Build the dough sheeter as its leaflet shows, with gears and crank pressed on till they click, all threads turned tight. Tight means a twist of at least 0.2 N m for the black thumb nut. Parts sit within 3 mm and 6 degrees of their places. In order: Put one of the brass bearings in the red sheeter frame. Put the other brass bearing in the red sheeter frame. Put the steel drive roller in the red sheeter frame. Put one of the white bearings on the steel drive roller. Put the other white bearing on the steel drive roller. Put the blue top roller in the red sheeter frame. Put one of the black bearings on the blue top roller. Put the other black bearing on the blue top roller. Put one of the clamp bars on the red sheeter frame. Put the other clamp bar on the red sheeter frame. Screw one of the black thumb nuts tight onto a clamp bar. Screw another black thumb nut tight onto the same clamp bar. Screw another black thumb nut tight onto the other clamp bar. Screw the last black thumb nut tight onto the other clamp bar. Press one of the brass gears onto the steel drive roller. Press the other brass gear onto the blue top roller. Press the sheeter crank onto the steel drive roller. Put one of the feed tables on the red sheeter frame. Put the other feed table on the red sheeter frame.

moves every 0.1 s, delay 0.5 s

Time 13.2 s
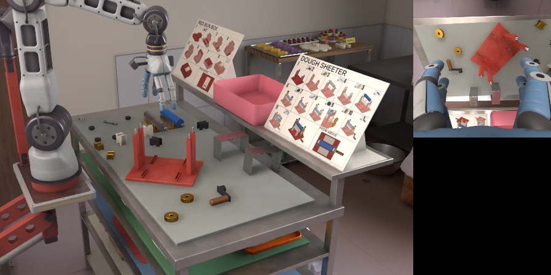C524 R455640632500600499454501589126t518426647i518574647m482574647r482426647e363557633

hold
B500496500
B500484500
B500468500
B500454500
B500445500
B500440500
B500439500
B500444499
B500455499
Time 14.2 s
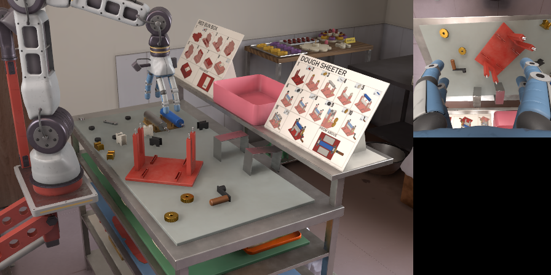C524 R458640625500600499454501589126t518426647i518574647m482574647r482426647e365557627

B500469500
B500484500
hold
hold
hold
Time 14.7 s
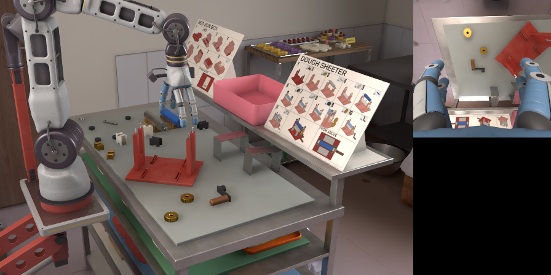C524 R472640598500600499454501589126t518426647i518574647m482574647r482426647e379557601

hold
hold
R486499506500497500500t500502500i500498500m500498500r500502500
R471499513500493500500t500506500i500494500m500494500r500506500
R456502523500489500500t500509500i500491500m500491500r500509500
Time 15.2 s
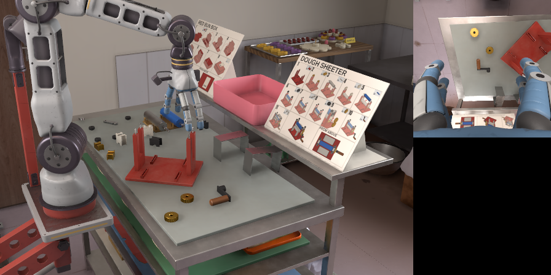C524 R475640593500600499454501589126t518426647i518574647m482574647r482426647e383557593

R449508530500487500500t500510500i500490500m500490500r500510500
R445510535500486500500t500510500i500490500m500490500r500510500
R447512537501486501500t500507500i500489500m500489500r500511500
R450514541501486501500t500506500i500489500m500489500r500511500
R452515543500486501500t500505500i500489500m500489500r500511500
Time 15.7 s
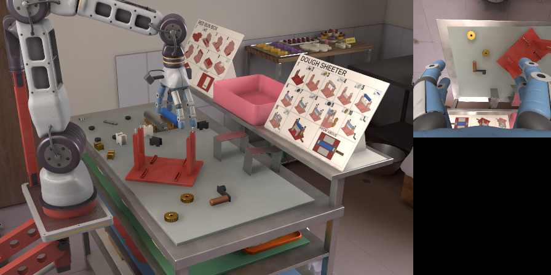C524 R465641598501600499447501585120t518432647i518568647m482568647r482432647e373558592

R455516544500486501500t500506500i500489500m500489500r500511500
R459517545501486501500t500507500i500489500m500489500r500511500
R461519547501487501500t500508500i500496500m500496500r500504500
R463521549501487501500t500508500i500496500m500496500r500504500
R465523551501486501500t500509500i500497500m500497500r500503500
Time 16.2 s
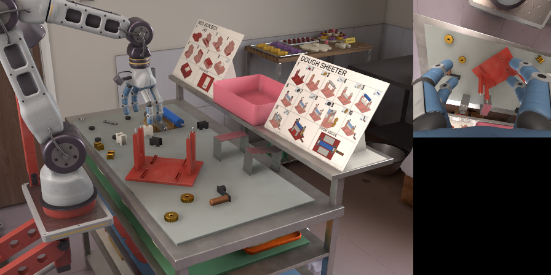C524 R441646616501600499429502570094t518443647i518553647m482553647r482446647e357561582

R468525553501486501500t500501500i500493499m500493499r500507499
R471529554501486501500t500513498i500474495m500474495r500526495
R473532554501486501500t500499500i500499500m500499500r500501500
R477535553501486501500t500502500i500505501m500505501r500495501
R481539552501486501500i500513502m500513502r500487502
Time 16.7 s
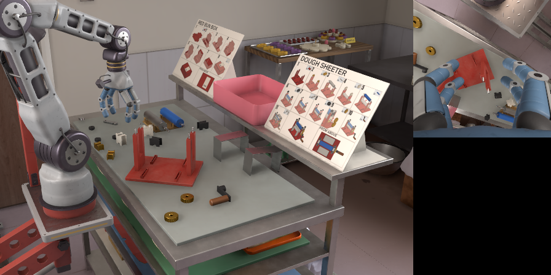C524 R421656640501600499414502551073t518454647i518543647m482543647r482457647e366562569

R485545548501486501500
R488550543501486501500
R493552533501487501500
R497550522501488500500
R499540512501491500500
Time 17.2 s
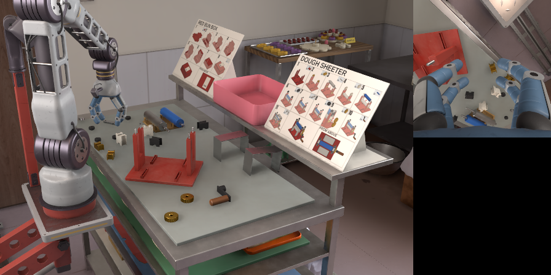C524 R407674669501600499403501525063t518459647i518538647m482538647r482462647e386557595

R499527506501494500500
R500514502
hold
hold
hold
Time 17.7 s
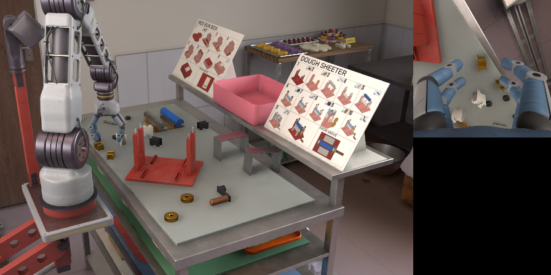C524 R403696683500600499400500505064t518460647i518540647m482540647r482460647e391561622

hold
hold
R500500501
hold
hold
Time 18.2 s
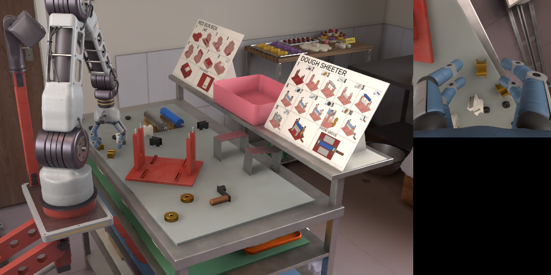C524 R403701684500600500400500501064t518460647i518540647m482540647r482460647e392563629

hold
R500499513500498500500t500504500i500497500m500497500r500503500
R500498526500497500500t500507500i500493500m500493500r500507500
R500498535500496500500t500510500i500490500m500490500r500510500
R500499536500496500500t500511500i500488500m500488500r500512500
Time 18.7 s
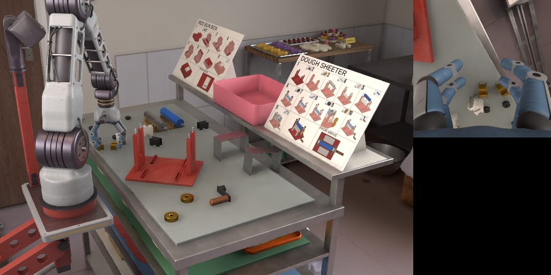C524 R403701684500600500400500501064t518460647i518540647m482540647r482460647e392563629

R500503530500496501500i500492500m500492500r500508500
R500506521t500510498i500485497m500485497r500514497
R500504511501498500500t500502500i500499500m500499500r500501500
Rt500502500i500498500m500498500r500502500
Rt500510497i500486496m500486496r500514496
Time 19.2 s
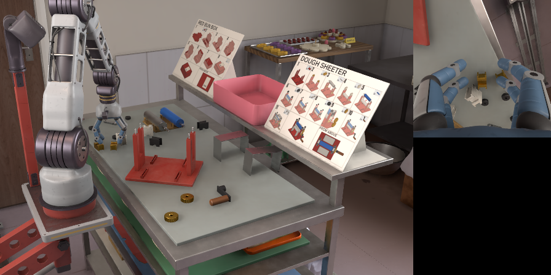C524 R403700697500600500400500496046t518469647i518531647m482531647r482468647e393566637

Rt500501500i500499500m500499500r500501500
R500502499
R501508499500501500500
R501516499500502500500i500504501m500504501
R501521499
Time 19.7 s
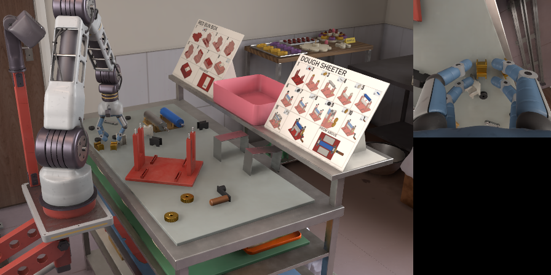C524 R403702703500600500400500493029t518477646i518522646m482522646r482478646e393569641

R500521499500501500500
R500517500
R500513500
hold
hold
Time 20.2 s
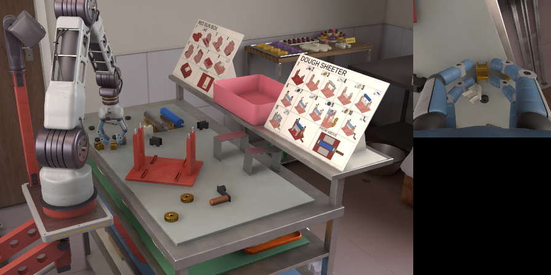C524 R404706702500600500400500495030t518477646i518523646m482523646r482477646e394570643

R500500500
hold
Rt500501500i500499500m500499500r500501500
Rt500505500i500496500m500496500r500504500
R499499500499500499500
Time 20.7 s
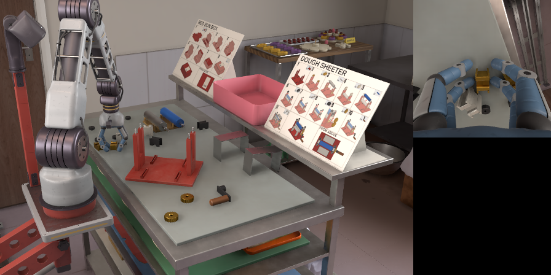C524 R404713702500600500400500495030t518477646i518523646m482523646r482477646e395573649

Rt500505500i500496500m500496500r500504500
Rt500504500i500496500m500496500r500504500
Rt500502499i500496499m500496499r500504499
Rt500512495i500482493m500481493r500519493
Rt500522489i500469483m500467482r500533483
Rt500523488i500468481m500463479r500537479
R500497500t500511494i500483490m500469483r500531483
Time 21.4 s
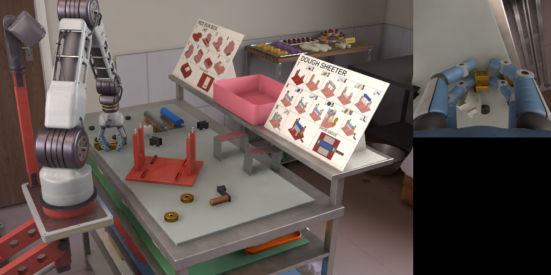C524 R403713702501600499400501495021t518482646i518519646m482519646r482480646e395573649

R500486499t500490504i500513506m500499501r500501501
R498475495
R492473484t500490504i500513506m500499501r500502501
R487479472m500497500
R487491469t500499501r500505500
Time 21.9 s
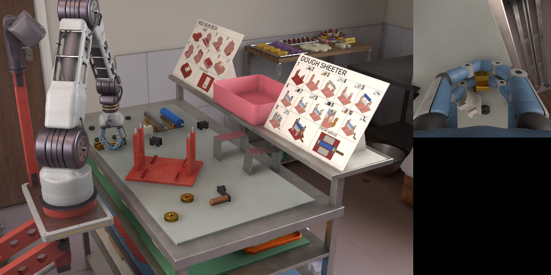C524 R403713702501600499400500495000t518493642i518504640m482517646r482483646e395573649

R493501475500500501500r500501499
R504509492
R514513508t500501500i500499500
R521516522500500500500m500501500r500499500
R522515526
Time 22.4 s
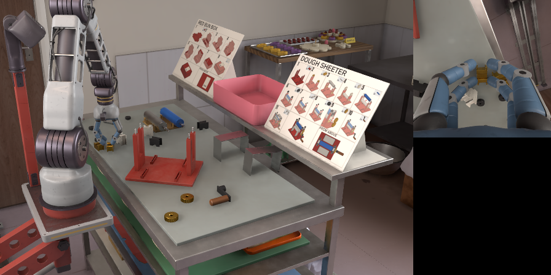C524 R400702694501600500400501495017t518483646i518516647m482516647r482484647e392567638

R516516519
R507518509
R502512503
Rm500508504
Rm500512506
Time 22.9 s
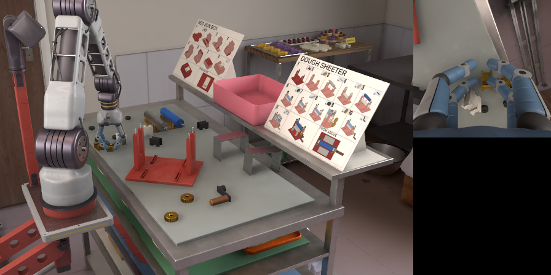C524 R405708696500600500400500495016t518484647i518516647m482515647r482484646e394568640

Rm500514506
Rm500516507
R499507503m500518508
R499508503m500519508
R500500501500500500500m500521508
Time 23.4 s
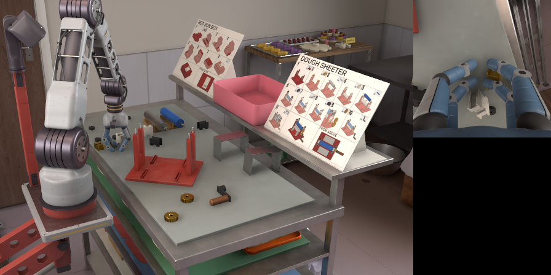C524 R408711699499600501400499495016t518484647i518516647m482507642r482484646e397572646

Rm500524509
R499502500m500523507
Rm500520505
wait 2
Rt500499500i500501500m500520504r500499500
R498503499t500495500i500505500m500524503r500495500
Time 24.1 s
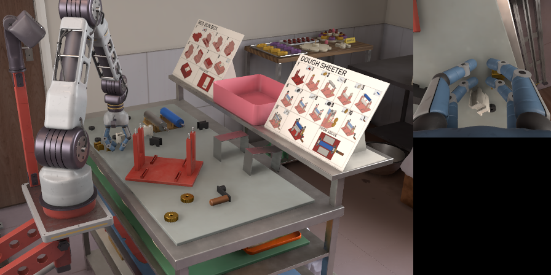C524 R408710699499600502400499495016t518484647i518516647m482515647r482484646e397571645

Rt500492500i500508500m500529502r500492500
Rt500490500i500510500m500533501r500490500
Rm500529500
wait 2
Rm500513500
Rm500508500
R499501500m500502500
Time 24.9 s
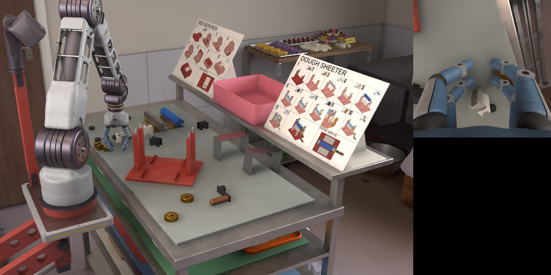C524 R408711699499600501400499495033t518475647i518524647m482528648r482476646e397571645

R499501500m500498500
Rm500495500
R499495500t500494500i500506500m500499499r500494500
R500484500t500491500i500510500m500500499r500490500
R499475502t500488500i500513500r500487500
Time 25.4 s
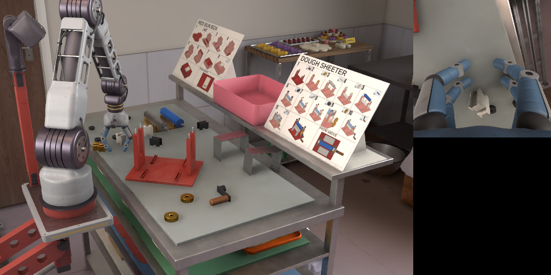C524 R408711699499600501400499495038t518473647i518527647m482543648r482473646e397571646

R498475507499500499500
R497482511498500499500t500495500m500499500
R498495512m500499500
R498503509499500499500
hold
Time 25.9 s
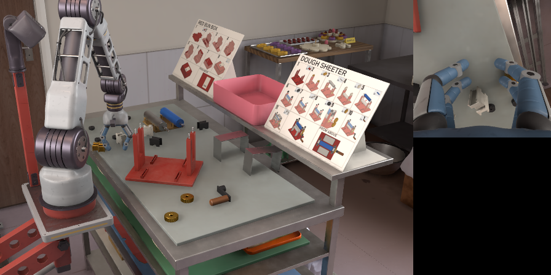C524 R408709699499600501400499495047t518468647i518531647m482541647r482469647e397570644

hold
hold
hold
hold
R501500499
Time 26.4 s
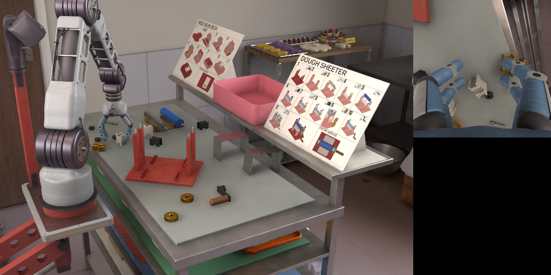C524 R407702704501600499400501495064t518460647i518540647m482541647r482460646e395569642

hold
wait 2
R499498500
R499493500e498493499
R498485499e497486499
R498477499e495480497
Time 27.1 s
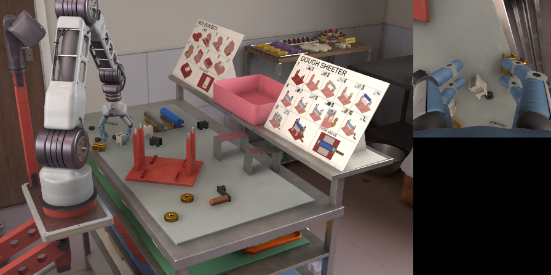C524 R407702703501600499400501495064t518460647i518540647m482541647r482460646e395569643

R499474499e494479495
R499475500e495480496
R500479500e495481498
R500481500e495482500
R501480500e495482499
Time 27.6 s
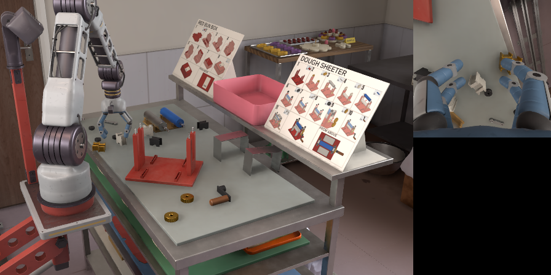C524 R406698703501600499400501495064t518460647i518540647m482541647r482460646e394567642

R501479501e495482499
R502482501e495484501
R502489501e497488504
R503497501
hold
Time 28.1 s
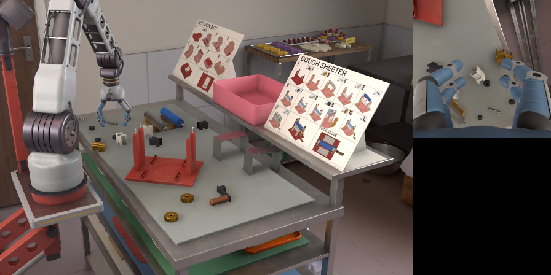C524 R406685703501600499400501495064t518460647i518540647m482541647r482460646e391554640

hold
R499499500
hold
R495502500500506500500t500504500i500497500m500497500r500504500
R488506500500516500500t500505500i500495500m500495500r500505500
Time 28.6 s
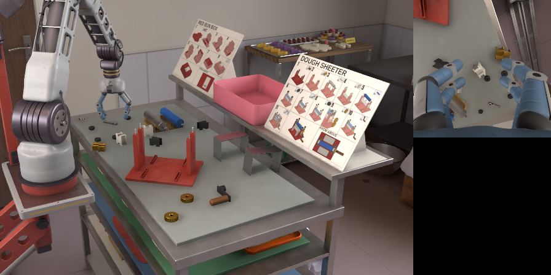C524 R407680704501600499400501495064t518460647i518540647m482541647r482460646e389550641

R481510501500527500500t500505500m500495500
R475513502500536500500t500501500i500499500m500499500r500501500
R471516502501542500500t500510499i500486498m500486498r500514498
R469518502501545500500t500501500i500498500m500498500r500501500
R470519501500546500500t500507499i500491499m500490499r500509499
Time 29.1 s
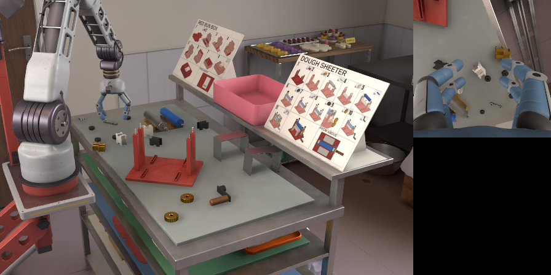C524 R405681704501600499400501505060t518463647i518538647m482539647r482462646e389550642

R471521502500546500500t500496501i500505501m500504501r500495501
R475522501500544500500t500497500
R479524501500542500500
R485522501501536501500i500502500r500498500
R491518500501527501500
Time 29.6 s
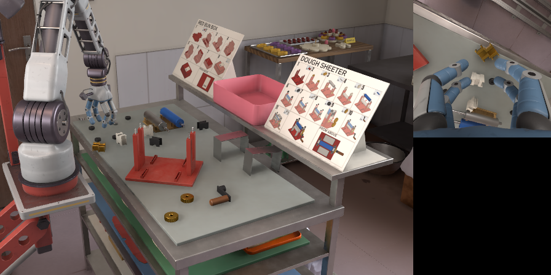C524 R392688705500600500423501564045t518469646i518530646m482530646r482470646e384552646

R497512499500517500500
hold
R500501500500502500500
hold
hold
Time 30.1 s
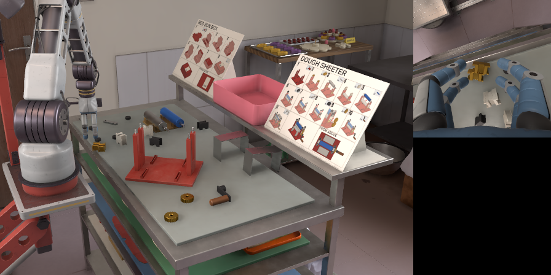C524 R381700706500600500485500599052t518466646i518534647m482533647r482466647e379558654

R501506500
R502512501
R503517501
R502518500
R500517500500501500500
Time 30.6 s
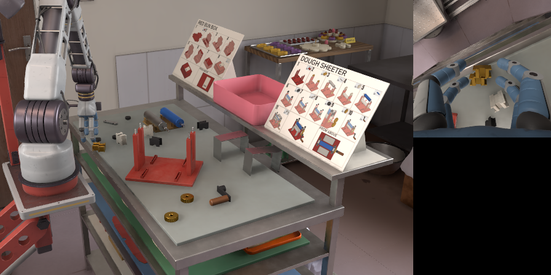C524 R381702705500600500495500600052t518466646i518534647m482533647r482466646e378559656

R500513500
R500508500
R500505500
hold
R500501500
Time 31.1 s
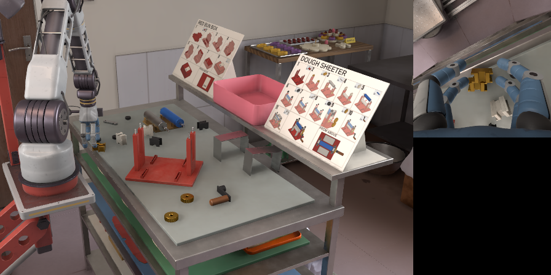C524 R382709706500600500495500600052t518466646i518534647m482533647r482466646e379563660

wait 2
R500500499500499500500t500503500i500496500m500496500r500503500
Rt500507500i500493500m500492500r500507500
Rt500510500i500490500m500489500r500510500
R499499500t500511500i500489500m500493500r500512500
Rt500505500i500495500m500494500r500505500
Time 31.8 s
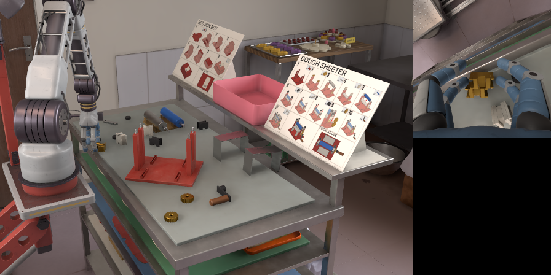C524 R382712706500600500496500600052t518466646i518534647m482533647r482466646e379566663

Rt500505500i500495500m500496500r500505500
Rt500503499i500495498m500493498r500505498
Rt500512495i500481493m500480492r500519493
Rt500520491i500471486m500468485r500531486
Rt500518492i500474487m500468484r500532485
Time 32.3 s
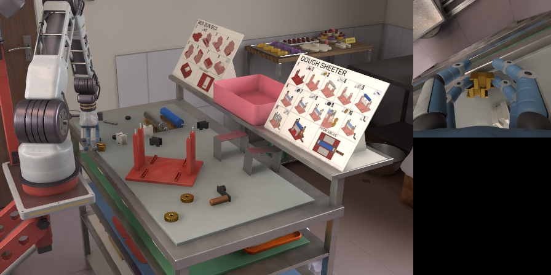C524 R382712705500600500495500600031t518477646i518524647m482524647r482476647e379566663

R500500500t500508497i500488494m500471487r500528487
R500499500t500488506i500517508m500499501r500502501
R500491500i500518508
R499483500
R499481500t500496501i500508502
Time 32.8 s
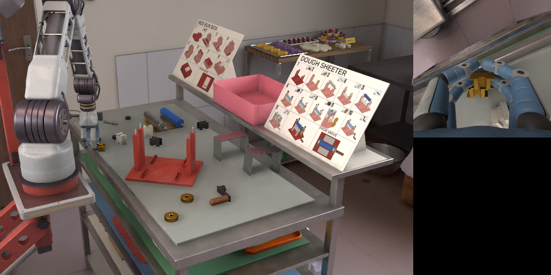C524 R382712705500600500495500600000t518491641i518503639m482521646r482479646e379566663

R499485500m500496499r500504499
R500491500m500498499
Rr500500499
hold
Rm500501500r500499500
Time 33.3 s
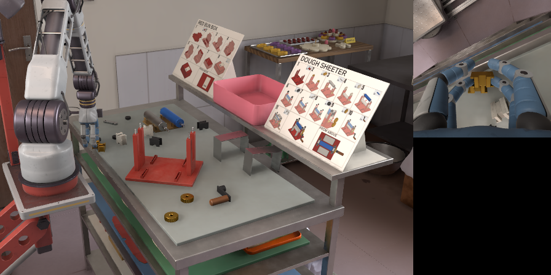C524 R381707705500600500495500600023t518480647i518519647m482521647r482479647e379562660

Rt500498500i500502500m500503500r500498500
Rt500495500i500505500m500506500r500494500
R501500501500501500500t500491500i500508500m500509500r500491500
R501501501t500490500i500510500m500510500r500489500
R501503500m500508500
R500504500
R500505500
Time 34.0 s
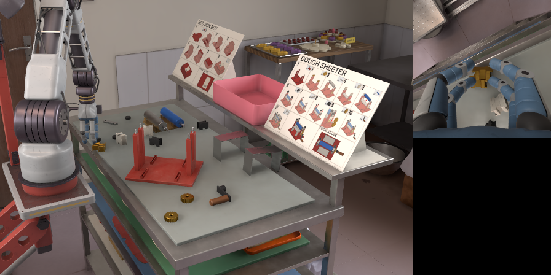C524 R381705705500600500495500600025t518480646i518520647m482520646r482480646e379561658

R500507500
R500511500
R500512500
R500511500
R500508500
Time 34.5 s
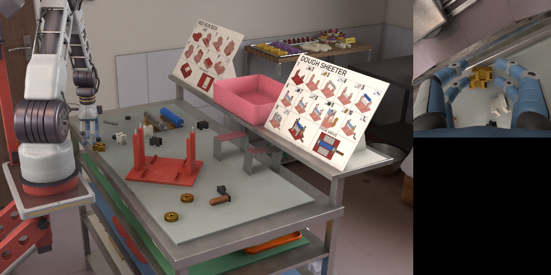C524 R382706706500600500496500600047t518468647i518531647m482532647r482468646e379562659

R500506500
hold
hold
hold
Rm500489501r500511501
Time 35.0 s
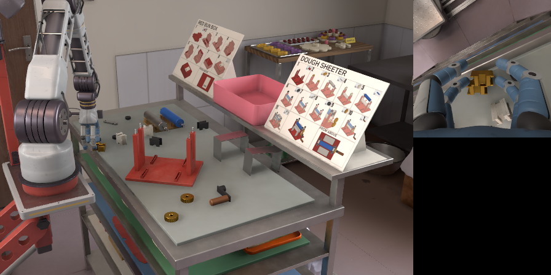C524 R382711706500600500496500600047t518468647i518532647m482532647r482468646e379565662

Rm500491502r500509502
Rm500490502r500509502
Rm500489500r500511500
Rm500487499r500513499
Rm500486498r500513499
Rm500485497r500514498
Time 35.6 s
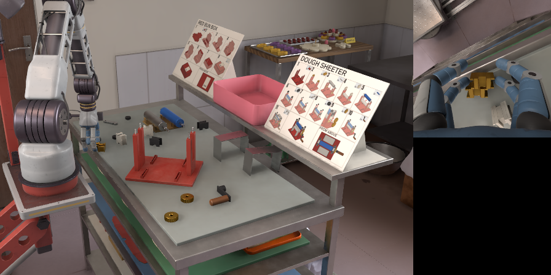C524 R382712706500600500496500600047t518468647i518532647m482528647r482472647e379566663

Rr500515497
hold
hold
R500500501
R500499502
R500497504
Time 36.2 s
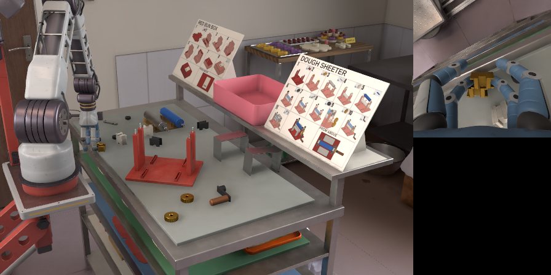C524 R382712706500600500496500600047t518468647i518532647m482521650r482478650e379565663

R500496505
R500496504
hold
hold
R500499500
R500497500
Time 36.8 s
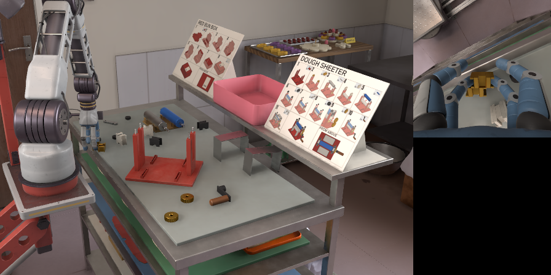C524 R382711707500600500496500600047t518468647i518532647m482521650r482478650e379565663

R500488500
R502478499500501499500
R510477496500502499500
R522484491500504500500
R537492485500506500500
R546498480500507500500
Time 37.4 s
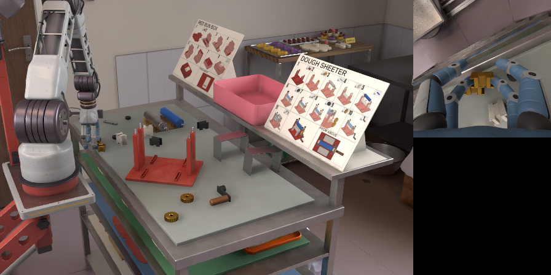C524 R382710707500600500496500600047t518468647i518532647m482521650r482478651e379565662

R544508482500506500500
R534517485500506500500
R520522492500504499500
R508521496
R501513499500501499500
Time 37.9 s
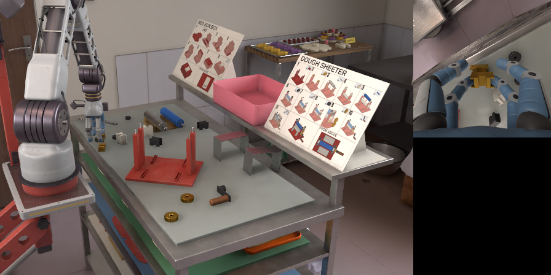C524 R390702704500600500501500600047t518468647i518532647m482522650r482478651e384559655

hold
hold
hold
R500500500
hold
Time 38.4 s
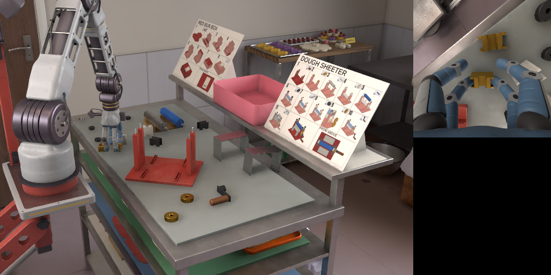C524 R405710697500600500510500600047t518468647i518532647m482522650r482478651e394562657

R500502501
R500503501499499501500
R501503500
R501502500
R500500500
hold
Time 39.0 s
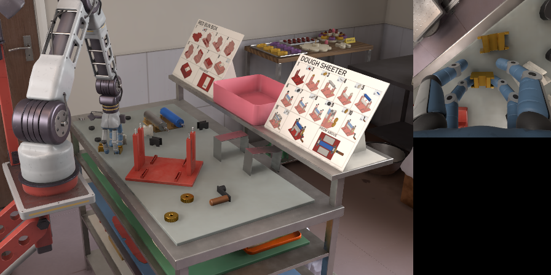C524 R405711697501600500511500599047t518468647i518532647m482522650r482478651e394563658

hold
R500500500
hold
hold
Rm500491498r500509498
Rm500498500r500502500
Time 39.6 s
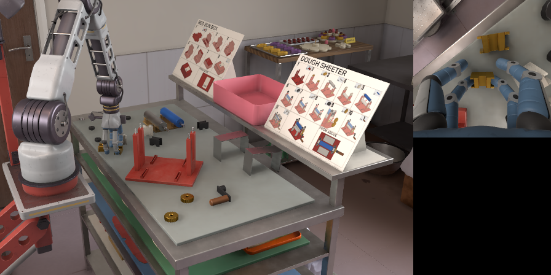C524 R405712697500600499510501600047t518468647i518532647m482522651r482478651e394564659

Rm500501500r500499500
Rt500499500i500501500
Rt500498500i500502500m500501499r500499499
Rt500497500i500503500
Rt500495500i500505500m500504499r500496499
Rt500492500i500508500m500506498r500494498
Rm500507497r500493497
Rt500496500i500504500m500507498r500493498
Rt500500501i500501500m500508498r500493498
Rt500502500i500499500r500494499
Rt500503500i500498500m500503499
Rt500503500i500497500m500501500r500498500
Rt500503500i500496500
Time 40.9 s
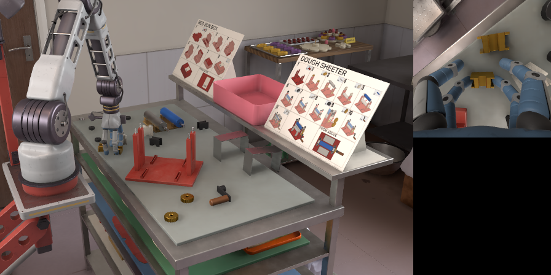C524 R405712697500600499510501600063t518460647i518539647m482528648r482472648e394564659

Rt500503500
Ri500497500
hold
Ri500499500
R500495500500502500500t500497500i500503500m500503500r500497500
R500483500500505500500t500495500i500505500m500505500r500495500
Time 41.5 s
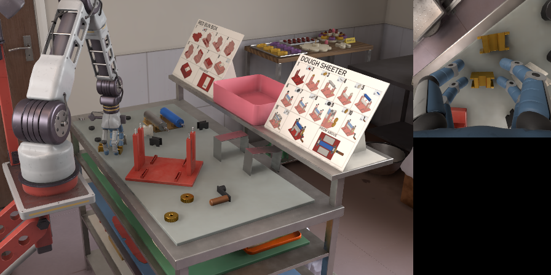C524 R405712697500600499510501600056t518464647i518536647m482535647r482465647e394564659

R500475500500513500500
R501479500500529500500
R502487500500543499500
R504491499500549499500
R504491499500550500500
R506491500500551500500
R506492500500549500500
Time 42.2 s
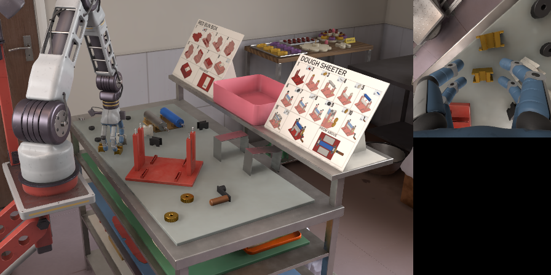C524 R405706697500600500518500598062t518461647i518539647m482539647r482461647e393560655

R507495500500546500500
R507499500500540500500
R504501500500530500500
R502502500500520500500
hold
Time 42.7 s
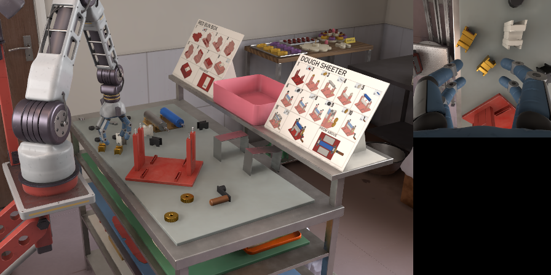C524 R407700697500600500585500552064t518460647i518540647m482540647r482460647e393557651

R500501500500503500500
hold
hold
R501509500t500503500i500497500m500497500r500503500
R501518500500499499500t500506500i500494500m500494500r500506500
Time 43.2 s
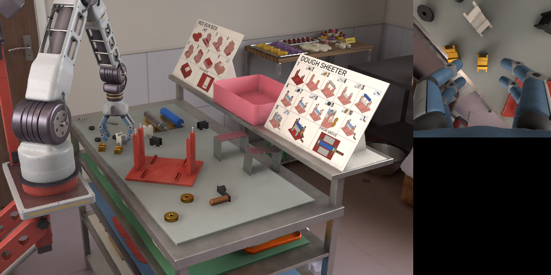C524 R409699697500600500600500490064t518460647i518540647m482540647r482460647e394557650

R501523500t500510500i500490500m500490500r500510500
R499522499t500511500i500489500m500489500r500511500
R500519499t500511500i500488500m500488500r500512500
R500513500t500511500i500488500m500488500r500512500
R500507500t500511500i500488500m500488500r500512500
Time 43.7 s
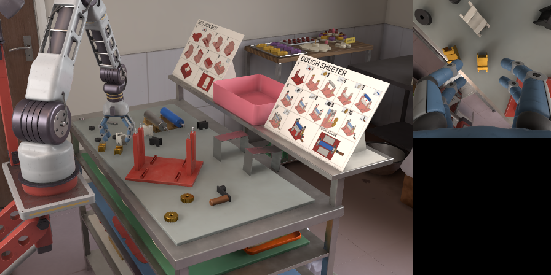C524 R409701697500600500599500489064t518460647i518540647m482540647r482460647e395557651

Rt500506498i500493498m500493498r500508498
Rt500517494i500477491m500477491r500524491
Rt500527486i500463479m500464480r500537479
Rt500533482i500456471m500456472r500544471
Rt500533481i500456470m500456471r500544470
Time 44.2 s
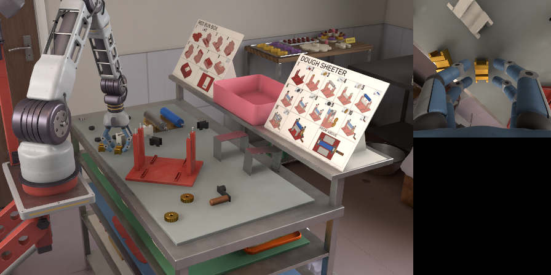C524 R409711697501600500600499490030t518477647i518523647m482523647r482477647e397564658

R500497500i500456470
R501482500t500532481
R502464498t500531482i500457471m500457472r500543471
R506448493500502501500i500457472m500458472r500542472
R511441486500503501500
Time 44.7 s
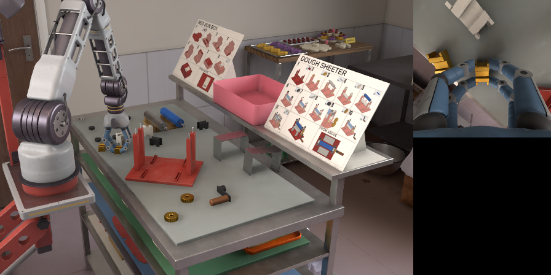C524 R409711697501600500600499490017t518484645i518517645m482517645r482484645e397564658

R517440477500503500500
R522444470500503500500
R527450464500503500500
R530456460500503500500
R533462457499503500500
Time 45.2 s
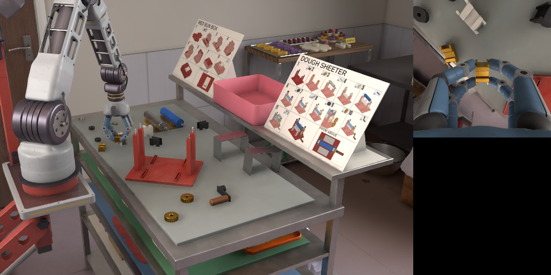C524 R411696695500600500599500488017t518484645i518517645m482517645r482484645e395556649

R534468455499503500500
R531480459
R525493467500502500500
R516508481
R506516492
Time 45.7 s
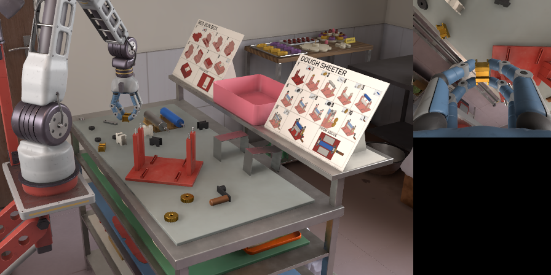C524 R425668675500600501598500483017t518484645i518517645m482517645r482484645e391539616

R501514498
hold
R500500500
hold
hold
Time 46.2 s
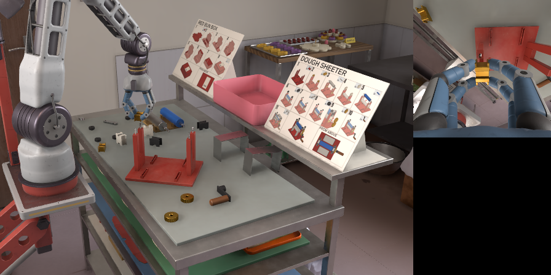C524 R435665661500600502598501480017t518484645i518517645m482517645r482484645e391537607

hold
R500501500
R499503499
R498505499
R498505499
R498505498
R498505498
R498505498
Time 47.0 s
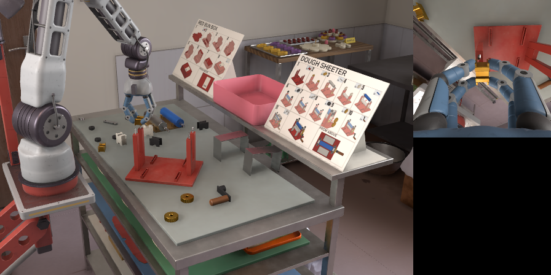C524 R435667660500600501598500480017t518484645i518517645m482517645r482484645e393538609

R498505499
R498505499
R499505500
R500505500
R500505500
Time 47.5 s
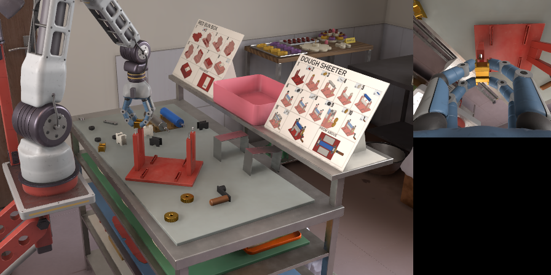C524 R434670660500600501598500480017t518484645i518517645m482517645r482484645e394538610

R500505499
R500505499
R500504500
hold
hold
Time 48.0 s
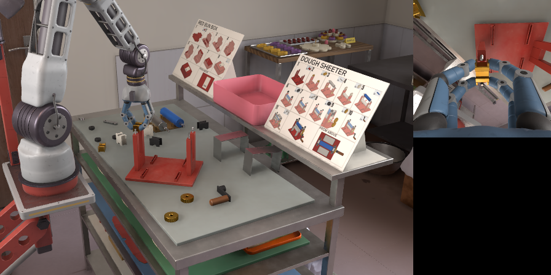C524 R434673659500600501598500480017t518484645i518517645m482517645r482484645e395539611

hold
R500513500
R500528500500500499500
R501538500
R500537499
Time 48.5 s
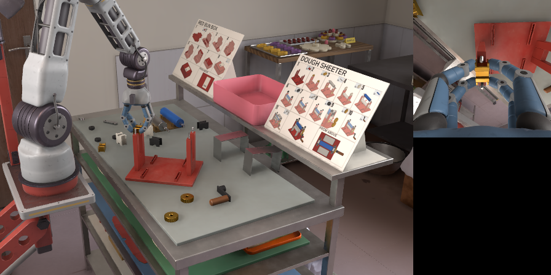C524 R434675659500600501598501480017t518484645i518517645m482517645r482484645e396539613

R500534499
R500527500
R501518500
R501510500
R500504500
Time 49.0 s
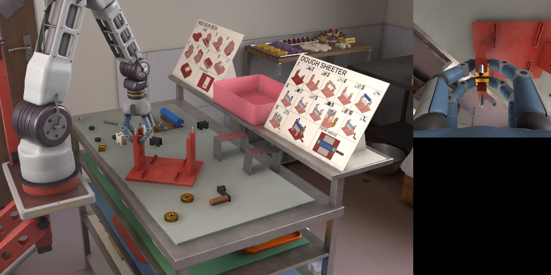C524 R434686659500600501598500480017t518484645i518517645m482517645r482484645e401542619

hold
hold
Rt500524488i500465481m500466482r500534481
R500500499t500509497i500487496m500487496r500513496
Rt500499500i500500501m500500501r500500501
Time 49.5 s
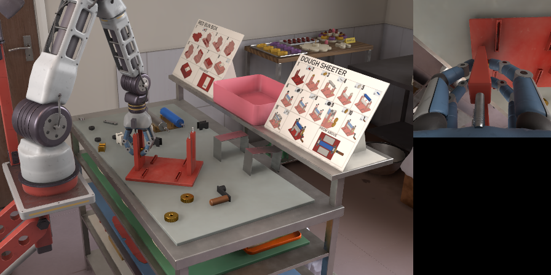C524 R434697659500600501598500480017t518484645i518517645m482517645r482484645e409548629

Ri500501500m500501500r500499500
Rt500500499
Rt500500499i500500499m500500499r500500499
Rt500498499i500502499m500502499r500498499
Rt500494500i500506500m500506500r500494500
Rt500493501i500507500m500507500r500492500
R500498500t500496501i500504501m500504501r500496501
R500485500t500495501i500505501m500505501r500495501
R500468500t500493501i500507501m500507501r500494501
R499451500t500490500i500510500m500510500r500490500
R499443501t500489500i500511500m500512500r500489500
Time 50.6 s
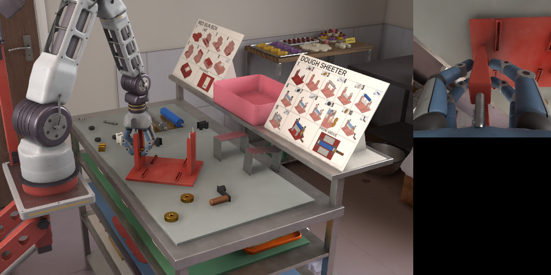C524 R434697659500600501598500480028t518478645i518522646m482522645r482478646e409548628

R498444502t500491500i500510500m500510500r500490500
R496452505499499501500
R486465514499497501500r500496500
R475477525500496500500
R465493536500495500500
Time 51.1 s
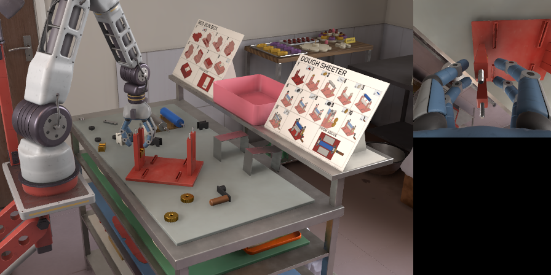C524 R434682659501600501598500480049t518467647i518532647m482532646r482468647e398540615

R461505542500495501500
R459518543499495501500
R460525541500495500500
R462533539500495500500
R464537537501494501500
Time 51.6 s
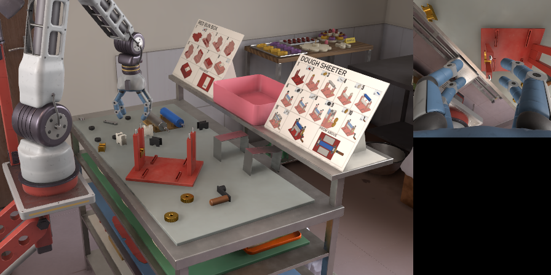C524 R427663667501600501599499484064t518460647i518540647m482540646r482460647e388537609

R467542534500494501500
R470544531500495501500
R475545526501496501500
R480542520501496500500
R487533513501496500500
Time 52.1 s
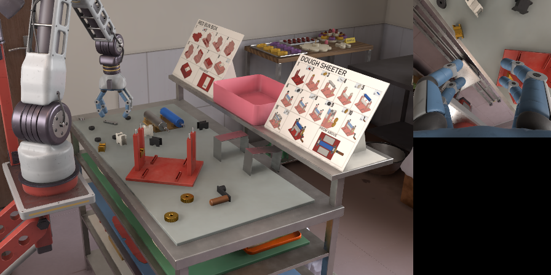C524 R407674688501600500600499493064t518460647i518540647m482540646r482460647e387544630

R493524507
R498512503
hold
hold
hold
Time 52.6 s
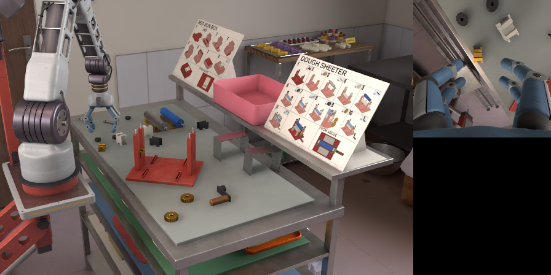C524 R394696702500600499600500502064t518460647i518540647m482540646r482460647e385556651

R500509499t500502500i500498500m500498500r500502500
R500517499t500505500i500495500m500495500r500505500
R500522499t500509500i500491500m500491500r500509500
R499521499t500511500i500489500m500489500r500511500
R500518499t500511500i500488500m500488500r500512500
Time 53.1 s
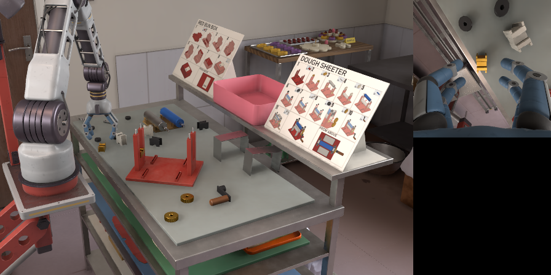C524 R393700703500600500600500503064t518460647i518540647m482540646r482460647e385558654

R500513499t500511500i500488500m500488500r500512500
R500506500t500511500i500488500m500488500r500512500
Rt500504499i500495499m500495499r500505499
R500500500t500515494i500479492m500479492r500522492
Rt500502500i500498500m500499500r500502500
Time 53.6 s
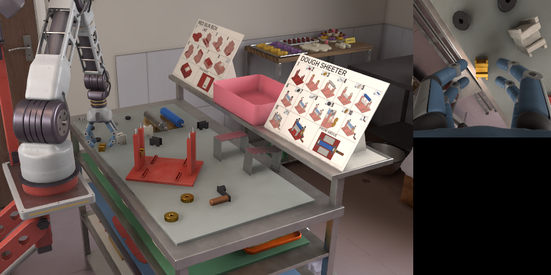C524 R392710703500600500600500503042t518471647i518529647m482529647r482470647e386563660

Rt500502500i500497500m500497500r500504500
Rt500515494i500478491m500478491r500522490
Rt500528485i500460476m500460476r500540476
Rt500533481i500455469m500455469r500545469
R500499501m500456470
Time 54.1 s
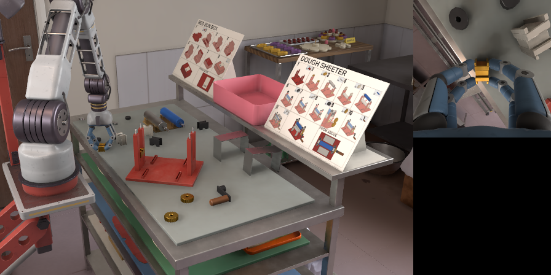C524 R392711703500600500600500503019t518482645i518517645m482518645r482482645e386564661

R500499501
hold
Rt500531482
hold
R500498500
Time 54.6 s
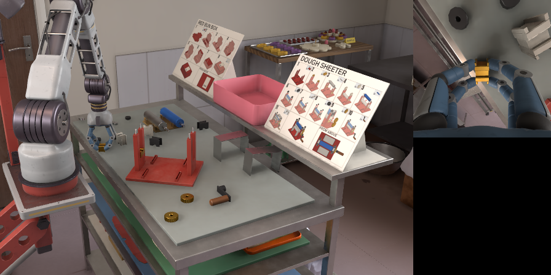C524 R392711703500600500600500503017t518483645i518516645m482517645r482483645e386565661

R501487500499501500500
R505474500
R517467500500501500500
R531467499500502500500
R544468497500503500500
R551469494500504500500
R555471489500504500500
R555472486500504499500
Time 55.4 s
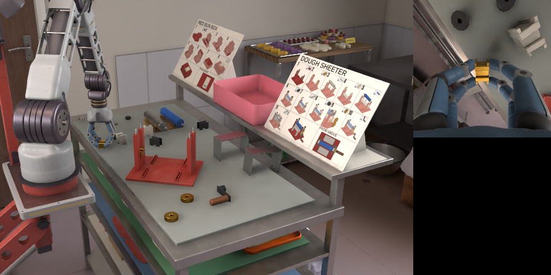C524 R393706703500600499600500502017t518484645i518517645m482517645r482484645e386562658

R555473483500503499500
R553474480500503499500
R553474476500504500500
R551475473500504500500
R550476470500504500500
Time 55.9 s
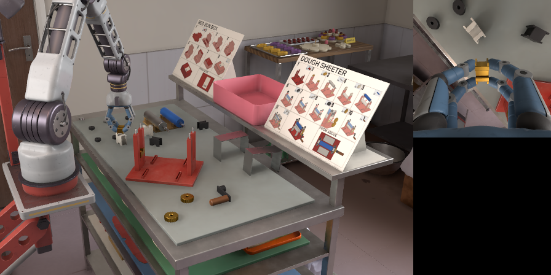C524 R418689699499600500600501496017t518484645i518517645m482517645r482484645e398552643

R548477468500503499500
R547478464499503499500
R545479461499504499500
R543481458500504500500
R540483456500504500500
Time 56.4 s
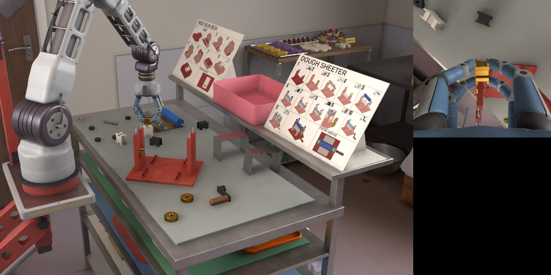C524 R443677688499600500600501490017t518484645i518517645m482517645r482484645e405549632

R536486455499503499500
R531491457499503499500
R521502467
R512512479500502500500
R505520490
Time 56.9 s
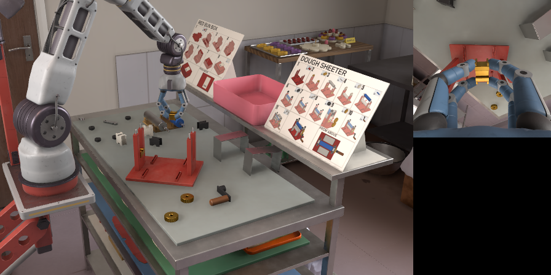C524 R466666669500600500599500484017t518484645i518517645m482517645r482484645e411545619

R502521496
R500514500
hold
hold
R500500500
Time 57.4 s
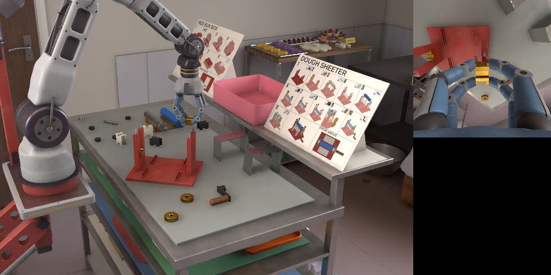C524 R480665649500600500598500479017t518484645i518517645m482517645r482484645e416545612

hold
R500502500
R500503501500499500500
R501503501
R501503500501499500500
R501504500
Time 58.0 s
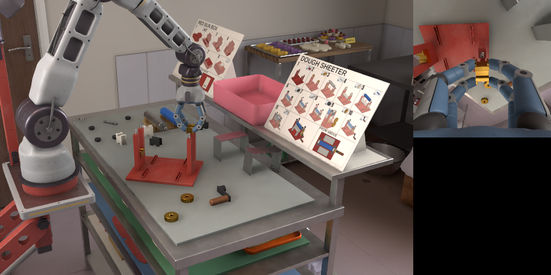C524 R480670649500600500598500479017t518484645i518517645m482517645r482484645e418547613

R500504500
R500505500
R500505500
R500505500
R500505500
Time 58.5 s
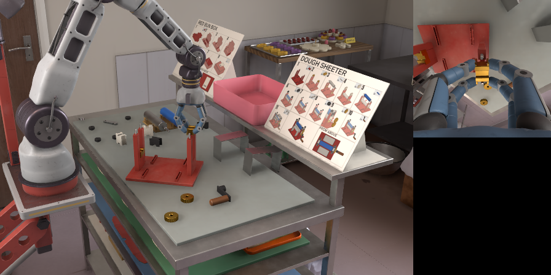C524 R480672649500600501598500480017t518484645i518517645m482517645r482484645e419547613

hold
hold
hold
hold
R500513500
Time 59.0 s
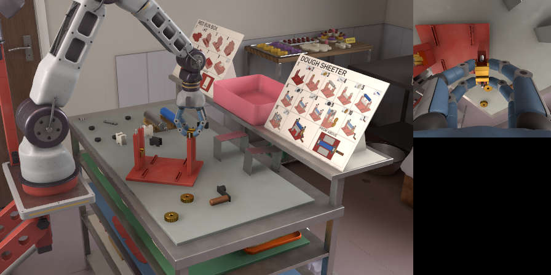C524 R480675649500600501598500480017t518484645i518517645m482517645r482484645e420548614

R500527500
R500537500
R500537500
R500534500
R500527500
R500517500
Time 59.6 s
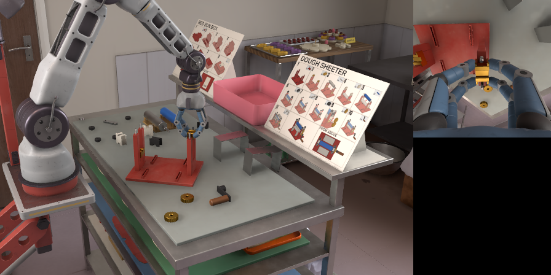C524 R480677649500600501598500480017t518484645i518517645m482517645r482484645e421549615

R500510500
R500504500
hold
hold
Rt500516493i500475488m500475488r500525489
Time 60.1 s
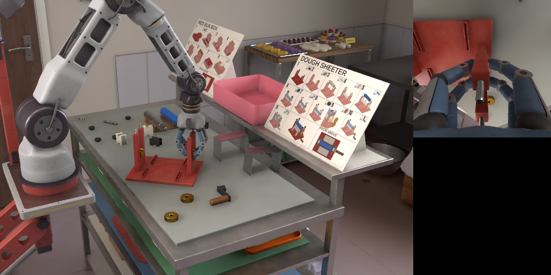C524 R480694649500600501598500480017t518484645i518517645m482517645r482484645e431556620

Rt500501500i500499500m500499500r500501500
Rt500499500i500501500m500500501r500500501
Rm500501500r500500499
Rt500500499r500500499
Rt500500499i500500499m500500499r500500499
Rt500496500i500504500m500504500r500496500
Rt500493500i500507500m500507500r500493500
Rt500492501i500507501m500507501r500493501
R500498500t500497501i500504501m500504501r500496501
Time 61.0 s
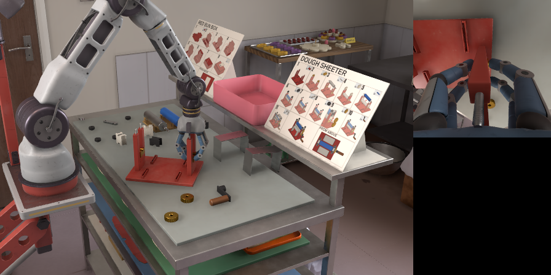C524 R480697649500600501598500480022t518481646i518519646m482519646r482481646e432558621

R499483500500500500500t500496501i500505501m500505501r500496501
R499465500t500494500i500507500m500507500r500494500
R500448500t500492500i500509500m500509500r500491500
R500442501500499500500r500493500
R499447503500495500500
R497459508500489500500
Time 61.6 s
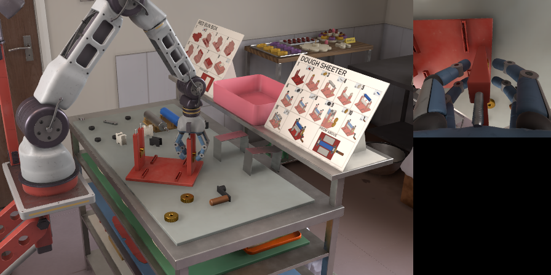C524 R480695649500600500598500480037t518473646i518526646m482526647r482474647e431556620

R492474522500478500500
R486485536500466500500
R482494549500456500500
R479499556500450500500
R478502560500448500500
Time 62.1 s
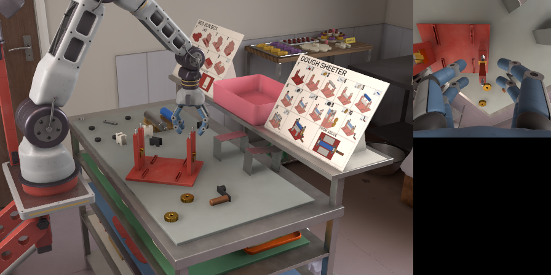C524 R480669651501600501599499487053t518466646i518535646m482535646r482466647e417546613

R478505560500448500500
R478506559500448500500
R478508559500447500500
R478509559501447500500
R478510559501447501500
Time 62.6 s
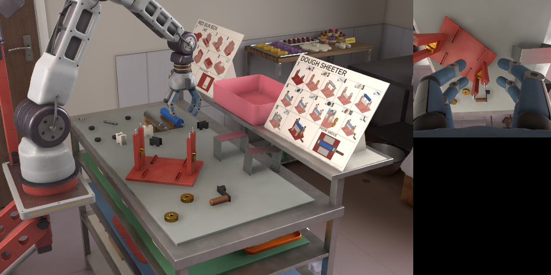C524 R471665675501600500580499560053t518466646i518535646m482535646r482465647e414548623

R478511559501447501500
R478512559501447500500
R479514558501447500500
R479515558501447500500
R479517557501447500500
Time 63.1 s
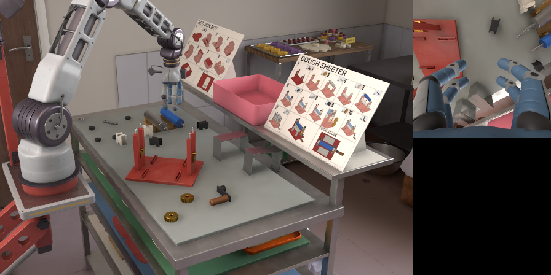C524 R460669706500600500498500600053t518466646i518535646m482535646r482465647e413557641

R478519556501447500500
R479523555501447500500
R480527553501448500500
R483530546501452500500
R487532536501458500500
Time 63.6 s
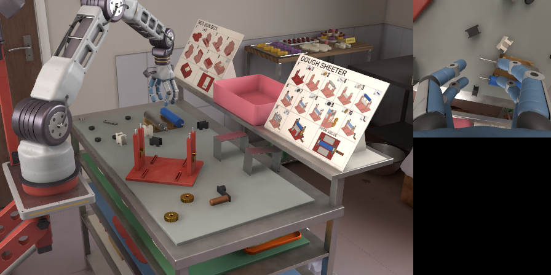C524 R451675734500600500423500564053t518466646i518535646m482535646r482465647e412569657

R492528522501468500500
R497522510501478500500
R499512503501489500500
R500504501500496500500
hold
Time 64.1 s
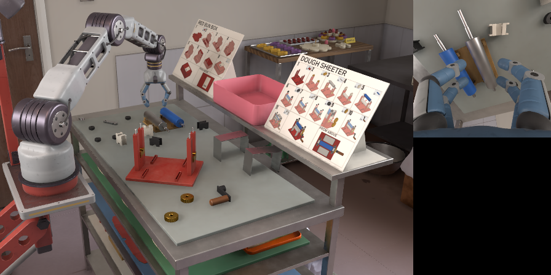C524 R441689760500600499402500479053t518466646i518535646m482535646r482465647e409593676

hold
R500500500500511500500
R500500500500524500500
R500499500500536500500
R500498499500544500500
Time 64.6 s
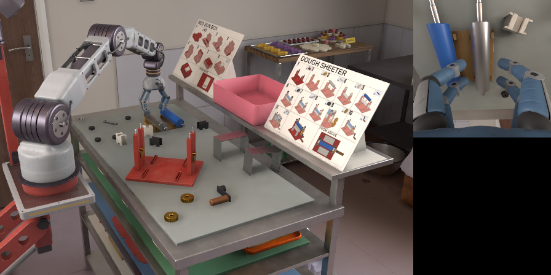C524 R440696765500600500412500453053t518466646i518535646m482535646r482465647e409603681

R500498500500550500500
R500498500500551500500
R501498500499551500500
R500498499499552500500
R500499500500552500500
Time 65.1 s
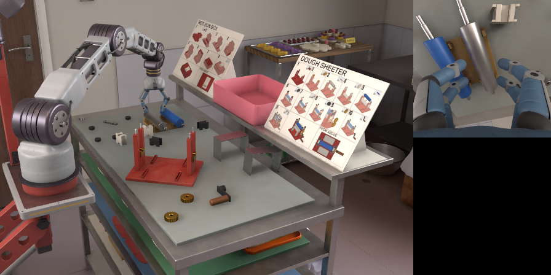C524 R440696765500600500401500489053t518466646i518535646m482535646r482465647e409603681

R500498500500552500500
R501499500500552500500
R501500500499551500500
R500501500499551500500
R500502500500552500500
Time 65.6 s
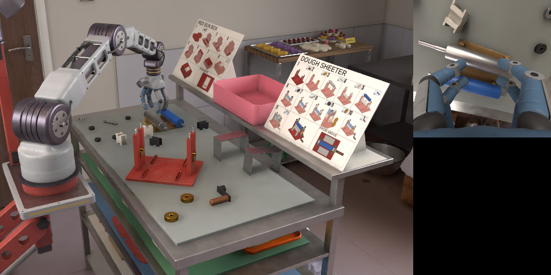C524 R440695764500600500431500572053t518466646i518535646m482535646r482465647e409602681

R500502499500552500500
R500501500500550500500
R500501500500546500500
R500501500500539500500
R500501500500529500500
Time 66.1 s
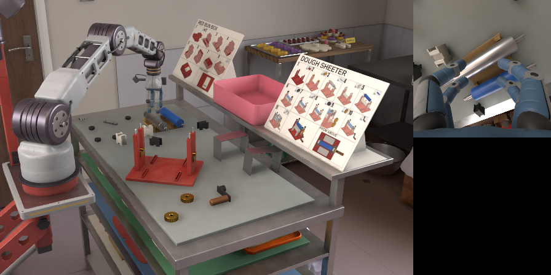C524 R440695765500600500516500599053t518466646i518535646m482535646r482465647e409602681

R500501500500519500500
R500500500500509500500
R500500500500503500500
hold
hold
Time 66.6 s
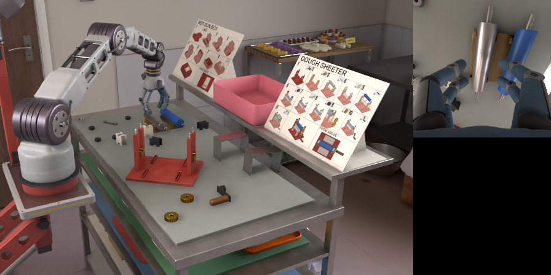C524 R440696764500600500584500554053t518466646i518535646m482535646r482465647e409602681

R500510500
R500519500499499500500
R500526500
R500525501
R500521500
R500515500
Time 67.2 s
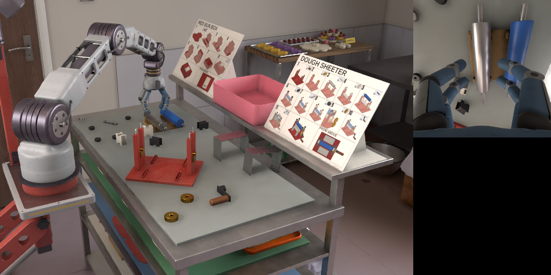C524 R440696765500600501588499547053t518466646i518535646m482535646r482465647e409603681

R500507500
hold
hold
hold
Rt500501500i500499500m500498500r500502500
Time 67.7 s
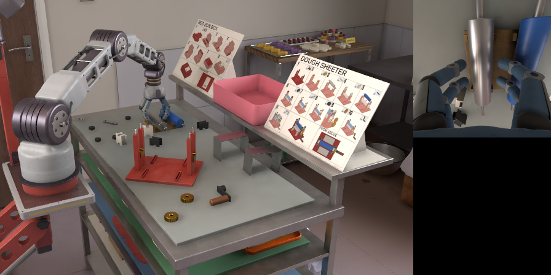C524 R440707765500600500588500548053t518466646i518535646m482535646r482465647e410609683

R500500500500500501500t500505500i500495500m500495500r500505500
Rt500508500i500492500m500492500r500509500
Rt500510500i500489500m500489500r500511500
Rt500504500i500495500m500496500r500504500
Rt500508498i500487497m500487497r500513497
R500500500t500521492i500470487m500469487r500532486
Rt500534484i500454474m500454474r500547473
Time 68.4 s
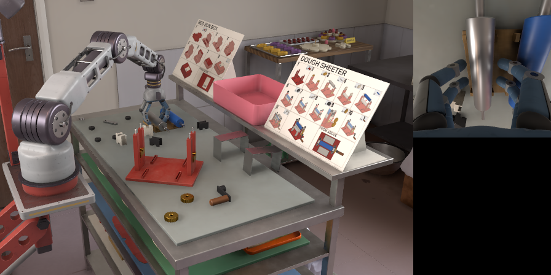C524 R440709765500600500588500548051t518467646i518534646m482533647r482467647e410610683

R500496500t500534483i500454473m500453472r500548471
R500481500500502500500m500454473r500547472
R500463498500505500500
R502448488500516499500
R505443475500527499500
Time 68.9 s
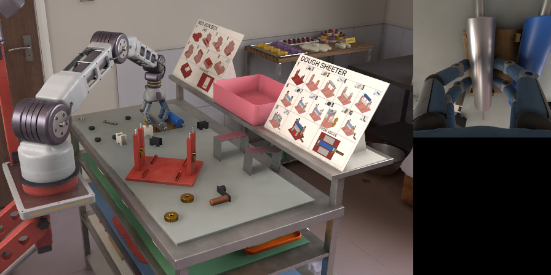C524 R440709765499600500588501548034t518475646i518525646m482525646r482475646e410610683

R507446460500533500500
R509455450500534500500
R510464443499535500500
R510469441499535500500
R510473439499535500500
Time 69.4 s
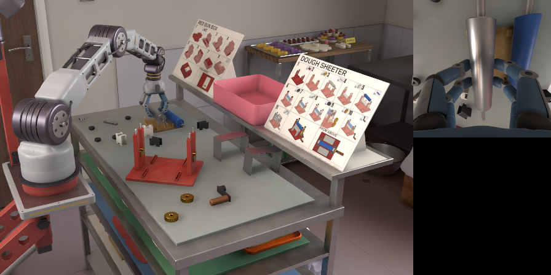C524 R440698763500600500592500538032t519476645i518525646m482525646r482476646e409601680

R510476437499535500500
R511478436499534500500
R511480436499534500500
R511482436499535500500
R511483436499535500500
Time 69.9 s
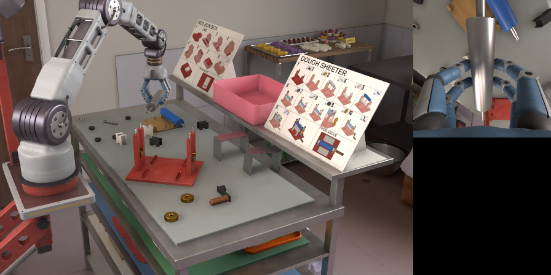C524 R445675734500600500596500472032t519476645i518525646m482525646r482476646e408566656

R511485435500534500500
R511486435500534500500
R511488435499535500500
R512491436499534500500
R511495439499532500500
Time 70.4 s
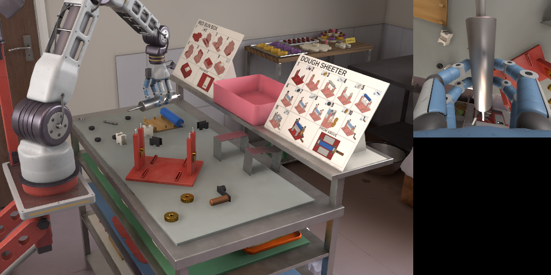C524 R449667704500600500567500425032t519476645i518525646m482525646r482476646e407552637

R509501446499528500500
R506509464499520500500
R504514482499511500500
R502511495499505500500
hold
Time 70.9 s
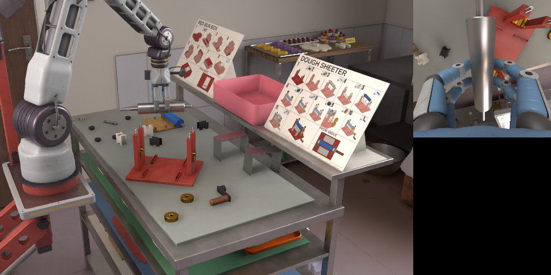C524 R454661667500600501505501400032t519476645i518525646m482525646r482476646e401540612

hold
hold
hold
R501507501500499500500
R502518502
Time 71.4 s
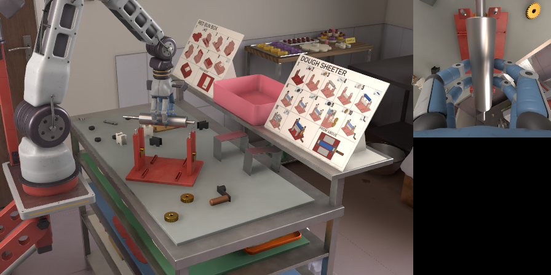C524 R456666654500600500479500402032t519476645i518525646m482525646r482476646e402540610

R502529502
R500534501
R500535501
R500531500
R500523500
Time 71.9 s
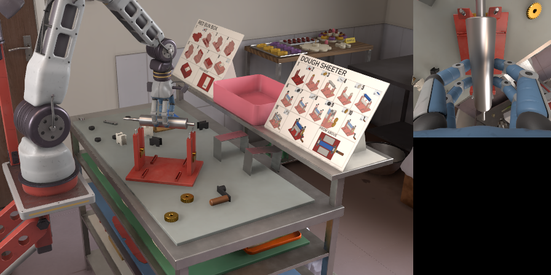C524 R457670654500600500480500402032t519476645i518525646m482525646r482476646e405541612

R500515499
R500506500
R500501500
hold
hold
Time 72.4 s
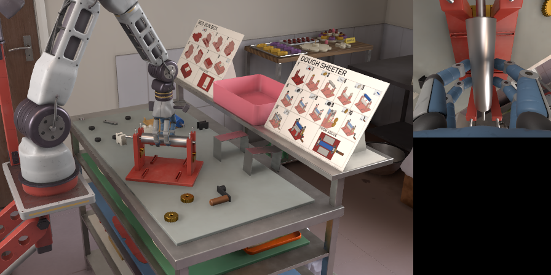C524 R457687654500600500480500402032t519476645i518525646m482525646r482476646e415547620

hold
R500498499
R499499499
R499501499500499501500
R500503500
R501504500500500500500
R500504500
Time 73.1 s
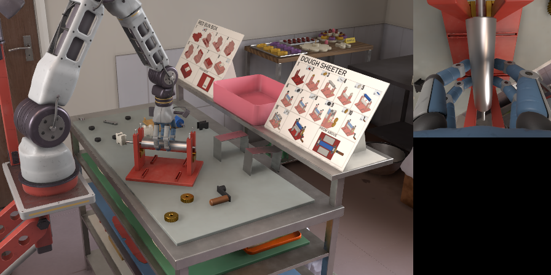C524 R457689654500600500480500402032t519476645i518525646m482525646r482476646e416548621

R500504500
R500504500
R500503500
R499503500
R500503500
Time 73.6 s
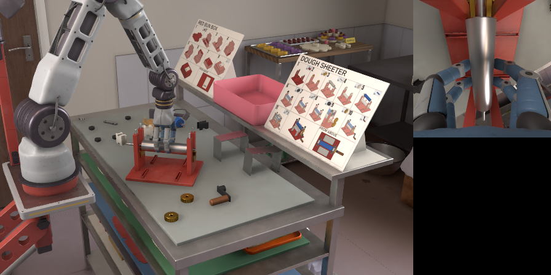C524 R457692654500600500480500402032t519476645i518525646m482525646r482476646e418550622

R500503500
R500501500
hold
hold
hold
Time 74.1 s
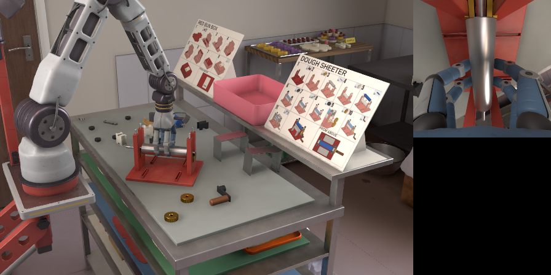C524 R457695654500600500480500402032t519476645i518525646m482525646r482476646e419551624

R500500499501500500500t500525490i500463483m500463482r500537482
R500500499502500500500t500509497i500486496m500486496r500514496
Rt500499500i500500501m500500501r500500501
Rm500501500r500499500
R500500500i500500499
Rt500500499i500500499m500500499r500500499
Rt500498499i500502499m500502499r500498499
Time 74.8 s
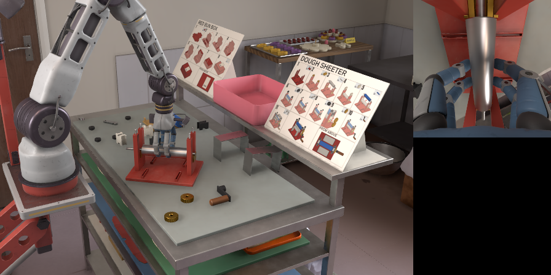C524 R457696654500600501480501402033t519476645i518525646m482525646r482476646e420551624

Rt500493500i500506500m500506500r500492500
Rt500491501i500508500m500507500r500491500
Rt500494502i500505501m500505501r500494501
R500492500
R500478500t500496500i500504500m500505500r500496500
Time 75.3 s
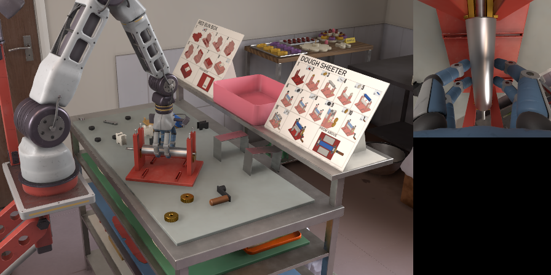C524 R457695654500600502480502402038t519474645i518528646m482528646r482473646e420551624

R499468502500497500500t500494500i500506500m500506500r500494500
R500468507500491500500m500506500
R499474518500482500500
R497482533500472499500
R493490546500464499500
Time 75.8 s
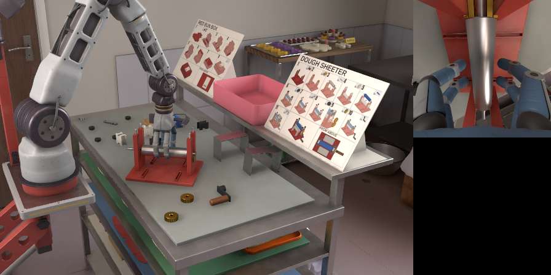C524 R457695654500600502480502402053t519465646i518534646m482534647r482466647e419551623

R488497554500458500500
R482502557500454500500
R476505557500453499500
R471507554500453499500
R466509550500453500500
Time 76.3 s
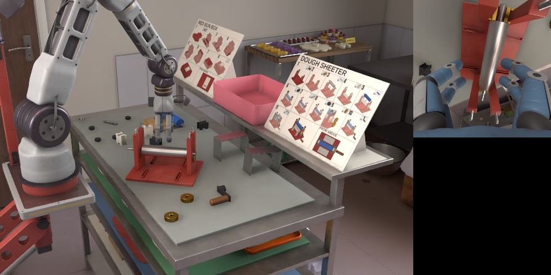C524 R457681661500600502504502400064t519460646i518540646m482540647r482460647e411546620

R461511546500453500500
R457513542500454500500
R453515537500454500500
R450516533501453501500
R451517526501456501500
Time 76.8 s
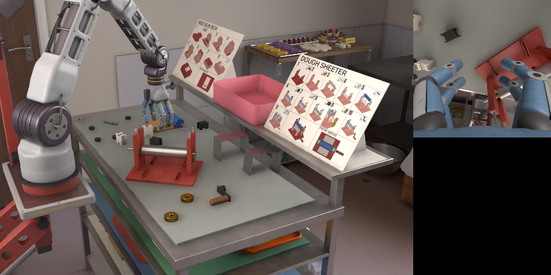C524 R447681690501600501575500434064t519460646i518540646m482540647r482460647e409552636

R456518520500461500500
R466518513500468500500
R478517507500477501500
R489512502500487501500
R495506501501494500500
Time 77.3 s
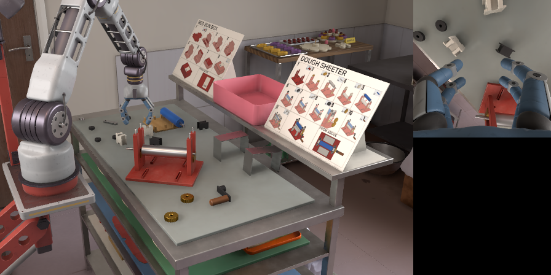C524 R425688711501600500599499512064t519460646i518540646m482540647r482460647e400558650

R499501500
hold
hold
R500508500499501501500t500504500i500497500m500497500r500504500
R501516500t500507500i500493500m500493500r500507500
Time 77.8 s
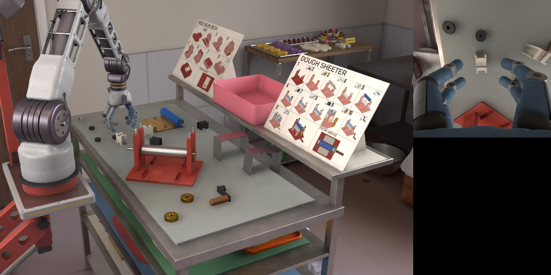C524 R409697718500600500580500559064t519460646i518540646m482540647r482460647e393563658

R501522499t500510500i500490500m500490500r500510500
R501521499500501500500t500511500i500488500m500488500r500511500
R501518499t500511500i500488500m500488500r500512500
R501513500t500512500i500488500m500488500r500512500
Rt500511500i500488500m500488500r500512500
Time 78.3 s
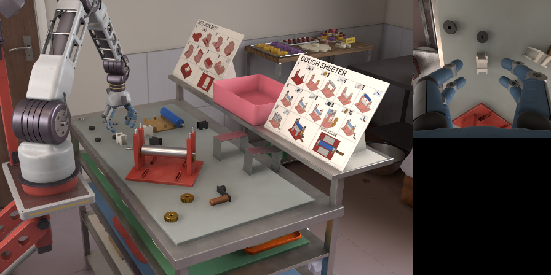C524 R409698718500600500580500560064t519460646i518540646m482540647r482460647e394564659

R500503500t500509497i500487496m500487496r500513496
Rt500501500i500499500m500499500r500501500
Rt500505499i500493498m500493498r500506498
Rt500517494i500477491m500477491r500523491
Rt500529485i500461477m500460477r500540477
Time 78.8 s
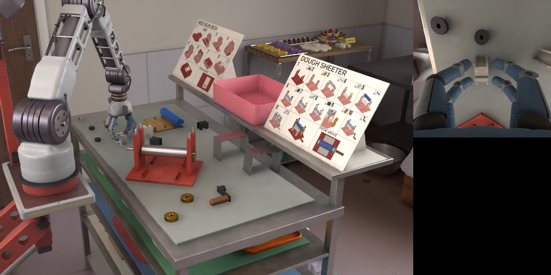C524 R410707718500600499581501559032t519476647i518524647m482525647r482475647e395569664

Rt500533480i500455470m500456470r500545470
Rt500530483i500459474m500459474r500541474
R499500501501499500500t500527486i500461477m500461477r500539477
Ri500462478m500462478r500537478
Rt500526486
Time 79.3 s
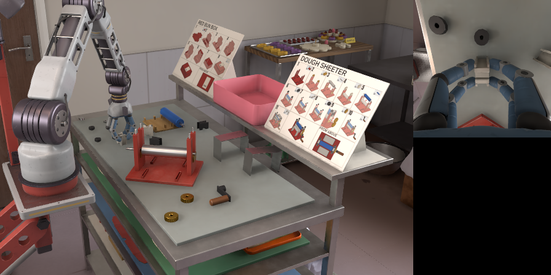C524 R410708718500600499581501559019t519483646i518518646m482517646r482482646e395570664

Rt500526487i500463479m500463479r500536479
Rt500525487
R500497499r500536480
R500483499500502500500
R501467498500505500500
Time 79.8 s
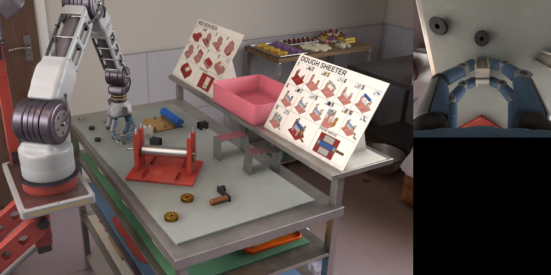C524 R409708718500600500580500560017t519484645i518517646m482517646r482484646e395570664

R504453491500510500500
R508447481500515500500
R513447471500518500500
R516452463499518500500
R518458457499517500500
R520462453499518500500
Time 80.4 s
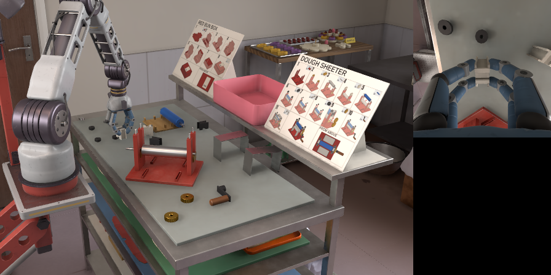C524 R410699717500600500583500556017t519484645i518517646m482517646r482483646e394565660

R522467451500518500500
R522470449499518500500
R522474447499518500500
R523477446499517500500
R522482447499516500500
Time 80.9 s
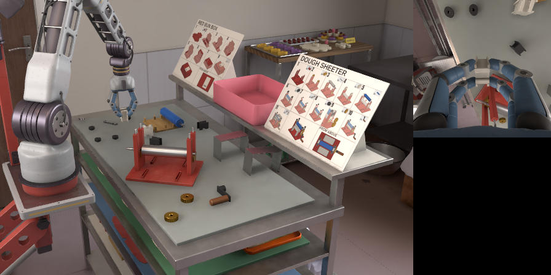C524 R417674699500600501596500528017t519484645i518517646m482517646r482483646e393548638

R521489452499515499500
R515502465499512499500
R510514479499508500500
R505522491499504500500
R502523497
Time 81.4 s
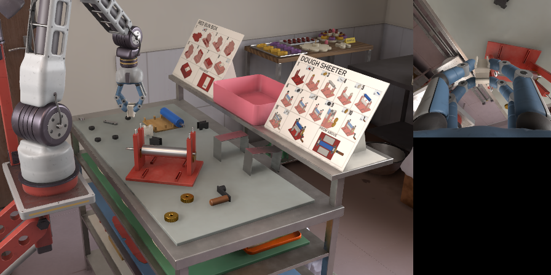C524 R428660672500600501600500496017t519484645i518517646m482517646r482483646e390538612

R500515500
hold
hold
R500500500
hold
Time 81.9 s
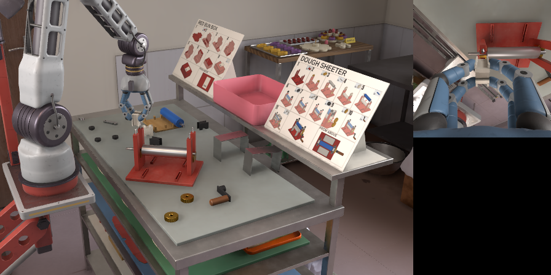C524 R433665659500600500598500480017t519484645i518517646m482517646r482483646e390537605

R501502501501500500500
R501504502
R501505501
R500505500
R500505500
R500506500
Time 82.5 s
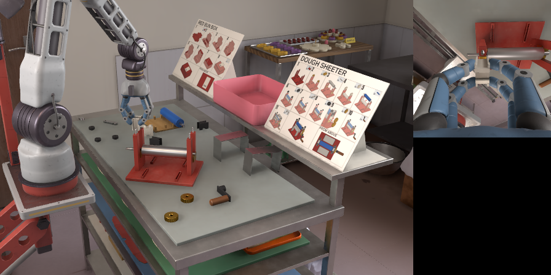C524 R433668659500600500598500480017t519484645i518517646m482517646r482483646e392537608

R500506500
R500505500
R500503500
hold
hold
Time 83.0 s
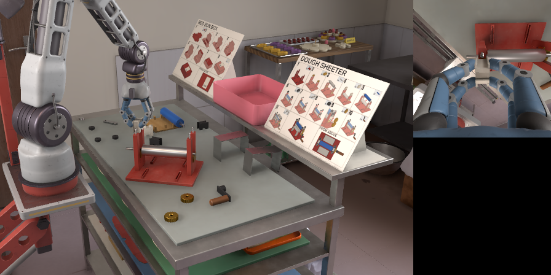C524 R434671659500600501598500480017t519484645i518517646m482517646r482483646e393538610

hold
R500515500
R500530500
R501537500
R500531500
R500523500
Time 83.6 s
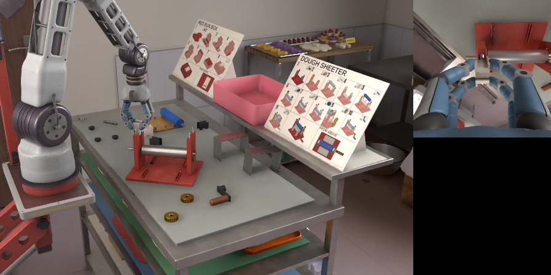C524 R434672659500600501598500481017t519484645i518517646m482517646r482483646e394539611

R500514500
R500506500
R500502500
hold
hold
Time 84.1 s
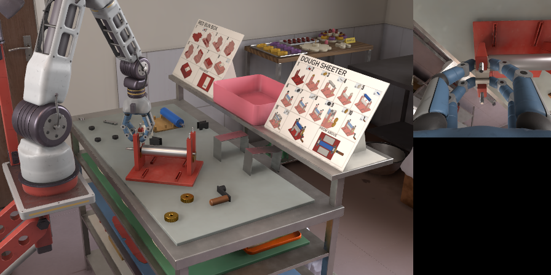C524 R434685659500600501598500481017t519484645i518517646m482517646r482483646e401543620

Rt500513495i500480492m500480492r500520492
R500501500t500500499i500499500m500499500r500501500
Rt500499500i500501500m500501500r500499500
hold
Rt500500499
Rt500499500i500501500m500501500r500500499
Rt500495500i500504500m500504500r500496500
Rt500492501i500507500m500507500r500492500
Rm500507500r500493501
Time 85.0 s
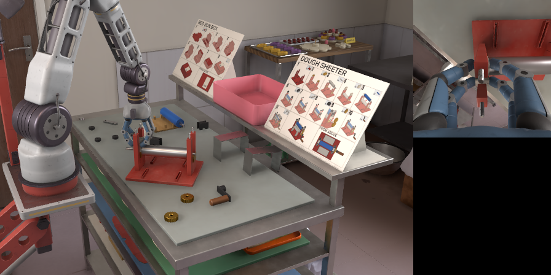C524 R434688659500600501598500481021t519482646i518519646m482518646r482482646e403544622

Rt500497501m500504501
R500493500t500498500i500503500m500503500r500497500
R500481500t500495500i500505500m500505500r500495500
R500466500t500492500i500508500m500508500r500492500
R500455501t500489500i500510500m500511500r500489500
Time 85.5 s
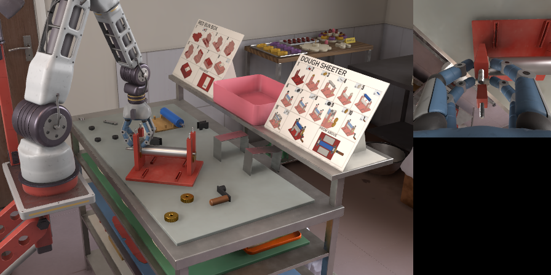C524 R434688659500600501598500481029t519477646i518522646m482522646r482478646e403544622

R499452500t500490500i500511500m500511500r500489500
R500457500
R500468500
R500480500
R500491500
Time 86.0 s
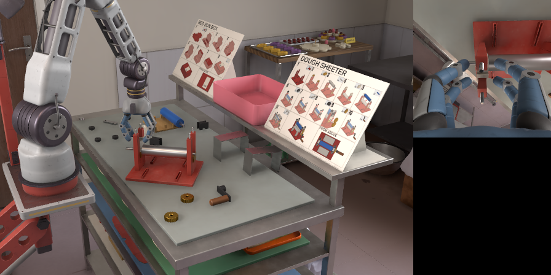C524 R434681659500600501598500481044t519470646i518530646m482530646r482470646e399541617

hold
hold
hold
hold
B500506500
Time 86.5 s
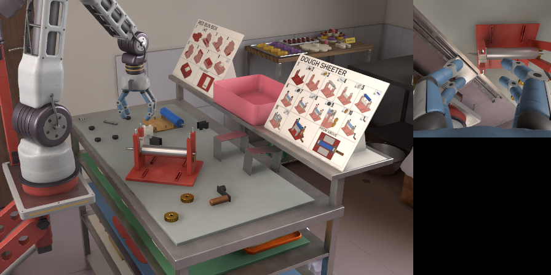C524 R434662659500600501598500480064t519460646i518540646m482540646r482460646e389536604

B500517500
B500531500
B500544500
B500554500
B500562500
B500566500
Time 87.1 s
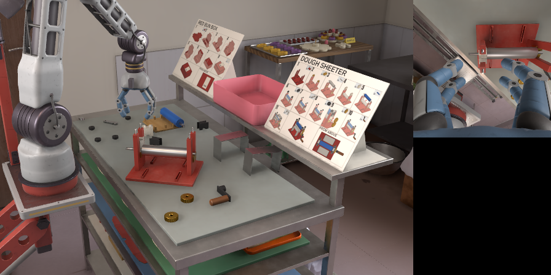C524 R433661661500600501598500480065t519460646i518541646m482540646r482460646e387536606

B500567500
B500564499
B500559499
B500551500
B500541500
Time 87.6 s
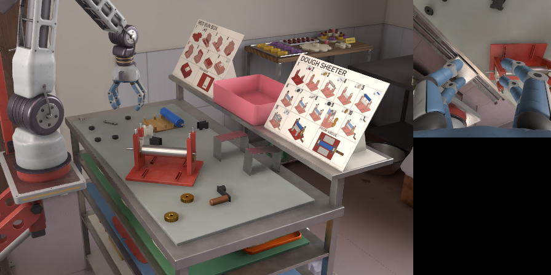C524 R421662683500600501598500480065t519460646i518541646m482540646r482460646e378536625

B500528500
B500515500
hold
hold
hold
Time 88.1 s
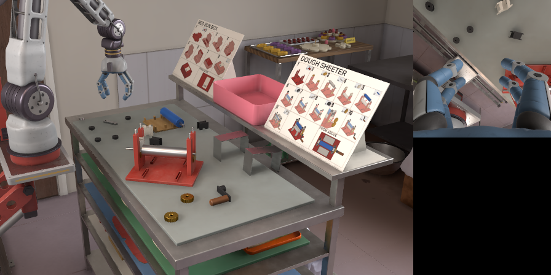C524 R407662712500600501598500480065t519460646i518541646m482540646r482460646e362536657

hold
hold
R510510509500511500500
R521520519500522500500
R532531528499532501500
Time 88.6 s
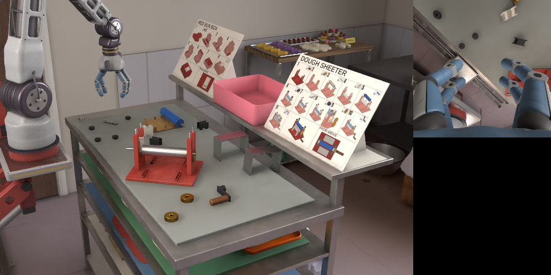C524 R405662715500600501598500480065t519460646i518541646m482540646r482460646e360536661

R536535531500539500500
R540541534500542500500
R538542533500542500500
R535543531500540500500
R529541526500537499500
R519535518500529499500
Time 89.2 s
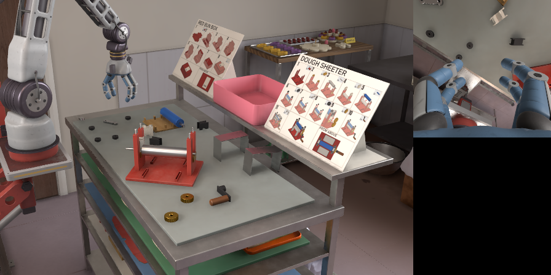C524 R414670723500600500586500449065t519460646i518541646m482540646r482460646e373543675

R510527510500521499500
R504514503500511499500
R502505501
hold
hold
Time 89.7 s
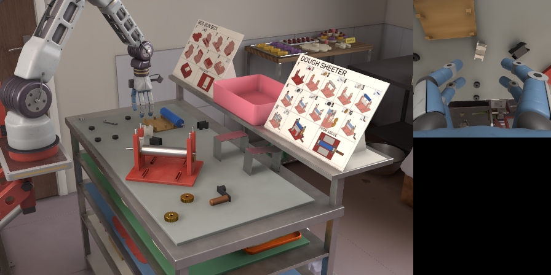C524 R431690737499600500537500407065t519460646i518541646m482540646r482460646e390556692

R499508499t500502500i500498500m500498500r500502500
R498516498t500505500i500495500m500495500r500505500
R498522498t500509500i500491500m500491500r500509500
R498521498t500511500i500489500m500489500r500511500
R499518499t500511500i500488500m500488500r500512500
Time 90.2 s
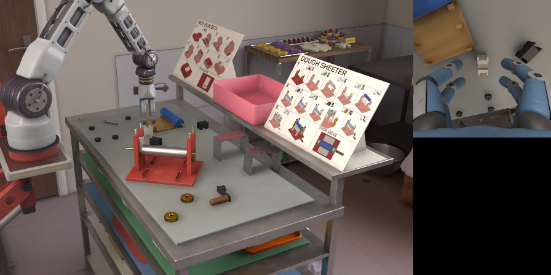C524 R434697740500600500519500402065t519460646i518541646m482540646r482460646e394561697

R500513500t500511500i500489500m500488500r500512500
Rt500511500i500489500m500488500r500512500
R500502500t500505500i500495500m500495500r500504500
Rt500509497i500486496m500486496r500513496
Rt500501500i500499500m500499500r500501500
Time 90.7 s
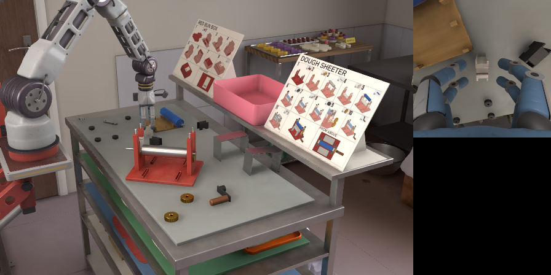C524 R433706739500600500519500402046t519470647i518532646m482531647r482469646e397566700

Ri500501501
Rt500512496i500483494m500482493r500518494
Rt500526487i500464481m500464480r500536480
R501500500501501501500t500534480i500454469m500454468r500546469
Rt500531481i500457471m500457470r500543470
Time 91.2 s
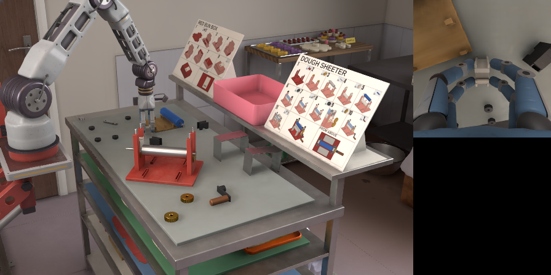C524 R433708739500600500519500402023t519481646i518520646m482519646r482480646e398567701

Rt500530482i500458472m500457471r500542472
Rm500457472r500542473
Ri500456471m500456471r500543472
hold
R500498500t500531482i500456470m500456470r500543471
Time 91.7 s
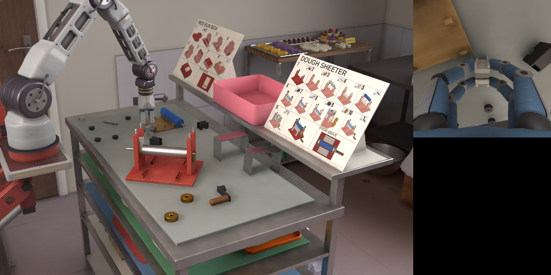C524 R433708739500600500518500402017t519484645i518517645m482517645r482483645e398567701

R501486499500498500500
R503473495500496500500
R509465483500491500500
R516464469500486500500
R523465458500482500500
R526466453500481499500
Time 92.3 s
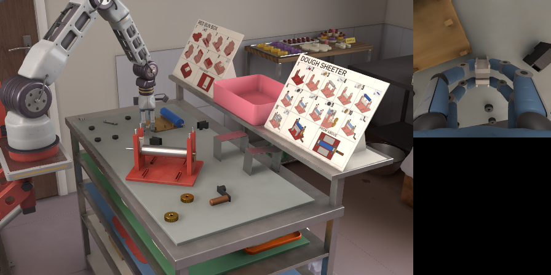C524 R434706739499600501519501402017t519485645i518517645m482517645r482484645e398566700

R528469449500480499500
R528470448500480500500
R529473447499480500500
R528474447499480499500
R529475447500480499500
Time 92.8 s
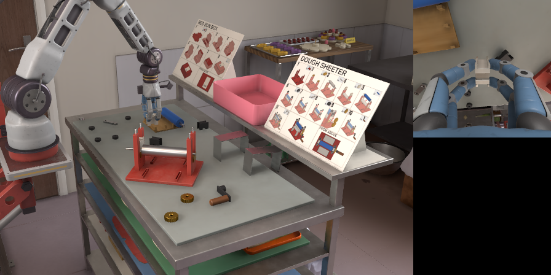C524 R441690725500600501539501408017t519485645i518517645m482517645r482484645e395557687

R529475447500480500500
R530476446499480500500
R529477446499479499500
R530479445499479499500
R529480445500480499500
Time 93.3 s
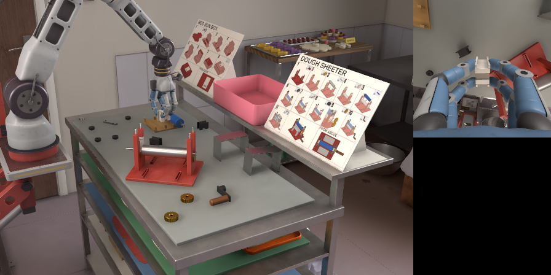C524 R455675698500600501569500428017t519485645i518517645m482517645r482484645e393549669

R529484447500481499500
R527489451499482499500
R521500462499486500500
R513510475499491500500
R506519489499495500500
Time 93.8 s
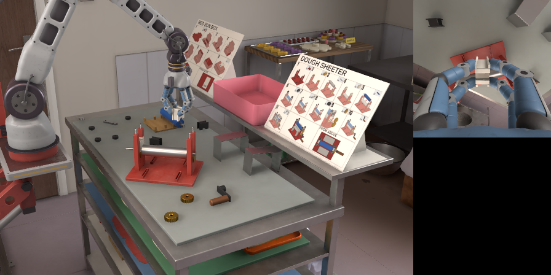C524 R471662667501600501592500460017t519485645i518517645m482517645r482484645e394546653

R502522497
R500515500500500499500
R500506500
hold
hold
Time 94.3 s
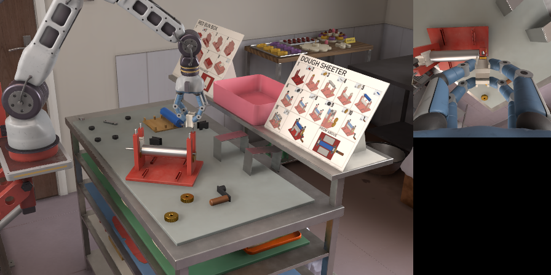C524 R480663650501600501598500480017t519485645i518517645m482517645r482484645e400549646

hold
R499502499
R498504498501499500500
R499505498
R500505499
R500506500
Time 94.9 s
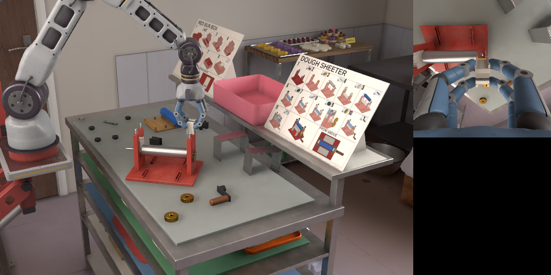C524 R480668650501600500598499481017t519485645i518517645m482517645r482484645e403550646

R500506500
R500505500
R500505501
hold
hold
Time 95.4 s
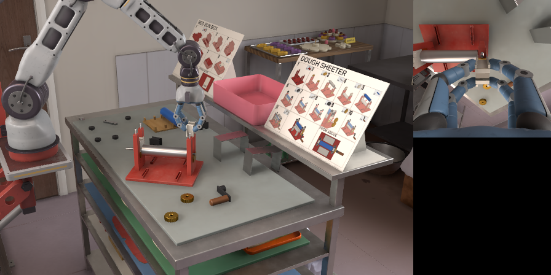C524 R479670649501600501598499482017t519485645i518517645m482517645r482484645e404551646

hold
R500516499
R500531499
R500537500
R499531500
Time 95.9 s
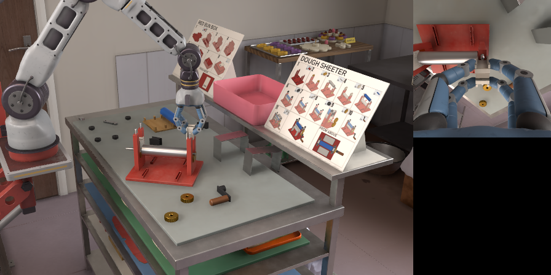C524 R479672649501600501598499482017t519485645i518517645m482517645r482484645e405552646

R500523500
R500514500
R500506500
hold
hold
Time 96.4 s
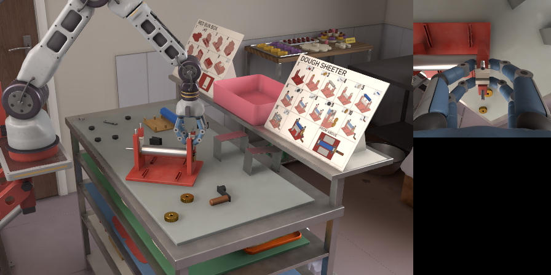C524 R479683649501600501598499482017t519485645i518517645m482517645r482484645e410555646

Rt500516493i500474488m500475488r500525489
R499501499t500501500i500499500m500499500r500501500
Rt500499500i500500501m500500501r500500501
Ri500501500m500501500r500500499
R500502500t500500499r500500499
Rt500500499i500500499m500500499r500500499
Rt500495500i500504499m500504499r500496500
Rt500493501i500506500m500507500r500493501
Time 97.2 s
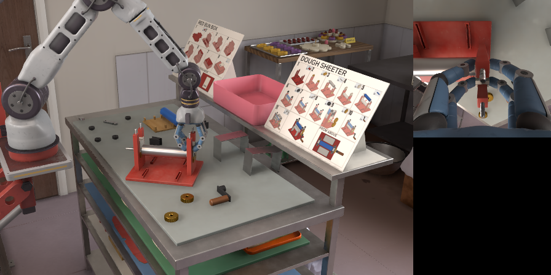C524 R479688649502600501598499482020t519483646i518519646m482518646r482482645e413558646

Rt500492502i500506501m500507501r500493502
R500497500t500496501i500503501m500504501r500496501
R500482500t500495501i500505501m500505501r500495501
R500465500t499493500i500507500m500507500r500493500
R500454500t499490500i500510500m500510500r500490500
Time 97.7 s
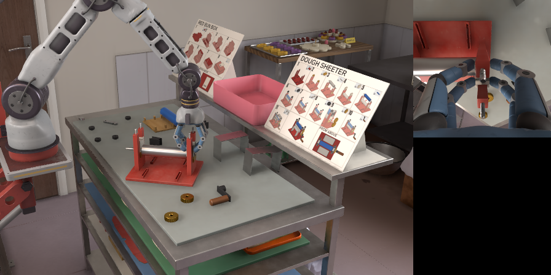C524 R479689649501600501598499482025t519480645i518521645m482521645r482480645e413558646

R500454502t500489500i500512500m500511500r500488500
R498464511500498500500t500489500i500512500m500512500r500488500
R496477522500496500500t500489500i500512500m500512500r500488500
R493490539500494501500t500489500i500512500m500512500r500488500
R490498554500492501500
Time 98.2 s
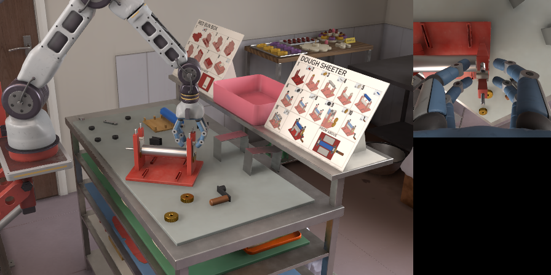C524 R479682649501600501598499482041t519471647i518528647m482528646r482472647e409555646

R488504564499491500500
R488507565500490500500
R488510566500490500500
R488512565500490500500
R487513565500490500500
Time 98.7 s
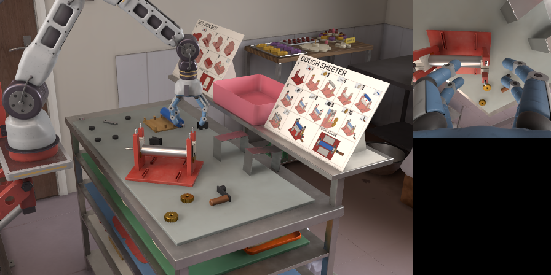C524 R478666658501600501599499486074t518454647i518545647m482545646r482455647e400549649

R488513565501490501500
R488514565501490501500
R487515565500490500500
R487516564500490500500
R488516564500491500500
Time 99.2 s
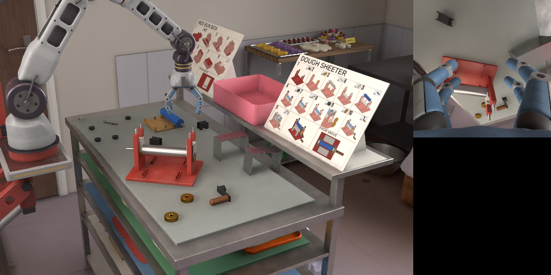C524 R472670695501600500600499506083t518450647i518550647m482549646r482450647e401553668

R488517564501491500500
R488518564501490500500
R488520563501490500500
R488521562500490500500
R489522557500491500500
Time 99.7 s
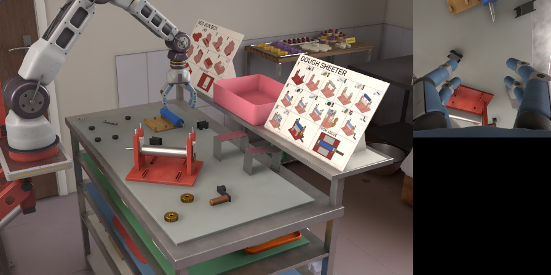C524 R467677725500600500598500522083t518450647i518550647m482549646r482450647e403559682

R491522549500492500500
R494520535501494500500
R496517521501496500500
R498510509501498500500
hold
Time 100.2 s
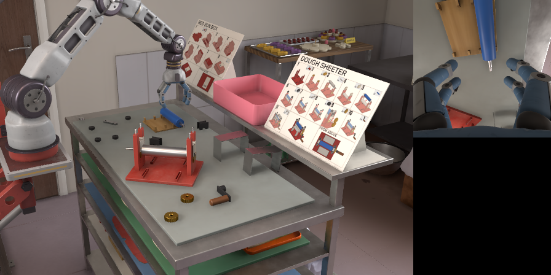C524 R461687758500600500592500538083t518450647i518550647m482549646r482450647e405574702

hold
hold
hold
hold
R500510499t500505500i500497500m500496500r500503500
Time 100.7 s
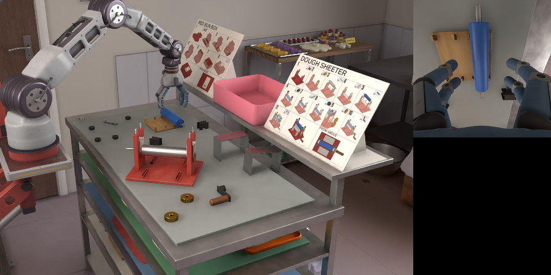C524 R458696774500600499588500547083t518450647i518550647m482549646r482450647e405585713

R499520499t500509500i500493500m500492500r500507500
R498526499500499500500t500511500i500490500m500489500r500510500
R498524499t500509500i500488500m500488500r500512500
R499521499t500507500i500488500m500488500r500512500
R499515500t500507500i500488500m500488500r500512500
R500508500t500509500i500488500m500488500r500512500
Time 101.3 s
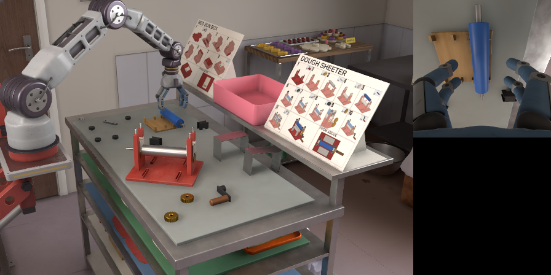C524 R458698774500600500588500547080t518453647i518549647m482548646r482451647e406586713

Rt500511500i500488500m500488500r500512500
Rt500511500i500490500m500495500r500507500
Rt500505500i500495500m500499500r500500499
Rt500507498i500490497m500489497r500512497
Rt500521492i500470487m500469487r500532487
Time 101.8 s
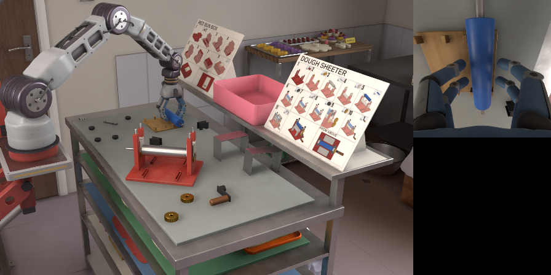C524 R457709774500600500588500548047t518468647i518531647m482529646r482469647e408592716

Rt500533484i500454474m500454474r500547474
Rt500536481i500451469m500451469r500550469
R500499501i500452470m500452470r500549470
hold
Rr500548471
R500498500500501500500
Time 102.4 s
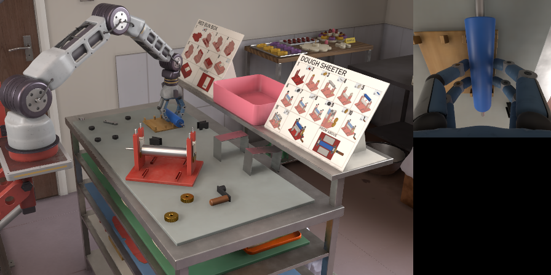C524 R458709774500600500588500548034t518475647i518524646m482524646r482475646e408592716

hold
hold
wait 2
R500497501
hold
R500497500
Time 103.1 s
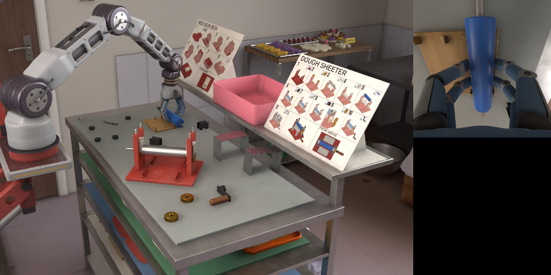C524 R457709774500600500588500547032t518476646i518524646m482524646r482475646e408592716

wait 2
R500497500
R500489500
R500474500
R500463493500505500500
R500459482500514500500
R501461467500523500500
R501462454500528500500
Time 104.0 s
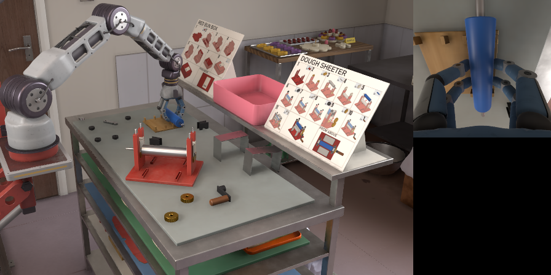C524 R457709774500600500588500547032t518476646i518524646m482524646r482475646e408592716

R501465445499531501500
R501466441499532501500
R501469440499533500500
R501470439499533500500
R501472438499532500500
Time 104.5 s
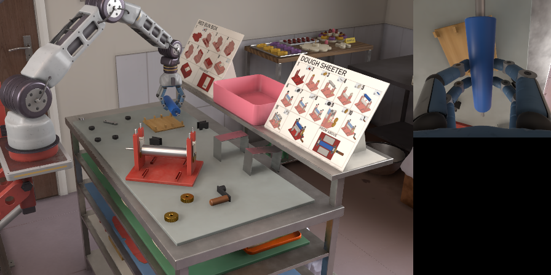C524 R458690762500600500598500520032t518476646i518524646m482524646r482475646e404575705

R501472438500532500500
R501473438500532500500
R501475437499532501500
R501476437499532501500
R501477437499532500500
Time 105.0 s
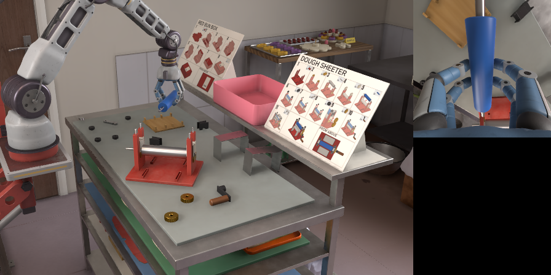C524 R457675730500600500593500463032t518476646i518524646m482524646r482475646e397556684

R501478436499532500500
R502481435499532500500
R502484434499532500500
R502487434499532500500
R501495438499531501500
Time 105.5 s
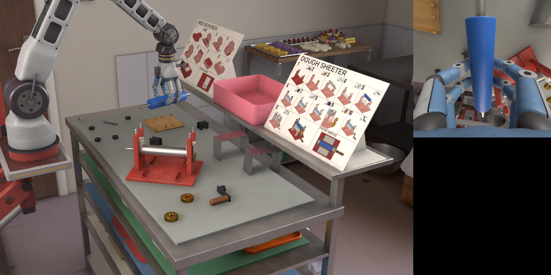C524 R457664701500600501562501422032t518476646i518524646m482524646r482475646e390547668

R501507446499528501500
R501517462499522500500
R501522480499515500500
R501519493499508500500
hold
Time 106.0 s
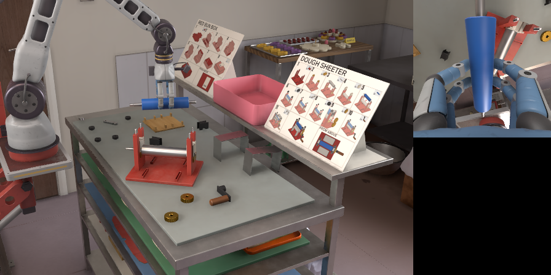C524 R457657668500600500509500400032t518476646i518524646m482524646r482476646e382541653

R500500500
hold
hold
hold
hold
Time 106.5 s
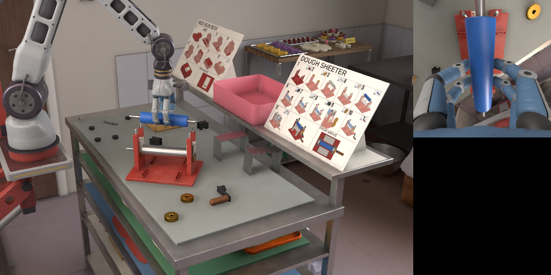C524 R457666654499600500479500402032t518476646i518524646m482524646r482476646e386542648

R500499500
hold
R500499500
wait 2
R499506500
R499515501501500499500
R499522501
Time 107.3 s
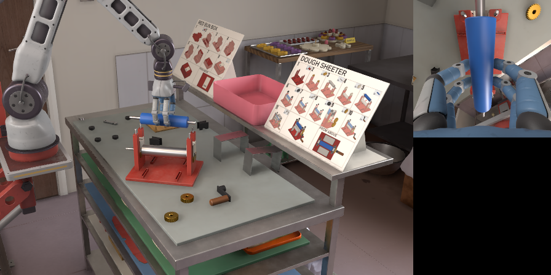C524 R457666654500600500480500402032t518476646i518524646m482524646r482476646e386542648

R499522500
R500519500
R500514500
R500507500
hold
hold
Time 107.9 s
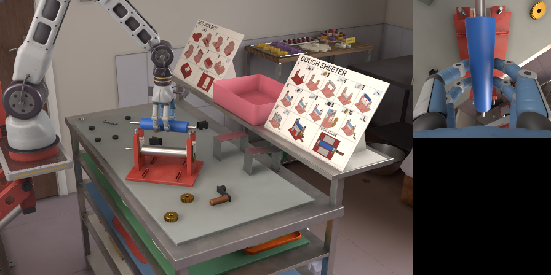C524 R457674654500600501479501402032t518476646i518524646m482524646r482476646e391544648

hold
hold
R499498500499500500500
R499500500
R499502500
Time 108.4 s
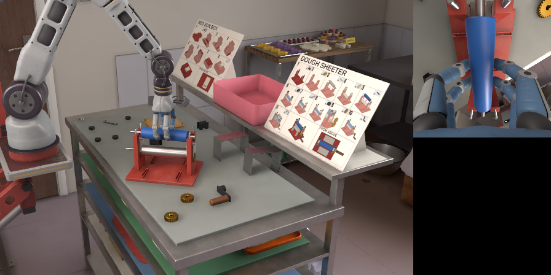C524 R457679654500600501480501402032t518476646i518524646m482524646r482476646e395546648

R500503499
R500503500
R500503500
R499504500
R500504500
R500504500
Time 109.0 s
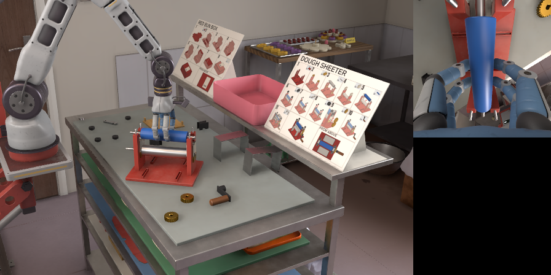C524 R456680654500600500480500402032t518476646i518524646m482524646r482476646e395546649

R500503500
R500503500
R500503500
hold
hold
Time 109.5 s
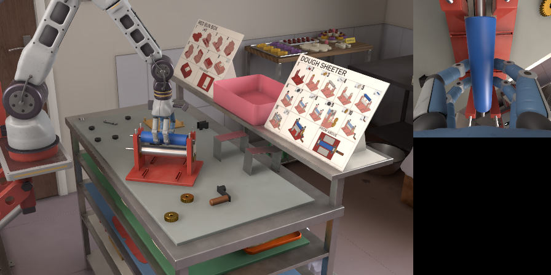C524 R456684654500600500480500402032t518476646i518524646m482524646r482476646e397547649

R500500500501500500500t500527488i500461480m500461480r500538482
R500500500502500500500t500509497i500485496m500485496r500514496
Rt500499500i500500501m500500501r500500501
Rr500499500
R500500500i500500499m500500499
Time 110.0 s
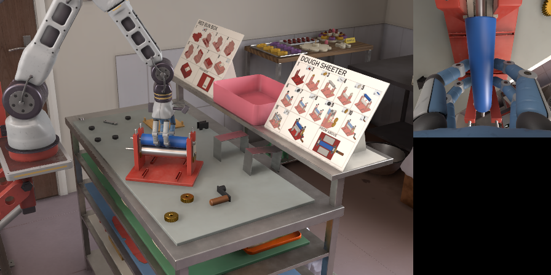C524 R456685654500600500480500402032t518476646i518524646m482524646r482476646e399548649

Rt500500499i500500499m500500499r500500499
Rt500498500i500502499m500502499r500498500
Rt500493500i500507500m500507500r500494500
Rt500491501i500509500m500509500r500492500
Rt500494500i500506500m500506500r500494500
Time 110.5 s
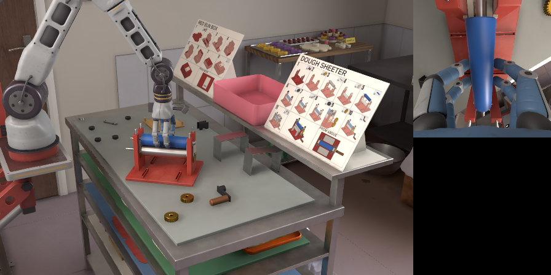C524 R456685654501600502480502402037t518474646i518526647m482526647r482473647e399548649

Rt500498500r500497500
R500493500t500499500i500502500m500502500r500498500
R500477500t500495500i500505500m500505500r500495500
R499465503t500494500i500506500m500506500r500494500
R498464509500501500500
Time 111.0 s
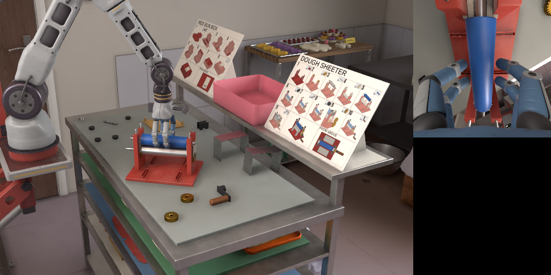C524 R456685654500600502480502402051t518466646i518533647m482533646r482467646e399548649

R495473522500502501500
R491485539500504501500
R488497553500505500500
R486506561500505500500
R486512563500506500500
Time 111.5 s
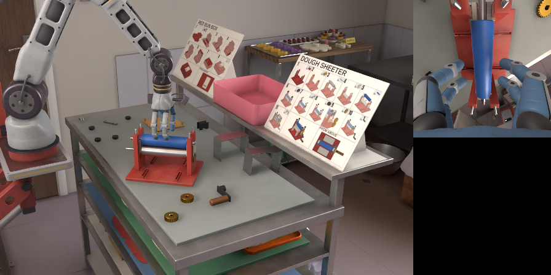C524 R456676655501600501479502402062t518461646i518539647m482539646r482462646e393545648

R486518563500506501500
R486523560500506501500
R487530558500505500500
R488535552500505500500
R490540541500505500500
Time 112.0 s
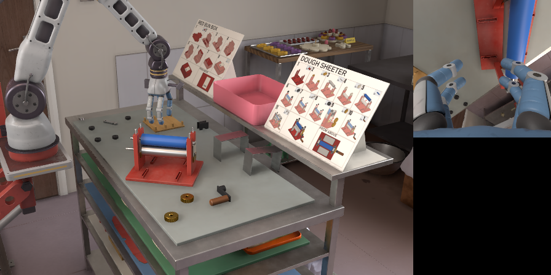C524 R451672679500600501472501404065t518459646i518540646m482540646r482460646e387543656

R493539528501505500500
R497533515501504500500
R499522505
R500510501
hold
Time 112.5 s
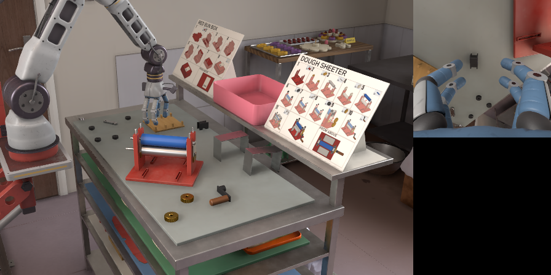C524 R445688710500600499462499408065t518459646i518540646m482540646r482460646e396553677

R500500500
hold
hold
R500508500t500502500i500499500m500499500r500501500
R499516500t500505500i500495500m500495500r500505500
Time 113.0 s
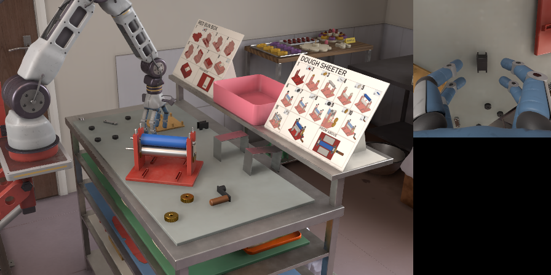C524 R444698714500600500458500409065t518459646i518540646m482540646r482460646e401558683

R499522500499500500500t500508500i500492500m500492500r500508500
R499521500t500510500i500489500m500489500r500511500
R500518500t500511500i500488500m500488500r500512500
R500513499t500511500i500488500m500488500r500512500
R500507500t500511500i500488500m500488500r500512500
Rt500505500i500495500m500495500r500505500
Rt500509498i500486496m500486496r500514496
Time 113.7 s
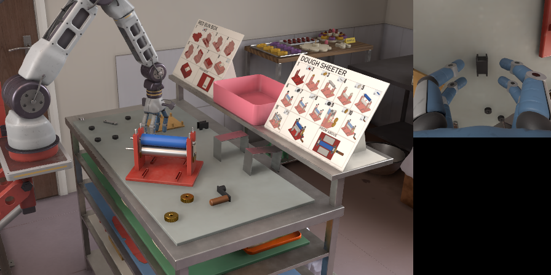C524 R444705714500600500459500409054t518465646i518535647m482535646r482465646e405562686

Rt500501500i500499500m500499500r500501500
Rt500503501i500497501
Rt500511496i500484494m500484494r500517494
Rt500525488i500465481m500465481r500535481
R500500500500501500500t500533480i500455468m500455469r500545469
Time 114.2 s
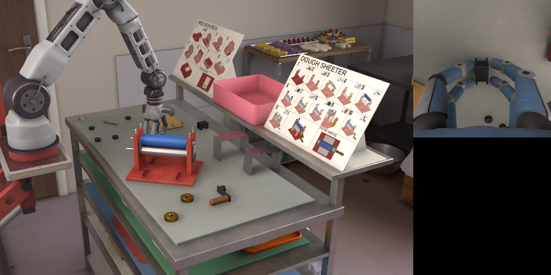C524 R444709714500600500459500409025t518479646i518521647m482521646r482479647e406565688

Rt500530483i500458472m500458473r500542473
Rt500528483i500459473m500459474r500541474
Rt500529483i500458472m500458473r500541473
Ri500457471r500542472
Rt500530483i500456470m500456471r500543471
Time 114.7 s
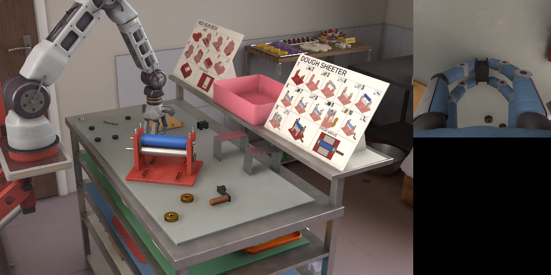C524 R444709714500600500458500409018t518483646i518517646m482517645r482483646e406564688

R499498500
R499485499500496500500t500531482i500455469m500456470r500544470
R499470496501490500500
R498456488501478500500
R497449479500468500500
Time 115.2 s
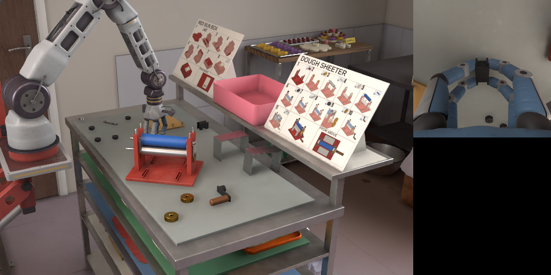C524 R444709714500600500458500409017t518484645i518517645m482517645r482484645e406564688

R495447471500462500500
R495450466500461500500
R493453462500460500500
R493455460500460500500
R492459457500461500500
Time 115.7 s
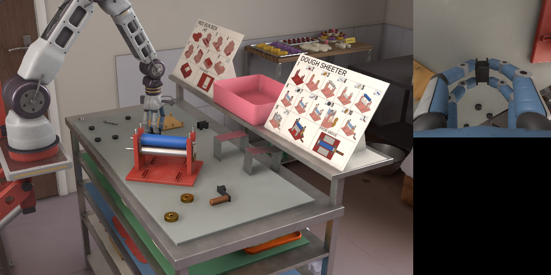C524 R443696711500600500478501402017t518484645i518517645m482517645r482484645e400557682

R492464454500461500500
R492469451500462500500
R492475450500463500500
R491486451500465499500
R492496454499467499500
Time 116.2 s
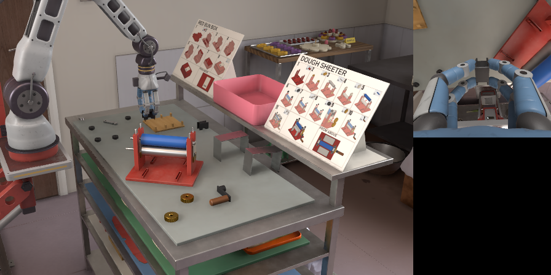C524 R439671692501600501546501411017t518484645i518517645m482517645r482484645e382542663

R495510466499474500500
R497521479499481500500
R499526491499490500500
R499523497
R501514500
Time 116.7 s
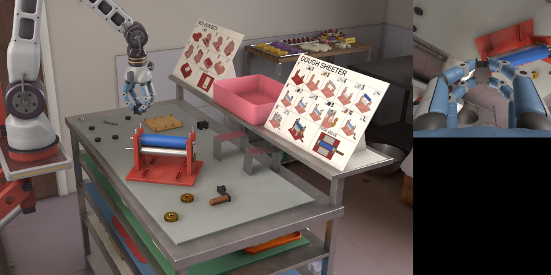C524 R434659667501600502591500457017t518484645i518517645m482517645r482484645e365536649

R500505500500500500500
hold
hold
R500500500
R501502500
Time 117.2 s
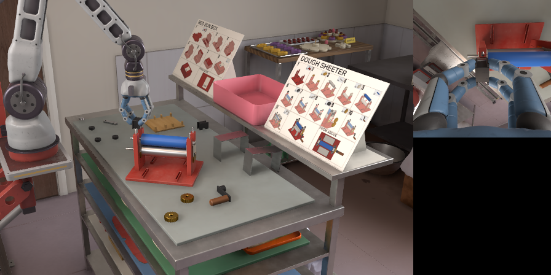C524 R433669659500600501598500480017t518484645i518517645m482517645r482484645e369537648

R502503501501500499500
R502504501
R500505500
R500506500
R500505500
R500505500
R500505500
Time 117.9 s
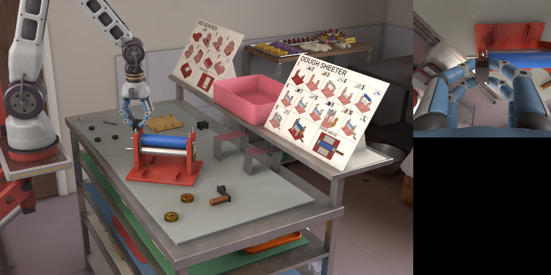C524 R433670659501600501598499480017t518484645i518517645m482517645r482484645e371537648

hold
R500501500
hold
hold
R500508500
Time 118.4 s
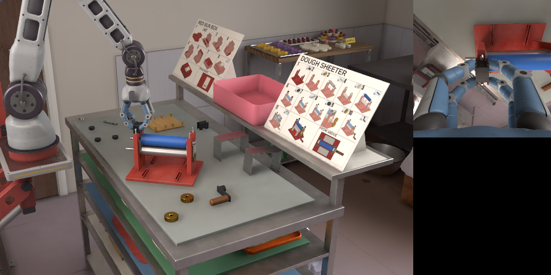C524 R433673659501600502598499480017t518484645i518517645m482517645r482484645e373538648

R500516500
R500517500
R500511500
hold
hold
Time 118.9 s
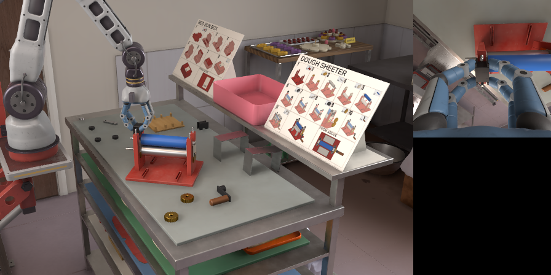C524 R433673660501600502598499480017t518484645i518517645m482517645r482484645e374538649

hold
Rt500524488i500463479m500465481r500535481
Rt500509497i500486495m500487496r500513496
Rt500499500i500500501m500500501r500500501
Ri500501500r500499500
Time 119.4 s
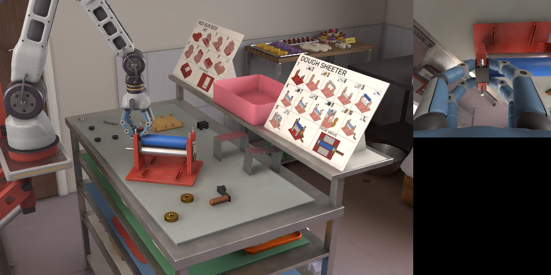C524 R433679660501600502598499480017t518484645i518517645m482517645r482484645e379540650

R500501500m500501500
Rt500500499i500500499
Rt500498499i500502499m500503499r500499499
Rt500494500i500506500m500506500r500495500
Rt500493501i500508501m500509501r500493501
R500497500t500496501i500505501r500495501
R500484500t500495501i500505501m500511502r500494501
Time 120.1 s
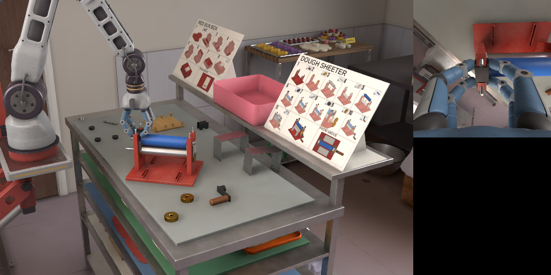C524 R433679660501600502598499480022t518481646i518519646m482518646r482481646e379540650

R500471501500499500500t500493500i500507500m500511501r500493500
R502467505500495500500t500490500i500510500m500509500r500490500
R507472512500490500500t500489500i500512500m500509500r500489500
R515482526500483500500t500491500i500510500m500507500r500490500
R523490540500476500500
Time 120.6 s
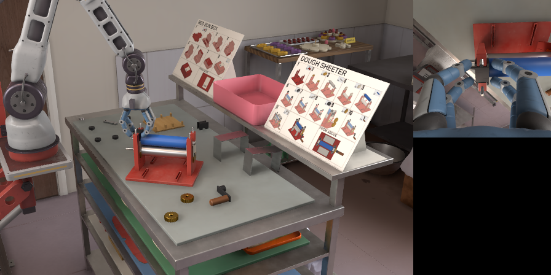C524 R433679660501600502598499480034t518475646i518525646m482525646r482475646e379539649

R529498550499470500500
R531502554500467500500
R532507557500466500500
R531509557500466500500
R531510556500466499500
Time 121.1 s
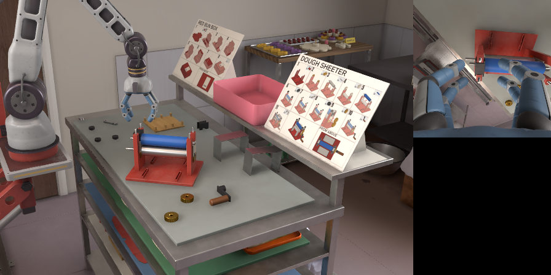C524 R438665667501600502600499498061t518461646i518538647m482539647r482462646e372538651

R532511555501466499500
R532513556501466500500
R531514556500466500500
R531516555500466499500
R531517554501466499500
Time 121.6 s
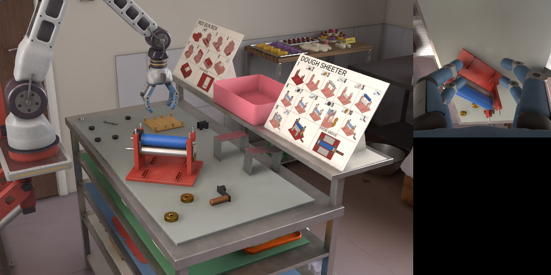C524 R453667692500600500587500549064t518460646i518540647m482540647r482460646e387544662

R531520554501466500500
R530521554501466500500
R529525552501466500500
R528528549501467499500
R524533542501469499500
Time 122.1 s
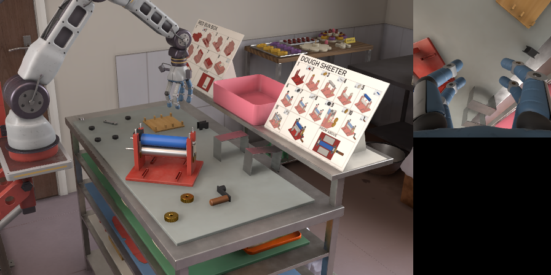C524 R471674723500600500537500593065t518460646i518540647m482540647r482460646e406562683

R518534533501473499500
R511530520501479499500
R506522510501486499500
R502512503500493500500
R501505500500498500500
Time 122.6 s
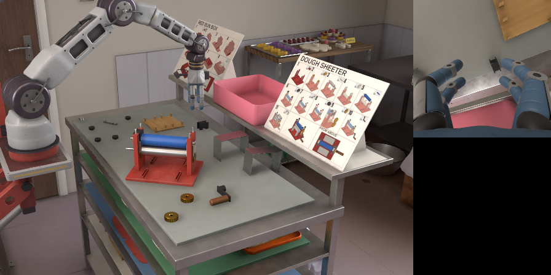C524 R487687750499600500478500598065t518460646i518540647m482540647r482460646e420588700

hold
hold
R500508499t500502500i500498500m500498500r500502500
R501516499t500505500i500495500m500495500r500505500
R501522499500499500500t500509500i500491500m500491500r500509500
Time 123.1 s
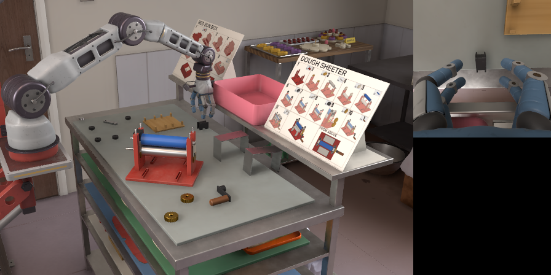C524 R491698757499600500452500588065t518460646i518540647m482540647r482460646e423599704

R501521499t500511500i500489500m500489500r500511500
R501517499t500511500i500488500m500488500r500512500
R501512500t500511500i500488500m500488500r500512500
R500506500t500511500i500488500m500488500r500512500
Rt500502500i500495499m500495499r500505499
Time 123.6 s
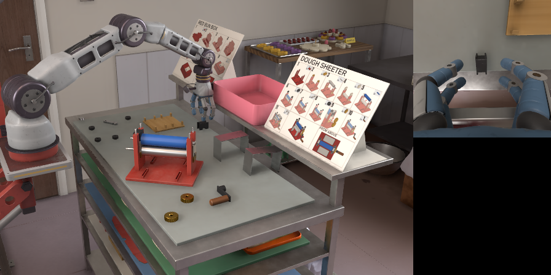C524 R492703757499600500452500588059t518463646i518538647m482538647r482462646e424602705

R500500500t500514495i500479492m500479492r500521492
Rt500501500i500498500m500498500r500501500
Rt500499501i500501501m500501501
Rt500512496i500482493m500481493r500519493
Rt500526487i500463479m500463479r500537479
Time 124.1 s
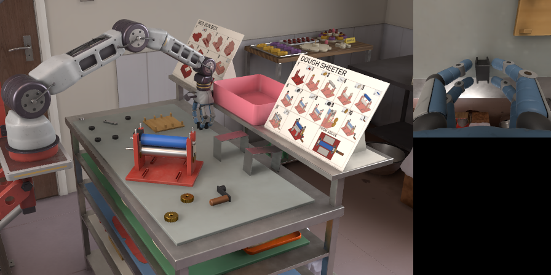C524 R492709757500600500452500587029t518478646i518523647m482523647r482477647e425605705

R500500500500500499500t500533481i500455469m500455469r500545469
R500500501i500457470
R499500501i500457471m500457471
Rr500543471
hold
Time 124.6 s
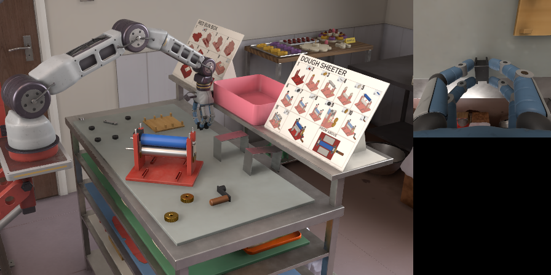C524 R492709757500600500452500587020t518481646i518517646m482518646r482482646e425604705

hold
R500486498500502500500
R500472494500507500500
R499462482500516500500
R498464469500524500500
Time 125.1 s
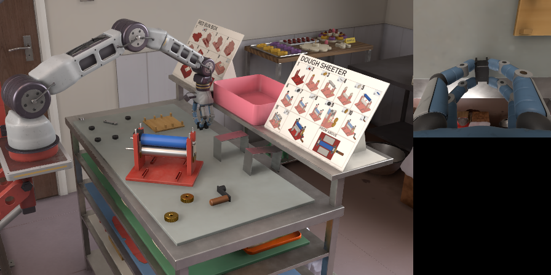C524 R492709757501600500452500587017t518483645i518516645m482516645r482483645e425604705

R497463456500530500500
R496464449500532501500
R495465446500533501500
R495467445500533501500
R495469444499534501500
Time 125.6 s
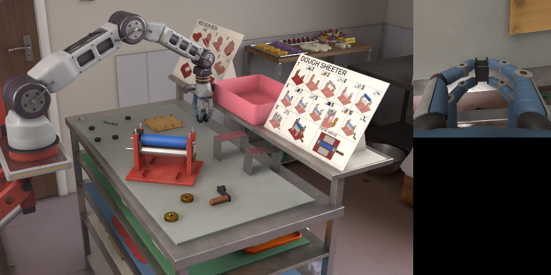C524 R491696750501600500470500596017t518483645i518516645m482516645r482483645e422592700

R496470444499534500500
R495472443500533500500
R495472442500533501500
R495474442500534501500
R495475442500534501500
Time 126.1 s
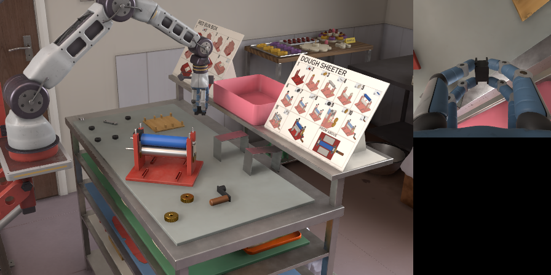C524 R488679722500600501529499596017t518483645i518516645m482516645r482483645e416570683

R495476441500533501500
R495477440499533501500
R495480440499533500500
R495484439500533500500
R495491441500532501500
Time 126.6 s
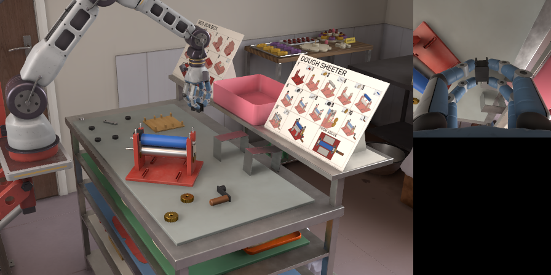C524 R485665693501600501578499562017t518483645i518516645m482516645r482483645e407556665

R496500446500530501500
R497515461499525501500
R498526477499518500500
R499530491499510500500
R500525496500504500500
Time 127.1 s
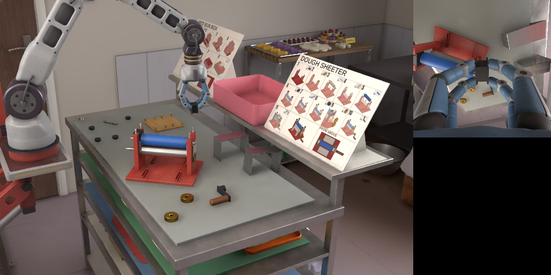C524 R482656664501600502599499513017t518483645i518516645m482516645r482483645e400549653

R500516500
R500506500
hold
hold
hold
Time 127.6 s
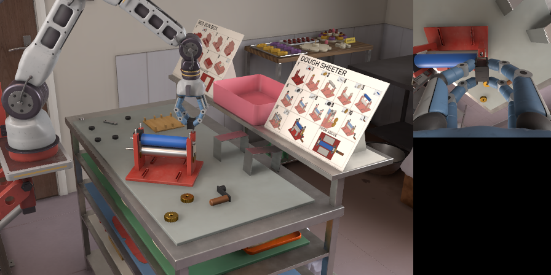C524 R480666650501600501598499479017t518483645i518516645m482516645r482483645e401550646

R500501500499500500500
R499502499
R499502498499500500500
R499502498499500500500
R500504499
R500505500
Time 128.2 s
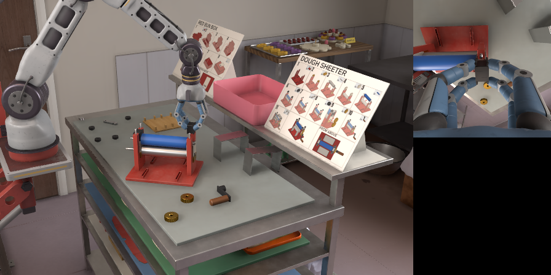C524 R480669650501600501598500479017t518483645i518516645m482516645r482483645e404551646

R500506500
R500506500
R500506500
R500505500
R500503500
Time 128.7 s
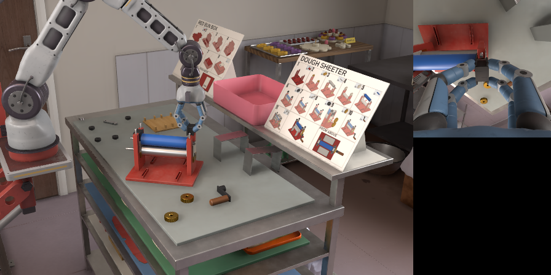C524 R480670649500600499598499479017t518483645i518516645m482516645r482483645e404551646

hold
hold
R500508500
R500515500
R500516500
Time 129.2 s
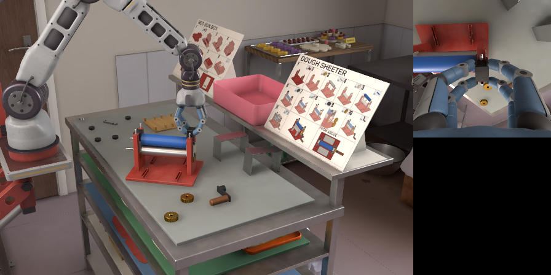C524 R480673649500600499598499479017t518483645i518516645m482516645r482483645e405552646

R500511500
hold
R500502500
hold
hold
Rt500524488i500465480m500465480r500535480
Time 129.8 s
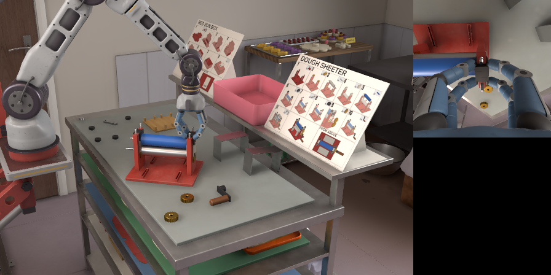C524 R480678649500600500598500479017t518483645i518516645m482516645r482483645e408554647

R500500500t500508497i500487495m500487495r500513495
Rt500499500i500500501m500500501r500500501
Rm500501500r500499500
Ri500501500
Rt500500499m500500499r500500499
Rt500498500i500502499m500502500r500498500
Rt500496500i500503499m500503500r500497500
Rt500496500i500504499m500504500r500497500
R500498500i500504500m500504500r500497500
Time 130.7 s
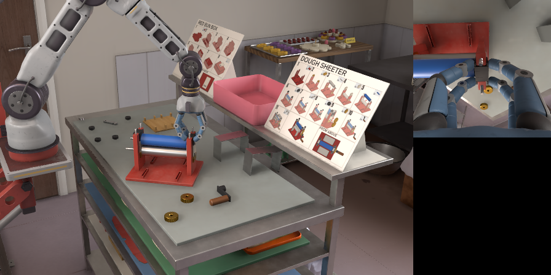C524 R480679649501600500598499479021t518481645i518518646m482519646r482481646e408554647

R500490500t500498501i500504501m500504501r500497501
R500480500r500497501
R500475500t500499501i500503501m500502501
R500477500t500499501i500502501
R500485500m500501500r500499500
Rr500499500
hold
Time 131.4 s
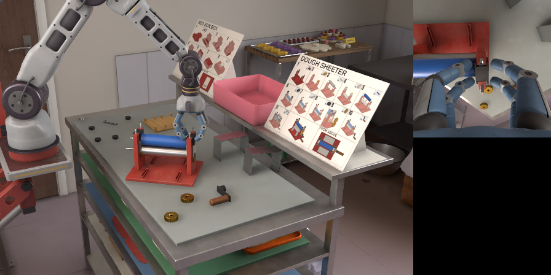C524 R480677649500600500598500479031t518476645i518523645m482523646r482477646e408554647

hold
Rt500497501i500502501m500503501r500497501
Rt500486503i500514503m500514503r500486503
Rt500470504i500531504m500531504r500469504
Rt500462500i500541500m500541500r500459500
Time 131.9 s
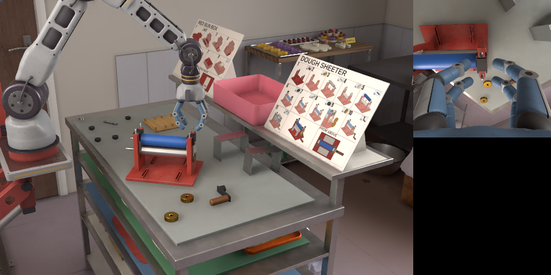C524 R480668649501600499598499479035t518474647i518526647m482526646r482474646e403551646

Rt500467497i500536497m500536497r500464497
Rt500480496
Rt500490497
Rt500496499
hold
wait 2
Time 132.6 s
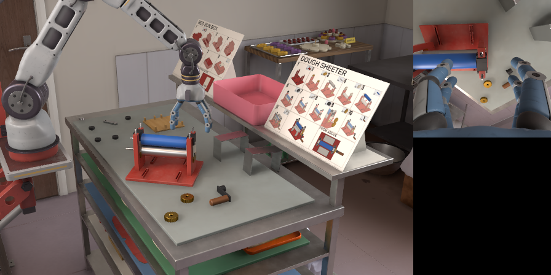C524 R480668649500600499598499479112t518436649i518564649m482564649r482436649e403551646

R494494508500497500500t500506500i500497500m500497500r500503500
R486490518500493500500t500510500i500493500m500493500r500507500
R475492533500489500500t500512500i500490500m500490500r500510500
R468500543500487500500t500510499i500490499m500490499r500510499
R462505550500485500500t500507499i500490499m500490499r500510499
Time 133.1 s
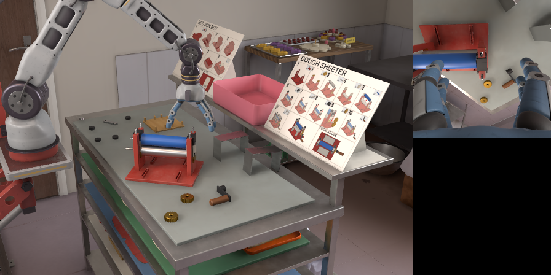C524 R480668649500600499598499479126t518426647i518574647m482574647r482426647e403551646

R461508552500485500500t500505500i500490500m500490500r500511500
R460511553500484501500t500505500i500490500m500489500r500511500
R460513553500484501500t500505500i500489500m500488500r500511500
R461514552500484501500t500506500i500489499m500488498r500512498
R460514552501485501500t500507500i500489495m500489494r500512493
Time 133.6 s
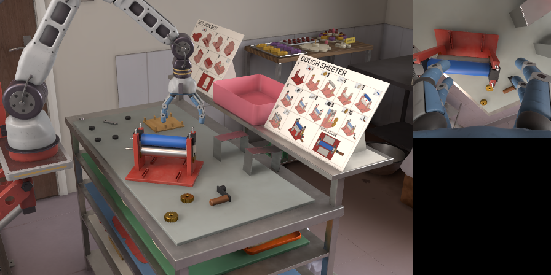C524 R469666664501600499600499496106t518440646i518562647m482562647r482438647e394546653

R460515552501484500500t500508500i500489491m500489490r500512489
R461515552501484500500t500508498i500494493m500494493r500505493
R461516552500484501500t500508494i500495493m500496493r500504493
R461517551500485501500t500509492i500497495m500498496
R461517552501484500500t500505494i500497496
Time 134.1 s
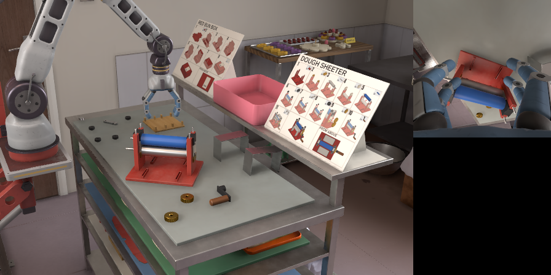C524 R449672691501600499597500524082t518448646i518547646m482545646r482455646e387545665

R461517551501484500500t500505494
R461518552501484501500t500503497i500499500m500499500r500501500
R461519551501485501500t500505500i500492497m500491497r500508498
R461519551501484501500t500499501i500500499m500500499r500500501
R461520551501484501500t500501499i500499500m500499500r500501500
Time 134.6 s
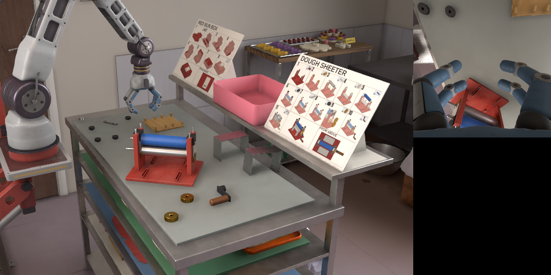C524 R431680716500600498588500548060t518460641i518536636m482535635r482465635e384546676

R462521551501484500500t500499497i500504501m500504501r500496501
R462522549501485500500
R465523545500486501500m500502500
R470523539500487501500
R479520528501490500500
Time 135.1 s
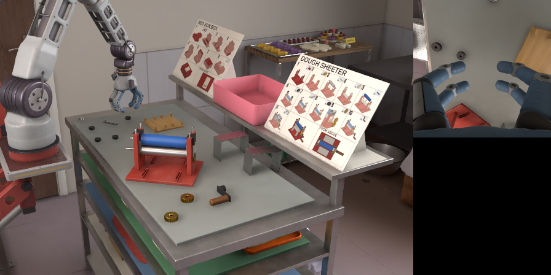C524 R411689743501600499571500571048t518466637i518530633m482530633r482470633e379553694

R487516517501493500500
R495510508
hold
hold
hold
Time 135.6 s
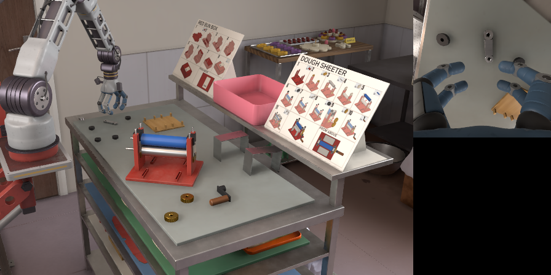C524 R393701767500600499550501587052t518466634i518534634m482534634r482466634e372564713

R500509500500501500500t500502497i500499498m500498498r500501498
R500519502501502500500t500506496i500495497m500495497r500505497
R499525502t500509497i500492497m500492497r500508497
R499524502500502500500t500510498i500490498m500490498r500510498
R500520501i500490499m500489499r500510499
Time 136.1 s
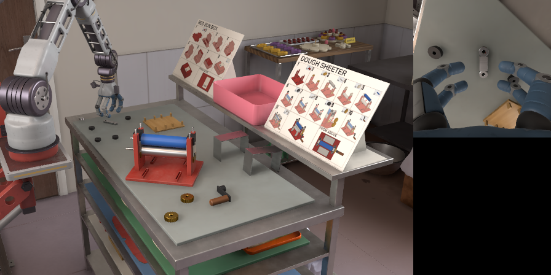C524 R390705772500600499544500590052t518465634i518534634m482534634r482466634e371568718

R500515501t500506500i500489500m500489500r500511500
R500507500t500506500i500490500m500490500r500510500
Rt500508500i500495500m500495500r500505500
Rt500504500m500498500
Rt500500498i500492496m500492496r500508496
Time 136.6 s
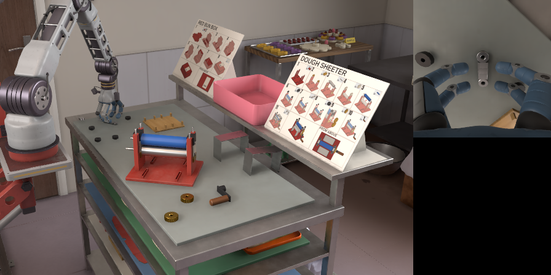C524 R390714773500600500546500589037t518474631i518527631m482527631r482473631e373574722

Rt500506494i500481489m500481489r500519489
Rt500514489i500472479m500472479r500528479
Rt500516490i500475481m500473480r500529479
Rt500514491i500476483m500474481r500528480
R500498500t500512493i500478485m500477484r500526483
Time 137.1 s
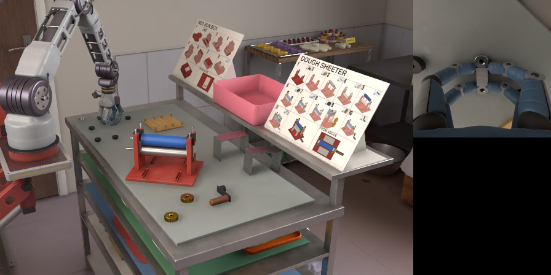C524 R390717773500600500547500588017t518484630i518517631m482516630r482483631e373576724

R501484499501502501500t500510494i500480487m500479486r500524485
R502467495501505501500t500508495i500482489m500481488r500522487
R507454484500511500500t500507496i500484491m500483490r500520489
R512451471499515500500t500506496i500485491m500484490r500518489
R517455458500517500500t500505497i500486492m500485491r500518490
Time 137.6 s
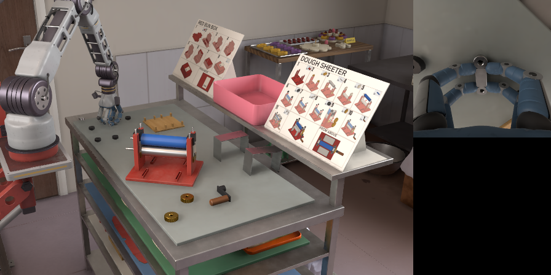C524 R390718773500600500547500588013t518484628i518513629m482514629r482484629e373576724

R520461451500518500500r500517490
R522468446499518500500i500487493m500486492r500517491
R523472445499518500500t500504497
R523476443499518500500
R523478442499518500500i500488493
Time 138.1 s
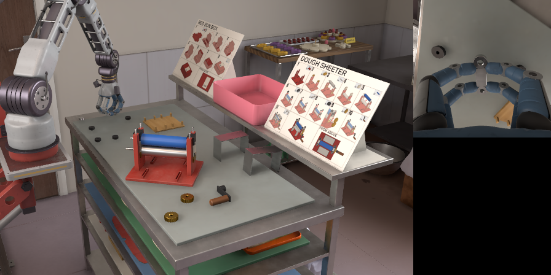C524 R392701766500600500558500581013t519484629i518513629m482513629r482484630e372564713

R524479441499518500500t500505497i500487493m500486491r500517490
R524481441499518500500m500485490r500518489
R524482441499518500500t500506497
R525484441499518500500i500486492
R525485440499518500500
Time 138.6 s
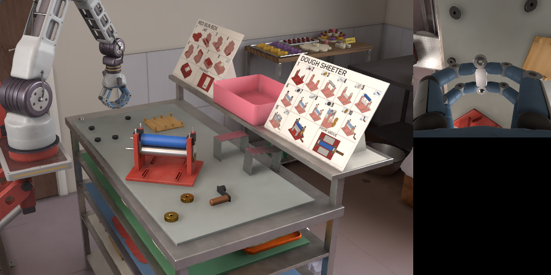C524 R404684736500600501583500556013t519483628i518513629m482513629r482484630e373546684

R525486440499518500500
R525487440499518500500
R526488440499518500500
R525491439499518500500
R525494440499517499500t500505498i500487493
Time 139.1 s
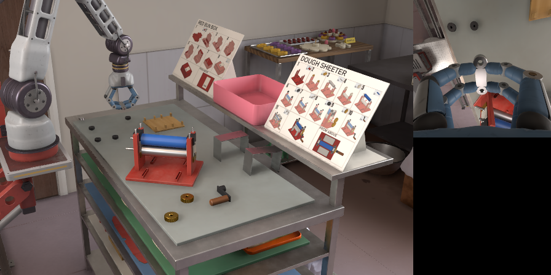C524 R414675708499600501596500529013t519484628i518513629m482513629r482484630e371540667

R522500447499515499500
R518506457499513500500
R512514474499508500500
R506518489499504500500m500485491
R502513498
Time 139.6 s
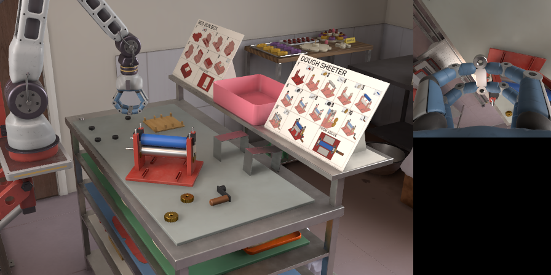C524 R427669674499600501600501494013t519484628i518513629m482513629r482484630e368537651

hold
hold
hold
hold
R501501501500499499500
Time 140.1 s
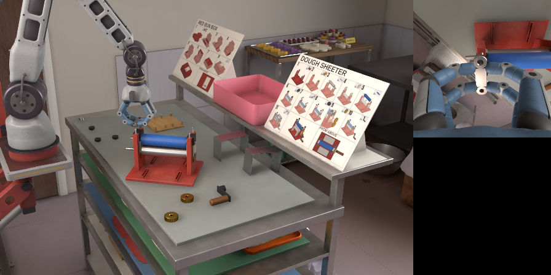C524 R433673659499600501598501479013t519484629i518513629m482513629r482484630e374538648

R501502502
R501503502499499499500i500488493r500517489
R500504501t500504498
R500506500
R500506500t500505498i500487493r500518489
R500506500
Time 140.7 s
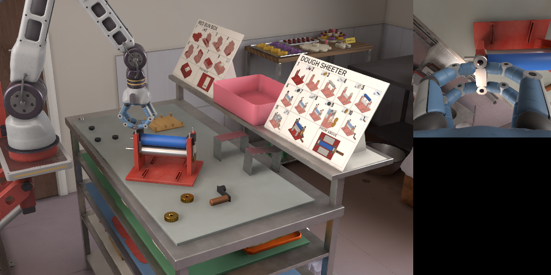C524 R434675659500600500598500479013t519484629i518513629m482513629r482484630e376539649

R500505500r500519489
R500506500
R500505500r500518489
hold
hold
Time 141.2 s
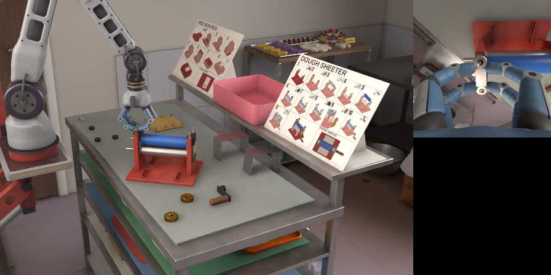C524 R434678659501600500598499480013t519484629i518513629m482513629r482484630e378539650

hold
Rt500502499i500493497m500492496r500510495
Rt500501500i500499500m500499500r500501500
R500499500t500499500i500501500m500501500r500499500
hold
Rt500499500i500501500m500501500r500499500
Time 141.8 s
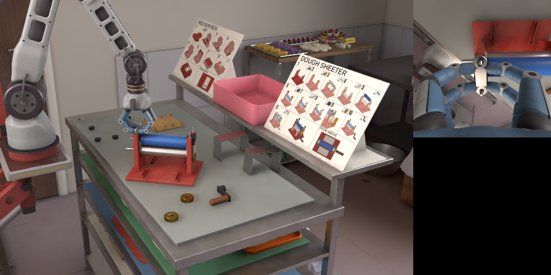C524 R434680659501600500598499480013t519483629i518513629m482513629r482484630e380540650

Rt500499500m500501500r500499500
Rt500495500i500505500m500506500r500495500
Rt500494500i500508500m500507500r500494500
Rt500496500r500496500
Rt500499501m500504501
R500493500
R500478500t500499501i500502501m500502501r500499501
R498468502500497500500m500502500r500499500
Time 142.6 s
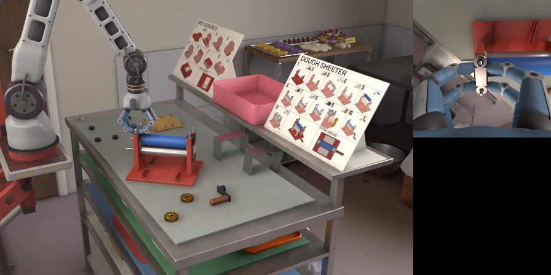C524 R434679659501600500598499480019t519481630i518515630m482516630r482481630e380540650

R495470508500492500500
R489480519499483500500r500499500
R479489533499473500500
R471497545498465500500
R467502553498459500500
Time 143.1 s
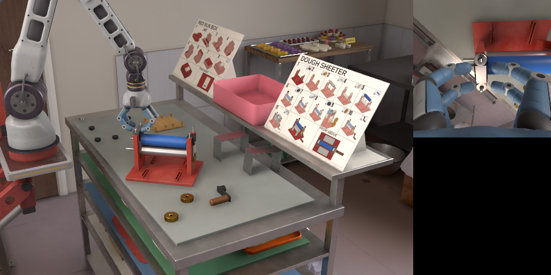C524 R434674659501600500598499480031t519476631i518523630m482523631r482477631e373538649

R464506557497456501500
R463508557497455501500
R463510557497455501500
R463511557498455502500
R464512557497456503500
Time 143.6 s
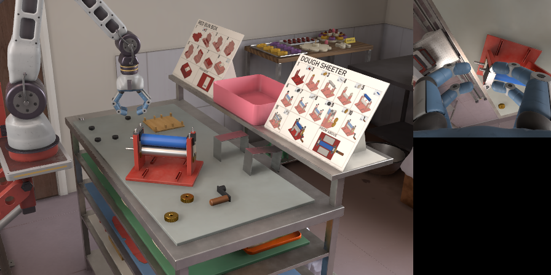C524 R426666671502600498599499516032t519476631i518524631m482524631r482476631e364536650

R464513557497456503500
R464513557497455503500
R463513557497455504500
R464514557496456504500
R464515557496456504500
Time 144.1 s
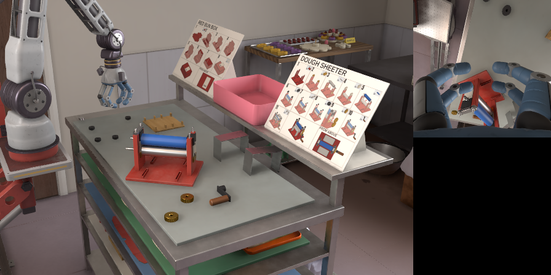C524 R408670701504600493558503582032t519476631i518524631m482524631r482476631e362537661

R464516556496455504500
R464516556496456505500
R464516556496456505500
R465516556495456506500
R465517555495456506500
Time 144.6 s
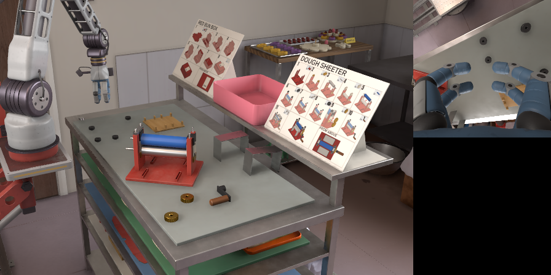C524 R390676730506599489482512598032t519476631i518524631m482524630r482476631e362542681

R465519555495456506500
R464519554495456506500
R465521553495457507500
R470523546495461507500
R478526535496468506500
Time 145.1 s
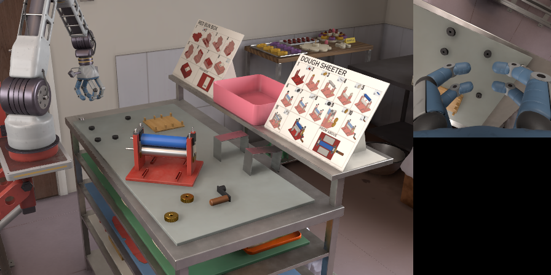C524 R372684759508599485417515554032t519476631i518524631m482524631r482476631e356554705

R487526521498478504500
R496526507500489502500
R500521499
R502511497
hold
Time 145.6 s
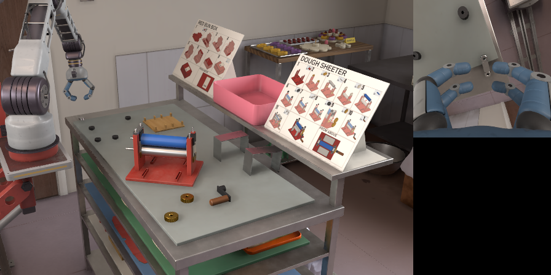C524 R355695787509598481402506480032t519476631i518524631m482524630r482476631e348573726

R500500500500500500500
R500500500
R501505499499501499500
R503514496499503498500
R503522495499504498500
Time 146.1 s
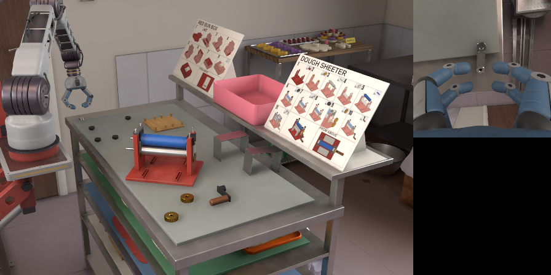C524 R352706792510598481408502460032t519476631i518524631m482524630r482476631e346582733

R504525494499504498500
R504524495499503499500
R503520495
R502512497
R501506499
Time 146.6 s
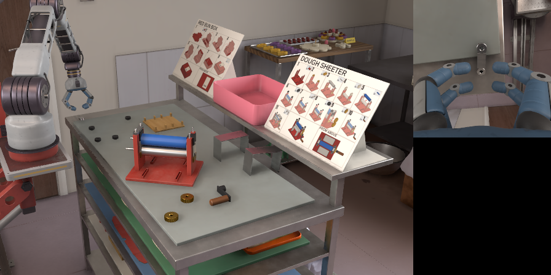C524 R353708791511597480408502462032t519476631i518524631m482524631r482476631e346584734

hold
hold
R500503500t500502500i500499500m500499500r500501500
R500504500501500499500t500505500i500495500m500495500r500505500
Rt500507501i500492501m500492500
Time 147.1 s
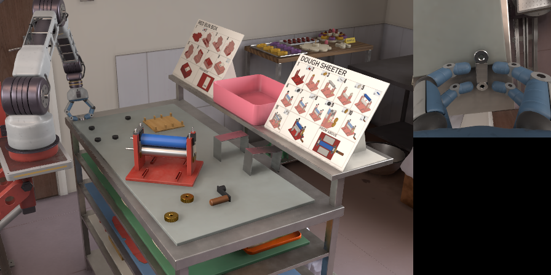C524 R354719788511597479406503466032t519476630i518524631m482524631r482476631e347589737

Rt500509501i500490501m500495500r500505500
Rt500502501i500496501m500495500r500505500
Rt500501500i500496501m500496500r500505500
Rt500501500i500497500
Rt500502501i500497501m500501500r500500499
Rt500503501m500501500
R500503499500500501500t500503499i500494498m500492496r500508496
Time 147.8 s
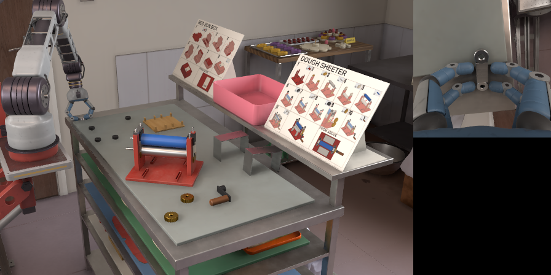C524 R354719789512597479406505466022t519481630i518519630m482518631r482481631e346589737

Rt500510494i500482490m500479488r500520489
R500504498500500501500t500517489i500473481m500471479r500529480
R500503498t500517489i500474481m500471479r500529479
Rt500516490i500476483m500473481r500528480
Rt499514492i500478487m500477485r500526484
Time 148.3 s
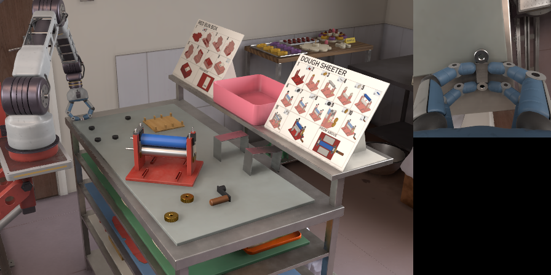C524 R354719789512597479406505466017t519483630i518516630m482518631r482483631e346590737

Rt499512493i500480488m500480488r500522487
hold
hold
R499489500t500511494i500482489m500481489r500521488
R500475500500501500500t500510494i500483490m500482490r500520489
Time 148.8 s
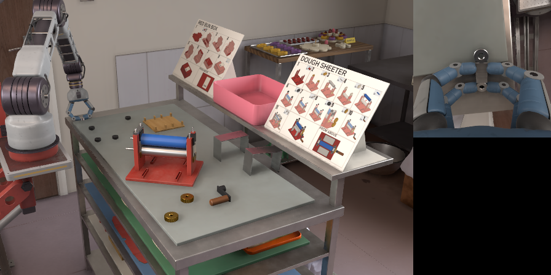C524 R354719789511597479406504466013t519485628i518514629m482513629r482485629e347590737

R505468495502508499500t500508495i500486492m500485492r500517491
R514471487503516498500t500506497i500490495m500489495r500513494
R526472474504524496500i500488494m500487494r500514493
R536472463504530495500t500507496m500486493
R541473456505533495500
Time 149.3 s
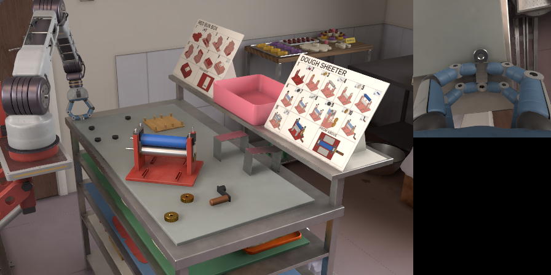C524 R354716789511597479406503466013t518485629i518514629m482514629r482485629e347589737

R543475454505534494500
R543477453504535494500
R543479453504535495500
R544479453505535495500
R544480452504535495500
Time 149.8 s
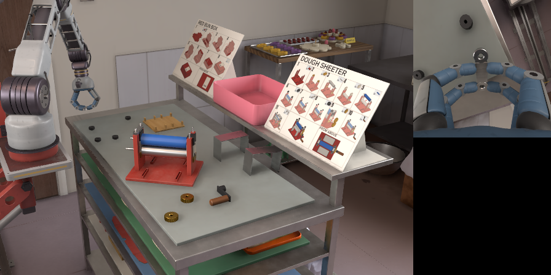C524 R366702776509598481401510504013t518485629i518514629m482515630r482485630e352573726

R544481452504535496500
R544481452504535496500
R544481452504535496500
R544482452503535497500
R544483452503535497500
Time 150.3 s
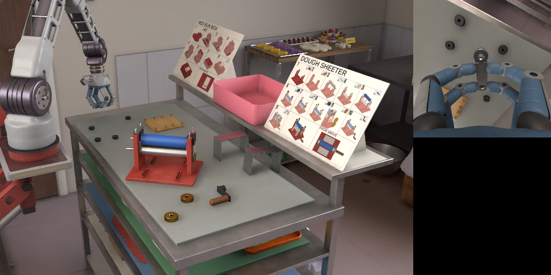C524 R388690751508599486423515562013t518485629i518514629m482515630r482485630e364556706

R544483451503535497500
R544483451503535497500
R545484451503535497500
R545485452503535498500
R545485452503536498500
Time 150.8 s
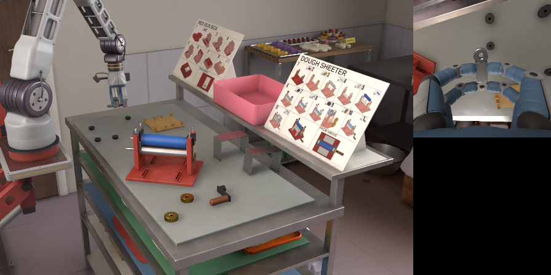C524 R412680724505599489483511598013t518485629i518514629m482515630r482485630e374545682

R545486451502536498500t500506497i500489494m500487493
R545486450502535498500
R545488451502535499500
R545489451502535499500
R546491451502535499500
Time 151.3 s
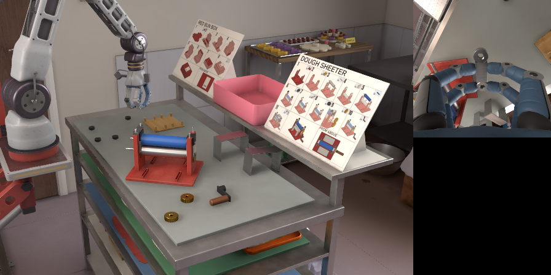C524 R432673701503600493539505592013t518485629i518514629m482515630r482485630e377542668

R545492450502535499500
R545496450502535500500
R544500451502535500500
R539509457501532500500
R531517466501527500500
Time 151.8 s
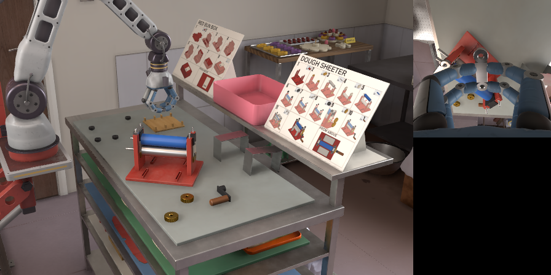C524 R455666675501600496586501550013t518485629i518514629m482515630r482485630e384542657

R518524480500518500500
R507524492500509500500
R501515500
hold
hold
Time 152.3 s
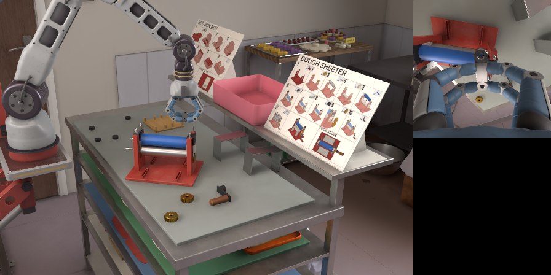C524 R476667650500600500600500492013t518485629i518514629m482515630r482485630e398548647

hold
R500500500
R500501500500501499500
R501502501
R500503501
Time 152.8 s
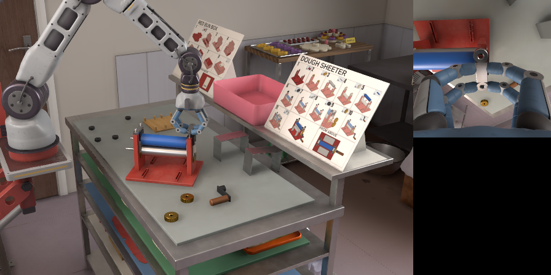C524 R479675647500600500598500480013t518485629i518514629m482515630r482485630e406553645

R500505500
R500505500i499488493m499487493r499515492
R500505500
R500505500
R500505500
R500505500
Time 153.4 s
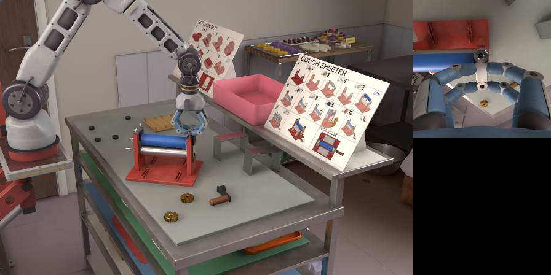C524 R479676647501600500598500479013t518485629i518514629m482515630r482485630e407553645

R500505500
hold
hold
hold
Rt500505498i499491495m499489495r499512494
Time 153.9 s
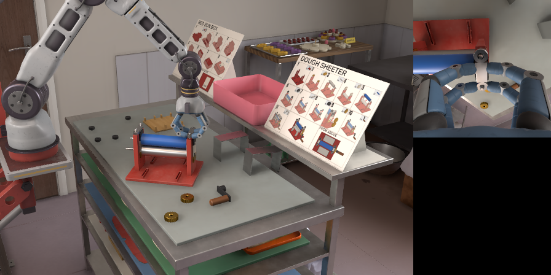C524 R479679647500600500598500479013t518485629i518514629m482515630r482485630e408554645

Rt500502499i500497498m500496498r500504498
R500499500t500499500i500500501m500500501r500501500
Ri500501500m500501500r500499500
Rt500499500
Rt500499499i500501499m500500499
Rt500497499i500503499m500502499r500498499
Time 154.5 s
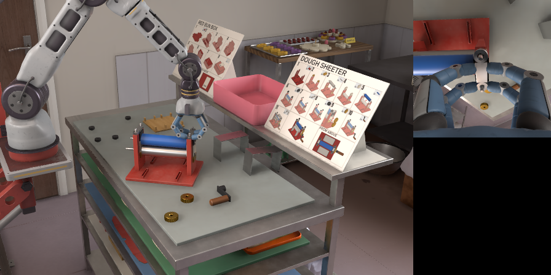C524 R479680647501600500598500479013t518485629i518514629m482515630r482485630e409555645

Rt500494501i500507500m500506500r500494500
Ri500506501m500507500r500493500
Rt500497501m500505500r500496500
Ri500502501m500502500r500499500
R500496500
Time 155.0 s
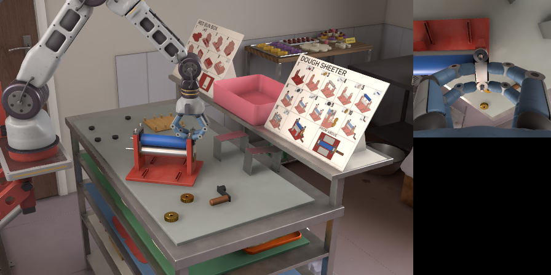C524 R479679647501600500598500479017t518483629i518516630m482517631r482483630e409554645

R499487500t500500501
R499478500
R500475500
R500480500
R500490500
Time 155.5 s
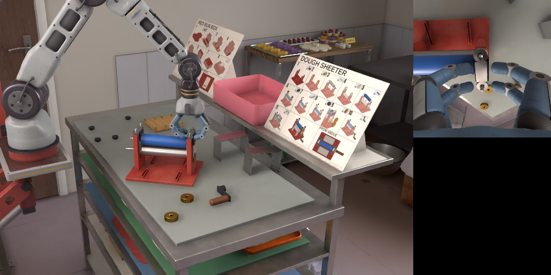C524 R479679647500600500598500479028t518477630i518522630m482523630r482477630e409554645

hold
hold
Rt500499501i500502502m500501502r500498502
Rt500489509i500511510m500511510r500489510
Rt500472516i500530517m500529517r500470517
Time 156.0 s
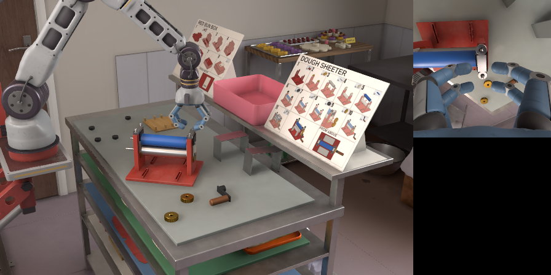C524 R479670647501600500598499479029t518477631i518522630m482523630r482478630e403551645

Rt501460515i500544515m500543515r500456515
Rt501463508i500540507m500539507r500460507
Rt501475500i500525500m500525500r500475500
Rt500487498i500510498
hold
hold
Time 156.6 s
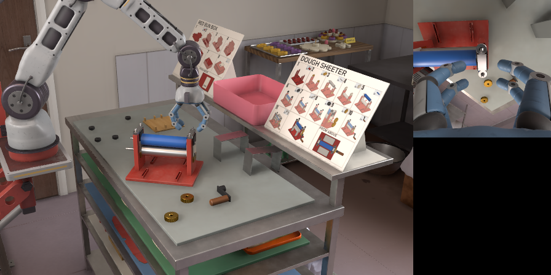C524 R479670647500600500598500479081t518452647i518549647m482549647r482451647e403551645

R497498514500490500500t500508500i500497500m500497500r500503500
R492497530500480500500t500512500i500494500m500493500r500507500
R485499546499469500500t500512500i500491500m500490500r500509500
R480503553500463500500t500509500i500490500m500490500r500510500
R475506558500459500500t500506500i500489500m500490500r500510500
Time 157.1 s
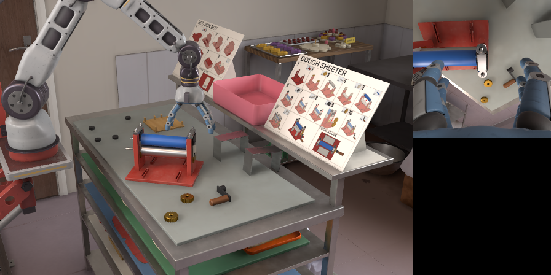C524 R479670647500600500598500479126t519426647i518574647m482574647r482426647e403551645

R472507557500459500500t500505500i500489500m500490500r500511500
R468508556500459500500t500504500i500489500m500490500r500511500
R465509554501459500500t500505500i500489500m500490500r500511500
R463510552501458500500t500506500i500489500m500490500r500511500
R461511550500458501500t500507500i500489500m500490500r500511500
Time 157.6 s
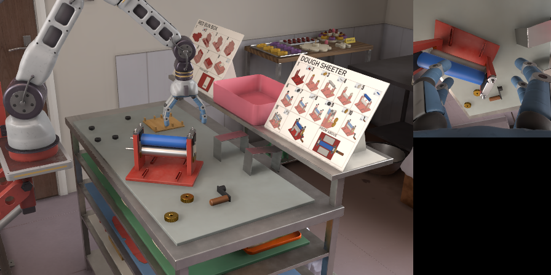C524 R472670669501600499594500533104t519441647i518561647m482561647r482439647e399549655

R458511547500458501500t500507500i500489500m500489500r500511500
R456512545500459500500t500508500i500489500m500489500r500511500
R454514542501459500500t500508500i500488500m500489500r500512500
R452516540501458501500t500508500i500489500m500489500r500512500
R450517537500458501500t500508500i500495500m500495500r500505500
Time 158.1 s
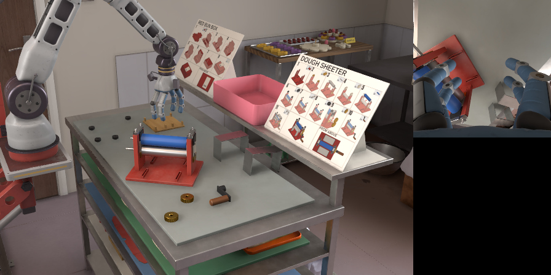C524 R454675697501600499546500589080t519449647i518545647m482547647r482455647e392548667

R449519535500459500500t500509500i500495500m500494500r500505500
R449522531500459501500t500510500
R450526527500459501500t500504499i500492498m500491498r500509498
R456529522501462501500t500515496i500476492m500475492r500524492
R464531515501467501500t500502500i500501500m500499500r500499500
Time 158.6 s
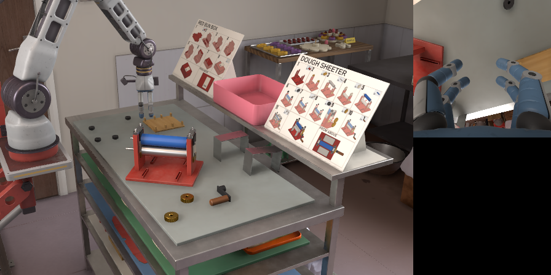C524 R433681717501600500481501598055t519460647i518531647m482533647r482469647e386548676

R478528508500475500500t500501500
R488522503500483500500t500496502
R496512501i500506501
Rr500498500
R500500500500500500500
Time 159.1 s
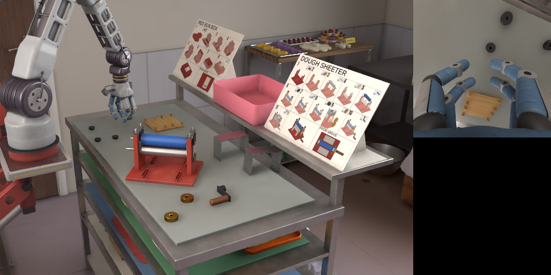C524 R408694732501600500421501561025t518475645i518516644m482517644r482484644e380551690

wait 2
R500507500t500502500i500498500m500498500r500502500
R499516501501500501500t500503499i500496499m500495499r500504499
R499521501t500512496i500483495m500482494r500517495
R499520500t500502500i500498500m500499500r500502500
R499517500t500507498i500490497m500490497r500510497
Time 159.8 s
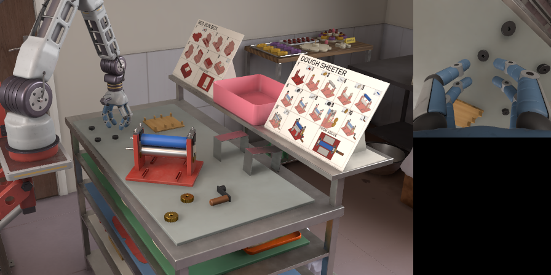C524 R404702733501600499410501544039t518472647i518527647m482527647r482473647e380555698

R499512500t500495502i500507503m500509503r500493503
R500506500
Ri500508503m500508502r500493502
Ri500504501
Ri500501500
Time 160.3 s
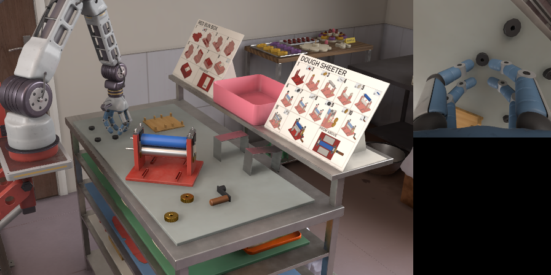C524 R403709734500600500410500544021t518480644i518517644m482516644r482483644e383560702

Rt500501500i500497499m500498500r500502500
Rt500505500i500494499m500495500r500505500
Rt500508500
Rt500504500i500495500m500495500r500505500
Rt500505500i500496500m500495500r500505500
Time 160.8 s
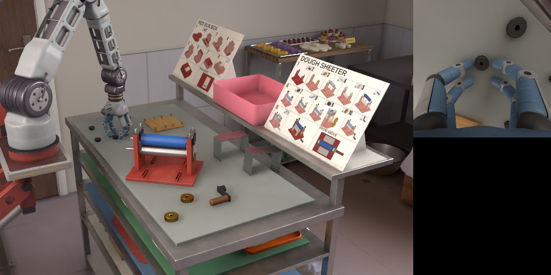C524 R403712734500600500410500544032t518476646i518524647m482524647r482476646e385562705

Rt500499500i500501500m500495500r500505500
Rt500508498i500491497m500491497r500509497
Rt500521490i500471486m500473486r500527486
R500501500499499499500t500532482i500456473m500460473r500539473
Rt500532481i500455470m500466475r500534475
Rt500531482i500456472m500470480r500529480
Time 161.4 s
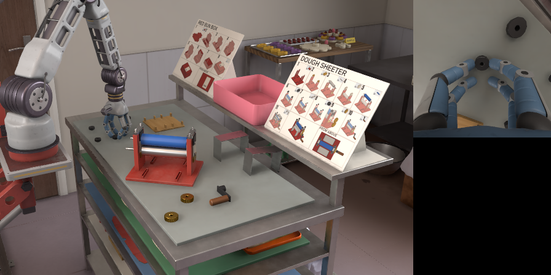C524 R403712734500600500410500544021t519482647i518519647m482518647r482483647e385562705

Rt500530484i500457474m500472482r500528482
Rt500529484i500458474
Ri500458475m500473482r500527483
R501497500t500527486i500460477m500474484r500526484
R502484498500499500500m500475484r500525484
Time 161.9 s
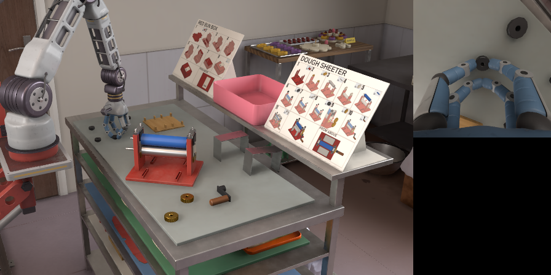C524 R403713734500600499410501543017t519485645i518518646m482505641r482495641e384562705

R503468494500497500500t500526487i500461478m500476485r500524485
R509457483500493500500i500462479
R517454471500490500500m500477486r500523486
R523454461500488501500
R525456456500488501500t500525487i500463480
R527459453500488500500r500522486
R528461452500488500500t500525488r500522487
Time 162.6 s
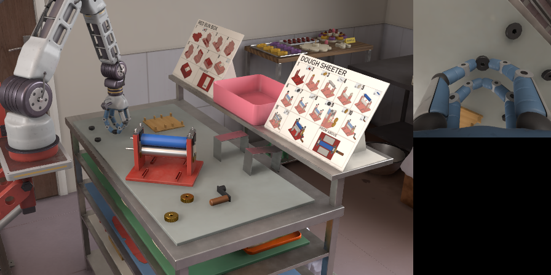C524 R404704732501600500408501540017t519485646i518518646m482505642r482495642e382558700

R528463451499487500500
R529464450499487500500
R529467448500488500500
R529471448500488500500t500524488i500464481m500478487
R526481452499489500500i500465482m500479488r500521488
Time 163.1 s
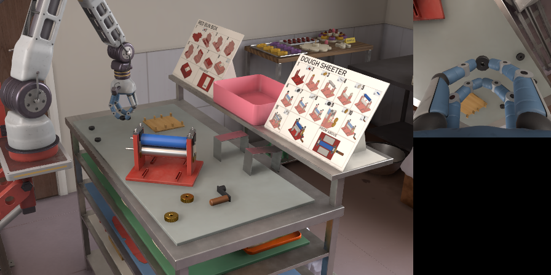C524 R416681710500600500402500520017t519485646i518518646m482505642r482495642e377543675

R521492459499491499500
R513506471499494499500
R506515483
R502514493t500523489i500466482m500480488r500520488
hold
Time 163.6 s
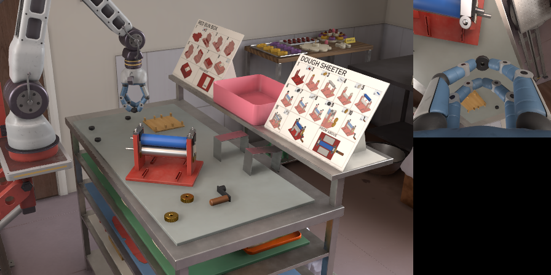C524 R430664684500600501400500498017t519484646i518518646m482505642r482495642e369537655

R500500500
hold
hold
R501500499
R501501497
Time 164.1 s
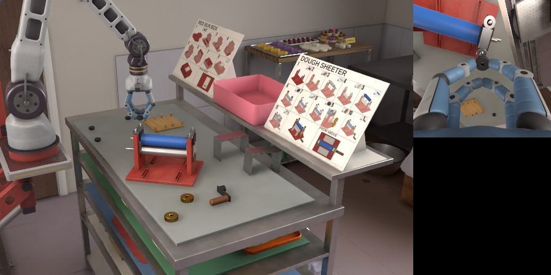C524 R434668673500600500400500491017t519484646i518518646m482505642r482495642e372538652

R501501496
R501501496
R502501496
R502501496
R501502497
R500503499
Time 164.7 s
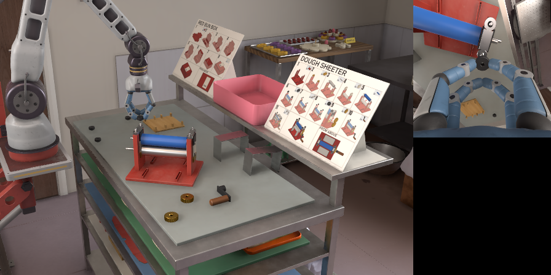C524 R435668672500600500400500491017t519484646i518518646m482505642r482495642e372538652

R500505500
R500505500
R500505500
R500504500
hold
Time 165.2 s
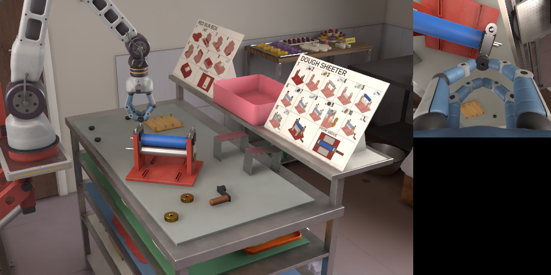C524 R435669671500600500400500491017t519484646i518518646m482505642r482495642e373538652

R501498500i500466483r500520489
hold
hold
hold
hold
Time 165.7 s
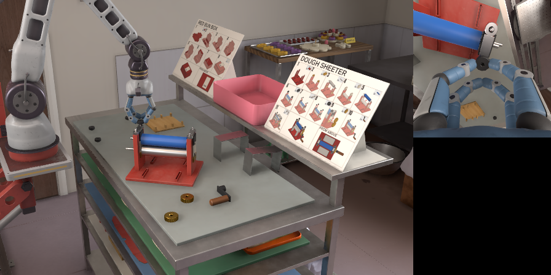C524 R435671671500600500400500491017t519485646i518518646m482505642r482495642e374538653

hold
R503500500500513500500t500519491i500469485m500483491r500517491
R505500499500528500500t500518492i500471486m500485492r500515492
R507500498500543500500t500517493i500472487m500487493r500513493
R508500497500553500500t500516493i500473488
R509500495500559501500i500474488m500488494r500512494
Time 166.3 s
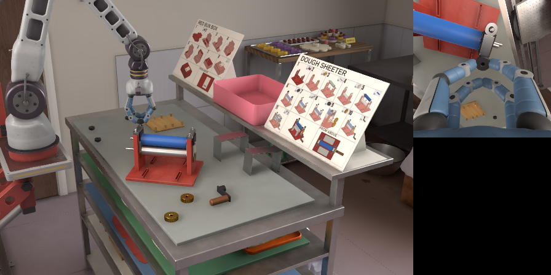C524 R435670671500600500400500491017t519485646i518518646m482505642r482495642e374538652

R507500493500560501500t500516493i500475489m500489494r500511494
R506500492499559500500t500515494m500489495r500510495
R504500491499559500500i500476490m500490495
R502500490499559500500
R499500490500559500500t500515494i500477490r500509495
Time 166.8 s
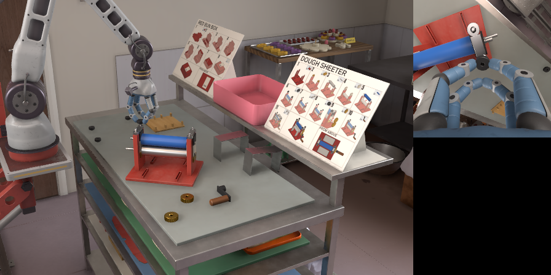C524 R438670669500600500422500563018t519484646i518518646m482506642r482495642e376539652

R497500491500559500500t500514494i500478491m500491496r500509496
R495500492500560501500r500508496
R494500493499560501500m500492496
R493500494499559500500
R492500496499559500500
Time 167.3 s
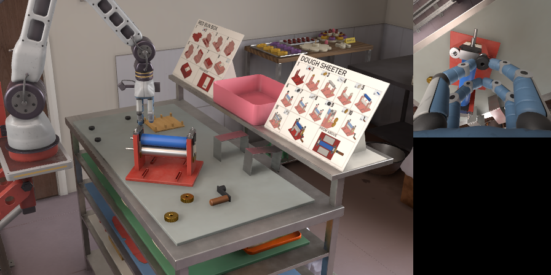C524 R440670665500600500506500600018t519484646i518518646m482506642r482495642e377539651

R491500498500559500500
R491501500500560500500
R491500502500560500500
R492500504500559501500
R493500505500559501500
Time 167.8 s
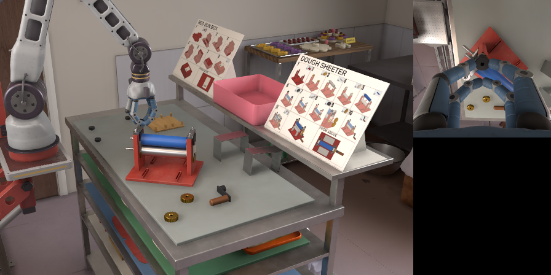C524 R436670661500600500594500534018t519484646i518518646m482506643r482494642e374538649

R494500507499560501500
R495500508499560500500
R497500509499559500500
R499500509500559500500
R502500510500560500500
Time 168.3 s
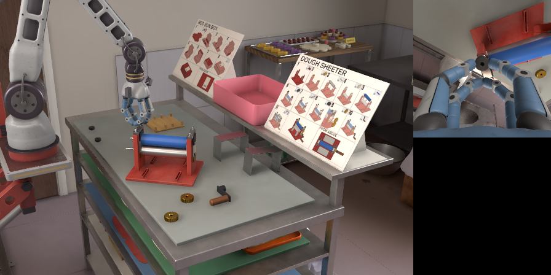C524 R432670662500600500582501443018t519483646i518518646m482506643r482494642e371537649

R503500509500560500500
R505500508500559501500
R506500507500555501500
R505501504499536500500
R502500502
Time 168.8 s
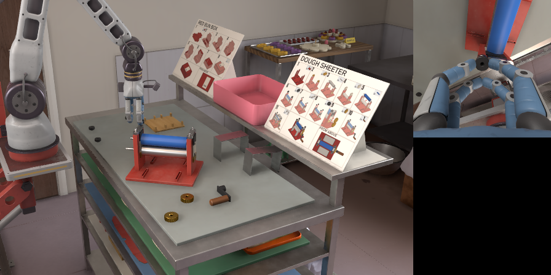C524 R431670667500600500491500400018t519484646i518518646m482506643r482494642e370537650

R501500501500503500500
hold
hold
R500501500500498499500t500511496i500483494m500493497r500506497
R500502500500497499500t500504499i500494498m500498499r500502499
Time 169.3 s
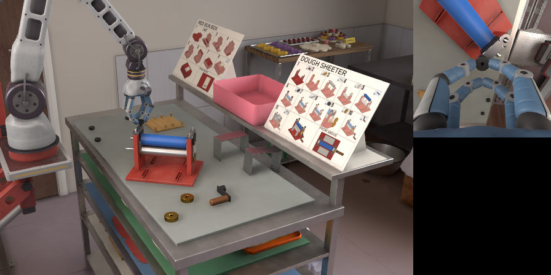C524 R433671670500600500419499442018t519484646i518518646m482506643r482494642e373538652

R500502500500496499500t500499500i500501500m500501500r500499500
R501502499500496499500
R500501499501493500500t500498500m500501500
R499501498501486500500i500499500m500501500r500499500
R497500496500469500500t500497500i500501500m500503500r500497500
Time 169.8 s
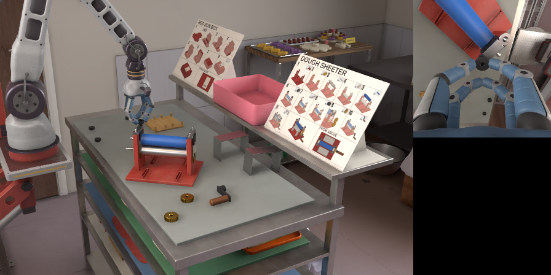C524 R432671670500600500419500441019t519484646i518518646m482506643r482494642e373538652

R495500494500451499500t500496500i500503500m500509502r500491502
R495500492500441500500i500504499m500511502r500489502
R497500491500439500500i500503499m500510503r500489503
R500500491500439499500t500499500i500501500m500507502r500492502
R501500490500439499500i500498500m500505501
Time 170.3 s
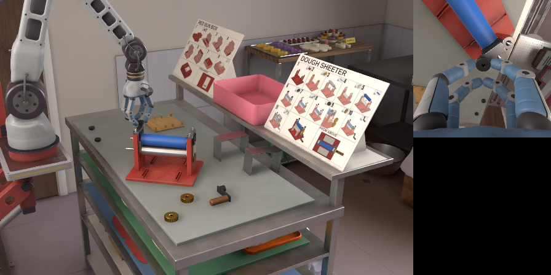C524 R432671669500600501430501429024t519482647i518522647m482508643r482492643e373538652

R503500491500439500500m500503501r500497501
R505500492500439500500
R507500493500440499500
R508500495500439499500
R509500497500439500500
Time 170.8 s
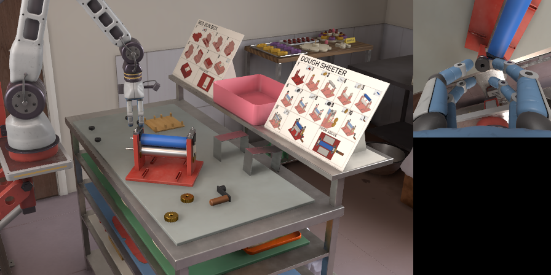C524 R431671665501600501526500403031t519478647i518525646m482520646r482480646e371537650

R509500499500439500500
R509500501500439499500
R509500503500439499500
R508500504500440499500
R507500506500440500500
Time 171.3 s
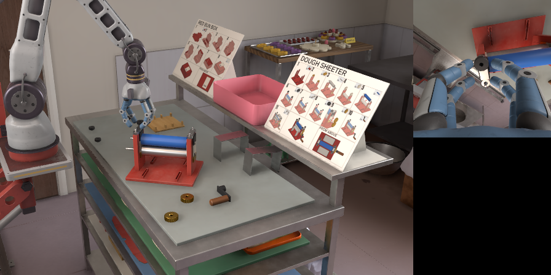C524 R434671662501600501597500477029t519478647i518523646m482522647r482478646e372538649

R506500508500439499500
R504500509500439499500
R501500509500439499500
R500500510499439500500
R498500510499439500500
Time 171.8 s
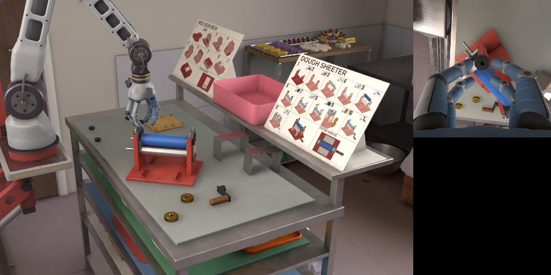C524 R438671663501600501566499575029t519478647i518523646m482522647r482478646e376539650

R496500509500440500500
R494500507501440500500
R493500505501439499500
R491500504500439499500
R491500502500443499500
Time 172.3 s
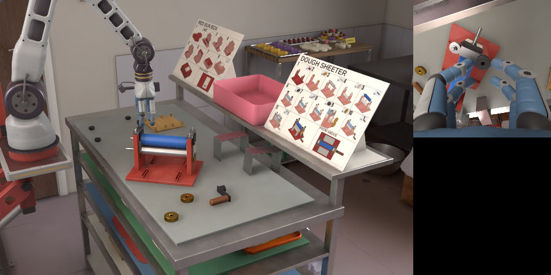C524 R439671668500600500454500589029t519478647i518523646m482522647r482478646e378539652

R494500501500463500500
R498500500
hold
hold
R500500500500501500500t500502500i500499500m500498500r500501500
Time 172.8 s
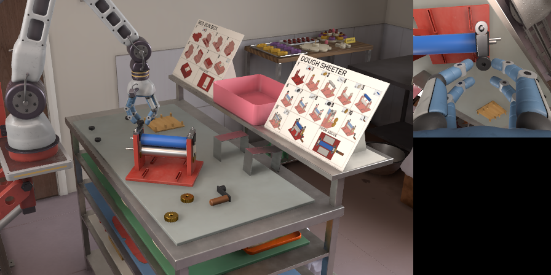C524 R436671670501600500401501513029t519478647i518523646m482522647r482478646e375539652

R499500500499502500500t500505500i500496500m500495500r500505500
R499500500499502500500m500495500
R499500500500502500500t500505500i500496500m500495500r500505500
R500500500500504501500t500501500i500499500m500498500r500501500
R501500500500510501500t500514494i500480492m500481491r500519492
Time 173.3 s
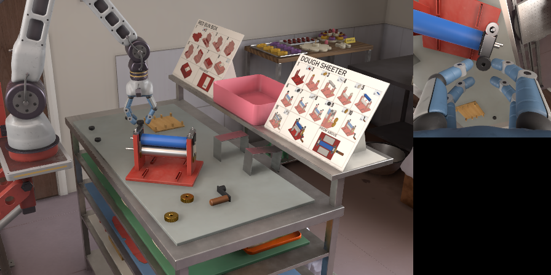C524 R435671671500600500400501491029t519478647i518523646m482522647r482478646e375538652

R504500499500528500500t500526486i500464480m500465479r500535480
R507500498500548500500t500532481i500457472m500460472r500540473
R509500496500559500500t500530483i500461476m500473482r500527481
R508499495499561500500t500529484i500461477m500473483r500527483
R506499493499561500500t500528485m500474484
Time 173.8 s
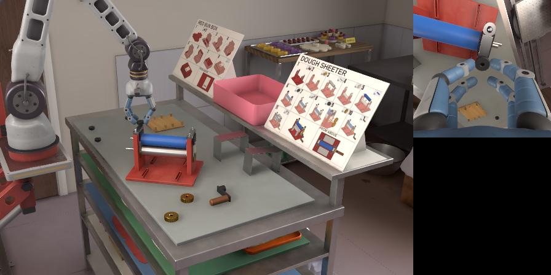C524 R435671671500600500400500499021t519483647i518519646m482514646r482485646e375539653

R505499492500561500500i500461478
R503499491500562500500r500526483
R501499491500562500500t500527486i500463479m500475484r500525484
R499499491499561500500t500526487i500464480m500476486r500524485
R497499491499561500500i500465481m500477486r500523486
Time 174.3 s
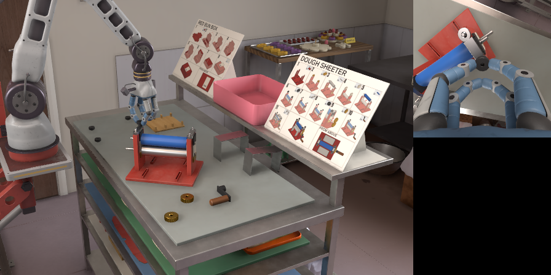C524 R438672669500600500434500575017t518484645i518518645m482504641r482495641e377539652

R496499492500561500500t501525488m500478487
R494499493500562500500i500466482r500522487
R493499495500562500500t500524489i500467483m500479488r500521488
R492499497500561500500i500468484m500480489
R491499499500561500500t500523489i500469485m500481489r500520489
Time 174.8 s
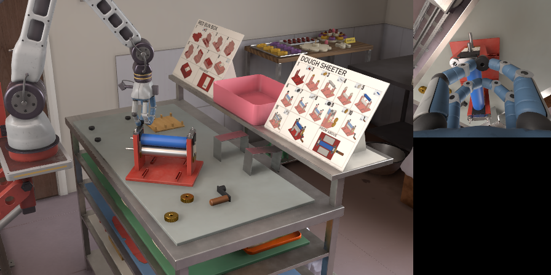C524 R439672664500600499536500593017t518484646i518518645m482505641r482495642e377539651

R491499500500562500500i500471486m500482490r500519490
R491500502500562500500t500522490i500472487m500483491r500517491
R492500504500561500500t500521490i500473487m500484491r500516491
R494499506500561500500t500520491i500474488m500485492
R495499508500562500500r500515492
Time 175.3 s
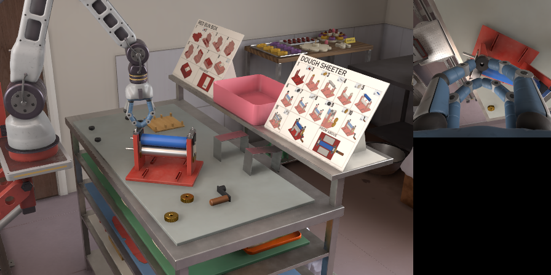C524 R435672661500600499599500511018t518484646i518517645m482505642r482494642e374538650

R497500509500562500500
R498500509500562500500i499475488m500486492
R501500509500562500500t500519491i499475489m500486493
R502500509500561500500
R504500508500561500500
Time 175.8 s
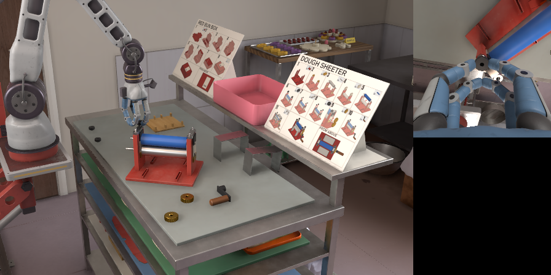C524 R431672664500600499546499411018t518483646i518517646m482505642r482494642e371537650

R506499507500558500500
R504500504500538500500
hold
Rt501519492i499475489m500486493r500514493
hold
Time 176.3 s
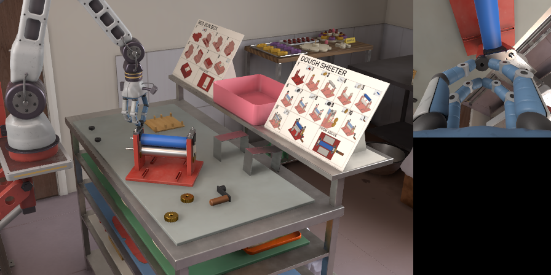C524 R431672668500600500452500413018t518483646i518517646m482505642r482494642e372538651

hold
hold
R500499499500499500500t500510497i499487496m500493497r500507497
R500499499500498500500t499500500i500499500m500499500r500501500
R500499500500498501500t500499500i500501500m500501500r500499500
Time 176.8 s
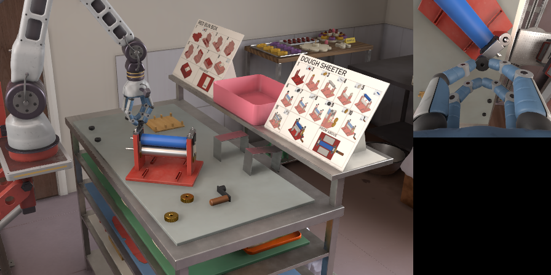C524 R432672670500600500419500442018t518484646i518518646m482505642r482494643e373538652

R500499500500497501500
R499500499500493500500t500500499i500500499m500501499r500499499
R498500498500487499500t500500499i500501499
R497500496500469500500t500496499i500504500m500504500r500496500
R496500494500452500500i500505500
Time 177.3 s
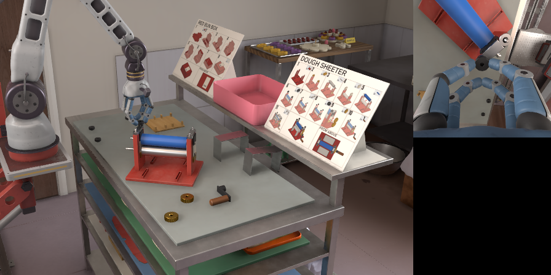C524 R432671670500600500420500440021t518482647i518519647m482506643r482493643e373538652

R496500492500443500500t500496499i500503500
R497500491500440500500t500499500i500501500m500507502r500494502
R500500491500440500500i500499501m500509503r500492503
R502500491501440500500t500501501i500498501m500510503r500491503
R503500491501440500500r500493502
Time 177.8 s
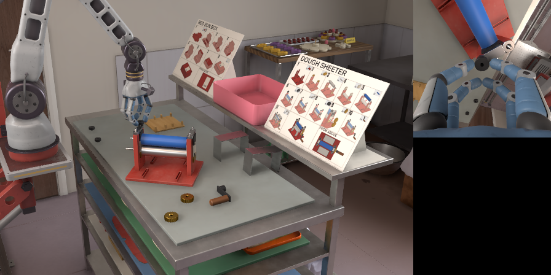C524 R431671668500600500452500412028t518478646i518523646m482509642r482490643e372538651

R505499492500440500500i500499500m500505502
R507499494500440500500m500503501
R508500496500440500500
R509501497501440500500r500499500
R509500499501440500500
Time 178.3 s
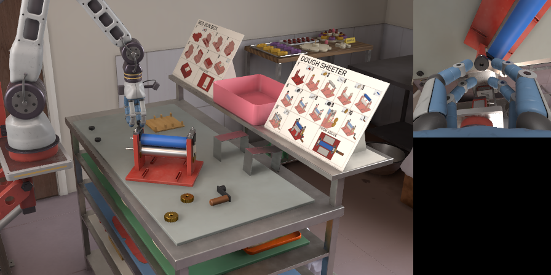C524 R431671664500600500544500410030t518477646i518523647m482519645r482481646e371537650

R509500501500440500500
R509500503500440500500
R508501505500440500500
R507500506501441500500
R505500508501440500500
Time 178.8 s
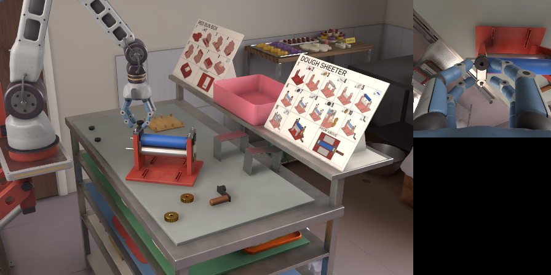C524 R434671661500600500600500495029t518478646i518522647m482522647r482478646e373538649

R504500508501440500500
R501500509500440500500
R500500509500440500500
R498500509500440500500
R496500508501441500500
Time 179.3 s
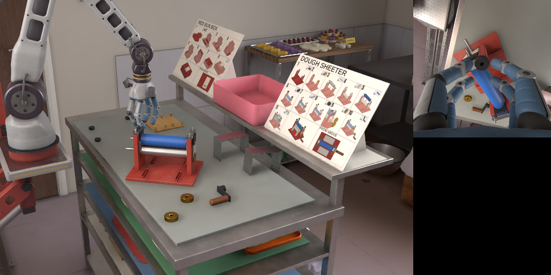C524 R439671663500600500553500585029t518478646i518522647m482522647r482478646e377539650

R494500508501441500500
R493500506501440500500
R492500504501440500500
R491500502501444500500
R494500501500464500500
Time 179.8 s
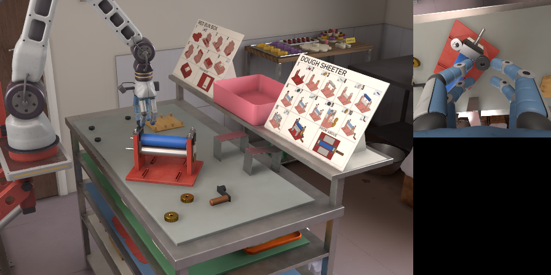C524 R439671668499600499451500587029t518478646i518522647m482523647r482478646e378539652

hold
R500500500500498500500
hold
hold
R501500500500501499500t500501500i500498500m500498500r500501500
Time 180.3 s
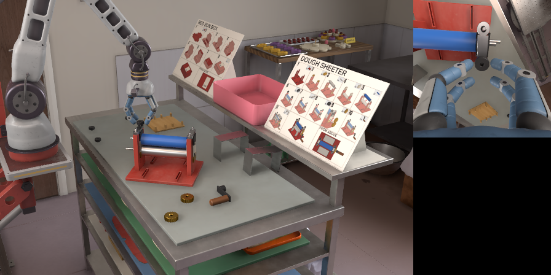C524 R435671670499600500400499504029t518478646i518522647m482523647r482478646e375539653

R501500500500502499500t500505500i500495500m500495500r500504500
hold
R500500500500502500500t500505500i500495500m500495500r500504500
R501500500500504500500t501500500i500500499m500496500r500505500
R502500500500509500500t500513495i500480492m500482493r500517493
R504500500500528500500t500526487i500463479m500466480r500534481
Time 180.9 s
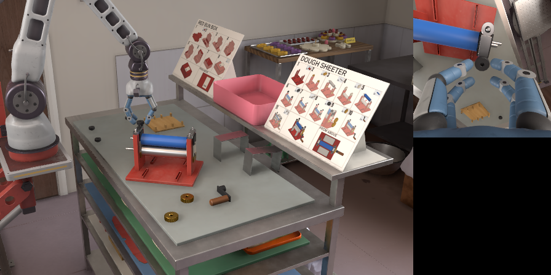C524 R435671670500600500400500500026t518479646i518521647m482521647r482479646e375538653

R507500498500548500500t500532481i500454470m500460472r500539473
R508500496500558500500t500529483i500458474m500473481r500527482
R508499495500560500500t500528485i500460476m500474484r500525484
R506499493500560500500t500527486i500460477m500475485r500524486
R505499492500561500500m500476485
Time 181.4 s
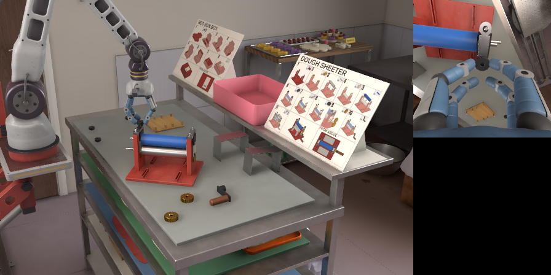C524 R435671670500600500401500511019t519483646i518518646m482509644r482490644e375539653

R503499491500561500500t500527487i500461478
R501499491500560500500t500526487i500462479m500477486r500523486
R499499491500560500500t500525488i500463480m500478487r500522487
R497499491500561500500t500524488i500465481m500479488r500521488
R495499492500561501500i500466482m500480488r500520489
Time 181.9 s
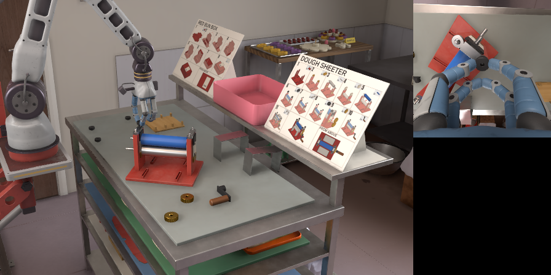C524 R439672667500600500468500595017t519484645i518517646m482504642r482494641e377539652

R494499494500560501500t500523489i500467483m500481489r500519490
R493499495500560500500t500522490i500468484m500482490r500518491
R492499497500561500500
R491499499500561500500t500522490i500469485m500483491r500517491
R491499501500561501500t500521490i500470486m500484491r500516491
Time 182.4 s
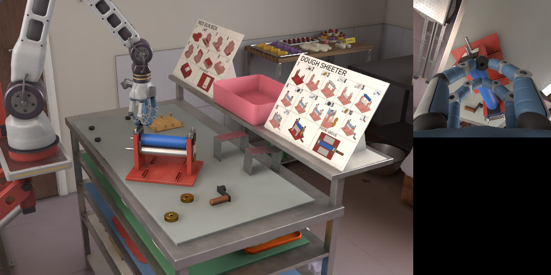C524 R438672663501600500561500580018t519484646i518517646m482505642r482494642e376539650

R491500502500560500500t500520491i500472487m500485492r500515492
R492500504500561500500m500486493r500514493
R493499506500561500500t500519492i500474488r500513493
R495500508500561501500m500487493
R496500509500560500500t500518492i500475489r500512494
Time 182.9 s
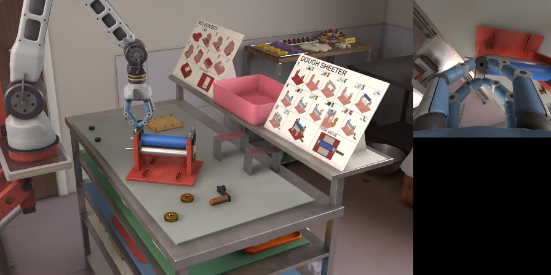C524 R434672662501600500599499485018t519483646i518517646m482505642r482494642e373538649

R498500509500560500500m500488493r500511494
R500500509500561500500t500518493i500476490m500489494r500511495
R503500509500561501500t500517493
R504500509500561500500
R505500507500557500500
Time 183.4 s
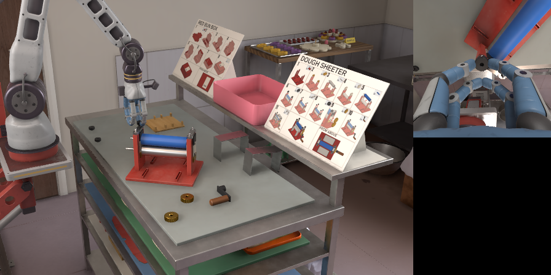C524 R430672665500600500523500403018t518483646i518517646m482505642r482494642e371537650

R504500504500537500500t500516493i500477490m500490495r500510495
Rt500515494i500478491m500491496r500509496
Rm500492496r500508496
R500500500500500500500
Ri500479491
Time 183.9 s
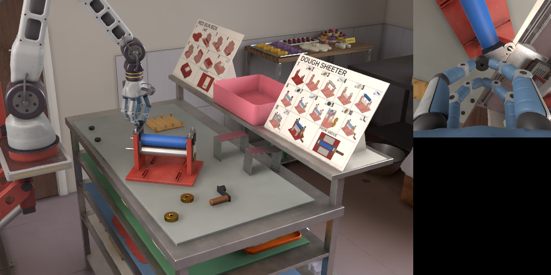C524 R432672669500600500426500433018t518483646i518518647m482505642r482494642e372538652

Rm500492496
Rt500511496i500484494m500494497r500505497
R500500500500499500500t500504499i500494498m500498499r500502499
R499500500500498500500t500499500i500500501m500501500r500499500
R499500500500497500500i500501500
R499500500500496500500t500499500m500501500
R499500500501493500500i500501500m500501500r500499500
R498500499501487500500t500497499i500502499m500503500r500497500
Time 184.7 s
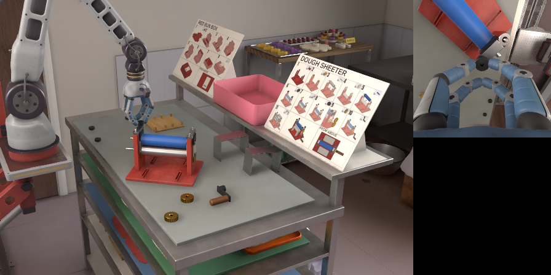C524 R432672670500600500418500443019t518483646i518518647m482505643r482494642e373538652

R497500496500470500500t500495499i500505499m500509501r500491501
R496500494500452500500t500495500m500512503r500489503
R496500492500442500500t500498500i500502500m500511503r500490503
R497500491500440499500t500501500i500499500m500508502r500493502
R499499491500440499500r500496501
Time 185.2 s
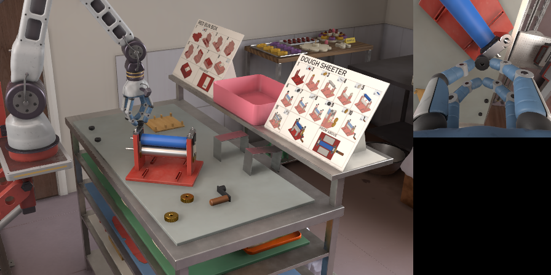C524 R432671669500600501426501433024t518480647i518520647m482508643r482492643e372538652

R502499491500440500500r500497501
R504500491500440500500
R506501492500440500500
R507500494500440500500
R508500496500440500500
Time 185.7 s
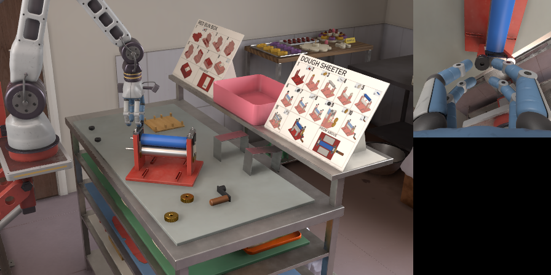C524 R430672666500600500502500400030t518477646i518523646m482520646r482480646e371537651

R508500497501440500500
R509500498501440500500
R509500500500440499500
R509500503500440499500
R508500505500440499500
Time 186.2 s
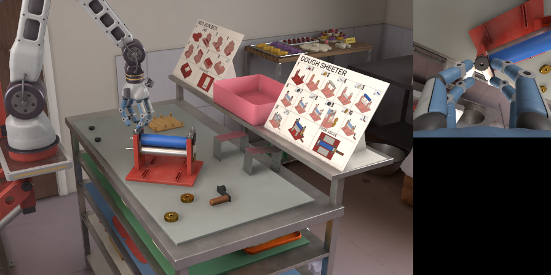C524 R433671662500600500589500454029t518478646i518523646m482522646r482478646e372538650

R507500507500440500500
R505500508500440500500
R504501509500440500500
R501500509500440499500
R500500509500440499500
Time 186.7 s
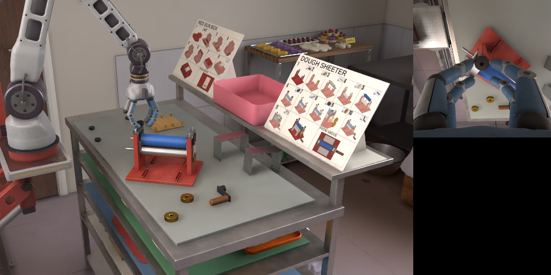C524 R437671662500600500583500555029t518478646i518523646m482522646r482478646e375538650

R498500509500440500500
R496500509500440500500
R494500507501440500500
R493499505501440500500
R492500504500440500500
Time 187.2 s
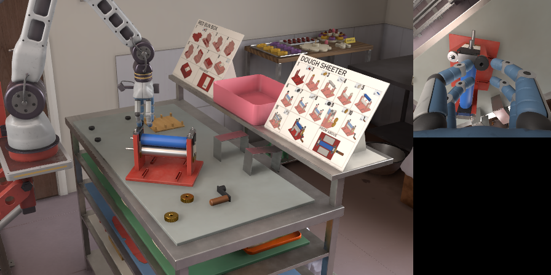C524 R439671666501600500492500600029t518478646i518523646m482522646r482478646e377539651

R491500503500444499500
R494500501500464500500
R498500500500486500500
hold
hold
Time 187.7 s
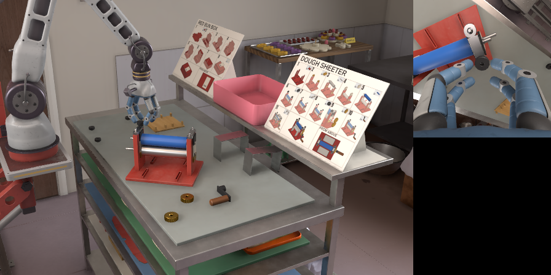C524 R436671670500600500405500530029t518478646i518523646m482522646r482478646e376539653

R500500500500501500500i500499500r500501500
R500500500500502500500t500504500i500496500m500496500r500505500
R501500499500502500500
R501500499500502500500i500496500r500505500
R501500500500504500500t500499500i500499500m500496500r500504500
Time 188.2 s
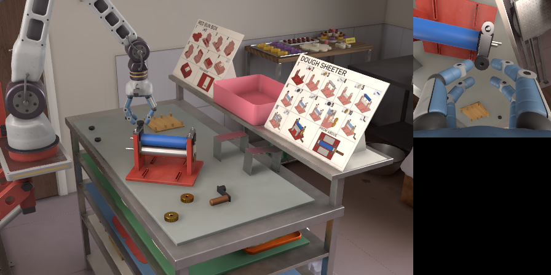C524 R435671671500600500400500499029t518478646i518523646m482522646r482478646e375538653

R501500500500509500500t501500500m500500501r500501500
R504500499500528501500t500514495i500480492m500482493r500519492
R507500498500548501500t500527487i500463479m500465480r500535479
R509500496500558500500t500535480i500454468m500456468r500543468
R508500494499560500500t500532481i500455470m500468476r500532476
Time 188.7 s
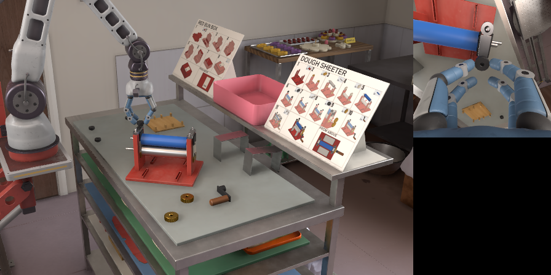C524 R435671670500600500400500502023t518481646i518520647m482518646r482483646e375538653

R506499493499560500500t501532482i500456471m500469478r500531478
R504499492500560500500t501530483i500457473m500470480r500529480
R503499491500561500500t500530484
R501499491500561501500t500529484i500458474m500471481r500528481
R499499491499560501500
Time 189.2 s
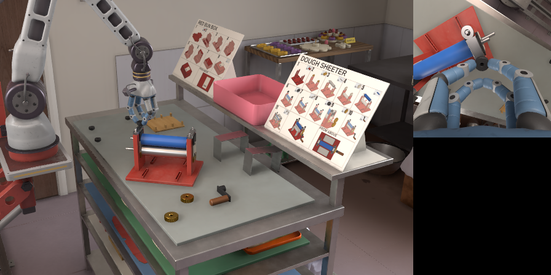C524 R438672669500600500424500565017t518484645i518517645m482506641r482496641e377539652

R497499491499560500500t500528485i500459475m500472482r500527482
R495499492499561500500
R493499493500561500500
R492499495500560501500
R491499497500560501500t500527486i500460476m500473483r500526483
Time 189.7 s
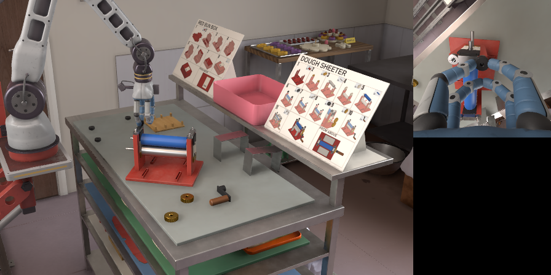C524 R439672664500600500532500595017t518484645i518517645m482506642r482496641e377539651

R491499499500561500500
R491499500500561500500
R491499502500561501500i500461477
R492499504500561501500m500474483r500526484
R493499506500560500500i500462478r500525484
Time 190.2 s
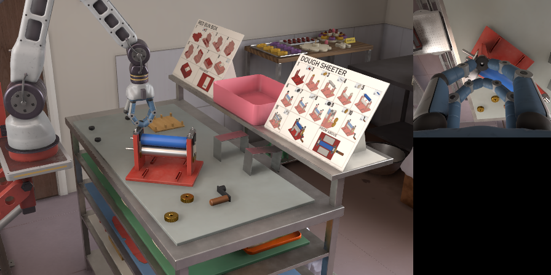C524 R435672662500600500598500517017t518484645i518517645m482506642r482496641e374538650

R494499508500560500500t500527486m500474484
R496499509500561501500
R498499509500561501500t500526487i500463479m500475485r500524485
R500500509500560500500
R502500509499560500500
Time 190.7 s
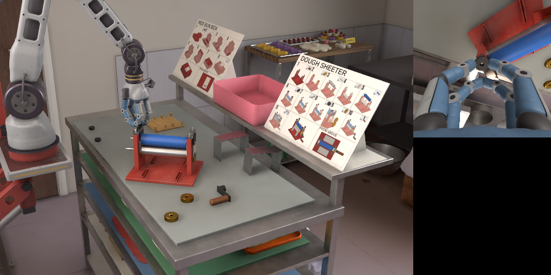C524 R431672663500600500570500428017t518483646i518517645m482506642r482496641e372538650

R504499508500561500500t500525487i500464480m500476485
R505499507500557500500r500523486
R504499504500537500500t501525488m500477486
hold
R500499500500503500500
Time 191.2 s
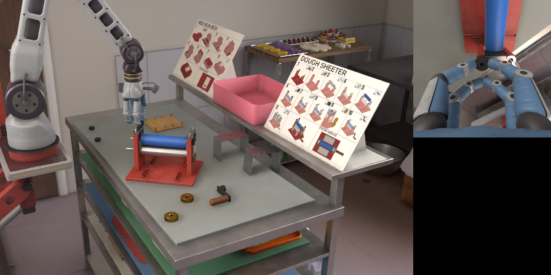C524 R430672667500600500470500404017t518483645i518517645m482506642r482496641e371537651

hold
Ri500465481r500522486
hold
hold
Rt500524488i500466482m500478487r500521487
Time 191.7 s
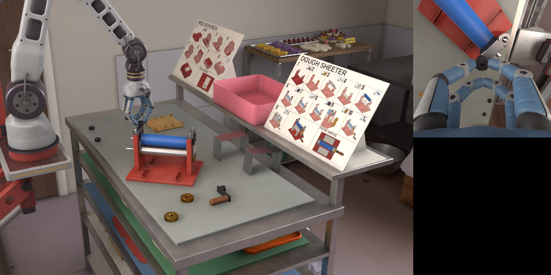C524 R432672670500600500418500442017t519484646i518517646m482506642r482496642e373538652

R499499500
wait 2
R499499500500499500500t500513495i500482493m500488494r500511494
R499499500500498500500t500501500i500499500m500499500r500501500
R499499500500497500500t500499500i500501500m500501500r500499500
R499499500499496500500
R499500499499493500500t500500499i500500499m500500499r500500499
R499500499500487500500t500500499i500500499m500500499r500500499
R497500496501470500500t500497500i500503500m500503500r500497500
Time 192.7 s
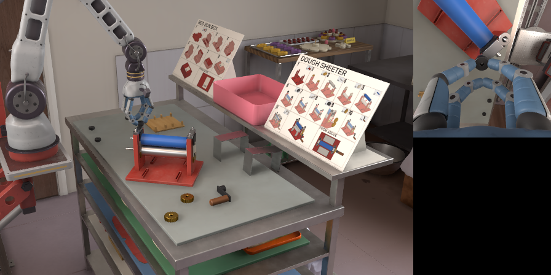C524 R432672670500600500419500442018t519483646i518517646m482506642r482496642e373538652

R495500494501452500500t500497500i500503500
R496500492500442499500t500497500i500503500
R498500491500439499500t500499500i500501500m500502501r500497501
R500499490500439500500m500508502r500491502
R502500491500440500500m500509503r500489504
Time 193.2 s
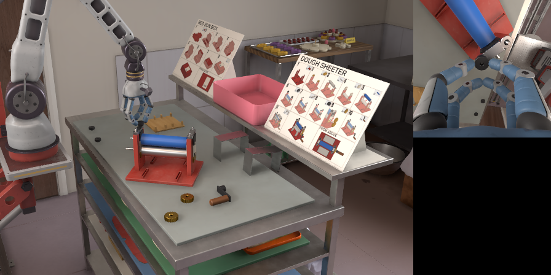C524 R431672669500600500435500424024t519480646i518520646m482509642r482493642e372538652

R504500492500440500500i500500501m500509503r500490504
R505500493500440500500m500506502r500493503
R507500493500439500500t499500501r500496501
R508500495500439500500
R509500497500440500500
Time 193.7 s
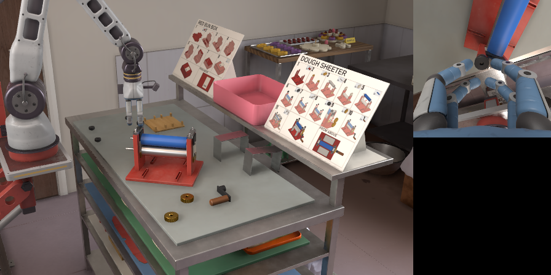C524 R430671664500600500535500406029t519477646i518522646m482516644r482485644e371537650

R509500499500440500500m500501500
R509500501500440500500
R509500503500439500500
R508500505501439500500
R507500507501440500500
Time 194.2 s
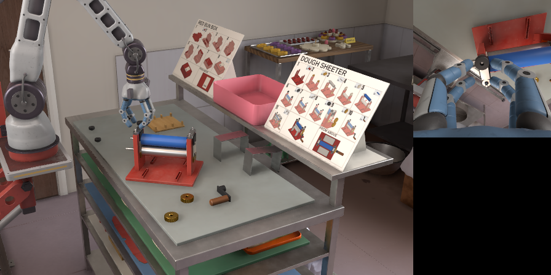C524 R434671661500600500599500486029t518477647i518522647m482522646r482478647e373538649

R505500508500440500500
R503500509500440500500
R501500509500440500500
R500500509500440500500
R498500509500439500500
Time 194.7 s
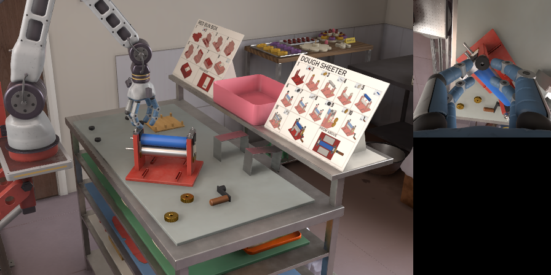C524 R438671663500600500568500574029t518477647i518522647m482522646r482478647e376539650

R496500509501439500500
R494500507501440500500
R492500505501440500500
R491500504500440500500
R491500502500443499500
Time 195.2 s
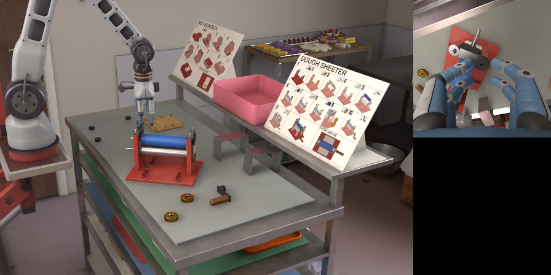C524 R439671667500600499468501595029t518477647i518522647m482522646r482478647e377539652

R495500501500463500500
R498500500
R500501500500498500500
hold
hold
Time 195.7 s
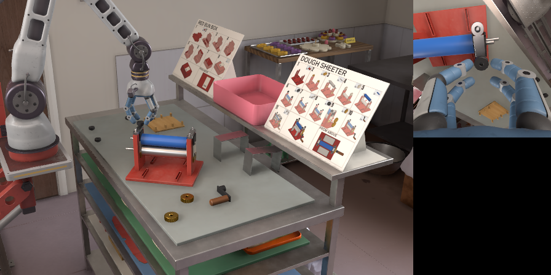C524 R435671670500600499401500517029t518477647i518522647m482522646r482478647e376539653

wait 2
R500500500500501500500t500504500i500496500m500497500r500503500
R500500500500502500500t500506500i500494500m500494500r500505500
R501500500501502500500m500491500
Rt500501500i500494500m500496500r500505500
R500500500500501500500i500499499m500496500r500505500
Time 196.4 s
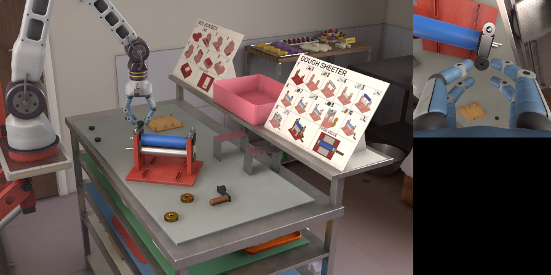C524 R434672670500600500400500494029t518477647i518522647m482522646r482478647e375538653

R500500500500503500500m500497500r500505500
R502501500500511500500t500516494i500480492m500482493r500517493
R504501500500521501500t500529486i500462479m500466480r500533480
R506500499500538501500t500537478i500451466m500458467r500541468
R508500497500553500500m500465472r500535473
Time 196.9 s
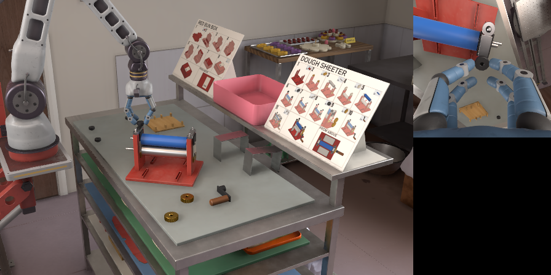C524 R435672670500600500400500497022t518481647i518519647m482515646r482482647e375538652

R508500495499561500500t501536478
R507500493499563501500m500466474
R505499492500563501500t501535479
R503499491500563500500
R501499490499563500500
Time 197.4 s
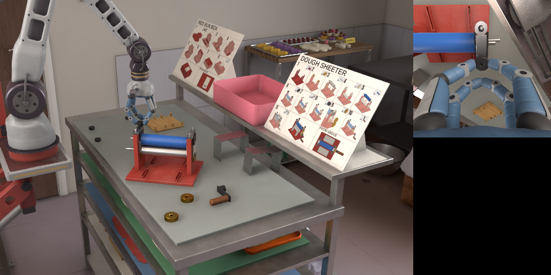C524 R436672670500600500404499527017t518483646i518517646m482504642r482495642e376539653

R499499490499563500500
R497499491499562501500
R495499492500562501500
R493500493500563501500
R492499495500561500500
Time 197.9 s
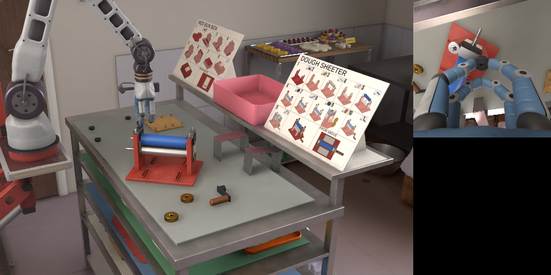C524 R439672667500600501481499598017t518484646i518517646m482504642r482495642e378539652

R493499497499550500500
R494499498499538500500
R495499499500532501500
R495499500501531501500
R495499501500531500500
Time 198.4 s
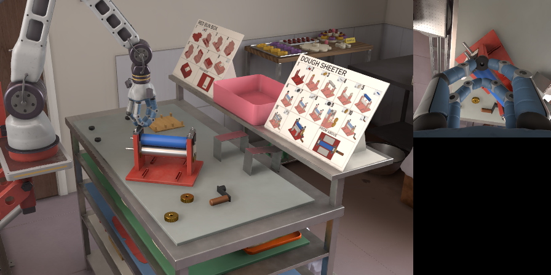C524 R437672662500600500586500551017t518484646i518517646m482504642r482495642e375538650

R495499501500530500500
R496499502500530500500
R496499502500530501500
R496499502500530500500
R496499503500531500500
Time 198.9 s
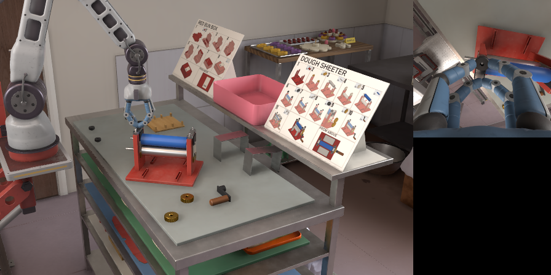C524 R434672661500600500600500492017t519484646i518517646m482504642r482495642e374538649

R496499503500531500500
R497499504500530500500
R498499504500530500500
R498499504500530500500
R498499504500531500500
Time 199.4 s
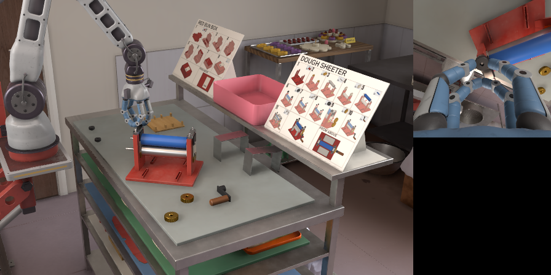C524 R432672662500600500582500442017t519484646i518517646m482504642r482495642e372538650

R499499505500531500500
R499499505500530500500
R500499505501530500500
R500499505501531500500
R501499504500531500500
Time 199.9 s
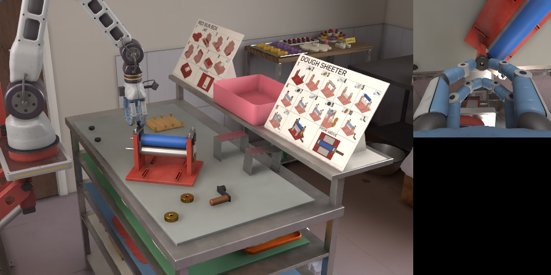C524 R430672664500600500540500408017t519484646i518517646m482504642r482495642e371537650

R501499504499530500500
R502499504500530500500
R502499504500530500500
R502499504500530500500
R503500504500530500500
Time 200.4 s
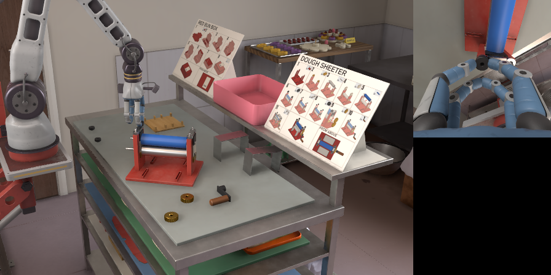C524 R430672667500600500486500401017t519484646i518517646m482504642r482495642e371537651

R503499503500529500500
R502499502500519500500
hold
hold
hold
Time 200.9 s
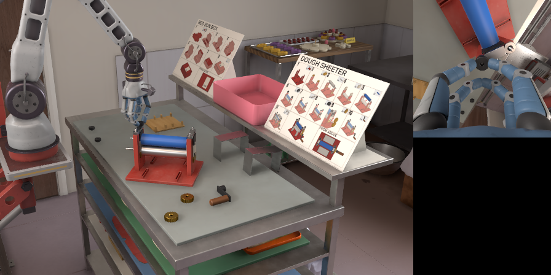C524 R431672669500600500433500426017t519484646i518517646m482504642r482495642e373538652

R500499500499499500500t500519491i501472487m500481489r500519489
R499499500499498500500t499500500i500499500m500499500r500501500
R499499499500497499500t500499500i500500501m500501500r500500501
R499499499500497499500i500500499r500500499
R499499500500497500500t500500499i500500499m500500499r500500499
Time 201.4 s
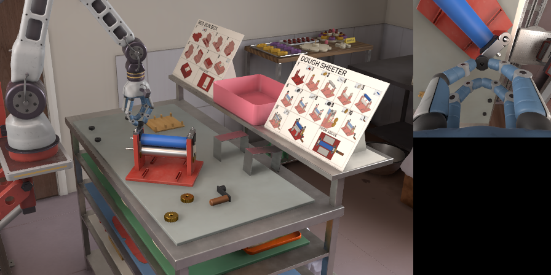C524 R432672670500600500418500442017t519484646i518517646m482504642r482495642e373538652

R499499500500496500500i500501499m500500499r500500499
R499499499500489500500t500496499i500504499m500504500r500496500
R498500498500481500500t500495500i500505500m500511502r500490502
R497500497500476500500i500504500m500512503r500488503
R497500497500477500500t500499500i500501500m500511503r500489503
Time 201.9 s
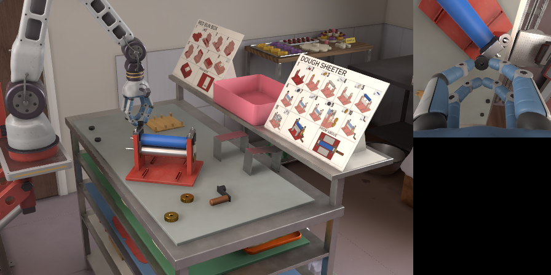C524 R432672670500600500421500439022t518481647i518519647m482507643r482493643e373538652

R499500498500486500500t500501500i500499500m500507502r500493502
R500500499500495500500
Rm500503501r500498501
hold
hold
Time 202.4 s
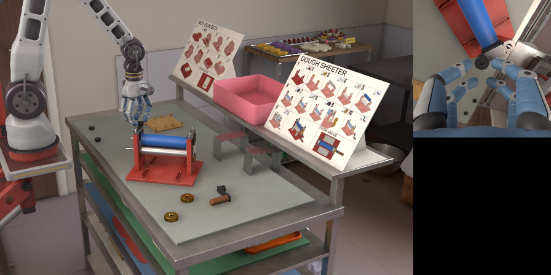C524 R431671669500600500441500419031t518476646i518523646m482516644r482483645e372538652

hold
hold
R500501501
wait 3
R501500500500501500500t500502500i500498500m500497500r500503500
R501500499500502500500t500506500i500494500m500494500r500507500
R501500499500502500500t500509500i500491500m500490500r500505500
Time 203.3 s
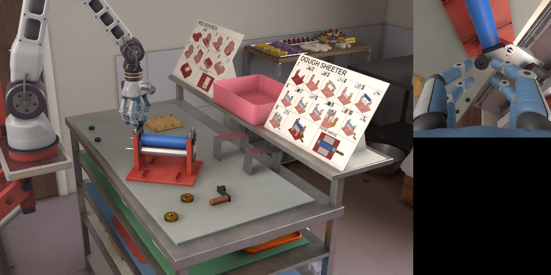C524 R431672668500600500448500415029t518477646i518522646m482522646r482478646e372538651

Rt500504500i500496500m500496500r500505500
R500500500500501500500t500498500i500501500m500495500r500505500
R500500500500503500500t500507497i500489496m500492497r500510497
R501500501500511500500t500522491i500470486m500473486r500527486
R502500502500519500500t500534482i500456472m500460472r500539472
R503500503500524500500t500536479i500453468m500464472r500536472
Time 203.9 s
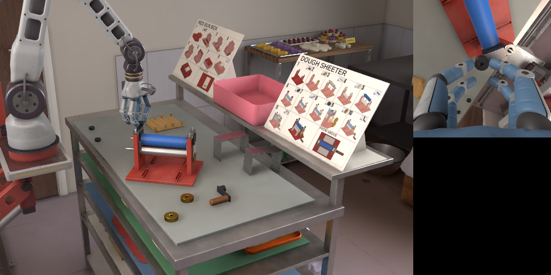C524 R431672668500600500446500416022t518481647i518519646m482518646r482482647e372538651

R503500503500525500500t500536479i500453467
R502500502500517500500m500466474r500534474
hold
hold
hold
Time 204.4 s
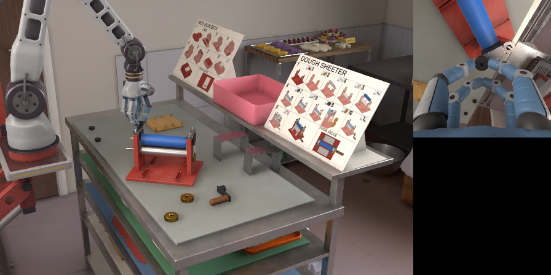C524 R432672669500600500431500428018t518483646i518517646m482505642r482495642e373538652

Rt500519491i500473487m500481489r500519489
Rt500499500i500499500m500499500r500501500
R500499500i500500501m500501500r500500501
Ri500501500r500500499
Rt500500499m500500499r500500499
Ri500500499m500500499r500500499
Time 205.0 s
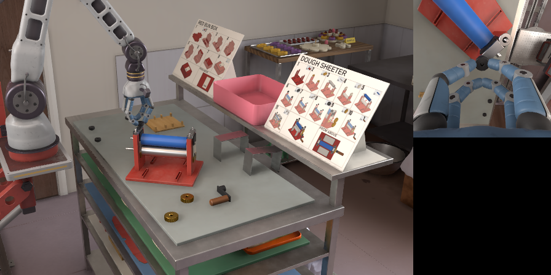C524 R432672670500600500418500442018t518483646i518517646m482505642r482495642e373538652

Rt500496500i500503499m500503500r500497500
Rt500496500
Rt500497500m500502500
Ri500501500m500507502r500492502
Rt500501501m500510503r500490503
Ri500500501m500510504r500490504
Rm500508503r500493503
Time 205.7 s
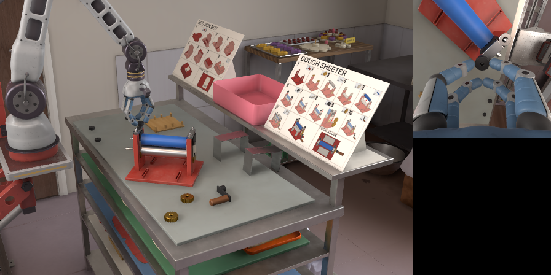C524 R432672670500600500418500442026t518479646i518521646m482508642r482492642e373538652

Rr500496501
Rr500497500
Rt500499500m500502500r500498500
hold
hold
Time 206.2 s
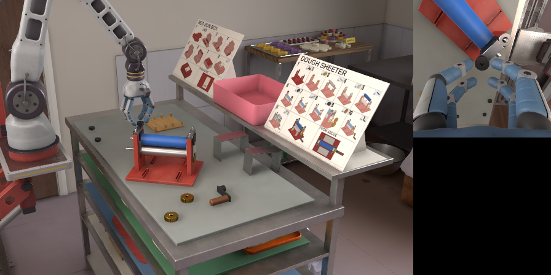C524 R432672670500600500418500442029t518478647i518523646m482519646r482481646e373538652

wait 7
R500501500
hold
hold
hold
hold
hold
hold
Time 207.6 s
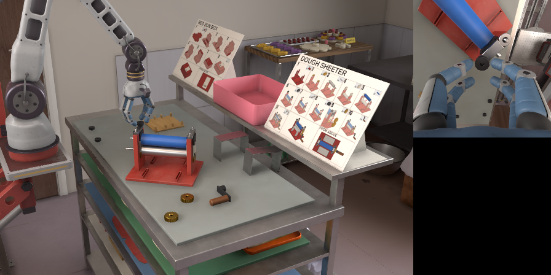C524 R432672670500600500418500442029t518477647i518523647m482523647r482478646e373538652

hold
hold
hold
hold
hold
hold
hold
R500499500
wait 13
R500501500
hold
hold
hold
hold
hold
hold
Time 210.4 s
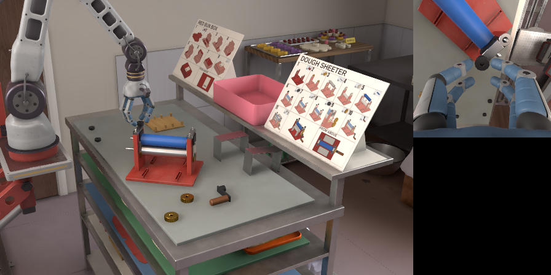C524 R432672670500600500418500442029t518477647i518523647m482523647r482478646e373538652

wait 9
R500499500
hold
hold
hold
hold
R500501500
hold
hold
hold
hold
hold
hold
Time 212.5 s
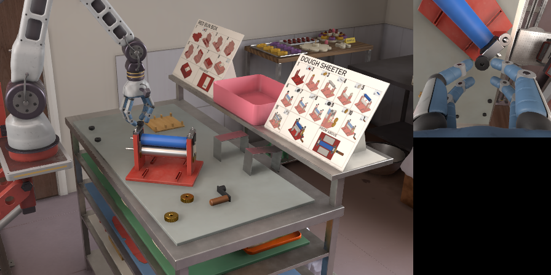C524 R432672670500600500418500442029t518477647i518523647m482523647r482478646e373538652

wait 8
R500499500
hold
hold
hold
hold
hold
hold
R500501500
hold
hold
hold
hold
hold
hold
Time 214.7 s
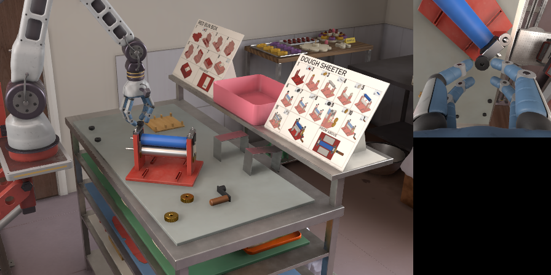C524 R432672670500600500418500442029t518477647i518523647m482523647r482478646e373538652

hold
hold
hold
hold
hold
hold
R500499500
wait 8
R500501500
hold
hold
hold
hold
hold
R500499500
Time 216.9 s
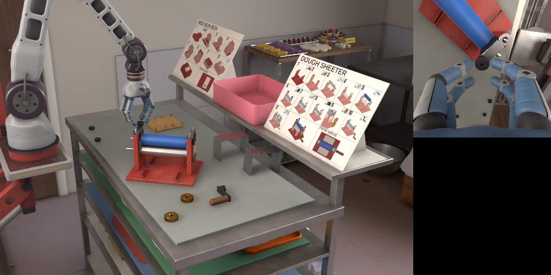C524 R432672670500600500418500442029t518477647i518523647m482523647r482478646e373538652

hold
hold
hold
hold
hold
hold
R500501500
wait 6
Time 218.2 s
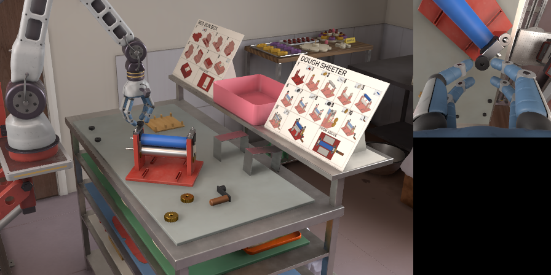C524 R432672670500600500418500442029t518477647i518523647m482523647r482478646e373538652

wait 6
R499499500500499500500
R499499499500498500500
R499500499500497501500
R500500499500497501500
R500500500500497500500
R499500500500496500500
R498500499500488500500
R497500497500478500500
R496500495501462500500
R496500493501447500500
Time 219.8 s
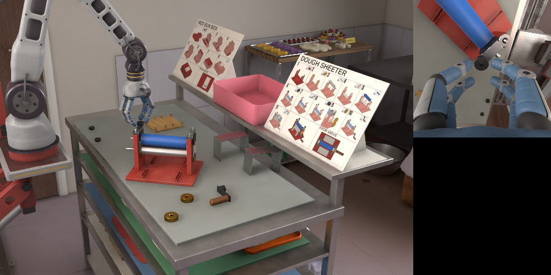C524 R432672669500600500421500439029t518477647i518523647m482523647r482478646e373538652

R497500491500440499500
R499500490500438499500
R501500490500438500500
R503500491501437500500
R505500492501437500500
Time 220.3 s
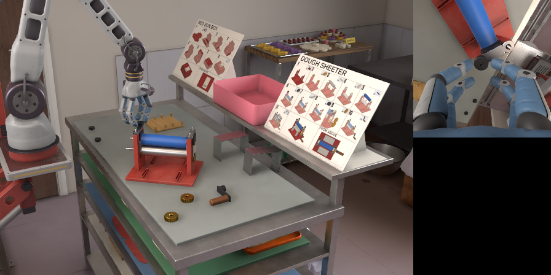C524 R431672668499600500452500412029t518477647i518523647m482523647r482478646e372538651

R507500493500438500500
R509500495500438500500
R509500497500438500500
R509500499501438499500
R509500501501437499500
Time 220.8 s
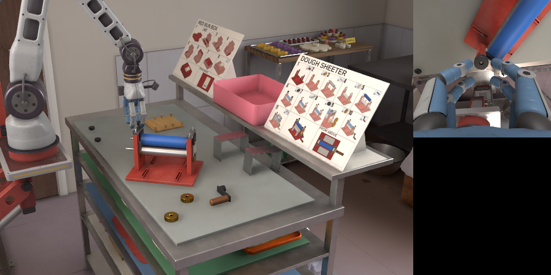C524 R430672664500600500548500412029t518477647i518523647m482523647r482478646e371537650

R510500502500437500500
R509500505500438500500
R507500507500438500500
R505500508501438500500
R503500509501438500500
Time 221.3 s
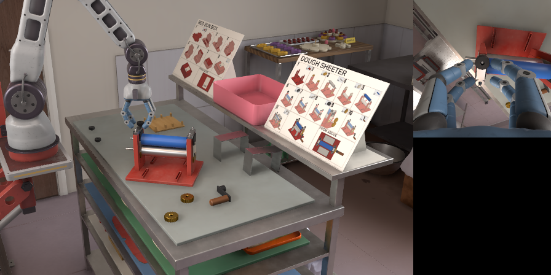C524 R435672661500600500600500503029t518477647i518523647m482522646r482478646e374538649

R501500509501438499500
R499500510500437499500
R498500509500441500500
R498500506500462500500
hold
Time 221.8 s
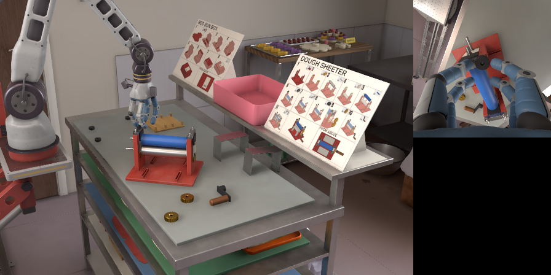C524 R439672664499600500541500591029t518477647i518523647m482522646r482478646e377539651

hold
hold
R500500500500501500500t500504500i500496500m500497500r500503500
R501500500500502500500t500506500i500495500m500493500r500507500
R501501500500502500500i500495500m500490500r500505500
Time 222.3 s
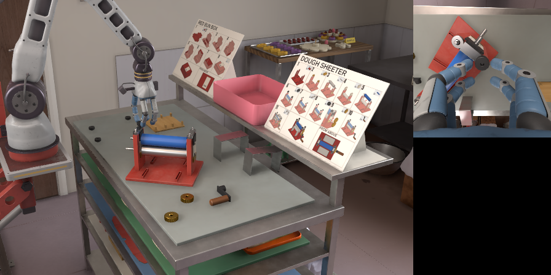C524 R438672668500600500446500584029t518477647i518523647m482522646r482478646e377539652

Rt500506500i500498500m500495500r500505500
R500500500500501500500t500500499i500499499m500495500r500505500
R500500499500503500500t500508497i500488496m500492497r500509497
R501501498500511500500t500522490i500469485m500473486r500527486
R502501497500519500500t500533481i500455471m500460471r500539472
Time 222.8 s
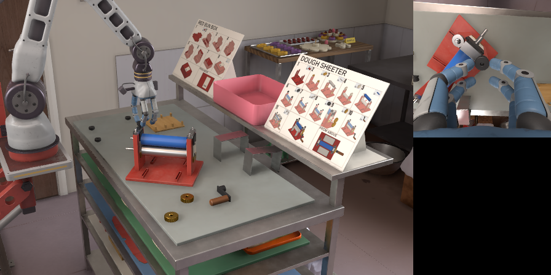C524 R439672668500600500447500585023t518481647i518520647m482519647r482481647e377539652

R502500497500526500500t500535478i500452466m500464471r500536472
R501500496500529500500t500535479i500451466m500465473r500535474
R501499496500530500500i500452467m500466474
R501499496500529500500r500534475
R500499496500529500500
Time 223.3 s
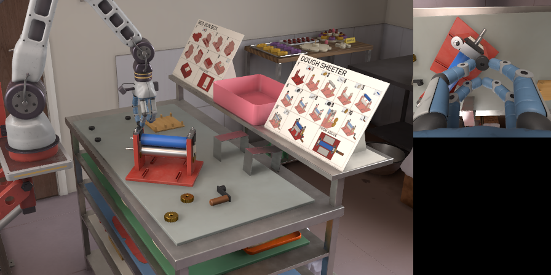C524 R439672668500600500456500590019t518484646i518518646m482505643r482494642e378539652

R500499496500530500500
R500499496500530500500
R499499496500530500500
R499499496500530500500
R498499496500530500500
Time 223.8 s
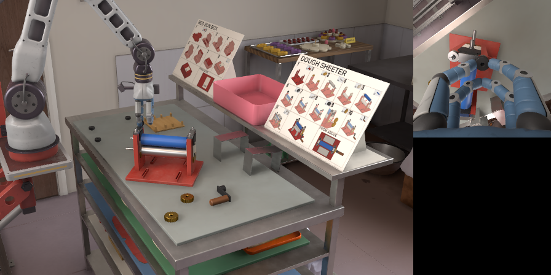C524 R439672665500600500511500599017t518485646i518518646m482504642r482495642e378539651

R498499496500530500500
R498499497500530500500
R498499497500529500500
R497499497500529500500
R497499498500530500500
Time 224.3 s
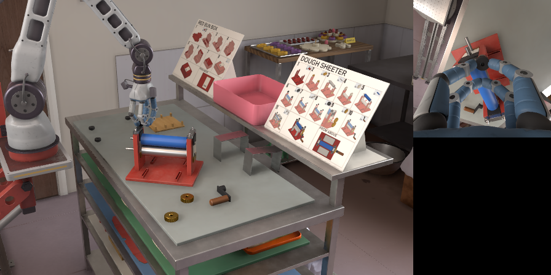C524 R438672663500600500556500583017t518485646i518518646m482504642r482495642e377539650

R497499498500530501500
R497499498500530501500
R497499499500529500500
R497499499500522500500
R499499499500514500500
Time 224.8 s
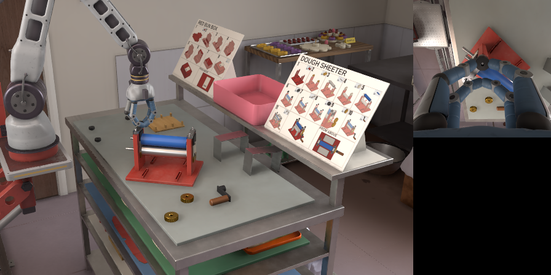C524 R436672662500600500592500539017t518484646i518518646m482504642r482495642e375538650

R499499499500511500500
R499499500500510500500
R499500500500510500500
R499499499500510500500
R499499499500510500500
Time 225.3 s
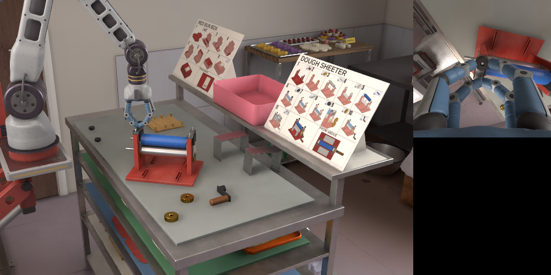C524 R434672661500600501600500497017t518484646i518518646m482504642r482495642e374538649

R500500499500509500500
R500499500500509500500
R499499500500510500500
R499499500500510500500
R499499499500510500500
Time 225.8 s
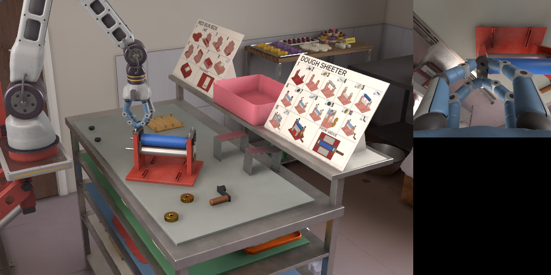C524 R434672662500600501598500481017t518484646i518518646m482504642r482495642e373538649

R499500499500510500500
R499499500500510500500
R499499500500510500500
R499500500500510500500
R499499500500510500500
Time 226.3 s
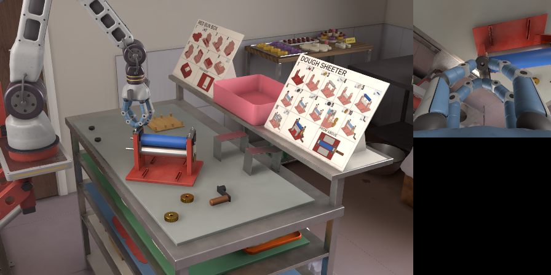C524 R433672662500600500593500464017t518484646i518517646m482504642r482495642e373538649

R499499500500511500500
R498499501499518500500
R498499501499524500500
R498500501500521500500
R499499501500514500500
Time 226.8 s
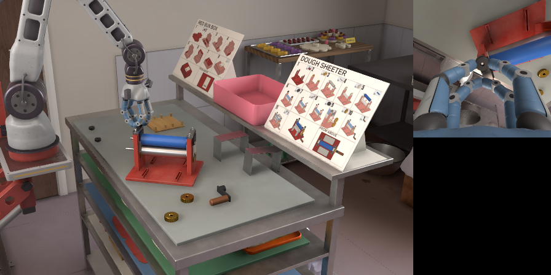C524 R432672662500600501586500448017t518484646i518517646m482504642r482495642e373538649

R499499500500511500500
R499500500500510500500
R499499500500510500500
R499499500500510500500
R499500500500510500500
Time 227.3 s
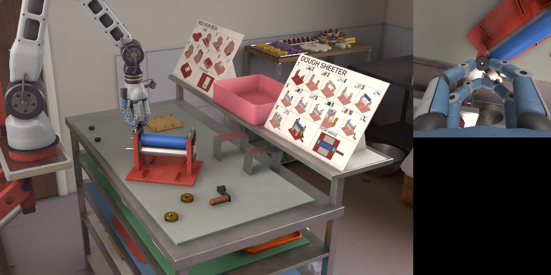C524 R431672663500600500565500424017t518484646i518517646m482504642r482495642e372538650

R499500500500510500500
R500499500500510500500
R500499500500510500500
R499500500500510500500
R499500501500510500500
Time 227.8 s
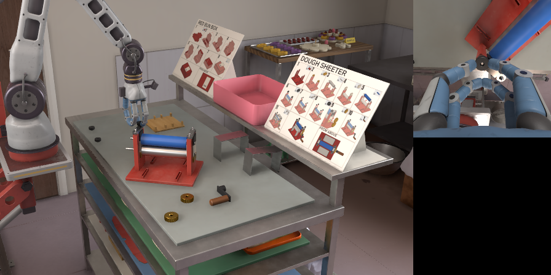C524 R431672664500600500551500414017t518484646i518517646m482504642r482495642e372537650

R499499501500510500500
R500499500500510500500
R500500500500510500500i499453468
R500500501500510500500t501535478i499453468
R500500499500498500500i499453468
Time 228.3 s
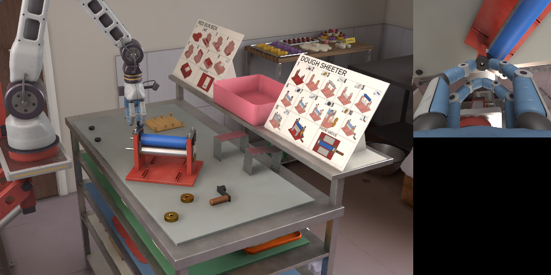C524 R430672665500600500533500406017t518484646i518517646m482504642r482495642e371537650

Ri499453468
Ri499453468
Ri498453468
Ri499453468
R500500500500502500500i499453468
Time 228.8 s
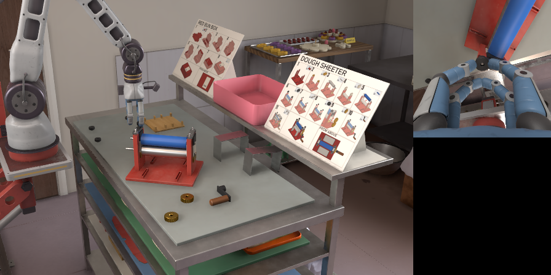C524 R430672665500600501522501402017t518484646i518517646m482504642r482495642e371537650

R500500501500508500500i499453468
R500500502500515500500i499453468
R500499502499518500500i499453468
R500499502499518500500i499453468
R500500501500511500500i498453468
Ri498453468
R500499499500501500500i498453468
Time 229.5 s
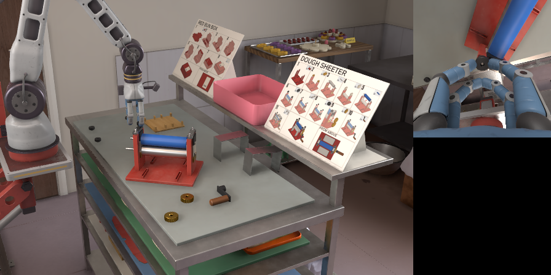C524 R430672665500600501517501402017t518484646i518517646m482504642r482495642e371537650

Ri498453468
Ri498453468
R500500499500501500500i498453468
R500500500500506500500i498453468
R500499501500513500500i498453468
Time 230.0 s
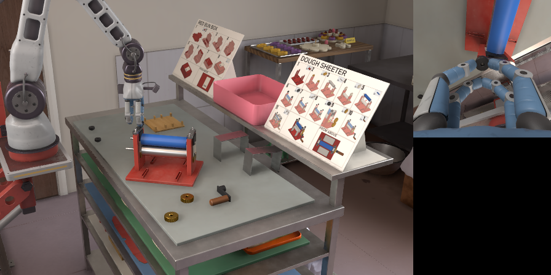C524 R430672666500600500498500400017t518484646i518517646m482504642r482495642e371537651

R500499503499521500500i498453468
R501500503499527500500i498453468
R501500504500529500500i498453468
R502499503500529500500i498453468
R502500503500529500500i498453468
R502500503500530500500i498453468
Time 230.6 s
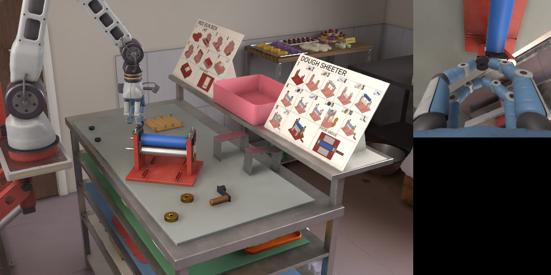C524 R430672667500600500481500402017t518484646i518517646m482504642r482495642e372538651

R502500503500530500500i498453468
R503500503500527500500i498453468
R502500501500517500500i498453468
Ri498452468
Ri498452468
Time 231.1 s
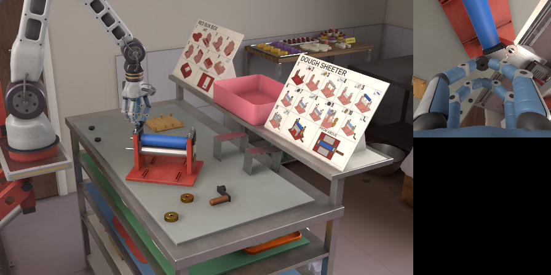C524 R432672669500600500435500424017t517484646i518518646m482504642r482495642e373538652

Ri498452468
R499499500t501526487i498463480m500474483r500526484
R499499500499500500500t500508497i499488496m500492496r500508496
R499499500499498500500t500499500i500500501m500500501r500501500
R499499500500498501500i500501500m500501500r500500499
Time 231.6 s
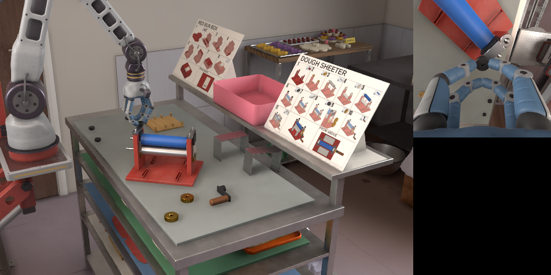C524 R432672670500600500419500442017t517484646i518518646m482504642r482495642e373538652

R498499500500498501500r500500499
R499500500500498500500t500500499i500500499m500500499r500500499
R499499499500495500500t500498499i500503499m500502499r500498500
R498500498500488500500t500496500i500505500m500509502r500491502
R497500497500477500500t501495500m500512503r500489503
R496500496500463500500t501497500i500502500m500512503r500489503
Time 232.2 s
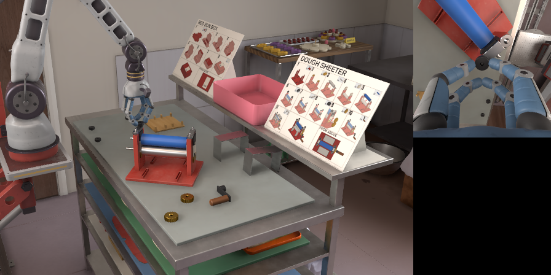C524 R432672670500600500420500440022t517481647i518519647m482506643r482493643e373538652

R496500493501451500500t501500500i500499500m500508502r500492502
R497500492501445500500m500505501r500495501
R499499491500444500500m500503501r500497501
R501499492500444500500r500498501
R502500492501444500500
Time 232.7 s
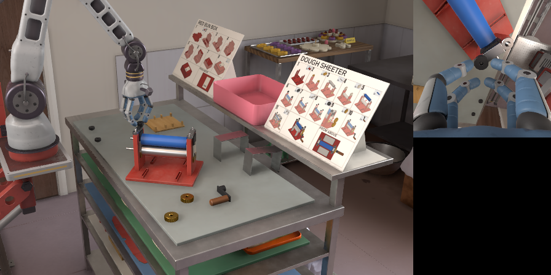C524 R431672669500600499433499426030t517477646i518523646m482513644r482486644e372538652

R504501492501444500500
R505500493500449500500
R504500496500468500500
hold
hold
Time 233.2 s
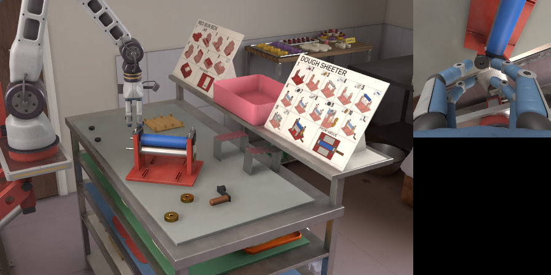C524 R430671665500600500529500404029t518477646i518522646m482522646r482478646e371537650

hold
R500500500500501500500t500503500i500497500m500497500r500503500
R500500501500502499500t500507500i500493500m500494500r500507500
Rt500510500i500490500r500510500
Rt500504500i500495500r500505500
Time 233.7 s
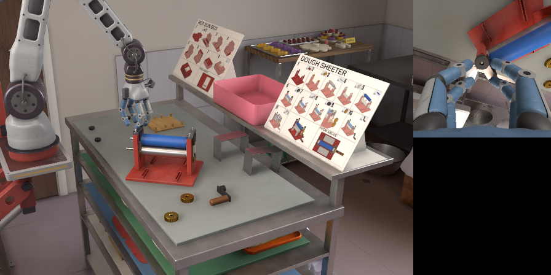C524 R432672662499600500577500436029t518477646i518522646m482522646r482478646e372538650

R500501500500501500500t500498500i500501500m500496500r500505500
Rt500503499i500497499m500500501r500501500
Rt500517493i500477490m500482492r500519491
Rt500530485i500460477m500466479r500535478
R500500500500501500500t500537477i500451464m500457467r500542467
Rt500536478i500452465m500465473r500534473
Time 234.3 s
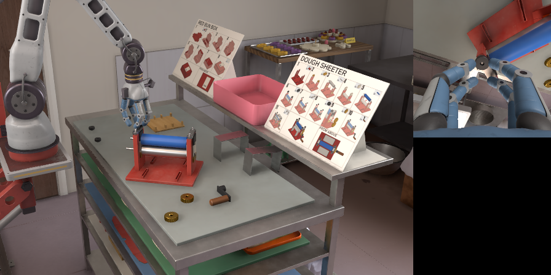C524 R432672663500600500576500435021t518482647i518519648m482516646r482485646e372537650

Ri500452466m500465475r500533475
hold
hold
R500500501500508500500
R499500502500515500500
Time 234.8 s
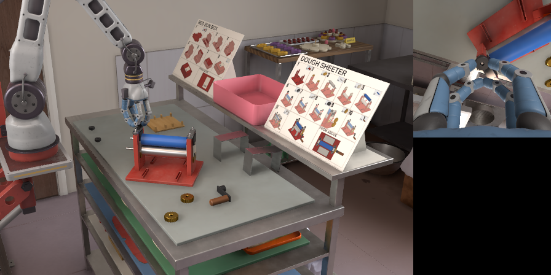C524 R431672663500600500575500434017t518484646i518517646m482506642r482497641e372538650

R498499502500519500500
R498499502500518500500
R499500501500512500500
hold
R500499500500502500500
hold
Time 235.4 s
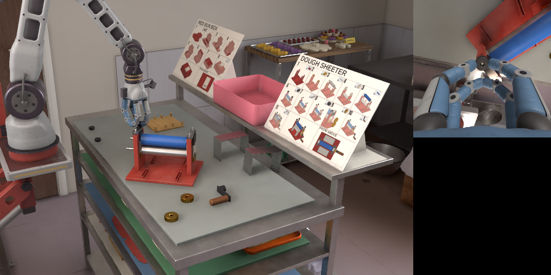C524 R431672663500600500566500425017t517484646i518517646m482506642r482497641e372538650

hold
Rt502528485i499461477m500473482r500527482
Rt501510496i500485495m500490495r500510495
Rt500499500i500500501m500500501r500501500
Ri500501500m500501500r500499500
hold
Rt500500499i500500499m500500499r500500499
Rt500498499i500502499m500502499r500498499
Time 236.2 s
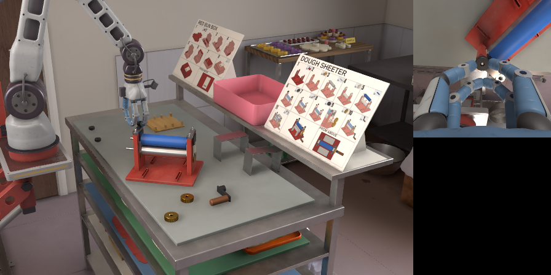C524 R431672664500600500555500416018t517484646i518518646m482506642r482496642e372537650

Rt501493499i500506499m500509501r500490501
Rt502491500i500508499m500513502r500485503
Rt502494501i500505500m500513503r500484504
Rt501499501i500501501m500510503
R499494500500499500500t500499501i500501501m500508502r500491502
R499481501500497500500t500499500
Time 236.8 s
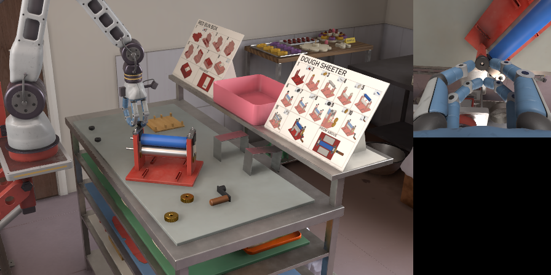C524 R431672664500600500554500416026t517479646i518522646m482510643r482492642e371537650

R496475506500492500500i500501500
R490481516500483500500
R482492529500472500500
R474501542500462500500
R470508551501455501500
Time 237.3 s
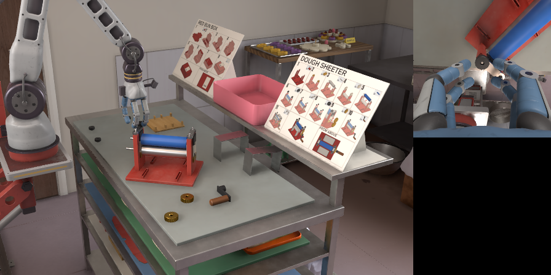C524 R431670664500600500555500416037t518474647i518526647m482525646r482476646e371537650

R468513554501451501500
R467516554501450501500
R466518554501450500500
R467520554501450500500
R467521554501450501500
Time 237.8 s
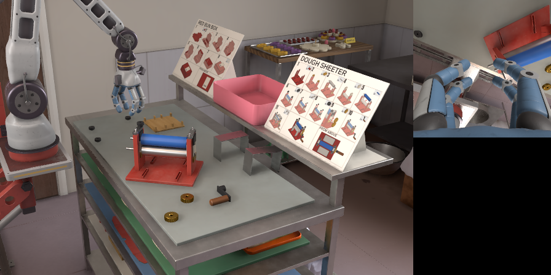C524 R423664678501600499586499449039t518472647i518527647m482527646r482473646e361535650

R468522554501450501500
R468522553501450501500
R468523553501450501500
R468525552501450501500
R468526552501450500500
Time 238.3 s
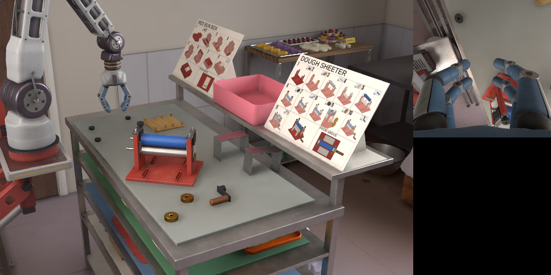C524 R405674708501600499590500544039t518472647i518527647m482527646r482473646e365538665

R469527552501450500500
R471528549501452501500
R474528543501456501500
R479526534501464501500
R486522522501474500500
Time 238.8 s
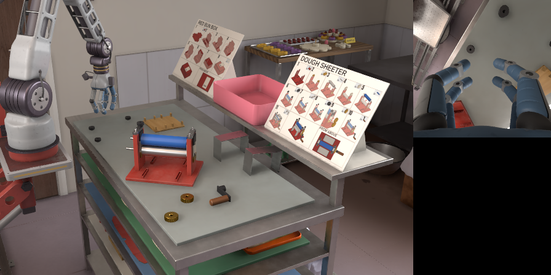C524 R389686735500600499522501597039t518472647i518527647m482527646r482473646e366546687

R494515512501484500500
R498507504501492500500
hold
hold
hold
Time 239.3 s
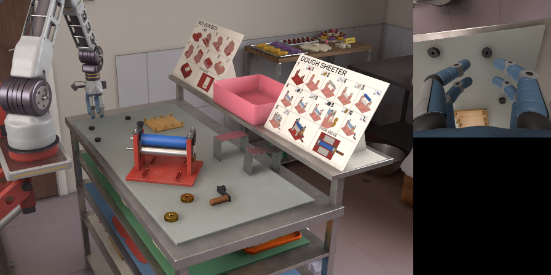C524 R378698755500600500457500590039t518472647i518527647m482527646r482473646e364555705

R500508500500501500500t500503500i500497500m500498500r500502500
R499517500499502500500t500508498i500488497m500489497r500510497
R499523500t500501500i500498500m500499500r500501500
R499522500t500504499i500494498m500495499r500505499
R500518501t500498501i500504501m500504502r500497502
R500513500m500502501
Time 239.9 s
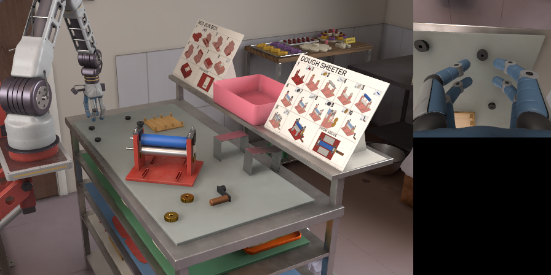C524 R377701757500600501447500585039t518472647i518527647m482527646r482473646e364558709

R500507500
hold
hold
Rt500501500i500499500m500498500r500502500
Rt500505500i500496500m500495500r500505500
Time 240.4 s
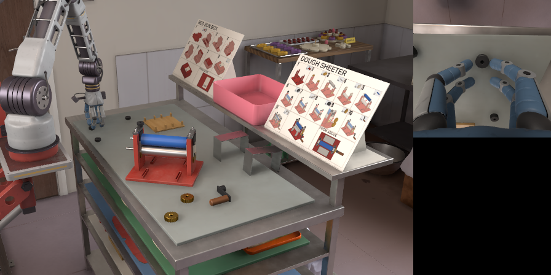C524 R376711757500600500449500586029t518477646i518522646m482523646r482477646e365565716

Rt500508500
Rt500505500i500496500m500495500r500505500
Rt500505500i500496500m500495500r500505500
Rt500499500i500501500m500495500r500505500
Rt500513495i500481493m500482493r500518493
R500500500500501501500t500526487i500464481m500467481r500534480
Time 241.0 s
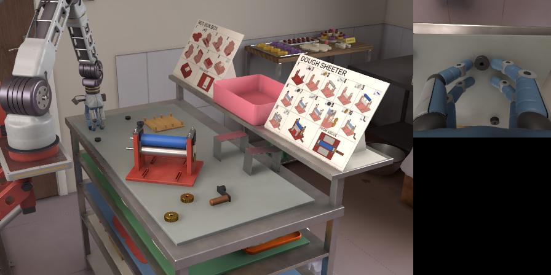C524 R376712757500600500449500586025t518480646i518521646m482521647r482480647e365565717

Rt500534480i500454470m500460471r500541470
Rt500531482i500458473m500471479r500530478
Rt500530483i500458474m500472481r500528481
Rt500529485i500459476m500473483r500527483
Rt500528485
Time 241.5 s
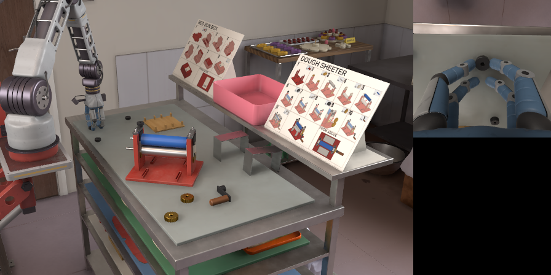C524 R376712757500600500449500586019t518484646i518518646m482506642r482495642e366565717

R500497500
R500483499i500460477m500474483r500526483
R502467496t500527486i500461478m500475484r500525484
R510455486501501500500t500526487i500462479m500476485
R518452475500502500500r500524485
R525456464500502500500t500525487i500463480m500477486
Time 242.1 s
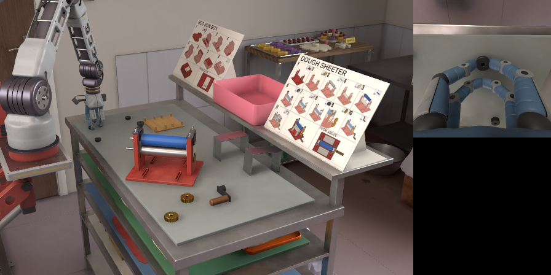C524 R376712757499600500450500586017t518485645i518519646m482505641r482495642e366565717

R530462458500502500500
R533468453t500525488i500464481r500523486
R534472451499502499500
R535476450499502499500m500478487r500522487
R535477449499502500500t500524488
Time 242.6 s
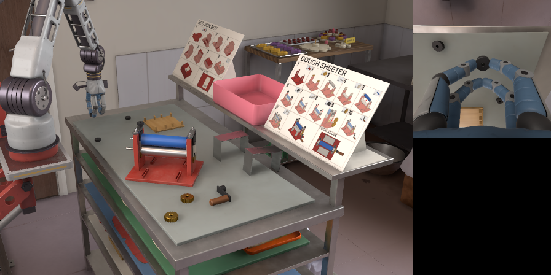C524 R383691747499600501451499587017t518485646i518519646m482505642r482495642e365551697

R536479449499502500500i500466482m500479488r500521487
R537481449499502500500t500523489i500467483m500480489r500520488
R537482448499502499500t500522489i500467484m500481489r500519489
R537483448500502499500i500468484
R536485447500502499500t500522490m500481490
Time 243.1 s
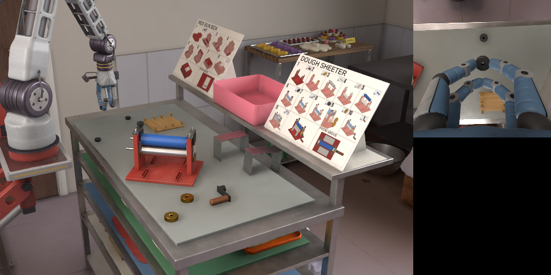C524 R400677722500600501454499589018t518485646i518518646m482505642r482495642e366540673

R537486447499502500500
R537487446499502500500
R537489446499502499500
R537490445499502499500t500521490i500469485m500482490r500517490
R535493446499502499500i500470486m500483491r500517491
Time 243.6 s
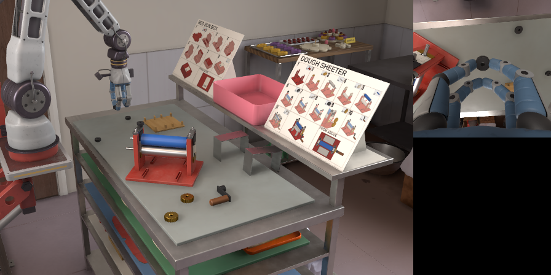C524 R416668698500600501457499590018t518485646i518519646m482505642r482495642e365537659

R529499452499502499500m500484491r500516491
R521506462t500520490i500471486
R510514476t500520491i500471487r500516491
R501518488
R497512496
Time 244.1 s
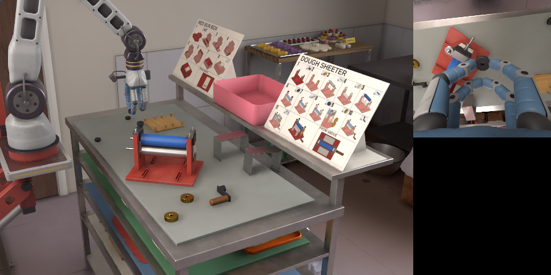C524 R433662669500600501460499592018t518485646i518519646m482505642r482495642e366536650

R499504499
hold
hold
Rt500519491i500472487m500485492r500515492
R498501499500501500500
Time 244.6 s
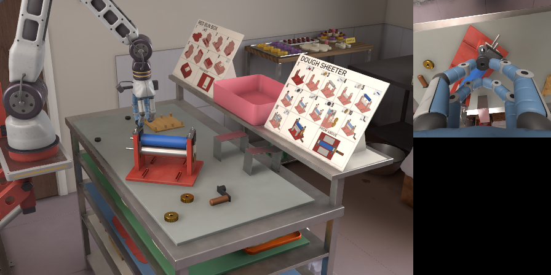C524 R439668655500600501462500592018t518485646i518519646m482505642r482495642e373538647

R496502499
R496502498
R496502499
R496501498499500501500
R495501499
R497503499
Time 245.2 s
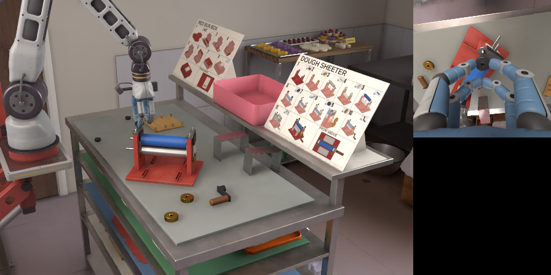C524 R438668655501600500462500593018t518485646i518519646m482505642r482495642e373538647

R499504500
R500505500
R500505500
R500505500
R500505500
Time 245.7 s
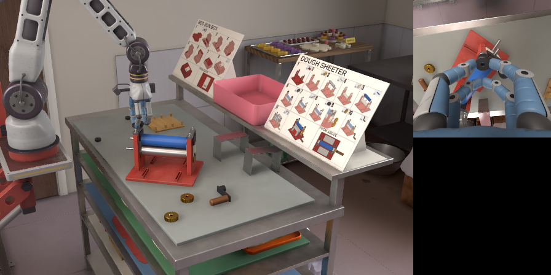C524 R436669654500600499462500593018t518485646i518519646m482505642r482495642e373538647

hold
hold
R500500500t500520491i500470486m500484491r500517491
hold
hold
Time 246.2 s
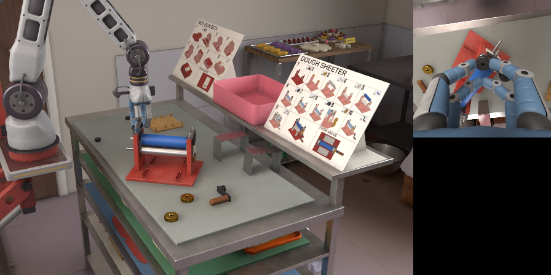C524 R436671654500600499462500593018t518485646i518519646m482505642r482495642e374538647

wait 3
R501501498500514500500t500519492i500472488m500485492r500515492
R501501495501529500500t500517492i500474489m500487493r500513493
R500501493501543499500t500516493i500475490m500488494r500512494
R499501492500552499500i500477491m500490495r500511495
R498501492500556500500t500515494r500510495
R496501492500557501500i500478491m500491495
R494501493500558501500t500515494m500491496r500509495
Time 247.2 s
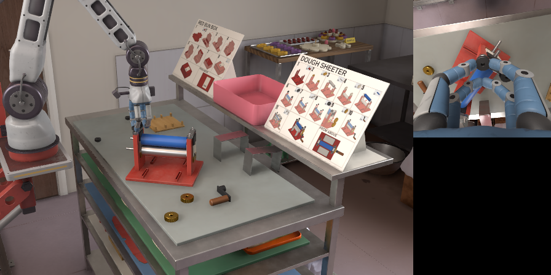C524 R436671654500600499469500595018t518485646i518519646m482505642r482495642e375538647

R493501494500558500500i500479492r500509496
R492501496500558500500t500514494m500492496r500508496
R491501498500558500500
R491501500500557501500i500480492
R491501501500557501500
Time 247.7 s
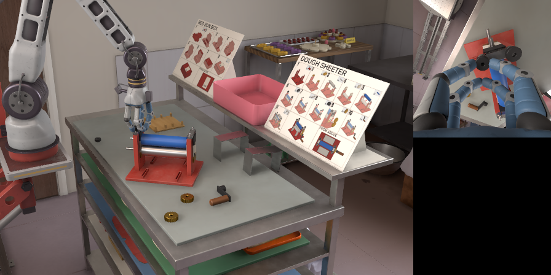C524 R435671650500600500562500579018t518484646i518519646m482506642r482495643e373538646

R492501503500557501500
R493501505499558500500
R494501507499557501500
R495501508500557501500
R497501508500557500500
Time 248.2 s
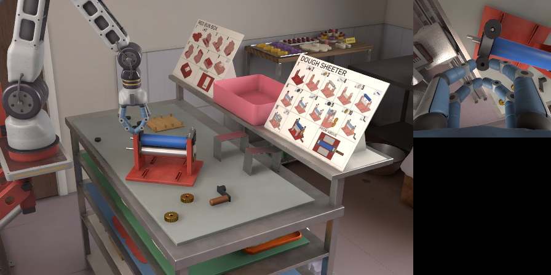C524 R431672648500600501599500489019t518484646i518519646m482506643r482495643e370537645

R498501509500557500500t501515494i500479492m500491496r500509496
R500501510500557501500
R502501509500557501500
R504501509500557501500
R506501507500554501500
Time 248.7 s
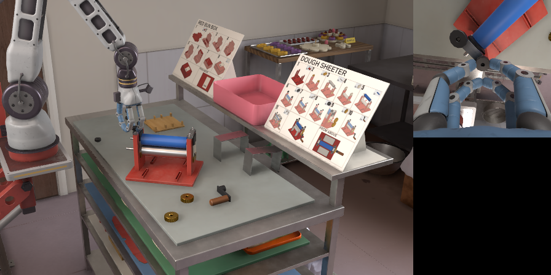C524 R428672651500600501551500414019t518484646i518519646m482506643r482495643e368536646

R504501504500535500500t500513495i500480492m500492496r500508496
R502501502500514500500
hold
Ri500481493m500493497r500507497
R500500500500500500500
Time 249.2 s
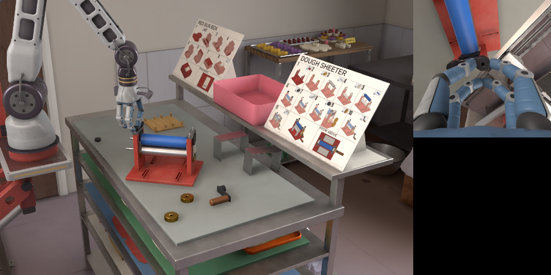C524 R428672656500600500446501416018t519485646i518519646m482506643r482494643e369537647

hold
hold
hold
R500500500
hold
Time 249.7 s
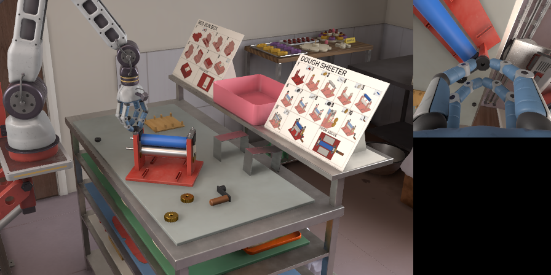C524 R429672656500600500429500430019t519484646i518519646m482506643r482494643e369537647

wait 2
Rt500512495i500482493m500495497r500506497
R500501500500499500500t500506498i500491498m500498499r500502499
R500502500500497500500t500499500i500500501m500501500r500499500
R500502500500496500500i500501500m500501500r500498500
R500502500500496500500t500499500m500502500r500498500
R500501499500493500500t500499500i500500499
R499501498500487500500t500498500i500501499m500502500r500498500
R497500496500470500500t500495500i500505500m500506501r500494501
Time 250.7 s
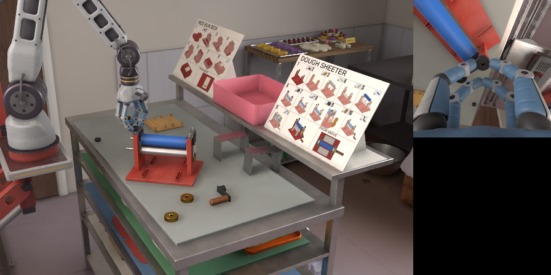C524 R429672656500600500429500429019t519484646i518520647m482507643r482494643e369537647

R496500494500453500500i500505500m500510502r500489502
R497500492500443500500m500510503r500489503
R499500491500441500500i500501500m500508502r500491502
R500500490500441500500i500498500m500505502
R502500491500442500500i500497500m500503501r500497501
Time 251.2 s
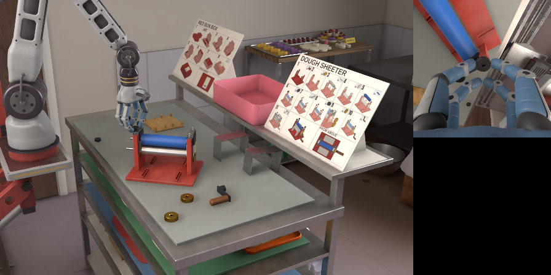C524 R429672656500600500438500421024t519482647i518522646m482509643r482492643e369537647

R504500492500442500500i500497500m500502501
R506500493501441500500
R507500494501441500500m500501500
R508500495500441499500i500499500
R509500497500441499500
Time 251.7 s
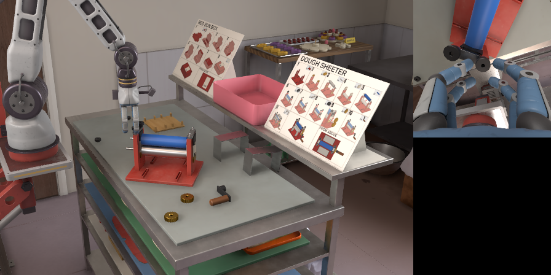C524 R427672652500600500528500404032t519478647i518526646m482520646r482479646e368537646

R509500499500441500500
R509500502500441500500
R508500504500441500500
R508500505500441499500
R507500506501441500500
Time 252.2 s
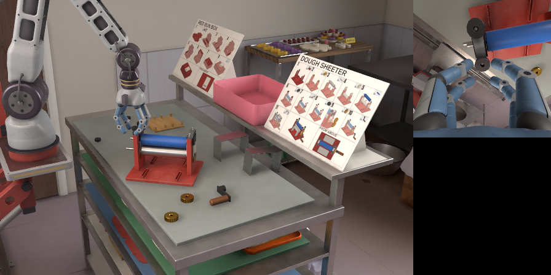C524 R430672649500600500597500476029t519478647i518523646m482522646r482478647e370537645

R505500507501442500500
R504501509500442500500
R501500509500441499500
R500500509500445499500
R499500505500465500500
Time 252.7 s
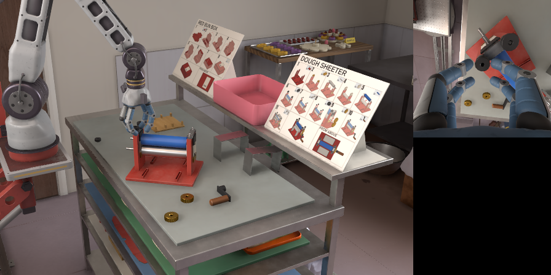C524 R435672650500600500561500579029t519478647i518523646m482522646r482478647e374538646

R500500502500486500500
hold
hold
R500500500500501500500t500502500i500499500m500499500r500502500
R499500501500502500500t500505500i500495500m500495500r500505500
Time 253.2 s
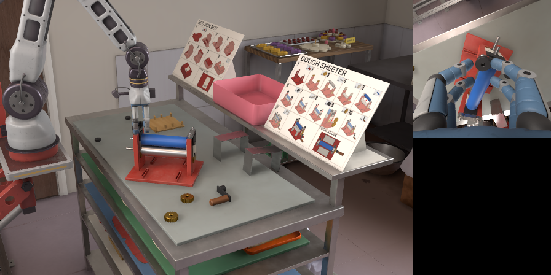C524 R436672654500600500474500597029t519478647i518523646m482522646r482478647e375538647

R499500501500502500500
R499500501500502500500t500505500m500495500r500505500
R500500500500504500500t500501500i500499500m500499500r500501500
R500500499500509501500t500514494i500480492m500482492r500519492
R501500496500528501500t500527486i500463480m500465480r500535480
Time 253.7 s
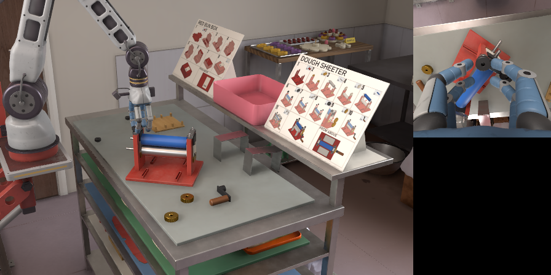C524 R436672654500600500462500593028t519478647i518522646m482522646r482478647e375538647

R500500493500547500500t500533481i500457472m500460473r500540472
R499500491500557500500t500530483i500460475m500473482r500527481
R497500491500559500500t500530484i500461477m500474484r500526483
R496500492500559501500t500528485i500462478m500475485r500525485
R494499493499559501500t500528486i500463479m500476486
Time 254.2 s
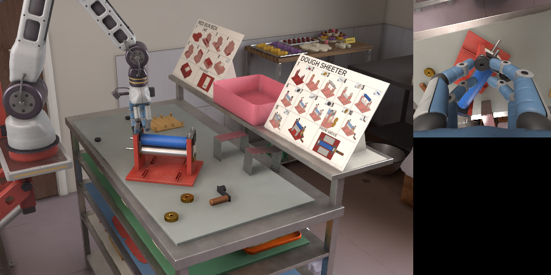C524 R436672654500600500474500596019t519482646i518518646m482510643r482491644e375538647

R492499494499560501500t500527486r500524485
R491499496499560500500t500526487i500464480m500477486r500523486
R491499498500559500500t500525488i500465481m500478487r500522487
R491499500500559500500i500466482m500479488r500521488
R491500502500559501500t500524489i500467483m500480489r500520488
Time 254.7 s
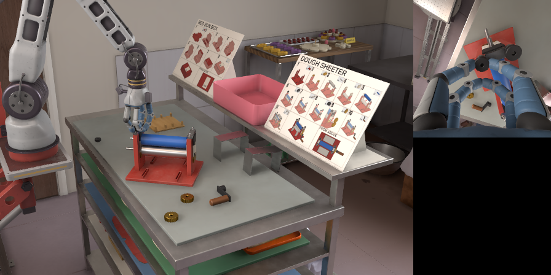C524 R435672650500600500559500580017t518483646i518517646m482505641r482495641e374538646

R491500504500559501500i500468483m500481489
R492499506500560500500t501523489i500469484m500482490r500519489
R493499507499560500500t501522490i499470485r500518490
R495500508500559501500i499470486m500483492r500517491
R497500509500559501500t500521491i499471486m500484492r500516491
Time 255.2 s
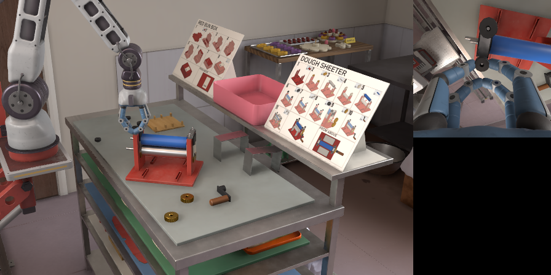C524 R431672648500600500599500488017t518483646i518517646m482505642r482495642e371537645

R499500509500559500500t500520491i499471487
R501500509500559500500i499472487m500485492r500515492
R503500509500560500500t500519492i499474488m500487493r500514493
R504500508500556501500t500518492r500513493
R503500505500536500500t500517493i499475489m500488494r500512494
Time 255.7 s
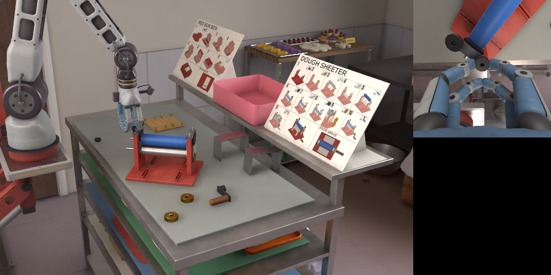C524 R427672651500600500538500408018t518484646i518517646m482505642r482495642e368537646

R501500502500514500500i499476490m500489495
Ri499476490r500511494
R500500500t500517493i499477490m500490495
Rt500512495i499483493m500492496r500508496
R500500500500499500500t500504499i500494498m500497499r500503499
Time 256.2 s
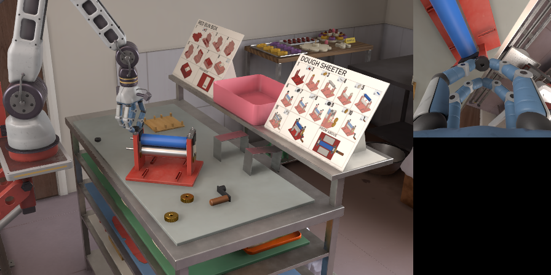C524 R428672656500600500440500420018t518484646i518518646m482505642r482495642e369537647

R500499500500498500500t500499500i500500501m500501500r500499500
R499499500500497500500i500501500
R499499500500497500500t500499500m500501500
R499499499500494500500m500501500r500499500
R499499498500487500500t500498499i500502499m500503500r500498500
R498500495500468500500t500495499i500505499m500509501r500491501
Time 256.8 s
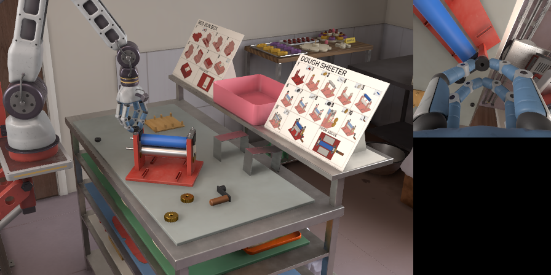C524 R429672656500600500430500428019t518483646i518518646m482506643r482494643e369537647

R497500493500449500500t500495499i500506499m500511502r500489502
R498500491500440499500t500497500i500503500m500511503r500489503
R499500490501438499500t500501501i500500501r500492503
R502500490501438500500i500498501m500505502
R504500491500438500500r500497501
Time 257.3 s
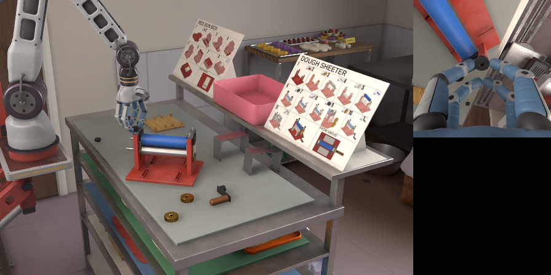C524 R428672656500600500439500421024t518480647i518520647m482508643r482492643e369537647

R506500493500437500500
R507500494500437500500
R509500495500437500500
R509500497500438499500
R510500499501438499500
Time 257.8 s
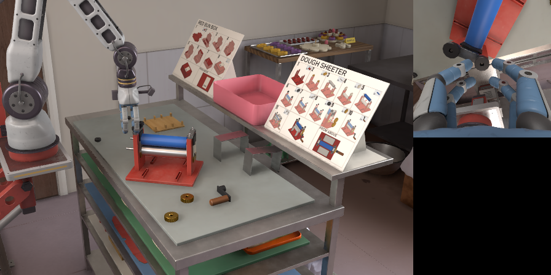C524 R428672651500600500544500410030t518477647i518524647m482521646r482479647e368537646

R509500502500438500500
R509501504500437500500
R508500506500437500500
R506500507501438500500
R504500508500438500500
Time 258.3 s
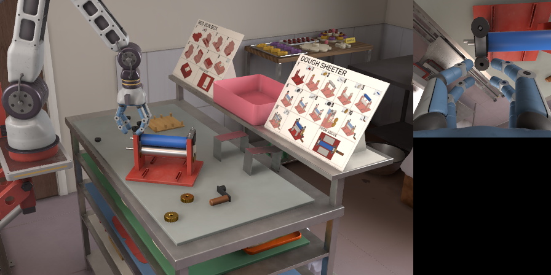C524 R431672648500600500599500489029t518478647i518523647m482522647r482478647e371537645

R503500509500438500500
R501500509500441500500
R500500506501462500500
R500500502501485500500
R500500500
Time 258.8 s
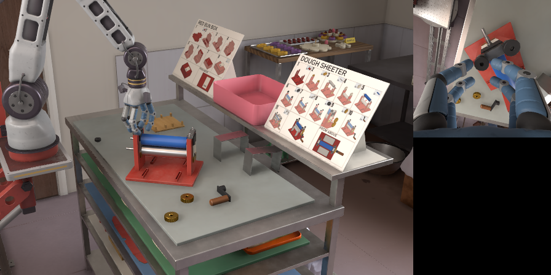C524 R436672650500600500554500584029t518478647i518523647m482522647r482478647e374538646

hold
Rt500503500i500498500m500498500r500502500
R500500500500501499500t500506500i500495500m500495500r500505500
R500500500500502499500i500495500
R500500500499502500500t500501500i500495500m500495500r500505500
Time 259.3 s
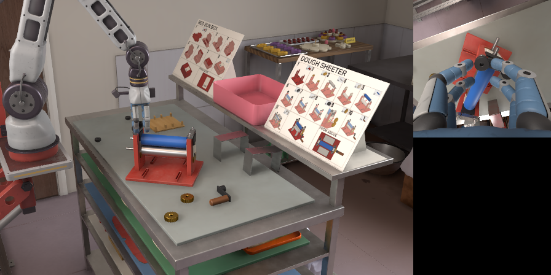C524 R436672654499600500478500598029t518478647i518523647m482522647r482478647e375538647

R500500500499502500500t500508497i500491497m500492497r500508497
R500500500500504500500t500521491i500473488m500475488r500525488
R500500499500509500500t500532483i500460476m500463477r500537477
R500500496500527500500t500530484m500470481r500530481
R499500493500545500500t500528486i500464480m500477487r500523487
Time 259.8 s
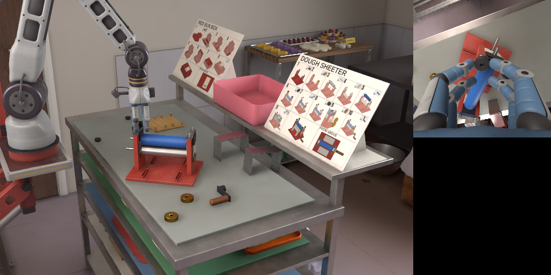C524 R436672654500600500480500598023t518481648i518520647m482518647r482482647e375538647

R498499492500555500500t501525488i500468483m500481490r500519490
R496499492500557500500t501521491i500472487m500485493r500515493
R495500493500557500500t501515494i500481492m500493497r500507497
R493500494500557500500t500514495i500482493m500495498r500506498
R492500496500557500500t500515494i500481492m500493497r500507497
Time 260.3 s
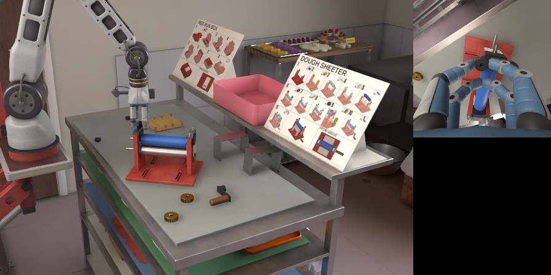C524 R436672652500600499517501599018t518484646i518517646m482505641r482495641e375538647

R492499497500557500500t500513495i500484494m500496498r500504498
R492500499500557500500i500482493m500495497r500506497
R491500501500557500500t501511496i500485495m500497499r500503499
R492500503500557500500t501508498i500490497m500502501r500498501
R492500504500557500500t500509497i500489496m500501500r500499500
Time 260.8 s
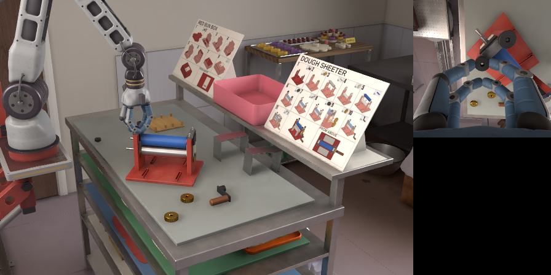C524 R434672649500600499588500547019t518483647i518518646m482506643r482494643e373538646

R493500506500557500500t500510496i500487495m500499499r500501499
R494500507500557500500t500511496i500486495m500497499r500503499
R496500508500557500500t500512496i500484495m500496499r500504499
R498500508500557500500t500514495i500481493m500493497r500507497
R499500509500557500500t500515494i500479492m500492496r500508496
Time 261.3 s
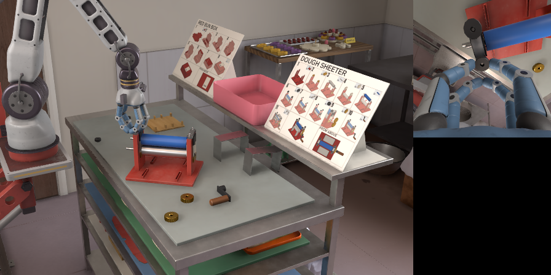C524 R429672649500600499587499450020t518483647i518518647m482507643r482493643e370537645

R501500509500557500500t501513495i500482493m500494497r500506497
R503500508500557500500t501508497i500489496m500501501r500499501
R504500507500554500500
R503500504500535500500i500488496
R501500502500514500500t500506498i500492498m500503501r500497501
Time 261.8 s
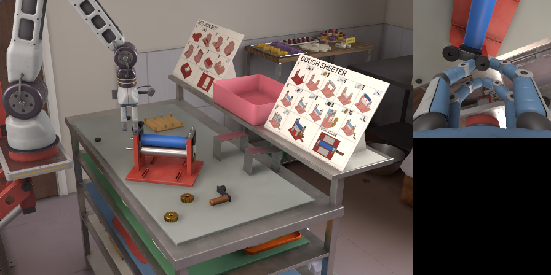C524 R427672653500600499504499400019t518483647i518518647m482506643r482494643e368536646

R500500500t500505498i500494498m500505501r500495501
Rm500504501
Rt500504499i500495499m500502501r500498501
R499500500501499500500t500502500i500498500m500498500r500502500
R499500500501498500500t501500500i500501500r500503499
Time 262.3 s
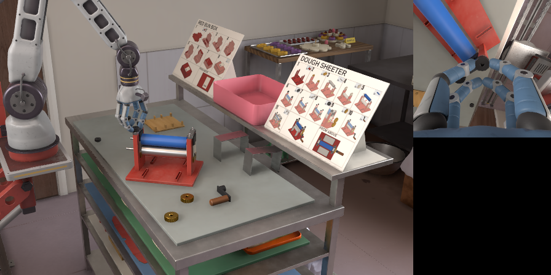C524 R429672656500600499430500429020t518483647i518519647m482508644r482493644e369537648

R500500499500497500500t500499500m500498499r500502499
R500500499500496500500m500500499r500500499
R499500499500493500500t500499500i500501500m500501500r500498500
R499500498500487500500t500497499i500503500m500504500r500496500
R498500496500470500500t500495499i500505500m500509501r500491501
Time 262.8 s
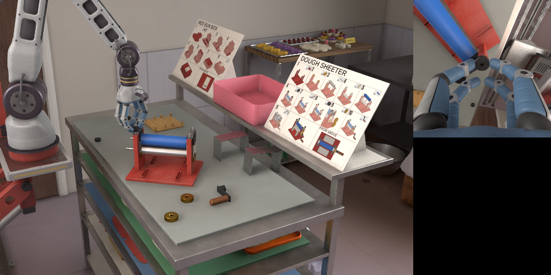C524 R429672656500600500430500429022t518482648i518519647m482511645r482489645e369537647

R497500493501453500500t500496499m500510502r500490502
R497500491501444500500t500499500i500502500m500509502r500491502
R499500491500442500500i500499500
R501500491500441499500i500498500m500503501r500497501
R503500491500441499500
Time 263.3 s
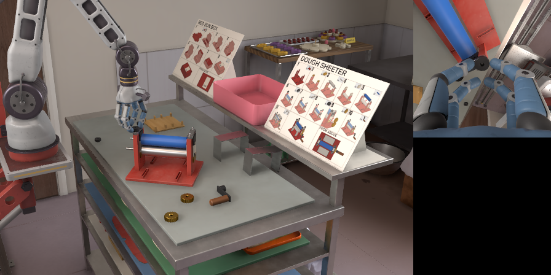C524 R428672656500600500443500418027t519479647i518522647m482511644r482489644e369537647

R505500492500441499500
R507500494500441500500m500501500r500499500
R507500494500442500500
R508500496500442500500
R509500498500441499500
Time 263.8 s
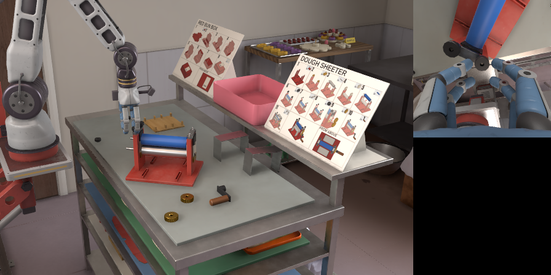C524 R427672651500600501538500407030t519477647i518524647m482521646r482479646e368536646

R510500501500441499500
R509500502500441499500
R508501504500442500500
R507500505500442500500
R506500507500441500500
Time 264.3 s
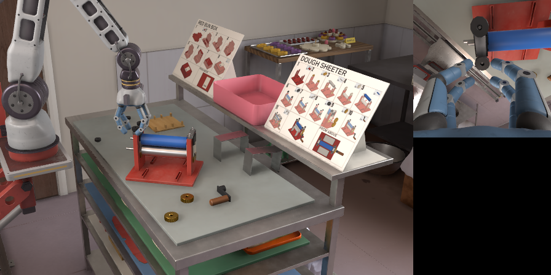C524 R431672648500600500599500486030t519477647i518523647m482522646r482478646e370537645

R504500508501441500500
R503500509501442500500
R501500509500442499500
R499500509500445499500
R498500505500464500500
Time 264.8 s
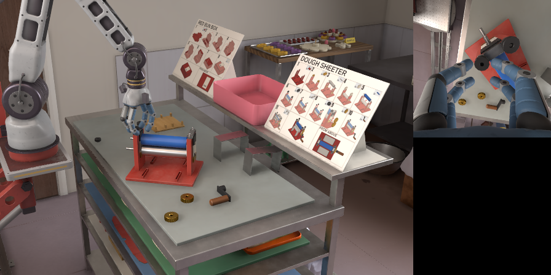C524 R436672650500600500553500585030t519477647i518523647m482522646r482477646e374538646

R499500502500486500500
R500500500
hold
Rt500502500i500497500m500499500r500501500
R500500500500501500500t500506500i500494500m500496500r500505500
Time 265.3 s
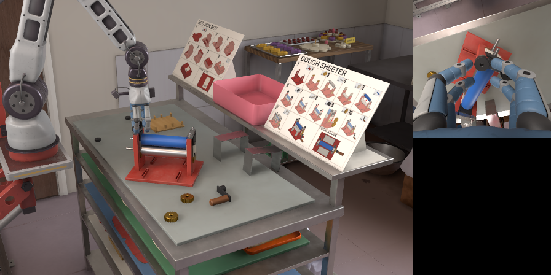C524 R436672654500600500468500595030t519477647i518523647m482522646r482477646e375538647

R501500500500502500500
R501500500500502500500t500506500i500494500m500496500r500505500
R501500500500502500500t500500499i500499499m500496500r500504500
R500500500500504500500t500514494i500479491m500483493r500517493
R501500499500509500500t500526487i500463480m500468482r500532482
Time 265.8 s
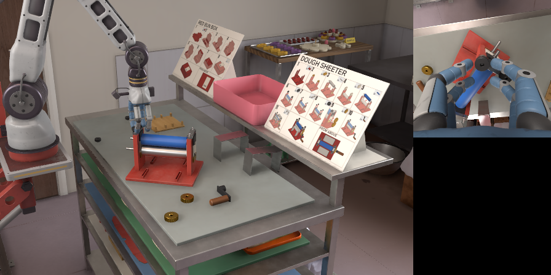C524 R436672654500600500463500593026t519479647i518521647m482521646r482478646e375538647

R501500496500527500500t500532483i500456473m500463476r500537476
R501500492500547500500i500459474m500474483r500526483
R500499491500557500500t500529485i500461477m500476486r500524486
R498499491500559501500t500527486i500462478m500478487r500522487
R496500492500559501500t500526487i500464480m500479489r500521488
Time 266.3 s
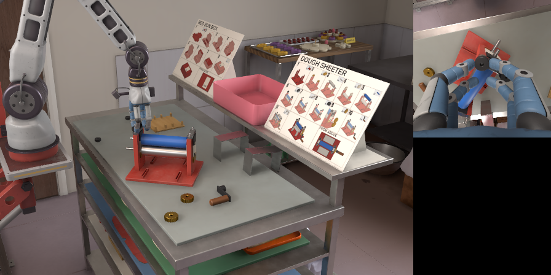C524 R436672654500600500468500595020t519482646i518518647m482510644r482490644e375538647

R494500493500560501500t500525488i500465481m500481489r500519489
R493499494499560500500t500524488i500466482m500482490r500518490
R492499496499559500500t500523490i500468484m500483491r500517491
R491499498500559500500m500484492r500516492
R491499500500559500500t499522490i500469485
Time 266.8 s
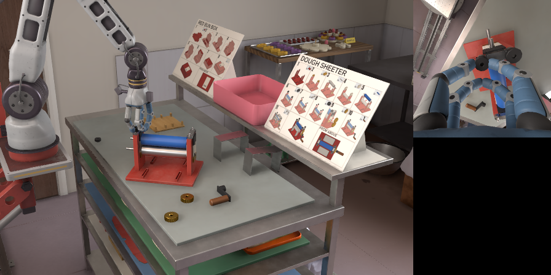C524 R436672650500600500551500586018t519483646i518517646m482505641r482495641e375538646

R491500502500560501500i500470485m500485492r500515492
R492500504500560501500t500520491i500472487m500487493r500513493
R493500505500559500500t500519492i500474488m500488494r500512494
R494500507500559500500m500489495r500511495
R495500508500559500500t500518492i500475489m500490495r500510495
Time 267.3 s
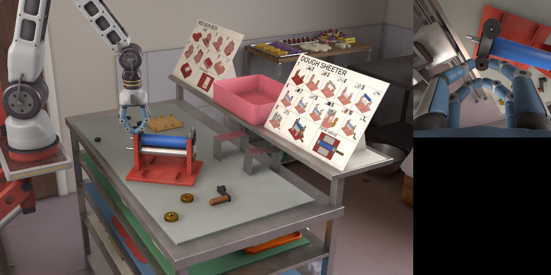C524 R432672648500600500600500498018t519483647i518517646m482505642r482495642e371537645

R497500509500560501500t500518493
R499499509500560501500i500476489m500491495
R501500509500559501500t500517493r500509495
R503500509500559500500i500477490m500491496r500509496
R504500508500556500500t501516494i500478491m500492497r500507497
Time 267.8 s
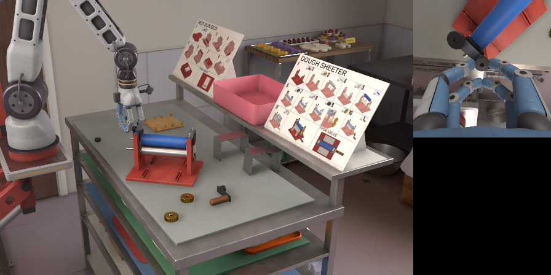C524 R428672651500600500547500412018t518483647i518517646m482506642r482495642e368537646

R503500505500536500500m500493497
R502500502500514500500t500515494i500479491
Rt500514494i500480492m500494497r500506497
R500500500500500500500t500513495i500481493m500496498r500504498
Rt500512495i500482493m500497498r500503498
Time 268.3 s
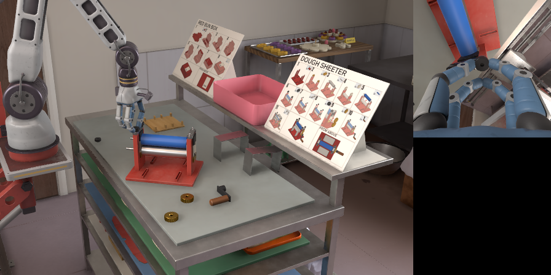C524 R428672656500600500439500421019t518483647i518518647m482506642r482494642e369537647

Rt500509497i500486495m500498499r500503499
R500500500500499500500t500503499i500495499m500499500r500501500
R500499500500498500500t500499500i500501500m500499500r500501500
R500499500500497500500m500501500r500499500
R500500499499496500500
R499500499499493500500t500499500i500500499m500501500r500499500
R498500498500487500500t500497500i500502500m500503500r500497500
R497500496501468500500t500495499i500505499m500509501r500491501
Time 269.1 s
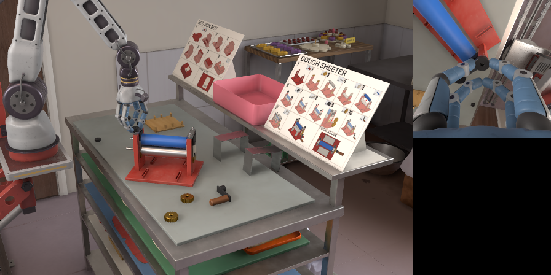C524 R429672656500600500430500429020t519483647i518518647m482507643r482494643e369537647

R497500493501450500500i500504500m500511503r500489503
R498500491500440500500t500499500i500501500m500510503r500489503
R499500490500438500500m500507502r500492502
R502500490500437500500m500504501r500495501
R504500491500437500500m500503501
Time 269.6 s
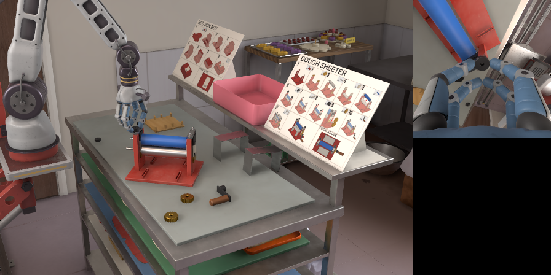C524 R428672656500600500439500421024t519480647i518520647m482508643r482492643e369537647

R506500492500437500500
R507500494501437500500
R508500495501438500500
R509500497500438500500
R510500499500437499500
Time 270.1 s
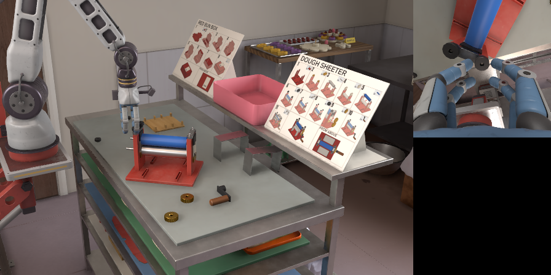C524 R428672651500600500534500406029t519477647i518523647m482521646r482479646e368537646

R510500502501437500500
R509500504501437500500
R508500506500437500500
R506500507500438499500
R504501509500438500500
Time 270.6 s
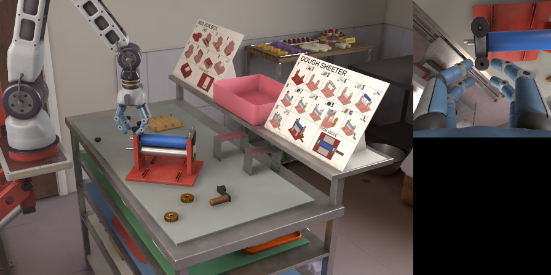C524 R431672648500600500599500489029t519478647i518523647m482522647r482478646e371537645

R503500509500438500500
R501500509500441500500
R500499506501462500500
R500500502501485500500
R500500500
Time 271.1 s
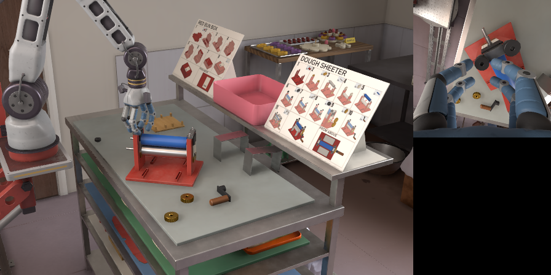C524 R436672650500600500553500585029t519478647i518523647m482522647r482478646e374538646

hold
Rt500502500i500498500m500498500r500501500
R500500500499501500500t500506500i500494500m500495500r500504500
R500500500499502500500
R500500500500502500500t500505500i500494500m500495500r500504500
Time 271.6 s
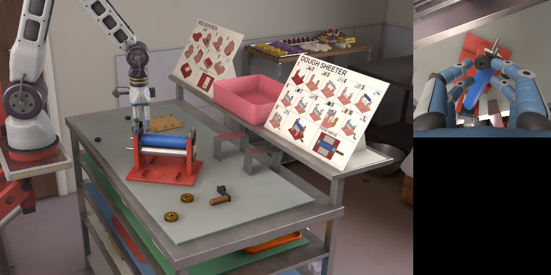C524 R436672654500600500478500598029t519478647i518523647m482522647r482478646e375538647

R499500500500502500500t500501499i500499499m500496500r500504500
R500500499500504500500t500514494i500481492m500483493r500516494
R500500499500509500500t500525487i500465481m500468482r500531483
R500500496500527500500t500530484i500460476m500465477r500535478
R499500493500545500500t500527486i500463479m500477486r500523486
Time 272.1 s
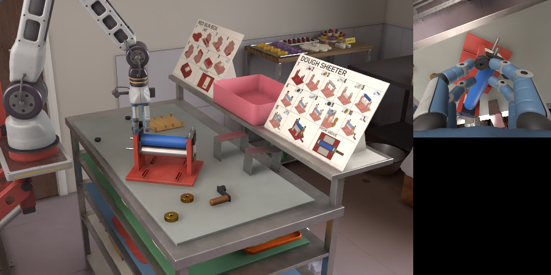C524 R436672654500600499480500598021t519482647i518519647m482518647r482482646e375538647

R498500491500555500500t500526487i500464480m500479488r500521488
R496500492500557500500t500525488i500465481m500481489r500520489
R495500493500557500500t500524489i500466482m500481490r500519490
R493499494499557500500i500467483m500482490r500518490
R492499495499557500500t500523490i500468484m500483491r500518491
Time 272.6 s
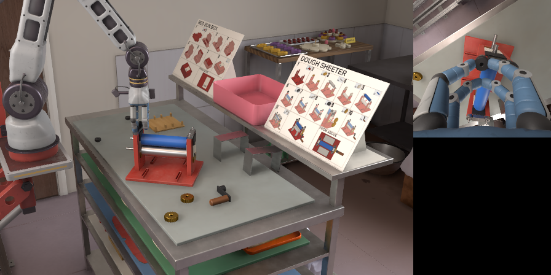C524 R436672652500600500516500599017t518484646i518517646m482504641r482494641e375538647

R492500497500557500500t500522490i500469484m500484491r500517491
R491500499500557500500t500521491i500470485m500485492r500515492
R491500501500557500500t500519492i500472487m500487494r500513494
R491500503500557500500t500518492i500474488m500489494r500512494
R492500504500557500500t500517493i500475489m500490495r500510495
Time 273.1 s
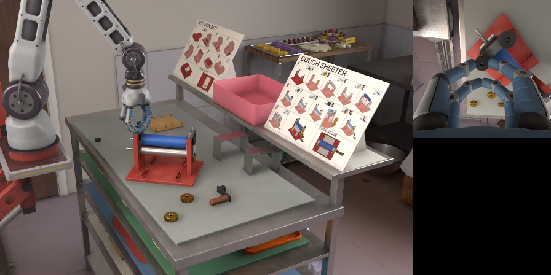C524 R434672649500600499588500548017t518484646i518517646m482504642r482494642e373538646

R493500505500557500500t500516494i500477490m500491496r500509496
R494500507500557500500m500492496r500508496
R496500508500557500500t501515494i499478491m500493497r500508497
R497500509500557500500t501514494i499480492m500494497r500506497
R499500509500557500500t500513495i499481493m500495498r500505498
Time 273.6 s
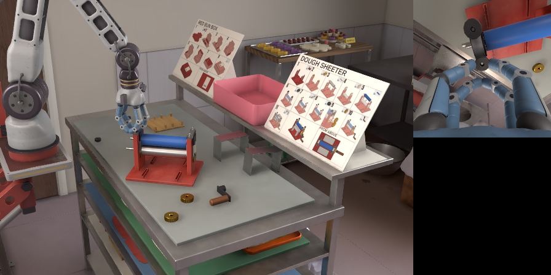C524 R429672649500600499581499442018t518483646i518517646m482505642r482494642e369537646

R501500509500557500500t500512495i499482493m500497498r500504498
R503500508500557500500t500512496i499483494m500497499r500503499
R504500507500554500500t500511496i499483494m500498499
R503500505500535500500i499484494
R501500502500514500500i499484494r500502499
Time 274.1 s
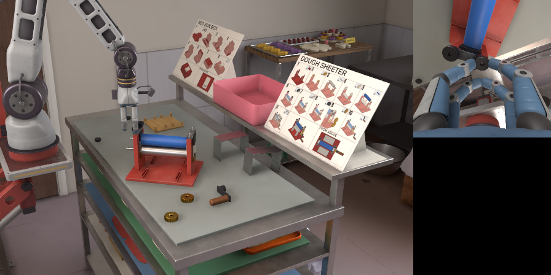C524 R427672653500600499493499400018t519483647i518518647m482505642r482493643e368536647

Rt500510496i499485494m500498499
Rm500499499r500501499
Rt500508497i499489496
R500500500501499500500t500503499i500496499m500499500r500501500
R500500500501498501500t500499500i500501500m500500501r500500501
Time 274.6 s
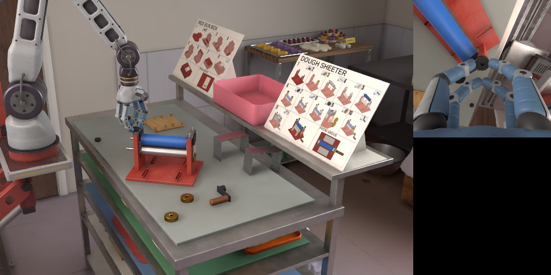C524 R429672656500600499430500429019t518483647i518518647m482506643r482493643e369537647

R499501500500497501500m500501500r500499500
R499501499500496500500t500499500i500501500
R499501499500493500500t500499500m500501500r500499500
R499500498501487500500t500497500i500503500m500503500r500497500
R498500496500470500500t500495500i500505500m500510502r500491502
R497500493500454499500t500497499m500512502r500490502
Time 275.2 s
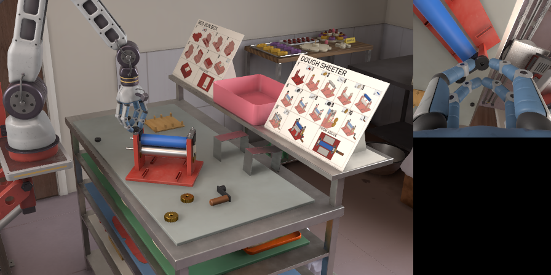C524 R429672656500600500431500428021t518482647i518519647m482507643r482492644e369537647

R498500492500445500500i500501500m500511503r500490503
R499500491501443500500m500508502
R501500491501442500500r500496501
R503500491501442499500
R505500492500442499500r500498500
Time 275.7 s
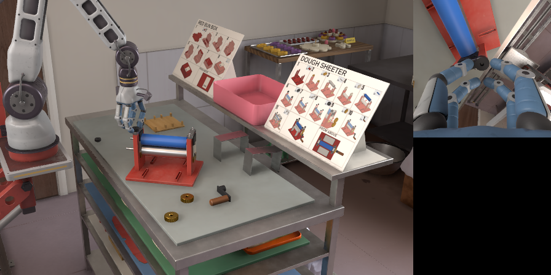C524 R428672655500600500457500410029t518477647i518523647m482512644r482487644e369537647

R506500493500442500500
R507500495500443500500
R508500497500443500500
R509500498501442499500
R509500500501442499500
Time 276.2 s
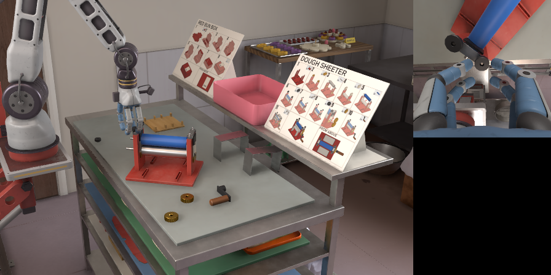C524 R428672650500600500563500422030t518477646i518523647m482522646r482478646e369537646

R508500501500442499500
R508500504500442500500
R508500505500443500500
R507500507500443500500
R504500507501442500500
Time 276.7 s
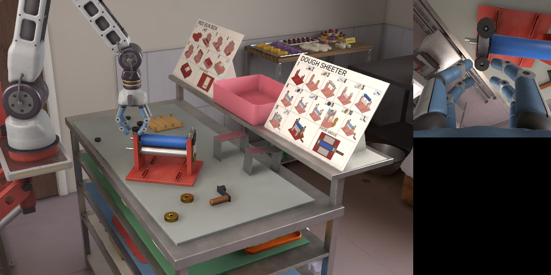C524 R432672648500600501599500513030t518477646i518523647m482522646r482477646e372537645

R503501508501442500500
R501500509501443499500
R500500509500446499500
R499499505500465500500
R500500502500486500500
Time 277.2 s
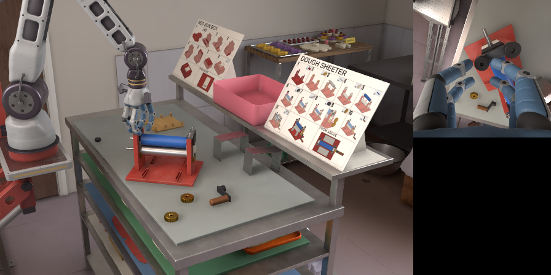C524 R436672651499600500549500587030t518477646i518523647m482522646r482477646e374538646

hold
hold
R500500499500502500500t500501500i500497499m500499500r500501500
R500500499500503500500t500504500i500494499m500496500r500504500
hold
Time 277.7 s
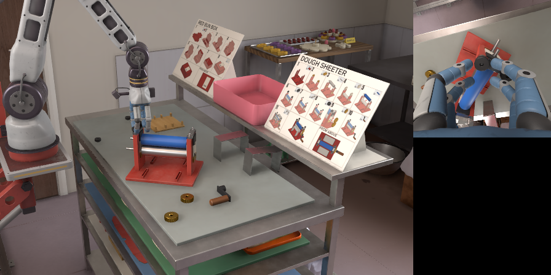C524 R436672654499600500469500595030t518477646i518523647m482522646r482477646e375538647

R500500500500502500500t500504500i500495500r500504500
R500500500500503500500t500504500i500501500m500496500r500504500
R500500499500509500500t500501500i500498499m500499500r500501500
R501500495500527500500t500513495i500479492m500482493r500519493
R500500493500545500500t500525487i500463480m500467481r500534481
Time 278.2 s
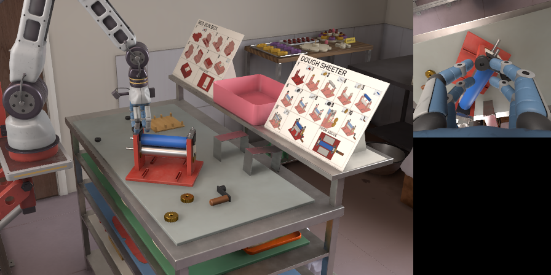C524 R436672654500600500471500596025t518479646i518520646m482520646r482479646e375538647

R499500491500554500500t500526486i500462479m500467480r500534480
R497500491499556500500t500527485i500461476m500474483r500526483
R496500492499556500500t500529484i500459473m500473482r500527481
R494499493500556501500t500529484i500457472m500472481r500528480
R493499495500557501500r500528481
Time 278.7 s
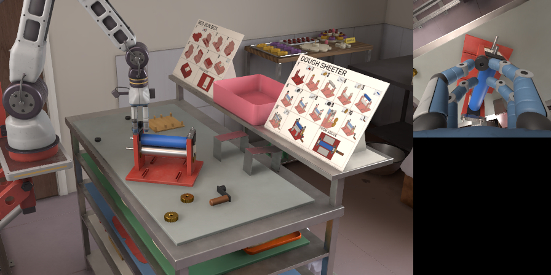C524 R436672653500600500507500600018t518483646i518517646m482506642r482494642e375538647

R492500496500557500500i500458473m500473482
R492499498500556500500t501528484r500527481
R491499499500556501500
R491500501500557501500t501528485i500459474m500474483r500527482
R492499503500557501500
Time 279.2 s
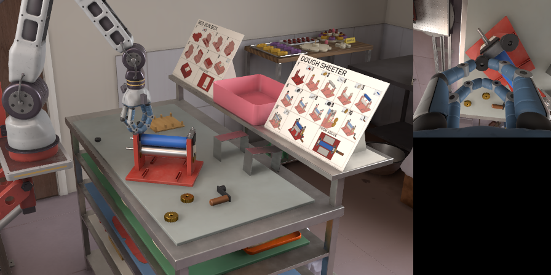C524 R434672649500600500588500548017t518484645i518517646m482505641r482495641e373538645

R492499505500557501500
R493500506499557500500
R495499507499557500500
R497499508500557500500
R498500509501557500500
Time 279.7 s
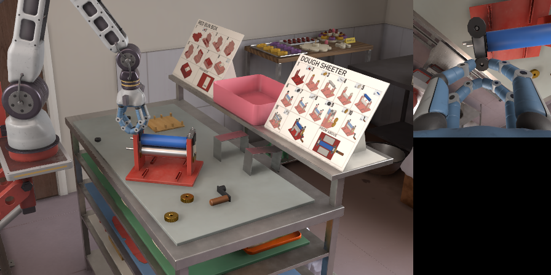C524 R430672649500600500592500460017t519484645i518517646m482505641r482495641e371537645

R500500508500553500500
R500499506500535501500
hold
hold
R500500500
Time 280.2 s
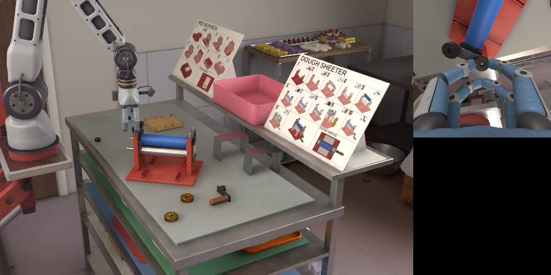C524 R427672652500600500516500401017t518484645i518517646m482505641r482495641e368537646

Rt500521490i500468483m500480488r500520488
R500499500t500507498i500488496m500493497r500507497
R500499500500498499500t500499500i500500501m500500501r500500501
R500499500500497499500i500501500m500501500r500499500
R500499500501497499500
R500499499501494500500t500500499i500500499m500500499r500500499
R499499498500487500500t500497499i500501499m500502499r500498499
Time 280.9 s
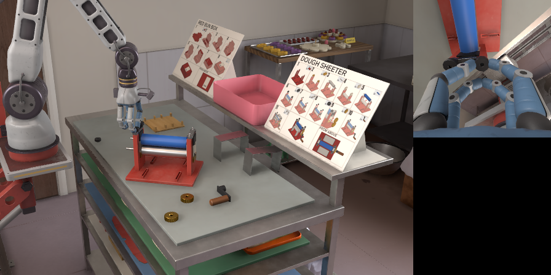C524 R427672654500600500476500403017t518483645i518517646m482505641r482495641e369537647

R500500495500471500500t500497500
R500500493500455500500i500501499
R502500491500446500500t500500501m500501500r500499500
R503500492500444499500t500502500
R505500493500444499500t500502500i500500501m500503501r500497501
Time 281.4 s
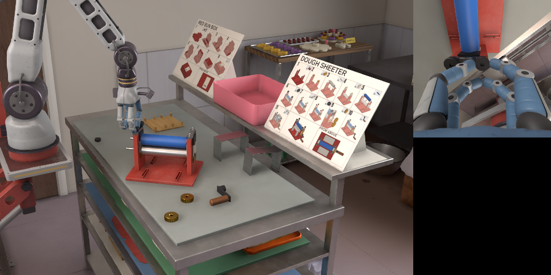C524 R427672654500600501484501401023t518481645i518520646m482507642r482493642e368536647

R506500494500444499500t500500501i500501501m500509504r500491504
R508500495500444500500t500498501m500511505r500489504
R508500497500444500500
R509500499500444499500
R509500500500444499500m500503501r500497501
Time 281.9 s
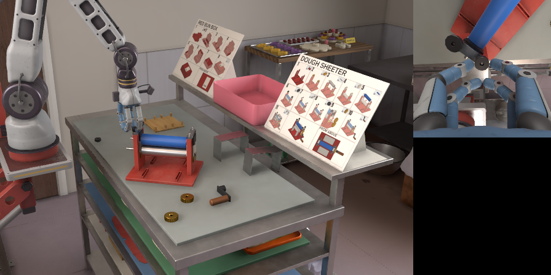C524 R428672650501600501562500422025t518480646i518521645m482509641r482491641e368537646

R508501502500444499500
R507501504500444500500t501499500m500502500r500498501
R507499505500444499500m500502500
R507499507500444499500
R504500508500444499500r500499500
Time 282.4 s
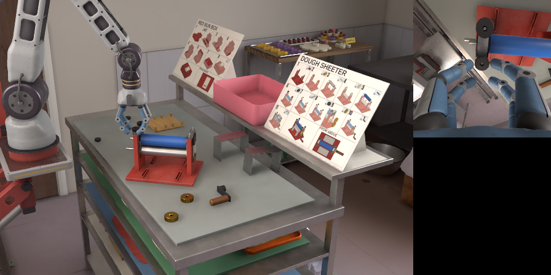C524 R432672648501600501600499510027t518478647i518522646m482520646r482480645e372537645

R503501508499444500500
R501500508499444500500
R500500508500448500500
R499500505501467500500
R499500502500487500500
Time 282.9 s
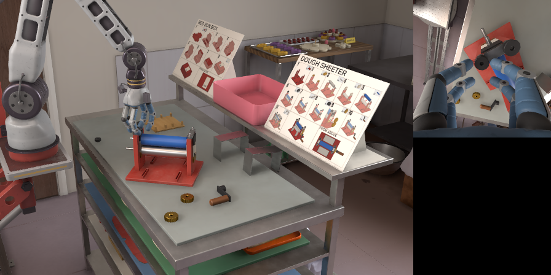C524 R436672650501600501554499584028t519478647i518522646m482522646r482478646e374538646

hold
hold
R500500500500501500500t500502500i500499500m500499500r500501500
R500500500500502500500t500505500i500496500m500496500r500505500
R501501500500502500500i500492500m500492500r500508500
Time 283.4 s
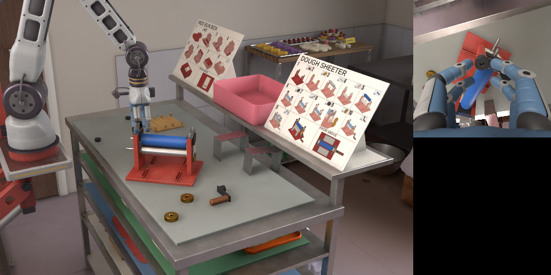C524 R436672654500600500470500595028t519477647i518522646m482522646r482478646e375538647

R501501500500502500500t500505500i500496500m500494500r500504500
Rt500499500i500501500r500505500
R500500499500503500500m500496500r500504500
R500500498500511500500t500515494i500479492m500483493r500518492
R500500497500519500500t500528486i500461479m500466480r500534479
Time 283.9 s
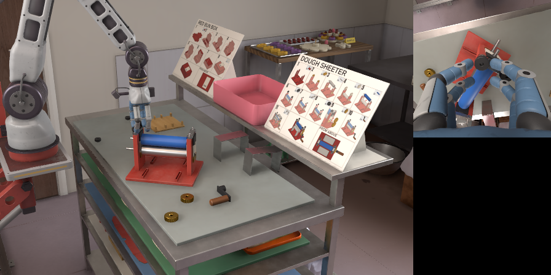C524 R436672654500600500470500595024t519480647i518520646m482521646r482480646e375538647

R501500496500525500500t500537478i500451466m500458468r500542468
R501500495500528500500i500453467m500466473r500534474
R500500495500530500500t500535479i500453467m500466474
R499499496500530500500t500534480m500466475r500533476
R498499496500530500500
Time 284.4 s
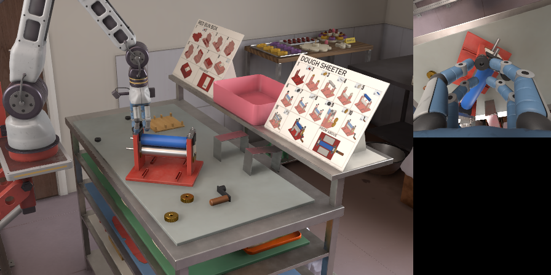C524 R436672654500600500480500598021t519481646i518518646m482508644r482493643e375538647

R498499496500529500500
R498499497500522500500
R499500498500515500500
R499500499500511500500
R499499499500510501500
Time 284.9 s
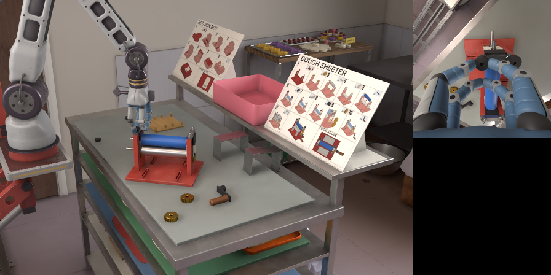C524 R436672652500600500525500597017t518484645i518517646m482505642r482496641e375538646

R499499499500510501500
R499500499500510500500
R499499499500511500500
R499499499500511500500
R499500499500510500500
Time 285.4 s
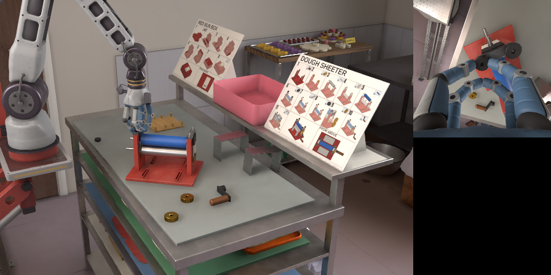C524 R435672650501600500559499581017t518484645i518517646m482505642r482496641e374538646

R499499499500510500500
R499499499500511500500
R499500499500512500500
R498499499500518500500
R497499498500525501500
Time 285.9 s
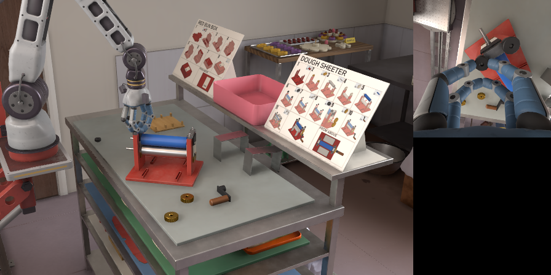C524 R435672650500600500571500571017t518484645i518516646m482505642r482496641e374538646

R500500500500497500500
R502500501i499453467
Ri499453467
Ri499453467
Ri498453467
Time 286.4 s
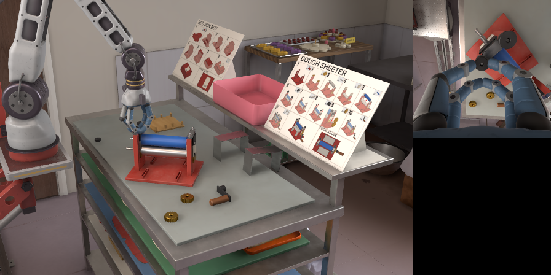C524 R434672649501600500584500554017t518484645i518516646m482505642r482496641e373538646

R500500500500501500500i498453467
R499500500500508500500i498453467
R497500499500517500500i498453467
R496500499500523501500i498453467
R497500499500523501500t501533481i498453467
R498500499500516501500i498453467
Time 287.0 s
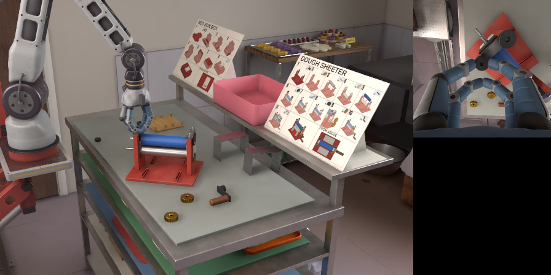C524 R434672649501600500583500556017t519484645i518517646m482505642r482496641e373538646

Ri498453467
Ri498453467
Ri498453467
Ri498453467
R499500500500503500500i498453467
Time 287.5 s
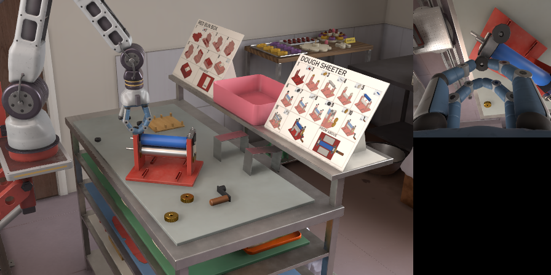C524 R433672649500600500595500531017t518484645i518516646m482505642r482496641e373538645

R499500500500506500500i498453467
R499500500500507500500i498453467
R499500500500507500500i498453467
Ri498453467
Ri498453467
Ri497453467
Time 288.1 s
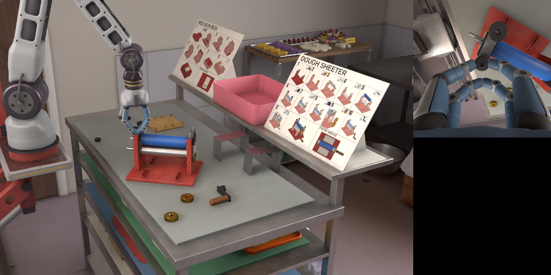C524 R433672648500600500597500524017t518484645i518517646m482505642r482496641e373538645

Ri497453467
R500500500500502500500i497453467
R499500500500507500500i497453467
R498500500500513500500i497453467
R497500500500517500500i497453467
R497500500500517500500i497453467
R498500500500512500500i497453466
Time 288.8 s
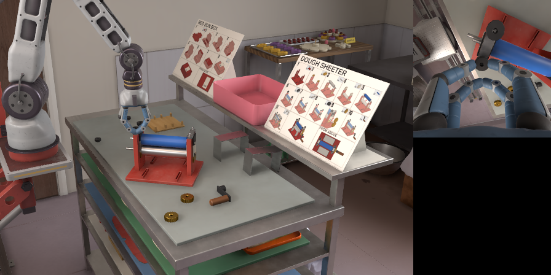C524 R432672648500600500599500517017t518484645i518516646m482505642r482496641e372537645

Ri497453466
Ri497453466
Ri497453466
Rt501527486i498460475m500471481r500528481
Rt500511496i499483493m500488494r500512494
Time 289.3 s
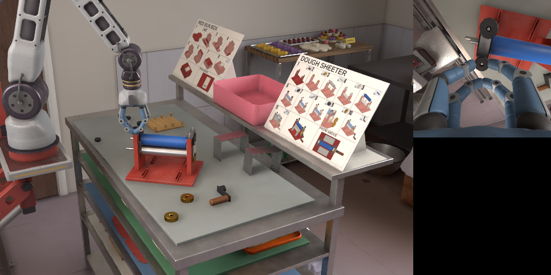C524 R431672648500600500600500495017t518484645i518517646m482505642r482496641e371537645

R500499500t500499500i500500501m500499500r500501500
Rm500500499r500499500
Ri500500499m500500499
Rt500500499i500500499m500500499r500500499
Rt500498500i500502499m500501500r500499500
Rt500493500i500506500m500509502r500491502
Rt501491501i500508500m500514503r500485503
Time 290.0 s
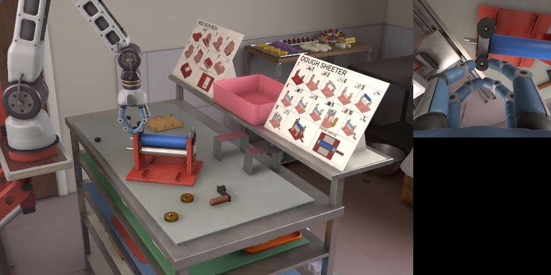C524 R431672649500600500600500493020t517482646i518518647m482507643r482495642e371537645

Rt501494500i500505500m500514503r500485503
R500498500t501500500i500501500m500509502r500490502
R499488501500499500500t500499500i500502500m500508501r500491502
R498477503500496500500
R493476511500489500500
R487483522500480501500
R479492537500470501500
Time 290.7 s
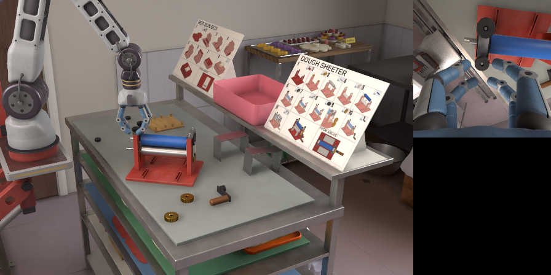C524 R431672648500600500600500492036t518473646i518526646m482519645r482482645e371537645

R473498548500463500500r500499500
R468504554500459500500
R467507555501458500500
R467511555501457501500
R467512555501457501500
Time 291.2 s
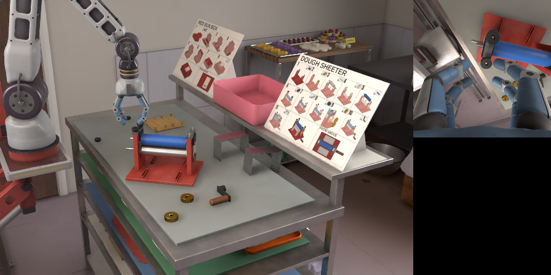C524 R428663655500600500599500513039t518472646i518527646m482527646r482473646e360535646

R468514556501457501500
R468514555501457501500
R468516555501457501500
R468517554501457501500
R468519554501456501500
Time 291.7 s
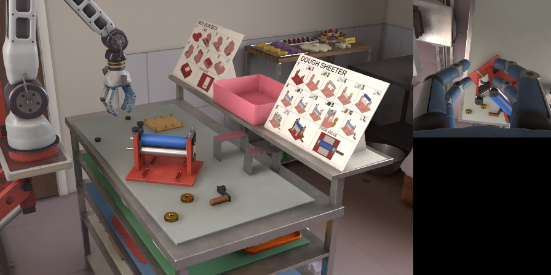C524 R414665680500600499570501571039t518472646i518527646m482527646r482473647e356535649

R468520554502456501500
R469522554502457501500
R469524553501457501500
R470528552501457501500
R471531549501458501500
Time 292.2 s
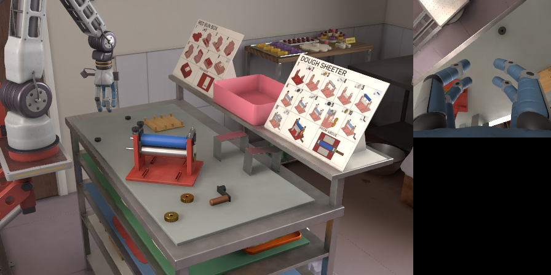C524 R396674711500600499493501600039t518472646i518527646m482527646r482473647e362538667

R476534541501461501500
R481536533501465500500
R488531520501473500500
R494524510501482501500
R498513503501491501500
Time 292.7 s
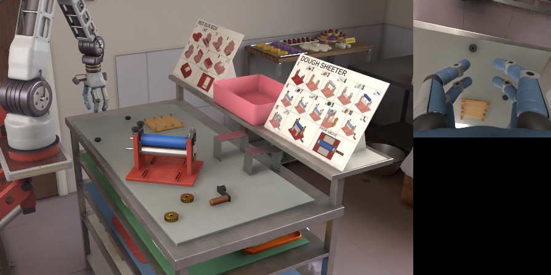C524 R382684735500600499430501572039t518472646i518527646m482527646r482473647e363544686

hold
hold
R501500500
hold
hold
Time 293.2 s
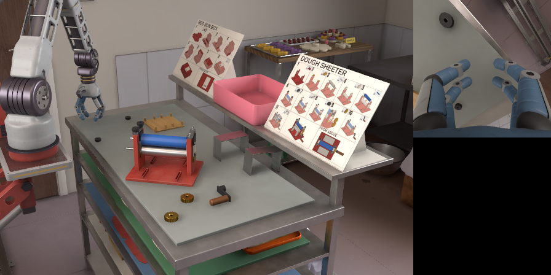C524 R374700750500600499403500525039t518472646i518527646m482527646r482473647e362555706

B500497500
B500485500
B500469500
B500455499
B500450499
B500454499
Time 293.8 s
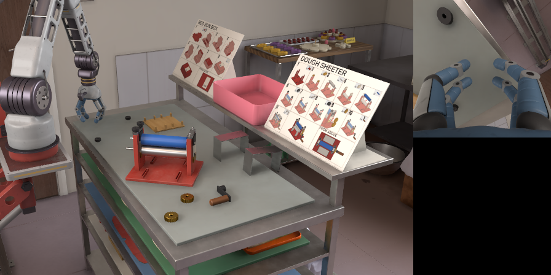C524 R374701750499600500402499522039t518472646i518527646m482527646r482473647e363556707

B500467500
B500484500
hold
hold
hold
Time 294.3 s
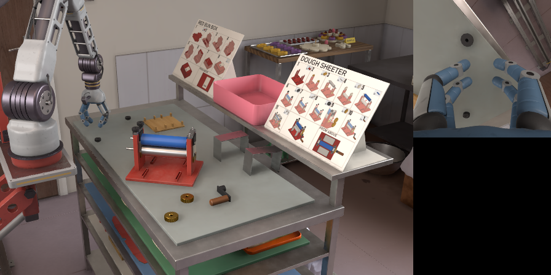C524 R383701733499600500403499522039t518472646i518527646m482527646r482473647e372556688

hold
hold
R499500500
R499500500500499499500
hold
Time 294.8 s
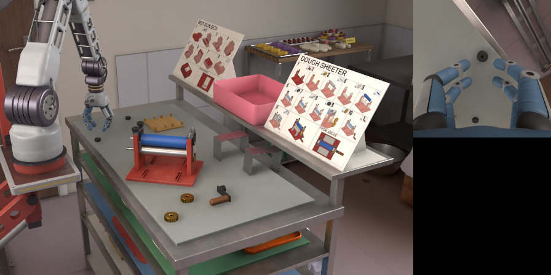C524 R386701728499600500403499522039t518472646i518527646m482527646r482473647e374556684

hold
R500508500500501500500t500501500i500499500r500502500
R500517500501503500500
R501523500t500509498i500486496m500487497r500514496
R501522500500502501500t500500501i500499500m500500501r500501500
R500518501t500503499i500496499m500496499r500505499
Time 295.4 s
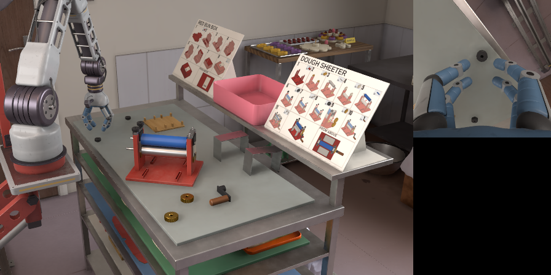C524 R385701728500600500402500522039t518472646i518527646m482527646r482473647e374556684

R500513500500501500500t500498501i500504502m500504502r500495502
hold
R500502500i500502501
hold
hold
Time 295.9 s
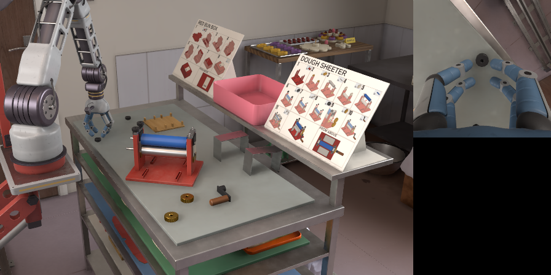C524 R386710728499600500403499525029t518476646i518521645m482522645r482479645e376562691

R500500500500499500500t500503500i500497500m500496500r500504500
R500500500500498499500t500506500i500493500m500494500r500505500
Rt500509500i500496500r500505500
Rt500504500i500496500m500494500r500505500
Rm500495500r500505500
Rt500506498i500491497m500491497r500508497
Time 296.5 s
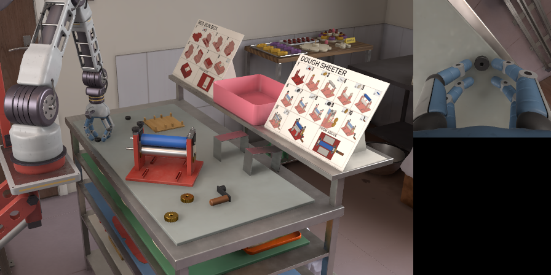C524 R385713728500600500403500525032t518476646i518524646m482524647r482476647e376563692

Rt500520491i500472487m500474486r500526487
Rt500532482i500458474m500461473r500539474
Rt500534479i500455469m500464473r500536473
Rt500533481i500455471m500469479r500531479
R500497500t500531482m500470480r500530480
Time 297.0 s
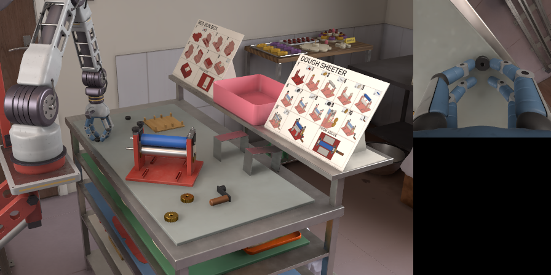C524 R385713728500600500403500524022t518482647i518520647m482516647r482483647e376563692

R502486499t500531482i500455470m500470479r500531479
R506472497500499501500i500455471m500470479r500530479
R518465489500497501500t500530483i500456472m500471480r500529480
R532464481500496500500t500529484i500457474m500472481r500529481
R544466474500495500500i500458474r500528481
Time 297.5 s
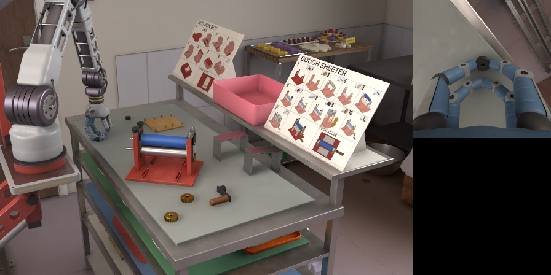C524 R385713728500600500403500524017t518485645i518518646m482504641r482495641e376563692

R549468470500495500500m500473482r500528482
R553471469500495500500t500528485i500458475r500527482
R553472468499494500500
R554474468499494500500
R554474467500495499500
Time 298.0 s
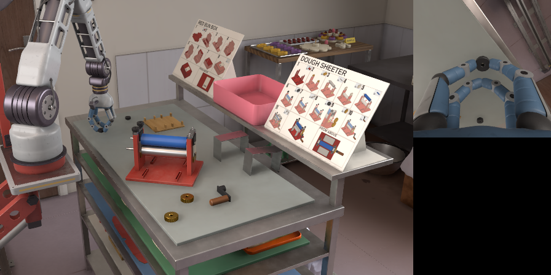C524 R393700724500600500402500521017t518485645i518518646m482504641r482495641e378554681

R555475467500495499500
R555476467499494499500i500459475m500474483r500527483
R556478467499494500500
R555478466500495500500
R555479466500495499500
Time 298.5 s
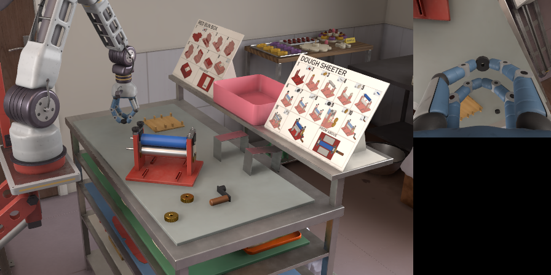C524 R419684707499600500401499511017t518485645i518518646m482504641r482495641e386546661

R555480465499495499500
R556483465499494499500
R555485465500494500500t501527486i500459476r500526483
R548492467500495500500
R540499470500496499500
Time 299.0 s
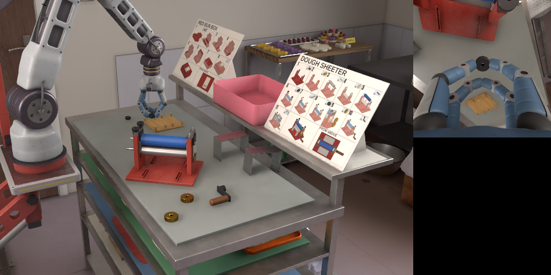C524 R447672689499600501400499501017t518485645i518518646m482504641r482495642e393544648

R524509478
R511516486
R503513494499500500500i500460477m500475484r500526484
R501505498
Rr500525484
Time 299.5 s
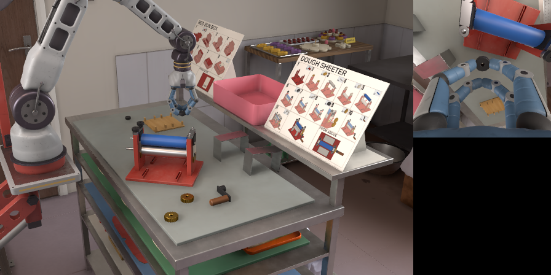C524 R474664671499600500400499491017t519485645i518518646m482504641r482495642e404547641

hold
hold
hold
R500500499
R500501497i500461477
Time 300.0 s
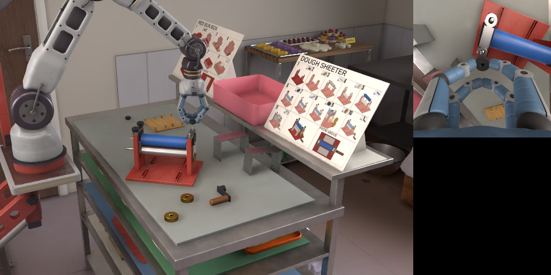C524 R481668664499600500401499489017t519485645i518518646m482504641r482495642e410550640

R501501495t499526486
R501501494500500499500
R501501494
R501500495
R501501496t501527486i500460476r500526483
R500503498
R500504500
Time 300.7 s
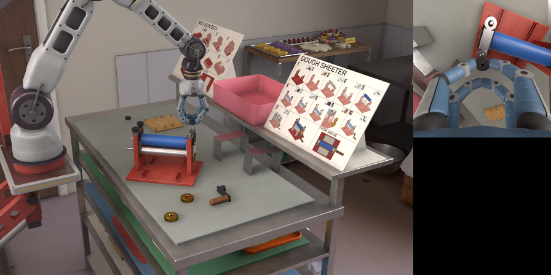C524 R481669662500600500401499489017t518485645i518518646m482504641r482495642e410550639

R500504500
R500504500
R500505500
R500504500
R500502500
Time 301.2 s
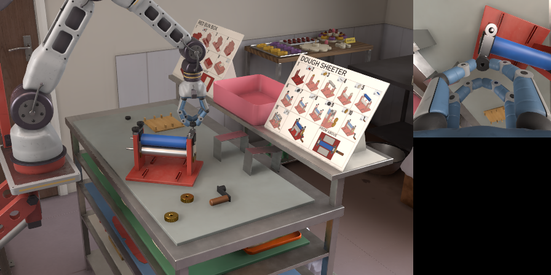C524 R481670660500600500401500489017t519485645i518518646m482504641r482495642e410550638

Rt499526487r500525484
hold
hold
R502501500500513500500t500525488i501462479m500477486r500523486
R505501500500529500500t500524489i501464480m500479487r500522487
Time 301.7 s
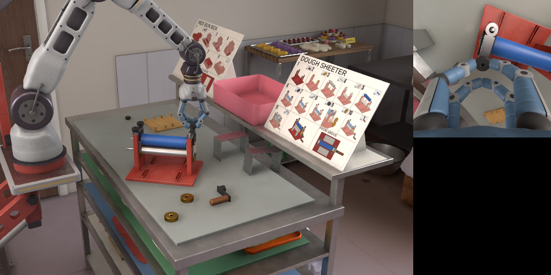C524 R481672661500600500401500489017t519485645i518518646m482504641r482495642e411550639

R507501499500544500500t500523489i501465481m500480488r500521488
R508500497500553500500t500522490i501466482m500480489r500520489
R508501495500558500500i501467483m500481489r500519489
R507501493500560500500t500521491i501468484m500482490r500518490
R505501492500560500500i501469484m500483490r500517490
R504501491500560500500t500520491i501469485m500483491r500517491
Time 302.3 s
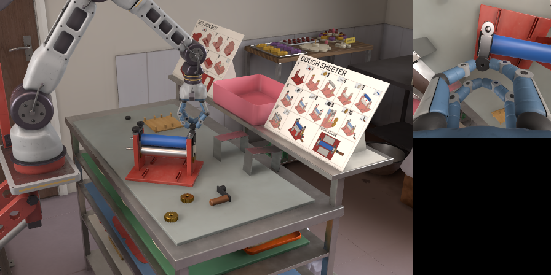C524 R482672660500600500401500516017t518485646i518518646m482505641r482495642e412551639

R502501491500559500500i501470486m500484492r500516492
R500501490500559500500t501519492i501471486m500485492r500515492
R497501490500560500500t501518492i500472487m500486492r500514492
R496501491500560500500i500473488m500487493r500513493
R494501493500560500500t500517493i500474488
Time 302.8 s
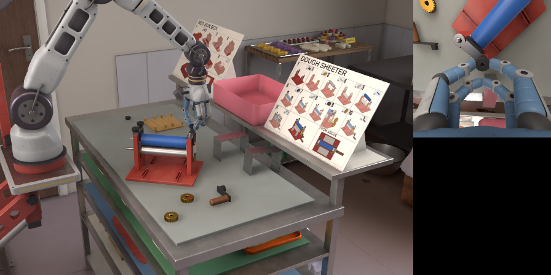C524 R486672657500600499463501593018t518484646i518518646m482505642r482494642e414552637

R492501494500559500500m500488494r500512494
R491501496500559500500
R491501498500560500500
R490501500500560500500
R490501502500559500500t500516493i501475489m500489494
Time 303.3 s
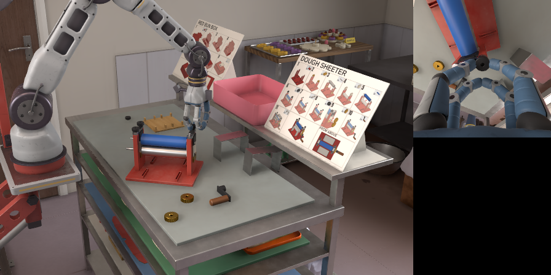C524 R485672653500600500555500584018t519484646i518518646m482505642r482494642e413551636

R491501504500559501500r500511494
R492501506500560501500i501476490m500489495r500511495
R493501507500560501500t500516494
R495501508499559500500
R497501509499559500500
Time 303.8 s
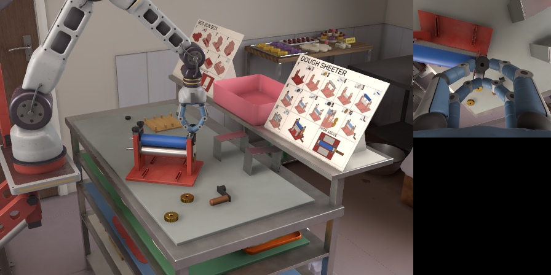C524 R480672651501600500598499483018t518484646i518518646m482505642r482494642e409549634

R499501510500559500500
R501501510500560501500t500514494i501478491m500492496r500509496
R503501510500560501500t500513495i501479492m500493497r500507497
R505501509500560500500t500512495i500480492m500494497r500506497
R506501507500555500500i500481492
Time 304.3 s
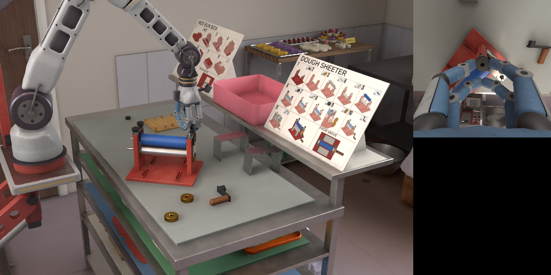C524 R477672655500600500533500406018t518484646i518518646m482505642r482494643e408548636

R504501504500536500500t500511496i500482493m500495498
Rr500505498
Rr500505497
hold
Rt500508497i500486495m500496498r500504498
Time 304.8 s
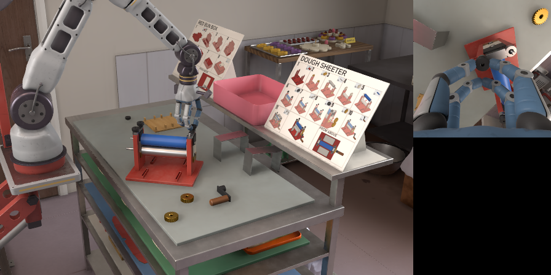C524 R478672659501600500434500425018t518484646i518518646m482505643r482493643e409549638

R500501501500499501500t500503499i500495499m500499500r500501500
R500501501500498501500t500499500i500501500m500501500r500500501
R500501501500497501500
R500501500500496501500t500499500m500501500r500499500
R500501500501492500500t500499500i500501500m500501500
R499500499501486500500t500497500i500502500m500503500r500497500
R497500497500470500500t500495500i500505500m500509501r500491501
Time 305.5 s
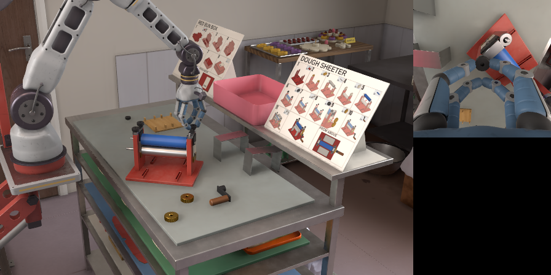C524 R479672660500600500420500441020t518483647i518519646m482506643r482493643e410549638

R495500494500453500500i500505500m500512502r500489502
R495500492501443499500m500511503r500490502
R497500491501442500500i500501500m500508502r500493502
R500500490501442500500i500498500
R501500490501441500500i500497500r500497501
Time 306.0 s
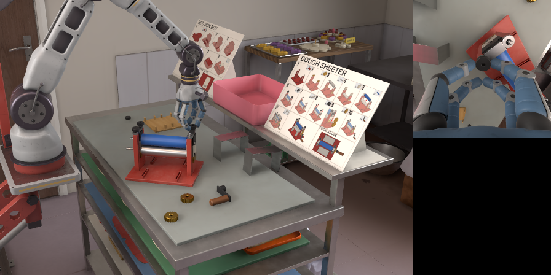C524 R478672660499600500430500428026t518481647i518522647m482508643r482491644e410549638

R503500491501441499500t501500500i500497500
R505500493500441499500
R506500493500441499500
R507500494500441500500i500499500
R508500496501442500500
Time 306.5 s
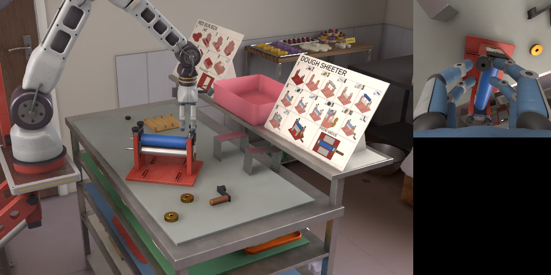C524 R477672655499600500523501403032t518477647i518525647m482521646r482479646e408548636

R509500499501442500500
R509500500501441500500
R509500502500441499500
R509500503500442499500
R507500505501442500500
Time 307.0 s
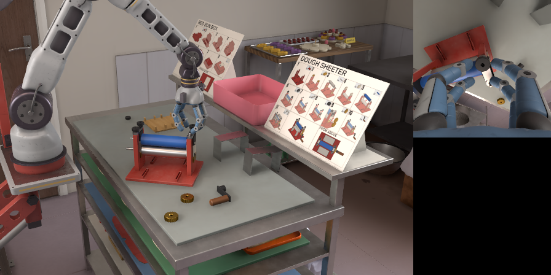C524 R480672652499600500596500471030t519477647i518523647m482522646r482478647e410549635

R506501507501441500500
R504500509501441499500
R503500509500441499500
R501500509500441500500
R499500509500442500500
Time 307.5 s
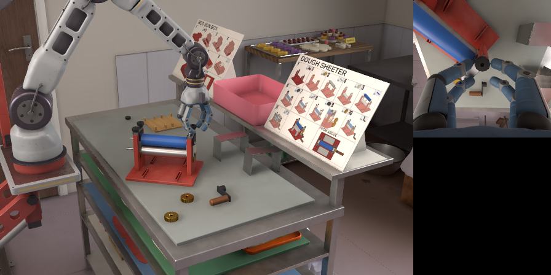C524 R484672652500600500580500560029t519477647i518523647m482522646r482478647e413551635

R498500509501442500500
R496500508501441500500
R494500507501441500500
R492500505501442499500
R492500504501446499500
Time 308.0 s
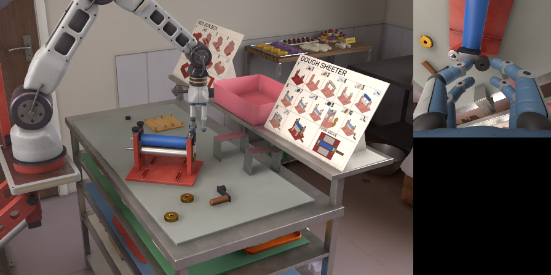C524 R486672657499600500477500597029t519477647i518523647m482522646r482478647e414552637

R495500502500465500500
R498500500500486500500
R500500500500497500500
hold
hold
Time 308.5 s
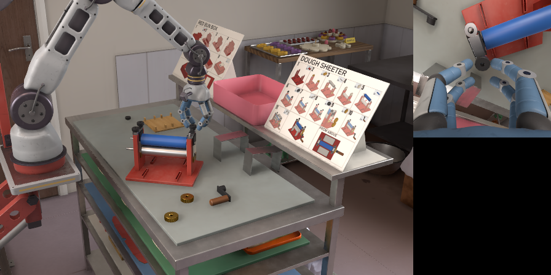C524 R483672660500600500405500530029t519477647i518523647m482522646r482478647e412551639

R500500499500502500500t500502500i500498500m500499500r500502500
R500500499500503500500t500505500i500495500m500496500r500505500
R499500499
R499500500500501499500t500505500i500495500m500496501r500505500
R500500500500503499500t500504500i500501500m500496501r500504500
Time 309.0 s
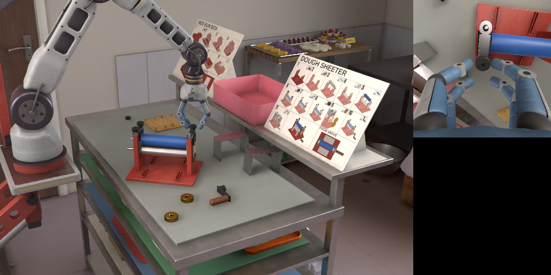C524 R482672661499600500400499509029t519477647i518523647m482522646r482478647e412551639

R501500500500509500500t500507497i500489496m500491497r500510496
R504500499500528501500t500520490i500471486m500473486r500527486
R507500497500547500500t500530483i500458474m500463475r500538475
R508499495500557500500t500528485i500462478m500473483r500527483
R507499494500559500500t500527486i500463479m500477486r500523486
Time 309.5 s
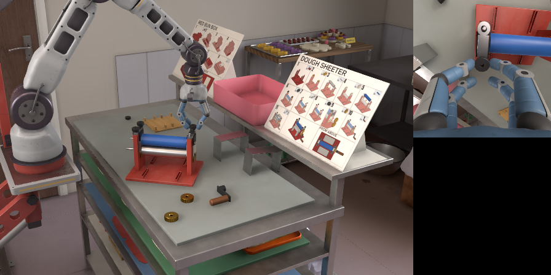C524 R482672660500600500401500512022t519481647i518519647m482518646r482482647e412551639

R505499492499559501500t500526487i500464480m500478487r500522487
R503499492499559501500i500464481m500478488r500521488
R502499491500559501500t500525488i500465481
R500499491500559500500t500524488i500466482m500479488r500520489
R498499491499560500500t500524489i500467483m500480489r500519490
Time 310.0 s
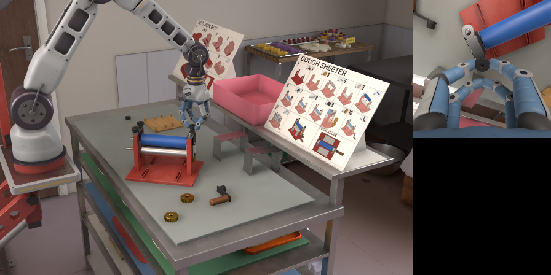C524 R485672659500600500430500572017t519484646i518517646m482506641r482496641e414552638

R496499492499560500500t500523490i500468484m500482490r500518490
R495499493500559501500t500522490r500517490
R493499494500559501500t500521490i500470485m500483491r500516491
R492499496500559500500t500520491i500472487m500485492r500514492
R491499498499559500500t500519491i500474488m500487493r500513493
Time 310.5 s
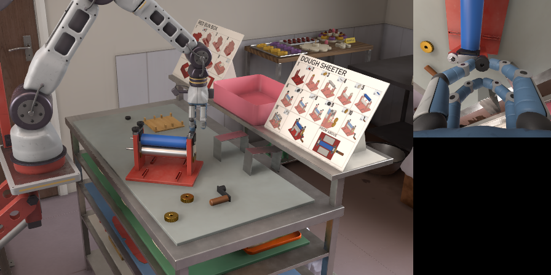C524 R486672655500600500517500598017t519484646i518517646m482506642r482496641e414552636

R491499499500559501500t500518492i500475489m500488494r500512494
R491499501500560501500r500511494
R492499503500560500500t500517493r500511495
R493500505500559500500i500476490m500489495
R494499507500559500500
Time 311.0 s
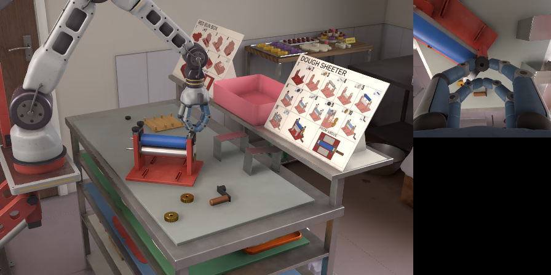C524 R483672652500600500594500533018t519483646i518517646m482506642r482496642e412550635

R495499508500559500500t500517493i500477490r500510495
R497500508500559501500t500516493i500478491m500490495r500509496
R499500509500560501500t500515494i500479491m500491496r500508496
R501500509499560500500i500480492m500492496r500507497
R502500509499559500500t500514494
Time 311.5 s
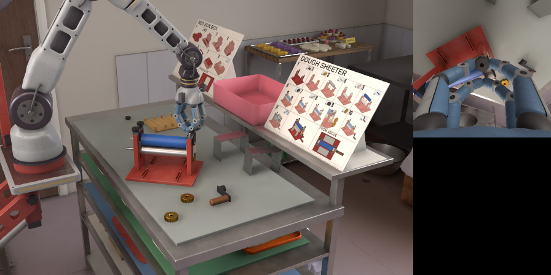C524 R478672653500600500576500435018t519483647i518517646m482506642r482495642e409548635

R504500508500559500500i500481493m500493497r500506497
R505500507500556500500
R504500504500536500500
R502500501500514500500
R500499500
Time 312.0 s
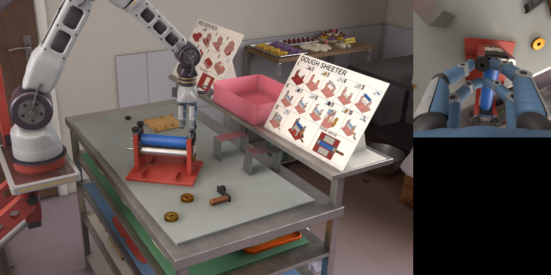C524 R477672657500600500470500405018t518483647i518518646m482507643r482495642e409549637

hold
hold
hold
R500499500500499500500t500507498i500490497m500497499r500503499
R499499500500498500500t500501500i500499500m500499500r500501500
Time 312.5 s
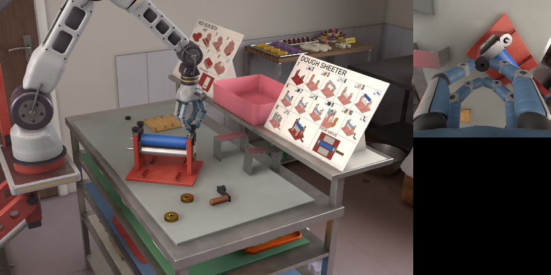C524 R479672660500600500419500441018t518483646i518518647m482507643r482495642e410549638

R499498500500497500500t500499500i500501500m500501500r500499500
R499498500500496500500
R499499499500493500500t500500499i500501499m500501499r500499499
R499499498500487500500t500499500m500501500r500499500
R497500496500470500500t500495500i500505500m500505501r500495501
R496500494500453500500i500504500m500510502r500489503
R496500492501444500500t500497500m500511503r500488503
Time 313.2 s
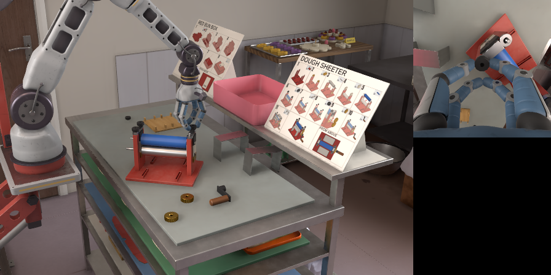C524 R479672660500600500421500439021t518482647i518519647m482508644r482494643e409549638

R498500491501442500500i500501500m500509502r500489503
R500500491500442499500t500501500i500499500m500506502
R502500491500441499500r500496501
R503500492500441500500
R505500492501442500500m500501500
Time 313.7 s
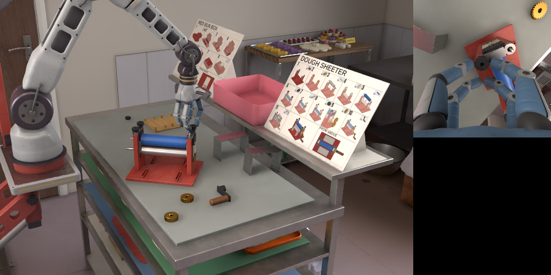C524 R477672658500600500453500412029t518478647i518523647m482512644r482489644e409549637

R506500494501442500500r500499500
R508500495500441500500
R509501497500441500500
R509500498500441499500
R508500500501442499500
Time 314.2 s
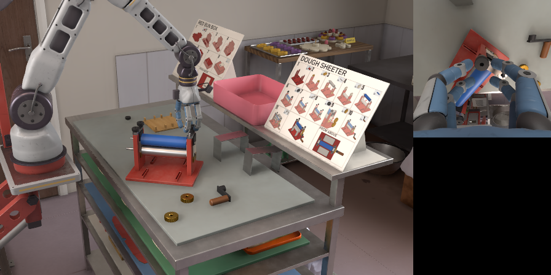C524 R478672653500600500560500420029t518478647i518523647m482522647r482478646e408548635

R508500503501442500500
R509500504500442500500
R507500506500441499500
R506500507500441499500
R504500509500441500500
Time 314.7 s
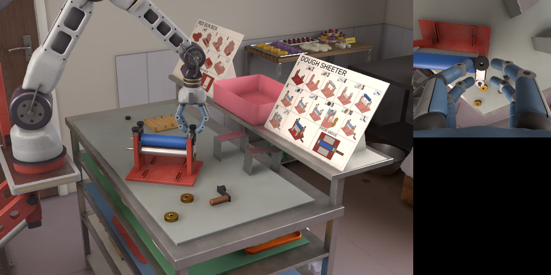C524 R482672651500600500599500512029t518478647i518523647m482522646r482478646e411550635

R502500509500442500500
R500500509501442500500
R499500509501442500500
R497500509500441500500
R495500508500441499500
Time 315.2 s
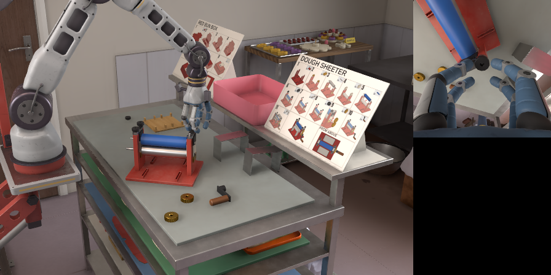C524 R485672654500600500549500587029t518478647i518523647m482522646r482478646e413551636

R493500506501441499500
R492500504501442500500
R492500503500446500500
R495500502500465500500
R498499500500486500500
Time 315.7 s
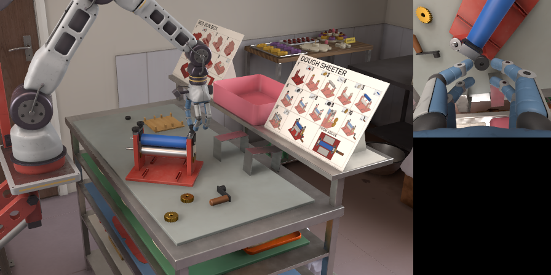C524 R485672658500600500449500586029t518478647i518523647m482522646r482478646e414552638

R500500500
R500500500500500500500
Rt500503500i500498500m500499500r500501500
R500500500500501500500t500506500i500495500m500495500r500505500
R500500500500502500500
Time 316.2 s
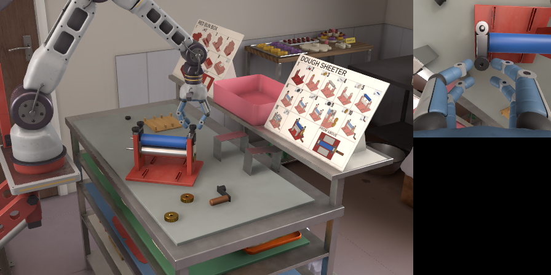C524 R482672660500600500401500512029t518478647i518523647m482522646r482478646e412551639

R500500500500502500500t500505500i500495500m500495500r500505500
R500500500500502500500t500502499i500499500m500499500r500501500
R501500500500504500500t500515493i500481492m500482492r500518492
R501500500500509500500t500526487i500465481m500467482r500533482
R504500499500527500500t500530484i500460476m500464478r500536478
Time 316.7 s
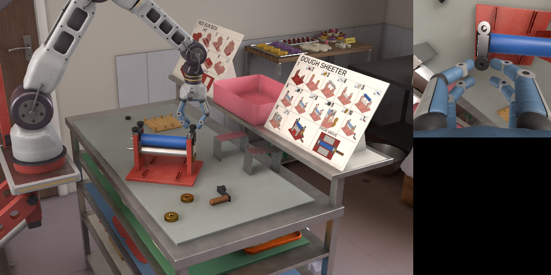C524 R482672660500600500401500511023t518481647i518520647m482520647r482480646e412551639

R506499497500547500500t500528485i500463478m500476485r500523485
R507500495499557500500t500527486i500464480m500478487r500522487
R506499494499559500500t500525488i500466482m500480489r500520489
R505499493500559501500t501524488i500468483m500482490r500518490
R503499491500559500500t501523489i500469484m500483491r500517491
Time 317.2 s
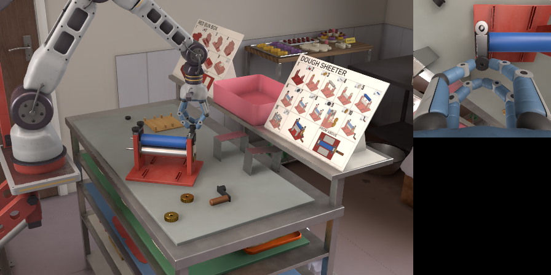C524 R483672660500600500404500529017t518483646i518517646m482505641r482495641e412551639

R501499491500559500500i500470485m500484491r500516491
R499499491500560500500t500522490i500471486m500484492r500515492
R498500491500560501500m500485492
R496499492500559501500t500521491i500472487r500514493
R494499493500559501500m500486493
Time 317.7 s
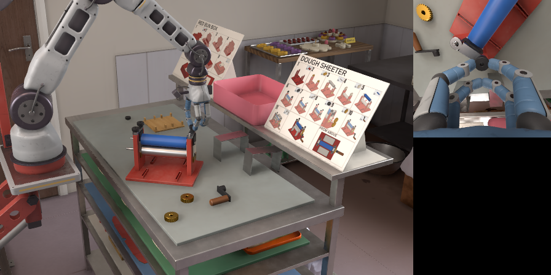C524 R486672657500600500466500594017t518484646i518517646m482505641r482495641e414552638

R493499494500559500500
R492499496500559500500t500519492i500474488m500487494r500513494
R491500498500559500500i500475489m500489495r500511495
R491500500500560501500t500517492i500476489m500490495r500510495
R491499502500560501500t500516494i500478491m500491496r500509496
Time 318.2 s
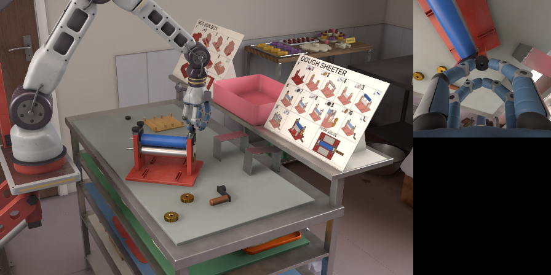C524 R484672652500600500573500569018t518484646i518517646m482505642r482494642e413551635

R491499504500559501500i500479491m500492496r500508496
R492500505500559500500t500515494
R494500507500559500500i500480492m500493497r500507497
R495500508500559500500t501513495i500482493m500495498r500505498
R497500509500559501500t501512495i500483493m500497498r500503498
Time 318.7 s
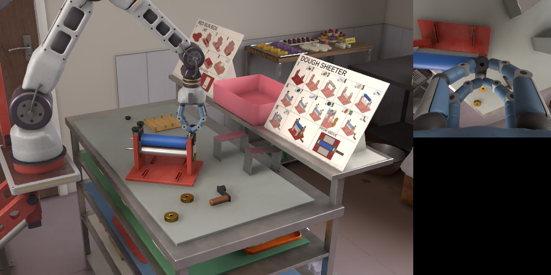C524 R480672652500600500596500471018t518483647i518517646m482505642r482494642e410549635

R499500509500559501500t501511496i500484494m500497499r500503499
R501500509500559500500i500485494m500498499r500502499
R502500509499559500500m500497499r500503499
R504500508500560500500
R506500507500556500500m500497499r500503499
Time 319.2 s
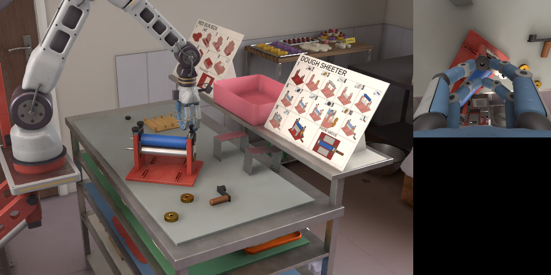C524 R477672655500600500532500405018t518483647i518518646m482506643r482494643e408548635

R504500504500536500500
hold
hold
R500500500500500500500t500510496i500486495m500498499r500502499
hold
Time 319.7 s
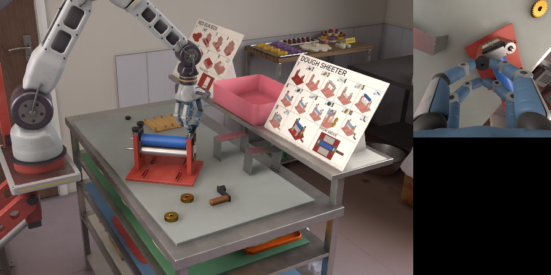C524 R478672659500600500434500425019t519483647i518518646m482506643r482493643e409549638

Rt500507498i500489497m500499500r500501500
R499500499500499500500t500502499i500496499
R499499499500498501500t500499500i500501500m500501500r500499500
R499499499500497501500
R499500499500496500500i500501500m500501500r500499500
R499500499500494500500t500500499i500501500m500501500r500499500
R499500498500487500500t500498499i500503500m500503500r500497500
R497500496500470500500t500495499i500505500m500509501r500491501
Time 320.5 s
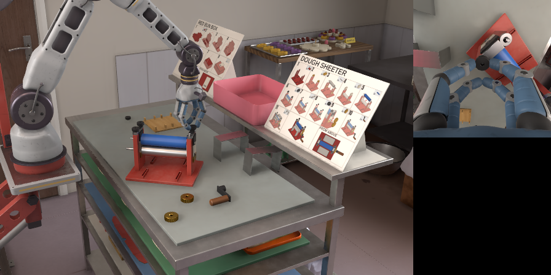C524 R479672660500600500420500440020t519482647i518519647m482507643r482493643e409549638

R495499494500453500500i500504500m500511503r500489503
R496499492501444500500t500498500i500501500m500511503r500490503
R498500491501442500500i500499500r500493502
R500501491501442500500t500501500m500504501r500496501
R502501491500441499500
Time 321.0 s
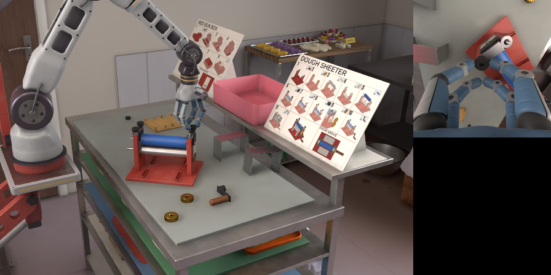C524 R478672659500600500427500432024t519480647i518520647m482508643r482491643e409549638

R503500491500441499500m500502500
R505499493500441500500r500499500
R507500494501442500500m500501500
R508501495501442500500
R508500497500442500500
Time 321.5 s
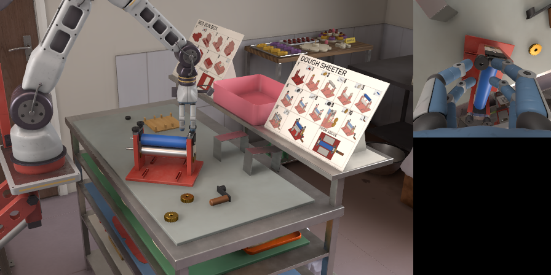C524 R477672655499600500522500402030t519477646i518523647m482521646r482479646e408548636

R509500499500441500500
R509500500501441500500
R509500502501442499500
R508500504501442499500
R507500506500441500500
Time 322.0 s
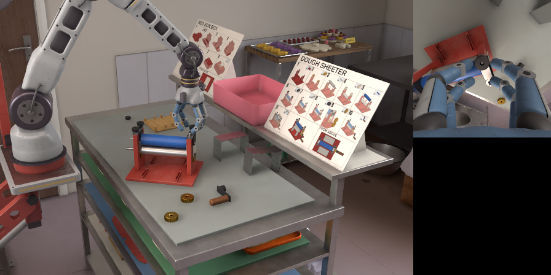C524 R479672652500600500592500460029t519477646i518522647m482522646r482478646e409549634

R506500507500441500500
R504500509500442500500
R502500509501442500500
R500500509501441500500
R498500508501441499500
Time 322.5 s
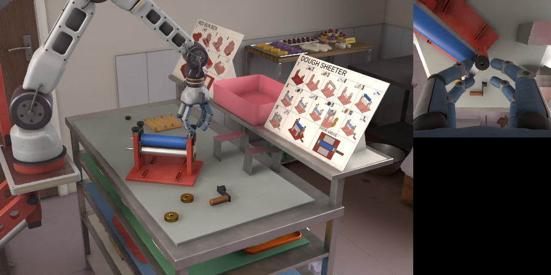C524 R484672652500600500581500559029t519477646i518522647m482522646r482478646e412550635

R497500509501442499500
R495500508500442500500
R494500507500442500500
R492500505501441500500
R492500503501445500500
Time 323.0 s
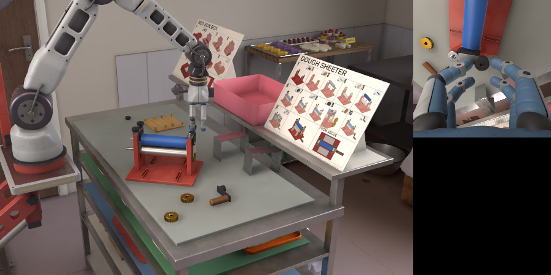C524 R486672656499600500489500599029t519477646i518522647m482522646r482478646e414552637

R495500501500465499500
R498500500500486499500
hold
hold
R501500500500502501500t500501500i500498500m500499500r500501500
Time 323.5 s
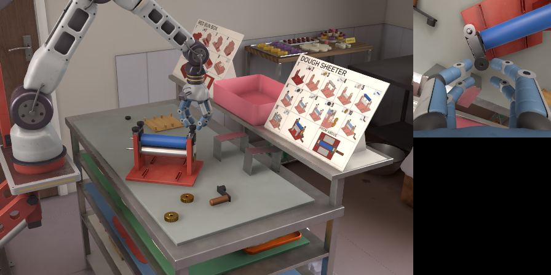C524 R483672660499600500405499531029t519477646i518522647m482522646r482478646e412551639

R501500500500503501500t500505500i500495500m500496500r500504500
R501500501500502500500
R500499501500501500500t500505500i500495500m500496500r500504500
R501500500500503500500t500502500i500499500m500496500r500504500
R502500500500509500500t500507497i500490496m500491497r500509497
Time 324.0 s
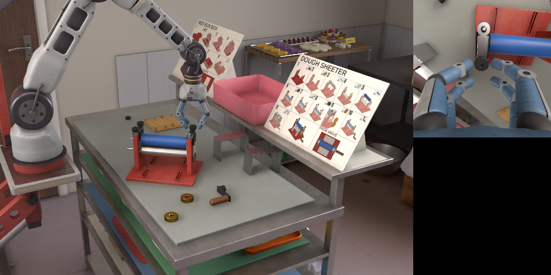C524 R482672660500600500401500510029t519477646i518522647m482522646r482478646e411550638

R504500499500528500500t500520491i500470485m500473487r500527487
R507500497500547500500t500531483i500456472m500460474r500540474
R508500495499557500500t500532481i500455469m500465475r500535475
R507500493499559501500t500532482i500456471m500471480r500529480
R505499492499559501500t500530484i500458474m500473483r500527483
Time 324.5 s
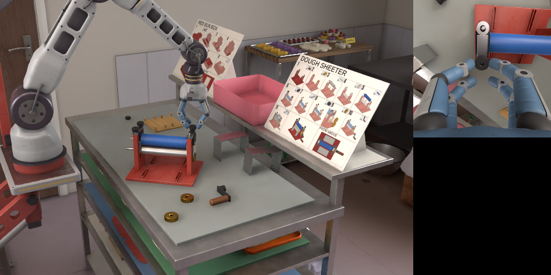C524 R482672660499600500401499514022t519481647i518519647m482518646r482482646e412551639

R503499492499559500500t500528485i500459475m500474484r500526484
R501499491499559500500t500527486i500460476m500475485r500525485
R499499491500559500500t500527487i500461478m500476486r500523486
R498499491500559500500t500526487i500463479m500478486r500522486
R496499492499559501500t500525488i500464480m500479487r500521487
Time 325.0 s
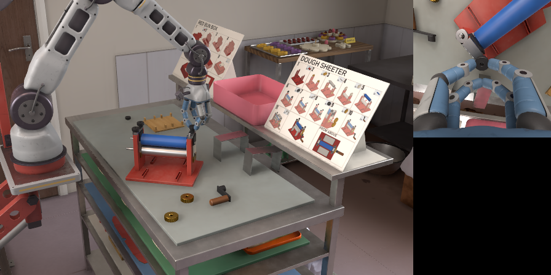C524 R485672659499600500439500579017t519484645i518517646m482505641r482495641e414552638

R494499493499559501500t500524489i500465482m500480489r500520489
R493499494499559500500t500523490i500467483m500481490r500518490
R492499496500559500500t500522490i500468484m500482490
R491500498500559500500t500521491i500469485m500484491r500516491
R491500500500559501500t500520491i500471486m500485492r500514492
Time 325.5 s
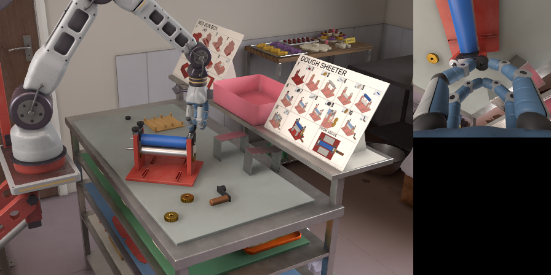C524 R485672654500600500548500588017t518484646i518517646m482505642r482495642e413551636

R491499502499559501500t500519492i500472487m500487493r500513493
R492500503499559501500t500518492i500473488m500488494r500512494
R492500505499559500500i500474488m500489494r500511494
R493500507500560500500t501517493i500475489r500511495
R495500508500560500500m500490495
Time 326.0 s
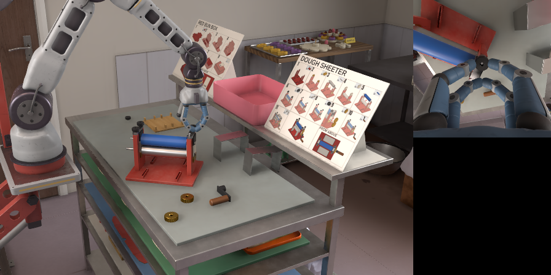C524 R482672651500600500599500512018t518483646i518517646m482505642r482495642e411550635

R497500509500559500500
R499500509499559500500t500516493i499476490r500510495
R501500509500559501500
R503500509500559501500m500491495
R504500508500559500500
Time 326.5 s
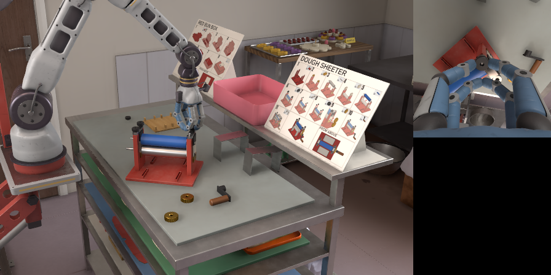C524 R477672654500600500551500414018t518483646i518517646m482506642r482494642e408548635

R505500507499555500500
R504500504499536500500
hold
hold
Ri499475489m500489495
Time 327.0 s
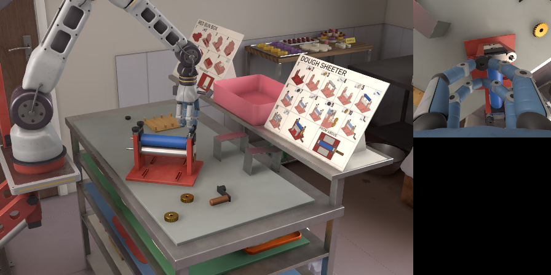C524 R477672658499600500460500408018t518483646i518517646m482506642r482494642e409549637

Rt500512495i499481492m500492496r500508496
Rt500504499i500493498m500497499r500503499
R500500500501498500500t500499500i500501500m500501500r500499500
R499500500501497500500
R499500499500496500500t500499500m500501500r500499500
R499500499500493499500i500501500r500499500
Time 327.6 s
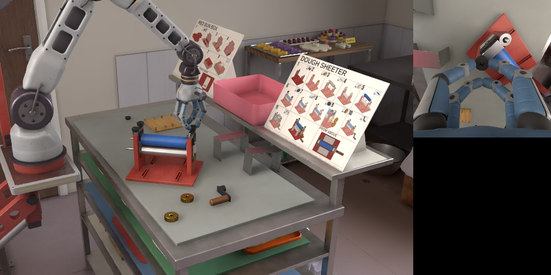C524 R479672660500600500419499441018t518483646i518517647m482506642r482494642e410549638

R498500499500487499500t500497500i500503500m500503500r500497500
R496500497500470500500t500495500i500505500m500509502r500491502
R496500494500453500500i500503500m500511503r500489503
R497500491501443500500t500498500i500501500m500511503r500489503
R498500491501441500500t500501500
R500500491500441499500m500505501r500495501
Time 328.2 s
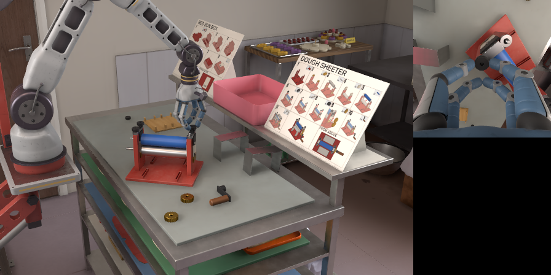C524 R478672659500600500425501434023t518481647i518520647m482508643r482492643e409549638

R501500491500441499500
R503500491500441499500
R505500492500441500500
R507500494500441500500
R508501495500441500500
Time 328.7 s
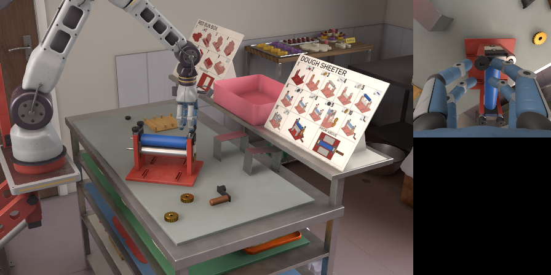C524 R477672656500600501492501400030t518477647i518523647m482519646r482481646e408548636

R509500497501441499500
R509500499501441499500
R509500501500441499500
R508500503500441500500
R508500504500441500500
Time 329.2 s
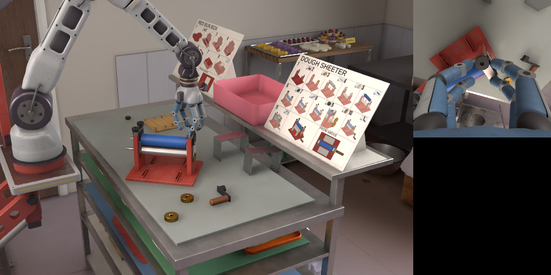C524 R479672652500600500582500443029t518478647i518523647m482522646r482478646e409548635

R507500506500441499500
R506500507500441499500
R504499508500441499500
R502500509500441500500
R500500510500441500500
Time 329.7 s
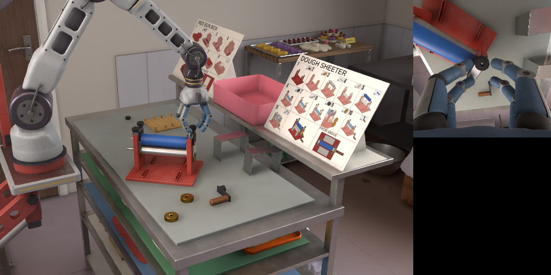C524 R483672652500600500590500544029t518478647i518523647m482522646r482478646e412550635

R499501509501441500500
R496500508501441500500
R494500507500442499500
R493500507500441499500
R492500505500441499500
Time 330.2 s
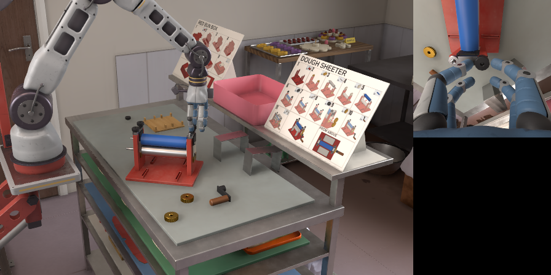C524 R486672655500600500507500600029t518478647i518523647m482522646r482478646e414551637

R492500503501445500500
R495499501500465500500
R499500500500486500500
hold
hold
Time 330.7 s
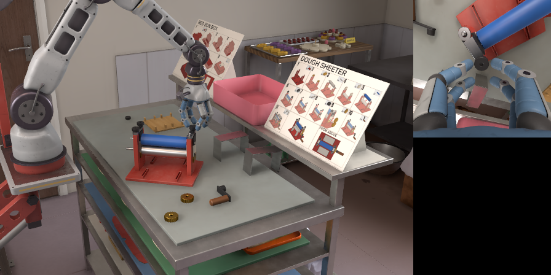C524 R484672660500600500417500556029t518478647i518523647m482522646r482478646e413551638

R500500500500501500500t500502500i500498500m500499501r500501501
R500500500500502500500t500505500i500494500m500496501r500504501
R500500500500502500500t500505500m500492500r500508500
R500500500500502500500t500505500i500494500m500494500r500506500
Rt500500499i500499500m500494500r500506500
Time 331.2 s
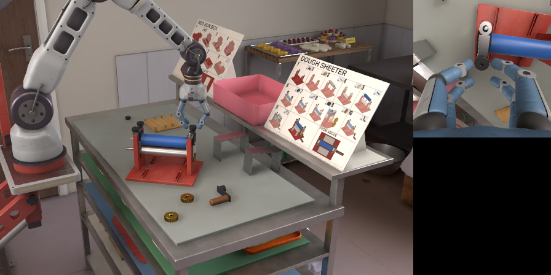C524 R482672660500600500400500506029t518478647i518523647m482522646r482478646e411550638

R501500500500503500500t500508497i500489496m500491496r500509496
R502500499500510500500t500522490i500470485m500473486r500527486
R503500499500521500500t500533482i500456471m500460472r500540472
R506500498499539500500t500535479i500453466m500464472r500536472
R507500496499554500500t500536479i500452466m500466474
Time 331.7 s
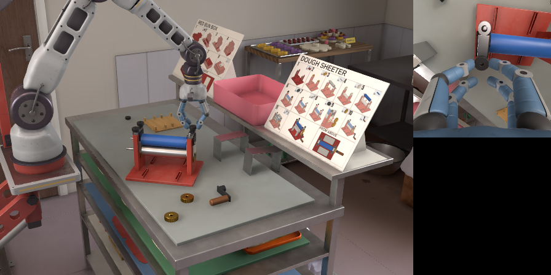C524 R482672660500600500400500509021t518481647i518518647m482515647r482485647e411550638

R507499494500561500500r500534474
R506499492500562500500t501535479
R504500491500563501500
R502499490500563501500
R500499490500563501500
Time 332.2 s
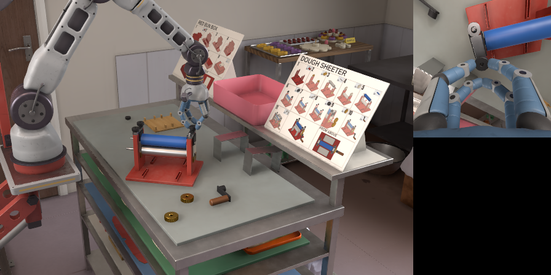C524 R484672660500600500412500548017t518484646i518517646m482505642r482495642e412551638

R497499490499563501500
R495499491499563500500
R494499492499562500500
R492499494500562500500
R491499496500561501500
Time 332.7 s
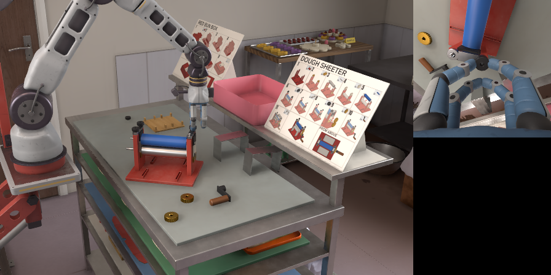C524 R486672656500600500504500600017t519484646i518517646m482505642r482495642e414552637

R492499498500550501500
R494499499500537501500
R495499500500530500500
R496499500500529500500
R496499501500529500500
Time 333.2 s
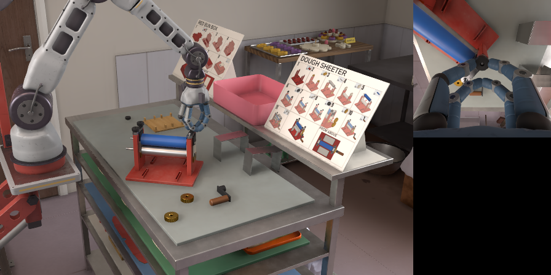C524 R483672651500600500595500531017t519484646i518517646m482505642r482495642e411550635

R496499501500529500500
R496499502500529500500
R496499502500530500500
R496499503500530500500
R497499503500529500500
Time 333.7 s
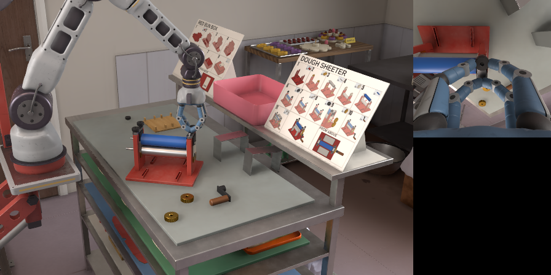C524 R480672651500600500596500473017t519484646i518517646m482505642r482495642e410549635

R497499503501529500500
R497499503501528500500
R498499502500522500500
R499499502500515501500
R499499501500511500500
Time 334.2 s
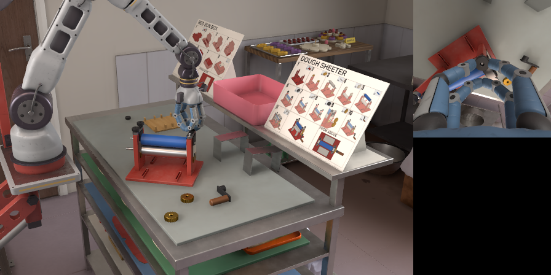C524 R478672653500600499570499429017t519484646i518517646m482505642r482495642e409548635

R499499501500510500500
R499499501500510500500
R500499501500510500500
R500499501500510500500
R500499501500510500500
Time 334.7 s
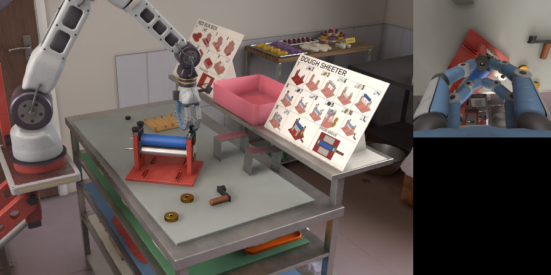C524 R477672654500600500543500410017t518484646i518517646m482505642r482495642e408548636

R499499501501510500500
R500500499500497500500
hold
hold
hold
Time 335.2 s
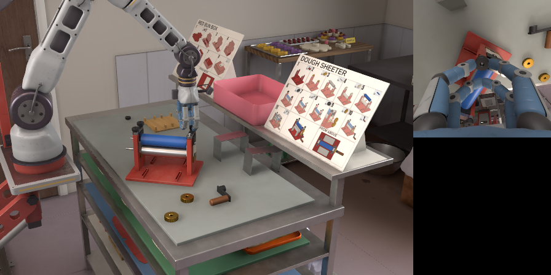C524 R477672655500600499527500404017t518484646i518517646m482505642r482495642e408548636

hold
R500500501500507500500
R500500502500514500500
R500499502500518500500
R500499502501517500500
R500499501501512500500
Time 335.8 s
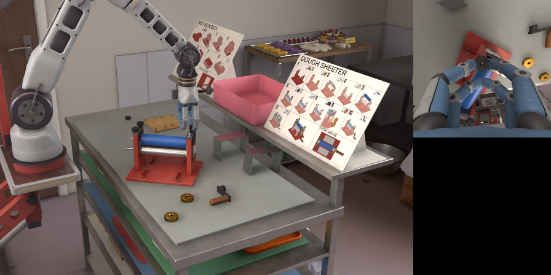C524 R477672655500600499528499404017t519484646i518517646m482505642r482495642e408548636

hold
hold
hold
R500500501500507499500
R500500502500515499500
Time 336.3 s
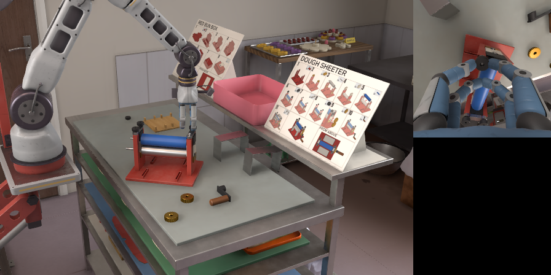C524 R477672656500600500505500400017t518484646i518517646m482505642r482495642e408548636

R500499502500519500500
R500499502500518501500
R500499501500512500500
hold
hold
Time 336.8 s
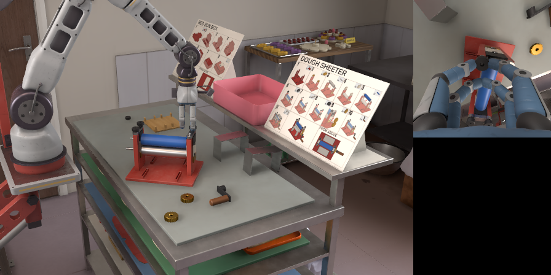C524 R477672656500600500497500400017t518484646i518517646m482505642r482495642e408548636

R500499501500508500500
R501499502500515500500
R501499502500519500500
R501499502500518500500t501534480i501452465
R501499501500512500500
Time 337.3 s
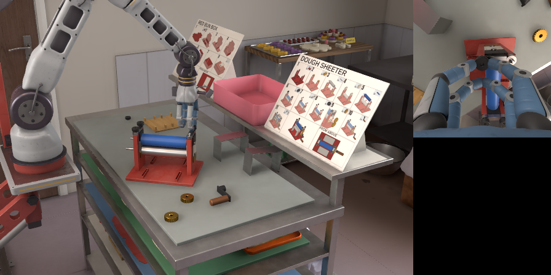C524 R477672657500600500477500403017t518484646i518517646m482505642r482495642e408548637

hold
hold
Rt501527486i500461477m500473482r500527482
Rt500510496i500485494m500490495r500510495
R500498500t500499500i500500501m500500501r500500501
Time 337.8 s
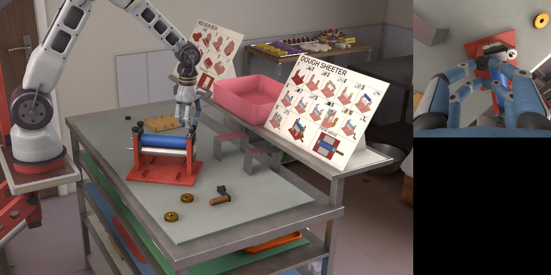C524 R477672658500600500454500411017t518484646i518517646m482505642r482495642e409549637

Ri500501500m500501500r500499500
Rt501500500
Rt501500499i500500499m500500499r500500499
Rt500498499i500502499m500502499r500498499
Rt500493499i500506499m500510501r500490501
Rt501491500i500508499m500514503r500486503
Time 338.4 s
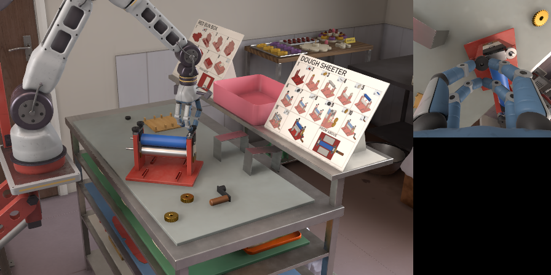C524 R477672658500600500453500412021t517482646i518518647m482506643r482494643e409549637

Rt501494501i500505500m500514504r500486504
Rt501499501m500510503r500490503
R499495500t500500501i500502501m500508502r500492502
R499483501500498500500
R496476507500494500500t500499500i500501500m500504500r500496500
R490480518500487500500m500502500
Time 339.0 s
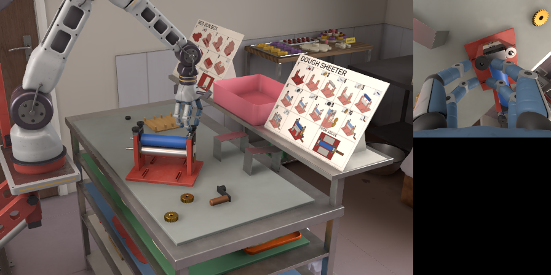C524 R477672658500600500452500412037t518473646i518526646m482519645r482481645e408548637

R482490532500479500500
R474499545500472500500
R469505553500467500500
R468509557500465500500
R468512557500464500500
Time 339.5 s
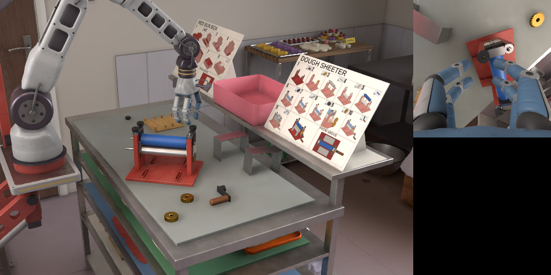C524 R476664661500600500460500408039t518473647i518527647m482527646r482473647e403546637

R467514557500464501500
R467514557501464501500
R468515557501464501500
R468515556501464500500
R468517556501464500500
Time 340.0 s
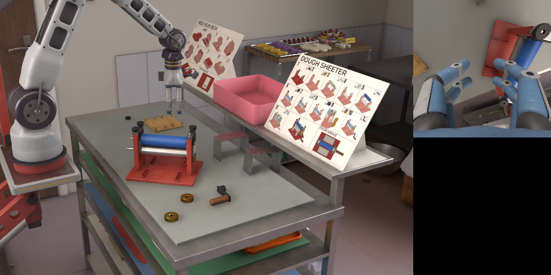C524 R461667688501600499517499401039t518473647i518527646m482527647r482473646e398546648

R467517556501465500500
R468518556501465501500
R468518556501464501500
R469518555501464500500
R468519555501464500500
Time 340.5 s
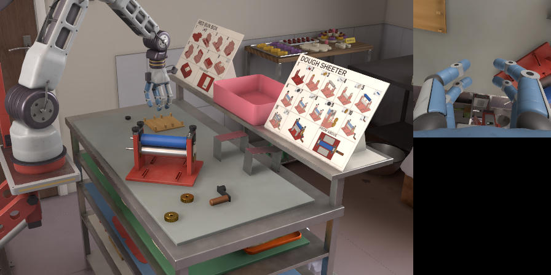C524 R445675718501600499574499432039t518473647i518527646m482527647r482473646e396551665

R468520555501464500500
R468521555500464501500
R469522555501464501500
R470524552501466501500
R473524547501468500500
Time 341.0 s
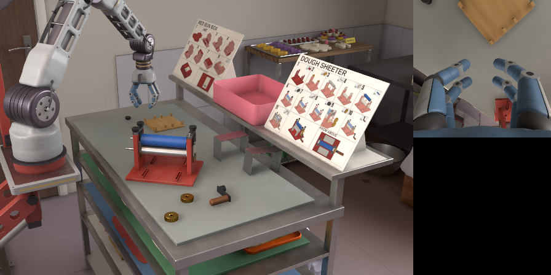C524 R430683744500600500599499484039t518473647i518527646m482527647r482473646e394559680

R478522537501473500500
R486520525501480500500
R493514513501488500500
R497507505
hold
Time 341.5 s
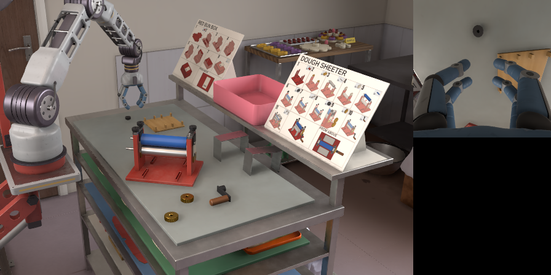C524 R415694772500600499589501545039t518473647i518527646m482527647r482473646e388575699

hold
R501500500
R501504500500501500500t500503500i500497500m500498500r500503500
R502512499500503500500t500507498i500490498m500490498r500510498
R502518498500505500500t500501500i500499500m500499500r500501500
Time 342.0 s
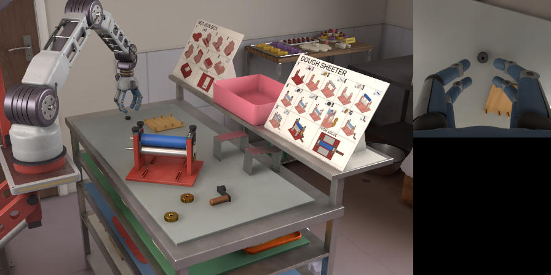C524 R410702782500600500575500567039t518473647i518527646m482527647r482473646e386585708

R503521498500505500500t500503499i500496499m500496499r500504499
R502520498t500498501i500503501m500503501r500497501
R501516499500501500500
R500510499
R500505500
hold
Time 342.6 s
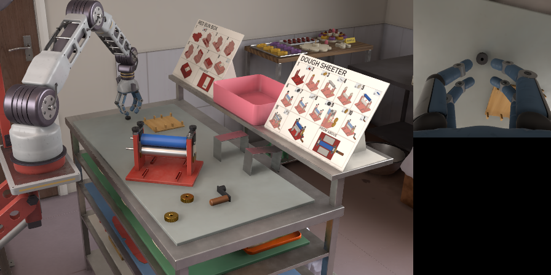C524 R410707781500600500578500563030t518476646i518522646m482522646r482478646e387589710

hold
hold
R499499500t500503500i500497500m500497500r500503500
R498499500t500507500i500494500m500495500r500506500
Rt500505500i500490500
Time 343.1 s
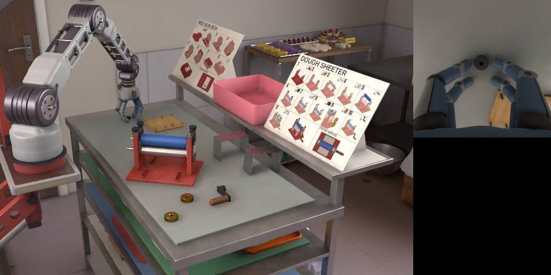C524 R411713781500600500579500561033t518475647i518524646m482524647r482476646e387591711

Rt500505500i500495500m500495500r500505500
Rt500505500i500495500m500495500r500505500
Rt500501500i500501500m500495500
Rt500513495i500480492m500483493r500517493
Rt500525487i500462479m500467481r500533481
Rt500531483i500456472m500463475r500537475
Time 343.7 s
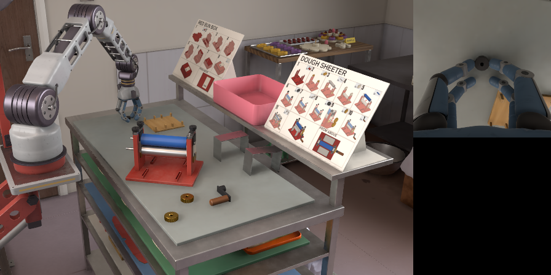C524 R410712781500600500579500561022t518481647i518519647m482520647r482481646e387591711

Rt500528484i500460475m500475483r500525483
R500498500t500527486i500461477m500476486r500524486
R501487499t500526487i500462478m500477487r500523487
R503476496500498500500i500461478m500477486
R510469485500494500500
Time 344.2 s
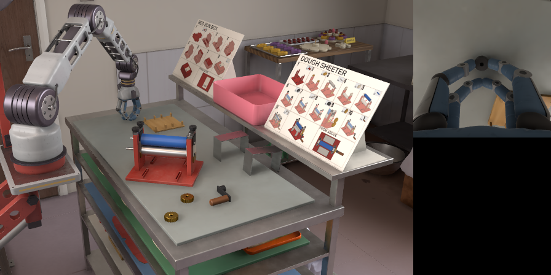C524 R410712781500600500579500561018t518483646i518517646m482505641r482495641e387591711

R518470473500490500500t500525488i500462479m500478487r500522487
R526470461500488500500i500463480m500479488r500521488
R530471455500487500500t500524489i500464481
R532472451500486500500t500523489i500465481m500480489r500520489
R533474451500486500500i500466482m500481489r500519489
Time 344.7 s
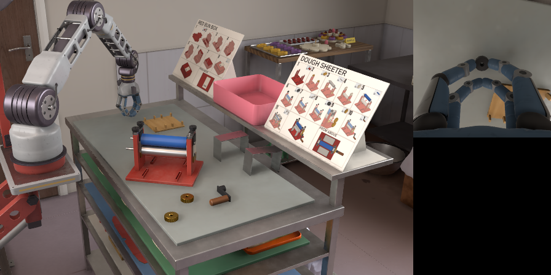C524 R411706779500600500578500563017t518484646i518517646m482505642r482495642e387588709

R533476450499486500500t500522490m500482490r500518490
R533477450499486500500i500467483
R532478450499486500500
R533478450500486500500
R533479449500486500500
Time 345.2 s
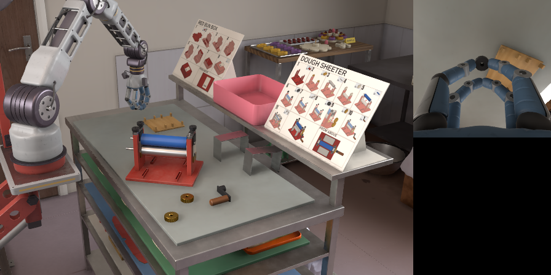C524 R425691758500600501561499579017t518483646i518517646m482505642r482495642e392570694

R533480449500486500500t500521491i500468484m500483491r500517491
R532480449499486500500
R533481448499486500500
R533481448500486500500m500484491r500516491
R533482448500486500500t500521491i500469485
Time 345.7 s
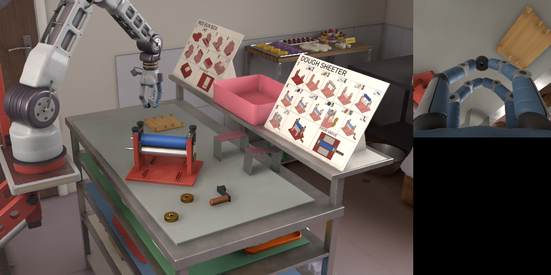C524 R441679731500600501540499592017t518483646i518517646m482505642r482495642e397558675

R532482448499485499500t500520491i500470485m500485492r500515492
R533484448499485499500
R532484447500486500500i500471486r500514492
R533486447500486500500
R532487446500486500500
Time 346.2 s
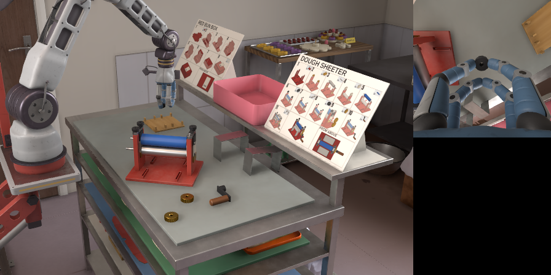C524 R458669704499600501516499599018t518483646i518517646m482506642r482495642e400550658

R531489445499486499500
R530493444499486499500
R527498446500486499500
R519508453500488500500
R510516463499490500500
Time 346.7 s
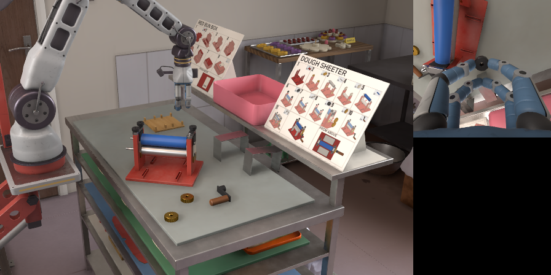C524 R474661676499600501490499599018t518483646i518517646m482506642r482495642e403547644

R501522478499493500500
R495522489
R495514497
hold
hold
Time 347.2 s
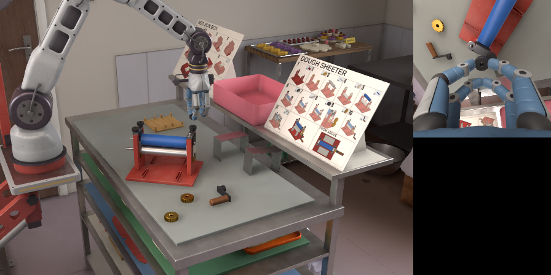C524 R486661649499600501467499594018t518483646i518517646m482505642r482495642e408548633

hold
R499500500
R498500500
R496501499
R496501499500499499500
R496500499
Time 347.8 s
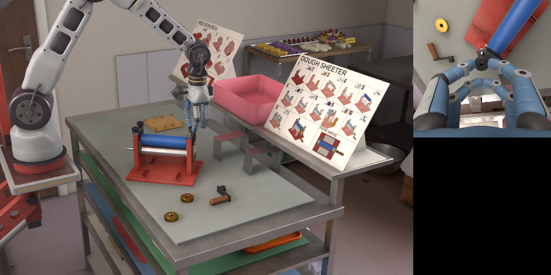C524 R485668645499600500463500593018t518483646i518517646m482506642r482495642e411549632

R496500499
R497502499
R499504500
R500504500
R500504500
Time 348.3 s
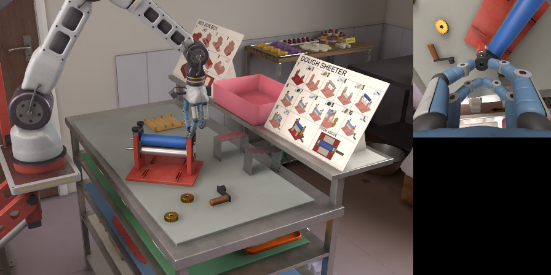C524 R483668645500600500462500593018t518483646i518517646m482506642r482495642e410548631

R500504500
R500505500
R500504500
hold
hold
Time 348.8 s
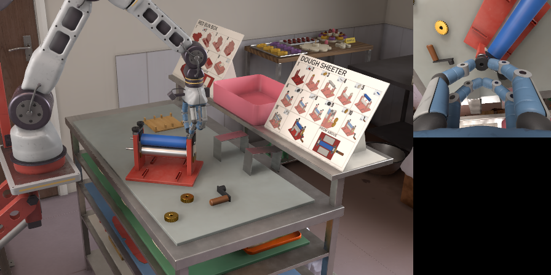C524 R483670645500600500462500592018t518483646i518517646m482506642r482495642e410549631

R501501498500514500500t500519492i499472487m500486493r500514493
R502501496500529500500t500518493i499473488m500488494r500512494
R501501494500543500500t500517493i499475489m500489495r500511495
R500501493500551500500t500516493i499476489m500490495r500510495
R499501492500556500500t500516494i499477490m500491496r500509496
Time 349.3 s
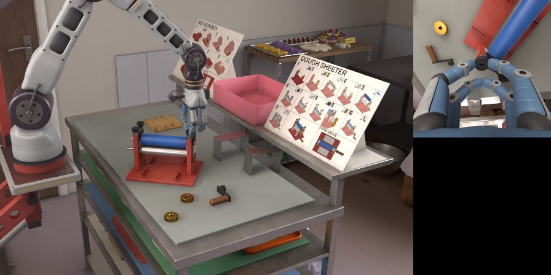C524 R483671644500600500462500592018t518483646i518517646m482506642r482495642e411549631

R497501492500558500500t501515494i499478491m500492496r500508496
R495501493500558500500i499479491
R494501494500558500500i499479491
R493501496500558500500i499479491m500493496r500507496
R492501497500558500500
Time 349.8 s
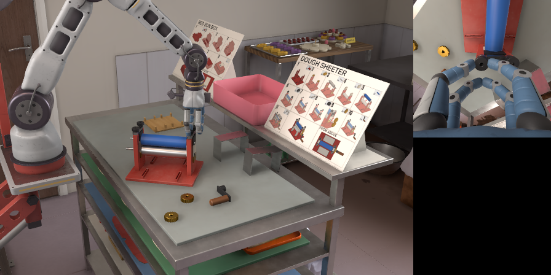C524 R483671642500600500525500597018t518482647i518516646m482506643r482495643e411549631

R491501499500557500500
R491501501500557500500t500516494i499478491m500491496r500509496
R492501503500557500500i499477490m500490496r500510496
R492501505500558500500t500517493
R493501506500558501500
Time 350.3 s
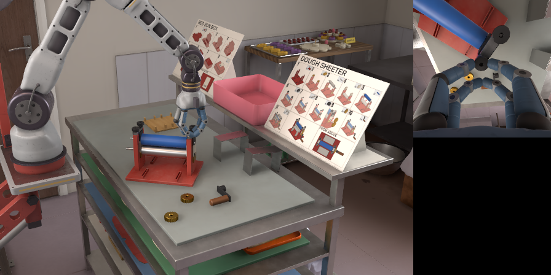C524 R480671639500600500596500529018t519482647i518516646m482506643r482494642e409548629

R495501508500557501500t500516494m500491496r500509496
R496501509500557500500t500515494i499478491m500492496r500508496
R498501509499557500500t500514495i499479492r500507497
R500501509500557500500t501513495i499480492m500494497r500506497
R501501510500557500500r500505497
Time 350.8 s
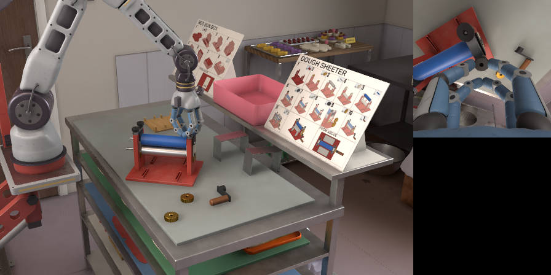C524 R476671639501600500575499434018t518482647i518517646m482506643r482495643e406546629

R503501509500557500500t501512496i499481493m500495498r500505498
R505501508500554501500i499482493r500504498
R504501505500535500500t500511496i499481493
R502501502500514500500i499482493m500496498
Rt500510497i499483494m500497499r500503499
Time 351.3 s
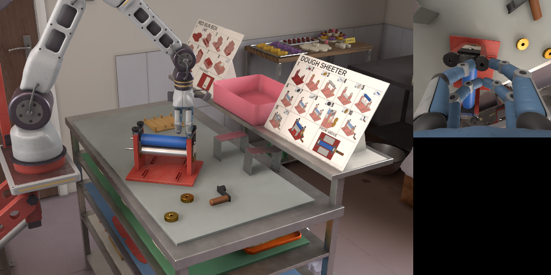C524 R474671644501600500484500401018t518483647i518517647m482506643r482494643e405546631

Rt500509497m500498499
Rt500507498i500487496r500502499
R500502500500498500500t500503499i500496499m500499500r500501500
Rt500500499i500501500m500500499r500500499
R501502500501497501500t500499500m500501500r500499500
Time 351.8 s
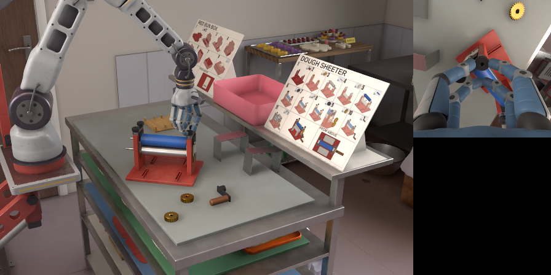C524 R475671646500600500429500429019t519483647i518518647m482507643r482494643e406546632

R500503500501496501500
R500502499500493500500t500499500i500500499m500501500r500499500
R499500498500487500500t500497500i500502500m500503500r500497500
R498500496500470500500t500495500i500505500m500509502r500490502
R497500494501453500500t500496500i500504500m500511503r500488503
R497500492501445500500t500498500i500502500m500510503r500489503
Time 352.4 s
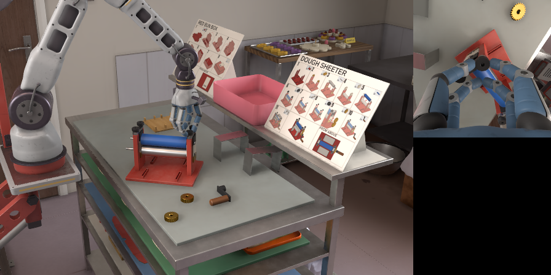C524 R475672646500600500432500427022t518482647i518520647m482508643r482493643e406547632

R499500491500444500500i500499500m500507502r500493502
R501500491500443499500r500496501
R503500492501443499500m500503500
R504500492501443500500m500502500
R506500494500443500500r500499500
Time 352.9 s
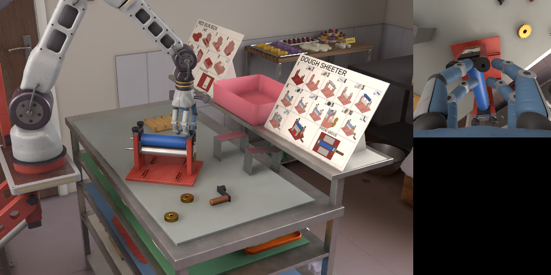C524 R474672644500600500476500403031t518477647i518524647m482516645r482483645e406546631

R507500495500443499500
R508500496500443499500
R508500498500443500500
R509500500500443500500
R508500501501443500500
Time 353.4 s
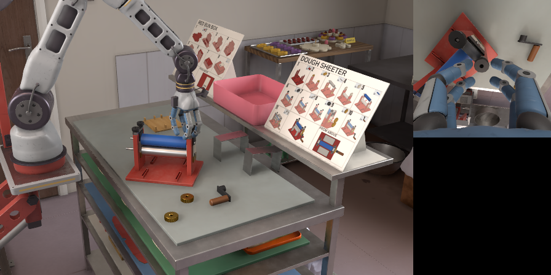C524 R475672640500600500569501428030t518477647i518523647m482522646r482478647e406546629

R508500503501443499500
R507501505501443499500
R506501506500443500500
R505500507500443500500
R504499508500443499500
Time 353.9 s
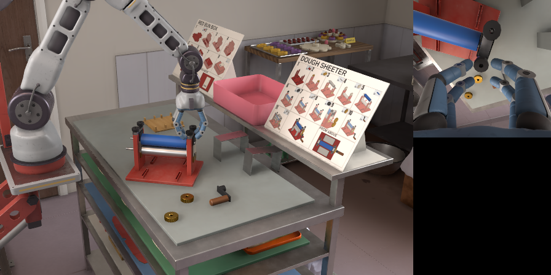C524 R480672639500600500598500521030t518477647i518523647m482522646r482478647e409548629

R501500509501443499500
R500500509500446500500
R499500505500465500500
hold
hold
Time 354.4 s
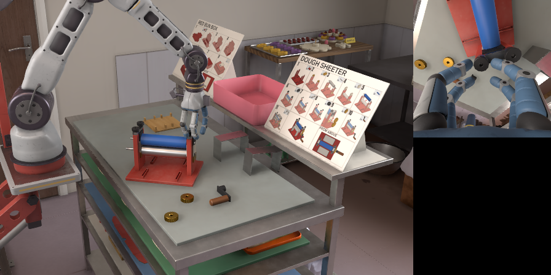C524 R483672641500600500534500594030t518477647i518523647m482522646r482478647e411549630

R500500500500500500500
R500500500
Rt500502500i500497500m500499500r500502500
R500500500500501500500t500506500i500494500m500495500r500505500
R500500500500502500500
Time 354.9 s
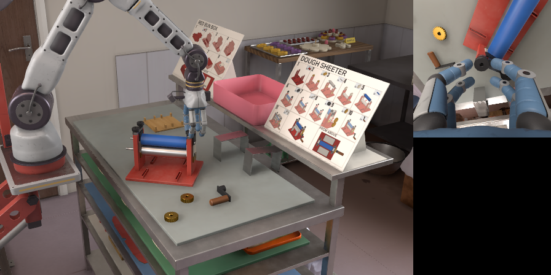C524 R483672644500600500473500596030t518477647i518523647m482522646r482478647e412549631

R500500499500502500500t500506500i500494499m500495500r500505500
R500500499500502500500t500502499i500497499m500499500r500501500
R500500499500504500500t500515494i500479491m500482493r500518493
R501500499500509500500t500526487i500463480m500467482r500533482
R501500496500527500500t500530484i500458474m500464477r500537477
R500500493500546500500t500527486i500462478m500477486r500523486
R499500491499556500500t500526488i500464481m500480489r500521489
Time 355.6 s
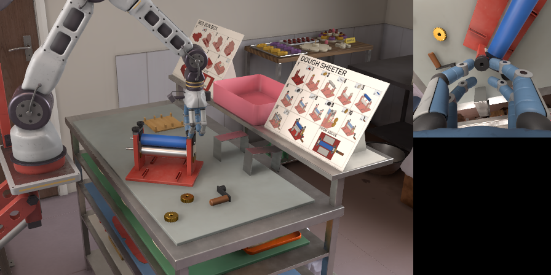C524 R483672644500600500475500597022t518481647i518519647m482517646r482483647e412549631

R497499492499557500500t500524489i500467483m500482491r500518490
R495499493500557500500t500522490i500468484m500484492r500517491
R494500494500558500500t500521491i500470486m500485493r500515492
R493500495500558501500t500520492i500472487m500487493r500513493
R492500497500558501500t500519492i500473488m500488494r500512494
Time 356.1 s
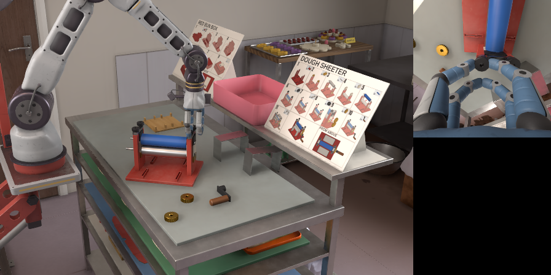C524 R483672642500600500522500598018t518483646i518517646m482505641r482495642e412549631

R491500499500558500500t501518493i500475489m500489495r500511495
R491500501500558500500t501517493i500477490m500491496r500509496
R491500502500558500500t501516494i500478491m500492496r500508496
R492500504500558501500t500515494i500479492m500493497r500507497
R493500506500558501500i500480492m500494497r500506497
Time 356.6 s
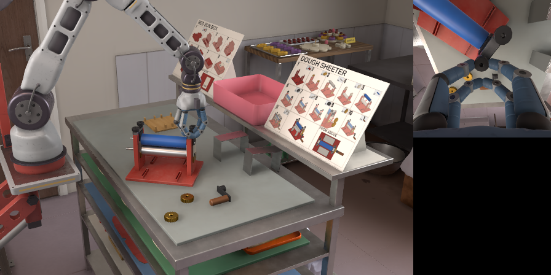C524 R480672638500600500595500532018t518482647i518517647m482506642r482495642e410548629

R495500508500557500500t500514495i500481493m500495498r500505498
R496500509499557500500
R498500509499558501500t501513495i499482493m500496498r500504498
R500500509500558500500t501512495i499482493r500503498
R502500509500558500500t501511496i499484494m500498499r500502499
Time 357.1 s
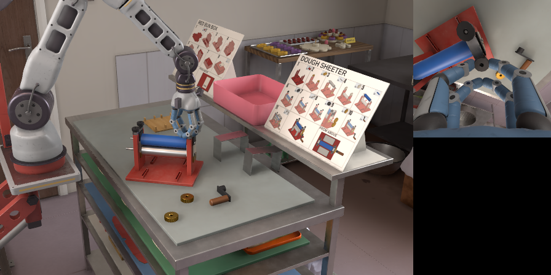C524 R475672640500600500569500428019t518482647i518517647m482506643r482494643e406546629

R503500509500558500500t501510496i499485494m500499499r500501499
R505500508500554500500i499484494r500502499
R504500505500535500500i499483494m500497499r500503499
Rt500512495i499481492m500495498r500505498
Rt500513496i499479492m500494498r500506498
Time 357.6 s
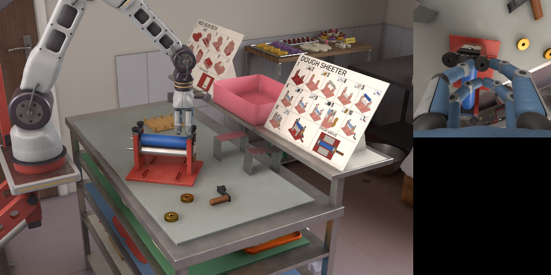C524 R474672644500600500474500403019t518483647i518518647m482506643r482494643e406546631

R501500500500500500500t500513495i499480492r500506497
Ri499480492
Rt500511495i499482493m500497498r500504498
Rt500508497i499487495m500498499r500502499
R500500500500498500500t500503499i500495499m500499500r500501500
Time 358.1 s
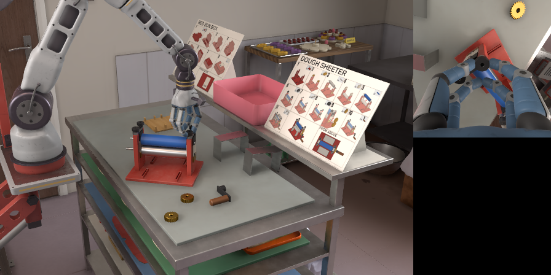C524 R475672646500600500430500429019t518483647i518518647m482507643r482494643e407547632

R500499500500497500500t500499500i500500501m500499500r500499500
R500499499500497500500i500501500m500501500
R500499499501496500500t500499500r500499500
R500500499501493500500t500499500i500500499m500501500r500499500
R499500498500487500500t500497500i500502499m500503500r500497500
R497500496500470499500t500495499i500504499m500509501r500491501
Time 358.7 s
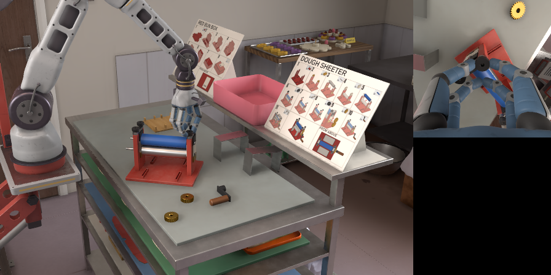C524 R475672646500600500430500429020t518483647i518519647m482507643r482494643e407547632

R497500493500452499500t500497500i500504499m500511503r500489503
R497500491500443500500i500502500m500510503r500489503
R499500491500441500500i500499500m500507502
R501500491500441499500m500504501r500495501
R503500492500441499500m500503501
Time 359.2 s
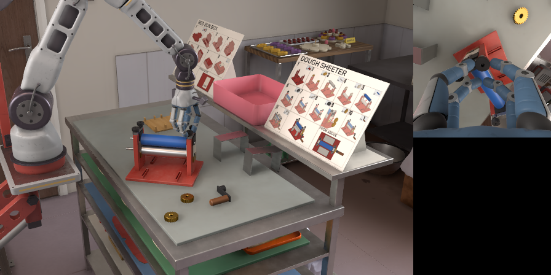C524 R475672646500600500442500418026t518480647i518522647m482509643r482491643e406547632

R505500492500442500500
R507500493500442500500
R508500495500441500500
R508500497500441500500
R509500498500441500500
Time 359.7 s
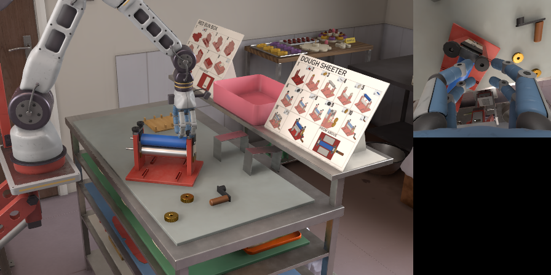C524 R474672641501600500539500408030t518477647i518523647m482521646r482479646e405546630

R509501500501441500500
R508500502501441499500
R508500504500441499500
R507500506500441499500
R506501507500442500500
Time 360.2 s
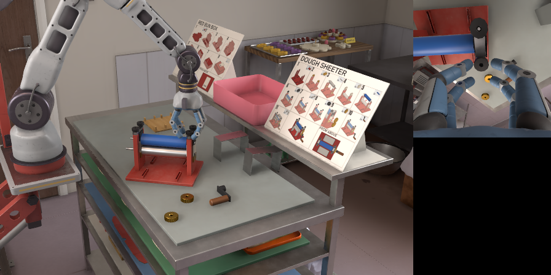C524 R479672638500600500600500497029t518477647i518523647m482522647r482478646e408547629

R504500508500442500500
R503500509500441500500
R501499509500441499500
R499499508500445499500
R498500505500465500500
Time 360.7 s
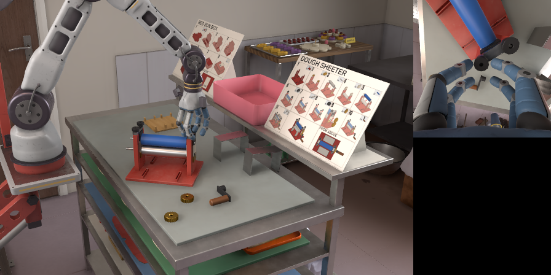C524 R482672640500600500552500585029t518477647i518523647m482522647r482478646e411549630

R499501502500486500500
hold
hold
R500500500500501501500t500503500i500498500m500498500r500501501
R500500500500502501500t500506500i500495500m500495500r500504501
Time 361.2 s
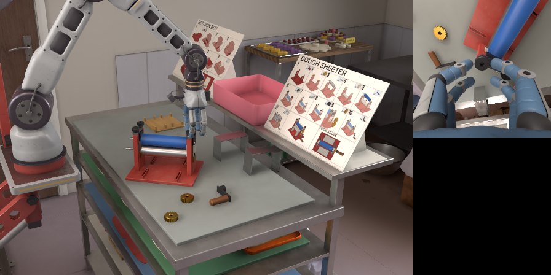C524 R483672644500600500466500594029t518477647i518523647m482522647r482478646e411549631

R500500500500502500500t500506500i500495500m500495500r500505500
R500500500500502500500t500505500i500495500m500495500r500506500
R500500500500504500500t500508497i500491497m500491497r500510497
R501500499500509500500t500521490i500473487m500474487r500526487
R501500496500528500500t500530483i500460476m500464477r500537477
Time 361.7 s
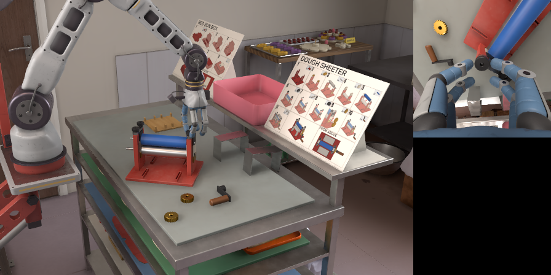C524 R483672644500600500462500593027t518479647i518522647m482521647r482478647e411549632

R501500493500547500500t500525487i500466481m500475485r500525485
R499499491500557501500t500524489i500468484m500482491r500519490
R497499491500560501500t500523490i500469485m500483492r500518491
R496499492499560501500r500517491
R494499494499560500500t501520491i500473488m500487493r500513493
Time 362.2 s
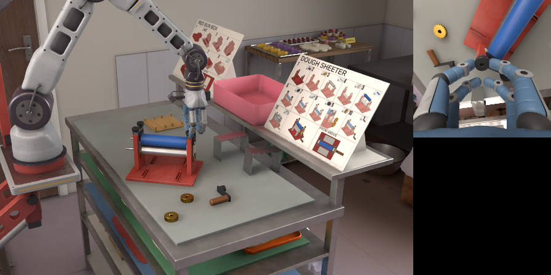C524 R483672644500600500473500596019t518483647i518518646m482506642r482494642e411549631

R493499495499560500500t501519492i500474489m500488494r500513494
R492499496500560500500t501518492i500476490r500511494
R491500498500559500500t500517493i500477491m500490496r500510496
R491499500500559500500t500516494i500479492m500492497r500509496
R491499503500560501500t500515494i500480492m500493497r500508497
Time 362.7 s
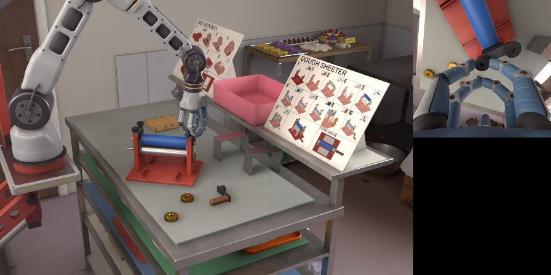C524 R482672640499600500567501574018t518483647i518517646m482505642r482495642e411549630

R492500504500560501500t500514495i500481493m500494497r500506497
R493500506500560500500t500513495i500483494m500496498r500505498
R494500507499559500500t500512496i500485495m500497499r500503499
R496500509500559501500t500511496i500487495m500499499r500502499
R498500509500559501500t500510496r500501499
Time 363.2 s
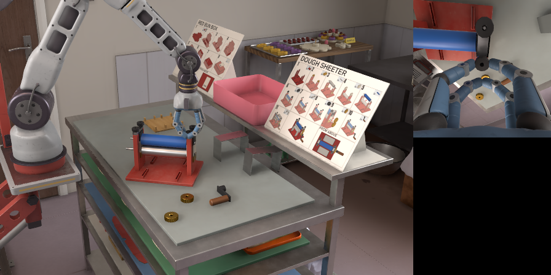C524 R477672638500600500598500478019t518483647i518518647m482506643r482494643e408547629

R499500509500560500500t500509497i500488496m500501500r500500499
R501500510499560500500i500489496
R503500509499560500500t501510496i500486495m500498499r500502499
R505500508500555500500t501511496i500484495m500496499r500504499
R503500504500536500500i500483494m500495498
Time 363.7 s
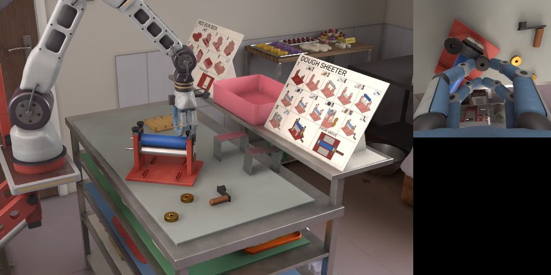C524 R474672642499600500529500404020t518483647i518519647m482507643r482494643e406546630

Rt500511496
Rt500509497i500487496m500499500r500501500
R500500500500500500500t500506498i500492498m500504502r500496502
Rt500505498i500494498m500505502r500495502
hold
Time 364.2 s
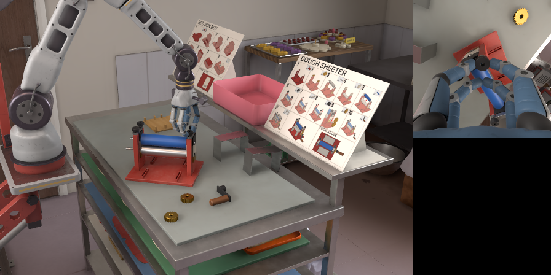C524 R475672646500600500434500425020t519483647i518519647m482507643r482493643e406547632

Rt500504498i500495498m500502500r500498500
R500500500500499500500t500501500i500498500m500499500r500501500
R500500499500498500500t500500501i500500501m500498499r500502499
R500499499500497500500t500499500i500501500
R500500499500496500500m500500499r500500499
R499500499500493500500t500499499i500501499m500501500r500499500
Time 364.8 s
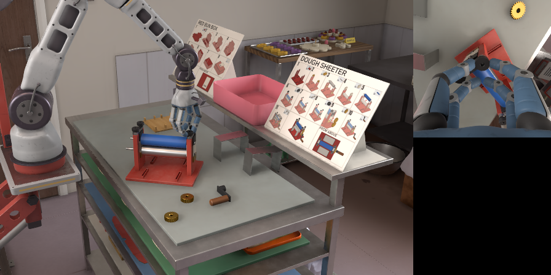C524 R475672646500600500430500429021t518483647i518519647m482511645r482489645e406547632

R499500498500487500500t500497500i500503500m500504501r500497501
R497499496501469500500t500495500i500505500m500509502r500491502
R497500493501450500500t500497500i500503500m500510502r500490502
R497500490500440500500i500501500m500509502r500491502
R500501490500438499500i500498500r500494501
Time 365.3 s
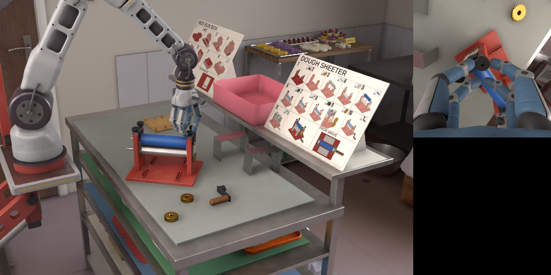C524 R475672646500600500434500425024t518481647i518521647m482509644r482491644e406547632

R502500491501438499500m500503501
R504500491501438500500m500502500r500498500
R506500492500437500500
R507500494500437499500r500499500
R508500496500437499500
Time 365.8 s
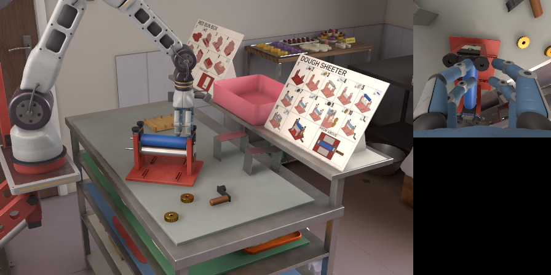C524 R474672642500600500513500401031t518477647i518524647m482520646r482480646e405546630

R509500497500438500500
R510500499500438500500
R509500501501438500500
R509500504501438500500
R508500506500437499500
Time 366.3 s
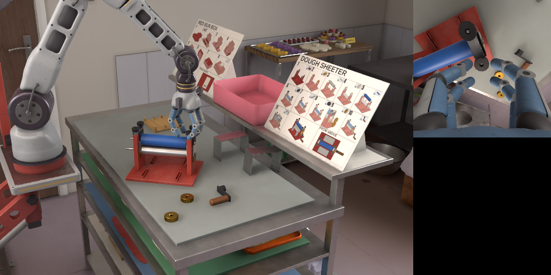C524 R477672639500600500595500468029t518477647i518522647m482522646r482478647e407547629

R506500507500437499500
R505500508501438500500
R503500509501438500500
R501500509500442499500
R500500506500462499500
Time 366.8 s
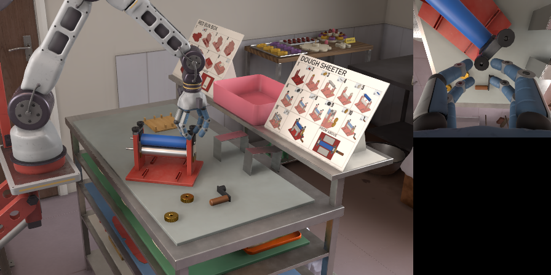C524 R482672640500600500571500570029t518477647i518522647m482522646r482478647e410549629

R500500503500485500500
hold
R500500500500500500500
hold
Rt500503499i500497499m500499500r500502500
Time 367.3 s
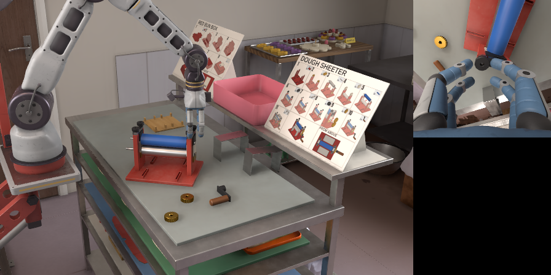C524 R483672644500600500481500598029t518477647i518522647m482522646r482478647e411549631

R499500500500501500500t500507499i500494499m500496500r500505500
R499500500500502500500i500494500
R500500500500502500500t500505500m500496500r500505500
R500500499500502500500t500499500i500501500m500496500r500504500
R500500499500504500500t500507497i500489496m500491497r500510496
R500500498500509500500t500521490i500471485m500473487r500527486
R500500496500527500500t500531483i500457473m500461475r500538474
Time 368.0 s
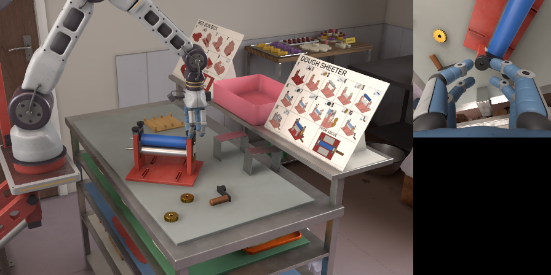C524 R483672644500600500480500598022t518481646i518519646m482521646r482480647e411549631

R499500493500545500500t500531482i500457472m500468478r500531478
R498500491499555501500t500530484i500458474m500473482r500527483
R497499492499556501500t500529485i500460476m500474484r500525485
R495499493500557500500
R493499494500557500500t500528486i500461477m500475485r500524485
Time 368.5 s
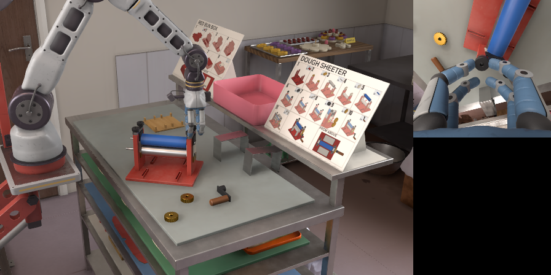C524 R483672643500600500487500599019t518483646i518518646m482509643r482492643e411549631

R493499495500557500500t500527486i500462478m500476485r500523485
R492500497499557501500t500525488i500463480m500477487r500522487
R491500499500557500500t500524488i500465481m500479488r500520488
R491499501500557500500t500524489i500466482m500480488r500519489
R492499502500557500500t500523490i500467483m500480489
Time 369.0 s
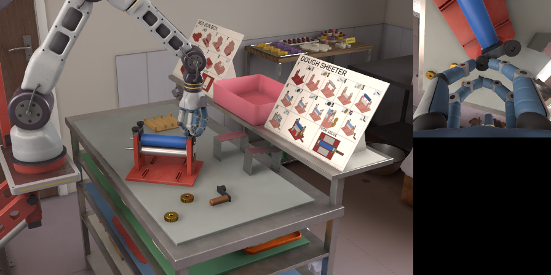C524 R481672639500600500570500571017t518484646i518517646m482506642r482496641e410549629

R492500504500557501500m500481489r500518490
R493500505500557501500t500522490i500468484m500482490r500517491
R494500507500557501500t501521490i500470485m500483491r500516492
R496500508499557500500t501520491i500471486m500485492r500514492
R497500508499557500500t500519492i500472487m500486493r500513493
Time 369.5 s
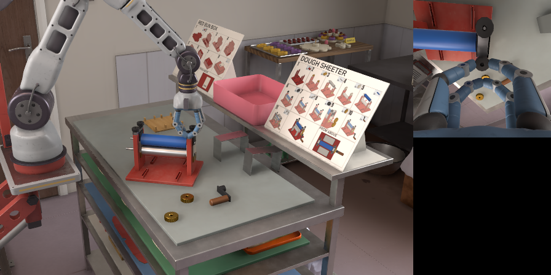C524 R477672639500600500595500468017t518484646i518517646m482506642r482496641e407547629

R499500509500557500500i500473488m500487493
R501500509500557500500t500518492i500474488m500487494r500512494
R503500508500557500500i500475489m500488494r500511494
R504500507500553501500t500517493m500489494r500511495
R503500504500535501500i500476489r500510495
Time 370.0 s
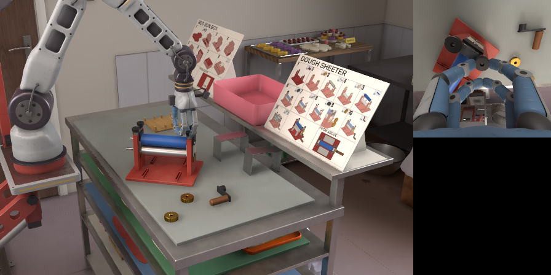C524 R474672641500600500533500406018t519483646i518517646m482506642r482496642e405546630

R501500502500514500500i500476490m500489495
R500500500m500490495
hold
Rt500512495i500482493m500492496r500507496
R500500500500499500500t500504499i500494498m500497499r500502499
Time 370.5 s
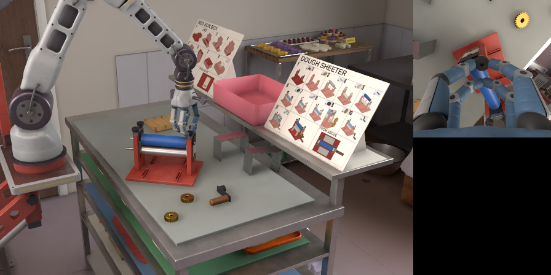C524 R475672646500600500433500425018t518483646i518517646m482506642r482495642e407547632

R500500500500498500500t500499500i500501500m500501500r500499500
R500500500500497500500
R499500499500496500500t500499500m500501500
R499500499500493500500i500500499m500501500r500499500
R499500498500487500500t500497500i500502500m500502500r500497500
R498500496500471500500t500495500i500505500m500508502r500491502
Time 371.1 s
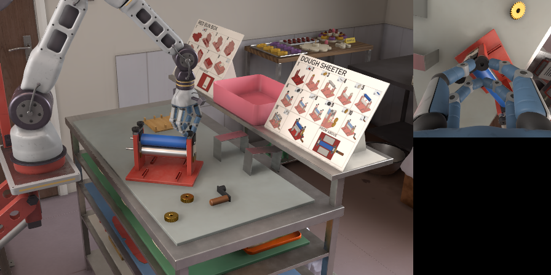C524 R475672646500600500430500428019t518482647i518518646m482507643r482495642e406547632

R497500493500454500500i500505500m500510502r500488503
R497500492500445500500t500499499i500503500m500510502r500488503
R499500491500442500500t500501500i500499500m500507502
R501500491500442500500m500505502r500495502
R503500492501442500500i500499500r500497501
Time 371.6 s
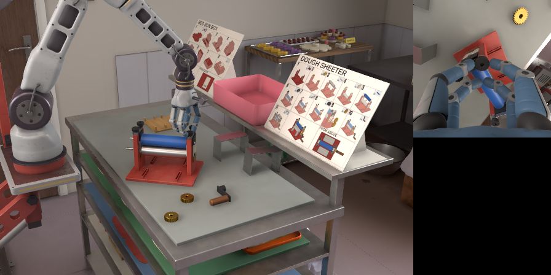C524 R475672645500600500449500414026t518479647i518521646m482510643r482491643e406546631

R504500493501443500500
R506500493501443500500
R507500494500442500500
R508500496500442500500
R509500498500442499500
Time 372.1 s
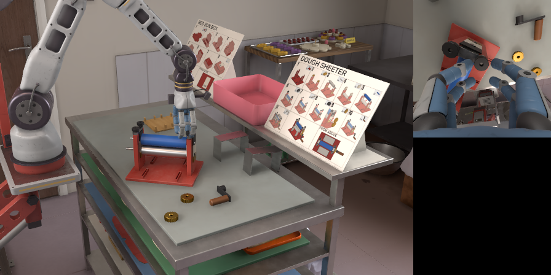C524 R474672641500600499536500407029t518478647i518523646m482521646r482479646e405546630

R509500500501443499500
R508500502501443500500
R508500503500442500500
R508500505500442500500
R506500507500442500500
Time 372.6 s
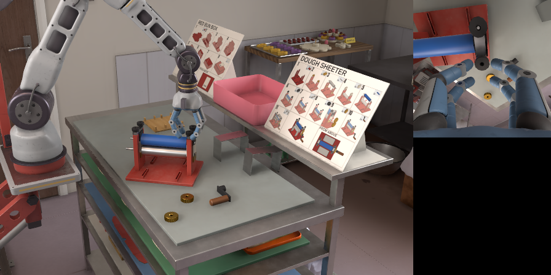C524 R478672638500600500600500493029t518478647i518523646m482522647r482478646e408547629

R505500508500443500500
R503500508501443500500
R501500509501442500500
R500500508501446499500
R500500505500465499500
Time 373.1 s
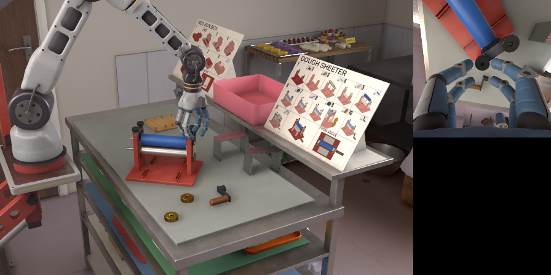C524 R482672640500600500566501575029t518478647i518523646m482522647r482478646e410549629

hold
hold
hold
R499500501500501500500t500504500i500497500m500496500r500503500
R499500501500502500500t500506500i500496500m500495500r500504500
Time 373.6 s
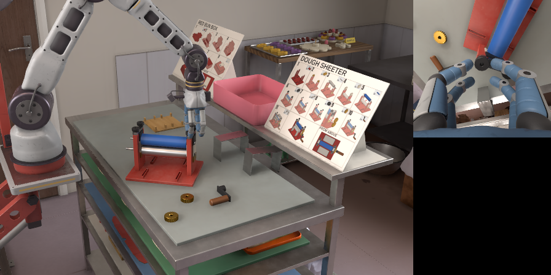C524 R483672644500600500474500597029t518478647i518523646m482522647r482478646e411549631

Ri500496500m500495500r500504500
R500500500500502500500t500501500i500496500m500496500r500504500
R500500500500504501500t500502499i500499500m500499500r500501500
R500500499500509501500t500515494i500482493m500481492r500518493
R501500496500527500500t500528487i500466482m500466481r500533482
R500500493500546500500t500534481i500459474m500461473r500539475
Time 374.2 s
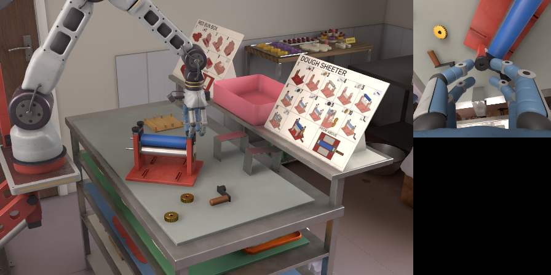C524 R483672644500600500471500596025t518480647i518521646m482519647r482480646e411549631

R499500491500556500500t501530484i500463478m500474483r500526484
R497499492500558500500t501527486i500466481m500478486r500522487
R495499493500559500500t501524489i500468484m500481490r500519490
R494499494500559501500t500521491i500473488m500485493r500515493
R493499495499558501500t500522490i500471486m500483491r500517491
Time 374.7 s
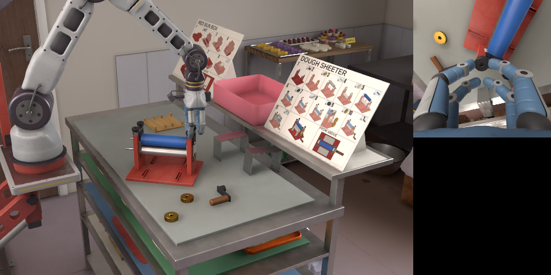C524 R483672643500600500498500600018t518483647i518517646m482504642r482494642e412549631

R491499497499558500500t500521491i500473487m500485492r500515492
R491499499499559500500t500520492i500475489m500487493r500513494
R491500500500559500500t500516494i500479492m500491496r500509496
R491500502500558501500i500479491
R491500504500558500500t501513495i500484494m500495498r500505498
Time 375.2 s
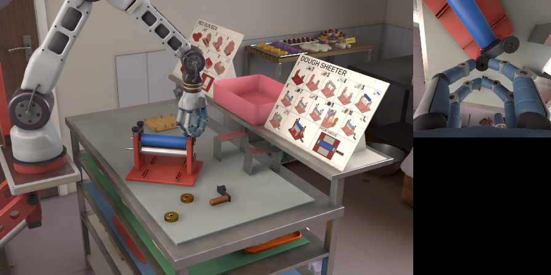C524 R481672639500600500585500553018t518483647i518517646m482504642r482494642e410548629

R493500506500558501500t501512495i500484494m500496498r500504498
R494500507500559500500t501511496i500486495m500497499r500503499
R495500508500559501500t500509496i500487495m500499499r500502499
R497500508499558500500t500509497i500488496m500499500r500501500
R499500509499558501500t500508497m500499500
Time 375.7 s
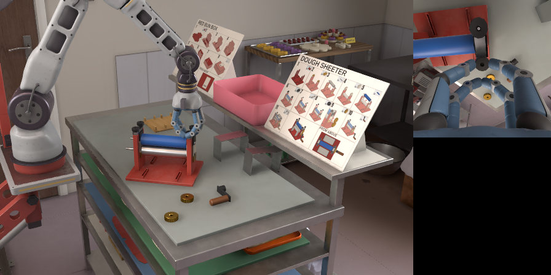C524 R477672639500600500593500463018t518484647i518518646m482505643r482493643e407547629

R501500509500558500500t500510496i500487495m500498499r500502499
R503500509500559500500i500486495m500497498
R503500508500555500500i500487496m500497499
R503500504500535501500i500486495
R501500501500514500500t500511496i500484494m500496498r500504498
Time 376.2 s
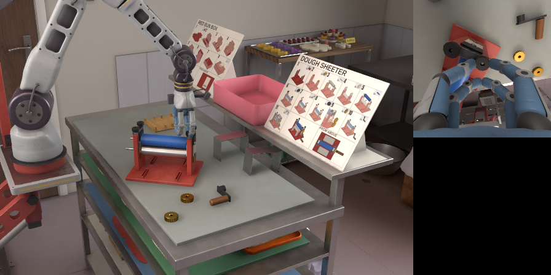C524 R474672643500600500505500400019t518483647i518519646m482506643r482492643e405546631

Rt500512496m500495498r500505498
R499500500500500500500m500496498
Rt500509497i500488497m500497499r500503499
R499500500500499500500t500503499i500496499m500499500r500501500
R499500500500498500500t500499500i500501500m500501500r500499500
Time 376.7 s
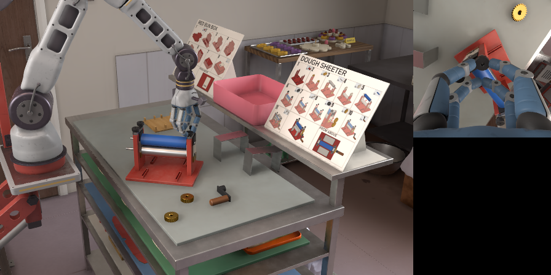C524 R475672646500600500431500427019t518483647i518519646m482506643r482492643e406547632

R499500500500497501500
R499500499500496501500t500499500i500501500m500501500r500499500
R499500499500493500500i500501500m500501500r500499500
R499500498500487500500t500497500i500503500m500503500r500497500
R498500496500469500500t500495499i500505500m500509501r500492501
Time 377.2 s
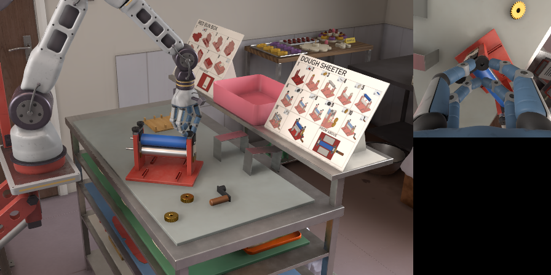C524 R475672646500600500430500429020t518482647i518519646m482506643r482492643e406547632

R497500493500450500500m500513502r500490502
R497500491501440499500t500498499m500512502r500491502
R499500490501438500500t500501500i500501500m500508502r500493502
R501500490501438500500i500499500m500505502
R504500491501438500500i500498500
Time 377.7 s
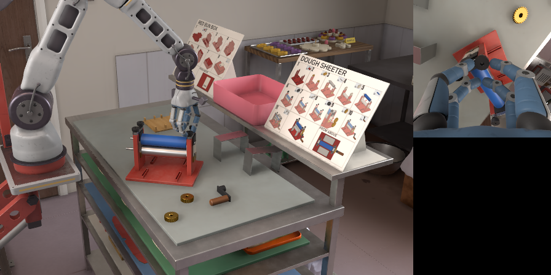C524 R475672646499600500442499418026t518479647i518521646m482508643r482490643e406547632

R506500492501438499500
R507500494500438499500
R508500496500438500500
R509500497500438500500r500499501
R510500499501438500500
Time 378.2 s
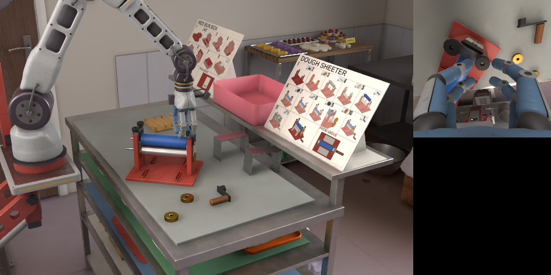C524 R474672641499600500543500410031t518477647i518524646m482521646r482479646e406546630

R509500501501438500500
R509500503501439500500
R508500505501438499500
R507500507501438499500
R505500509500438499500
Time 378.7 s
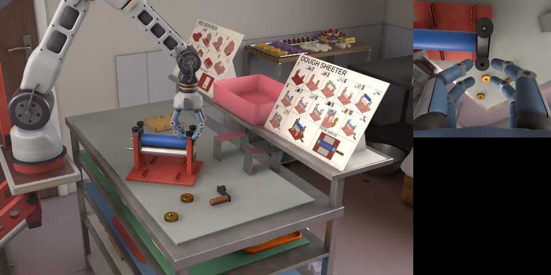C524 R478672638499600500600501498029t518478647i518523646m482522647r482478647e408547629

R503500509500438500500
R501500509500442500500
R500500506501463500500
R500500503500485500500
hold
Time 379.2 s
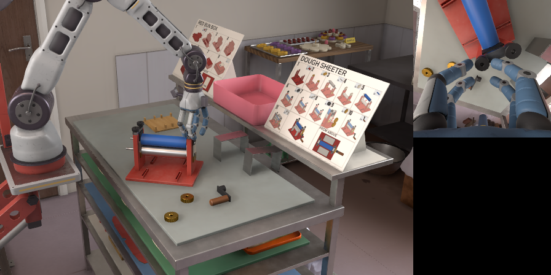C524 R482672641500600500547500588029t518478647i518523646m482522647r482477647e411549630

hold
R500500499501502500500t500502500i500499500m500498500r500503500
R500500499501503499500t500505500i500495500m500495500r500506500
Rt500505500
Rt500505500i500495500m500495500r500506500
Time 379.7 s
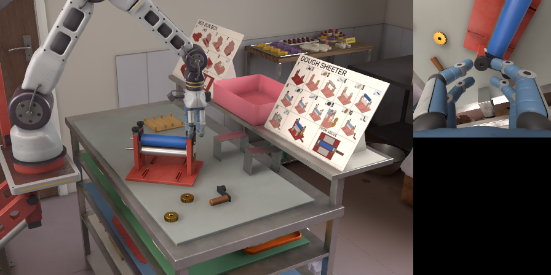C524 R483672644499600500482500598029t518478647i518523646m482522647r482477647e412549631

R500500499500504500500t500501500i500499500m500499500r500502500
R500500498500510500500t500514494i500481492m500481492r500519491
R500500496500527500500t500526487i500465481m500466481r500534480
R499500493500544500500t500529484i500461477m500464477r500536477
R498500492500554501500t500526486i500465480m500476485r500523485
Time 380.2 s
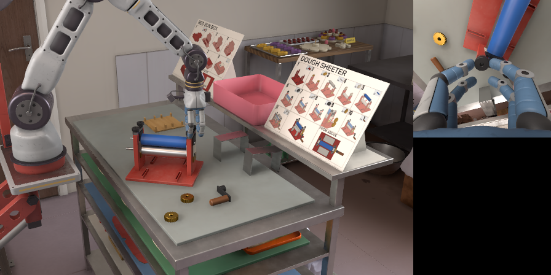C524 R483672643500600500485500599023t518481647i518520647m482518647r482482647e411549631

R496500492500556501500t500525488i500466482m500477487r500522487
R495499493500556501500t501524489i500467483m500479488r500521488
R494499494500556500500t501523489
R493500496500557500500i500468484m500480489r500520489
R492499497500557501500t500522490i500469485m500481490r500519490
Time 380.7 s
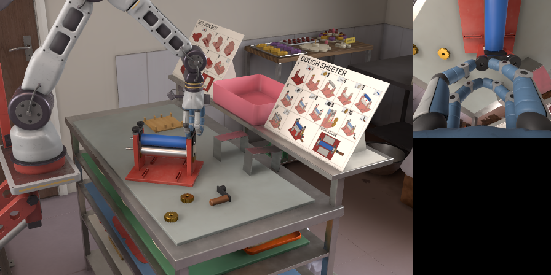C524 R482672641500600500539499592017t518484646i518517646m482506642r482496641e411549630

R491499499500557501500t500521490i500470485m500482490r500518490
R491500501500557501500t500521491i500471486m500482490r500517491
R492499502500556501500t501520491i500472487m500483491r500516491
R493499504500556501500t501519492i500473488m500484492r500515492
R493500506499557500500i500474488m500485492r500514492
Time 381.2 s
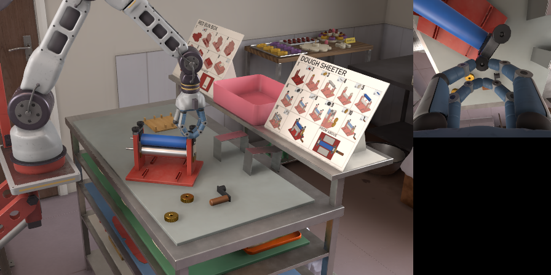C524 R479672638500600501599499516018t518484646i518517646m482506642r482496642e409548629

R494500507500557500500t501518492i499475489r500514493
R496500508500557500500i499476489m500486493r500513493
R498500508500557501500t501517493i499476490m500487494r500512494
R499500509500557501500i499477490m500488494
R501500508500553500500t501516493r500511494
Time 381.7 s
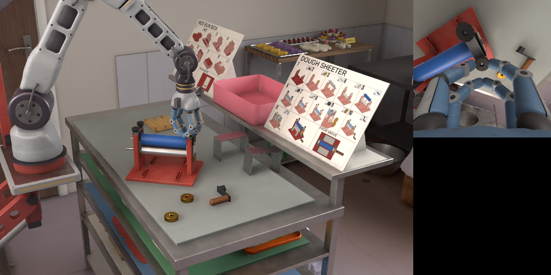C524 R475672640500600500567500426018t518483646i518517646m482506643r482496642e406546629

R501500505500535500500i499478491r500510495
Rt501515494i499479492m500489495
Ri499479492
Ri499479492
Rt501511496i499484494m500492496r500507497
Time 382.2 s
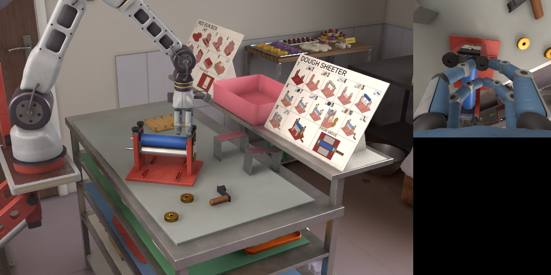C524 R474672644500600500483500401018t518483646i518518646m482506643r482495642e406546631

R500500500500500500500t500504499i500494499m500497499r500502499
R500499500500499500500t500499500i500501500m500501500r500499500
R500499500500498500500
R500499499500497500500m500501500
R500500499500493500500t500499500i500500499m500501500r500499500
R499500498500487500500t500497500i500502500m500503500r500497500
R499500495500470500500t500495499i500505500m500508501r500491501
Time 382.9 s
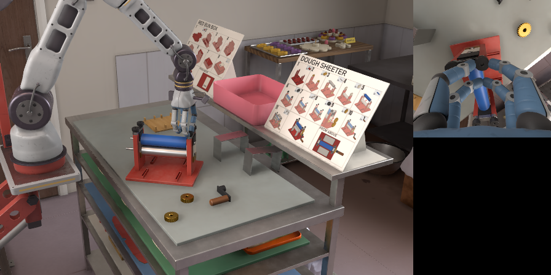C524 R474672644500600500464500407019t518483647i518518646m482507643r482495643e406546631

R500499492500454500500t501496499i500505500m500511502r500488502
R501500491500445500500t501499500i500503500m500510502r500488503
R503500492500443500500i500500501m500507502
R504500492501442500500i500498500m500504501r500495501
R506500493501442500500m500503501r500497501
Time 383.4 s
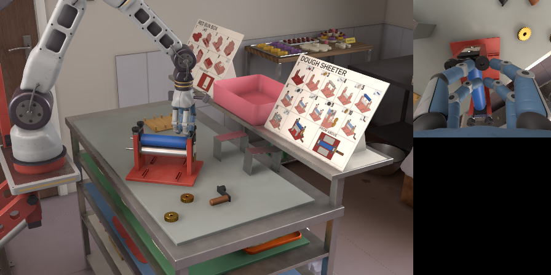C524 R474672644500600500479500402025t517480647i518521646m482510643r482492643e405546631

R507500495500442499500
R508501497500442499500
R508500498500442500500
R509500499500443500500
R509500501500443500500
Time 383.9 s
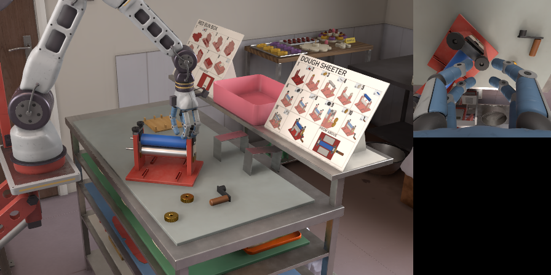C524 R475672640500600500562500422030t518478647i518524647m482521646r482479646e406546629

R509500503501442500500
R508500506501442500500
R505500506500446499500
R503500504500465499500
R501500502500486500500
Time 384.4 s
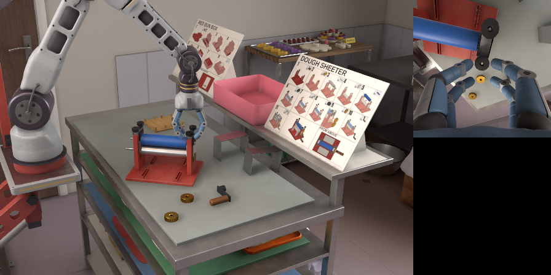C524 R479672638500600500599500513029t518478647i518523646m482522646r482478646e409548629

hold
hold
R500500500500501500500t500502500i500499500m500499500r500501500
R500500500500502500500t500505500i500495500m500495500r500505500
R499500500500502500500t500505500i500492500m500492500r500508500
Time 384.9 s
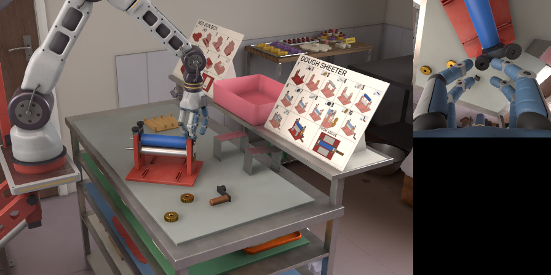C524 R482672640500600500551500586029t518478647i518523646m482522646r482478646e411549630

R499500499500502500500t500502500i500495500m500495500r500505500
Rt500499500i500501500m500495500r500505500
R500500500500503500500t500507497i500490496m500492497r500508497
R499500499500511500500t500521491i500470486m500474487r500526487
R498500497500521500500t500533482i500456472m500461473r500540473
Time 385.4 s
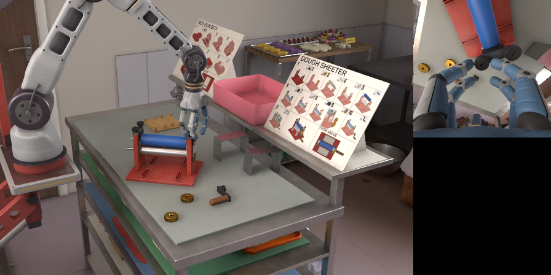C524 R482672640500600500550500587026t518479647i518522646m482521646r482479646e411549630

R496500495500538500500t500536479i500452467m500463472r500537472
R494500495500551500500t500535479m500466474r500534474
R494499496500548500500m500466475r500533475
R495499498500538500500
R495499499500532500500
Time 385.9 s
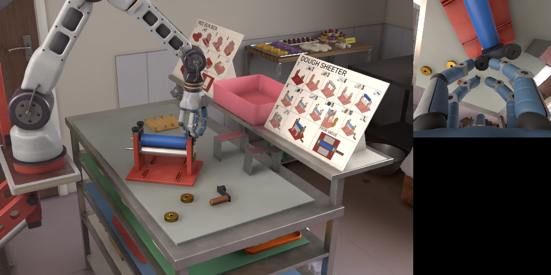C524 R482672640500600500557500582021t518482646i518518646m482508643r482492643e411549630

R496499499500530501500
R496499500500530501500
R496500500500529500500
R496499500500522500500
R498499500500515500500
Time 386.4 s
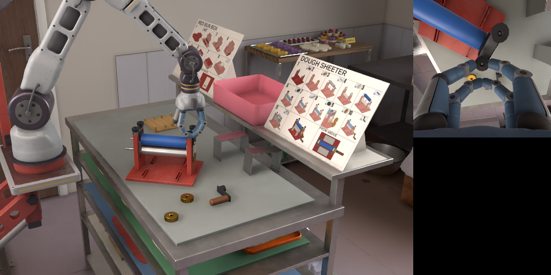C524 R479672638500600500598500519017t517484646i518517646m482505641r482495642e408547629

R498500500500512500500
R498499500500511500500
R499499501500510500500
R499500501500510500500
R499499501500510500500
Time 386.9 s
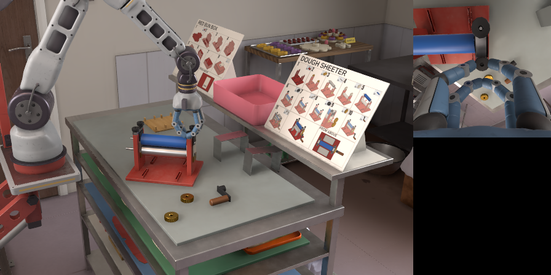C524 R477672638500600500597500476017t517484646i518517646m482505641r482495642e407547629

R500500500500498500500
Rt502534480i499453468
Ri498453467
Ri498453467
Ri498453467
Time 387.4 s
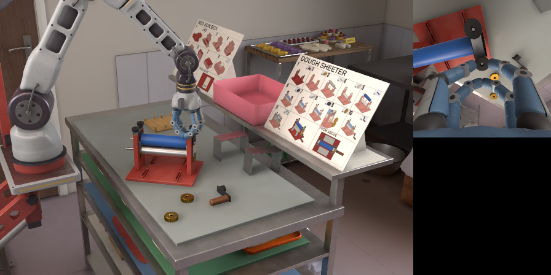C524 R476672639500600500591500459017t517484646i518517646m482505641r482495642e407547629

R500500500500502500500i498453467
R499500500500506500500i498453467
R499500501500510500500i498453468
R499500501500512501500i498453467
R499500501500512501500i498453467
R499500501500508500500i498453467
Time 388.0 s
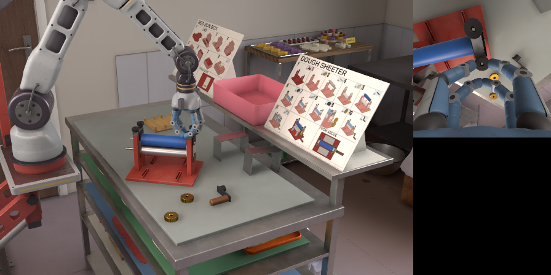C524 R476672639500600500592500460017t517484646i518517646m482505641r482495642e407547629

Rt503534480i498454468
R500500500i497453468
Ri497453468
Rt502525487i498464480m500475484r500525484
Rt500508497i499488496m500492496r500508496
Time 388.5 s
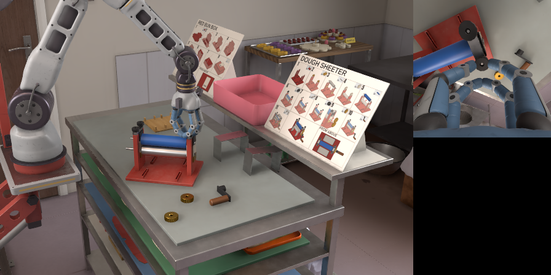C524 R476672639500600500585500447017t516484646i518517646m482505641r482495642e407547629

R500499500t499500500i500500501m500499500r500500501
Rt500499500i500501500m500501500r500499500
hold
Rt500500499i500500499m500500499r500500499
Rt500498499i500502499m500502499r500498499
Rt501493500i500507500m500511502r500489502
Rt501491500i500508500m500514503r500486503
Rt501494501i500505501m500514504r500486504
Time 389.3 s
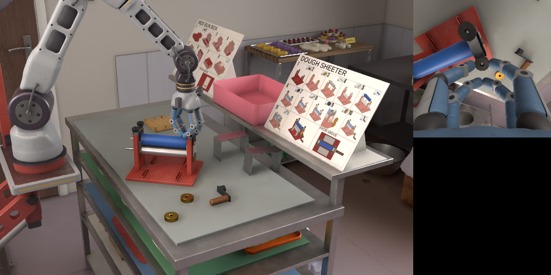C524 R476672639500600500584500445022t517481646i518519647m482507642r482493643e406546629

R500497500t501499501i500501501m500509503
R500485499500501500500t501498501i500502501m500509502r500491502
R499475496t501494500i500506500m500510501r500490501
R498478486500502500500t500490500i500509499m500512500r500488500
R497491474500504500500t500489500i500511500m500513500r500488500
R495507459500506500500t500489500i500512500m500513500r500488500
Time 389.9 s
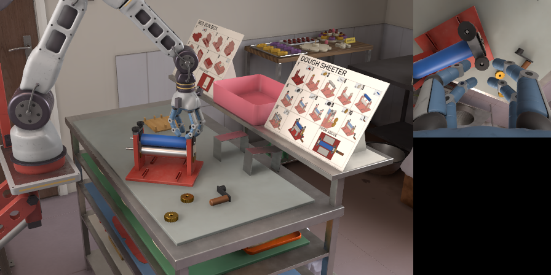C524 R476672639500600500584500445037t518473646i518526646m482519645r482481645e406546629

R493518450500507500500t500490500i500511500m500511500r500489500
R492527444500507501500t500494500r500492500
R492530444500508500500m500504500
R492533444500508500500
R491534446499508500500
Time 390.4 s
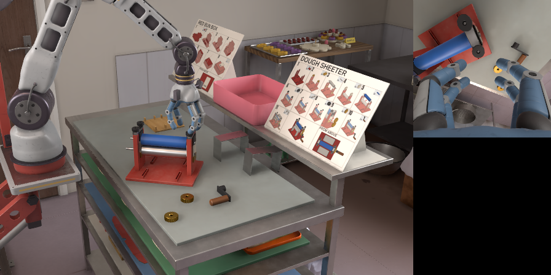C524 R475664632500600500581500442057t518463647i518535647m482535647r482465647e401544624

R492537447499508500500
R493538449499508500500
R494538455499507500500
R495535463499506500500
R496529476499505500500
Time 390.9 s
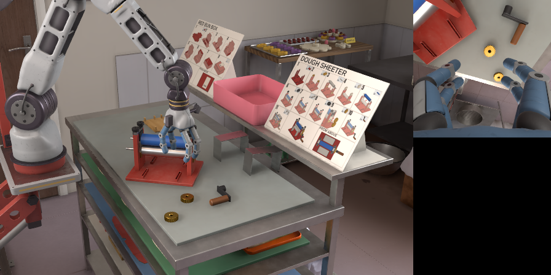C524 R471677606500600501573501432073t518455647i518544647m482544647r482456647e406546615

R498522486
R499511495
R500504498500501500500
hold
hold
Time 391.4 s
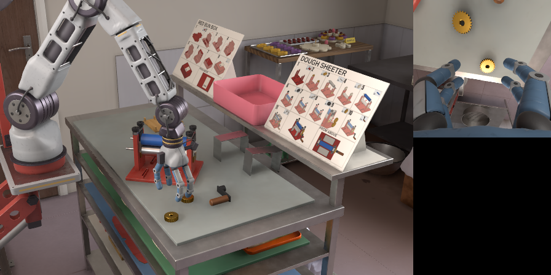C524 R467696582499600501564501423073t518455647i518544647m482544647r482456647e417555600

R499508500500499499500t500502500i500498500m500498500r500502500
R498516498t500505500i500494500m500495500r500505500
R497522498t500509500i500491500m500491500r500509500
R498521498499499500500t500511500i500489500m500489500r500511500
R499518499t500511500i500488500m500488500r500512500
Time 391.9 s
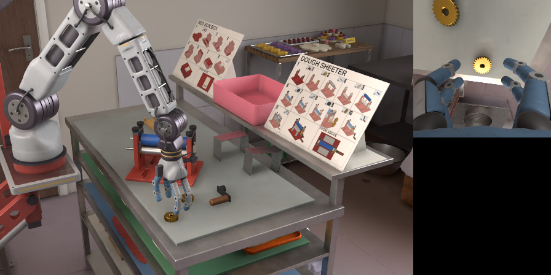C524 R466702578499600500561501421073t518455647i518544647m482544647r482456647e421559596

R500513500t500511500i500488500m500488500r500512500
R500507500t500511500i500488500m500488500r500512500
R500502500t500512500i500488500m500488500r500512500
Rt500512500i500488500m500488500r500512500
Rt500505498i500494498m500493498r500507498
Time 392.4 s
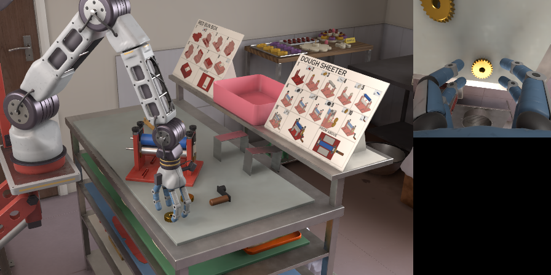C524 R465711578500600500563500422054t518465647i518535647m482536647r482464647e426564594

Rt500514494i500479491m500478491r500521491
Rt500526485i500462477m500463478r500537478
Rt500533480i500455469m500455470r500545469
Rt499531481i500457471m500458472r500543471
R500497500t498528484m500458472
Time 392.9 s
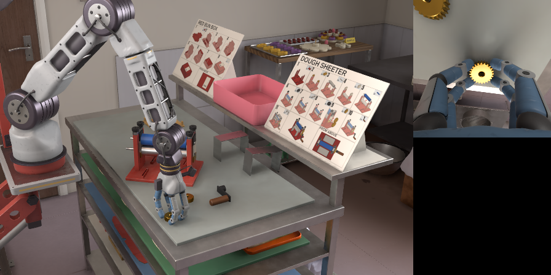C524 R465713578500600499563499422024t518480647i518520647m482522647r482479647e427565593

R500482501
R501465503
R502450513
R503445524
R503445535
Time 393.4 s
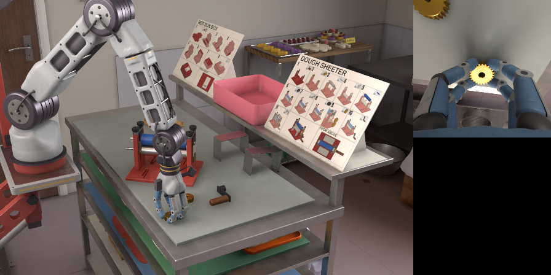C524 R465713578500600500563500422013t521487643i518516645m482516645r482483645e427566593

R503451543
R502457550
R500461554
R497466557501498500500
R495471558500494498500
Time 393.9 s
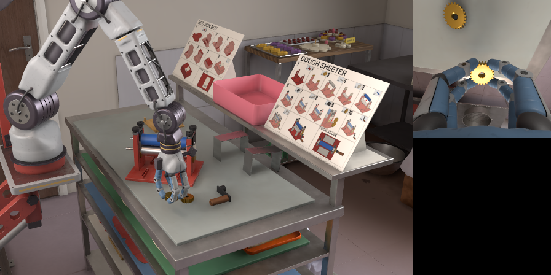C524 R466695583500600499563499422013t521487643i518516645m482516645r482483645e416554601

R493476556498478494500
R490480554496462490500
R487484553493453488500
R486486553491451488500
R484488552488451489500
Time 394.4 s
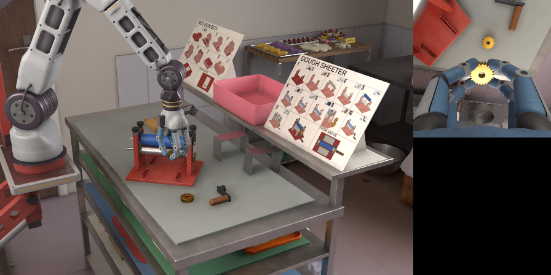C524 R466673608500600499563499423013t521487643i518516645m482516645r482483645e400543617

R482491552486452489500
R480494552483453490500
R478495551481454490500
R477497551478455490500
R475499550476455491500
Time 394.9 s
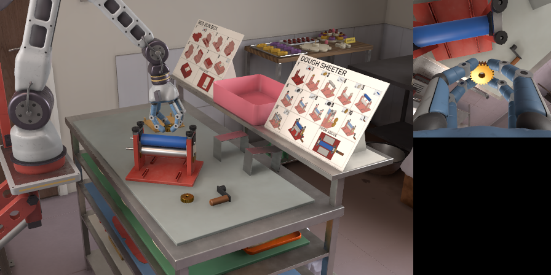C524 R462663637519598495595480476013t521487643i518516645m482516645r482483645e383537627

R473502550474456492500
R471503548472458492500
R469506548469460492500
R467507546467461492500
R466509545466463493500
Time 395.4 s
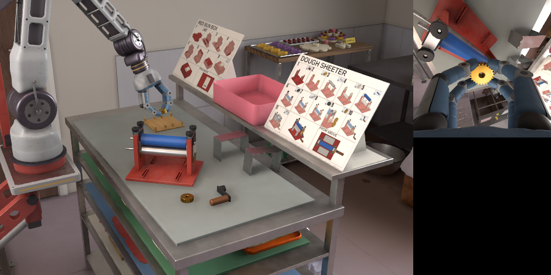C524 R453660663543590490574472562013t521487643i518516645m482516645r482483645e372536632

R465511543464465494500
R463513542462467494500
R461514540460468494500
R460515538458471495500
R460517536457473495500
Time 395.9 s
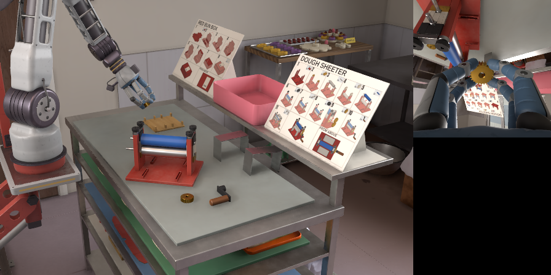C524 R438661688564575485507513599013t521487643i518516645m482516645r482483645e372538648

R459519534456475495500
R458520533455477495500
R458521531453479496500
R457522529452482496500
R457523527451484496500
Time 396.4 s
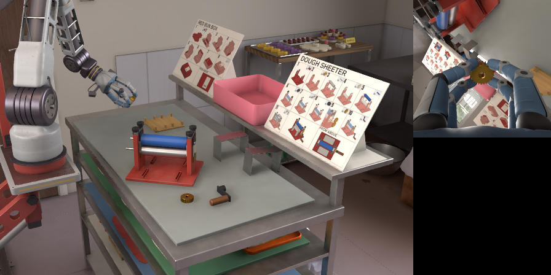C524 R418668712582554482460577549013t521487643i518516645m482516645r482483645e361553682

R456525526450486496500
R456526524450489496500
R457528522450491496500
R462527517454494497500
R468525513460497497500
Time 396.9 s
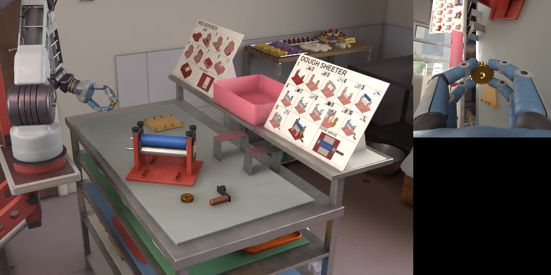C524 R399677727592533480462587469013t521487643i518516645m482516645r482483645e346570701

R477520509470498498500
R486515505480499499500
R494507502490500500500
R499503500
hold
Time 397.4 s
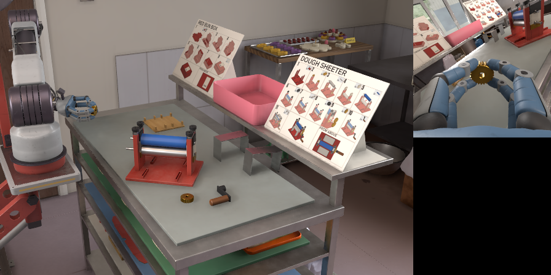C524 R377690739597509479477531408013t521487643i518516645m482516645r482483645e328599715

hold
hold
B500494500
B500485500
B500473500
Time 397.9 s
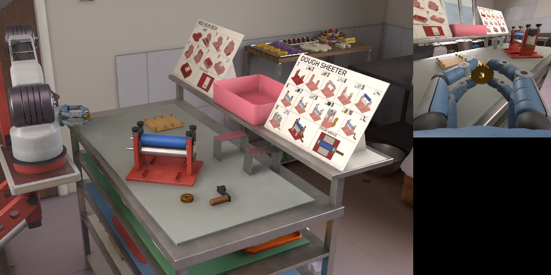C524 R370696742598500479479500402013t521487643i518516645m482516645r482483645e323611718

B500462500
B500452500
B500444499
B500438499
B500434500
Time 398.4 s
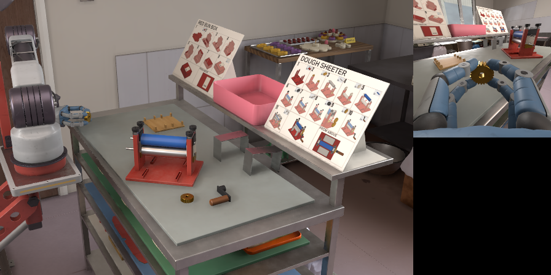C524 R372696739598500479479500402013t521487643i518516645m482516645r482483645e324611715

B501431500
B501429500
B500430499
B500433500
B500438500
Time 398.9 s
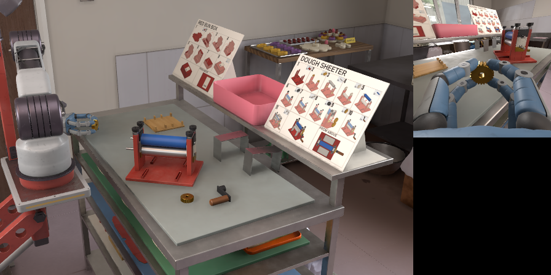C524 R385696714598500479479500402013t521487643i518516645m482516645r482483645e335611693

B500445500
B501453500
R500500501 B501462500
B500472500
B500483500
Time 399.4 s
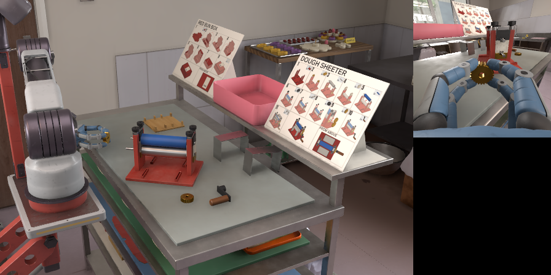C524 R401696682598500479479500402013t521487643i518516645m482516645r482483645e352611661

hold
hold
hold
hold
hold
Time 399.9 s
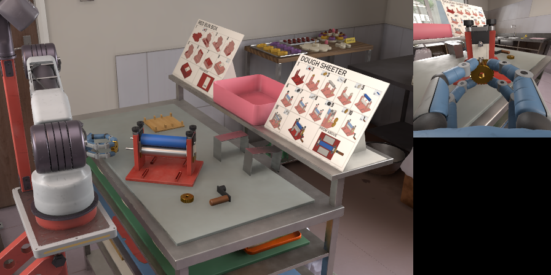C524 R411696663598500479479500402013t521487643i518516645m482516645r482483645e363610639

R497500501
R497501501499499500500
R506501499
R518501496
R516500497
hold
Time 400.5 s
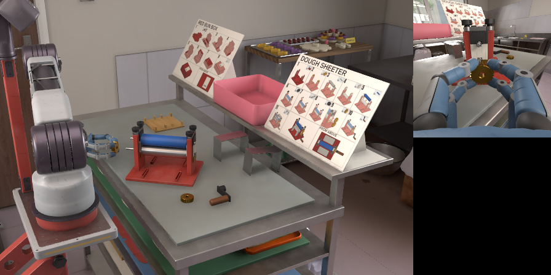C524 R411696664598500479479500402013t521487643i518516645m482516645r482483645e363611639

hold
hold
hold
R501500501
R502500501501499500500
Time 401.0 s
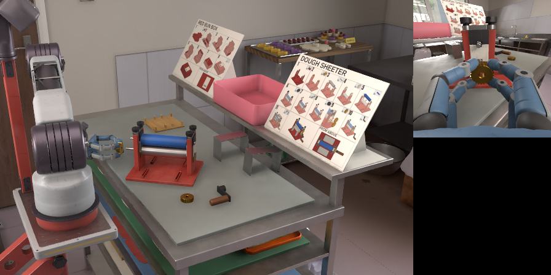C524 R415696663598500479479499402013t521487643i518516645m482516645r482483645e366610640

R502500502
R502499502500499499500
R504500501500499499500
R506500499
R506500499
R506499499
R506499499
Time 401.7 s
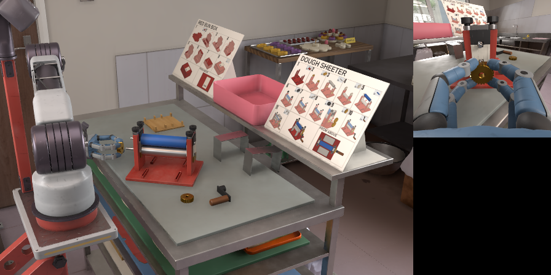C524 R416696663598500481481500402013t521487643i518516645m482516645r482483645e366610640

R506500499
R506500499
R506500498
R507500498
R506499499
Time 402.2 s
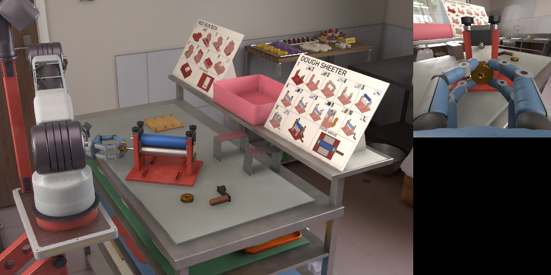C524 R419696663598500481481500402013t521487643i518516645m482516645r482483645e368609640

R506499499
R506499499
R506500499
R506500499
R506499499
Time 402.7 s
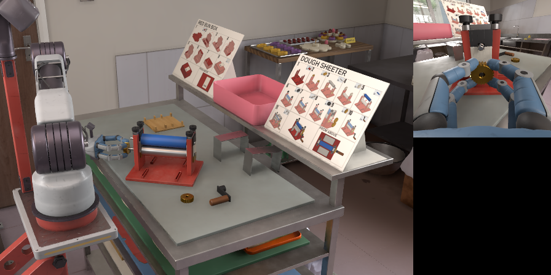C524 R422696662598500481481500402013t521487643i518516644m482516645r482483645e369609641

R506499499
R506499499
R506499499
R506499499
R506499499
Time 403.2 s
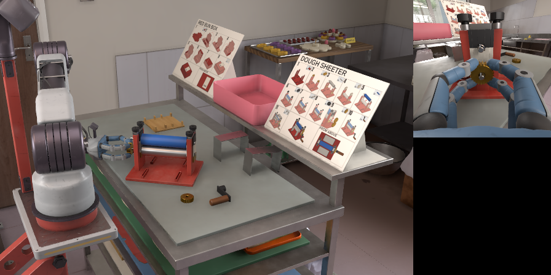C524 R425696662598500481481500402013t521487643i518516644m482516645r482483645e371609641

R506499499
R506499499
hold
hold
R501500500t498522487i500463476m500462476r500538476
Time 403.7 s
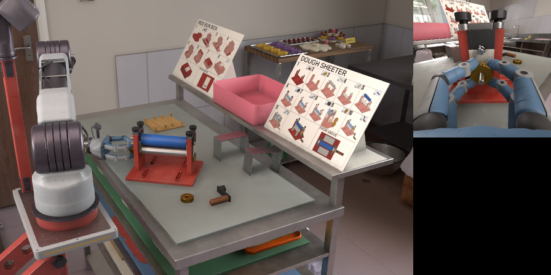C524 R428696661598500481481500402013t521487643i518516644m482516645r482483645e373608641

R498500500t499508496i500480491m500479491r500521491
R498499500t499491502i500504501m500503501r500497501
Rt499484503i500513502m500513502r500489502
Rt498484503i500516502m500515502r500488502
Rt497487502i500515502m500514502r500488501
Rt498496501i500506501m500506501r500495501
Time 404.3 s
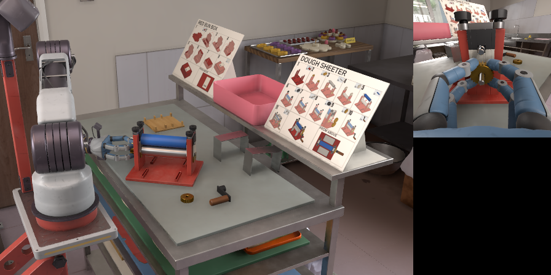C524 R428696661598500481481500402012t521487643i518515644m482516644r482483644e374608642

Rt499501500i500500501m500501500r500499500
Ri500498500m500498500r500502500
hold
R491500502t500496500i500504500m500503500r500497500
R475500505t500492500i500507500m500507500r500493500
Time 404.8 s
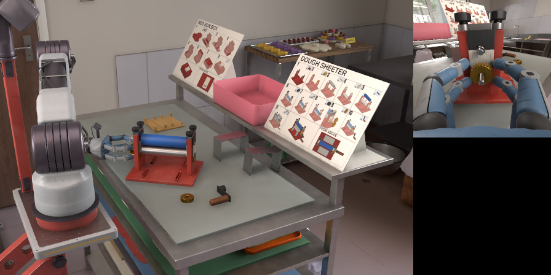C524 R427696661598500481481500402046t519469647i518531647m482531647r482470647e373608641

R459498508t500489500i500511500m500511500r500489500
R451494511t500489500i500512500m500512500r500488500
R459484514t500491500m500510500r500490500
R476471516t500495500m500506500
R499459516
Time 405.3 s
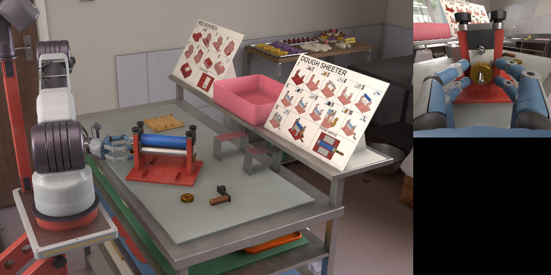C524 R425696662598500481481500402046t518469647i518531647m482531647r482469647e370609641

R518450514
R534448510503500502500
R543450505508500504500
R549455498517501508500
R553460492528503513500
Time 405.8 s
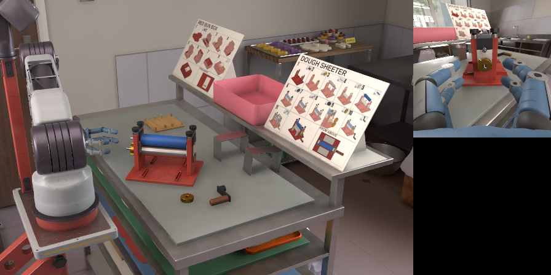C524 R407687669598500481481500402072t518455647i518544647m482544647r482456647e363604637

R556465485536506516500
R557472479538509518500
R557482472537512518500
R555491465535515518500
R551502459533518518500
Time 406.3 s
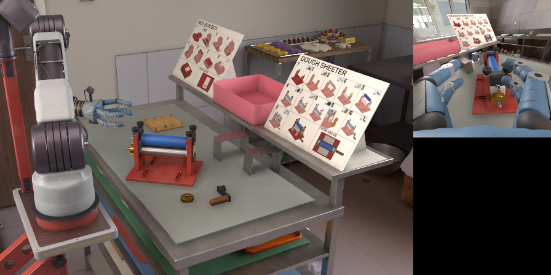C524 R424665672598508481480511403073t518455647i518544647m482545647r482455647e376584630

R546511455532520519500
R540520453531522519500
R534527451529524520500
R527533451526526520500
R523538452524529520500
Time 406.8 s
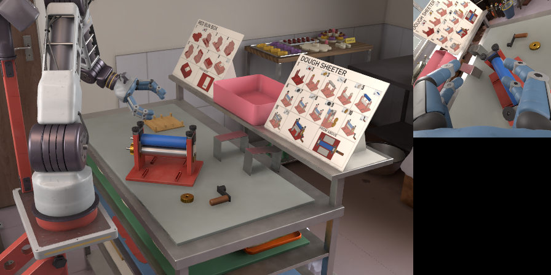C524 R455654657584552483450560437073t518455647i518544647m482545647r482455647e402551601

R518542453521530521500
R515545454518531522500
R511546458515531521500
R508546464512530520500
R504542471509526518500
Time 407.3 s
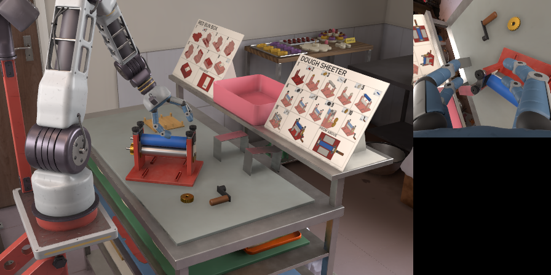C524 R471666634557581489418557493073t518455647i518544647m482545647r482455647e413544584

R502536479506522515500
R501528487503517511500
R501520493502512508500
R500512497501507505500
hold
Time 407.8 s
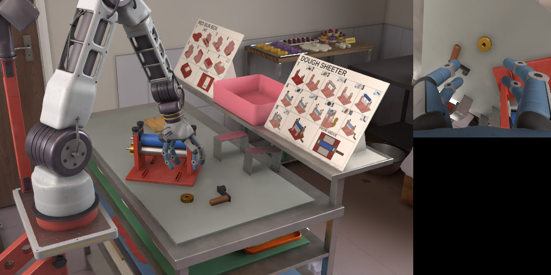C524 R476690612519598496418518553073t518455647i518544647m482545647r482455647e432547580

hold
hold
R500508501500499500500t500503500i500497500m500497500r500503500
R501515501t500507500i500494500m500493500r500507500
R501520501t500510500i500490500m500490500r500510500
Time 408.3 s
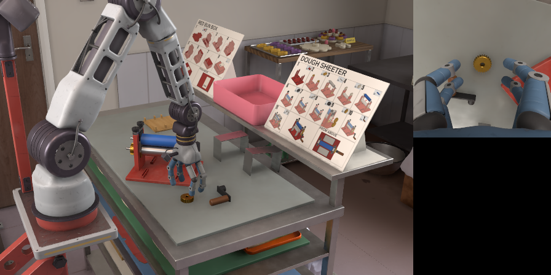C524 R477703605500600500434500575073t518455647i518544647m482545647r482455647e446554581

R501519501500499500500t500511500i500489500m500489500r500511500
R500517501t500511500i500488500m500488500r500512500
R500512500t500512500i500488500m500488500r500512500
R500506500t500512500i500488500m500488500r500512500
Rt500512500i500488500m500488500r500512500
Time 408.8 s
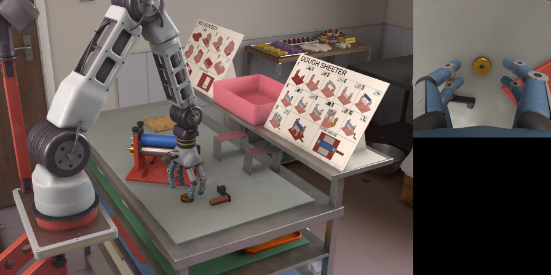C524 R477707605500600500434500575065t518460647i518541647m482541647r482459647e450558584

Ri500488500m500487500r500512500
Rt500501500i500494500m500494500r500508500
Ri500499499m500499499r500508499
Rt500503499i500496499m500497499r500503499
Rt500517494i500478491m500478491r500521491
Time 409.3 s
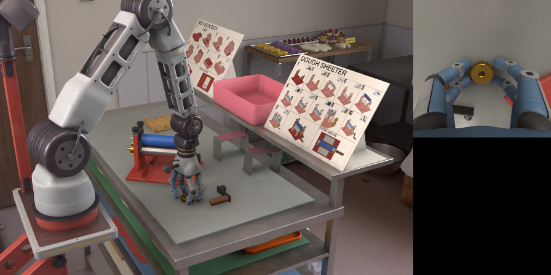C524 R477713605500600500433500574031t518477647i518525647m482525647r482474647e453561587

Rt500530486i500460478m500460478r500538479
Rt500537478i500450465m500451465r500548467
R500501500
R500502500500501500500t498533480i500453467m500454468r500545470
Rt498532481i500454468m500455469r500544470
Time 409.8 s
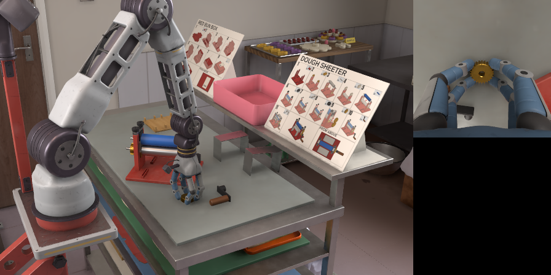C524 R477713605500600500433500574024t518480647i518520647m482519647r482480647e453561587

Rt497531482i500455469r500544471
hold
hold
R500501500t499517493i500474488m500475488r500525489
Rt501500500i500499500m500499500r500501500
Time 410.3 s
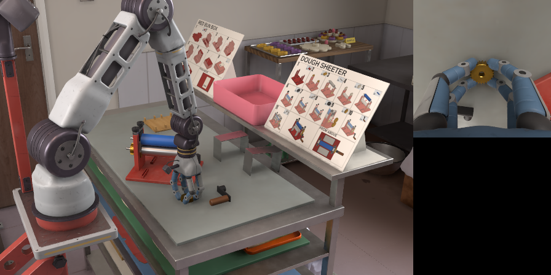C524 R477713606500600500433500575015t521485646i518516646m482515646r482483646e453561587

Rt500499500i500501500m500501500r500499500
R500500500
R500494500t499500500
R500488500i500500499m500501500r500500499
R500482500t500496500i500504500m500504500r500496500
R500482500t499491500i500509500m500510500r500491500
R500481500t498485499i500514500m500515499r500487500
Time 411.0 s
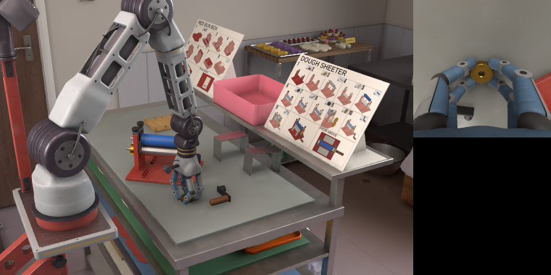C524 R477713606500600500434500575019t521482646i518518647m482517647r482481646e453561587

R500483500t498486500i500513500m500514500r500487500
R500489500t499488500i500511500m500512500r500488500
Rt500490500i500510500m500510500r500489500
R500500500t500490500i500511500m500511500r500489500
hold
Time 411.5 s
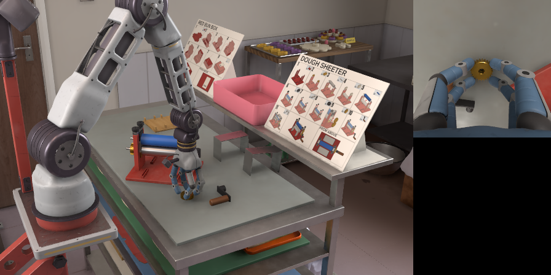C524 R477706606500600500434500575032t520476647i518524647m482523647r482475646e448556583

hold
R500508500500502500500t500503500i500497500m500497500r500503500
R501516500500505500500t500507500i500493500m500492500r500507500
R501522500500506500500t500510500i500489500m500489500r500511500
R501521499500505500500t500511500i500489500m500489500r500512500
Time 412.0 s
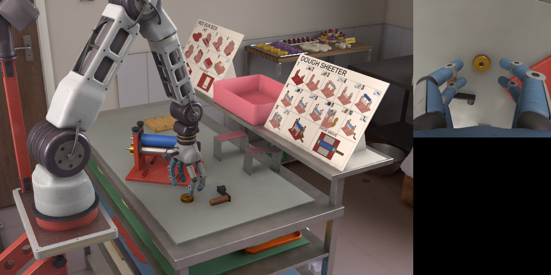C524 R477702606500600500434500575068t519457646i518541647m482541647r482458646e446554582

R501517500t500505499i500493499m500493499r500507499
R500512500t500517496i500476494m500476494r500524494
R499507500t500501500i500498500m500499500r500501500
Rt500504500i500494499m500494500r500506500
Rt500495502i500510503m500509503r500491503
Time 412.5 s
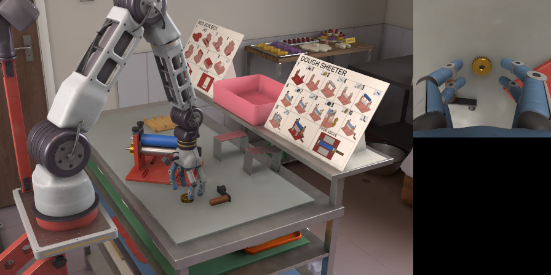C524 R477708605500600500438500578060t519462646i518538647m482538647r482461646e450558584

Ri500506501
R500500500500501500500t500499501i500501501m500501501r500499501
R500500500t500504501i500494501m500496501r500504501
R500500500500501499500t500508500i500490500m500491500r500508500
Rt500511500i500488500m500488500r500512500
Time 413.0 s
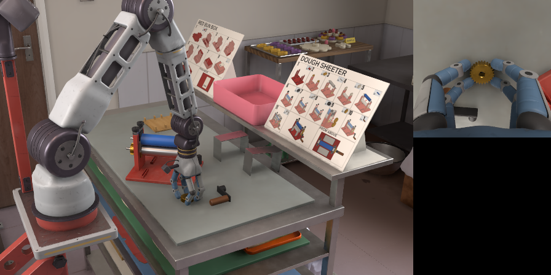C524 R477713605500600500440500580036t519472646i518524645m482524645r482475645e454561587

Rt500511500i500494500m500492500r500510500
Rt500505500i500499500m500495500r500505500
Rt500506497i500488496m500489496r500510496
Rt500519490i500468484m500470484r500528485
Rt500531482i500454470m500455470r500542472
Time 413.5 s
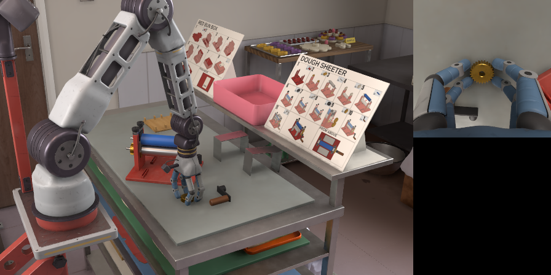C524 R477713605500600500440500580033t519475647i518524647m482525647r482476647e453561587

R500498500t499533480i500453467m500454467r500545468
R498489500500498499500t498532481i500455468m500456469r500544469
R495480500499496497500t498531482i500455469
R490481501498492495500
R486488502498489493500
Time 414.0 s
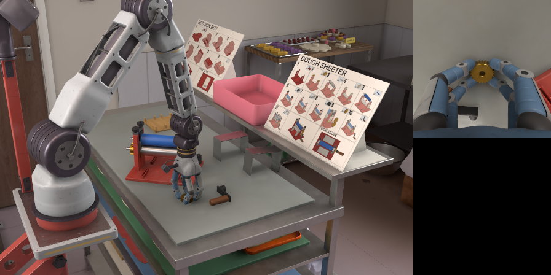C524 R477713605501600500441500580021t519482646i518519646m482517646r482483646e453561587

R485493502498489492500
R486495502498490493500
R487496503497491494500
R487496503497491494500
R485496504496489493500
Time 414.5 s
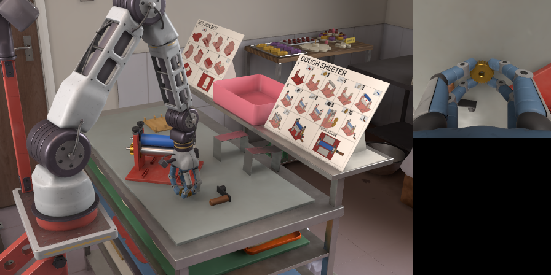C524 R474707606506600499434505575017t520484645i518517645m482515645r482484645e445555586

R482495505495487491500
R474493509493482488500
R466491513490476485500
R462490517487473483500
R460490519484473483500
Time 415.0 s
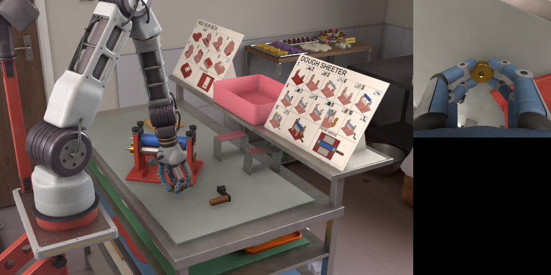C524 R467705607518598496423516562017t520484645i518517645m482515645r482484645e437553589

R459491522481473483500
R458491525478473482500
R457490531473472480500
R455489536468472479500
R456490540463474479500
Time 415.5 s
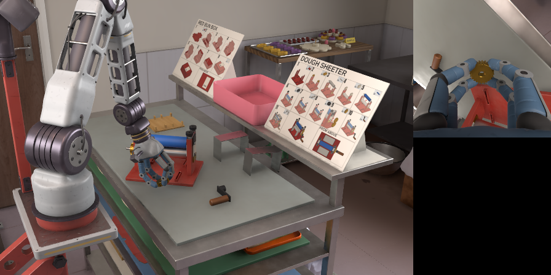C524 R454701612540591492414540530017t520484645i518517645m482515645r482484645e421552597

R460490543461477480500
R466491546459480480500
R470491548457483480500i501454468m501457469r501544469
R476492550457488481500i501454468m501457469r501544469
R482492549459492482500i501454468m501457469r501544469
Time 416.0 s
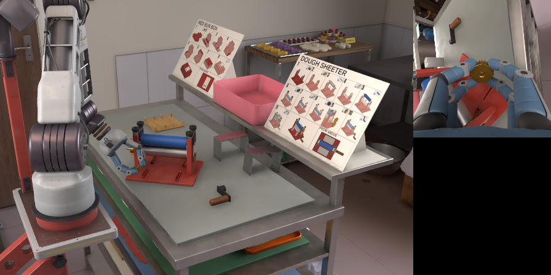C524 R434695627573567485433566465017t520484645i518517645m482515645r482484645e391562614

R493494540467495485500t497530482i501454468m501457469r501544469
R502495527476497489500i501454468m501457469r501544469
R513497513487498494500i501455468m501457469r501544469
R518499503i502454469m502457470r502544470
R515500498i502454469m502456470r502544470
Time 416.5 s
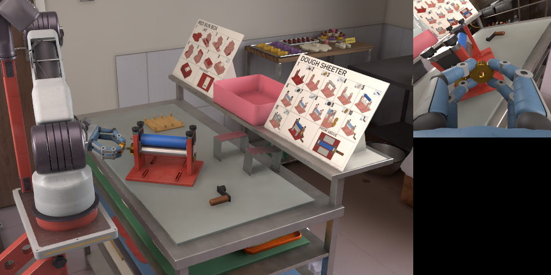C524 R417688654596519480475526407017t520484645i518517645m482515645r482484645e367592633

Ri502454469m502456470r502544470
Ri502454468m502456469r502544469
Ri502454468m502456469r502544469
Ri502454468m502456469r502544469
R501499499500501499500i502454468m502456469r502544469
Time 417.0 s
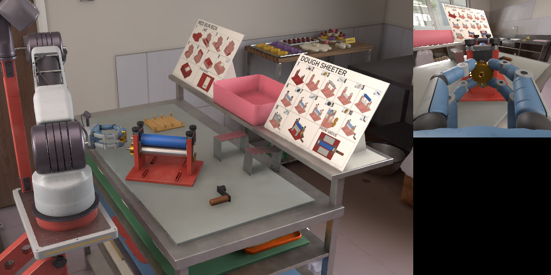C524 R420686663598500481481499402018t520484645i518517645m482515645r482484645e369601638

R502499499i502454468m502456469r502544469
R504500499i502454468m502456469r502544469
R505500499i502454468m502456469r502544469
R506500498i502454468m502456469r502544469
R505499498i502454468m502456469r502544469
R505499499t498530483i502454468m502456469r502544469
R506500500i502454468m502456469r502544469
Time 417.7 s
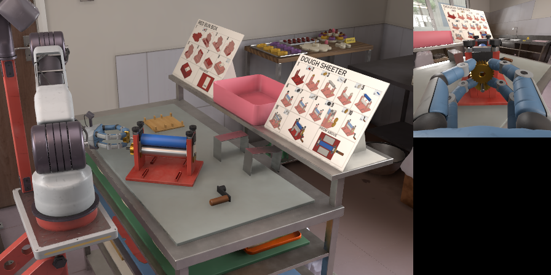C524 R422686663598500480480500402018t520484645i518517645m482515645r482484645e371601638

R507500499500501500500i502454468m502456469r502544469
R508499499i502455469m502456469r502543469
R507499499i502455469m502456469r502544469
R506499499i502454468m502456469r502544469
R506499499i502454468m502456469r502544469
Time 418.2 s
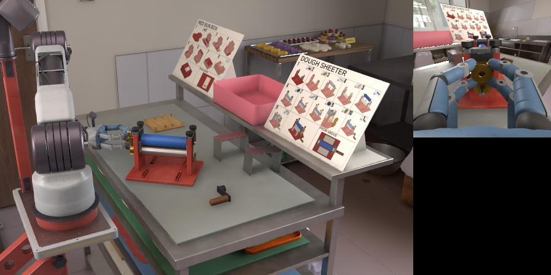C524 R424686662598500480480500402018t520484645i518517645m482515645r482484645e372600638

R506499499i502455469m502456469r502544469
Ri502455469m502456469r502543469
R505499499i502455469m502456469r502543469
Ri502455469m502456469r502543469
Ri502455469m502456469r502543469
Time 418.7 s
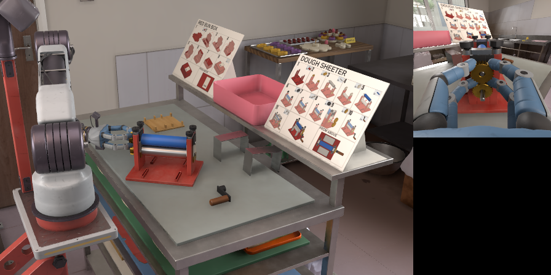C524 R427686662598500479479500402017t520484645i518517645m482515645r482484645e375600639

Rt498523488i502463479m502465479r502535479
R501499500t499508497i501486495m501487495r501513495
R498499500t500499500i500500501m500500501r500500501
hold
R499500500i500500499m500500499r500500499
Rt500500499i500500499m500500499r500500499
Rt500498500i500502499m500502499r500498499
Rt499493500i500507500m500508500r500492500
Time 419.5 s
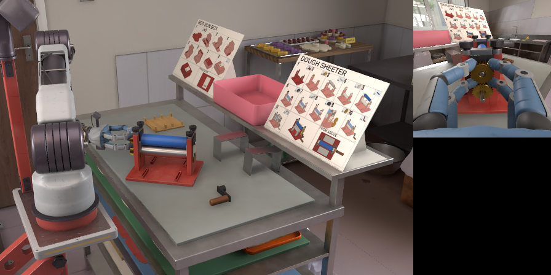C524 R427686661598500479479500402018t520483645i518518646m482516645r482484645e375599638

Rt499489501i500510500m500512500r500489500
Rt499491501m500512500r500489500
R500500500t499496501i500504501m500506501r500495501
R491500502t499498501i500502501m500503501r500497501
R476500504t500495501i500505501m500504501r500496501
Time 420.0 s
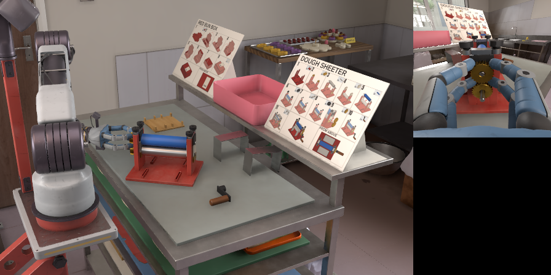C524 R427686661598500479479500402024t520481645i518520646m482519646r482481646e374600639

R465498507t500492500i500508500m500507500r500493500
R463494507t500490500i500511500m500510500r500490500
R473485506
R490473503
R510462499
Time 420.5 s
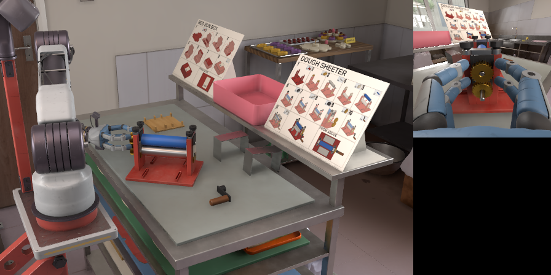C524 R426686662598500479479500402043t518471646i518530647m482531647r482470646e374600638

R526455494t500499500
R539454489501500500500
R547458485502500501500
R551465481511501505500
R553471478527502510500
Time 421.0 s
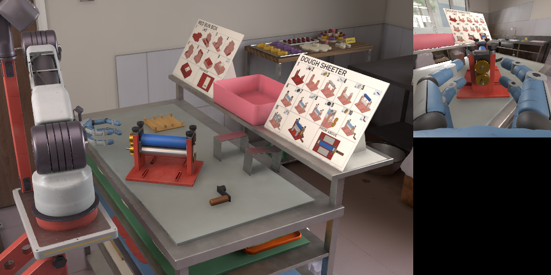C524 R412680665598500480480500402065t518460647i518540647m482540647r482460647e366598635

R555477474539505514500
R556485471542508517500
R557494468542512518500
R555501466541515518500
R553508465539519518500
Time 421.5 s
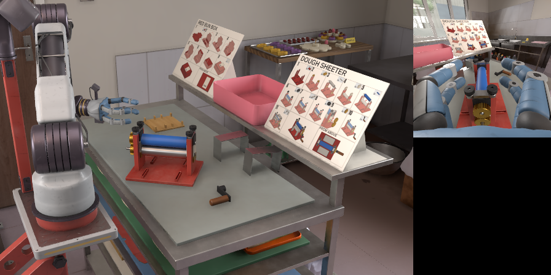C524 R434657657598507479479510403066t518459647i518541647m482541647r482459647e384569621

R551515464537521518500
R549522463535524518500
R546527463532527519500
R542532464530529520500
R539537464527531520500
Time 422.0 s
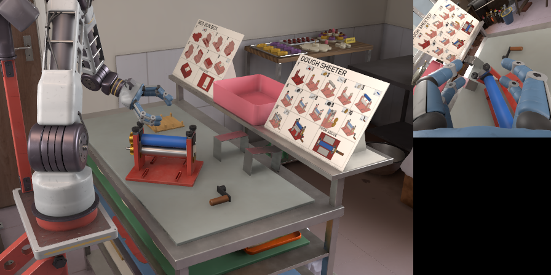C524 R462655641585549482451562439066t518459647i518541647m482541647r482459647e405547593

R536539465524532520500
R532540467520533520500
R527539470517531518500
R522538474513529517500
R518536478510527516500
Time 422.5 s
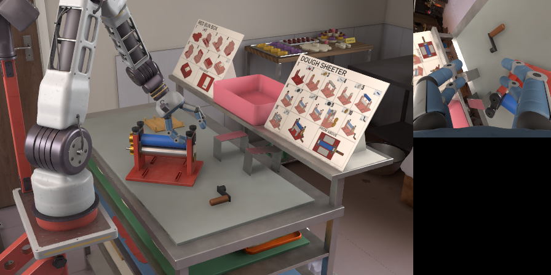C524 R485669621555583488418556510066t518459647i518541647m482541647r482459647e422543579

R515536480507526516500
R511532484505522514500
R508525489504517511500
R504516494503511507500
R501508498501505504500
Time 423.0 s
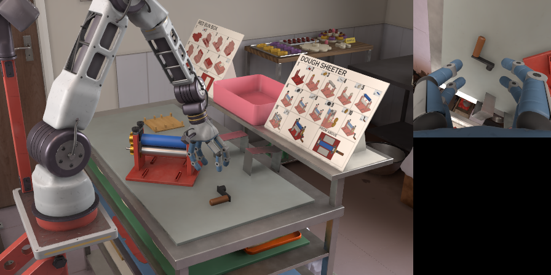C524 R497688607523597495426521564066t518459647i518541647m482541647r482459647e441549577

hold
hold
hold
R500507500500501499500t500504500i500497500m500497500r500504500
R500515500t500507500i500493500m500493500r500507500
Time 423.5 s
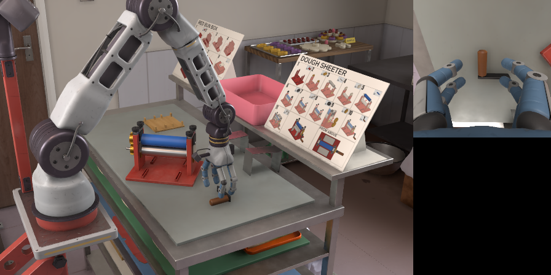C524 R502702599501600500451500587066t518459647i518541647m482541647r482459647e458559576

R500521500t500510500i500490500m500490500r500510500
R499520500t500511500i500488500m500488500r500511500
R499516500t500511500i500488500m500488500r500512500
R500511500t500512500i500488500m500488500r500512500
R500506500t500511500i500488500m500488500r500512500
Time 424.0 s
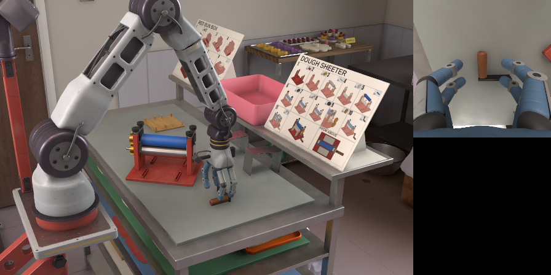C524 R502704599500600500452500588063t518461647i518540647m482540647r482461647e459560576

Rt500511500i500488500m500488500r500512500
Rt500505498i500493498m500493498r500506498
Rt500516493i500478490m500478490r500521491
Rt500527485i500462477m500462477r500537478
Rt500534479i500454467m500454467r500546467
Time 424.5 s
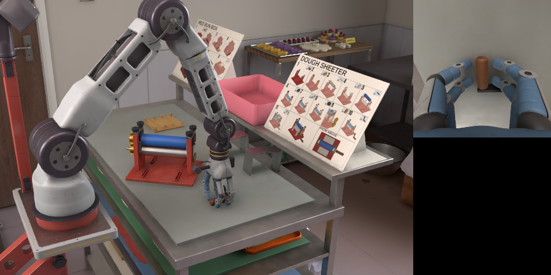C524 R502713599500600500452500588030t518478647i518524647m482524647r482477647e464566579

Rm500455469r500545469
Ri500455469r500544469
R500497500499501500500t500532481r500543470
R500483501
R498467504500502500500
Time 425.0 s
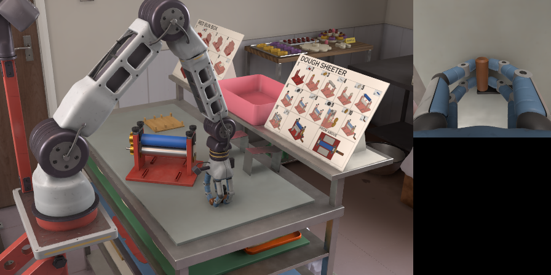C524 R502713599500600500452500588015t518485646i518516646m482516645r482485645e464566579

R493451510501504500500
R488444517501506500500
R482442523500507500500
R478445527500507500500
R474448530500508500500
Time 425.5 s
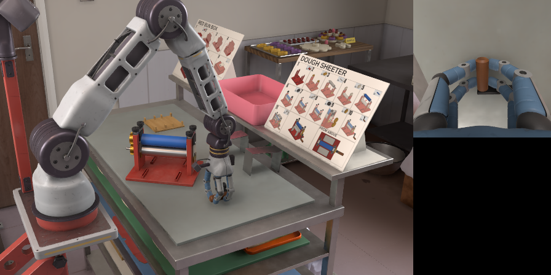C524 R501706600500600500454501589014t518486645i518516645m482516645r482485645e460562578

R471450531501508501500
R467454533501507501500
R464457533501507501500
R461461534500507500500
R458465535500507500500
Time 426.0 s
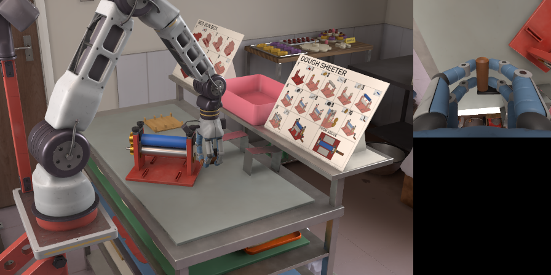C524 R494680610501600500463500593014t518486645i518516645m482516645r482485645e443550574

R454471536501507501500
R451476535501507501500
R448483534501507501500
R446489533501507501500
R444498531501507501500
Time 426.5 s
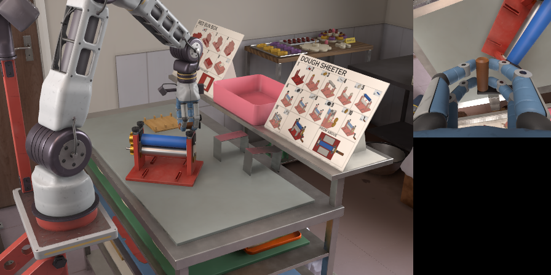C524 R476658627502600501476500597014t518486645i518516645m482516645r482485645e424541571

R442505529500507501500
R442514527500508501500
R444520525501508500500
R446528521501507500500
R448534517501507501500
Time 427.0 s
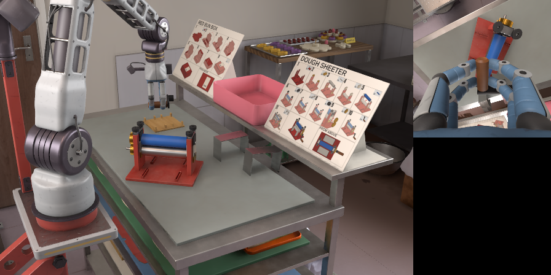C524 R450648646501600502489498599014t518486645i518516645m482516645r482485645e413539571

R451541514501507501500
R455545511501508501500
R460550508501507500500
R467553505501507500500
R480552501501507501500
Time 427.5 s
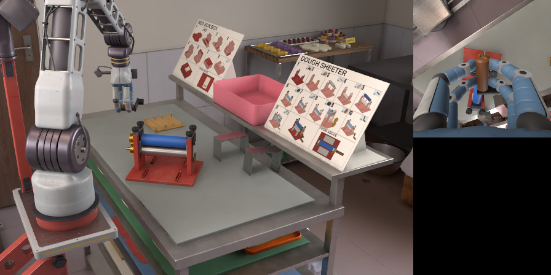C524 R421658659502600502502498600014t518486645i518516645m482516645r482485645e406541580

R494547498501506501500
R508534496
R515521496500501500500
R513509497500501500500
hold
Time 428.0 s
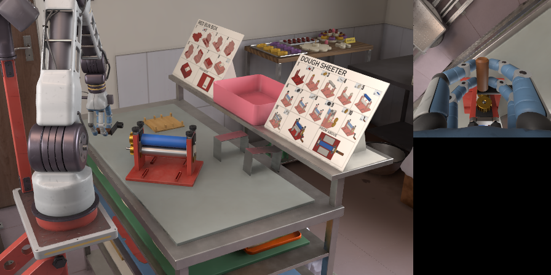C524 R400683664502600503515497599014t518486645i518516645m482516645r482485645e399549597

hold
hold
R500500491
R499500482501500500500
R499500477
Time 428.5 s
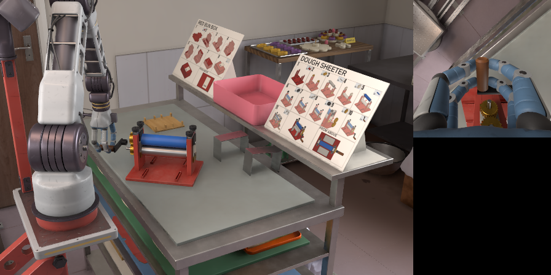C524 R404696662501600503520496598014t518486645i518516645m482516645r482485645e400556607

R499500479
R500501483
R500501487
R500500493
hold
R500500500
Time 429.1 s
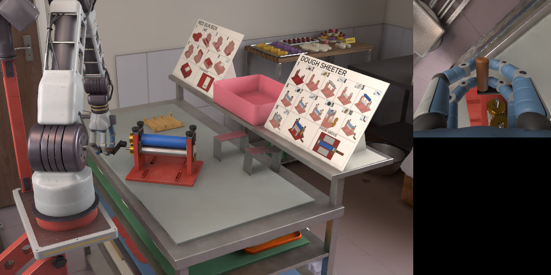C524 R403696656501600504520495598014t518486645i518516645m482516645r482485645e400553604

hold
hold
R501500500
R502500499
R504500499
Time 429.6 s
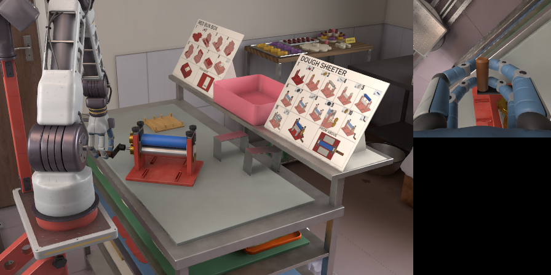C524 R403696651501600504520496598014t518486645i518516645m482516645r482485645e400552601

R505500499
R506500499
R506500499
R506500499
R506500499
R506499499501500500500
R506499499
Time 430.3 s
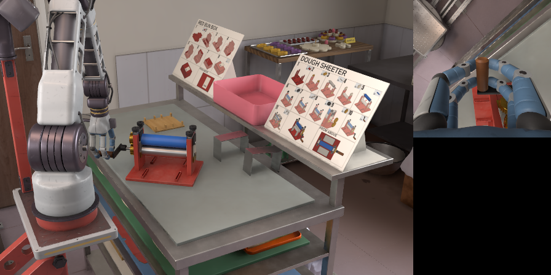C524 R405696651501600504520496598014t518486645i518516645m482516645r482485645e401552601

R506499499
R506500499
R506500499
R507499500
R509499500
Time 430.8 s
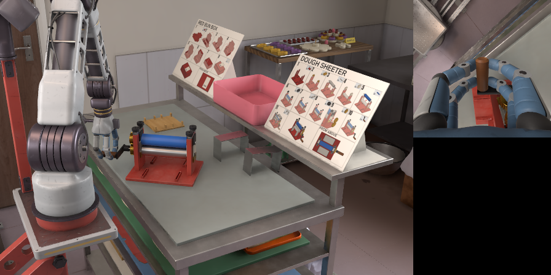C524 R408696650501600505520495598014t518486645i518516645m482516645r482485645e403551601

R509499500
R500499501 B500500500
hold
hold
hold
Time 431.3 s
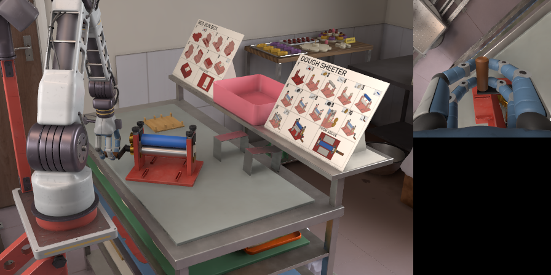C524 R409696649501600505520495598014t519485645i518516645m482516645r482485645e404551601

R502500500500500500500
hold
R502499502499501500500t500517492i500474488m500474488r500525488
R503498503497501501500t499500500i500499500m500499500r500501500
R504500503496501501500t500501500
R504503502
R504507502t501500500i500499500m500499500r500501500
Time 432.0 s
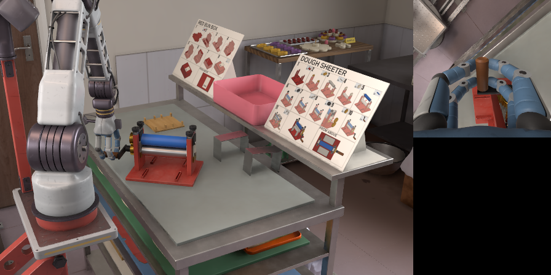C524 R409696649501600504519495598014t518486645i518516645m482516645r482485645e404551601

R503512503t500505498i500493498m500493498r500508498
R503516506t500510497i500487496m500487496r500514495
R502517507t499512496i500486495m500486495r500517494
R502514508i500490496m500490496
R502511509t499508497i500495498m500495498r500512496
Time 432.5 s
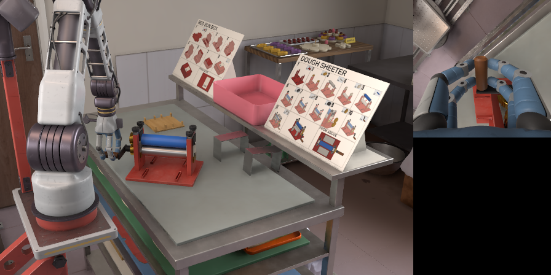C524 R410697650500600500521500598018t519482646i518516646m482516646r482482646e404553603

R502507508t500506498i500498500m500498500r500509497
Rt500504498i500501500m500501500r500507497
R501500503t500503499i500502501m500502501r500506498
Ri500503501m500503501r500504498
Rt500502499i500501500m500501500
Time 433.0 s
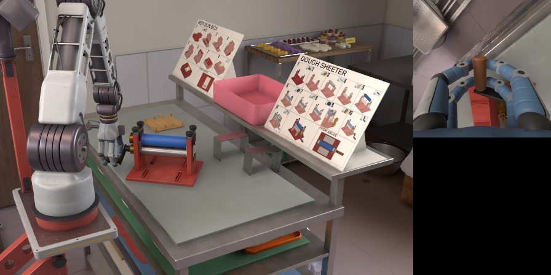C524 R411704652500600500521500598014t519482647i518512645m482512645r482482646e405557609

Rt500503499
R500500500
Rr501505499
Rr501505499
hold
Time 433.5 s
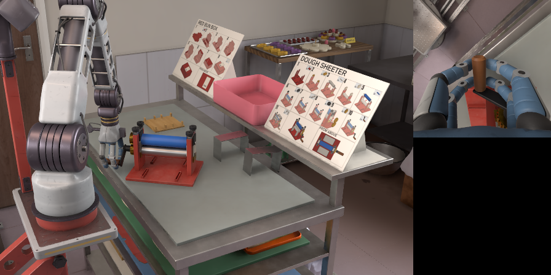C524 R411706653500600500521500598016t519481647i518513645m482513645r482482647e406559611

R500500500
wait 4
Rt500501499r501501499
Rt500501500r500501500
Rt500499500i500501500m500501500r500499500
Rt500499500
Rt500499500i500502500m500502500r500499500
Rt500498500i500502500m500502500r500499500
Rt500495500i500506500m500506500r500495500
Rt500493500i500509501m500509501r500493500
Rt500495500i500509501m500509501
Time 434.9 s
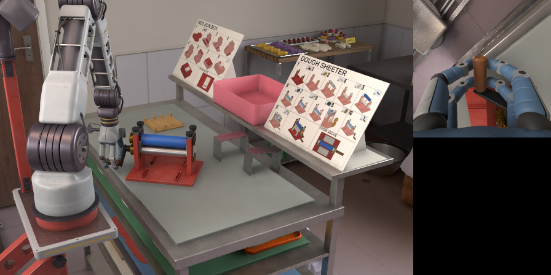C524 R411706653500600500521500598017t519481646i518514645m482514645r482481647e406559611

hold
hold
Rm500502501
R501499503
R502498507
R503500512
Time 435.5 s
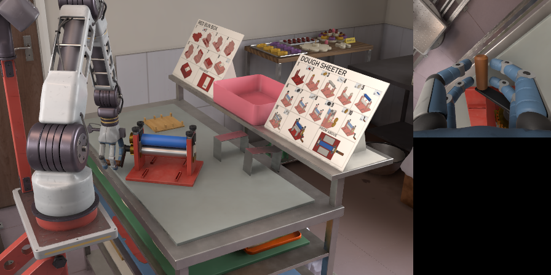C524 R411706653500600500521500598032t519475647i518522646m482522646r482475647e406559611

R503504515
R503507518
R504507520
R504505520
R503502517
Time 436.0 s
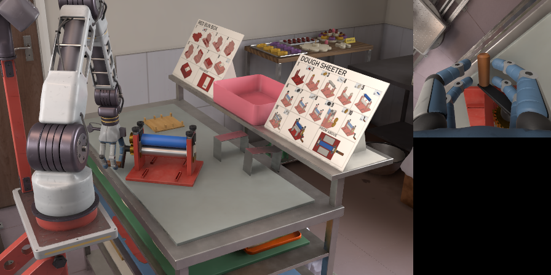C524 R411706655500600500521500598035t519474647i518525646m482526647r482474647e406560612

R502500511
hold
R500500501
hold
hold
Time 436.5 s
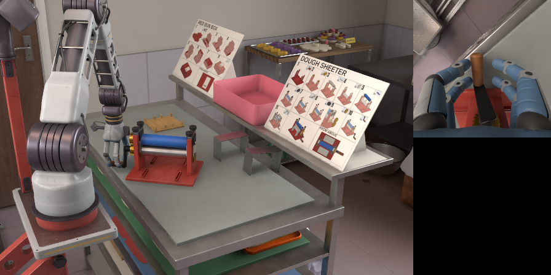C524 R413708663500600500521500598035t519474647i518525646m482526647r482474647e407564617

R493484501t500503500i500498501m500496500r500504500
R486466502501501501500t500506498i500492498m500491497r500509497
R482449496504504503500t500520492i500472489m500471488r500529488
R487444488507508505500t500532484i500457475m500456475r500544475
R496441475509510506500t500497503i500504503m500505503r500495503
R508446466510510506500t500487506
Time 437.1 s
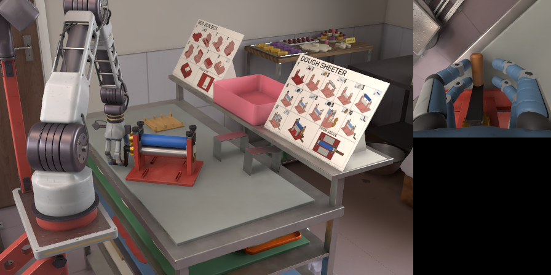C524 R414709666500600500521500598035t519474647i518525646m482526647r482474647e407565618

R520453457509510507500i500518508
R528460454509510508500
R537468454509510508500t500499501
R542474455508510508500r500499500
R548481457508509508500
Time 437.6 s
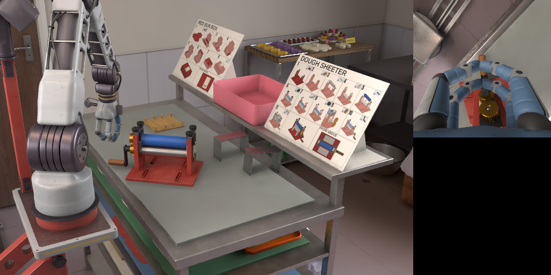C524 R408684662495599510530492595000t519491641i518503638m482505640r482494640e404549597

R552485460508509508500
R557492464508509508500
R560497467507509509500
R563503471507509509500
R565507476507509509500
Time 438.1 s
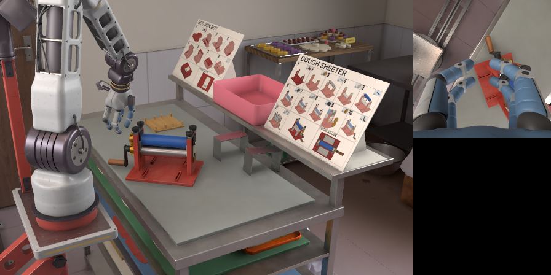C524 R422665639486595528548482586025t519479647i518521646m482521647r482479647e406536563

R566511481507508510500
R566514485507508510500
R566518490507508510500
R565521494507508510500
R565524499507508511500
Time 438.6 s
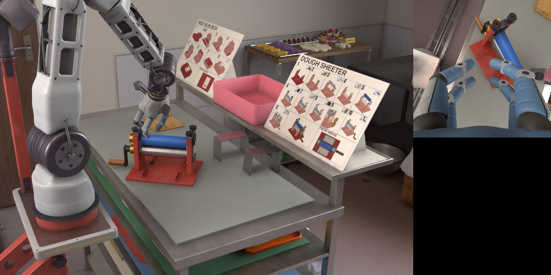C524 R450660621477587545565479573025t519479647i518521646m482521647r482479647e414536555

R563525503507507511500
R562528508506507511500
R560530512506507512500
R558532516507507512500
R556533519507506512500
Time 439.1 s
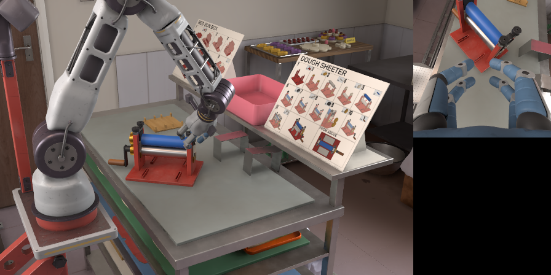C524 R484668614470575559578484561025t519479647i518521646m482521647r482479647e447547559

R553533523506506512500
R549534527506506512500
R540533530506505511500
R529530531505504510500
R511521528503503506500
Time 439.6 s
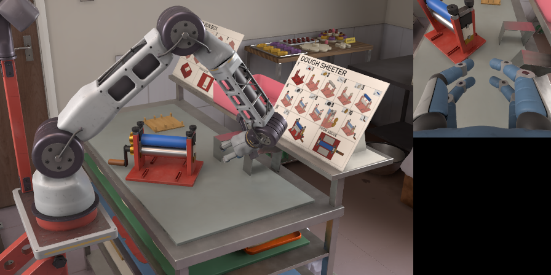C524 R516682618463560571587495549025t519479647i518521646m482521647r482479647e478573560

R498513522
R494504513
R497502505
hold
hold
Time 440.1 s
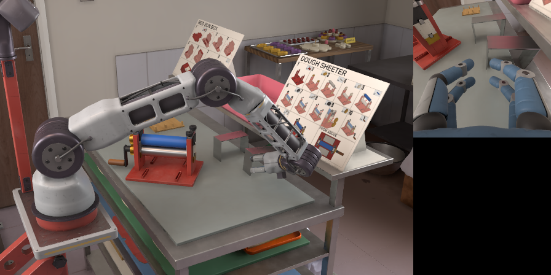C524 R539699633458543580590510542025t519479647i518521646m482521647r482479647e497611567

R495504509
R490509517
R487512522
R488511520
R491510517
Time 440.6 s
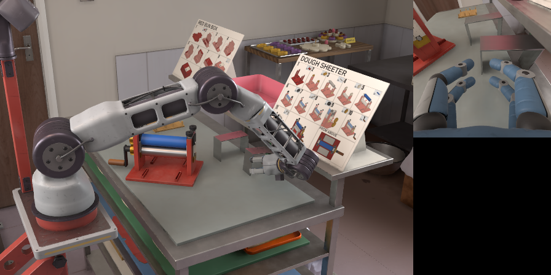C524 R538701637459542581591510541025t519479647i518521646m482521647r482479647e497611569

R493507513
R496504507
hold
hold
hold
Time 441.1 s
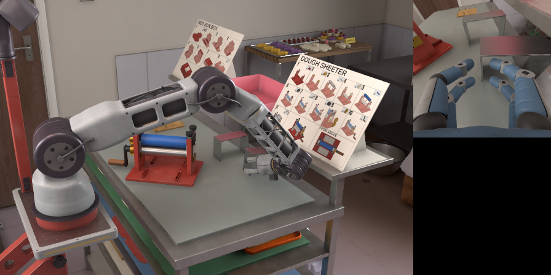C524 R534705645459542581591510541025t519479647i518521646m482521647r482479647e496613574

Rt500502500i500499500m500498500r500502500
Rt500506500i500495500m500495500r500505500
Rr500505500
Rt500506500i500495500m500494500r500505500
Rt500506500i500495500m500494500r500505500
Rt500506500i500495500m500494500r500505500
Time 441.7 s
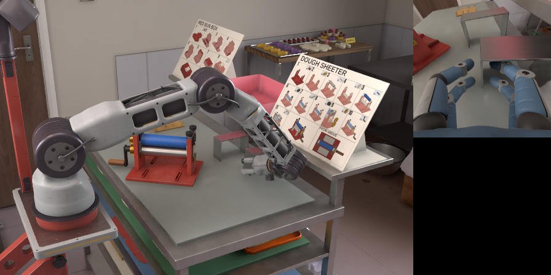C524 R532707648459542581591510541025t519480647i518521646m482521647r482479647e495614576

Rt500506500i500495500m500494500r500505500
Rt500506500i500495500m500494500r500505500
Rt500505500i500495500m500494500r500505500
Rt500500499i500495500m500494500r500505500
Ri500495500m500499499r500506500
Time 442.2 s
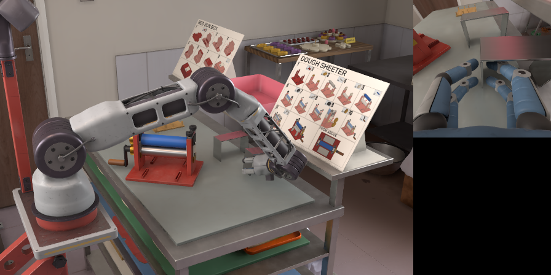C524 R532707648459542581591510541009t519489647i518514647m482513647r482486647e495614576

Rt500515493i500482491m500480490r500518491
Rt500529484i500467477m500464475r500534476
Rt500536475i500456462m500454460r500544461
Rr500543463
Rr500541465
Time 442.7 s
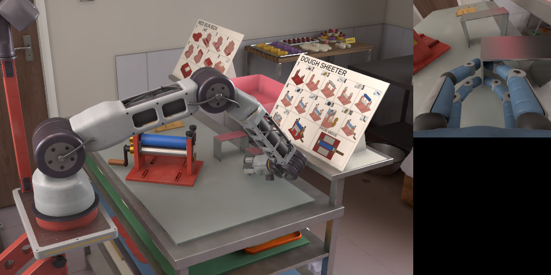C524 R532707648459542581591510541001t519492647i518509647m482508648r482492647e495614576

Rt499533476m500455462
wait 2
R500498500501500498500
R500495500502500495500
R500493500503500494500
R500494500503500494500
hold
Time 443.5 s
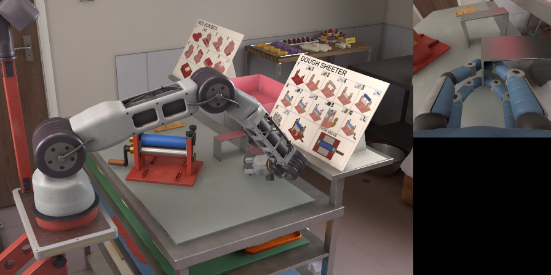C524 R532707648459542581591510541000t518495646i518507646m482507646r482495645e495614576

R500498500
hold
hold
R495499497501500499500
R489499493t500532477i500456462
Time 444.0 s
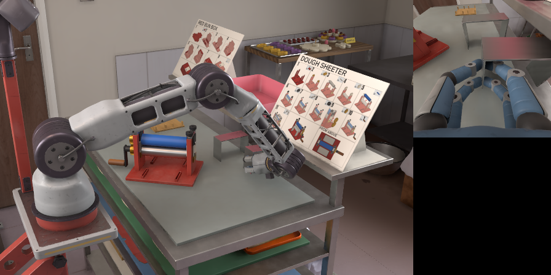C524 R532705648462542583591501541000t518496646i518507646m482506646r482495645e494611576

R482498488
R477499485501500500500
R475498484502500500500
R478500486
R484503491
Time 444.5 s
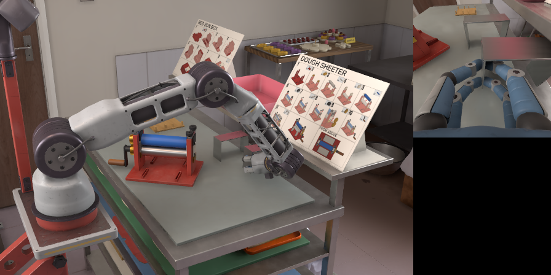C524 R531705648463542583591500541000t518496646i518507646m482506646r482495645e494610576

R491507495
hold
R500502499
hold
R500500500
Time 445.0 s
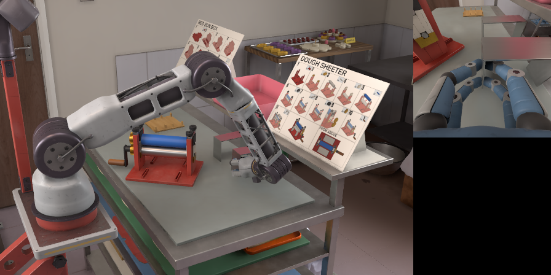C524 R519705641463540584591499541000t519496646i518507646m482506646r482495645e492602573

R500500500t500525484i500463473m500463474r500534476
Rt500509496i500486494m500486494r500513494
Rt500499500i500500501m500500501r500501500
Ri500501500m500501500r500499500
Rt500500499
Rt500500499i500500499m500500499r500500499
Rt500498499i500502499m500502499r500498499
Rt500493500i500506499m500506499r500494500
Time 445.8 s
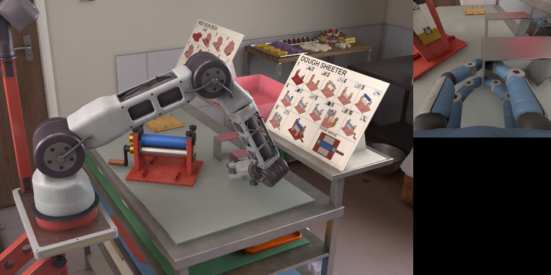C524 R518707640463541583591499541000t519495646i518508647m482507647r482494646e492602573

Rt500488500i500510499m500511499r500488500
Rt500487500i500510500m500511500r500488501
Rt500492501r500492501
Rt500497501m500503501
hold
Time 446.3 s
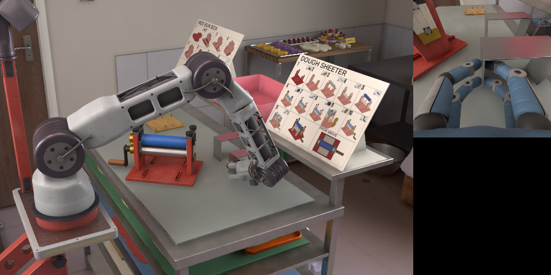C524 R518707640463541583591499541002t519492646i518510647m482509647r482492646e492602573

hold
hold
R506493486t500499500i500502501m500502500r500498500
R513486474499500499500t500496500i500505501m500505500r500495500
R517479472490500495500t500492500i500508501m500509500r500491500
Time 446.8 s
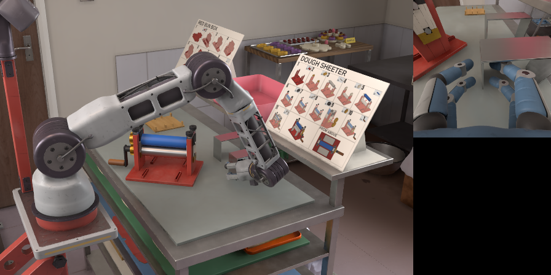C524 R518707640463540584591499541026t519478647i518521646m482521647r482479647e492602573

R515476483481499492500t500490500i500511500m500511500r500489500
R511470498474499489500t500489500i500512500m500512500r500488500
R509471512471500487500t500489500i500512500m500512500r500488500
R506471524470500486500t500488500i500512500m500512500r500488500
R505474528470500486500t500488500i500512500m500512500r500488500
R503477531470500487500t500488500i500512500m500512500r500488500
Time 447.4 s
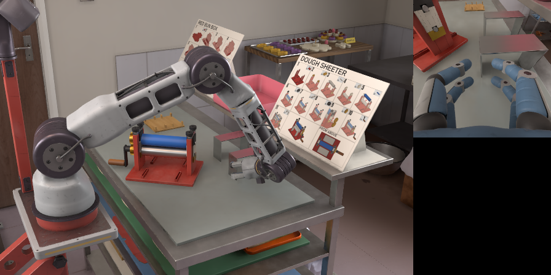C524 R523701631465549580591499541037t519473647i518526647m482526647r482474647e492597567

R502480532471500487500t500489499i500512499m500512499r500488499
R502488532473500488500t500489499i500512499m500512499r500488499
R501494528475500488500t500489500i500512500m500512500r500488500
R501503519481501490500t500488500i500512500m500512500r500488500
R501507510487501493500t500489500i500512500m500512500r500488500
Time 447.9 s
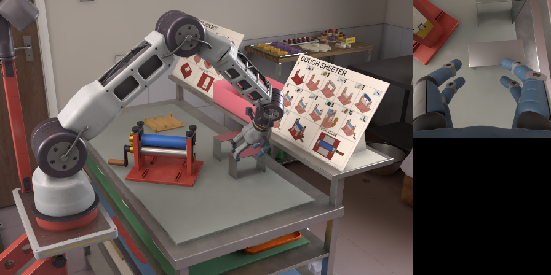C524 R527687638480588544591500542072t519456647i518543647m482544647r482457647e475576577

R501508503493501497500t500490501i500512500m500512500r500488500
R500504501497500499500t500492501i500511500m500511500r500489500
Rt500493500
hold
hold
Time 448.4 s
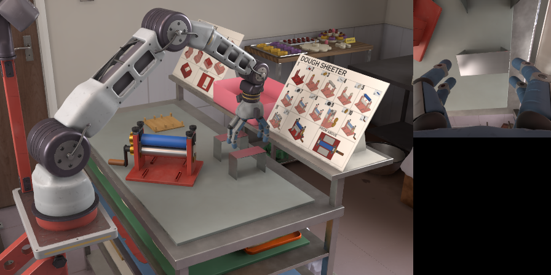C524 R529684651499600505591499542107t519438647i518561647m482561647r482439647e465577595

hold
R500508500500498500500
R501516500500496500500
R501522500500496500500
R501521500500497500500
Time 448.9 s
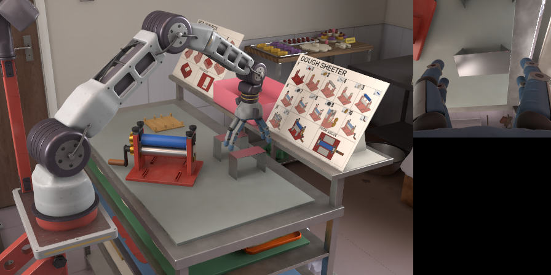C524 R530685651500600500591500541126t519426647i518574647m482574647r482426647e465579598

R501517500500498500500
R501513500
R500506500
hold
hold
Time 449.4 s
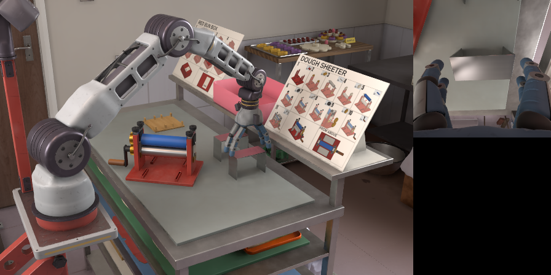C524 R530693651500600500589500546126t519426647i518574647m482574647r482426647e467583600

hold
Rt500502500i500498500m500498500r500502500
Rt500506500i500495500m500494500r500505500
Rt500509500i500492500m500491500r500508500
Rt500506500i500497500m500497500r500503500
Rt500509503i500486504m500486504r500515504
Rt500524505i500461505m500461505r500539505
Rt500541503i500437498m500437498r500562498
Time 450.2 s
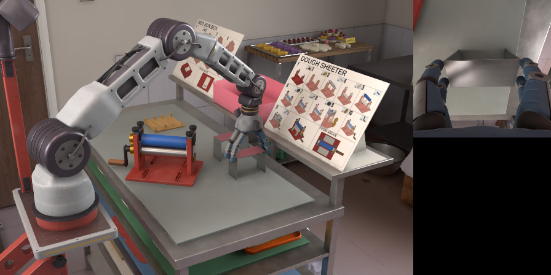C524 R530696651500600500588500547126t519427647i518573647m482573647r482427647e468584600

Rt500543501i500436496m500436496r500564496
R500498500r500563495
R500483501500502500500
R498464505500504500500i500437495
R491449515500508500500
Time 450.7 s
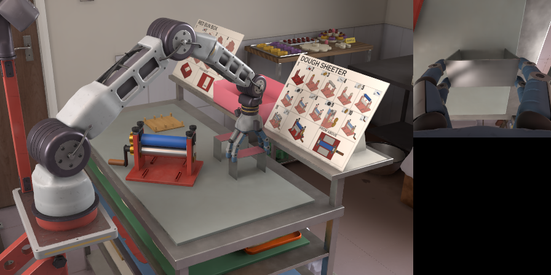C524 R530696651500600500588500547117t519433648i518566648m482566648r482434648e468584600

R483447526500512500500
R473451536500514500500
R465459541500514500500
R456471541499513500500
R449479538500513500500
R442490532500513501500
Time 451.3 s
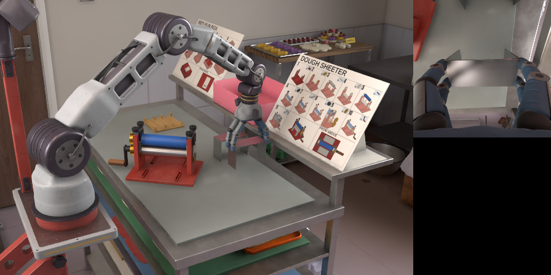C524 R528681655500600500592500539116t519434648i518566648m482566648r482434648e462578600

R438498525500514501500
R437507516500514500500
R436515507500514500500
R438523497500514500500
R442528489500513501500
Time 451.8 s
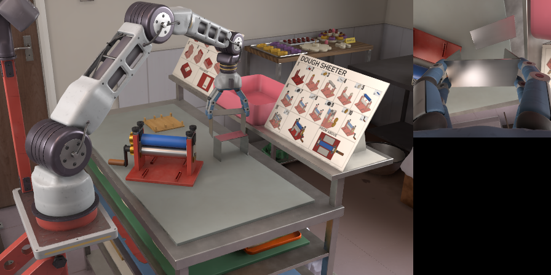C524 R507665675500600500599500515116t519434648i518566648m482566648r482434648e448572607

R453532481500512501500
R466534477500510501500
R481530478500506500500
R491524482
R498513490
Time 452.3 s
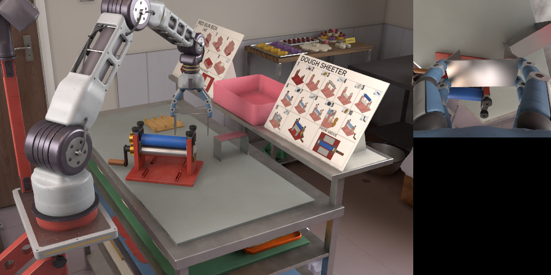C524 R477670681500600500600500493116t519434648i518566648m482566648r482434648e435565608

hold
hold
R500500500
hold
R499500498
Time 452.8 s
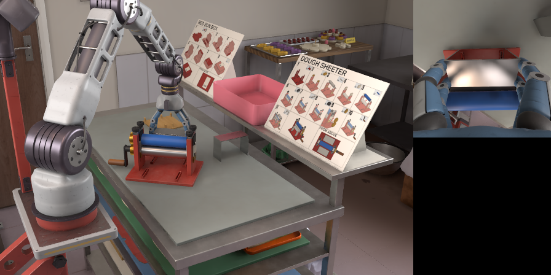C524 R461686671500600500598500479116t519434648i518566648m482566648r482434648e430562607

R498500496
R497500495499499500500
R498501495
R499503497
R500504499
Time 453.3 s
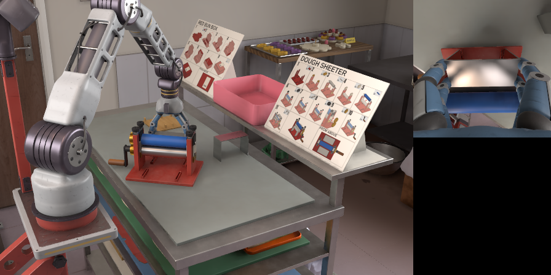C524 R461687670500600500598500479116t519434648i518566648m482566648r482434648e430562607

R500505500
R500505500
R500506500
R500506500
R500506500
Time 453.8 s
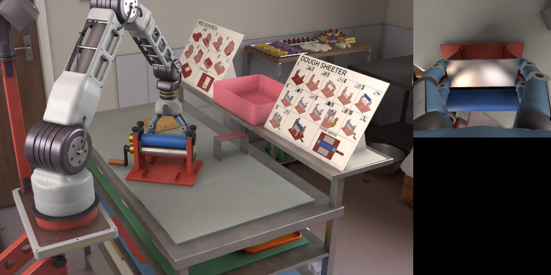C524 R460689668500600499598500480116t519434648i518566648m482566648r482434648e430562607

R500505500
hold
hold
Rt500531503i500451501m500451501r500548501
Rt500511502i500483503m500483503r500516503
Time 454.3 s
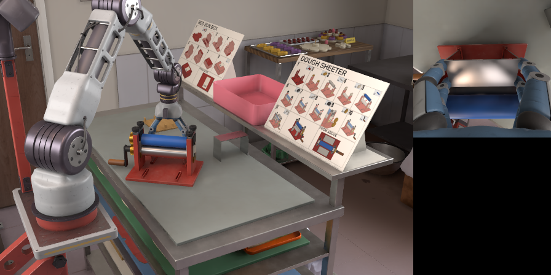C524 R460692668500600499598500480116t519434648i518566648m482566648r482434648e430563609

Rt500499500i500500501m500500501r500500501
Ri500501500m500501500r500499500
hold
Rt500500501i500500501m500500501r500500501
Rt500498501i500500501m500501501r500499501
Rt500497500
R500498501t500497499i500503499m500501499r500498499
R501487505t499497498m500497498r500503498
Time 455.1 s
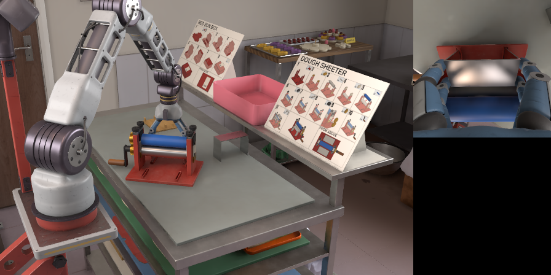C524 R460692668500600499598500480121t519431648i518569648m482569648r482432648e430563609

R503476512m500494498r500506498
R510474520i500502499m500491499r500509499
R519480527m500490499r500510499
R533486533m500490500r500510500
R543489536502499501500m500489500r500511500
R552495531509494505500m500489500r500511500
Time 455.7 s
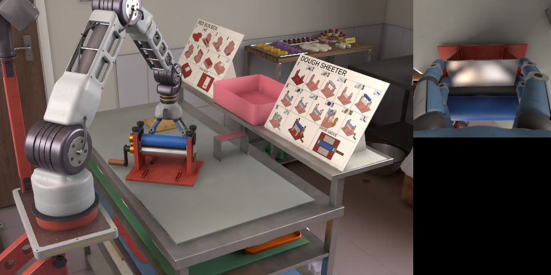C524 R461691669500600499598500480126t519428647i518572648m482570648r482430648e430563608

R557497521517489508500m500488500r500512500
R560501506523486509500m500488500r500512500
R557503494525485508500m500488500r500512500
R553506481525486507500m500488500r500512500
R547507472525487506500m500488500r500512500
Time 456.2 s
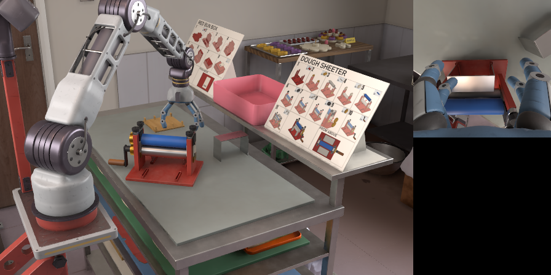C524 R476680685499600501598502481126t518426646i518573647m482553647r482447647e439572613

R541509463525488505500m500488500r500512500
R536512457526488504500m500488500r500512500
R530516452528488503500t500513502i500489503m500491498r500509498
R524520451528489503500t500532503i500463505m500473490r500527490
R513523460525491502500t500508500i500499499m500499500r500501500
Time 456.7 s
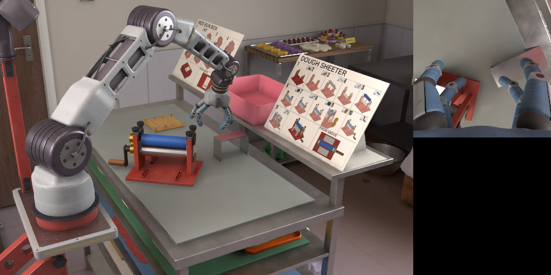C524 R504681684480591536598518509126t518426646i518573647m482536647r482464647e460578602

R502526474522492501500t500501498i500505497m500501502r500499502
R490527495520494500500t500495498i500512496
R485525512519495500500t500505499i500499498m500504502r500496502
R484520522513497500500t500510500i500492499
R487514521t500511499i500490499
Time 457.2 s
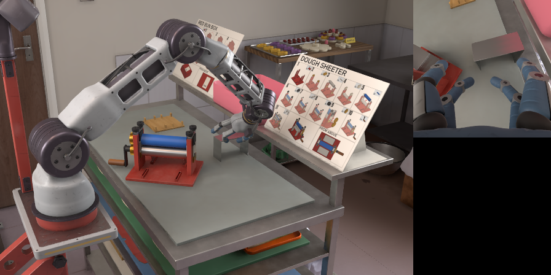C524 R518688664465568565593514535108t518439649i518563650m482520644r482480645e477585588

R492506513t500511499i500490499
Rt500511500i500490500
R501500500500500500500t500511500i500490500
Rt500512500i500489500
R500500500t500512500i500488500
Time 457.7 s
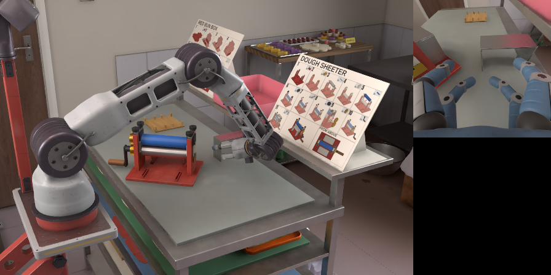C524 R513700663457543580588501547098t518446647i518561647m482521647r482479647e486600586

Rt500512500i500488500
Rt500511500i500488500
Rt500505500i500488500
Rt500504500i500488500
Rt500504499i500494499m500494498r500506498
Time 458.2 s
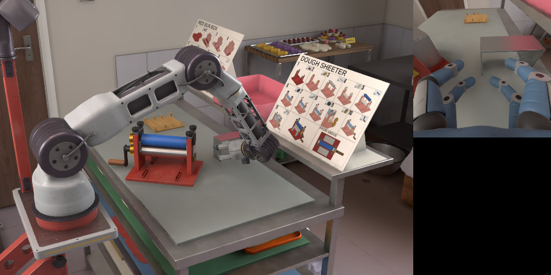C524 R512701666457542580588501547066t518464647i518545647m482521647r482479647e486602589

Rt500518493i500477492m500475489r500525489
Rt500501500i500499500m500501500r500499500
Ri500499501
hold
hold
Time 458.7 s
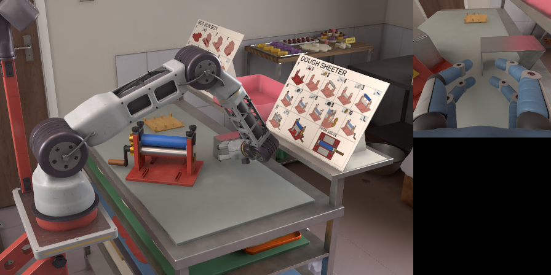C524 R512701666457542580588501547035t518477647i518528647m482521647r482479647e486602589

R496506507500499500500
R492512515
R489514520500499499500
R488512519
R491509517
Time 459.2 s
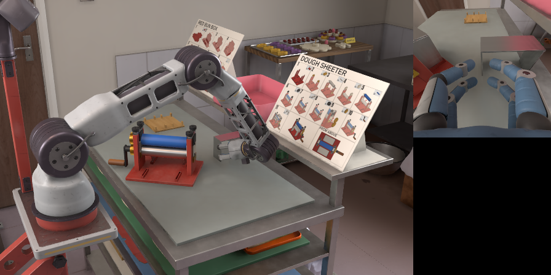C524 R512701666457542580588501547025t518480646i518521646m482519646r482481646e486602589

R493507513
hold
hold
R500500500
hold
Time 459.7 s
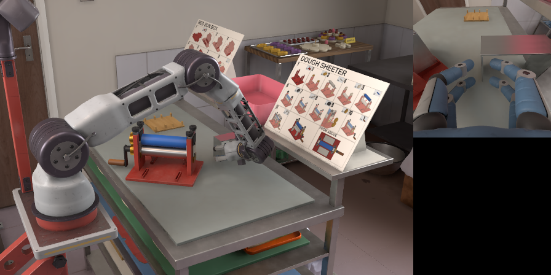C524 R508706673457543579588500548026t518479646i518521646m482521646r482479646e484605594

Rt500501500i500499500m500499500r500501500
Rt500505500i500496500m500496500r500504500
hold
Rt500504500i500496500m500496500r500504500
Rt500505500i500496500m500496500r500505500
Ri500496500m500496500
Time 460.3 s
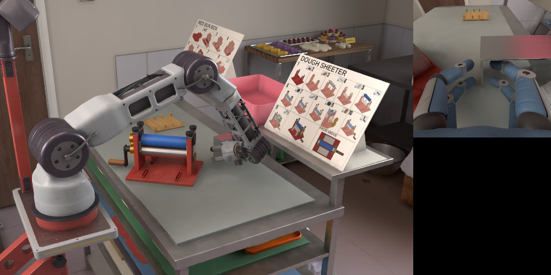C524 R506708676457543579588500548026t518479646i518521646m482521646r482479646e484607596

Rt500504500i500496500m500496500r500505500
Rt500505500i500496500m500496500r500505500
Ri500496500m500496500r500505500
Rt500504500i500496500m500496500r500505500
Rt500505500i500496500m500495500r500505500
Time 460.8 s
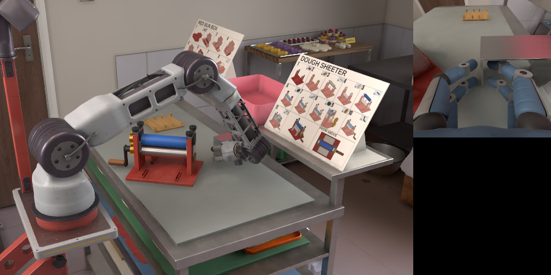C524 R506708676457543579588500548013t518487646i518516646m482515646r482485646e484607596

Ri500496500m500495500r500505500
Rt500499500i500496500m500495500
Rt500507497i500490496m500490496r500510496
Rt500520488i500472483m500472482r500528482
Rt500532478i500459468m500459467r500542466
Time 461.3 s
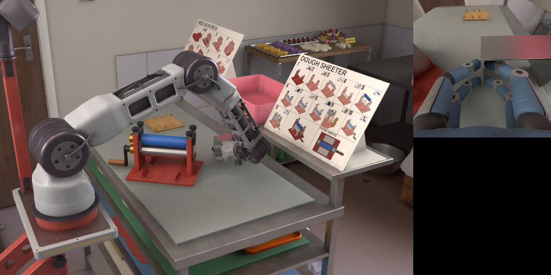C524 R506708676457543579588500548003t518492647i518511646m482510646r482491647e484607596

Rt500533475i500457464m500456462r500544461
Rt500532476i500458465m500457464r500543463
Rt500531477
Ri500458466
hold
hold
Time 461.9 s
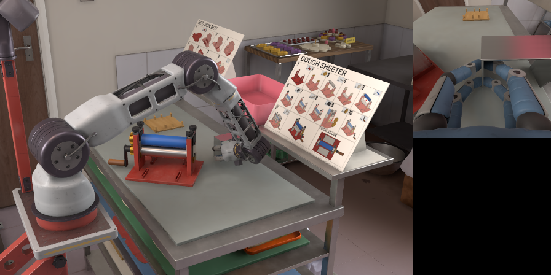C524 R506708676457543579588500548000t518495646i518507645m482507646r482495646e484607596

R500497500
R500494500
R500492500
R500493500
hold
R500498500
R500499500501500500500
hold
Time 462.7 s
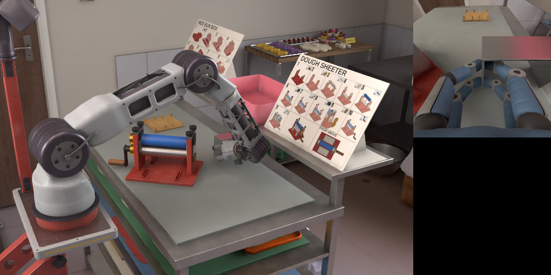C524 R506707676457543579588500548000t518496645i518507645m482507645r482495646e483606596

hold
R500500500502500499500
R499500499504500498500
hold
hold
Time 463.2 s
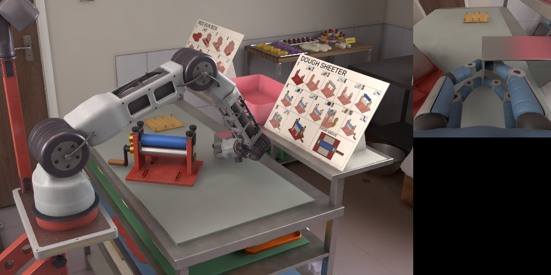C524 R506705676457542580588500548000t518496645i518507645m482507645r482495646e483605596

hold
R494500497
R487501494
R486504494
R491507496
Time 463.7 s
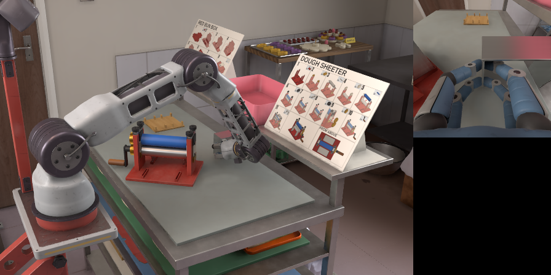C524 R506705676457540581588497548000t518496645i518507645m482507645r482495646e483605596

R495506498
R498502499t500530478i500457465
hold
hold
R500500500500501500500t500517491i500475486m500475486r500525485
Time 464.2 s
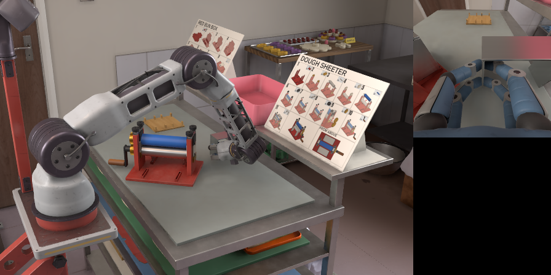C524 R502706674457540581588497548000t518496645i518507645m482507645r482495646e483603596

Rt500501500i500499500m500499500r500501500
Rt500499500i500500501m500501500r500499500
Ri500500499
Rt500500499i500500499m500500499
Rt500500499m500500499r500500499
Rt500496499i500504499m500504499r500496499
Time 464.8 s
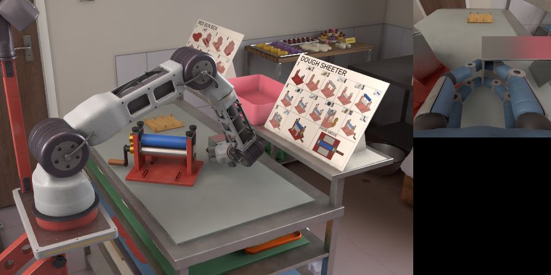C524 R500707674457540581588497547000t518495645i518508645m482507646r482494646e483604596

Rt500489500i500509500m500509500r500490500
Rt500485500i500512500m500513500r500486500
Rt500490501i500509501m500509501r500490501
Ri500504501
hold
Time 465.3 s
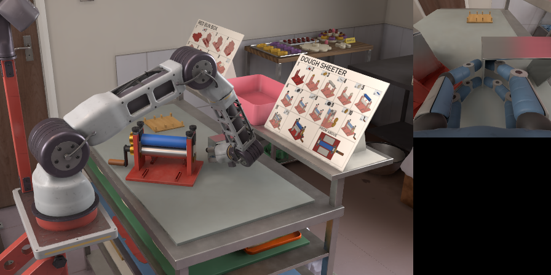C524 R500707674458540581588497547002t518493646i518510646m482509646r482492646e483604596

hold
hold
R507494488t500496500i500504500m500504500r500496500
R513488477t500492500i500508500m500508500r500492500
R515484477t500489500i500511500m500511500r500489500
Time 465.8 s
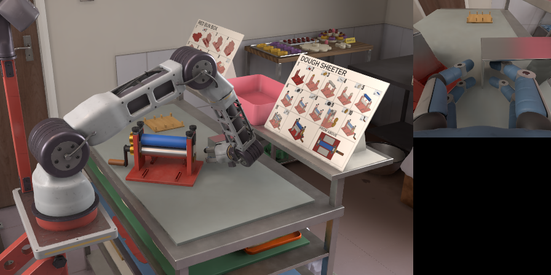C524 R500707674458540581588497547026t518479646i518521647m482521646r482479646e483604596

R511483488500499499500t500489500i500512500m500512500r500488500
R509479501501496492500t500489500i500512500m500512500r500488500
R508477511502492483500t500489500i500512500m500512500r500488500
R505480514503485471500t500488500i500512500m500512500r500488500
R503485512503480462500t500488500i500512500m500512500r500488500
R501488510504475458500t500488500i500512500m500512500r500488500
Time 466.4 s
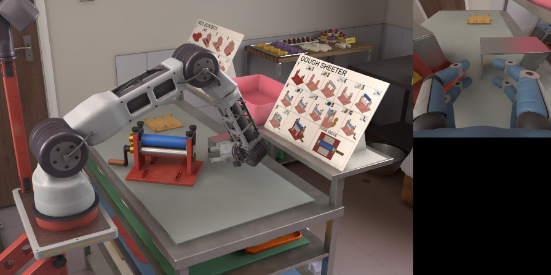C524 R505702667458540581588497547043t518470646i518529647m482529646r482471647e484600591

R501489509503472458500t500489500i500512500m500512500r500488500
R502489509502470460500t500489500i500512500m500512500r500488500
R501489510501468462500t500489500i500512500m500512500r500488500
R501490511500466464500t500489500i500512500m500512500r500488500
R501490510499464465500t500490501i500512500m500512500r500488500
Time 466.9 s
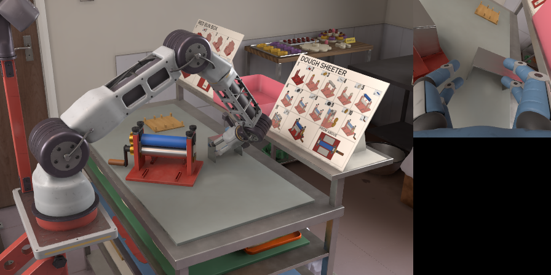C524 R508693671461556573564459565078t518453646i518546647m482546647r482454647e479591591

R501490510498462468500t500488500i500511500m500512500r500488500
R501490511497460470500t500493500
R501491511496459472500i500503500
R501491511494458474500
R501493511493457477500
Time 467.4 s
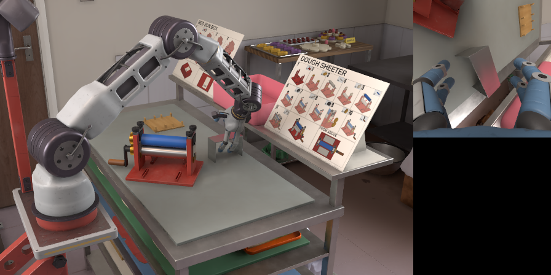C524 R509688675471579554482440578113t518435647i518565647m482564647r482436647e469582596

R501494512492456479500
R501497512491455482500
R501500512489457485500
R501504508490463489500
R500506505492471492500
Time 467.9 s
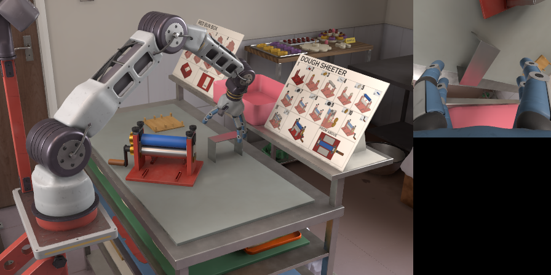C524 R511684681485595528408476531126t518426647i518574647m482574647r482425647e461581605

R500506502494479495500
R499505501495486497500
R500501500498493498500
hold
R500500500500500500500
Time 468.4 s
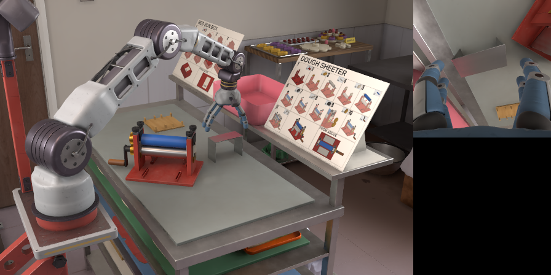C524 R512684685496600506405498469126t518426647i518574647m482574647r482426647e457587613

hold
hold
R500508500500499500500
R500517501
R501523502500498500500
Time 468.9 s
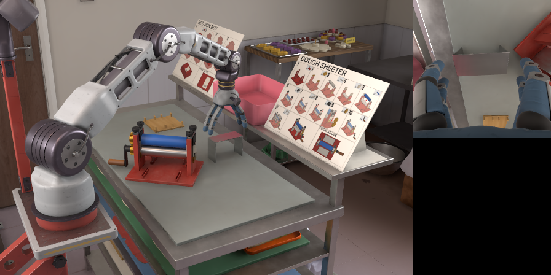C524 R512685685500600500412500452126t518426647i518574647m482574647r482426647e456590616

R501522502
R500518501
R500513500
R500506500
R500502500
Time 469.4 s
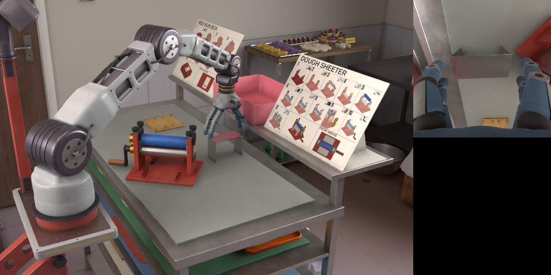C524 R512690685500600500413500451126t518426647i518574647m482574647r482426647e457592617

hold
hold
R500499500500499500500t501504500i500497500m500496500r500504500
Rt501507500i500493500m500493500r500507500
R500499500500499500500t500510500i500491500m500490500r500510500
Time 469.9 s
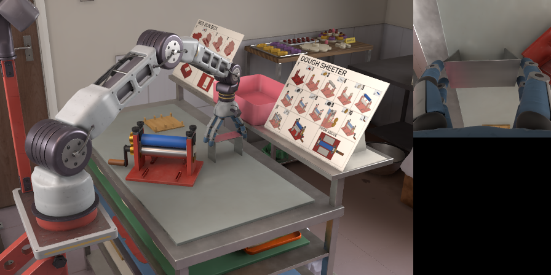C524 R512696686500600500413500450126t518426647i518574647m482574647r482426647e458596619

Rt500503499i500497499m500496499r500503499
Rt500504502i500491503m500491503r500508503
Rt500521505i500466505m500466505r500533505
Rt500538503i500442499m500443499r500558499
Rt500544501i500436495m500436495r500565495
R500498500
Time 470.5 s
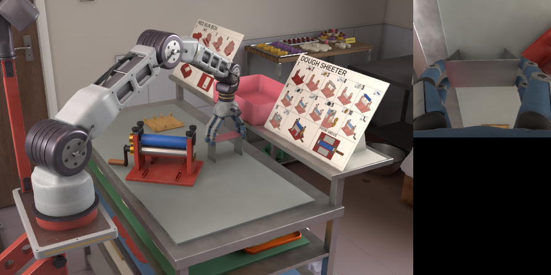C524 R512696686500600500414500449120t518433646i518569646m482568646r482432646e458596619

R500487498500501500500
R501476494500502500500
R504470480500504500500m500436494
R507473464500506501500
R507474449500509501500
R505475441500510500500
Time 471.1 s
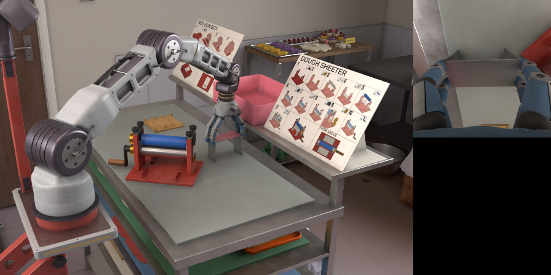C524 R512696686500600500414500449116t519434648i518566648m482566647r482434648e458595618

R501476437500511500500
R496477436500511500500
R490479437499510500500
R484478438499510500500
R477479441499510501500
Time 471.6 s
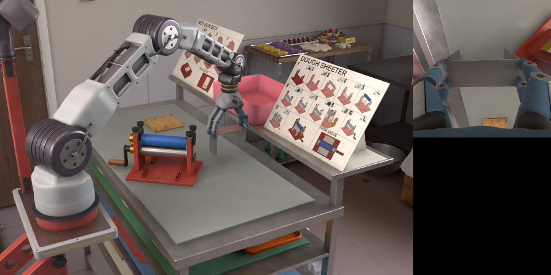C524 R514683672499600500410500457116t519434648i518566648m482566647r482434648e457581609

R469480445499511501500
R458482453499511500500
R449484461499510500500
R441488474500510501500
R437494487500511501500
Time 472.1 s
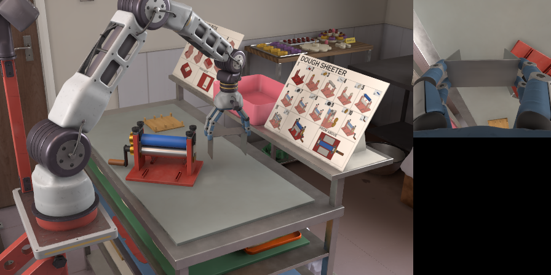C524 R510672640500600501403500475116t519434648i518566648m482566647r482434648e450559588

R435502502499511501500
R437510514499510501500
R444520526499510501500
R453529534500510501500
R471539539500509501500
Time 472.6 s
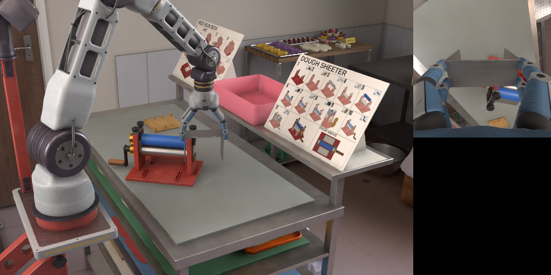C524 R484663617500600501400500496116t519434648i518566648m482566647r482434648e426541568

R486542538500508500500
R497537531500505500500
R501527521
R503515512t500542500i500436494
hold
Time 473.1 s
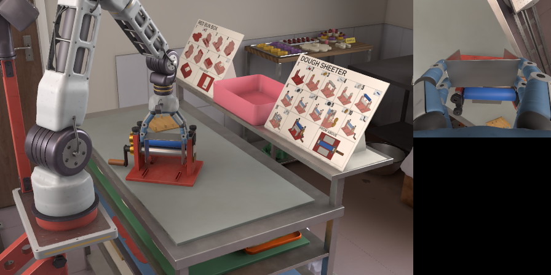C524 R457671626500600500401500513116t519434648i518566648m482566647r482434648e419541572

hold
hold
hold
R500500502
R500501503
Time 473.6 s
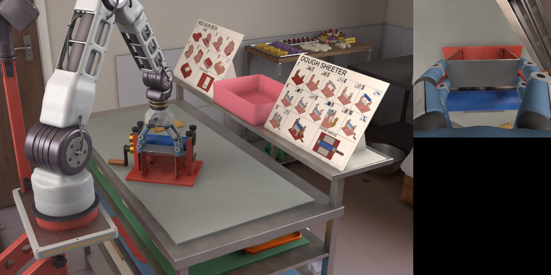C524 R454687639500600500402500520116t519434648i518566648m482566647r482434648e425549590

R500502504
R500502503
R500503502
R500504501
R500505501
R500505500
R500506500
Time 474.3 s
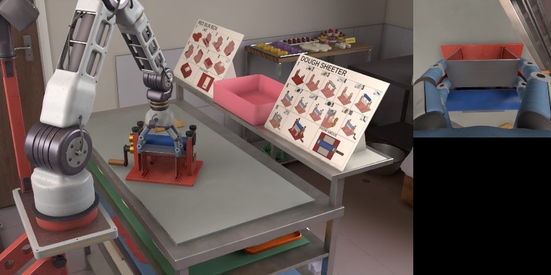C524 R454687640500600500402500520116t519434648i518566648m482566647r482434648e426550591

R500506500
R500506500
R500505500
R500503500
hold
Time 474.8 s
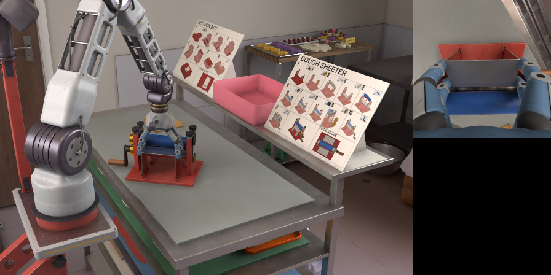C524 R454690641500600500402500520116t519434648i518566648m482566647r482434648e427551593

hold
hold
Rt500521503i500466503m500466503r500533503
Rt500501500i500500501m500500501r500500501
Rt500499500i500501500m500501500r500499500
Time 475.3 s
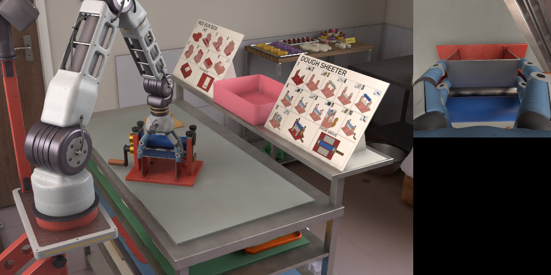C524 R454692641500600500402500520116t519434648i518566648m482566647r482434648e427552595

hold
R500500500t500500501i500499500m500499500r500500501
Rt500500501i500500501m500500501r500500501
Rt500496500i500502501m500503501r500498501
Rt500494499i500504500m500504500r500497499
R500498499r500496499
R499487495t500498499i500502499m500502499
R498472490r500498499
R497457485
R497449483
R497447483
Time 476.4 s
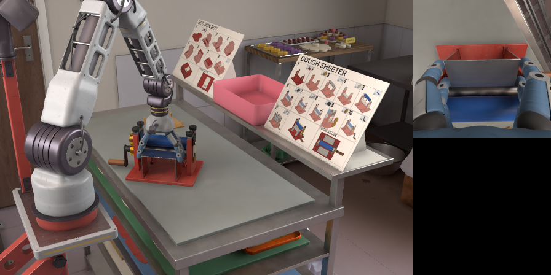C524 R454693641500600500402500520126t519428647i518572648m482572648r482429648e428552595

R497451485
R498461488
R498473491
R499487496
R500495499
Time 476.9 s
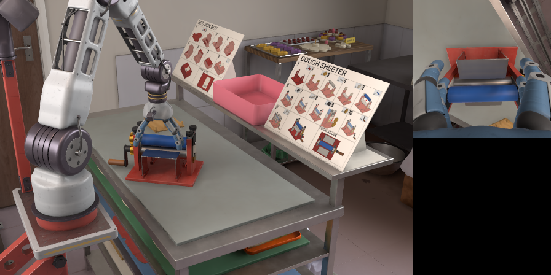C524 R453677635500600501402500520126t519426646i518573647m482574647r482427647e421544581

hold
R500500500
hold
hold
hold
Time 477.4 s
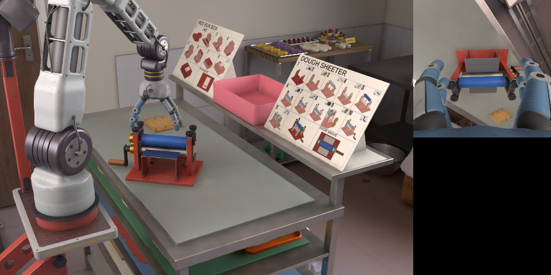C524 R452659630500600501402500520126t519426646i518574647m482574647r482427647e413538567

hold
hold
hold
hold
hold
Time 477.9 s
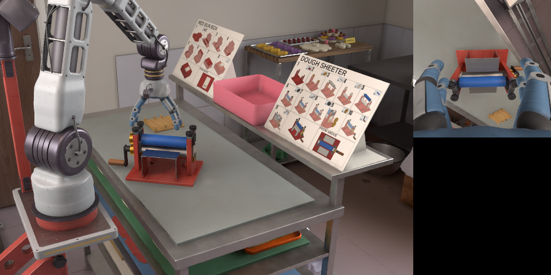C524 R452659630500600500402500520126t519426646i518574647m482574647r482427647e413538567

hold
hold
hold
hold
hold
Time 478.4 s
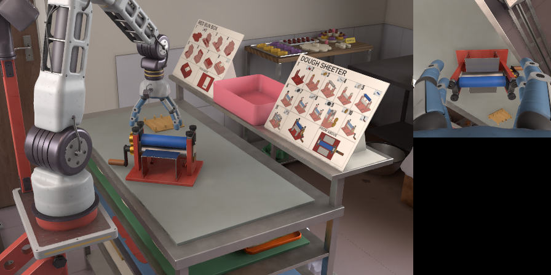C524 R452659630500600500402500520126t519426646i518574647m482574647r482427647e413538567

done
